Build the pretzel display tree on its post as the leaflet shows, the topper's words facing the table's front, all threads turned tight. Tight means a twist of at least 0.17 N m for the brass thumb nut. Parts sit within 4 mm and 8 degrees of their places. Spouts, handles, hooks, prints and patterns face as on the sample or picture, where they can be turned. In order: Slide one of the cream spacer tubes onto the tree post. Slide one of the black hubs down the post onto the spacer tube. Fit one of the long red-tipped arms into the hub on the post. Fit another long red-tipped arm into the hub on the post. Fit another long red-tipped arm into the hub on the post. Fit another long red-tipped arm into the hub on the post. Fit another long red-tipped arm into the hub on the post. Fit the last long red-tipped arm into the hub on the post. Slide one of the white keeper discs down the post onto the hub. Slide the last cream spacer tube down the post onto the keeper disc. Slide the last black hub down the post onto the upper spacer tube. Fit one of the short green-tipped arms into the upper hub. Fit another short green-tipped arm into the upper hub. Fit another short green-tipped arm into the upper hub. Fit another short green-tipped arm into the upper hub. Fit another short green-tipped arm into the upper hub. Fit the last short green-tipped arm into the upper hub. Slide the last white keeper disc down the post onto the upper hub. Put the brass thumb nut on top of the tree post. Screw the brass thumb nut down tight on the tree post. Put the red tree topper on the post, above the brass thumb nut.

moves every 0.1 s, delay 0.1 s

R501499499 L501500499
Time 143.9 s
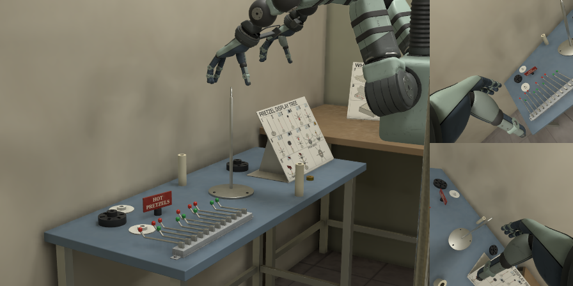C513 R547565812500600499413501549081t513490603i518589604m503590605r489590602e634514813 L510564701501600500587500450081t513510603i518411604m503411605r489410602e591502705

R505503498499499501500 L496507503502498499500
R511510495497496502500 L488518509505494498500
R516516492495494503500 L480529514508490496500
R521520491494493503500 L475537518510488496500
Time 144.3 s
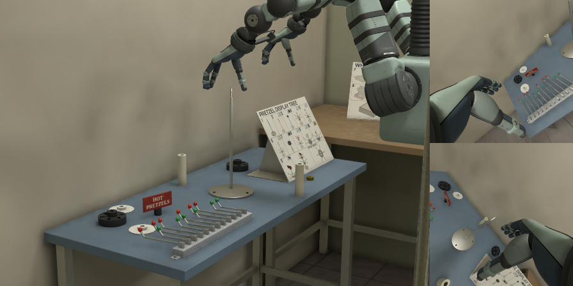C513 R551569810498600495411501545081t513490603i518589604m503590605r489590602e639517818 L505571704504600507591499458081t513510603i518411604m503411605r489410602e584504705

R520518491494493503500 L473540519511487496500
R516514492495494502500 L473540519511487497500
R510508495 L477535515510489498500
R504503497499499500500 L482528511508491498500
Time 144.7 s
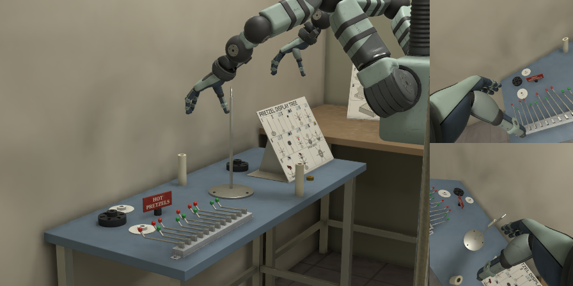C513 R557575807496599488407501537081t513490603i518589604m503590605r489590602e646522825 L493589713507597524597499475081t513510603i518411604m503411605r489410602e570511706

L489517507506494499500
L496507503
hold
L502498499
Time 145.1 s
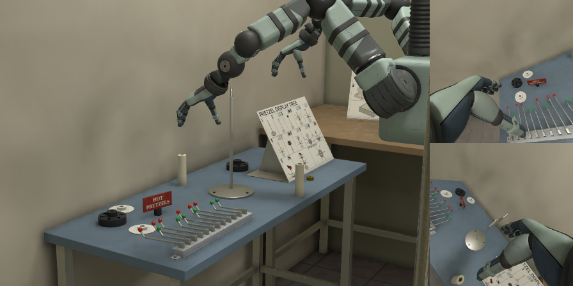C513 R557575806496599487407501537081t513490603i518589604m503590605r489590602e646522826 L489593716507595530598499481081t513510603i518411604m503411605r489410602e567514706

hold
hold
hold
L501499499
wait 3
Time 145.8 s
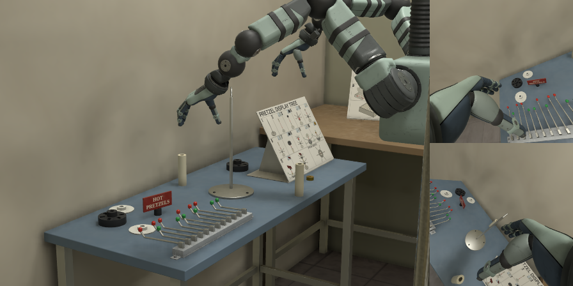C513 R558575807496599487407501537081t513490603i518589604m503590605r489590602e646522826 L490593715506595530598500480081t513510603i518411604m503411605r489410602e567514706

R501496499 L501496499
R501489499e498492501 L501490499e499494503
R501481499e498484501 L501482499e498485504
R501477500e499479500 L501476499e499480501
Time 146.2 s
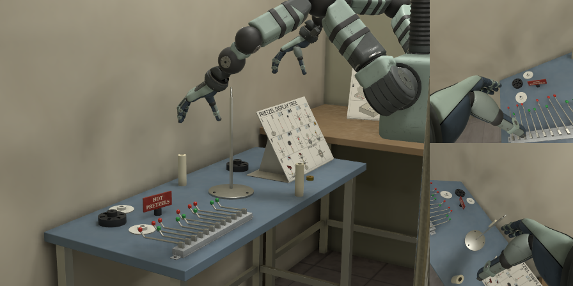C513 R557571806496599487407501537081t513490603i518589604m503590605r489590602e646518826 L489588715506595530598500480081t513510603i518411604m503411605r489410602e567510706

R502476500e499479499 L501475499e500479500
R501476499e499479499 L501476499e500479500
R501480499e498480500 L501481499e498481501
R501489499e498485502 L501489499e496486502
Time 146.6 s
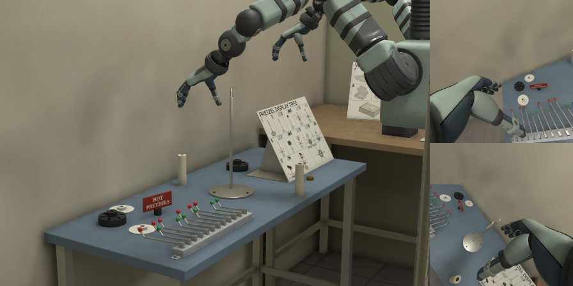C513 R558561807496599487407501537081t513490603i518589604m503590605r489590602e646509825 L490578715506595530598500480081t513510603i518411604m503411605r489410602e567500706

Le497494501
hold
hold
R501498499
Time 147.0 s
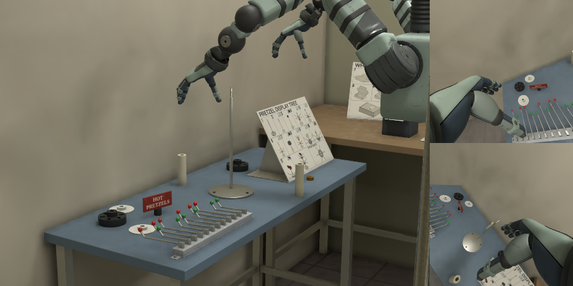C513 R557560807496599487407501537081t513490603i518589604m503590605r489590602e646507826 L489578715506595529598499481081t513510603i518411604m503411605r489410602e567499706

hold
B501500497
B506499487
B513499472
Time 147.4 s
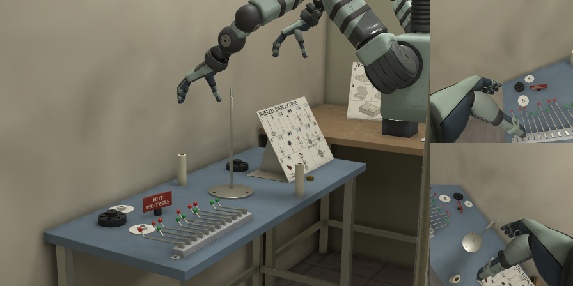C513 R559559809495599488408501540081t513490603i518589604m503590605r489590602e647507826 L489577720507595530598500478081t513510603i518411604m503411605r489410602e566499708

B521498458
B526497447
B530495438
B533495432
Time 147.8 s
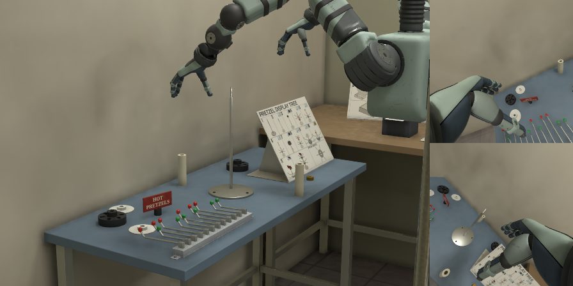C513 R565560828494599488415501553081t513490603i518589604m503590605r489590602e656507832 L482578750512595528593499464081t513510603i518411604m503411605r489410602e557499728

B533495431
B531495433
B528496440
B525497448
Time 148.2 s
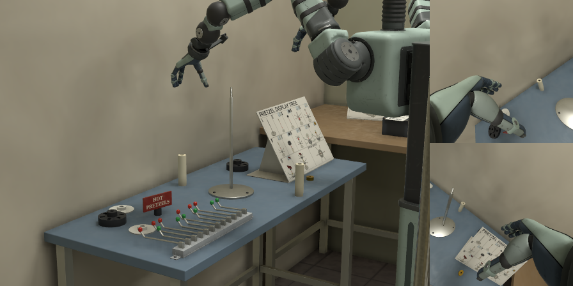C513 R580560853491599490428501569081t513490603i518589604m503590605r489590602e669507837 L483578793517595525584499445081t513510603i518411604m503411605r489410602e551499756

B519498459
B512498474
B505499489
hold
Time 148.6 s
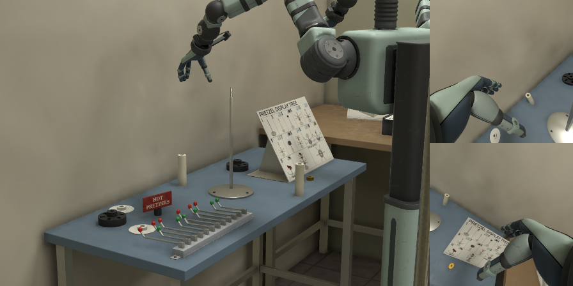C513 R587560862490599490434501575081t513490603i518589604m503590605r489590602e676507838 L486578811519595523579499438081t513510603i518411604m503411605r489410602e551498768

hold
hold
hold
hold
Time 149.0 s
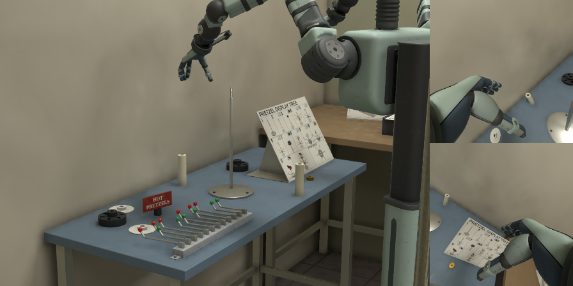C513 R587560861491599491434501575081t513490603i518589604m503590605r489590602e675507838 L485577810519595524579500438081t513510603i518411604m503411605r489410602e550499767

hold
hold
hold
hold
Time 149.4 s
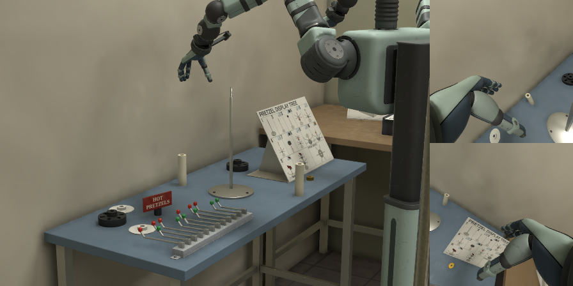C513 R587560861491599490434501575081t513490603i518589604m503590605r489590602e675507838 L485578810519595524579500438081t513510603i518411604m503411605r489410602e550499767

hold
Lr500501500
Li501500500r500515501
Li502500500m501500500r500540492
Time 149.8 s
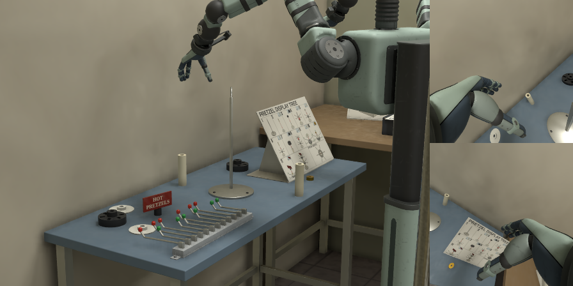C513 R587560861491599490434501575081t513490603i518589604m503590605r489590602e675507838 L485578810519595523579500438081t513510603i518411604m503411605r489414603e550499767

Lm502500500r502552467
Lr502537454
Lr502514465
hold
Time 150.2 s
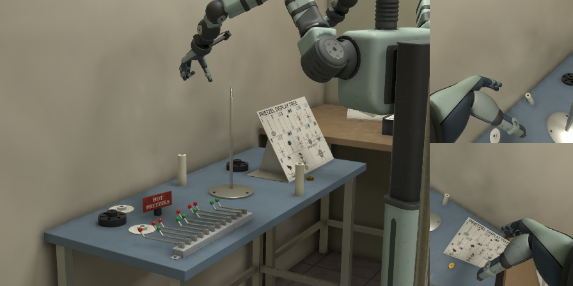C513 R587560861491599491434501575081t513490603i518589604m503590605r489590602e675507838 L485578810519595524579500438081t513510603i520411604m505411605r491466560e550499767

Lr500500496
L500501500t500499500i500504501m500501500r500500498
L498510505502497498500t500496501i500508501m500505500
L495521511505493496500t500492501i500510501m500508500
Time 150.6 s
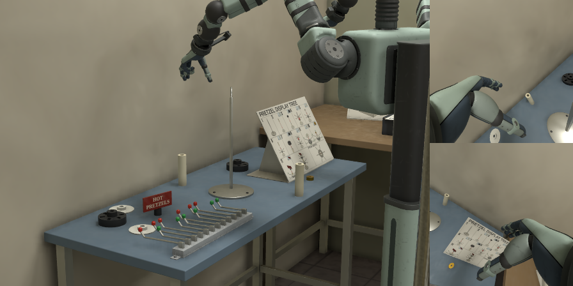C513 R587560861491599491434501575081t513490603i518589604m503590605r489590602e675507838 L485579811520595525580499440081t513509604i520416605m505412605r492466556e549500768

L491532516508490495500t500490501i500510500m500510500
L489538520509489495500t500489500i500510500m500511500
L489542522510488495500t500489500i500505500m500511500
L490541522511488495500t500495500i500504500m500505500
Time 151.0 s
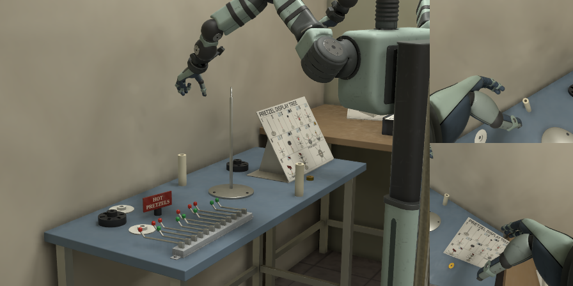C513 R587560861491599490434501575081t513490603i518589604m503590605r489590602e675507838 L480596821522589540589499454057t513496604i520428606m505426605r492466555e540510773

L491540522511488495500t500495500i500504500m500505500
L491540522511488496500t500495500i500502500m500502500
L490540521511488497500t501482498i500507499m500508498r500500498e486540513
L490541522511487497500t500499500i500501500m500502500r500500501
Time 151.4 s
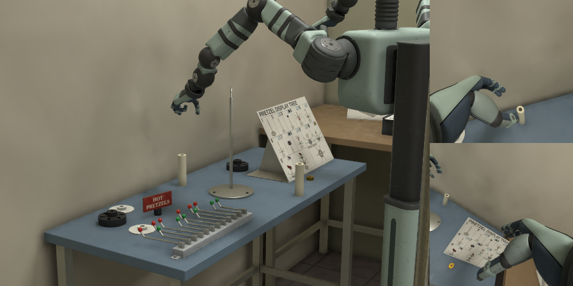C513 R587560861491599491434501575081t513490603i518589604m503590605r489590602e675507838 L476614832519579558596499471043t513487604i520432605m505431605r492466555e532525778

L491540522511487498500r500500501
L491540521511488499500r500500501
L492542518510490499500
L493543515509491499500t500501500
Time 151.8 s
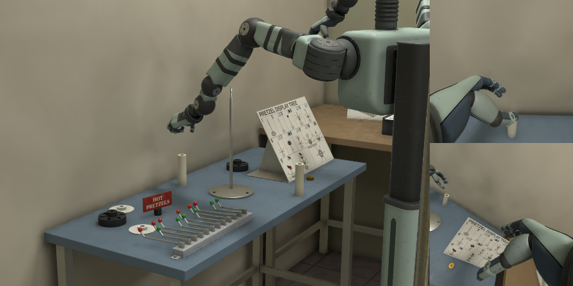C513 R587560861491599491434501575081t513490603i518589604m503590605r489590602e675507838 L471632842510568573599499488046t513490605i520432605m505432605r492466556e527545780

L496536509506494500500
L499527503503497500500
L500515500
hold
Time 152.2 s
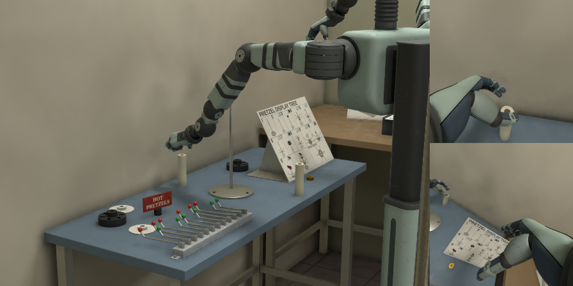C513 R587560861491599491434501575081t513490603i518589604m503590605r489590602e675507838 L470645845506563577600499494046t513490604i520432606m505432605r492466556e526560779

hold
hold
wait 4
L501499500
hold
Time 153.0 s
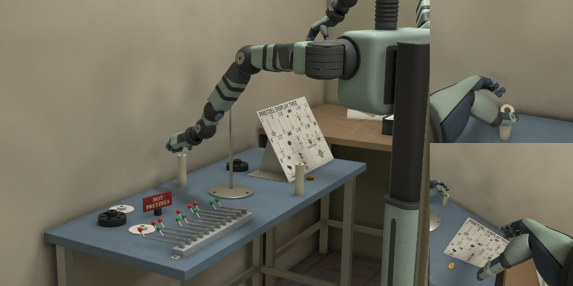C513 R587560861491599490434501575081t513490603i518589604m503590605r489590602e675507838 L470645846506564577600499494046t513490604i520432606m505432605r492466556e526560780

L501499499
hold
L501502499
L502509499
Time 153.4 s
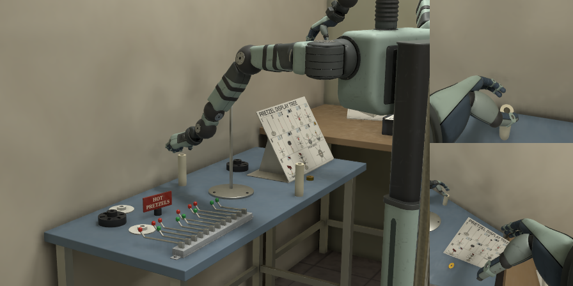C513 R587560861491599490434501575081t513490603i518589604m503590605r489590602e675507838 L470646846506564577600499493046t513490604i520432606m505432605r492466556e526560780

L502514499
L501515499
L501515499
L501515499
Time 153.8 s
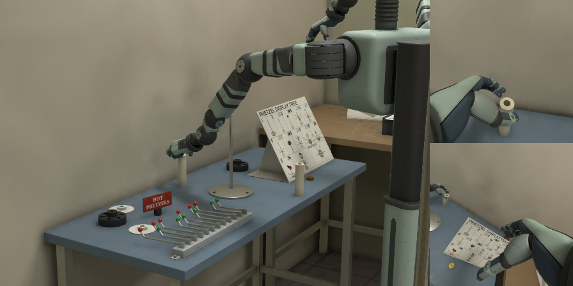C513 R587560861491599490434501575081t513490603i518589604m503590605r489590602e675507838 L470652846506564577600499494046t513490604i520432606m505432605r492466556e526568778

L501511499
L501505499
hold
hold
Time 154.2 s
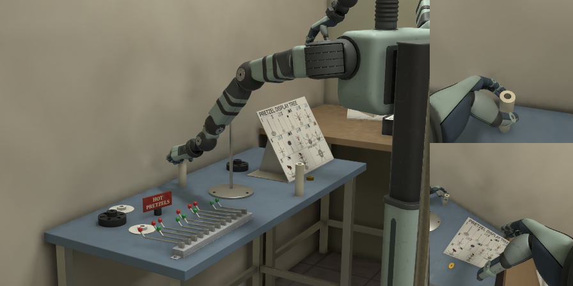C513 R587560861491599491434501575081t513490603i518589604m503590605r489590602e675507838 L470656846506564577600499494046t513490604i520432606m505432605r492466556e526572777

hold
Lt500497500i500503500m500503500
Lt500493500i500506500m500507500
Lt500490500i500509500m500510500
Lt500489500i500511500m500511500
Lt500498500i500502500m500501500
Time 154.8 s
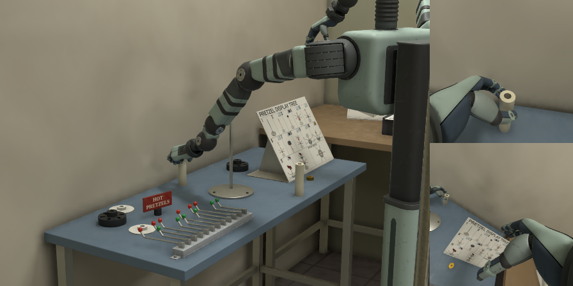C513 R587560861491599490434501575081t513490603i518589604m503590605r489590602e675507838 L470656846506564577600499494027t513481605i520441606m505441605r492466556e526572777

Lt500492499i500504499m500503499r500500498
Lt501485496i499506498m500507497
Lt502481494i499510497m500509496r500500497
hold
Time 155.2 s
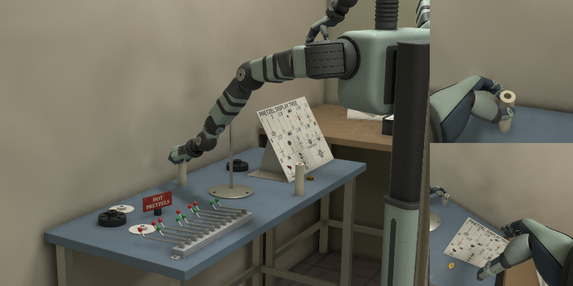C513 R587560861491599490434501575081t513490603i518589604m503590605r489590602e675507838 L470656846506564577600499494023t513478604i520442605m505442605r492466553e526572777

Lt502482494i499511497m499510497r500500498
L501496498r500500498
L501491498r500500498
L500486499r500500498
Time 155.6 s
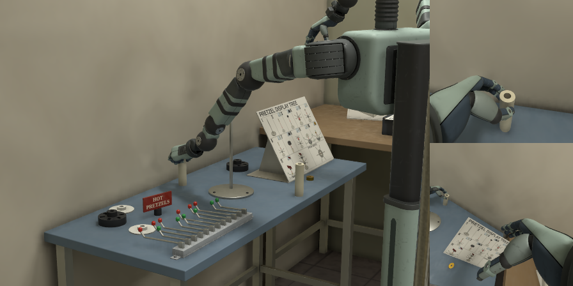C513 R587560861491599490434501575081t513490603i518589604m503590605r489590602e675507838 L470655846506564577600499494023t513478604i520443605m505443605r492466551e526570778

L500484500e503487505
L501483500r500499498
L501482499
L501485499
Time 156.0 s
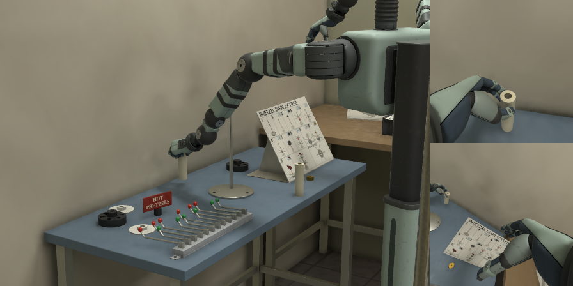C513 R587560861491599490434501575081t513490603i518589604m503590605r489590602e675507838 L470648846506564577600499494022t513478604i520443605m504444605r492466549e527562780

L501492499r500499499
hold
hold
L503484496500502500500
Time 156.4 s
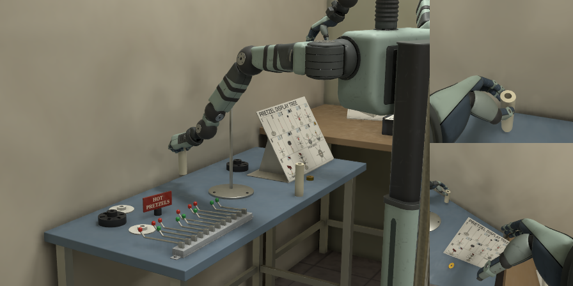C513 R587560861491599491434501575081t513490603i518589604m503590605r489590602e675507838 L470646846506564577600499494022t513478604i520443605m504444605r492464548e527560780

L506468493500506500500
L510456489499511501500
L514452485499515501500
L515450483499517500500
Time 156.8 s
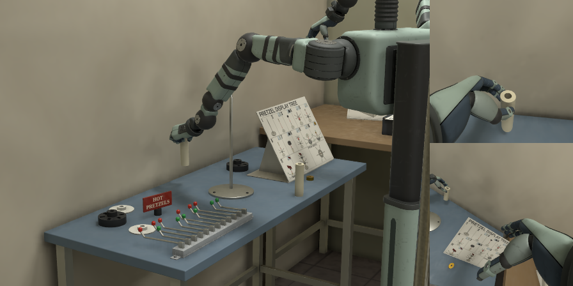C513 R587560861491599490434501575081t513490603i518589604m503590605r489590602e675507838 L473631842514565575598500482022t513478604i520443605m504444605r492464548e527543780

L515450482499518500500
L514452482499519500500
L515451482499519500500
L515451482500518500500e499476488
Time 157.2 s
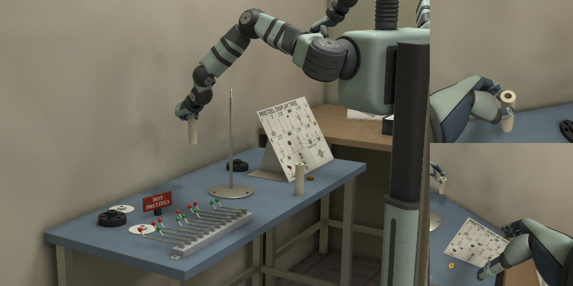C513 R587560861491599490434501575081t513490603i518589604m503590605r489590602e675507838 L480610834533566568590500456022t513478604i520443605m504444605r492464548e528528775

L516451482500518501500
L516451483499519501500
L516452483499519500500e493474474
L516451483499519500500e490470465
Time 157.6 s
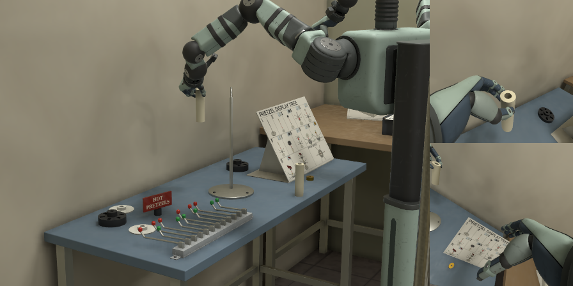C513 R587560861491599490434501575081t513490603i518589604m503590605r489590602e675507838 L488588827549567556575501434022t513478604i520443605m504444605r492464548e527516767

L516451483500518500500e491472461
L517451483500518501500e493475460
L518454485500517501500e495480462
L520463492500513500500e498485471
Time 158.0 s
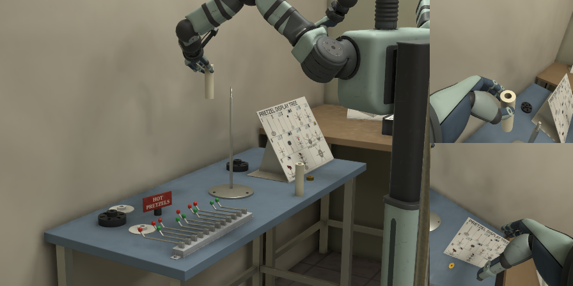C513 R587560861491599491434501575081t513490603i518589604m503590605r489590602e675507838 L495567819561568541554501416022t513478604i520443605m504444605r492464548e526503750

L520475498500509500500e502490484
L513488501e502496495
hold
L502499500500501500500t501482494m501508497r500499499
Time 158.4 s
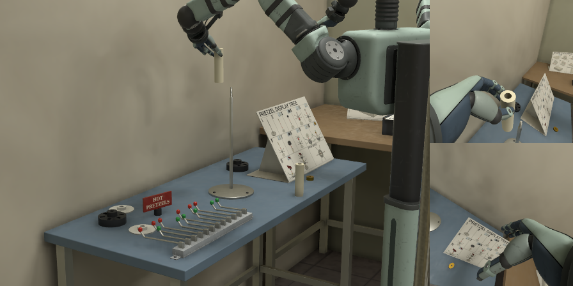C513 R587560861491599490434501575081t513490603i518589604m503590605r489590602e675507838 L502558818565568534544501410022t513478604i520443605m504444605r492464548e527500745

hold
hold
L501499498
hold
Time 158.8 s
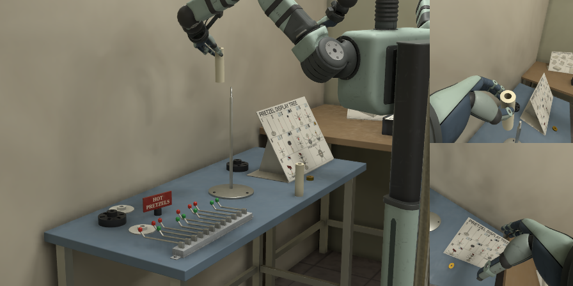C513 R587560861491599491434501575081t513490603i518589604m503590605r489590602e675507838 L502558818566568533544501410022t512478604i520443605m506444605r492463547e527500745

hold
L502499499
hold
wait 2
L512500504499499500500
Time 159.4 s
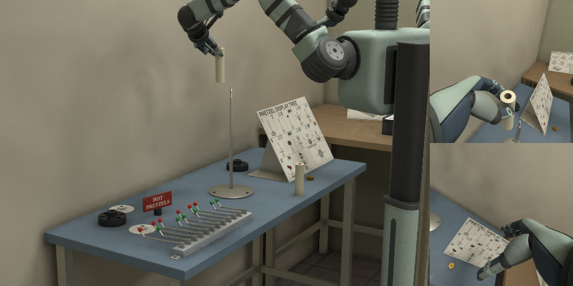C513 R587560861491599491434501575081t513490603i518589604m503590605r489590602e675507838 L502558818565568533544501410022t512478604i520443605m506444605r492463547e527500745

L522502510498499501500
L524502511497500502500
L520503509t503482495m499509497
L513505505499500500500
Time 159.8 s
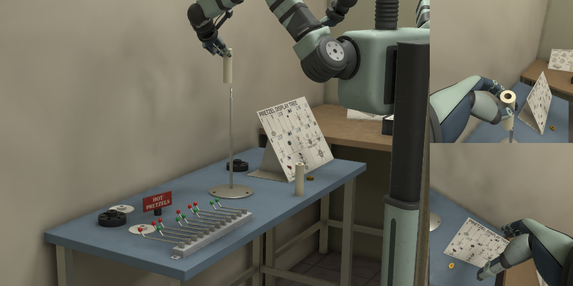C513 R587560861491599490434501575081t513490603i518589604m503590605r489590602e675507838 L511560822564570531544499410022t512478604i520443605m506444605r492463547e534497750

L505508501
L501510499
L500510499
L500510499
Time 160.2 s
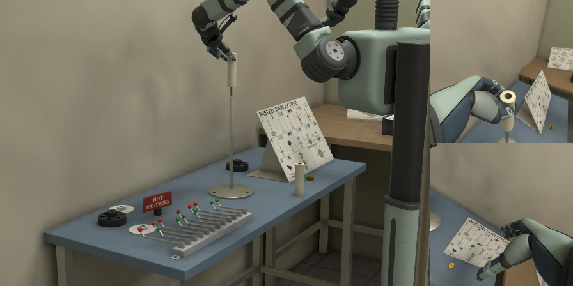C513 R587560861491599491434501575081t513490603i518589604m503590605r489590602e675507838 L512564823564570531545499410022t512478604i520443605m505444605r492463547e534498752

L501509499
L502505498
hold
L501499499
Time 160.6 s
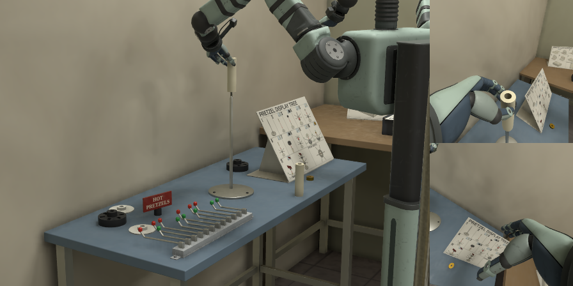C513 R587560861491599490434501575081t513490603i518589604m503590605r489590602e675507838 L512567823565570531545499410022t512478604i520443605m505444605r492463547e533499753

hold
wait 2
L500507499501501500500
L500515499502502500500
L500520499
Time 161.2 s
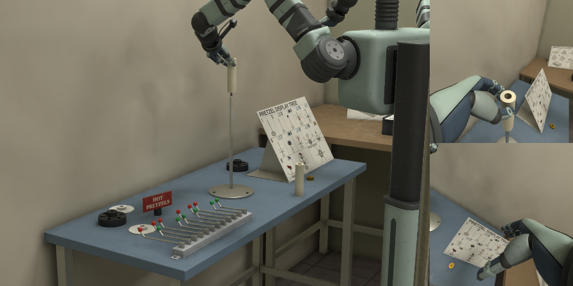C513 R587560861491599491434501575081t513490603i518589604m503590605r489590602e675507838 L512569823565570531544499410022t513478604i520443605m505444605r492463547e531501753

L501524499
L501533499
L501543499
L501550498
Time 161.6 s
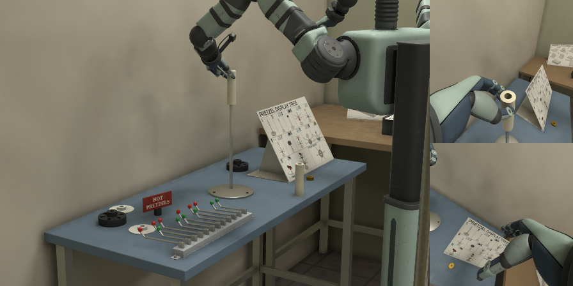C513 R587560861491599491434501575081t513490603i518589604m503590605r489590602e675507838 L512582823565569531543500410022t512478604i520443605m505444605r492463547e525509758

L501551499
L501553499
L502553498e485543515
L502553498
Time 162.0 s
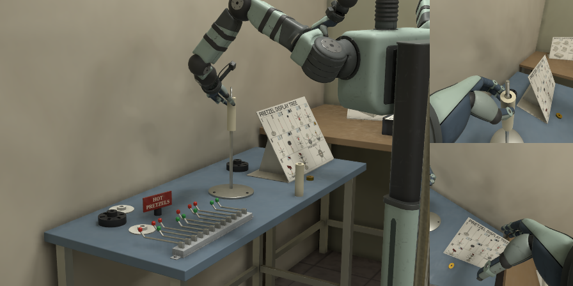C513 R587560861491599491434501575081t513490603i518589604m503590605r489590602e675507838 L512606823565569531543500410022t512478604i520443605m505444605r492463547e518525763

L502552499
L501553499
L501551499
L501549499
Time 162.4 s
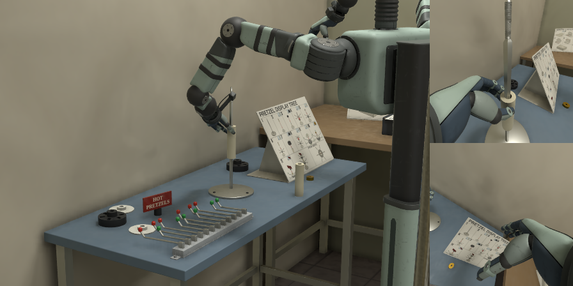C513 R587560861491599491434501575081t513490603i518589604m503590605r489590602e675507838 L512632824566569531543500410022t512478604i520443605m505444605r492463547e513546766

L501545499t504481494
L501532499
L501520499
L502513499
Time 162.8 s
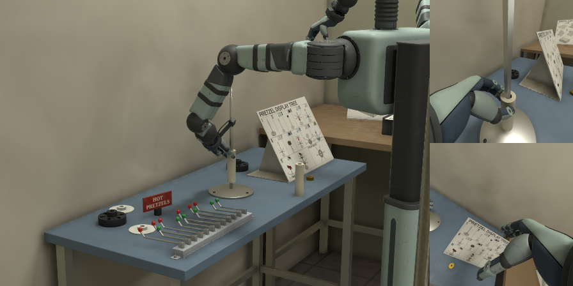C513 R587560861491599491434501575081t513490603i518589604m503590605r489590602e675507838 L512648824566568531543500410022t513478604i520443605m505444605r492463547e512561764

L502509499
L502505499
hold
L501499499500501500500
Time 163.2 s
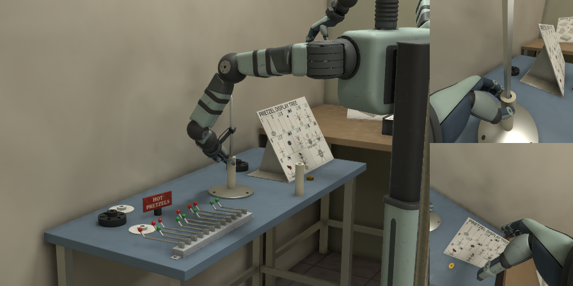C513 R587560861491599491434501575081t513490603i518589604m503590605r489590602e675507838 L512651824566568532543501410022t513478604i520443605m505444605r492463547e512564764

hold
L502499499500500500500
hold
hold
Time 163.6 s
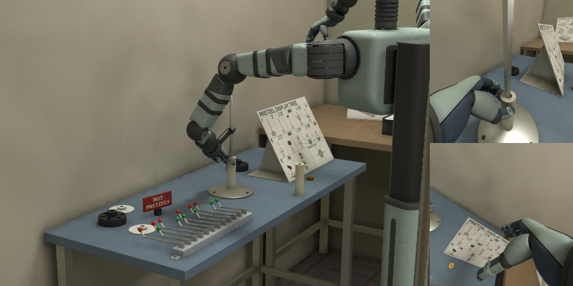C513 R587560861491599491434501575081t513490603i518589604m503590605r489590602e675507838 L512651824566569531543501410022t513478604i520443605m505444605r492463547e512565764

Lt501486496i499508498m500507497
Lt500495499i500503499m500502499
Lt500501500i500499500m500499500
hold
Lt500501500m500499500
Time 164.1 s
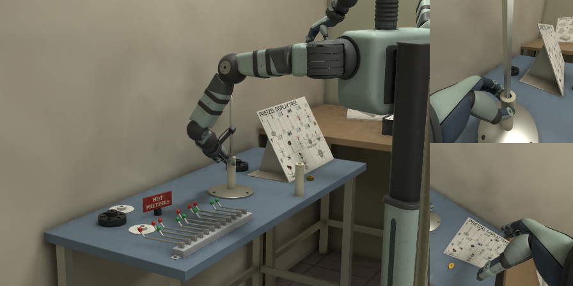C513 R587560861491599491434501575081t513490603i518589604m503590605r489590602e675507838 L512651824566568531542501409026t513480604i520441605m505442605r492463547e512564764

Li500499500
Lt501503500i500497500m500497500
Lt500507500i500493500m500492500r500501502
Lt500509500i500492500m500490500r500502505
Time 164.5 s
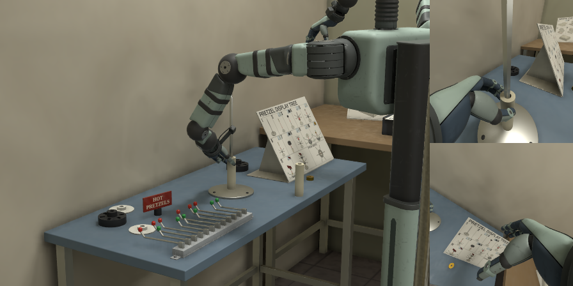C513 R587560861491599491434501575081t513490603i518589604m503590605r489590602e675507838 L512651824566568531542500409036t513484604i520436605m505436605r492464548e513564764

Li500495500m500493500r500502505
Lm500497500r500501505
Lr500501504
hold
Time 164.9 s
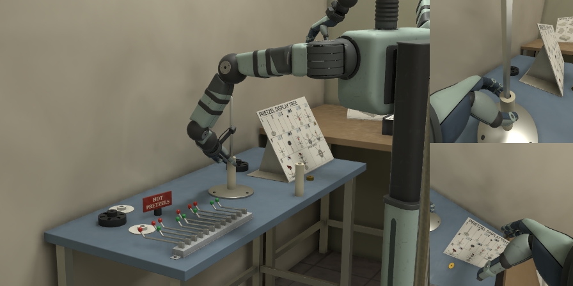C513 R587560861491599491434501575081t513490603i518589604m503590605r489590602e675507838 L512651824566568531542500409045t513489604i520432605m505432605r492466554e513565764

L500498499
L501497499r500500501
hold
hold
hold
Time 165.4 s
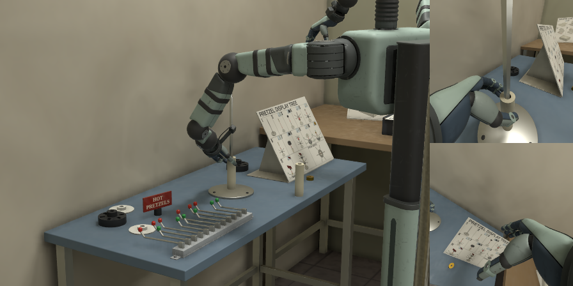C513 R587560861491599491434501575081t513490603i518589604m503590605r489590602e675507838 L512651823566568531542500409045t513489604i520432605m505432605r492466555e512564764

L491492495t500501500i500498500m500499500
L480486490
L475485487500499500500i500499500
L475486485500498500500
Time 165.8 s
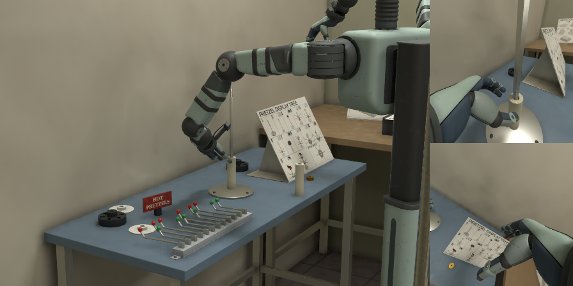C513 R587560861491599490434501575081t513490603i518589604m503590605r489590602e675507838 L505646820566569532543500410047t513490604i520431605m505431605r492466555e510562760

L475489483500495501500
L475493480499492502500
L471497475498488503500
L468499471498484503500
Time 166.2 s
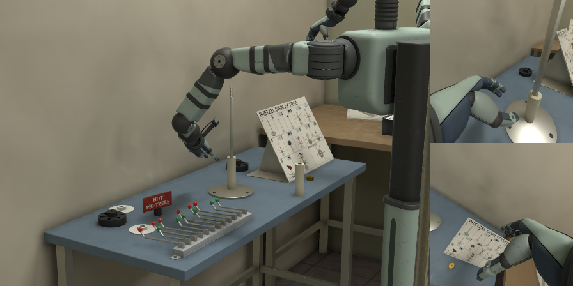C513 R587560861491599490434501575081t513490603i518589604m503590605r489590602e675507838 L492643812559571538554500416047t513490604i520431605m505431605r492466555e506558754

L468502469498483503500
L470504470497482503500
L471504471497482503500
L471504471497483503500
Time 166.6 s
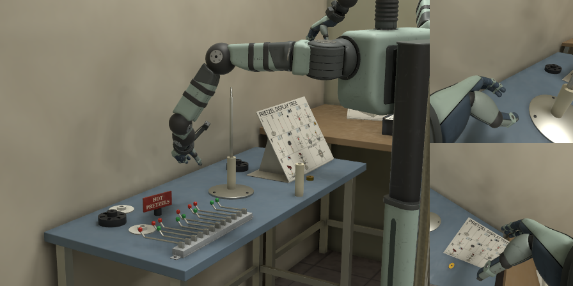C513 R587560861491599491434501575081t513490603i518589604m503590605r489590602e675507838 L476645797542575551577500436047t513490604i520431605m505431605r492466555e503554747

L471503471497483503500e497497492
L471504471496482503500e497496493
L471504472496482502500
L471503472496482502500
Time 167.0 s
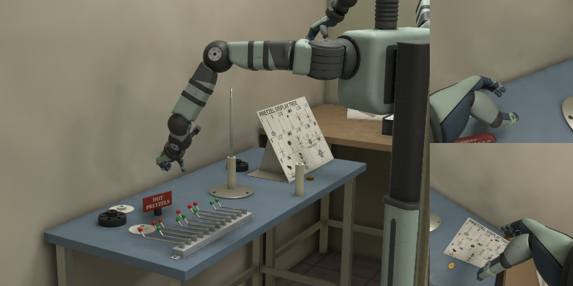C513 R587560861491599491434501575081t513490603i518589604m503590605r489590602e675507838 L462648785525579555591499459047t513490604i520431605m505431605r492466555e502553742

L471503471496482502500
L471504472496483501500
L470504473496483501500
L471503473496482501500
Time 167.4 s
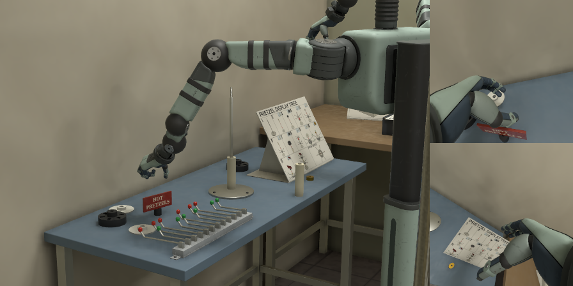C513 R587560861491599491434501575081t513490603i518589604m503590605r489590602e675507838 L449650774512583555598499481047t513490604i520431605m505431605r492466555e501552738

L471503472496482501500
L471503472496482501500
L471504472496482500500
L470505473496482500500
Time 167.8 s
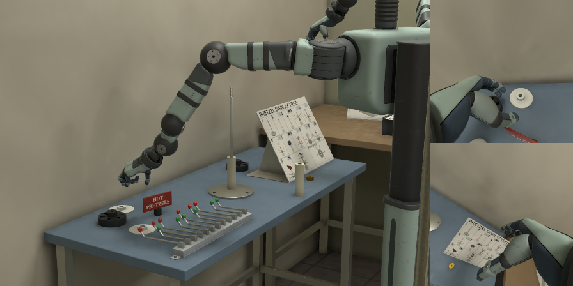C513 R587560861491599491434501575081t513490603i518589604m503590605r489590602e675507838 L435652762497586551600498509047t513490604i520431605m505431605r492466555e500554735

L470509473496482500500
L473514474496483500500
L481519481497488500500
L490521490498493500500
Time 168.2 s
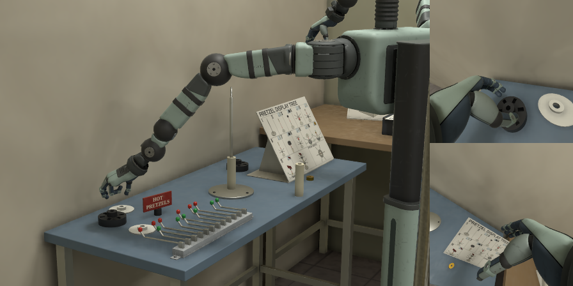C513 R587560861491599491434501575081t513490603i518589604m503590605r489590602e675507838 L423659751486589544595499532047t513490604i520431605m505431605r492466555e501565733

L496513496
hold
L502498500
hold
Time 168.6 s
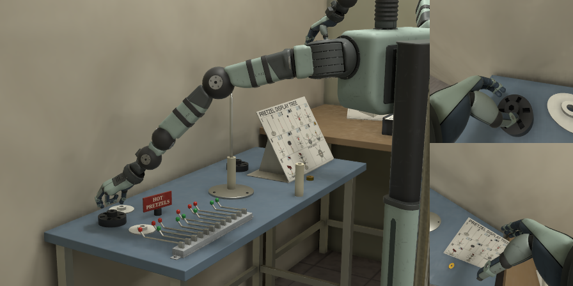C513 R587560861491599491434501575081t513490603i518589604m503590605r489590602e675507838 L422663750485589543594499535047t513490604i520431605m505431605r492466555e502570733

L502500500
L501506501
L501513501
L501515501
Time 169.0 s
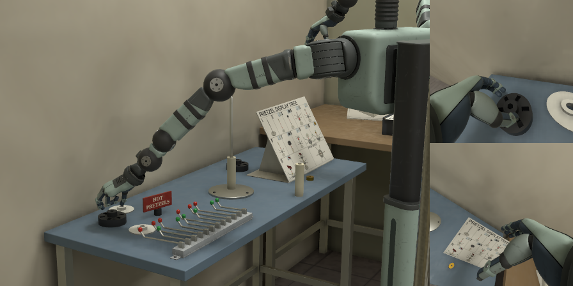C513 R587560861491599491434501575081t513490603i518589604m503590605r489590602e675507838 L422667750485589543594499535047t513490604i520431605m505431605r492466555e503575733

L501514501
L501508500
hold
hold
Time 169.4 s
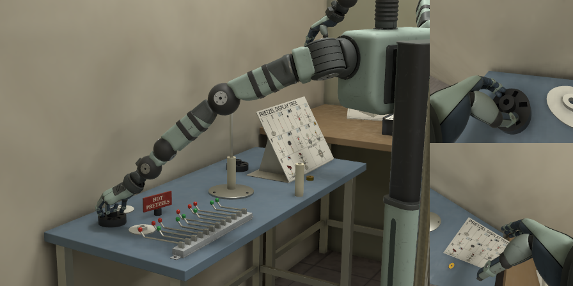C513 R587560861491599491434501575081t513490603i518589604m503590605r489590602e675507838 L421671750485589543594499535047t513490604i520431605m505431605r492466555e506582732

hold
Lt500498500i500502500m500501500
Lt500494500i500505500m500505500
Lt500491500i500508500m500508500
L502499500t500489500i500510500m500511500
Lt500496500i500505500m500506500
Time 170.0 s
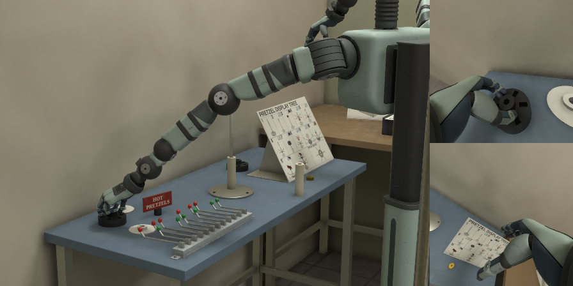C513 R587560861491599491434501575081t513490603i518589604m503590605r489590602e675507838 L421671750485589543594499535028t513481604i520440605m506440605r492466555e506582732

Lt500495499i499503499m500502499r500500499
L502499500t501488497i499504499m499503499r500500498
Lt501484496i499507498m499506498r500500497
Lt501489497i500505499m500504499
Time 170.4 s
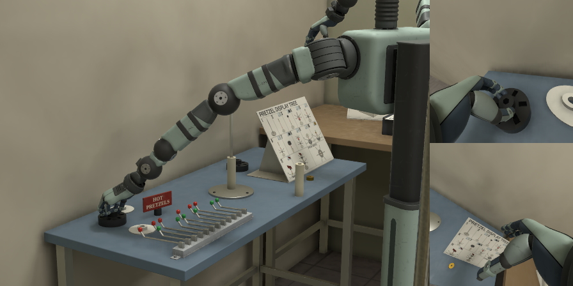C513 R587560861491599491434501575081t513490603i518589604m503590605r489590602e675507838 L422671750485589543594499535025t513478604i520441605m505441604r492466553e505582732

Lm500504499r500500498
L501498499r500500498
L501493500t501488497i499507499m500506499r500500498
L501488499r500500498
L501483500t501487497i499508498m499507498r500500498
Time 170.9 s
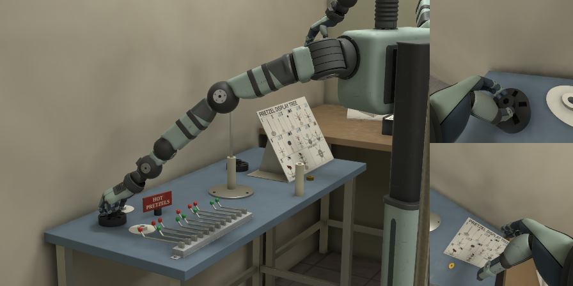C513 R587560861491599491434501575081t513490603i518589604m503590605r489590602e675507838 L421669750485589543594499535024t513479604i520442605m506441605r492466550e504579733

L502482500t501484496i499508498m499508498r500499498
L503480500t502482495i499509497m499508497r500499498
L503481499t502481495i499510498m500509497
L502487499t503480494i499511497m500510496r500499499
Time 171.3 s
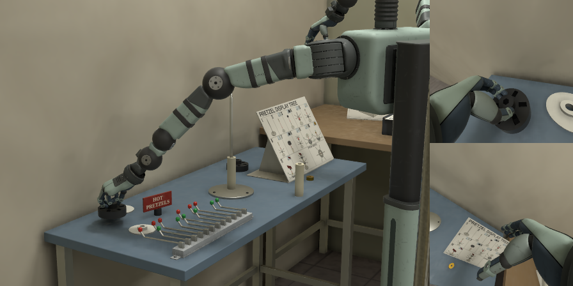C513 R587560861491599491434501575081t513490603i518589604m503590605r489590602e675507838 L422662750485589543594499535024t512478604i520442605m505442605r492465548e501568734

Lm500510497r500499499
L501498500
hold
hold
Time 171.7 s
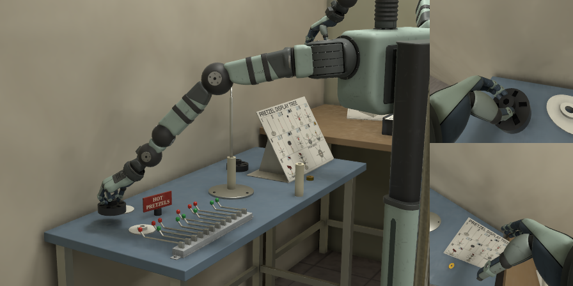C513 R587560861491599491434501575081t513490603i518589604m503590605r489590602e675507838 L422661750485589543594499535024t512478604i520443605m505442605r492464547e501568733

L502497500
hold
L502496500
L502496501
hold
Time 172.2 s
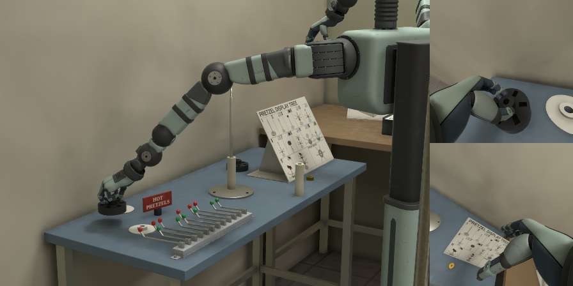C513 R587560861491599491434501575081t513490603i518589604m503590605r489590602e675507838 L422661751485589543594499535024t512478604i520443605m505442605r492464547e501567734

hold
hold
L507484505500503500500
L513470510500507500500
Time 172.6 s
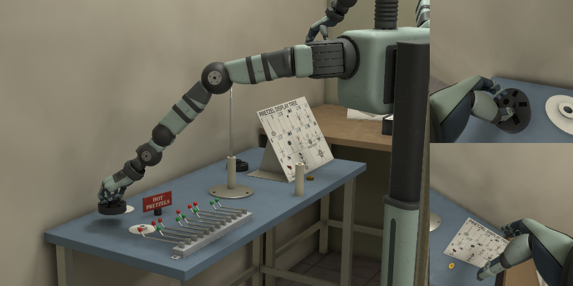C513 R587560861491599491434501575081t513490603i518589604m503590605r489590602e675507838 L423657752487589544595499531024t512479604i520443605m505442605r492464547e501564734

Re498500500 L520462517500512500500e498456505
L527462522500515500500
L529460526500517500500
L529462526500518499500
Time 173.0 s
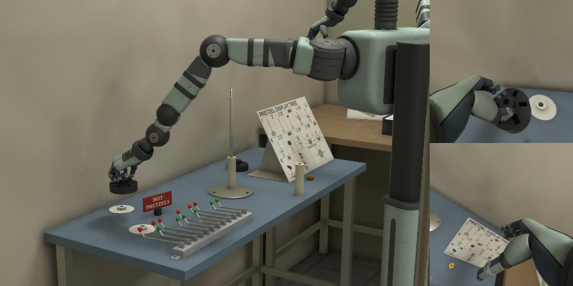C513 R587560861491599491434501575081t513490603i518589604m503590605r489590602e675507838 L433642761495589545599499512024t513479604i520443605m505442605r492464547e501543736

L529463526500519499500
L530463527500519500500
L530462527500518500500
L530462527500518500500
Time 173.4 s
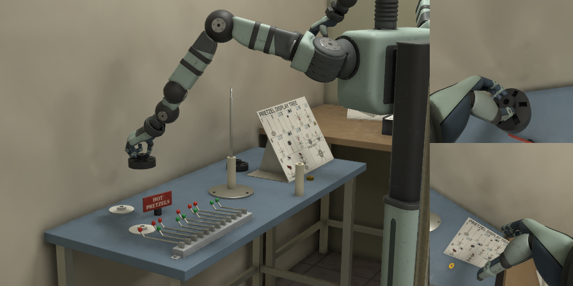C513 R587560861491599491434501575081t513490603i518589604m503590605r489590602e675507838 L447624774509589544598499481024t513479604i520443605m505442605r492464547e505528738

L530462527500518500500
L529462527500518500500
L529463527500519500500
L530463527500519500500
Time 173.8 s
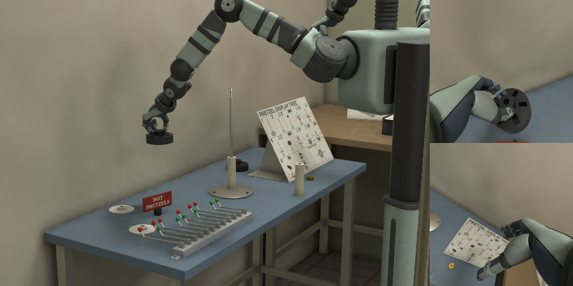C513 R587560861491599491434501575081t513490603i518589604m503590605r489590602e675507838 L459610784519589540590500457024t513479604i520443605m505442605r492464547e512515741

L530462527500518500500
L530462527500518500500
L530462527500518499500
L530462527500518499500
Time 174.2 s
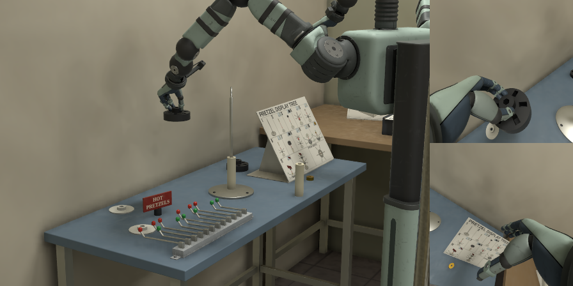C513 R587560861491599491434501575081t513490603i518589604m503590605r489590602e675507838 L474592798531590532573499431024t513479604i520443605m505442605r492464547e520505743

L530463527501518500500
L530463527501517500500
L532465527500516500500
L534469526500515500500
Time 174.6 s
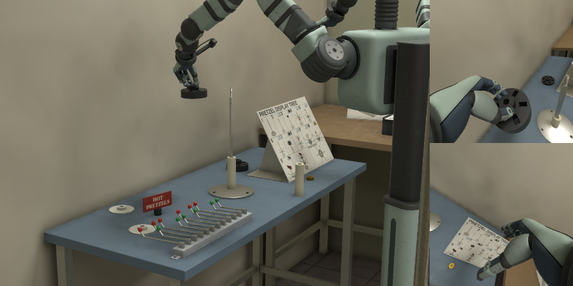C513 R587560861491599491434501575081t513490603i518589604m503590605r489590602e675507838 L485579808537590524555499416024t513479604i520443605m505442605r492464547e527499745

L532477522501510500500
L526486516501506500500
L515494508
hold
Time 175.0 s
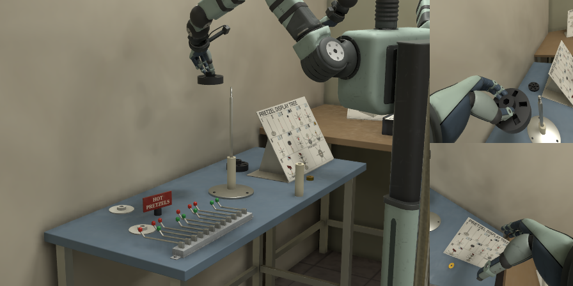C513 R587560861491599490434501575081t513490603i518589604m503590605r489590602e675507838 L496573816540590520545500411024t513479604i520443605m505442605r492464547e533496747

hold
hold
hold
hold
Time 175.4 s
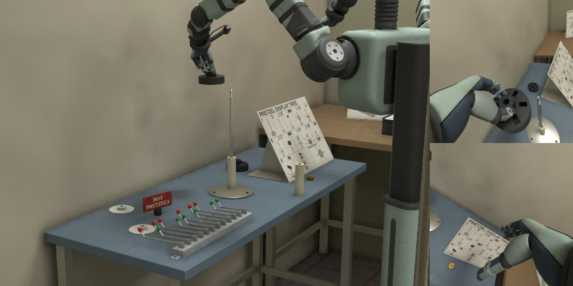C513 R587560861491599491434501575081t513490603i518589604m503590605r489590602e675507838 L496573815540589520546500411024t513479604i520443605m505442605r492464547e533496747

hold
L501499498
hold
hold
hold
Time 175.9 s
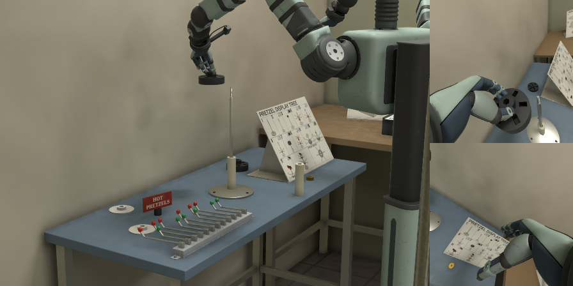C513 R587560861491599491434501575081t513490603i518589604m503590605r489590602e675507838 L496573815540589520546500411024t513479604i520443605m505442605r492464547e533496747

L515499506e510498511
L529500513499500501500e520495516
L535500516
L535500515
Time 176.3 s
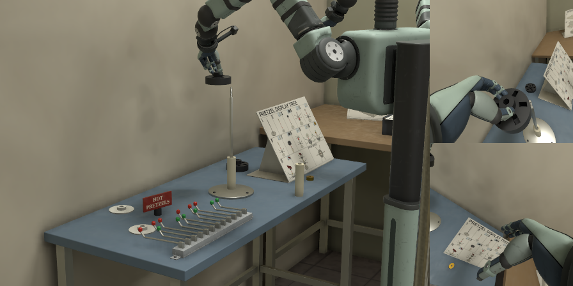C513 R587560861491599490434501575081t513490603i518589604m503590605r489590602e675507838 L507574821539590519546499411024t513479604i520443605m505442605r492464547e540494752

L525502510
L513506505
L505509501500501500500
L500511499
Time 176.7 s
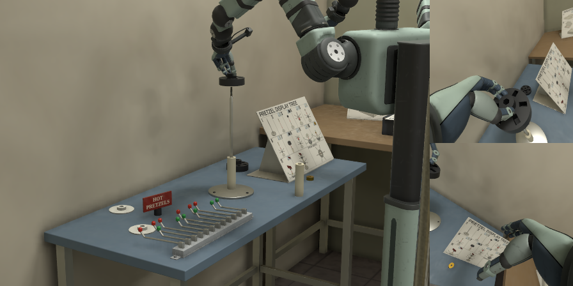C513 R587560861491599491434501575081t513490603i518589604m503590605r489590602e675507838 L513577824539590519545499411024t513479604i520443605m505442605r492464547e544494755

L499511499
L501510499
L502506498
hold
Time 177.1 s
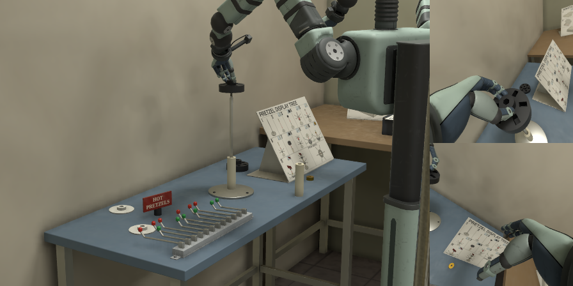C513 R587560861491599490434501575081t513490603i518589604m503590605r489590602e675507838 L513582824539590519545499411024t513479604i520443605m505442605r492464547e542496757

Lm500510496r500499500
hold
L500498499
hold
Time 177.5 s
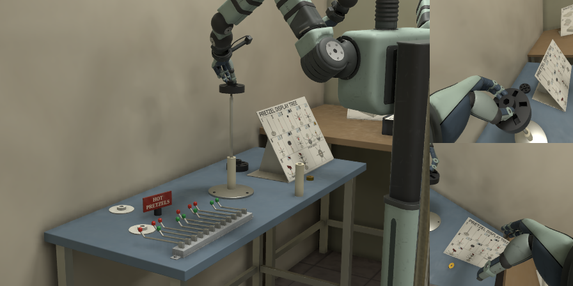C513 R587560861491599491434501575081t513490603i518589604m503590605r489590602e675507838 L513582824539590519545499411023t513479604i520443605m506442605r492463547e542496757

L500498499
L499498499
hold
hold
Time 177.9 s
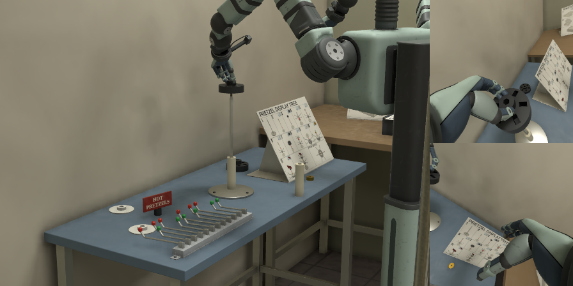C513 R587560861491599490434501575081t513490603i518589604m503590605r489590602e675507838 L512582824539590519545499411023t513479604i520443605m506442605r492463547e541496757

hold
L501506499
L501514499
L501518499
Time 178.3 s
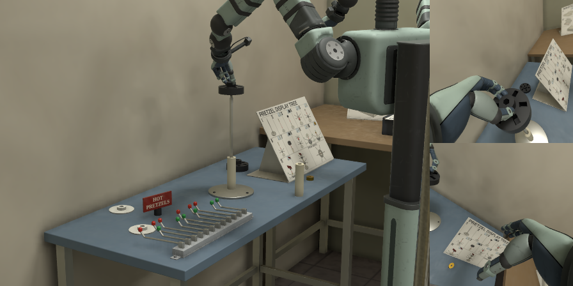C513 R587560861491599491434501575081t513490603i518589604m503590605r489590602e675507838 L512585824539590519545499411023t513479604i520443605m506442605r492463547e540497758

L501520499
L501530499
L501540499
L500546499
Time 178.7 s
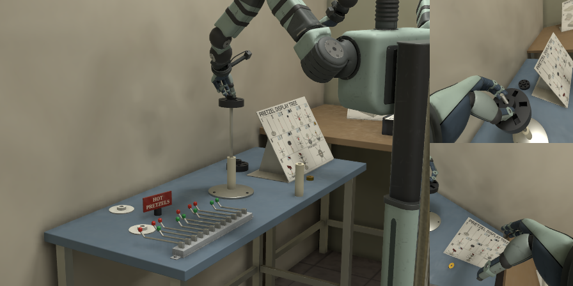C513 R587560861491599491434501575081t513490603i518589604m503590605r489590602e675507838 L512599824539590519545499411023t513479604i520443605m506443605r492463547e535505763

L500549499
L501551499
L501549499
L501546499i499509498
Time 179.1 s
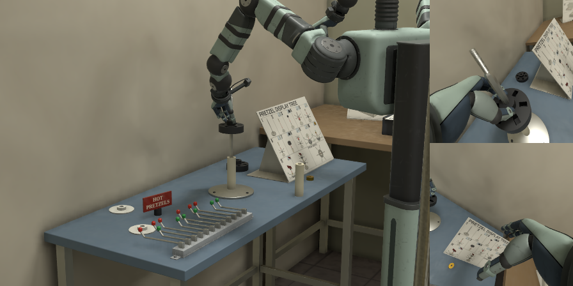C513 R587560861491599491434501575081t513490603i518589604m503590605r489590602e675507838 L512621824540590519545499411023t513479604i520443605m506443605r492463547e526520770

L501540499e490537512
L501529499
L501517499
L501511499
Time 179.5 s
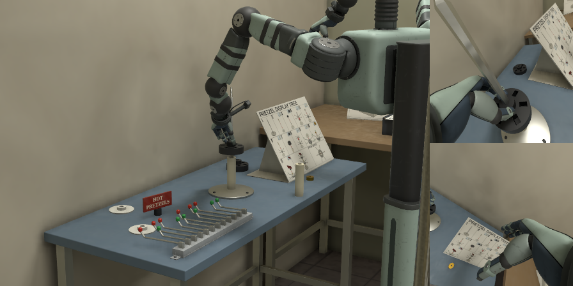C513 R587560861491599490434501575081t513490603i518589604m503590605r489590602e675507838 L512635824540590519545499411023t513479604i520443605m506443605r492463547e523532773

L501508499
L501504499
hold
hold
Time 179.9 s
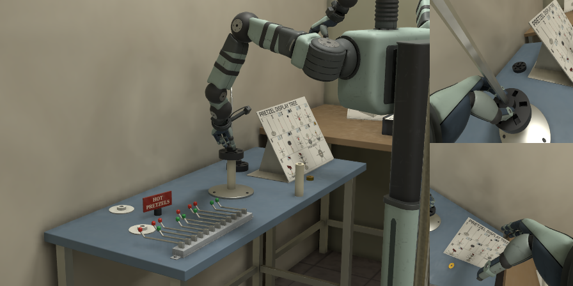C513 R587560861491599491434501575081t513490603i518589604m503590605r489590602e675507838 L512638824540590520545500411023t513479604i520443605m506443605r492463547e522535774

L501499499t501484496i499507498m499507497
Lt500495499i500502499m500503499
Lt500501500i500499500m501500500
Lm500499500
Li500499500m500499500
Lt501500500i500499500m500499500
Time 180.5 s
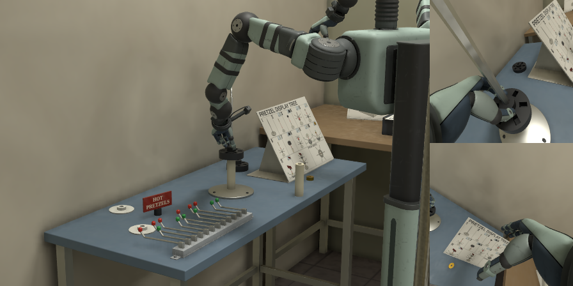C513 R587560861491599490434501575081t513490603i518589604m503590605r489590602e675507838 L513638824540590519545499411028t513481605i520441605m506441605r492463547e522535774

Lt500503500i500497500m500497500
Lt500507500i500494500m500494500r500501502
Lt500509500i500492500m500491500r500502505
Lt500506500m500494500r500502506
Lr500501505
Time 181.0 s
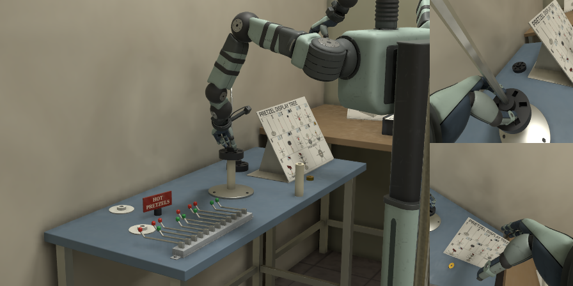C513 R587560861491599490434501575081t513490603i518589604m503590605r489590602e675507838 L513638824540590519545499411044t513489605i520433605m506432605r492466552e522535774

Lm499499500r500501503
Lr500500502
hold
L501498499r500500501
hold
L500498499
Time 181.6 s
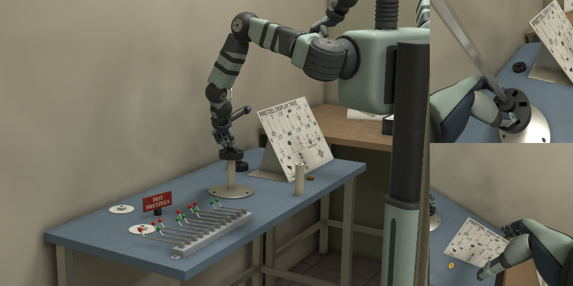C513 R587560861491599490434501575081t513490603i518589604m503590605r489590602e675507838 L513638824540590519545499411045t513490605i520432605m505432605r492466555e522534774

hold
hold
L491493494t500498500i500502500m500501500
L482487489t500495500i500505500m500505500
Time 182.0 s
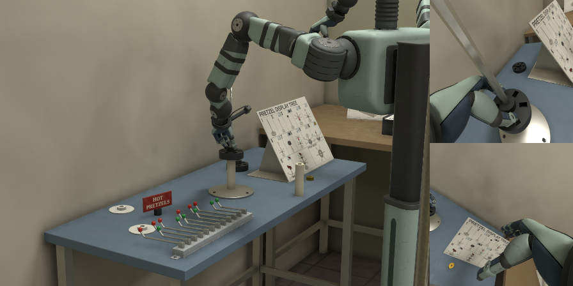C513 R587560861491599490434501575081t513490603i518589604m503590605r489590602e675507838 L511637823540590519545499411045t513490605i520433605m505432605r492466555e522534773

L478485485t500491500i500508500m500508500
L479487482500501500500t500489500i500510500m500510500
L481491477500503501500t500489500m500511500
L485496472499505502500t501490498i500505499m500505499r500500499
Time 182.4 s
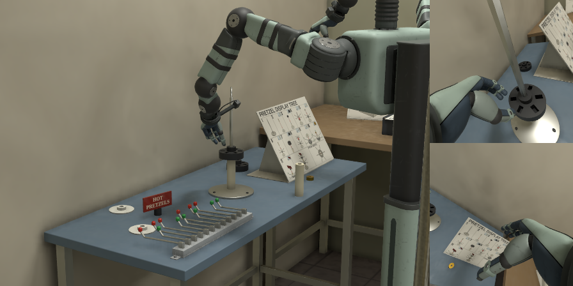C513 R587560861491599491434501575081t513490603i518589604m503590605r489590602e675507838 L502631815539590519543500410023t513478605i520443605m505443605r492466555e517531766

L488502463499507503500t500501500i500501500m501500500r500500501
L490506456499509504500t499500500i500503500m500501500r500500501
L492509451498510504500t500494498i500503499m500504499r500500499
L494510450498510504500t502476491i499511496m499512495r500500497
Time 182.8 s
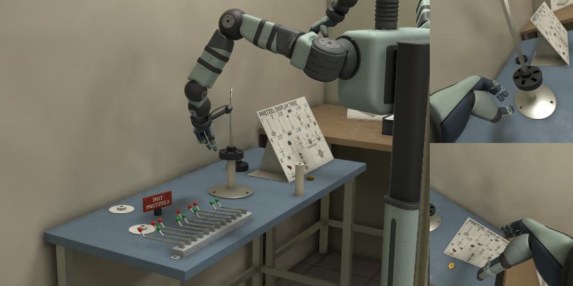C513 R587560861491599490434501575081t513490603i518589604m503590605r489590602e675507838 L496634797536593512531500405016t513474604i520446605m505446605r492466556e512533759

L495510450499511504500t500500501i500500501m500501501r500500499
L495511450499511505500t500497499i500502500m500501500
L495511451499510505500t499512504i501496502m501495503r500500502
L495510451499511505500
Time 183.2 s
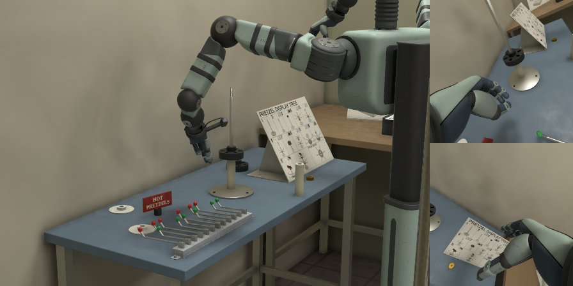C513 R587560861491599491434501575081t513490603i518589604m503590605r489590602e675507838 L493639772530595505514501401009t513470603i520449605m505448605r492466555e506538750

L495510451499511504500i500497501
L495511451500511504500m500499500e488513469
L495511449500511505500e489510464
L495510450500510505500e492509465
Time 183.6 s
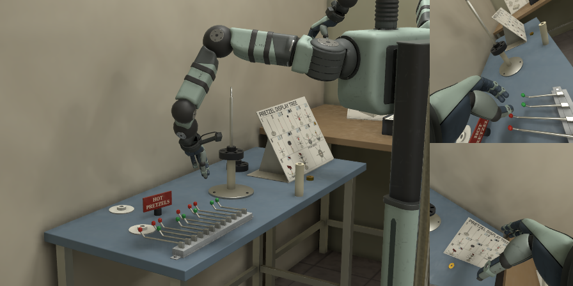C513 R587560861491599490434501575081t513490603i518589604m503590605r489590602e675507838 L490645750523597500497501400015t513474604i520447605m506447605r492466556e501543737

L495510451500510504500e494512467
L495510451500511504500e495512464
L496511451501511505500e497514464
L495511451501510505500e500514461
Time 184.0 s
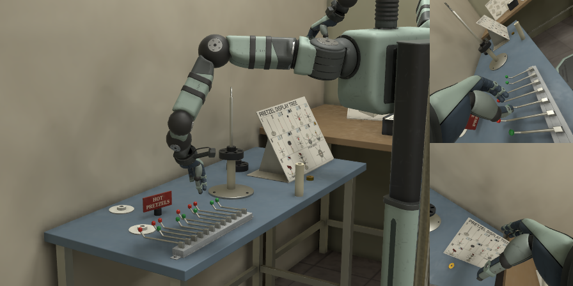C513 R587560861491599491434501575081t513490603i518589604m503590605r489590602e675506838 L488649731517599499482502402015t513474604i520447605m506447605r492466556e499549720

L495511451501510504500e504516458
Re498500501 L495511452501510504500e506519459
L497514459501509504500
L497517465501507504500
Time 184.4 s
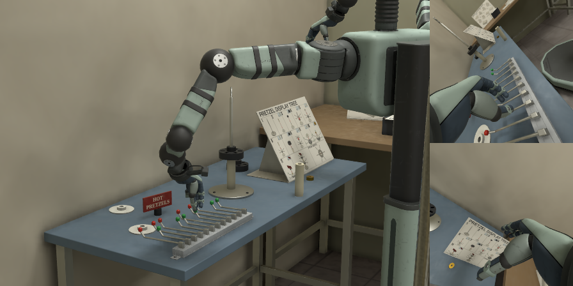C513 R587559861491599491434501575081t513490603i518589604m503590605r489590602e675507838 L485655710510599499467502406015t513474604i520447605m506447605r492466556e502557702

L498517472501505503500
L498514482500504502500
L499514491
L500512495500501501500
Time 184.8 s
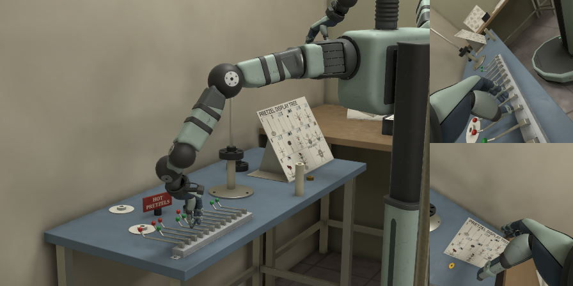C513 R587560861491599491434501575081t513490603i518589604m503590605r489590602e675507838 L484664701507600499461502408015t513474604i520447605m506447605r492466556e507564691

L500506498
L500501500
hold
hold
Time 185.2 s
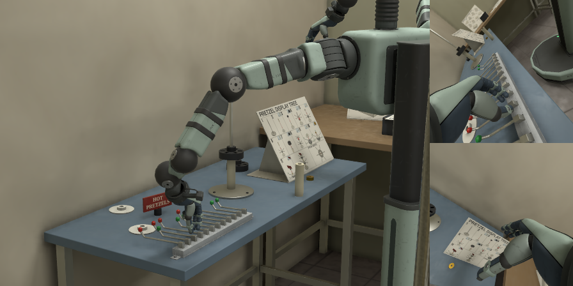C513 R587560861491599491434501575081t513490603i518589604m503590605r489590602e675507838 L484665700507600499461501408015t513474604i520447605m506447605r492466556e508565690

hold
hold
L502499502
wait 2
L502500501
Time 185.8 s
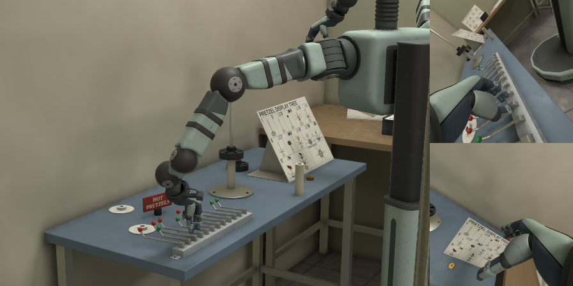C513 R587560861491599491434501575081t513490603i518589604m503590605r489590602e675507838 L484665701507600499461501408015t513474604i520447605m506447605r492466556e508565690

L502505501
L501510502
L500511501
L501511500
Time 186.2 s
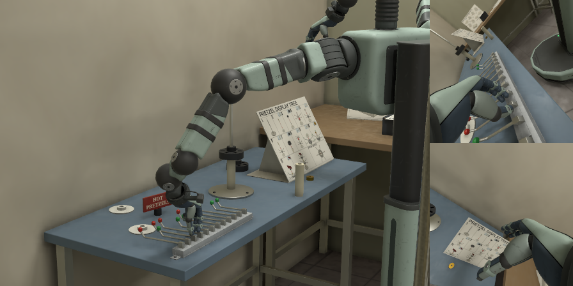C513 R587560861491599491434501575081t513490603i518589604m503590605r489590602e675507838 L484668702507600499461502408015t513474604i520447605m506447605r492466556e508568690

L501507499
hold
hold
hold
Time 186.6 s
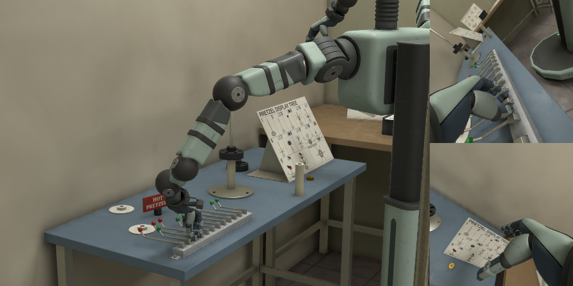C513 R587560861491599491434501575081t513490603i518589604m503590605r489590602e675507838 L484671701507600499461502408015t513474604i520447605m505447605r492466556e509571690

hold
Lt500498500i500502500m500501500
Lt500495500i500505500m500505500
Lt500495500i500505500
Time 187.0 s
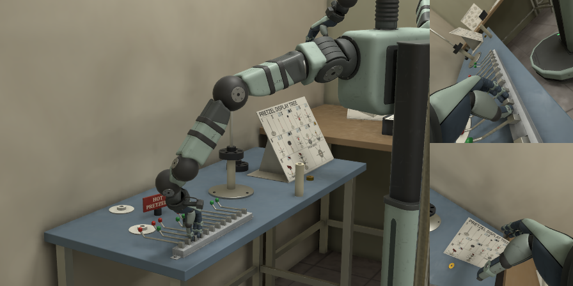C513 R587560861491599491434501575081t513490603i518589604m503590605r489590602e675507838 L484671701507600499461502408011t513473604i520449605m505449605r492466556e509571690

Lt500495500i500505500m500505500
Lt500501500i500505500m499500500
Lt500501500i500506500
Lt500494498i500502499m500503499
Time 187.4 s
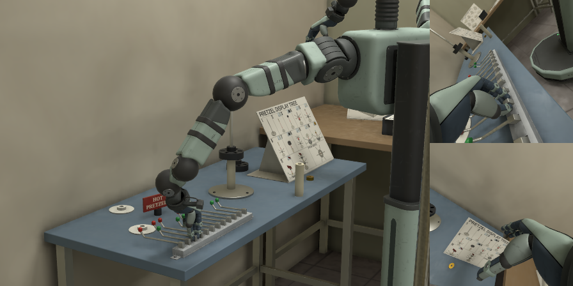C513 R587560861491599491434501575081t513490603i518589604m503590605r489590602e675507838 L484671701507600499461502408007t512472605i520454606m505451605r492466556e509571690

Lt501487496i499503498m500505498r500500498
L501498500t501489497e500495498
L502492500t502489497i499504498r500500497e498488498
L502486500i499505498m500505498e496485500
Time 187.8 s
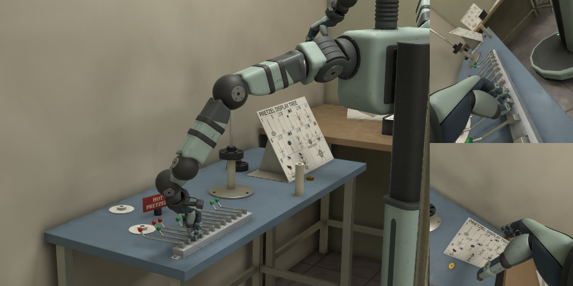C513 R587560861491599491434501575081t513490603i518589604m503590605r489590602e675507839 L484670701507600499461502408005t512470604i520453606m505452605r492466553e509568689

L502484500r500500498e496485503
L503484500t501490497r500500498e495489504
L503483500r500500498
L502480500
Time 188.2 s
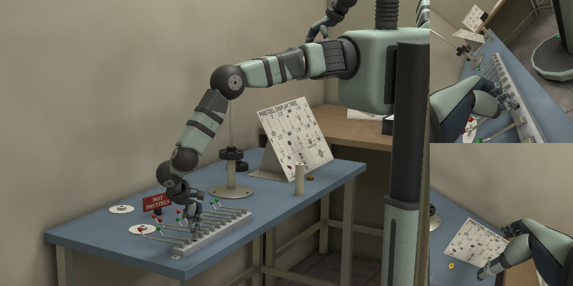C513 R587560861491599491434501575081t513490603i518589604m503590605r489590602e675507838 L484662702506600499461501408005t513469604i520453606m505452605r492466551e507563691

L502483500r500500498
L502491499
hold
Lr500499498
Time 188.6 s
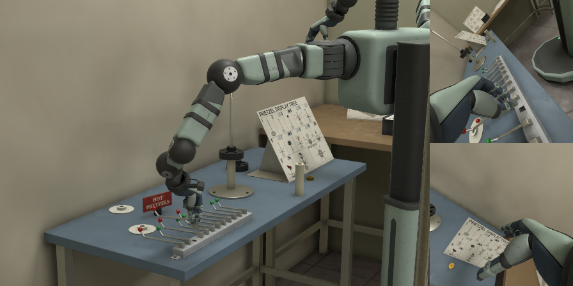C513 R587560861491599491434501575081t513490603i518589604m503590605r489590602e675507838 L484659701507600499461501408005t513469604i520453606m505452605r492465548e505560694

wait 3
L502499499r500499499
hold
hold
L502498501501499500500
L504492507501496500500
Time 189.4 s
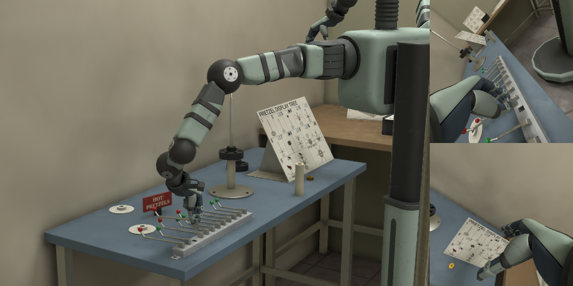C513 R587560861491599491434501575081t513490603i518589604m503590605r489590602e675507838 L485659701507600499461501408005t513469604i520453606m505452605r492464547e506560693

L506484515500491500500
L507482523500486501500
Re500500500 L508484527500483501500t502489497i498506498m500507497e492476528
L509487527500482501500t502488496e496475521
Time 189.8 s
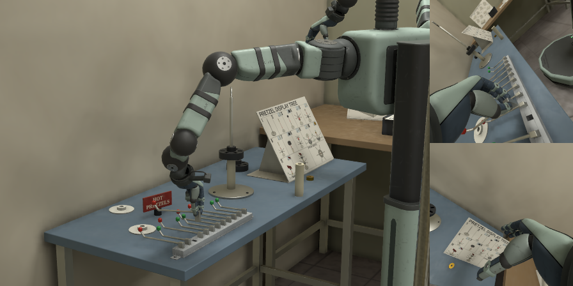C513 R587560861491599491434501575081t513490603i518589604m503590605r489590602e675507838 L487653709506600500477502403004t513469604i520453605m505452605r492464547e501552705

L510488526500482501500t502487495i498507497m499507496e497478521
L510490526500483500500e498482521
L510491527500483500500t501486495e499483521
L510491527500482501500m500506497e501482518
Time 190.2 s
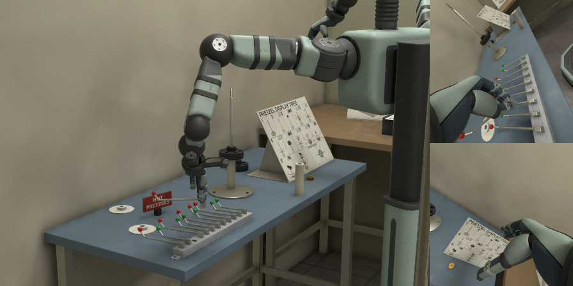C513 R587560861491599491434501575081t513490603i518589604m503590605r489590602e675507838 L490648721506600502504502400004t513469604i520453605m505453605r492464547e500543714

L510491528500482501500i499508497e502482517
L509491528500483501500e502485518
L509491527500483501500
L509492527500482501500
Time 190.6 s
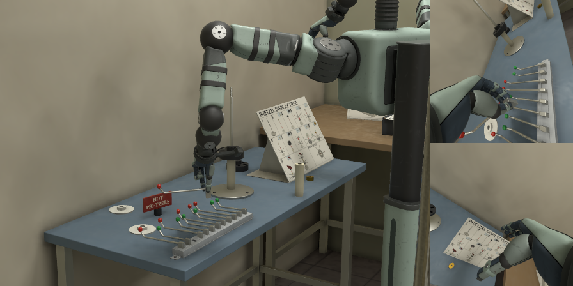C513 R587560861491599491434501575081t513490603i518589604m503590605r489590602e675507838 L494644735504600503535501406004t513469604i521453605m505452605r492464547e501536722

L509491528500482501500
L510491528500482501500
L509491527500483501500
L509490528500482501500
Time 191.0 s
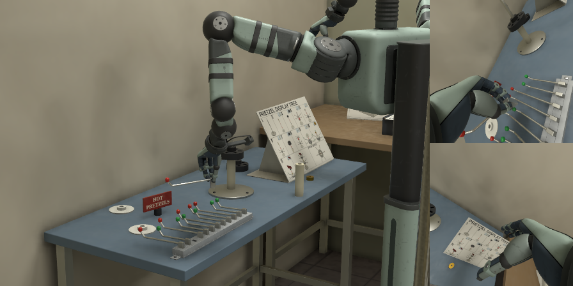C513 R587560861491599491434501575081t513490603i518589604m503590605r489590602e675507838 L497641746502600503557501418004t513469604i521453605m505452605r492464547e503530730

L509490529500482501500
L508491528500482500500
L508491527500482500500
L509491527500483501500e532482554
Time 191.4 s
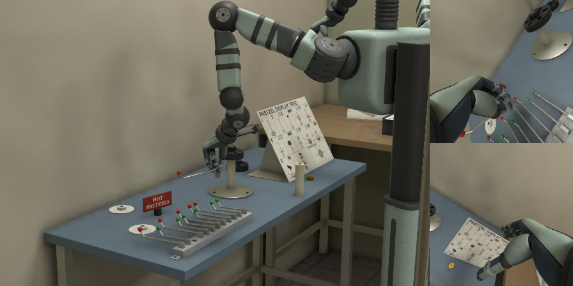C513 R587560861491599491434501575081t513490603i518589604m503590605r489590602e675507838 L500637758501600503577501437004t513469604i521453605m505452605r492464547e510523747

L509491526500484501500e535484548
L507491524500484500500e536487542
L507491523500484500500e538492540
L506490525500483501500e543495540
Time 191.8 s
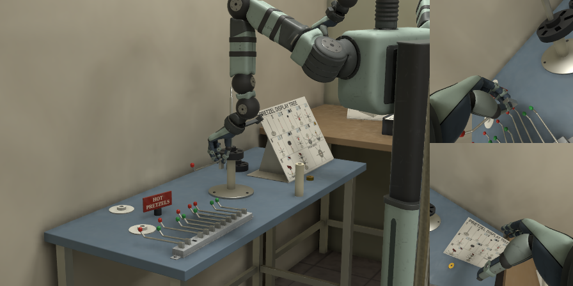C513 R587560861491599490434501575081t513490603i518589604m503590605r489590602e675507838 L504634770501600503590500457004t513469604i521453605m505452605r492464547e525517767

L506490527500481501500e545497536
L507490527500480501500e541497527
L508490527500481501500e530496516
L508491526500481500500e521497509
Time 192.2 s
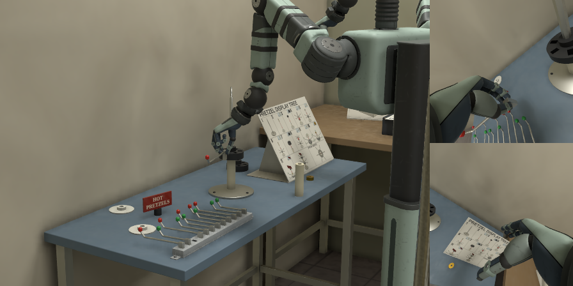C513 R587560861491599490434501575081t513490603i518589604m503590605r489590602e675507838 L507630782499600502599501483004t513469604i521453605m505452605r492464547e542515778

L508492527500481500500
L507491527500482500500
L507491526499482500500
L508492527499481499500
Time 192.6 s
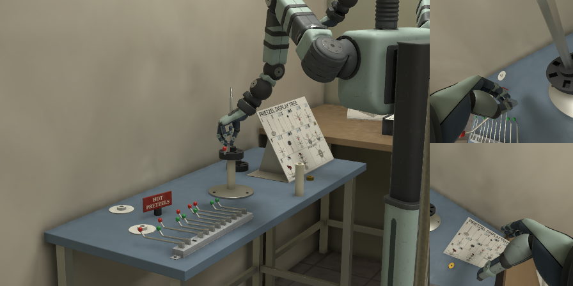C513 R587560861491599491434501575081t513490603i518589604m503590605r489590602e675507838 L510626795498600501599501511004t513469604i521453605m505452605r492464547e551514782

L508493526500482499500
L508494526500482500500e500512507
L508496526500482500500e498518509
L507500525500482499500
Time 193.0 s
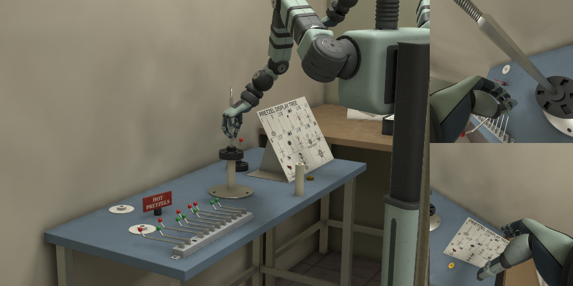C513 R588560861491599490434501575081t513490603i518589604m503590605r489590602e675507838 L514623809499600499591501542004t513469604i521453605m505452605r492464547e552519785

L507506525499482500500e504531516
L507515520499485500500e501537516
L504523510500492500500
L501520503501497500500
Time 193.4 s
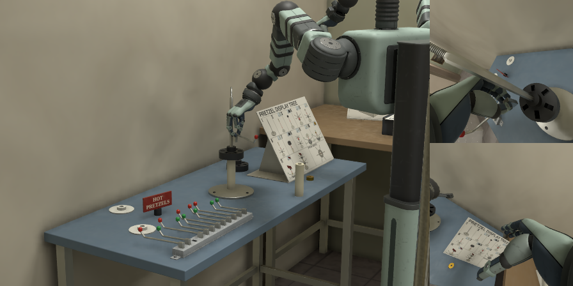C513 R588560861490599490434501575081t513490603i518589604m503590605r489590602e675507838 L517628818500600498581501559004t513469604i521453605m505453605r492464547e553533791

L499509499
L499501498
hold
hold
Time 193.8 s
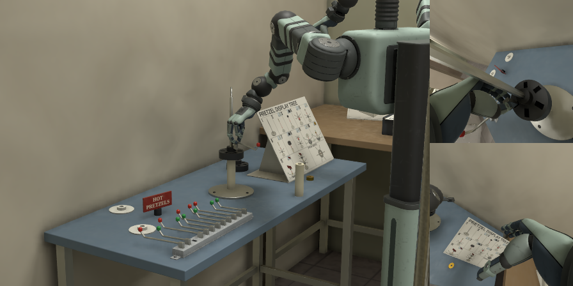C513 R587560861491599491434501575081t513490603i518589604m503590605r489590602e675507838 L517632818500600499580501560004t513469604i521453605m505452605r492464547e553535792

hold
hold
L498499498
hold
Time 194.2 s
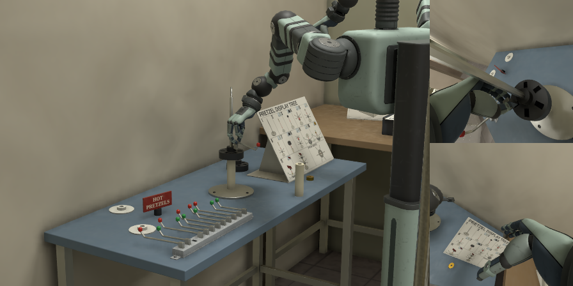C513 R587560861490599490434501575081t513490603i518589604m503590605r489590602e675507838 L517632818500600499580501560004t513469604i521453605m505452605r492464547e553535792

hold
hold
L500502496500502499500
L500505494500504499500
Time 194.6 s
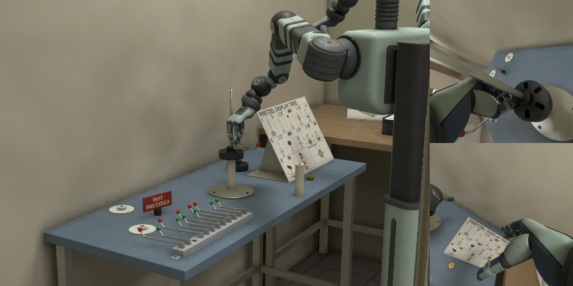C513 R587560861491599490434501575081t513490603i518589604m503590605r489590602e675507838 L516632818500600499580501560004t513469604i521453605m505452605r492464547e552534791

hold
hold
hold
L500502498
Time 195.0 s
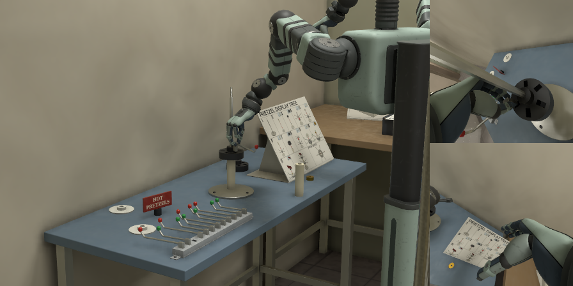C513 R587560861491599490434501575081t513490603i518589604m503590605r489590602e675507838 L516634817500600499582500557004t513469604i521453605m505452605r492464547e552534791

L500504498
L499505498
L500505498
L500503498
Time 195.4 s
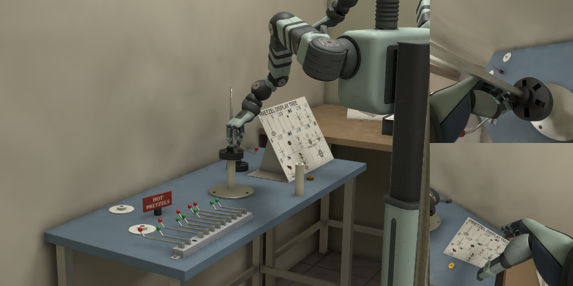C513 R587560861491599490434501575081t513490603i518589604m503590605r489590602e675507838 L516636817500600499582500557004t513469604i521453605m505452605r492464547e551536792

hold
hold
hold
hold
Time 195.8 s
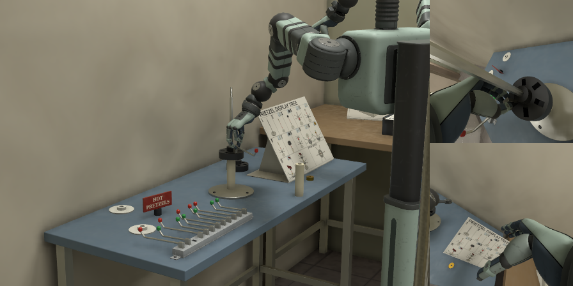C513 R587560861491599490434501575081t513490603i518589604m503590605r489590602e675507838 L516636817500600499582500557004t513469604i521453605m505452605r492464547e551536792

L500503498t501488496i498507497m500505498
L500506498t501490497i498506498m500504498
L500507499
L500507499
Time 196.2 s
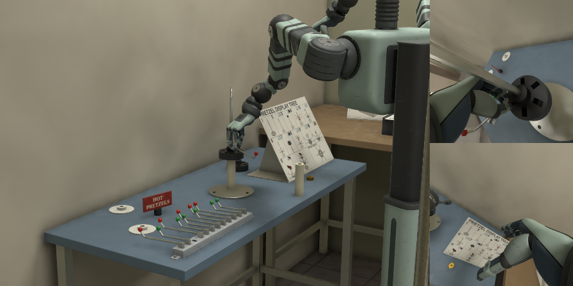C513 R587560861491599490434501575081t513490603i518589604m503590605r489590602e675507838 L516638817500600499582500557004t513470605i520453605m506452605r492464547e551538792

L500504499m499505498
hold
hold
hold
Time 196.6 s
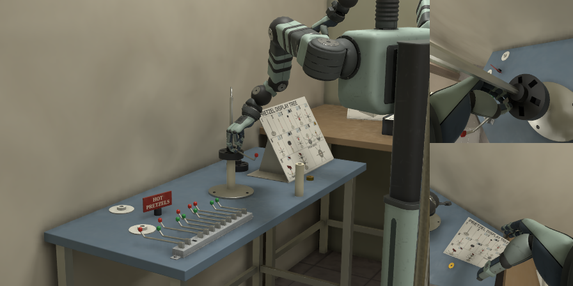C513 R587560861491599490434501575081t513490603i518589604m503590605r489590602e675507838 L516640817500600499582500557004t513470605i520453605m505452605r492464547e551539792

hold
L500500498
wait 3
L501500497t500495499i499503499m500502499
Lt500501500i500501500m500501500
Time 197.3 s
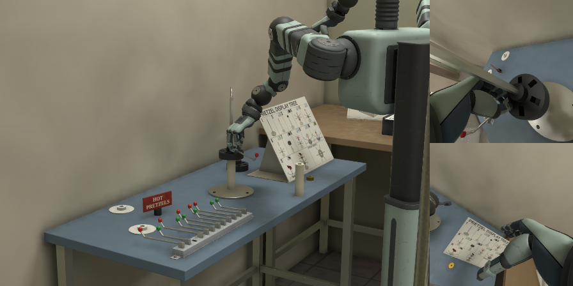C513 R587560861490599490434501575081t513490603i518589604m503590605r489590602e675507838 L517640817500600499582500557004t513470605i520453605m505452605r492464547e551539792

L501500497500500499500i500499500m500499500
hold
L500499498t499500500i500499500m500498500
L500499499t499501500i500498500
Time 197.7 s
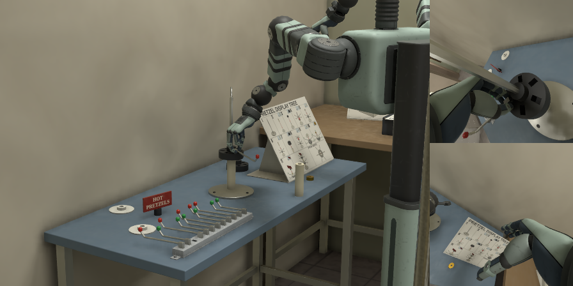C513 R587560861491599490434501575081t513490603i518589604m503590605r489590602e675507838 L517640816501600499582500557008t514471605i520451606m505451605r492464547e551539792

Lt499504500i500496500m500496500
L500499499m500497500
hold
Lt500501500r500500501
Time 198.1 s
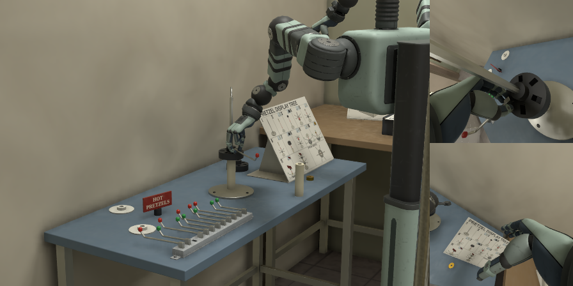C513 R587560861490599490434501575081t513490603i518589604m503590605r489590602e675507838 L517639816501600499582500557014t513475605i520448606m505448605r492464547e551539792

L500497499i500499500r500501504
L500485498r500502505
L500474495r500502506
L500477480r500501505
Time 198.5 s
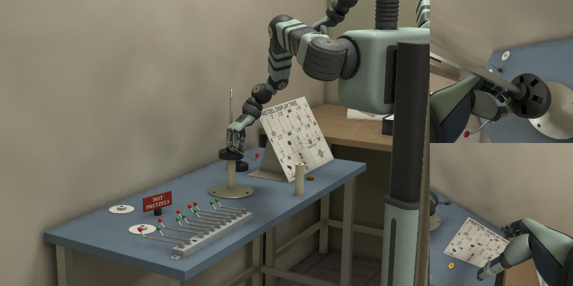C513 R587560861491599490434501575081t513490603i518589604m503590605r489590602e675507838 L517635816501600499582500557015t513475605i520447606m505447605r492466551e551533791

L499487463500499500500
L499499453499499499500
L498508449499499499500
L496512449499498499500
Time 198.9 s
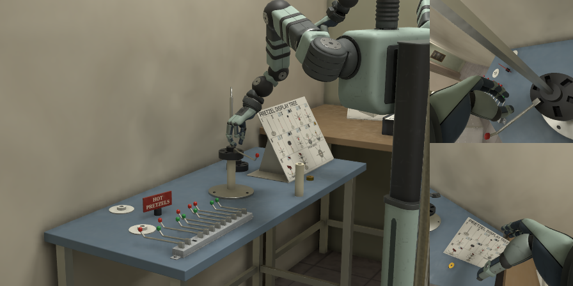C513 R587560861490599490434501575081t513490603i518589604m503590605r489590602e675507838 L517632797502600498581500558015t513475605i520447606m505447605r492466555e543525784

L494513450498497499500
L490512450497496498500
L487512450497495497500
L484512451496495497500r500500501
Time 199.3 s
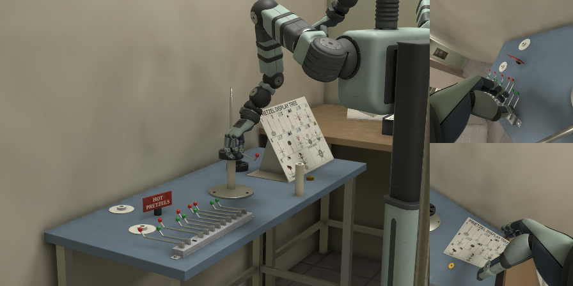C513 R587560861490599490434501575081t513490603i518589604m503590605r489590602e675507838 L513637778504600496578499563016t513475605i520447606m505447605r492466555e532526778

L481511452496495497500
L478510453496494497500
L477510453496493497500
L477510454496493497500
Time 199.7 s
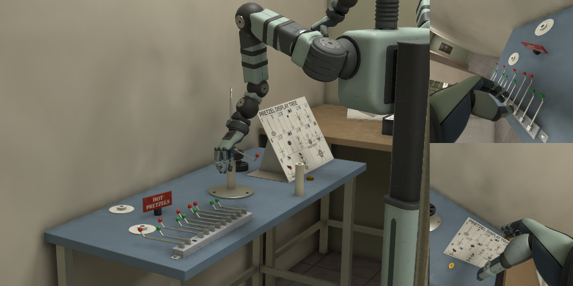C513 R587560861491599490434501575081t513490603i518589604m503590605r489590602e675507838 L504643754511599490571500570016t513475605i520447606m505447605r492466556e521530770

L477509454497494497500
L478509452497495497500
L479509452497495497500
L480509453497495497500
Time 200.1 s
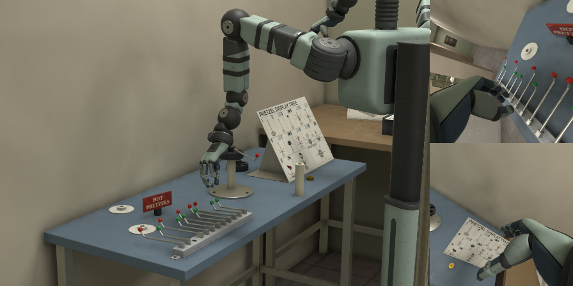C513 R587560861491599490434501575081t513490603i518589604m503590605r489590602e675507838 L495647736516598487565499576016t513475605i520447606m505447605r492466556e511534759

L480509453498496498500
L481509453498497498500
L481509452498497498500
L481510453498496498500
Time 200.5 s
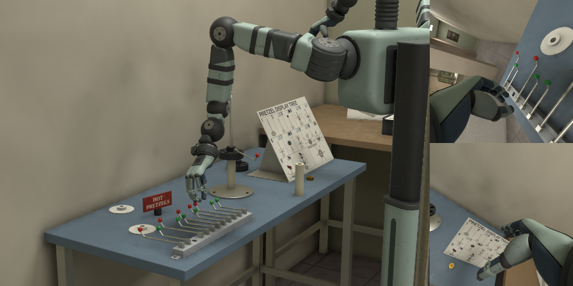C513 R587560861491599491434501575081t513490603i518589604m503590605r489590602e675507838 L486651715521597485561499579016t513475605i520447606m505447605r492466556e504539747

L482512453498496498500
L482516454498497498500
L484519458499497499500
L489521470
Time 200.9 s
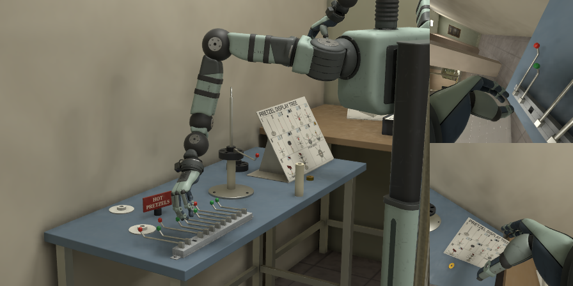C513 R587560861491599491434501575081t513490603i518589604m503590605r489590602e675507838 L477659693526595484556499583016t513475605i520447606m505447605r492466556e500549736

L494521482499499500500
L498512493
L500503498
hold
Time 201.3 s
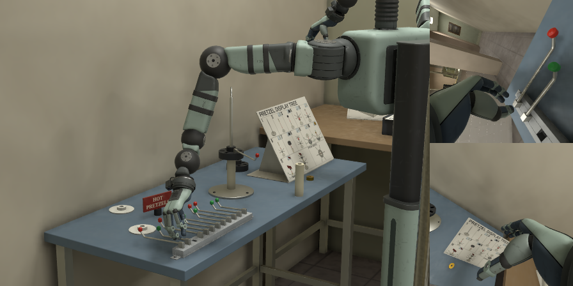C513 R587560861491599491434501575081t513490603i518589604m503590605r489590602e675507838 L475665688526595483555500584016t513475605i520447606m505447605r492466556e500556734

hold
hold
hold
L502499501
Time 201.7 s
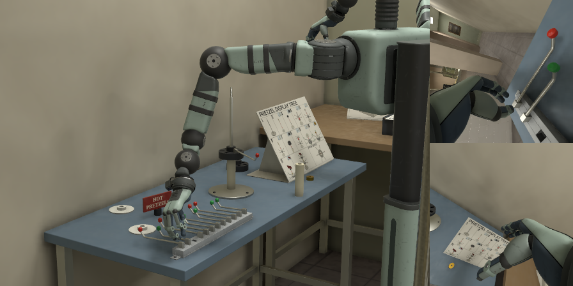C513 R587560861491599491434501575081t513490603i518589604m503590605r489590602e675507838 L475665688526595483555500584016t513475605i520447606m505447605r492466556e500556734

L502499502
hold
hold
hold
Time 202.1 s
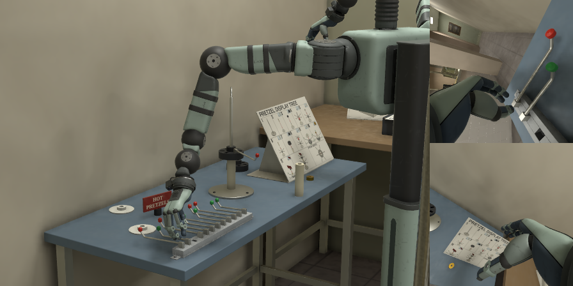C513 R587560861491599491434501575081t513490603i518589604m503590605r489590602e675507838 L475665689526595483555500584016t513475605i520447606m505447605r492466556e500556734

L502505500
L502511501
L501513501
L501512500
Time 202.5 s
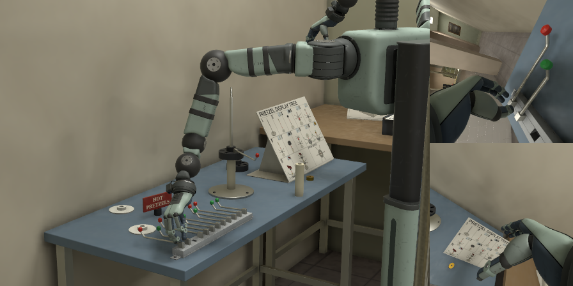C513 R587560861491599491434501575081t513490603i518589604m503590605r489590602e675507838 L475669689526595483555500584016t513475605i520447606m505447605r492466556e500560735

L502507500
hold
hold
L501500500t500495500i500504500m500504500
Lt500494500i500506500m500505500
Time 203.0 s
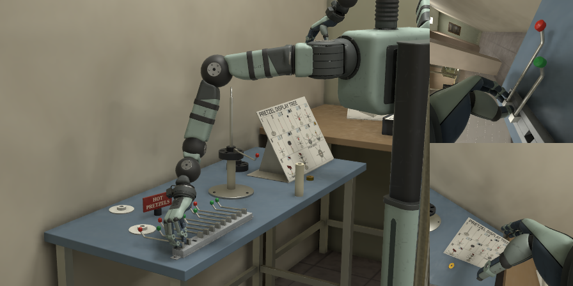C513 R587560861491599491434501575081t513490603i518589604m503590605r489590602e675507838 L475671689526595483555500584014t513474605i520447606m505448605r492466556e501562735

Lt500494500i500506500m500505500
Lt500494500i500507500m500505500
Lt500499499i500507499m500500499
Lt500493497i499504498m500503498r500500499
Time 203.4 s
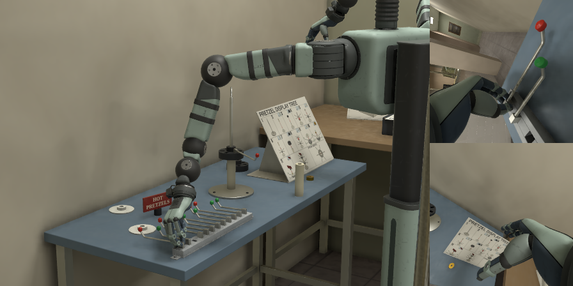C513 R587560861491599491434501575081t513490603i518589604m503590605r489590602e675507838 L475671689526595483555500584006t513471606i521453607m505452606r492466556e500562735

Lt501487495i498505497m500505497r500500498
Lt502483494i498506497m500507497r500500497
L502496500i498507497
L502490500m499507497r500500498
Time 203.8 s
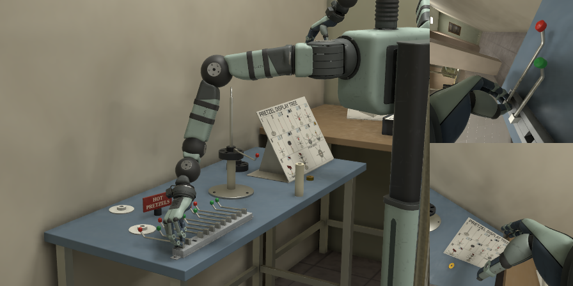C513 R587560861491599491434501575081t513490603i518589604m503590605r489590602e675507838 L475671689526595483555500584004t512469604i520453606m506452605r492466553e500562735

L502484500t502490497i498506498m499506498r500500498
L502481500r500500498
L502479500m500505498r500500498
L501478499t500489496r500500498
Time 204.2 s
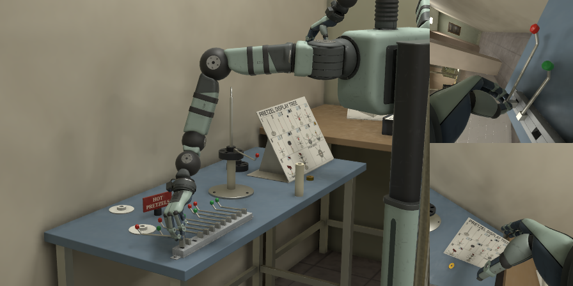C513 R587560861491599491434501575081t513490603i518589604m503590605r489590602e675507838 L476665689526595483555500583004t513469605i520452606m505453605r492466551e500554734

L501483499
L501492499r500499498
hold
L501499500
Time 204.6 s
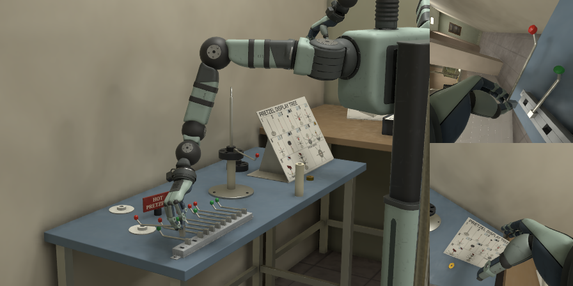C513 R587560861491599491434501575081t513490603i518589604m503590605r489590602e675507838 L475659689526595483555500584004t513469604i520452606m506453605r492466549e500550734

hold
L503494506500502500500r500499499
L507485516500507500500
L510479526501512500500
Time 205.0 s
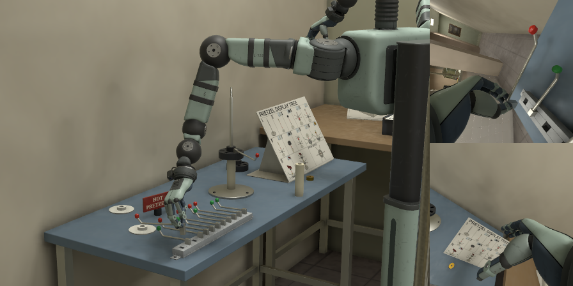C513 R587560861491599491434501575081t513490603i518589604m503590605r489590602e675507838 L477655694525595482561500579004t513469604i520452606m506453605r492464547e501546736

L513479534501516500500
L515481538500518501500
L515483540500518501500
L515484539500518500500
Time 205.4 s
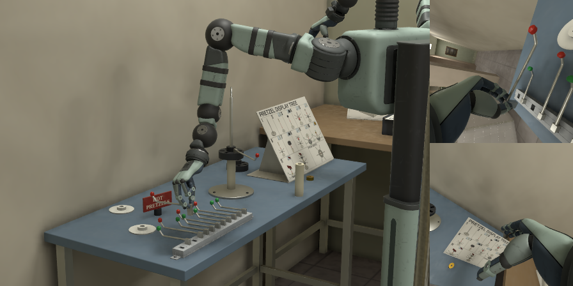C513 R587560861491599491434501575081t513490603i518589604m503590605r489590602e675507838 L483647710518595476580500560004t513469604i520452606m506453605r492464547e505536747

L515485538500518500500
L515486539501518500500
L515486539501518500500
L516486538501518500500
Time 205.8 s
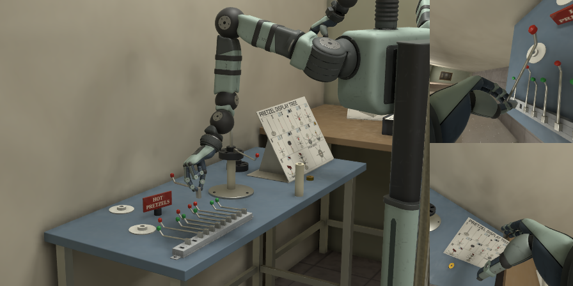C513 R587560861491599491434501575081t513490603i518589604m503590605r489590602e675507838 L488641725511596473592500539004t513469604i520452606m506453605r492464547e513529758

L516486539501518501500
L516488539501518501500
L516489538501518500500
L516489538500517500500
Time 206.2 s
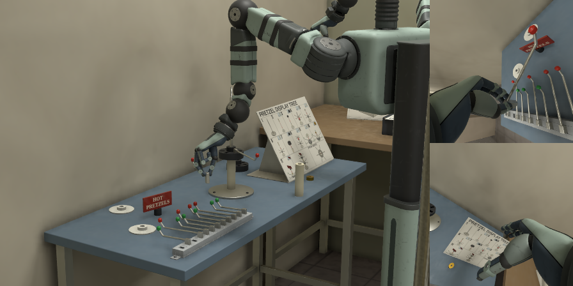C513 R587560861491599491434501575081t513490603i518589604m503590605r489590602e675507838 L494636743502596472599501511004t513469604i520452606m506453605r492464547e522524768

L517489538501517500500
L517490538501518500500
L517491538501518500500
L518492538501518500500
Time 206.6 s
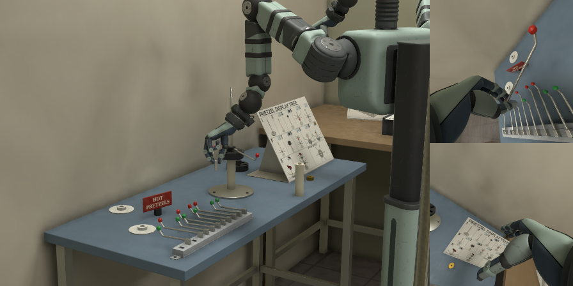C513 R587560861491599491434501575081t513490603i518589604m503590605r489590602e675507838 L501631760495596473599501484004t513469604i520452606m506453605r492464547e533519775

L518493537501518500500
L519494538501518500500
L520495538501518499500
L520496538501518499500e513495503
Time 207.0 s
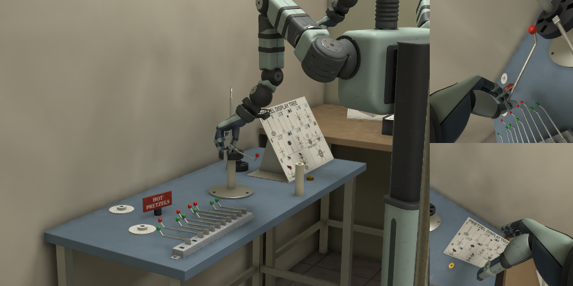C513 R587560861491599490434501575081t513490603i518589604m503590605r489590602e675507838 L510629777488596476590501457004t513469604i520452606m506453605r492464547e542516779

L520497538501518500500t499490497i499506498r500499499e512497504
L520498536501518500500
L519498536501518500500
L518498534501518500500
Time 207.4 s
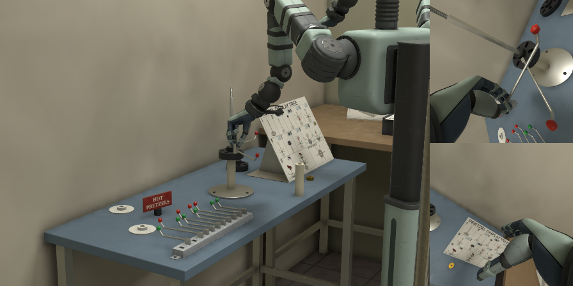C513 R587560861491599490434501575081t513490603i518589604m503590605r489590602e675507838 L519628797481597482572501431004t513470605i520453606m506453605r492463546e548514781

L516498532501518500500
L514497529501518499500
L512497526501518499500
L509497523501518499500
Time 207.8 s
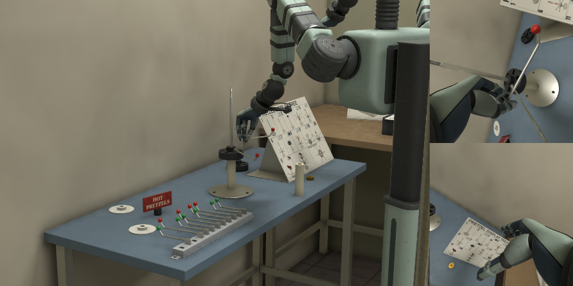C513 R587560861491599490434501575081t513490603i518589604m503590605r489590602e675507838 L525627810478597489550502414004t512470605i520453606m506453605r492463546e549513780

L507496521501518499500
L504495518500518500500
L502494514500518500500
L499494511500518499500
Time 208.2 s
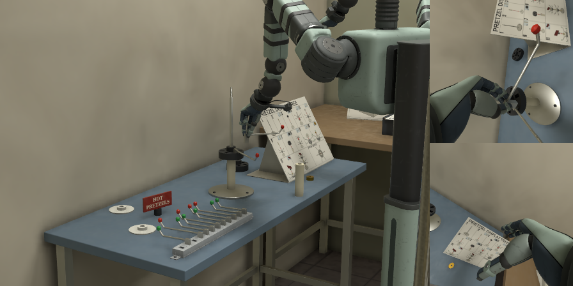C513 R587560861490599490434501575081t513490603i518589604m503590605r489590602e675507838 L526625819476597496525502403004t512470605i520453606m506453605r492463546e544511776

L496494507500518499500
L494494505501518499500
L493496505500518499500
L493501505500519500500
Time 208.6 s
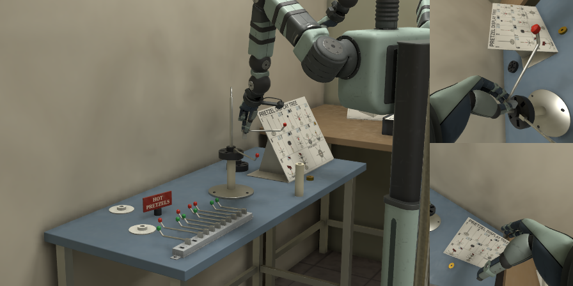C513 R587560861491599490434501575081t513490603i518589604m503590605r489590602e675507838 L524623822477597502501502400004t512470605i520453606m506453605r492463546e535511770

L494508504500518500500
L495517503500514499500
L497524501500508499500
L499521500500503500500
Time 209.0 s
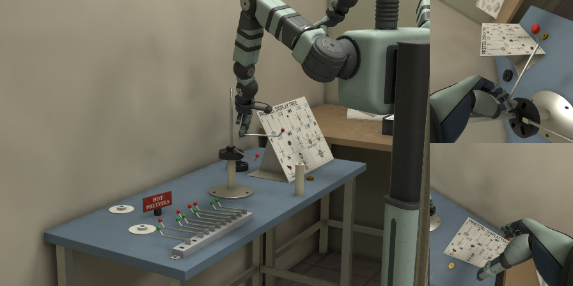C513 R587560861491599490434501575081t513490603i518589604m503590605r489590602e675507838 L522630824479598506480502402004t512470605i520453606m506453605r492463546e528519770

L500509499
hold
Lt501489497m499504498
L501499499
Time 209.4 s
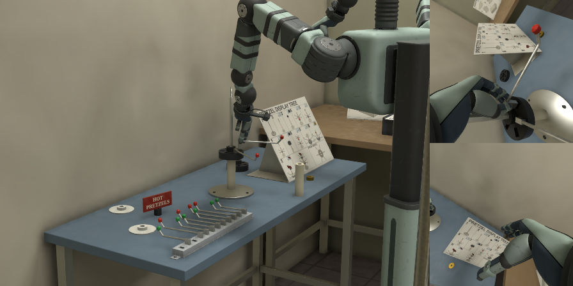C513 R587560861491599491434501575081t513490603i518589604m503590605r489590602e675507838 L522632824479598507479502402004t513470605i520453606m505453605r492463546e527521771

hold
hold
L499502499
L499505499
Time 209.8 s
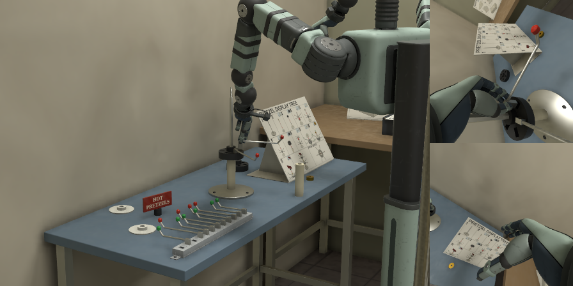C513 R587560861491599490434501575081t513490603i518589604m503590605r489590602e675507838 L522633824479598507479502402004t513469605i520453606m505452605r492463546e527521771

L499506499
L500506499
hold
L501501499
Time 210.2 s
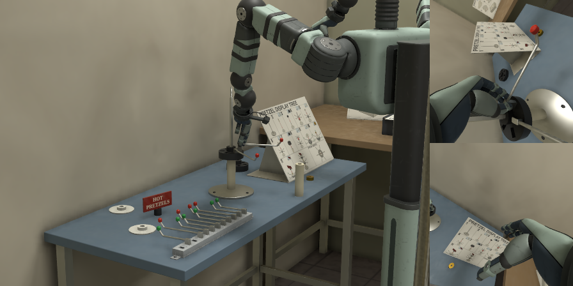C513 R587560861491599490434501575081t513490603i518589604m503590605r489590602e675507838 L521635824479598507479502402004t513469605i520453606m505452605r492463546e526524772

hold
hold
hold
hold
hold
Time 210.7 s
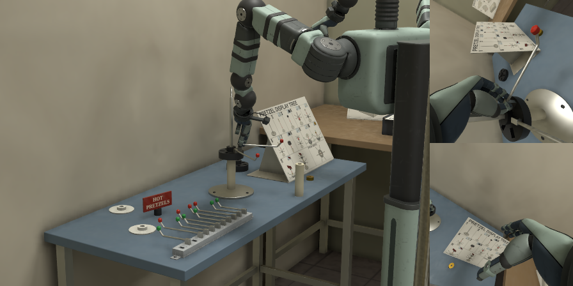C513 R587560861491599490434501575081t513490603i518589604m503590605r489590602e675507838 L522636824479598507479502402004t513469605i520453606m505452605r492463546e526524772

L500499498
hold
hold
hold
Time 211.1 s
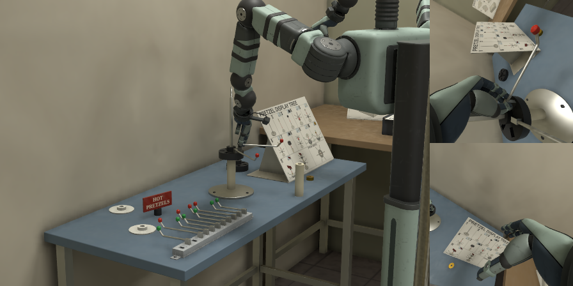C513 R587560861491599490434501575081t513490603i518589604m503590605r489590602e675507838 L522635824479598507479502402004t513469605i520453606m505452605r492463546e526524772

hold
L500503499
L500507499500499500500
L500508500500498500500
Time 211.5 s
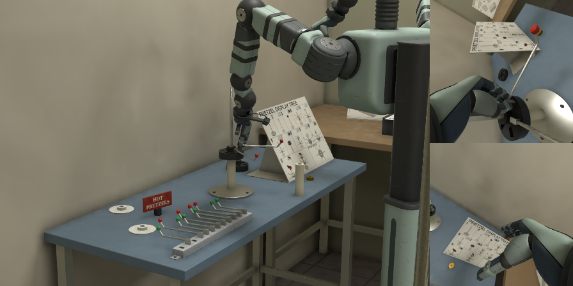C513 R587560861491599490434501575081t513490603i518589604m503590605r489590602e675507838 L522637823479598506480502402004t513469605i520453606m505452605r492463546e526525773

L500506500500497500500
hold
L501500499
hold
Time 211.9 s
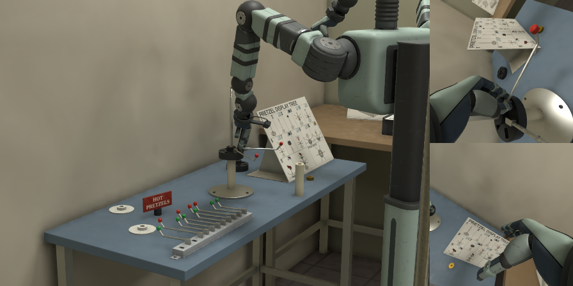C513 R587560861491599490434501575081t513490603i518589604m503590605r489590602e675507838 L521639824479598506483502402004t513469605i520453606m505452605r492463546e526526773

hold
L501500499t500492497i499504498m500503499
Lt500497499i500501499m500501499
Lt500501500i500499500m500499500
hold
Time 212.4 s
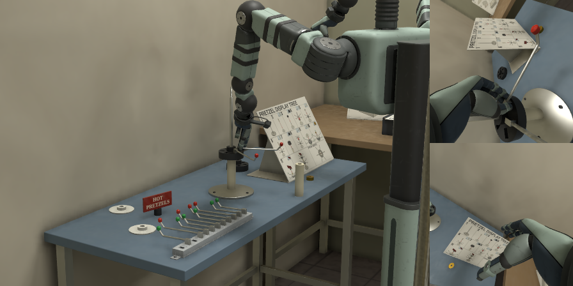C513 R587560861491599490434501575081t513490603i518589604m503590605r489590602e675507838 L522639824479598506483502402006t512470605i520452605m505452605r492463546e526526773

L501499499t500501500i500499500m500499500
Lt500501500i500499500m500499500
L500499499t500503500i500497500m500497500
Lt500504500i500495500m500495500r500501503
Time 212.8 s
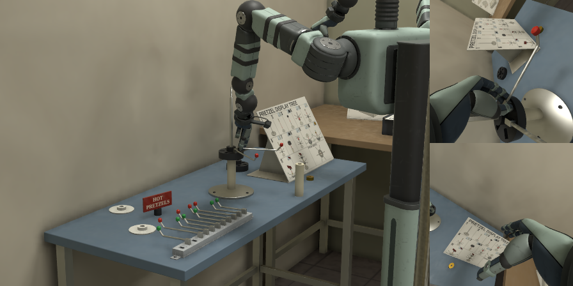C513 R587560861491599490434501575081t513490603i518589604m503590605r489590602e675507838 L522639824479598506483502402010t512472605i520450606m505450605r492463546e526526773

Lm500497500r500501504
Li500498500r500501504
L500497499t500500499r500501505
L501485499r500501504
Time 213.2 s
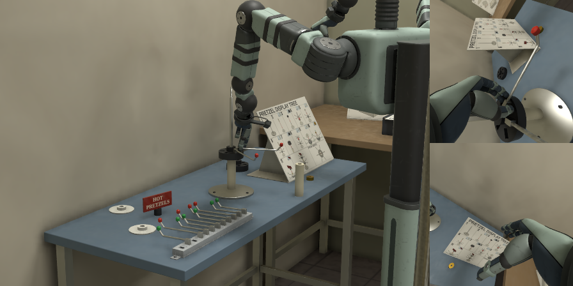C513 R587560861491599490434501575081t513490603i518589604m503590605r489590602e675507838 L522638824479598506483502402016t512475605i520446606m505447605r492465551e526526773

L502474496r500501504
L506477485499501498500e498480485
L508487471498503496500
L503498460498505494500
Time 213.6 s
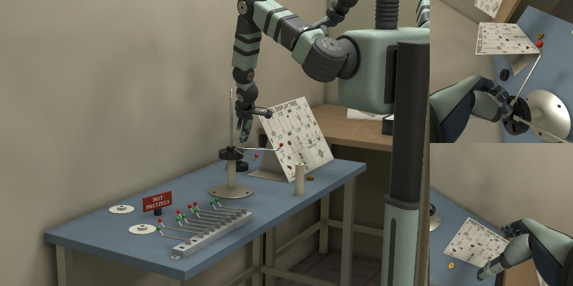C513 R588560861490599490434501575081t513490603i518589604m503590605r489590602e675507838 L524630817482598505481501402015t512475604i520446606m505447605r492466555e525517767

L497505452498506493500
L491507450498506493500
L489507449498505493500
L490510450498505494500
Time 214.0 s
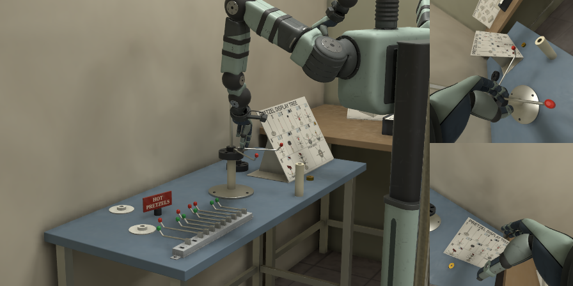C513 R587560861491599490434501575081t513490603i518589604m503590605r489590602e675507838 L521632796492600503473501404015t512475604i520447606m505447605r492466555e515519753

L491513451498504495500
L491517452498503495500
L492519453498503496500
L492521454498503497500
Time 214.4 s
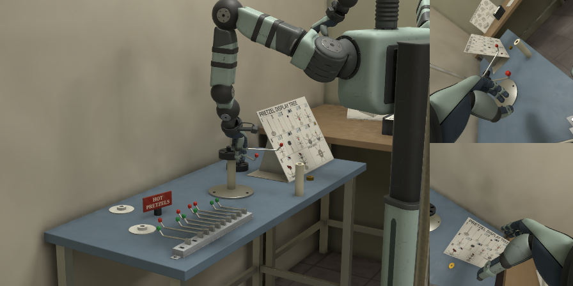C513 R587560861491599490434501575081t513490603i518589604m503590605r489590602e675507838 L517641772500600501467501406015t512475604i520447606m505447605r492466555e507526741

L493522455498503497500
L494523456499502497500
L494525456499502497500
L494529459498502498500
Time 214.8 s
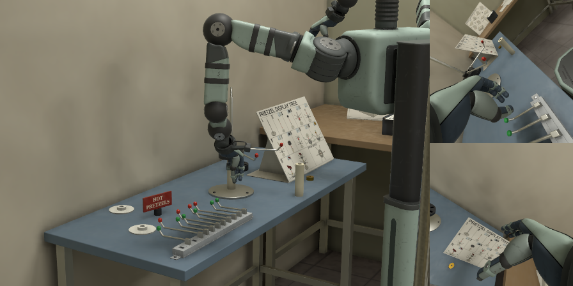C513 R587560861491599491434501575081t513490603i518589604m503590605r489590602e675507838 L514650756504600500464501407015t512475604i520447606m505447605r492466555e501537731

L495531463498502498500
L497529474
L498523486
L500513494
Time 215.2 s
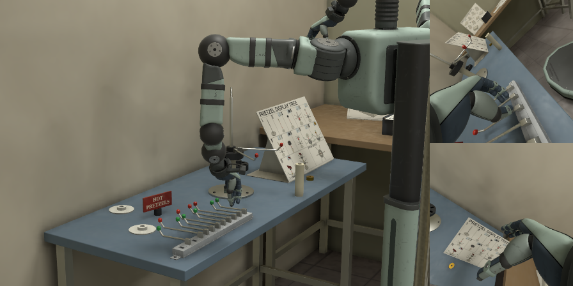C513 R587560861491599491434501575081t513490603i518589604m503590605r489590602e675507838 L512663744507600498462501407015t512475604i520447606m505447605r492466555e499550724

hold
L501499500
hold
hold
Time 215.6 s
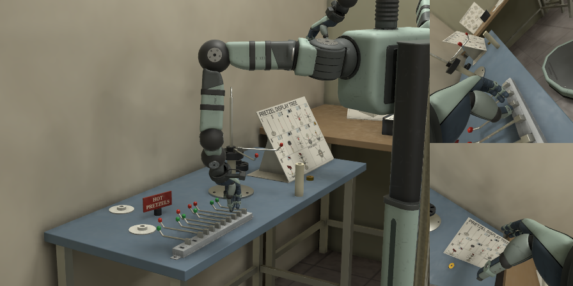C513 R587560861491599491434501575081t513490603i518589604m503590605r489590602e675507838 L512664743506600498462501407015t512475604i520447606m505447605r492466555e499551723

hold
L501500501
L502500501
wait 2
L501499500
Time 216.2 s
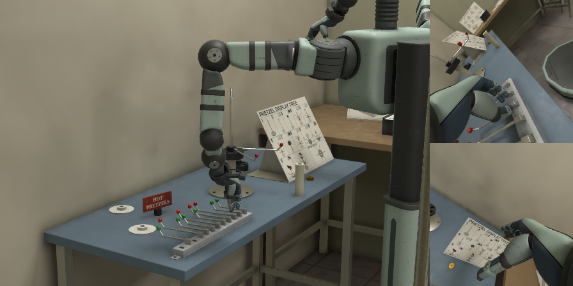C513 R587560861491599491434501575081t513490603i518589604m503590605r489590602e675507838 L512664744506600498462501407015t512475604i520447606m505447605r492466555e499551724

hold
L501502500
L501508500
L501512500
L501513500
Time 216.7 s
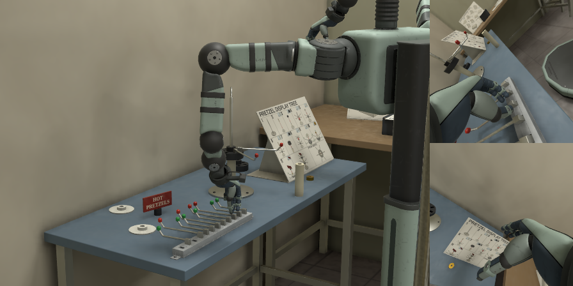C513 R587560861491599491434501575081t513490603i518589604m503590605r489590602e675507838 L512668744506600498462501407015t512475604i520447606m505447605r492466555e499554723

L501510500
hold
hold
hold
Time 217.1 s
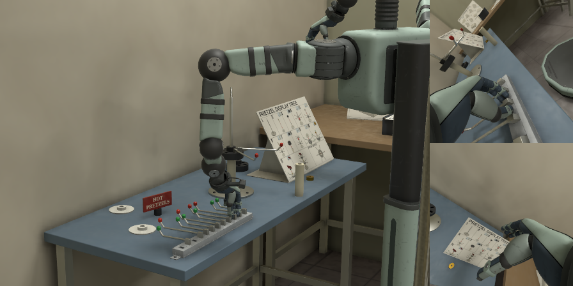C513 R587560861491599491434501575081t513490603i518589604m503590605r489590602e675507838 L513670744506600498462501407015t512475604i520447606m505447605r492466555e499557723

Li500503500m500502500
Lt500496500i500506500m500505500
Li500506500
Li500506500m500505500
Lt500496501i500506500m500501500
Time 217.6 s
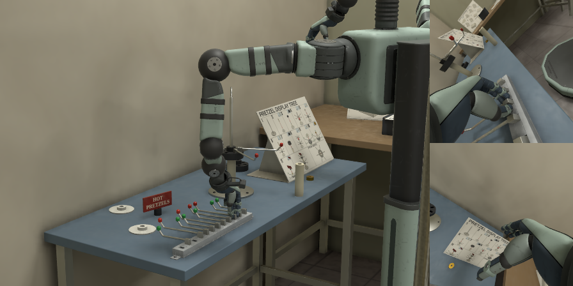C513 R587560861491599491434501575081t513490603i518589604m503590605r489590602e675507838 L513670744506600498462501407007t512472604i520453606m505451606r492466555e499557723

Lt500498500i499502499m500501499
Lt501494498i498503498m500503498r500500499
Lt501490496i498504497m500505497r500500497
L501498499
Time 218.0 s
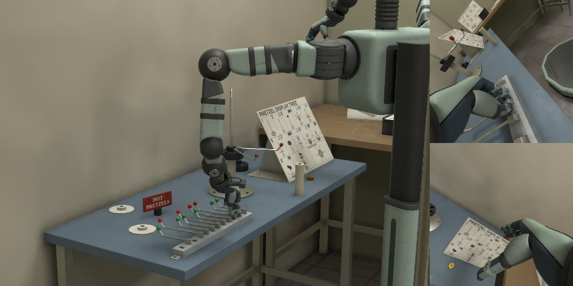C513 R587560861491599491434501575081t513490603i518589604m503590605r489590602e675507838 L513670744506600498462501407006t512471605i520454606m505452605r492466555e499557723

L501492499t501490497i499506498m500506498r500500498
L501486500r500500498
L502483500i499507498r500500498e500482498
L502481500r500500498
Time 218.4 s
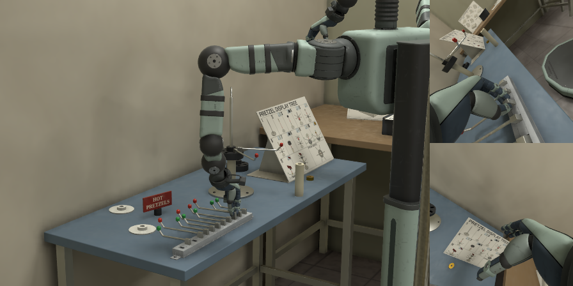C513 R587560861491599491434501575081t513490603i518589604m503590605r489590602e675507838 L512666744506600498462501407005t512471604i520454605m505452605r492466552e499552723

L501479500
L501480500t502488496r500500498
L501487500
Lr500499498
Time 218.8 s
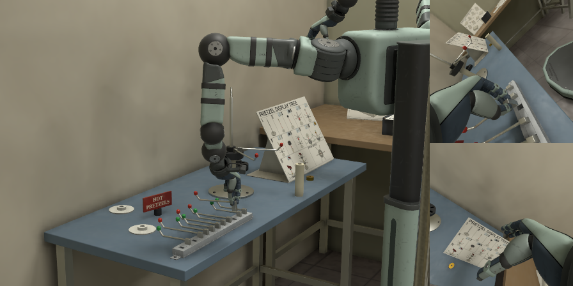C513 R587560861491599491434501575081t513490603i518589604m503590605r489590602e675507838 L512658744506600498462500407005t512471604i520454605m505452605r492466549e500545724

L501499500m500506497
Lt502488496
L501498501t502487495r500499499
L501489507500496500500m499507497
L501479514500491501500
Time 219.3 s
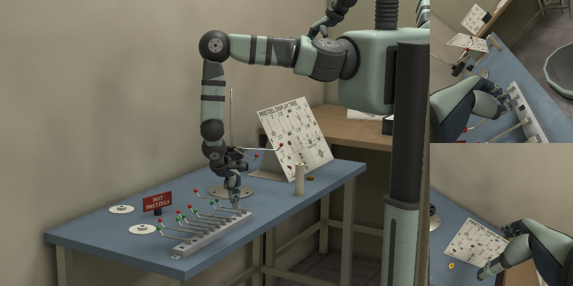C513 R587560861491599491434501575081t513490603i518589604m503590605r489590602e675507838 L512657745506600498463501407004t512470604i520454606m506452605r492464547e500543724

L501478521500487501500i498507497
L500481526500484501500t502487496
L500484528500483502500t502486495
L500486528501483502500
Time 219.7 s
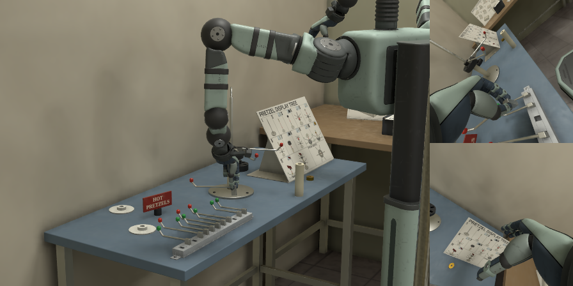C513 R587560861491599491434501575081t513490603i518589604m503590605r489590602e675507838 L512648755505600499484500401004t512470604i520454605m505453605r492464547e502534727

L499487528501482501500
L499487528500482501500
L500486528500482502500
L500486528500482502500
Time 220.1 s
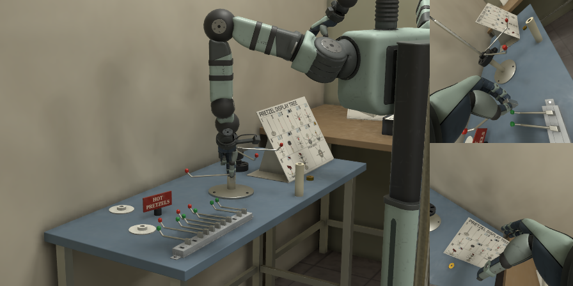C513 R587560861491599491434501575081t513490603i518589604m503590605r489590602e675507838 L511643767504600500511500401004t512470604i520454605m505453605r492464547e504528732

L500487528500483502500
L500487529500483502500
L499486529500482501500
L499486528499482501500
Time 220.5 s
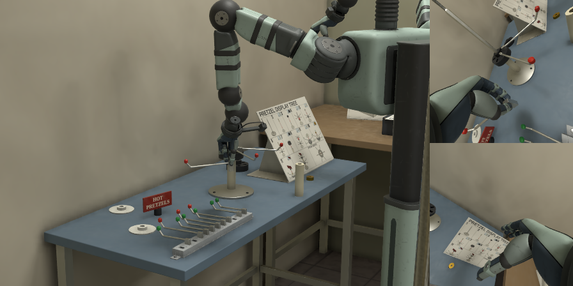C513 R587560861491599491434501575081t513490603i518589604m503590605r489590602e675507838 L510637780501600501538500407004t512470604i520454605m505453605r492464547e509522743

L500486528499482501500
L500485529500482501500
L499485529500482501500
L499486528500482501500
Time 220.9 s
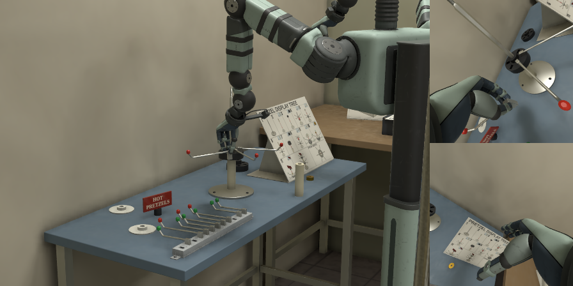C513 R587560861491599491434501575081t513490603i518589604m503590605r489590602e675507838 L510631793500600499561499421004t512470604i520454605m505453605r492464547e523514760

L499486528500481501500
L499487528499481501500
L499488528499481500500
L499490527499482500500
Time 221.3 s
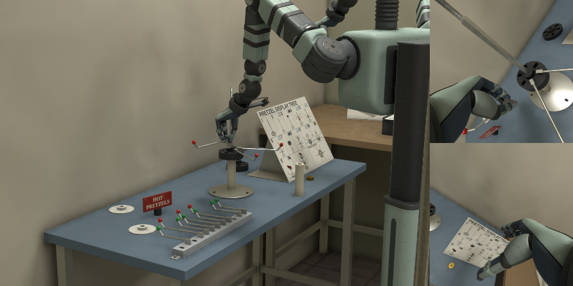C513 R587560861491599491434501575081t513490603i518589604m503590605r489590602e675507838 L509626806500600497581499441004t512470604i520454605m505453605r492464547e536512771

L498499527499482501500
L498509525500483501500
L499518515500489500500
L500523505500496500500
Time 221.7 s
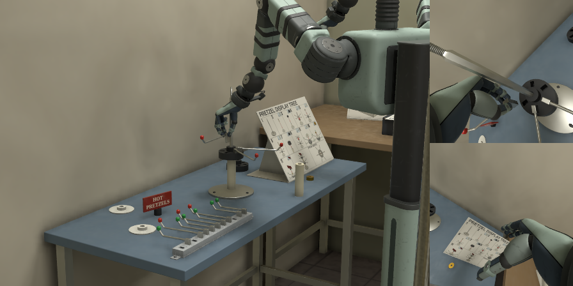C513 R587560861491599491434501575081t513490603i518589604m503590605r489590602e675507838 L509627818500600496593499463004t512470604i520454605m505453605r492464547e542519780

L500515500
L500504498
hold
hold
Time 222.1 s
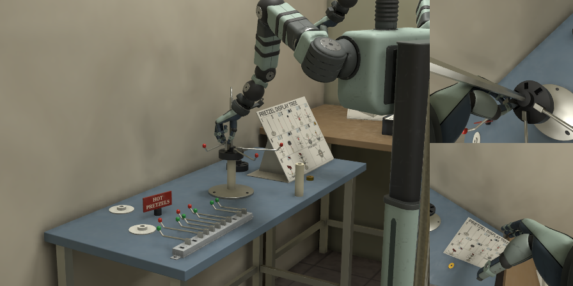C513 R587560861491599490434501575081t513490603i518589604m503590605r489590602e675507838 L509633818500600496594499465004t512470604i520454605m505453605r492464547e541523782

hold
hold
L499500499
L499500498
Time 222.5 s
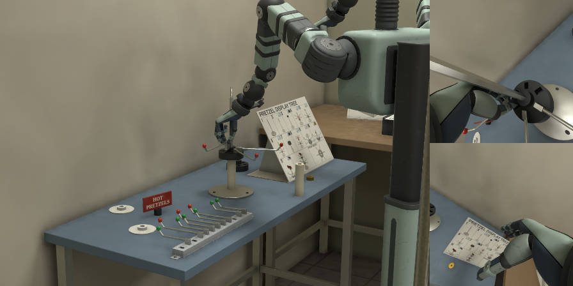C513 R587560861491599490434501575081t513490603i518589604m503590605r489590602e675507838 L508633818500600496594499465004t512470604i520454605m505453605r492464547e541523782

hold
hold
hold
L499501498
L499503497t501486495i499506498
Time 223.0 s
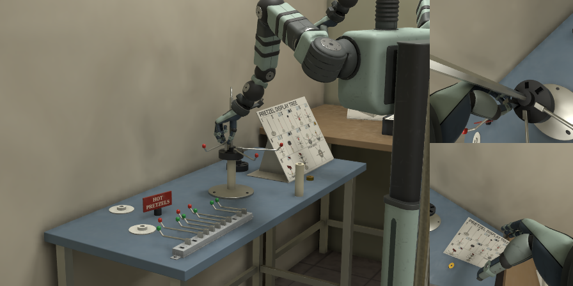C513 R587560861491599490434501575081t513490603i518589604m503590605r489590602e675507838 L508633818500600496594499465004t512470604i520454605m505453605r492464547e541523782

L499504497
L499504497
L500505498
L501504498
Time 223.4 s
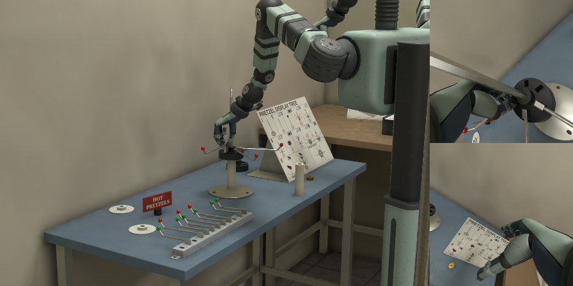C513 R587560861491599490434501575081t513490603i518589604m503590605r489590602e675507838 L508635817500600496594499465004t512470604i520454606m505453605r492464547e540524783

L501503498
hold
L500502499
hold
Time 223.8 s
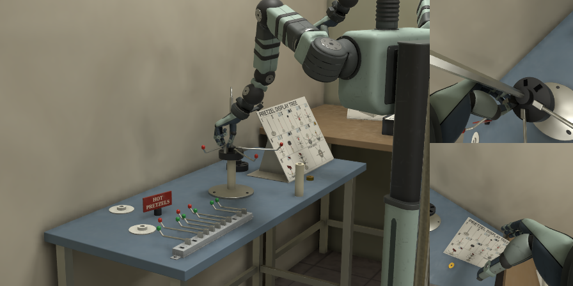C513 R588560861490599490434501575081t513490603i518589604m503590605r489590602e675507838 L508635817500600496594499465004t512470604i520454606m505453605r492464547e540525783

L500501498
L500498498500500499500
L500495498501500499500
L500495499502500499500
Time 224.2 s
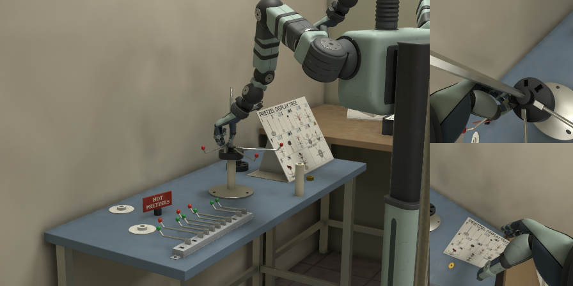C513 R587560861491599490434501575081t513490603i518589604m503590605r489590602e675507838 L508634817501600497594498465004t512470604i520454606m505452605r492464547e540524782

L500497499503501498500
hold
hold
hold
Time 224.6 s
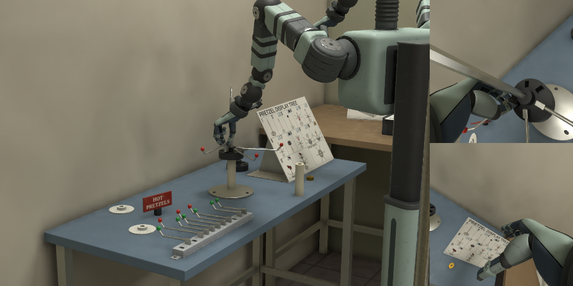C513 R587560861491599490434501575081t513490603i518589604m503590605r489590602e675507838 L508634817502600499593497464004t512470604i520454606m505452605r492464547e539523781

hold
L500501499
L500503499
L500505499
L500505499
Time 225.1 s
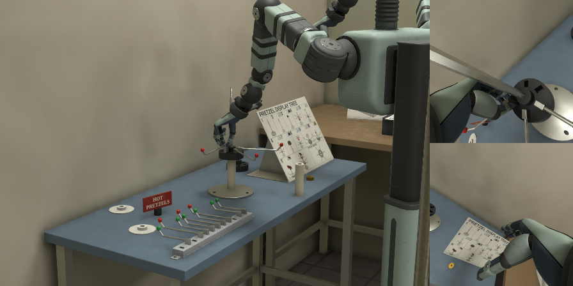C513 R587560861491599490434501575081t513490603i518589604m503590605r489590602e675507838 L508635817502600499593498464004t512470604i520454606m505452605r492464547e539524781

hold
hold
hold
hold
L501503499500500501500
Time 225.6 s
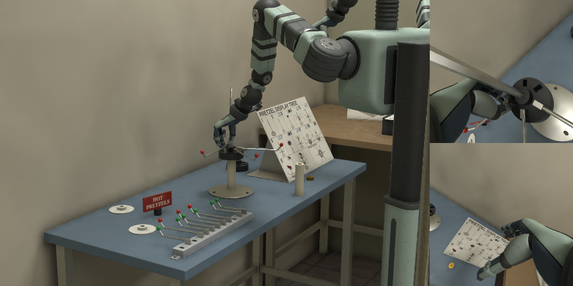C513 R587560861491599490434501575081t513490603i518589604m503590605r489590602e675507838 L508636817502600499593498464004t512470604i520454606m505452605r492464547e538525782

L502507499500500503500
L502508499499501504500
L502507499499501505500
hold
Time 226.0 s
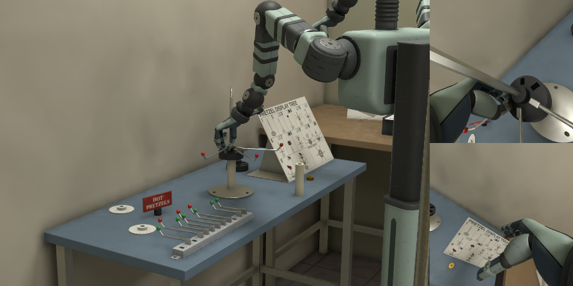C513 R587560861491599490434501575081t513490603i518589604m503590605r489590602e675507838 L508639818498600498593501463004t512470604i520454606m505452605r492464547e541528785

hold
hold
L499500498t501490497i499505498m500506497
Lt500497499i500502499m500502499
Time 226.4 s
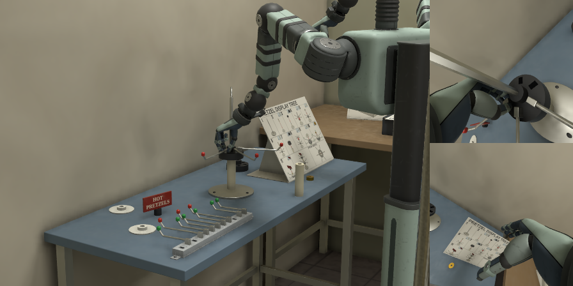C513 R587560861491599490434501575081t513490603i518589604m503590605r489590602e675507838 L508640818496600498593503463004t512470604i520454606m505452605r492464547e541529785

Lt500501500i500499500m500499500
hold
Lt500501500i499499500m500499500
L501499498i500499500m500499500
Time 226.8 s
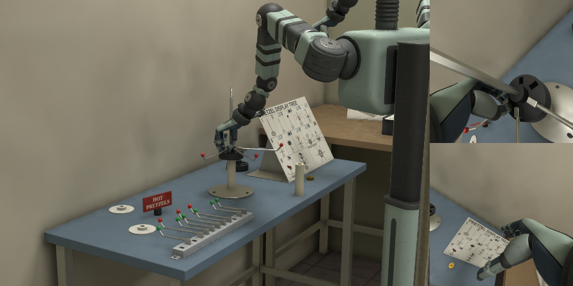C513 R587560861491599490434501575081t513490603i518589604m503590605r489590602e675507838 L508640817496600498593503463007t512471604i521453606m505451606r492464547e541529785

Lt500503500i500497500m500497500
Lt500504500i500496500m500497500
Lt500502500m500497500r500500501
Li500496500r500501504
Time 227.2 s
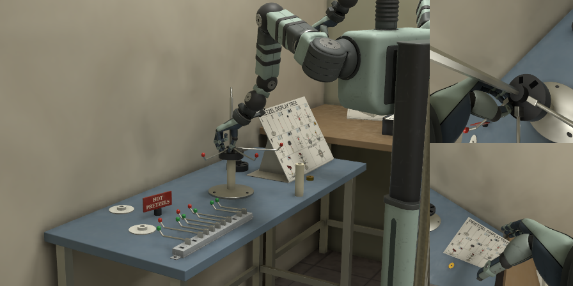C513 R587560861491599490434501575081t513490603i518589604m503590605r489590602e675507838 L508639817496600498593503463013t512475604i521449606m505448606r492464547e541529785

L500497499r500501504
L500485499i499499500r500501505
L499474495500498500500r500501504
L497477480499493500500r500501504
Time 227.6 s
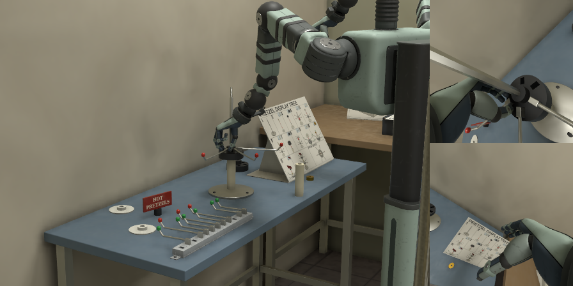C513 R587560861491599490434501575081t513490603i518589604m503590605r489590602e675507838 L508635817496600498593503464015t512475604i520446606m505447606r492466552e542523783

L494487464498488500500
L491499455497484500500
L490508452496483500500
L490512450496482500500
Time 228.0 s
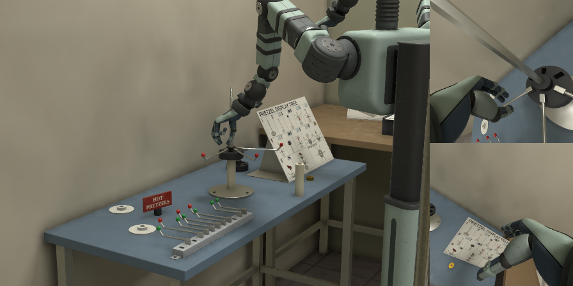C513 R587560861490599491434501575081t513490603i518589604m503590605r489590602e675507838 L505632798497600493599502486015t512475604i520447606m505447606r492466555e539520780

L490512450496482500500
L490513449496482500500
L490513450496483499500
L490513450496483499500
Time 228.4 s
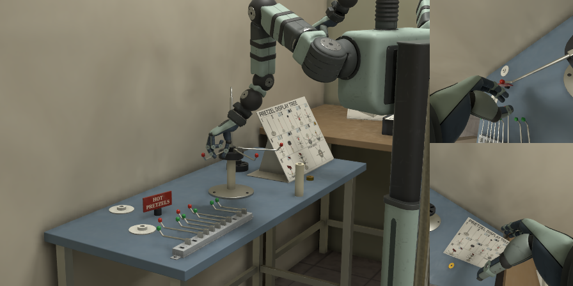C513 R587560861491599490434501575081t513490603i518589604m503590605r489590602e675507838 L501638776500599486599501513015t512475604i520447606m505447606r492466555e532525777

L490513449496482499500
L490513449497482499500
L490512450497483499500
L490513449497483498500
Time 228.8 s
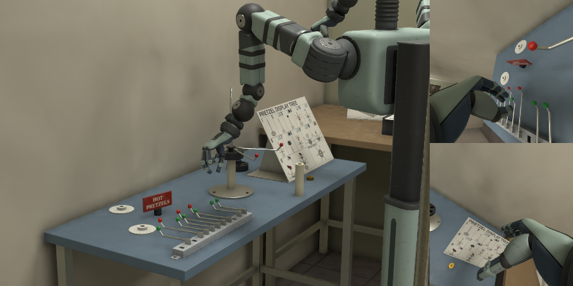C513 R587560861491599490434501575081t513490603i518589604m503590605r489590602e675507838 L497643757506598483593501536015t512475604i520447606m505447606r492466555e522531771

L490513450497482498500
L490513449497482498500
L490512449497483497500
L490513449497483497500
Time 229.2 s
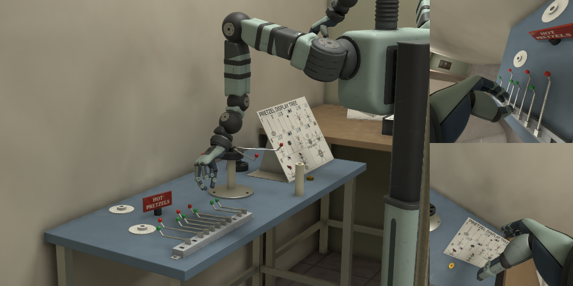C513 R587560861491599490434501575081t513490603i518589604m503590605r489590602e675507838 L493649735514597481580500560015t512475604i520447606m505447606r492466555e512537761

L491514450498482498500
L491518452498483498500
L492523456498485497500
L494525469499490498500
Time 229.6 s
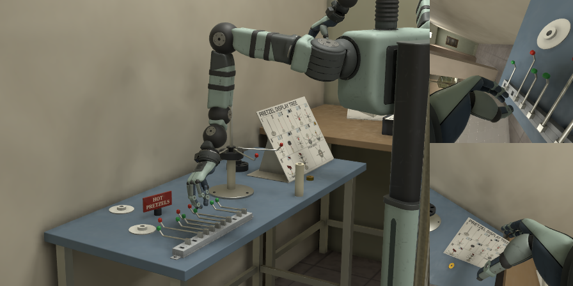C513 R587560861491599491434501575081t513490603i518589604m503590605r489590602e675507838 L488658711525595483560499580015t512475604i520447606m505447606r492466555e504546748

L497523483499494499500
L500514494
hold
hold
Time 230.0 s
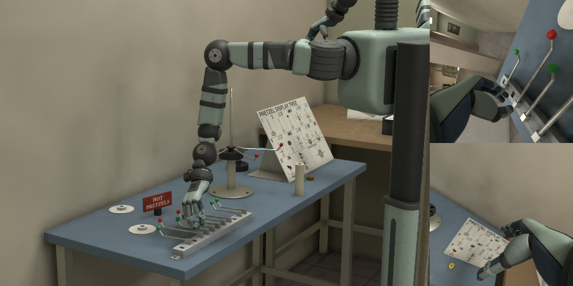C513 R587560861491599491434501575081t513490603i518589604m503590605r489590602e675507838 L487665707527595483555499583015t512475604i520447606m505447606r492466555e503553746

hold
hold
hold
L501499500
hold
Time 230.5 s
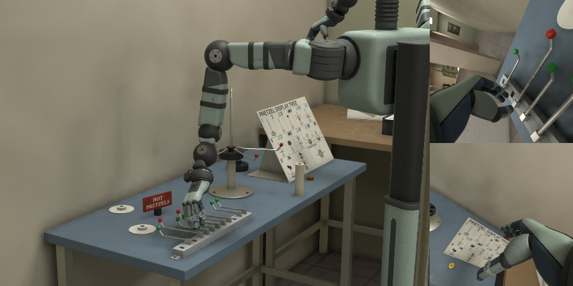C513 R587560861491599491434501575081t513490603i518589604m503590605r489590602e675507838 L487665707527595483555499583015t512475604i520447606m505447606r492466555e503553746

hold
L502505500
L502512501
L502514501
L501512500
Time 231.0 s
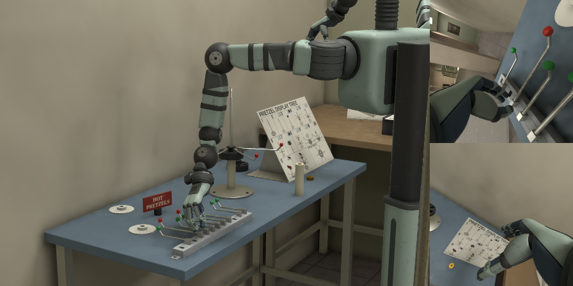C513 R587560861491599491434501575081t513490603i518589604m503590605r489590602e675507838 L488669707527595483555499583015t512475604i520447606m505447606r492466555e503557747

L501507499
hold
hold
Li500502500m500503500
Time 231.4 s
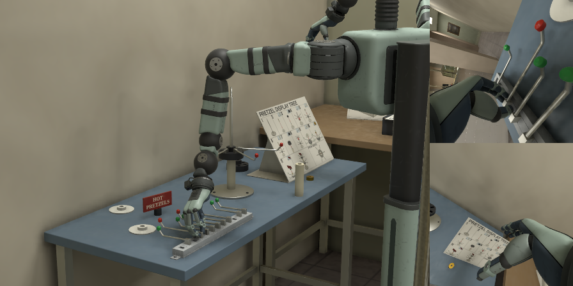C513 R587560861491599491434501575081t513490603i518589604m503590605r489590602e675507838 L488671707526595483555499583015t512475604i519447606m505447606r492466555e503559747

L501500500t500496501i500506500m500506500
Lm500506500
Lt500495500i500506499m500506499
Lt500494499i500507499m500502499
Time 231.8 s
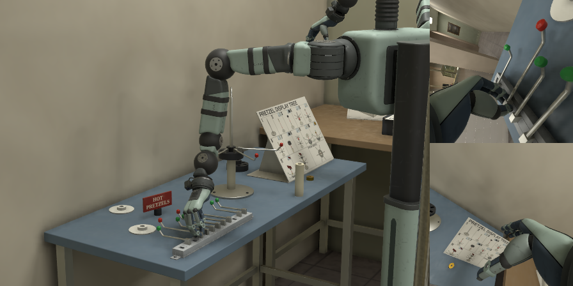C513 R587560861491599491434501575081t513490603i518589604m503590605r489590602e675507838 L488671707526595483555499583007t512472605i520452606m505452606r492466555e503559747

Li500503499m500503498
Lt501489496i499504498m499505497r500500498
Lt502484494i498506497m499507497
L501499500i498508497m499507497r500500497
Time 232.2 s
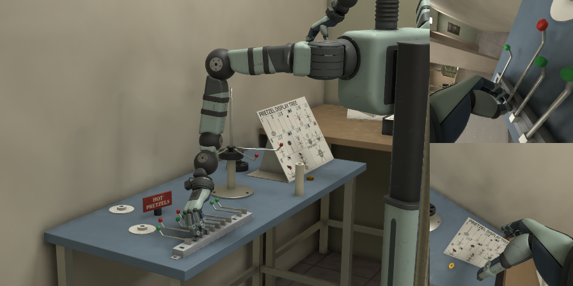C513 R587560861491599491434501575081t513490603i518589604m503590605r489590602e675507838 L488671707526595483555499583005t512470605i520453605m505453605r492466554e503559747

L501493500
L501486500t502488496i499507498m500507497r500500498
L501482500t501491497i499506498m500506498r500500498
L502480500r500500498
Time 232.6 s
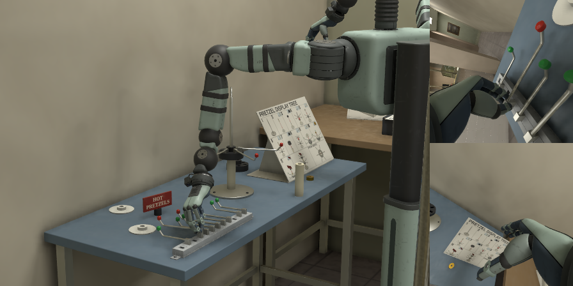C513 R587560861491599491434501575081t513490603i518589604m503590605r489590602e675507838 L488667707526595484555499583005t513470604i520452606m505453605r492466551e503554747

L502479499t501490497r500500498
L501480499r500500498
L501487499
hold
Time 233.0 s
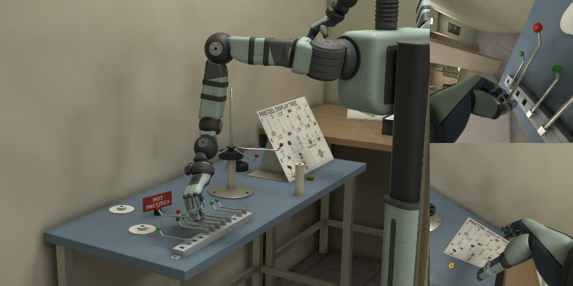C513 R587560861491599491434501575081t513490603i518589604m503590605r489590602e675507838 L488659707526595484555499583005t513470605i520453606m505453606r492466549e503547746

Lr500499499
hold
L501498502
L505489510501504501500m500504498r500499499
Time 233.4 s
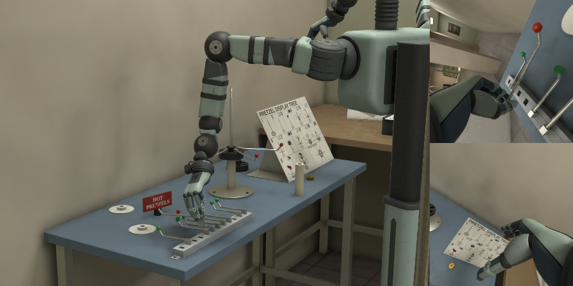C513 R587560861491599491434501575081t513490603i518589604m503590605r489590602e675507838 L488659708526595483555499583005t513470605i520453606m505453606r492465548e503547746

L511479519501508501500
L517474529500512500500
L521474539500516500500
L523475543500518501500
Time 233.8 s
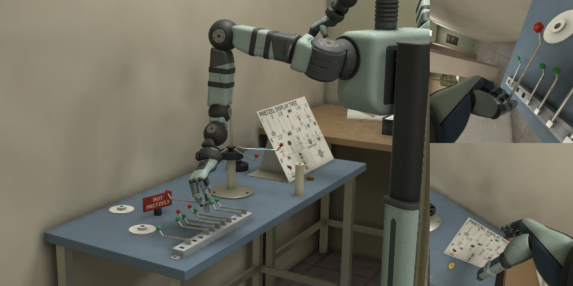C513 R587560861491599491434501575081t513490603i518589604m503590605r489590602e675507838 L494649720522595480569499572005t513470605i520453606m505453606r492465547e508536754

L523476543501518501500
L523478542501517501500
L523480542501517500500
L523481544501518500500
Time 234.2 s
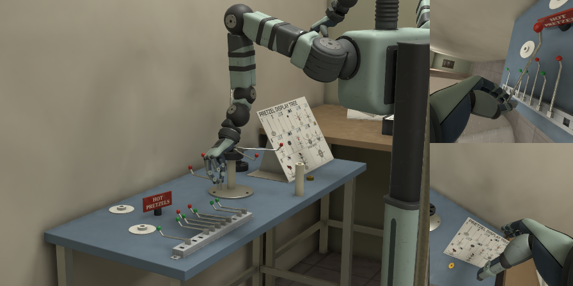C513 R587560861491599491434501575081t513490603i518589604m503590605r489590602e675507838 L504639739515596476586499551005t513470605i520453606m505453606r492465547e520526767

L522482545501518500500
L520484545501518500500e530486518
L520485547501518500500e531487516
L519488547501517500500e531490515
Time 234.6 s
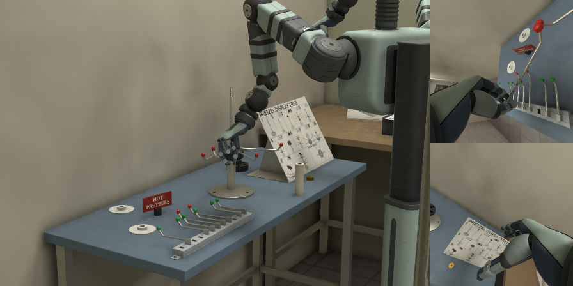C513 R587560861491599491434501575081t513490603i518589604m503590605r489590602e675507838 L512631759507596473597500524005t513470605i520453606m505453606r492465547e535519776

L517490547501517501500e529492513
L516492548501517500500
L515494549501516500500
L514496549501516500500
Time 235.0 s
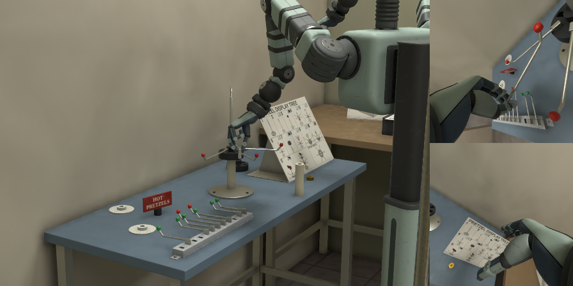C513 R587560861491599490434501575081t513490603i518589604m503590605r489590602e675507838 L519628781499596473600500498005t513470605i520453606m505453606r492465547e547516782

L512497549501516500500
L511499549501516500500t500490497r499499500
L510500550502516500500e505510507
L508499549502516500500e497511505
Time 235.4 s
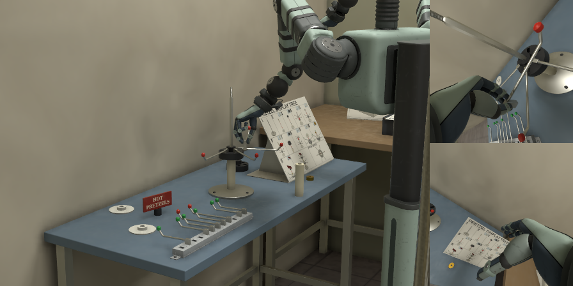C513 R588560861490599490434501575081t513490603i518589604m503590605r489590602e675507838 L525627807492597476596500471005t512470605i520453606m505453606r491464547e554519785

L506499548501516499500e494511504
L503496548501517499500e497510504
L497494544501517500500e499507503
L484497532501516500500
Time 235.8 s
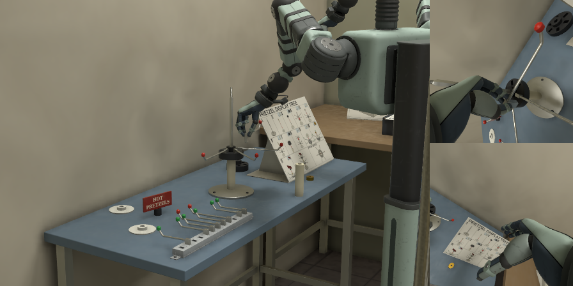C513 R587560861491599490434501575081t513490603i518589604m503590605r489590602e675507838 L525626826488597479587500450005t512470605i520453606m505453606r491464547e553522787

L474502518501514500500
L479513506501508500500t500488496i499507497m500505497
L492522500t500490497i499506498m500505498
L499516498
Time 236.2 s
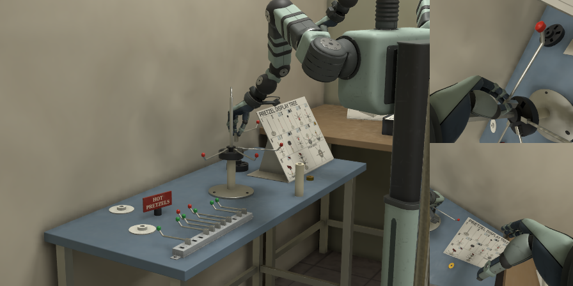C513 R587560861491599491434501575081t513490603i518589604m503590605r489590602e675507838 L517633831485597481579500439005t512470605i520453605m506453606r491464547e548527787

L501505499
hold
hold
hold
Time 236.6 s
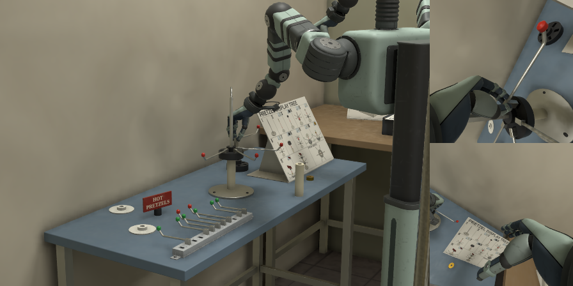C513 R588560861490599490434501575081t513490603i518589604m503590605r489590602e675507838 L517633832485597482579501439005t512470605i520453606m506453606r491464547e548528788

hold
L499499498
L499499497
hold
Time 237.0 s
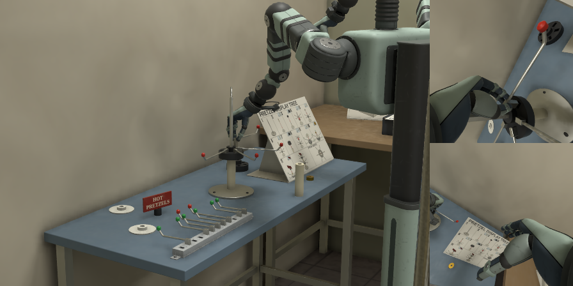C513 R587560861491599490434501575081t513490603i518589604m503590605r489590602e675507838 L517633831485597482579501439005t512470605i520453606m506453606r491464547e548528788

hold
hold
L500500499500498500500
L499501499500496500500t502489497
L500501499500496501500
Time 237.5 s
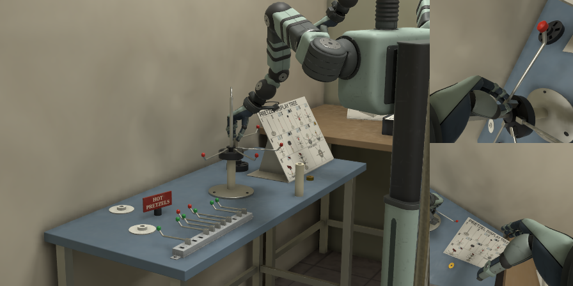C513 R587560861491599490434501575081t513490603i518589604m503590605r489590602e675507838 L517633831486597481580501441005t512470605i520453606m506453606r491464547e548529788

L500500499500496501500
hold
hold
hold
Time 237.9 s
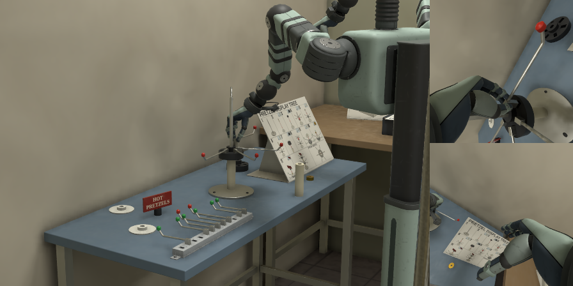C513 R587560861491599490434501575081t513490603i518589604m503590605r489590602e675507838 L517633831486597480583501444005t512470605i520453606m506453606r491464547e549530789

L500502499
L500504498
L500505498
L500505498
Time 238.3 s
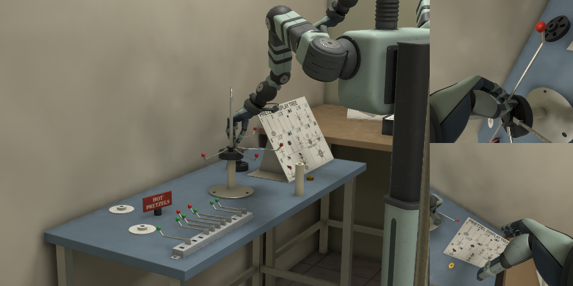C513 R587560861491599490434501575081t513490603i518589604m503590605r489590602e675507838 L517635831486597480583501444005t512470605i520453606m506453606r491464547e549531789

L500503499
L500500499
hold
hold
L500503499
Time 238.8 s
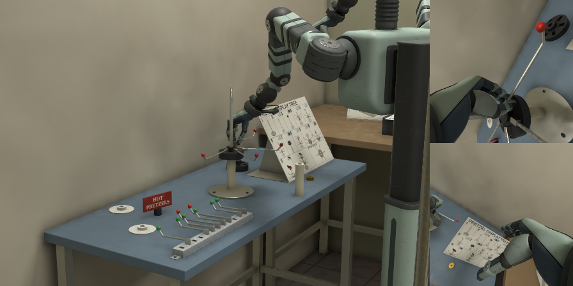C513 R587560861491599490434501575081t513490603i518589604m503590605r489590602e675507838 L517636831486597480583501444005t512470605i520453606m506453606r491464547e549532790

L500506499500501500500
L500508499499502499500
L500507499499502499500
hold
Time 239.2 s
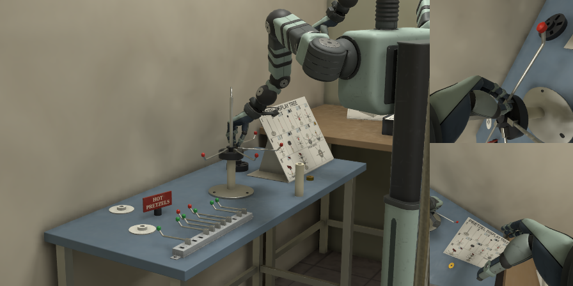C513 R587560861491599490434501575081t513490603i518589604m503590605r489590602e675507838 L517639831486597480582500443005t512470605i520453606m506453606r491464547e549534790

L500500498
hold
hold
L500501500t501491497i499505498m500504498
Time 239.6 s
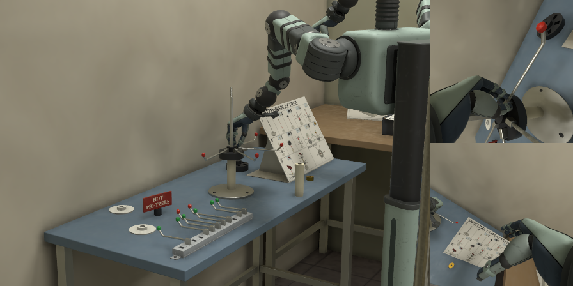C513 R588560861490599490434501575081t513490603i518589604m503590605r489590602e675507838 L517639831486597480582500442005t512470605i520453606m506453606r491464547e548534790

Lt500497499i500502499m500501499
Lt500501500i500499500m500499500
L501500499
Li500498500m500499500
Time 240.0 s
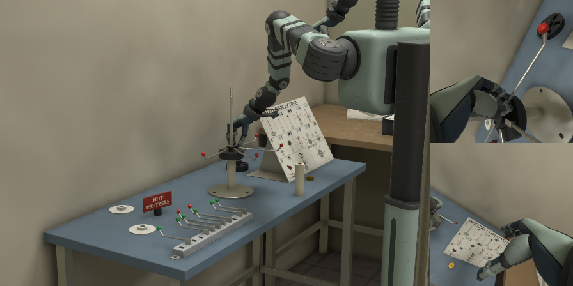C513 R587560861491599490434501575081t513490603i518589604m503590605r489590602e675507838 L517639832486597480582500442008t512472605i520452605m506452606r491464547e549535790

L501499498t500501500m500499500
Lt500503500i500496500m500497500
Lt500504500i500493500m500495500r500501502
Lt501502500i500495500r500501504
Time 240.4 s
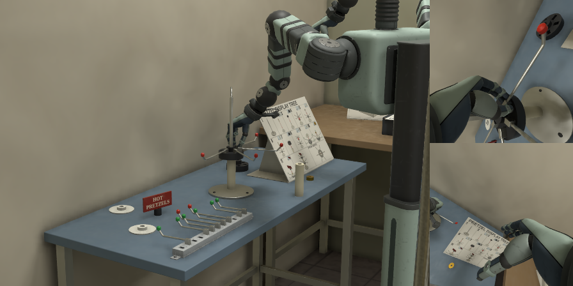C513 R587560861491599490434501575081t513490603i518589604m503590605r489590602e675507838 L518639831486597480582500442015t512475605i520447605m506448606r491464548e549534790

Li500498500r500501504
L499497499r501501504
L500485499i500501500r501501504
L503474498501501500500t500499499
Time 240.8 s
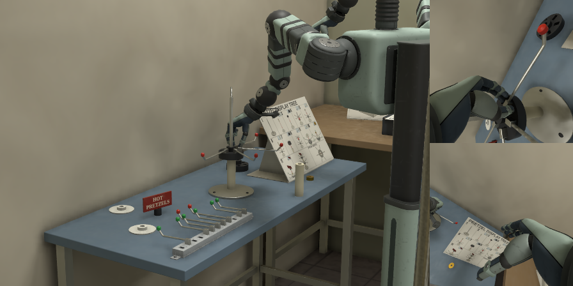C513 R587560861491599490434501575081t513490603i518589604m503590605r489590602e675507838 L518637832486597480582500442016t513475605i520446605m506446606r492466553e549532790

L515475493502506499500r500501502
L526483486502511498500
L523494474502514498500
L513503463502516498500
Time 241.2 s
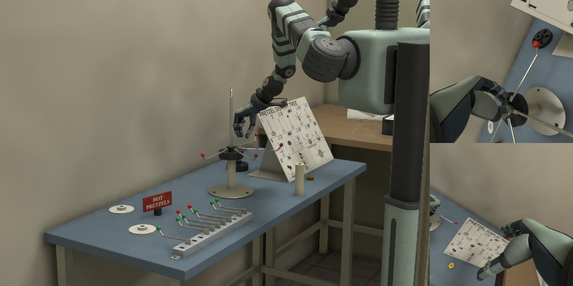C513 R588560861490599490434501575081t513490603i518589604m503590605r489590602e675507838 L526629825485598485572500431015t513474604i520447605m506446606r492466555e550521785

L500506455502517497500
L492506451502516496500
L488505448502516496500
L487505448502515497500
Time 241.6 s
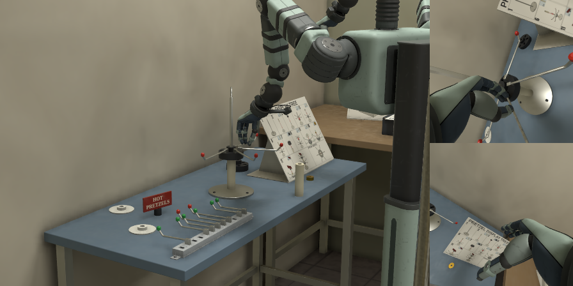C513 R587560861491599490434501575081t513490603i518589604m503590605r489590602e675507838 L524632805487599491553500415015t513474604i520447605m506446606r492466555e536516775

L486505451501514497500
L486505454500513497500
L487507455501514497500
L488508455501515497500
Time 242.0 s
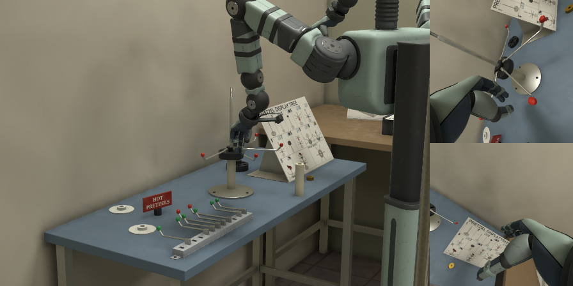C513 R587560861491599490434501575081t513490603i518589604m503590605r489590602e675507838 L518634785490599496535500406015t513474604i520447605m506446606r492466555e513520749

L487509454501515497500
L487511454501516496500
L487514453501517496500
L487515453500517497500
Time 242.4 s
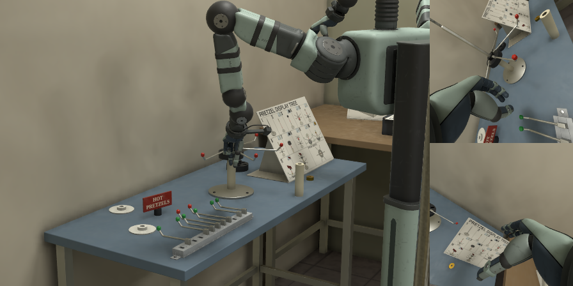C513 R587560861491599491434501575081t513490603i518589604m503590605r489590602e675507838 L511640762495600501509501400015t513474604i520447605m506446606r492466555e504527722

L487516454500517497500
L487518454499517496500
L487520455499516496500
L487521455499516496500
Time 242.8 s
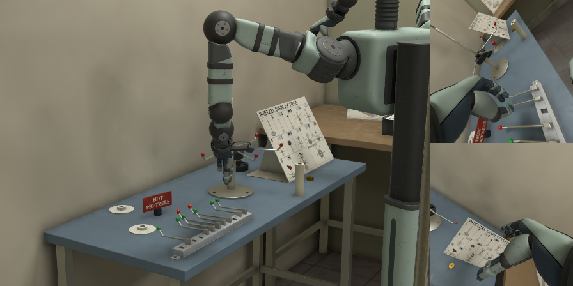C513 R587560861491599490434501575081t513490603i518589604m503590605r489590602e675507838 L505648742501600501483501401015t513474604i520447605m506446606r492466555e502533714

L488524456499516496500
L489527460499515496500
L491528468499512497500
L494525480499507499500
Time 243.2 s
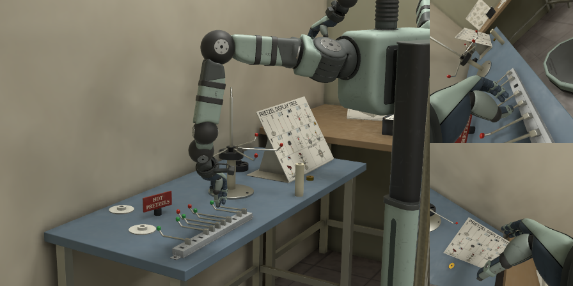C513 R587560861491599491434501575081t513490603i518589604m503590605r489590602e675507838 L501659728506600499464501407015t513474604i520447605m506446606r492466555e501547706

L498518490499503500500
L500507497
hold
hold
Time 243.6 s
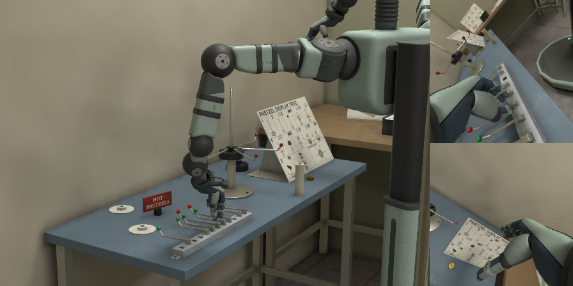C513 R587560861491599491434501575081t513490603i518589604m503590605r489590602e675507838 L500664725506600498462501408015t513474604i520447605m506446606r492466555e502551703

hold
hold
hold
L503499501
hold
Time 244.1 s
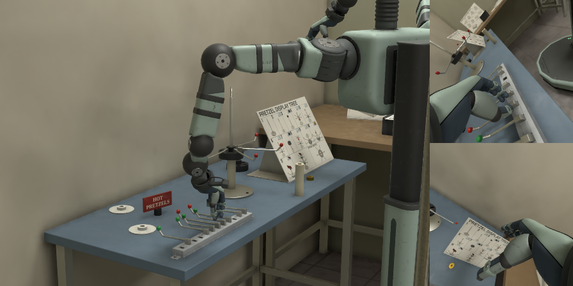C513 R587560861491599491434501575081t513490603i518589604m503590605r489590602e675507838 L500664725506600498462501408015t513474604i520447605m506446606r492466555e502551704

hold
hold
L501505500
L500511500
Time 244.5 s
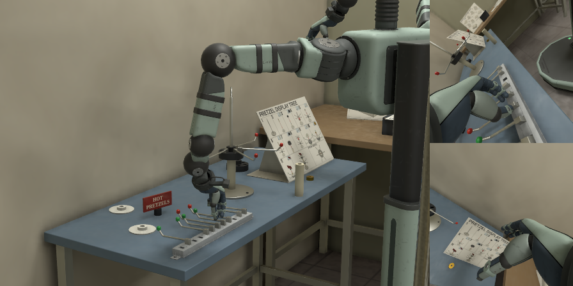C513 R587560861491599491434501575081t513490603i518589604m503590605r489590602e675507838 L500664726506600498462501408015t513474604i520447605m506446606r492466555e502552703

L501513499
L501511500
L501506500
hold
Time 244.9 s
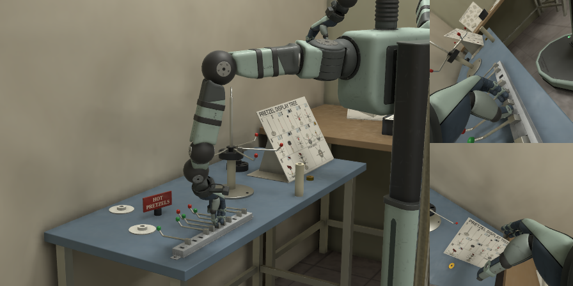C513 R587560861491599491434501575081t513490603i518589604m503590605r489590602e675507838 L500670726506600498462501408015t513474604i520447605m506446606r492466555e502557702

L501499500m499500499
hold
hold
Li500501500m500501500
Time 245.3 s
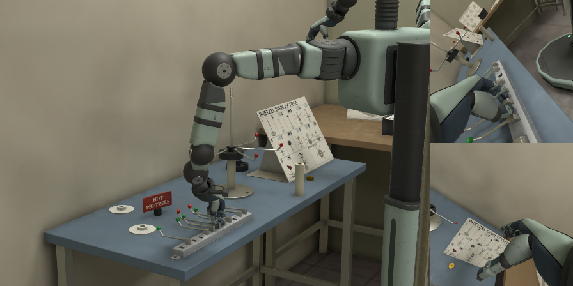C513 R587560861491599491434501575081t513490603i518589604m503590605r489590602e675507838 L500670726506600498462501408015t513474604i520447605m505447605r492466555e502557702

Lt500497500i500504500m500504500
Li500505500
Lt500497500i500505500m500504500
Lt500497500i500505500m500504500
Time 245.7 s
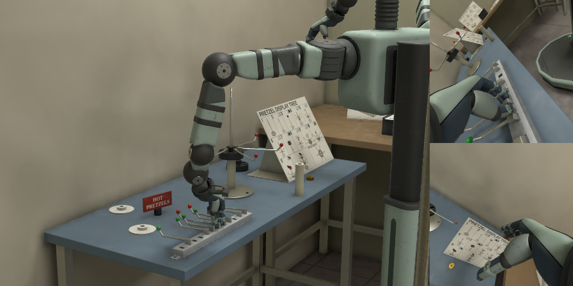C513 R587560861491599491434501575081t513490603i518589604m503590605r489590602e675507838 L500670726506600498462501408009t513472604i520451605m505450605r492466555e502557702

Lt500497500i500505500m500499500
Lt499500500i500503500m500501500
Lt500495498i499503498m500503498
Lt501490497i499505498m500506498r500500498
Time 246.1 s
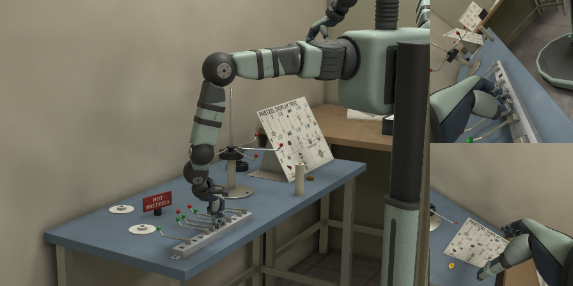C513 R587560861491599491434501575081t513490603i518589604m503590605r489590602e675507838 L500670726506600498462501408007t513472604i520454606m505451605r492466555e502557702

Li499504498m500504498
Li499505498m500504498r500500497
L501494499
L501487500m500505498r500500498
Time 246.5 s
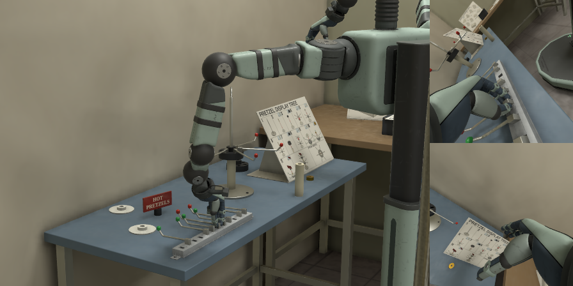C513 R587560861491599491434501575081t513490603i518589604m503590605r489590602e675507838 L500669726506600498462501408005t513470604i520454605m505451605r492466552e502556702

L502483501t501491497i499506498r500500498
L502481500t501490497r500500498
L501480500r500500498
L501479500t502491497m500503499r500499498
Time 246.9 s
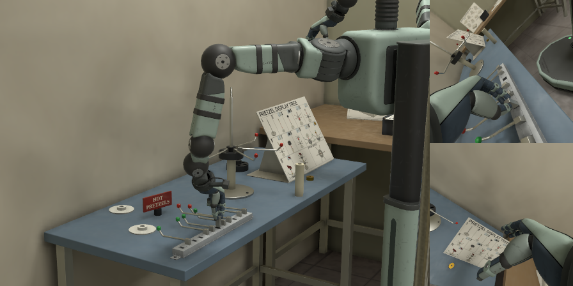C513 R587560861491599491434501575081t513490603i518589604m503590605r489590602e675507838 L500663726506600498462500408004t512470604i521454605m505452605r492466550e501549705

L502485500
hold
Lr500499499
hold
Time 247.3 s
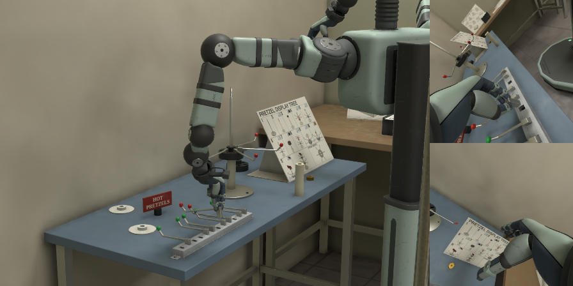C513 R587560861491599491434501575081t513490603i518589604m503590605r489590602e675507838 L500658726506600498462500408004t512470604i521454605m506452605r492465548e501546706

L501498500
L500489508
L499477518r500499499e501479511
L499470530e502473517
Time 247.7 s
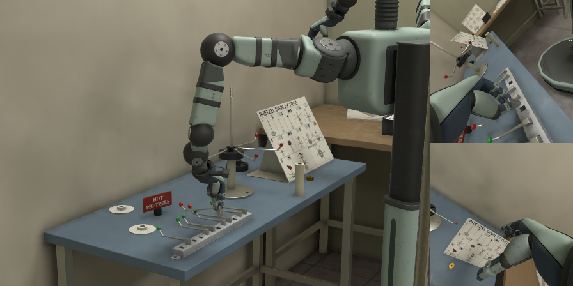C513 R587560861491599491434501575081t513490603i518589604m503590605r489590602e675507838 L500655728506600498462501408004t512470604i521454606m506452605r492465548e501541709

L499468540
L498468544
L497469545501500500500
L497471546t503492498
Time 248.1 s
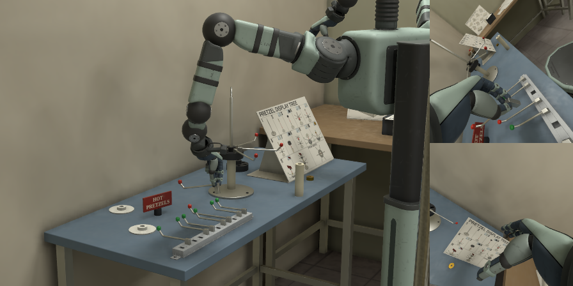C513 R587560861491599490434501575081t513490603i518589604m503590605r489590602e675507838 L498641745506600498462500408004t512470604i521454606m506452605r492464547e503528720

L497472547
L498474548501502500500
L498476549502503501500
L498479550502503501500
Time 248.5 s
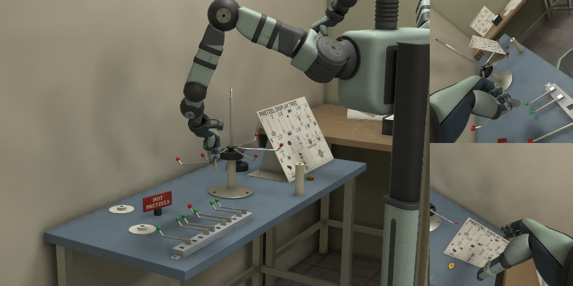C513 R587560861491599491434501575081t513490603i518589604m503590605r489590602e675507838 L497629766506600499460501408004t513470604i521454606m506452605r492464547e507521729

L498482552502504501500
L499487551503506502500
L499490553505508503500
L500495553506509503500t503491497i498507497
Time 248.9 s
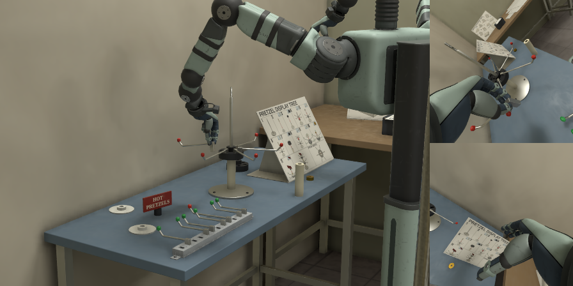C513 R587560861491599491434501575081t513490603i518589604m503590605r489590602e675507838 L496623790503600502453503412004t513470604i521454606m506453605r492464547e508522740

L500499552506511502500
L501502552506512502500t503490496
L503504552507512503500t504488496i497508497m499504499
L508502551508512503500t504487495m499504498
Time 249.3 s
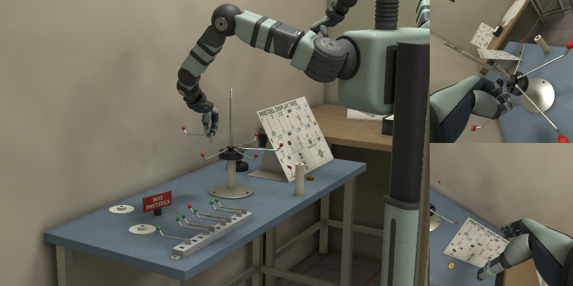C513 R587560861491599491434501575081t513490603i518589604m503590605r489590602e675507838 L495623814501599510438509422004t513470604i521454605m505453605r492464547e508533752

L514500548508512502500
L526501532506510501500i498510496
L537504513504507501500t502488496m500503499
L530512501503504501500t502492498i499508497m500501500
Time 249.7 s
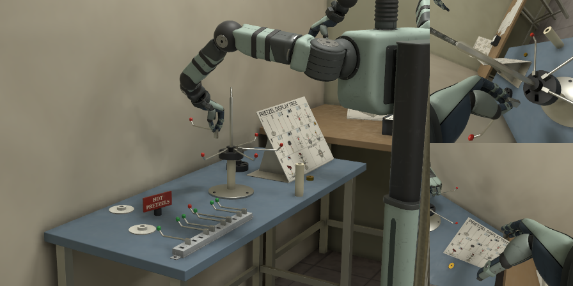C513 R587560861491599490434501575081t513490603i518589604m503590605r489590602e675507838 L504624832501598519426514435003t514469604i519453606m505453604r492464547e511539761

L514522497
L503519498t502492497
L500508499t502491497
Lt502492497
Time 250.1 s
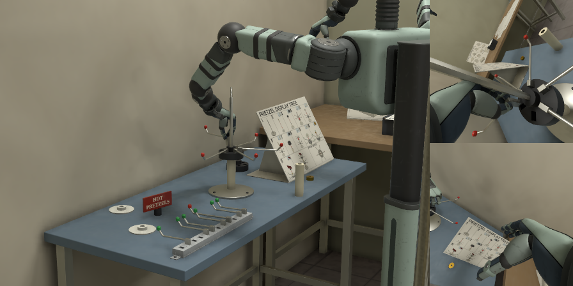C513 R587560861491599491434501575081t513490603i518589604m503590605r489590602e675507838 L510631832502598521424515437004t514470604i520453606m505453605r492464547e512543763

hold
hold
hold
L500499499
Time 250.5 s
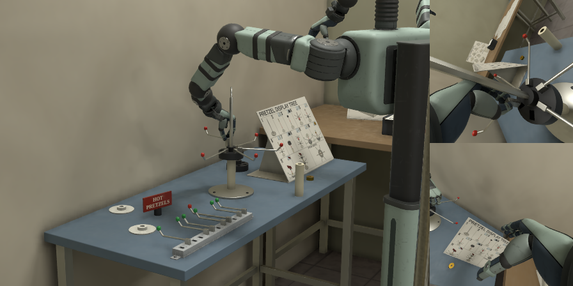C513 R587560861491599491434501575081t513490603i518589604m503590605r489590602e675507838 L509631832501598521424515437004t514470604i520453606m505453605r492464547e512543763

L500499498
hold
hold
L501500499502503501500
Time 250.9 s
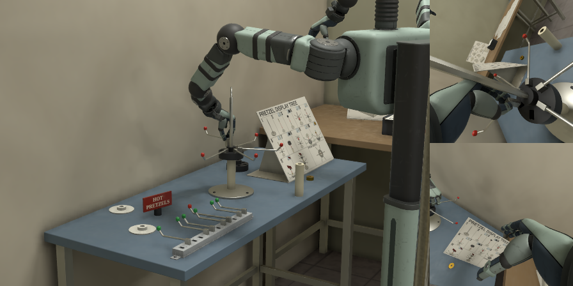C513 R587560861491599490434501575081t513490603i518589604m503590605r489590602e675507838 L509631832501598521424515437004t514470604i520453606m505453605r492464547e512543763

L501501498504506501500
L501501498504507501500
L500501498504507501500
L501501497t501490497i498509497m500502499
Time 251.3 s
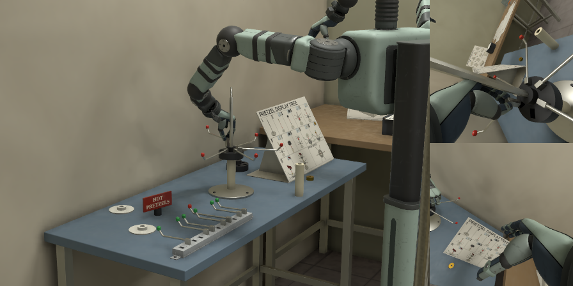C513 R587560861491599490434501575081t513490603i518589604m503590605r489590602e675507838 L509632832502597526418517445004t514470604i520453606m505453605r492464547e511546763

Lt501488496i498509496m500503498
hold
Lt503487495i498510496m500504498
hold
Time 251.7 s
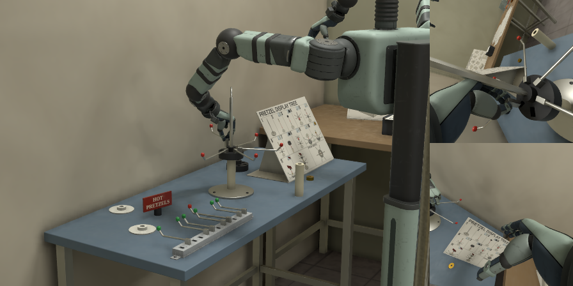C513 R587560861491599490434501575081t513490603i518589604m503590605r489590602e675507838 L509632832503597526418517446004t512469604i520454605m505453605r492464547e511546763

L502502497
L502505497
L502507497
L502507497
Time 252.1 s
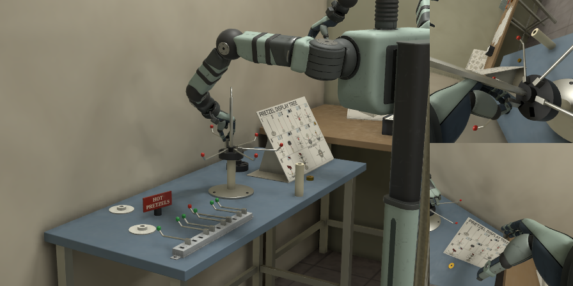C513 R587560861491599490434501575081t513490603i518589604m503590605r489590602e675507838 L509633832503597526418517446003t513469604i520454605m505453605r492464547e511547763

hold
hold
hold
hold
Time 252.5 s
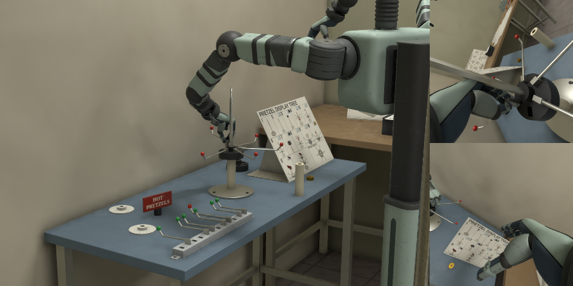C513 R587560861491599490434501575081t513490603i518589604m503590605r489590602e675507838 L509634832503596526418517446003t513469604i520454605m505453605r492464547e511548763

hold
hold
L501500497501499500500
L501496497501497499500
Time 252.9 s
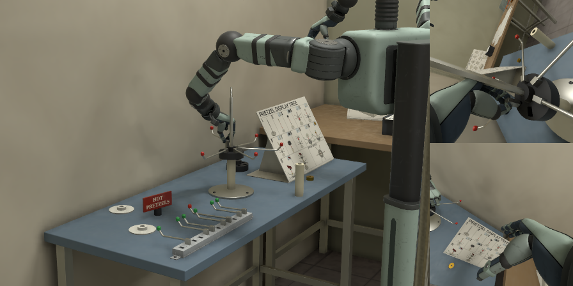C513 R587560861491599490434501575081t513490603i518589604m503590605r489590602e675507838 L509634832503596526418518445003t513469604i520454605m505453605r492464547e511548763

L501495497501496498500
L501495498501495498500
L501496498501496499500
hold
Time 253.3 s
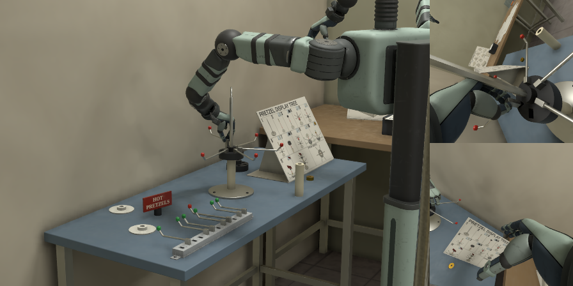C513 R587560861491599491434501575081t513490603i518589604m503590605r489590602e675507838 L509633832505596526422520441003t513469604i520454605m505453605r492464547e510546762

hold
L502501498
L502503497
L502504497
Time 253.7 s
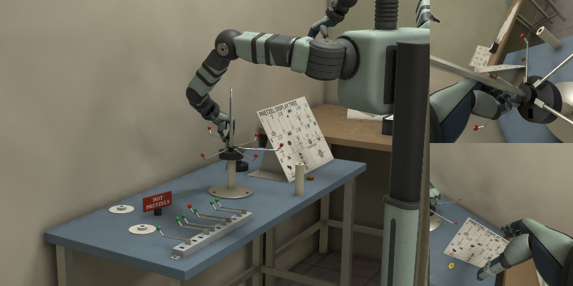C513 R587560861491599490434501575081t513490603i518589604m503590605r489590602e675507838 L509633832505596527422520440003t513469604i520454605m505453605r492464547e510547762

L502505497
L502505497
hold
hold
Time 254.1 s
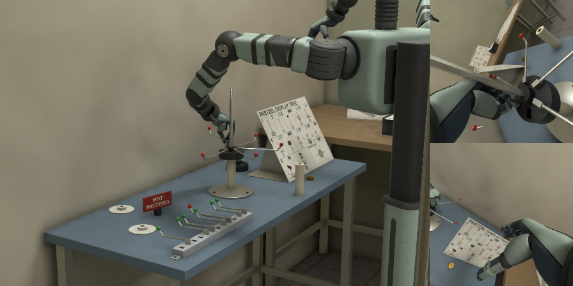C513 R587560861491599491434501575081t513490603i518589604m503590605r489590602e675507838 L509634832505596527422520440003t513469604i520454605m505453605r492464547e510548762

hold
L501499498500500499500
L500495498500500498500
L500495498t504488496i497511496m500504499
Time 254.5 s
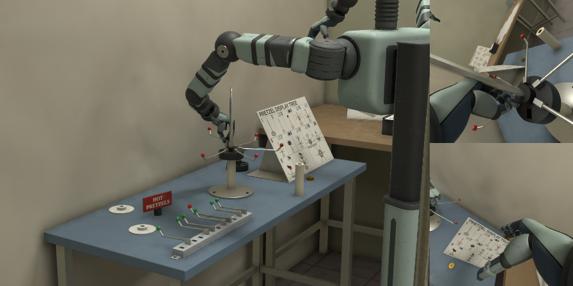C513 R587560861491599490434501575081t513490603i518589604m503590605r489590602e675507838 L509633832507596526423521440003t513469604i520454606m505453605r492464547e510548761

hold
Lt503492498i498509497m500502500
Lm500501500
Lt503488496i499510496m500502499
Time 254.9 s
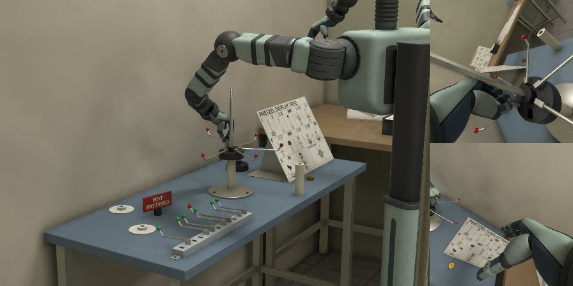C513 R587560861491599491434501575081t513490603i518589604m503590605r489590602e675507838 L509633832507596526423522440004t513470604i520454606m505453605r492464547e510548761

L502501499t503486495
L502503499t503490497i498508496m500501499
L502504499
L501504498t504489496i497509496m500502499
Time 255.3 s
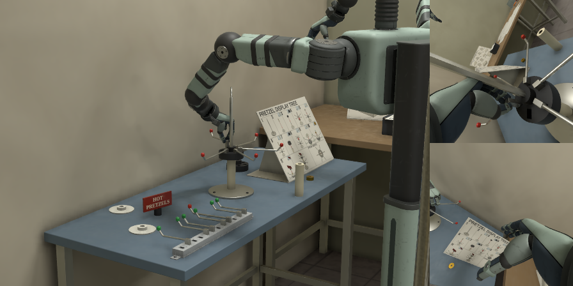C513 R587560861491599491434501575081t513490603i518589604m503590605r489590602e675507838 L509634832507596526423522440004t513470604i520454605m505453605r492464547e510549761

Lt504488496m500503499
L501501498t504486495i498511496
hold
hold
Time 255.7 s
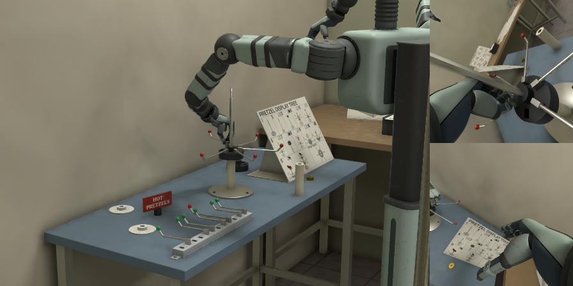C513 R587560861491599490434501575081t513490603i518589604m503590605r489590602e675507838 L509635832507596526423522440003t513469604i521454606m505453605r492464547e510550761

Li496511495
hold
hold
L501503499502500500500
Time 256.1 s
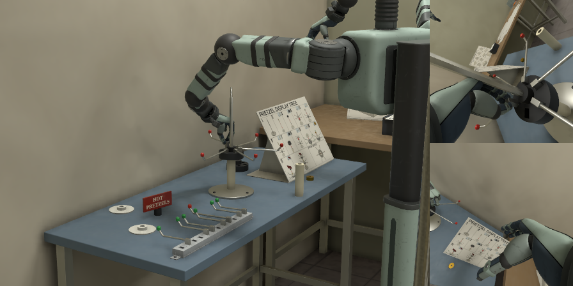C513 R587560861491599490434501575081t513490603i518589604m503590605r489590602e675507838 L509635832507596526423522440003t513469604i520454606m505453605r492464547e510550761

L502507498503501501500
L501508498503501502500
L501508497503502502500
L502506497503502501500
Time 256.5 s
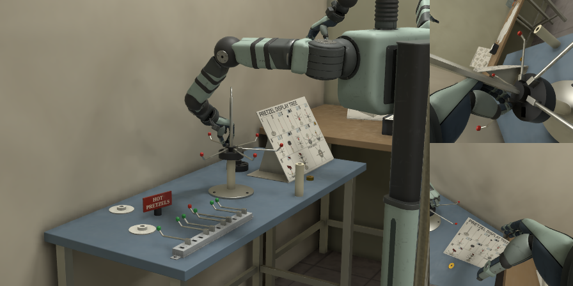C513 R587560861491599490434501575081t513490603i518589604m503590605r489590602e675507838 L509637832507595529421523443003t514470604i520454605m505454605r492464547e510553761

hold
hold
L502501497504500503500
L502498498505500505500
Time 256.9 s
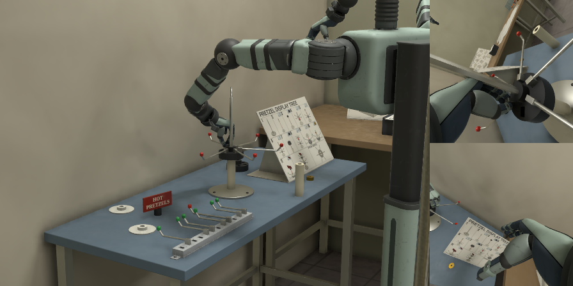C513 R587560861491599490434501575081t513490603i518589604m503590605r489590602e675507838 L509637832506595530421523443003t514470604i520454606m505454605r492464547e510553761

L503498498505501505500
L503498497
Lt500486495m500501500
hold
Lt500490497i498509497
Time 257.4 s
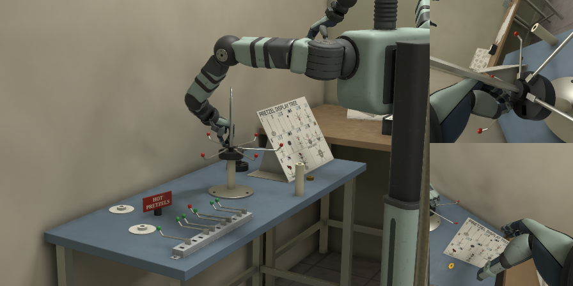C513 R587560861491599490434501575081t513490603i518589604m503590605r489590602e675507838 L509637832504595531420522444003t515470604i520454606m505455605r492464547e510551762

L502499498t500496499i499503499m500500499
L501499498503500502500t501500500i500499500m500499500
L501499498501500502500t500501500
L501499498499500501500
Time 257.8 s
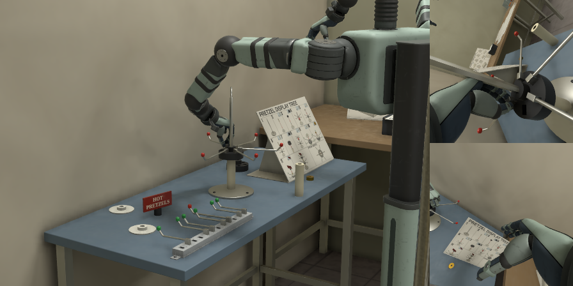C513 R587560861491599491434501575081t513490603i518589604m503590605r489590602e676507838 L509637832504595530420521444006t516471605i520452606m505454605r492464547e510551762

L502499499494501500500t500501500i500500499m500498500
L502499499489501499500t500503499i500497499m500496500
L501499500487500498500t500504500i500496500m500495500
L501500501486500498500t500503500
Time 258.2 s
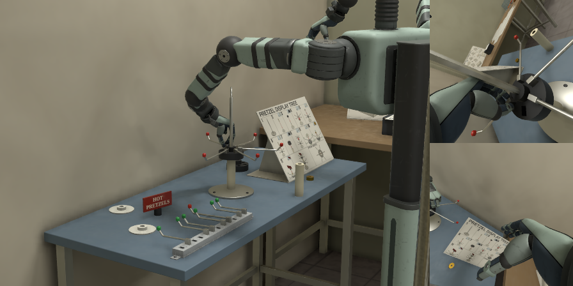C513 R587560861491599491434501575081t513490603i518589604m503590605r489590602e675507838 L509637831507599515420514442011t515474604i520449605m505451605r492464547e512553764

L501500501485500498500t499501500i500497500m500497500r500501502
L501500500486500498500t498499500r500501504
L501499499492500499500t498499500i500499500m500498501r500501504
L501499498r500501505
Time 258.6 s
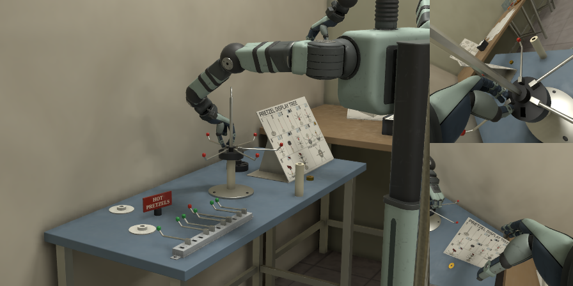C513 R587560861491599490434501575081t513490603i518589604m503590605r489590602e675507838 L509637831509599495420505440015t514474604i520447605m505448605r492465550e514558768

Lt499500500r500501504
Lr500501504
L501497499
L501485499
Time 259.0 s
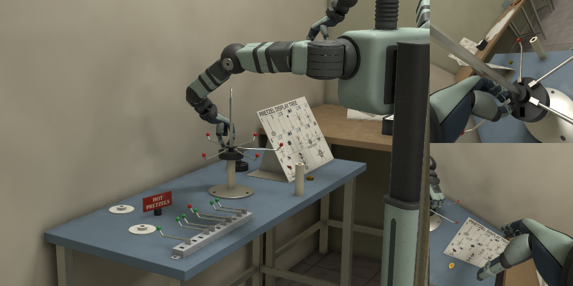C513 R587560861491599491434501575081t513490603i518589604m503590605r489590602e675507838 L509637831509599496420505440015t513474604i520447606m505447605r492466555e514557768

L499474499500499500500
L486477496500494500500
L472487491500489501500
L465498480500488501500
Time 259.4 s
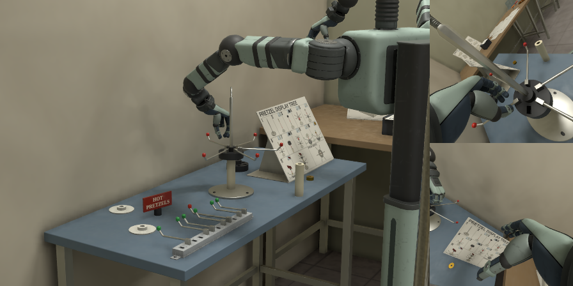C513 R587560861491599490434501575081t513490603i518589604m503590605r489590602e675507838 L500628829509600497427504432015t513474604i520447606m505447605r492466555e512551765

L464506470500488501500
L468509462500489502500
L472506458500491502500
L476504455500493501500
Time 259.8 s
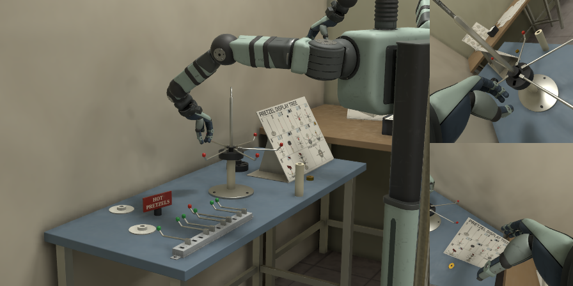C513 R587560861491599491434501575081t513490603i518589604m503590605r489590602e675507838 L487632815507600497437503422015t513474604i520447606m505447605r492466555e506548754

L478504454499494501500
L481504453499494501500
L485505452500494501500e491492471
L492507451500494500500
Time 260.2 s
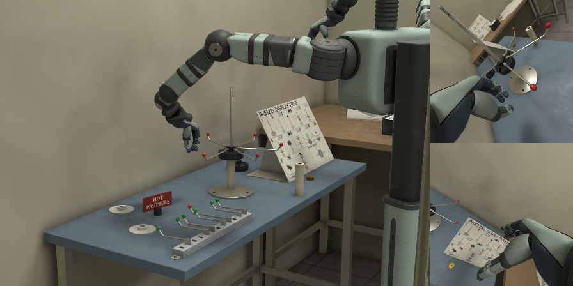C513 R587560861491599490434501575081t513490603i518589604m503590605r489590602e675507838 L478634794507600498445502416015t513474604i520447606m505447605r492466555e502544742

L498509450499495500500
L506511451499495501500
L513513452499495501500
L520514456500496501500
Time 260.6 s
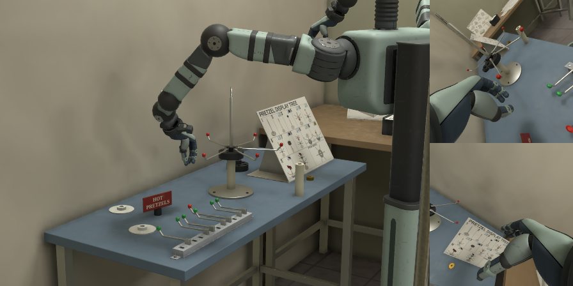C513 R587560861491599491434501575081t513490603i518589604m503590605r489590602e675507838 L480639772506600498453501412015t513474604i520447606m505447605r492466555e501540732

L526515459500497500500
L530516461499497500500
L532516463499497500500
L533518464
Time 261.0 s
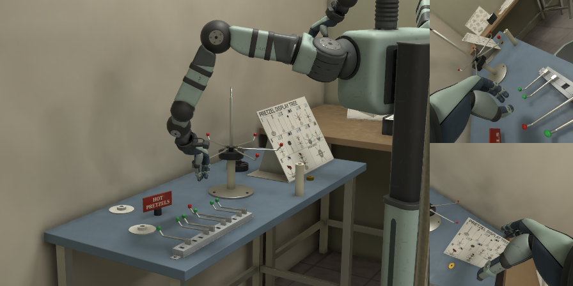C513 R587560861491599491434501575081t513490603i518589604m503590605r489590602e675507838 L492647755506600498457501410015t513474604i520447606m505447605r492466555e501538726

L533520465500498501500
L531523466500497501500
L529526469499498500500
L520525478499499500500e498521484
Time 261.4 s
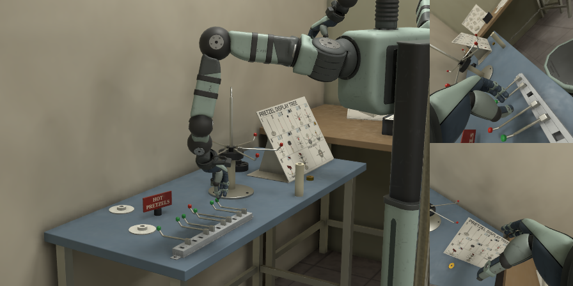C513 R587560861491599491434501575081t513490603i518589604m503590605r489590602e675507838 L507659739505600497461500408015t513474604i520447606m505447605r492466555e499545721

L512522487500499500500e499522486
L505513494
hold
hold
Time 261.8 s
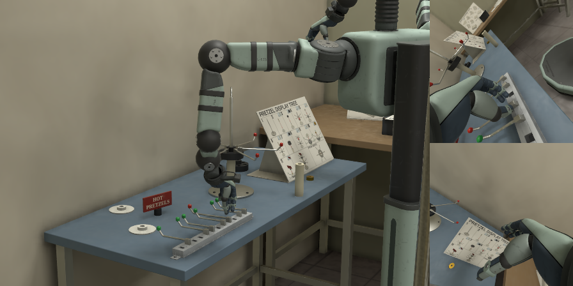C513 R587560861491599491434501575081t513490603i518589604m503590605r489590602e675508838 L508664737505600498461500408015t513474604i520447606m505447605r492466555e499551717

hold
hold
L501499500
L502499501
L502500502
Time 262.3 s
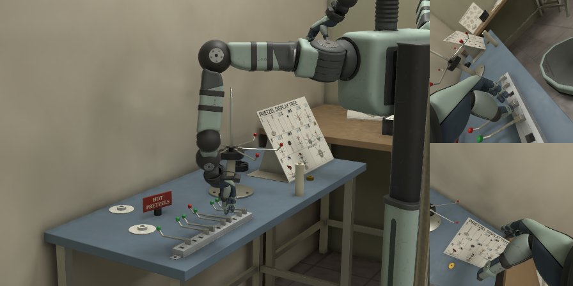C513 R587560861491599491434501575081t513490603i518589604m503590605r489590602e675508838 L508664737505600498462500408015t513474604i520447606m505447605r492466555e499550718

hold
hold
hold
L501505499
L501512500
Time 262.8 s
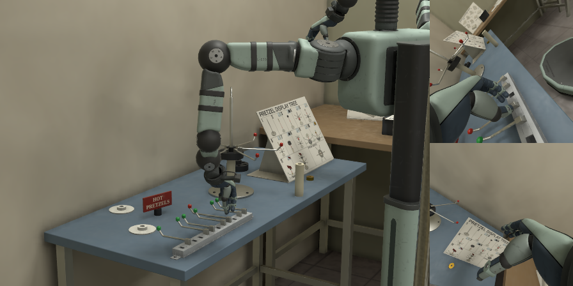C513 R587560861491599491434501575081t513490603i518589604m503590605r489590602e675508838 L508665738505600498461500408015t513474604i520447606m505447605r492466555e499552718

L501514499
L500512499
L500506500
L501501500
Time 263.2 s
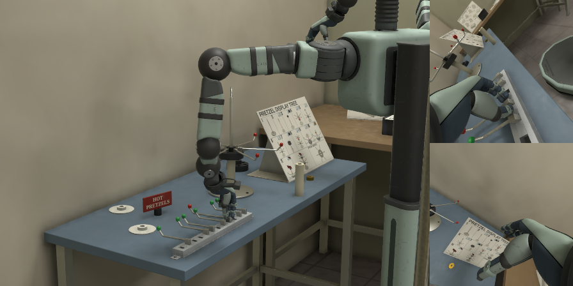C513 R587560861491599491434501575081t513490603i518589604m503590605r489590602e675508838 L508670738506600498461500408015t513474604i520447606m505447605r492466555e499557717

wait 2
Lt500499500i500502500m500502500
Lt500496500i500506500m500505500
Lm500506500
Lt500496500i500506499m500506499
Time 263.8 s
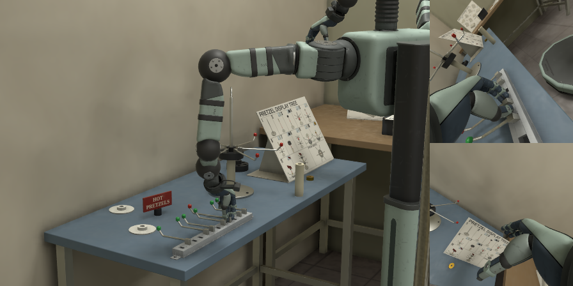C513 R587560861491599491434501575081t513490603i518589604m503590605r489590602e675508838 L508670738506600498461500408010t513472604i520450606m505450606r492466555e499557717

Lt500496500i500506499m500500499
Lt499500500i500503500m500502499
Lt500494498i499502499m500504498
Lt501490496i498504498m500507497r500500497
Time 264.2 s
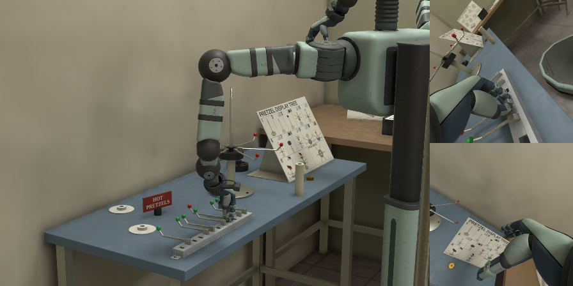C513 R587560861491599491434501575081t513490603i518589604m503590605r489590602e675508838 L508670738506600498461500408006t513471605i521453606m505451605r492466555e499557717

L501498499m500506498
L501492500t501490497i499505498m500506498
L502486500t501491497r500500498
L502483500m499507497r500500498
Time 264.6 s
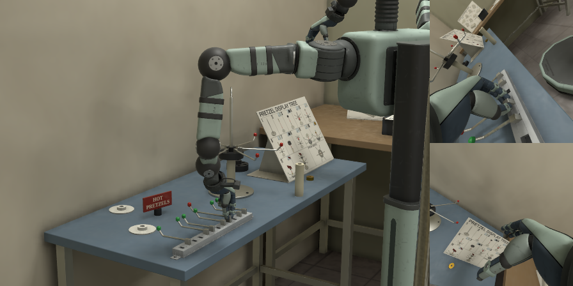C513 R587560861491599491434501575081t513490603i518589604m503590605r489590602e675508838 L508667738505600498461500408005t513470604i520454605m506452606r492466552e499554717

L502481500r500500498
L501479500
L501479500t501490497m500505498r500500498
L501487500
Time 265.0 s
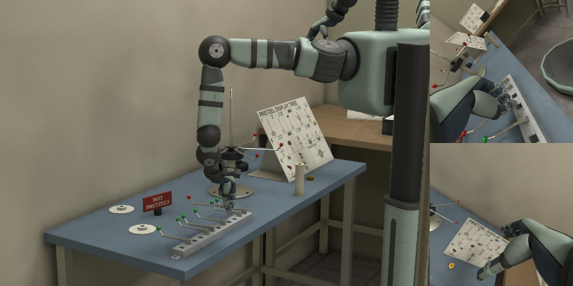C513 R587560861491599491434501575081t513490603i518589604m503590605r489590602e675508838 L508659738505600498462500408005t513470604i520454605m505452606r492466550e500546719

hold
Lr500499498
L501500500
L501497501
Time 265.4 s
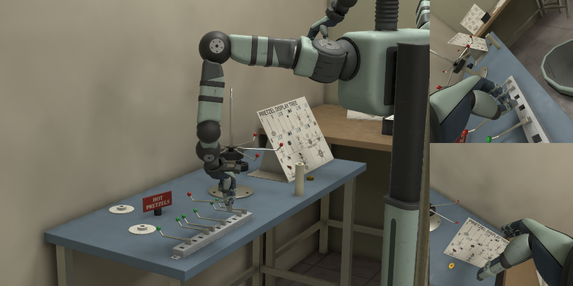C513 R587560861491599491434501575081t513490603i518589604m503590605r489590602e675508838 L508658738505600498462500408005t513470604i520454605m506452606r492465548e500545719

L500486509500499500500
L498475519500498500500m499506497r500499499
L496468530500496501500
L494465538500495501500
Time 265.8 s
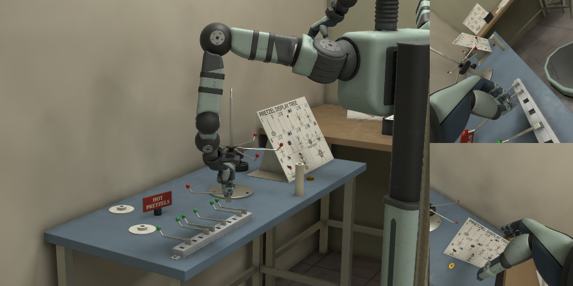C513 R587560861491599491434501575081t513490603i518589604m503590605r489590602e675508838 L507648746505600498465500406005t513470604i520454605m505452606r492464547e501535725

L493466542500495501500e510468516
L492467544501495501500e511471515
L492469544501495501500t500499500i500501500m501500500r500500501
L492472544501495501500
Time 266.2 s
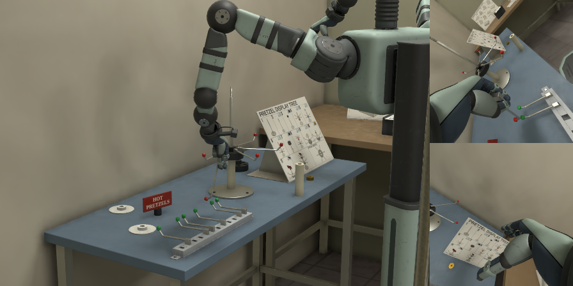C513 R587560861491599491434501575081t513490603i518589604m503590605r489590602e675507838 L503634765504600499472500404000t513464603i520456604m505457603r492464547e506522732

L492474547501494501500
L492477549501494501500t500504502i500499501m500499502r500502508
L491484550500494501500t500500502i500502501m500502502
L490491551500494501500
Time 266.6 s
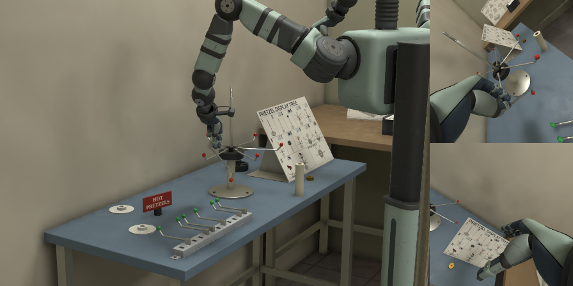C513 R587560861491599491434501575081t513490603i518589604m503590605r489590602e675507838 L499625787503600499481500402000t513467604i520455606m506456606r492466553e511517741

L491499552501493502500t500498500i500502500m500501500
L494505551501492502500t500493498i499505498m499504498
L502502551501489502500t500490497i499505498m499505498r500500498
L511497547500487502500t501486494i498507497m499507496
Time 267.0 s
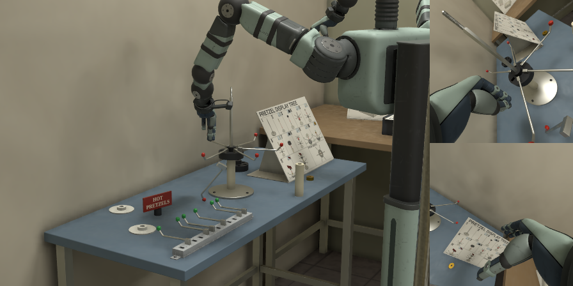C513 R587560861491599491434501575081t513490603i518589604m503590605r489590602e675507838 L496626810501600500494500400000t513464605i520458605m505458605r492466555e514521754

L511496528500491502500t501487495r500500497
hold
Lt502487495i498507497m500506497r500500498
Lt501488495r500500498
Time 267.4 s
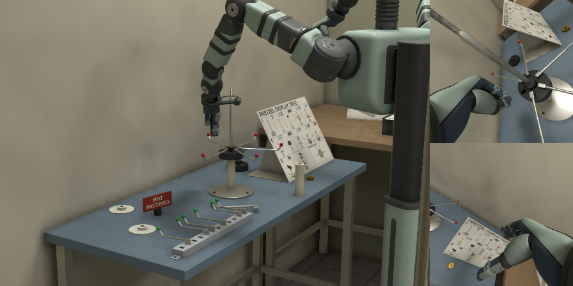C513 R588560861490599490434501575081t513490603i518589604m503590605r489590602e675507838 L499625817500600499502499400000t513463604i520459605m505459605r492466552e517520758

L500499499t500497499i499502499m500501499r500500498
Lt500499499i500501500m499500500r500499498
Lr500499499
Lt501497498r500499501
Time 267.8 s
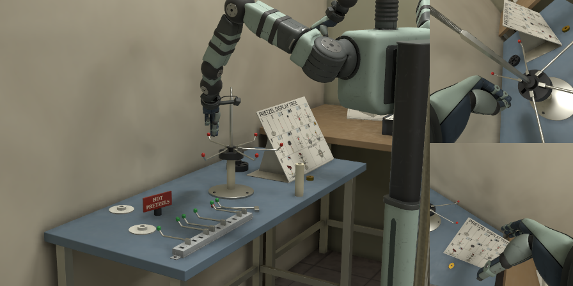C513 R587560861491599490434501575081t513490603i518589604m503590605r489590602e675507838 L499625817500600499502499400000t513464604i521458606m505458605r492465549e517520758

Lt500499499i500498500m499502499r500500501
Lt500512502i501485503m499508491
Lt500525503i498468502m499511475r500501502
Lt499534502i493459499m500506465r500501504
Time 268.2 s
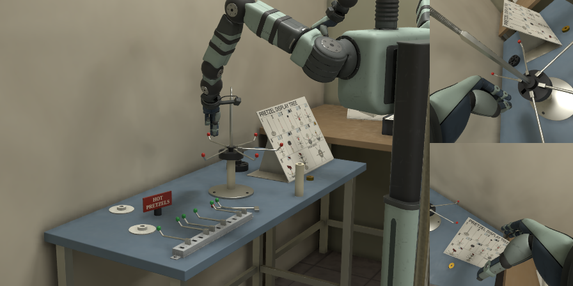C513 R587560861491599491434501575081t513490603i518589604m503590605r489590602e675507838 L499625817500600499502499400007t513475606i521444608m504467594r492466551e517520758

Lt500533498i493469496m501497470r500501505
Lt500522497i495481496m501496485
Lt500513497i497490497m501498496
Lm500499497
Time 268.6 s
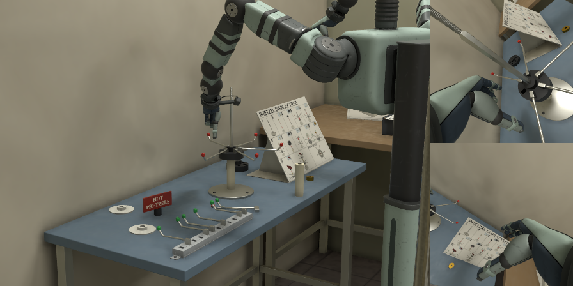C513 R587560861491599490434501575081t513490603i518589604m503590605r489590602e675507838 L499625817500600499501499400056t513508604i514413605m505465565r492467555e517520758

hold
Lt500499500i500501500
L502500494500496501500t500496501i500504501
L504501487500492503500t500493501i500507501
L506502481500488506500t500491500i500507500
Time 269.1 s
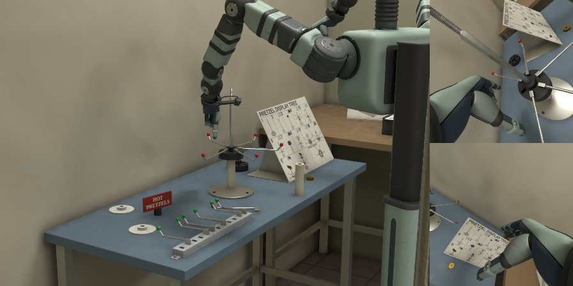C513 R587560861491599490434501575081t513490603i518589604m503590605r489590602e675507838 L499625815498600499508499400052t513506604i513418606m505464562r492467556e518518758

L508503477499485507500t500489500i500507499
L508503476499484507500t500489500i500506499
L508503476499483506500t500489500i500507499
L509505475498483506500t500489500i500508500
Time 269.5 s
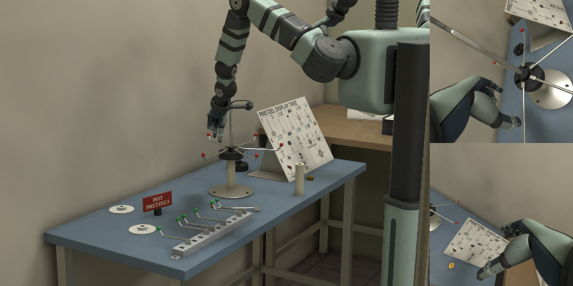C513 R587560861491599491434501575081t513490603i518589604m503590605r489590602e675507838 L502627806489599497529500404037t513494604i513426605m505464562r492467556e522513759

L511508474497484506500t500490500i500510500
L513511473497484506500t500491500i500511500
L515514471497483506500t500497499i500506499
L518517470496483506500t500503500i500501500
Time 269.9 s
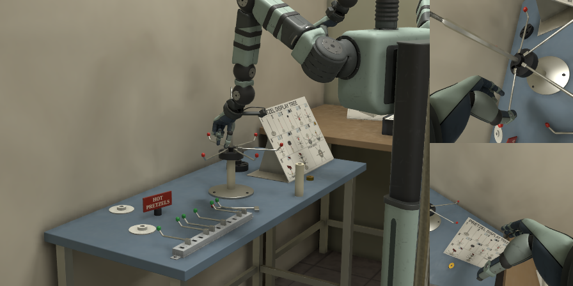C513 R587560861491599491434501575081t513490603i518589604m503590605r489590602e675507838 L507632792482598487555500417018t513482604i513439605m505464562r492467556e529515769

L520519469496483505500t500501500i500502500
L522522468496483505500t500497500i500503500
L524526467496483505500
L524526470496483505500t501487497i501512497r500500499e524552528
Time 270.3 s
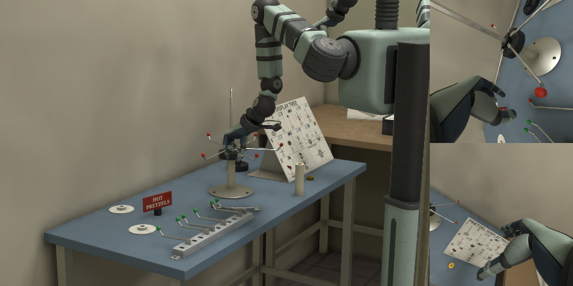C513 R587560861491599490434501575081t513490603i518589604m503590605r489590602e675507838 L516641779479595477572499431017t513482604i513441605m505464562r492467556e544532787

L523524474496483505500t500501500i500499500e509548515
L520523478495482505500t500502501i500498501r500499500e507541509
L519522483495482504500t501491498i501509498m500499499r500499499e503534504
Re498502501 L518520489494482503500t500501501i499499501m500499500r500500501e499528501
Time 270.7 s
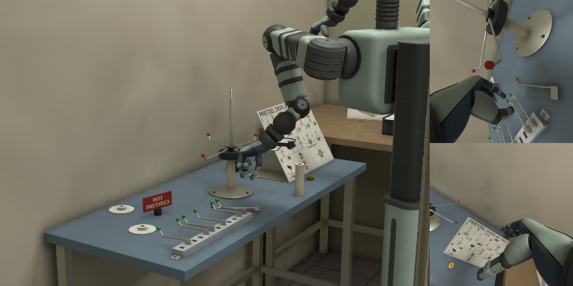C513 R587560861491599490434501575081t513490603i518589604m503590605r489590602e675507838 L526652769481591464588500452013t513479604i513443605m505464562r492466555e547551792

L517518495494483503500e503521501
L516517500494483502500t499506501i499493501e504516501
L515516505494483502500
L511518510494483501500
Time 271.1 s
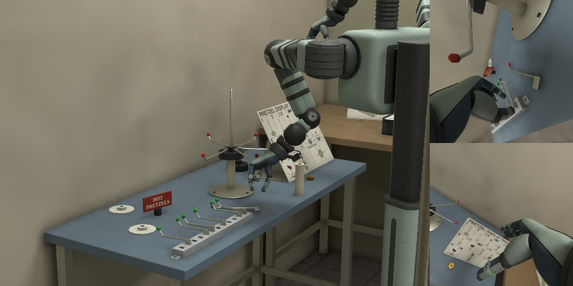C513 R587560861491599490434501575081t513490603i518589604m503590605r489590602e675507839 L534660767489587452597500477014t513479604i513442605m505463562r492466556e549559793

L506522514493483501500
L498522516495487501500
L491519517498493500500
L492512512499497500500
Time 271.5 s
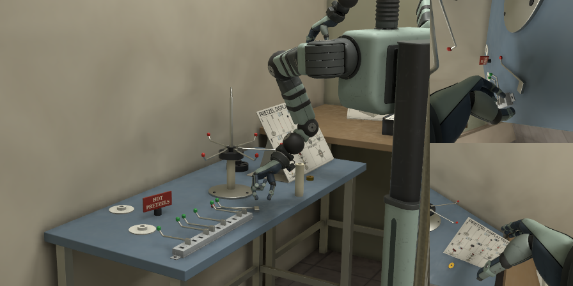C513 R588560861491599490434501575081t513490603i518589604m503590605r489590602e675507839 L535669774499582443600501499015t513480604i513442605m505463562r492466556e552568792

L496504504500499500500
hold
hold
hold
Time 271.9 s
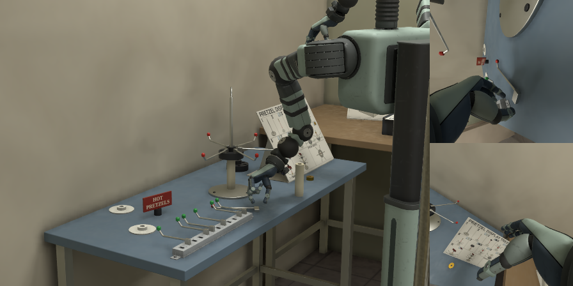C513 R588560861491599490434501575081t513490603i518589604m503590605r489590602e675507838 L534671777500582443600500500015t513480604i513442605m505463562r492466556e552570792

hold
L499500498
L498500497
hold
hold
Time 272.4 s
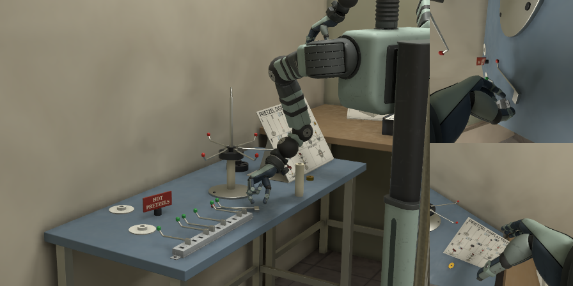C513 R587560861491599490434501575081t513490603i518589604m503590605r489590602e675507839 L533671776500582443600500500015t513480604i513442605m505463562r492466556e552570792

L500500499
L498505501
L495510502
L496513501
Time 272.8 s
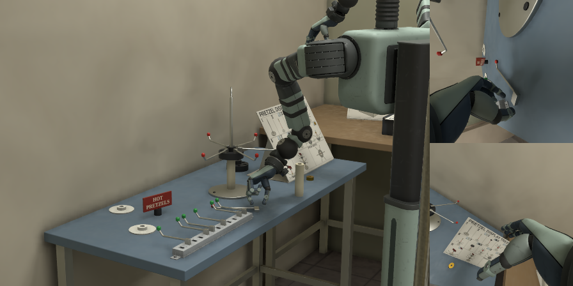C513 R588560861490599490434501575081t513490603i518589604m503590605r489590602e675507839 L532673777500582443600500500015t513480604i513442605m505463562r492466556e552572791

L498512500
L500507499
hold
hold
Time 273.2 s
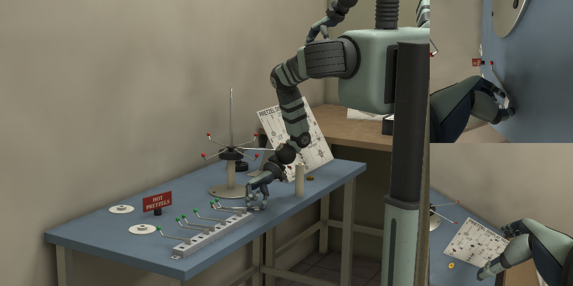C513 R587560861491599490434501575081t513490603i518589604m503590605r489590602e675507839 L532677777500582443600500500015t513480604i513442605m505463562r492466556e553575791

hold
Lt500497500i500503500
Lt500496500i500504500
Lt500496500i500505500
Lt500496500i500505500
Lt500497500i500505500
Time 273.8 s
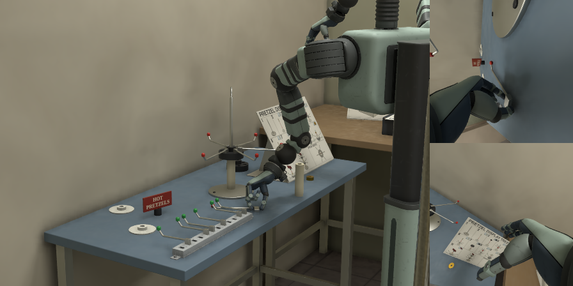C513 R587560861491599490434501575081t513490603i518589604m503590605r489590602e675507839 L532677777500582443600500500008t513475604i513447605m505463562r492466556e553575791

Lt500497500i500505500
Lt500496500i500505500
Li501504498
Lt501489497i502511496m500500498r500500498
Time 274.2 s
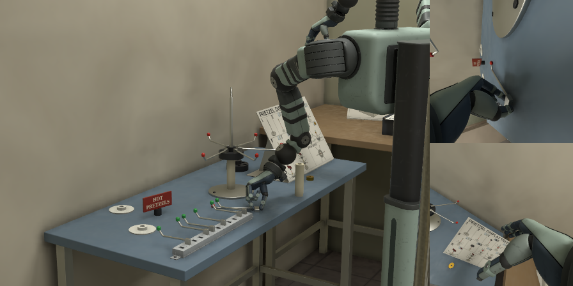C513 R587560861491599490434501575081t513490603i518589604m503590605r489590602e675507839 L532677777500582443600500500005t512474605i513450606m505463562r492466556e553575791

Lt502482493i503517492m500500497
L500494498t502481492i503518492r500500497
L502484498t502480492i503519492m500500497
L504478497r500500498
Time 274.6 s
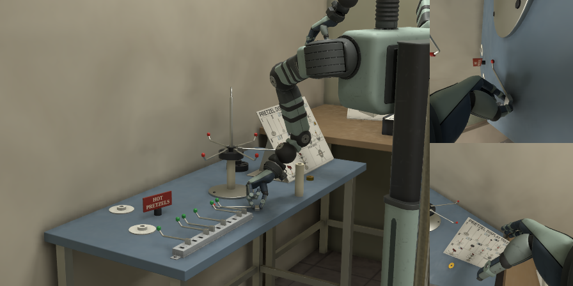C513 R587560861491599490434501575081t513490603i518589604m503590605r489590602e675507839 L532674777500582443600500500003t512472604i516451605m505463559r492466553e552572791

L508478494t503481493i501519492m500500497r500500498
L508484494r500500498
L504492496t507481493m500500498r500500498
L501498498t509481493m501500498r500500498
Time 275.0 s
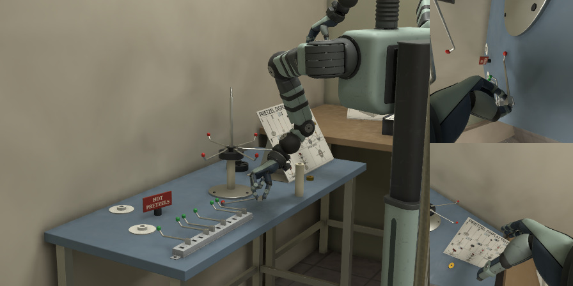C513 R588560861490599490434501575081t513490603i518589604m503590605r489590602e675507839 L535667775500582443600500500003t510472604i515451605m505463556r492466550e551566792

hold
Li502518492m500500498r500499498
hold
L500499498
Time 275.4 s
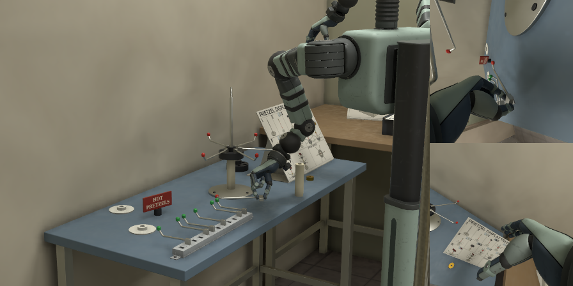C513 R587560861491599490434501575081t513490603i518589604m503590605r489590602e675507839 L535667775500582443600500500003t515472604i518451606m505463553r492465548e551566792

L499496492504501499500
L498494487510502498500t503481492i499519491m500499499r499499499
L495493488515503497500
L493494492517503497500
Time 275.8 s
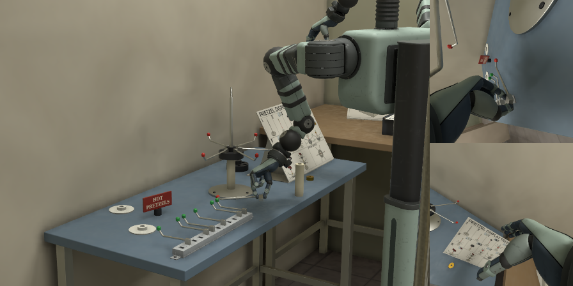C513 R588560861490599490434501575081t513490603i518589604m503590605r489590602e675507839 L534665772501589454600498497003t516473604i513451605m505462552r491465547e545560791

L492495496518502496500t502481493i504518493r500499500
L492496497518502496500
L492497498518502496500
L491497499518502496500
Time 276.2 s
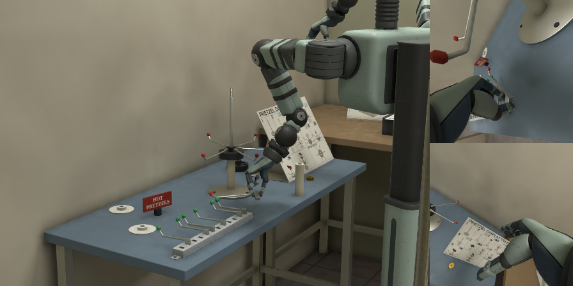C513 R587560861491599490434501575081t513490603i518589604m503590605r489590602e675507839 L530664772506598484599493493003t517472604i513450606m505462552r491464547e536555787

L490497499518502496500t500482493i504519491
L491498499518502495500
L491498499518502495500
L490498498517501495500t499482494
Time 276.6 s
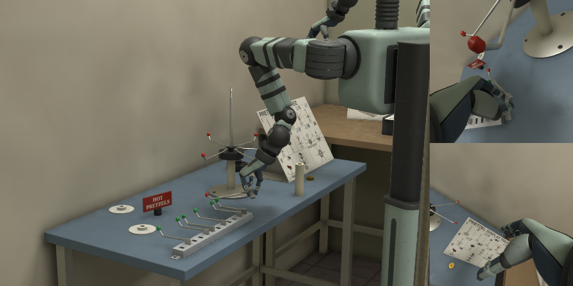C513 R587560861491599490434501575081t513490603i518589604m503590605r489590602e675507839 L527663772512599507599489488003t517472604i513450605m505462552r491464547e525553780

L487499499515501495500e467492470
L486499500513501496500t498482493e469490466
L485499502512500496500e474493467
L481499505512500496500e481496473
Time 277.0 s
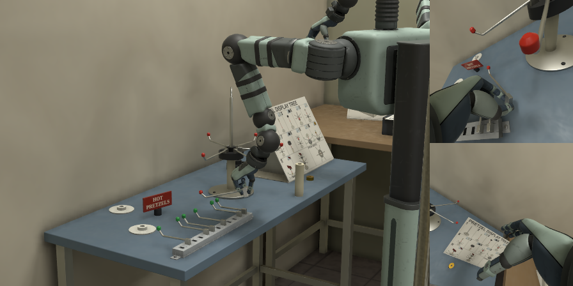C513 R587560861491599491434501575081t513490603i518589604m503590605r489590602e675507838 L520662774519594530598485485003t514472604i513451605m505462552r491464547e512550765

L477498508512501496500e487500480
L474499510513501496500e490505484
L470500513515500495500
L465500515517500494500
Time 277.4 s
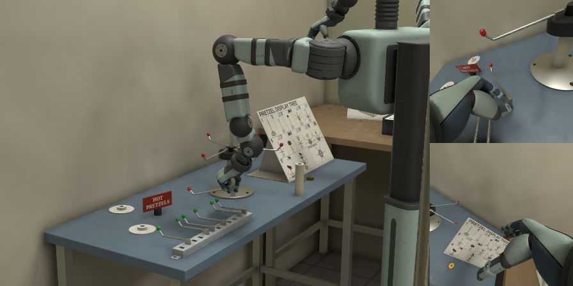C513 R587560861491599490434501575081t513490603i518589604m503590605r489590602e675507839 L509662779524586546597483482003t514472604i513451605m505462552r491464547e507552757

L462500516518500493500
L461502516518499493500
L461508516518499493500
L463514515517499493500
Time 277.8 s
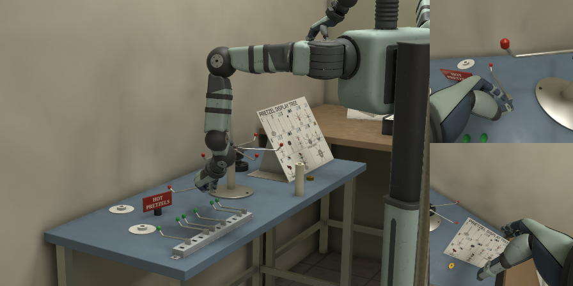C513 R587560861491599491434501575081t513490603i518589604m503590605r489590602e675507839 L491663787532567567595478477003t514472604i513451605m505462552r491464547e504562747

L473519511512499495500
L484521506507499498500
L494513503503499499500
hold
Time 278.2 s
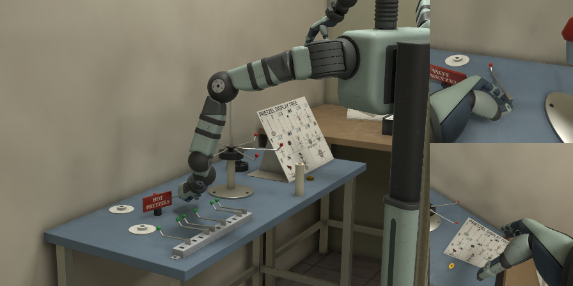C513 R587560861491599491434501575081t513490603i518589604m503590605r489590602e675507839 L483671790535556575594476475003t514472604i513451605m505462552r491464547e505576742

hold
L501499500
hold
L501500500501500501500
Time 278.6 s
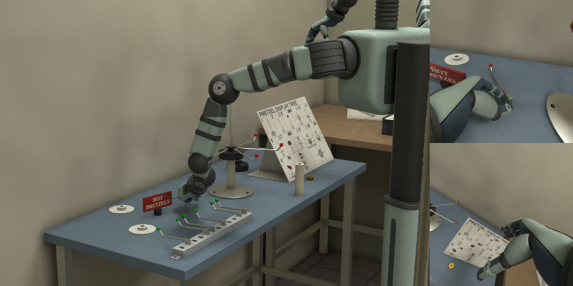C513 R587560861491599491434501575081t513490603i518589604m503590605r489590602e675507838 L483671790535557575594476475003t514472604i513451605m505462552r491464547e506576742

L501501500502502503500
L501502501502504506500
L501503501503505506500
L501503501503504505500
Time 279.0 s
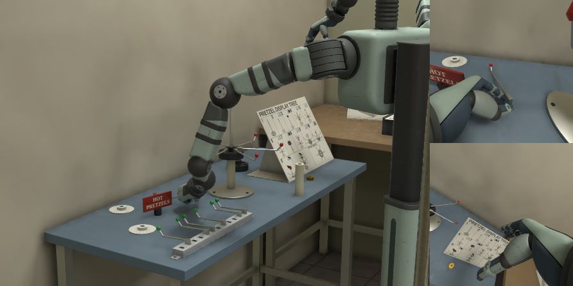C513 R587560861491599491434501575081t513490603i518589604m503590605r489590602e675507838 L483673791535556575594484469003t514472604i513451605m505462552r491464547e507581742

L501504500
L501505500501501501500
Lt499481493
L501500500500500500500
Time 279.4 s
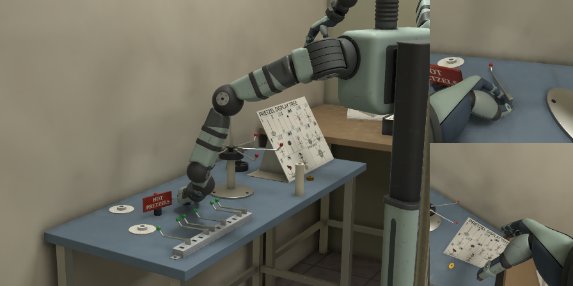C513 R587560861491599491434501575081t513490603i518589604m503590605r489590602e675507838 L483674791535556575593486467003t513472604i513451605m505462552r491464547e508585741

hold
hold
hold
Lt503481492i503519492
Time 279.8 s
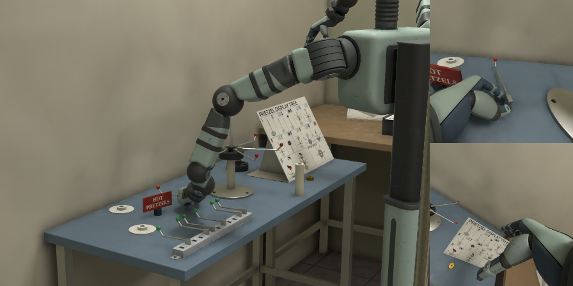C513 R587560861491599491434501575081t513490603i518589604m503590605r489590602e675507839 L483674791535556575593485467003t510472604i514451605m505462552r491464547e508584741

L502499499
L502499500
Lt505482493
hold
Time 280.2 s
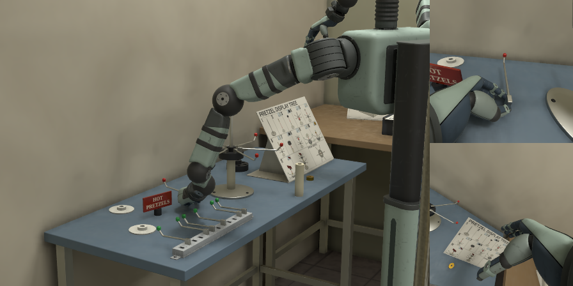C513 R587560861491599491434501575081t513490603i518589604m503590605r489590602e675507839 L483674791535556575593485467002t509471603i517451606m505462552r491464547e508584741

hold
Lt503491497i499511496
Lt499500500i500501500
Li501500500
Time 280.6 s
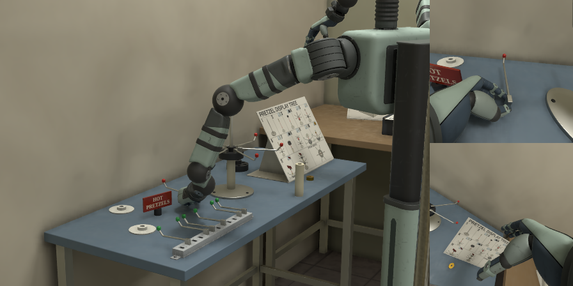C513 R587560861491599491434501575081t513490603i518589604m503590605r489590602e675507839 L483674791535556575593485467004t509473604i516449606m505462552r491464547e508584741

Lt500500499i501499500
Lt500500499
Lt500501500i500499500
Lt500505500i500496499
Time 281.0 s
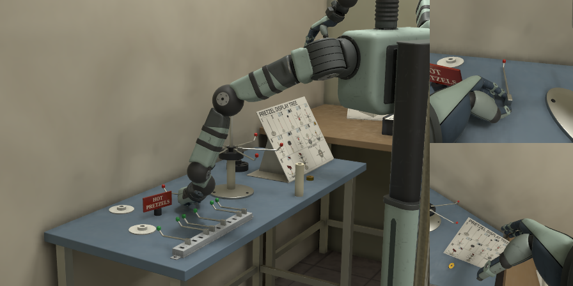C513 R587560861491599491434501575081t513490603i518589604m503590605r489590602e675507838 L483674791535556575593485467006t509473603i517448606m505462552r491464547e508584741

Lt502510501i499490499m500501504r500501504
Li497492499m500502506r500502505
Lt502505501i497495500m500501507r500502506
Li497499500m500500505
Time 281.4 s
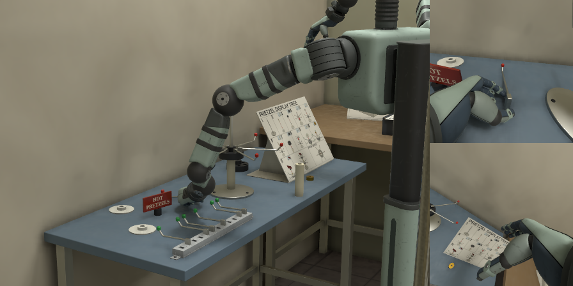C513 R587560861491599491434501575081t513490603i518589604m503590605r489590602e675507838 L483674791535556575593485467018t511482604i515439605m505464558r491466552e508584741

Lt501500500m500500504r500501503
hold
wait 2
L498493491
L495487483
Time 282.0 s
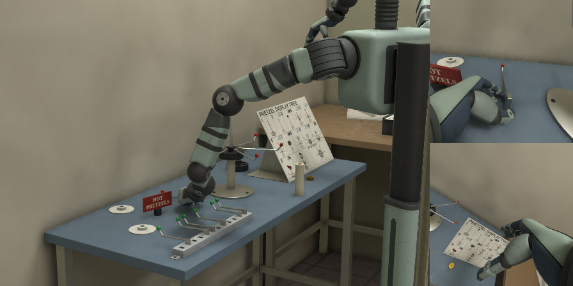C513 R587560861491599490434501575081t513490603i518589604m503590605r489590602e675507838 L483673790535556575593486467018t512482604i513439605m505464562r491467555e508584740

L499481484
L506477489
L509477492
L510479494
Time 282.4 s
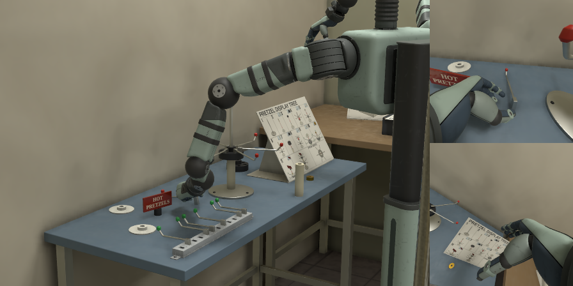C513 R587560861491599491434501575081t513490603i518589604m503590605r489590602e675507838 L484664784535556575594486468018t512482604i513439605m505464562r491467555e504575739

L506488497
hold
L501499499
hold
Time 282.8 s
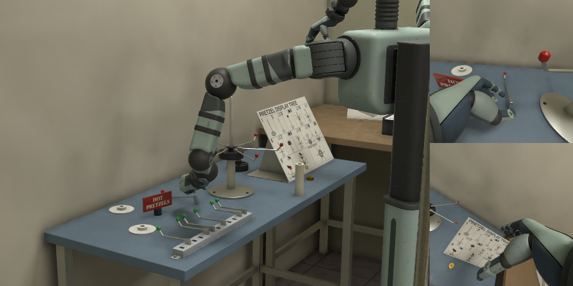C513 R587560861491599491434501575081t513490603i518589604m503590605r489590602e675507839 L485662783535556575594486467018t512482604i513439605m505464562r491467555e503572739

L501499500
Lt500503501i500496501m500500504
Lt500511502i502487502m499496519
Lt500521500i504479500m498477536
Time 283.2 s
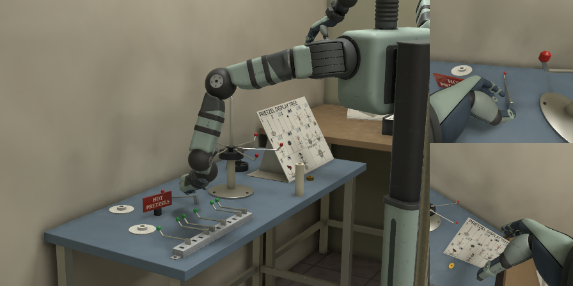C513 R587560861491599491434501575081t513490603i518589604m503590605r489590602e675507839 L485661783535556575593486467025t512486605i513433607m505464569r491467555e503572739

Lt501523498i505481499m500458536
Lt501517497i505485497m501459522
Lm502470506
Lt500504499i502497499m501483500
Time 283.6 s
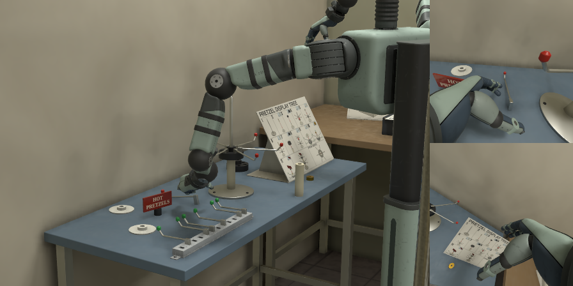C513 R587560861491599491434501575081t513490603i518589604m503590605r489590602e675507839 L485662783535556575593486467080t513509603i519414605m505419605r491467555e503572739

Lm500491500
hold
hold
hold
L500498501498505501500t500492502i500502501m500502500
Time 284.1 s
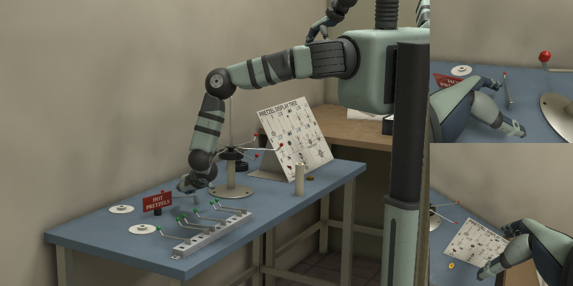C513 R587560861491599491434501575081t513490603i518589604m503590605r489590602e675507839 L485662783536556575593486467081t513510603i520412605m505410605r491467555e503572739

L500497502496511502500t500489502i500506501m500506500
L500497503495515503500t500487501i500509501m500509500
L499497505494516505500t500488500i500510500m500510500
L499496505494517505500t500490500i500510500m500510500
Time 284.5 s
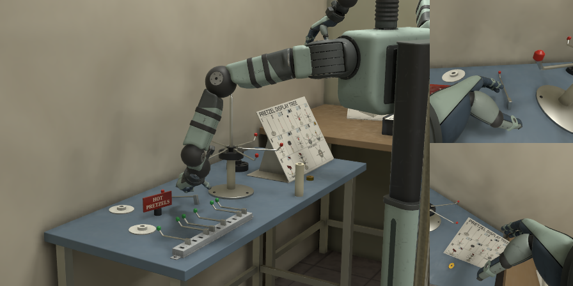C513 R587560861491599491434501575081t513490603i518589604m503590605r489590602e675507839 L485661785546563563586487450063t513496605i520422606m505419605r491467555e503570742

L499496504495518505500t500490500i500510500m500511500
L500497505495517506500t500490500i500510500m500511500
L500497505495517506500t500489500i500510500m500511500
L500496505496517506500t500489500i500510500m500511500
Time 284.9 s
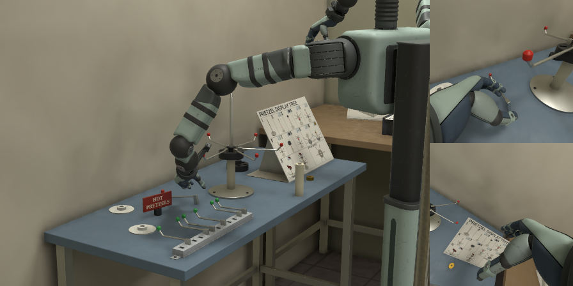C513 R587560861491599491434501575081t513490603i518589604m503590605r489590602e675507838 L484660786555572543570489430038t513484605i520434606m505433605r491467555e504570745

L500497504496517506500t500490500i500510500m500511500
L501497504497517507500t500497500
L501496504497517507500t500497500i500506500m500505500
L501496505497517507500t500497499i500504499m500502499
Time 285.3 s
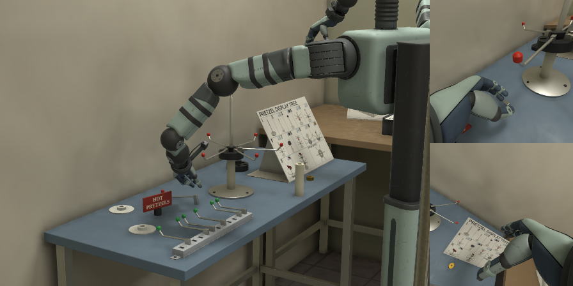C513 R587560861491599491434501575081t513490603i518589604m503590605r489590602e675507838 L484659787556579525550491414020t513477605i520445606m505444606r491467555e505571746

L501497505498517507500t501486496i499508498m500507498r500499499
L501497504499517507500t500498500i500502500m500501500r500500501
L501496504499517508500t501494498i500504499m500503499r500500499e499504497
L501496504499517508500t500506502i501497501m500499501r500500501e499502497
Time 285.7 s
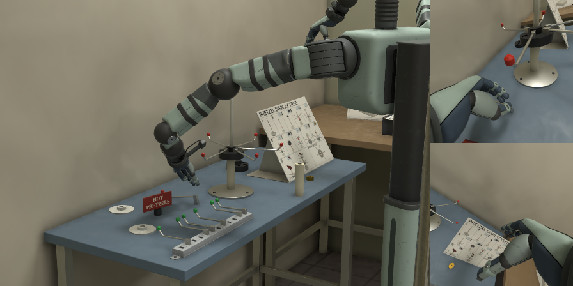C513 R587560861491599491434501575081t513490603i518589604m503590605r489590602e675507838 L484659789550587506523494403007t513469603i520450605m505448604r491466555e506573746

L501496504500517508500e501506497
L502496504500517507500e502508496
L503496503500517507500i500499500e501506497
L502497502501516508500e501505499
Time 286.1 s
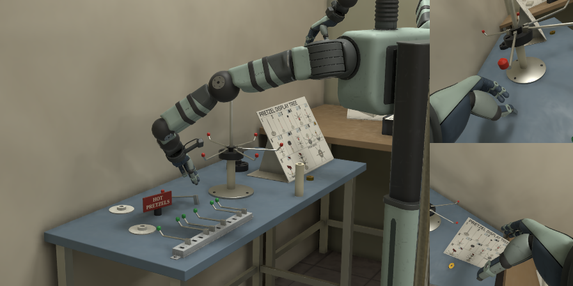C513 R587560861491599491434501575081t513490603i518589604m503590605r489590602e675507838 L483658790541591496501495400014t513474605i520447606m505447605r491466556e506575745

L502497503502517508500e501505498
L503497504502517507500
L503498503503516507500
L503502502503517507500
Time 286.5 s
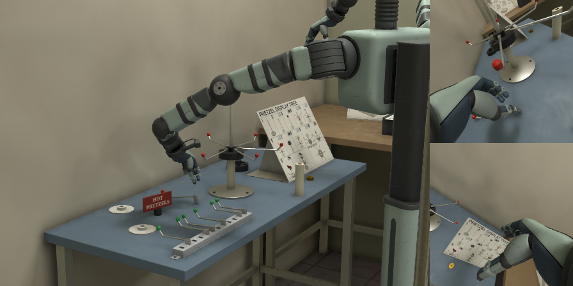C513 R587560861491599491434501575081t513490603i518589604m503590605r489590602e675507838 L483658792526596490472498404015t513474605i520447605m505447605r491466556e507578744

L503507502503516506500
L502515501503512505500
L502520500502509503500
L502513500
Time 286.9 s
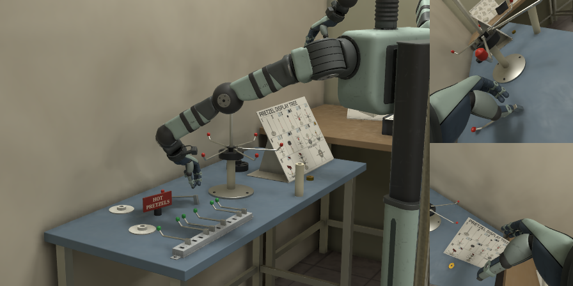C513 R587560861491599491434501575081t513490603i518589604m503590605r489590602e675507838 L483664793519598490457499410015t513474605i520447605m505447605r491466556e509585743

hold
hold
hold
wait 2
L503497499
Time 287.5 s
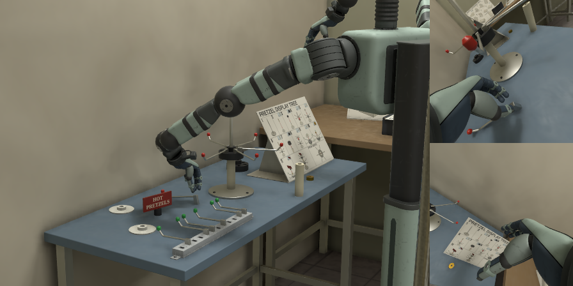C513 R587560861491599491434501575081t513490603i518589604m503590605r489590602e675507838 L483665793519598490456499410015t513474605i520447605m505447605r491466556e510586743

hold
hold
hold
L502505499
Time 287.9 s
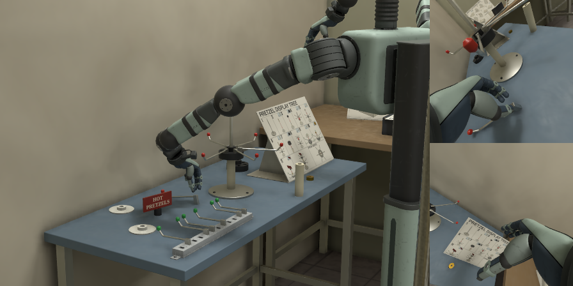C513 R587560861491599491434501575081t513490603i518589604m503590605r489590602e675507838 L483665793519598490456499410015t513474605i520447605m505447605r491466556e509585743

L502512499
L502513500500500501500
L502512499
L502507499
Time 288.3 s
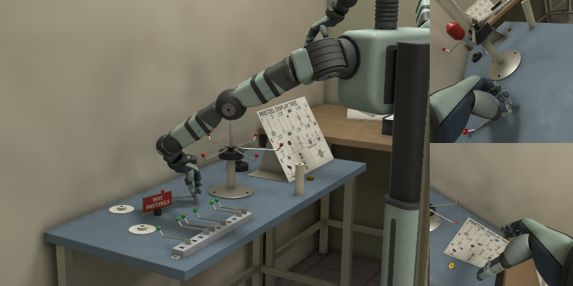C513 R587560861491599491434501575081t513490603i518589604m503590605r489590602e675507838 L483671793518598490456499410015t513474605i520447605m505447605r491466556e512589744

L502501499500500500500
hold
hold
Lt500496500i500502500m500502500
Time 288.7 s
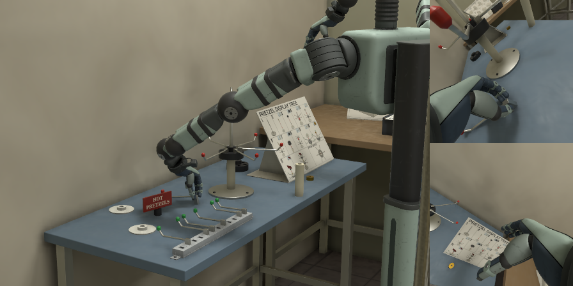C513 R587560861491599491434501575081t513490603i518589604m503590605r489590602e675507838 L483671793518598490456499410015t513474605i520447605m505447605r491466556e512590744

Lt500493500i500505500m500505500
Li500506500m500505500
Lt500493500i500506500m500505500
Lt500499499i500505500m500500499
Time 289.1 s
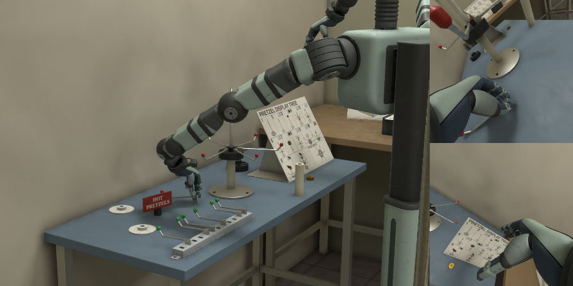C513 R587560861491599491434501575081t513490603i518589604m503590605r489590602e675507838 L483671793518598490456499410006t513470606i521452606m505451606r491466556e512590744

Lt500490497i499503499m500504498r500500499
Lt501483493i498506497m500507496r500500497
Lt502478491i498508496m500510496
L502497499i498509496r500500498
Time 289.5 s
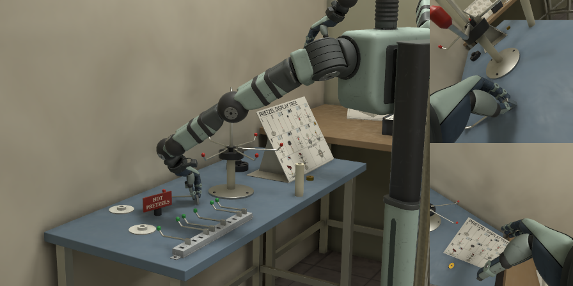C513 R587560861491599491434501575081t513490603i518589604m503590605r489590602e675507838 L483671793518598490456499410004t513468605i520452606m506450605r491466553e512590744

L502491499t502481492m499510495r500500498
L501485500r500500498
L501481500r500500498e495491501
L502479500e495490501
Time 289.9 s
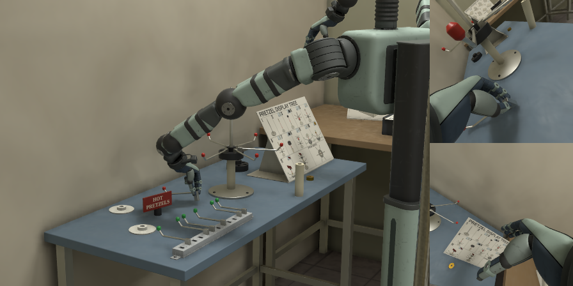C513 R587560861491599491434501575081t513490603i518589604m503590605r489590602e675507838 L483665793518598490456499410004t513468605i520453605m505451605r491466551e510586744

L503478500t503481492r500499498
L503479499
L503487499
Lr500499498
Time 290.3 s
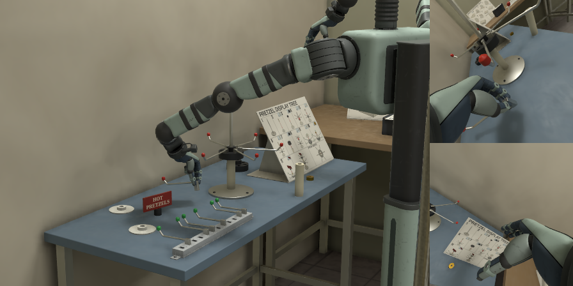C513 R587560861491599491434501575081t513490603i518589604m503590605r489590602e675507838 L483659793518598490456499410004t513468605i521452606m505451605r491465549e508582744

L502498499
L502498499
hold
hold
Le498493503
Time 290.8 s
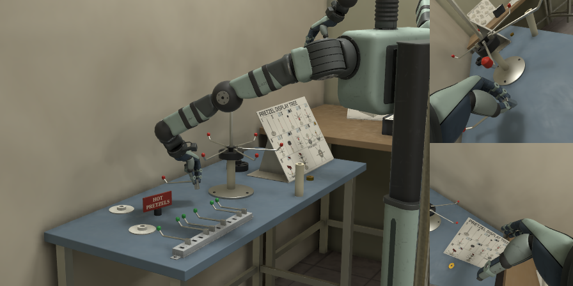C513 R587560861491599491434501575081t513490603i518589604m503590605r489590602e675507838 L483659793518598490456499410004t513468605i521452606m505451605r491464547e508582744

Le495485504
Le495483504
L502499499e495485503
Le495486501
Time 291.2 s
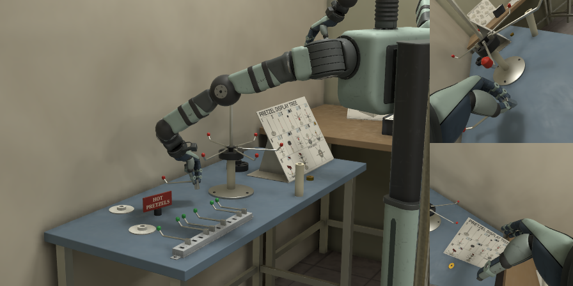C513 R587560861491599491434501575081t513490603i518589604m503590605r489590602e675507838 L483659793518598490456499410004t513468605i521452606m505451605r491464547e506575745

L502494502
L501482508501496501500e497472507
L504472516502492503500e497457516
L514466524503488504500e505445527
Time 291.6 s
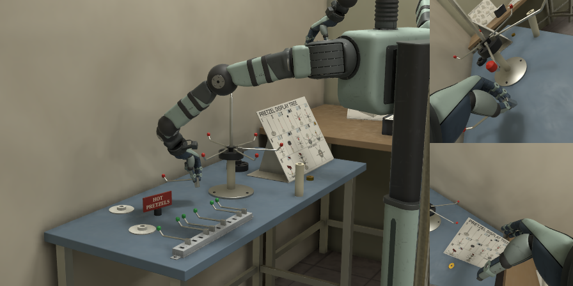C513 R587560861491599491434501575081t513490603i518589604m503590605r489590602e675507838 L483654796518598492460500408004t513468605i521452606m505451605r491464547e504562749

L523463528503484505500e514437531
L527463528503483505500e519440526
L527463528503483505500e524446522
L527463529502482506500e528450520
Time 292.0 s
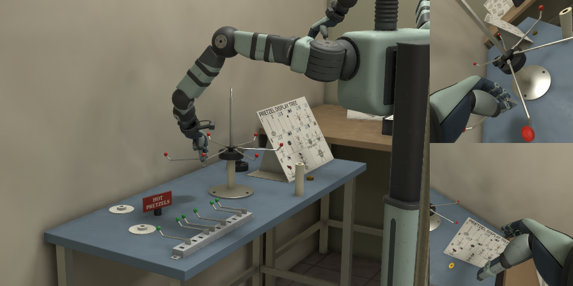C513 R587560861491599491434501575081t513490603i518589604m503590605r489590602e675507838 L492638809511599500483502401004t513468605i521452606m505451605r491464547e512535761

L528467528502482506500e531457518
L528475529502483505500
L524488526501485505500
L515508515500491503500
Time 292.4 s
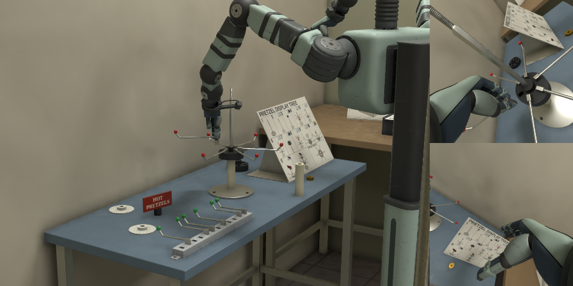C513 R587560861491599491434501575081t513490603i518589604m503590605r489590602e675507838 L504626823501600504513504401004t513468605i521452606m505451605r491464547e526520769

L505521504500497501500
L500516500
hold
hold
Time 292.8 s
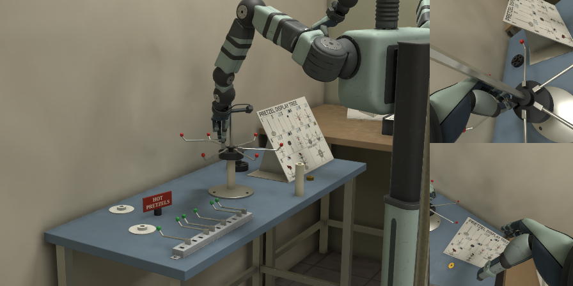C513 R587560861491599490434501575081t513490603i518589604m503590605r489590602e675507839 L505632824500600504516504401004t513468605i521452606m505451605r491464547e526524772

Li497510496m499509496r500499499
L501500499
L500502499
L500504499
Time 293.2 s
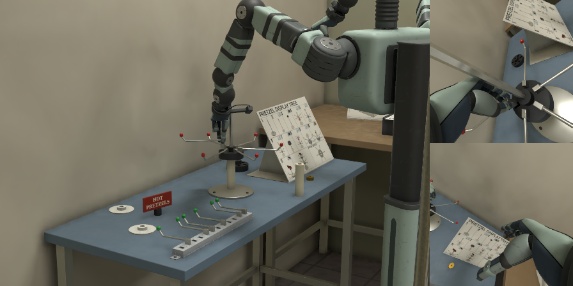C513 R587560861490599491434501575081t513490603i518589604m503590605r489590602e675507838 L505633824500600504515504401004t513468605i519452606m504451605r491463546e526525772

L500504499
L500504499
L501504499
L501504499
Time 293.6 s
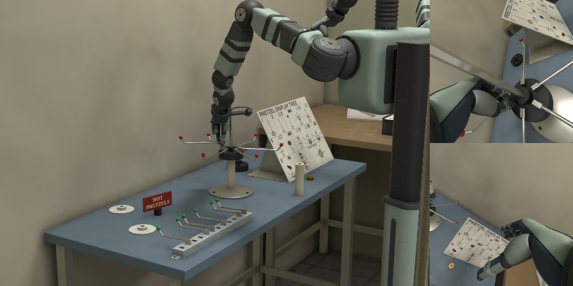C513 R587560861491599490434501575081t513490603i518589604m503590605r489590602e675507838 L505635824500600504515504401004t513468605i519452606m504451605r491463546e525526772

hold
hold
hold
L500498499501501499500
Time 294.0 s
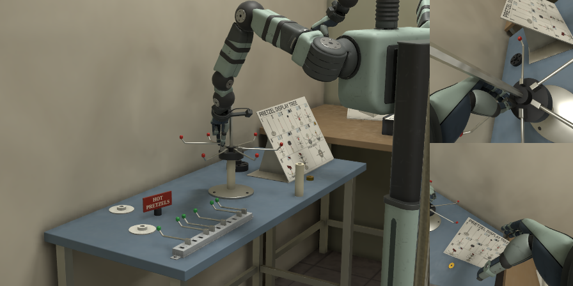C513 R587560861491599491434501575081t513490603i518589604m503590605r489590602e675507839 L505635824500600504515504401003t513467604i519452606m504451605r491463546e525527773

L500494498503503499500t502483493i498512495
L501494498504504498500
L501496498504505497500
hold
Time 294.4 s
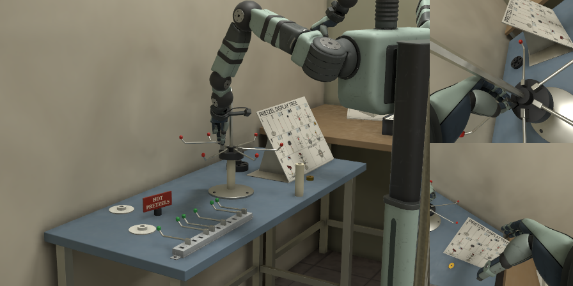C513 R587560861491599490434501575081t513490603i518589604m503590605r489590602e675507838 L506633824504600509510509401004t513468605i519452605m504451605r491463546e522527770

hold
hold
hold
hold
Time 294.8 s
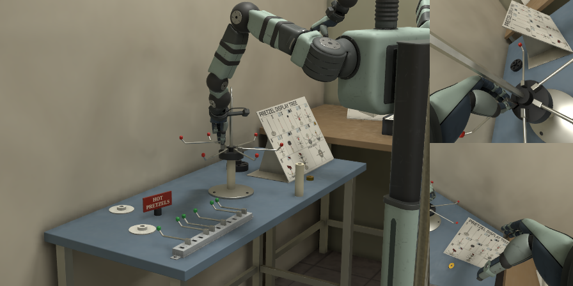C513 R587560861491599490434501575081t513490603i518589604m503590605r489590602e675507838 L505633824504599510509509401004t513468605i519452605m504451605r491463546e522527770

L500499499
L499500499
hold
hold
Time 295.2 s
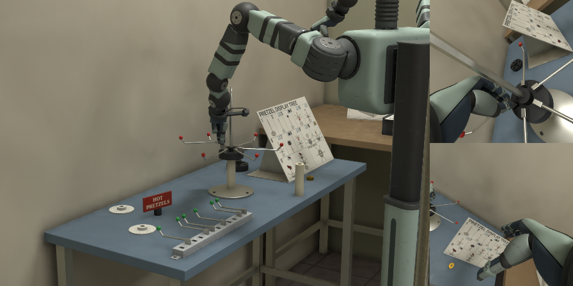C513 R587560861491599491434501575081t513490603i518589604m503590605r489590602e675507838 L505633824504599510509509401004t513468605i519452605m504451605r491463546e522528770

hold
L500501499
L500504499
L500505499
L500504499
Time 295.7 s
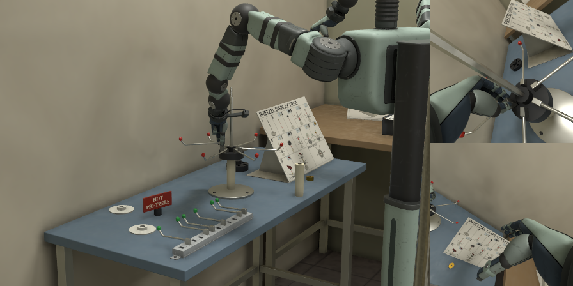C513 R587560861491599490434501575081t513490603i518589604m503590605r489590602e675507838 L505635824504599509509509401004t513468605i519452605m504451605r491463546e521529770

L500502499t501482493i499511496
hold
hold
L501503499500501501500
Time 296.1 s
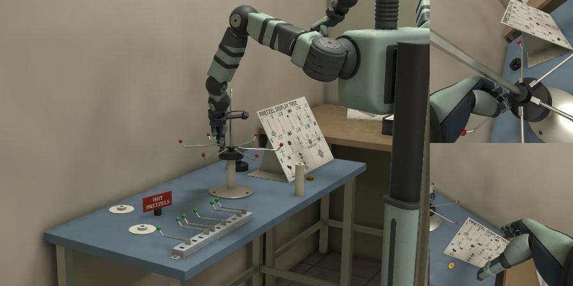C513 R587560861491599490434501575081t513490603i518589604m503590605r489590602e675507838 L505636824504599510509509401004t513468605i520453606m504451605r491463546e521530770

L501507499
L502508500501502502500
L502506500501502503500
L502503500
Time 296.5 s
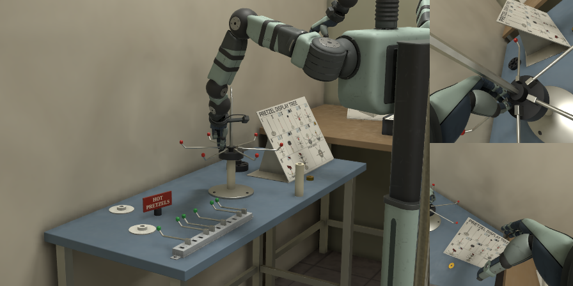C513 R587560861491599490434501575081t513490603i518589604m503590605r489590602e675507838 L505639825501599510506510401004t513468605i521453606m504451605r491463546e521532771

L501501499500500501500
hold
hold
hold
Lt501486495i498508497m500506497
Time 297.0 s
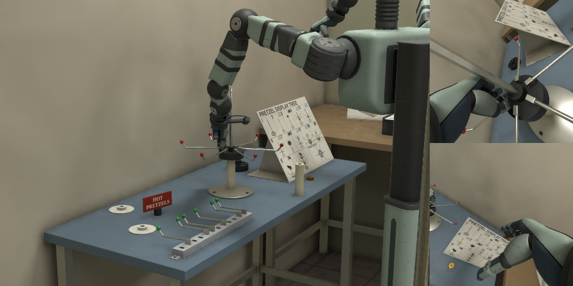C513 R587560861491599490434501575081t513490603i518589604m503590605r489590602e675507839 L505639825501599510506510401004t512468605i521453606m504451605r491463546e521532771

L499501499t500495499i499503499m500502499
Lt500501500i500499500m500499500
hold
L500501498t500501500
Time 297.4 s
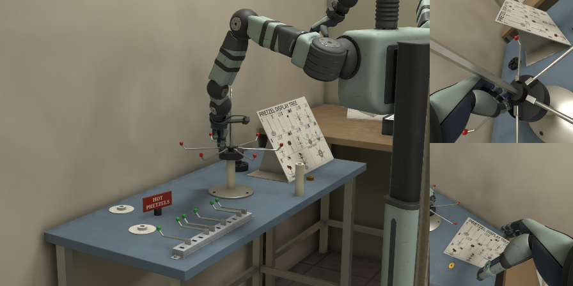C513 R587560861491599490434501575081t513490603i518589604m503590605r489590602e675507839 L505639825501599510506510401006t513469605i521451606m504449606r491463546e521533771

L500501497t500501500i500499500m500499500
Lt500504500i500497500m500497500
Lt500507500i500495500m500495500r500501502
Lt499508500m501497500r500501504
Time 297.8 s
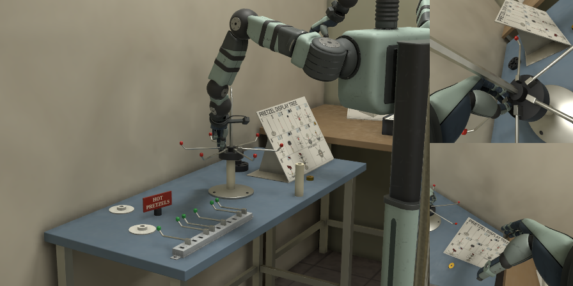C513 R587560861491599490434501575081t513490603i518589604m503590605r489590602e675507839 L505639825501599510506510401012t513471604i521447606m504445606r491464548e521532771

Lt499508500i499499499r500501504
L500500498t499507500m501502499r500501505
Lr500501504
Lt500504501r500501504
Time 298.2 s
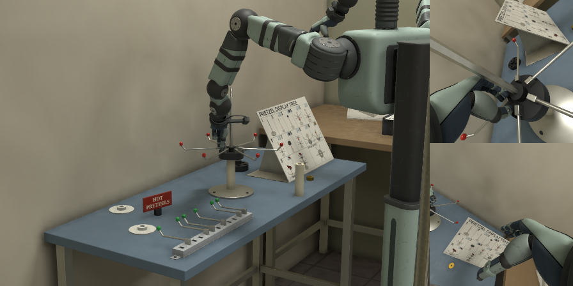C513 R587560861491599490434501575081t513490603i518589604m503590605r489590602e675507838 L505639824501599510506510401017t512476604i520447605m505446605r491465553e521532771

hold
Lt500502501
Lt500501501
hold
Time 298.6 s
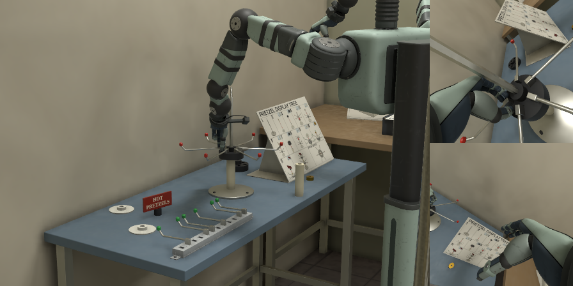C513 R587560861491599491434501575081t513490603i518589604m503590605r489590602e675507838 L505639824501599510506510401017t513477604i520447605m505447605r491466555e521532771

Lt499500501
hold
hold
Lt499500500
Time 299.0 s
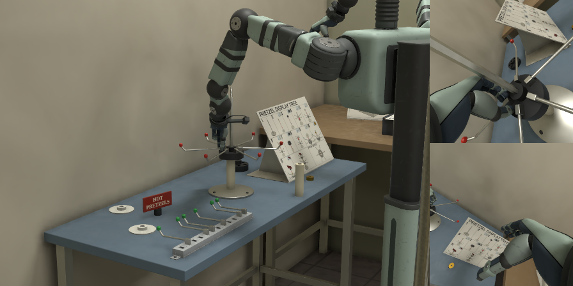C513 R587560861491599491434501575081t513490603i518589604m503590605r489590602e675507839 L505639824501599510506510401016t513476605i520447605m505447605r491466555e521532771

hold
hold
hold
hold
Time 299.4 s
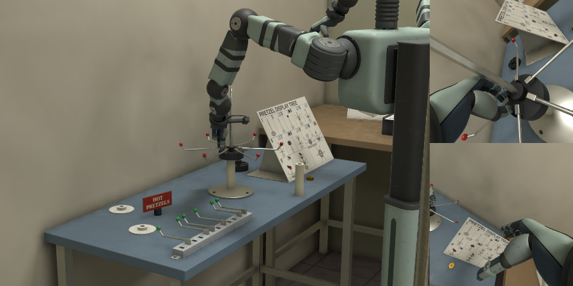C513 R587560861491599490434501575081t513490603i518589604m503590605r489590602e675507839 L505639824501599510506510401015t513475605i520447605m505447605r491466555e521532771

hold
hold
Lt500501500
hold
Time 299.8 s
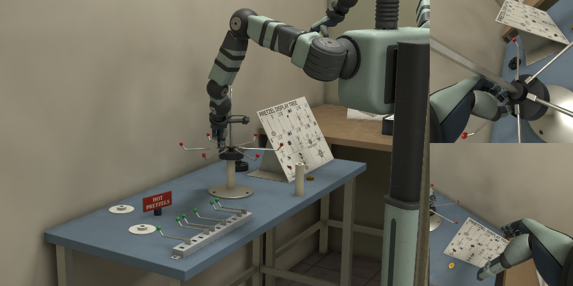C513 R587560861491599490434501575081t513490603i518589604m503590605r489590602e675507839 L505639824501599510506510401015t513475605i520447605m505447605r491466555e521532771

R502502497500499501500 L500497499
R508510490498496503500 L501486499t500501500
R513517483496494504500 L500475498
R515518482495493505500 L497469494500497498500t500499500
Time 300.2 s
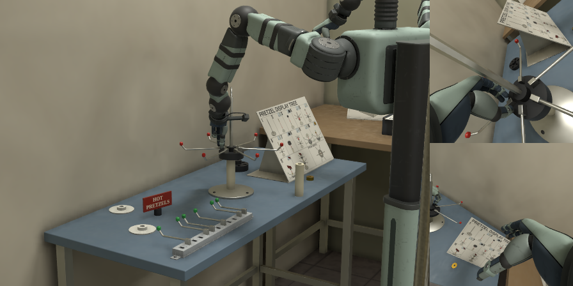C513 R590564857488598487430501572081t513490603i518589604m503590605r489590602e681511840 L504633824501599510506510401016t513475605i520447605m505447605r491466555e522527770

R513515485496494504500 L491471488500493496500
R507509491498497502500 L484481481499490495500
L479491476499488493500
L476495475500486492500
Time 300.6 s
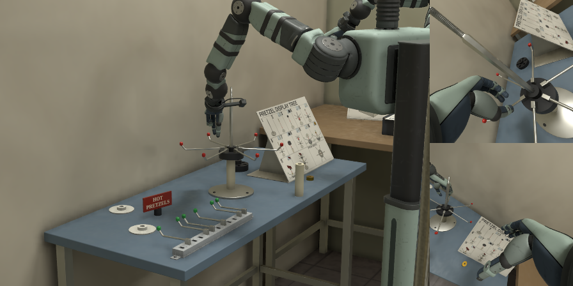C513 R594568853485597482426500568081t513490603i518589604m503590605r489590602e687516841 L499624817507599510521508403015t513474605i520447605m505447605r491466555e520520762

L478495477501487493500
L484495481501490495500
L491496486501493497500
L497498493500497499500
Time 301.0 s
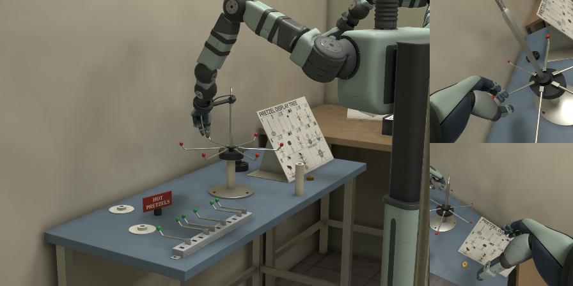C513 R593568853485597482426501568081t513490603i518589604m503590605r489590602e687516841 L491623809514598513537507407015t513474605i520447605m505447605r491466555e516519755

L500499498
hold
hold
hold
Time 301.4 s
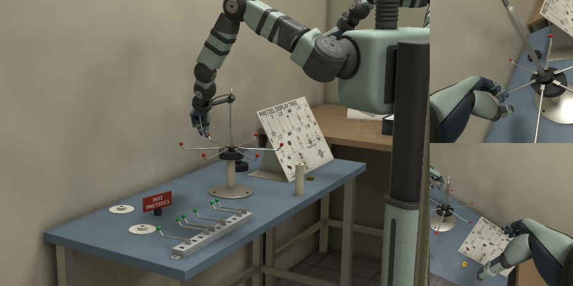C513 R593569854485597482426501568081t513490603i518589604m503590605r489590602e687516841 L491623808514598512537506408015t513474605i520447605m505447605r491466555e516519755

hold
hold
R502499498
hold
R501499499
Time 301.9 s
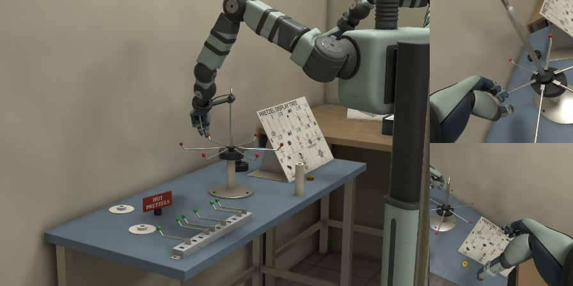C513 R593568853485597482426501568081t513490603i518589604m503590605r489590602e687516841 L491623808514598512537506407015t513474605i520447605m505447605r491466555e516518755

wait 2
B502505500
B507515500
B513528501
B518540501
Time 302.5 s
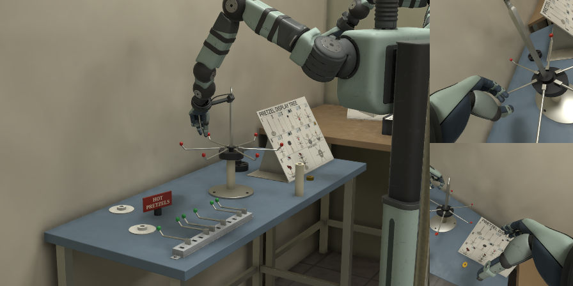C513 R588568853484597482426500568081t513490603i518589604m503590605r489590602e680516840 L486622808513598512537507407015t513474605i520447605m505447605r491466555e509519754

B521548502
B523551502
B524551502
B522548501
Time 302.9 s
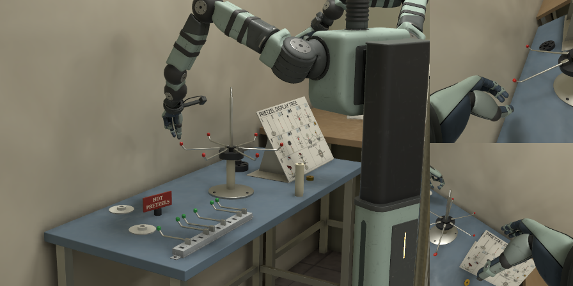C513 R560568848485597482426501567081t513490603i518589604m503590605r489590602e655516836 L458623802514598513538506408015t513474605i520447605m505447605r491466555e485519749

B519542501
B514531501
B509518501
hold
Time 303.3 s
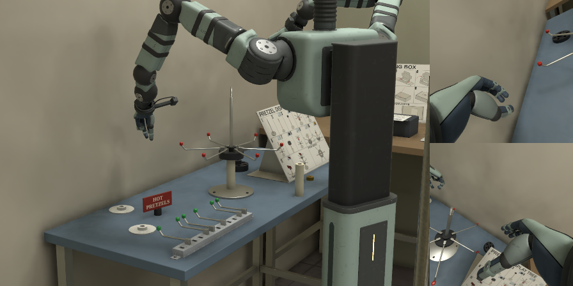C513 R545568845485597482426501567081t513490603i518589604m503590605r489590602e640516833 L443623799514598513538506408015t513474605i520447605m505447605r491466555e470518746

hold
hold
hold
hold
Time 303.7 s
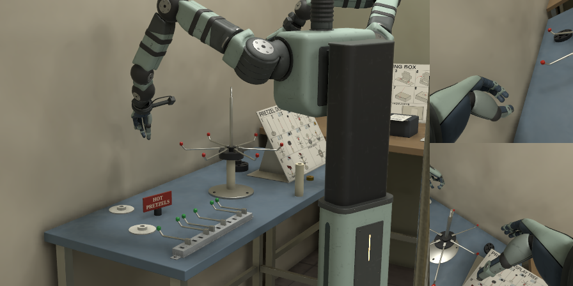C513 R547568846484597482426500567081t513490603i518589604m503590605r489590602e640516834 L445622800513598512538507408015t513474605i520447605m505447605r491466555e470518747

hold
hold
hold
hold
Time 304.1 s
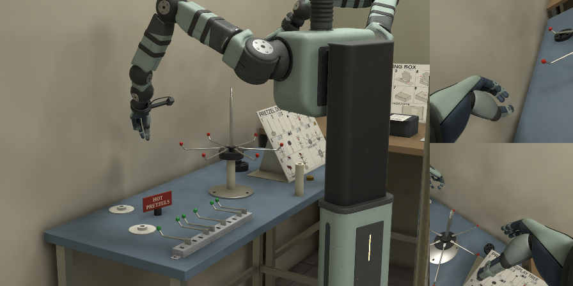C513 R545568845485597482426501567081t513490603i518589604m503590605r489590602e639516834 L443623799514598512538506408015t513474605i520447605m505447605r491466555e469519746

hold
Li500499501
Lt500506501i500493502m499504497
Lt500517502i498481503m499514485
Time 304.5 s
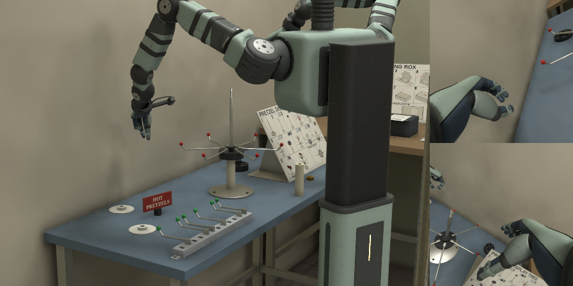C513 R546568845485597482426501567081t513490603i518589604m503590605r489590602e639516834 L444622799513598512538506408016t513475605i520446606m505447605r491466555e470519746

Lt500528500i495471499m499516472
Lt500529498i495473497m499511465
Lt500520497m500504477
Li497493498m501500488
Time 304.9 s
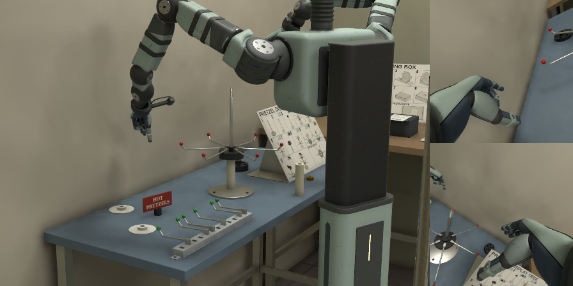C513 R546568845485597482426501567081t513490603i518589604m503590605r489590602e639516834 L444623799513598512538506408055t512507604i515413605m504464567r491466555e470519746

Lt500504499m501499495
hold
hold
L496509494500497498500t500497501i499502501
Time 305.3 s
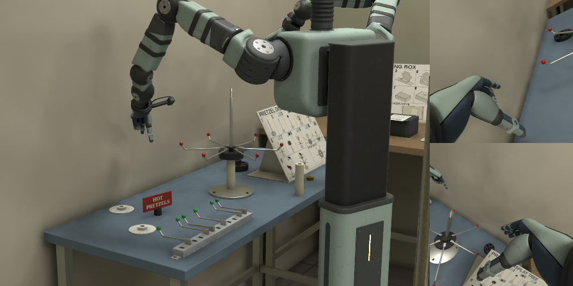C513 R546568845485597482426501567081t513490603i518589604m503590605r489590602e639516834 L444623799513598512538506408061t512511603i513411604m505463563r491466555e470519746

L490518489501493496500t500494501i499505501
L487524486502491496500t500491501i500508501
L487527484502490495500t500490501i500509501
L488530482502489494500t500489500i500510500
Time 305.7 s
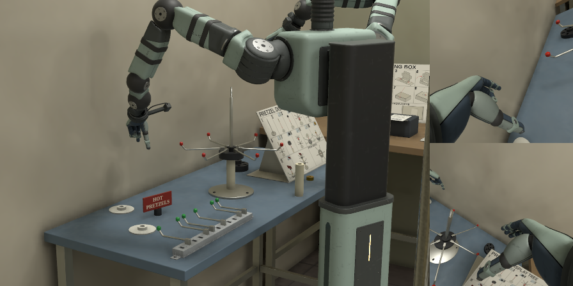C513 R546568845485597482426501567081t513490603i518589604m503590605r489590602e639516834 L439633794519597516550505414047t513501605i513420605m505463562r491466555e464528744

L489531482502489495500t500489500i500510500
L489530482503489495500t500490500i500510500
L489528482503488495500t500496500
L488525483503488495500t501482498i502519498m500500498r500500498
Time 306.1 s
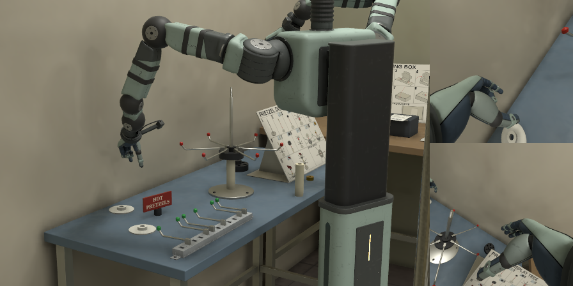C513 R546568845485597482426501567081t513490603i518589604m503590605r489590602e639516834 L434647787523594524565503424030t513490605i512432605m505463562r491466555e458541738

L487521485504488495500t500501500i500501500m501500500r500500501
L487521486504488495500t500501500i500498500m500500501r500500501
L488522487504489495500t500506500i499493500m500500501
L489523489503490496500t500502500
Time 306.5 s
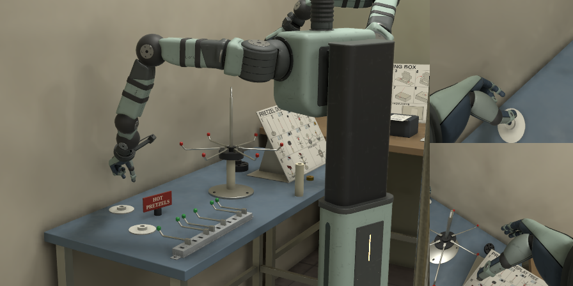C513 R546568845485597482426501567081t513490603i518589604m503590605r489590602e639516834 L428657781526590534577501437025t513487605i513435605m505463563r491466556e455552733

L491523491503492497500
L495521494502495498500
L497519495501497499500
L500510498
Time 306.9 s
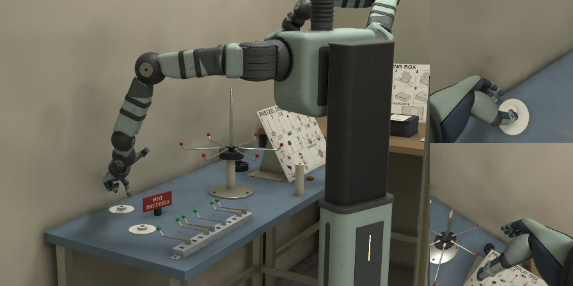C513 R546568845485597482426501567081t513490603i518589604m503590605r489590602e639516834 L425666779527588538583500444027t513488605i513434605m505463563r491466556e455563731

L501502500
hold
hold
L501506499
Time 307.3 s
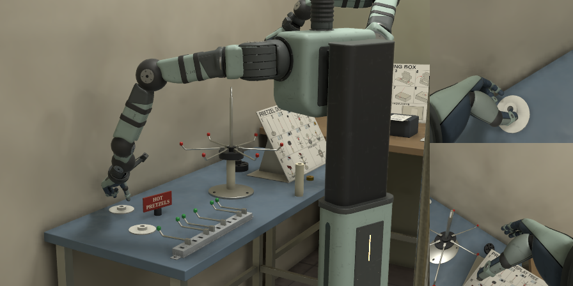C513 R546568845485597482426501567081t513490603i518589604m503590605r489590602e639516834 L425667779526588539583500444027t513488605i513434605m505463563r491466556e455564731

L501514499
L500517499
L500515500500500501500
L501508500
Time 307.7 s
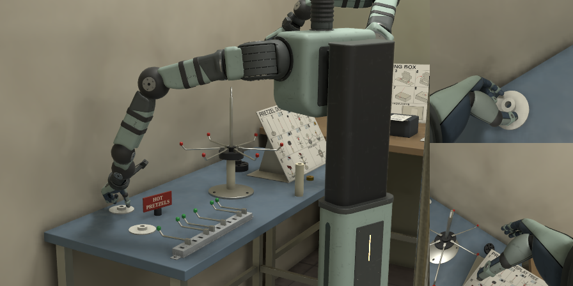C513 R546568845485597482426501567081t513490603i518589604m503590605r489590602e639516834 L424674779526588539583500444027t513488605i513434605m505463563r491466556e457572731

hold
hold
Lt500497500i500501501
Lt500494500i500505501
Lt500491500i500508500
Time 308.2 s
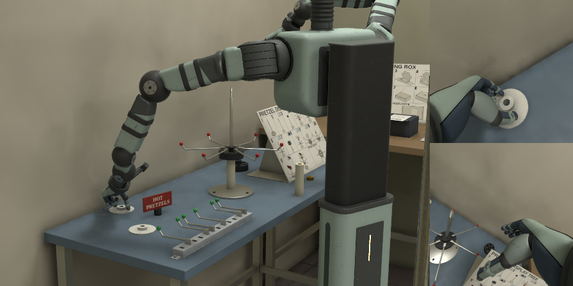C513 R546568845485597482426501567081t513490603i518589604m503590605r489590602e639516834 L424675779526589539583500444022t513485605i513437606m505463562r491466556e457573732

Lt500489500i500510500
Lt500490500
Lt500500499i500502500
Lt500497498i501507498m500500499r500500499
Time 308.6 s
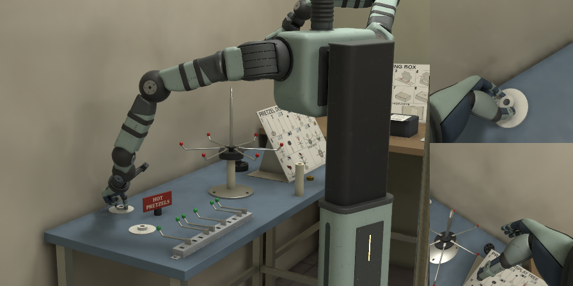C513 R546568845485597482426501567081t513490603i518589604m503590605r489590602e639516834 L424675779526589539583500444015t513480605i512441606m505463562r491466556e457573731

Lt501492498i502511497m500500497r500500497
Lt501488497i502512497
Li501510497m500500497r500500498
Lt501487497i501511497m500500497r500500498
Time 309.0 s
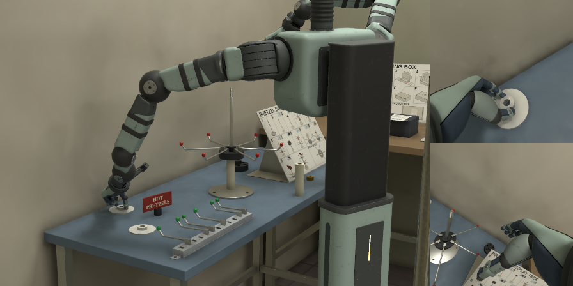C513 R546568845485597482426501567081t513490603i518589604m503590605r489590602e639516834 L424675779526589539583500444014t513479604i513443605m505463559r491466553e457573731

L501494500r500500498
L501488500m500500497r500500498
L501485499
L501484499m500500498r500499498
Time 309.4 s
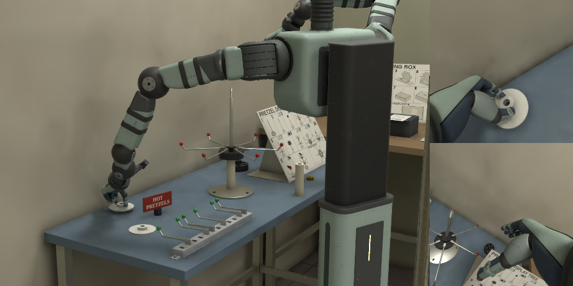C513 R546568845485597482426501567081t513490603i518589604m503590605r489590602e639516834 L424670779526589539583500444014t513479604i513443605m505463556r491466550e456568731

L501483500m500500498r500499498
L501484500
L501490500m500499498r500499498
hold
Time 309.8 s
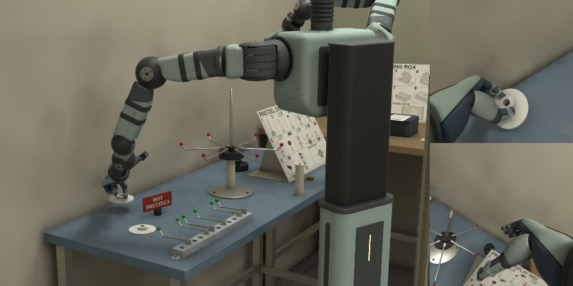C513 R546568845485597482426501567081t513490603i518589604m503590605r489590602e639516834 L424665779526589539583500444014t513479604i513443605m506463554r491465548e455562731

hold
L506485504500502500500
L513470508500505500500
L520462514500509500500
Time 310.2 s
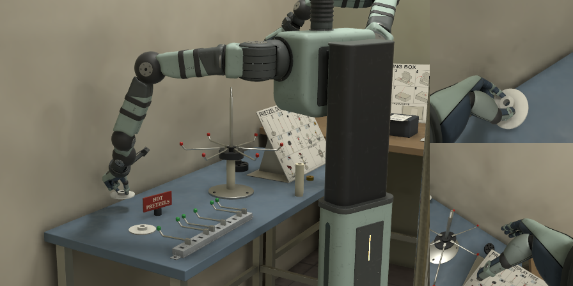C513 R545568845485597482426501567081t513490603i518589604m503590605r489590602e639516834 L427659781527589538581500441014t513479604i513443605m506462553r491464547e455555731

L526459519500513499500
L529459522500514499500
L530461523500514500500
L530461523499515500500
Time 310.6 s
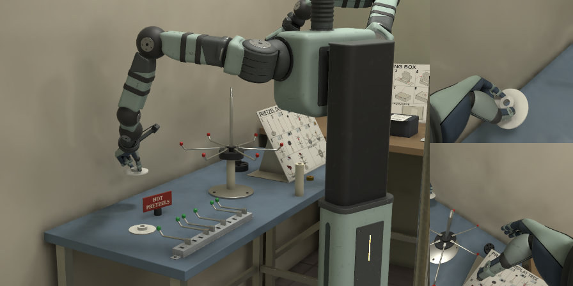C513 R546568845485597482426501567081t513490603i518589604m503590605r489590602e639516834 L439641790534589532567500426014t513479604i513443605m506462553r491464547e457538735

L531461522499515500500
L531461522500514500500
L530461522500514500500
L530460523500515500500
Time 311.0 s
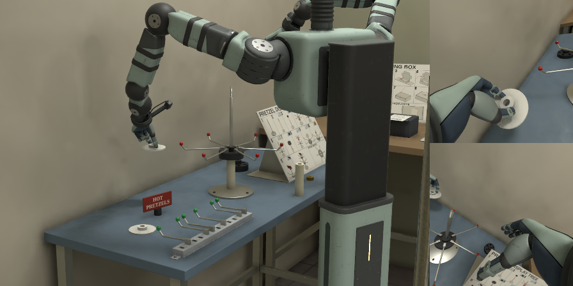C513 R546568845485597482426501567081t513490603i518589604m503590605r489590602e639516834 L454622800540589521547500412011t513477604i513445605m506462553r491464547e464523740

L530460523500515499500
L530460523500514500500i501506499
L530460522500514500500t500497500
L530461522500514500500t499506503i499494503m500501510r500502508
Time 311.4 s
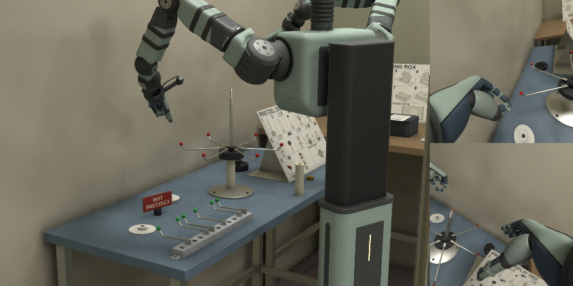C513 R546568845485597482426501567081t513490603i518589604m503590605r489590602e639516834 L467605810543589511526500403000t514467602i514455603m506462553r491464547e473511744

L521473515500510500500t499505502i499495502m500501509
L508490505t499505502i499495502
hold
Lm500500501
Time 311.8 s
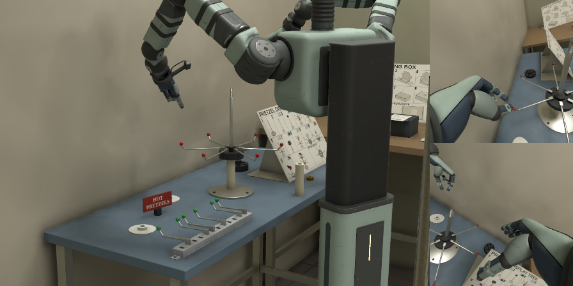C513 R546568845485597482426501567081t513490603i518589604m503590605r489590602e639516834 L471600813544589508520499402004t513473604i513449606m506463562r491466555e477507745

L499507497500499500500t500504500i499497500
L497520496500498500500t500507500i499493500
L494533494500496500500t500510500i500490500
L491543492501494500500t500511500i500489500
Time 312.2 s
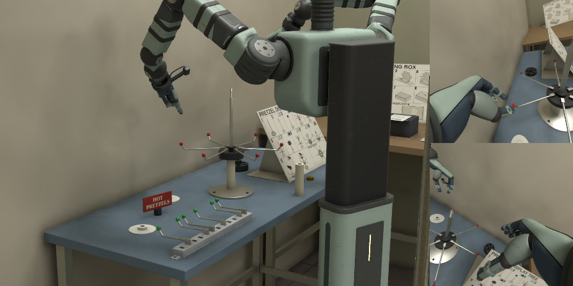C513 R546568845485597482426501567081t513490603i518589604m503590605r489590602e639516834 L469608812544589510523499403014t513479605i513442606m506463562r491466555e474513747

L490547491501494500500t500509500i500491500
L491548491500494500500
L491548492500494500500
L491547492501494500500
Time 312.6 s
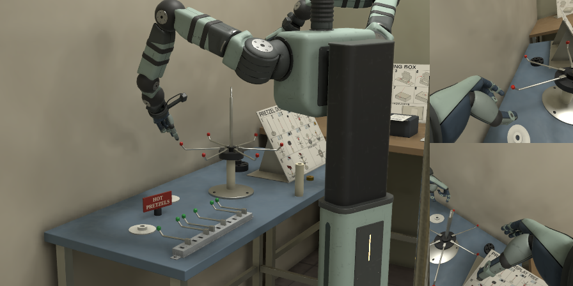C513 R546568845485597482426501567081t513490603i518589604m503590605r489590602e639516834 L465630809543589514532500405027t513488605i513433606m506463562r491466555e466529750

L491548491501494500500
L491548491501494500500
L492548492501494500500
L493549493500495500500
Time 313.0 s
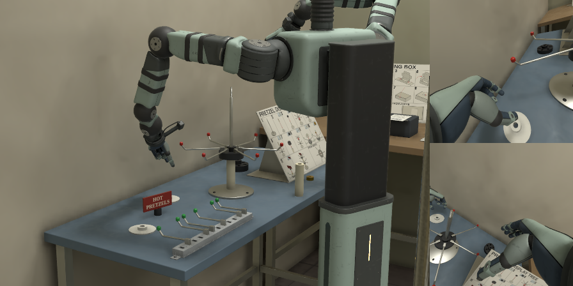C513 R546568845485597482426501567081t513490603i518589604m503590605r489590602e640516834 L461652806543588519541501409027t513488605i513433606m506463562r491466555e462549750

L495543495500496501500
L498533497
L500521498
L501508499
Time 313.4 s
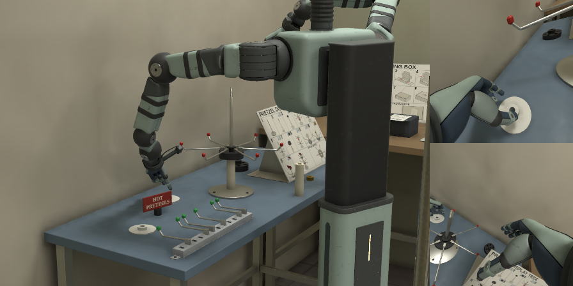C513 R546568845485597482426501567081t513490603i518589604m503590605r489590602e640516834 L459667805541589521544501410027t513488605i513433606m506463562r491466555e463564750

hold
hold
hold
L501507500
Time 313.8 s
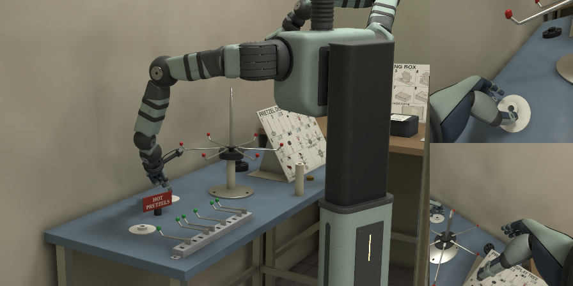C513 R546568845485597482426501567081t513490603i518589604m503590605r489590602e640516834 L459668805541589521544501410027t513488605i513433606m506463562r491466555e463565750

L501514500
L501516500
L501514500
L501508499
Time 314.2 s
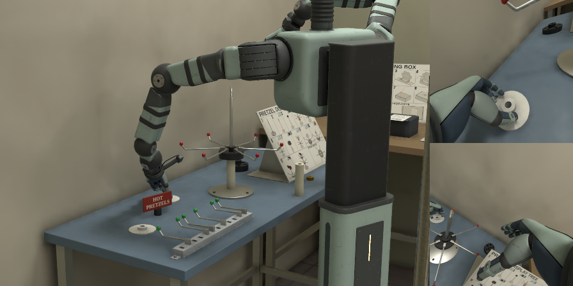C513 R546568845485597482426501567081t513490603i518589604m503590605r489590602e639516834 L459675805541589521544501410027t513488605i513433606m506463562r491466555e464572750

hold
hold
Lt500496500i500504500
Lt500492500i500507500
Lt499489500i500510500
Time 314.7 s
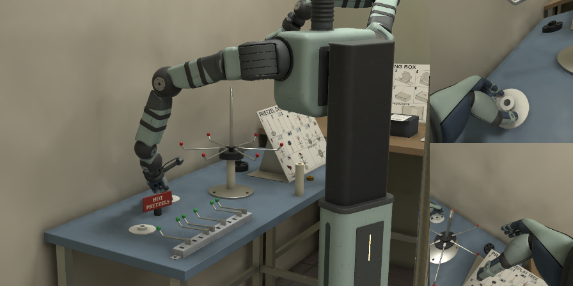C513 R546568845485597482426501567081t513490603i518589604m503590605r489590602e639516834 L459675805541589521544501410025t513487605i513435606m506463562r491466555e465572750

Lt499488500i500508500
Lt499498499i500503499
Lt500498499i501506498m500500499
Lt500494498i502510497m500500497r500500497
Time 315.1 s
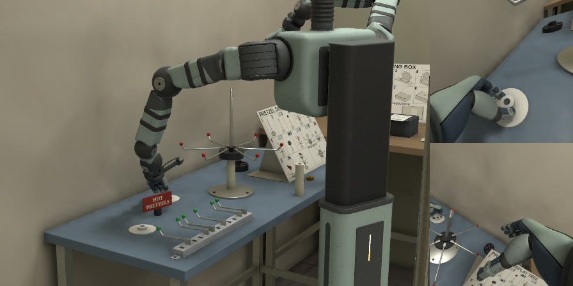C513 R546568845485597482426501567081t513490603i518589604m503590605r489590602e639516834 L459675805541589521544501410014t514480604i513442605m506463561r491466554e465572750

Lt500495498i501508498
Lt499497499i500503499m500500497
Lm500500497r500500498
L500497500i500503500
L501492500m500500498r500499498
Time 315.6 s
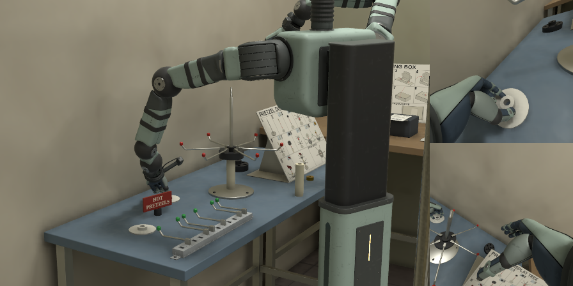C513 R546568845485597482426501567081t513490603i518589604m503590605r489590602e639516834 L459675805541589521544501410015t513480604i513442605m506463558r491466551e465572750

L501487499
L500484499t501496500i501505499
L500483499
L501482499
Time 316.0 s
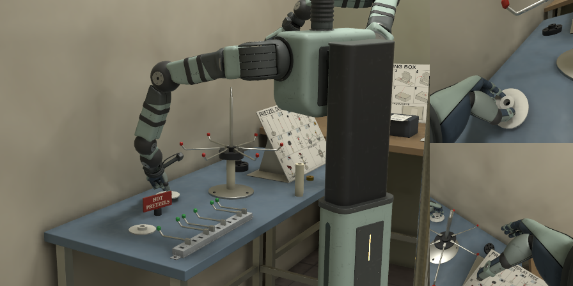C513 R546568845485597482426501567081t513490603i518589604m503590605r489590602e639516834 L459670805541589521544501410015t513480604i513442605m506463556r491465550e463565750

L501486499
hold
hold
hold
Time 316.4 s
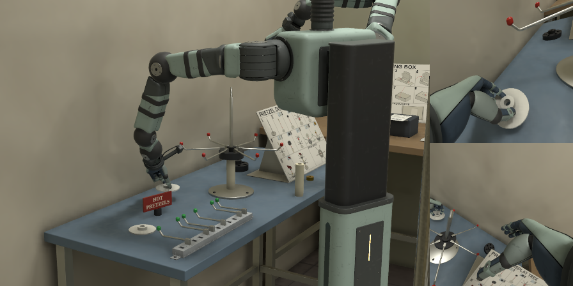C513 R546568845485597482426501567081t513490603i518589604m503590605r489590602e639516834 L459665805541589521544501410015t513480605i513443605m506463556r491465550e462562750

L501499500
hold
hold
L501499500
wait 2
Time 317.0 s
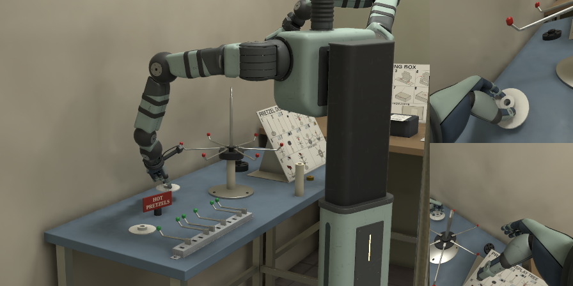C513 R546568845485597482426501567081t513490603i518589604m503590605r489590602e639516834 L459665805541589521544501410015t513480605i513443605m506463556r491465550e463562751

hold
L504484500
L508467501500502500500
L512456502500503500500
L517452502500504500500t501495499i500504499
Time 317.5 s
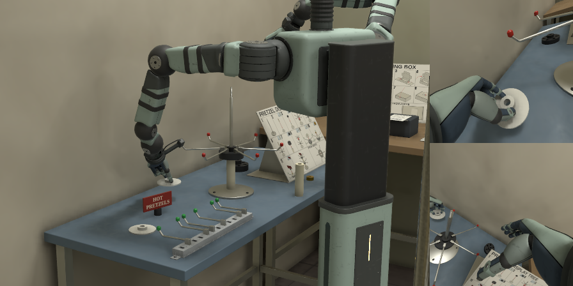C513 R546568845485597482426501567081t513490603i518589604m503590605r489590602e639516834 L462653806542589520542501409015t513480605i513443605m506463556r491465550e462549751

L519450504500505500500
L520450505500506499500t501494499i500505499
L521450507499507499500t500495499
L520452510499508500500t500494499
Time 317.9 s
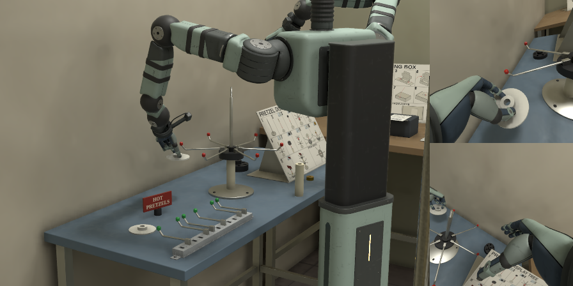C513 R546568845485597482426501567081t513490603i518589604m503590605r489590602e639516834 L470634808543589517535501406015t514480604i512442605m506463556r491465550e467528751

L521453514500510500500t500495499
L521452516500511500500
L518453517499512500500
L516451518499512500500
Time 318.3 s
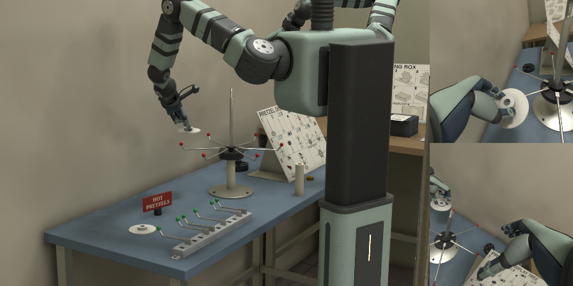C513 R546568845485597482426501567081t513490603i518589604m503590605r489590602e639516834 L479613814545589509520500402014t514480604i512442605m506463556r491465550e476513751

L513450518500511500500
L511450516500511500500
L514450515500511500500
L518454514500510499500
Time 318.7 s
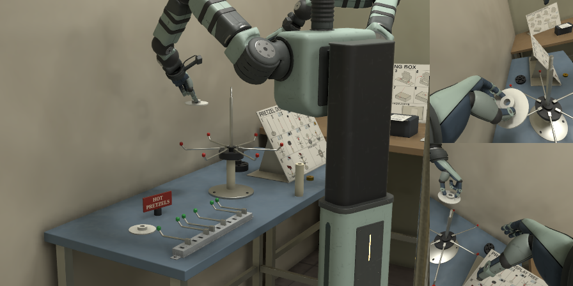C513 R546568845485597482426501567081t513490603i518589604m503590605r489590602e639516834 L484591821545589500503499400014t514480604i512442605m506463556r491465550e484503748

L522467509500507499500
L522482504500504500500
L514491501
hold
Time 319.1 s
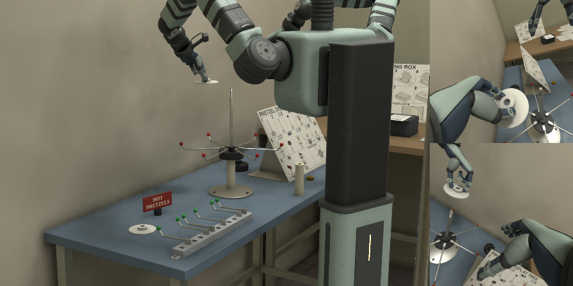C513 R546568845485597482426501567081t513490603i518589604m503590605r489590602e639516834 L493579825545589495493498400014t514480604i512442605m506463556r491465550e489499748

hold
hold
hold
hold
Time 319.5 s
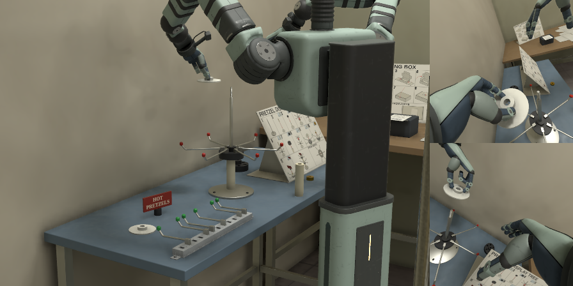C513 R546568845485597482426501567081t513490603i518589604m503590605r489590602e639516834 L493579825545589495493498400014t514480604i512442605m506463556r491465550e489499748

L500500498
L500500497
hold
hold
L500499499
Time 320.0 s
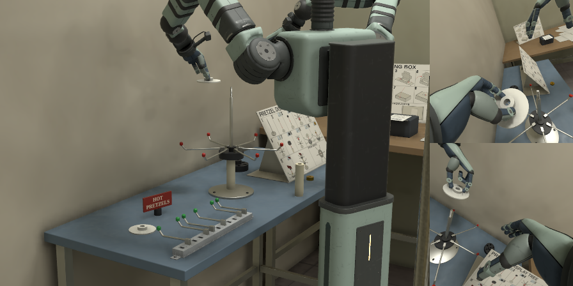C513 R546568845485597482426501567081t513490603i518589604m503590605r489590602e639516834 L493579825545589495493498400014t514480604i512442605m506463556r491465550e488499747

L503499499
L516500498
L529501497
L537501496501500500500
L538501496
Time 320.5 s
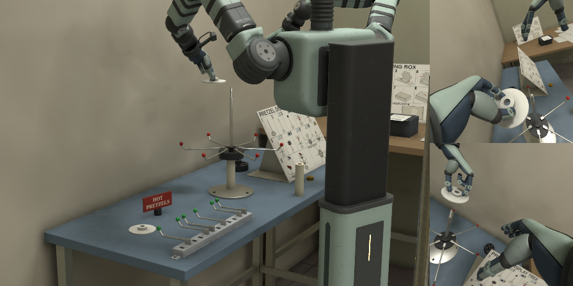C513 R546568845485597482426501567081t513490603i518589604m503590605r489590602e639516834 L502580824545589496493499400014t514480604i512442605m506463556r491465550e494496748

L528504497t499495499
L515506498
L505509499
L501512498
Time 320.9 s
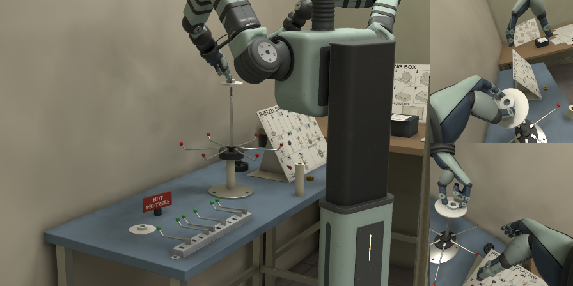C513 R546568845485597482426501567081t513490603i518589604m503590605r489590602e639516834 L512582824545589496493499400014t513480604i512442605m506463556r491465550e498495750

L500513498
L500511498
L500507498
hold
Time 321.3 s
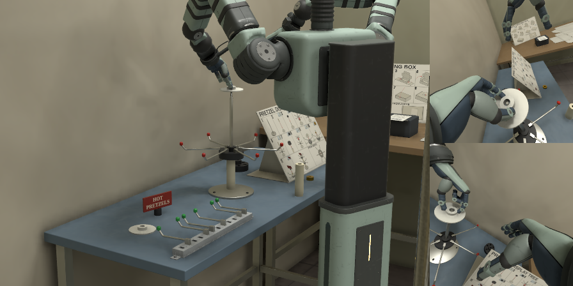C513 R546568845485597482426501567081t513490603i518589604m503590605r489590602e639516834 L512587823545589496493499400014t513480604i512442605m506463556r491465550e496497752

hold
L500499499
L500500499
L500507499500502500500
L500515499500503500500
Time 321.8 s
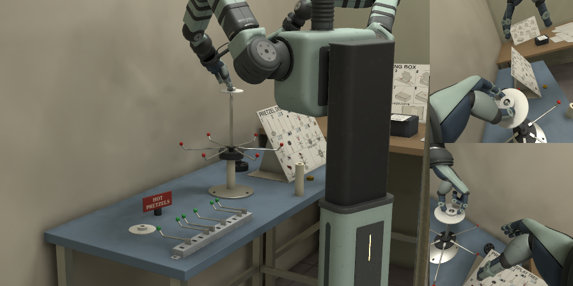C513 R546568845485597482426501567081t513490603i518589604m503590605r489590602e639516834 L512588824545589496493499400014t513480604i512442605m506463556r491465550e496498753

L500519499
L500522499
L500532499
L500542499
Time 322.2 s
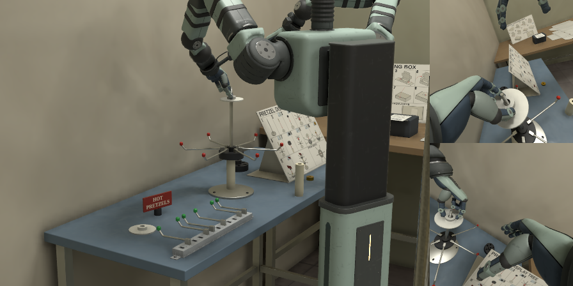C513 R546568845485597482426501567081t513490603i518589604m503590605r489590602e639516834 L512598824545589495491499400015t513480604i512443605m506463556r491465550e493505759

L500548499
L500551499
L499549499
L500543499
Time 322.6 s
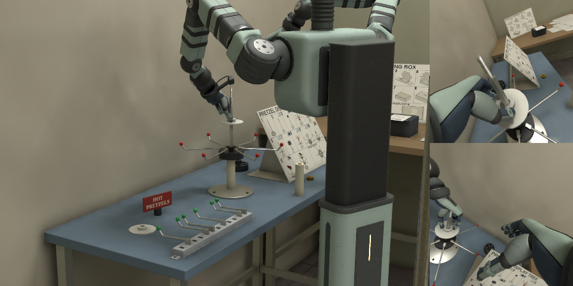C513 R546568845485597482426501567081t513490603i518589604m503590605r489590602e639516834 L512619824546589495491499400015t513480604i512443605m506463556r491465550e487521768

L500531499
L500520499
L501513499
L501510499
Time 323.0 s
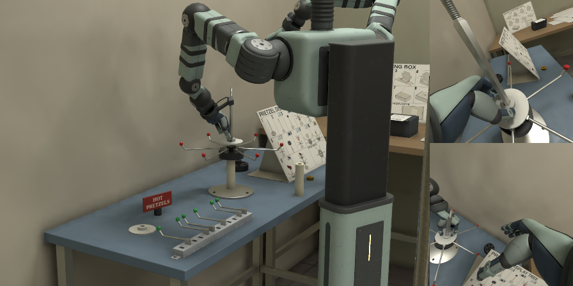C513 R546568845485597482426501567081t513490603i518589604m503590605r489590602e640516834 L512632824546589495491499400015t513480604i512443605m506463556r491465550e485530772

L500505499
hold
hold
hold
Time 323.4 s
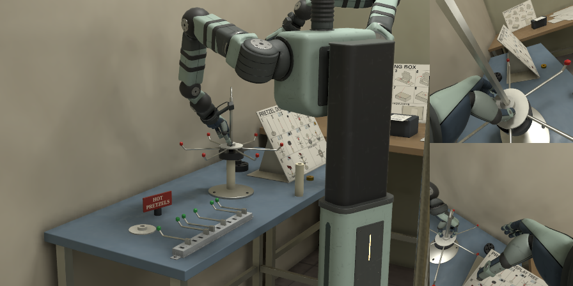C513 R546568845485597482426501567081t513490603i518589604m503590605r489590602e640516834 L512634824545589495491499400015t513480604i512443605m506463556r491465550e485531772

hold
Lt501496499i500503499
Lt500499500i500501500
Lt500501500i500499500
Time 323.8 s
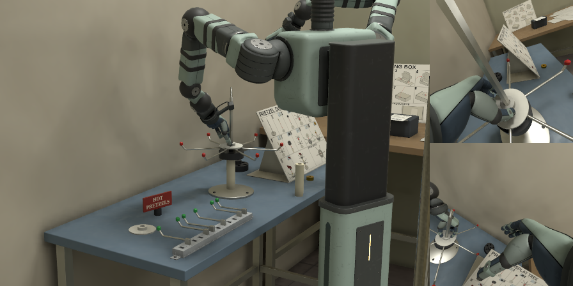C513 R546568845485597482426501567081t513490603i518589604m503590605r489590602e639516834 L512634824545589495491499400015t513481604i512443605m506463556r491465550e485531772

hold
Lt500501500i500499500
Lt500501500i500499500
Lt500503500i500497500
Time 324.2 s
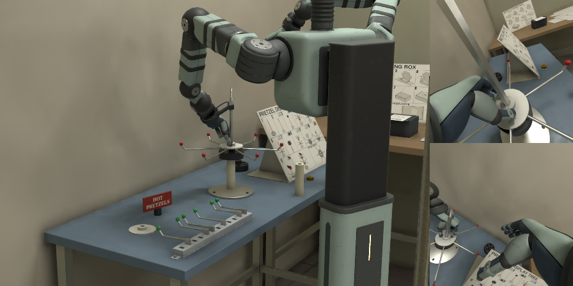C513 R546568845485597482426501567081t513490603i518589604m503590605r489590602e639516834 L512634824545589495491499400018t513482605i512441605m506463556r491465550e485531772

Lt500505500i500494500m500500502r500501502
Li500494500m500500504r500501503
Lm500500505r500501504
hold
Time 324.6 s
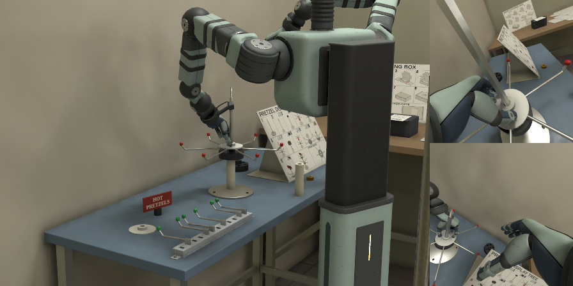C513 R546568845485597482426501567081t513490603i518589604m503590605r489590602e639516834 L512634824545589495491499400025t512487605i512435605m506464560r491466553e485531772

Lr500500502
Lm500500501
L500499498
L500498497
Lr500500501
hold
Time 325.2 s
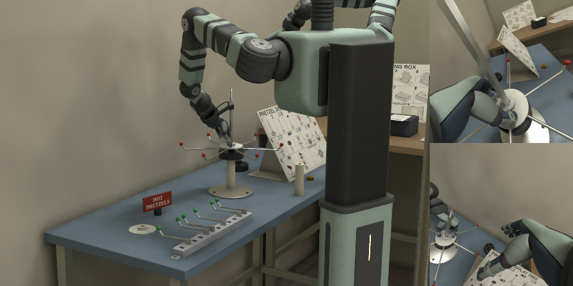C513 R546568845485597482426501567081t513490603i518589604m503590605r489590602e640516834 L512634824545589495491499400026t512487605i512434605m506464562r491466555e485531772

L500499499
hold
L498498499
L490493500
L480488501
L475485500
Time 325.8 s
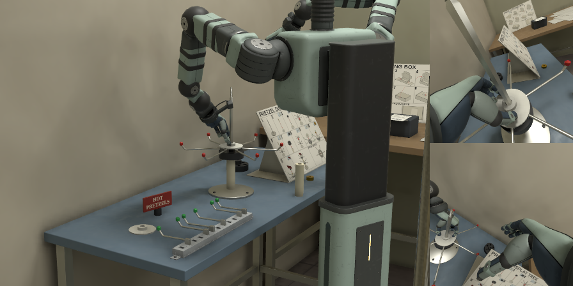C513 R546568845485597482426501567081t513490603i518589604m503590605r489590602e640516834 L509632824545589495491500400026t512487605i512434605m506464562r491466556e484529770

L473484500500501500500
L473485499501504502500
L474487496501507504500
L476489492501510506500
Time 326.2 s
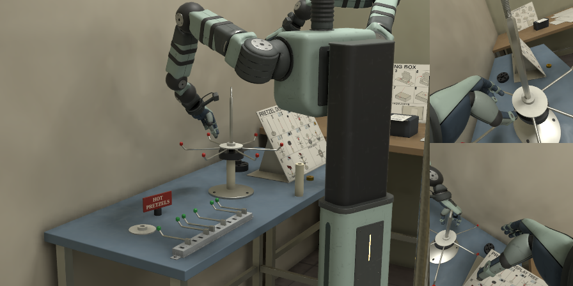C513 R546568845485597482426501567081t513490603i518589604m503590605r489590602e640516834 L497625824543590494486500401026t512487605i512434605m506464562r491466556e480526766

L479492489502513508500
L480494488502515509500
L482494489502514509500
L485495491503512507500
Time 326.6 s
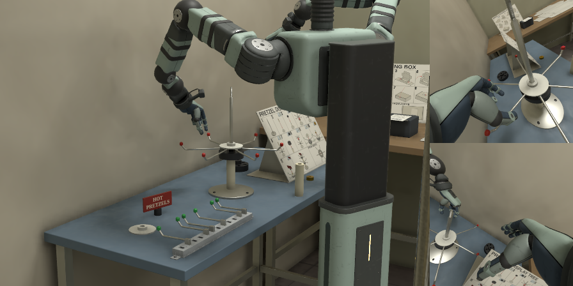C513 R546568845485597482426501567081t513490603i518589604m503590605r489590602e640516834 L487622820530595489467500406026t512487605i512434605m506464562r491466556e480524764

L489497493502509505500
L494499495
L499499498
hold
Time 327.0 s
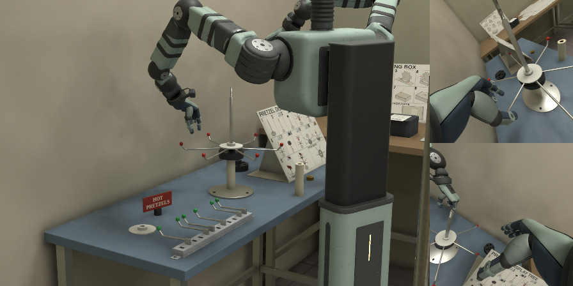C513 R546568845485597482426501567081t513490603i518589604m503590605r489590602e640516834 L483621818523597488457499410026t512487605i512434605m506464562r491466556e480524764

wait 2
L500499499501501500500
Rr500499500
Ri501500500m501500500r500483501 L500500498500500500500
Ri502500500r501456489
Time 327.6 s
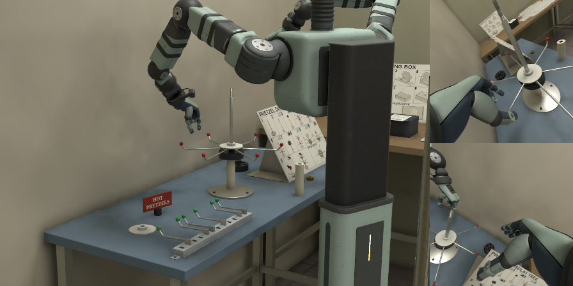C513 R546568845485597482426501567081t513490603i518589604m504590605r489585603e640516834 L483621818523597489457500410026t512487605i512434605m506464562r491466556e480524764

Rm502500500r502448464
Rr502466456 L501499499
Rr501489467
hold
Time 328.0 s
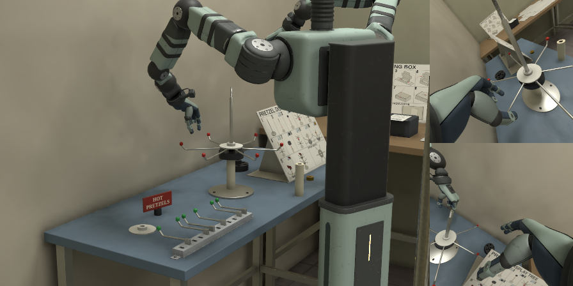C513 R546568845485597482426501567081t513490603i520589604m505590605r491534564e640516834 L483621818523597489457500410026t512487605i512434605m506464562r491466556e480524764

Rr500500495
R501501498t500502501i500496501m500498500
R506511493498497502500t500505501i500492501m500495500
R512523488495493504500t500508501i500490501m500492500
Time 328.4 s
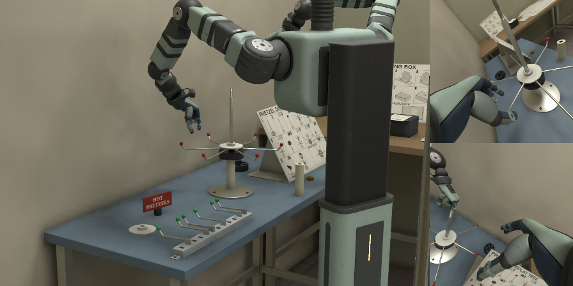C513 R546569845485597482425501566081t513491604i520586605m505588605r491534555e641518834 L483621818523597489457500410026t512487605i512434605m506464562r491466556e480524764

R516532484493490506500t500510501i500490500m500490500
R519538481491489507500t500510500i500490500m500489500
R520541479490488506500t500510500i500495500m500489500
R519541479491488506500t500505500i500496500m500495500
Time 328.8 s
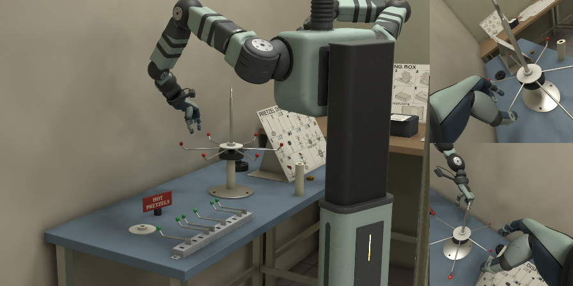C513 R555587836480592465415501552056t513504605i520572606m505574605r491534555e654534834 L483621818523597489457500410026t512487605i512434605m506464562r491466556e480524764

R518540479491488506500t500504500i500496500m500495500
R518541479490488505500t500503500i500499500m500498500
R518541479489488504500t501518498i500493499m500491498r500500499
R518541480489488504500t500501500i500499500m500498500r501500500
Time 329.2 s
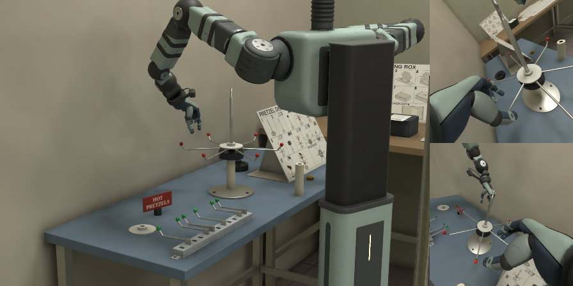C513 R563605826481583448407501536044t513512604i520569605m505568605r491534555e662547831 L483621818523597489457500410026t512487605i512434605m506464562r491466556e480524764

R517541481490489503500t500507500i500496500m500496500r501500500
R516542480490489503500t499494500i500502500m500503501r500500501
R514543481489488502500
R510544484489488502500e473512520
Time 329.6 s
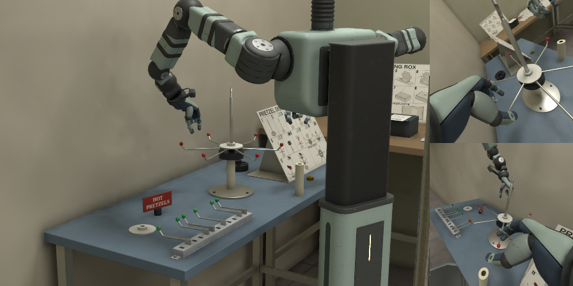C513 R570621819486574434402500521041t513513604i520567605m505567605r492534555e659552834 L483621818523597489457500410026t512487605i512434605m506464562r491466556e480524764

R502546491490490501500e464518523
R494545497493492501500
R493538499496495501500
R497527499
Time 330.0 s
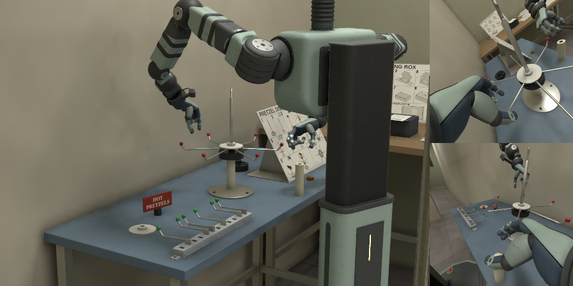C513 R571641816496564423400500506046t512510604i520568605m505569605r492534556e644560843 L483621818523597489457500410026t512487605i512434605m506464562r491466556e480524764

R500514499
hold
hold
hold
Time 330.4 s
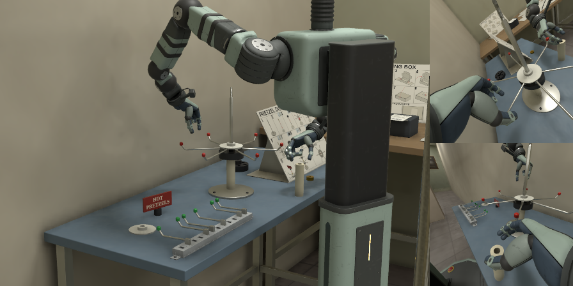C513 R570647816496564423400500506046t512510604i520568605m505569605r492534556e642562843 L483621818523597489457500410026t512487605i512434605m506464562r491466556e480524764

hold
hold
R499499499
R499499499
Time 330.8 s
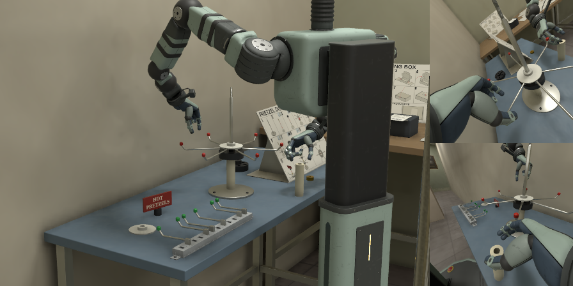C513 R570647816496564423400500506046t512510604i520568605m505569605r492534556e642562843 L483621818523597489457500410026t512487605i512434605m506464562r491466556e480524764

hold
hold
R500506499
R499512499
R499514499
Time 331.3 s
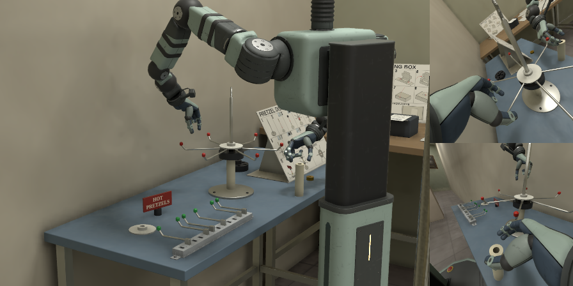C513 R570649816496564423400500506046t512510604i520568605m505569605r492534556e640564844 L483621818523597489457500410026t512487605i512434605m506464562r491466556e480524764

R499514499
R500514498
R500512498500500500500
R500507499
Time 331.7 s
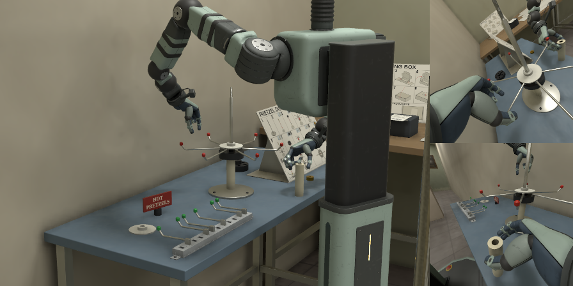C513 R570656816496564423400500506046t512510604i520568605m505569605r492534556e637568844 L483621818523597489457500410026t512487605i512434605m506464562r491466556e480524764

hold
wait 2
Rt500504500i500497500m500496500
Rt500508500i500493500m500493500
Rt500511500i500490500m500490500
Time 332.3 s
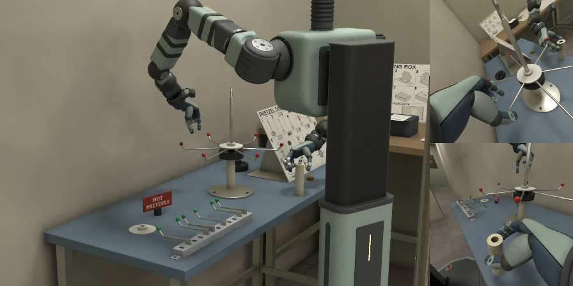C513 R570656816496564423400500506039t512514604i520565605m505565605r492534556e636569844 L483621818523597489457500410026t512487605i512434605m506464562r491466556e480524764

Rt500511500i500489500m500490500
Rt500502500i500499500m500498500
Rt501507498i500497499m500497498r500500498
Rt502515496i499494498m500494497
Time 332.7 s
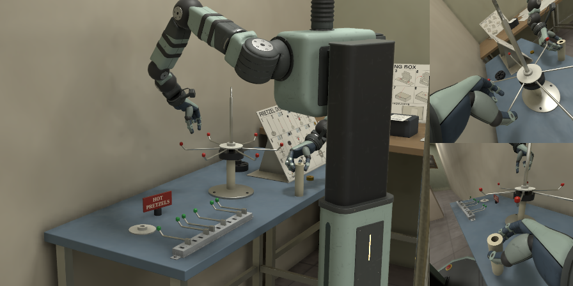C513 R570656816496564423400500506027t512519604i520559605m505559605r492534556e636569844 L483621818523597489457500410026t512487605i512434605m506464562r491466556e480524764

Rt502518495i499491498m500492497r500500497
hold
Rt501517495i499490498m499491497r500500498
R500496498r500500498
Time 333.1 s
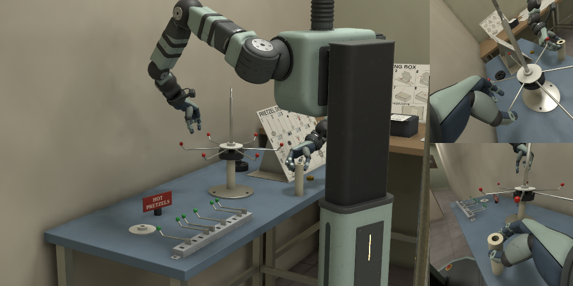C513 R570656816496564423400500506023t513522604i520558605m506558604r492534553e636569844 L483621818523597489457500410026t512487605i512434605m506464562r491466556e480524764

R500491499t501518495r500500498
R500487499
R500485499r500500498
R501484499
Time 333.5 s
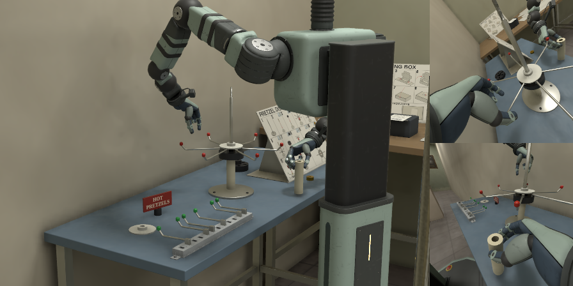C513 R569652816496564423400500506023t512522604i520558605m505557604r492534550e639565844 L483621818523597489457500410026t512487605i512434605m506464562r491466556e480524764

R501482499
R500486499m500491498r500501498
R500493499
R500498499
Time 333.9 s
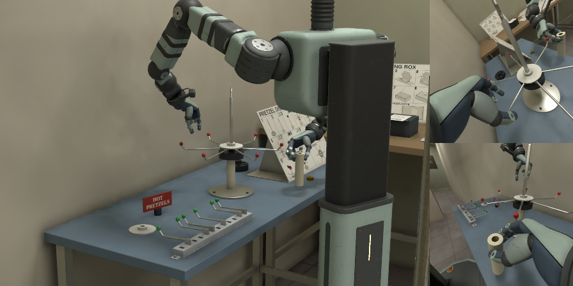C513 R570646816496564423400500506023t512522604i520558605m505557605r492534548e641562843 L483621818523597489457500410026t512487605i512434605m506464562r491466556e480524764

hold
Rt502518494r500501499
R500491500500501500500
R500476501500502500500
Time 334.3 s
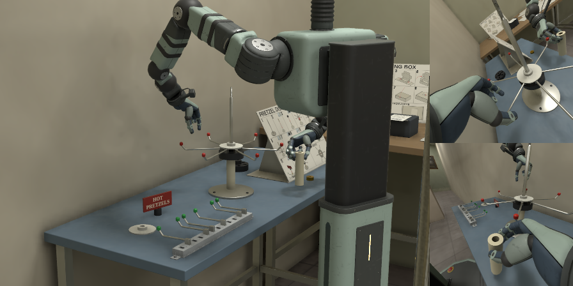C513 R570643816495564423400501507023t512522604i520558605m505557605r492536547e642561843 L483621818523597489457500410026t512487605i512434605m506464562r491466556e480524764

R500463503501504500500e523485491
R501454506501507500500e531482485
R499449509501509500500e530482484
R494449510500509500500e524486485
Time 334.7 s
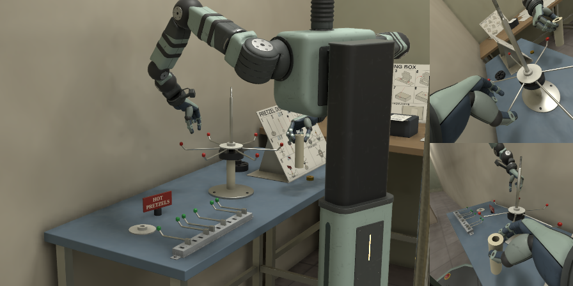C513 R569626819487565425401500517023t512522604i520558605m505557605r492536547e655553837 L483621818523597489457500410026t512487605i512434605m506464562r491466556e480524764

R487452510500509500500
R479454509500509499500
R473456509501509499500
R469459508501508500500
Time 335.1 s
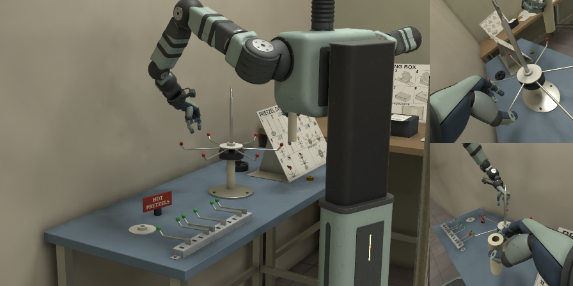C513 R560605824478565428405501530023t512522604i520558605m505557605r492536547e658548835 L483621818523597489457500410026t512487605i512434605m506464562r491466556e480524764

R467461507501507501500
R465461508500507500500
R466462509500507500500
R466461510501507500500
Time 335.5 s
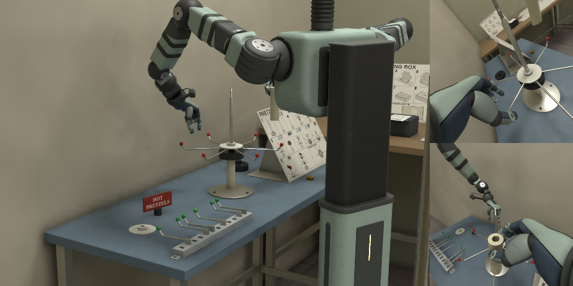C513 R543587829469566431409501541023t512522604i520558605m505557605r492536547e650540839 L483621818523597489457500410026t512487605i512434605m506464562r491466556e480524764

R467461510501507500500e476483509
R468460511501507500500
R469460511500506500500
R469460509501506500500
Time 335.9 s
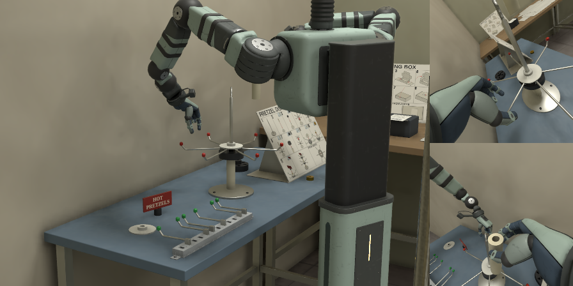C513 R528569835463567435413501550023t512522604i520558605m505557605r492536547e639532841 L483621818523597489457500410026t512487605i512434605m506464562r491466556e480524764

R471465504501506501500
R476476497500504501500
R484485494500502500500
R494494496
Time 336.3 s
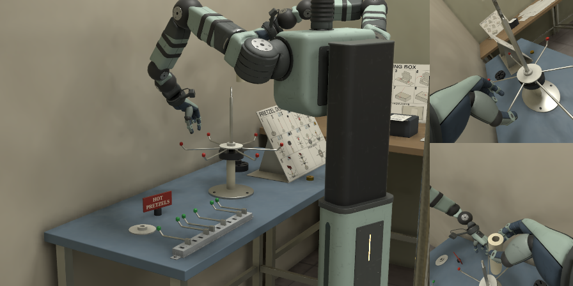C513 R518560834460567437416501554023t512522604i520558605m505557605r492536547e630525841 L483621818523597489457500410026t512487605i512434605m506464562r491466556e480524764

hold
hold
R501499499
hold
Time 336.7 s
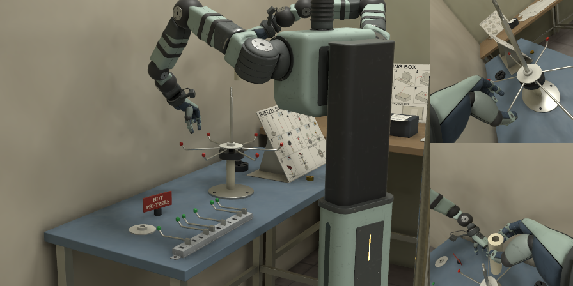C513 R519560834460567437416500554023t512522604i520558605m505557605r492536547e630524841 L483621818523597489457500410026t512487605i512434605m506464562r491466556e480524764

hold
hold
R501499498
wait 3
R494501489501501500500
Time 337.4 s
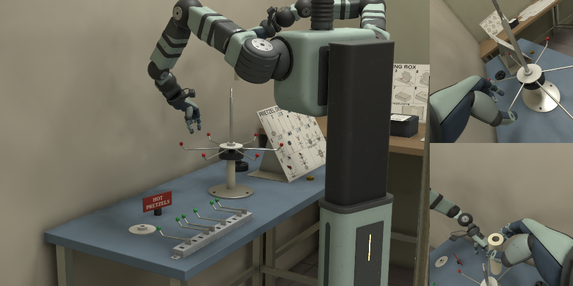C513 R519560834460567437416500554023t512522604i520558605m505557605r492536547e630524841 L483621818523597489457500410026t512487605i512434605m506464562r491466556e480524764

R488502479
R486502477502500500500
R488503481
R493506488
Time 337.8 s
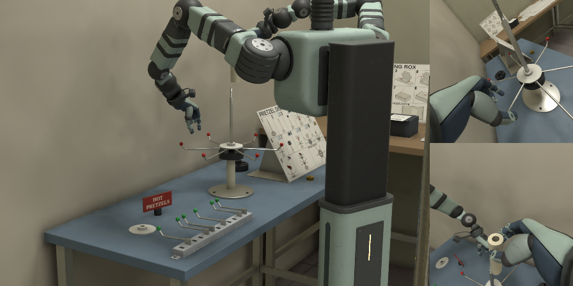C513 R514561827460568439416499555023t512522604i520558605m505557605r492536547e625522841 L483621818523597489457500410026t512487605i512434605m506464562r491466556e480524764

R498509494
R501510498
R501510499
R501510499
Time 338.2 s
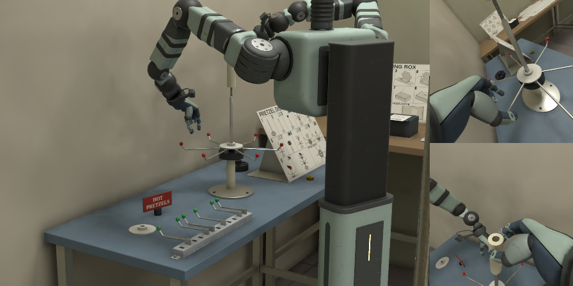C513 R512566825459568439416499555023t512522604i520558605m505557605r492536547e624524842 L483621818523597489457500410026t512487605i512434605m506464562r491466556e480524764

R501509499
R501505499
hold
hold
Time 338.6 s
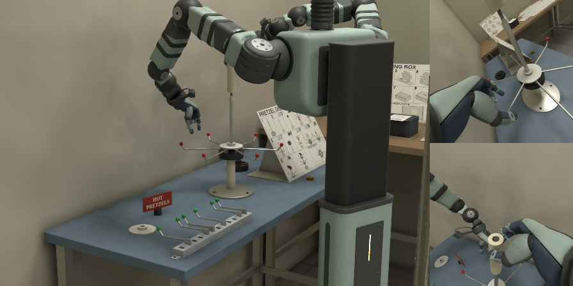C513 R513569825459568439416499555023t512522604i520558605m505557605r492536547e623525843 L483621818523597489457500410026t512487605i512434605m506464562r491466556e480524764

hold
R500506499500501500500t503517495i499490497m500491496r500501500
R500514499
R501518498
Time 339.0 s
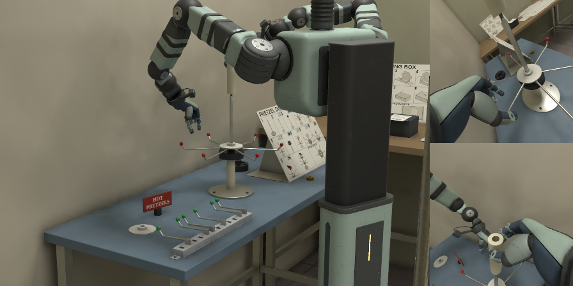C513 R512572825459568439417500556023t513522604i520558605m505557605r492536547e623526843 L483621818523597489457500410026t512487605i512434605m506464562r491466556e480524764

R501521499e496514505
R501530499e496520507
R501539499
R501545499
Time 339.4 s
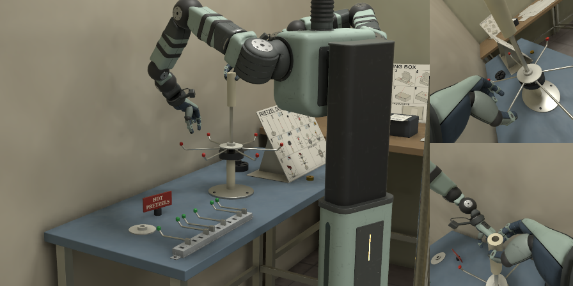C513 R513588825459568439417500556023t513522604i520557605m505557605r492537547e622534846 L483621818523597489457500410026t512487605i512434605m506464562r491466556e480524764

R500547499
R500545499
R501540499
R501529499
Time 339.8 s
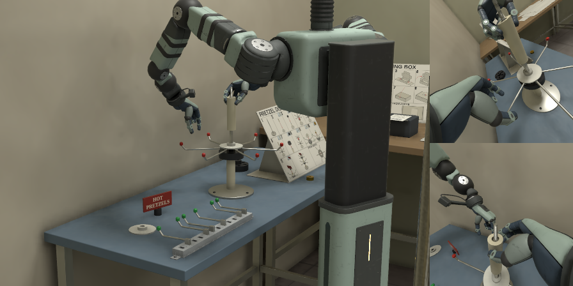C513 R513606825459568439417500556023t513522604i520557605m505557605r492537547e618544848 L483621818523597489457500410026t512487605i512434605m506464562r491466556e480524764

R501517499t501518495
R501512498
R500509499
R500505499
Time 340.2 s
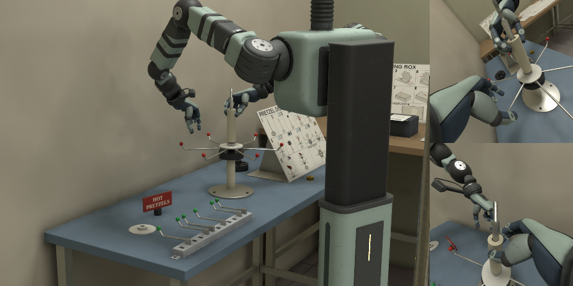C513 R513612824459568439417499556023t513521604i520557605m505556605r492537547e616548849 L483621818523597489457500410026t512487605i512434605m506464562r491466556e480524764

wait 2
Rt500510498i499496499m500496499
Rt500499500i500499500m500499500
Ri500501500m500501500
hold
Rt500500499i500501500m500501500
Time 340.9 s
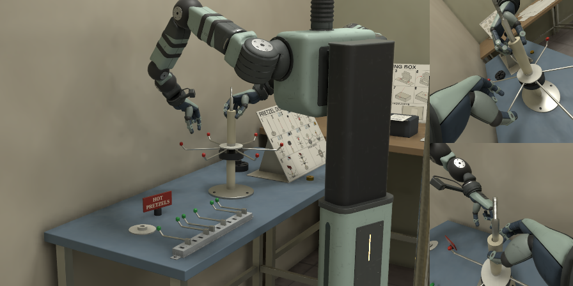C513 R513612824459568439417499556027t513519604i520559605m505558605r492537547e616548849 L483621818523597489457500410026t512487605i512434605m506464562r491466556e480524764

Rt500499500i500501500m500501500
Rt500495500i500505500m500505500
Rt500492500i500509500m500509500r500499504
Rt500493500
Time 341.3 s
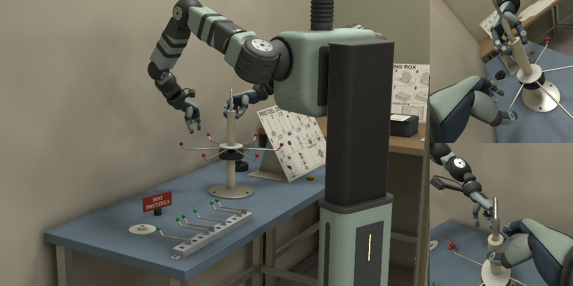C513 R513613824459568439417500556036t513515604i520564605m505563605r492536548e616548849 L483621818523597489457500410026t512487605i512434605m506464562r491466556e480524764

Ri500504500r500499504
Rr500499504
Rr500499504
R501499499r500499504
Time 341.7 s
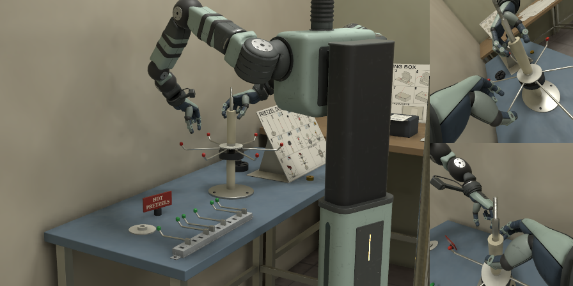C513 R513613824459568439417499556044t513511604i520568605m505567605r492535554e616548849 L483621818523597489457500410026t512487605i512434605m506464562r491466556e480524764

R501498499r500499502
R501497499
hold
hold
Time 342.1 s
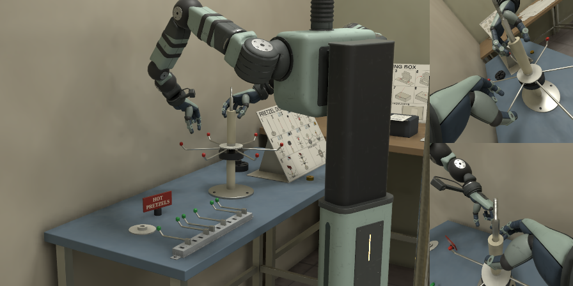C513 R513612824459568439417499556044t513511604i520568605m505567605r492534555e616548849 L483621818523597489457500410026t512487605i512434605m506464562r491466556e480524764

hold
R507493508 L491500497501502501500
R513486518e519496499 L482502495501505503500
R516483521e521494498 L475503493502507504500
R517483520501499500500 L472503493503507504500
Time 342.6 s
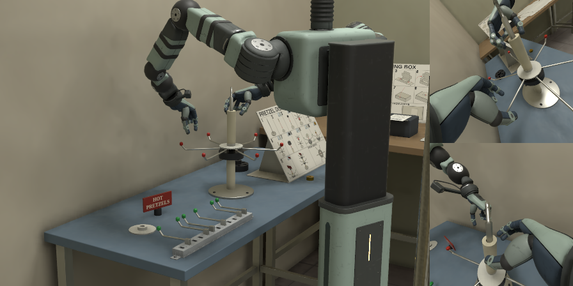C513 R517607831459568439417499556044t513511604i520568605m505567605r492534555e623546848 L476622816519598489451500413026t512487605i512434605m506464562r491466556e477526763

R513481516503495498500 L475502493502506503500
R509481511505492496500 L482501494501505503500
R505487505504494497500 L490501496501503502500
hold
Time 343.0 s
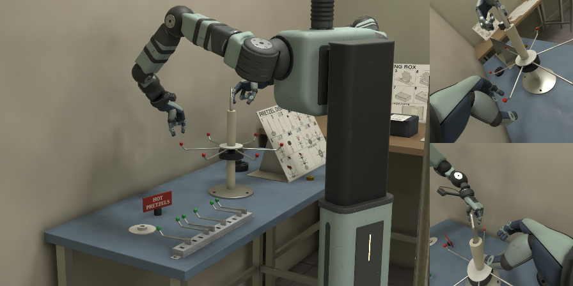C513 R521600837466573440413499549044t513511604i520568605m505567605r492534555e626540847 L467623814514599490445500417026t512487605i512434605m506464562r491466556e473530761

hold
hold
hold
L501499499
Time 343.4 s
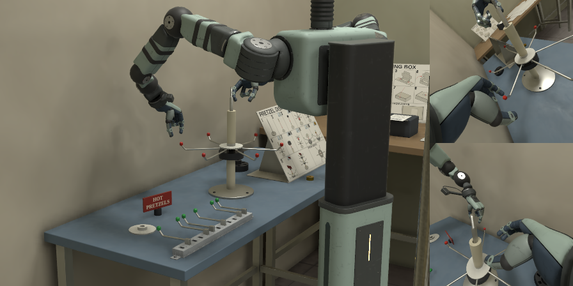C513 R522600837466573440413499548044t513511604i520568605m505567605r492534555e626540847 L467623814514599490444500417026t512487605i512434605m506464562r491466556e473530761

L502499500
R501499499
L501499499
hold
hold
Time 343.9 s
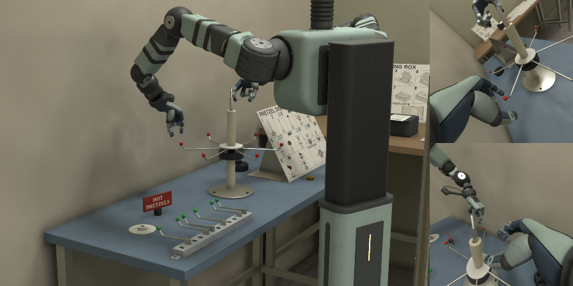C513 R522600837466573440412499548044t513511604i520568605m505567605r492534555e626540847 L467623814514599490444500417026t512487605i512434605m506464562r491466556e473530761

R501492498505494498500
R502485498509488496500
R501485498508488496500
R501488497506491497500
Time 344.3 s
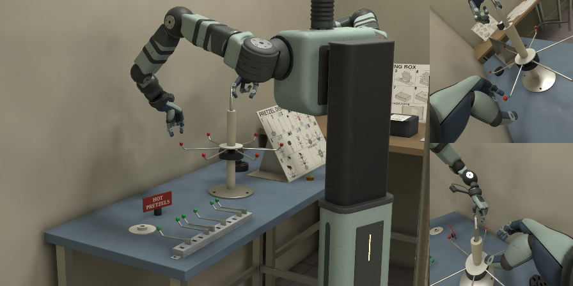C513 R522596836477579443407499536044t513511604i520568605m505567605r492534555e624534846 L467623814514599491444500417026t512487605i512434605m506464562r491466556e473530761

R501493498504495498500
hold
hold
hold
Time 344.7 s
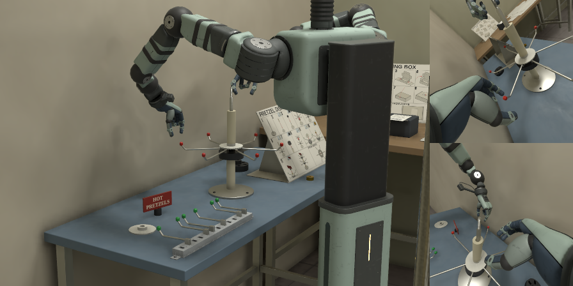C513 R523594836481582445405500532044t513511604i520568605m505567605r492534555e622532845 L467623814514599490444500417026t512487605i512434605m506464562r491466556e473530761

hold
hold
B501498500
B503492500
B507483500
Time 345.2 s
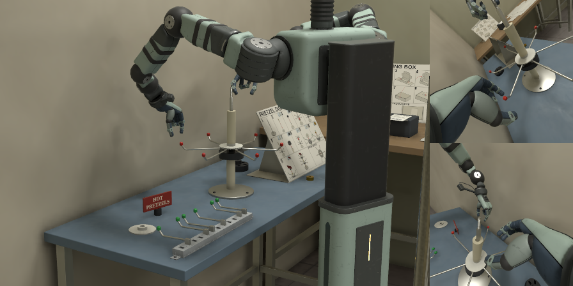C513 R523594836481582445405500532044t513511604i520568605m505567605r492534555e623532847 L468623815514599491444500417026t512487605i512434605m506464562r491466556e474530762

B511474500
B514465500
B517457500
B520452500
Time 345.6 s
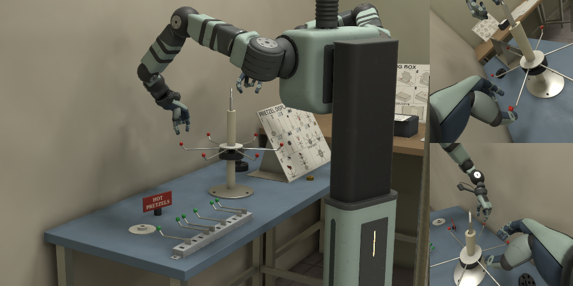C513 R530594848481582445405500532044t513511604i520568605m505567605r492534555e632532860 L475623826514599491445500417026t512487605i512434605m506464562r491466556e483530776

R502499499 B522448500
B523444500
B525440500
B526439500
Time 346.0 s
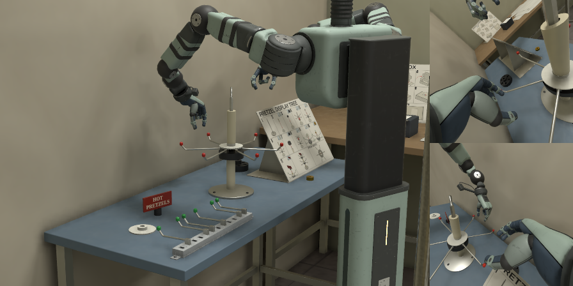C513 R545594870481582445405500532044t513511604i520568605m505567605r492534555e647532883 L489623848514599491445500417026t512487605i512434605m506464562r491466556e498530798

B526437500
L502499500 B525439500
B524441500
B522446500
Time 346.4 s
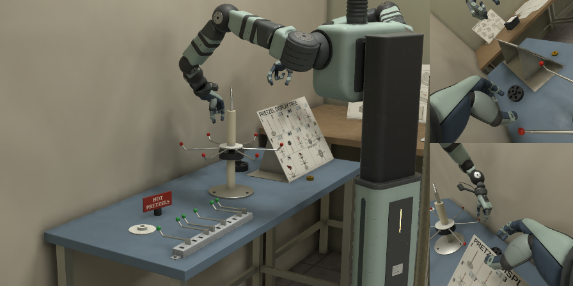C513 R561594896481581445405500532044t513511604i520568605m505567605r492534555e663532907 L506623874514599490445500417026t512487605i512434605m506464562r491466556e514530823

B520450500
B518457500
B515464500
B512472500
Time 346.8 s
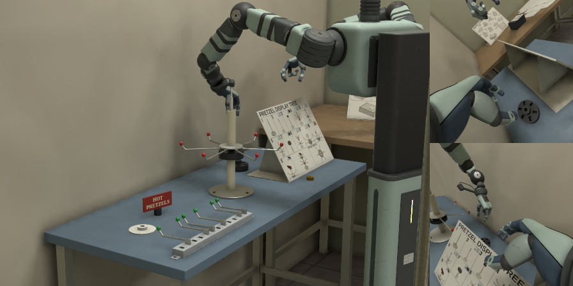C513 R574594915481581445405499532044t513511604i520568605m505567605r492534555e675532925 L519623893514599490444500417026t512487605i512434605m506464562r491466556e526530841

B508480500
B505488500
hold
hold
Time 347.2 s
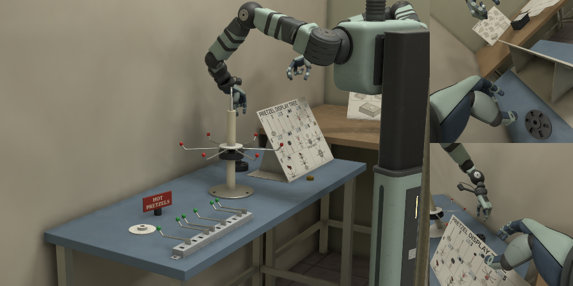C513 R579594922481581445405499532044t513511604i520568605m505567605r492534555e678532931 L524623900514599490444500417026t512487605i512434605m506464562r491466556e529530846

hold
hold
hold
hold
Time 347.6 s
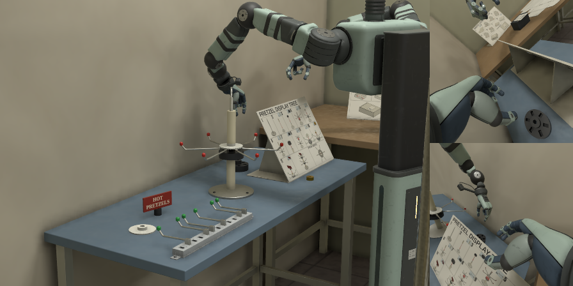C513 R578594921481582445405500532044t513511604i520568605m505567605r492534555e678532930 L523623899514599491445500417026t512487605i512434605m506464562r491466556e529530846

hold
hold
hold
hold
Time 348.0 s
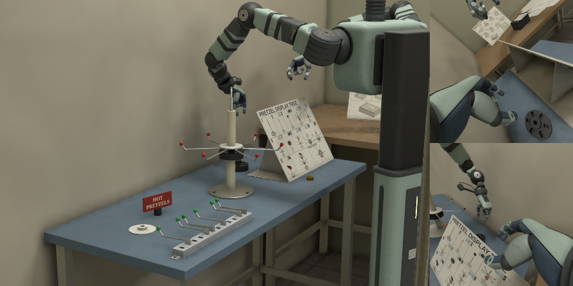C513 R578594921481581445405500532044t513511604i520568605m505567605r492534555e678532931 L523623899514599490445500417026t512487605i512434605m506464562r491466556e529530846

hold
Lt500504501i501494501m499500507
Lt500512501i504487501m499495523
Lt500519500i506481500m499473539
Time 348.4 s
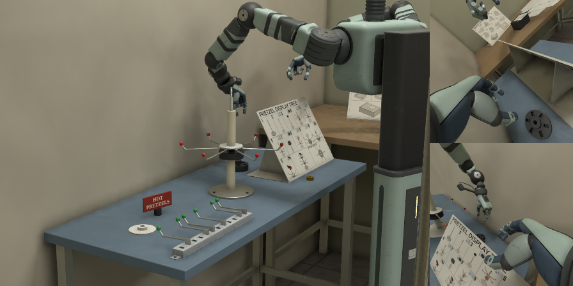C513 R578594921481581445405500532044t513511604i520568605m505567605r492534555e678532931 L523623899514599490445500417040t512495606i516423606m503463578r491466556e529530846

Lt500518498i505484499m501454534
Li502492498m503458519
Lm500471503
Lm500486499
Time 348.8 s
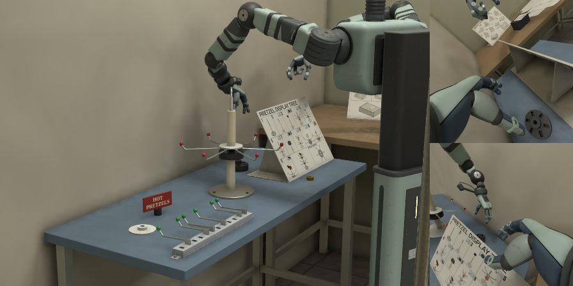C513 R578594921481581445405500532044t513511604i520568605m505567605r492534555e678532931 L523623899514599490445500417081t512510604i519411604m506417606r491466556e529530846

hold
L501503499500501500500t500498501i500506501m499504500
L500511498501503502500t500494501i500509501m499510500
L499518498502505503500t500491501i500511501m500512500
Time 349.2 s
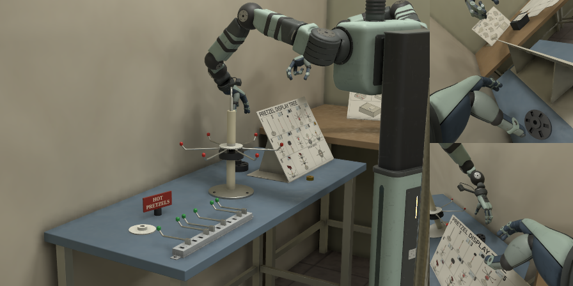C513 R578594921481581445405500532044t513511604i520568605m505567605r492534555e678532931 L523626899513599491443500418079t512508604i519417605m505417605r491466556e529532847

L499521498503507503500t500489501i500510500m500511500
L499524498503508503500i500510500m500510500
L498526498503508503500t500494499i500504500m500505500
L499529498504508503500t500496498i500504500m500504500
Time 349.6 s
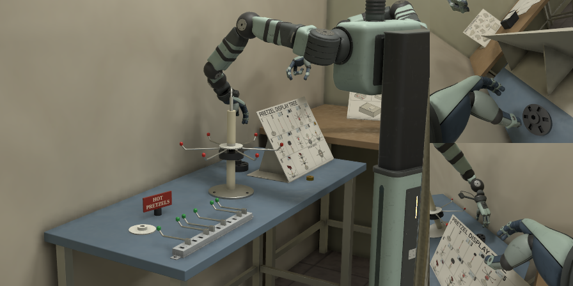C513 R578594921481581445405500532044t513511604i520568605m505567605r492534555e678532931 L522636899508599494434500425055t512496605i519429605m505429605r491466556e528542848

L499530497504508504500t500498500i500501500m500501500
L499529497503507504500t501488500i500509499m500509499r500500499
L499529497503507503500t500498500i501501500m500501500r501500500
L499528498503506502500t500499500i500501500m500501500
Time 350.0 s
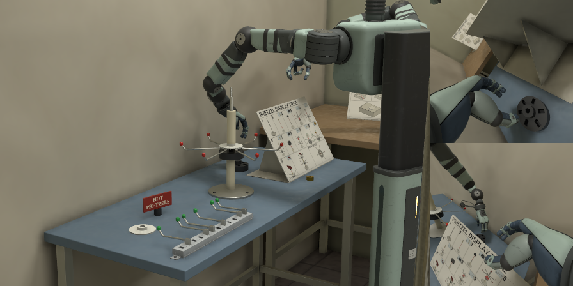C513 R578594921481581445405500532044t513511604i520568605m505567605r492534555e678532931 L521652898502600499425501434044t513490605i520433605m505433605r492466555e527554849

L499524498502504501500i500497500m500496500
L499521498501502501500m500498500
L500517498501501501500
L501513498
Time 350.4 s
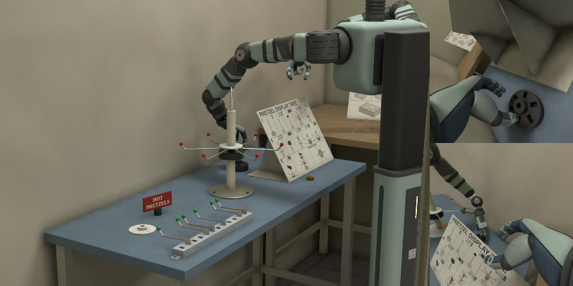C513 R578594921481581445405500532044t513511604i520568605m505567605r492534555e678532931 L520660898501600500422501437047t513491605i520431605m505431605r492466556e527566847

L501506499
hold
hold
L502507499
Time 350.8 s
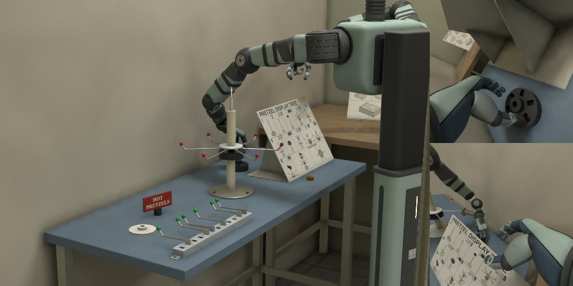C513 R578594921481581445405500532044t513511604i520568605m505567605r492534555e678532931 L520662898501600501422501437047t513491605i520431605m505431605r492466556e527568846

L503514499
L502516499
L501514499
L501508498
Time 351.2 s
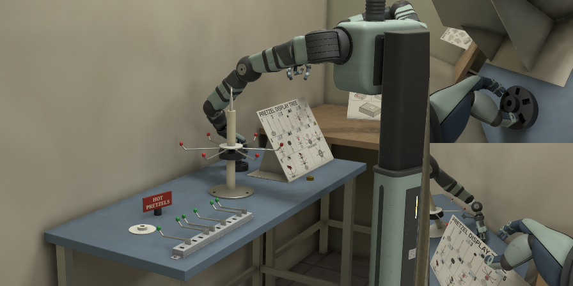C513 R578594921481581445405500532044t513511604i520568605m505567605r492534555e678532931 L521669899501600501422501437047t513491605i520431605m505431605r492466556e529578844

hold
hold
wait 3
L502498498
hold
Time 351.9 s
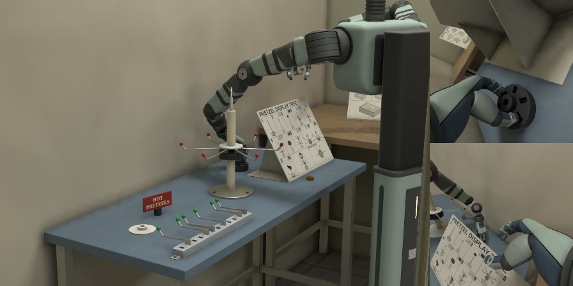C513 R578594921481581445405500532044t513511604i520568605m505567605r492534555e678532931 L521670899501600501422501437047t513491605i520431605m505431605r492466556e529578843

hold
hold
Lt500498499i500504500m500503500
Lt500494499i500507500m500507500
Lt500491499i500510500m500510500
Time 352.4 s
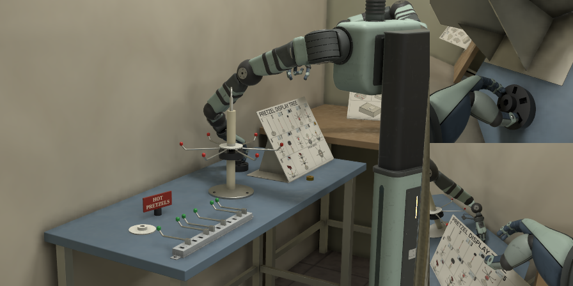C513 R578594921481581445405500532044t513511604i520568605m505567605r492534555e678532931 L521669899501600501422501437042t513489604i520435605m505434605r492466556e529578844

Lt500490500i500510500m500511500
Lt500490500i500504500m500505500
Lt500497500i500504500
Li500502499m500502499
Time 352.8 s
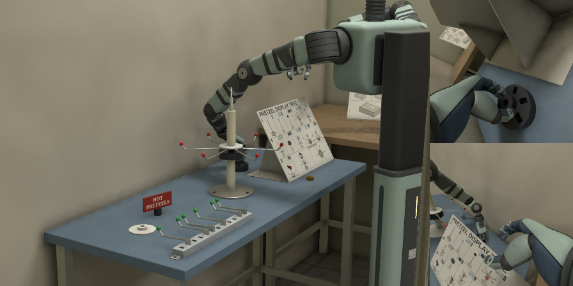C513 R578594921481581445405500532044t513511604i520568605m505567605r492534555e678532931 L521669899501600501422501437024t513480604i520443605m506443605r491466554e529578844

Lt501491498i499506499m500506498r499500498
Lt502482495i499509498m500510497
Lt502481494i499510497m499510496r500500497
Lt502480494i499511497m499511496
Lr500500498
L502496499r500500498
L502491499r500500498
L501485499
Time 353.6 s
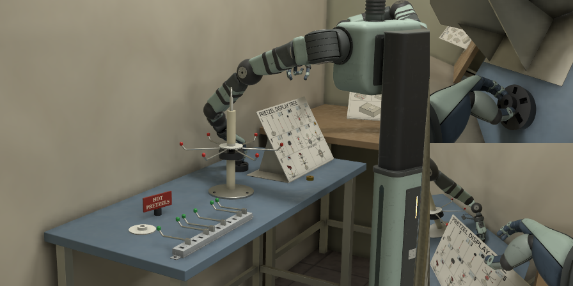C513 R578594921481581445405500532044t513511604i520568605m505567605r492534555e678532931 L521668899501600501422501437023t513480604i520444605m505444605r492466551e528576844

L501482499r500500498
L502480499
L503480499
L502484499t501480494r500499498
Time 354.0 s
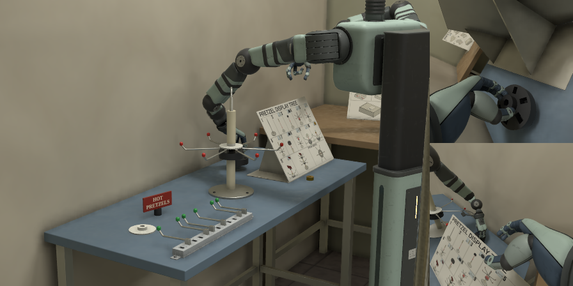C513 R578594921481581445405500532044t513511604i520568605m505567605r492534555e678532931 L521660899501600501423501437023t513480604i520444605m505444605r492466549e527566847

L501492499
hold
hold
Lr500499499
R502500499 L501495499
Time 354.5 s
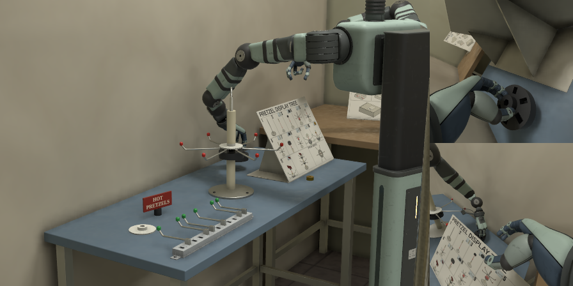C513 R578594921481581445405500532044t513511604i520568605m505567605r492534555e678532931 L521659899501600501422501437023t513480604i520444605m505444605r492465547e527565848

R504505502502497499500 L500483498
R506511506504495499500 L499469496500499500500
R507513507504495499500 L497458494500498500500
R507510506503495499500 L495451492500497500500
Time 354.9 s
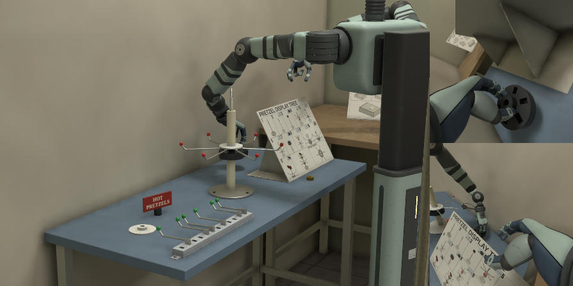C513 R580598924485584448404500527044t513511604i520568605m505567605r492534555e677533931 L519648897501600501424501435023t513480604i520444605m505444605r492464546e527552849

R504505502502497499500 L494449491500496500500
L493449490500496500500
L492449489500496500500
L492450489500496500500
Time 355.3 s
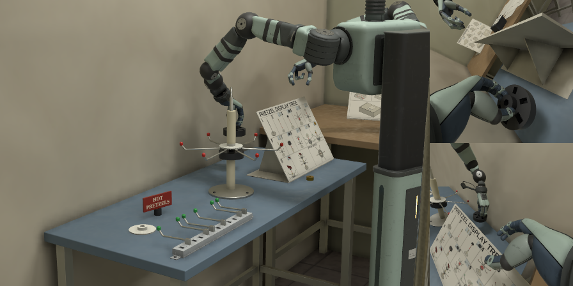C513 R581600925487585449403500524044t513511604i520568605m505567605r492534555e677533931 L516626893500600501428501431023t513480604i520444605m505444605r492464546e528532846

L492449490500496500500
L492450490499496500500
L492449490499496500500
L493450491500496499500
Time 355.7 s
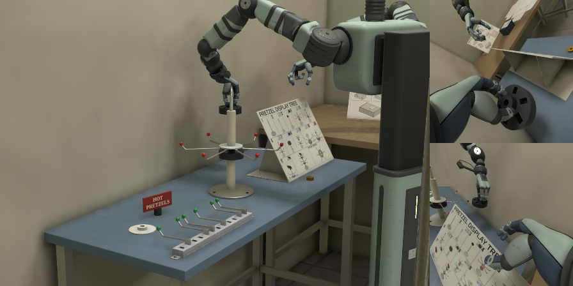C513 R581600925487585449403500524044t513511604i520568605m505567605r492534555e677533931 L512607889500600500432500427023t513480604i520444605m505444605r492464546e531516838

L493450491500496499500
L492450490500496500500
L492449490500496500500
R502500499 L493452490500497500500
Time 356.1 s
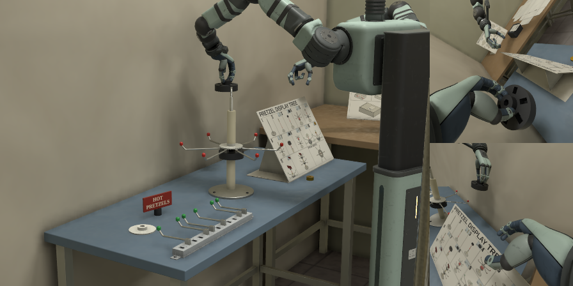C513 R581600925487585449403500524044t513511604i520568605m505567605r492534555e677533931 L508582885501600500437501422023t513480604i520444605m505444605r492464546e533505828

L494459492500497500500
L496470494
L499484497500499500500
L500495499
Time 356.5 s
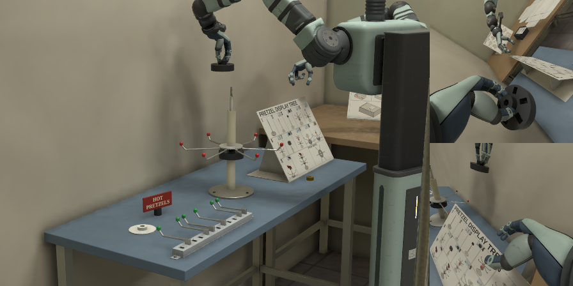C513 R581600925487585449403500524044t513511604i520568605m505567605r492534555e677533931 L506569882500600500440500420023t513480604i520444605m505444605r492464546e534501822

hold
R501499499
hold
hold
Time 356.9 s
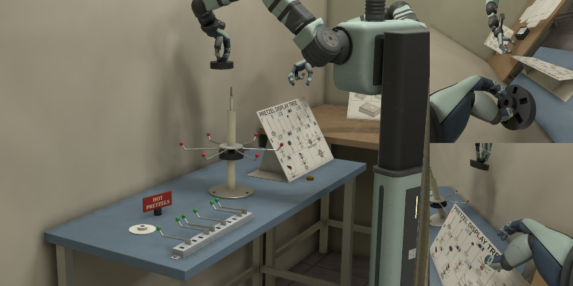C513 R581600925487585449403500524044t513511604i520568605m505567605r492534555e677533931 L505569883500600500440500420023t513480604i520444605m505444605r492464546e534501822

R502499499
L502499499
R502499499
hold
hold
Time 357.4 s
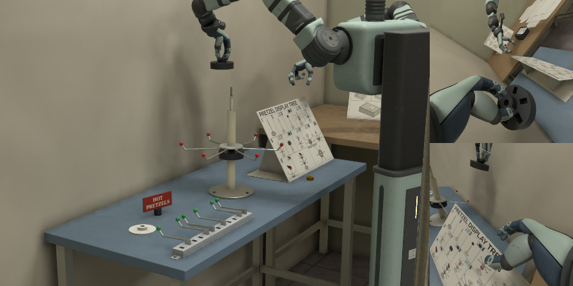C513 R581600925487585449403500524044t513511604i520568605m505567605r492534555e677533931 L505569882500600500440500420023t513480604i520444605m505444605r492464546e534501822

hold
B495504500
B487511500
B479519500
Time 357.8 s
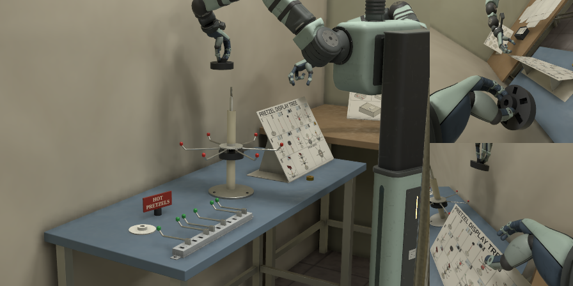C513 R581601923487585448403500524044t513511604i520568605m505567605r492534555e677533928 L505570881500600499440500420023t513480604i520444605m505444605r492464546e534501819

B471525500
R499497494 B464531500
B459536500
B455539500
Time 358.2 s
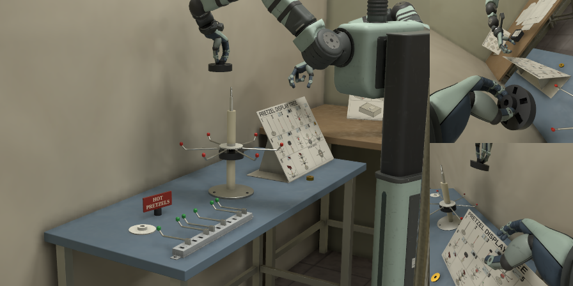C513 R579600901487585449403500524044t513511604i520568605m505567605r492534555e675532908 L503569859500600500440500420023t513480604i520444605m505444605r492464546e532501799

B452541500
B452541500
Lm500510497 B452542500
B455539500
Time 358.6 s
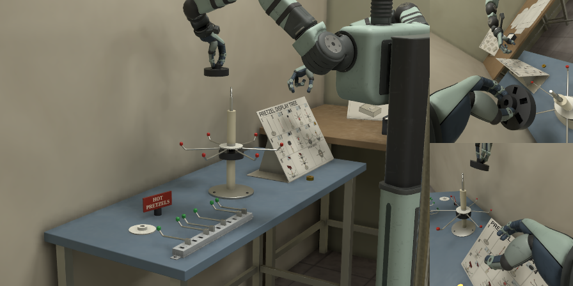C513 R575600870487585449403500524044t513511604i520568605m505567605r492534555e671533879 L499569827500600500440500420024t513480604i520444605m505444605r492464546e528501771

B459535500
B464531500
B471526500
B479518500
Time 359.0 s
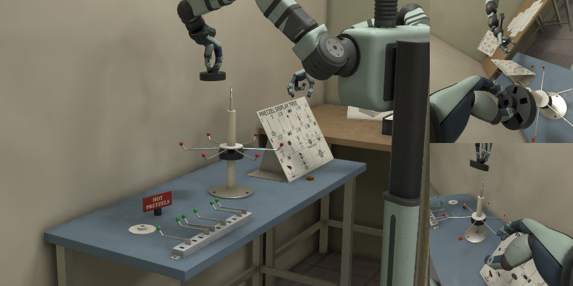C513 R573600851487585449403500524044t513511604i520568605m505567605r492534555e668533858 L497569809501600501440501420023t513480604i520444605m506444605r492464546e525502749

B487511500
hold
hold
hold
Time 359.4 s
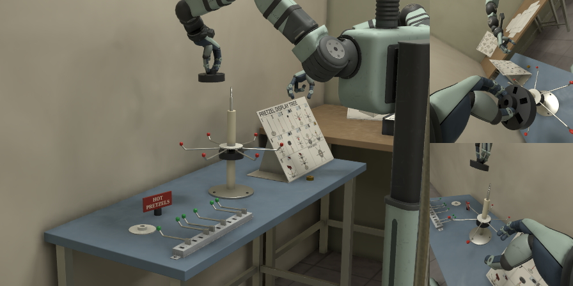C513 R572600848487585449403500524044t513511604i520568605m505567605r492534555e668533854 L497569805500600500440500420023t513480604i520444605m506444605r492464546e525502745

hold
hold
hold
hold
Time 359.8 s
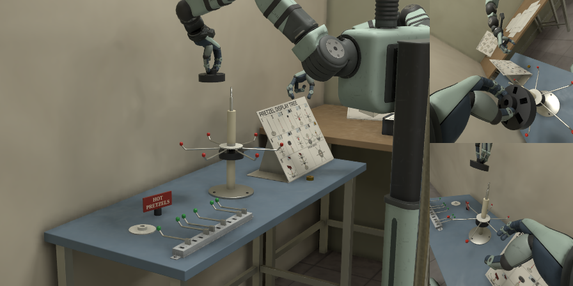C513 R573600847487585449403500524044t513511604i520568605m505567605r492534555e668533854 L497569805500600500440500420023t513480604i520444605m506444605r492464546e525501745

hold
hold
hold
L499500513500499500500
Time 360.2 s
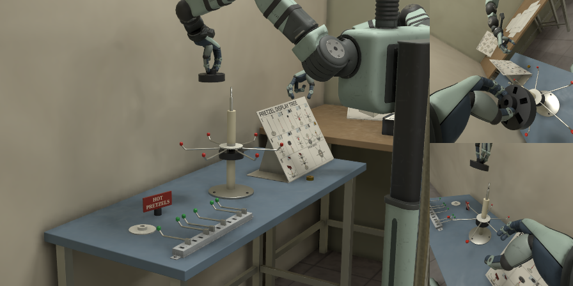C513 R572600848487585449403500524044t513511604i520568605m505567605r492534555e668533854 L497569806500600500440500420023t513480604i520444605m506444605r492464546e525501745

L497501528500498500500
L495503541500497500500
L493504548500497500500
L493504550500497500500
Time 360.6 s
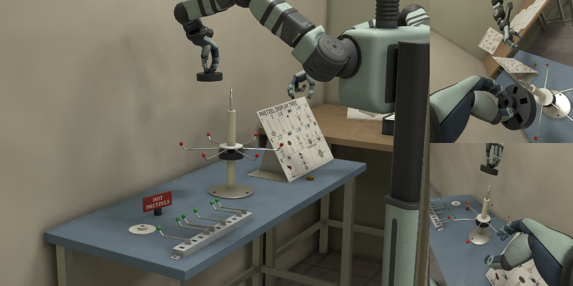C513 R573600848487585449403500524044t513511604i520568605m505567605r492534555e668533854 L493572825501600499443500418023t513480604i520444605m506444606r492464546e519513753

L496503545500497501500
L509501526500497501500
L520499505
L517496496
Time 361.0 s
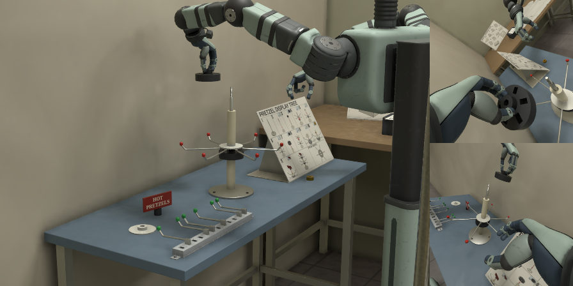C513 R572600848487585449403500524044t513511604i520568605m505567605r492534555e668533854 L497573835500600499446499416023t512480604i520444605m506444606r492464546e519519760

hold
L502499498
hold
L500500499
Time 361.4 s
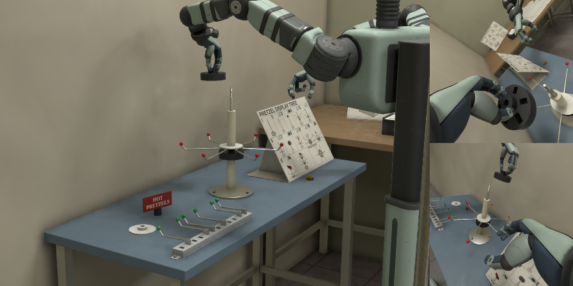C513 R572600848487585449403500524044t513511604i520568605m505567605r492534555e668533854 L497573835500600499446499416023t512480604i520444605m506444606r492464546e520518761

hold
hold
L503496497
L503497497
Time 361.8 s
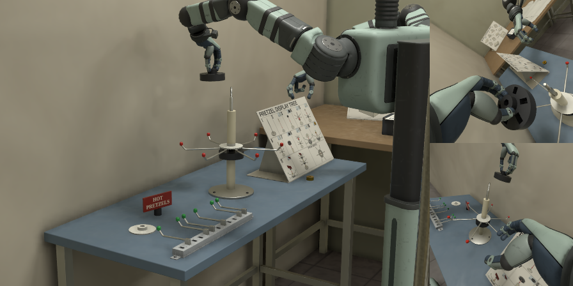C513 R573600847487585449403500524044t513511604i520568605m505567605r492534555e668533854 L497573835500600499446499416023t512480604i520444605m506444606r492464546e520517760

hold
hold
hold
hold
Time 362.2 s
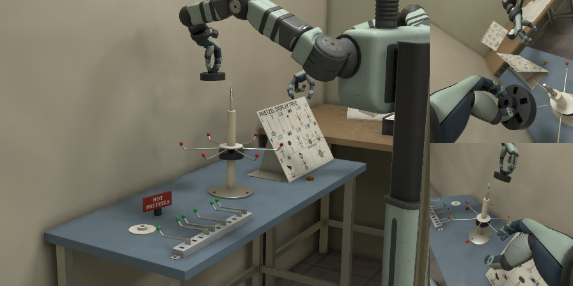C513 R573600848487585449403500524044t513511604i520568605m505567605r492534555e668533854 L497573835500600499446499416023t512480604i520444605m506444606r492464546e521517760

L515499490501499500500
L528500481
L534499476502499501500t503479494
L533500477502499501500
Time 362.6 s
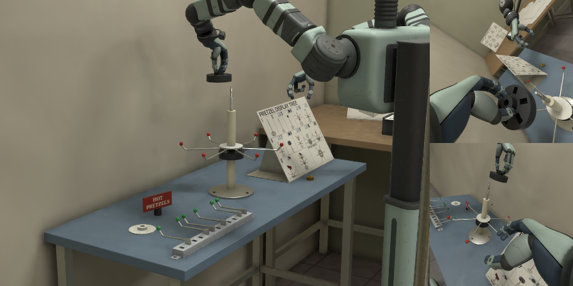C513 R573600848487585449403500524044t513511604i520568605m505567605r492534555e668533854 L507574829500600501447501415023t513480604i520444605m506444606r492464546e530504759

L524503483501499501500
L512507490
L504510496
L500511498
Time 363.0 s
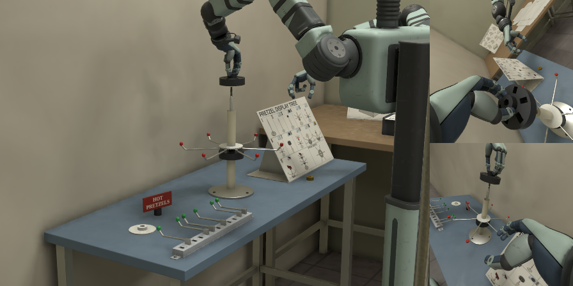C513 R573600848487585449403500524044t513511604i520568605m505567605r492534555e668533854 L513577824499600502448501415023t513480604i520444605m506444606r492464546e537499759

L501512498
L502510498
L502505498
hold
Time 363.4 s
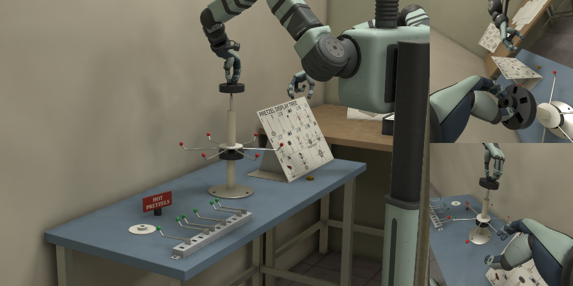C513 R573600848487585449403500524044t513511604i520568605m505567605r492534555e668533854 L513581824499600502448501415023t513480604i520444605m506444606r492464546e536501760

hold
L500499499
L500500499
L501506499500501501500
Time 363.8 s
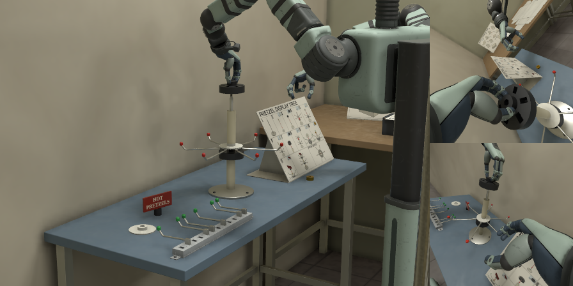C513 R573600848487585449403500524044t513511604i520568605m505567605r492534555e668533854 L513582824499600502447501415023t513480604i520444605m506444606r492464546e536501760

L501513499500502501500
L501519499
L500521499500501500500
L501520499t501479494
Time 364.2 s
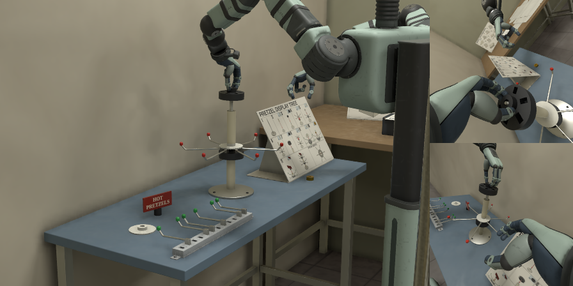C513 R573600848487585449403500524044t513511604i520568605m505567605r492534555e668533854 L513590824499600502446501416023t513480604i520444605m506444606r492464546e534505764

L501517499
L501514498
L502510498
L501504499
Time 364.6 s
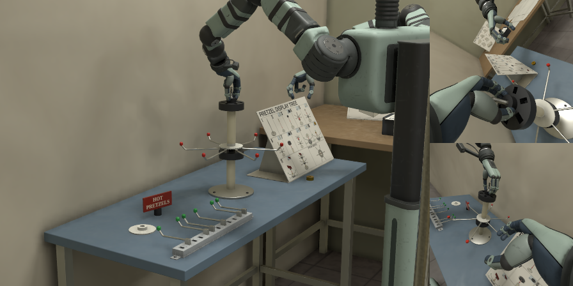C513 R573600848487585449403500524044t513511604i520568605m505567605r492534555e668533854 L513597824499600502446501416023t513480604i520444605m506444606r492464546e533508766

hold
hold
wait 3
L500499500
L499499500
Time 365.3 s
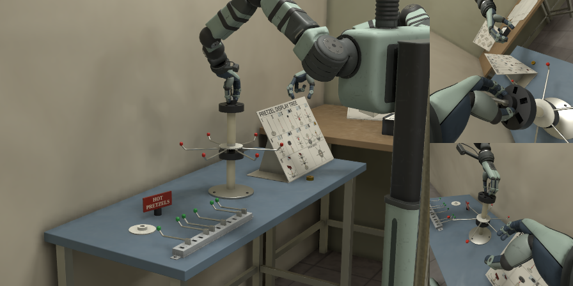C513 R573600848487585449403500524044t513511604i520568605m505567605r492534555e668533854 L513598824499600502446501416023t513480604i520444605m506444606r492464546e533509766

hold
hold
L500500500t501481494i499509497
Lt500491498i499504499m500504498
Lt499500500i500499500m500499500
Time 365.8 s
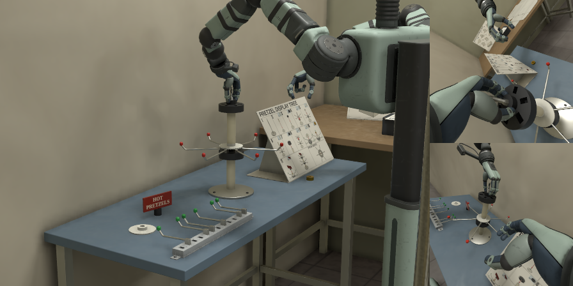C513 R573600847487585449403500524044t513511604i520568605m505567605r492534555e668533854 L513598824499600502446501416024t513480605i520444605m506444605r492464546e532509766

Lt500501500
Li500499500m500499500
Li500499500m500499500
Lt500501500i500498500m500498500
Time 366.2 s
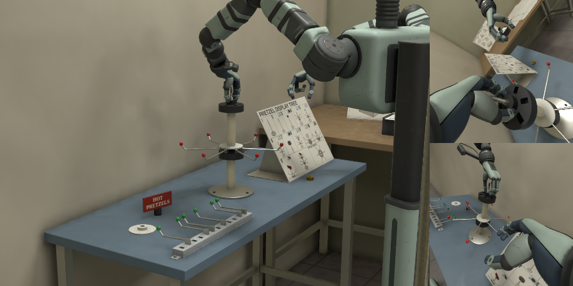C513 R573600848487585449403500524044t513511604i520568605m505567605r492534555e668533854 L513598825499600502446501416028t514482605i520442605m506442606r492464546e532509766

Lt499505500i500495500m500494500r500501501
Lt499509500i500492500m500491500r500501504
Lt499507500i500492500m500492500r500501504
Lt500503500r500501505
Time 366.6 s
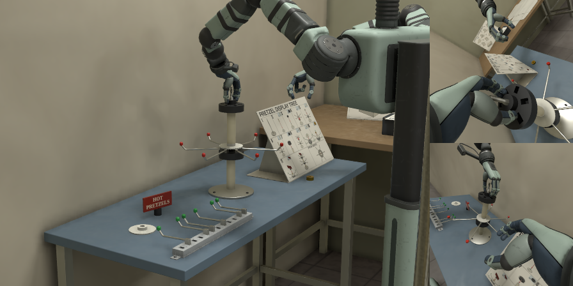C513 R573600848487585449403500524044t513511604i520568605m505567605r492534555e668533854 L513598825499600502446501416043t513489605i520435605m506434606r492465550e532509766

Lr500501505
hold
L501498498r500500503
L500498498
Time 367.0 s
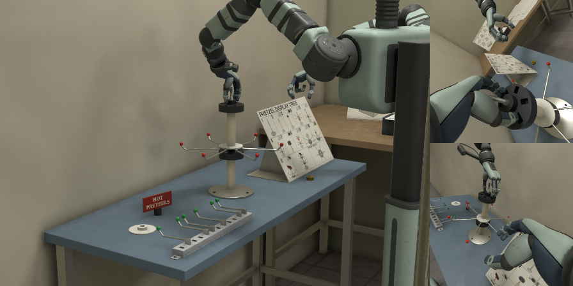C513 R573600848487585449403500524044t513511604i520568605m505567605r492534555e668533854 L513597824499600502446501416045t513490605i520432605m506432606r492466555e533509766

L500498498
hold
hold
L491493505t500499500i500501500m499501500
L482487510t500496500i500504500m499505500
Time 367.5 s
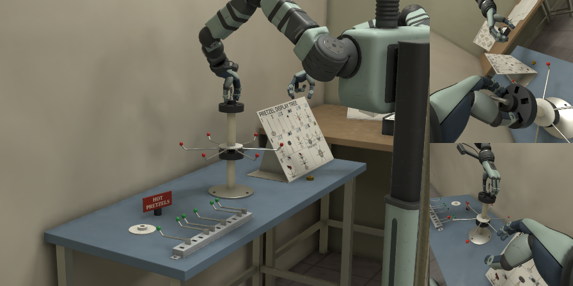C513 R573600848487585449403500524044t513511604i520568605m505567605r492534555e668533854 L512597825499600502446501416045t513490605i520432605m506432606r492466556e531510766

L476486509t500492500i500508500m500508500
L474490504500499500500t500490500i500510500m500510500
L474501490t500489500i500510500m500506500
L475511475500498499500t500496500i500505500m500506500
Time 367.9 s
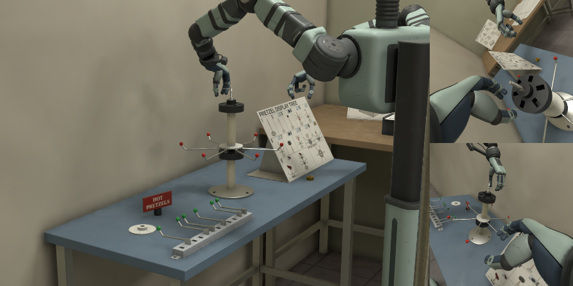C513 R573600848487585449403500524044t513511604i520568605m505567605r492534555e668533854 L501592828499600501446501416028t513481605i520441605m505441606r492466556e524515763

L478519463t500496500i500504500m500505500
L483525457500499500500t500496499m500503499
L488528455499498500500t501485496i499508498m500507497r500500498
L492529454499498499500t500498500i500501500m500501500r499500500
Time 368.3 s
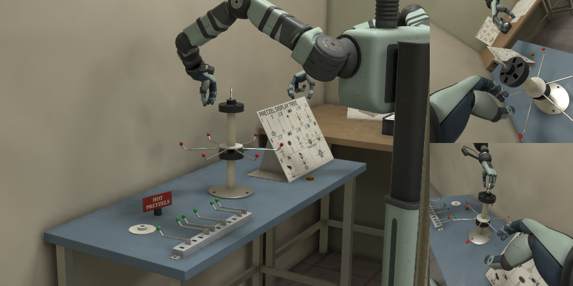C513 R573600847487585449403500524044t513511604i520568605m505567605r492534555e668533854 L492601812500600501448501415016t513475604i520447605m505446605r492466556e518517757

L496529454499498499500r500500501
L500528454i500497501r500500501
L504528454500499500500
L506528454499498500500
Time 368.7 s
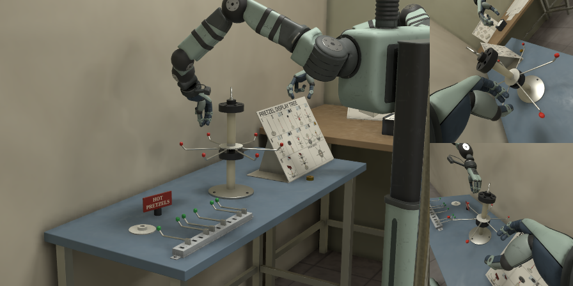C513 R573600848487585449403500524044t513511604i520568605m505567605r492534555e668533854 L490615792501600501451501413014t513474605i520448605m505447605r492466556e514520752

L507528455499498499500
L507527455499498499500
L506527453
L505526452499498499500
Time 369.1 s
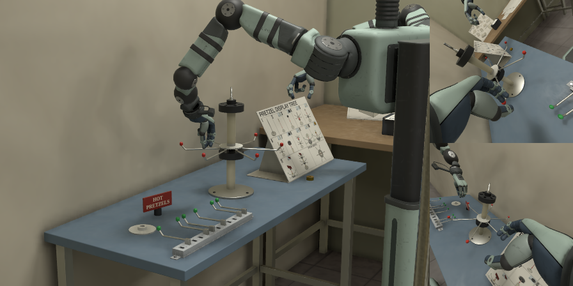C513 R573600848487585449403500524044t513511604i520568605m505567605r492534555e668533854 L493627772502600500454501411014t513474605i520447605m505447605r492466556e509526747

L505525452
L504525453499498499500
L504525452499498499500
L503524453500498499500
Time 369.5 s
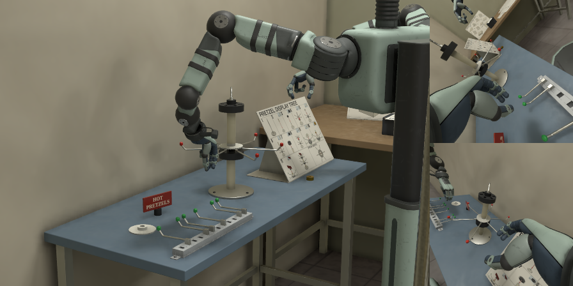C513 R573600847487585449403500524044t513511604i520568605m505567605r492534555e668533854 L495639750504600499456501410014t513474605i520447605m505447605r492466556e503536736

L503525453500497500500
L503527453499497500500
L502530457499498499500
L502532461
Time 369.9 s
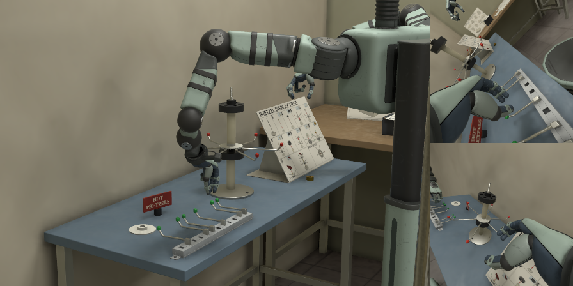C513 R573600847487585449403500524044t513511604i520568605m505567605r492534555e668533854 L496651730505600499460501408014t513474605i520447605m505447605r492466556e500549722

L502530471499499500500
L502525484
L501514493500499500500
hold
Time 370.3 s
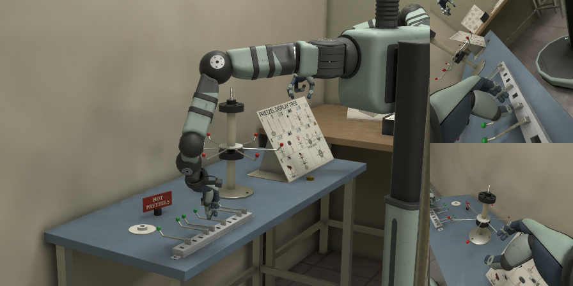C513 R572600847487585449403500524044t513511604i520568605m505567605r492534555e668533854 L496664719506600499461501408014t513474605i520447605m505447605r492466556e501559712

L501499501
hold
L502500500
L502505500
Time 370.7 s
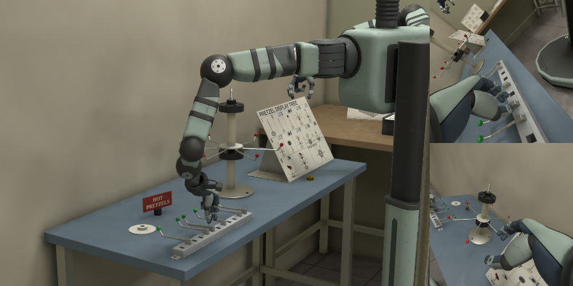C513 R573600848487585449403500524044t513511604i520568605m505567605r492534555e668533854 L496664719506600499462501408014t513474605i520447605m505447605r492466556e501560712

L503511501
L502513501
L501512500
L501506499
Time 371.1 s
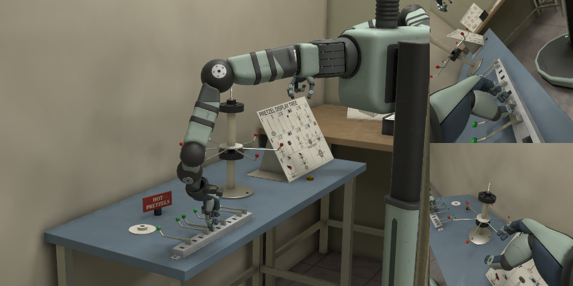C513 R572600847487585449403500524044t513511604i520568605m505567605r492534555e668533854 L496669720506600499461501408014t513474605i520447605m505447605r492466556e502565711

hold
L502499500
hold
hold
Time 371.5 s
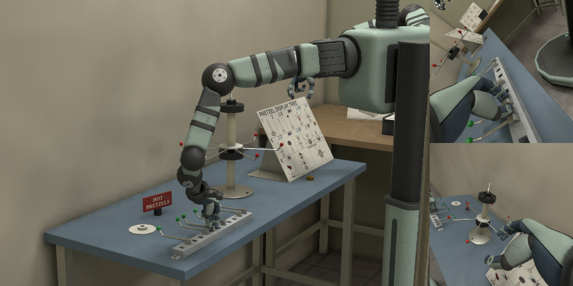C513 R573600847487585449403500524044t513511604i520568605m505567605r492534555e668533854 L497671720506600499461501408014t513474605i520447605m505447605r492466556e502565710

hold
Lt500496500i500504500m500504500
Lt500494500i500505500m500505500
Li500506500m500506500
Lt500499500i500506500m500501500
Li500506499m500500499
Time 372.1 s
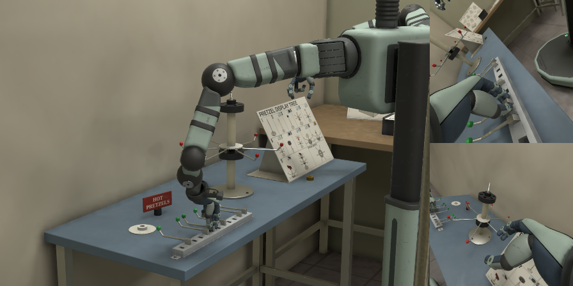C513 R573600847487585449403500524044t513511604i520568605m505567605r492534555e668533854 L497671720506600499461501408007t513471605i520452606m505451606r492466556e502565710

Lt500494498i500502499m500504498
Lt501487496i499503498m500507498r500500498
Lt501485495i499504498m500507498
L501495500t501487496r500500497
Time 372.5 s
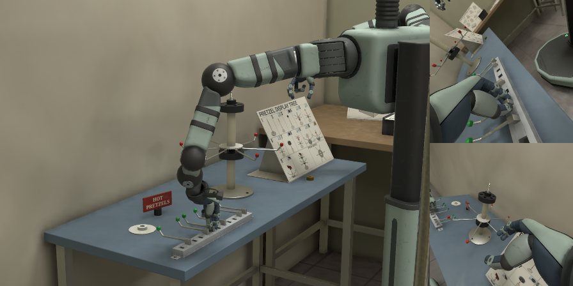C513 R572600847487585449403500524044t513511604i520568605m505567605r492534555e668533854 L497671720506600499461501408005t513470605i520453605m506452606r492466555e502565710

L501489500i498506498
L501484500t501487496m499507497r500500498
L502481500r500500498
L502480500r500500498
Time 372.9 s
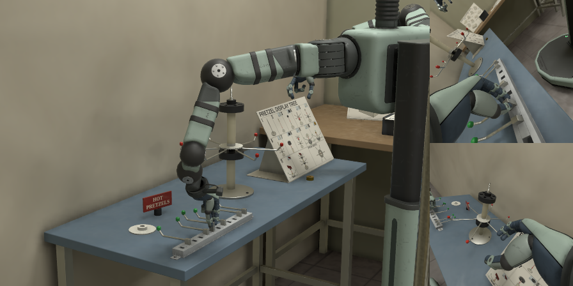C513 R572600847487585449403500524044t513511604i520568605m505567605r492534555e668533854 L496664720506600499462501408005t513470605i520453606m506452606r492466552e501559712

L501479500t501486495m499507496r500500498
L501483500r500500498
Li499507497r500499498
Lm500507497r500499498
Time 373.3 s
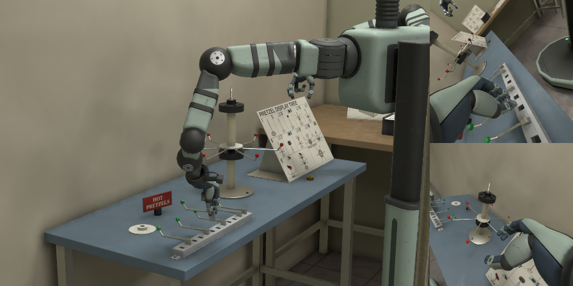C513 R573600847487585449403500524044t513511604i520568605m505567605r492534555e668533854 L496658720506600499462501408004t513470605i520453606m505452605r492466549e500554715

hold
Lt501485495r500499499
hold
Lm499508496r500499499
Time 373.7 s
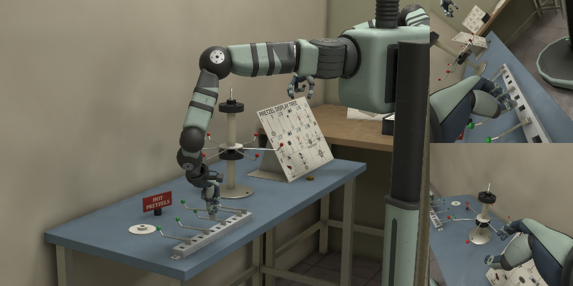C513 R572600847487585449403500524044t513511604i520568605m505567605r492534555e668533854 L496658720506600499462501408004t513469605i520453605m505452606r492464547e500554715

L502499501t501485494
Lt501484494i498508497m500509496
hold
hold
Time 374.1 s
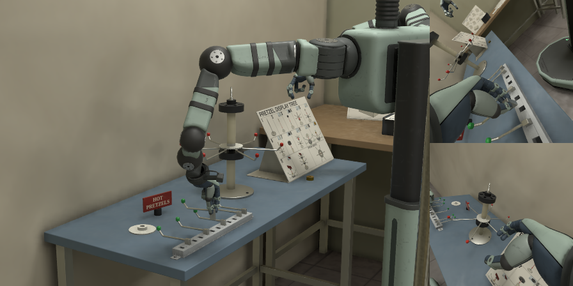C513 R572600847487585449403500524044t513511604i520568605m505567605r492534555e668533854 L497658720506600499462501408004t513469605i520453605m506452606r491464547e500554715

Le501497497
Le501492489
Le502490485
L502500500e502489483
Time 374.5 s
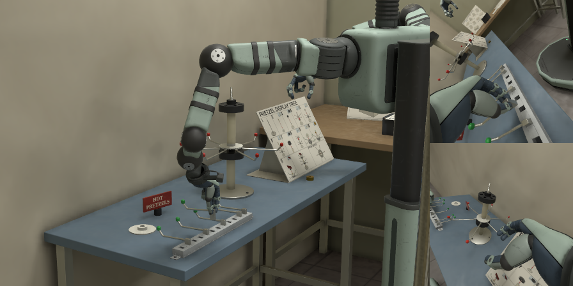C513 R572600847487585449403500524044t513511604i520568605m505567605r492534555e668533854 L496658720506600499462501408004t513469605i520453605m506452606r491464547e500551711

Le503490483
Le504493483
Le504494484
L502494503500498500500e504489488
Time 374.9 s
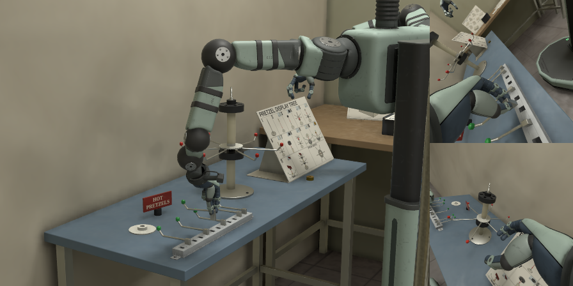C513 R572600847487585449403500524044t513511604i520568605m505567605r492534555e668533854 L497658720506600499462501408004t513469605i520453605m506452606r491464547e502548703

L503483511500493500500
L504476519500488500500
L504473525500484501500
L505475528500482501500
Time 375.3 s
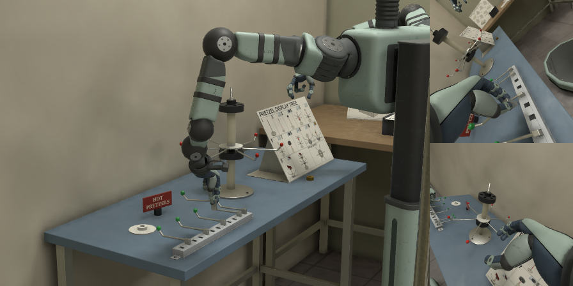C513 R572600847487585449403500524044t513511604i520568605m505567605r492534555e668533854 L497649728505600500478501403004t513469605i520453605m506452606r491464547e503538706

L505477528500481500500
L505479528500481500500
L505479529500482501500
L505480529500482501500
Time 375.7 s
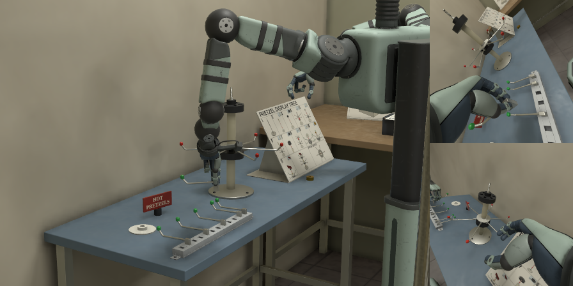C513 R572600847487585449403500524044t513511604i520568605m505567605r492534555e668533854 L499639742505600501510500401004t513469605i520453605m506452606r491464547e505527711

L505480529501481501500m498510495
L505480529500481501500e508480509
L504480529500482501500e509480512
L504480530500482501500
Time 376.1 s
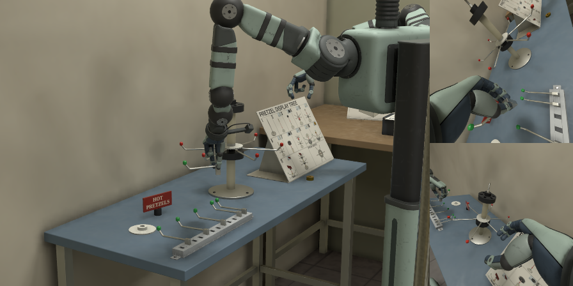C513 R573600847487585449403500524044t513511604i520568605m505567605r492534555e668533854 L500631753504600502535501406004t513469605i520453605m504452605r491464547e508518716

L505480530500481501500
L505480530500481501500
L505479531500481501500
L505479531500481501500
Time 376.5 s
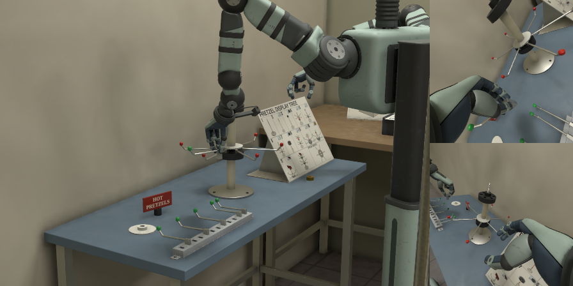C513 R572600847487585449403500524044t513511604i520568605m505567605r492534555e668533854 L502623767502600502560501420004t513469605i520453605m504452605r491464547e515508730

L506480532501481501500
L507481532501481500500
L507480532500481500500
L507480528500481500500
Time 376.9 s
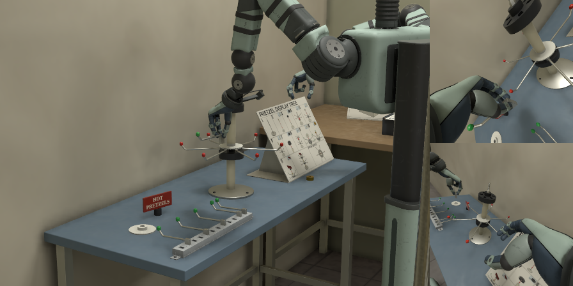C513 R573600848487585449403500524044t513511604i520568605m505567605r492534555e668533854 L505615781501600502580500440004t513469605i520453605m504452605r491464547e534499754

L507480525501480501500
L506481522501480501500
L506482520500480500500e536496516
L506482519500481500500e528497509
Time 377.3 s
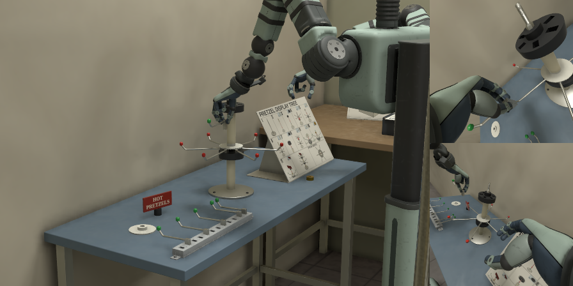C513 R573600848487585449403500524044t513511604i520568605m505567605r492534555e668533854 L507607792499600502594501467004t513469605i520453605m504452605r491464547e554496766

L506482518501481500500e520497504
L506481518500480500500e512498501
L506481517500481500500e504499500
L506482516500481500500t500485494e502501502
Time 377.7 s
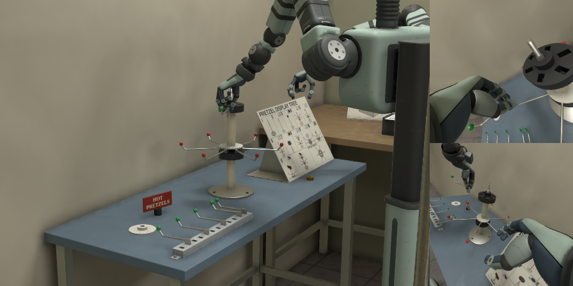C513 R573600848487585449403500524044t513511604i520568605m505567605r492534555e668533854 L510599800499600501600501495004t513469605i520453605m504452605r491464547e561494766

L506482516500481499500e504503505
L506483516500481499500e501505507
L506484515499481500500e500508510
L506485515499481500500
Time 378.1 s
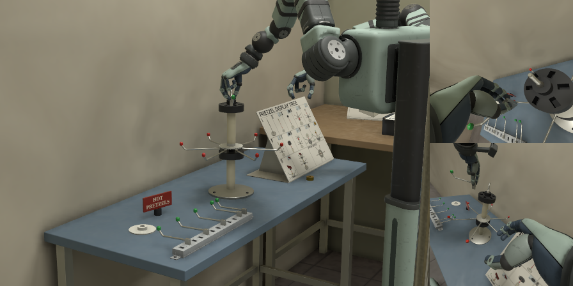C513 R573600848487585449403500524044t513511604i520568605m505567605r492534555e668533854 L513590809499600500596501529004t513469604i520453605m504453605r491464547e562496769

L506486515500481500500e503513515
L506490514500481499500e499516518
L506495514500482499500e501521521
L505503513500484500500e499525522
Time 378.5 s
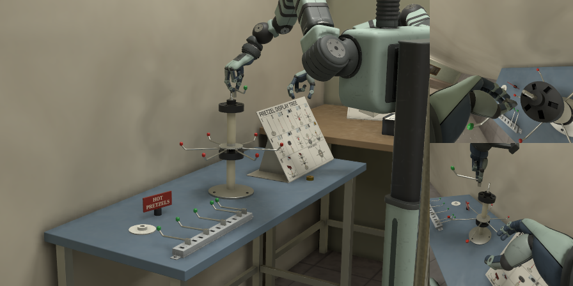C513 R573600848487585449403500524044t513511604i520568605m505567605r492534555e668533854 L515587815499600499586501551004t513469604i520453605m504453605r491464547e563502776

L504516507500490500500e493524519
L502519502499496500500
L499511499500498500500
hold
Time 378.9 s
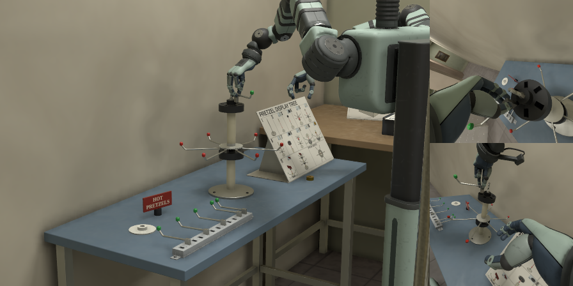C513 R573600848487585449403500524044t513511604i520568605m505567605r492534555e668533854 L516593818499600499580501560004t513469604i520453605m504453605r491464547e561509781

hold
hold
hold
hold
L499500497
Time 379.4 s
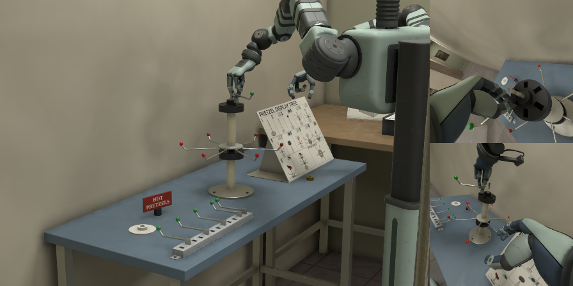C513 R573600848487585449403500524044t513511604i520568605m505567605r492534555e668533854 L516593818499600499580501560004t513469604i520453605m504453605r491464547e561509781

L498500496
Lt499485495
hold
L500499499
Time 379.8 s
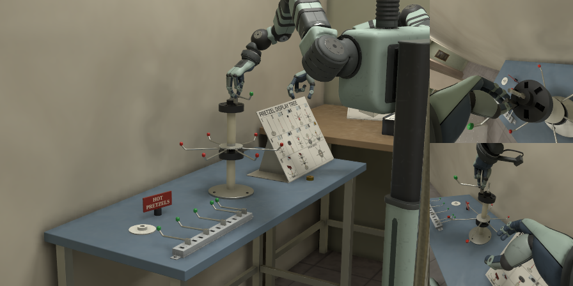C513 R573600848487585449403500524044t513511604i520568605m505567605r492534555e668533854 L516593817499600499580501560004t512470605i519454605m504453605r491464547e560509781

hold
L500500498500502500500
L500500497500505501500
L499500497500506502500
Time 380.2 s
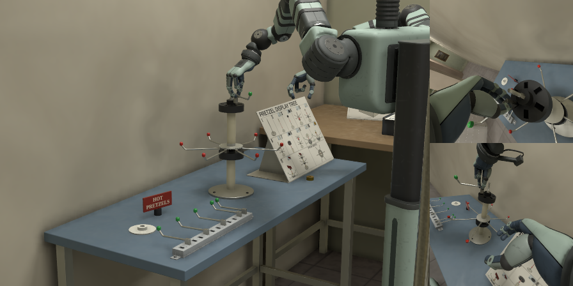C513 R573600848487585449403500524044t513511604i520568605m505567605r492534555e668533854 L516593818499600499581501558004t512470605i519454605m504453605r491464547e560508780

L499500497500506502500
L500499498500504501500
hold
hold
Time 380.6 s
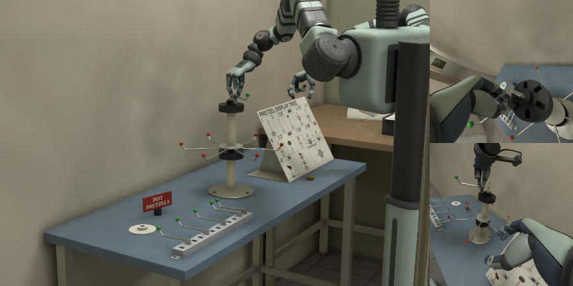C513 R573600848487585449403500524044t513511604i520568605m505567605r492534555e668533854 L516593817497600499585503552004t512470605i519454605m504453605r491464547e561507779

L499503498
L499505497
L500506497
L500505498
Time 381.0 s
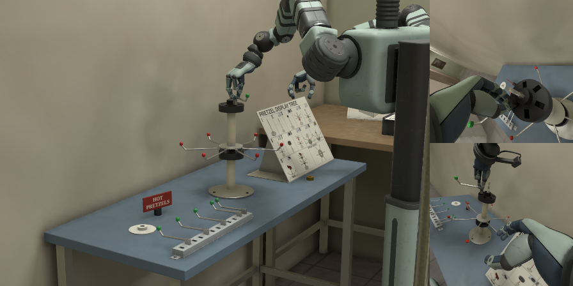C513 R573600848487585449403500524044t513511604i520568605m505567605r492534555e668533854 L516595817497600499585503552004t512470605i519454605m504453605r491464547e560508780

L500503498
hold
hold
hold
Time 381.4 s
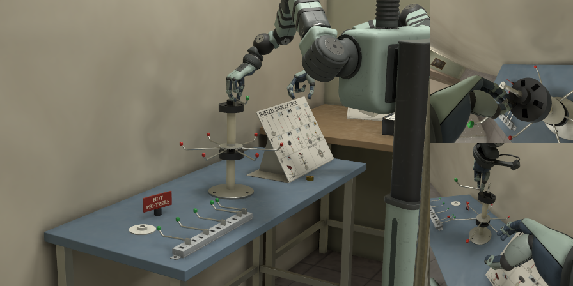C513 R573600848487585449403500524044t513511604i520568605m505567605r492534555e668533854 L516596817497600499585503552004t512470605i519454605m504453605r491464547e560508780

hold
L500503499500498500500
L500507499500495500500
L501508500500493501500
L501506500500493501500
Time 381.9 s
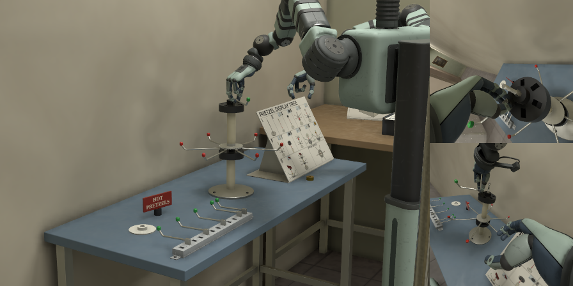C513 R573600848487585449403500524044t513511604i520568605m505567605r492534555e668533854 L516598817497600499582503557004t512470605i519454605m504453605r491464547e560511782

L501503499500496500500
Lt501484494m501509495
hold
L500500498500500500500
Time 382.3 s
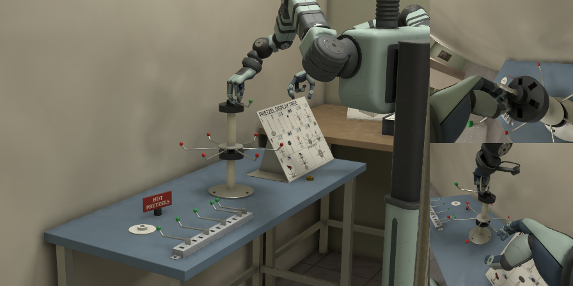C513 R573600848487585449403500524044t513511604i520568605m505567605r492534555e668533854 L516599817497600498579504561004t512470605i519454605m505452605r491464547e560513783

Lt501488496i499505498m499507497
L500500498t500496499i500502499m499503499e497504502
Lt500501500i500499500m499500500e496503502
L500500497
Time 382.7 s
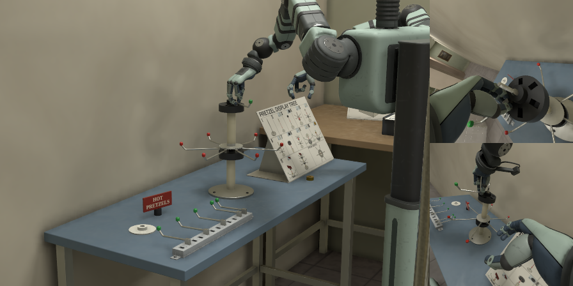C513 R573600848487585449403500524044t513511604i520568605m505567605r492534555e668533854 L516599817496600498579504561006t512471605i520453605m505451606r491464547e559513783

Lt500501500i500499500m500499500
L501500498
L501499499t499503500i500497500m501497500
Lt499505500i500495500m501495499r500501502
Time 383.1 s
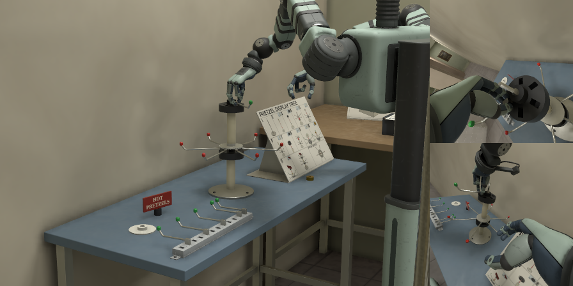C513 R573600848487585449403500524044t513511604i520568605m505567605r492534555e668533854 L516599817497600498579504561009t512472605i520451605m505449606r491464547e559513783

Li500496500r500501504
Lt500501500m500499500r500501505
Lr500501505
Lr500501504
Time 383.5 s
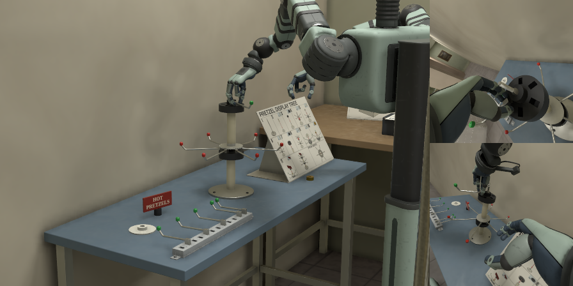C513 R573600848487585449403500524044t513511604i520568605m505567605r492534555e668533854 L516599817496600498579504561016t512476605i520447605m506446605r492465551e559513783

Lr500501503
R503502502501498500500 L500492498
R507508508504495499500 L499478497r500500501
R512515513506493499500 L496477486499499499500
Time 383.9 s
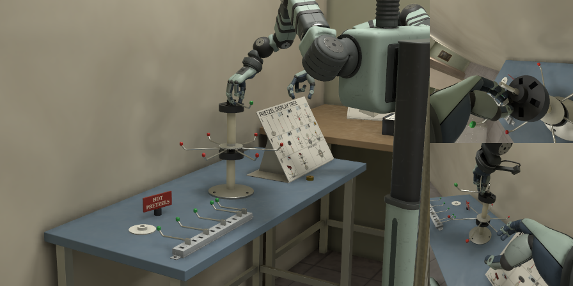C513 R574602850489586451402500521044t513511604i520568605m505567605r492534555e668533854 L516595817496600498579504561015t512475605i520447605m505447605r492466555e560510782

R516519518508490499500 L491491469498497498500
R516518517508490498500 L487508457498496498500
R511514513506492499500 L484518453498496498500
R507509508504495499500 L484524453498497497500
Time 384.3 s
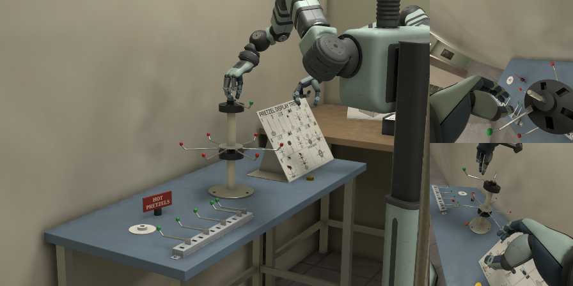C513 R581609857496591458400500508044t513511604i520568605m505567605r492534555e667534854 L512595803499600495577504564015t512475605i520447605m505447605r492466555e551504774

R503504503 L485525454498497497500
L486525454498496498500
L487526453498496498500
L486526453497496497500
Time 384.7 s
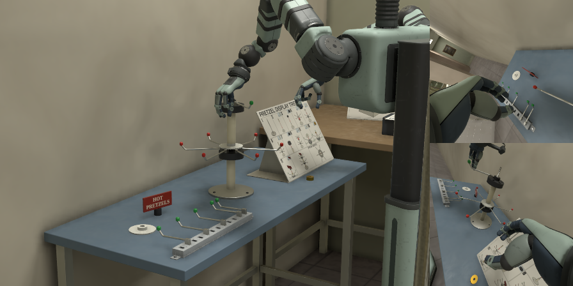C513 R582611859498592460400500505044t513511604i520568605m505567605r492534555e666534854 L506606783503600493573503568015t512475605i520447605m505447605r492466555e538506768

L485526454497497497500
L486525454498497497500
L486525453498496497500
R501499498 L486525453498496498500
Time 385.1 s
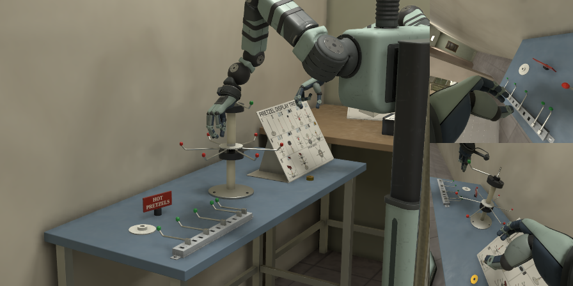C513 R582611859498592460400500505044t513511604i520568605m505567605r492534555e666534854 L500618763509599489569501572015t512475605i520447605m505447605r492466555e526511762

L486526454498497498500
L486525454498497497500
L486525454498497497500
L486525454498496498500
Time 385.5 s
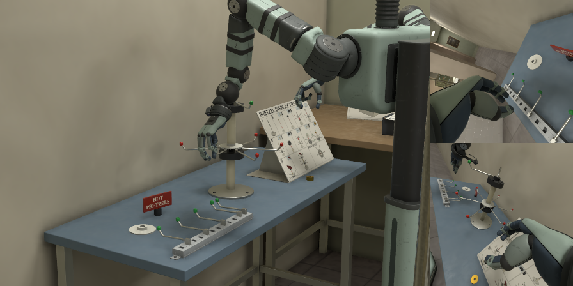C513 R582611859498592461400500505044t513511604i520568605m505567605r492534555e666534854 L493631740515598487565500576015t512475605i520447605m505447605r492466555e515520755

L486525453498496498500
L487525454498497497500
L487525454499497497500
L486525454499496498500
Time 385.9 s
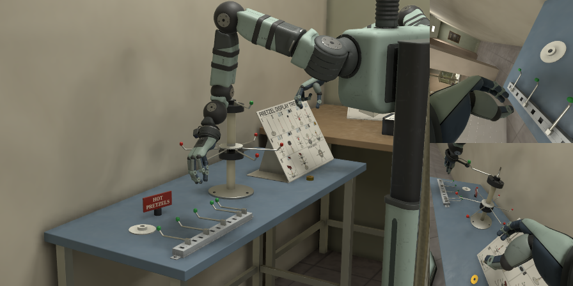C513 R582611859498592461400500505044t513511604i520568605m505567605r492534555e666534854 L487643720520597485561500579015t512475605i520447605m505447605r492466555e507530746

L487526454498496498500
L488529457498497497500
L488532460499497497500
L491532467499498499500
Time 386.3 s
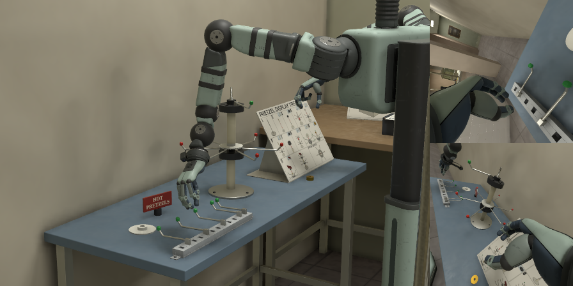C513 R582611859498592461400500505044t513511604i520568605m505567605r492534555e666534854 L481656701525595484556499583015t512475605i520447605m505447605r492466555e501544737

L495529480499499500500
L498520490500499500500
L500508496
L501501500
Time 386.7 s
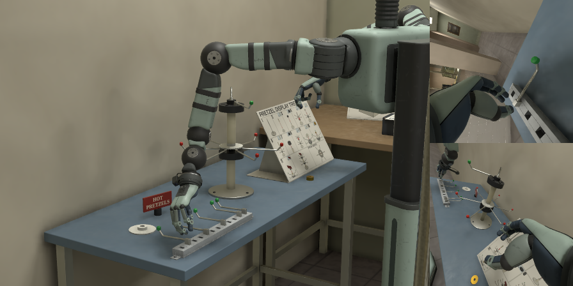C513 R582611859498592461400500505044t513511604i520568605m505567605r492534555e666534854 L479666695526595484555499584015t512475605i520447605m505447605r492466555e501554735

hold
hold
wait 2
R501500500 L502498501
hold
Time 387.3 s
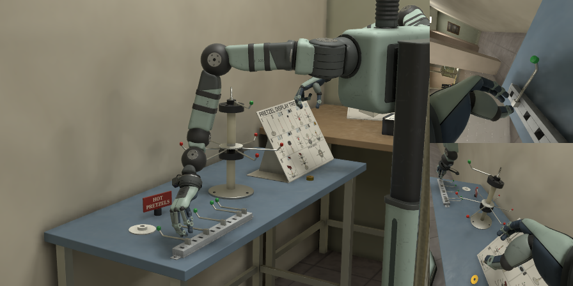C513 R582611859498592461400500505044t513511604i520568605m505567605r492534555e666534854 L479666695526595484555499583015t512475605i520447605m505447605r492466555e501554735

R501500500 L502499501
hold
hold
L500505499
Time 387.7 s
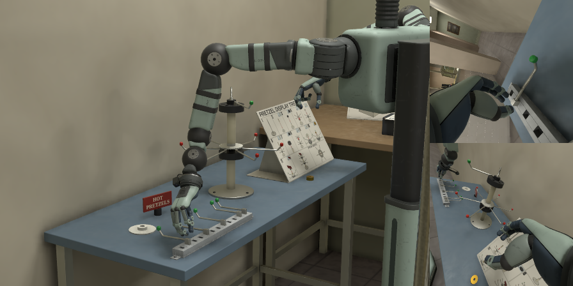C513 R582611859498592461400500505044t513511604i520568605m505567605r492534555e666534854 L480665695526595484555499583015t512475605i520447605m505447605r492466555e501554735

L500512499
L501514499
L500512500
L500506500
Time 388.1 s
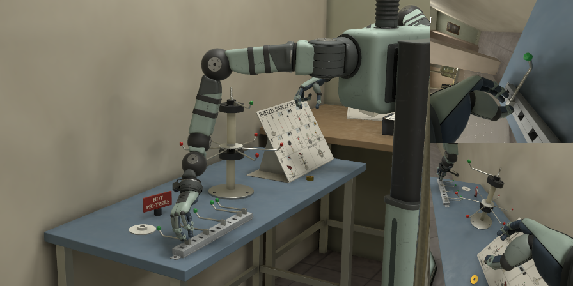C513 R581611859498592461400500505044t513511604i520568605m505567605r492534555e666534854 L479671695526595484555499583015t512475605i520447605m505447605r492466555e501560736

hold
hold
Li500499500
Lt501496500i500501500m500502500
Lt501493500i500505500m500505500
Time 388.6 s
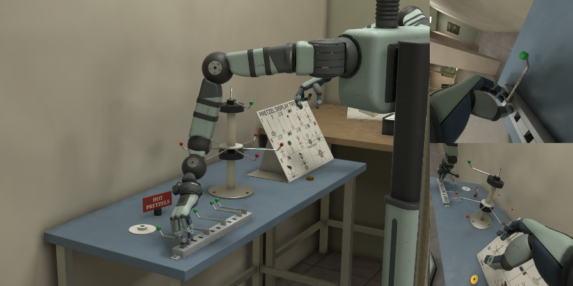C513 R582611859498592461400500505044t513511604i520568605m505567605r492534555e666534854 L479671695526595484555499583015t512475605i520447605m505447605r492466555e501560736

Lt500493500m500506500
Lt500493500i500505500m500506500
Lt500498499i500506500m500501499
Lt500495499i500501500m500503499
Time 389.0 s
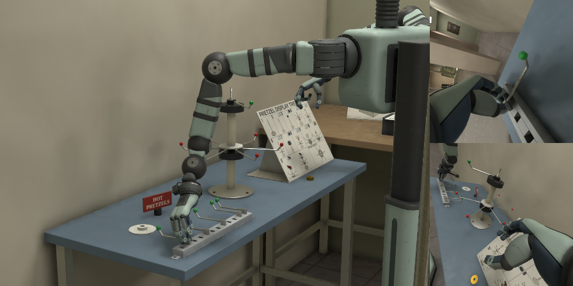C513 R582611859498592461400500505044t513511604i520568605m505567605r492534555e666534854 L479671695526595484555499583006t512470606i520451606m506451606r492466555e501560736

Lt501489496i499503498m499505497r500500499
Lt502484494i499505497m499508496r500500497
Lt502482493i499508497m499509496
L501493500r500500498
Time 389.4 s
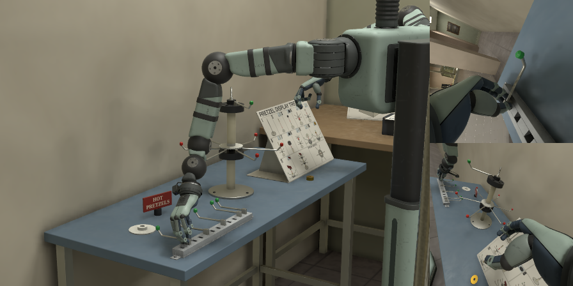C513 R582611859498592461400500505044t513511604i520568605m505567605r492534555e666534854 L479671695526595484555499583004t513468605i520452605m505451606r492466553e501560736

L501486500m500509496r500500498
L502482499t501488496i498505498m500508497r500500498
L502481499r500500498
L501479500r500500498
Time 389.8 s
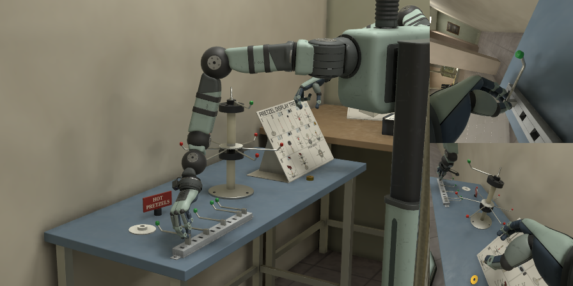C513 R581611859498592461400500505044t513511604i520568605m505567605r492534555e666534854 L479666695526595484555499583004t513468605i520452605m505452606r492466551e501553735

L501479500t501485495i499507498r500499498
L501487500t500487496i499506498r500499498
L501496499t500488496m500506497
L501499499r500499499
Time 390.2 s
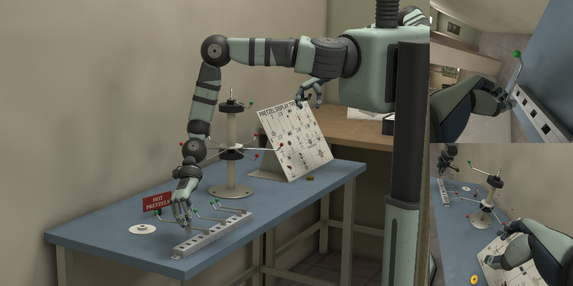C513 R582611859498592461400500505044t513511604i520568605m505567605r492534555e666534854 L479659695526595484555499583004t513468605i520452605m505452606r492465548e501548734

Lr500499499
L502497501500501500500
L503488509500505500500
L505478517500509500500
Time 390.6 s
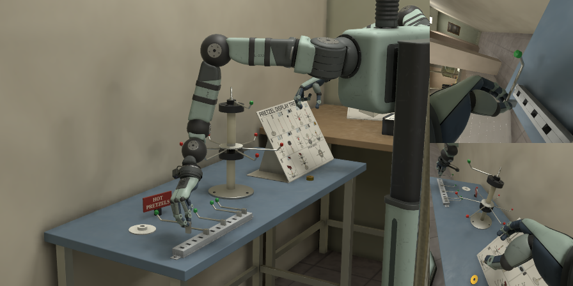C513 R581611859498592461400500505044t513511604i520568605m505567605r492534555e666534854 L480658696526595484556499583004t513468605i520452605m506452606r492464547e501546735

L507474526500513500500
L508474532500517500500
L508476534500518500500
L509478533500518499500
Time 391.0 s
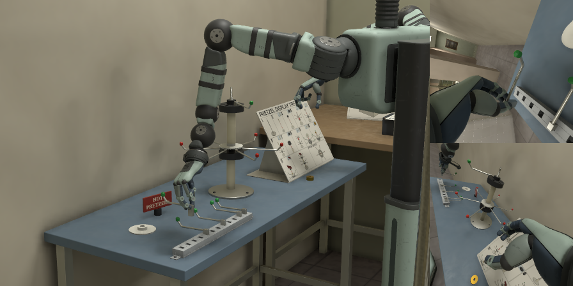C513 R582611859498592461400500505044t513511604i520568605m505567605r492534555e666534854 L482647708521595479573499568004t513468605i520452605m506452606r492464547e505534743

L509479534500518499500e513479517
L509480533500518500500
L509480534500518500500
L510479534500518500500
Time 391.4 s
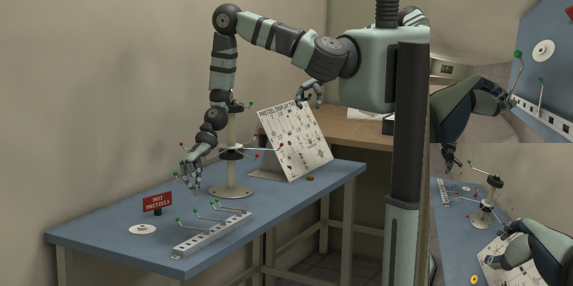C513 R582611859498592461400500505044t513511604i520568605m505567605r492534555e666534854 L485638723515595473589499545004t513468605i520452605m506452606r492464547e511524751

L510478534501517500500
L511477534501517500500
L512477534500518499500
L512477534500518499500
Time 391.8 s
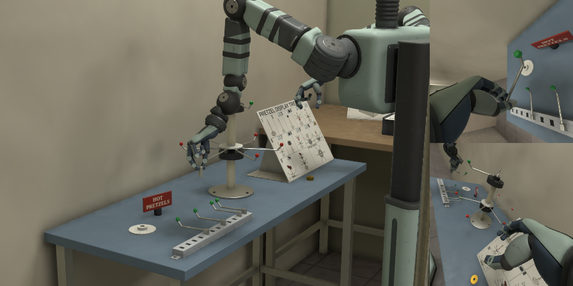C513 R582611859498592460400500505044t513511604i520568605m505567605r492534555e666534854 L489628738507595471598499519004t513468605i520452605m506452606r492464547e520514756

L513475534500518500500
L513474534500518500500
L514473535500518500500
L515474535500518500500
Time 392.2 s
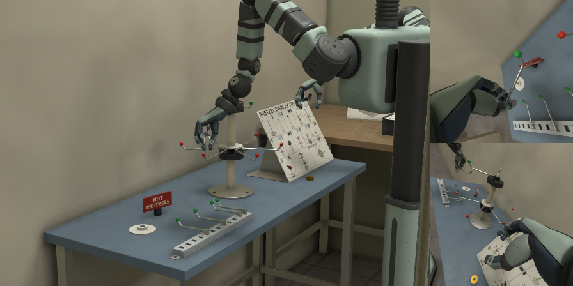C513 R582611859498592460400500505044t513511604i520568605m505567605r492534555e666534854 L494617753499595469600499491004t513468605i520452605m506452606r492464547e532503758

L515473535501518499500
L515473534501517499500
L514474532500517500500
L514476531500518500500e514485487
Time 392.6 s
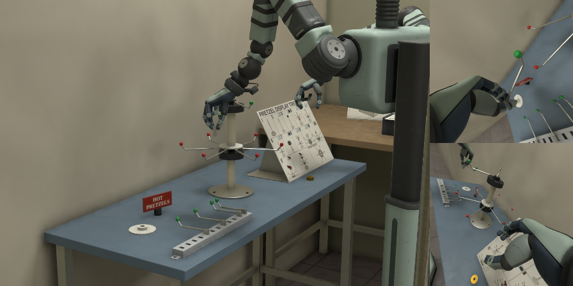C513 R582611859498592460400500505044t513511604i520568605m505567605r492534555e666534854 L501604771490595471592498461004t513468605i520452605m506452606r492464547e543493755

L514478530500518500500
L513481529500518499500
L511483527501518499500
L511484525501518500500
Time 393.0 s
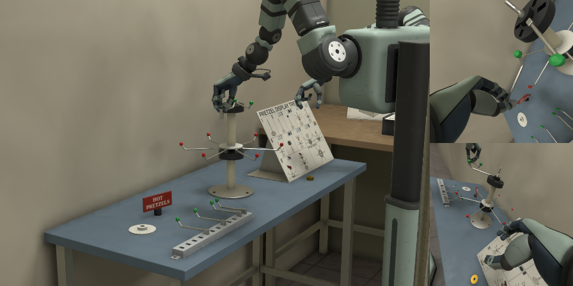C513 R582611859498592460400500505044t513511604i520568605m505567605r492534555e666534854 L506596783483595474580498440004t513468605i520452605m506452606r492464547e547488748

L511485524500518500500
L511487523500517500500
L510488523501517500500
L509489522500518499500
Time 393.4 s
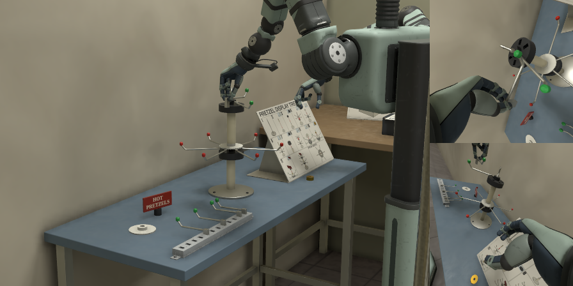C513 R582611859498592460400500505044t513511604i520568605m505567605r492534555e666534854 L511590794477595480560498420004t513468605i520452605m506452606r492464547e548486744

L509490521500518499500
L509491520500518500500
L508493519501518500500
L509494519501518500500
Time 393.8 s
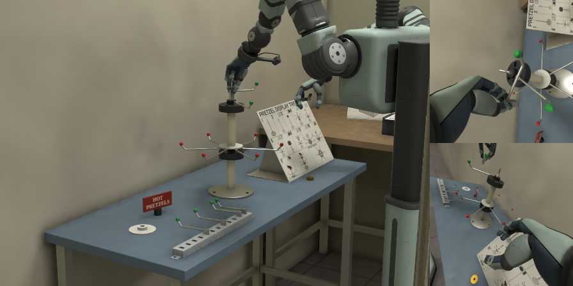C513 R582611859498592460400500505044t513511604i520568605m505567605r492534555e666534854 L515586805473595487536498407004t513468605i520452605m506452606r492464547e545487741

L509494519500518500500
L508495519500518500500
L508497519500517500500
L508500518500517500500
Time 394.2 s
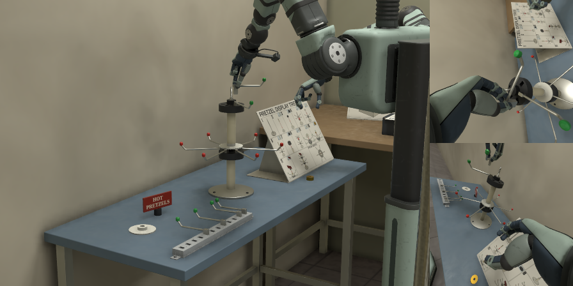C513 R582611859498592460400500505044t513511604i520568605m505567605r492534555e666534854 L518584814470595495508498400004t513468605i520452605m506452606r492464547e541489741

L508504518500518500500
L508510518500517499500
L505518512500511499500t499488496i499505498
L502523505500505500500
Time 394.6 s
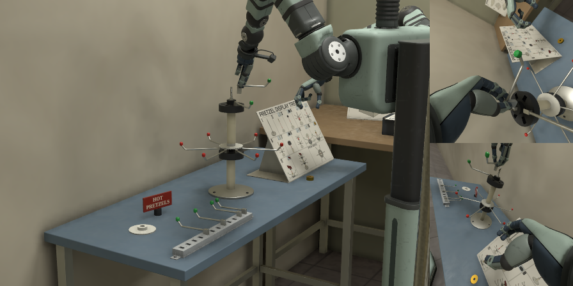C513 R582611859498592461400500505044t513511604i520568605m505567605r492534555e666534854 L521587823470595503483498402004t513468605i520452605m506452606r492464547e535493745

L501515500500502500500
hold
hold
L501499498
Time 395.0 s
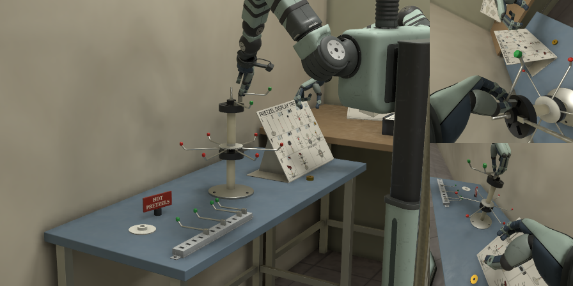C513 R582611859498592460400500505044t513511604i520568605m505567605r492534555e666534854 L522592824471596504480497402004t512468605i520452605m506452606r492464547e534495747

hold
L500500499
L500500498
L500500498
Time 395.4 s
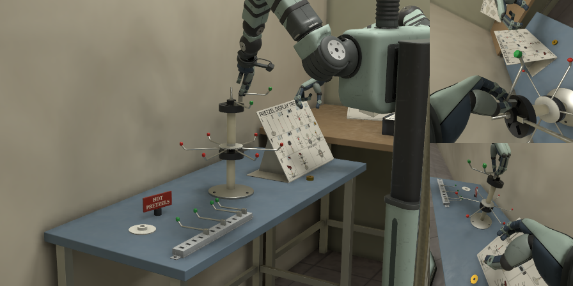C513 R582611859498592460400500505044t513511604i520568605m505567605r492534555e666534854 L522592824471596503480497402004t512468605i520452605m506452606r492464547e534495747

hold
hold
L500502498
L500505498
L500507498
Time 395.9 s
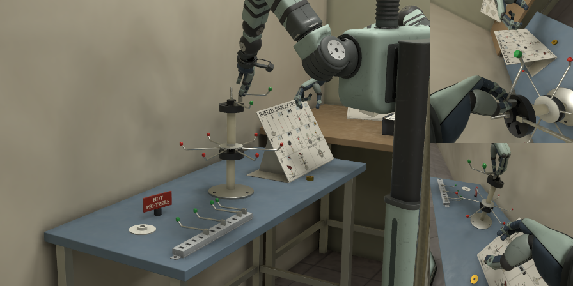C513 R582611859498592460400500505044t513511604i520568605m505567605r492534555e666534854 L522593823471596504480497402004t512468605i520452605m506452606r492464547e533496748

L500507498
hold
hold
hold
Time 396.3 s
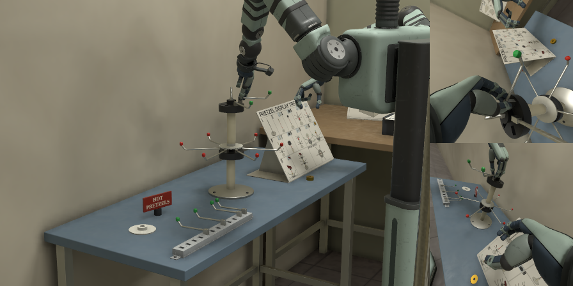C513 R582611859498592460400500505044t513511604i520568605m505567605r492534555e666534854 L522596823471596503480497402004t512468605i520452605m506452606r492464547e533497749

L501503499
L501507500500499501500
L501508500500497501500
L501506500500496500500
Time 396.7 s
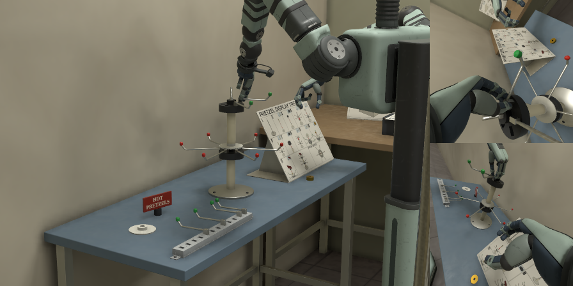C513 R582611859498592461400500505044t513511604i520568605m505567605r492534555e666534854 L522598823470595503481497402004t512468605i520452605m506452606r492464547e533498751

hold
Lt500487495m499507497
Lt500485494i499506498m499508496
L500501499t500487495i499505498m499507496
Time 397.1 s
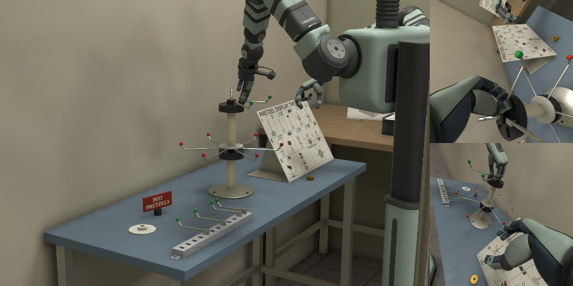C513 R582611859498592461400500505044t513511604i520568605m505567605r492534555e666534854 L522599823470595502484497401004t512468605i520452605m506452606r492464547e533498752

Lt500490497i499504499m499506498
L501501499t500496499i500501499m500502499
Lt501500500i500499500m501500500
Lt500500499m501499500
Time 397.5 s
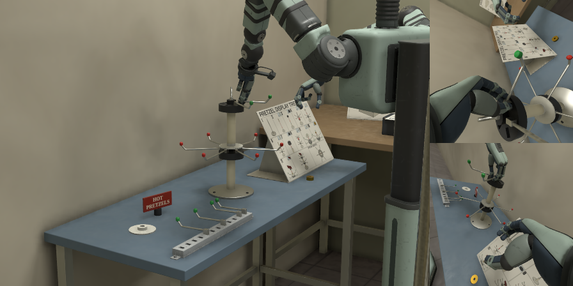C513 R582611859498592460400500505044t513511604i520568605m505567605r492534555e666534854 L522599824470595502484497401005t512470605i520452605m505451606r492464547e533498752

L501500499t500500499i500498500m500499500
L501500498t500501500m500498500
L501499498t500502500i500495501m500496500
Lt500506500i500492501m500495500r500501502
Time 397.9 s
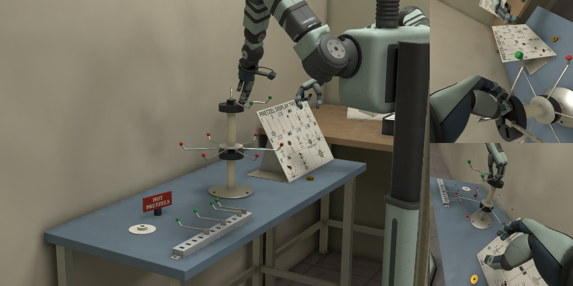C513 R582611859498592460400500505044t513511604i520568605m505567605r492534555e666534854 L522599823470595502484497401009t512471605i520450605m506449606r492464547e533498752

Lt500504500i500492501m500497500r500501504
Li500494500m500499500r500501504
Li500499500r500501505
Li500503500r500501504
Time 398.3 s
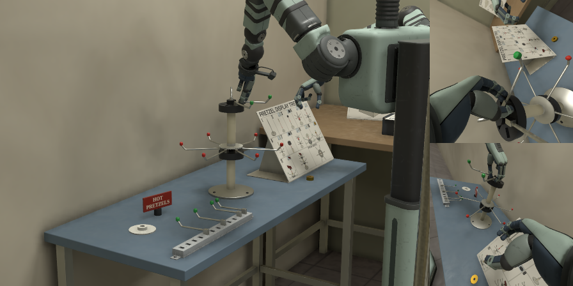C513 R582611859498592460400500505044t513511604i520568605m505567605r492534555e666534854 L522599823470595502484497401018t512475605i520442605m506446606r492466552e533498752

L500497498i500504500
L500485498t500499500r500500502
L498474495e503490484
L493480482500501499500
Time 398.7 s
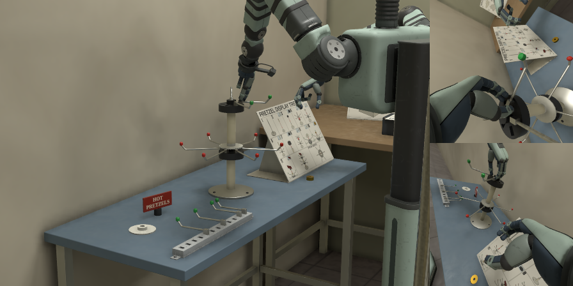C513 R582611859498592460400500505044t513511604i520568605m505567605r492534555e666534854 L522593823470595502484497401016t512475605i519446605m506446606r492466555e534495748

L486493466500502497500
L481507457500502496500
L480517456499502496500
L483524456499503495500
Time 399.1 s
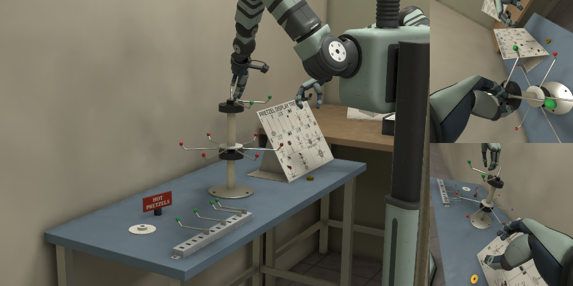C513 R582611859498592461400500505044t513511604i520568605m505567605r492534555e666534854 L515595806475597503481498402016t512474605i519446605m506446606r492466555e526496732

L488528459499503495500
L493534463498504494500
L499539466498505493500
L504541471498505492500
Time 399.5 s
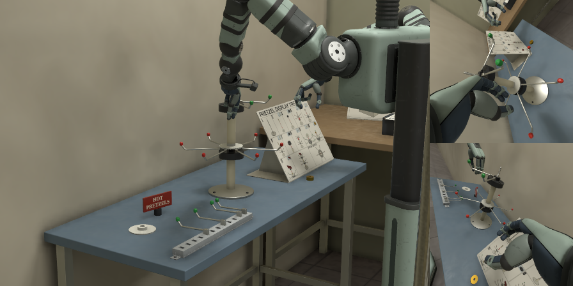C513 R582611859498592460400500505044t513511604i520568605m505567605r492534555e666534854 L512612788486599502473499404016t512474605i519446605m506446606r492466555e516506722

L509544473498505492500e477534494
L510543474498504493500e480533496
L510541472498504494500e483532495
L509540469498504495500
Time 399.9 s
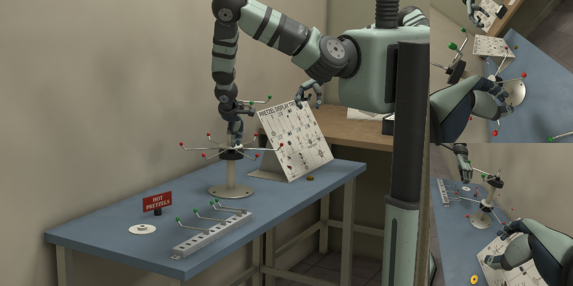C513 R582611859498592460400500505044t513511604i520568605m505567605r492534555e666534854 L515629778496600500468499405016t512474605i519446605m506446606r492466555e507521719

L508539468498503495500
L508539467499502496500
L507540468499502496500
L506541471499503497500
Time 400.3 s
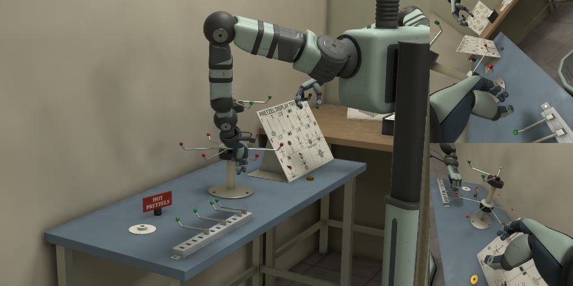C513 R582611859498592461400500505044t513511604i520568605m505567605r492534555e666534854 L519649763503600498463500407016t512474605i519446605m506446606r492466555e502535715

L506541474499502498500
L504536482499501498500
L503527491
L502515496
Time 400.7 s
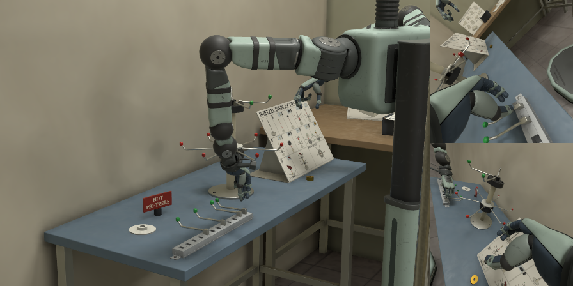C513 R581611859498592461400500505044t513511604i520568605m505567605r492534555e666534854 L521664756506600497462500408016t512474605i519446605m506446606r492466555e500550715

hold
hold
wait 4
L501499500
hold
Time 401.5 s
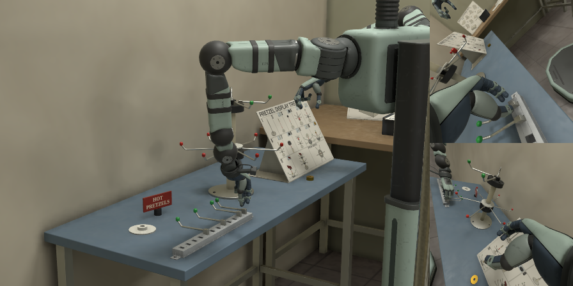C513 R582611859498592461400500505044t513511604i520568605m505567605r492534555e666534854 L521664756506600498462500408016t512474605i519446605m506446606r492466555e500551715

hold
L501505500
L501511500
L501513500
L501512500
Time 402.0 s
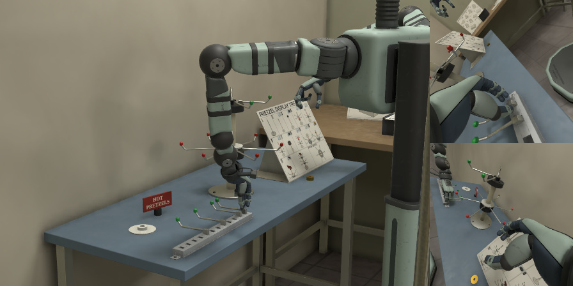C513 R582611859498592461400500505044t513511604i520568605m505567605r492534555e666534854 L521668757506600497462500408016t512474605i519446605m506446606r492466555e500555717

L501507499
hold
hold
Lt500497500i500502500m500503500
Lt500494500i500505500m500506500
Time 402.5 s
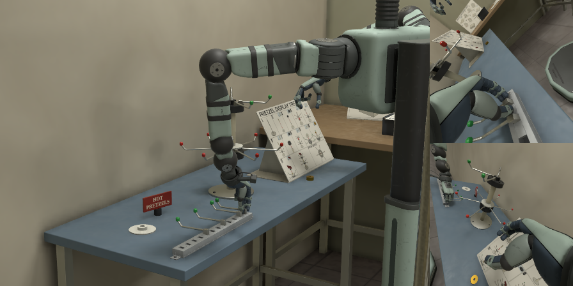C513 R582611859498592461400500505044t513511604i520568605m505567605r492534555e666534854 L521670757506600498462500408015t512474605i519446605m506446606r492466555e500556718

Lt500494500i500505500m500506500
Lt500494500i500506500m499507500
Lt500499499i500506500m499501499
Li500506500
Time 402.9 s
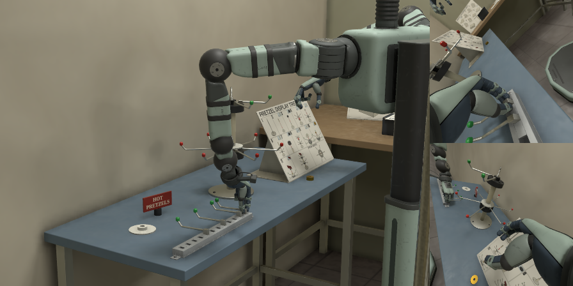C513 R582611859498592461400500505044t513511604i520568605m505567605r492534555e666534854 L521670757506600498462500408006t512471606i520453606m505451607r492466555e500556718

Lt501491498i500502499m500505498
Lt501485496i499504497m500508497r500500498
L501498499t502484495i499505497m500509497
L501493500r500500497
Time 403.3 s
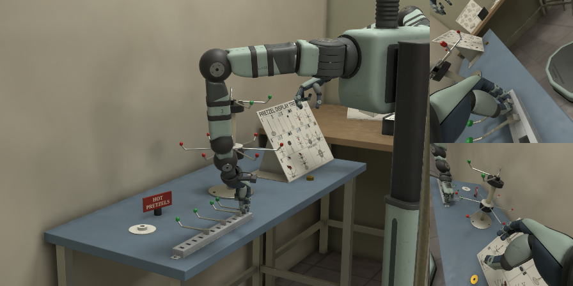C513 R582611859498592461400500505044t513511604i520568605m505567605r492534555e666534854 L521670757506600498462500408005t512469605i520453606m505452606r492466554e500556717

L501486500i498506498e500489493
Re498500500 L502482500t501486495r500500498e501485490
L502480500
L501479500i499507497r500500498
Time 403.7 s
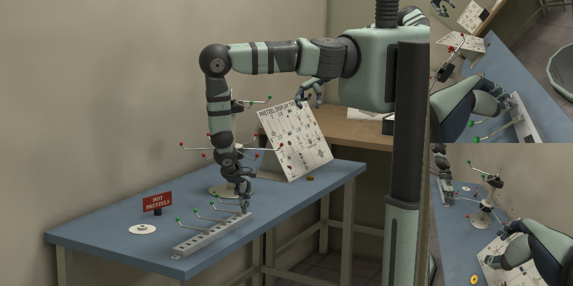C513 R582611859498592461400500505044t513511604i520568605m505567605r492534555e666534854 L521664757506600498462500408004t513469605i520452606m506451607r492466552e500550714

L501480500t501485495m499509496r500500498
L501488500r500500498
Lr500499498
Lm499509496r500499498
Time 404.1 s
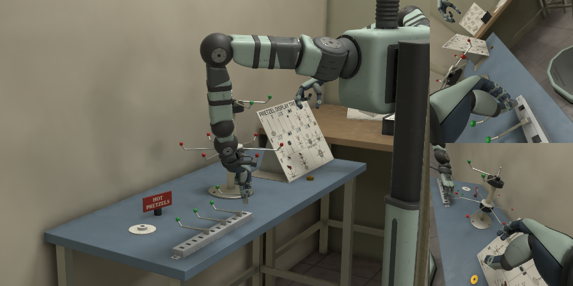C513 R582611859498592461400500505044t513511604i520568605m505567605r492534555e666534854 L521658757505600498462500408004t513469605i520453605m506452606r492466549e501545712

Lt501484494i498508497
L501497500r500499499
L500485505500501500500t501483494r500499499
L498472512500502500500m500510495
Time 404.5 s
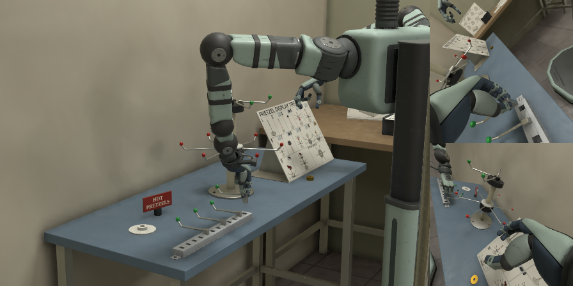C513 R581611859498592461400500505044t513511604i520568605m505567605r492534555e666534854 L521657757506600497461500408004t513469605i520453605m505452606r492465548e501543712

L496463521500502501500
L495458528500503501500
L494458531500504500500t501482493e508469512
L493459533501504500500
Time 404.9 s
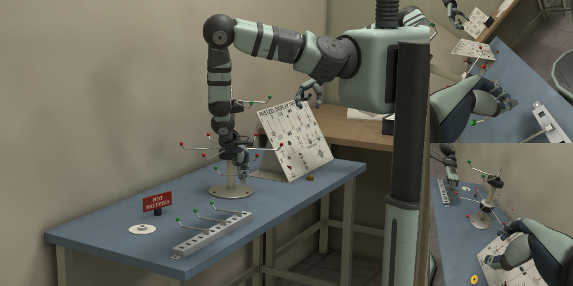C513 R582611859498592460400500505044t513511604i520568605m505567605r492534555e666534854 L518640767505600497457499410004t513469605i520453605m506452606r492464547e504528717

L491460533501504501500
L489460534501505501500
L489462535501505501500
L488463535501505501500
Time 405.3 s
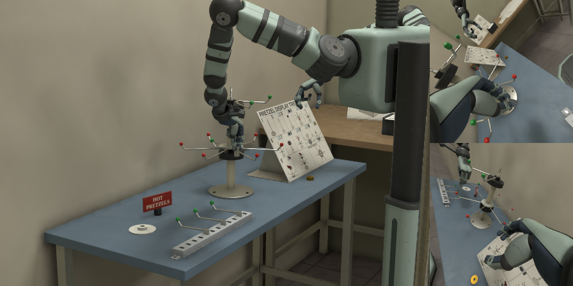C513 R582611859498592461400500505044t513511604i520568605m505567605r492534555e666534854 L514623782503600498451500413004t513469605i520453605m506452606r492464547e508517723

L486463535501505500500
L485463535501505500500
L485464536501506501500
L487465535501506501500
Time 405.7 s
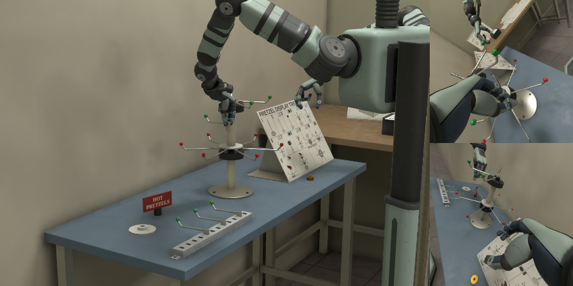C513 R582611859498592461400500505044t513511604i520568605m505567605r492534555e666534854 L506604800502600499443500418004t513469605i520453605m506452606r492464547e512512731

L489465536501507501500
L492465537501508501500
L499466538502509501500
L506470539502510502500
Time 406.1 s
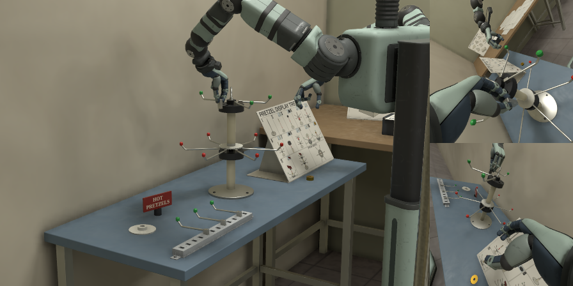C513 R582611859498592461400500505044t513511604i520568605m505567605r492534555e666534854 L502591815501600499434500425004t513469605i520453605m506452606r492464547e514512742

L515483538502512502500
L521498534502513501500
L515514520502508501500
L506522506
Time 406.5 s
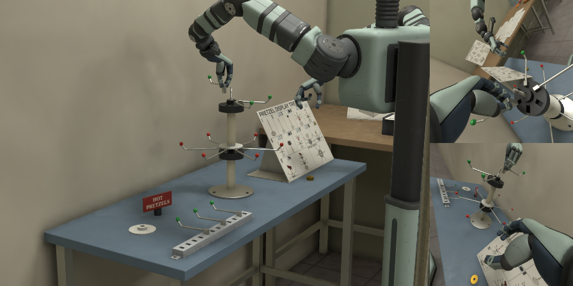C513 R582611859498592460400500505044t513511604i520568605m505567605r492534555e666534854 L509586831499600502422500437004t513469605i520453605m506452606r492464547e517517754

L502516499t502482493i498508497
hold
hold
hold
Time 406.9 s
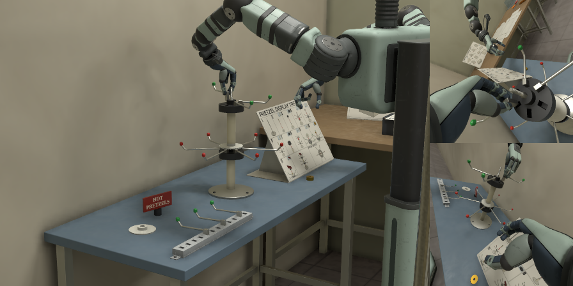C513 R582611859498592461400500505044t513511604i520568605m505567605r492534555e666534854 L509592831498600502422500438004t513469605i520453605m506452606r492464547e516518755

L500502499
L499504498
L500505498
L501505498
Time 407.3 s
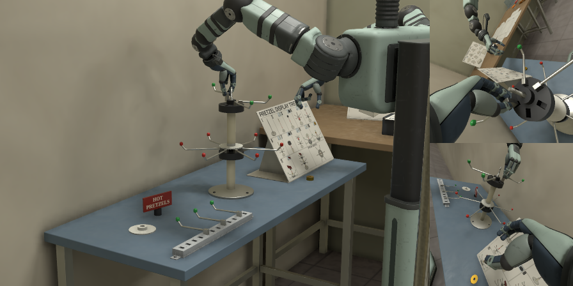C513 R582611859498592460400500505044t513511604i520568605m505567605r492534555e666534854 L509593831498600503422500438004t513469605i520453605m506452606r492464547e516519755

L501503498
hold
hold
hold
hold
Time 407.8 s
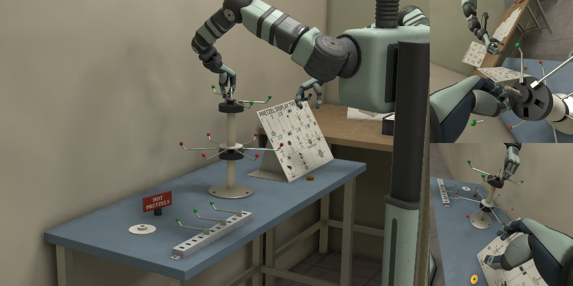C513 R582611859498592460400500505044t513511604i520568605m505567605r492534555e666534854 L509595831498600503422500438004t513469605i520453605m506452606r492464547e516519755

L501500498
hold
hold
hold
L500502499
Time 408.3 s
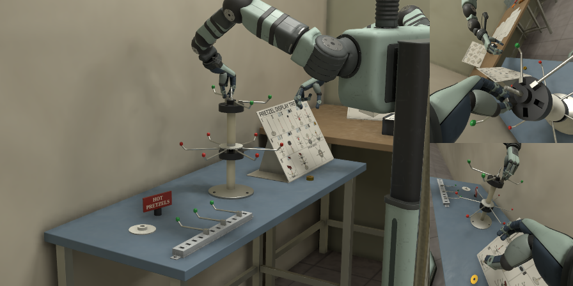C513 R582611859498592460400500505044t513511604i520568605m505567605r492534555e666534854 L509595831498600503422500438004t513469605i520453605m506452606r492464547e516519755

L500506499
L501508499
L501506499500499500500
L501503499
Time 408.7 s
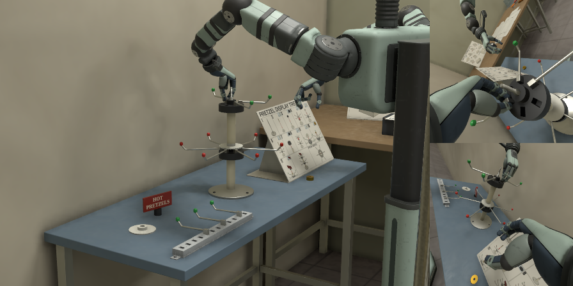C513 R582611859498592460400500505044t513511604i520568605m505567605r492534555e666534854 L509598831499600503422500437004t513469605i520453605m506452606r492464547e516521756

hold
hold
Lt502487496i498507498m499508497
L500500500t500495499i499502499m499503499
Lt499500500i500500499m500499500
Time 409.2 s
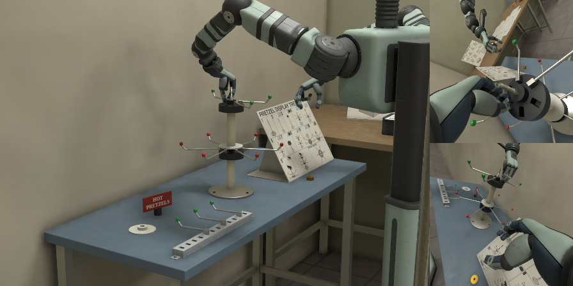C513 R582611859498592460400500505044t513511604i520568605m505567605r492534555e666534854 L509598831499600503422500437004t513469605i520453606m506452607r492464547e515521756

L500499499t500500499i500499500
Lt500500499i500499500
L500498499t500501500i500499500m500499500
Lt500503500i500497500m500497500
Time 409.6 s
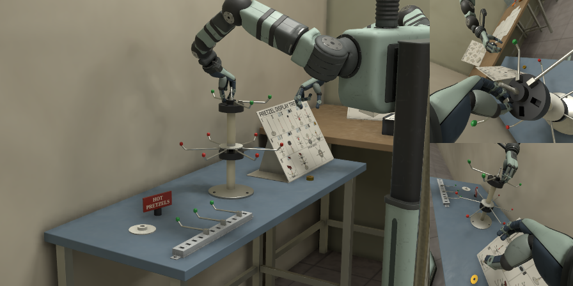C513 R582611859498592460400500505044t513511604i520568605m505567605r492534555e666534854 L509598831499600502422500437008t513471605i520451605m506450607r492464547e515521756

Lt500506500i500494500m500495499r500501502
Lt500504500i500496500m499497499r500501504
Lt500502499m499499499r500501504
L501497498t500500499r500501505
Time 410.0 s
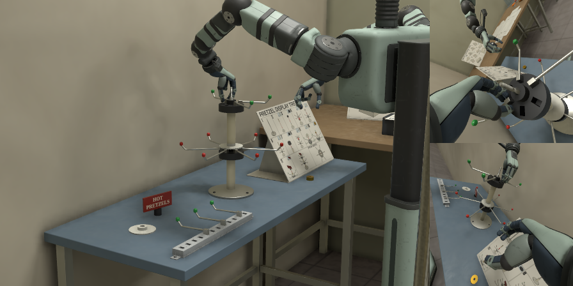C513 R582611859498592460400500505044t513511604i520568605m505567605r492534555e666534854 L509598831499600503422500437017t513475605i520446605m506446606r492465551e516521756

L500485498t500499500r500501504
L498472496500499500500r500501503
L488471486500497500500r500500502
L477480473499494499500
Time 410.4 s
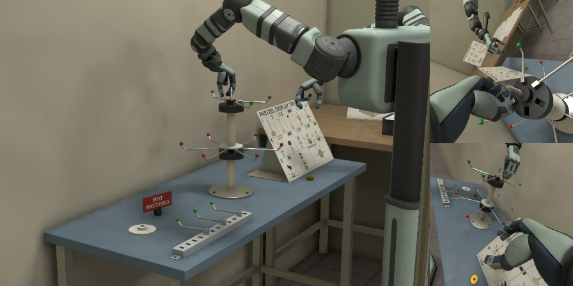C513 R582611859498592460400500505044t513511604i520568605m505567605r492534555e666534854 L506589829498600502424500435016t513475605i520446605m505446605r492466555e516516752

L473496463499492499500
L475511457499492499500
L483521454499493499500e489502470
L491527454499493499500
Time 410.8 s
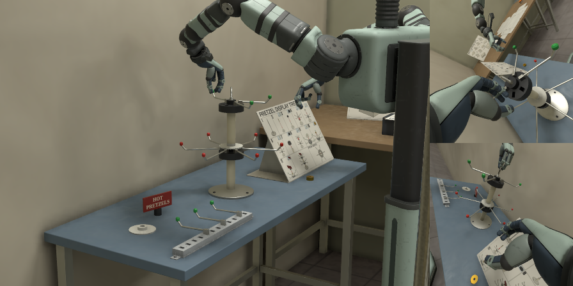C513 R582611859498592460400500505044t513511604i520568605m505567605r492534555e666534854 L496592811500600501432501427016t513475605i520446605m505446605r492466555e512514739

L497530454499494499500
L500530456499495500500
L502531457499495500500
L503532456499495500500
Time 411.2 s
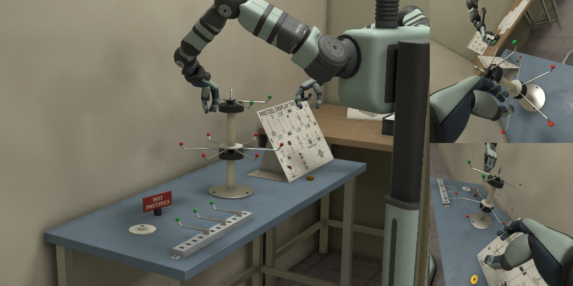C513 R582611859498592461400500505044t513511604i520568605m505567605r492534555e666534854 L495604794501600500438501421016t513475605i520446605m505446605r492466555e510515727

L502531456499495500500
L502530455499495499500
L501529454499495499500
L500529454499495500500
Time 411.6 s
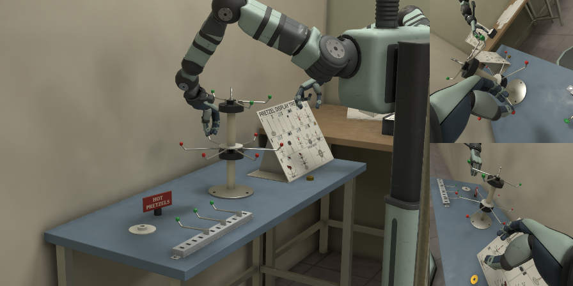C513 R582611859498592460400500505044t513511604i520568605m505567605r492534555e666534854 L495620771502600499446501416016t513474605i520446605m505446605r492466555e508519716

L500528454499496500500
L500528454499496499500
L499528453499496499500
L498527453499496500500e497519478
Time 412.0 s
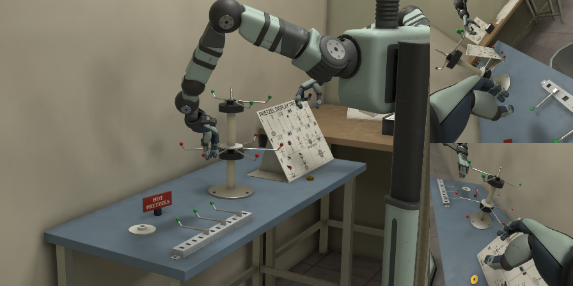C513 R582611859498592461400500505044t513511604i520568605m505567605r492534555e666534854 L495631754503600499451501413016t513474605i520446605m505446605r492466555e506526708

L497526454500496500500
L498526453500497499500
L498528453499497499500
L498530455499496500500
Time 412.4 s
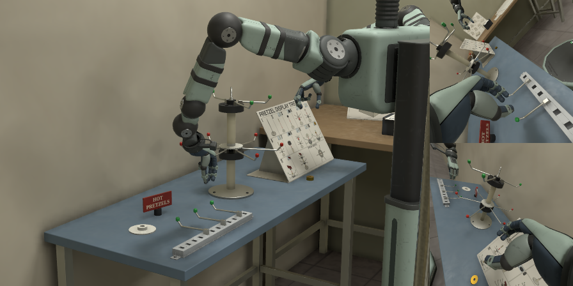C513 R582611859498592461400500505044t513511604i520568605m505567605r492534555e666534854 L493644733504600499456501410016t513474605i520446605m505446605r492466555e506536698

L498532458499496500500
L498533461500497500500
L499531471500498500500
L500526483
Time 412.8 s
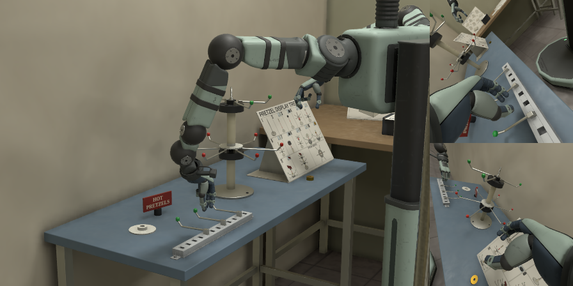C513 R581611859498592461400500505044t513511604i520568605m505567605r492534555e666534854 L492660714505600499461501408016t513474605i520446605m505446605r492466555e508550689

L501514493499499500500
hold
hold
L501498500
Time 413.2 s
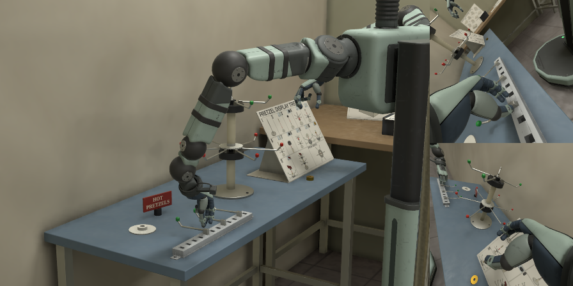C513 R582611859498592461400500505044t513511604i520568605m505567605r492534555e666534854 L491664713505600498461500408016t513474605i520446605m505446605r492466555e509554687

L501500499
L501505500
L500510500
L500512499
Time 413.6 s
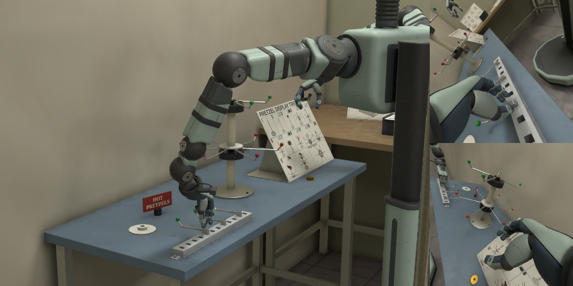C513 R581611859498592461400500505044t513511604i520568605m505567605r492534555e666534854 L491666713505600498461500408016t513474605i520446605m505446605r492466555e511558684

L502511500
L504506501
hold
hold
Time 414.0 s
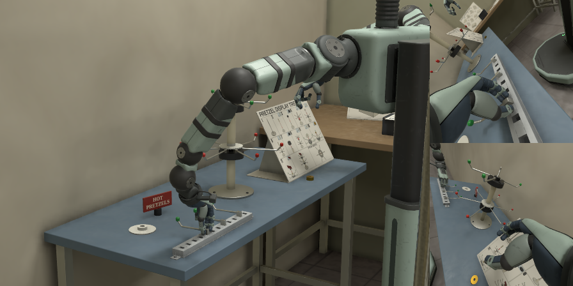C513 R581611859498592461400500505044t513511604i520568605m505567605r492534555e666534854 L491670713505600498461500408016t513474605i520446605m505446605r492466555e514564680

L501498500500500500500
hold
hold
hold
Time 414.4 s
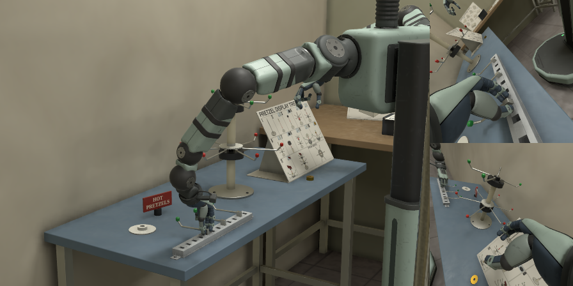C513 R581611859498592461400500505044t513511604i520568605m505567605r492534555e666534854 L491670713505600498461500408016t513474605i520446605m505446605r492466555e514564680

hold
L502498500
hold
hold
hold
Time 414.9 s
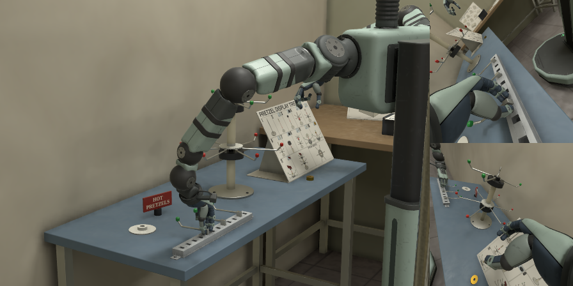C513 R581611859498592461400500505044t513511604i520568605m505567605r492534555e666534854 L491670713505600498461500408015t513474605i520446605m505447605r492466555e514564680

Lt500495500i499504500m500504500
Lt500494500i499505500m500506500
Lt500494500i500505500m500506500
Lt500497500i500506500m500501500
Lt500499499i500506500
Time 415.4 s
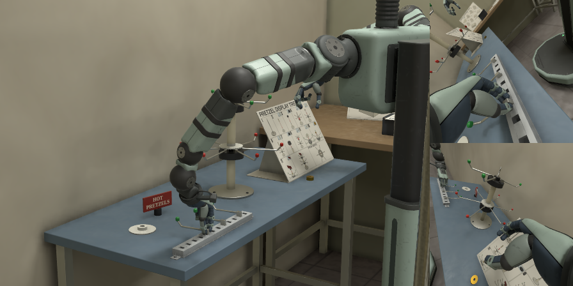C513 R582611859498592461400500505044t513511604i520568605m505567605r492534555e666534854 L491670713505600498461500408007t513471606i520452606m506450606r492466555e514564680

Lt500497499i500504500m500503499
Lt500490497i499502498m500506498
Lt501484495i498504497m499508497r500500498
Lt502480493i498506497m499508496
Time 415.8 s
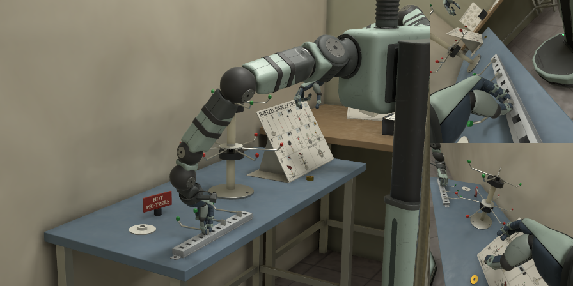C513 R581611859498592461400500505044t513511604i520568605m505567605r492534555e666534854 L491670713505600498461500408005t513470605i520453605m506451606r492466555e514564680

Lt502482493i499507497r500500497
L501495499i499508497m500509496
L500488499t501484494r500500498
L501483500r500500498e483472521
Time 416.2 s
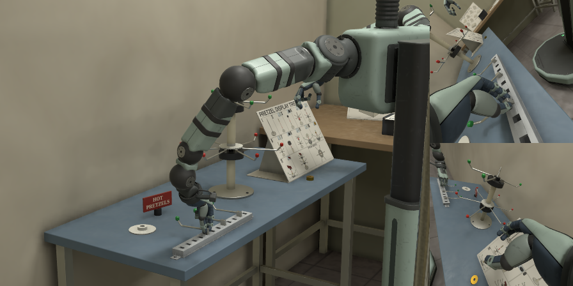C513 R581611859498592461400500505044t513511604i520568605m505567605r492534555e666534854 L491668713505600498461500408004t513469605i520453605m506451606r492466552e512560682

Re498500500 L502481501e485474522
L501479501r500500498
L501478500
L502483499r500499498
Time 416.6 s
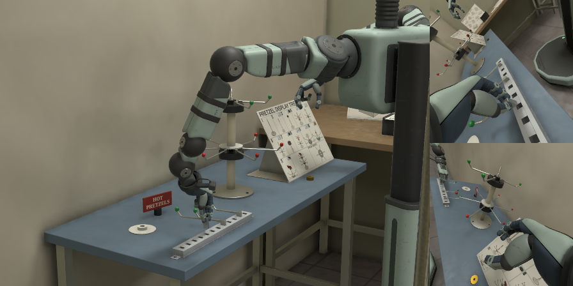C513 R581611859498592461400500505044t513511604i520568605m505567605r492534555e666534854 L491659713505600498461500408004t513469605i520453605m506451606r492466550e507550690

L501491499
hold
Lt502484494r500499499
hold
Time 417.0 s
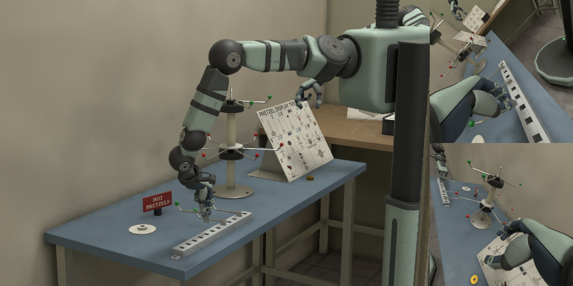C513 R581611859498592461400500505044t513511604i520568605m505567605r492534555e666534854 L491657713506600498461500408004t513469605i520453605m506451606r492465548e507548691

L502499500
L502497501
L503487508500497501500
L504475517500492501500
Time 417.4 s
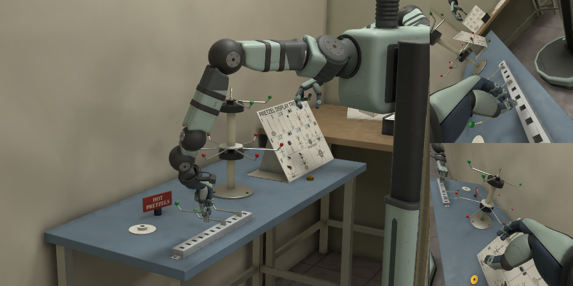C513 R581611859498592461400500505044t513511604i520568605m505567605r492534555e666534854 L492655714505600498463500407004t513469605i520453605m506451606r492464548e506545693

L505468527500488501500
L507467535500485501500
L508469539500483501500
L508470540501482501500e508468509
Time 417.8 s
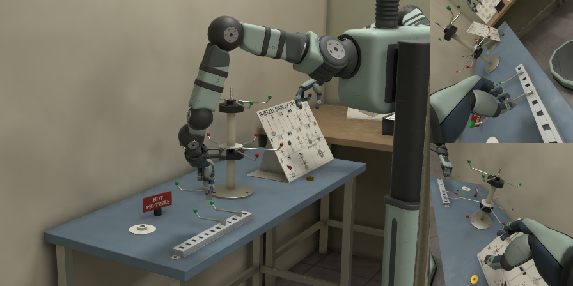C513 R582611859498592460400500505044t513511604i520568605m505567605r492534555e666534854 L494640732504600499489500401004t513469605i520453605m506451606r492464548e507530700

L508470540501482501500e508469515
L508471539500483501500e507471524
L508472540500483501500
L508471541500482501500e511472526
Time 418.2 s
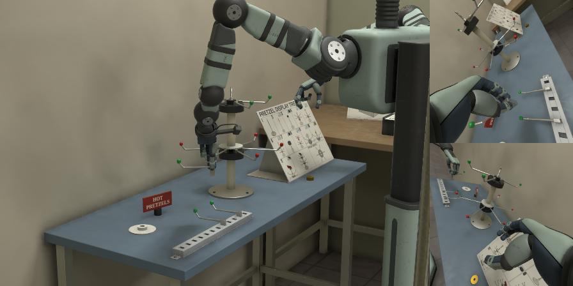C513 R581611859498592461400500505044t513511604i520568605m505567605r492534555e666534854 L497629747503600500512500401004t513469605i520453605m506451606r492464548e511516708

L508470540500482501500e514471534
L508471540500482501500e517472535
L508471540500482501500
L508470540501482501500
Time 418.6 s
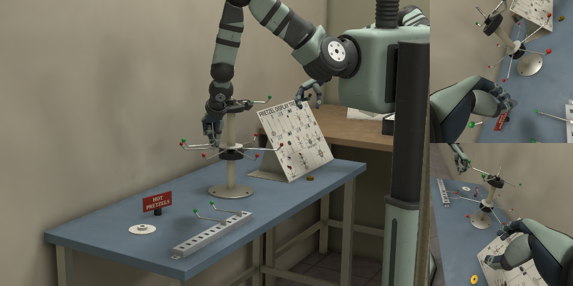C513 R582611859498592460400500505044t513511604i520568605m505567605r492534555e666534854 L500615767502600500543499409004t513469605i520453605m506451606r492464548e518503723

L508470541501482501500
L508470541500482501500
L508470541500482501500
L508470541500482501500
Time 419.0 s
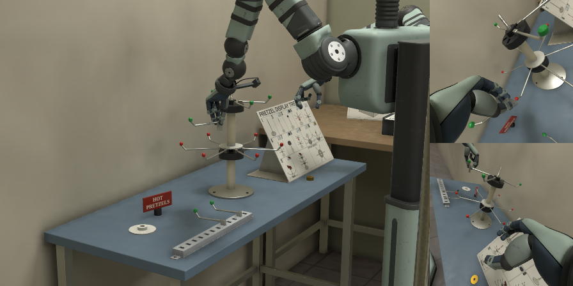C513 R582611859498592461400500505044t513511604i520568605m505567605r492534555e666534854 L503604783501600500563500422004t513469605i520453605m506451606r492464548e536492742

L508470541500481501500
L508471540501481500500
L508472539501482500500e539499522
L507474539500482500500e531503520
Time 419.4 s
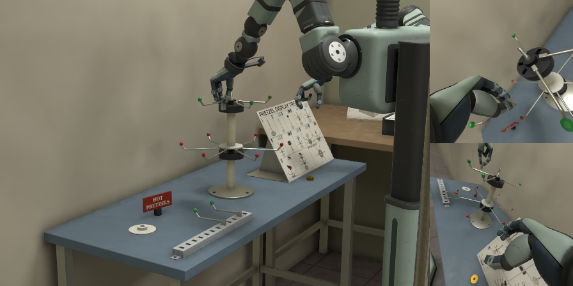C513 R582611859498592460400500505044t513511604i520568605m505567605r492534555e666534854 L506591802500600499582500442004t513469605i520453605m506451606r492464548e558488756

L506482540500481500500e521508522
L506493536500483500500e507513523
L504509523500489500500e497515521
L501520509
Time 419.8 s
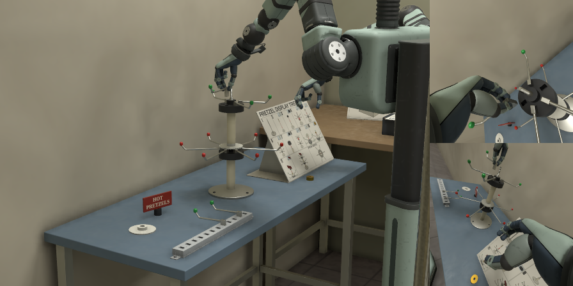C513 R582611859498592460400500505044t513511604i520568605m505567605r492534555e666534854 L509590817500600498593499464004t513469605i520453605m506451606r492464548e563493765

L500514501501499500500
L500505497
hold
L500499498
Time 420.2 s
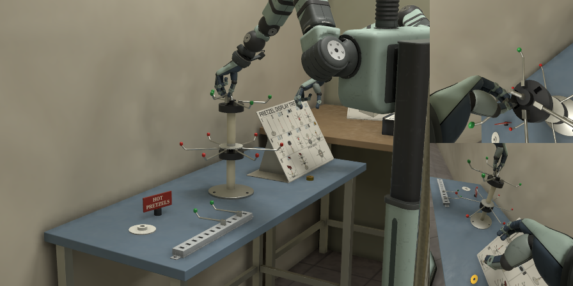C513 R582611859498592461400500505044t513511604i520568605m505567605r492534555e666534854 L509593817500600499593500464004t513469605i520453605m506451606r492464548e562495767

hold
L499501498
L499503496
L499504496
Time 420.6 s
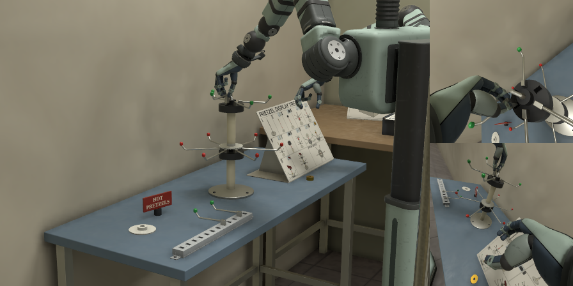C513 R582611859498592460400500505044t513511604i520568605m505567605r492534555e666534854 L509593817500600499593500464004t513469605i520453605m506451606r492464548e561495767

L500504497
L500504498
L500504499m498510495r500499499
L500503499
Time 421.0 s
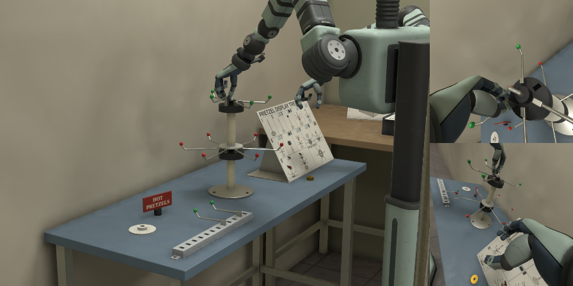C513 R582611859498592460400500505044t513511604i520568605m505567605r492534555e666534854 L508595817500600499593500464004t514469605i520453605m506451606r492464547e561496768

hold
hold
hold
L500497498
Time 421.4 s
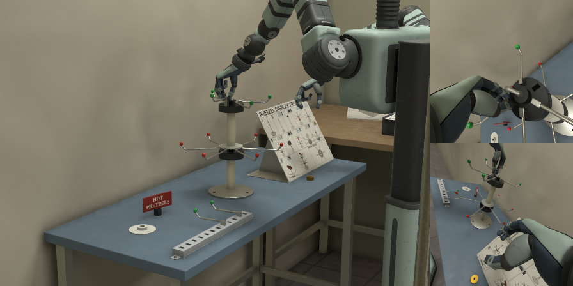C513 R582611859498592460400500505044t513511604i520568605m505567605r492534555e666534854 L509595817500600499593500464004t514469605i520453605m504452605r492463547e560496768

L500494498500500499500m500508496
L500494499502501498500
L499496499503502498500
hold
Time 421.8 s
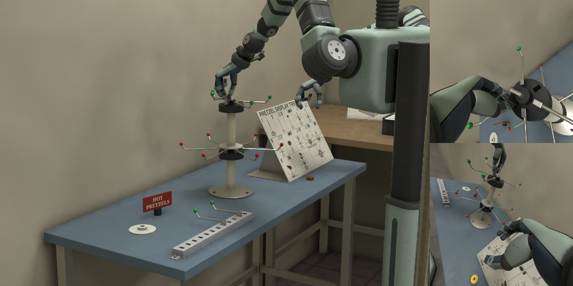C513 R582611859498592460400500505044t513511604i520568605m505567605r492534555e666534854 L509593817502600501593498463004t514469605i520453605m504452605r492463547e559494766

L500498498501500499500
hold
hold
L500500499
hold
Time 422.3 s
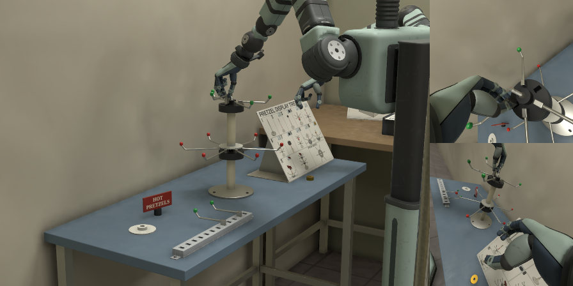C513 R582611859498592460400500505044t513511604i520568605m505567605r492534555e666534854 L509593817503600502593498463004t514469605i520453605m504452605r492463547e559494765

L500501499
L500503499t500484494
L500505499
L500505499
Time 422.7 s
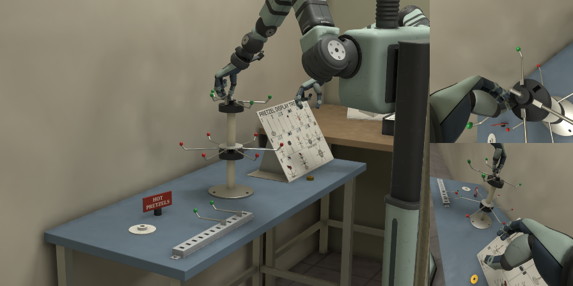C513 R582611859498592460400500505044t513511604i520568605m505567605r492534555e666534854 L509595817503600502593498463004t513469605i520453605m504452605r492463547e559495766

L500504499
hold
hold
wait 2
Li498509496
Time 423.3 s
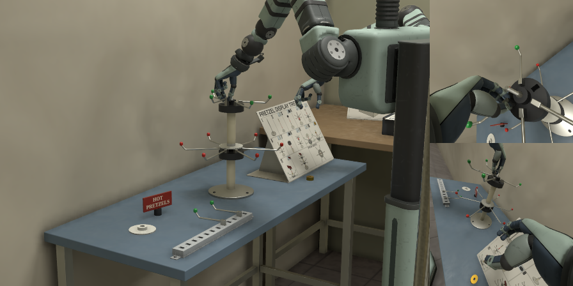C513 R582611859498592460400500505044t513511604i520568605m505567605r492534555e666534854 L509596817503600502593498463004t513469605i520453605m504452605r492463547e558495767

L499500497
hold
hold
hold
L500503499500501500500
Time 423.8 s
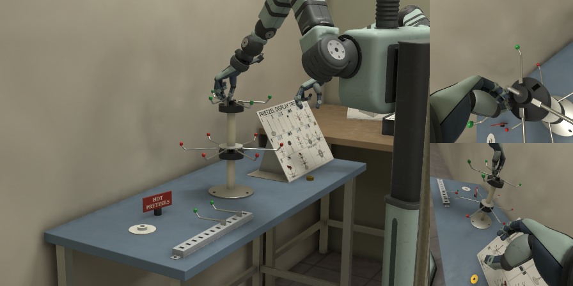C513 R582611859498592460400500505044t513511604i520568605m505567605r492534555e666534854 L508596817503600502593498463004t513469605i521453605m504452605r492463547e558495767

L500507499
L500508499501502500500
L500507499501503500500
L500504498501502499500
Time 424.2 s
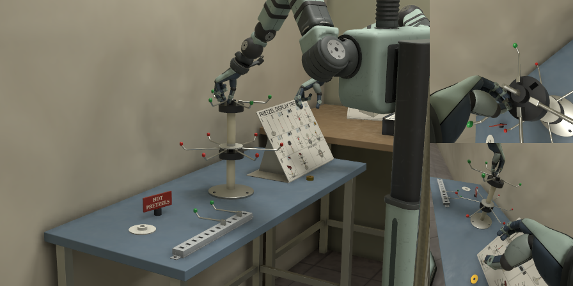C513 R582611859498592460400500505044t513511604i520568605m505567605r492534555e666534854 L508599817503600502592498460004t513469605i521453605m504452605r492463547e556497768

hold
hold
hold
L499500498t500488496i498507498m500506498
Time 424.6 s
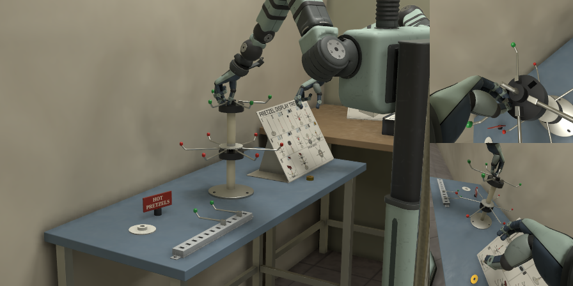C513 R582611859498592460400500505044t513511604i520568605m505567605r492534555e666534854 L508599817504600503591498459004t513469605i521453605m504452605r492463547e556497768

Lt500496499i499502499m500502499
Lt500501500i500499500m500499500
hold
L500500498i500499500m500499500
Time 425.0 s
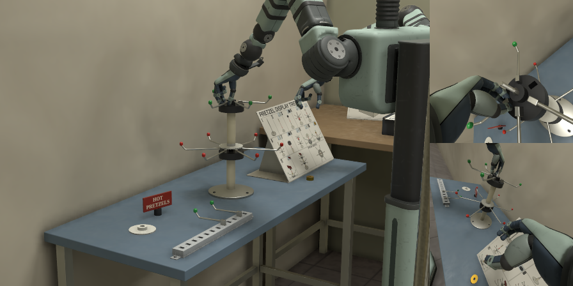C513 R582611859498592460400500505044t513511604i520568605m505567605r492534555e666534854 L508599817504600503591498459007t513471605i520452605m504451605r492463547e556497767

L501499498t500501500i500499500m500499500
Lt500503500i500497500m500497500
Lt500505500i500495500m500495500r500501502
Lt500503499i500496500r500502505
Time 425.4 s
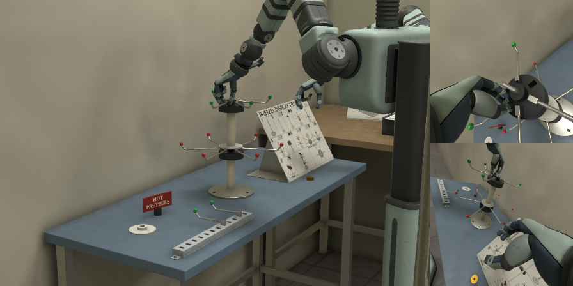C513 R582611859498592460400500505044t513511604i520568605m505567605r492534555e666534854 L509599817504600503591498459014t513474605i520448605m504447605r492464548e556496767

Li500498500m501499500r500502505
L500497498r500502505
L499484497r500501504
L499473494500498500500
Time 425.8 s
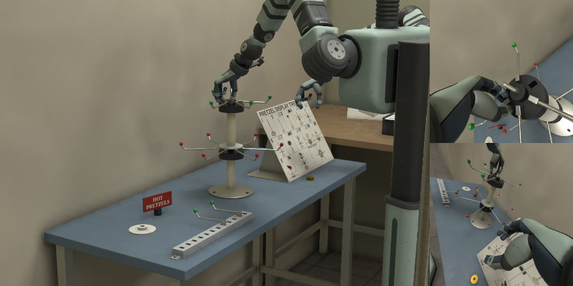C513 R582611859498592460400500505044t513511604i520568605m505567605r492534555e666534854 L508595816504600503591498460015t513475604i520447605m505447605r492466554e557495766

L498479478498492501500r500500502
L496492462497486502500
L495504454496483501500
L493511451496482501500
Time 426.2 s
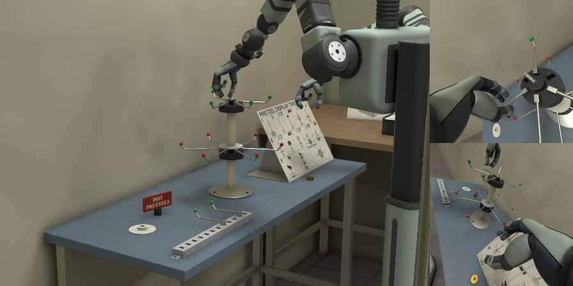C513 R582611859498592460400500505044t513511604i520568605m505567605r492534555e666534854 L507592802502600499597498477015t513475604i520447605m505447605r492466555e561490761

L493516452495483501500
L493519452495482501500
L494523454495482500500
L494526456495482500500
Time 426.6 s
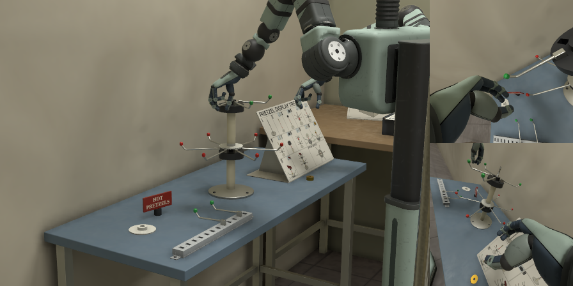C513 R582611859498592460400500505044t513511604i520568605m505567605r492534555e666534854 L504600781502600493600498504015t513475604i520447605m505447605r492466556e558493763

L494531458495482500500
L494535462496482500500
L495540466496482499500
L495543469496483499500
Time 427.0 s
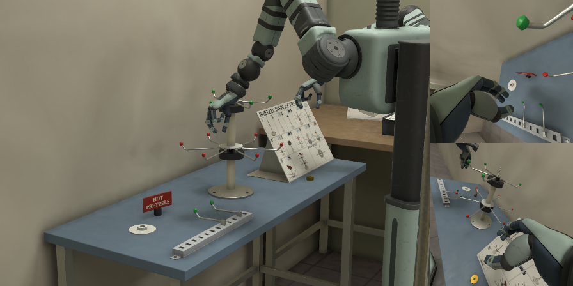C513 R582611859498592460400500505044t513511604i520568605m505567605r492534555e666534854 L502616765506599487595498532015t513475604i520447605m505447605r492466556e547504771

L497543469495483499500
L499542469496482498500
L500540468496482498500
L502538467496482498500
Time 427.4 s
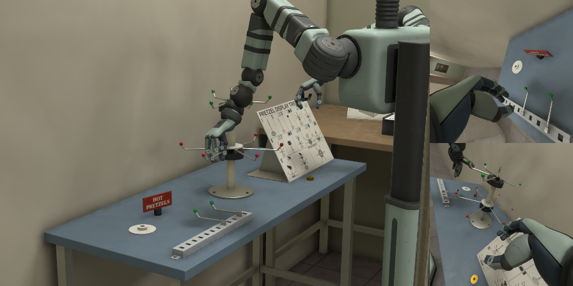C513 R582611859498592460400500505044t513511604i520568605m505567605r492534555e666534854 L501637749514597482580499560015t513475604i520447605m505447605r492466556e534522777

L503535467496482498500
L504535467497482497500
L504539468497483497500
L504541471498485497500
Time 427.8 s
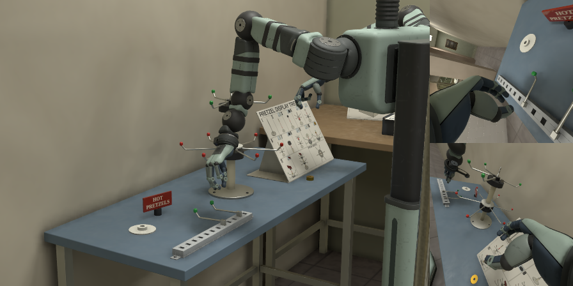C513 R582611859498592461400500505044t513511604i520568605m505567605r492534555e666534854 L503654735523596482561500579015t513475604i520447605m505447605r492466556e522539774

L503537480499490498500
L502530489499495499500
L501516496500498500500
L501504499
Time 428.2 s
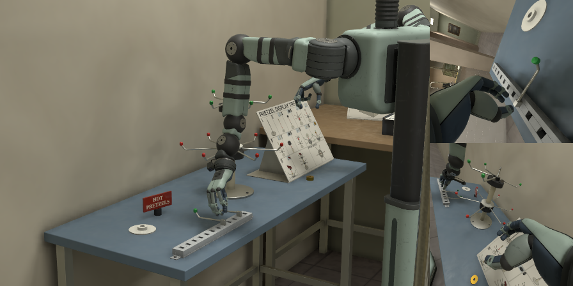C513 R582611859498592461400500505044t513511604i520568605m505567605r492534555e666534854 L504665731526595483555499583015t513475604i520447605m505447605r492466556e518552771

hold
L501499499500500500500
L500500499
L500506500
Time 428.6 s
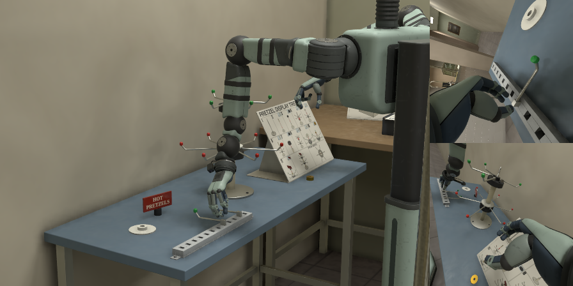C513 R582611859498592460400500505044t513511604i520568605m505567605r492534555e666534854 L504665731526595484555499584015t513475604i520447605m505447605r492466556e518552771

L501511500
L501513500
L501512500
L501507499
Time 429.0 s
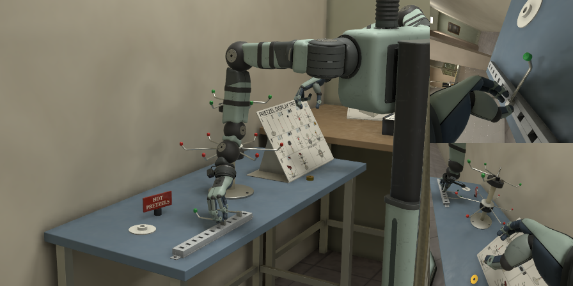C513 R582611859498592460400500505044t513511604i520568605m505567605r492534555e666534854 L504670732526595483555499584015t513475604i520447605m505447605r492466556e518557771

L501502499
hold
Li499500500
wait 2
L501500500
hold
Li500500501
hold
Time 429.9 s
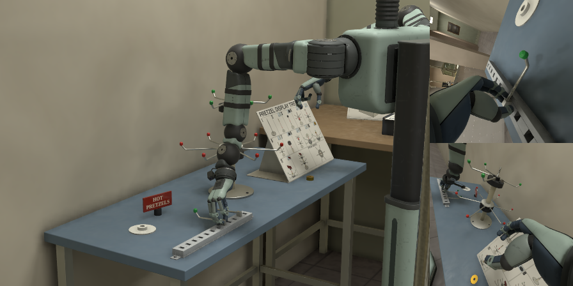C513 R582611859498592460400500505044t513511604i520568605m505567605r492534555e666534854 L504671732526595483555500584015t513475604i519447606m505447605r492466556e518558771

hold
Li501499500
Lt500498500i501505499m500503500
Lt500496500i500506499m500505500
Li500506500m500505500
Lt500496500i500499500m500505500
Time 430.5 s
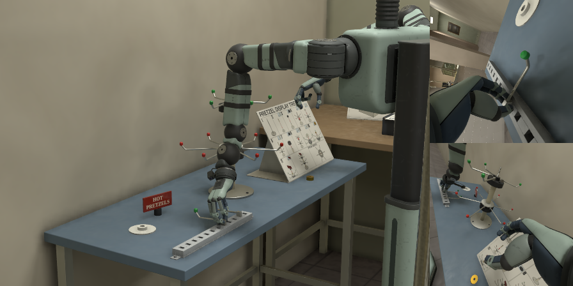C513 R582611859498592460400500505044t513511604i520568605m505567605r492534555e666534854 L504671732526595483555500584008t513472604i520451606m505451605r492466556e518558771

Lt500496500i500499500
Lt500499499i500503499m500502499
Lt500494498i499507498m500504497r500500499
Lt501489496i498509497m499507496r500500497
L501497500t501487495m499508496
L501490500r500500497
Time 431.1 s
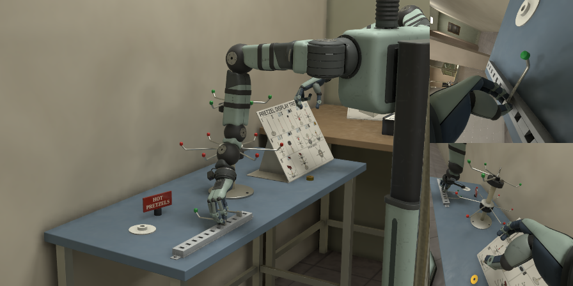C513 R582611859498592461400500505044t513511604i520568605m505567605r492534555e666534854 L504671732526595483555500584005t513470604i520453605m505452605r492466554e518558771

L501484500
L501481500t501490497i499507498m500506498r500500498
L501480500t501492498i499506498m500504498r500500498
L501479499r500500498
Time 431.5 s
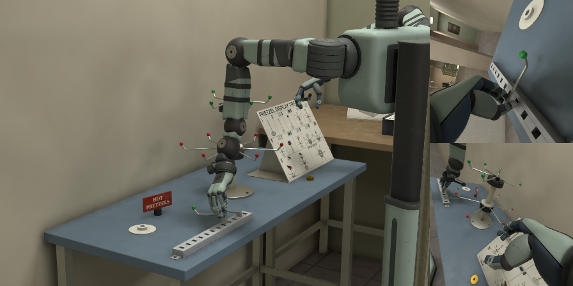C513 R582611859498592460400500505044t513511604i520568605m505567605r492534555e666534854 L504663732526595484555499583004t513470604i520453605m505453605r492466551e518550771

L500483499r500500498
L500492499r500499498
hold
hold
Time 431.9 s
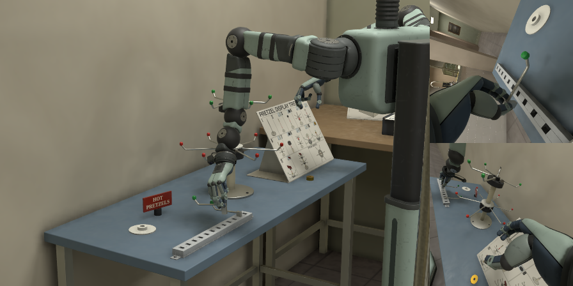C513 R582611859498592460400500505044t513511604i520568605m505567605r492534555e666534854 L504659732526595484555499584005t513470604i520453605m505453605r492466548e518546771

L501485502500503500500
L501469506500506500500r500499499
L502459511501510500500
L503453515501513500500
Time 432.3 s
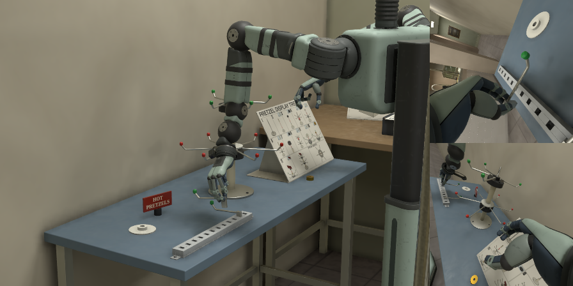C513 R582611859498592460400500505044t513511604i520568605m505567605r492534555e666534854 L504647735524595482562499578005t513470604i520453605m505453605r492465547e522534772

L503451518501515501500t500490496r500499499
L503452520501517501500t500491497m500503499
L504455524501517500500
L506458528501517500500
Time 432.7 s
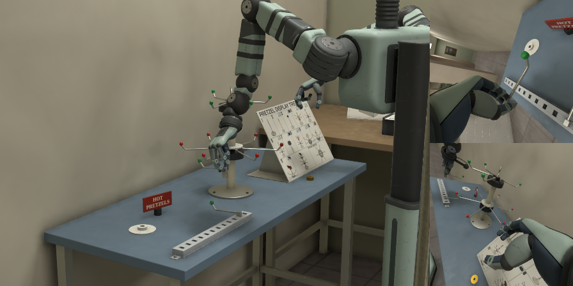C513 R582611859498592460400500505044t513511604i520568605m505567605r492534555e666534854 L505626744518596478580499560005t513470604i520453605m505453605r492464546e535514772

L508461533501518500500m500504498
L509464535501517500500
L510465537501517499500
L510467538501518499500
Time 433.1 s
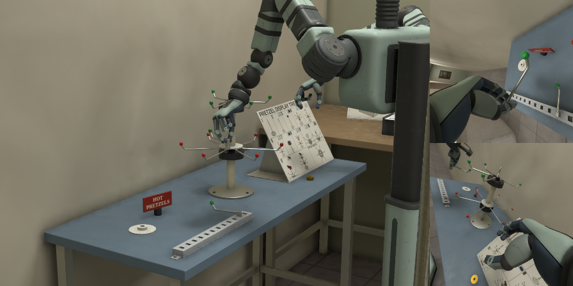C513 R582611859498592460400500505044t513511604i520568605m505567605r492534555e666534854 L508612757512596475592498540005t513470604i520453605m505453605r492464546e553499769

L510468539501518500500e526481487
L511470539501517500500e518484485
L511471541502517499500e510487484
L510472542502517499500e510490488
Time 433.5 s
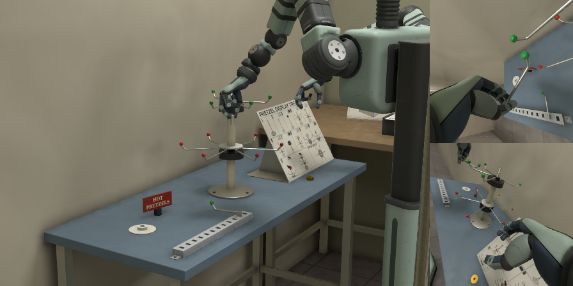C513 R582611859498592460400500505044t513511604i520568605m505567605r492534555e666534854 L513598775506596474599498513005t513470604i520453605m505453605r492464546e563491763

L510474541501517499500e507493491
L510475541501517499500e502496493
L509476542501517499500e502498496
L508477543501517500500e497500500
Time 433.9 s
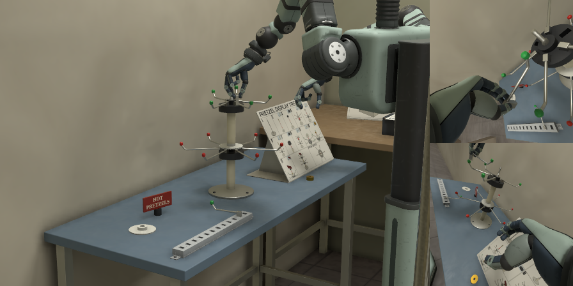C513 R582611859498592460400500505044t513511604i520568605m505567605r492534555e666534854 L517586795500597475599496486005t513470604i520453605m505453605r492464546e565489759

L507481542501517500500
L504485543502518499500
L501492543502518499500
L498501543501517499500
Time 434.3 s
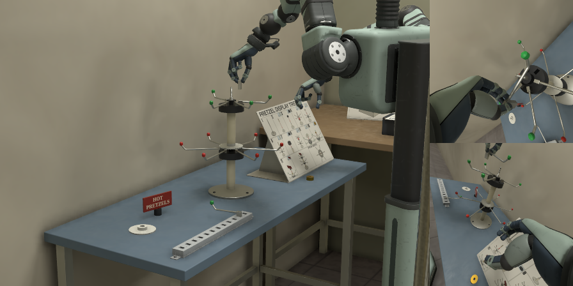C513 R582611859498592460400500505044t513511604i520568605m505567605r492534555e666534854 L519579815494597477592496460005t513470604i520453605m505453605r492464546e565490762

L495516539501515499500t501491497
L494528532501513499500
L496532518501508500500t501489497i499507498m500505498
L498527505t501488496
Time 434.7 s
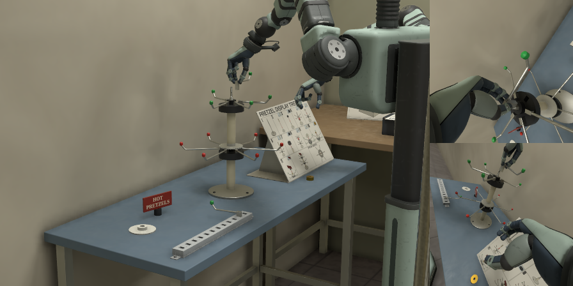C513 R582611859498592460400500505044t513511604i520568605m505567605r492534555e666534854 L517587831491597479581495441005t513470604i520453605m505453605r492464546e560499772

L500515499501501500500t501489497
Lt501492497i499506498m500504498
hold
L500499498
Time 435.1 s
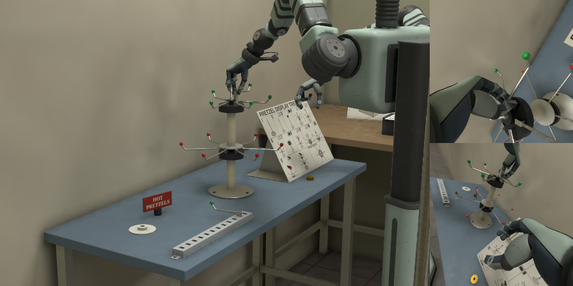C513 R582611859498592460400500505044t513511604i520568605m505567605r492534555e666533854 L517593832490597480580495440004t513470604i521453606m506453605r492464546e559500773

Li498505498
hold
hold
L499499497
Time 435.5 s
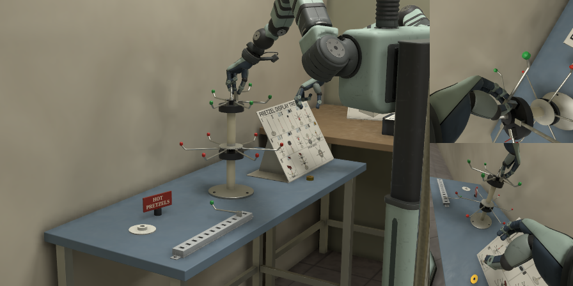C513 R582611859498592460400500505044t513511604i520568605m505567605r492534555e666534854 L517593832491597480580495440005t513470604i520453606m506453605r492464546e559500773

hold
hold
hold
L500503498
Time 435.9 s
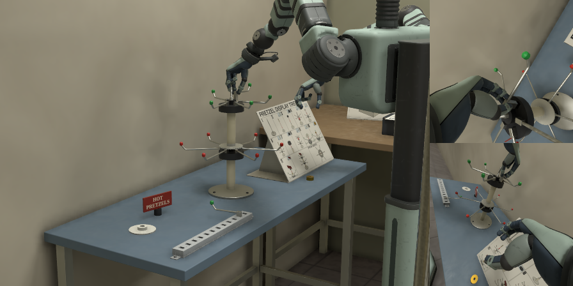C513 R582611859498592460400500505044t513511604i520568605m505567605r492534555e666533854 L517593832491597480580495440005t513470604i520453606m506453605r492464546e559500773

L500506498
L500506498
L500506498
hold
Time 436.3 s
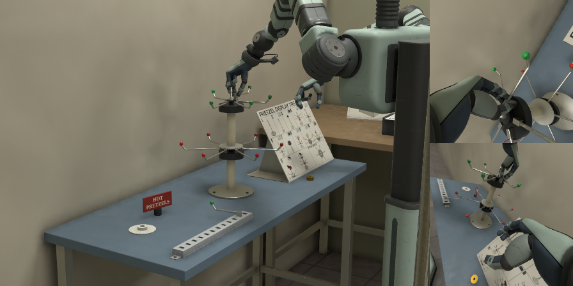C513 R582611859498592460400500505044t513511604i520568605m505567605r492534555e666533854 L517596831491597480580495440005t513470604i520453606m506453605r492464546e558502774

hold
hold
L500503498
L500506498501500501500
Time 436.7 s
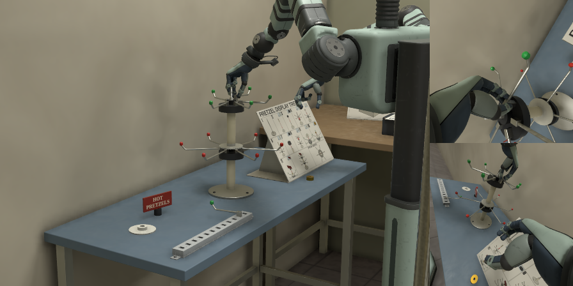C513 R582611859498592460400500505044t513511604i520568605m505567605r492534555e666533854 L517596831491597480580495440005t513470604i520453606m506453605r492464546e558502774

L500507498501500502500
L501506498502500503500
L501504498
hold
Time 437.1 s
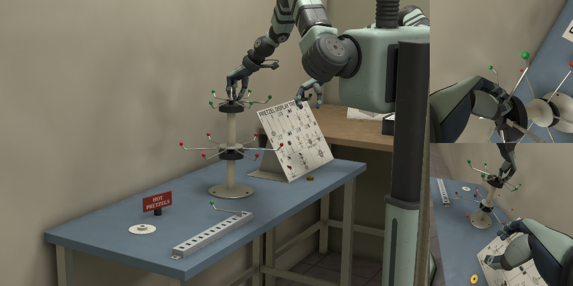C513 R582611859498592460400500505044t513511604i520568605m505567605r492534555e666533854 L517599831487598482580499440005t513470604i520453606m506453605r492464546e559503776

hold
hold
Lt500494498i499504498m500502499
L500500500t500498500i500501500m500501500
Lt501500500i500499500m500499500
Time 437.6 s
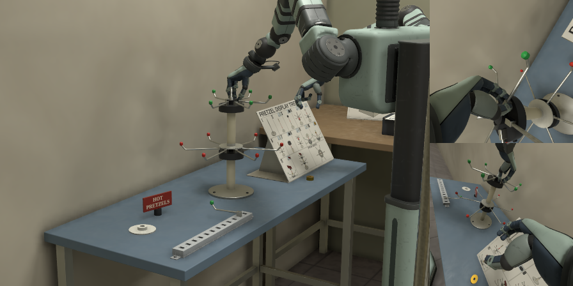C513 R582611859498592460400500505044t513511604i520568605m505567605r492534555e666534854 L517599831487598482580499440005t513471604i520453605m506453605r492464546e559503776

L500500499t501500500
Lt501500500i500498500m500499500
L500499498t500501500m500499500
Lt500503500i500496501m500497500
L500499498i500496500
Lm500497500r500501501
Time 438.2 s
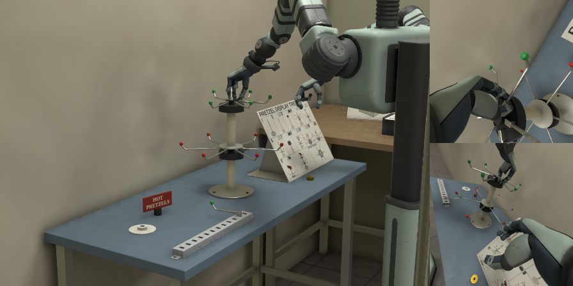C513 R582611859498592460400500505044t513511604i520568605m505567605r492534555e666534854 L517599831487598482580499440011t513473604i520450606m506450605r492464546e559503776

Lt500499500i500497500m500498500r500501502
L500497498t500499500i500498500r500502505
L499485498r500502505
L496473496500501500500t500501500r500501505
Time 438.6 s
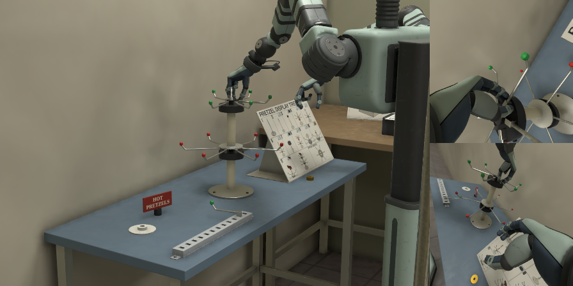C513 R582611859498592460400500505044t513511604i520568605m505567605r492534555e666533854 L517597831487598482580499440014t513474604i520447605m506447605r492466551e560502775

L486473487501505499500r500500504
L474481476501508499500r500500503
L464490469502511498500
L458496466502513498500
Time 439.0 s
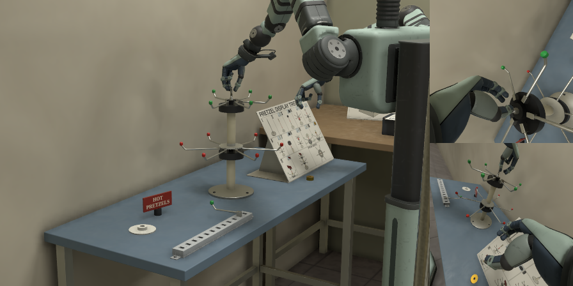C513 R582611859498592460400500505044t513511604i520568605m505567605r492534555e666533854 L511588826487598485574499432017t519476605i520447605m506447605r492466555e553494763

L452500462502512499500t492495499
L458504463501513498500t498498500
L462508462501514497500
L467512461501515497500
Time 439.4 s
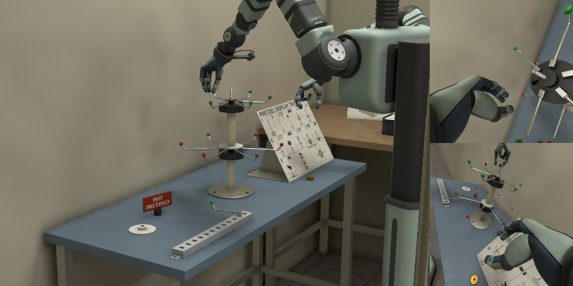C513 R581611859498592460400500505044t513511604i520568605m505567605r492534555e666534854 L489589808488599490557499418015t513474604i520446605m506447605r492466555e536493746

L476519460501515498500
L485527459501515498500
L498534462501514497500
L508538465501513497500e473522475
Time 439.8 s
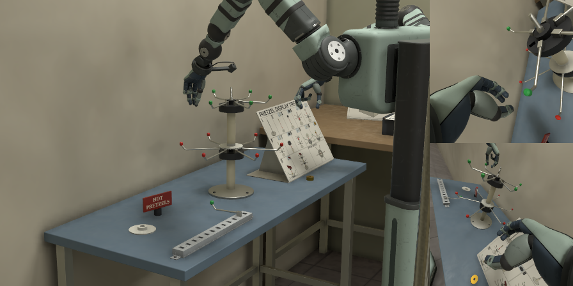C513 R582611859498592461400500505044t513511604i520568605m505567605r492534555e666534854 L482599793490599495539499408015t513474605i520446605m506447605r492466555e522500731

L516539470501512498500
L521540472500511498500
L523539473500512498500
L524538473500513498500
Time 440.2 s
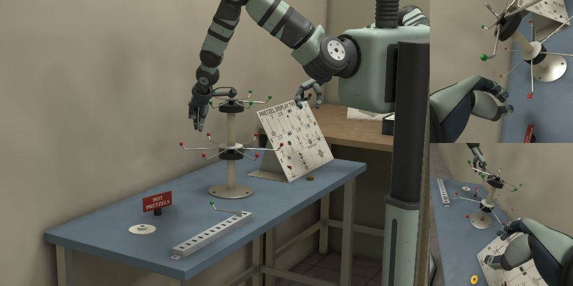C513 R582611859498592461400500505044t513511604i520568605m505567605r492534555e666533854 L489616780493600497522499402015t513474605i520446605m506447605r492466555e513510723

L525537472500514497500
L525537471500515496500
L525536471500516496500
L526535470500517497500e487531490
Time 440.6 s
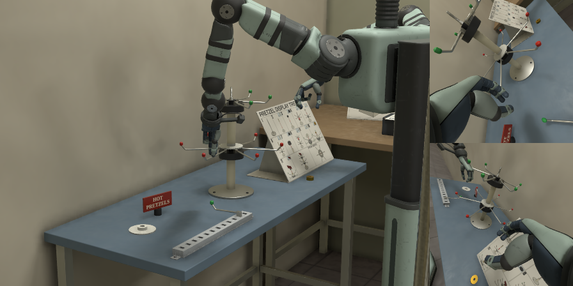C513 R582611859498592461400500505044t513511604i520568605m505567605r492534555e666533854 L500633768498600499500499400015t513474605i520446605m506447605r492466555e506523719

Re500505501 L526535471499517497500e489532492
L524535473499517496500
L523537475499516496500
L520538478499514497500
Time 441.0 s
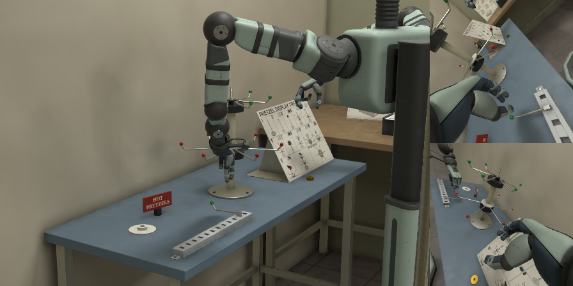C513 R582611859498592461400500505044t513511604i520568605m505567605r492534555e666535854 L511650756503600498474499403015t513474605i520446605m506447605r492466555e501537716

L514535483499510498500
L508527491500506499500
L504515496500502500500
hold
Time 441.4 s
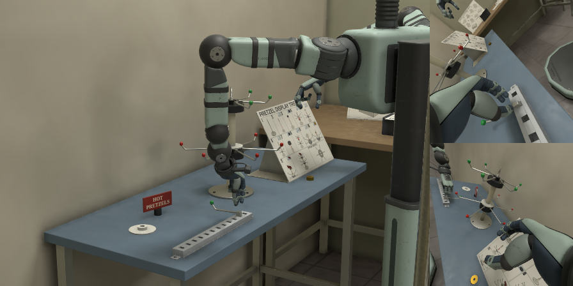C513 R581611859498592461400500505044t513511604i520568605m505567605r492534555e666535854 L516664750505600497461499408015t513474605i520446605m506447605r492466555e500549716

hold
hold
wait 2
L502499500
hold
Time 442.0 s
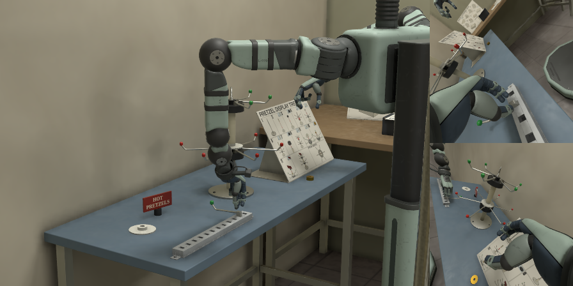C513 R582611859498592461400500505044t513511604i520568605m505567605r492534555e666535854 L516664750505600497462499408015t513474605i520446605m506447605r492466555e500549717

hold
L501499500
hold
L501499500
L501503500
L501509500
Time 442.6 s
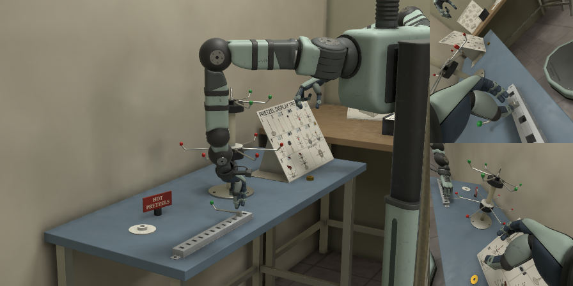C513 R582611859498592461400500505044t513511604i520568605m505567605r492534555e666535854 L517665750505600497462499408015t513474605i520446605m506447605r492466555e500550717

L501512500
L501513500
L501510500
hold
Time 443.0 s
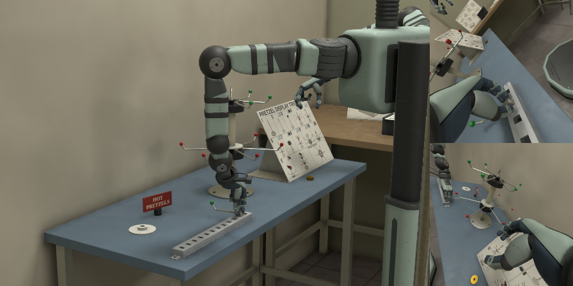C513 R581611859498592461400500505044t513511604i520568605m505567605r492534555e666535854 L517670750505600497462499408015t513474605i520446605m506447605r492466555e500555718

hold
L501499499
hold
hold
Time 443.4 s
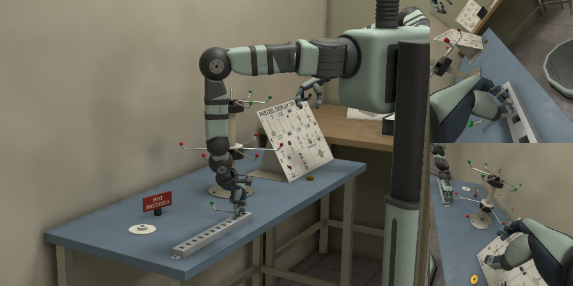C513 R582611859498592461400500505044t513511604i520568605m505567605r492534555e666535854 L517670750505600497462499408015t513474605i520447605m506447605r492466555e500555718

Lt500498500i500502500m500502500
Lt500495500i500505500m500505500
Lt500495500i500505500
Lt500495500i500506500m500505500
Lt500500499i500506500m499500500
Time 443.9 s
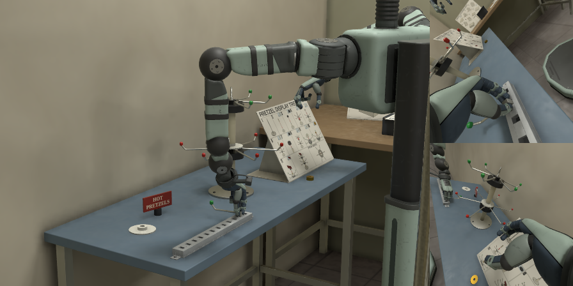C513 R582611859498592461400500505044t513511604i520568605m505567605r492534555e666535854 L517670750505600497462499408007t513471605i520452606m506451606r492466555e500555718

Lt500500499i500506499
Lt500494498i500502499m499504498
Lt501487496i499503498m500507497r500500499
Lt502482494i498506497m500509496r500500497
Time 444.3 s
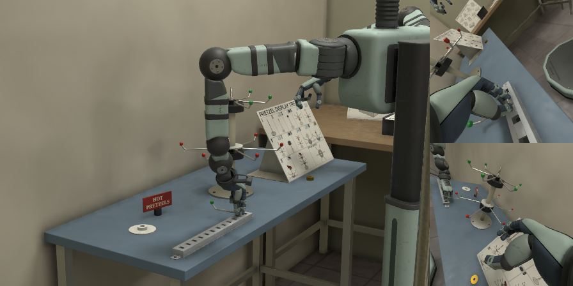C513 R582611859498592461400500505044t513511604i520568605m505567605r492534555e666535854 L517670750505600497462499408005t513470604i520453605m505451605r492466555e500555718

Lt502483494i498507497
L501498500r500500498
L501492500i498508497r500500498
L501486500r500500498
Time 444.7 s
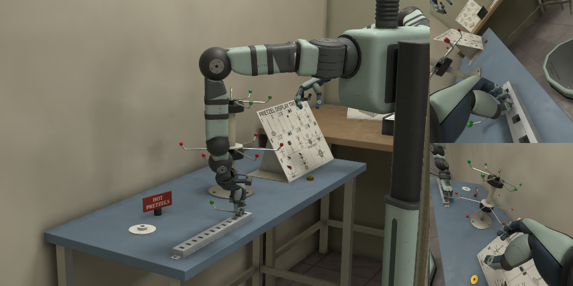C513 R581611859498592461400500505044t513511604i520568605m505567605r492534555e666535854 L517669751505600497462499408004t513469604i520454605m506451605r492466552e500554718

L501482500
L501481500r500500498
L501480500e501481497
L501480500e502481496
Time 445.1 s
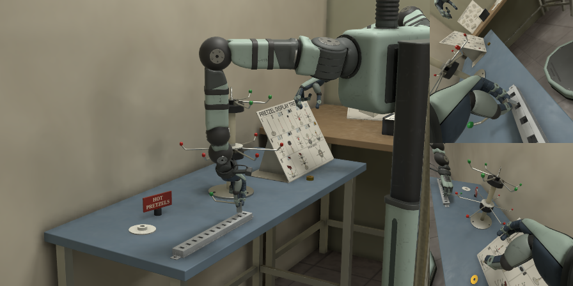C513 R582611859498592460400500505044t513511604i520568605m505567605r492534555e666534854 L516661751505600497462499408004t513470604i520454605m506452605r492466549e500546716

L502487499r500499498
hold
hold
L500500500
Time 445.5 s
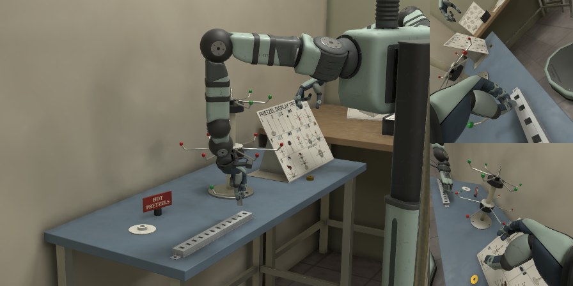C513 R582611859498592461400500505044t513511604i520568605m505567605r492534555e666535854 L517658750505600497462499408004t513470604i520454605m506452605r492465548e501543716

L500497501t502484495r500499499
L496486506
L490473513
L484465522500499500500
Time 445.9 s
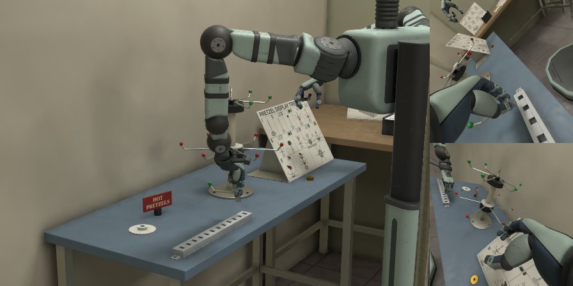C513 R581611859498592461400500505044t513511604i520568605m505567605r492534555e666535854 L514652753505600497462499408004t513469605i520453605m506451605r492464547e501537717

L478462529
L476463531500499500500
L474464533500498500500
L474465533501497500500
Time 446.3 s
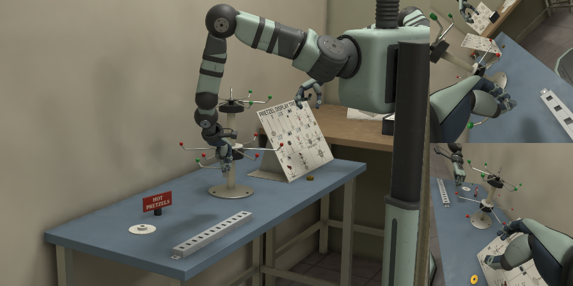C513 R582611859498592460400500505044t513511604i520568605m505567605r492534555e666535854 L503636767505600497464499407004t513469605i520453605m506451605r492464547e505525722

L474465533501495501500
L473466534501493501500
L474468533500491501500e504492506
L474468535501487501500
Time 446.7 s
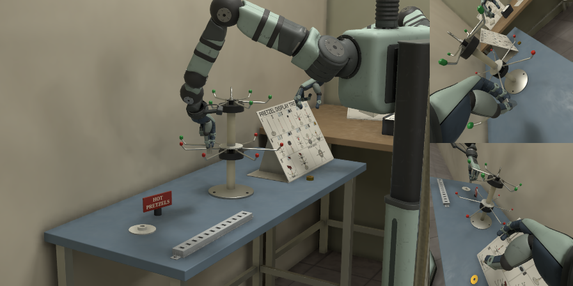C513 R582611859498592461400500505044t513511604i520568605m505567605r492534555e666535854 L489619784504600498476499403004t513469605i520453605m506451605r492464547e508519725

L478469536501484501500
L489467537501484502500
L501463539501486502500
L513463537501489501500
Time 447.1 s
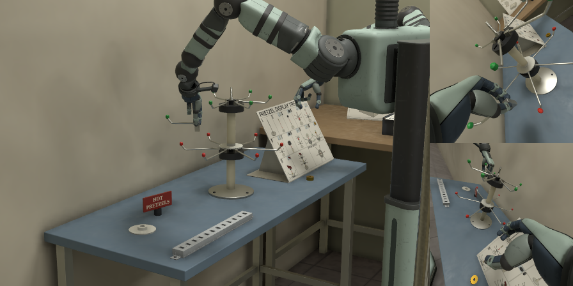C513 R581611859498592461400500505044t513511604i520568605m505567605r492534555e666534854 L485606798503600499496500400004t513469605i520453605m506451605r492464547e512512730

L522463536501491501500
L527465533500493501500
L530466533500495501500
L532472534501495501500
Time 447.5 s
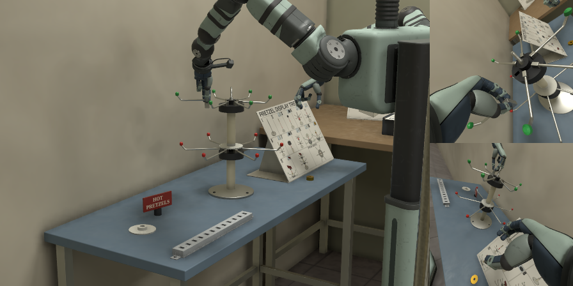C513 R582611859498592461400500505044t513511604i520568605m505567605r492534555e667534854 L497590816502600500509500400004t513469605i520453605m506451605r492464547e521502737

L531482532501495500500
L522501522500497500500
L510518509500499500500
L502516502
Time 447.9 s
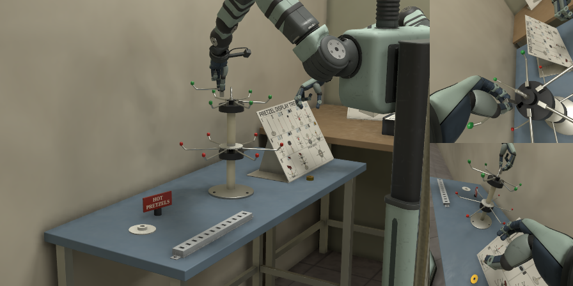C513 R582611859498592460400500505044t513511604i520568605m505567605r492534555e666534854 L505592825502600500513500401004t513469605i520453605m506451605r492464547e525501745

hold
hold
hold
L502499499
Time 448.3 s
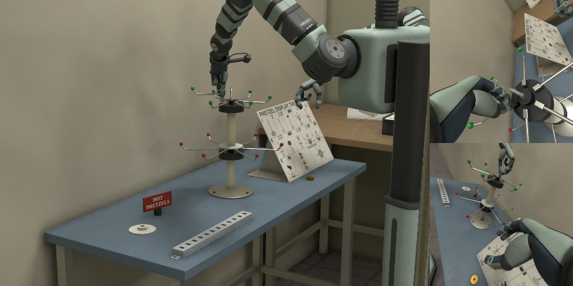C513 R582611859498592461400500505044t513511604i520568605m505567605r492534555e667534854 L505592824502600500513500401004t513469605i520453605m506451605r492464547e525502745

hold
L500501499
L500504498
L501506497
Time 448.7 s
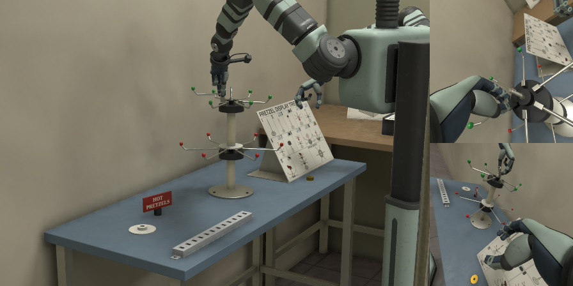C513 R582611859498592460400500505044t513511604i520568605m505567605r492534555e667534854 L505594824502600500512500401004t513469605i520453605m506451605r492464547e525502746

L501506498
L501504499
L501502499
hold
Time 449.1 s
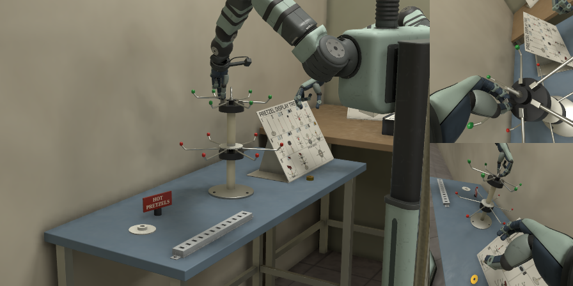C513 R582611859498592460400500505044t513511604i520568605m505567605r492534555e667534854 L505595824502600500512500401004t513469605i520453605m506451605r492464547e524503746

hold
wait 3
L500499498
hold
hold
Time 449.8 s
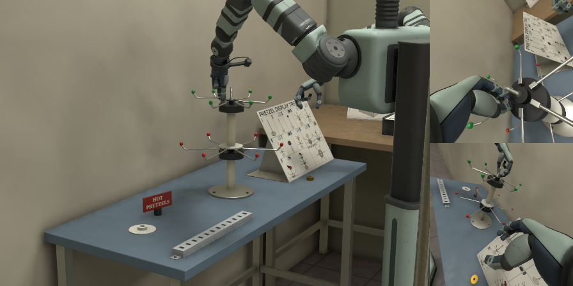C513 R582611859498592460400500505044t513511604i520568605m505567605r492534555e667534854 L505595824502600500512500401004t513469605i520453605m506451605r492464547e524503746

hold
L501502499
L501506499499500500500
L501508500
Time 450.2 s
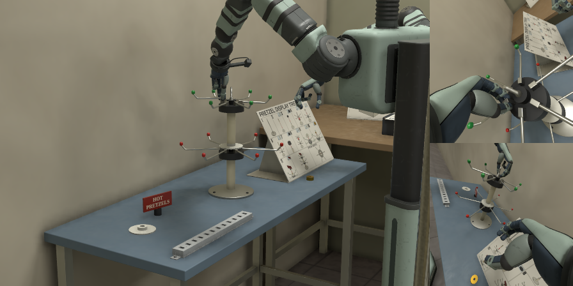C513 R582611859498592460400500505044t513511604i520568605m505567605r492534555e667534854 L505597824502600500512500401004t513469605i520453605m506451605r492464547e524504747

L501507500499500500500
hold
hold
hold
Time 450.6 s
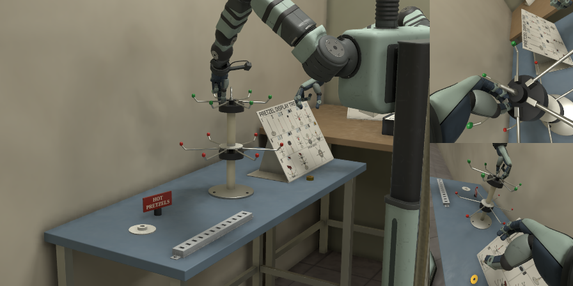C513 R582611859498592460400500505044t513511604i520568605m505567605r492534555e667534854 L506599824502600499512499401004t513469605i520453605m506451605r492464547e524504748

hold
L500499499t501492498i499504499m499505498
L499500499t501500500i500501500m500501500
Lt500501500i500499500m500499500
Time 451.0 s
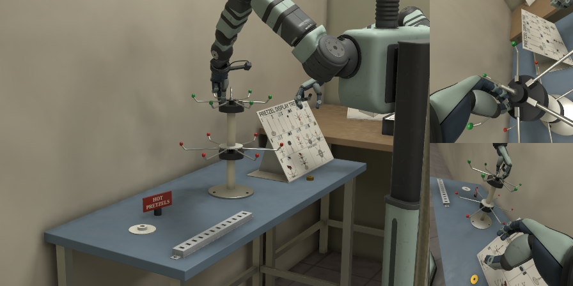C513 R582611859498592460400500505044t513511604i520568605m505567605r492534555e667534854 L505599824502600499512499401006t513470605i520453606m505451606r492464547e523505748

L500499499
Lt500500499i500499500m500498500
Lt500501500i500499500
L501498498t500505500i500495500m500495500
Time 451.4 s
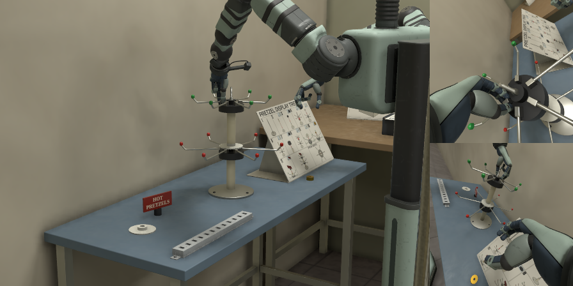C513 R582611859498592460400500505044t513511604i520568605m505567605r492534555e667534854 L505599824502600499512499401009t513472605i520451606m505449606r492464547e523505748

Lt500504500r500501504
Lt500502500m500498500r500502506
L500500499r500501507
L500497499
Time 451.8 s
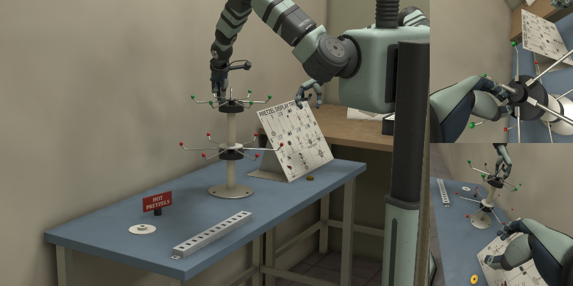C513 R582611859498592460400500505044t513511604i520568605m505567605r492534555e667534854 L505598824502600499512499401016t513475605i520447606m505446606r492466552e523504748

L501483499r500500503
L501469499m500501500
L501466499
L501470499
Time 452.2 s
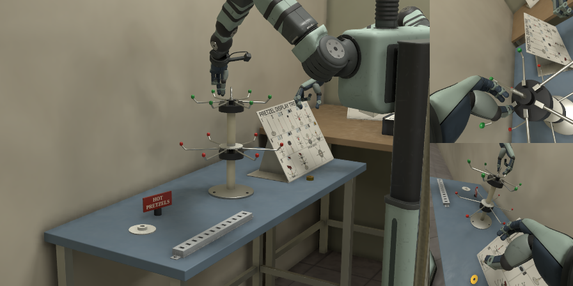C513 R582611859498592460400500505044t513511604i520568605m505567605r492534555e667534854 L505586824502600499512499401016t513475605i520447606m505447606r492466555e527500744

L501481499
hold
hold
hold
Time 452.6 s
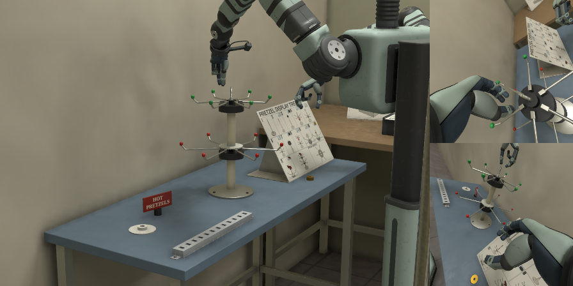C513 R582611859498592460400500505044t513511604i520568605m505567605r492534555e666535854 L505583824502600499513498401016t513475605i520447606m505447606r492466555e528498743

hold
hold
Li500498500m500500499
Lt499508501i499490502m499507494
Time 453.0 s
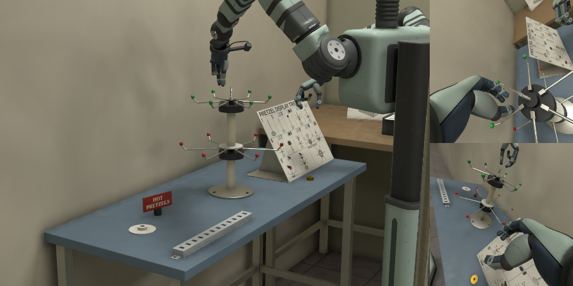C513 R582611859498592460400500505044t513511604i520568605m505567605r492534555e667534854 L505583824502600499512498401016t513475605i520446606m505447605r492466555e528498743

Lt499521501i498477501m499516480
Lt500530499i495471498m500516467
Lt501527497i496476496m501506468
Li495486497m501502481
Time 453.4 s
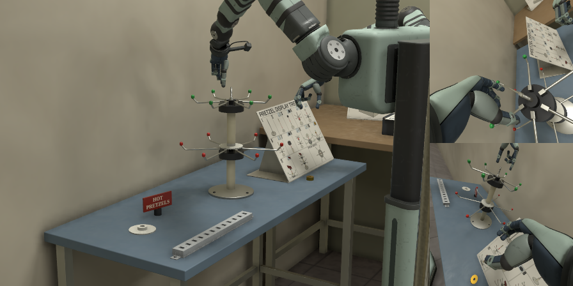C513 R582611859498592460400500505044t513511604i520568605m505567605r492534555e667534854 L505583824502600499512498401054t513506604i516414605m505463568r492466555e528498743

hold
Lm500500496
Lt500501500
hold
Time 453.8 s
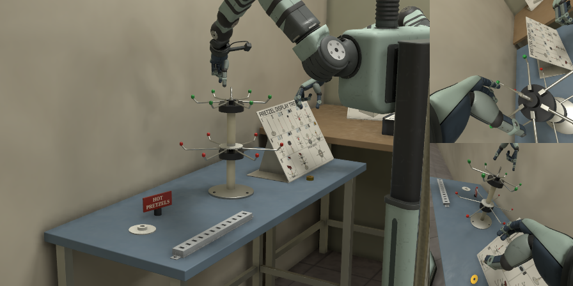C513 R582611859498592460400500505044t513511604i520568605m505567605r492534555e667534854 L505583824502600499512498401061t513511603i513411604m505463563r492466555e528498743

hold
hold
L494504486501496498500t500497501i500508502e492503491
L488510472501490497500t500494501i500512501e488504480
L483513460501486496500t500491501i500513501e487504473
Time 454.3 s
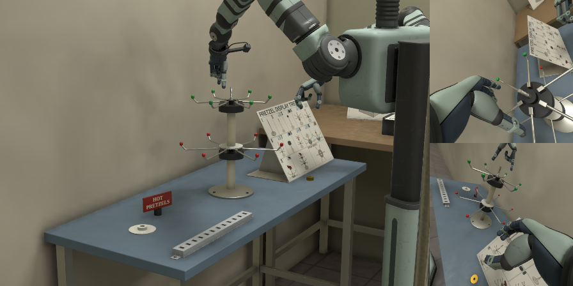C513 R582611859498592460400500505044t513511604i520568605m505567605r492534555e667535854 L502586817505600500522499402051t513506604i513421605m505463563r492466555e526498738

L481515454502484495500t500489500i500511500e487505470
L479518454502483495500t500489500i500506500
L479521456502483495500t500489500i500505500
L478525458502484495500t500495500i500505500
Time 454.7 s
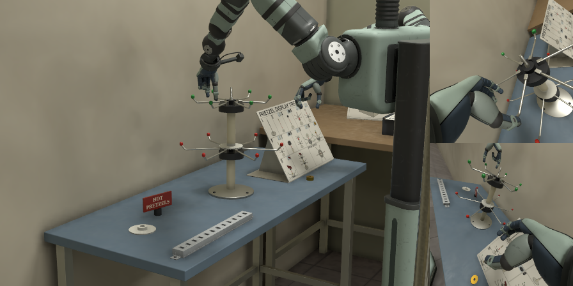C513 R582611859498592461400500505044t513511604i520568605m505567605r492534555e666534854 L493595797513599506546500411033t513493605i513430605m505463563r492466555e520501724

L477528462503485496500t500496500
L476531465503485496500t500497500
L476533467502486497500t500497500
L476535469502487497500t500494499i500508499m500500499
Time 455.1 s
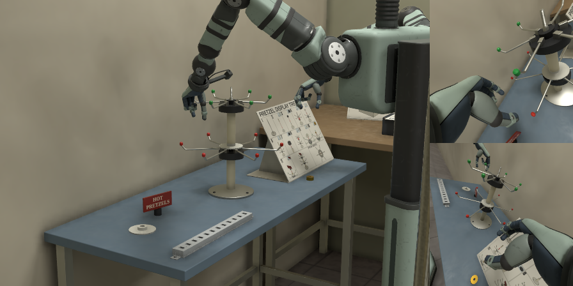C513 R582611859498592461400500505044t513511604i520568605m505567605r492534555e666535854 L483607784516598513563500422029t513490605i513433605m505463563r492466555e513510714

L476535472503487497500t499500500i499500500
L475536472503487498500t499500500
L475536472503487498500t500501500e486535484
L476535471504487498500i500499500
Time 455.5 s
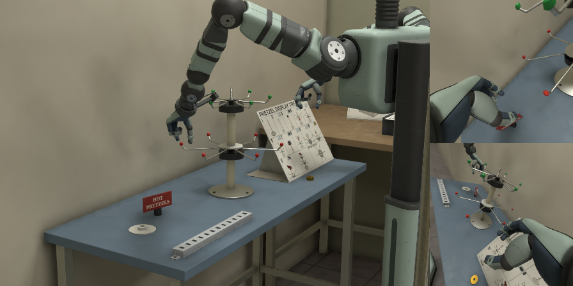C513 R582611859498592460400500505044t513511604i520568605m505567605r492534555e666534854 L471624772517596521577500437027t512488604i512433605m505463562r492466555e507524707

L477533469504486498500
L476533467504485498500
L476532467504485498500
L478530466505485499500
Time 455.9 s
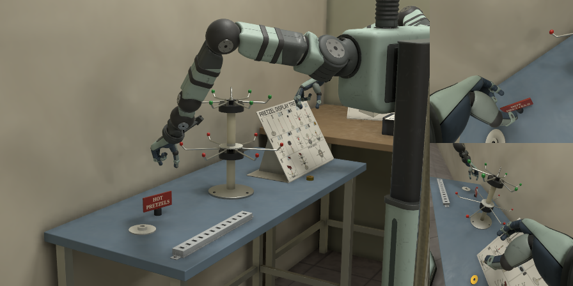C513 R582611859498592461400500505044t513511604i520568605m505567605r492534555e666534854 L460639759515594531589500455027t513488604i512433605m505463562r492466555e505539699

L479528464505484499500
L481524467504485499500
L484519470504487500500
L485518471504488501500
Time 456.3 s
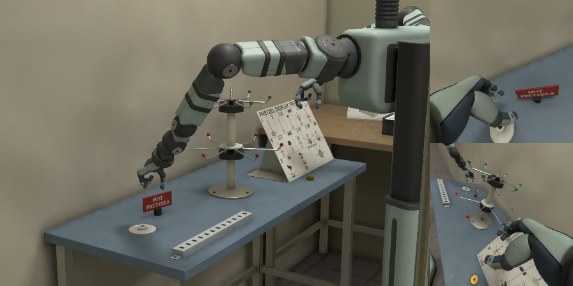C513 R581611859498592461400500505044t513511604i520568605m505567605r492534555e666534854 L450650744509591540597501476027t513488604i512433605m505463562r492466555e506553692

L486519475503490501500
L488521479502491500500e490516528
L490522482502492500500e492519529
L493523486502494501500e495526527
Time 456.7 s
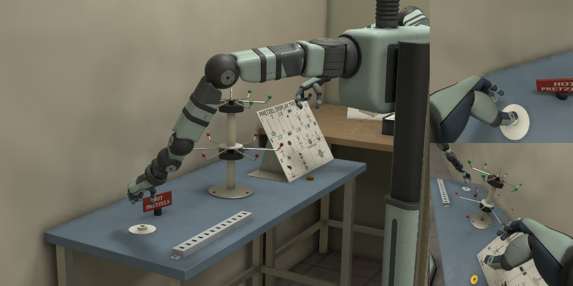C513 R581611859498592461400500505044t513511604i520568605m505567605r492534555e666535854 L444662734502589545600502491027t513488604i512433605m505463562r492466555e503560701

L497522490502496501500
L501514495
hold
hold
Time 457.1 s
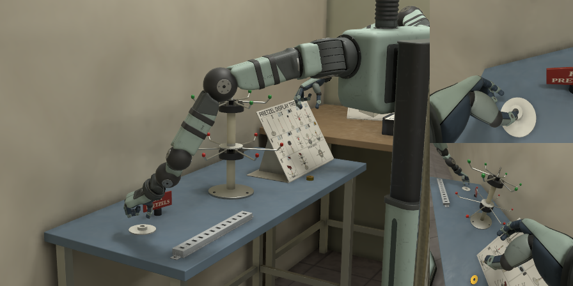C513 R581611859498592461400500505044t513511604i520568605m505567605r492534555e666534854 L443667733501588547600502494027t513488604i512433605m505463562r492466555e503568706

hold
hold
L501500499
L503504501500500499500
L506509503500500498500
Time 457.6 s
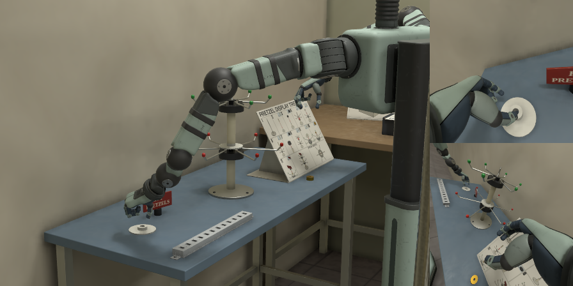C513 R581611859498592461400500505044t513511604i520568605m505567605r492534555e666535854 L444668733502588547600501494027t513488604i512433605m505463562r492466555e503568706

L506513503
L505513503500500499500
L503513501
L501512500
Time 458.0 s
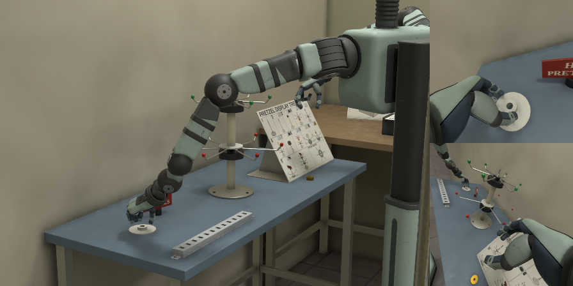C513 R581611859498592461400500505044t513511604i520568605m505567605r492534555e666535854 L445673734504588547600499494027t513488604i512433605m505463562r492466555e504574709

L501507500
hold
hold
hold
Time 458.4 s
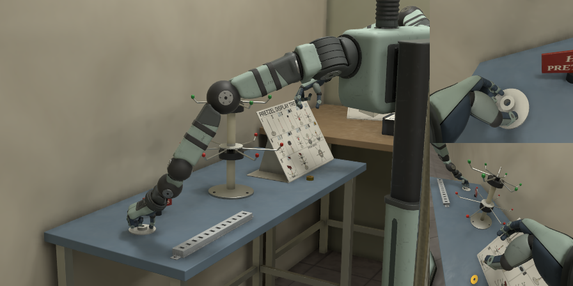C513 R582611859498592461400500505044t513511604i520568605m505567605r492534555e666535854 L445676734504588547600499494027t513488604i513434605m505463562r492466555e505577710

Lt499496500i500503500
Lt499493500i500507500
Lt499490500i500510500
Lt499489500i500512500
Lt499497500i500504500
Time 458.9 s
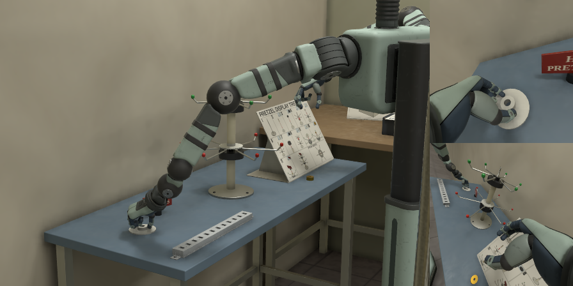C513 R582611859498592461400500505044t513511604i520568605m505567605r492534555e666535854 L445676734504588547600499494016t514481605i513442606m505463562r492466555e505577710

L502501499t499497499i500502499r500500499
Lt500493498i501506498m500500497r500500497
Lt500491498i501508498
Li501508498r500500498
Lt499489498i501510498m500500497r500500498
L501497499r500500498
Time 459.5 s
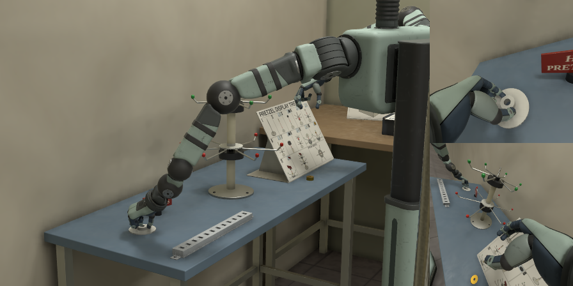C513 R582611859498592461400500505044t513511604i520568605m505567605r492534555e666535854 L445676734504588547600499494015t514480604i513443605m505463559r492466552e505577710

L501492499i501510498m500500497r500500498
L501487500t500491498i501509498m500500497r500500498
L502485499t501495499i501506498r500500498
L502483500t501496500i500505499m500499499r500499499
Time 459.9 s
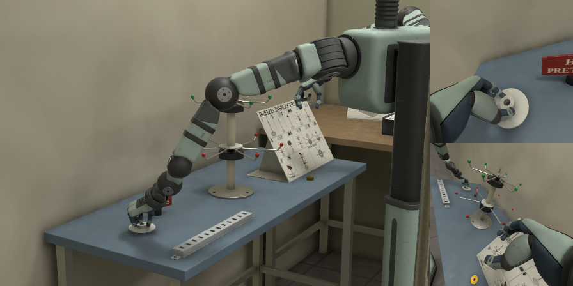C513 R581611859498592461400500505044t513511604i520568605m505567605r492534555e666535854 L445673734504588546600499494014t512480604i513443605m505463555r492466550e503571708

L502482500
L502486500t501495499m500500501
L501493500
hold
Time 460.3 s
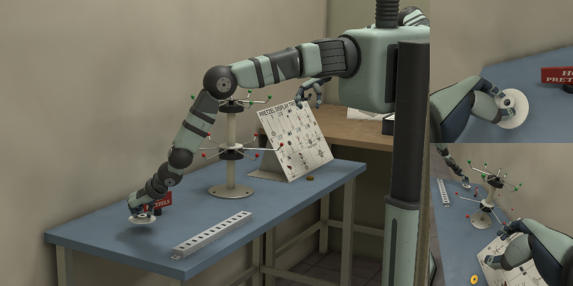C513 R582611859498592461400500505044t513511604i520568605m505567605r492534555e666535854 L445666734503589546600499494015t513480605i512442605m505463555r492465549e503565706

hold
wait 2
L502498500
L503498500
hold
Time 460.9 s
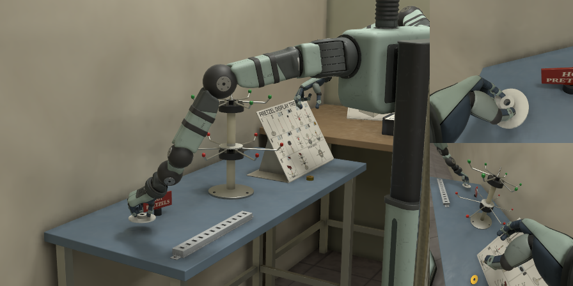C513 R581611859498592461400500505044t513511604i520568605m505567605r492534555e666535854 L446666734504588546600499494015t513480604i512442605m505463555r492465549e503565706

hold
hold
L500506500
L500514500
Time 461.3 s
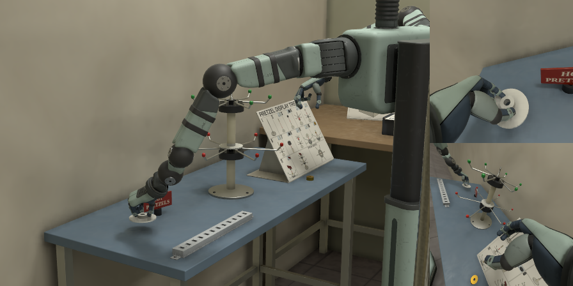C513 R582611859498592461400500505044t513511604i520568605m505567605r492534555e666535854 L445668734504588547600499494015t513480604i512442605m505463555r492465549e503567706

L501516500
L501514500
L501511500
L502508500
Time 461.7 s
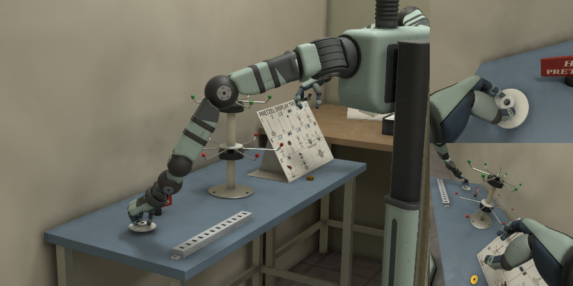C513 R581611859498592461400500505044t513511604i520568605m505567605r492534555e666535854 L445675734504588546600499494015t513480604i512442605m505463555r492465549e504575710

hold
hold
L501499499
hold
Lt500497499i501504499m500500501r500500501
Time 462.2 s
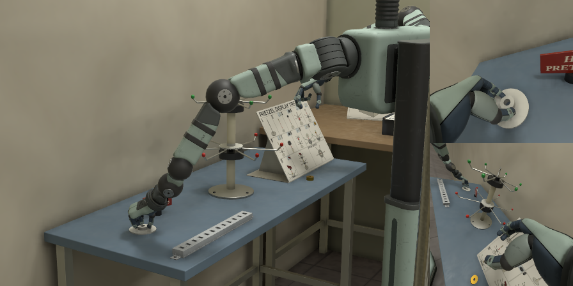C513 R582611859498592461400500505044t513511604i520568605m505567605r492534555e666534854 L446676734504588547600499494015t513480604i512442605m505463555r492465549e504576710

L501500500t500499500i500501500r500500501
Lt500501500i500499500m500500499r500500499
Lm500500499r500500499
Lt500501500i500499500
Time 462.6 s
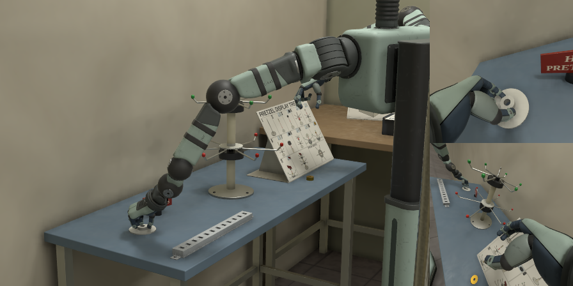C513 R582611859498592461400500505044t513511604i520568605m505567605r492534555e666534854 L446676734504588547600499494017t513481604i512442605m505463555r492465549e505576710

Lt500501500i500498500
Lt500503500i500496500
Lt500504500i500495500
Lt499499500i500501500m500500508r500501507
L501500500t499495500i500504500
hold
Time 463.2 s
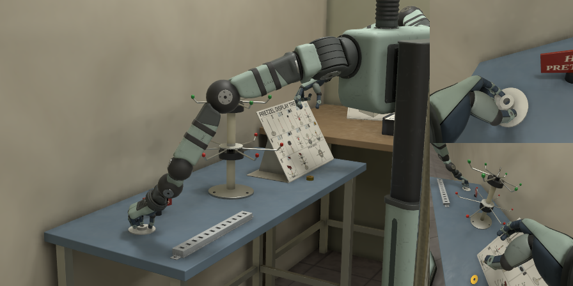C513 R582611859498592461400500505044t513511604i520568605m505567605r492534555e666535854 L446676734504588547600499494018t514482604i513440605m505464561r492466554e505576710

Lt499495500i500505500
Lt499499500i500501500
Lt499495499i500505499m500500499r500500499
Lt500491498i501509498m500500497r500500497
Lt500489497i502511497
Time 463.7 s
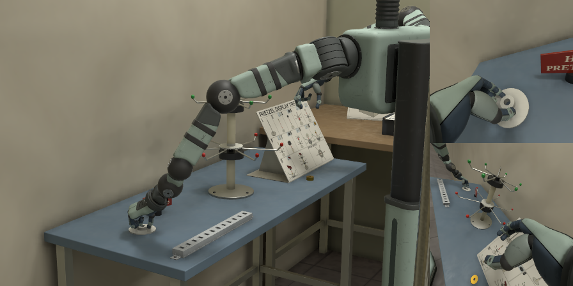C513 R582611859498592461400500505044t513511604i520568605m505567605r492534555e666535854 L446676734504588547600499494015t514480604i513442605m505463561r492466554e505576710

Lm500500497r500500498
Lt500489497i501512497m500500497r500500498
L502499500i501511497r500500498
L502495500m500500497r500500498
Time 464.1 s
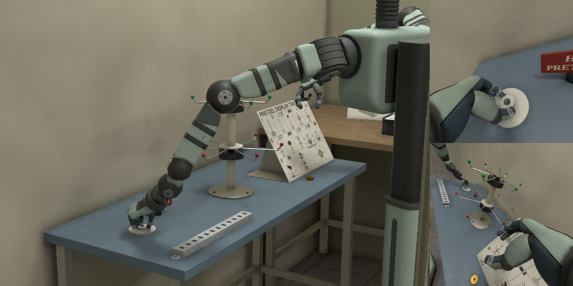C513 R582611859498592461400500505044t513511604i520568605m505567605r492534555e666535854 L446676734504588546600499494014t513479604i513443605m506463558r492466551e505576710

L501489499t500490498i501509498r500500498
L501485499t500494499i500506499m500500498r500500498
L502484500t500495499i500505499r500499498
L502483500r500499499
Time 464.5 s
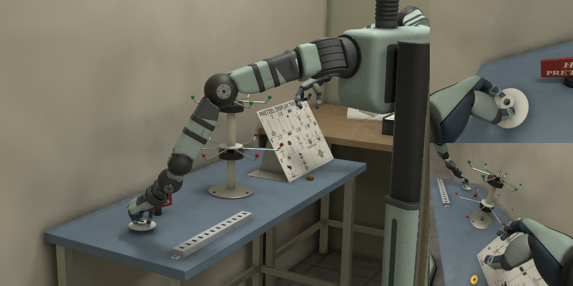C513 R581611859498592461400500505044t513511604i520568605m505567605r492534555e666534854 L446671734504589546600499494014t513479604i512442605m506463555r492466549e503570708

L502483500t501495499r500499500
L501489500m500500501
hold
L501499500
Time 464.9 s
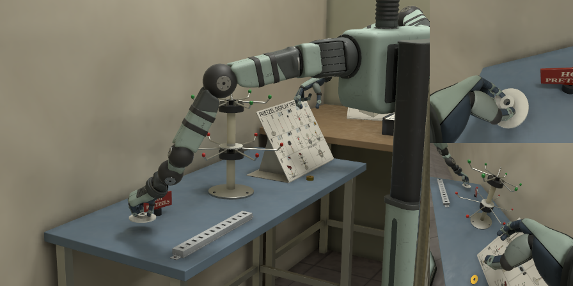C513 R582611859498592461400500505044t513511604i520568605m505567605r492534555e666535854 L446666734504589546600499494014t513480604i512442605m506463556r492465549e503565706

hold
L502496501
L504485506500503500500
L507474513500505500500e501475485
L512470520500508500500e503474479
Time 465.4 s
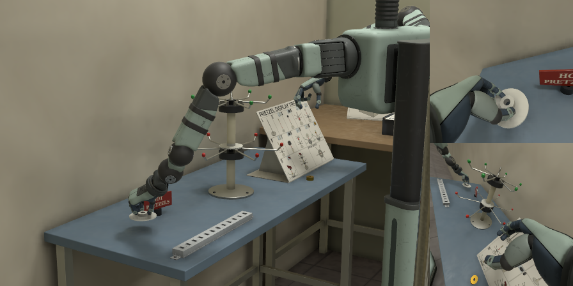C513 R581611859498592461400500505044t513511604i520568605m505567605r492534555e666534854 L446662736505589546600499491014t513480604i512442605m506463556r492465549e503559702

Re498500500 L515469526500510499500e503475485
Re497500500 L516468532500511499500e501474497
L516465536501513500500e499470508
L515462538501514500500e499468513
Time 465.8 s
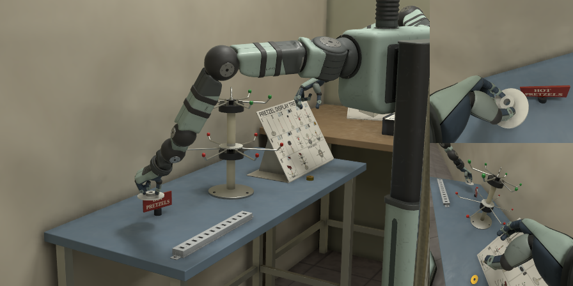C513 R581611859498592461400500505044t513511604i520568605m505567605r492534555e666534854 L453646750513589545596499473014t513480604i512442605m506463556r492465549e503547700

L516462537500513500500
L517462536500512500500
L516462536501512500500
L515463536501512500500
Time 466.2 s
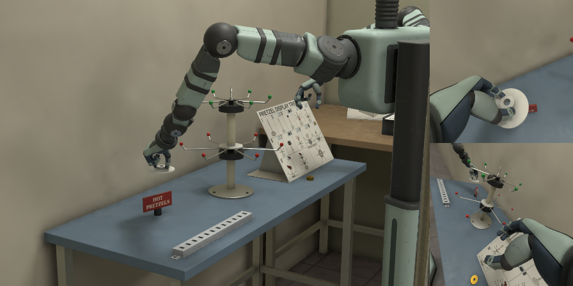C513 R581611859498592460400500505044t513511604i520568605m505567605r492534555e666534854 L459632764520589542590499457014t513480604i512442605m506463556r492465549e504533706

L515463536500511500500
L515462537500510500500
L516463536500510500500
L517462535501511500500
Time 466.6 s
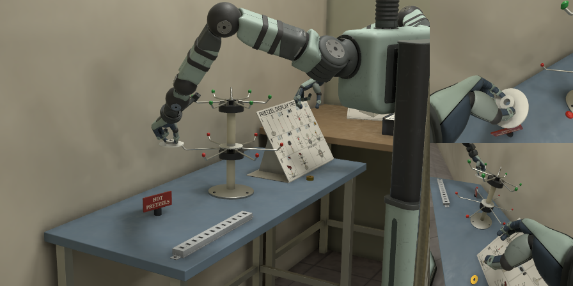C513 R581611859498592461400500505044t513511604i520568605m505567605r492534555e666534854 L466616780527589538582500443014t513480604i512442605m506463556r492465549e507521714

L518461534501512500500
L520462532500513500500
L523463532500514500500
L524463531501514500500
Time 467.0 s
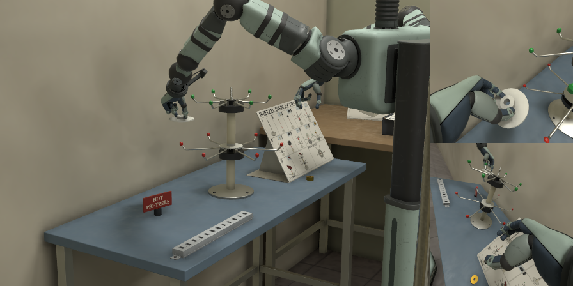C513 R582611859498592461400500505044t513511604i520568605m505567605r492534555e666534854 L476598797534589531567500426014t513480604i512442605m506463556r492465549e512512721

L525464529501515500500
L528465529500515500500t500495499r500500501
L531467529500514500500
L530475525501510500500
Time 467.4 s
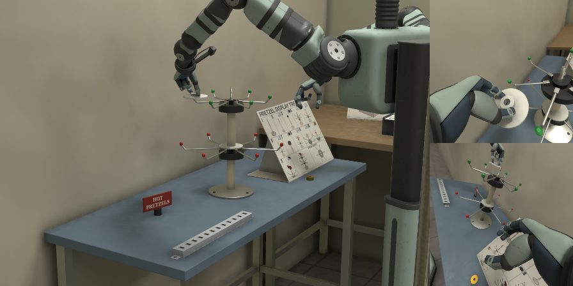C513 R582611859498592461400500505044t513511604i520568605m505567605r492534555e666534854 L488583810540589523549500413014t513480604i512442605m506463556r492465550e517506727

L527484519501506500500
L519492511
L508497503
hold
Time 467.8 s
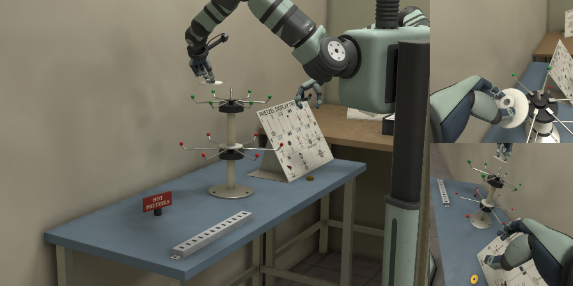C513 R582611859498592460400500505044t513511604i520568605m505567605r492534555e666534854 L496579816541589521544500410014t513480604i512442605m506463556r492465550e519503730

hold
L500499499500501500500
hold
L505500501500500500500
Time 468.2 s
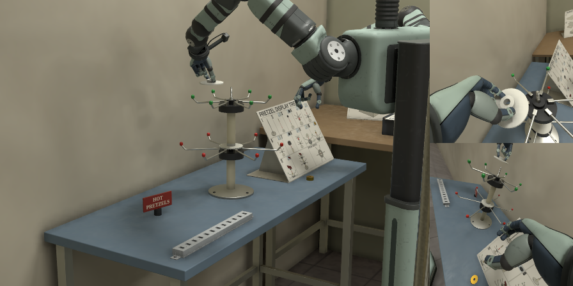C513 R582611859498592461400500505044t513511604i520568605m505567605r492534555e666534854 L495579815542589520544500410014t513480604i512442605m506463556r492465550e519503730

L516500506
L528500512e505496508
L534501515
L533501515
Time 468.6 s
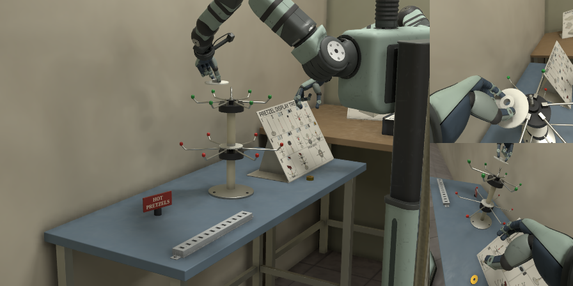C513 R582611859498592461400500505044t513511604i520568605m505567605r492534555e666534854 L504579819542589520544500410014t513480604i512442605m506463556r492465550e522501732

L523504510
L513507505
L505509501
L501512499
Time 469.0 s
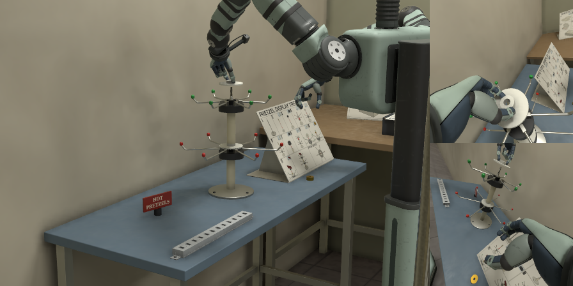C513 R582611859498592460400500505044t513511604i520568605m505567605r492534555e666534854 L512582824542589520544500410014t513480604i512442605m506463556r492465550e523501736

L500513498
L501511499
L501506499
hold
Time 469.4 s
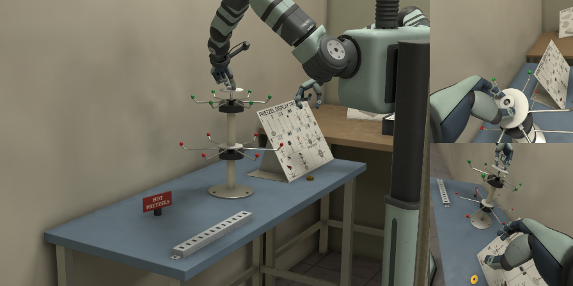C513 R582611859498592460400500505044t513511604i520568605m505567605r492534555e666534854 L512587824542588520544500410014t513480604i512442605m506463556r492465550e521503738

hold
hold
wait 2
L499499498
hold
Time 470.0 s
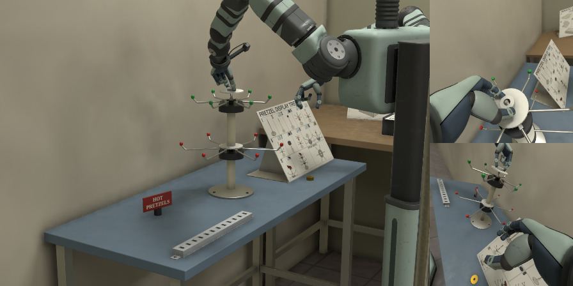C513 R582611859498592460400500505044t513511604i520568605m505567605r492534555e666534854 L512587824542589520544500410014t513480604i512442605m506463556r492465550e521503738

hold
L501500499
L501504499501502500500
L502507500501503500500
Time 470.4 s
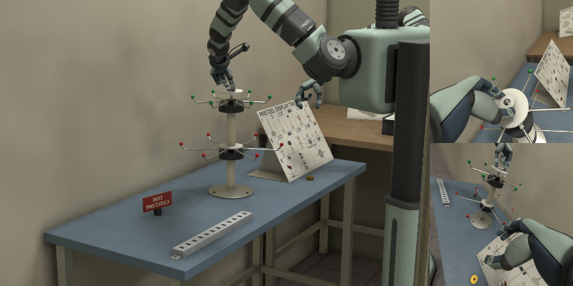C513 R582611859498592461400500505044t513511604i520568605m505567605r492534555e666534854 L512588824542588521543500410014t513480604i512442605m506463556r492465550e520503738

L501509499500502500500
L501510499
L500510499
L501508499
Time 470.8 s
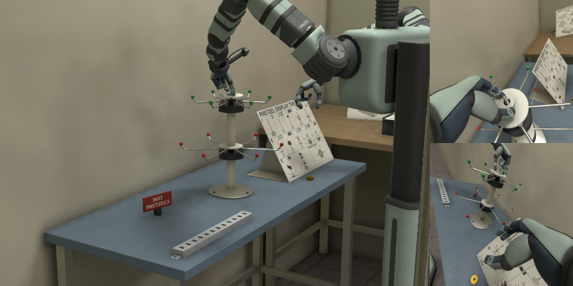C513 R582611859498592460400500505044t513511604i520568605m505567605r492534555e666534854 L512593824543588520541501409014t513480604i512442605m506463556r492465550e519506739

L501505499
hold
hold
Lt500496499i501504499
Lt500499500i500501500
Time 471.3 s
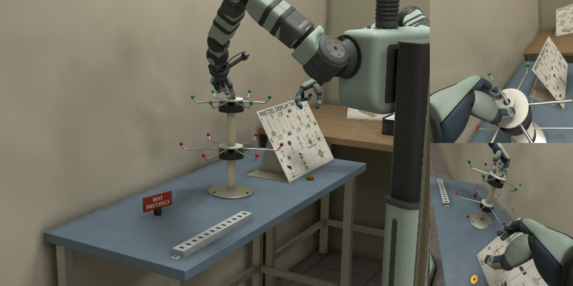C513 R582611859498592460400500505044t513511604i520568605m505567605r492534555e666534854 L512594824543588520541501409016t513481604i512441605m506463556r492465550e518507740

Lt500501500i500499500
hold
Lt500501500i500499500
Lt500501500i500499500
Lt500503500i500497500
Lt500507500i500493500m500500502r500501502
Lt499508500i500492500m500500504r500501503
Lt499507500i500493500m500500505r500501504
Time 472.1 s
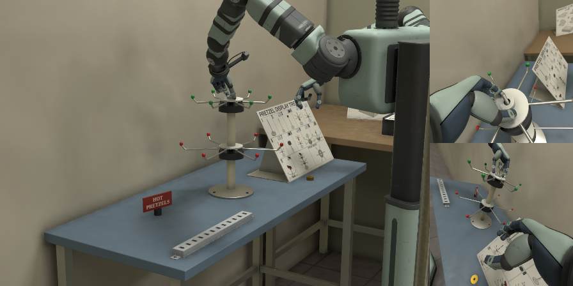C513 R582611859498592460400500505044t513511604i520568605m505567605r492534555e666534854 L512594824543588520541501409025t513486604i512435605m506463558r492466552e518507740

Lt499505500i500497500
L501498499i500501500m500500502r500500502
Lt499500500m500500502r500500502
L501498499t500496500i500502500m500500501
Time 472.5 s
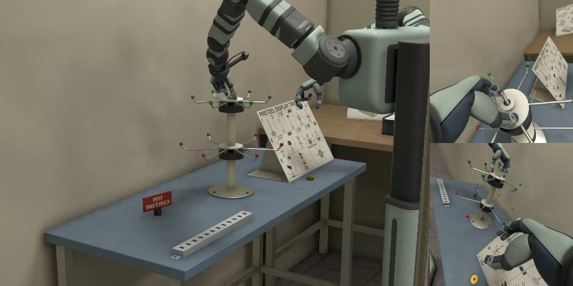C513 R582611859498592460400500505044t513511604i520568605m505567605r492534555e666534854 L512594824543588520541500409030t512491604i512433605m506463562r492466555e518507740

Lt501491500i501506500m500500499r500500499
Lt500499500i500501500m499500500r499500500
Lt500501500
R501502499501499500500t500502500i500499500m500499500 L499498498t500502500m500500501r500500501
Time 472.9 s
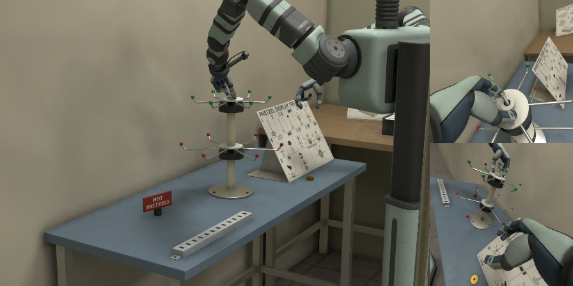C513 R582611859498592460400500505044t513511604i520568605m505567605r492534555e666534854 L512594824543588520541501409025t513487604i513435605m505463562r491466555e518506740

R502514500504495500500t500505500i500498500m500498500 L491493494
R502528500506492500500t500501500i500499500m500499500 L483488491
R502539500509489501500 L479486490
R503546500511486501500t500499500 L479484490500500501500
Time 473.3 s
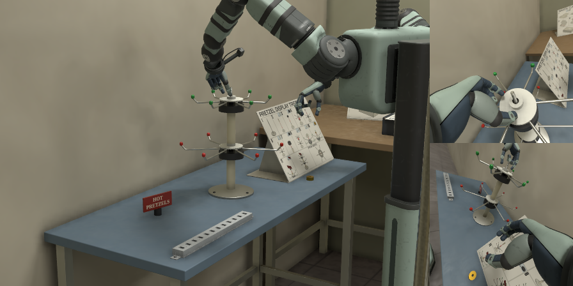C513 R583623859502595469400500494041t513513604i520566605m505566605r492534555e662538855 L506589821542588520541501409026t513487604i513435605m505463562r492466556e518506736

R503548500511485501500 L488480495499500502500
R504549500511485502500 L498477501498501504500
R505549501511485503500 L510479507498501506500
R505548501511486504500e485532500 L517484510498501505500e509492507
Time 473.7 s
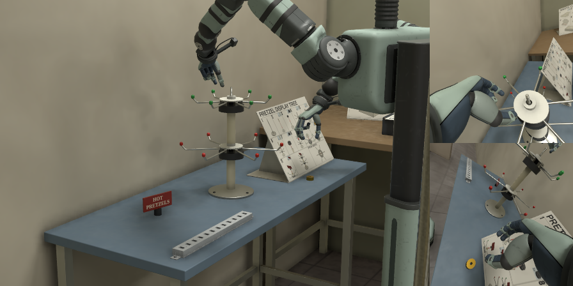C513 R584645860504599486404500471041t513512604i520566605m505566605r492534555e652548856 L503581821537591518540501409026t513487604i513435605m505463562r492466556e522501735

R505550501510488504500e486536498 L513491507498501503500e509493508
R503549500509490503500e484538496
R502541500506493502500
R501531499503496501500 L499499498
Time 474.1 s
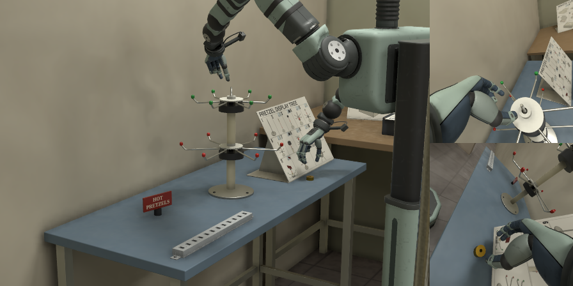C513 R585666861501600499410500456041t513512604i520566605m505566605r492534555e647563854 L506579823535592515540500408026t513487604i513435605m505463562r492466556e525499736

R501516499
R501504499
hold
hold
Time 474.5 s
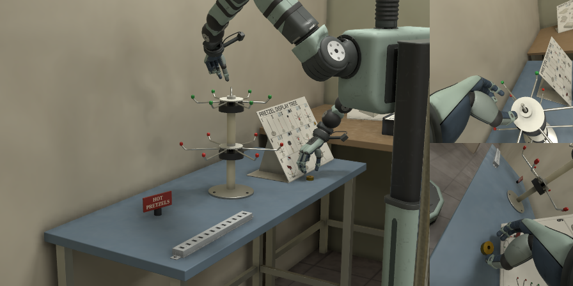C513 R585670861500600500411500455041t513512604i520566605m505566605r492534555e645567853 L506579823535592516540500408026t513487604i513435605m505463562r492466556e525499736

R501506499
R501513499
R501516499
R501514499
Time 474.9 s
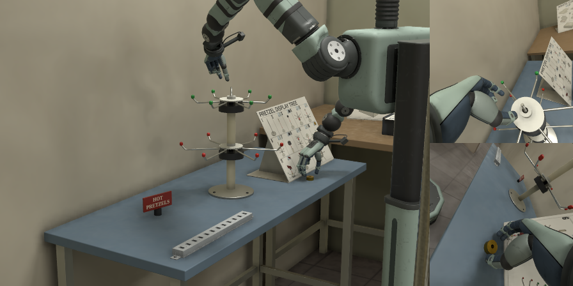C513 R585675861501600500411500455041t513512604i520566605m505566605r492534555e644572852 L506579823535592516540500408026t513487604i513435605m505463562r492466556e525499736

R501508499
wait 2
Rt500502500i500499500m500499500
Rt500505500i500495500m500495500
Rt500508500i500492500m500492500
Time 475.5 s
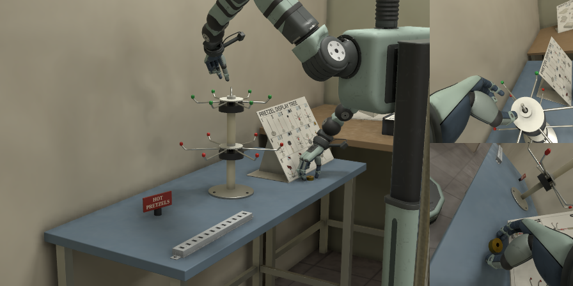C513 R585677861500600500411500455040t513513604i520566605m505566605r492534555e644574851 L506579823535592516540500408026t513487604i513435605m505463562r492466556e525499736

Rt500510500i500490500m500490500
Rt500508500i500492500m500492500
Rt500503500i500498500m500498500
Rt501507498i500498499m500498499r500500498
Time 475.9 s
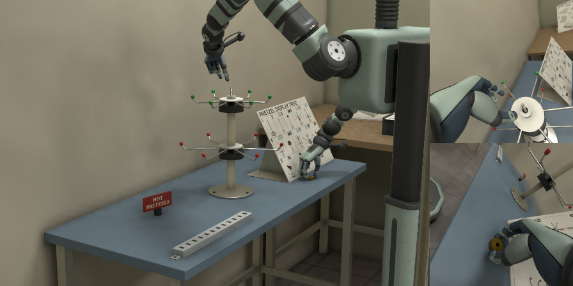C513 R585677861500600500411500455023t513521605i520557605m505556605r492534555e644574851 L506579823535592516540500408026t513487604i513435605m505463562r492466556e525499736

Rt501510497i499497499m500497498
Rr500500497
Rt500510497i499493498m500494498
R500498499t500510498r500500498
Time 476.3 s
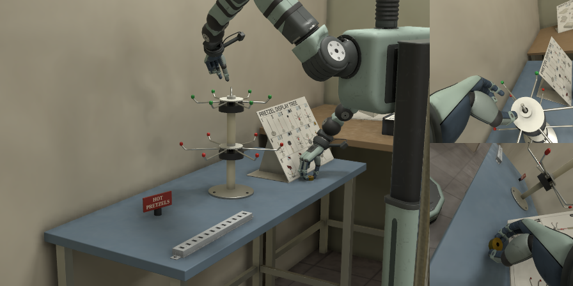C513 R585677861501600500411500455021t513523604i520557605m505557605r492534553e644574851 L506579823535592516540500408026t513487604i513435605m505463562r492466556e525499736

R500494499r500500498
R501489499i499494499r500500498
R502485499
R501483499t501511497r500500498
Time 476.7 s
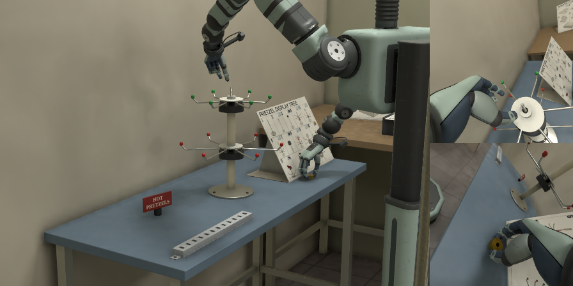C513 R585674861500600500411500455021t512522604i520556605m505556605r492534550e645570853 L506579823535592516540500408026t513487604i513435605m505463562r492466556e525499736

R501483499
R501484499
R501489499r500501499
hold
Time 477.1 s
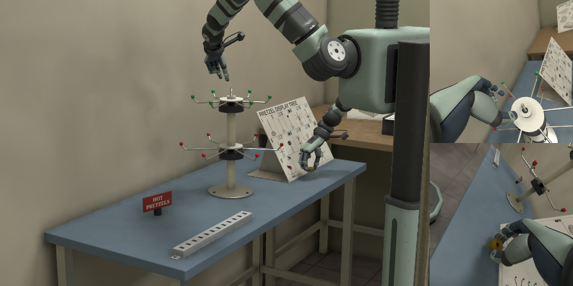C513 R585668861500600500411500455021t513523604i520556605m505556605r492534549e646564854 L506579823535592516540500408026t513487604i513435605m505463562r492466556e525499736

hold
hold
R498484499500499501500r500501499 L498498499
R496467499500497500500 L495497498500500501500
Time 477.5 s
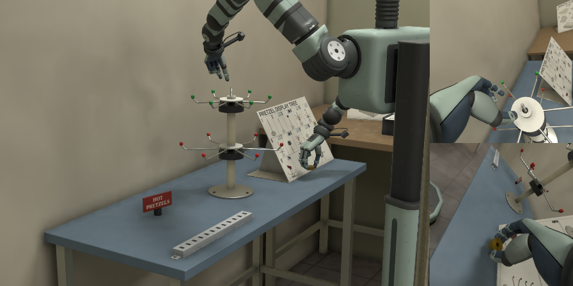C513 R585665861500600500411500454021t513523604i520556605m505556605r492535548e647562854 L506578823535592516540500408026t513487604i513435605m505463562r492466556e525499736

R494456499500494500500e501470503 L496497498
R491449498500491500500e501468501 L499498498
R490448498500491500500e496465498
R488447499500490500500e492467496
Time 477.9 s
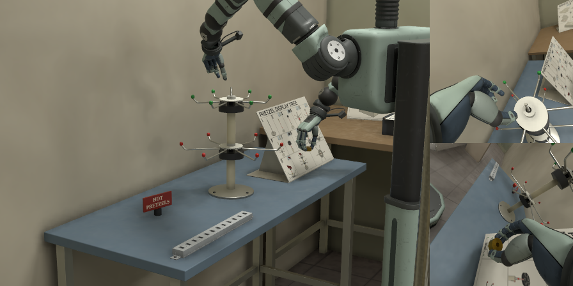C513 R580641861500600500418500443021t513523604i520556605m505556605r492536547e647546855 L504578822535593516540501408026t513487604i513435605m505463562r492466556e524499736

R488448498500490499500e493469494
R488447498500490500500
R489447498500490500500
R489447499500490500500
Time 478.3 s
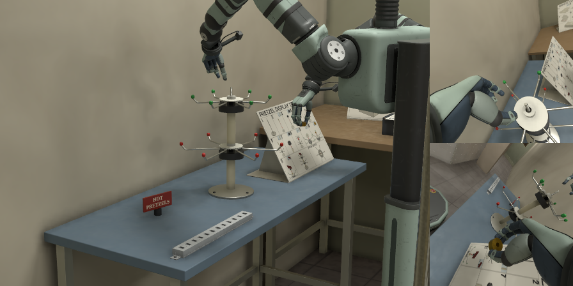C513 R575618861500600500428500431021t513523604i520556605m505556605r492536547e645532852 L504578822535593515540501408026t513487604i513435605m505463562r492466556e524499736

R488447498500490500500
R489449498500490500500
R489448498500490500500
R489448498500490500500
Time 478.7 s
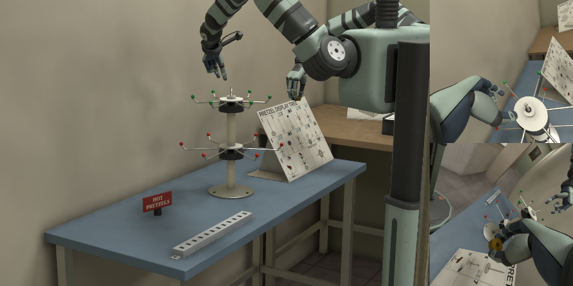C513 R570597860500600500438500421021t513523604i520556605m505556605r492536547e641521847 L504578822535593516540501408026t513487604i513435605m505463562r492466556e524499736

R489448498500490500500
R489449499500491500500
R491458499500492500500
R494469498500494500500
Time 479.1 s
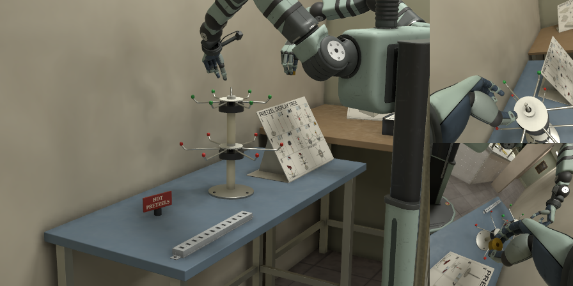C513 R565576860500600500450500414021t513523604i520556605m505556605r492536547e635516842 L504578822535593516540501408026t513487604i513435605m505463562r492466556e524499736

R497483498499497500500
hold
R502500500500500500500
hold
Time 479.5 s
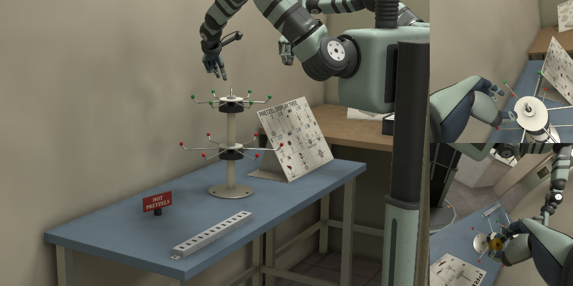C513 R563572860500600500452500412021t513523604i520556605m505556605r492536547e633516841 L504578822535593515540501408026t513487604i513435605m505463562r492466556e524499736

hold
hold
L502499499
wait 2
B500500501
B502502509
B507506523
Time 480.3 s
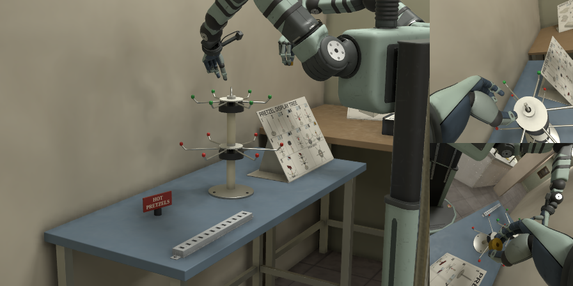C513 R563572860500600500453500412021t513523604i520556605m505556605r492536547e632516841 L504578822534593516540501408026t513487604i513435605m505463562r492466556e524499735

B511510539
B515514552
B517516561
B519518567
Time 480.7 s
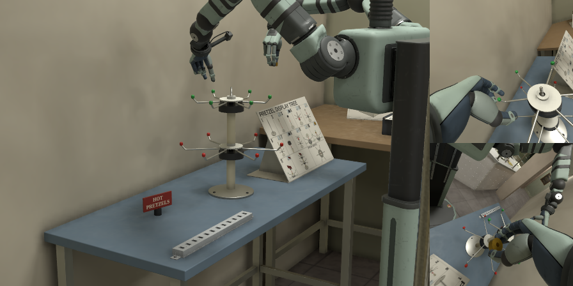C513 R541572852500600500464500407021t513523604i520556605m505556605r492536547e608517842 L488578807532593520552501414026t513487604i513435605m505463562r492466556e517499721

B518518568
B517517563
B515514555
B512511543
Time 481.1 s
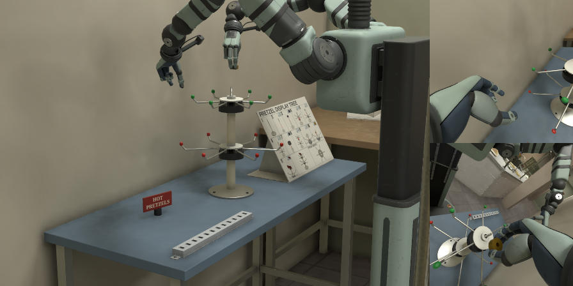C513 R508572833500600500484500401021t513523604i520556605m505556605r492536547e578516838 L465578778528592526568501426026t513487604i513435605m505463562r492466556e513498702

B507507527
B503503512
hold
hold
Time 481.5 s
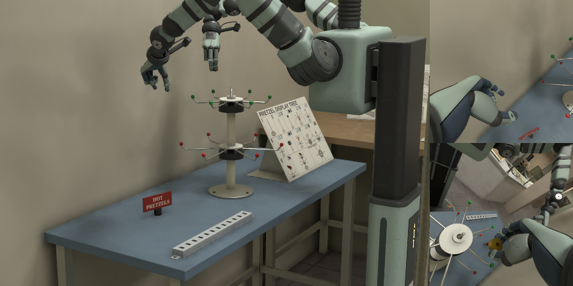C513 R498572825501600500491500400021t513523604i520556605m505556605r492536547e571516836 L459578767526592528573501431026t513487604i513435605m505463562r492466556e512498697

hold
hold
hold
R493513497500499498500
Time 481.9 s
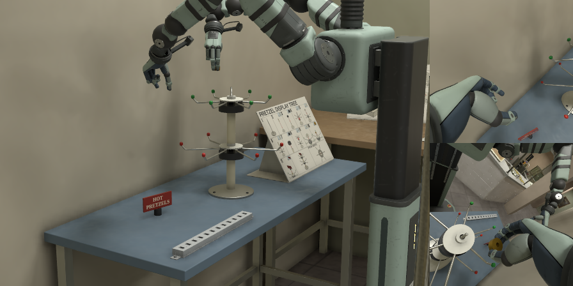C513 R498572826500600500491500400021t513523604i520556605m505556605r492536547e570516836 L459578768526593528573501431026t513487604i513435605m505463562r492466556e512499697

R491524496501497497500
R500523496501497497500 L502499501
R511513496501498498500
R512505498
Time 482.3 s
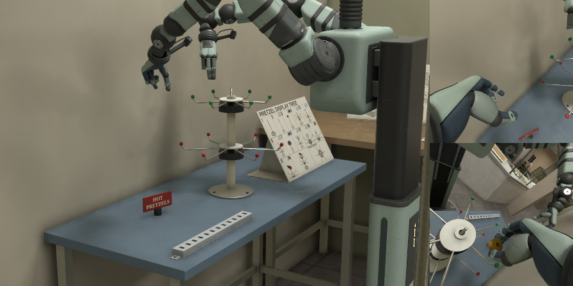C513 R497581824505600501494501400021t513523604i520556605m505556605r492536547e566520834 L459578768526593528573501431026t513487604i513435605m505463562r492466556e512499697

hold
hold
hold
hold
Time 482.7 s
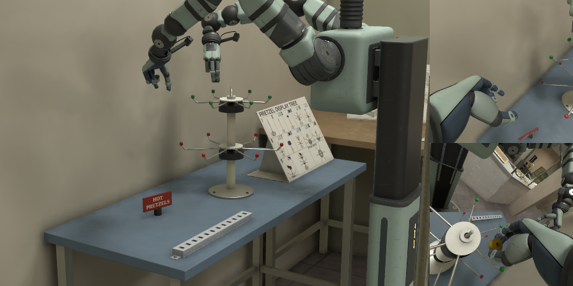C513 R499581824505600501495502400021t513523604i520556605m505556605r492536547e567520835 L459578768526593528573501431026t513487604i513435605m505463562r492466556e512499697

hold
R516500499499500500500
R529501499
R531501499
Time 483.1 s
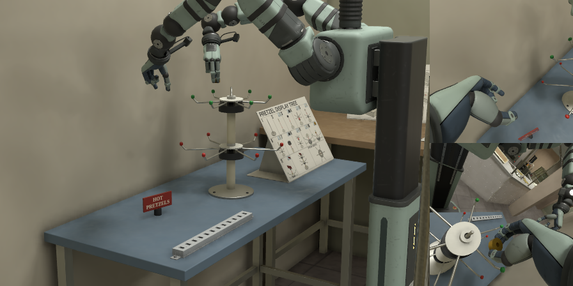C513 R502582824505600501495501400021t513523604i520556605m505556605r492536547e572516837 L459578768526593528573501431026t513487604i513435605m505463562r492466556e512499697

R526503499t502511497m500495499 L503498500
R516506500
R506509500499500500500
R502511500
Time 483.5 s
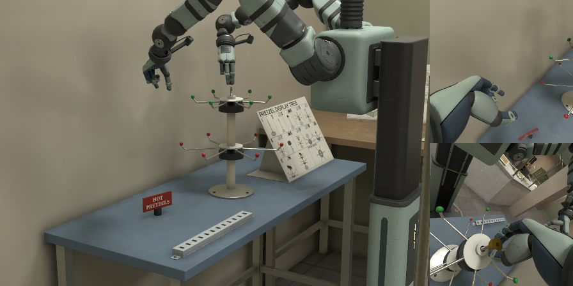C513 R511584824505600500495500400021t513523604i520556605m505556605r492536547e577513840 L460578768525593528573501431026t513487604i513435605m505463562r492466556e512499697

R501511500
R502506499
hold
hold
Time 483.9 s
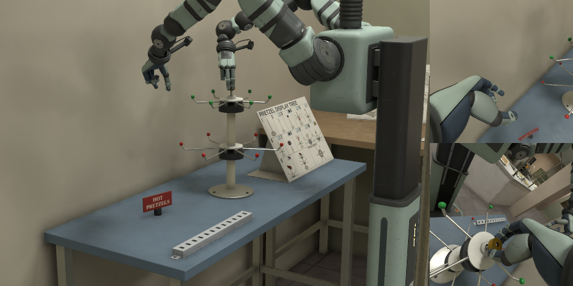C513 R512588824505600499495500400021t514522604i520556605m505556605r492536547e576514841 L459578768526593528573501431026t513487604i513435605m505463562r492466556e512499697

hold
R501504499500500501500
R502508499500500503500t499510497
R502509499500500503500
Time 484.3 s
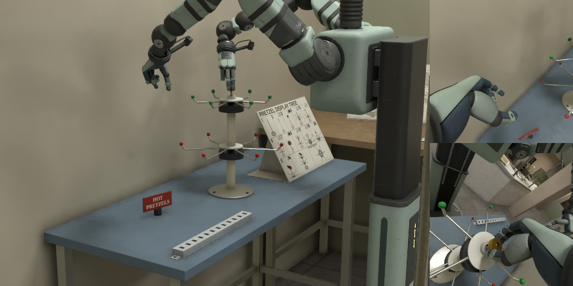C513 R512589824504600500495500400021t514522604i520556605m505556605r492536547e577515841 L459578768526593528573501431026t513487604i513435605m505463562r492466556e512499697

R502508499501504502500
R501505499501523502500
R501501499500543501500
R502500500500553501500e536496520
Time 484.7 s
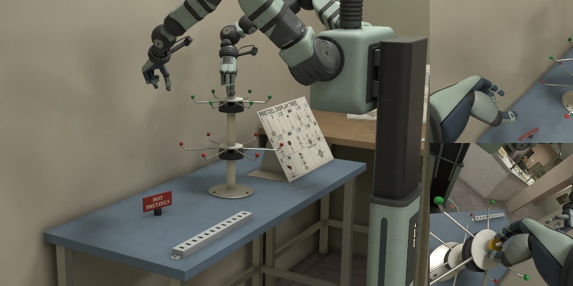C513 R512592824501600500471500404021t513521604i520555605m506555605r492536547e584513846 L459578768526593528573501431026t513487604i513435605m505463562r492466556e512499697

R502500500500554501500
R501500500500554500500t502512498i500496499m499497499
R501500500500555500500
R501500499501555500500
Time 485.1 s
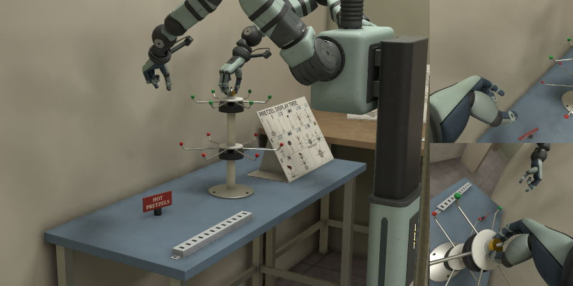C513 R512592824501600500410501457021t512522604i520555605m505556605r492536547e595509848 L460578768526593528573501431026t513487604i513435605m505463562r492466556e512499697

R501500499501554500500e482483476
R500500499500553501500
R500500500500552501500
R500500500500553501500
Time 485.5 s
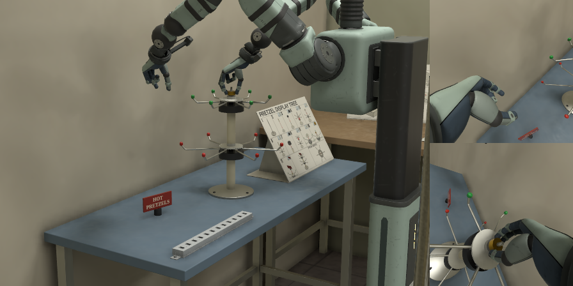C513 R512592824501600500411501545021t512523604i520556605m505556605r492536547e584501834 L459578768526593528573501431026t513487604i513435605m505463562r492466556e512499697

R500500500500552501500
R500500500500534501500
R501500500500512500500
R501500500500502500500
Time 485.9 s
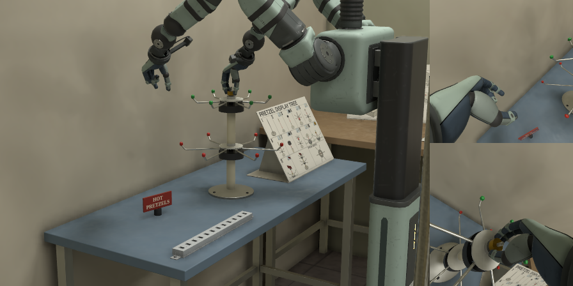C513 R512592823500600500444500583021t511523604i520556605m504556605r492536547e574500820 L459578768526592528573501431026t513487604i513435605m505463562r492466556e512499697

Rt504510497m500495498
R501500500t503508498i499496499m500496499
R501500500500498500500t501503500i500498500m500499500
R501499500500497500500t499500500i500501500m500501500
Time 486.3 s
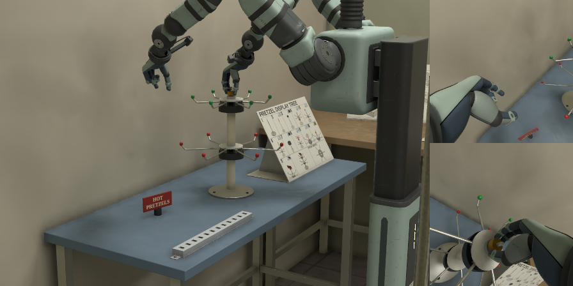C513 R512592823500600500444500583021t512522604i520556605m504556605r492536547e574500820 L459578768526593528573501431026t513487604i513435605m505463562r492466556e512499697

R501499500499496500500t499500500
R501499500499495500500t499500500i500501500m500501500
R501499500500495500500t500499500i500501500m500501500
R501500500500496500500t500497500i500503500m500503500
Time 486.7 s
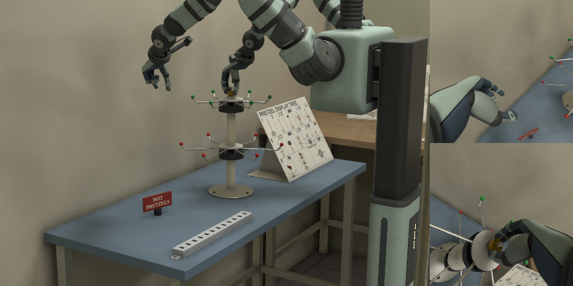C513 R512592823501600500438500578025t512520605i520557605m504558606r492536547e575500822 L459578768526593528573501431026t513487604i513435605m505463562r492466556e512499697

R502500500500496500500t500493500i500506500m500507500r500499502
R502500500500493500500t501491500i500509500m500509500r500499504
R502499501500477500500t501490500i500511500m501510500r500499504
R502499501500459500500t501490500i500511500m501510500r500499505e530506542
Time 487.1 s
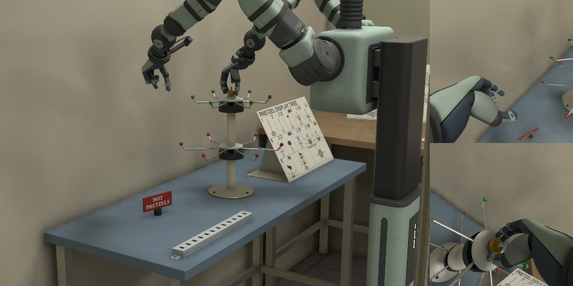C513 R511592823501600500429501571040t512513605i520565605m504566606r492535550e579500826 L459578768526593528573501431026t513487604i513435605m505463562r492466556e512499697

R503500501500451500500t500489500i500511500m501511500r500499504
R503500502500449500500t500489500i499511500m500511500r500500503
R501500501500449500500i499507500r500500502
R500500499500449499500
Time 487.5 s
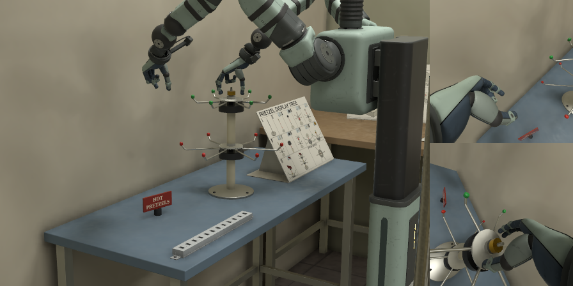C513 R512592824500600500400500505067t512500605i520580606m505579606r492534554e593506845 L460578769525593528573501431026t513487604i513435605m505463562r492466556e512499697

R500499498500448499500
R500499499500448500500
R501499500500449500500
R501500499500449500500
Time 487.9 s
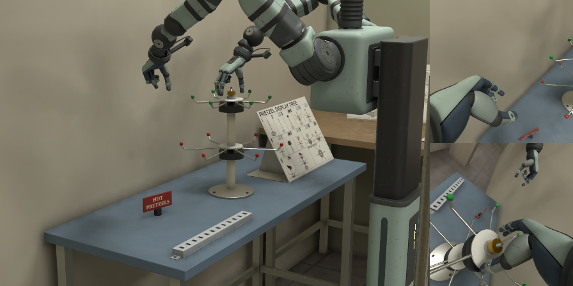C513 R512592824501600500426501432071t512498605i520581606m505581606r492534555e590512848 L459578768526593528573501431026t513487604i513435605m505463562r492466556e512499697

R501500499499449500500
R502499497500451500500
R502499490500468500500
R501499484500488499500
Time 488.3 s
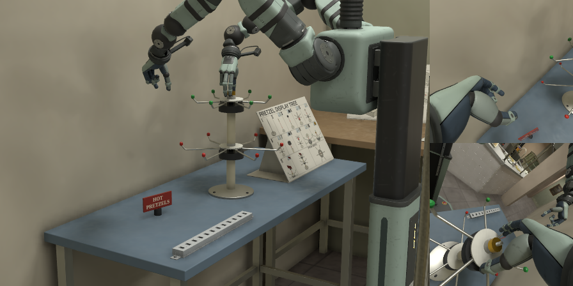C513 R511592823500600500490500400071t512498605i520581606m505581606r492534555e578514842 L459578768526593528573501431026t513487604i513435605m505463562r492466556e512499697

R502498488
hold
hold
hold
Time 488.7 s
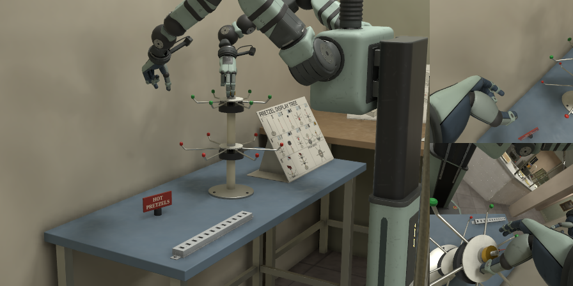C513 R512592819500600500495500400071t512498605i520581606m505581606r492534555e577514841 L460578768525593528573501431026t513487604i513435605m505463562r492466556e512499697

R501500500
hold
R502499497
R501499492
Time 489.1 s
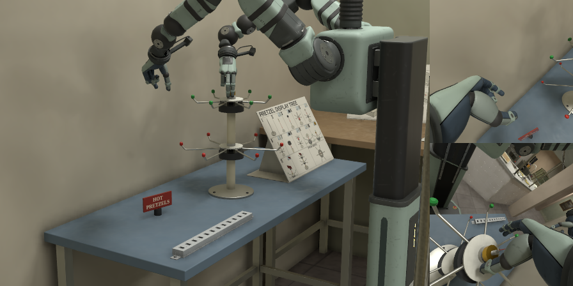C513 R511592819501600500495500400071t512498605i520581606m505581606r492534555e577514841 L459578768526593528573501431026t513487604i513435605m505463562r492466556e512499697

R503500490
R508500491t500501500
R510499490
R508499487t502507501
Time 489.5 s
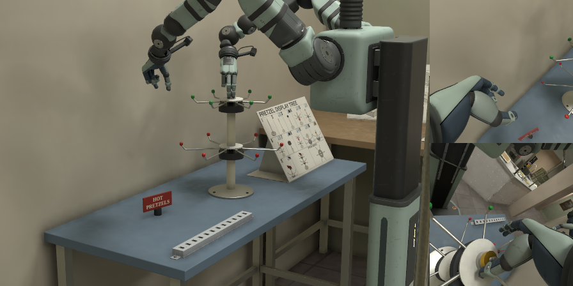C513 R513592816501600500494500400077t511491603i520581606m505581606r492534555e578512840 L459578769526593528573501431026t513487604i513435605m505463562r492466556e512499697

R503499486t501510502
R496499486t499512502
R490499489t496511502
R486500495t493508501
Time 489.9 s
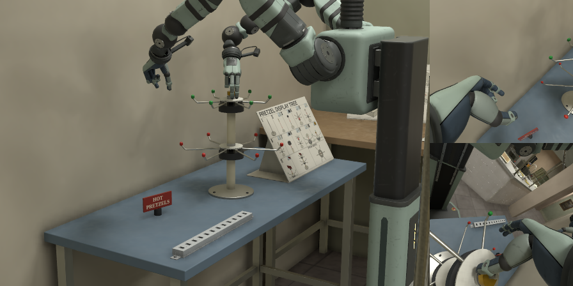C513 R513592810501600500494500400069t520500605i520581606m505581606r492534555e577512839 L460577768525593528573501431026t513487604i513435605m505463562r492466556e512499697

R486501502t490504500
R490501508t491499499
R496500511t494496499
R502499512t497495499
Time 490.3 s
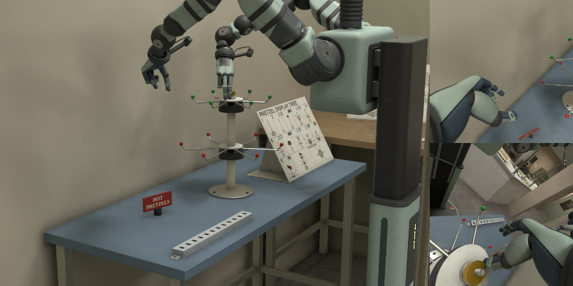C513 R508592813501600500495500400064t509504605i520581606m505581606r492534555e573515838 L459578768526593528573500431026t513487604i513435605m505463562r492466556e512499697

R507499511t500494499
R511499508t503493500
R514500504t506492500
R515500498t509495500e508498506
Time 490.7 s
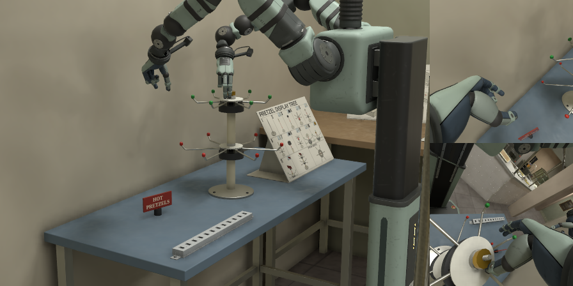C513 R510592816500600500495500400070t504498604i520581606m505581606r492534555e576514840 L459578768526593528573501431026t513487604i513435605m505463562r492466556e512499697

R514499493t511499501
R511499488t512504502
R504499485t508507502
R496499485t504509502
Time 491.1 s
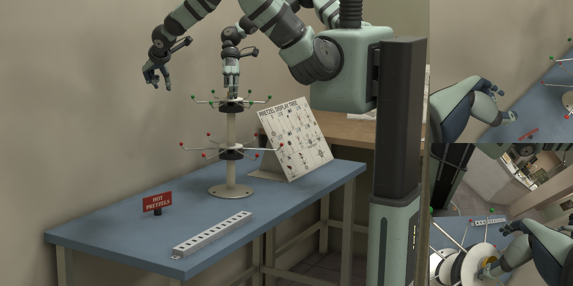C513 R515592814500600500495500400078t516491603i520581606m505581606r492534555e578512841 L460578769525593528573501431026t513487604i513435605m505463562r492466556e512498697

R491500489t500509501
R488500495t496508501
R487500501t494505501
R489501507t491502501
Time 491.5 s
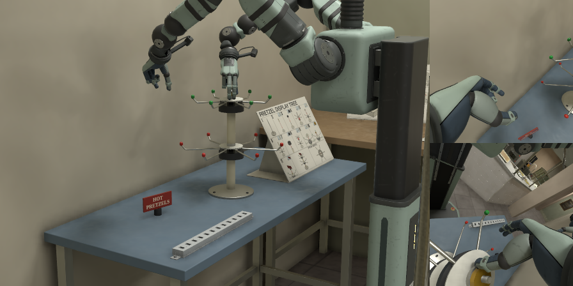C513 R511592810501600500494500400067t525502605i520581606m505581606r492534555e575514839 L460577768525593528573501431026t513487604i513435605m505463562r492466556e512499697

R493502512t490496500
R499502515t488492499
R506501515t488487498
R512501512t494484498
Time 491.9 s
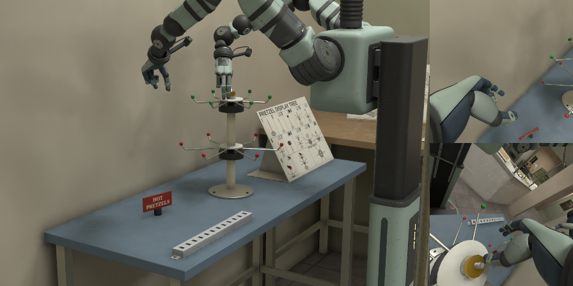C513 R508592814501600500495500400062t508506605i520581606m505581606r492534555e574515839 L459578768526592528573501431026t513487604i513435605m505463562r492466556e512499697

R515500506t500486498
R516500499t505490499
R514500492t508495500
R509499488t509500501
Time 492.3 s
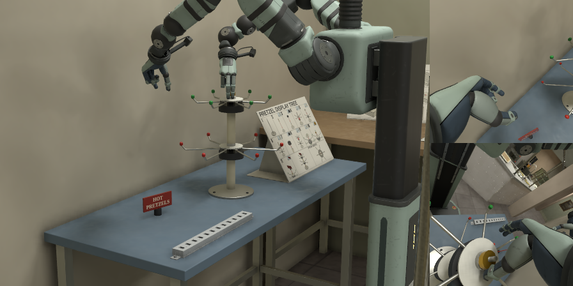C513 R513593816500600500495500400080t506489602i520581606m505581606r492534555e578513841 L459578769526593528573501431026t513487604i513435605m505463562r492466556e512498697

R503499486t508505502
R496500486t504508502
R491500489t500510502
R487500494t495510501
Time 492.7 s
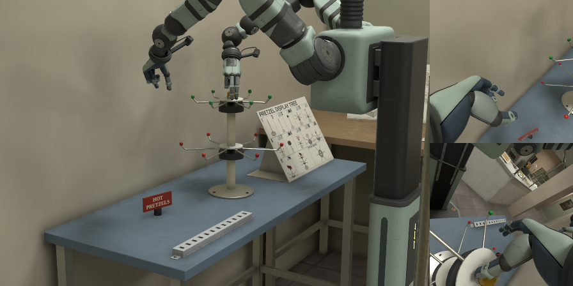C513 R513593811501600500494500400077t522492603i520581606m505581606r492534555e577513840 L460577768525593528573501431026t513487604i513435605m505463562r492466556e512498697

R486500500t493508501
R487500506t487507501
R490501511
R497503515t484494500
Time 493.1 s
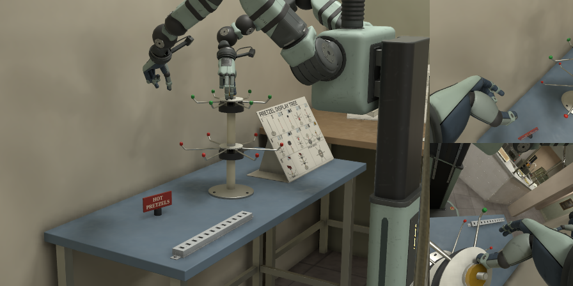C513 R509592811501600500494500400060t521508605i520581606m505581606r492534555e573515838 L460578768525593528573501431026t513487604i513435605m505463562r492466556e512499697

R505502515t486489499
R512501512t492487499
R513499507t498488498
R509499502t503491499
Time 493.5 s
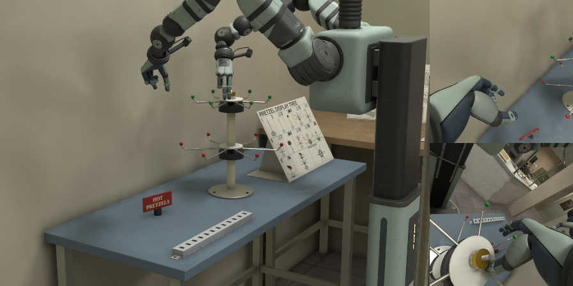C513 R510593816501600500495500400069t502500604i520581606m505581606r492534555e576514840 L459578769526593528573500431026t513487604i513435605m505463562r492466556e512498697

Rt506495500
Rt507498501
Rt507500501
R501500501t506502501i500498500m500498500
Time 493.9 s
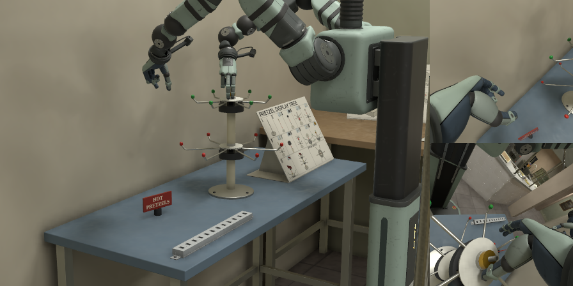C513 R511593816500600500495500400077t508492603i520581606m505581606r492534555e576514840 L459578768526593528573501431026t513487604i513435605m505463562r492466556e512498697

R503500503t504503501i500494500m500494500
R503499505t503503501i500491500m500491500
R502499505i500490500m500489500
R502499505i500490500m500489500
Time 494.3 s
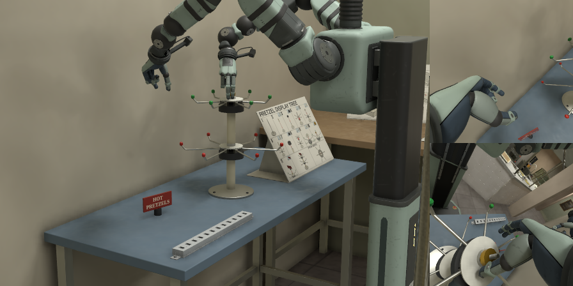C513 R511593818500600500495500400065t512495604i519572606m505572606r492534555e576514841 L460578768526593528573501431026t513487604i513435605m505463562r492466556e512498697

R502500506t500502501i500498500m500496500
R501500506t501514501i500497500m500497499r500500499
R502499505t500501500r499500500
R502499505t500501499i500495500m500496500
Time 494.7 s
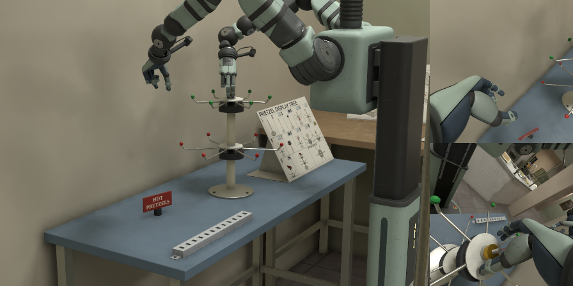C513 R511593820501600500495500400052t513502606i519567606m505566605r492534555e576515841 L459578768526593528573501431026t513487604i513435605m505463562r492466556e512498697

R502499505t500500499r500500501
R502500504t500507499
R502499504t500509500
R501499504t500510500
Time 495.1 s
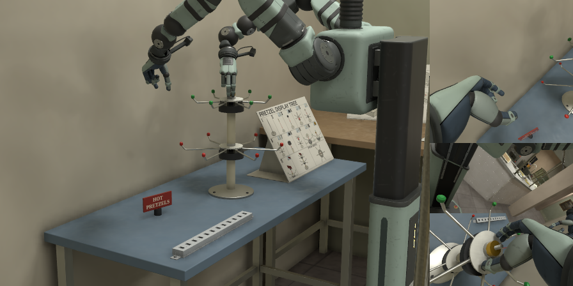C513 R512593823501600500495500400044t513506605i519563606m505563605r492534556e577515842 L459578768526593528573501431026t513487604i513435605m505463562r492466556e512498697

Rt500504500i500498499m500498499
R502500500t501519497i499490498m500490497r500500498
Rt500501500i501500500m501500500r500500499
Rt500501500m500503501r500500501
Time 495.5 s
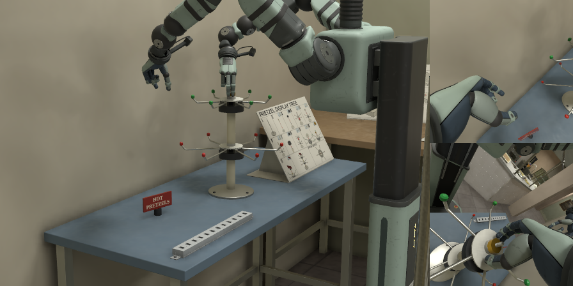C513 R512593823501600500495500400027t513518604i519557604m505557604r492534555e577515842 L459578768526593528573501431026t513487604i513435605m505463562r492466556e512498697

Rt499498501i501505501r500500501
Rt500501500i500499500m500499500
Rt500504500i500495500m500495500
Rt500506500i500495500
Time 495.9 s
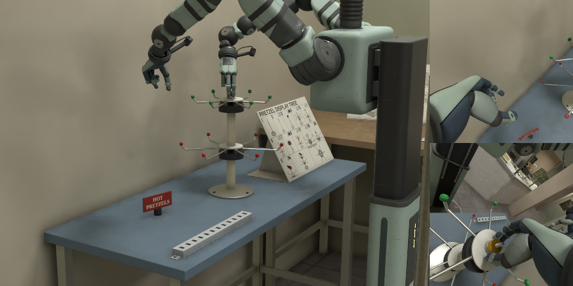C513 R512593823501600500495500400032t513516604i520561605m505561605r492534556e577515842 L459578768526593528573501431026t513487604i513435605m505463562r492466556e512498697

Ri500495500m500496500
Rt500499500i500495500m500495500
Rt500499500i500495500
Rt500502500i500499500m500501500
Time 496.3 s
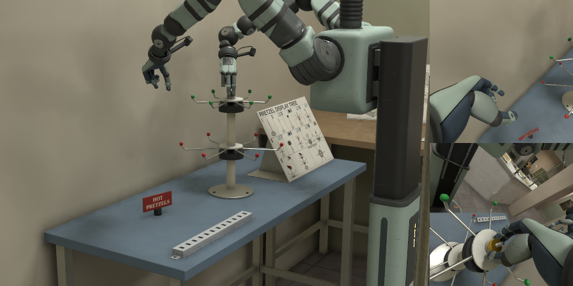C513 R512593823501600500495500400024t513518605i520555606m505555605r492534556e577515842 L459578768526593528573501431026t513487604i513435605m505463562r492466556e512498697

Rt501515497i499495498m500497498r500500499
Rt502526491i498490496m499490495r500500497
Rt502527491i498488496
Rt502522493i498489497m500491497r500500498
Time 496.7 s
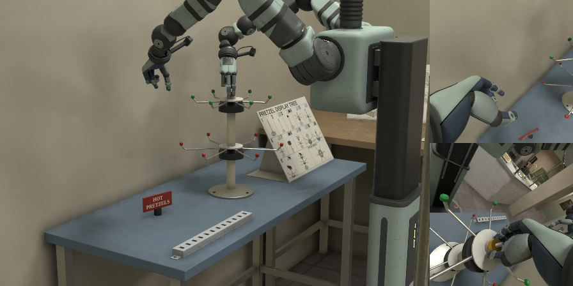C513 R512593824501600500495500400020t513522604i520554605m505554604r492534554e577515842 L459578768526593528573501431026t513487604i513435605m505463562r492466556e512498697

Ri498489496r500500498
Rr500500498
Rt502524491i498488496m500490496r500500498
Rt502525491r500500498
R501499499500502500500t502526491i498487496r500500498
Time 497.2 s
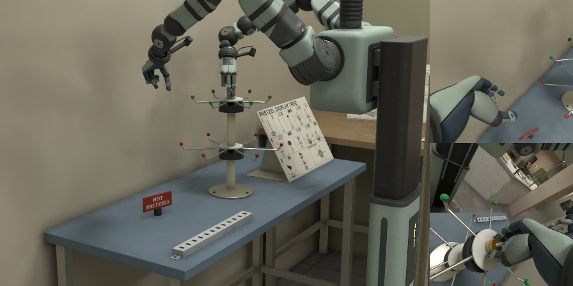C513 R512593824501600500495500400020t513522604i520554605m505554605r492534550e577515842 L459578768526593528573501431026t513487604i513435605m505463562r492466556e512498697

R501499499500519500500t502526490m499489495r500501498
R501499499500539501500t502528489i498486495r500501498e529497519
R502499500500549501500t503530488i498485495m500488495
R501499500500550501500t503531487i498485494m500488494r500501499
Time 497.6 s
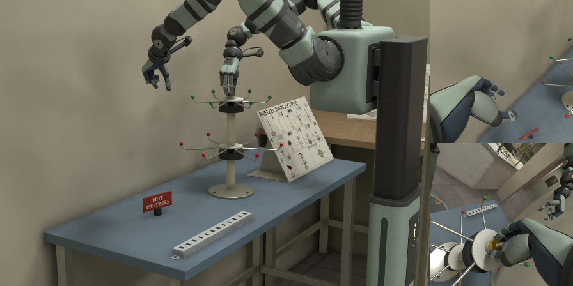C513 R512593824500600500440500420019t511522604i520554605m505555605r492535548e588513848 L460578768526593528573501431026t513487604i513435605m505463562r492466556e512499697

R501499499500549500500m500486494
R501499499500549500500t505530487r500501499
R501499500500550500500e503490494
R501499500501550500500
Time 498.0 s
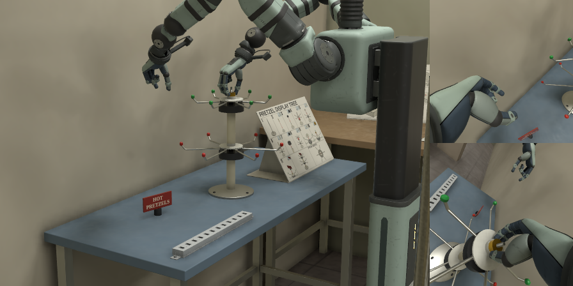C513 R512593823501600499403501474019t510523604i520553605m505555605r492536547e594509848 L459578768526593528573501431026t513487604i513435605m505463562r492466556e512499697

R501499499501550501500
R501499499500549501500t507529487m499485493
R501499500500550500500
R501499499500548500500
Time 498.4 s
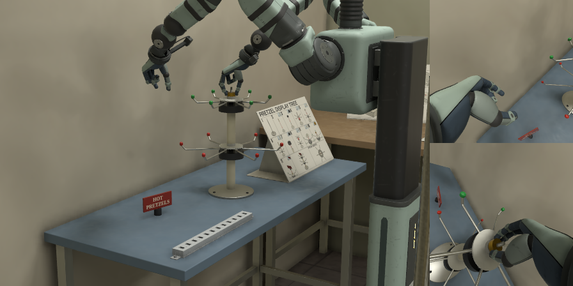C513 R512593824501600500417501555019t512523604i521554605m504555605r492536547e583501833 L459578768526593528573501431026t513487604i513435605m505463562r492466556e512499697

R501498499500532501500
hold
hold
hold
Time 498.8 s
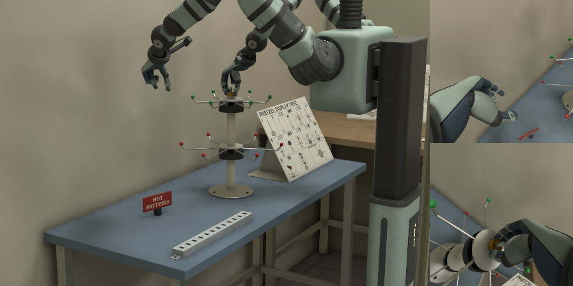C513 R512593824500600500429500570019t512523604i520554605m504554605r492536547e577500825 L459578768526593528573501431026t513487604i513435605m505463562r492466556e512498697

R501499499500500500500
hold
Rt503517495i498491497m501492497
Rt500502500i500499500m500499500
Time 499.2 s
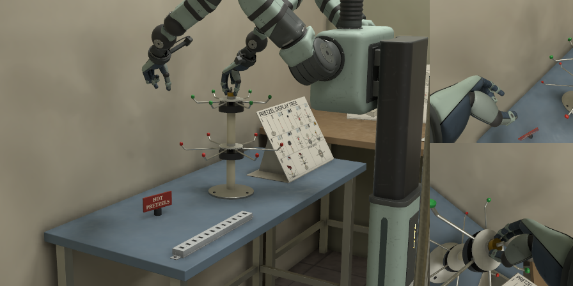C513 R512593824500600500429500570021t512522604i520555605m504555605r492536547e577500825 L459578768526593528573501431026t513487604i513435605m505463562r492466556e512498697

Rt500499500i500501500m500501500
hold
Rt501500500i500501500
Rt501500500m500501500
Rt501496500i500504500m500504500
Rt501493500i500507500m500509500r500499504
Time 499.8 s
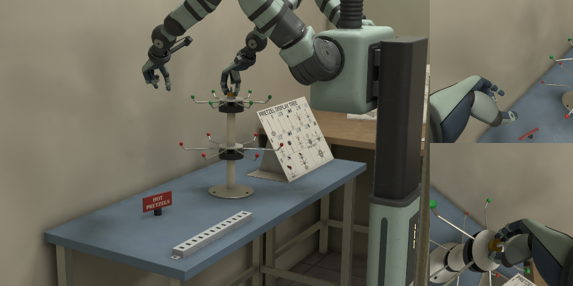C513 R512593823500600500429500570028t512518604i521559605m504559605r492536547e577500825 L459578768526593528573501431026t513487604i513435605m505463562r492466556e512499697

Rt500494500m501508500r500498505
Rt500497500m501503500r500498506
R502499501r500499505
Ri499501500
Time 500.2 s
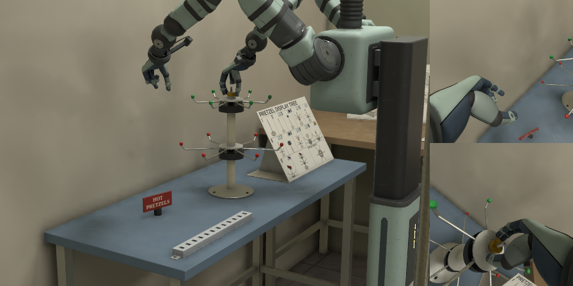C513 R512593823500600500429500570037t512514604i521564606m505565605r492534553e577500825 L459578768526593528573501431026t513487604i513435605m505463562r492466556e512499697

R502500501500490500500e506504513
R502500500500470499500r500500501
R502500501500456499500
R502499502500451500500
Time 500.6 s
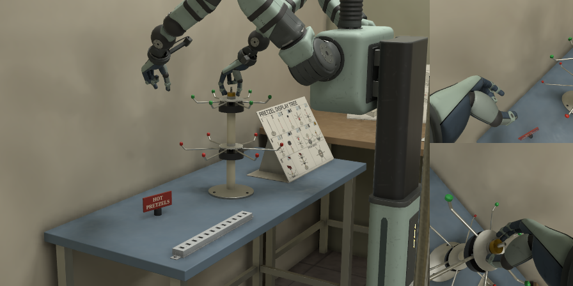C513 R512593823501600500404501528038t512514604i520564605m505564605r492534555e585502836 L459578768526593528573501431026t513487604i513435605m505463562r492466556e512499697

R502499501499449500500
R501499500500448500500
R500500499500449500500e507520520
R500500499500450500500
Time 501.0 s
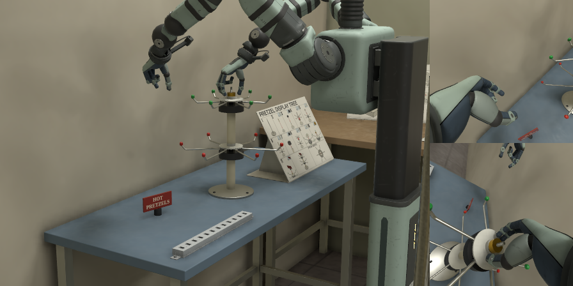C513 R512593823501600500412501453038t512514604i520564605m505564605r492534555e594510849 L460578768525593528573501431026t513487604i513435605m505463562r492466556e512499697

R500499499500449500500
R501499499500449500500
R502500499500459500500
R502500499500480500500
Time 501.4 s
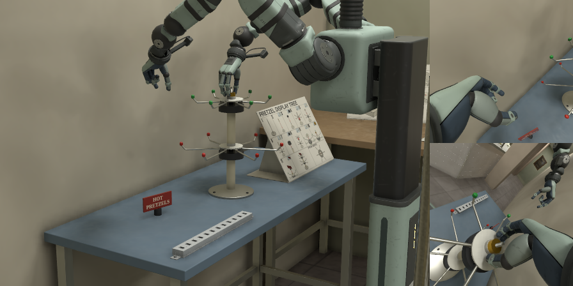C513 R511593824500600500456500410038t512514604i520564605m505564605r492534555e586514847 L459578768526593528573501431026t513487604i513435605m505463562r492466556e512498697

R502499499500495500500
hold
hold
hold
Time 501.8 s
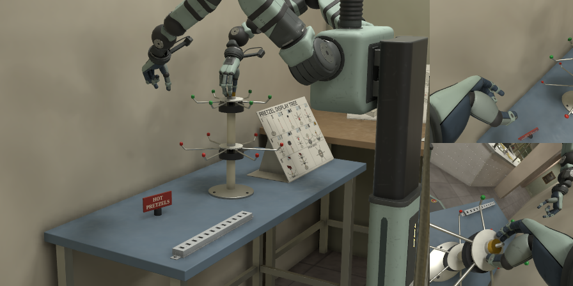C513 R512593823500600500461500408038t512514604i520564605m505564605r492534555e585514847 L460578768525593528573501431026t513487604i513435605m505463562r492466556e512498697

Rt500501500i500498500m500499500
Rt500505500i500495500m500495500
Ri500495500
Rt500505500i500494500m501495500
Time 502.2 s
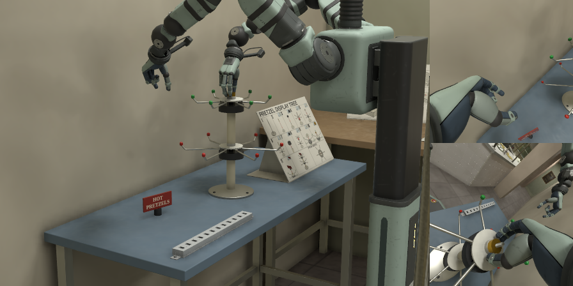C513 R512593823500600500460500408030t512517604i520560606m505560605r492534555e585514847 L459578768526593528573501431026t513487604i513435605m505463562r492466556e512498697

Rt500504500i500494500m501495500
Rt500499500i500494500m500495500
Ri500494500m500495500
Ri500499500m500495500
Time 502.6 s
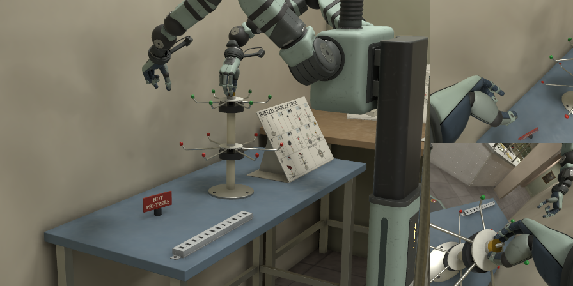C513 R512593823500600500460500408024t512517604i520554606m505554606r492534555e585514847 L459578768526593528573501431026t513487604i513435605m505463562r492466556e512498697

Rm500497500
Rt501512498i499493498m500495498r500500499
Rt502522494i498487496m499491495r500500497
hold
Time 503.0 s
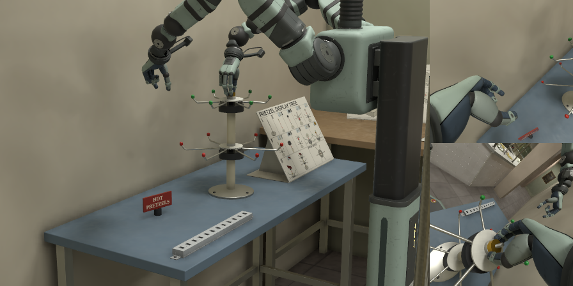C513 R512593823500600500460500408021t512520604i520553606m505553605r492534554e585514847 L459578768526593528573501431026t513487604i513435605m505463562r492466556e512498697

Rt502522493i498487495m499490495r500500498
Rr500500498
Rt503521494r500500498
Rr500500498
hold
R501499500500502500500r500500498
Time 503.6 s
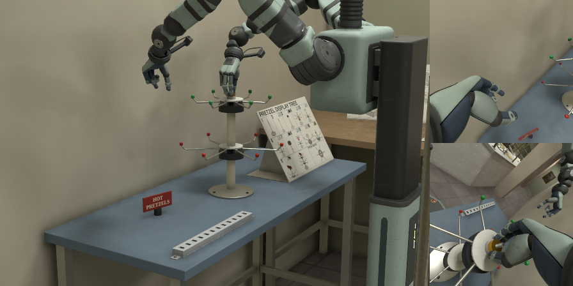C513 R512593823500600500460500408020t512520604i520553605m505553605r492534550e585514847 L459578768526593528573501431026t513487604i513435605m505463562r492466556e512498697

R501499501500517500500
R501499501500535500500
R502499500500544501500t502523493r500501499e522497509
R502499500500543501500t502522493r500501499
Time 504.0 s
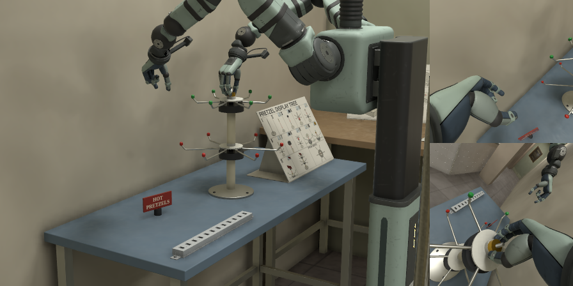C513 R512593823500600500424500435020t511520604i520553605m505553605r492534549e592512850 L459578768526593528573501431026t513487604i513435605m505463562r492466556e512499697

R502499501500527500500t504524492i498486495m500489495r500501499
R502499501500510500500t506526490i498484494m500487494r500501499
Rt507529489i497483494m500485493
Rr500501499
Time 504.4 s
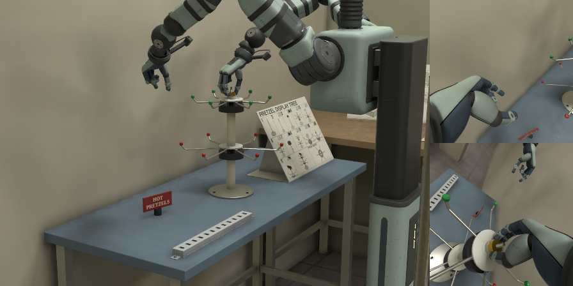C513 R512593823500600500411500455019t510521604i521552605m505554605r492535547e595511850 L459578768526593528573501431026t513487604i513435605m505463562r492466556e512499697

R502499500500502500500i497483493
R502499500500521500500
R502499500501540500500
R502499500501531501500t508529488i495484493
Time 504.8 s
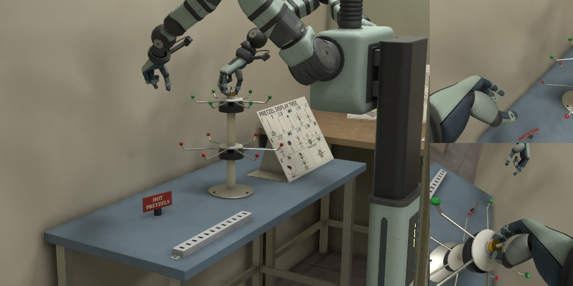C513 R511593823501600500401500484018t509522604i523551605m506554605r492536547e594508847 L459578768526593528573501431026t513487604i513435605m505463562r492466556e512499697

R502499500500512501500
Rt511529488
hold
R502499500500503500500
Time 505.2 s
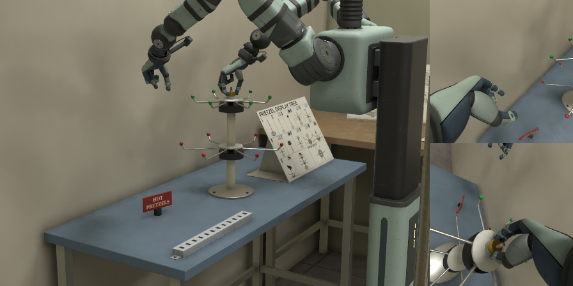C513 R511593823500600500400500494019t509521604i520553605m506554605r492536547e593507846 L459578768526593528573501431026t513487604i513435605m505463562r492466556e512499697

R502499499500520499500
R502499499500539499500e476487473
R502499499501532501500
R502499499501514501500
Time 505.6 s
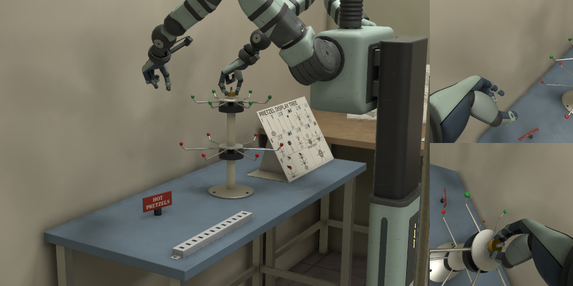C513 R511593823500600500406500534019t507522603i520552605m506554605r492536547e587503838 L459578768526593528573501431026t513487604i513435605m505463562r492466556e512499697

Rt513529488i497482493m498484492
hold
R503499500500502500500
R503499500500518500500
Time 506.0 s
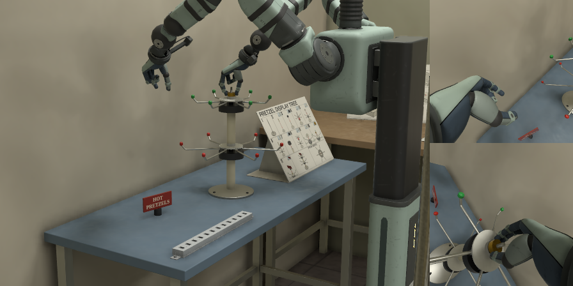C513 R511593823500600499408500539019t509522604i519553606m505554605r492536547e586503837 L459578768526593528573501431026t513487604i513435605m505463562r492466556e512499697

R502499500500538500500t514529488
R502499499500534500500
R503498499501517500500
R504499501
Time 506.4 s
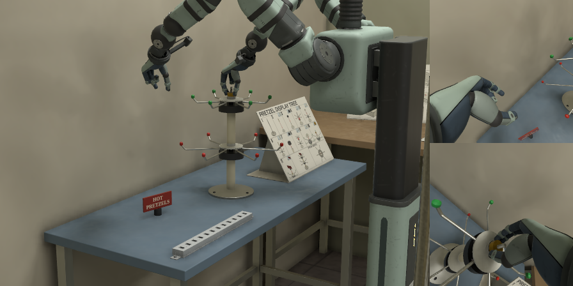C513 R511593823500600500428500569019t513522604i518552605m505555605r492536547e577501826 L459578768526592528573501431026t513487604i513435605m505463562r492466556e512499697

hold
R505499501500502500500
R504499501500512500500
R504499501500525499500
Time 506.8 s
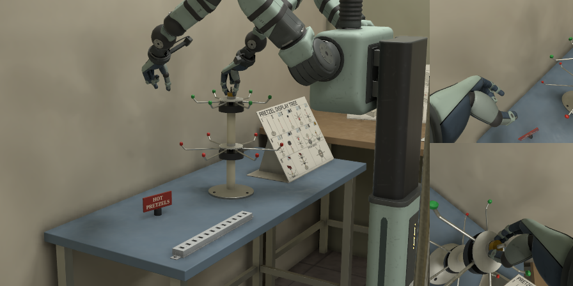C513 R510593823499600500437500578016t518524603i518551605m505555605r492536547e576501824 L459578768526593528573501431026t513487604i513435605m505463562r492466556e512499697

R505499501500523499500t506527489m499482492
Rt498519492m499481491
Rt494509496i499486494m500483492
Rm501484493
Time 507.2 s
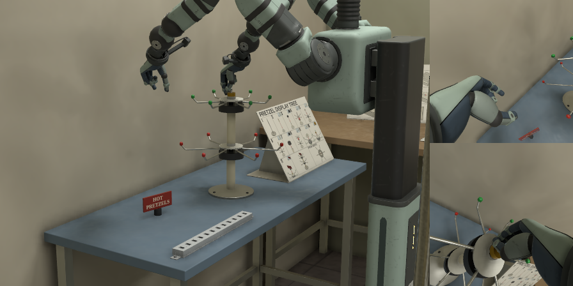C513 R509593824499600500449500586000t522542597i517546604m504551604r492536547e572501819 L458578769526592528573500431026t513487604i513435605m505463562r492466556e512498697

Rt495509496i500486495m500484493
Rt495504499i500489496m498488495r500500501
Rt493490504i501503500m501499498r500499504
Rt491476506i500515501m502510500r500498506
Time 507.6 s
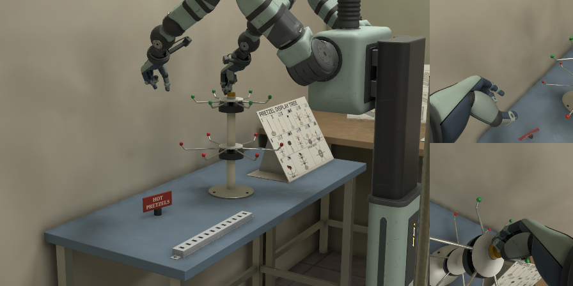C513 R510593824499600500449500586000t523542598i519546605m504552605r492536548e572501819 L459578768526593528573500431026t513487604i513435605m505463562r492466556e512498696

R509499498500500499500t490472506i501518501m501513500r500499505
Rt488466506m500512500r500499505
Rt486464505m500505500
Rt485469502
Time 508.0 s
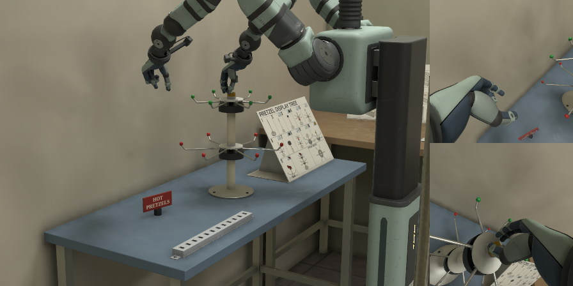C513 R512592823500600500450500586038t515514604i520564606m505565605r492534555e572501819 L460578768526593528573501431026t513487604i513435605m505463562r492466556e512498697

Rt495494500
R499501501500485499500t501507500
R500501500500465499500t503511500e523499533
R502499500500455500500t503508500
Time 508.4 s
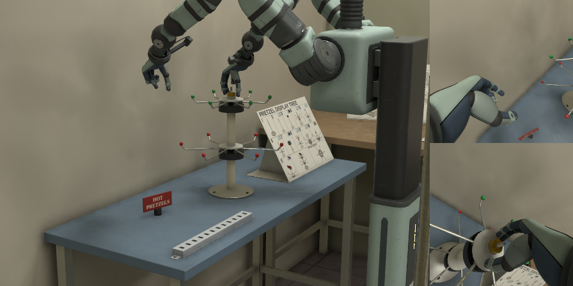C513 R511593823501600500430501571041t511510604i520564606m505564605r492534555e577501825 L459578768526592528573501431026t513487604i513435605m505463562r492466556e512499697

R504499501500452500500
R503499501500452500500
R501499500500452500500
R500500500500452499500
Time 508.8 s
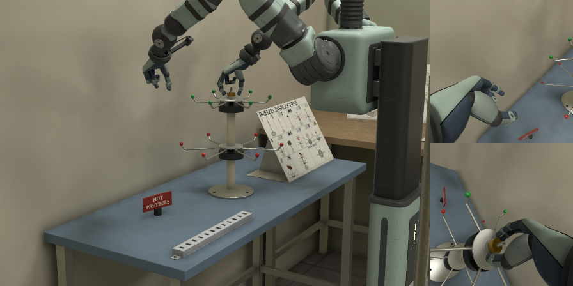C513 R512593823500600500400500506037t513514604i520564606m505564605r492534555e591506844 L460578768525593528573501431026t513487604i513435605m505463562r492466556e512499697

R500500500500452499500
R501499499500451500500e501519515
R501499499500451500500
R501499499500452500500
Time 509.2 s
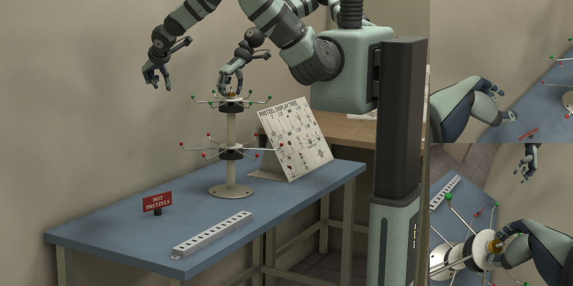C513 R512593824500600500428501430037t513514604i520564606m505564605r492534555e593512850 L459578768526593528573501431026t513487604i513435605m505463562r492466556e512499697

R501500499500452500500
R502500499500466500500
hold
R502499499500498500500
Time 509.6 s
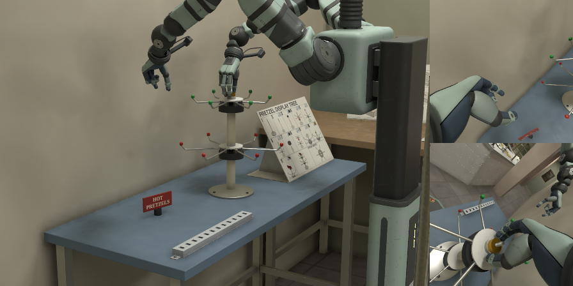C513 R511593824500600500461500408037t513514604i520564606m505564605r492534555e585514847 L459578768526593528573501431026t513487604i513435605m505463562r492466556e512499697

hold
hold
hold
Rt500501500i500497500m500498500
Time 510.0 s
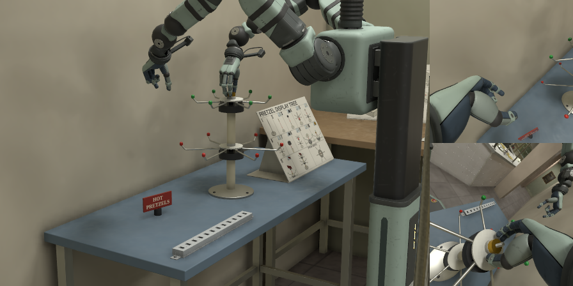C513 R512593824500600500461500408037t513514604i520564606m505564605r492534555e585514847 L460578768525593528573501431026t513487604i513435605m505463562r492466556e512499697

Rt500504500i500494500m500495500
Ri500494500
Rt500504500i500494500m500495500
Rt500504500i500494500m500495500
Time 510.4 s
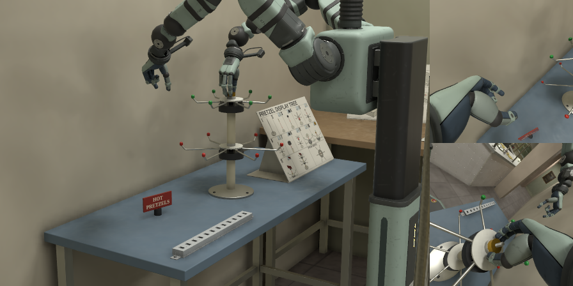C513 R512593823500600500460500408028t513518604i520558606m505559605r492534555e585514847 L459578768526593528573501431026t513487604i513435605m505463562r492466556e512499697

Ri500494500m500495500
Rt500499500i500498499m500495500
Ri500499499m500495500
Rt500502500i499497499m500499500
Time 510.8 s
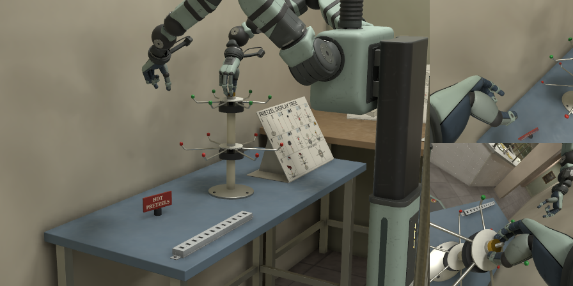C513 R512593823500600500460500408024t513518604i520555605m505554606r492534555e585514847 L459578768526593528573501431026t513487604i513435605m505463562r492466556e512499697

Rt501517496i498490498m500493497r500500499
Rt503528491i498485495m500489494r500500497
Rt503527490i498485494m500488494
Rt503527490i498484494m499487494r500500498
Rr500500498
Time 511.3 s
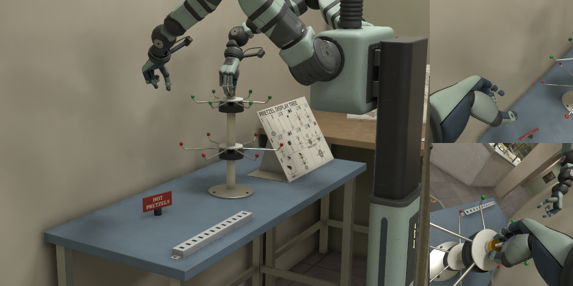C513 R512593823500600500460500408019t512521604i521553605m505553605r492534552e585514847 L459578768526593528573501431026t513487604i513435605m505463562r492466556e512499697

Rr500500498
Rr500500498
hold
R502499499500505500500r500500498
R502499500500523500500
R501499500500539500500
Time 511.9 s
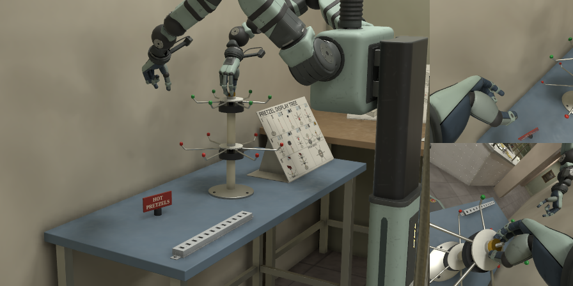C513 R512593823500600500453500412019t511521604i522553605m504553605r492534549e588513848 L459578768526593528573501431026t513487604i513435605m505463562r492466556e512499697

R502499500500544501500t507529489i496484494m500486494r500501499
R502499500500540501500t511532486i495482493m500484492r500501499
R501499501500523500500t515535484i495481492m499481491
Rt518535484m499480490r500501499
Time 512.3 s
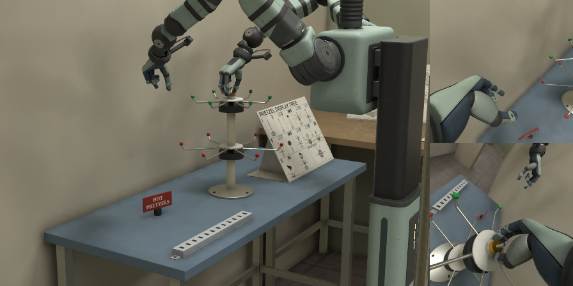C513 R512593823500600500412500452017t503523603i520550605m506554605r492535548e594511850 L460578768526593528573501431026t513487604i513435605m505463562r492466556e512499697

Rt519535483
Rt520536482i497483492
Ri497482491m505484491r500501499
R500499502501508501500e500501501
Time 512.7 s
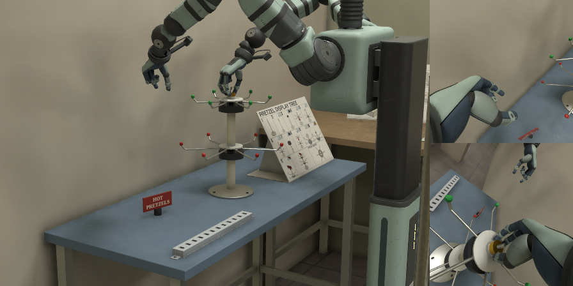C513 R512593823501600499411500454016t503523603i519551605m499552605r492536547e594511850 L459578768526593528573501431026t513487604i513435605m505463562r492466556e512499697

R500499502501529500500
R501499502500540500500t521536482i498480491m503482491
R501499503501527501500
Rt524535482m503480490
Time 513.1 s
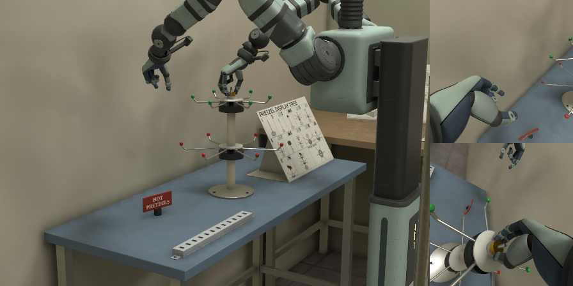C513 R512593823500600500400500491016t502524602i518551605m501553605r492536546e593508847 L459578768526593528573501431026t513487604i513435605m505463562r492466556e512499697

Rt523536482m503484492
hold
R503499500500506500500
R503499499500519499500
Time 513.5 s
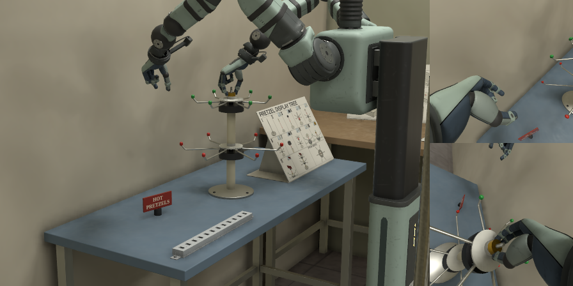C513 R511593824499600500400499495016t505523603i517553605m504551605r492536546e593507846 L459578768526593528573501431026t513487604i513435605m505463562r492466556e512499697

R503499497500525499500
R503499493500516500500t519534482i500475489m500490495
R500498490t516530483i501474488m500501501
Rt515527485i500474489m500499500
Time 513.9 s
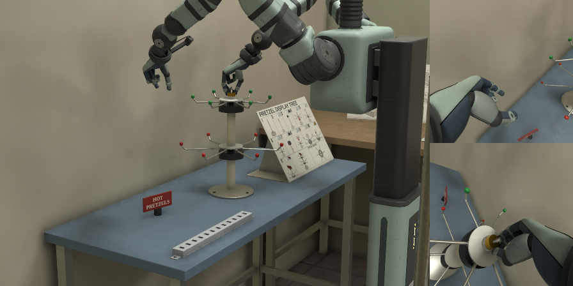C513 R513593826500600501402500522005t511529602i518555606m504538599r492536546e590504842 L460578769525593528573501431026t513487604i513435605m505463562r492466556e512498697

Ri498473488
Rt510519492i499482493m500499499
Rt503505499i500496499m500501500
Rt501500500i500501500m500502501
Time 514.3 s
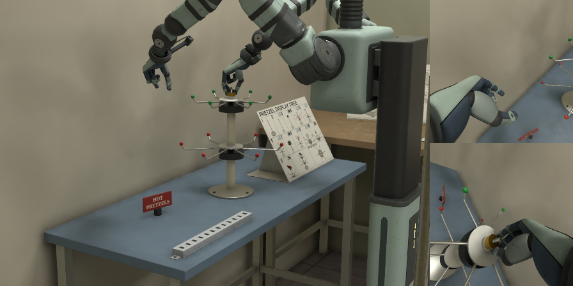C513 R512593826500600501402500522006t510528603i518556606m504538599r492536546e590504842 L460578769525593528573501431026t513487604i513435605m505463562r492466556e512498697

Rt501500500m500502501
Rt502500500m500503501
Rt502499500i500500499m500503501
Rt502497500i500503500m500506502
Rt503492500i500506499m500518504r500499503
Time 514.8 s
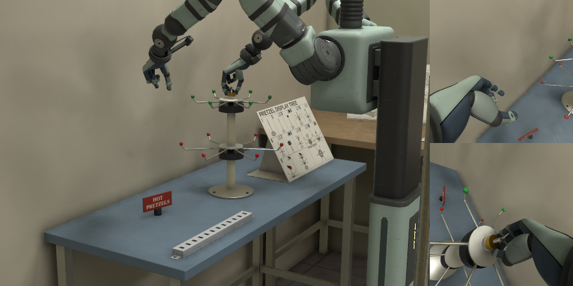C513 R513593826500600501402500522011t510526603i518559606m504539598r492536546e590504841 L460578769525593528573501431026t513487604i513435605m505463562r492466556e512499697

Rt504487501i501509499m500527506r500498505
Rt502490501i501506499m501531507r500498506
Rt501495501i501501500m502531506r500499505
Rm502509502r500499504
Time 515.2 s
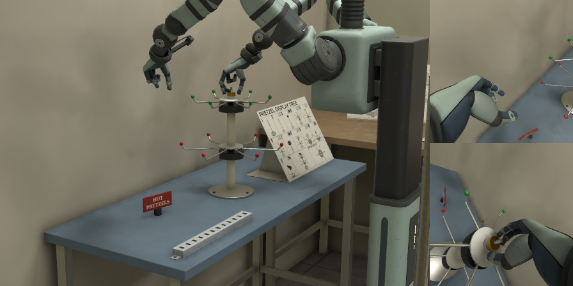C513 R512593823500600500402500521039t513515604i519566605m504566604r492534552e589504841 L460578768525593528573501431026t513487604i513435605m505463562r492466556e512499697

Rm501495500
Rm500491500
hold
hold
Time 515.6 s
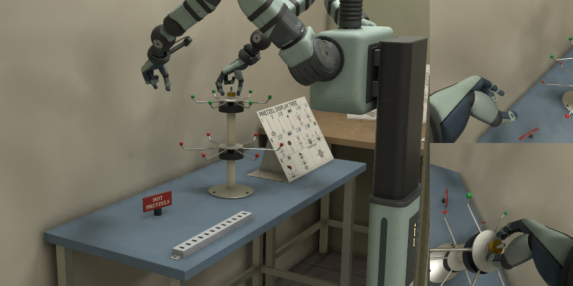C513 R512593823500600500402500521038t513514604i519565605m506566605r492533555e589504841 L460578768526593528573501431026t513487604i513435605m505463562r492466556e512499697

Rm500499500
Li500499500
Lt500504501i501495501m500500506
Lt500510501i503487501m499494522
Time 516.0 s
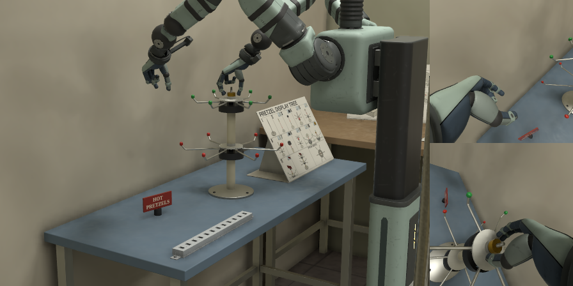C513 R512593823500600500402500521038t513514604i519565605m506565605r492533555e589504841 L459578768526593528573501431027t513488605i513433606m505464564r492466556e512499697

Lt500517500i504484500m499472538
Lt500515499i505485499m500453534
Lt500513498i504492499m501459518
Lt500508498i503494499m501478504
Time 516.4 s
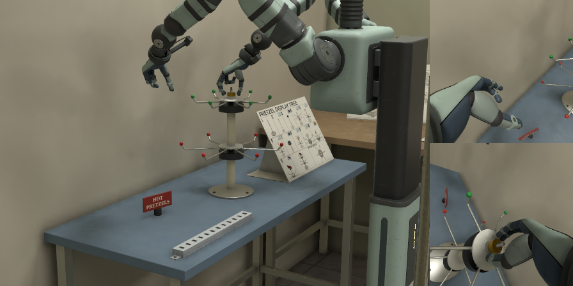C513 R512593823500600500402500521038t513514604i519565605m506565605r492533555e589504841 L459578768526593528573501431070t513504605i518415606m504429605r492466556e512499697

Lm501488500
hold
hold
hold
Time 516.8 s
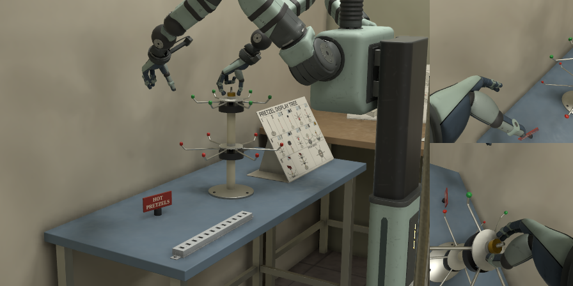C513 R512593823500600500402500521038t513514604i519565605m506565605r492533555e589504841 L459578768526593528573501431081t513510603i520413605m506411606r492466556e512499697

hold
R501485500 L501509500499500501500t500491502i500503501m500503500
R503470502 L500519500498501502500t500488502i500507501m500507500
R508467512e523492504 L500524499497501503500t500486501i500509500m500509500
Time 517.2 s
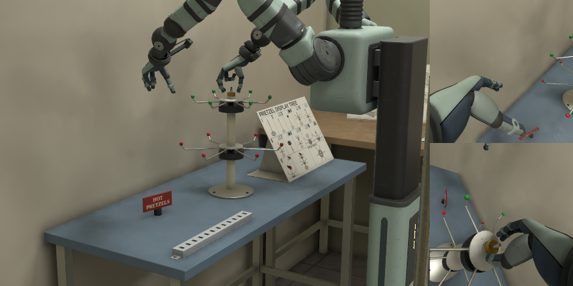C513 R512587824500600500402500521038t513514604i519565605m506565605r492533555e592501840 L459582768525593526572501431076t513504605i519416606m506414606r492466556e510500698

R514470525 L500526500497501503500t500489500i500509499m500510500
R520478537 L500529501497501504500t500490499i501508499m500510499
R524485545 L499531501496501504500t500491500i501509500m500511500
R524488547 L499531501496501504500t500490500i500510500m500511500
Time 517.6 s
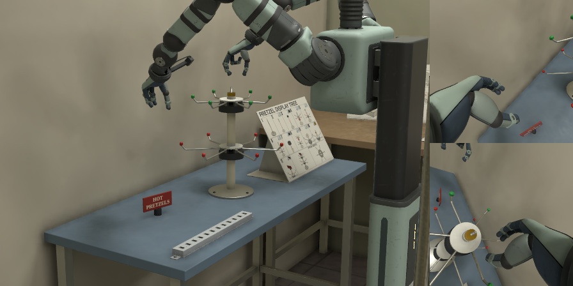C513 R519576839500600500402500521038t513514604i519565605m506565605r492533555e608501846 L458595768520596521571500430050t513490604i520428605m505427605r492466556e506505704

R523488546 L499532500497501504500t500489500i500511500m500511500
R524487545 L499533499497501504500t500490500i500511500m500511500
R523488543 L498532499496501504500t500497500i500505500
R519490536e517510507 L498532499496501504500t500497500i500505500m500505500
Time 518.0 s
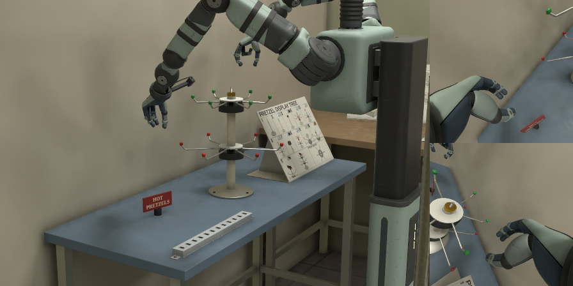C513 R530571862500600500402500521038t513514604i519565605m506565605r492533555e622506851 L457612768514598515570501428026t513479605i520441605m505441605r492466556e501512710

R514492527e510508505 L499532499496501504500t500497499m500502499
R508496515 L499533499496501503500t501484496i499509498m500507498r500500498
L498532498497501503500t500499500i500501500m500502500r500501500
L498532498497501504500t501493498i499504499m500504499r500500499
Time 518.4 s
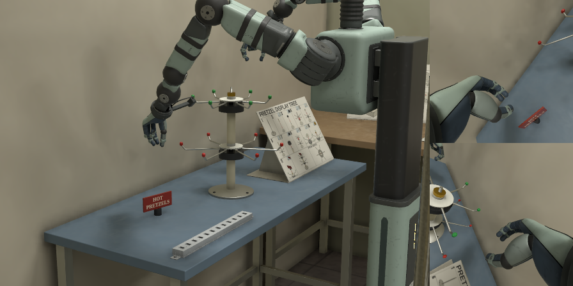C513 R533570868500600500402500521038t513514604i519565605m506565605r492533555e625508853 L456625768510599510569500427011t513471603i520447604m505446604r492466555e496521716

L498533498497501504500t499507502i500497501m500498501r500500501
L498532499497501504500
L499532499497501504500m500498501
R501499499 L499532499497501504500
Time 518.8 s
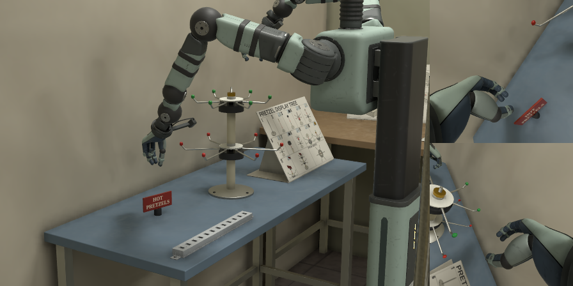C513 R532570867500600500402500521038t513514604i519565605m506565605r492533555e625508853 L454640768505600505568500426020t512476605i520444605m505444605r492466556e493532721

L499532499497501503500
L499529499498501502500
L500525499499501502500
L500521499
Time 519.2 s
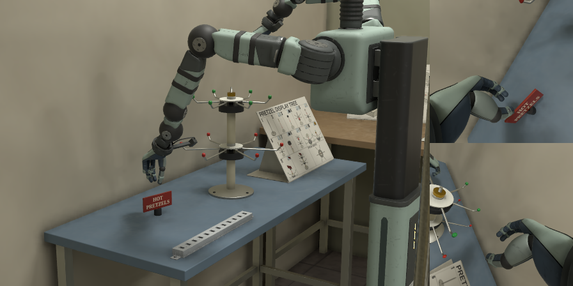C513 R532570867500600500402500521038t513514604i519565605m506565605r492533555e625508852 L454653768501600501566500425020t512477605i520444605m505444605r492466556e492543725

L501517499
L501509499
hold
hold
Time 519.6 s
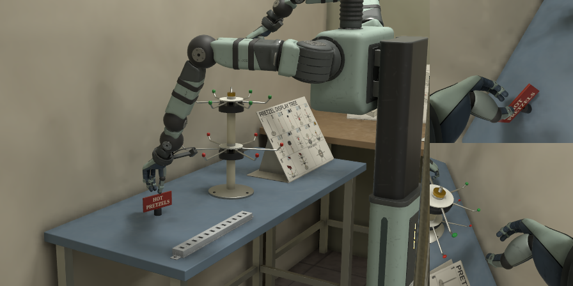C513 R533570867500600500402500521038t513514604i519565605m506565605r492533555e625508852 L454658768501600501566501425020t512477605i520444605m505444605r492466556e492548726

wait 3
L500500499
hold
L500499499
hold
hold
L502507499
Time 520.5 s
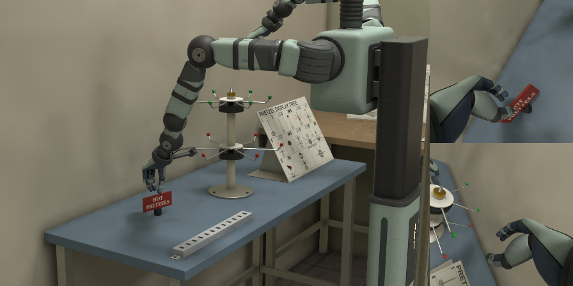C513 R532570867500600500402500521038t513514604i519565605m506565605r492533555e625508852 L453658768501600501566501425020t512477605i520444605m505444605r492466556e492548726

L503514499
L502516500
L501514500
L501508499
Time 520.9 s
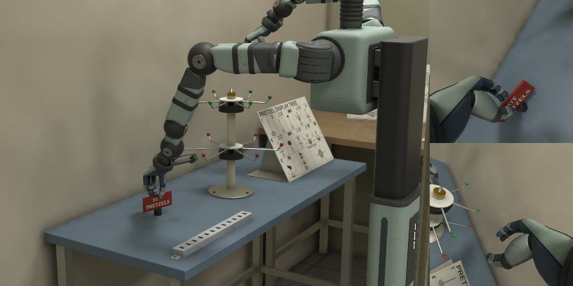C513 R532570867500600500402500521038t513514604i519565605m506565605r492533555e625508852 L454665768501600501566500425020t512477605i520444605m505444605r492466556e492554727

hold
hold
hold
Lt500495500i500504500m500503500
Lt500493500i500505500m500505500
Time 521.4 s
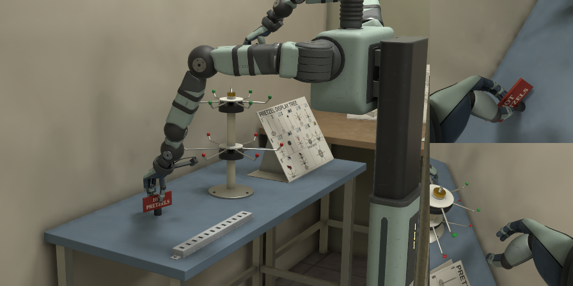C513 R533570867500600500402500521038t513514604i519565605m506565605r492533555e625508852 L454665768501600502566501425019t512476605i520445606m505445605r492466556e492555727

Li500506500m500505500
Lt500494500i500506500m500505500
Lt500495500i500506500m500505500
Lt500494500i500506500m500505500
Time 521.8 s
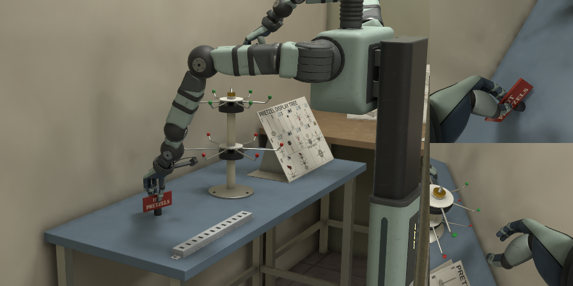C513 R532570867500600500402500521038t513514604i519565605m506565605r492533555e625508852 L454665768501600502566501425003t512468605i520453606m506452605r492466556e492555727

Lt500494500i500506500m500505500
Lt501496498i500503499m500502499
Lt502489496i499505498m499504498r500500498
Lt502483493i498507497m499506496
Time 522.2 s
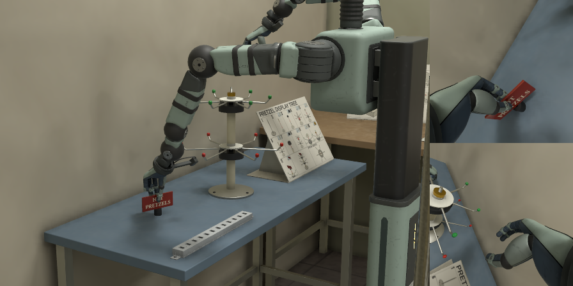C513 R533570867500600500402500521038t513514604i519565605m506565605r492533555e625508852 L454665768501600501566501425001t512468605i520455606m505453606r492466555e492555727

L501497500t502482493i498508497m499507496r500500497
L501492500i498509496m500508496
L500487499r500500498
L500484499r500500498
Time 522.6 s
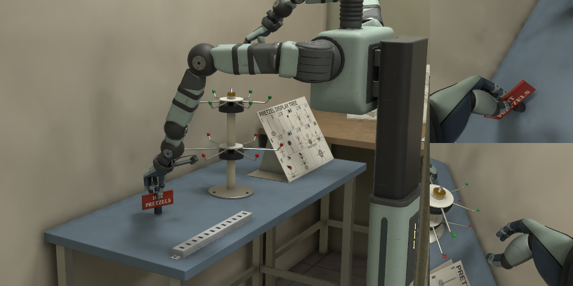C513 R532570867500600500402500521038t513514604i519565605m506565605r492533555e625508852 L454662768501600502566501425000t512467605i521456605m506453605r492466552e492552727

L501483499
L501482499r500500498
L500486499
L500493499t503482493m498508496r500500498
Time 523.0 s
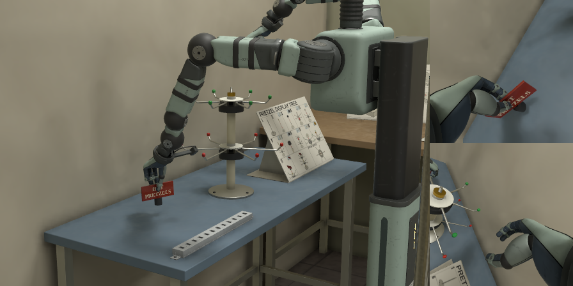C513 R533570867500600500402500521038t513514604i519565605m506565605r492533555e625508852 L454655768501600502566501425000t512467605i521456605m506453605r492466550e492545726

hold
hold
L505485504500499500500r500499499
L510469509
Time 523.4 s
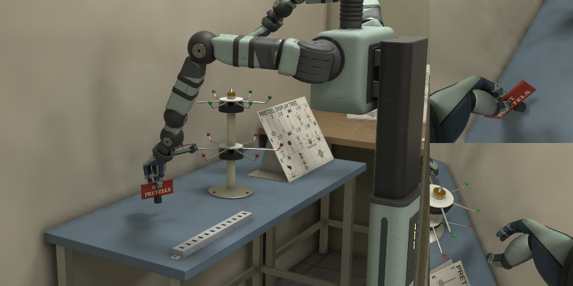C513 R532570867500600500402500521038t513514604i519565605m506565605r492533555e625508852 L455651769501600501567501426000t512467605i521456605m505453605r492466548e492543726

L517460515500498501500
L522456520500497501500e513461506
L524456523500496500500t504482493r500499499e517462509
L524457524500496500500e521464512
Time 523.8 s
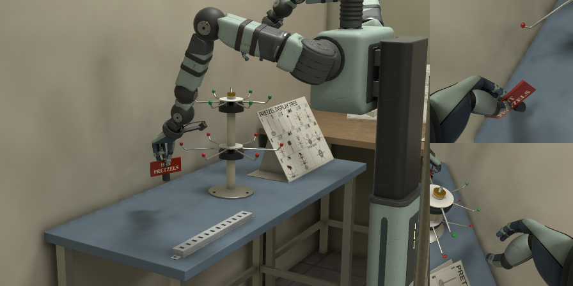C513 R533569867500600500402500521038t513514604i519565605m506565605r492533555e625508852 L463634777500600501570501429000t512467605i521456605m505453605r492465548e498525729

L523457525500496500500
L522457525500495500500
L522457526500495500500
L522456528500495500500
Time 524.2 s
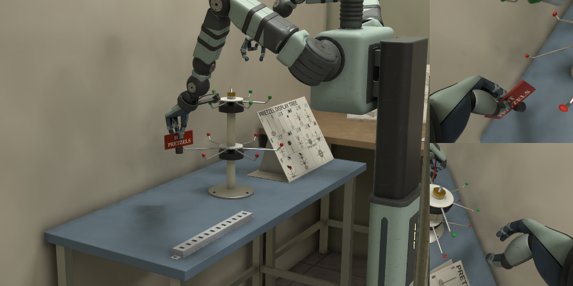C513 R533570868500600500402500521038t513514604i519565605m506565605r492533555e625508852 L474613790499600501576501435000t512467605i521455605m505453605r492464547e510510734

L520457527500494500500
L520457526500493500500
L522457524500493500500
L525457521500493500500
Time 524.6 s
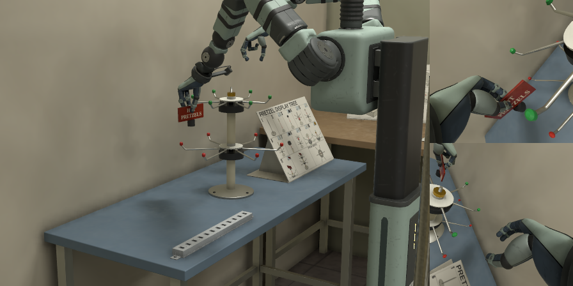C513 R533570868500600500402500521038t513514604i519565605m506565605r492533555e625508852 L483594802499600500582501443000t512466605i521455605m505453605r492464547e524500739

L529456518500492500500
L531457514499492501500
L534459511499492501500e528487501
L535463510500492500500e516492498
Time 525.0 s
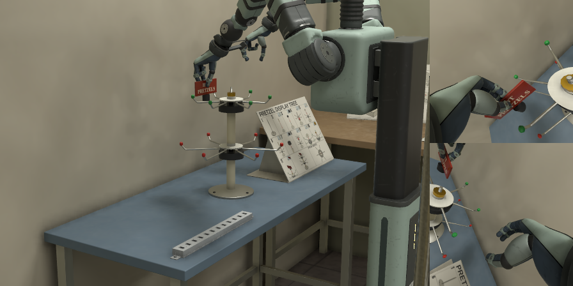C513 R533569868500600500402500521038t513514604i519565605m506565605r492533555e625508852 L496578808498600499588501453000t512466605i521455605m505453605r492464547e539492740

L529472512500494500500e506499503
L522482513500496500500e501504508
L511493507i497510496r500499500e499505507
L503498501
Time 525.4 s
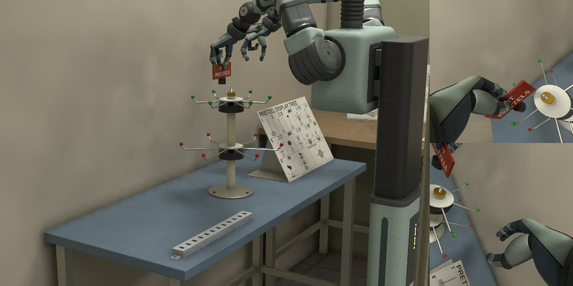C513 R533570868500600500402500521038t513514604i519565605m506565605r492533555e625508853 L505570813498600499591501459000t512467605i521456605m505453605r492464547e540492741

hold
R501498497500500500500
hold
hold
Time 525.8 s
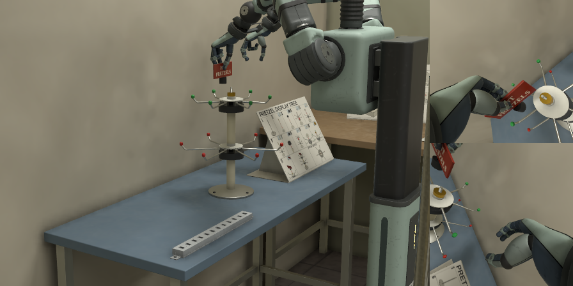C513 R533569867500600500402500521038t513514604i519565605m506565605r492533555e625508852 L505570813498600499591501458000t512467605i521456605m505453605r492463547e540492741

Le495503502
Le487506502
Le481509502
Le479511502
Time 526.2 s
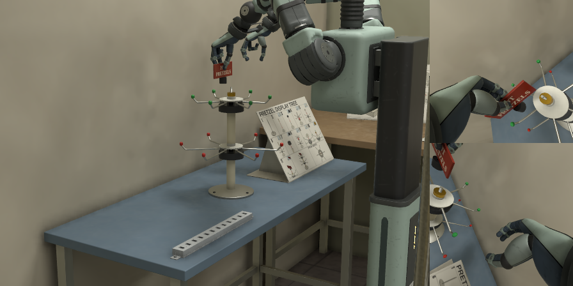C513 R533570868500600500402500521038t513514604i519565605m506565605r492533555e625508852 L505570813498600499591502458000t512467605i521456605m505453605r492463547e535494741

L504501503e484513507
L511501513e497512516
L516502519500501500500
L517503519
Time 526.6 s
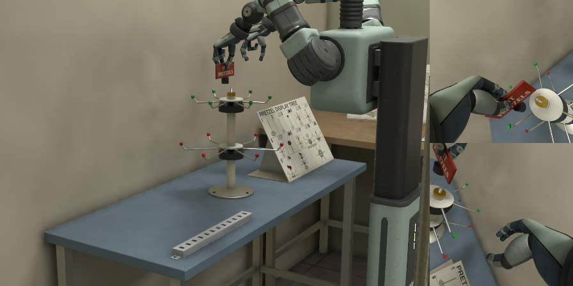C513 R532569867500600500402500521038t513514604i519565605m506565605r492533555e625508853 L509571819498600499591501458000t512467605i522456605m505453605r492463547e533499746

L513504514
L506507507
L501509501501501500500
L500510498
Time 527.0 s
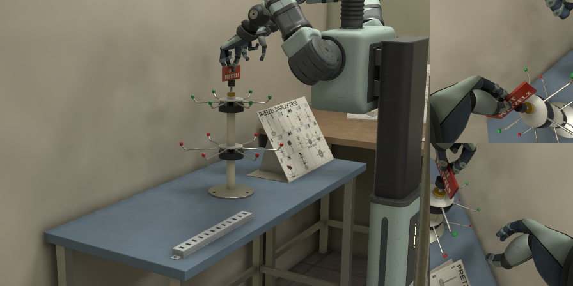C513 R533569867500600500402500521038t513514604i519565605m506565605r492533555e625507852 L512574824498600500590502457000t512467605i522456605m505454605r492463547e536501750

L500509497
hold
L501508499499500499500
hold
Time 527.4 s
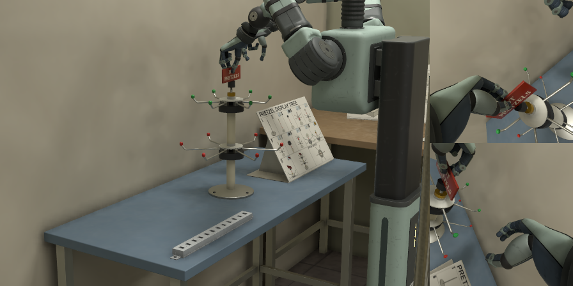C513 R533569867500600500402500521038t513514604i519565605m506565605r492533555e625508853 L513574823498600500590502457000t512467605i521456605m505454605r492463547e535501750

L500508499
L500506498
L501503498
L501501499
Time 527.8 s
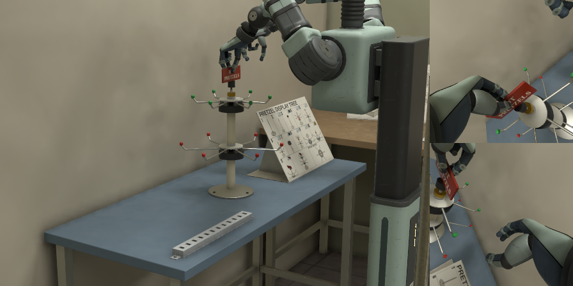C513 R533570867500600500402500521038t513514604i519565605m506565605r492533555e624508853 L512574823498600500590502457000t512467605i521456605m505454605r492463547e535501750

L501498499
L501497499t505482493i496510496
hold
hold
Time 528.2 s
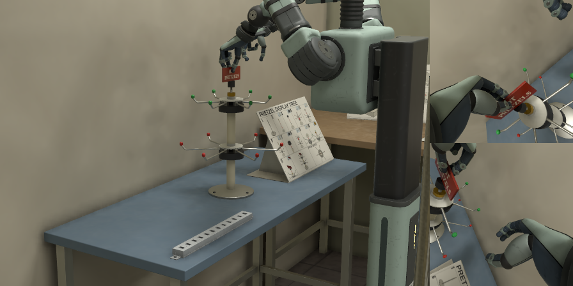C513 R533570868500600500402500521038t513514604i519565605m506565605r492533555e625508852 L513573824498600499590501457000t513467605i521456606m505454605r492463547e536501750

hold
hold
hold
L500501500
L501502500e496507504
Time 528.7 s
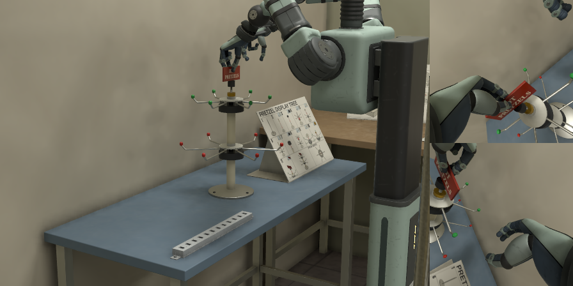C513 R533569867500600500402500521038t513514604i519565605m506565605r492533555e625507853 L513573824498600499590501457000t513467605i521456606m505454605r492463547e536501750

L501503499e494508504
L500504499e494507504
L500504498
hold
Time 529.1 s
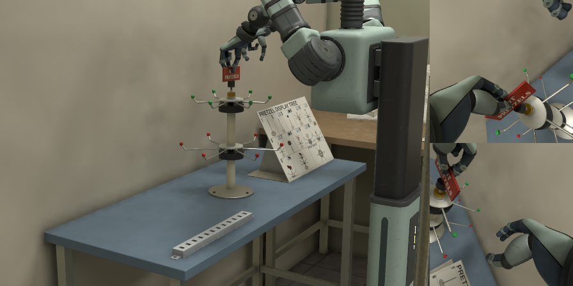C513 R533569867500600500402500521038t513514604i519565605m506565605r492533555e625508852 L513574824498600499590501457000t513467605i521456606m505454605r492463547e534503751

hold
hold
hold
hold
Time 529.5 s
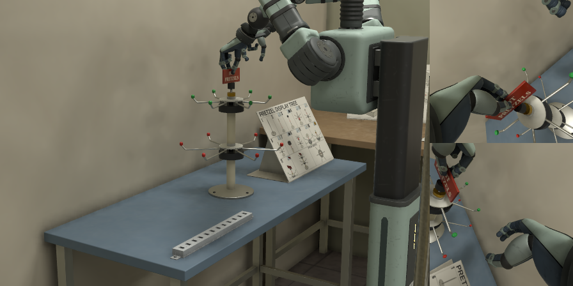C513 R533570868500600500402500521038t513514604i519565605m506565605r492533555e625508852 L513575824498600499590501457000t513467605i521456606m505454605r492463547e534503751

hold
L500499498
hold
hold
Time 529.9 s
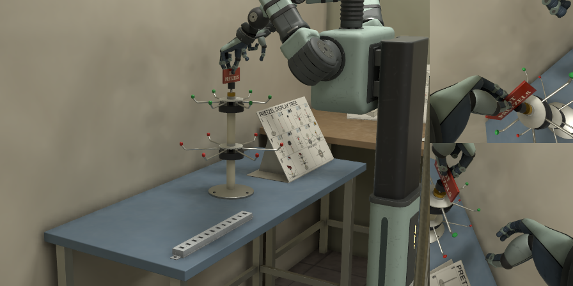C513 R533570868500600500402500521038t513514604i519565605m506565605r492533555e625508852 L513575824498600499590501457000t513467605i521456606m505454605r492463547e534503751

hold
L500501496502502499500
L500504495503504499500
L500507496502503499500
L500509497
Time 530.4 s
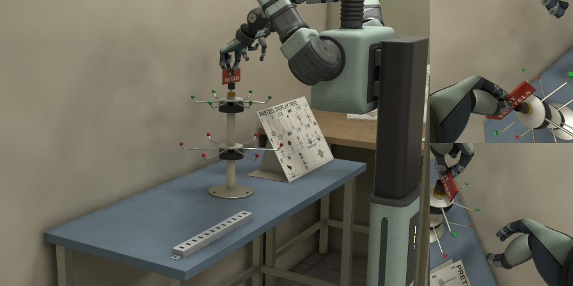C513 R533569867500600500402500521038t513514604i519565605m506565605r492533555e625508852 L513576823500600502588501453000t513467605i521456606m505454605r492463547e530503749

L500506498
hold
Lt503482493m500507497
hold
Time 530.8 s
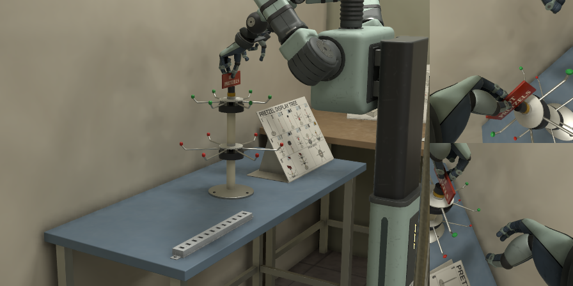C513 R533570868500600500402500521038t513514604i519565605m506565605r492533555e625508852 L513578823500600502588501453000t513467605i521456606m505454605r492463547e530504749

R500499498
hold
L500500498501500500500t502491497i498505498m500504499
Lt500499500i500500501m499500500
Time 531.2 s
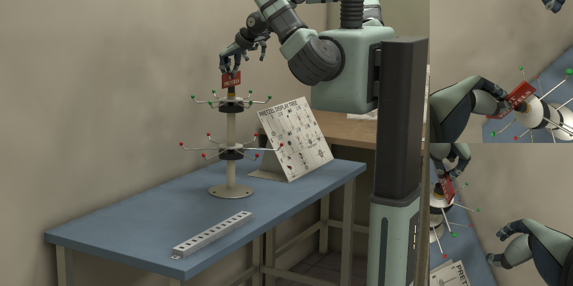C513 R533570868500600500402500521038t513514604i519565605m506565605r492533555e625508852 L513578823500600503588502453000t512467605i520455606m506453606r492463547e530503749

Lt500501500m500499500
Li500499500
Lt500500499m500499499
Lt500501499i500499499m500499499
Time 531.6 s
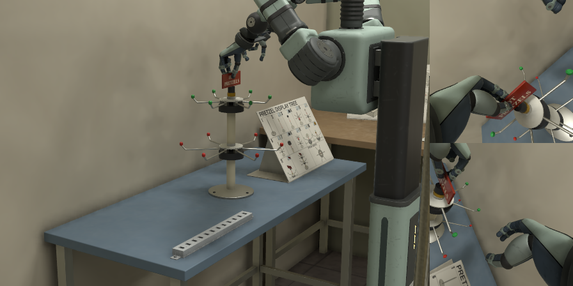C513 R533570868500600500402500521038t513514604i519565605m506565605r492533555e625508852 L512578823500600503588502453003t512469605i520454606m505452605r492463547e529504749

Lt500505500i500494500m500495500
L501499498t500509499i500491499m500492500r500501504
Lt500507500
Lt500503500m500497500r500501504
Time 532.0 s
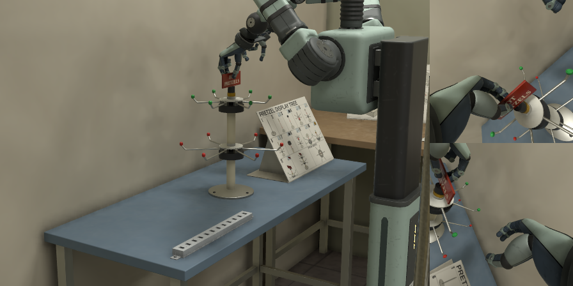C513 R533570868500600500402500521038t513514604i519565605m506565605r492533555e625508852 L513578823500600503588502453017t512476604i520446605m505445605r492464550e530503749

Lr500501504
Lm500501500r500501504
Li499500500r500501503
L500498499
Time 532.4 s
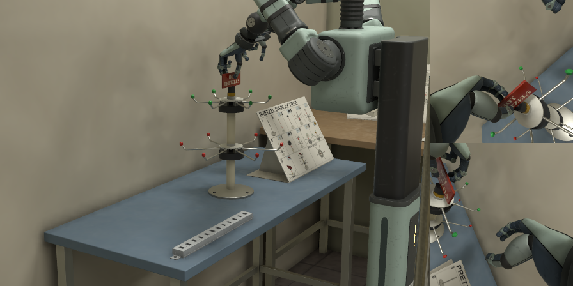C513 R533570868500600500402500521038t513514604i519565605m506565605r492533555e625508852 L513578823500600503588502453019t512476605i520445605m505445605r492466555e530503749

L500497499
hold
hold
hold
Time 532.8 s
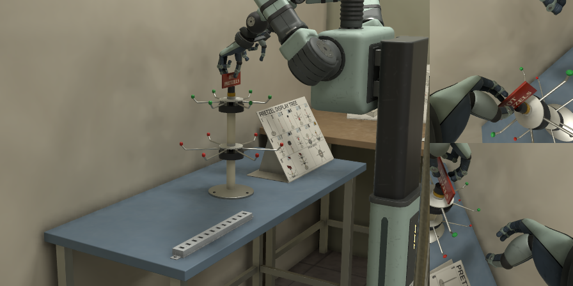C513 R533570868500600500402500521038t513514604i519565605m506565605r492533555e625508852 L513577824500600503588502453019t512476605i520445605m505445605r492466555e530503749

L501489498
L501478497
L500473495
L500473491
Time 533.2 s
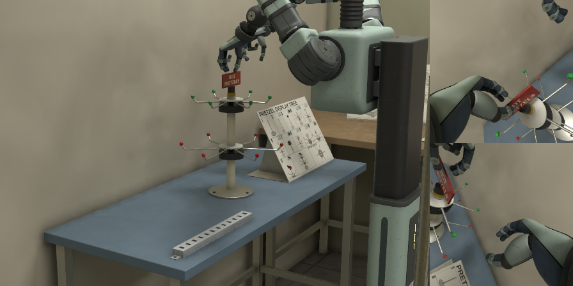C513 R533570868500600500402500521038t513514604i519565605m506565605r492533555e625508852 L512570823499600503588502453019t512476605i520445605m505445605r492466555e532500746

L499482478
L498492464
L497497456
L496499455
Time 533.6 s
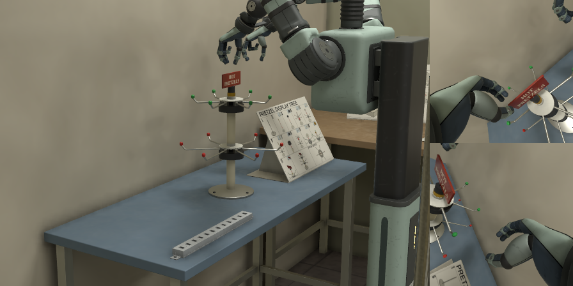C513 R533570868500600500402500521038t513514604i519565605m506565605r492533555e625508852 L512565810499600503588502453019t512476605i520445605m505445605r492466555e528494734

L498500462e485496471
L499499474
L500499486
hold
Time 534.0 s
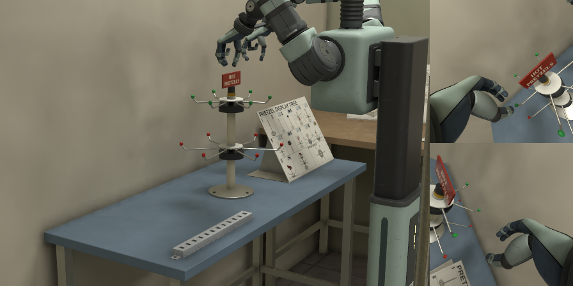C513 R533569867500600500402500521038t513514604i519565605m506565605r492533555e625508853 L511565798500600503588502453019t512476605i520445605m505445605r492466555e523493724

hold
hold
hold
hold
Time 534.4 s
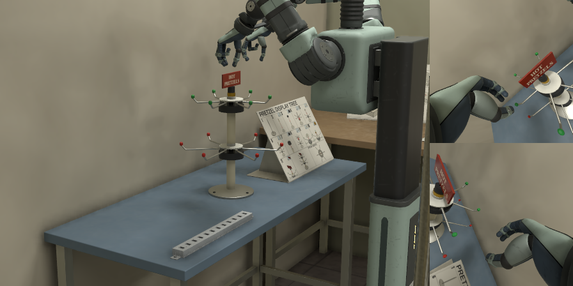C513 R533570868500600500402500521038t513514604i519565605m506565605r492533555e625508853 L511565798500600503588502453019t512476605i520445605m505445605r492466555e524493724

L500500498
L500500498
hold
hold
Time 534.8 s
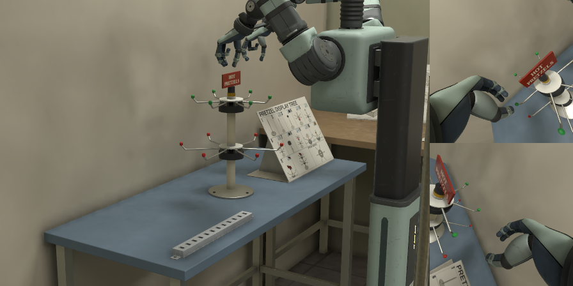C513 R533570868500600500402500521038t513514604i519565605m506565605r492533555e625508852 L511565798500600503588502453019t512476605i520445605m505445605r492466555e523493724

hold
hold
hold
hold
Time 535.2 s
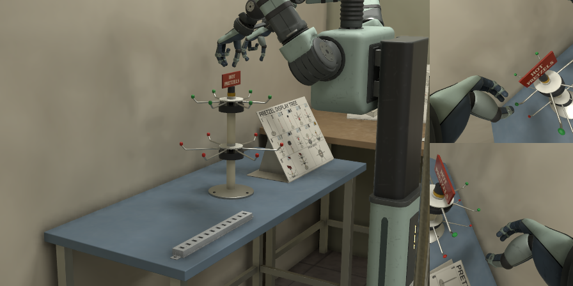C513 R533570867500600500402500521038t513514604i519565605m506565605r492533555e625508853 L511565798500600503588502453019t512476605i520445605m505445605r492466555e523493724

done
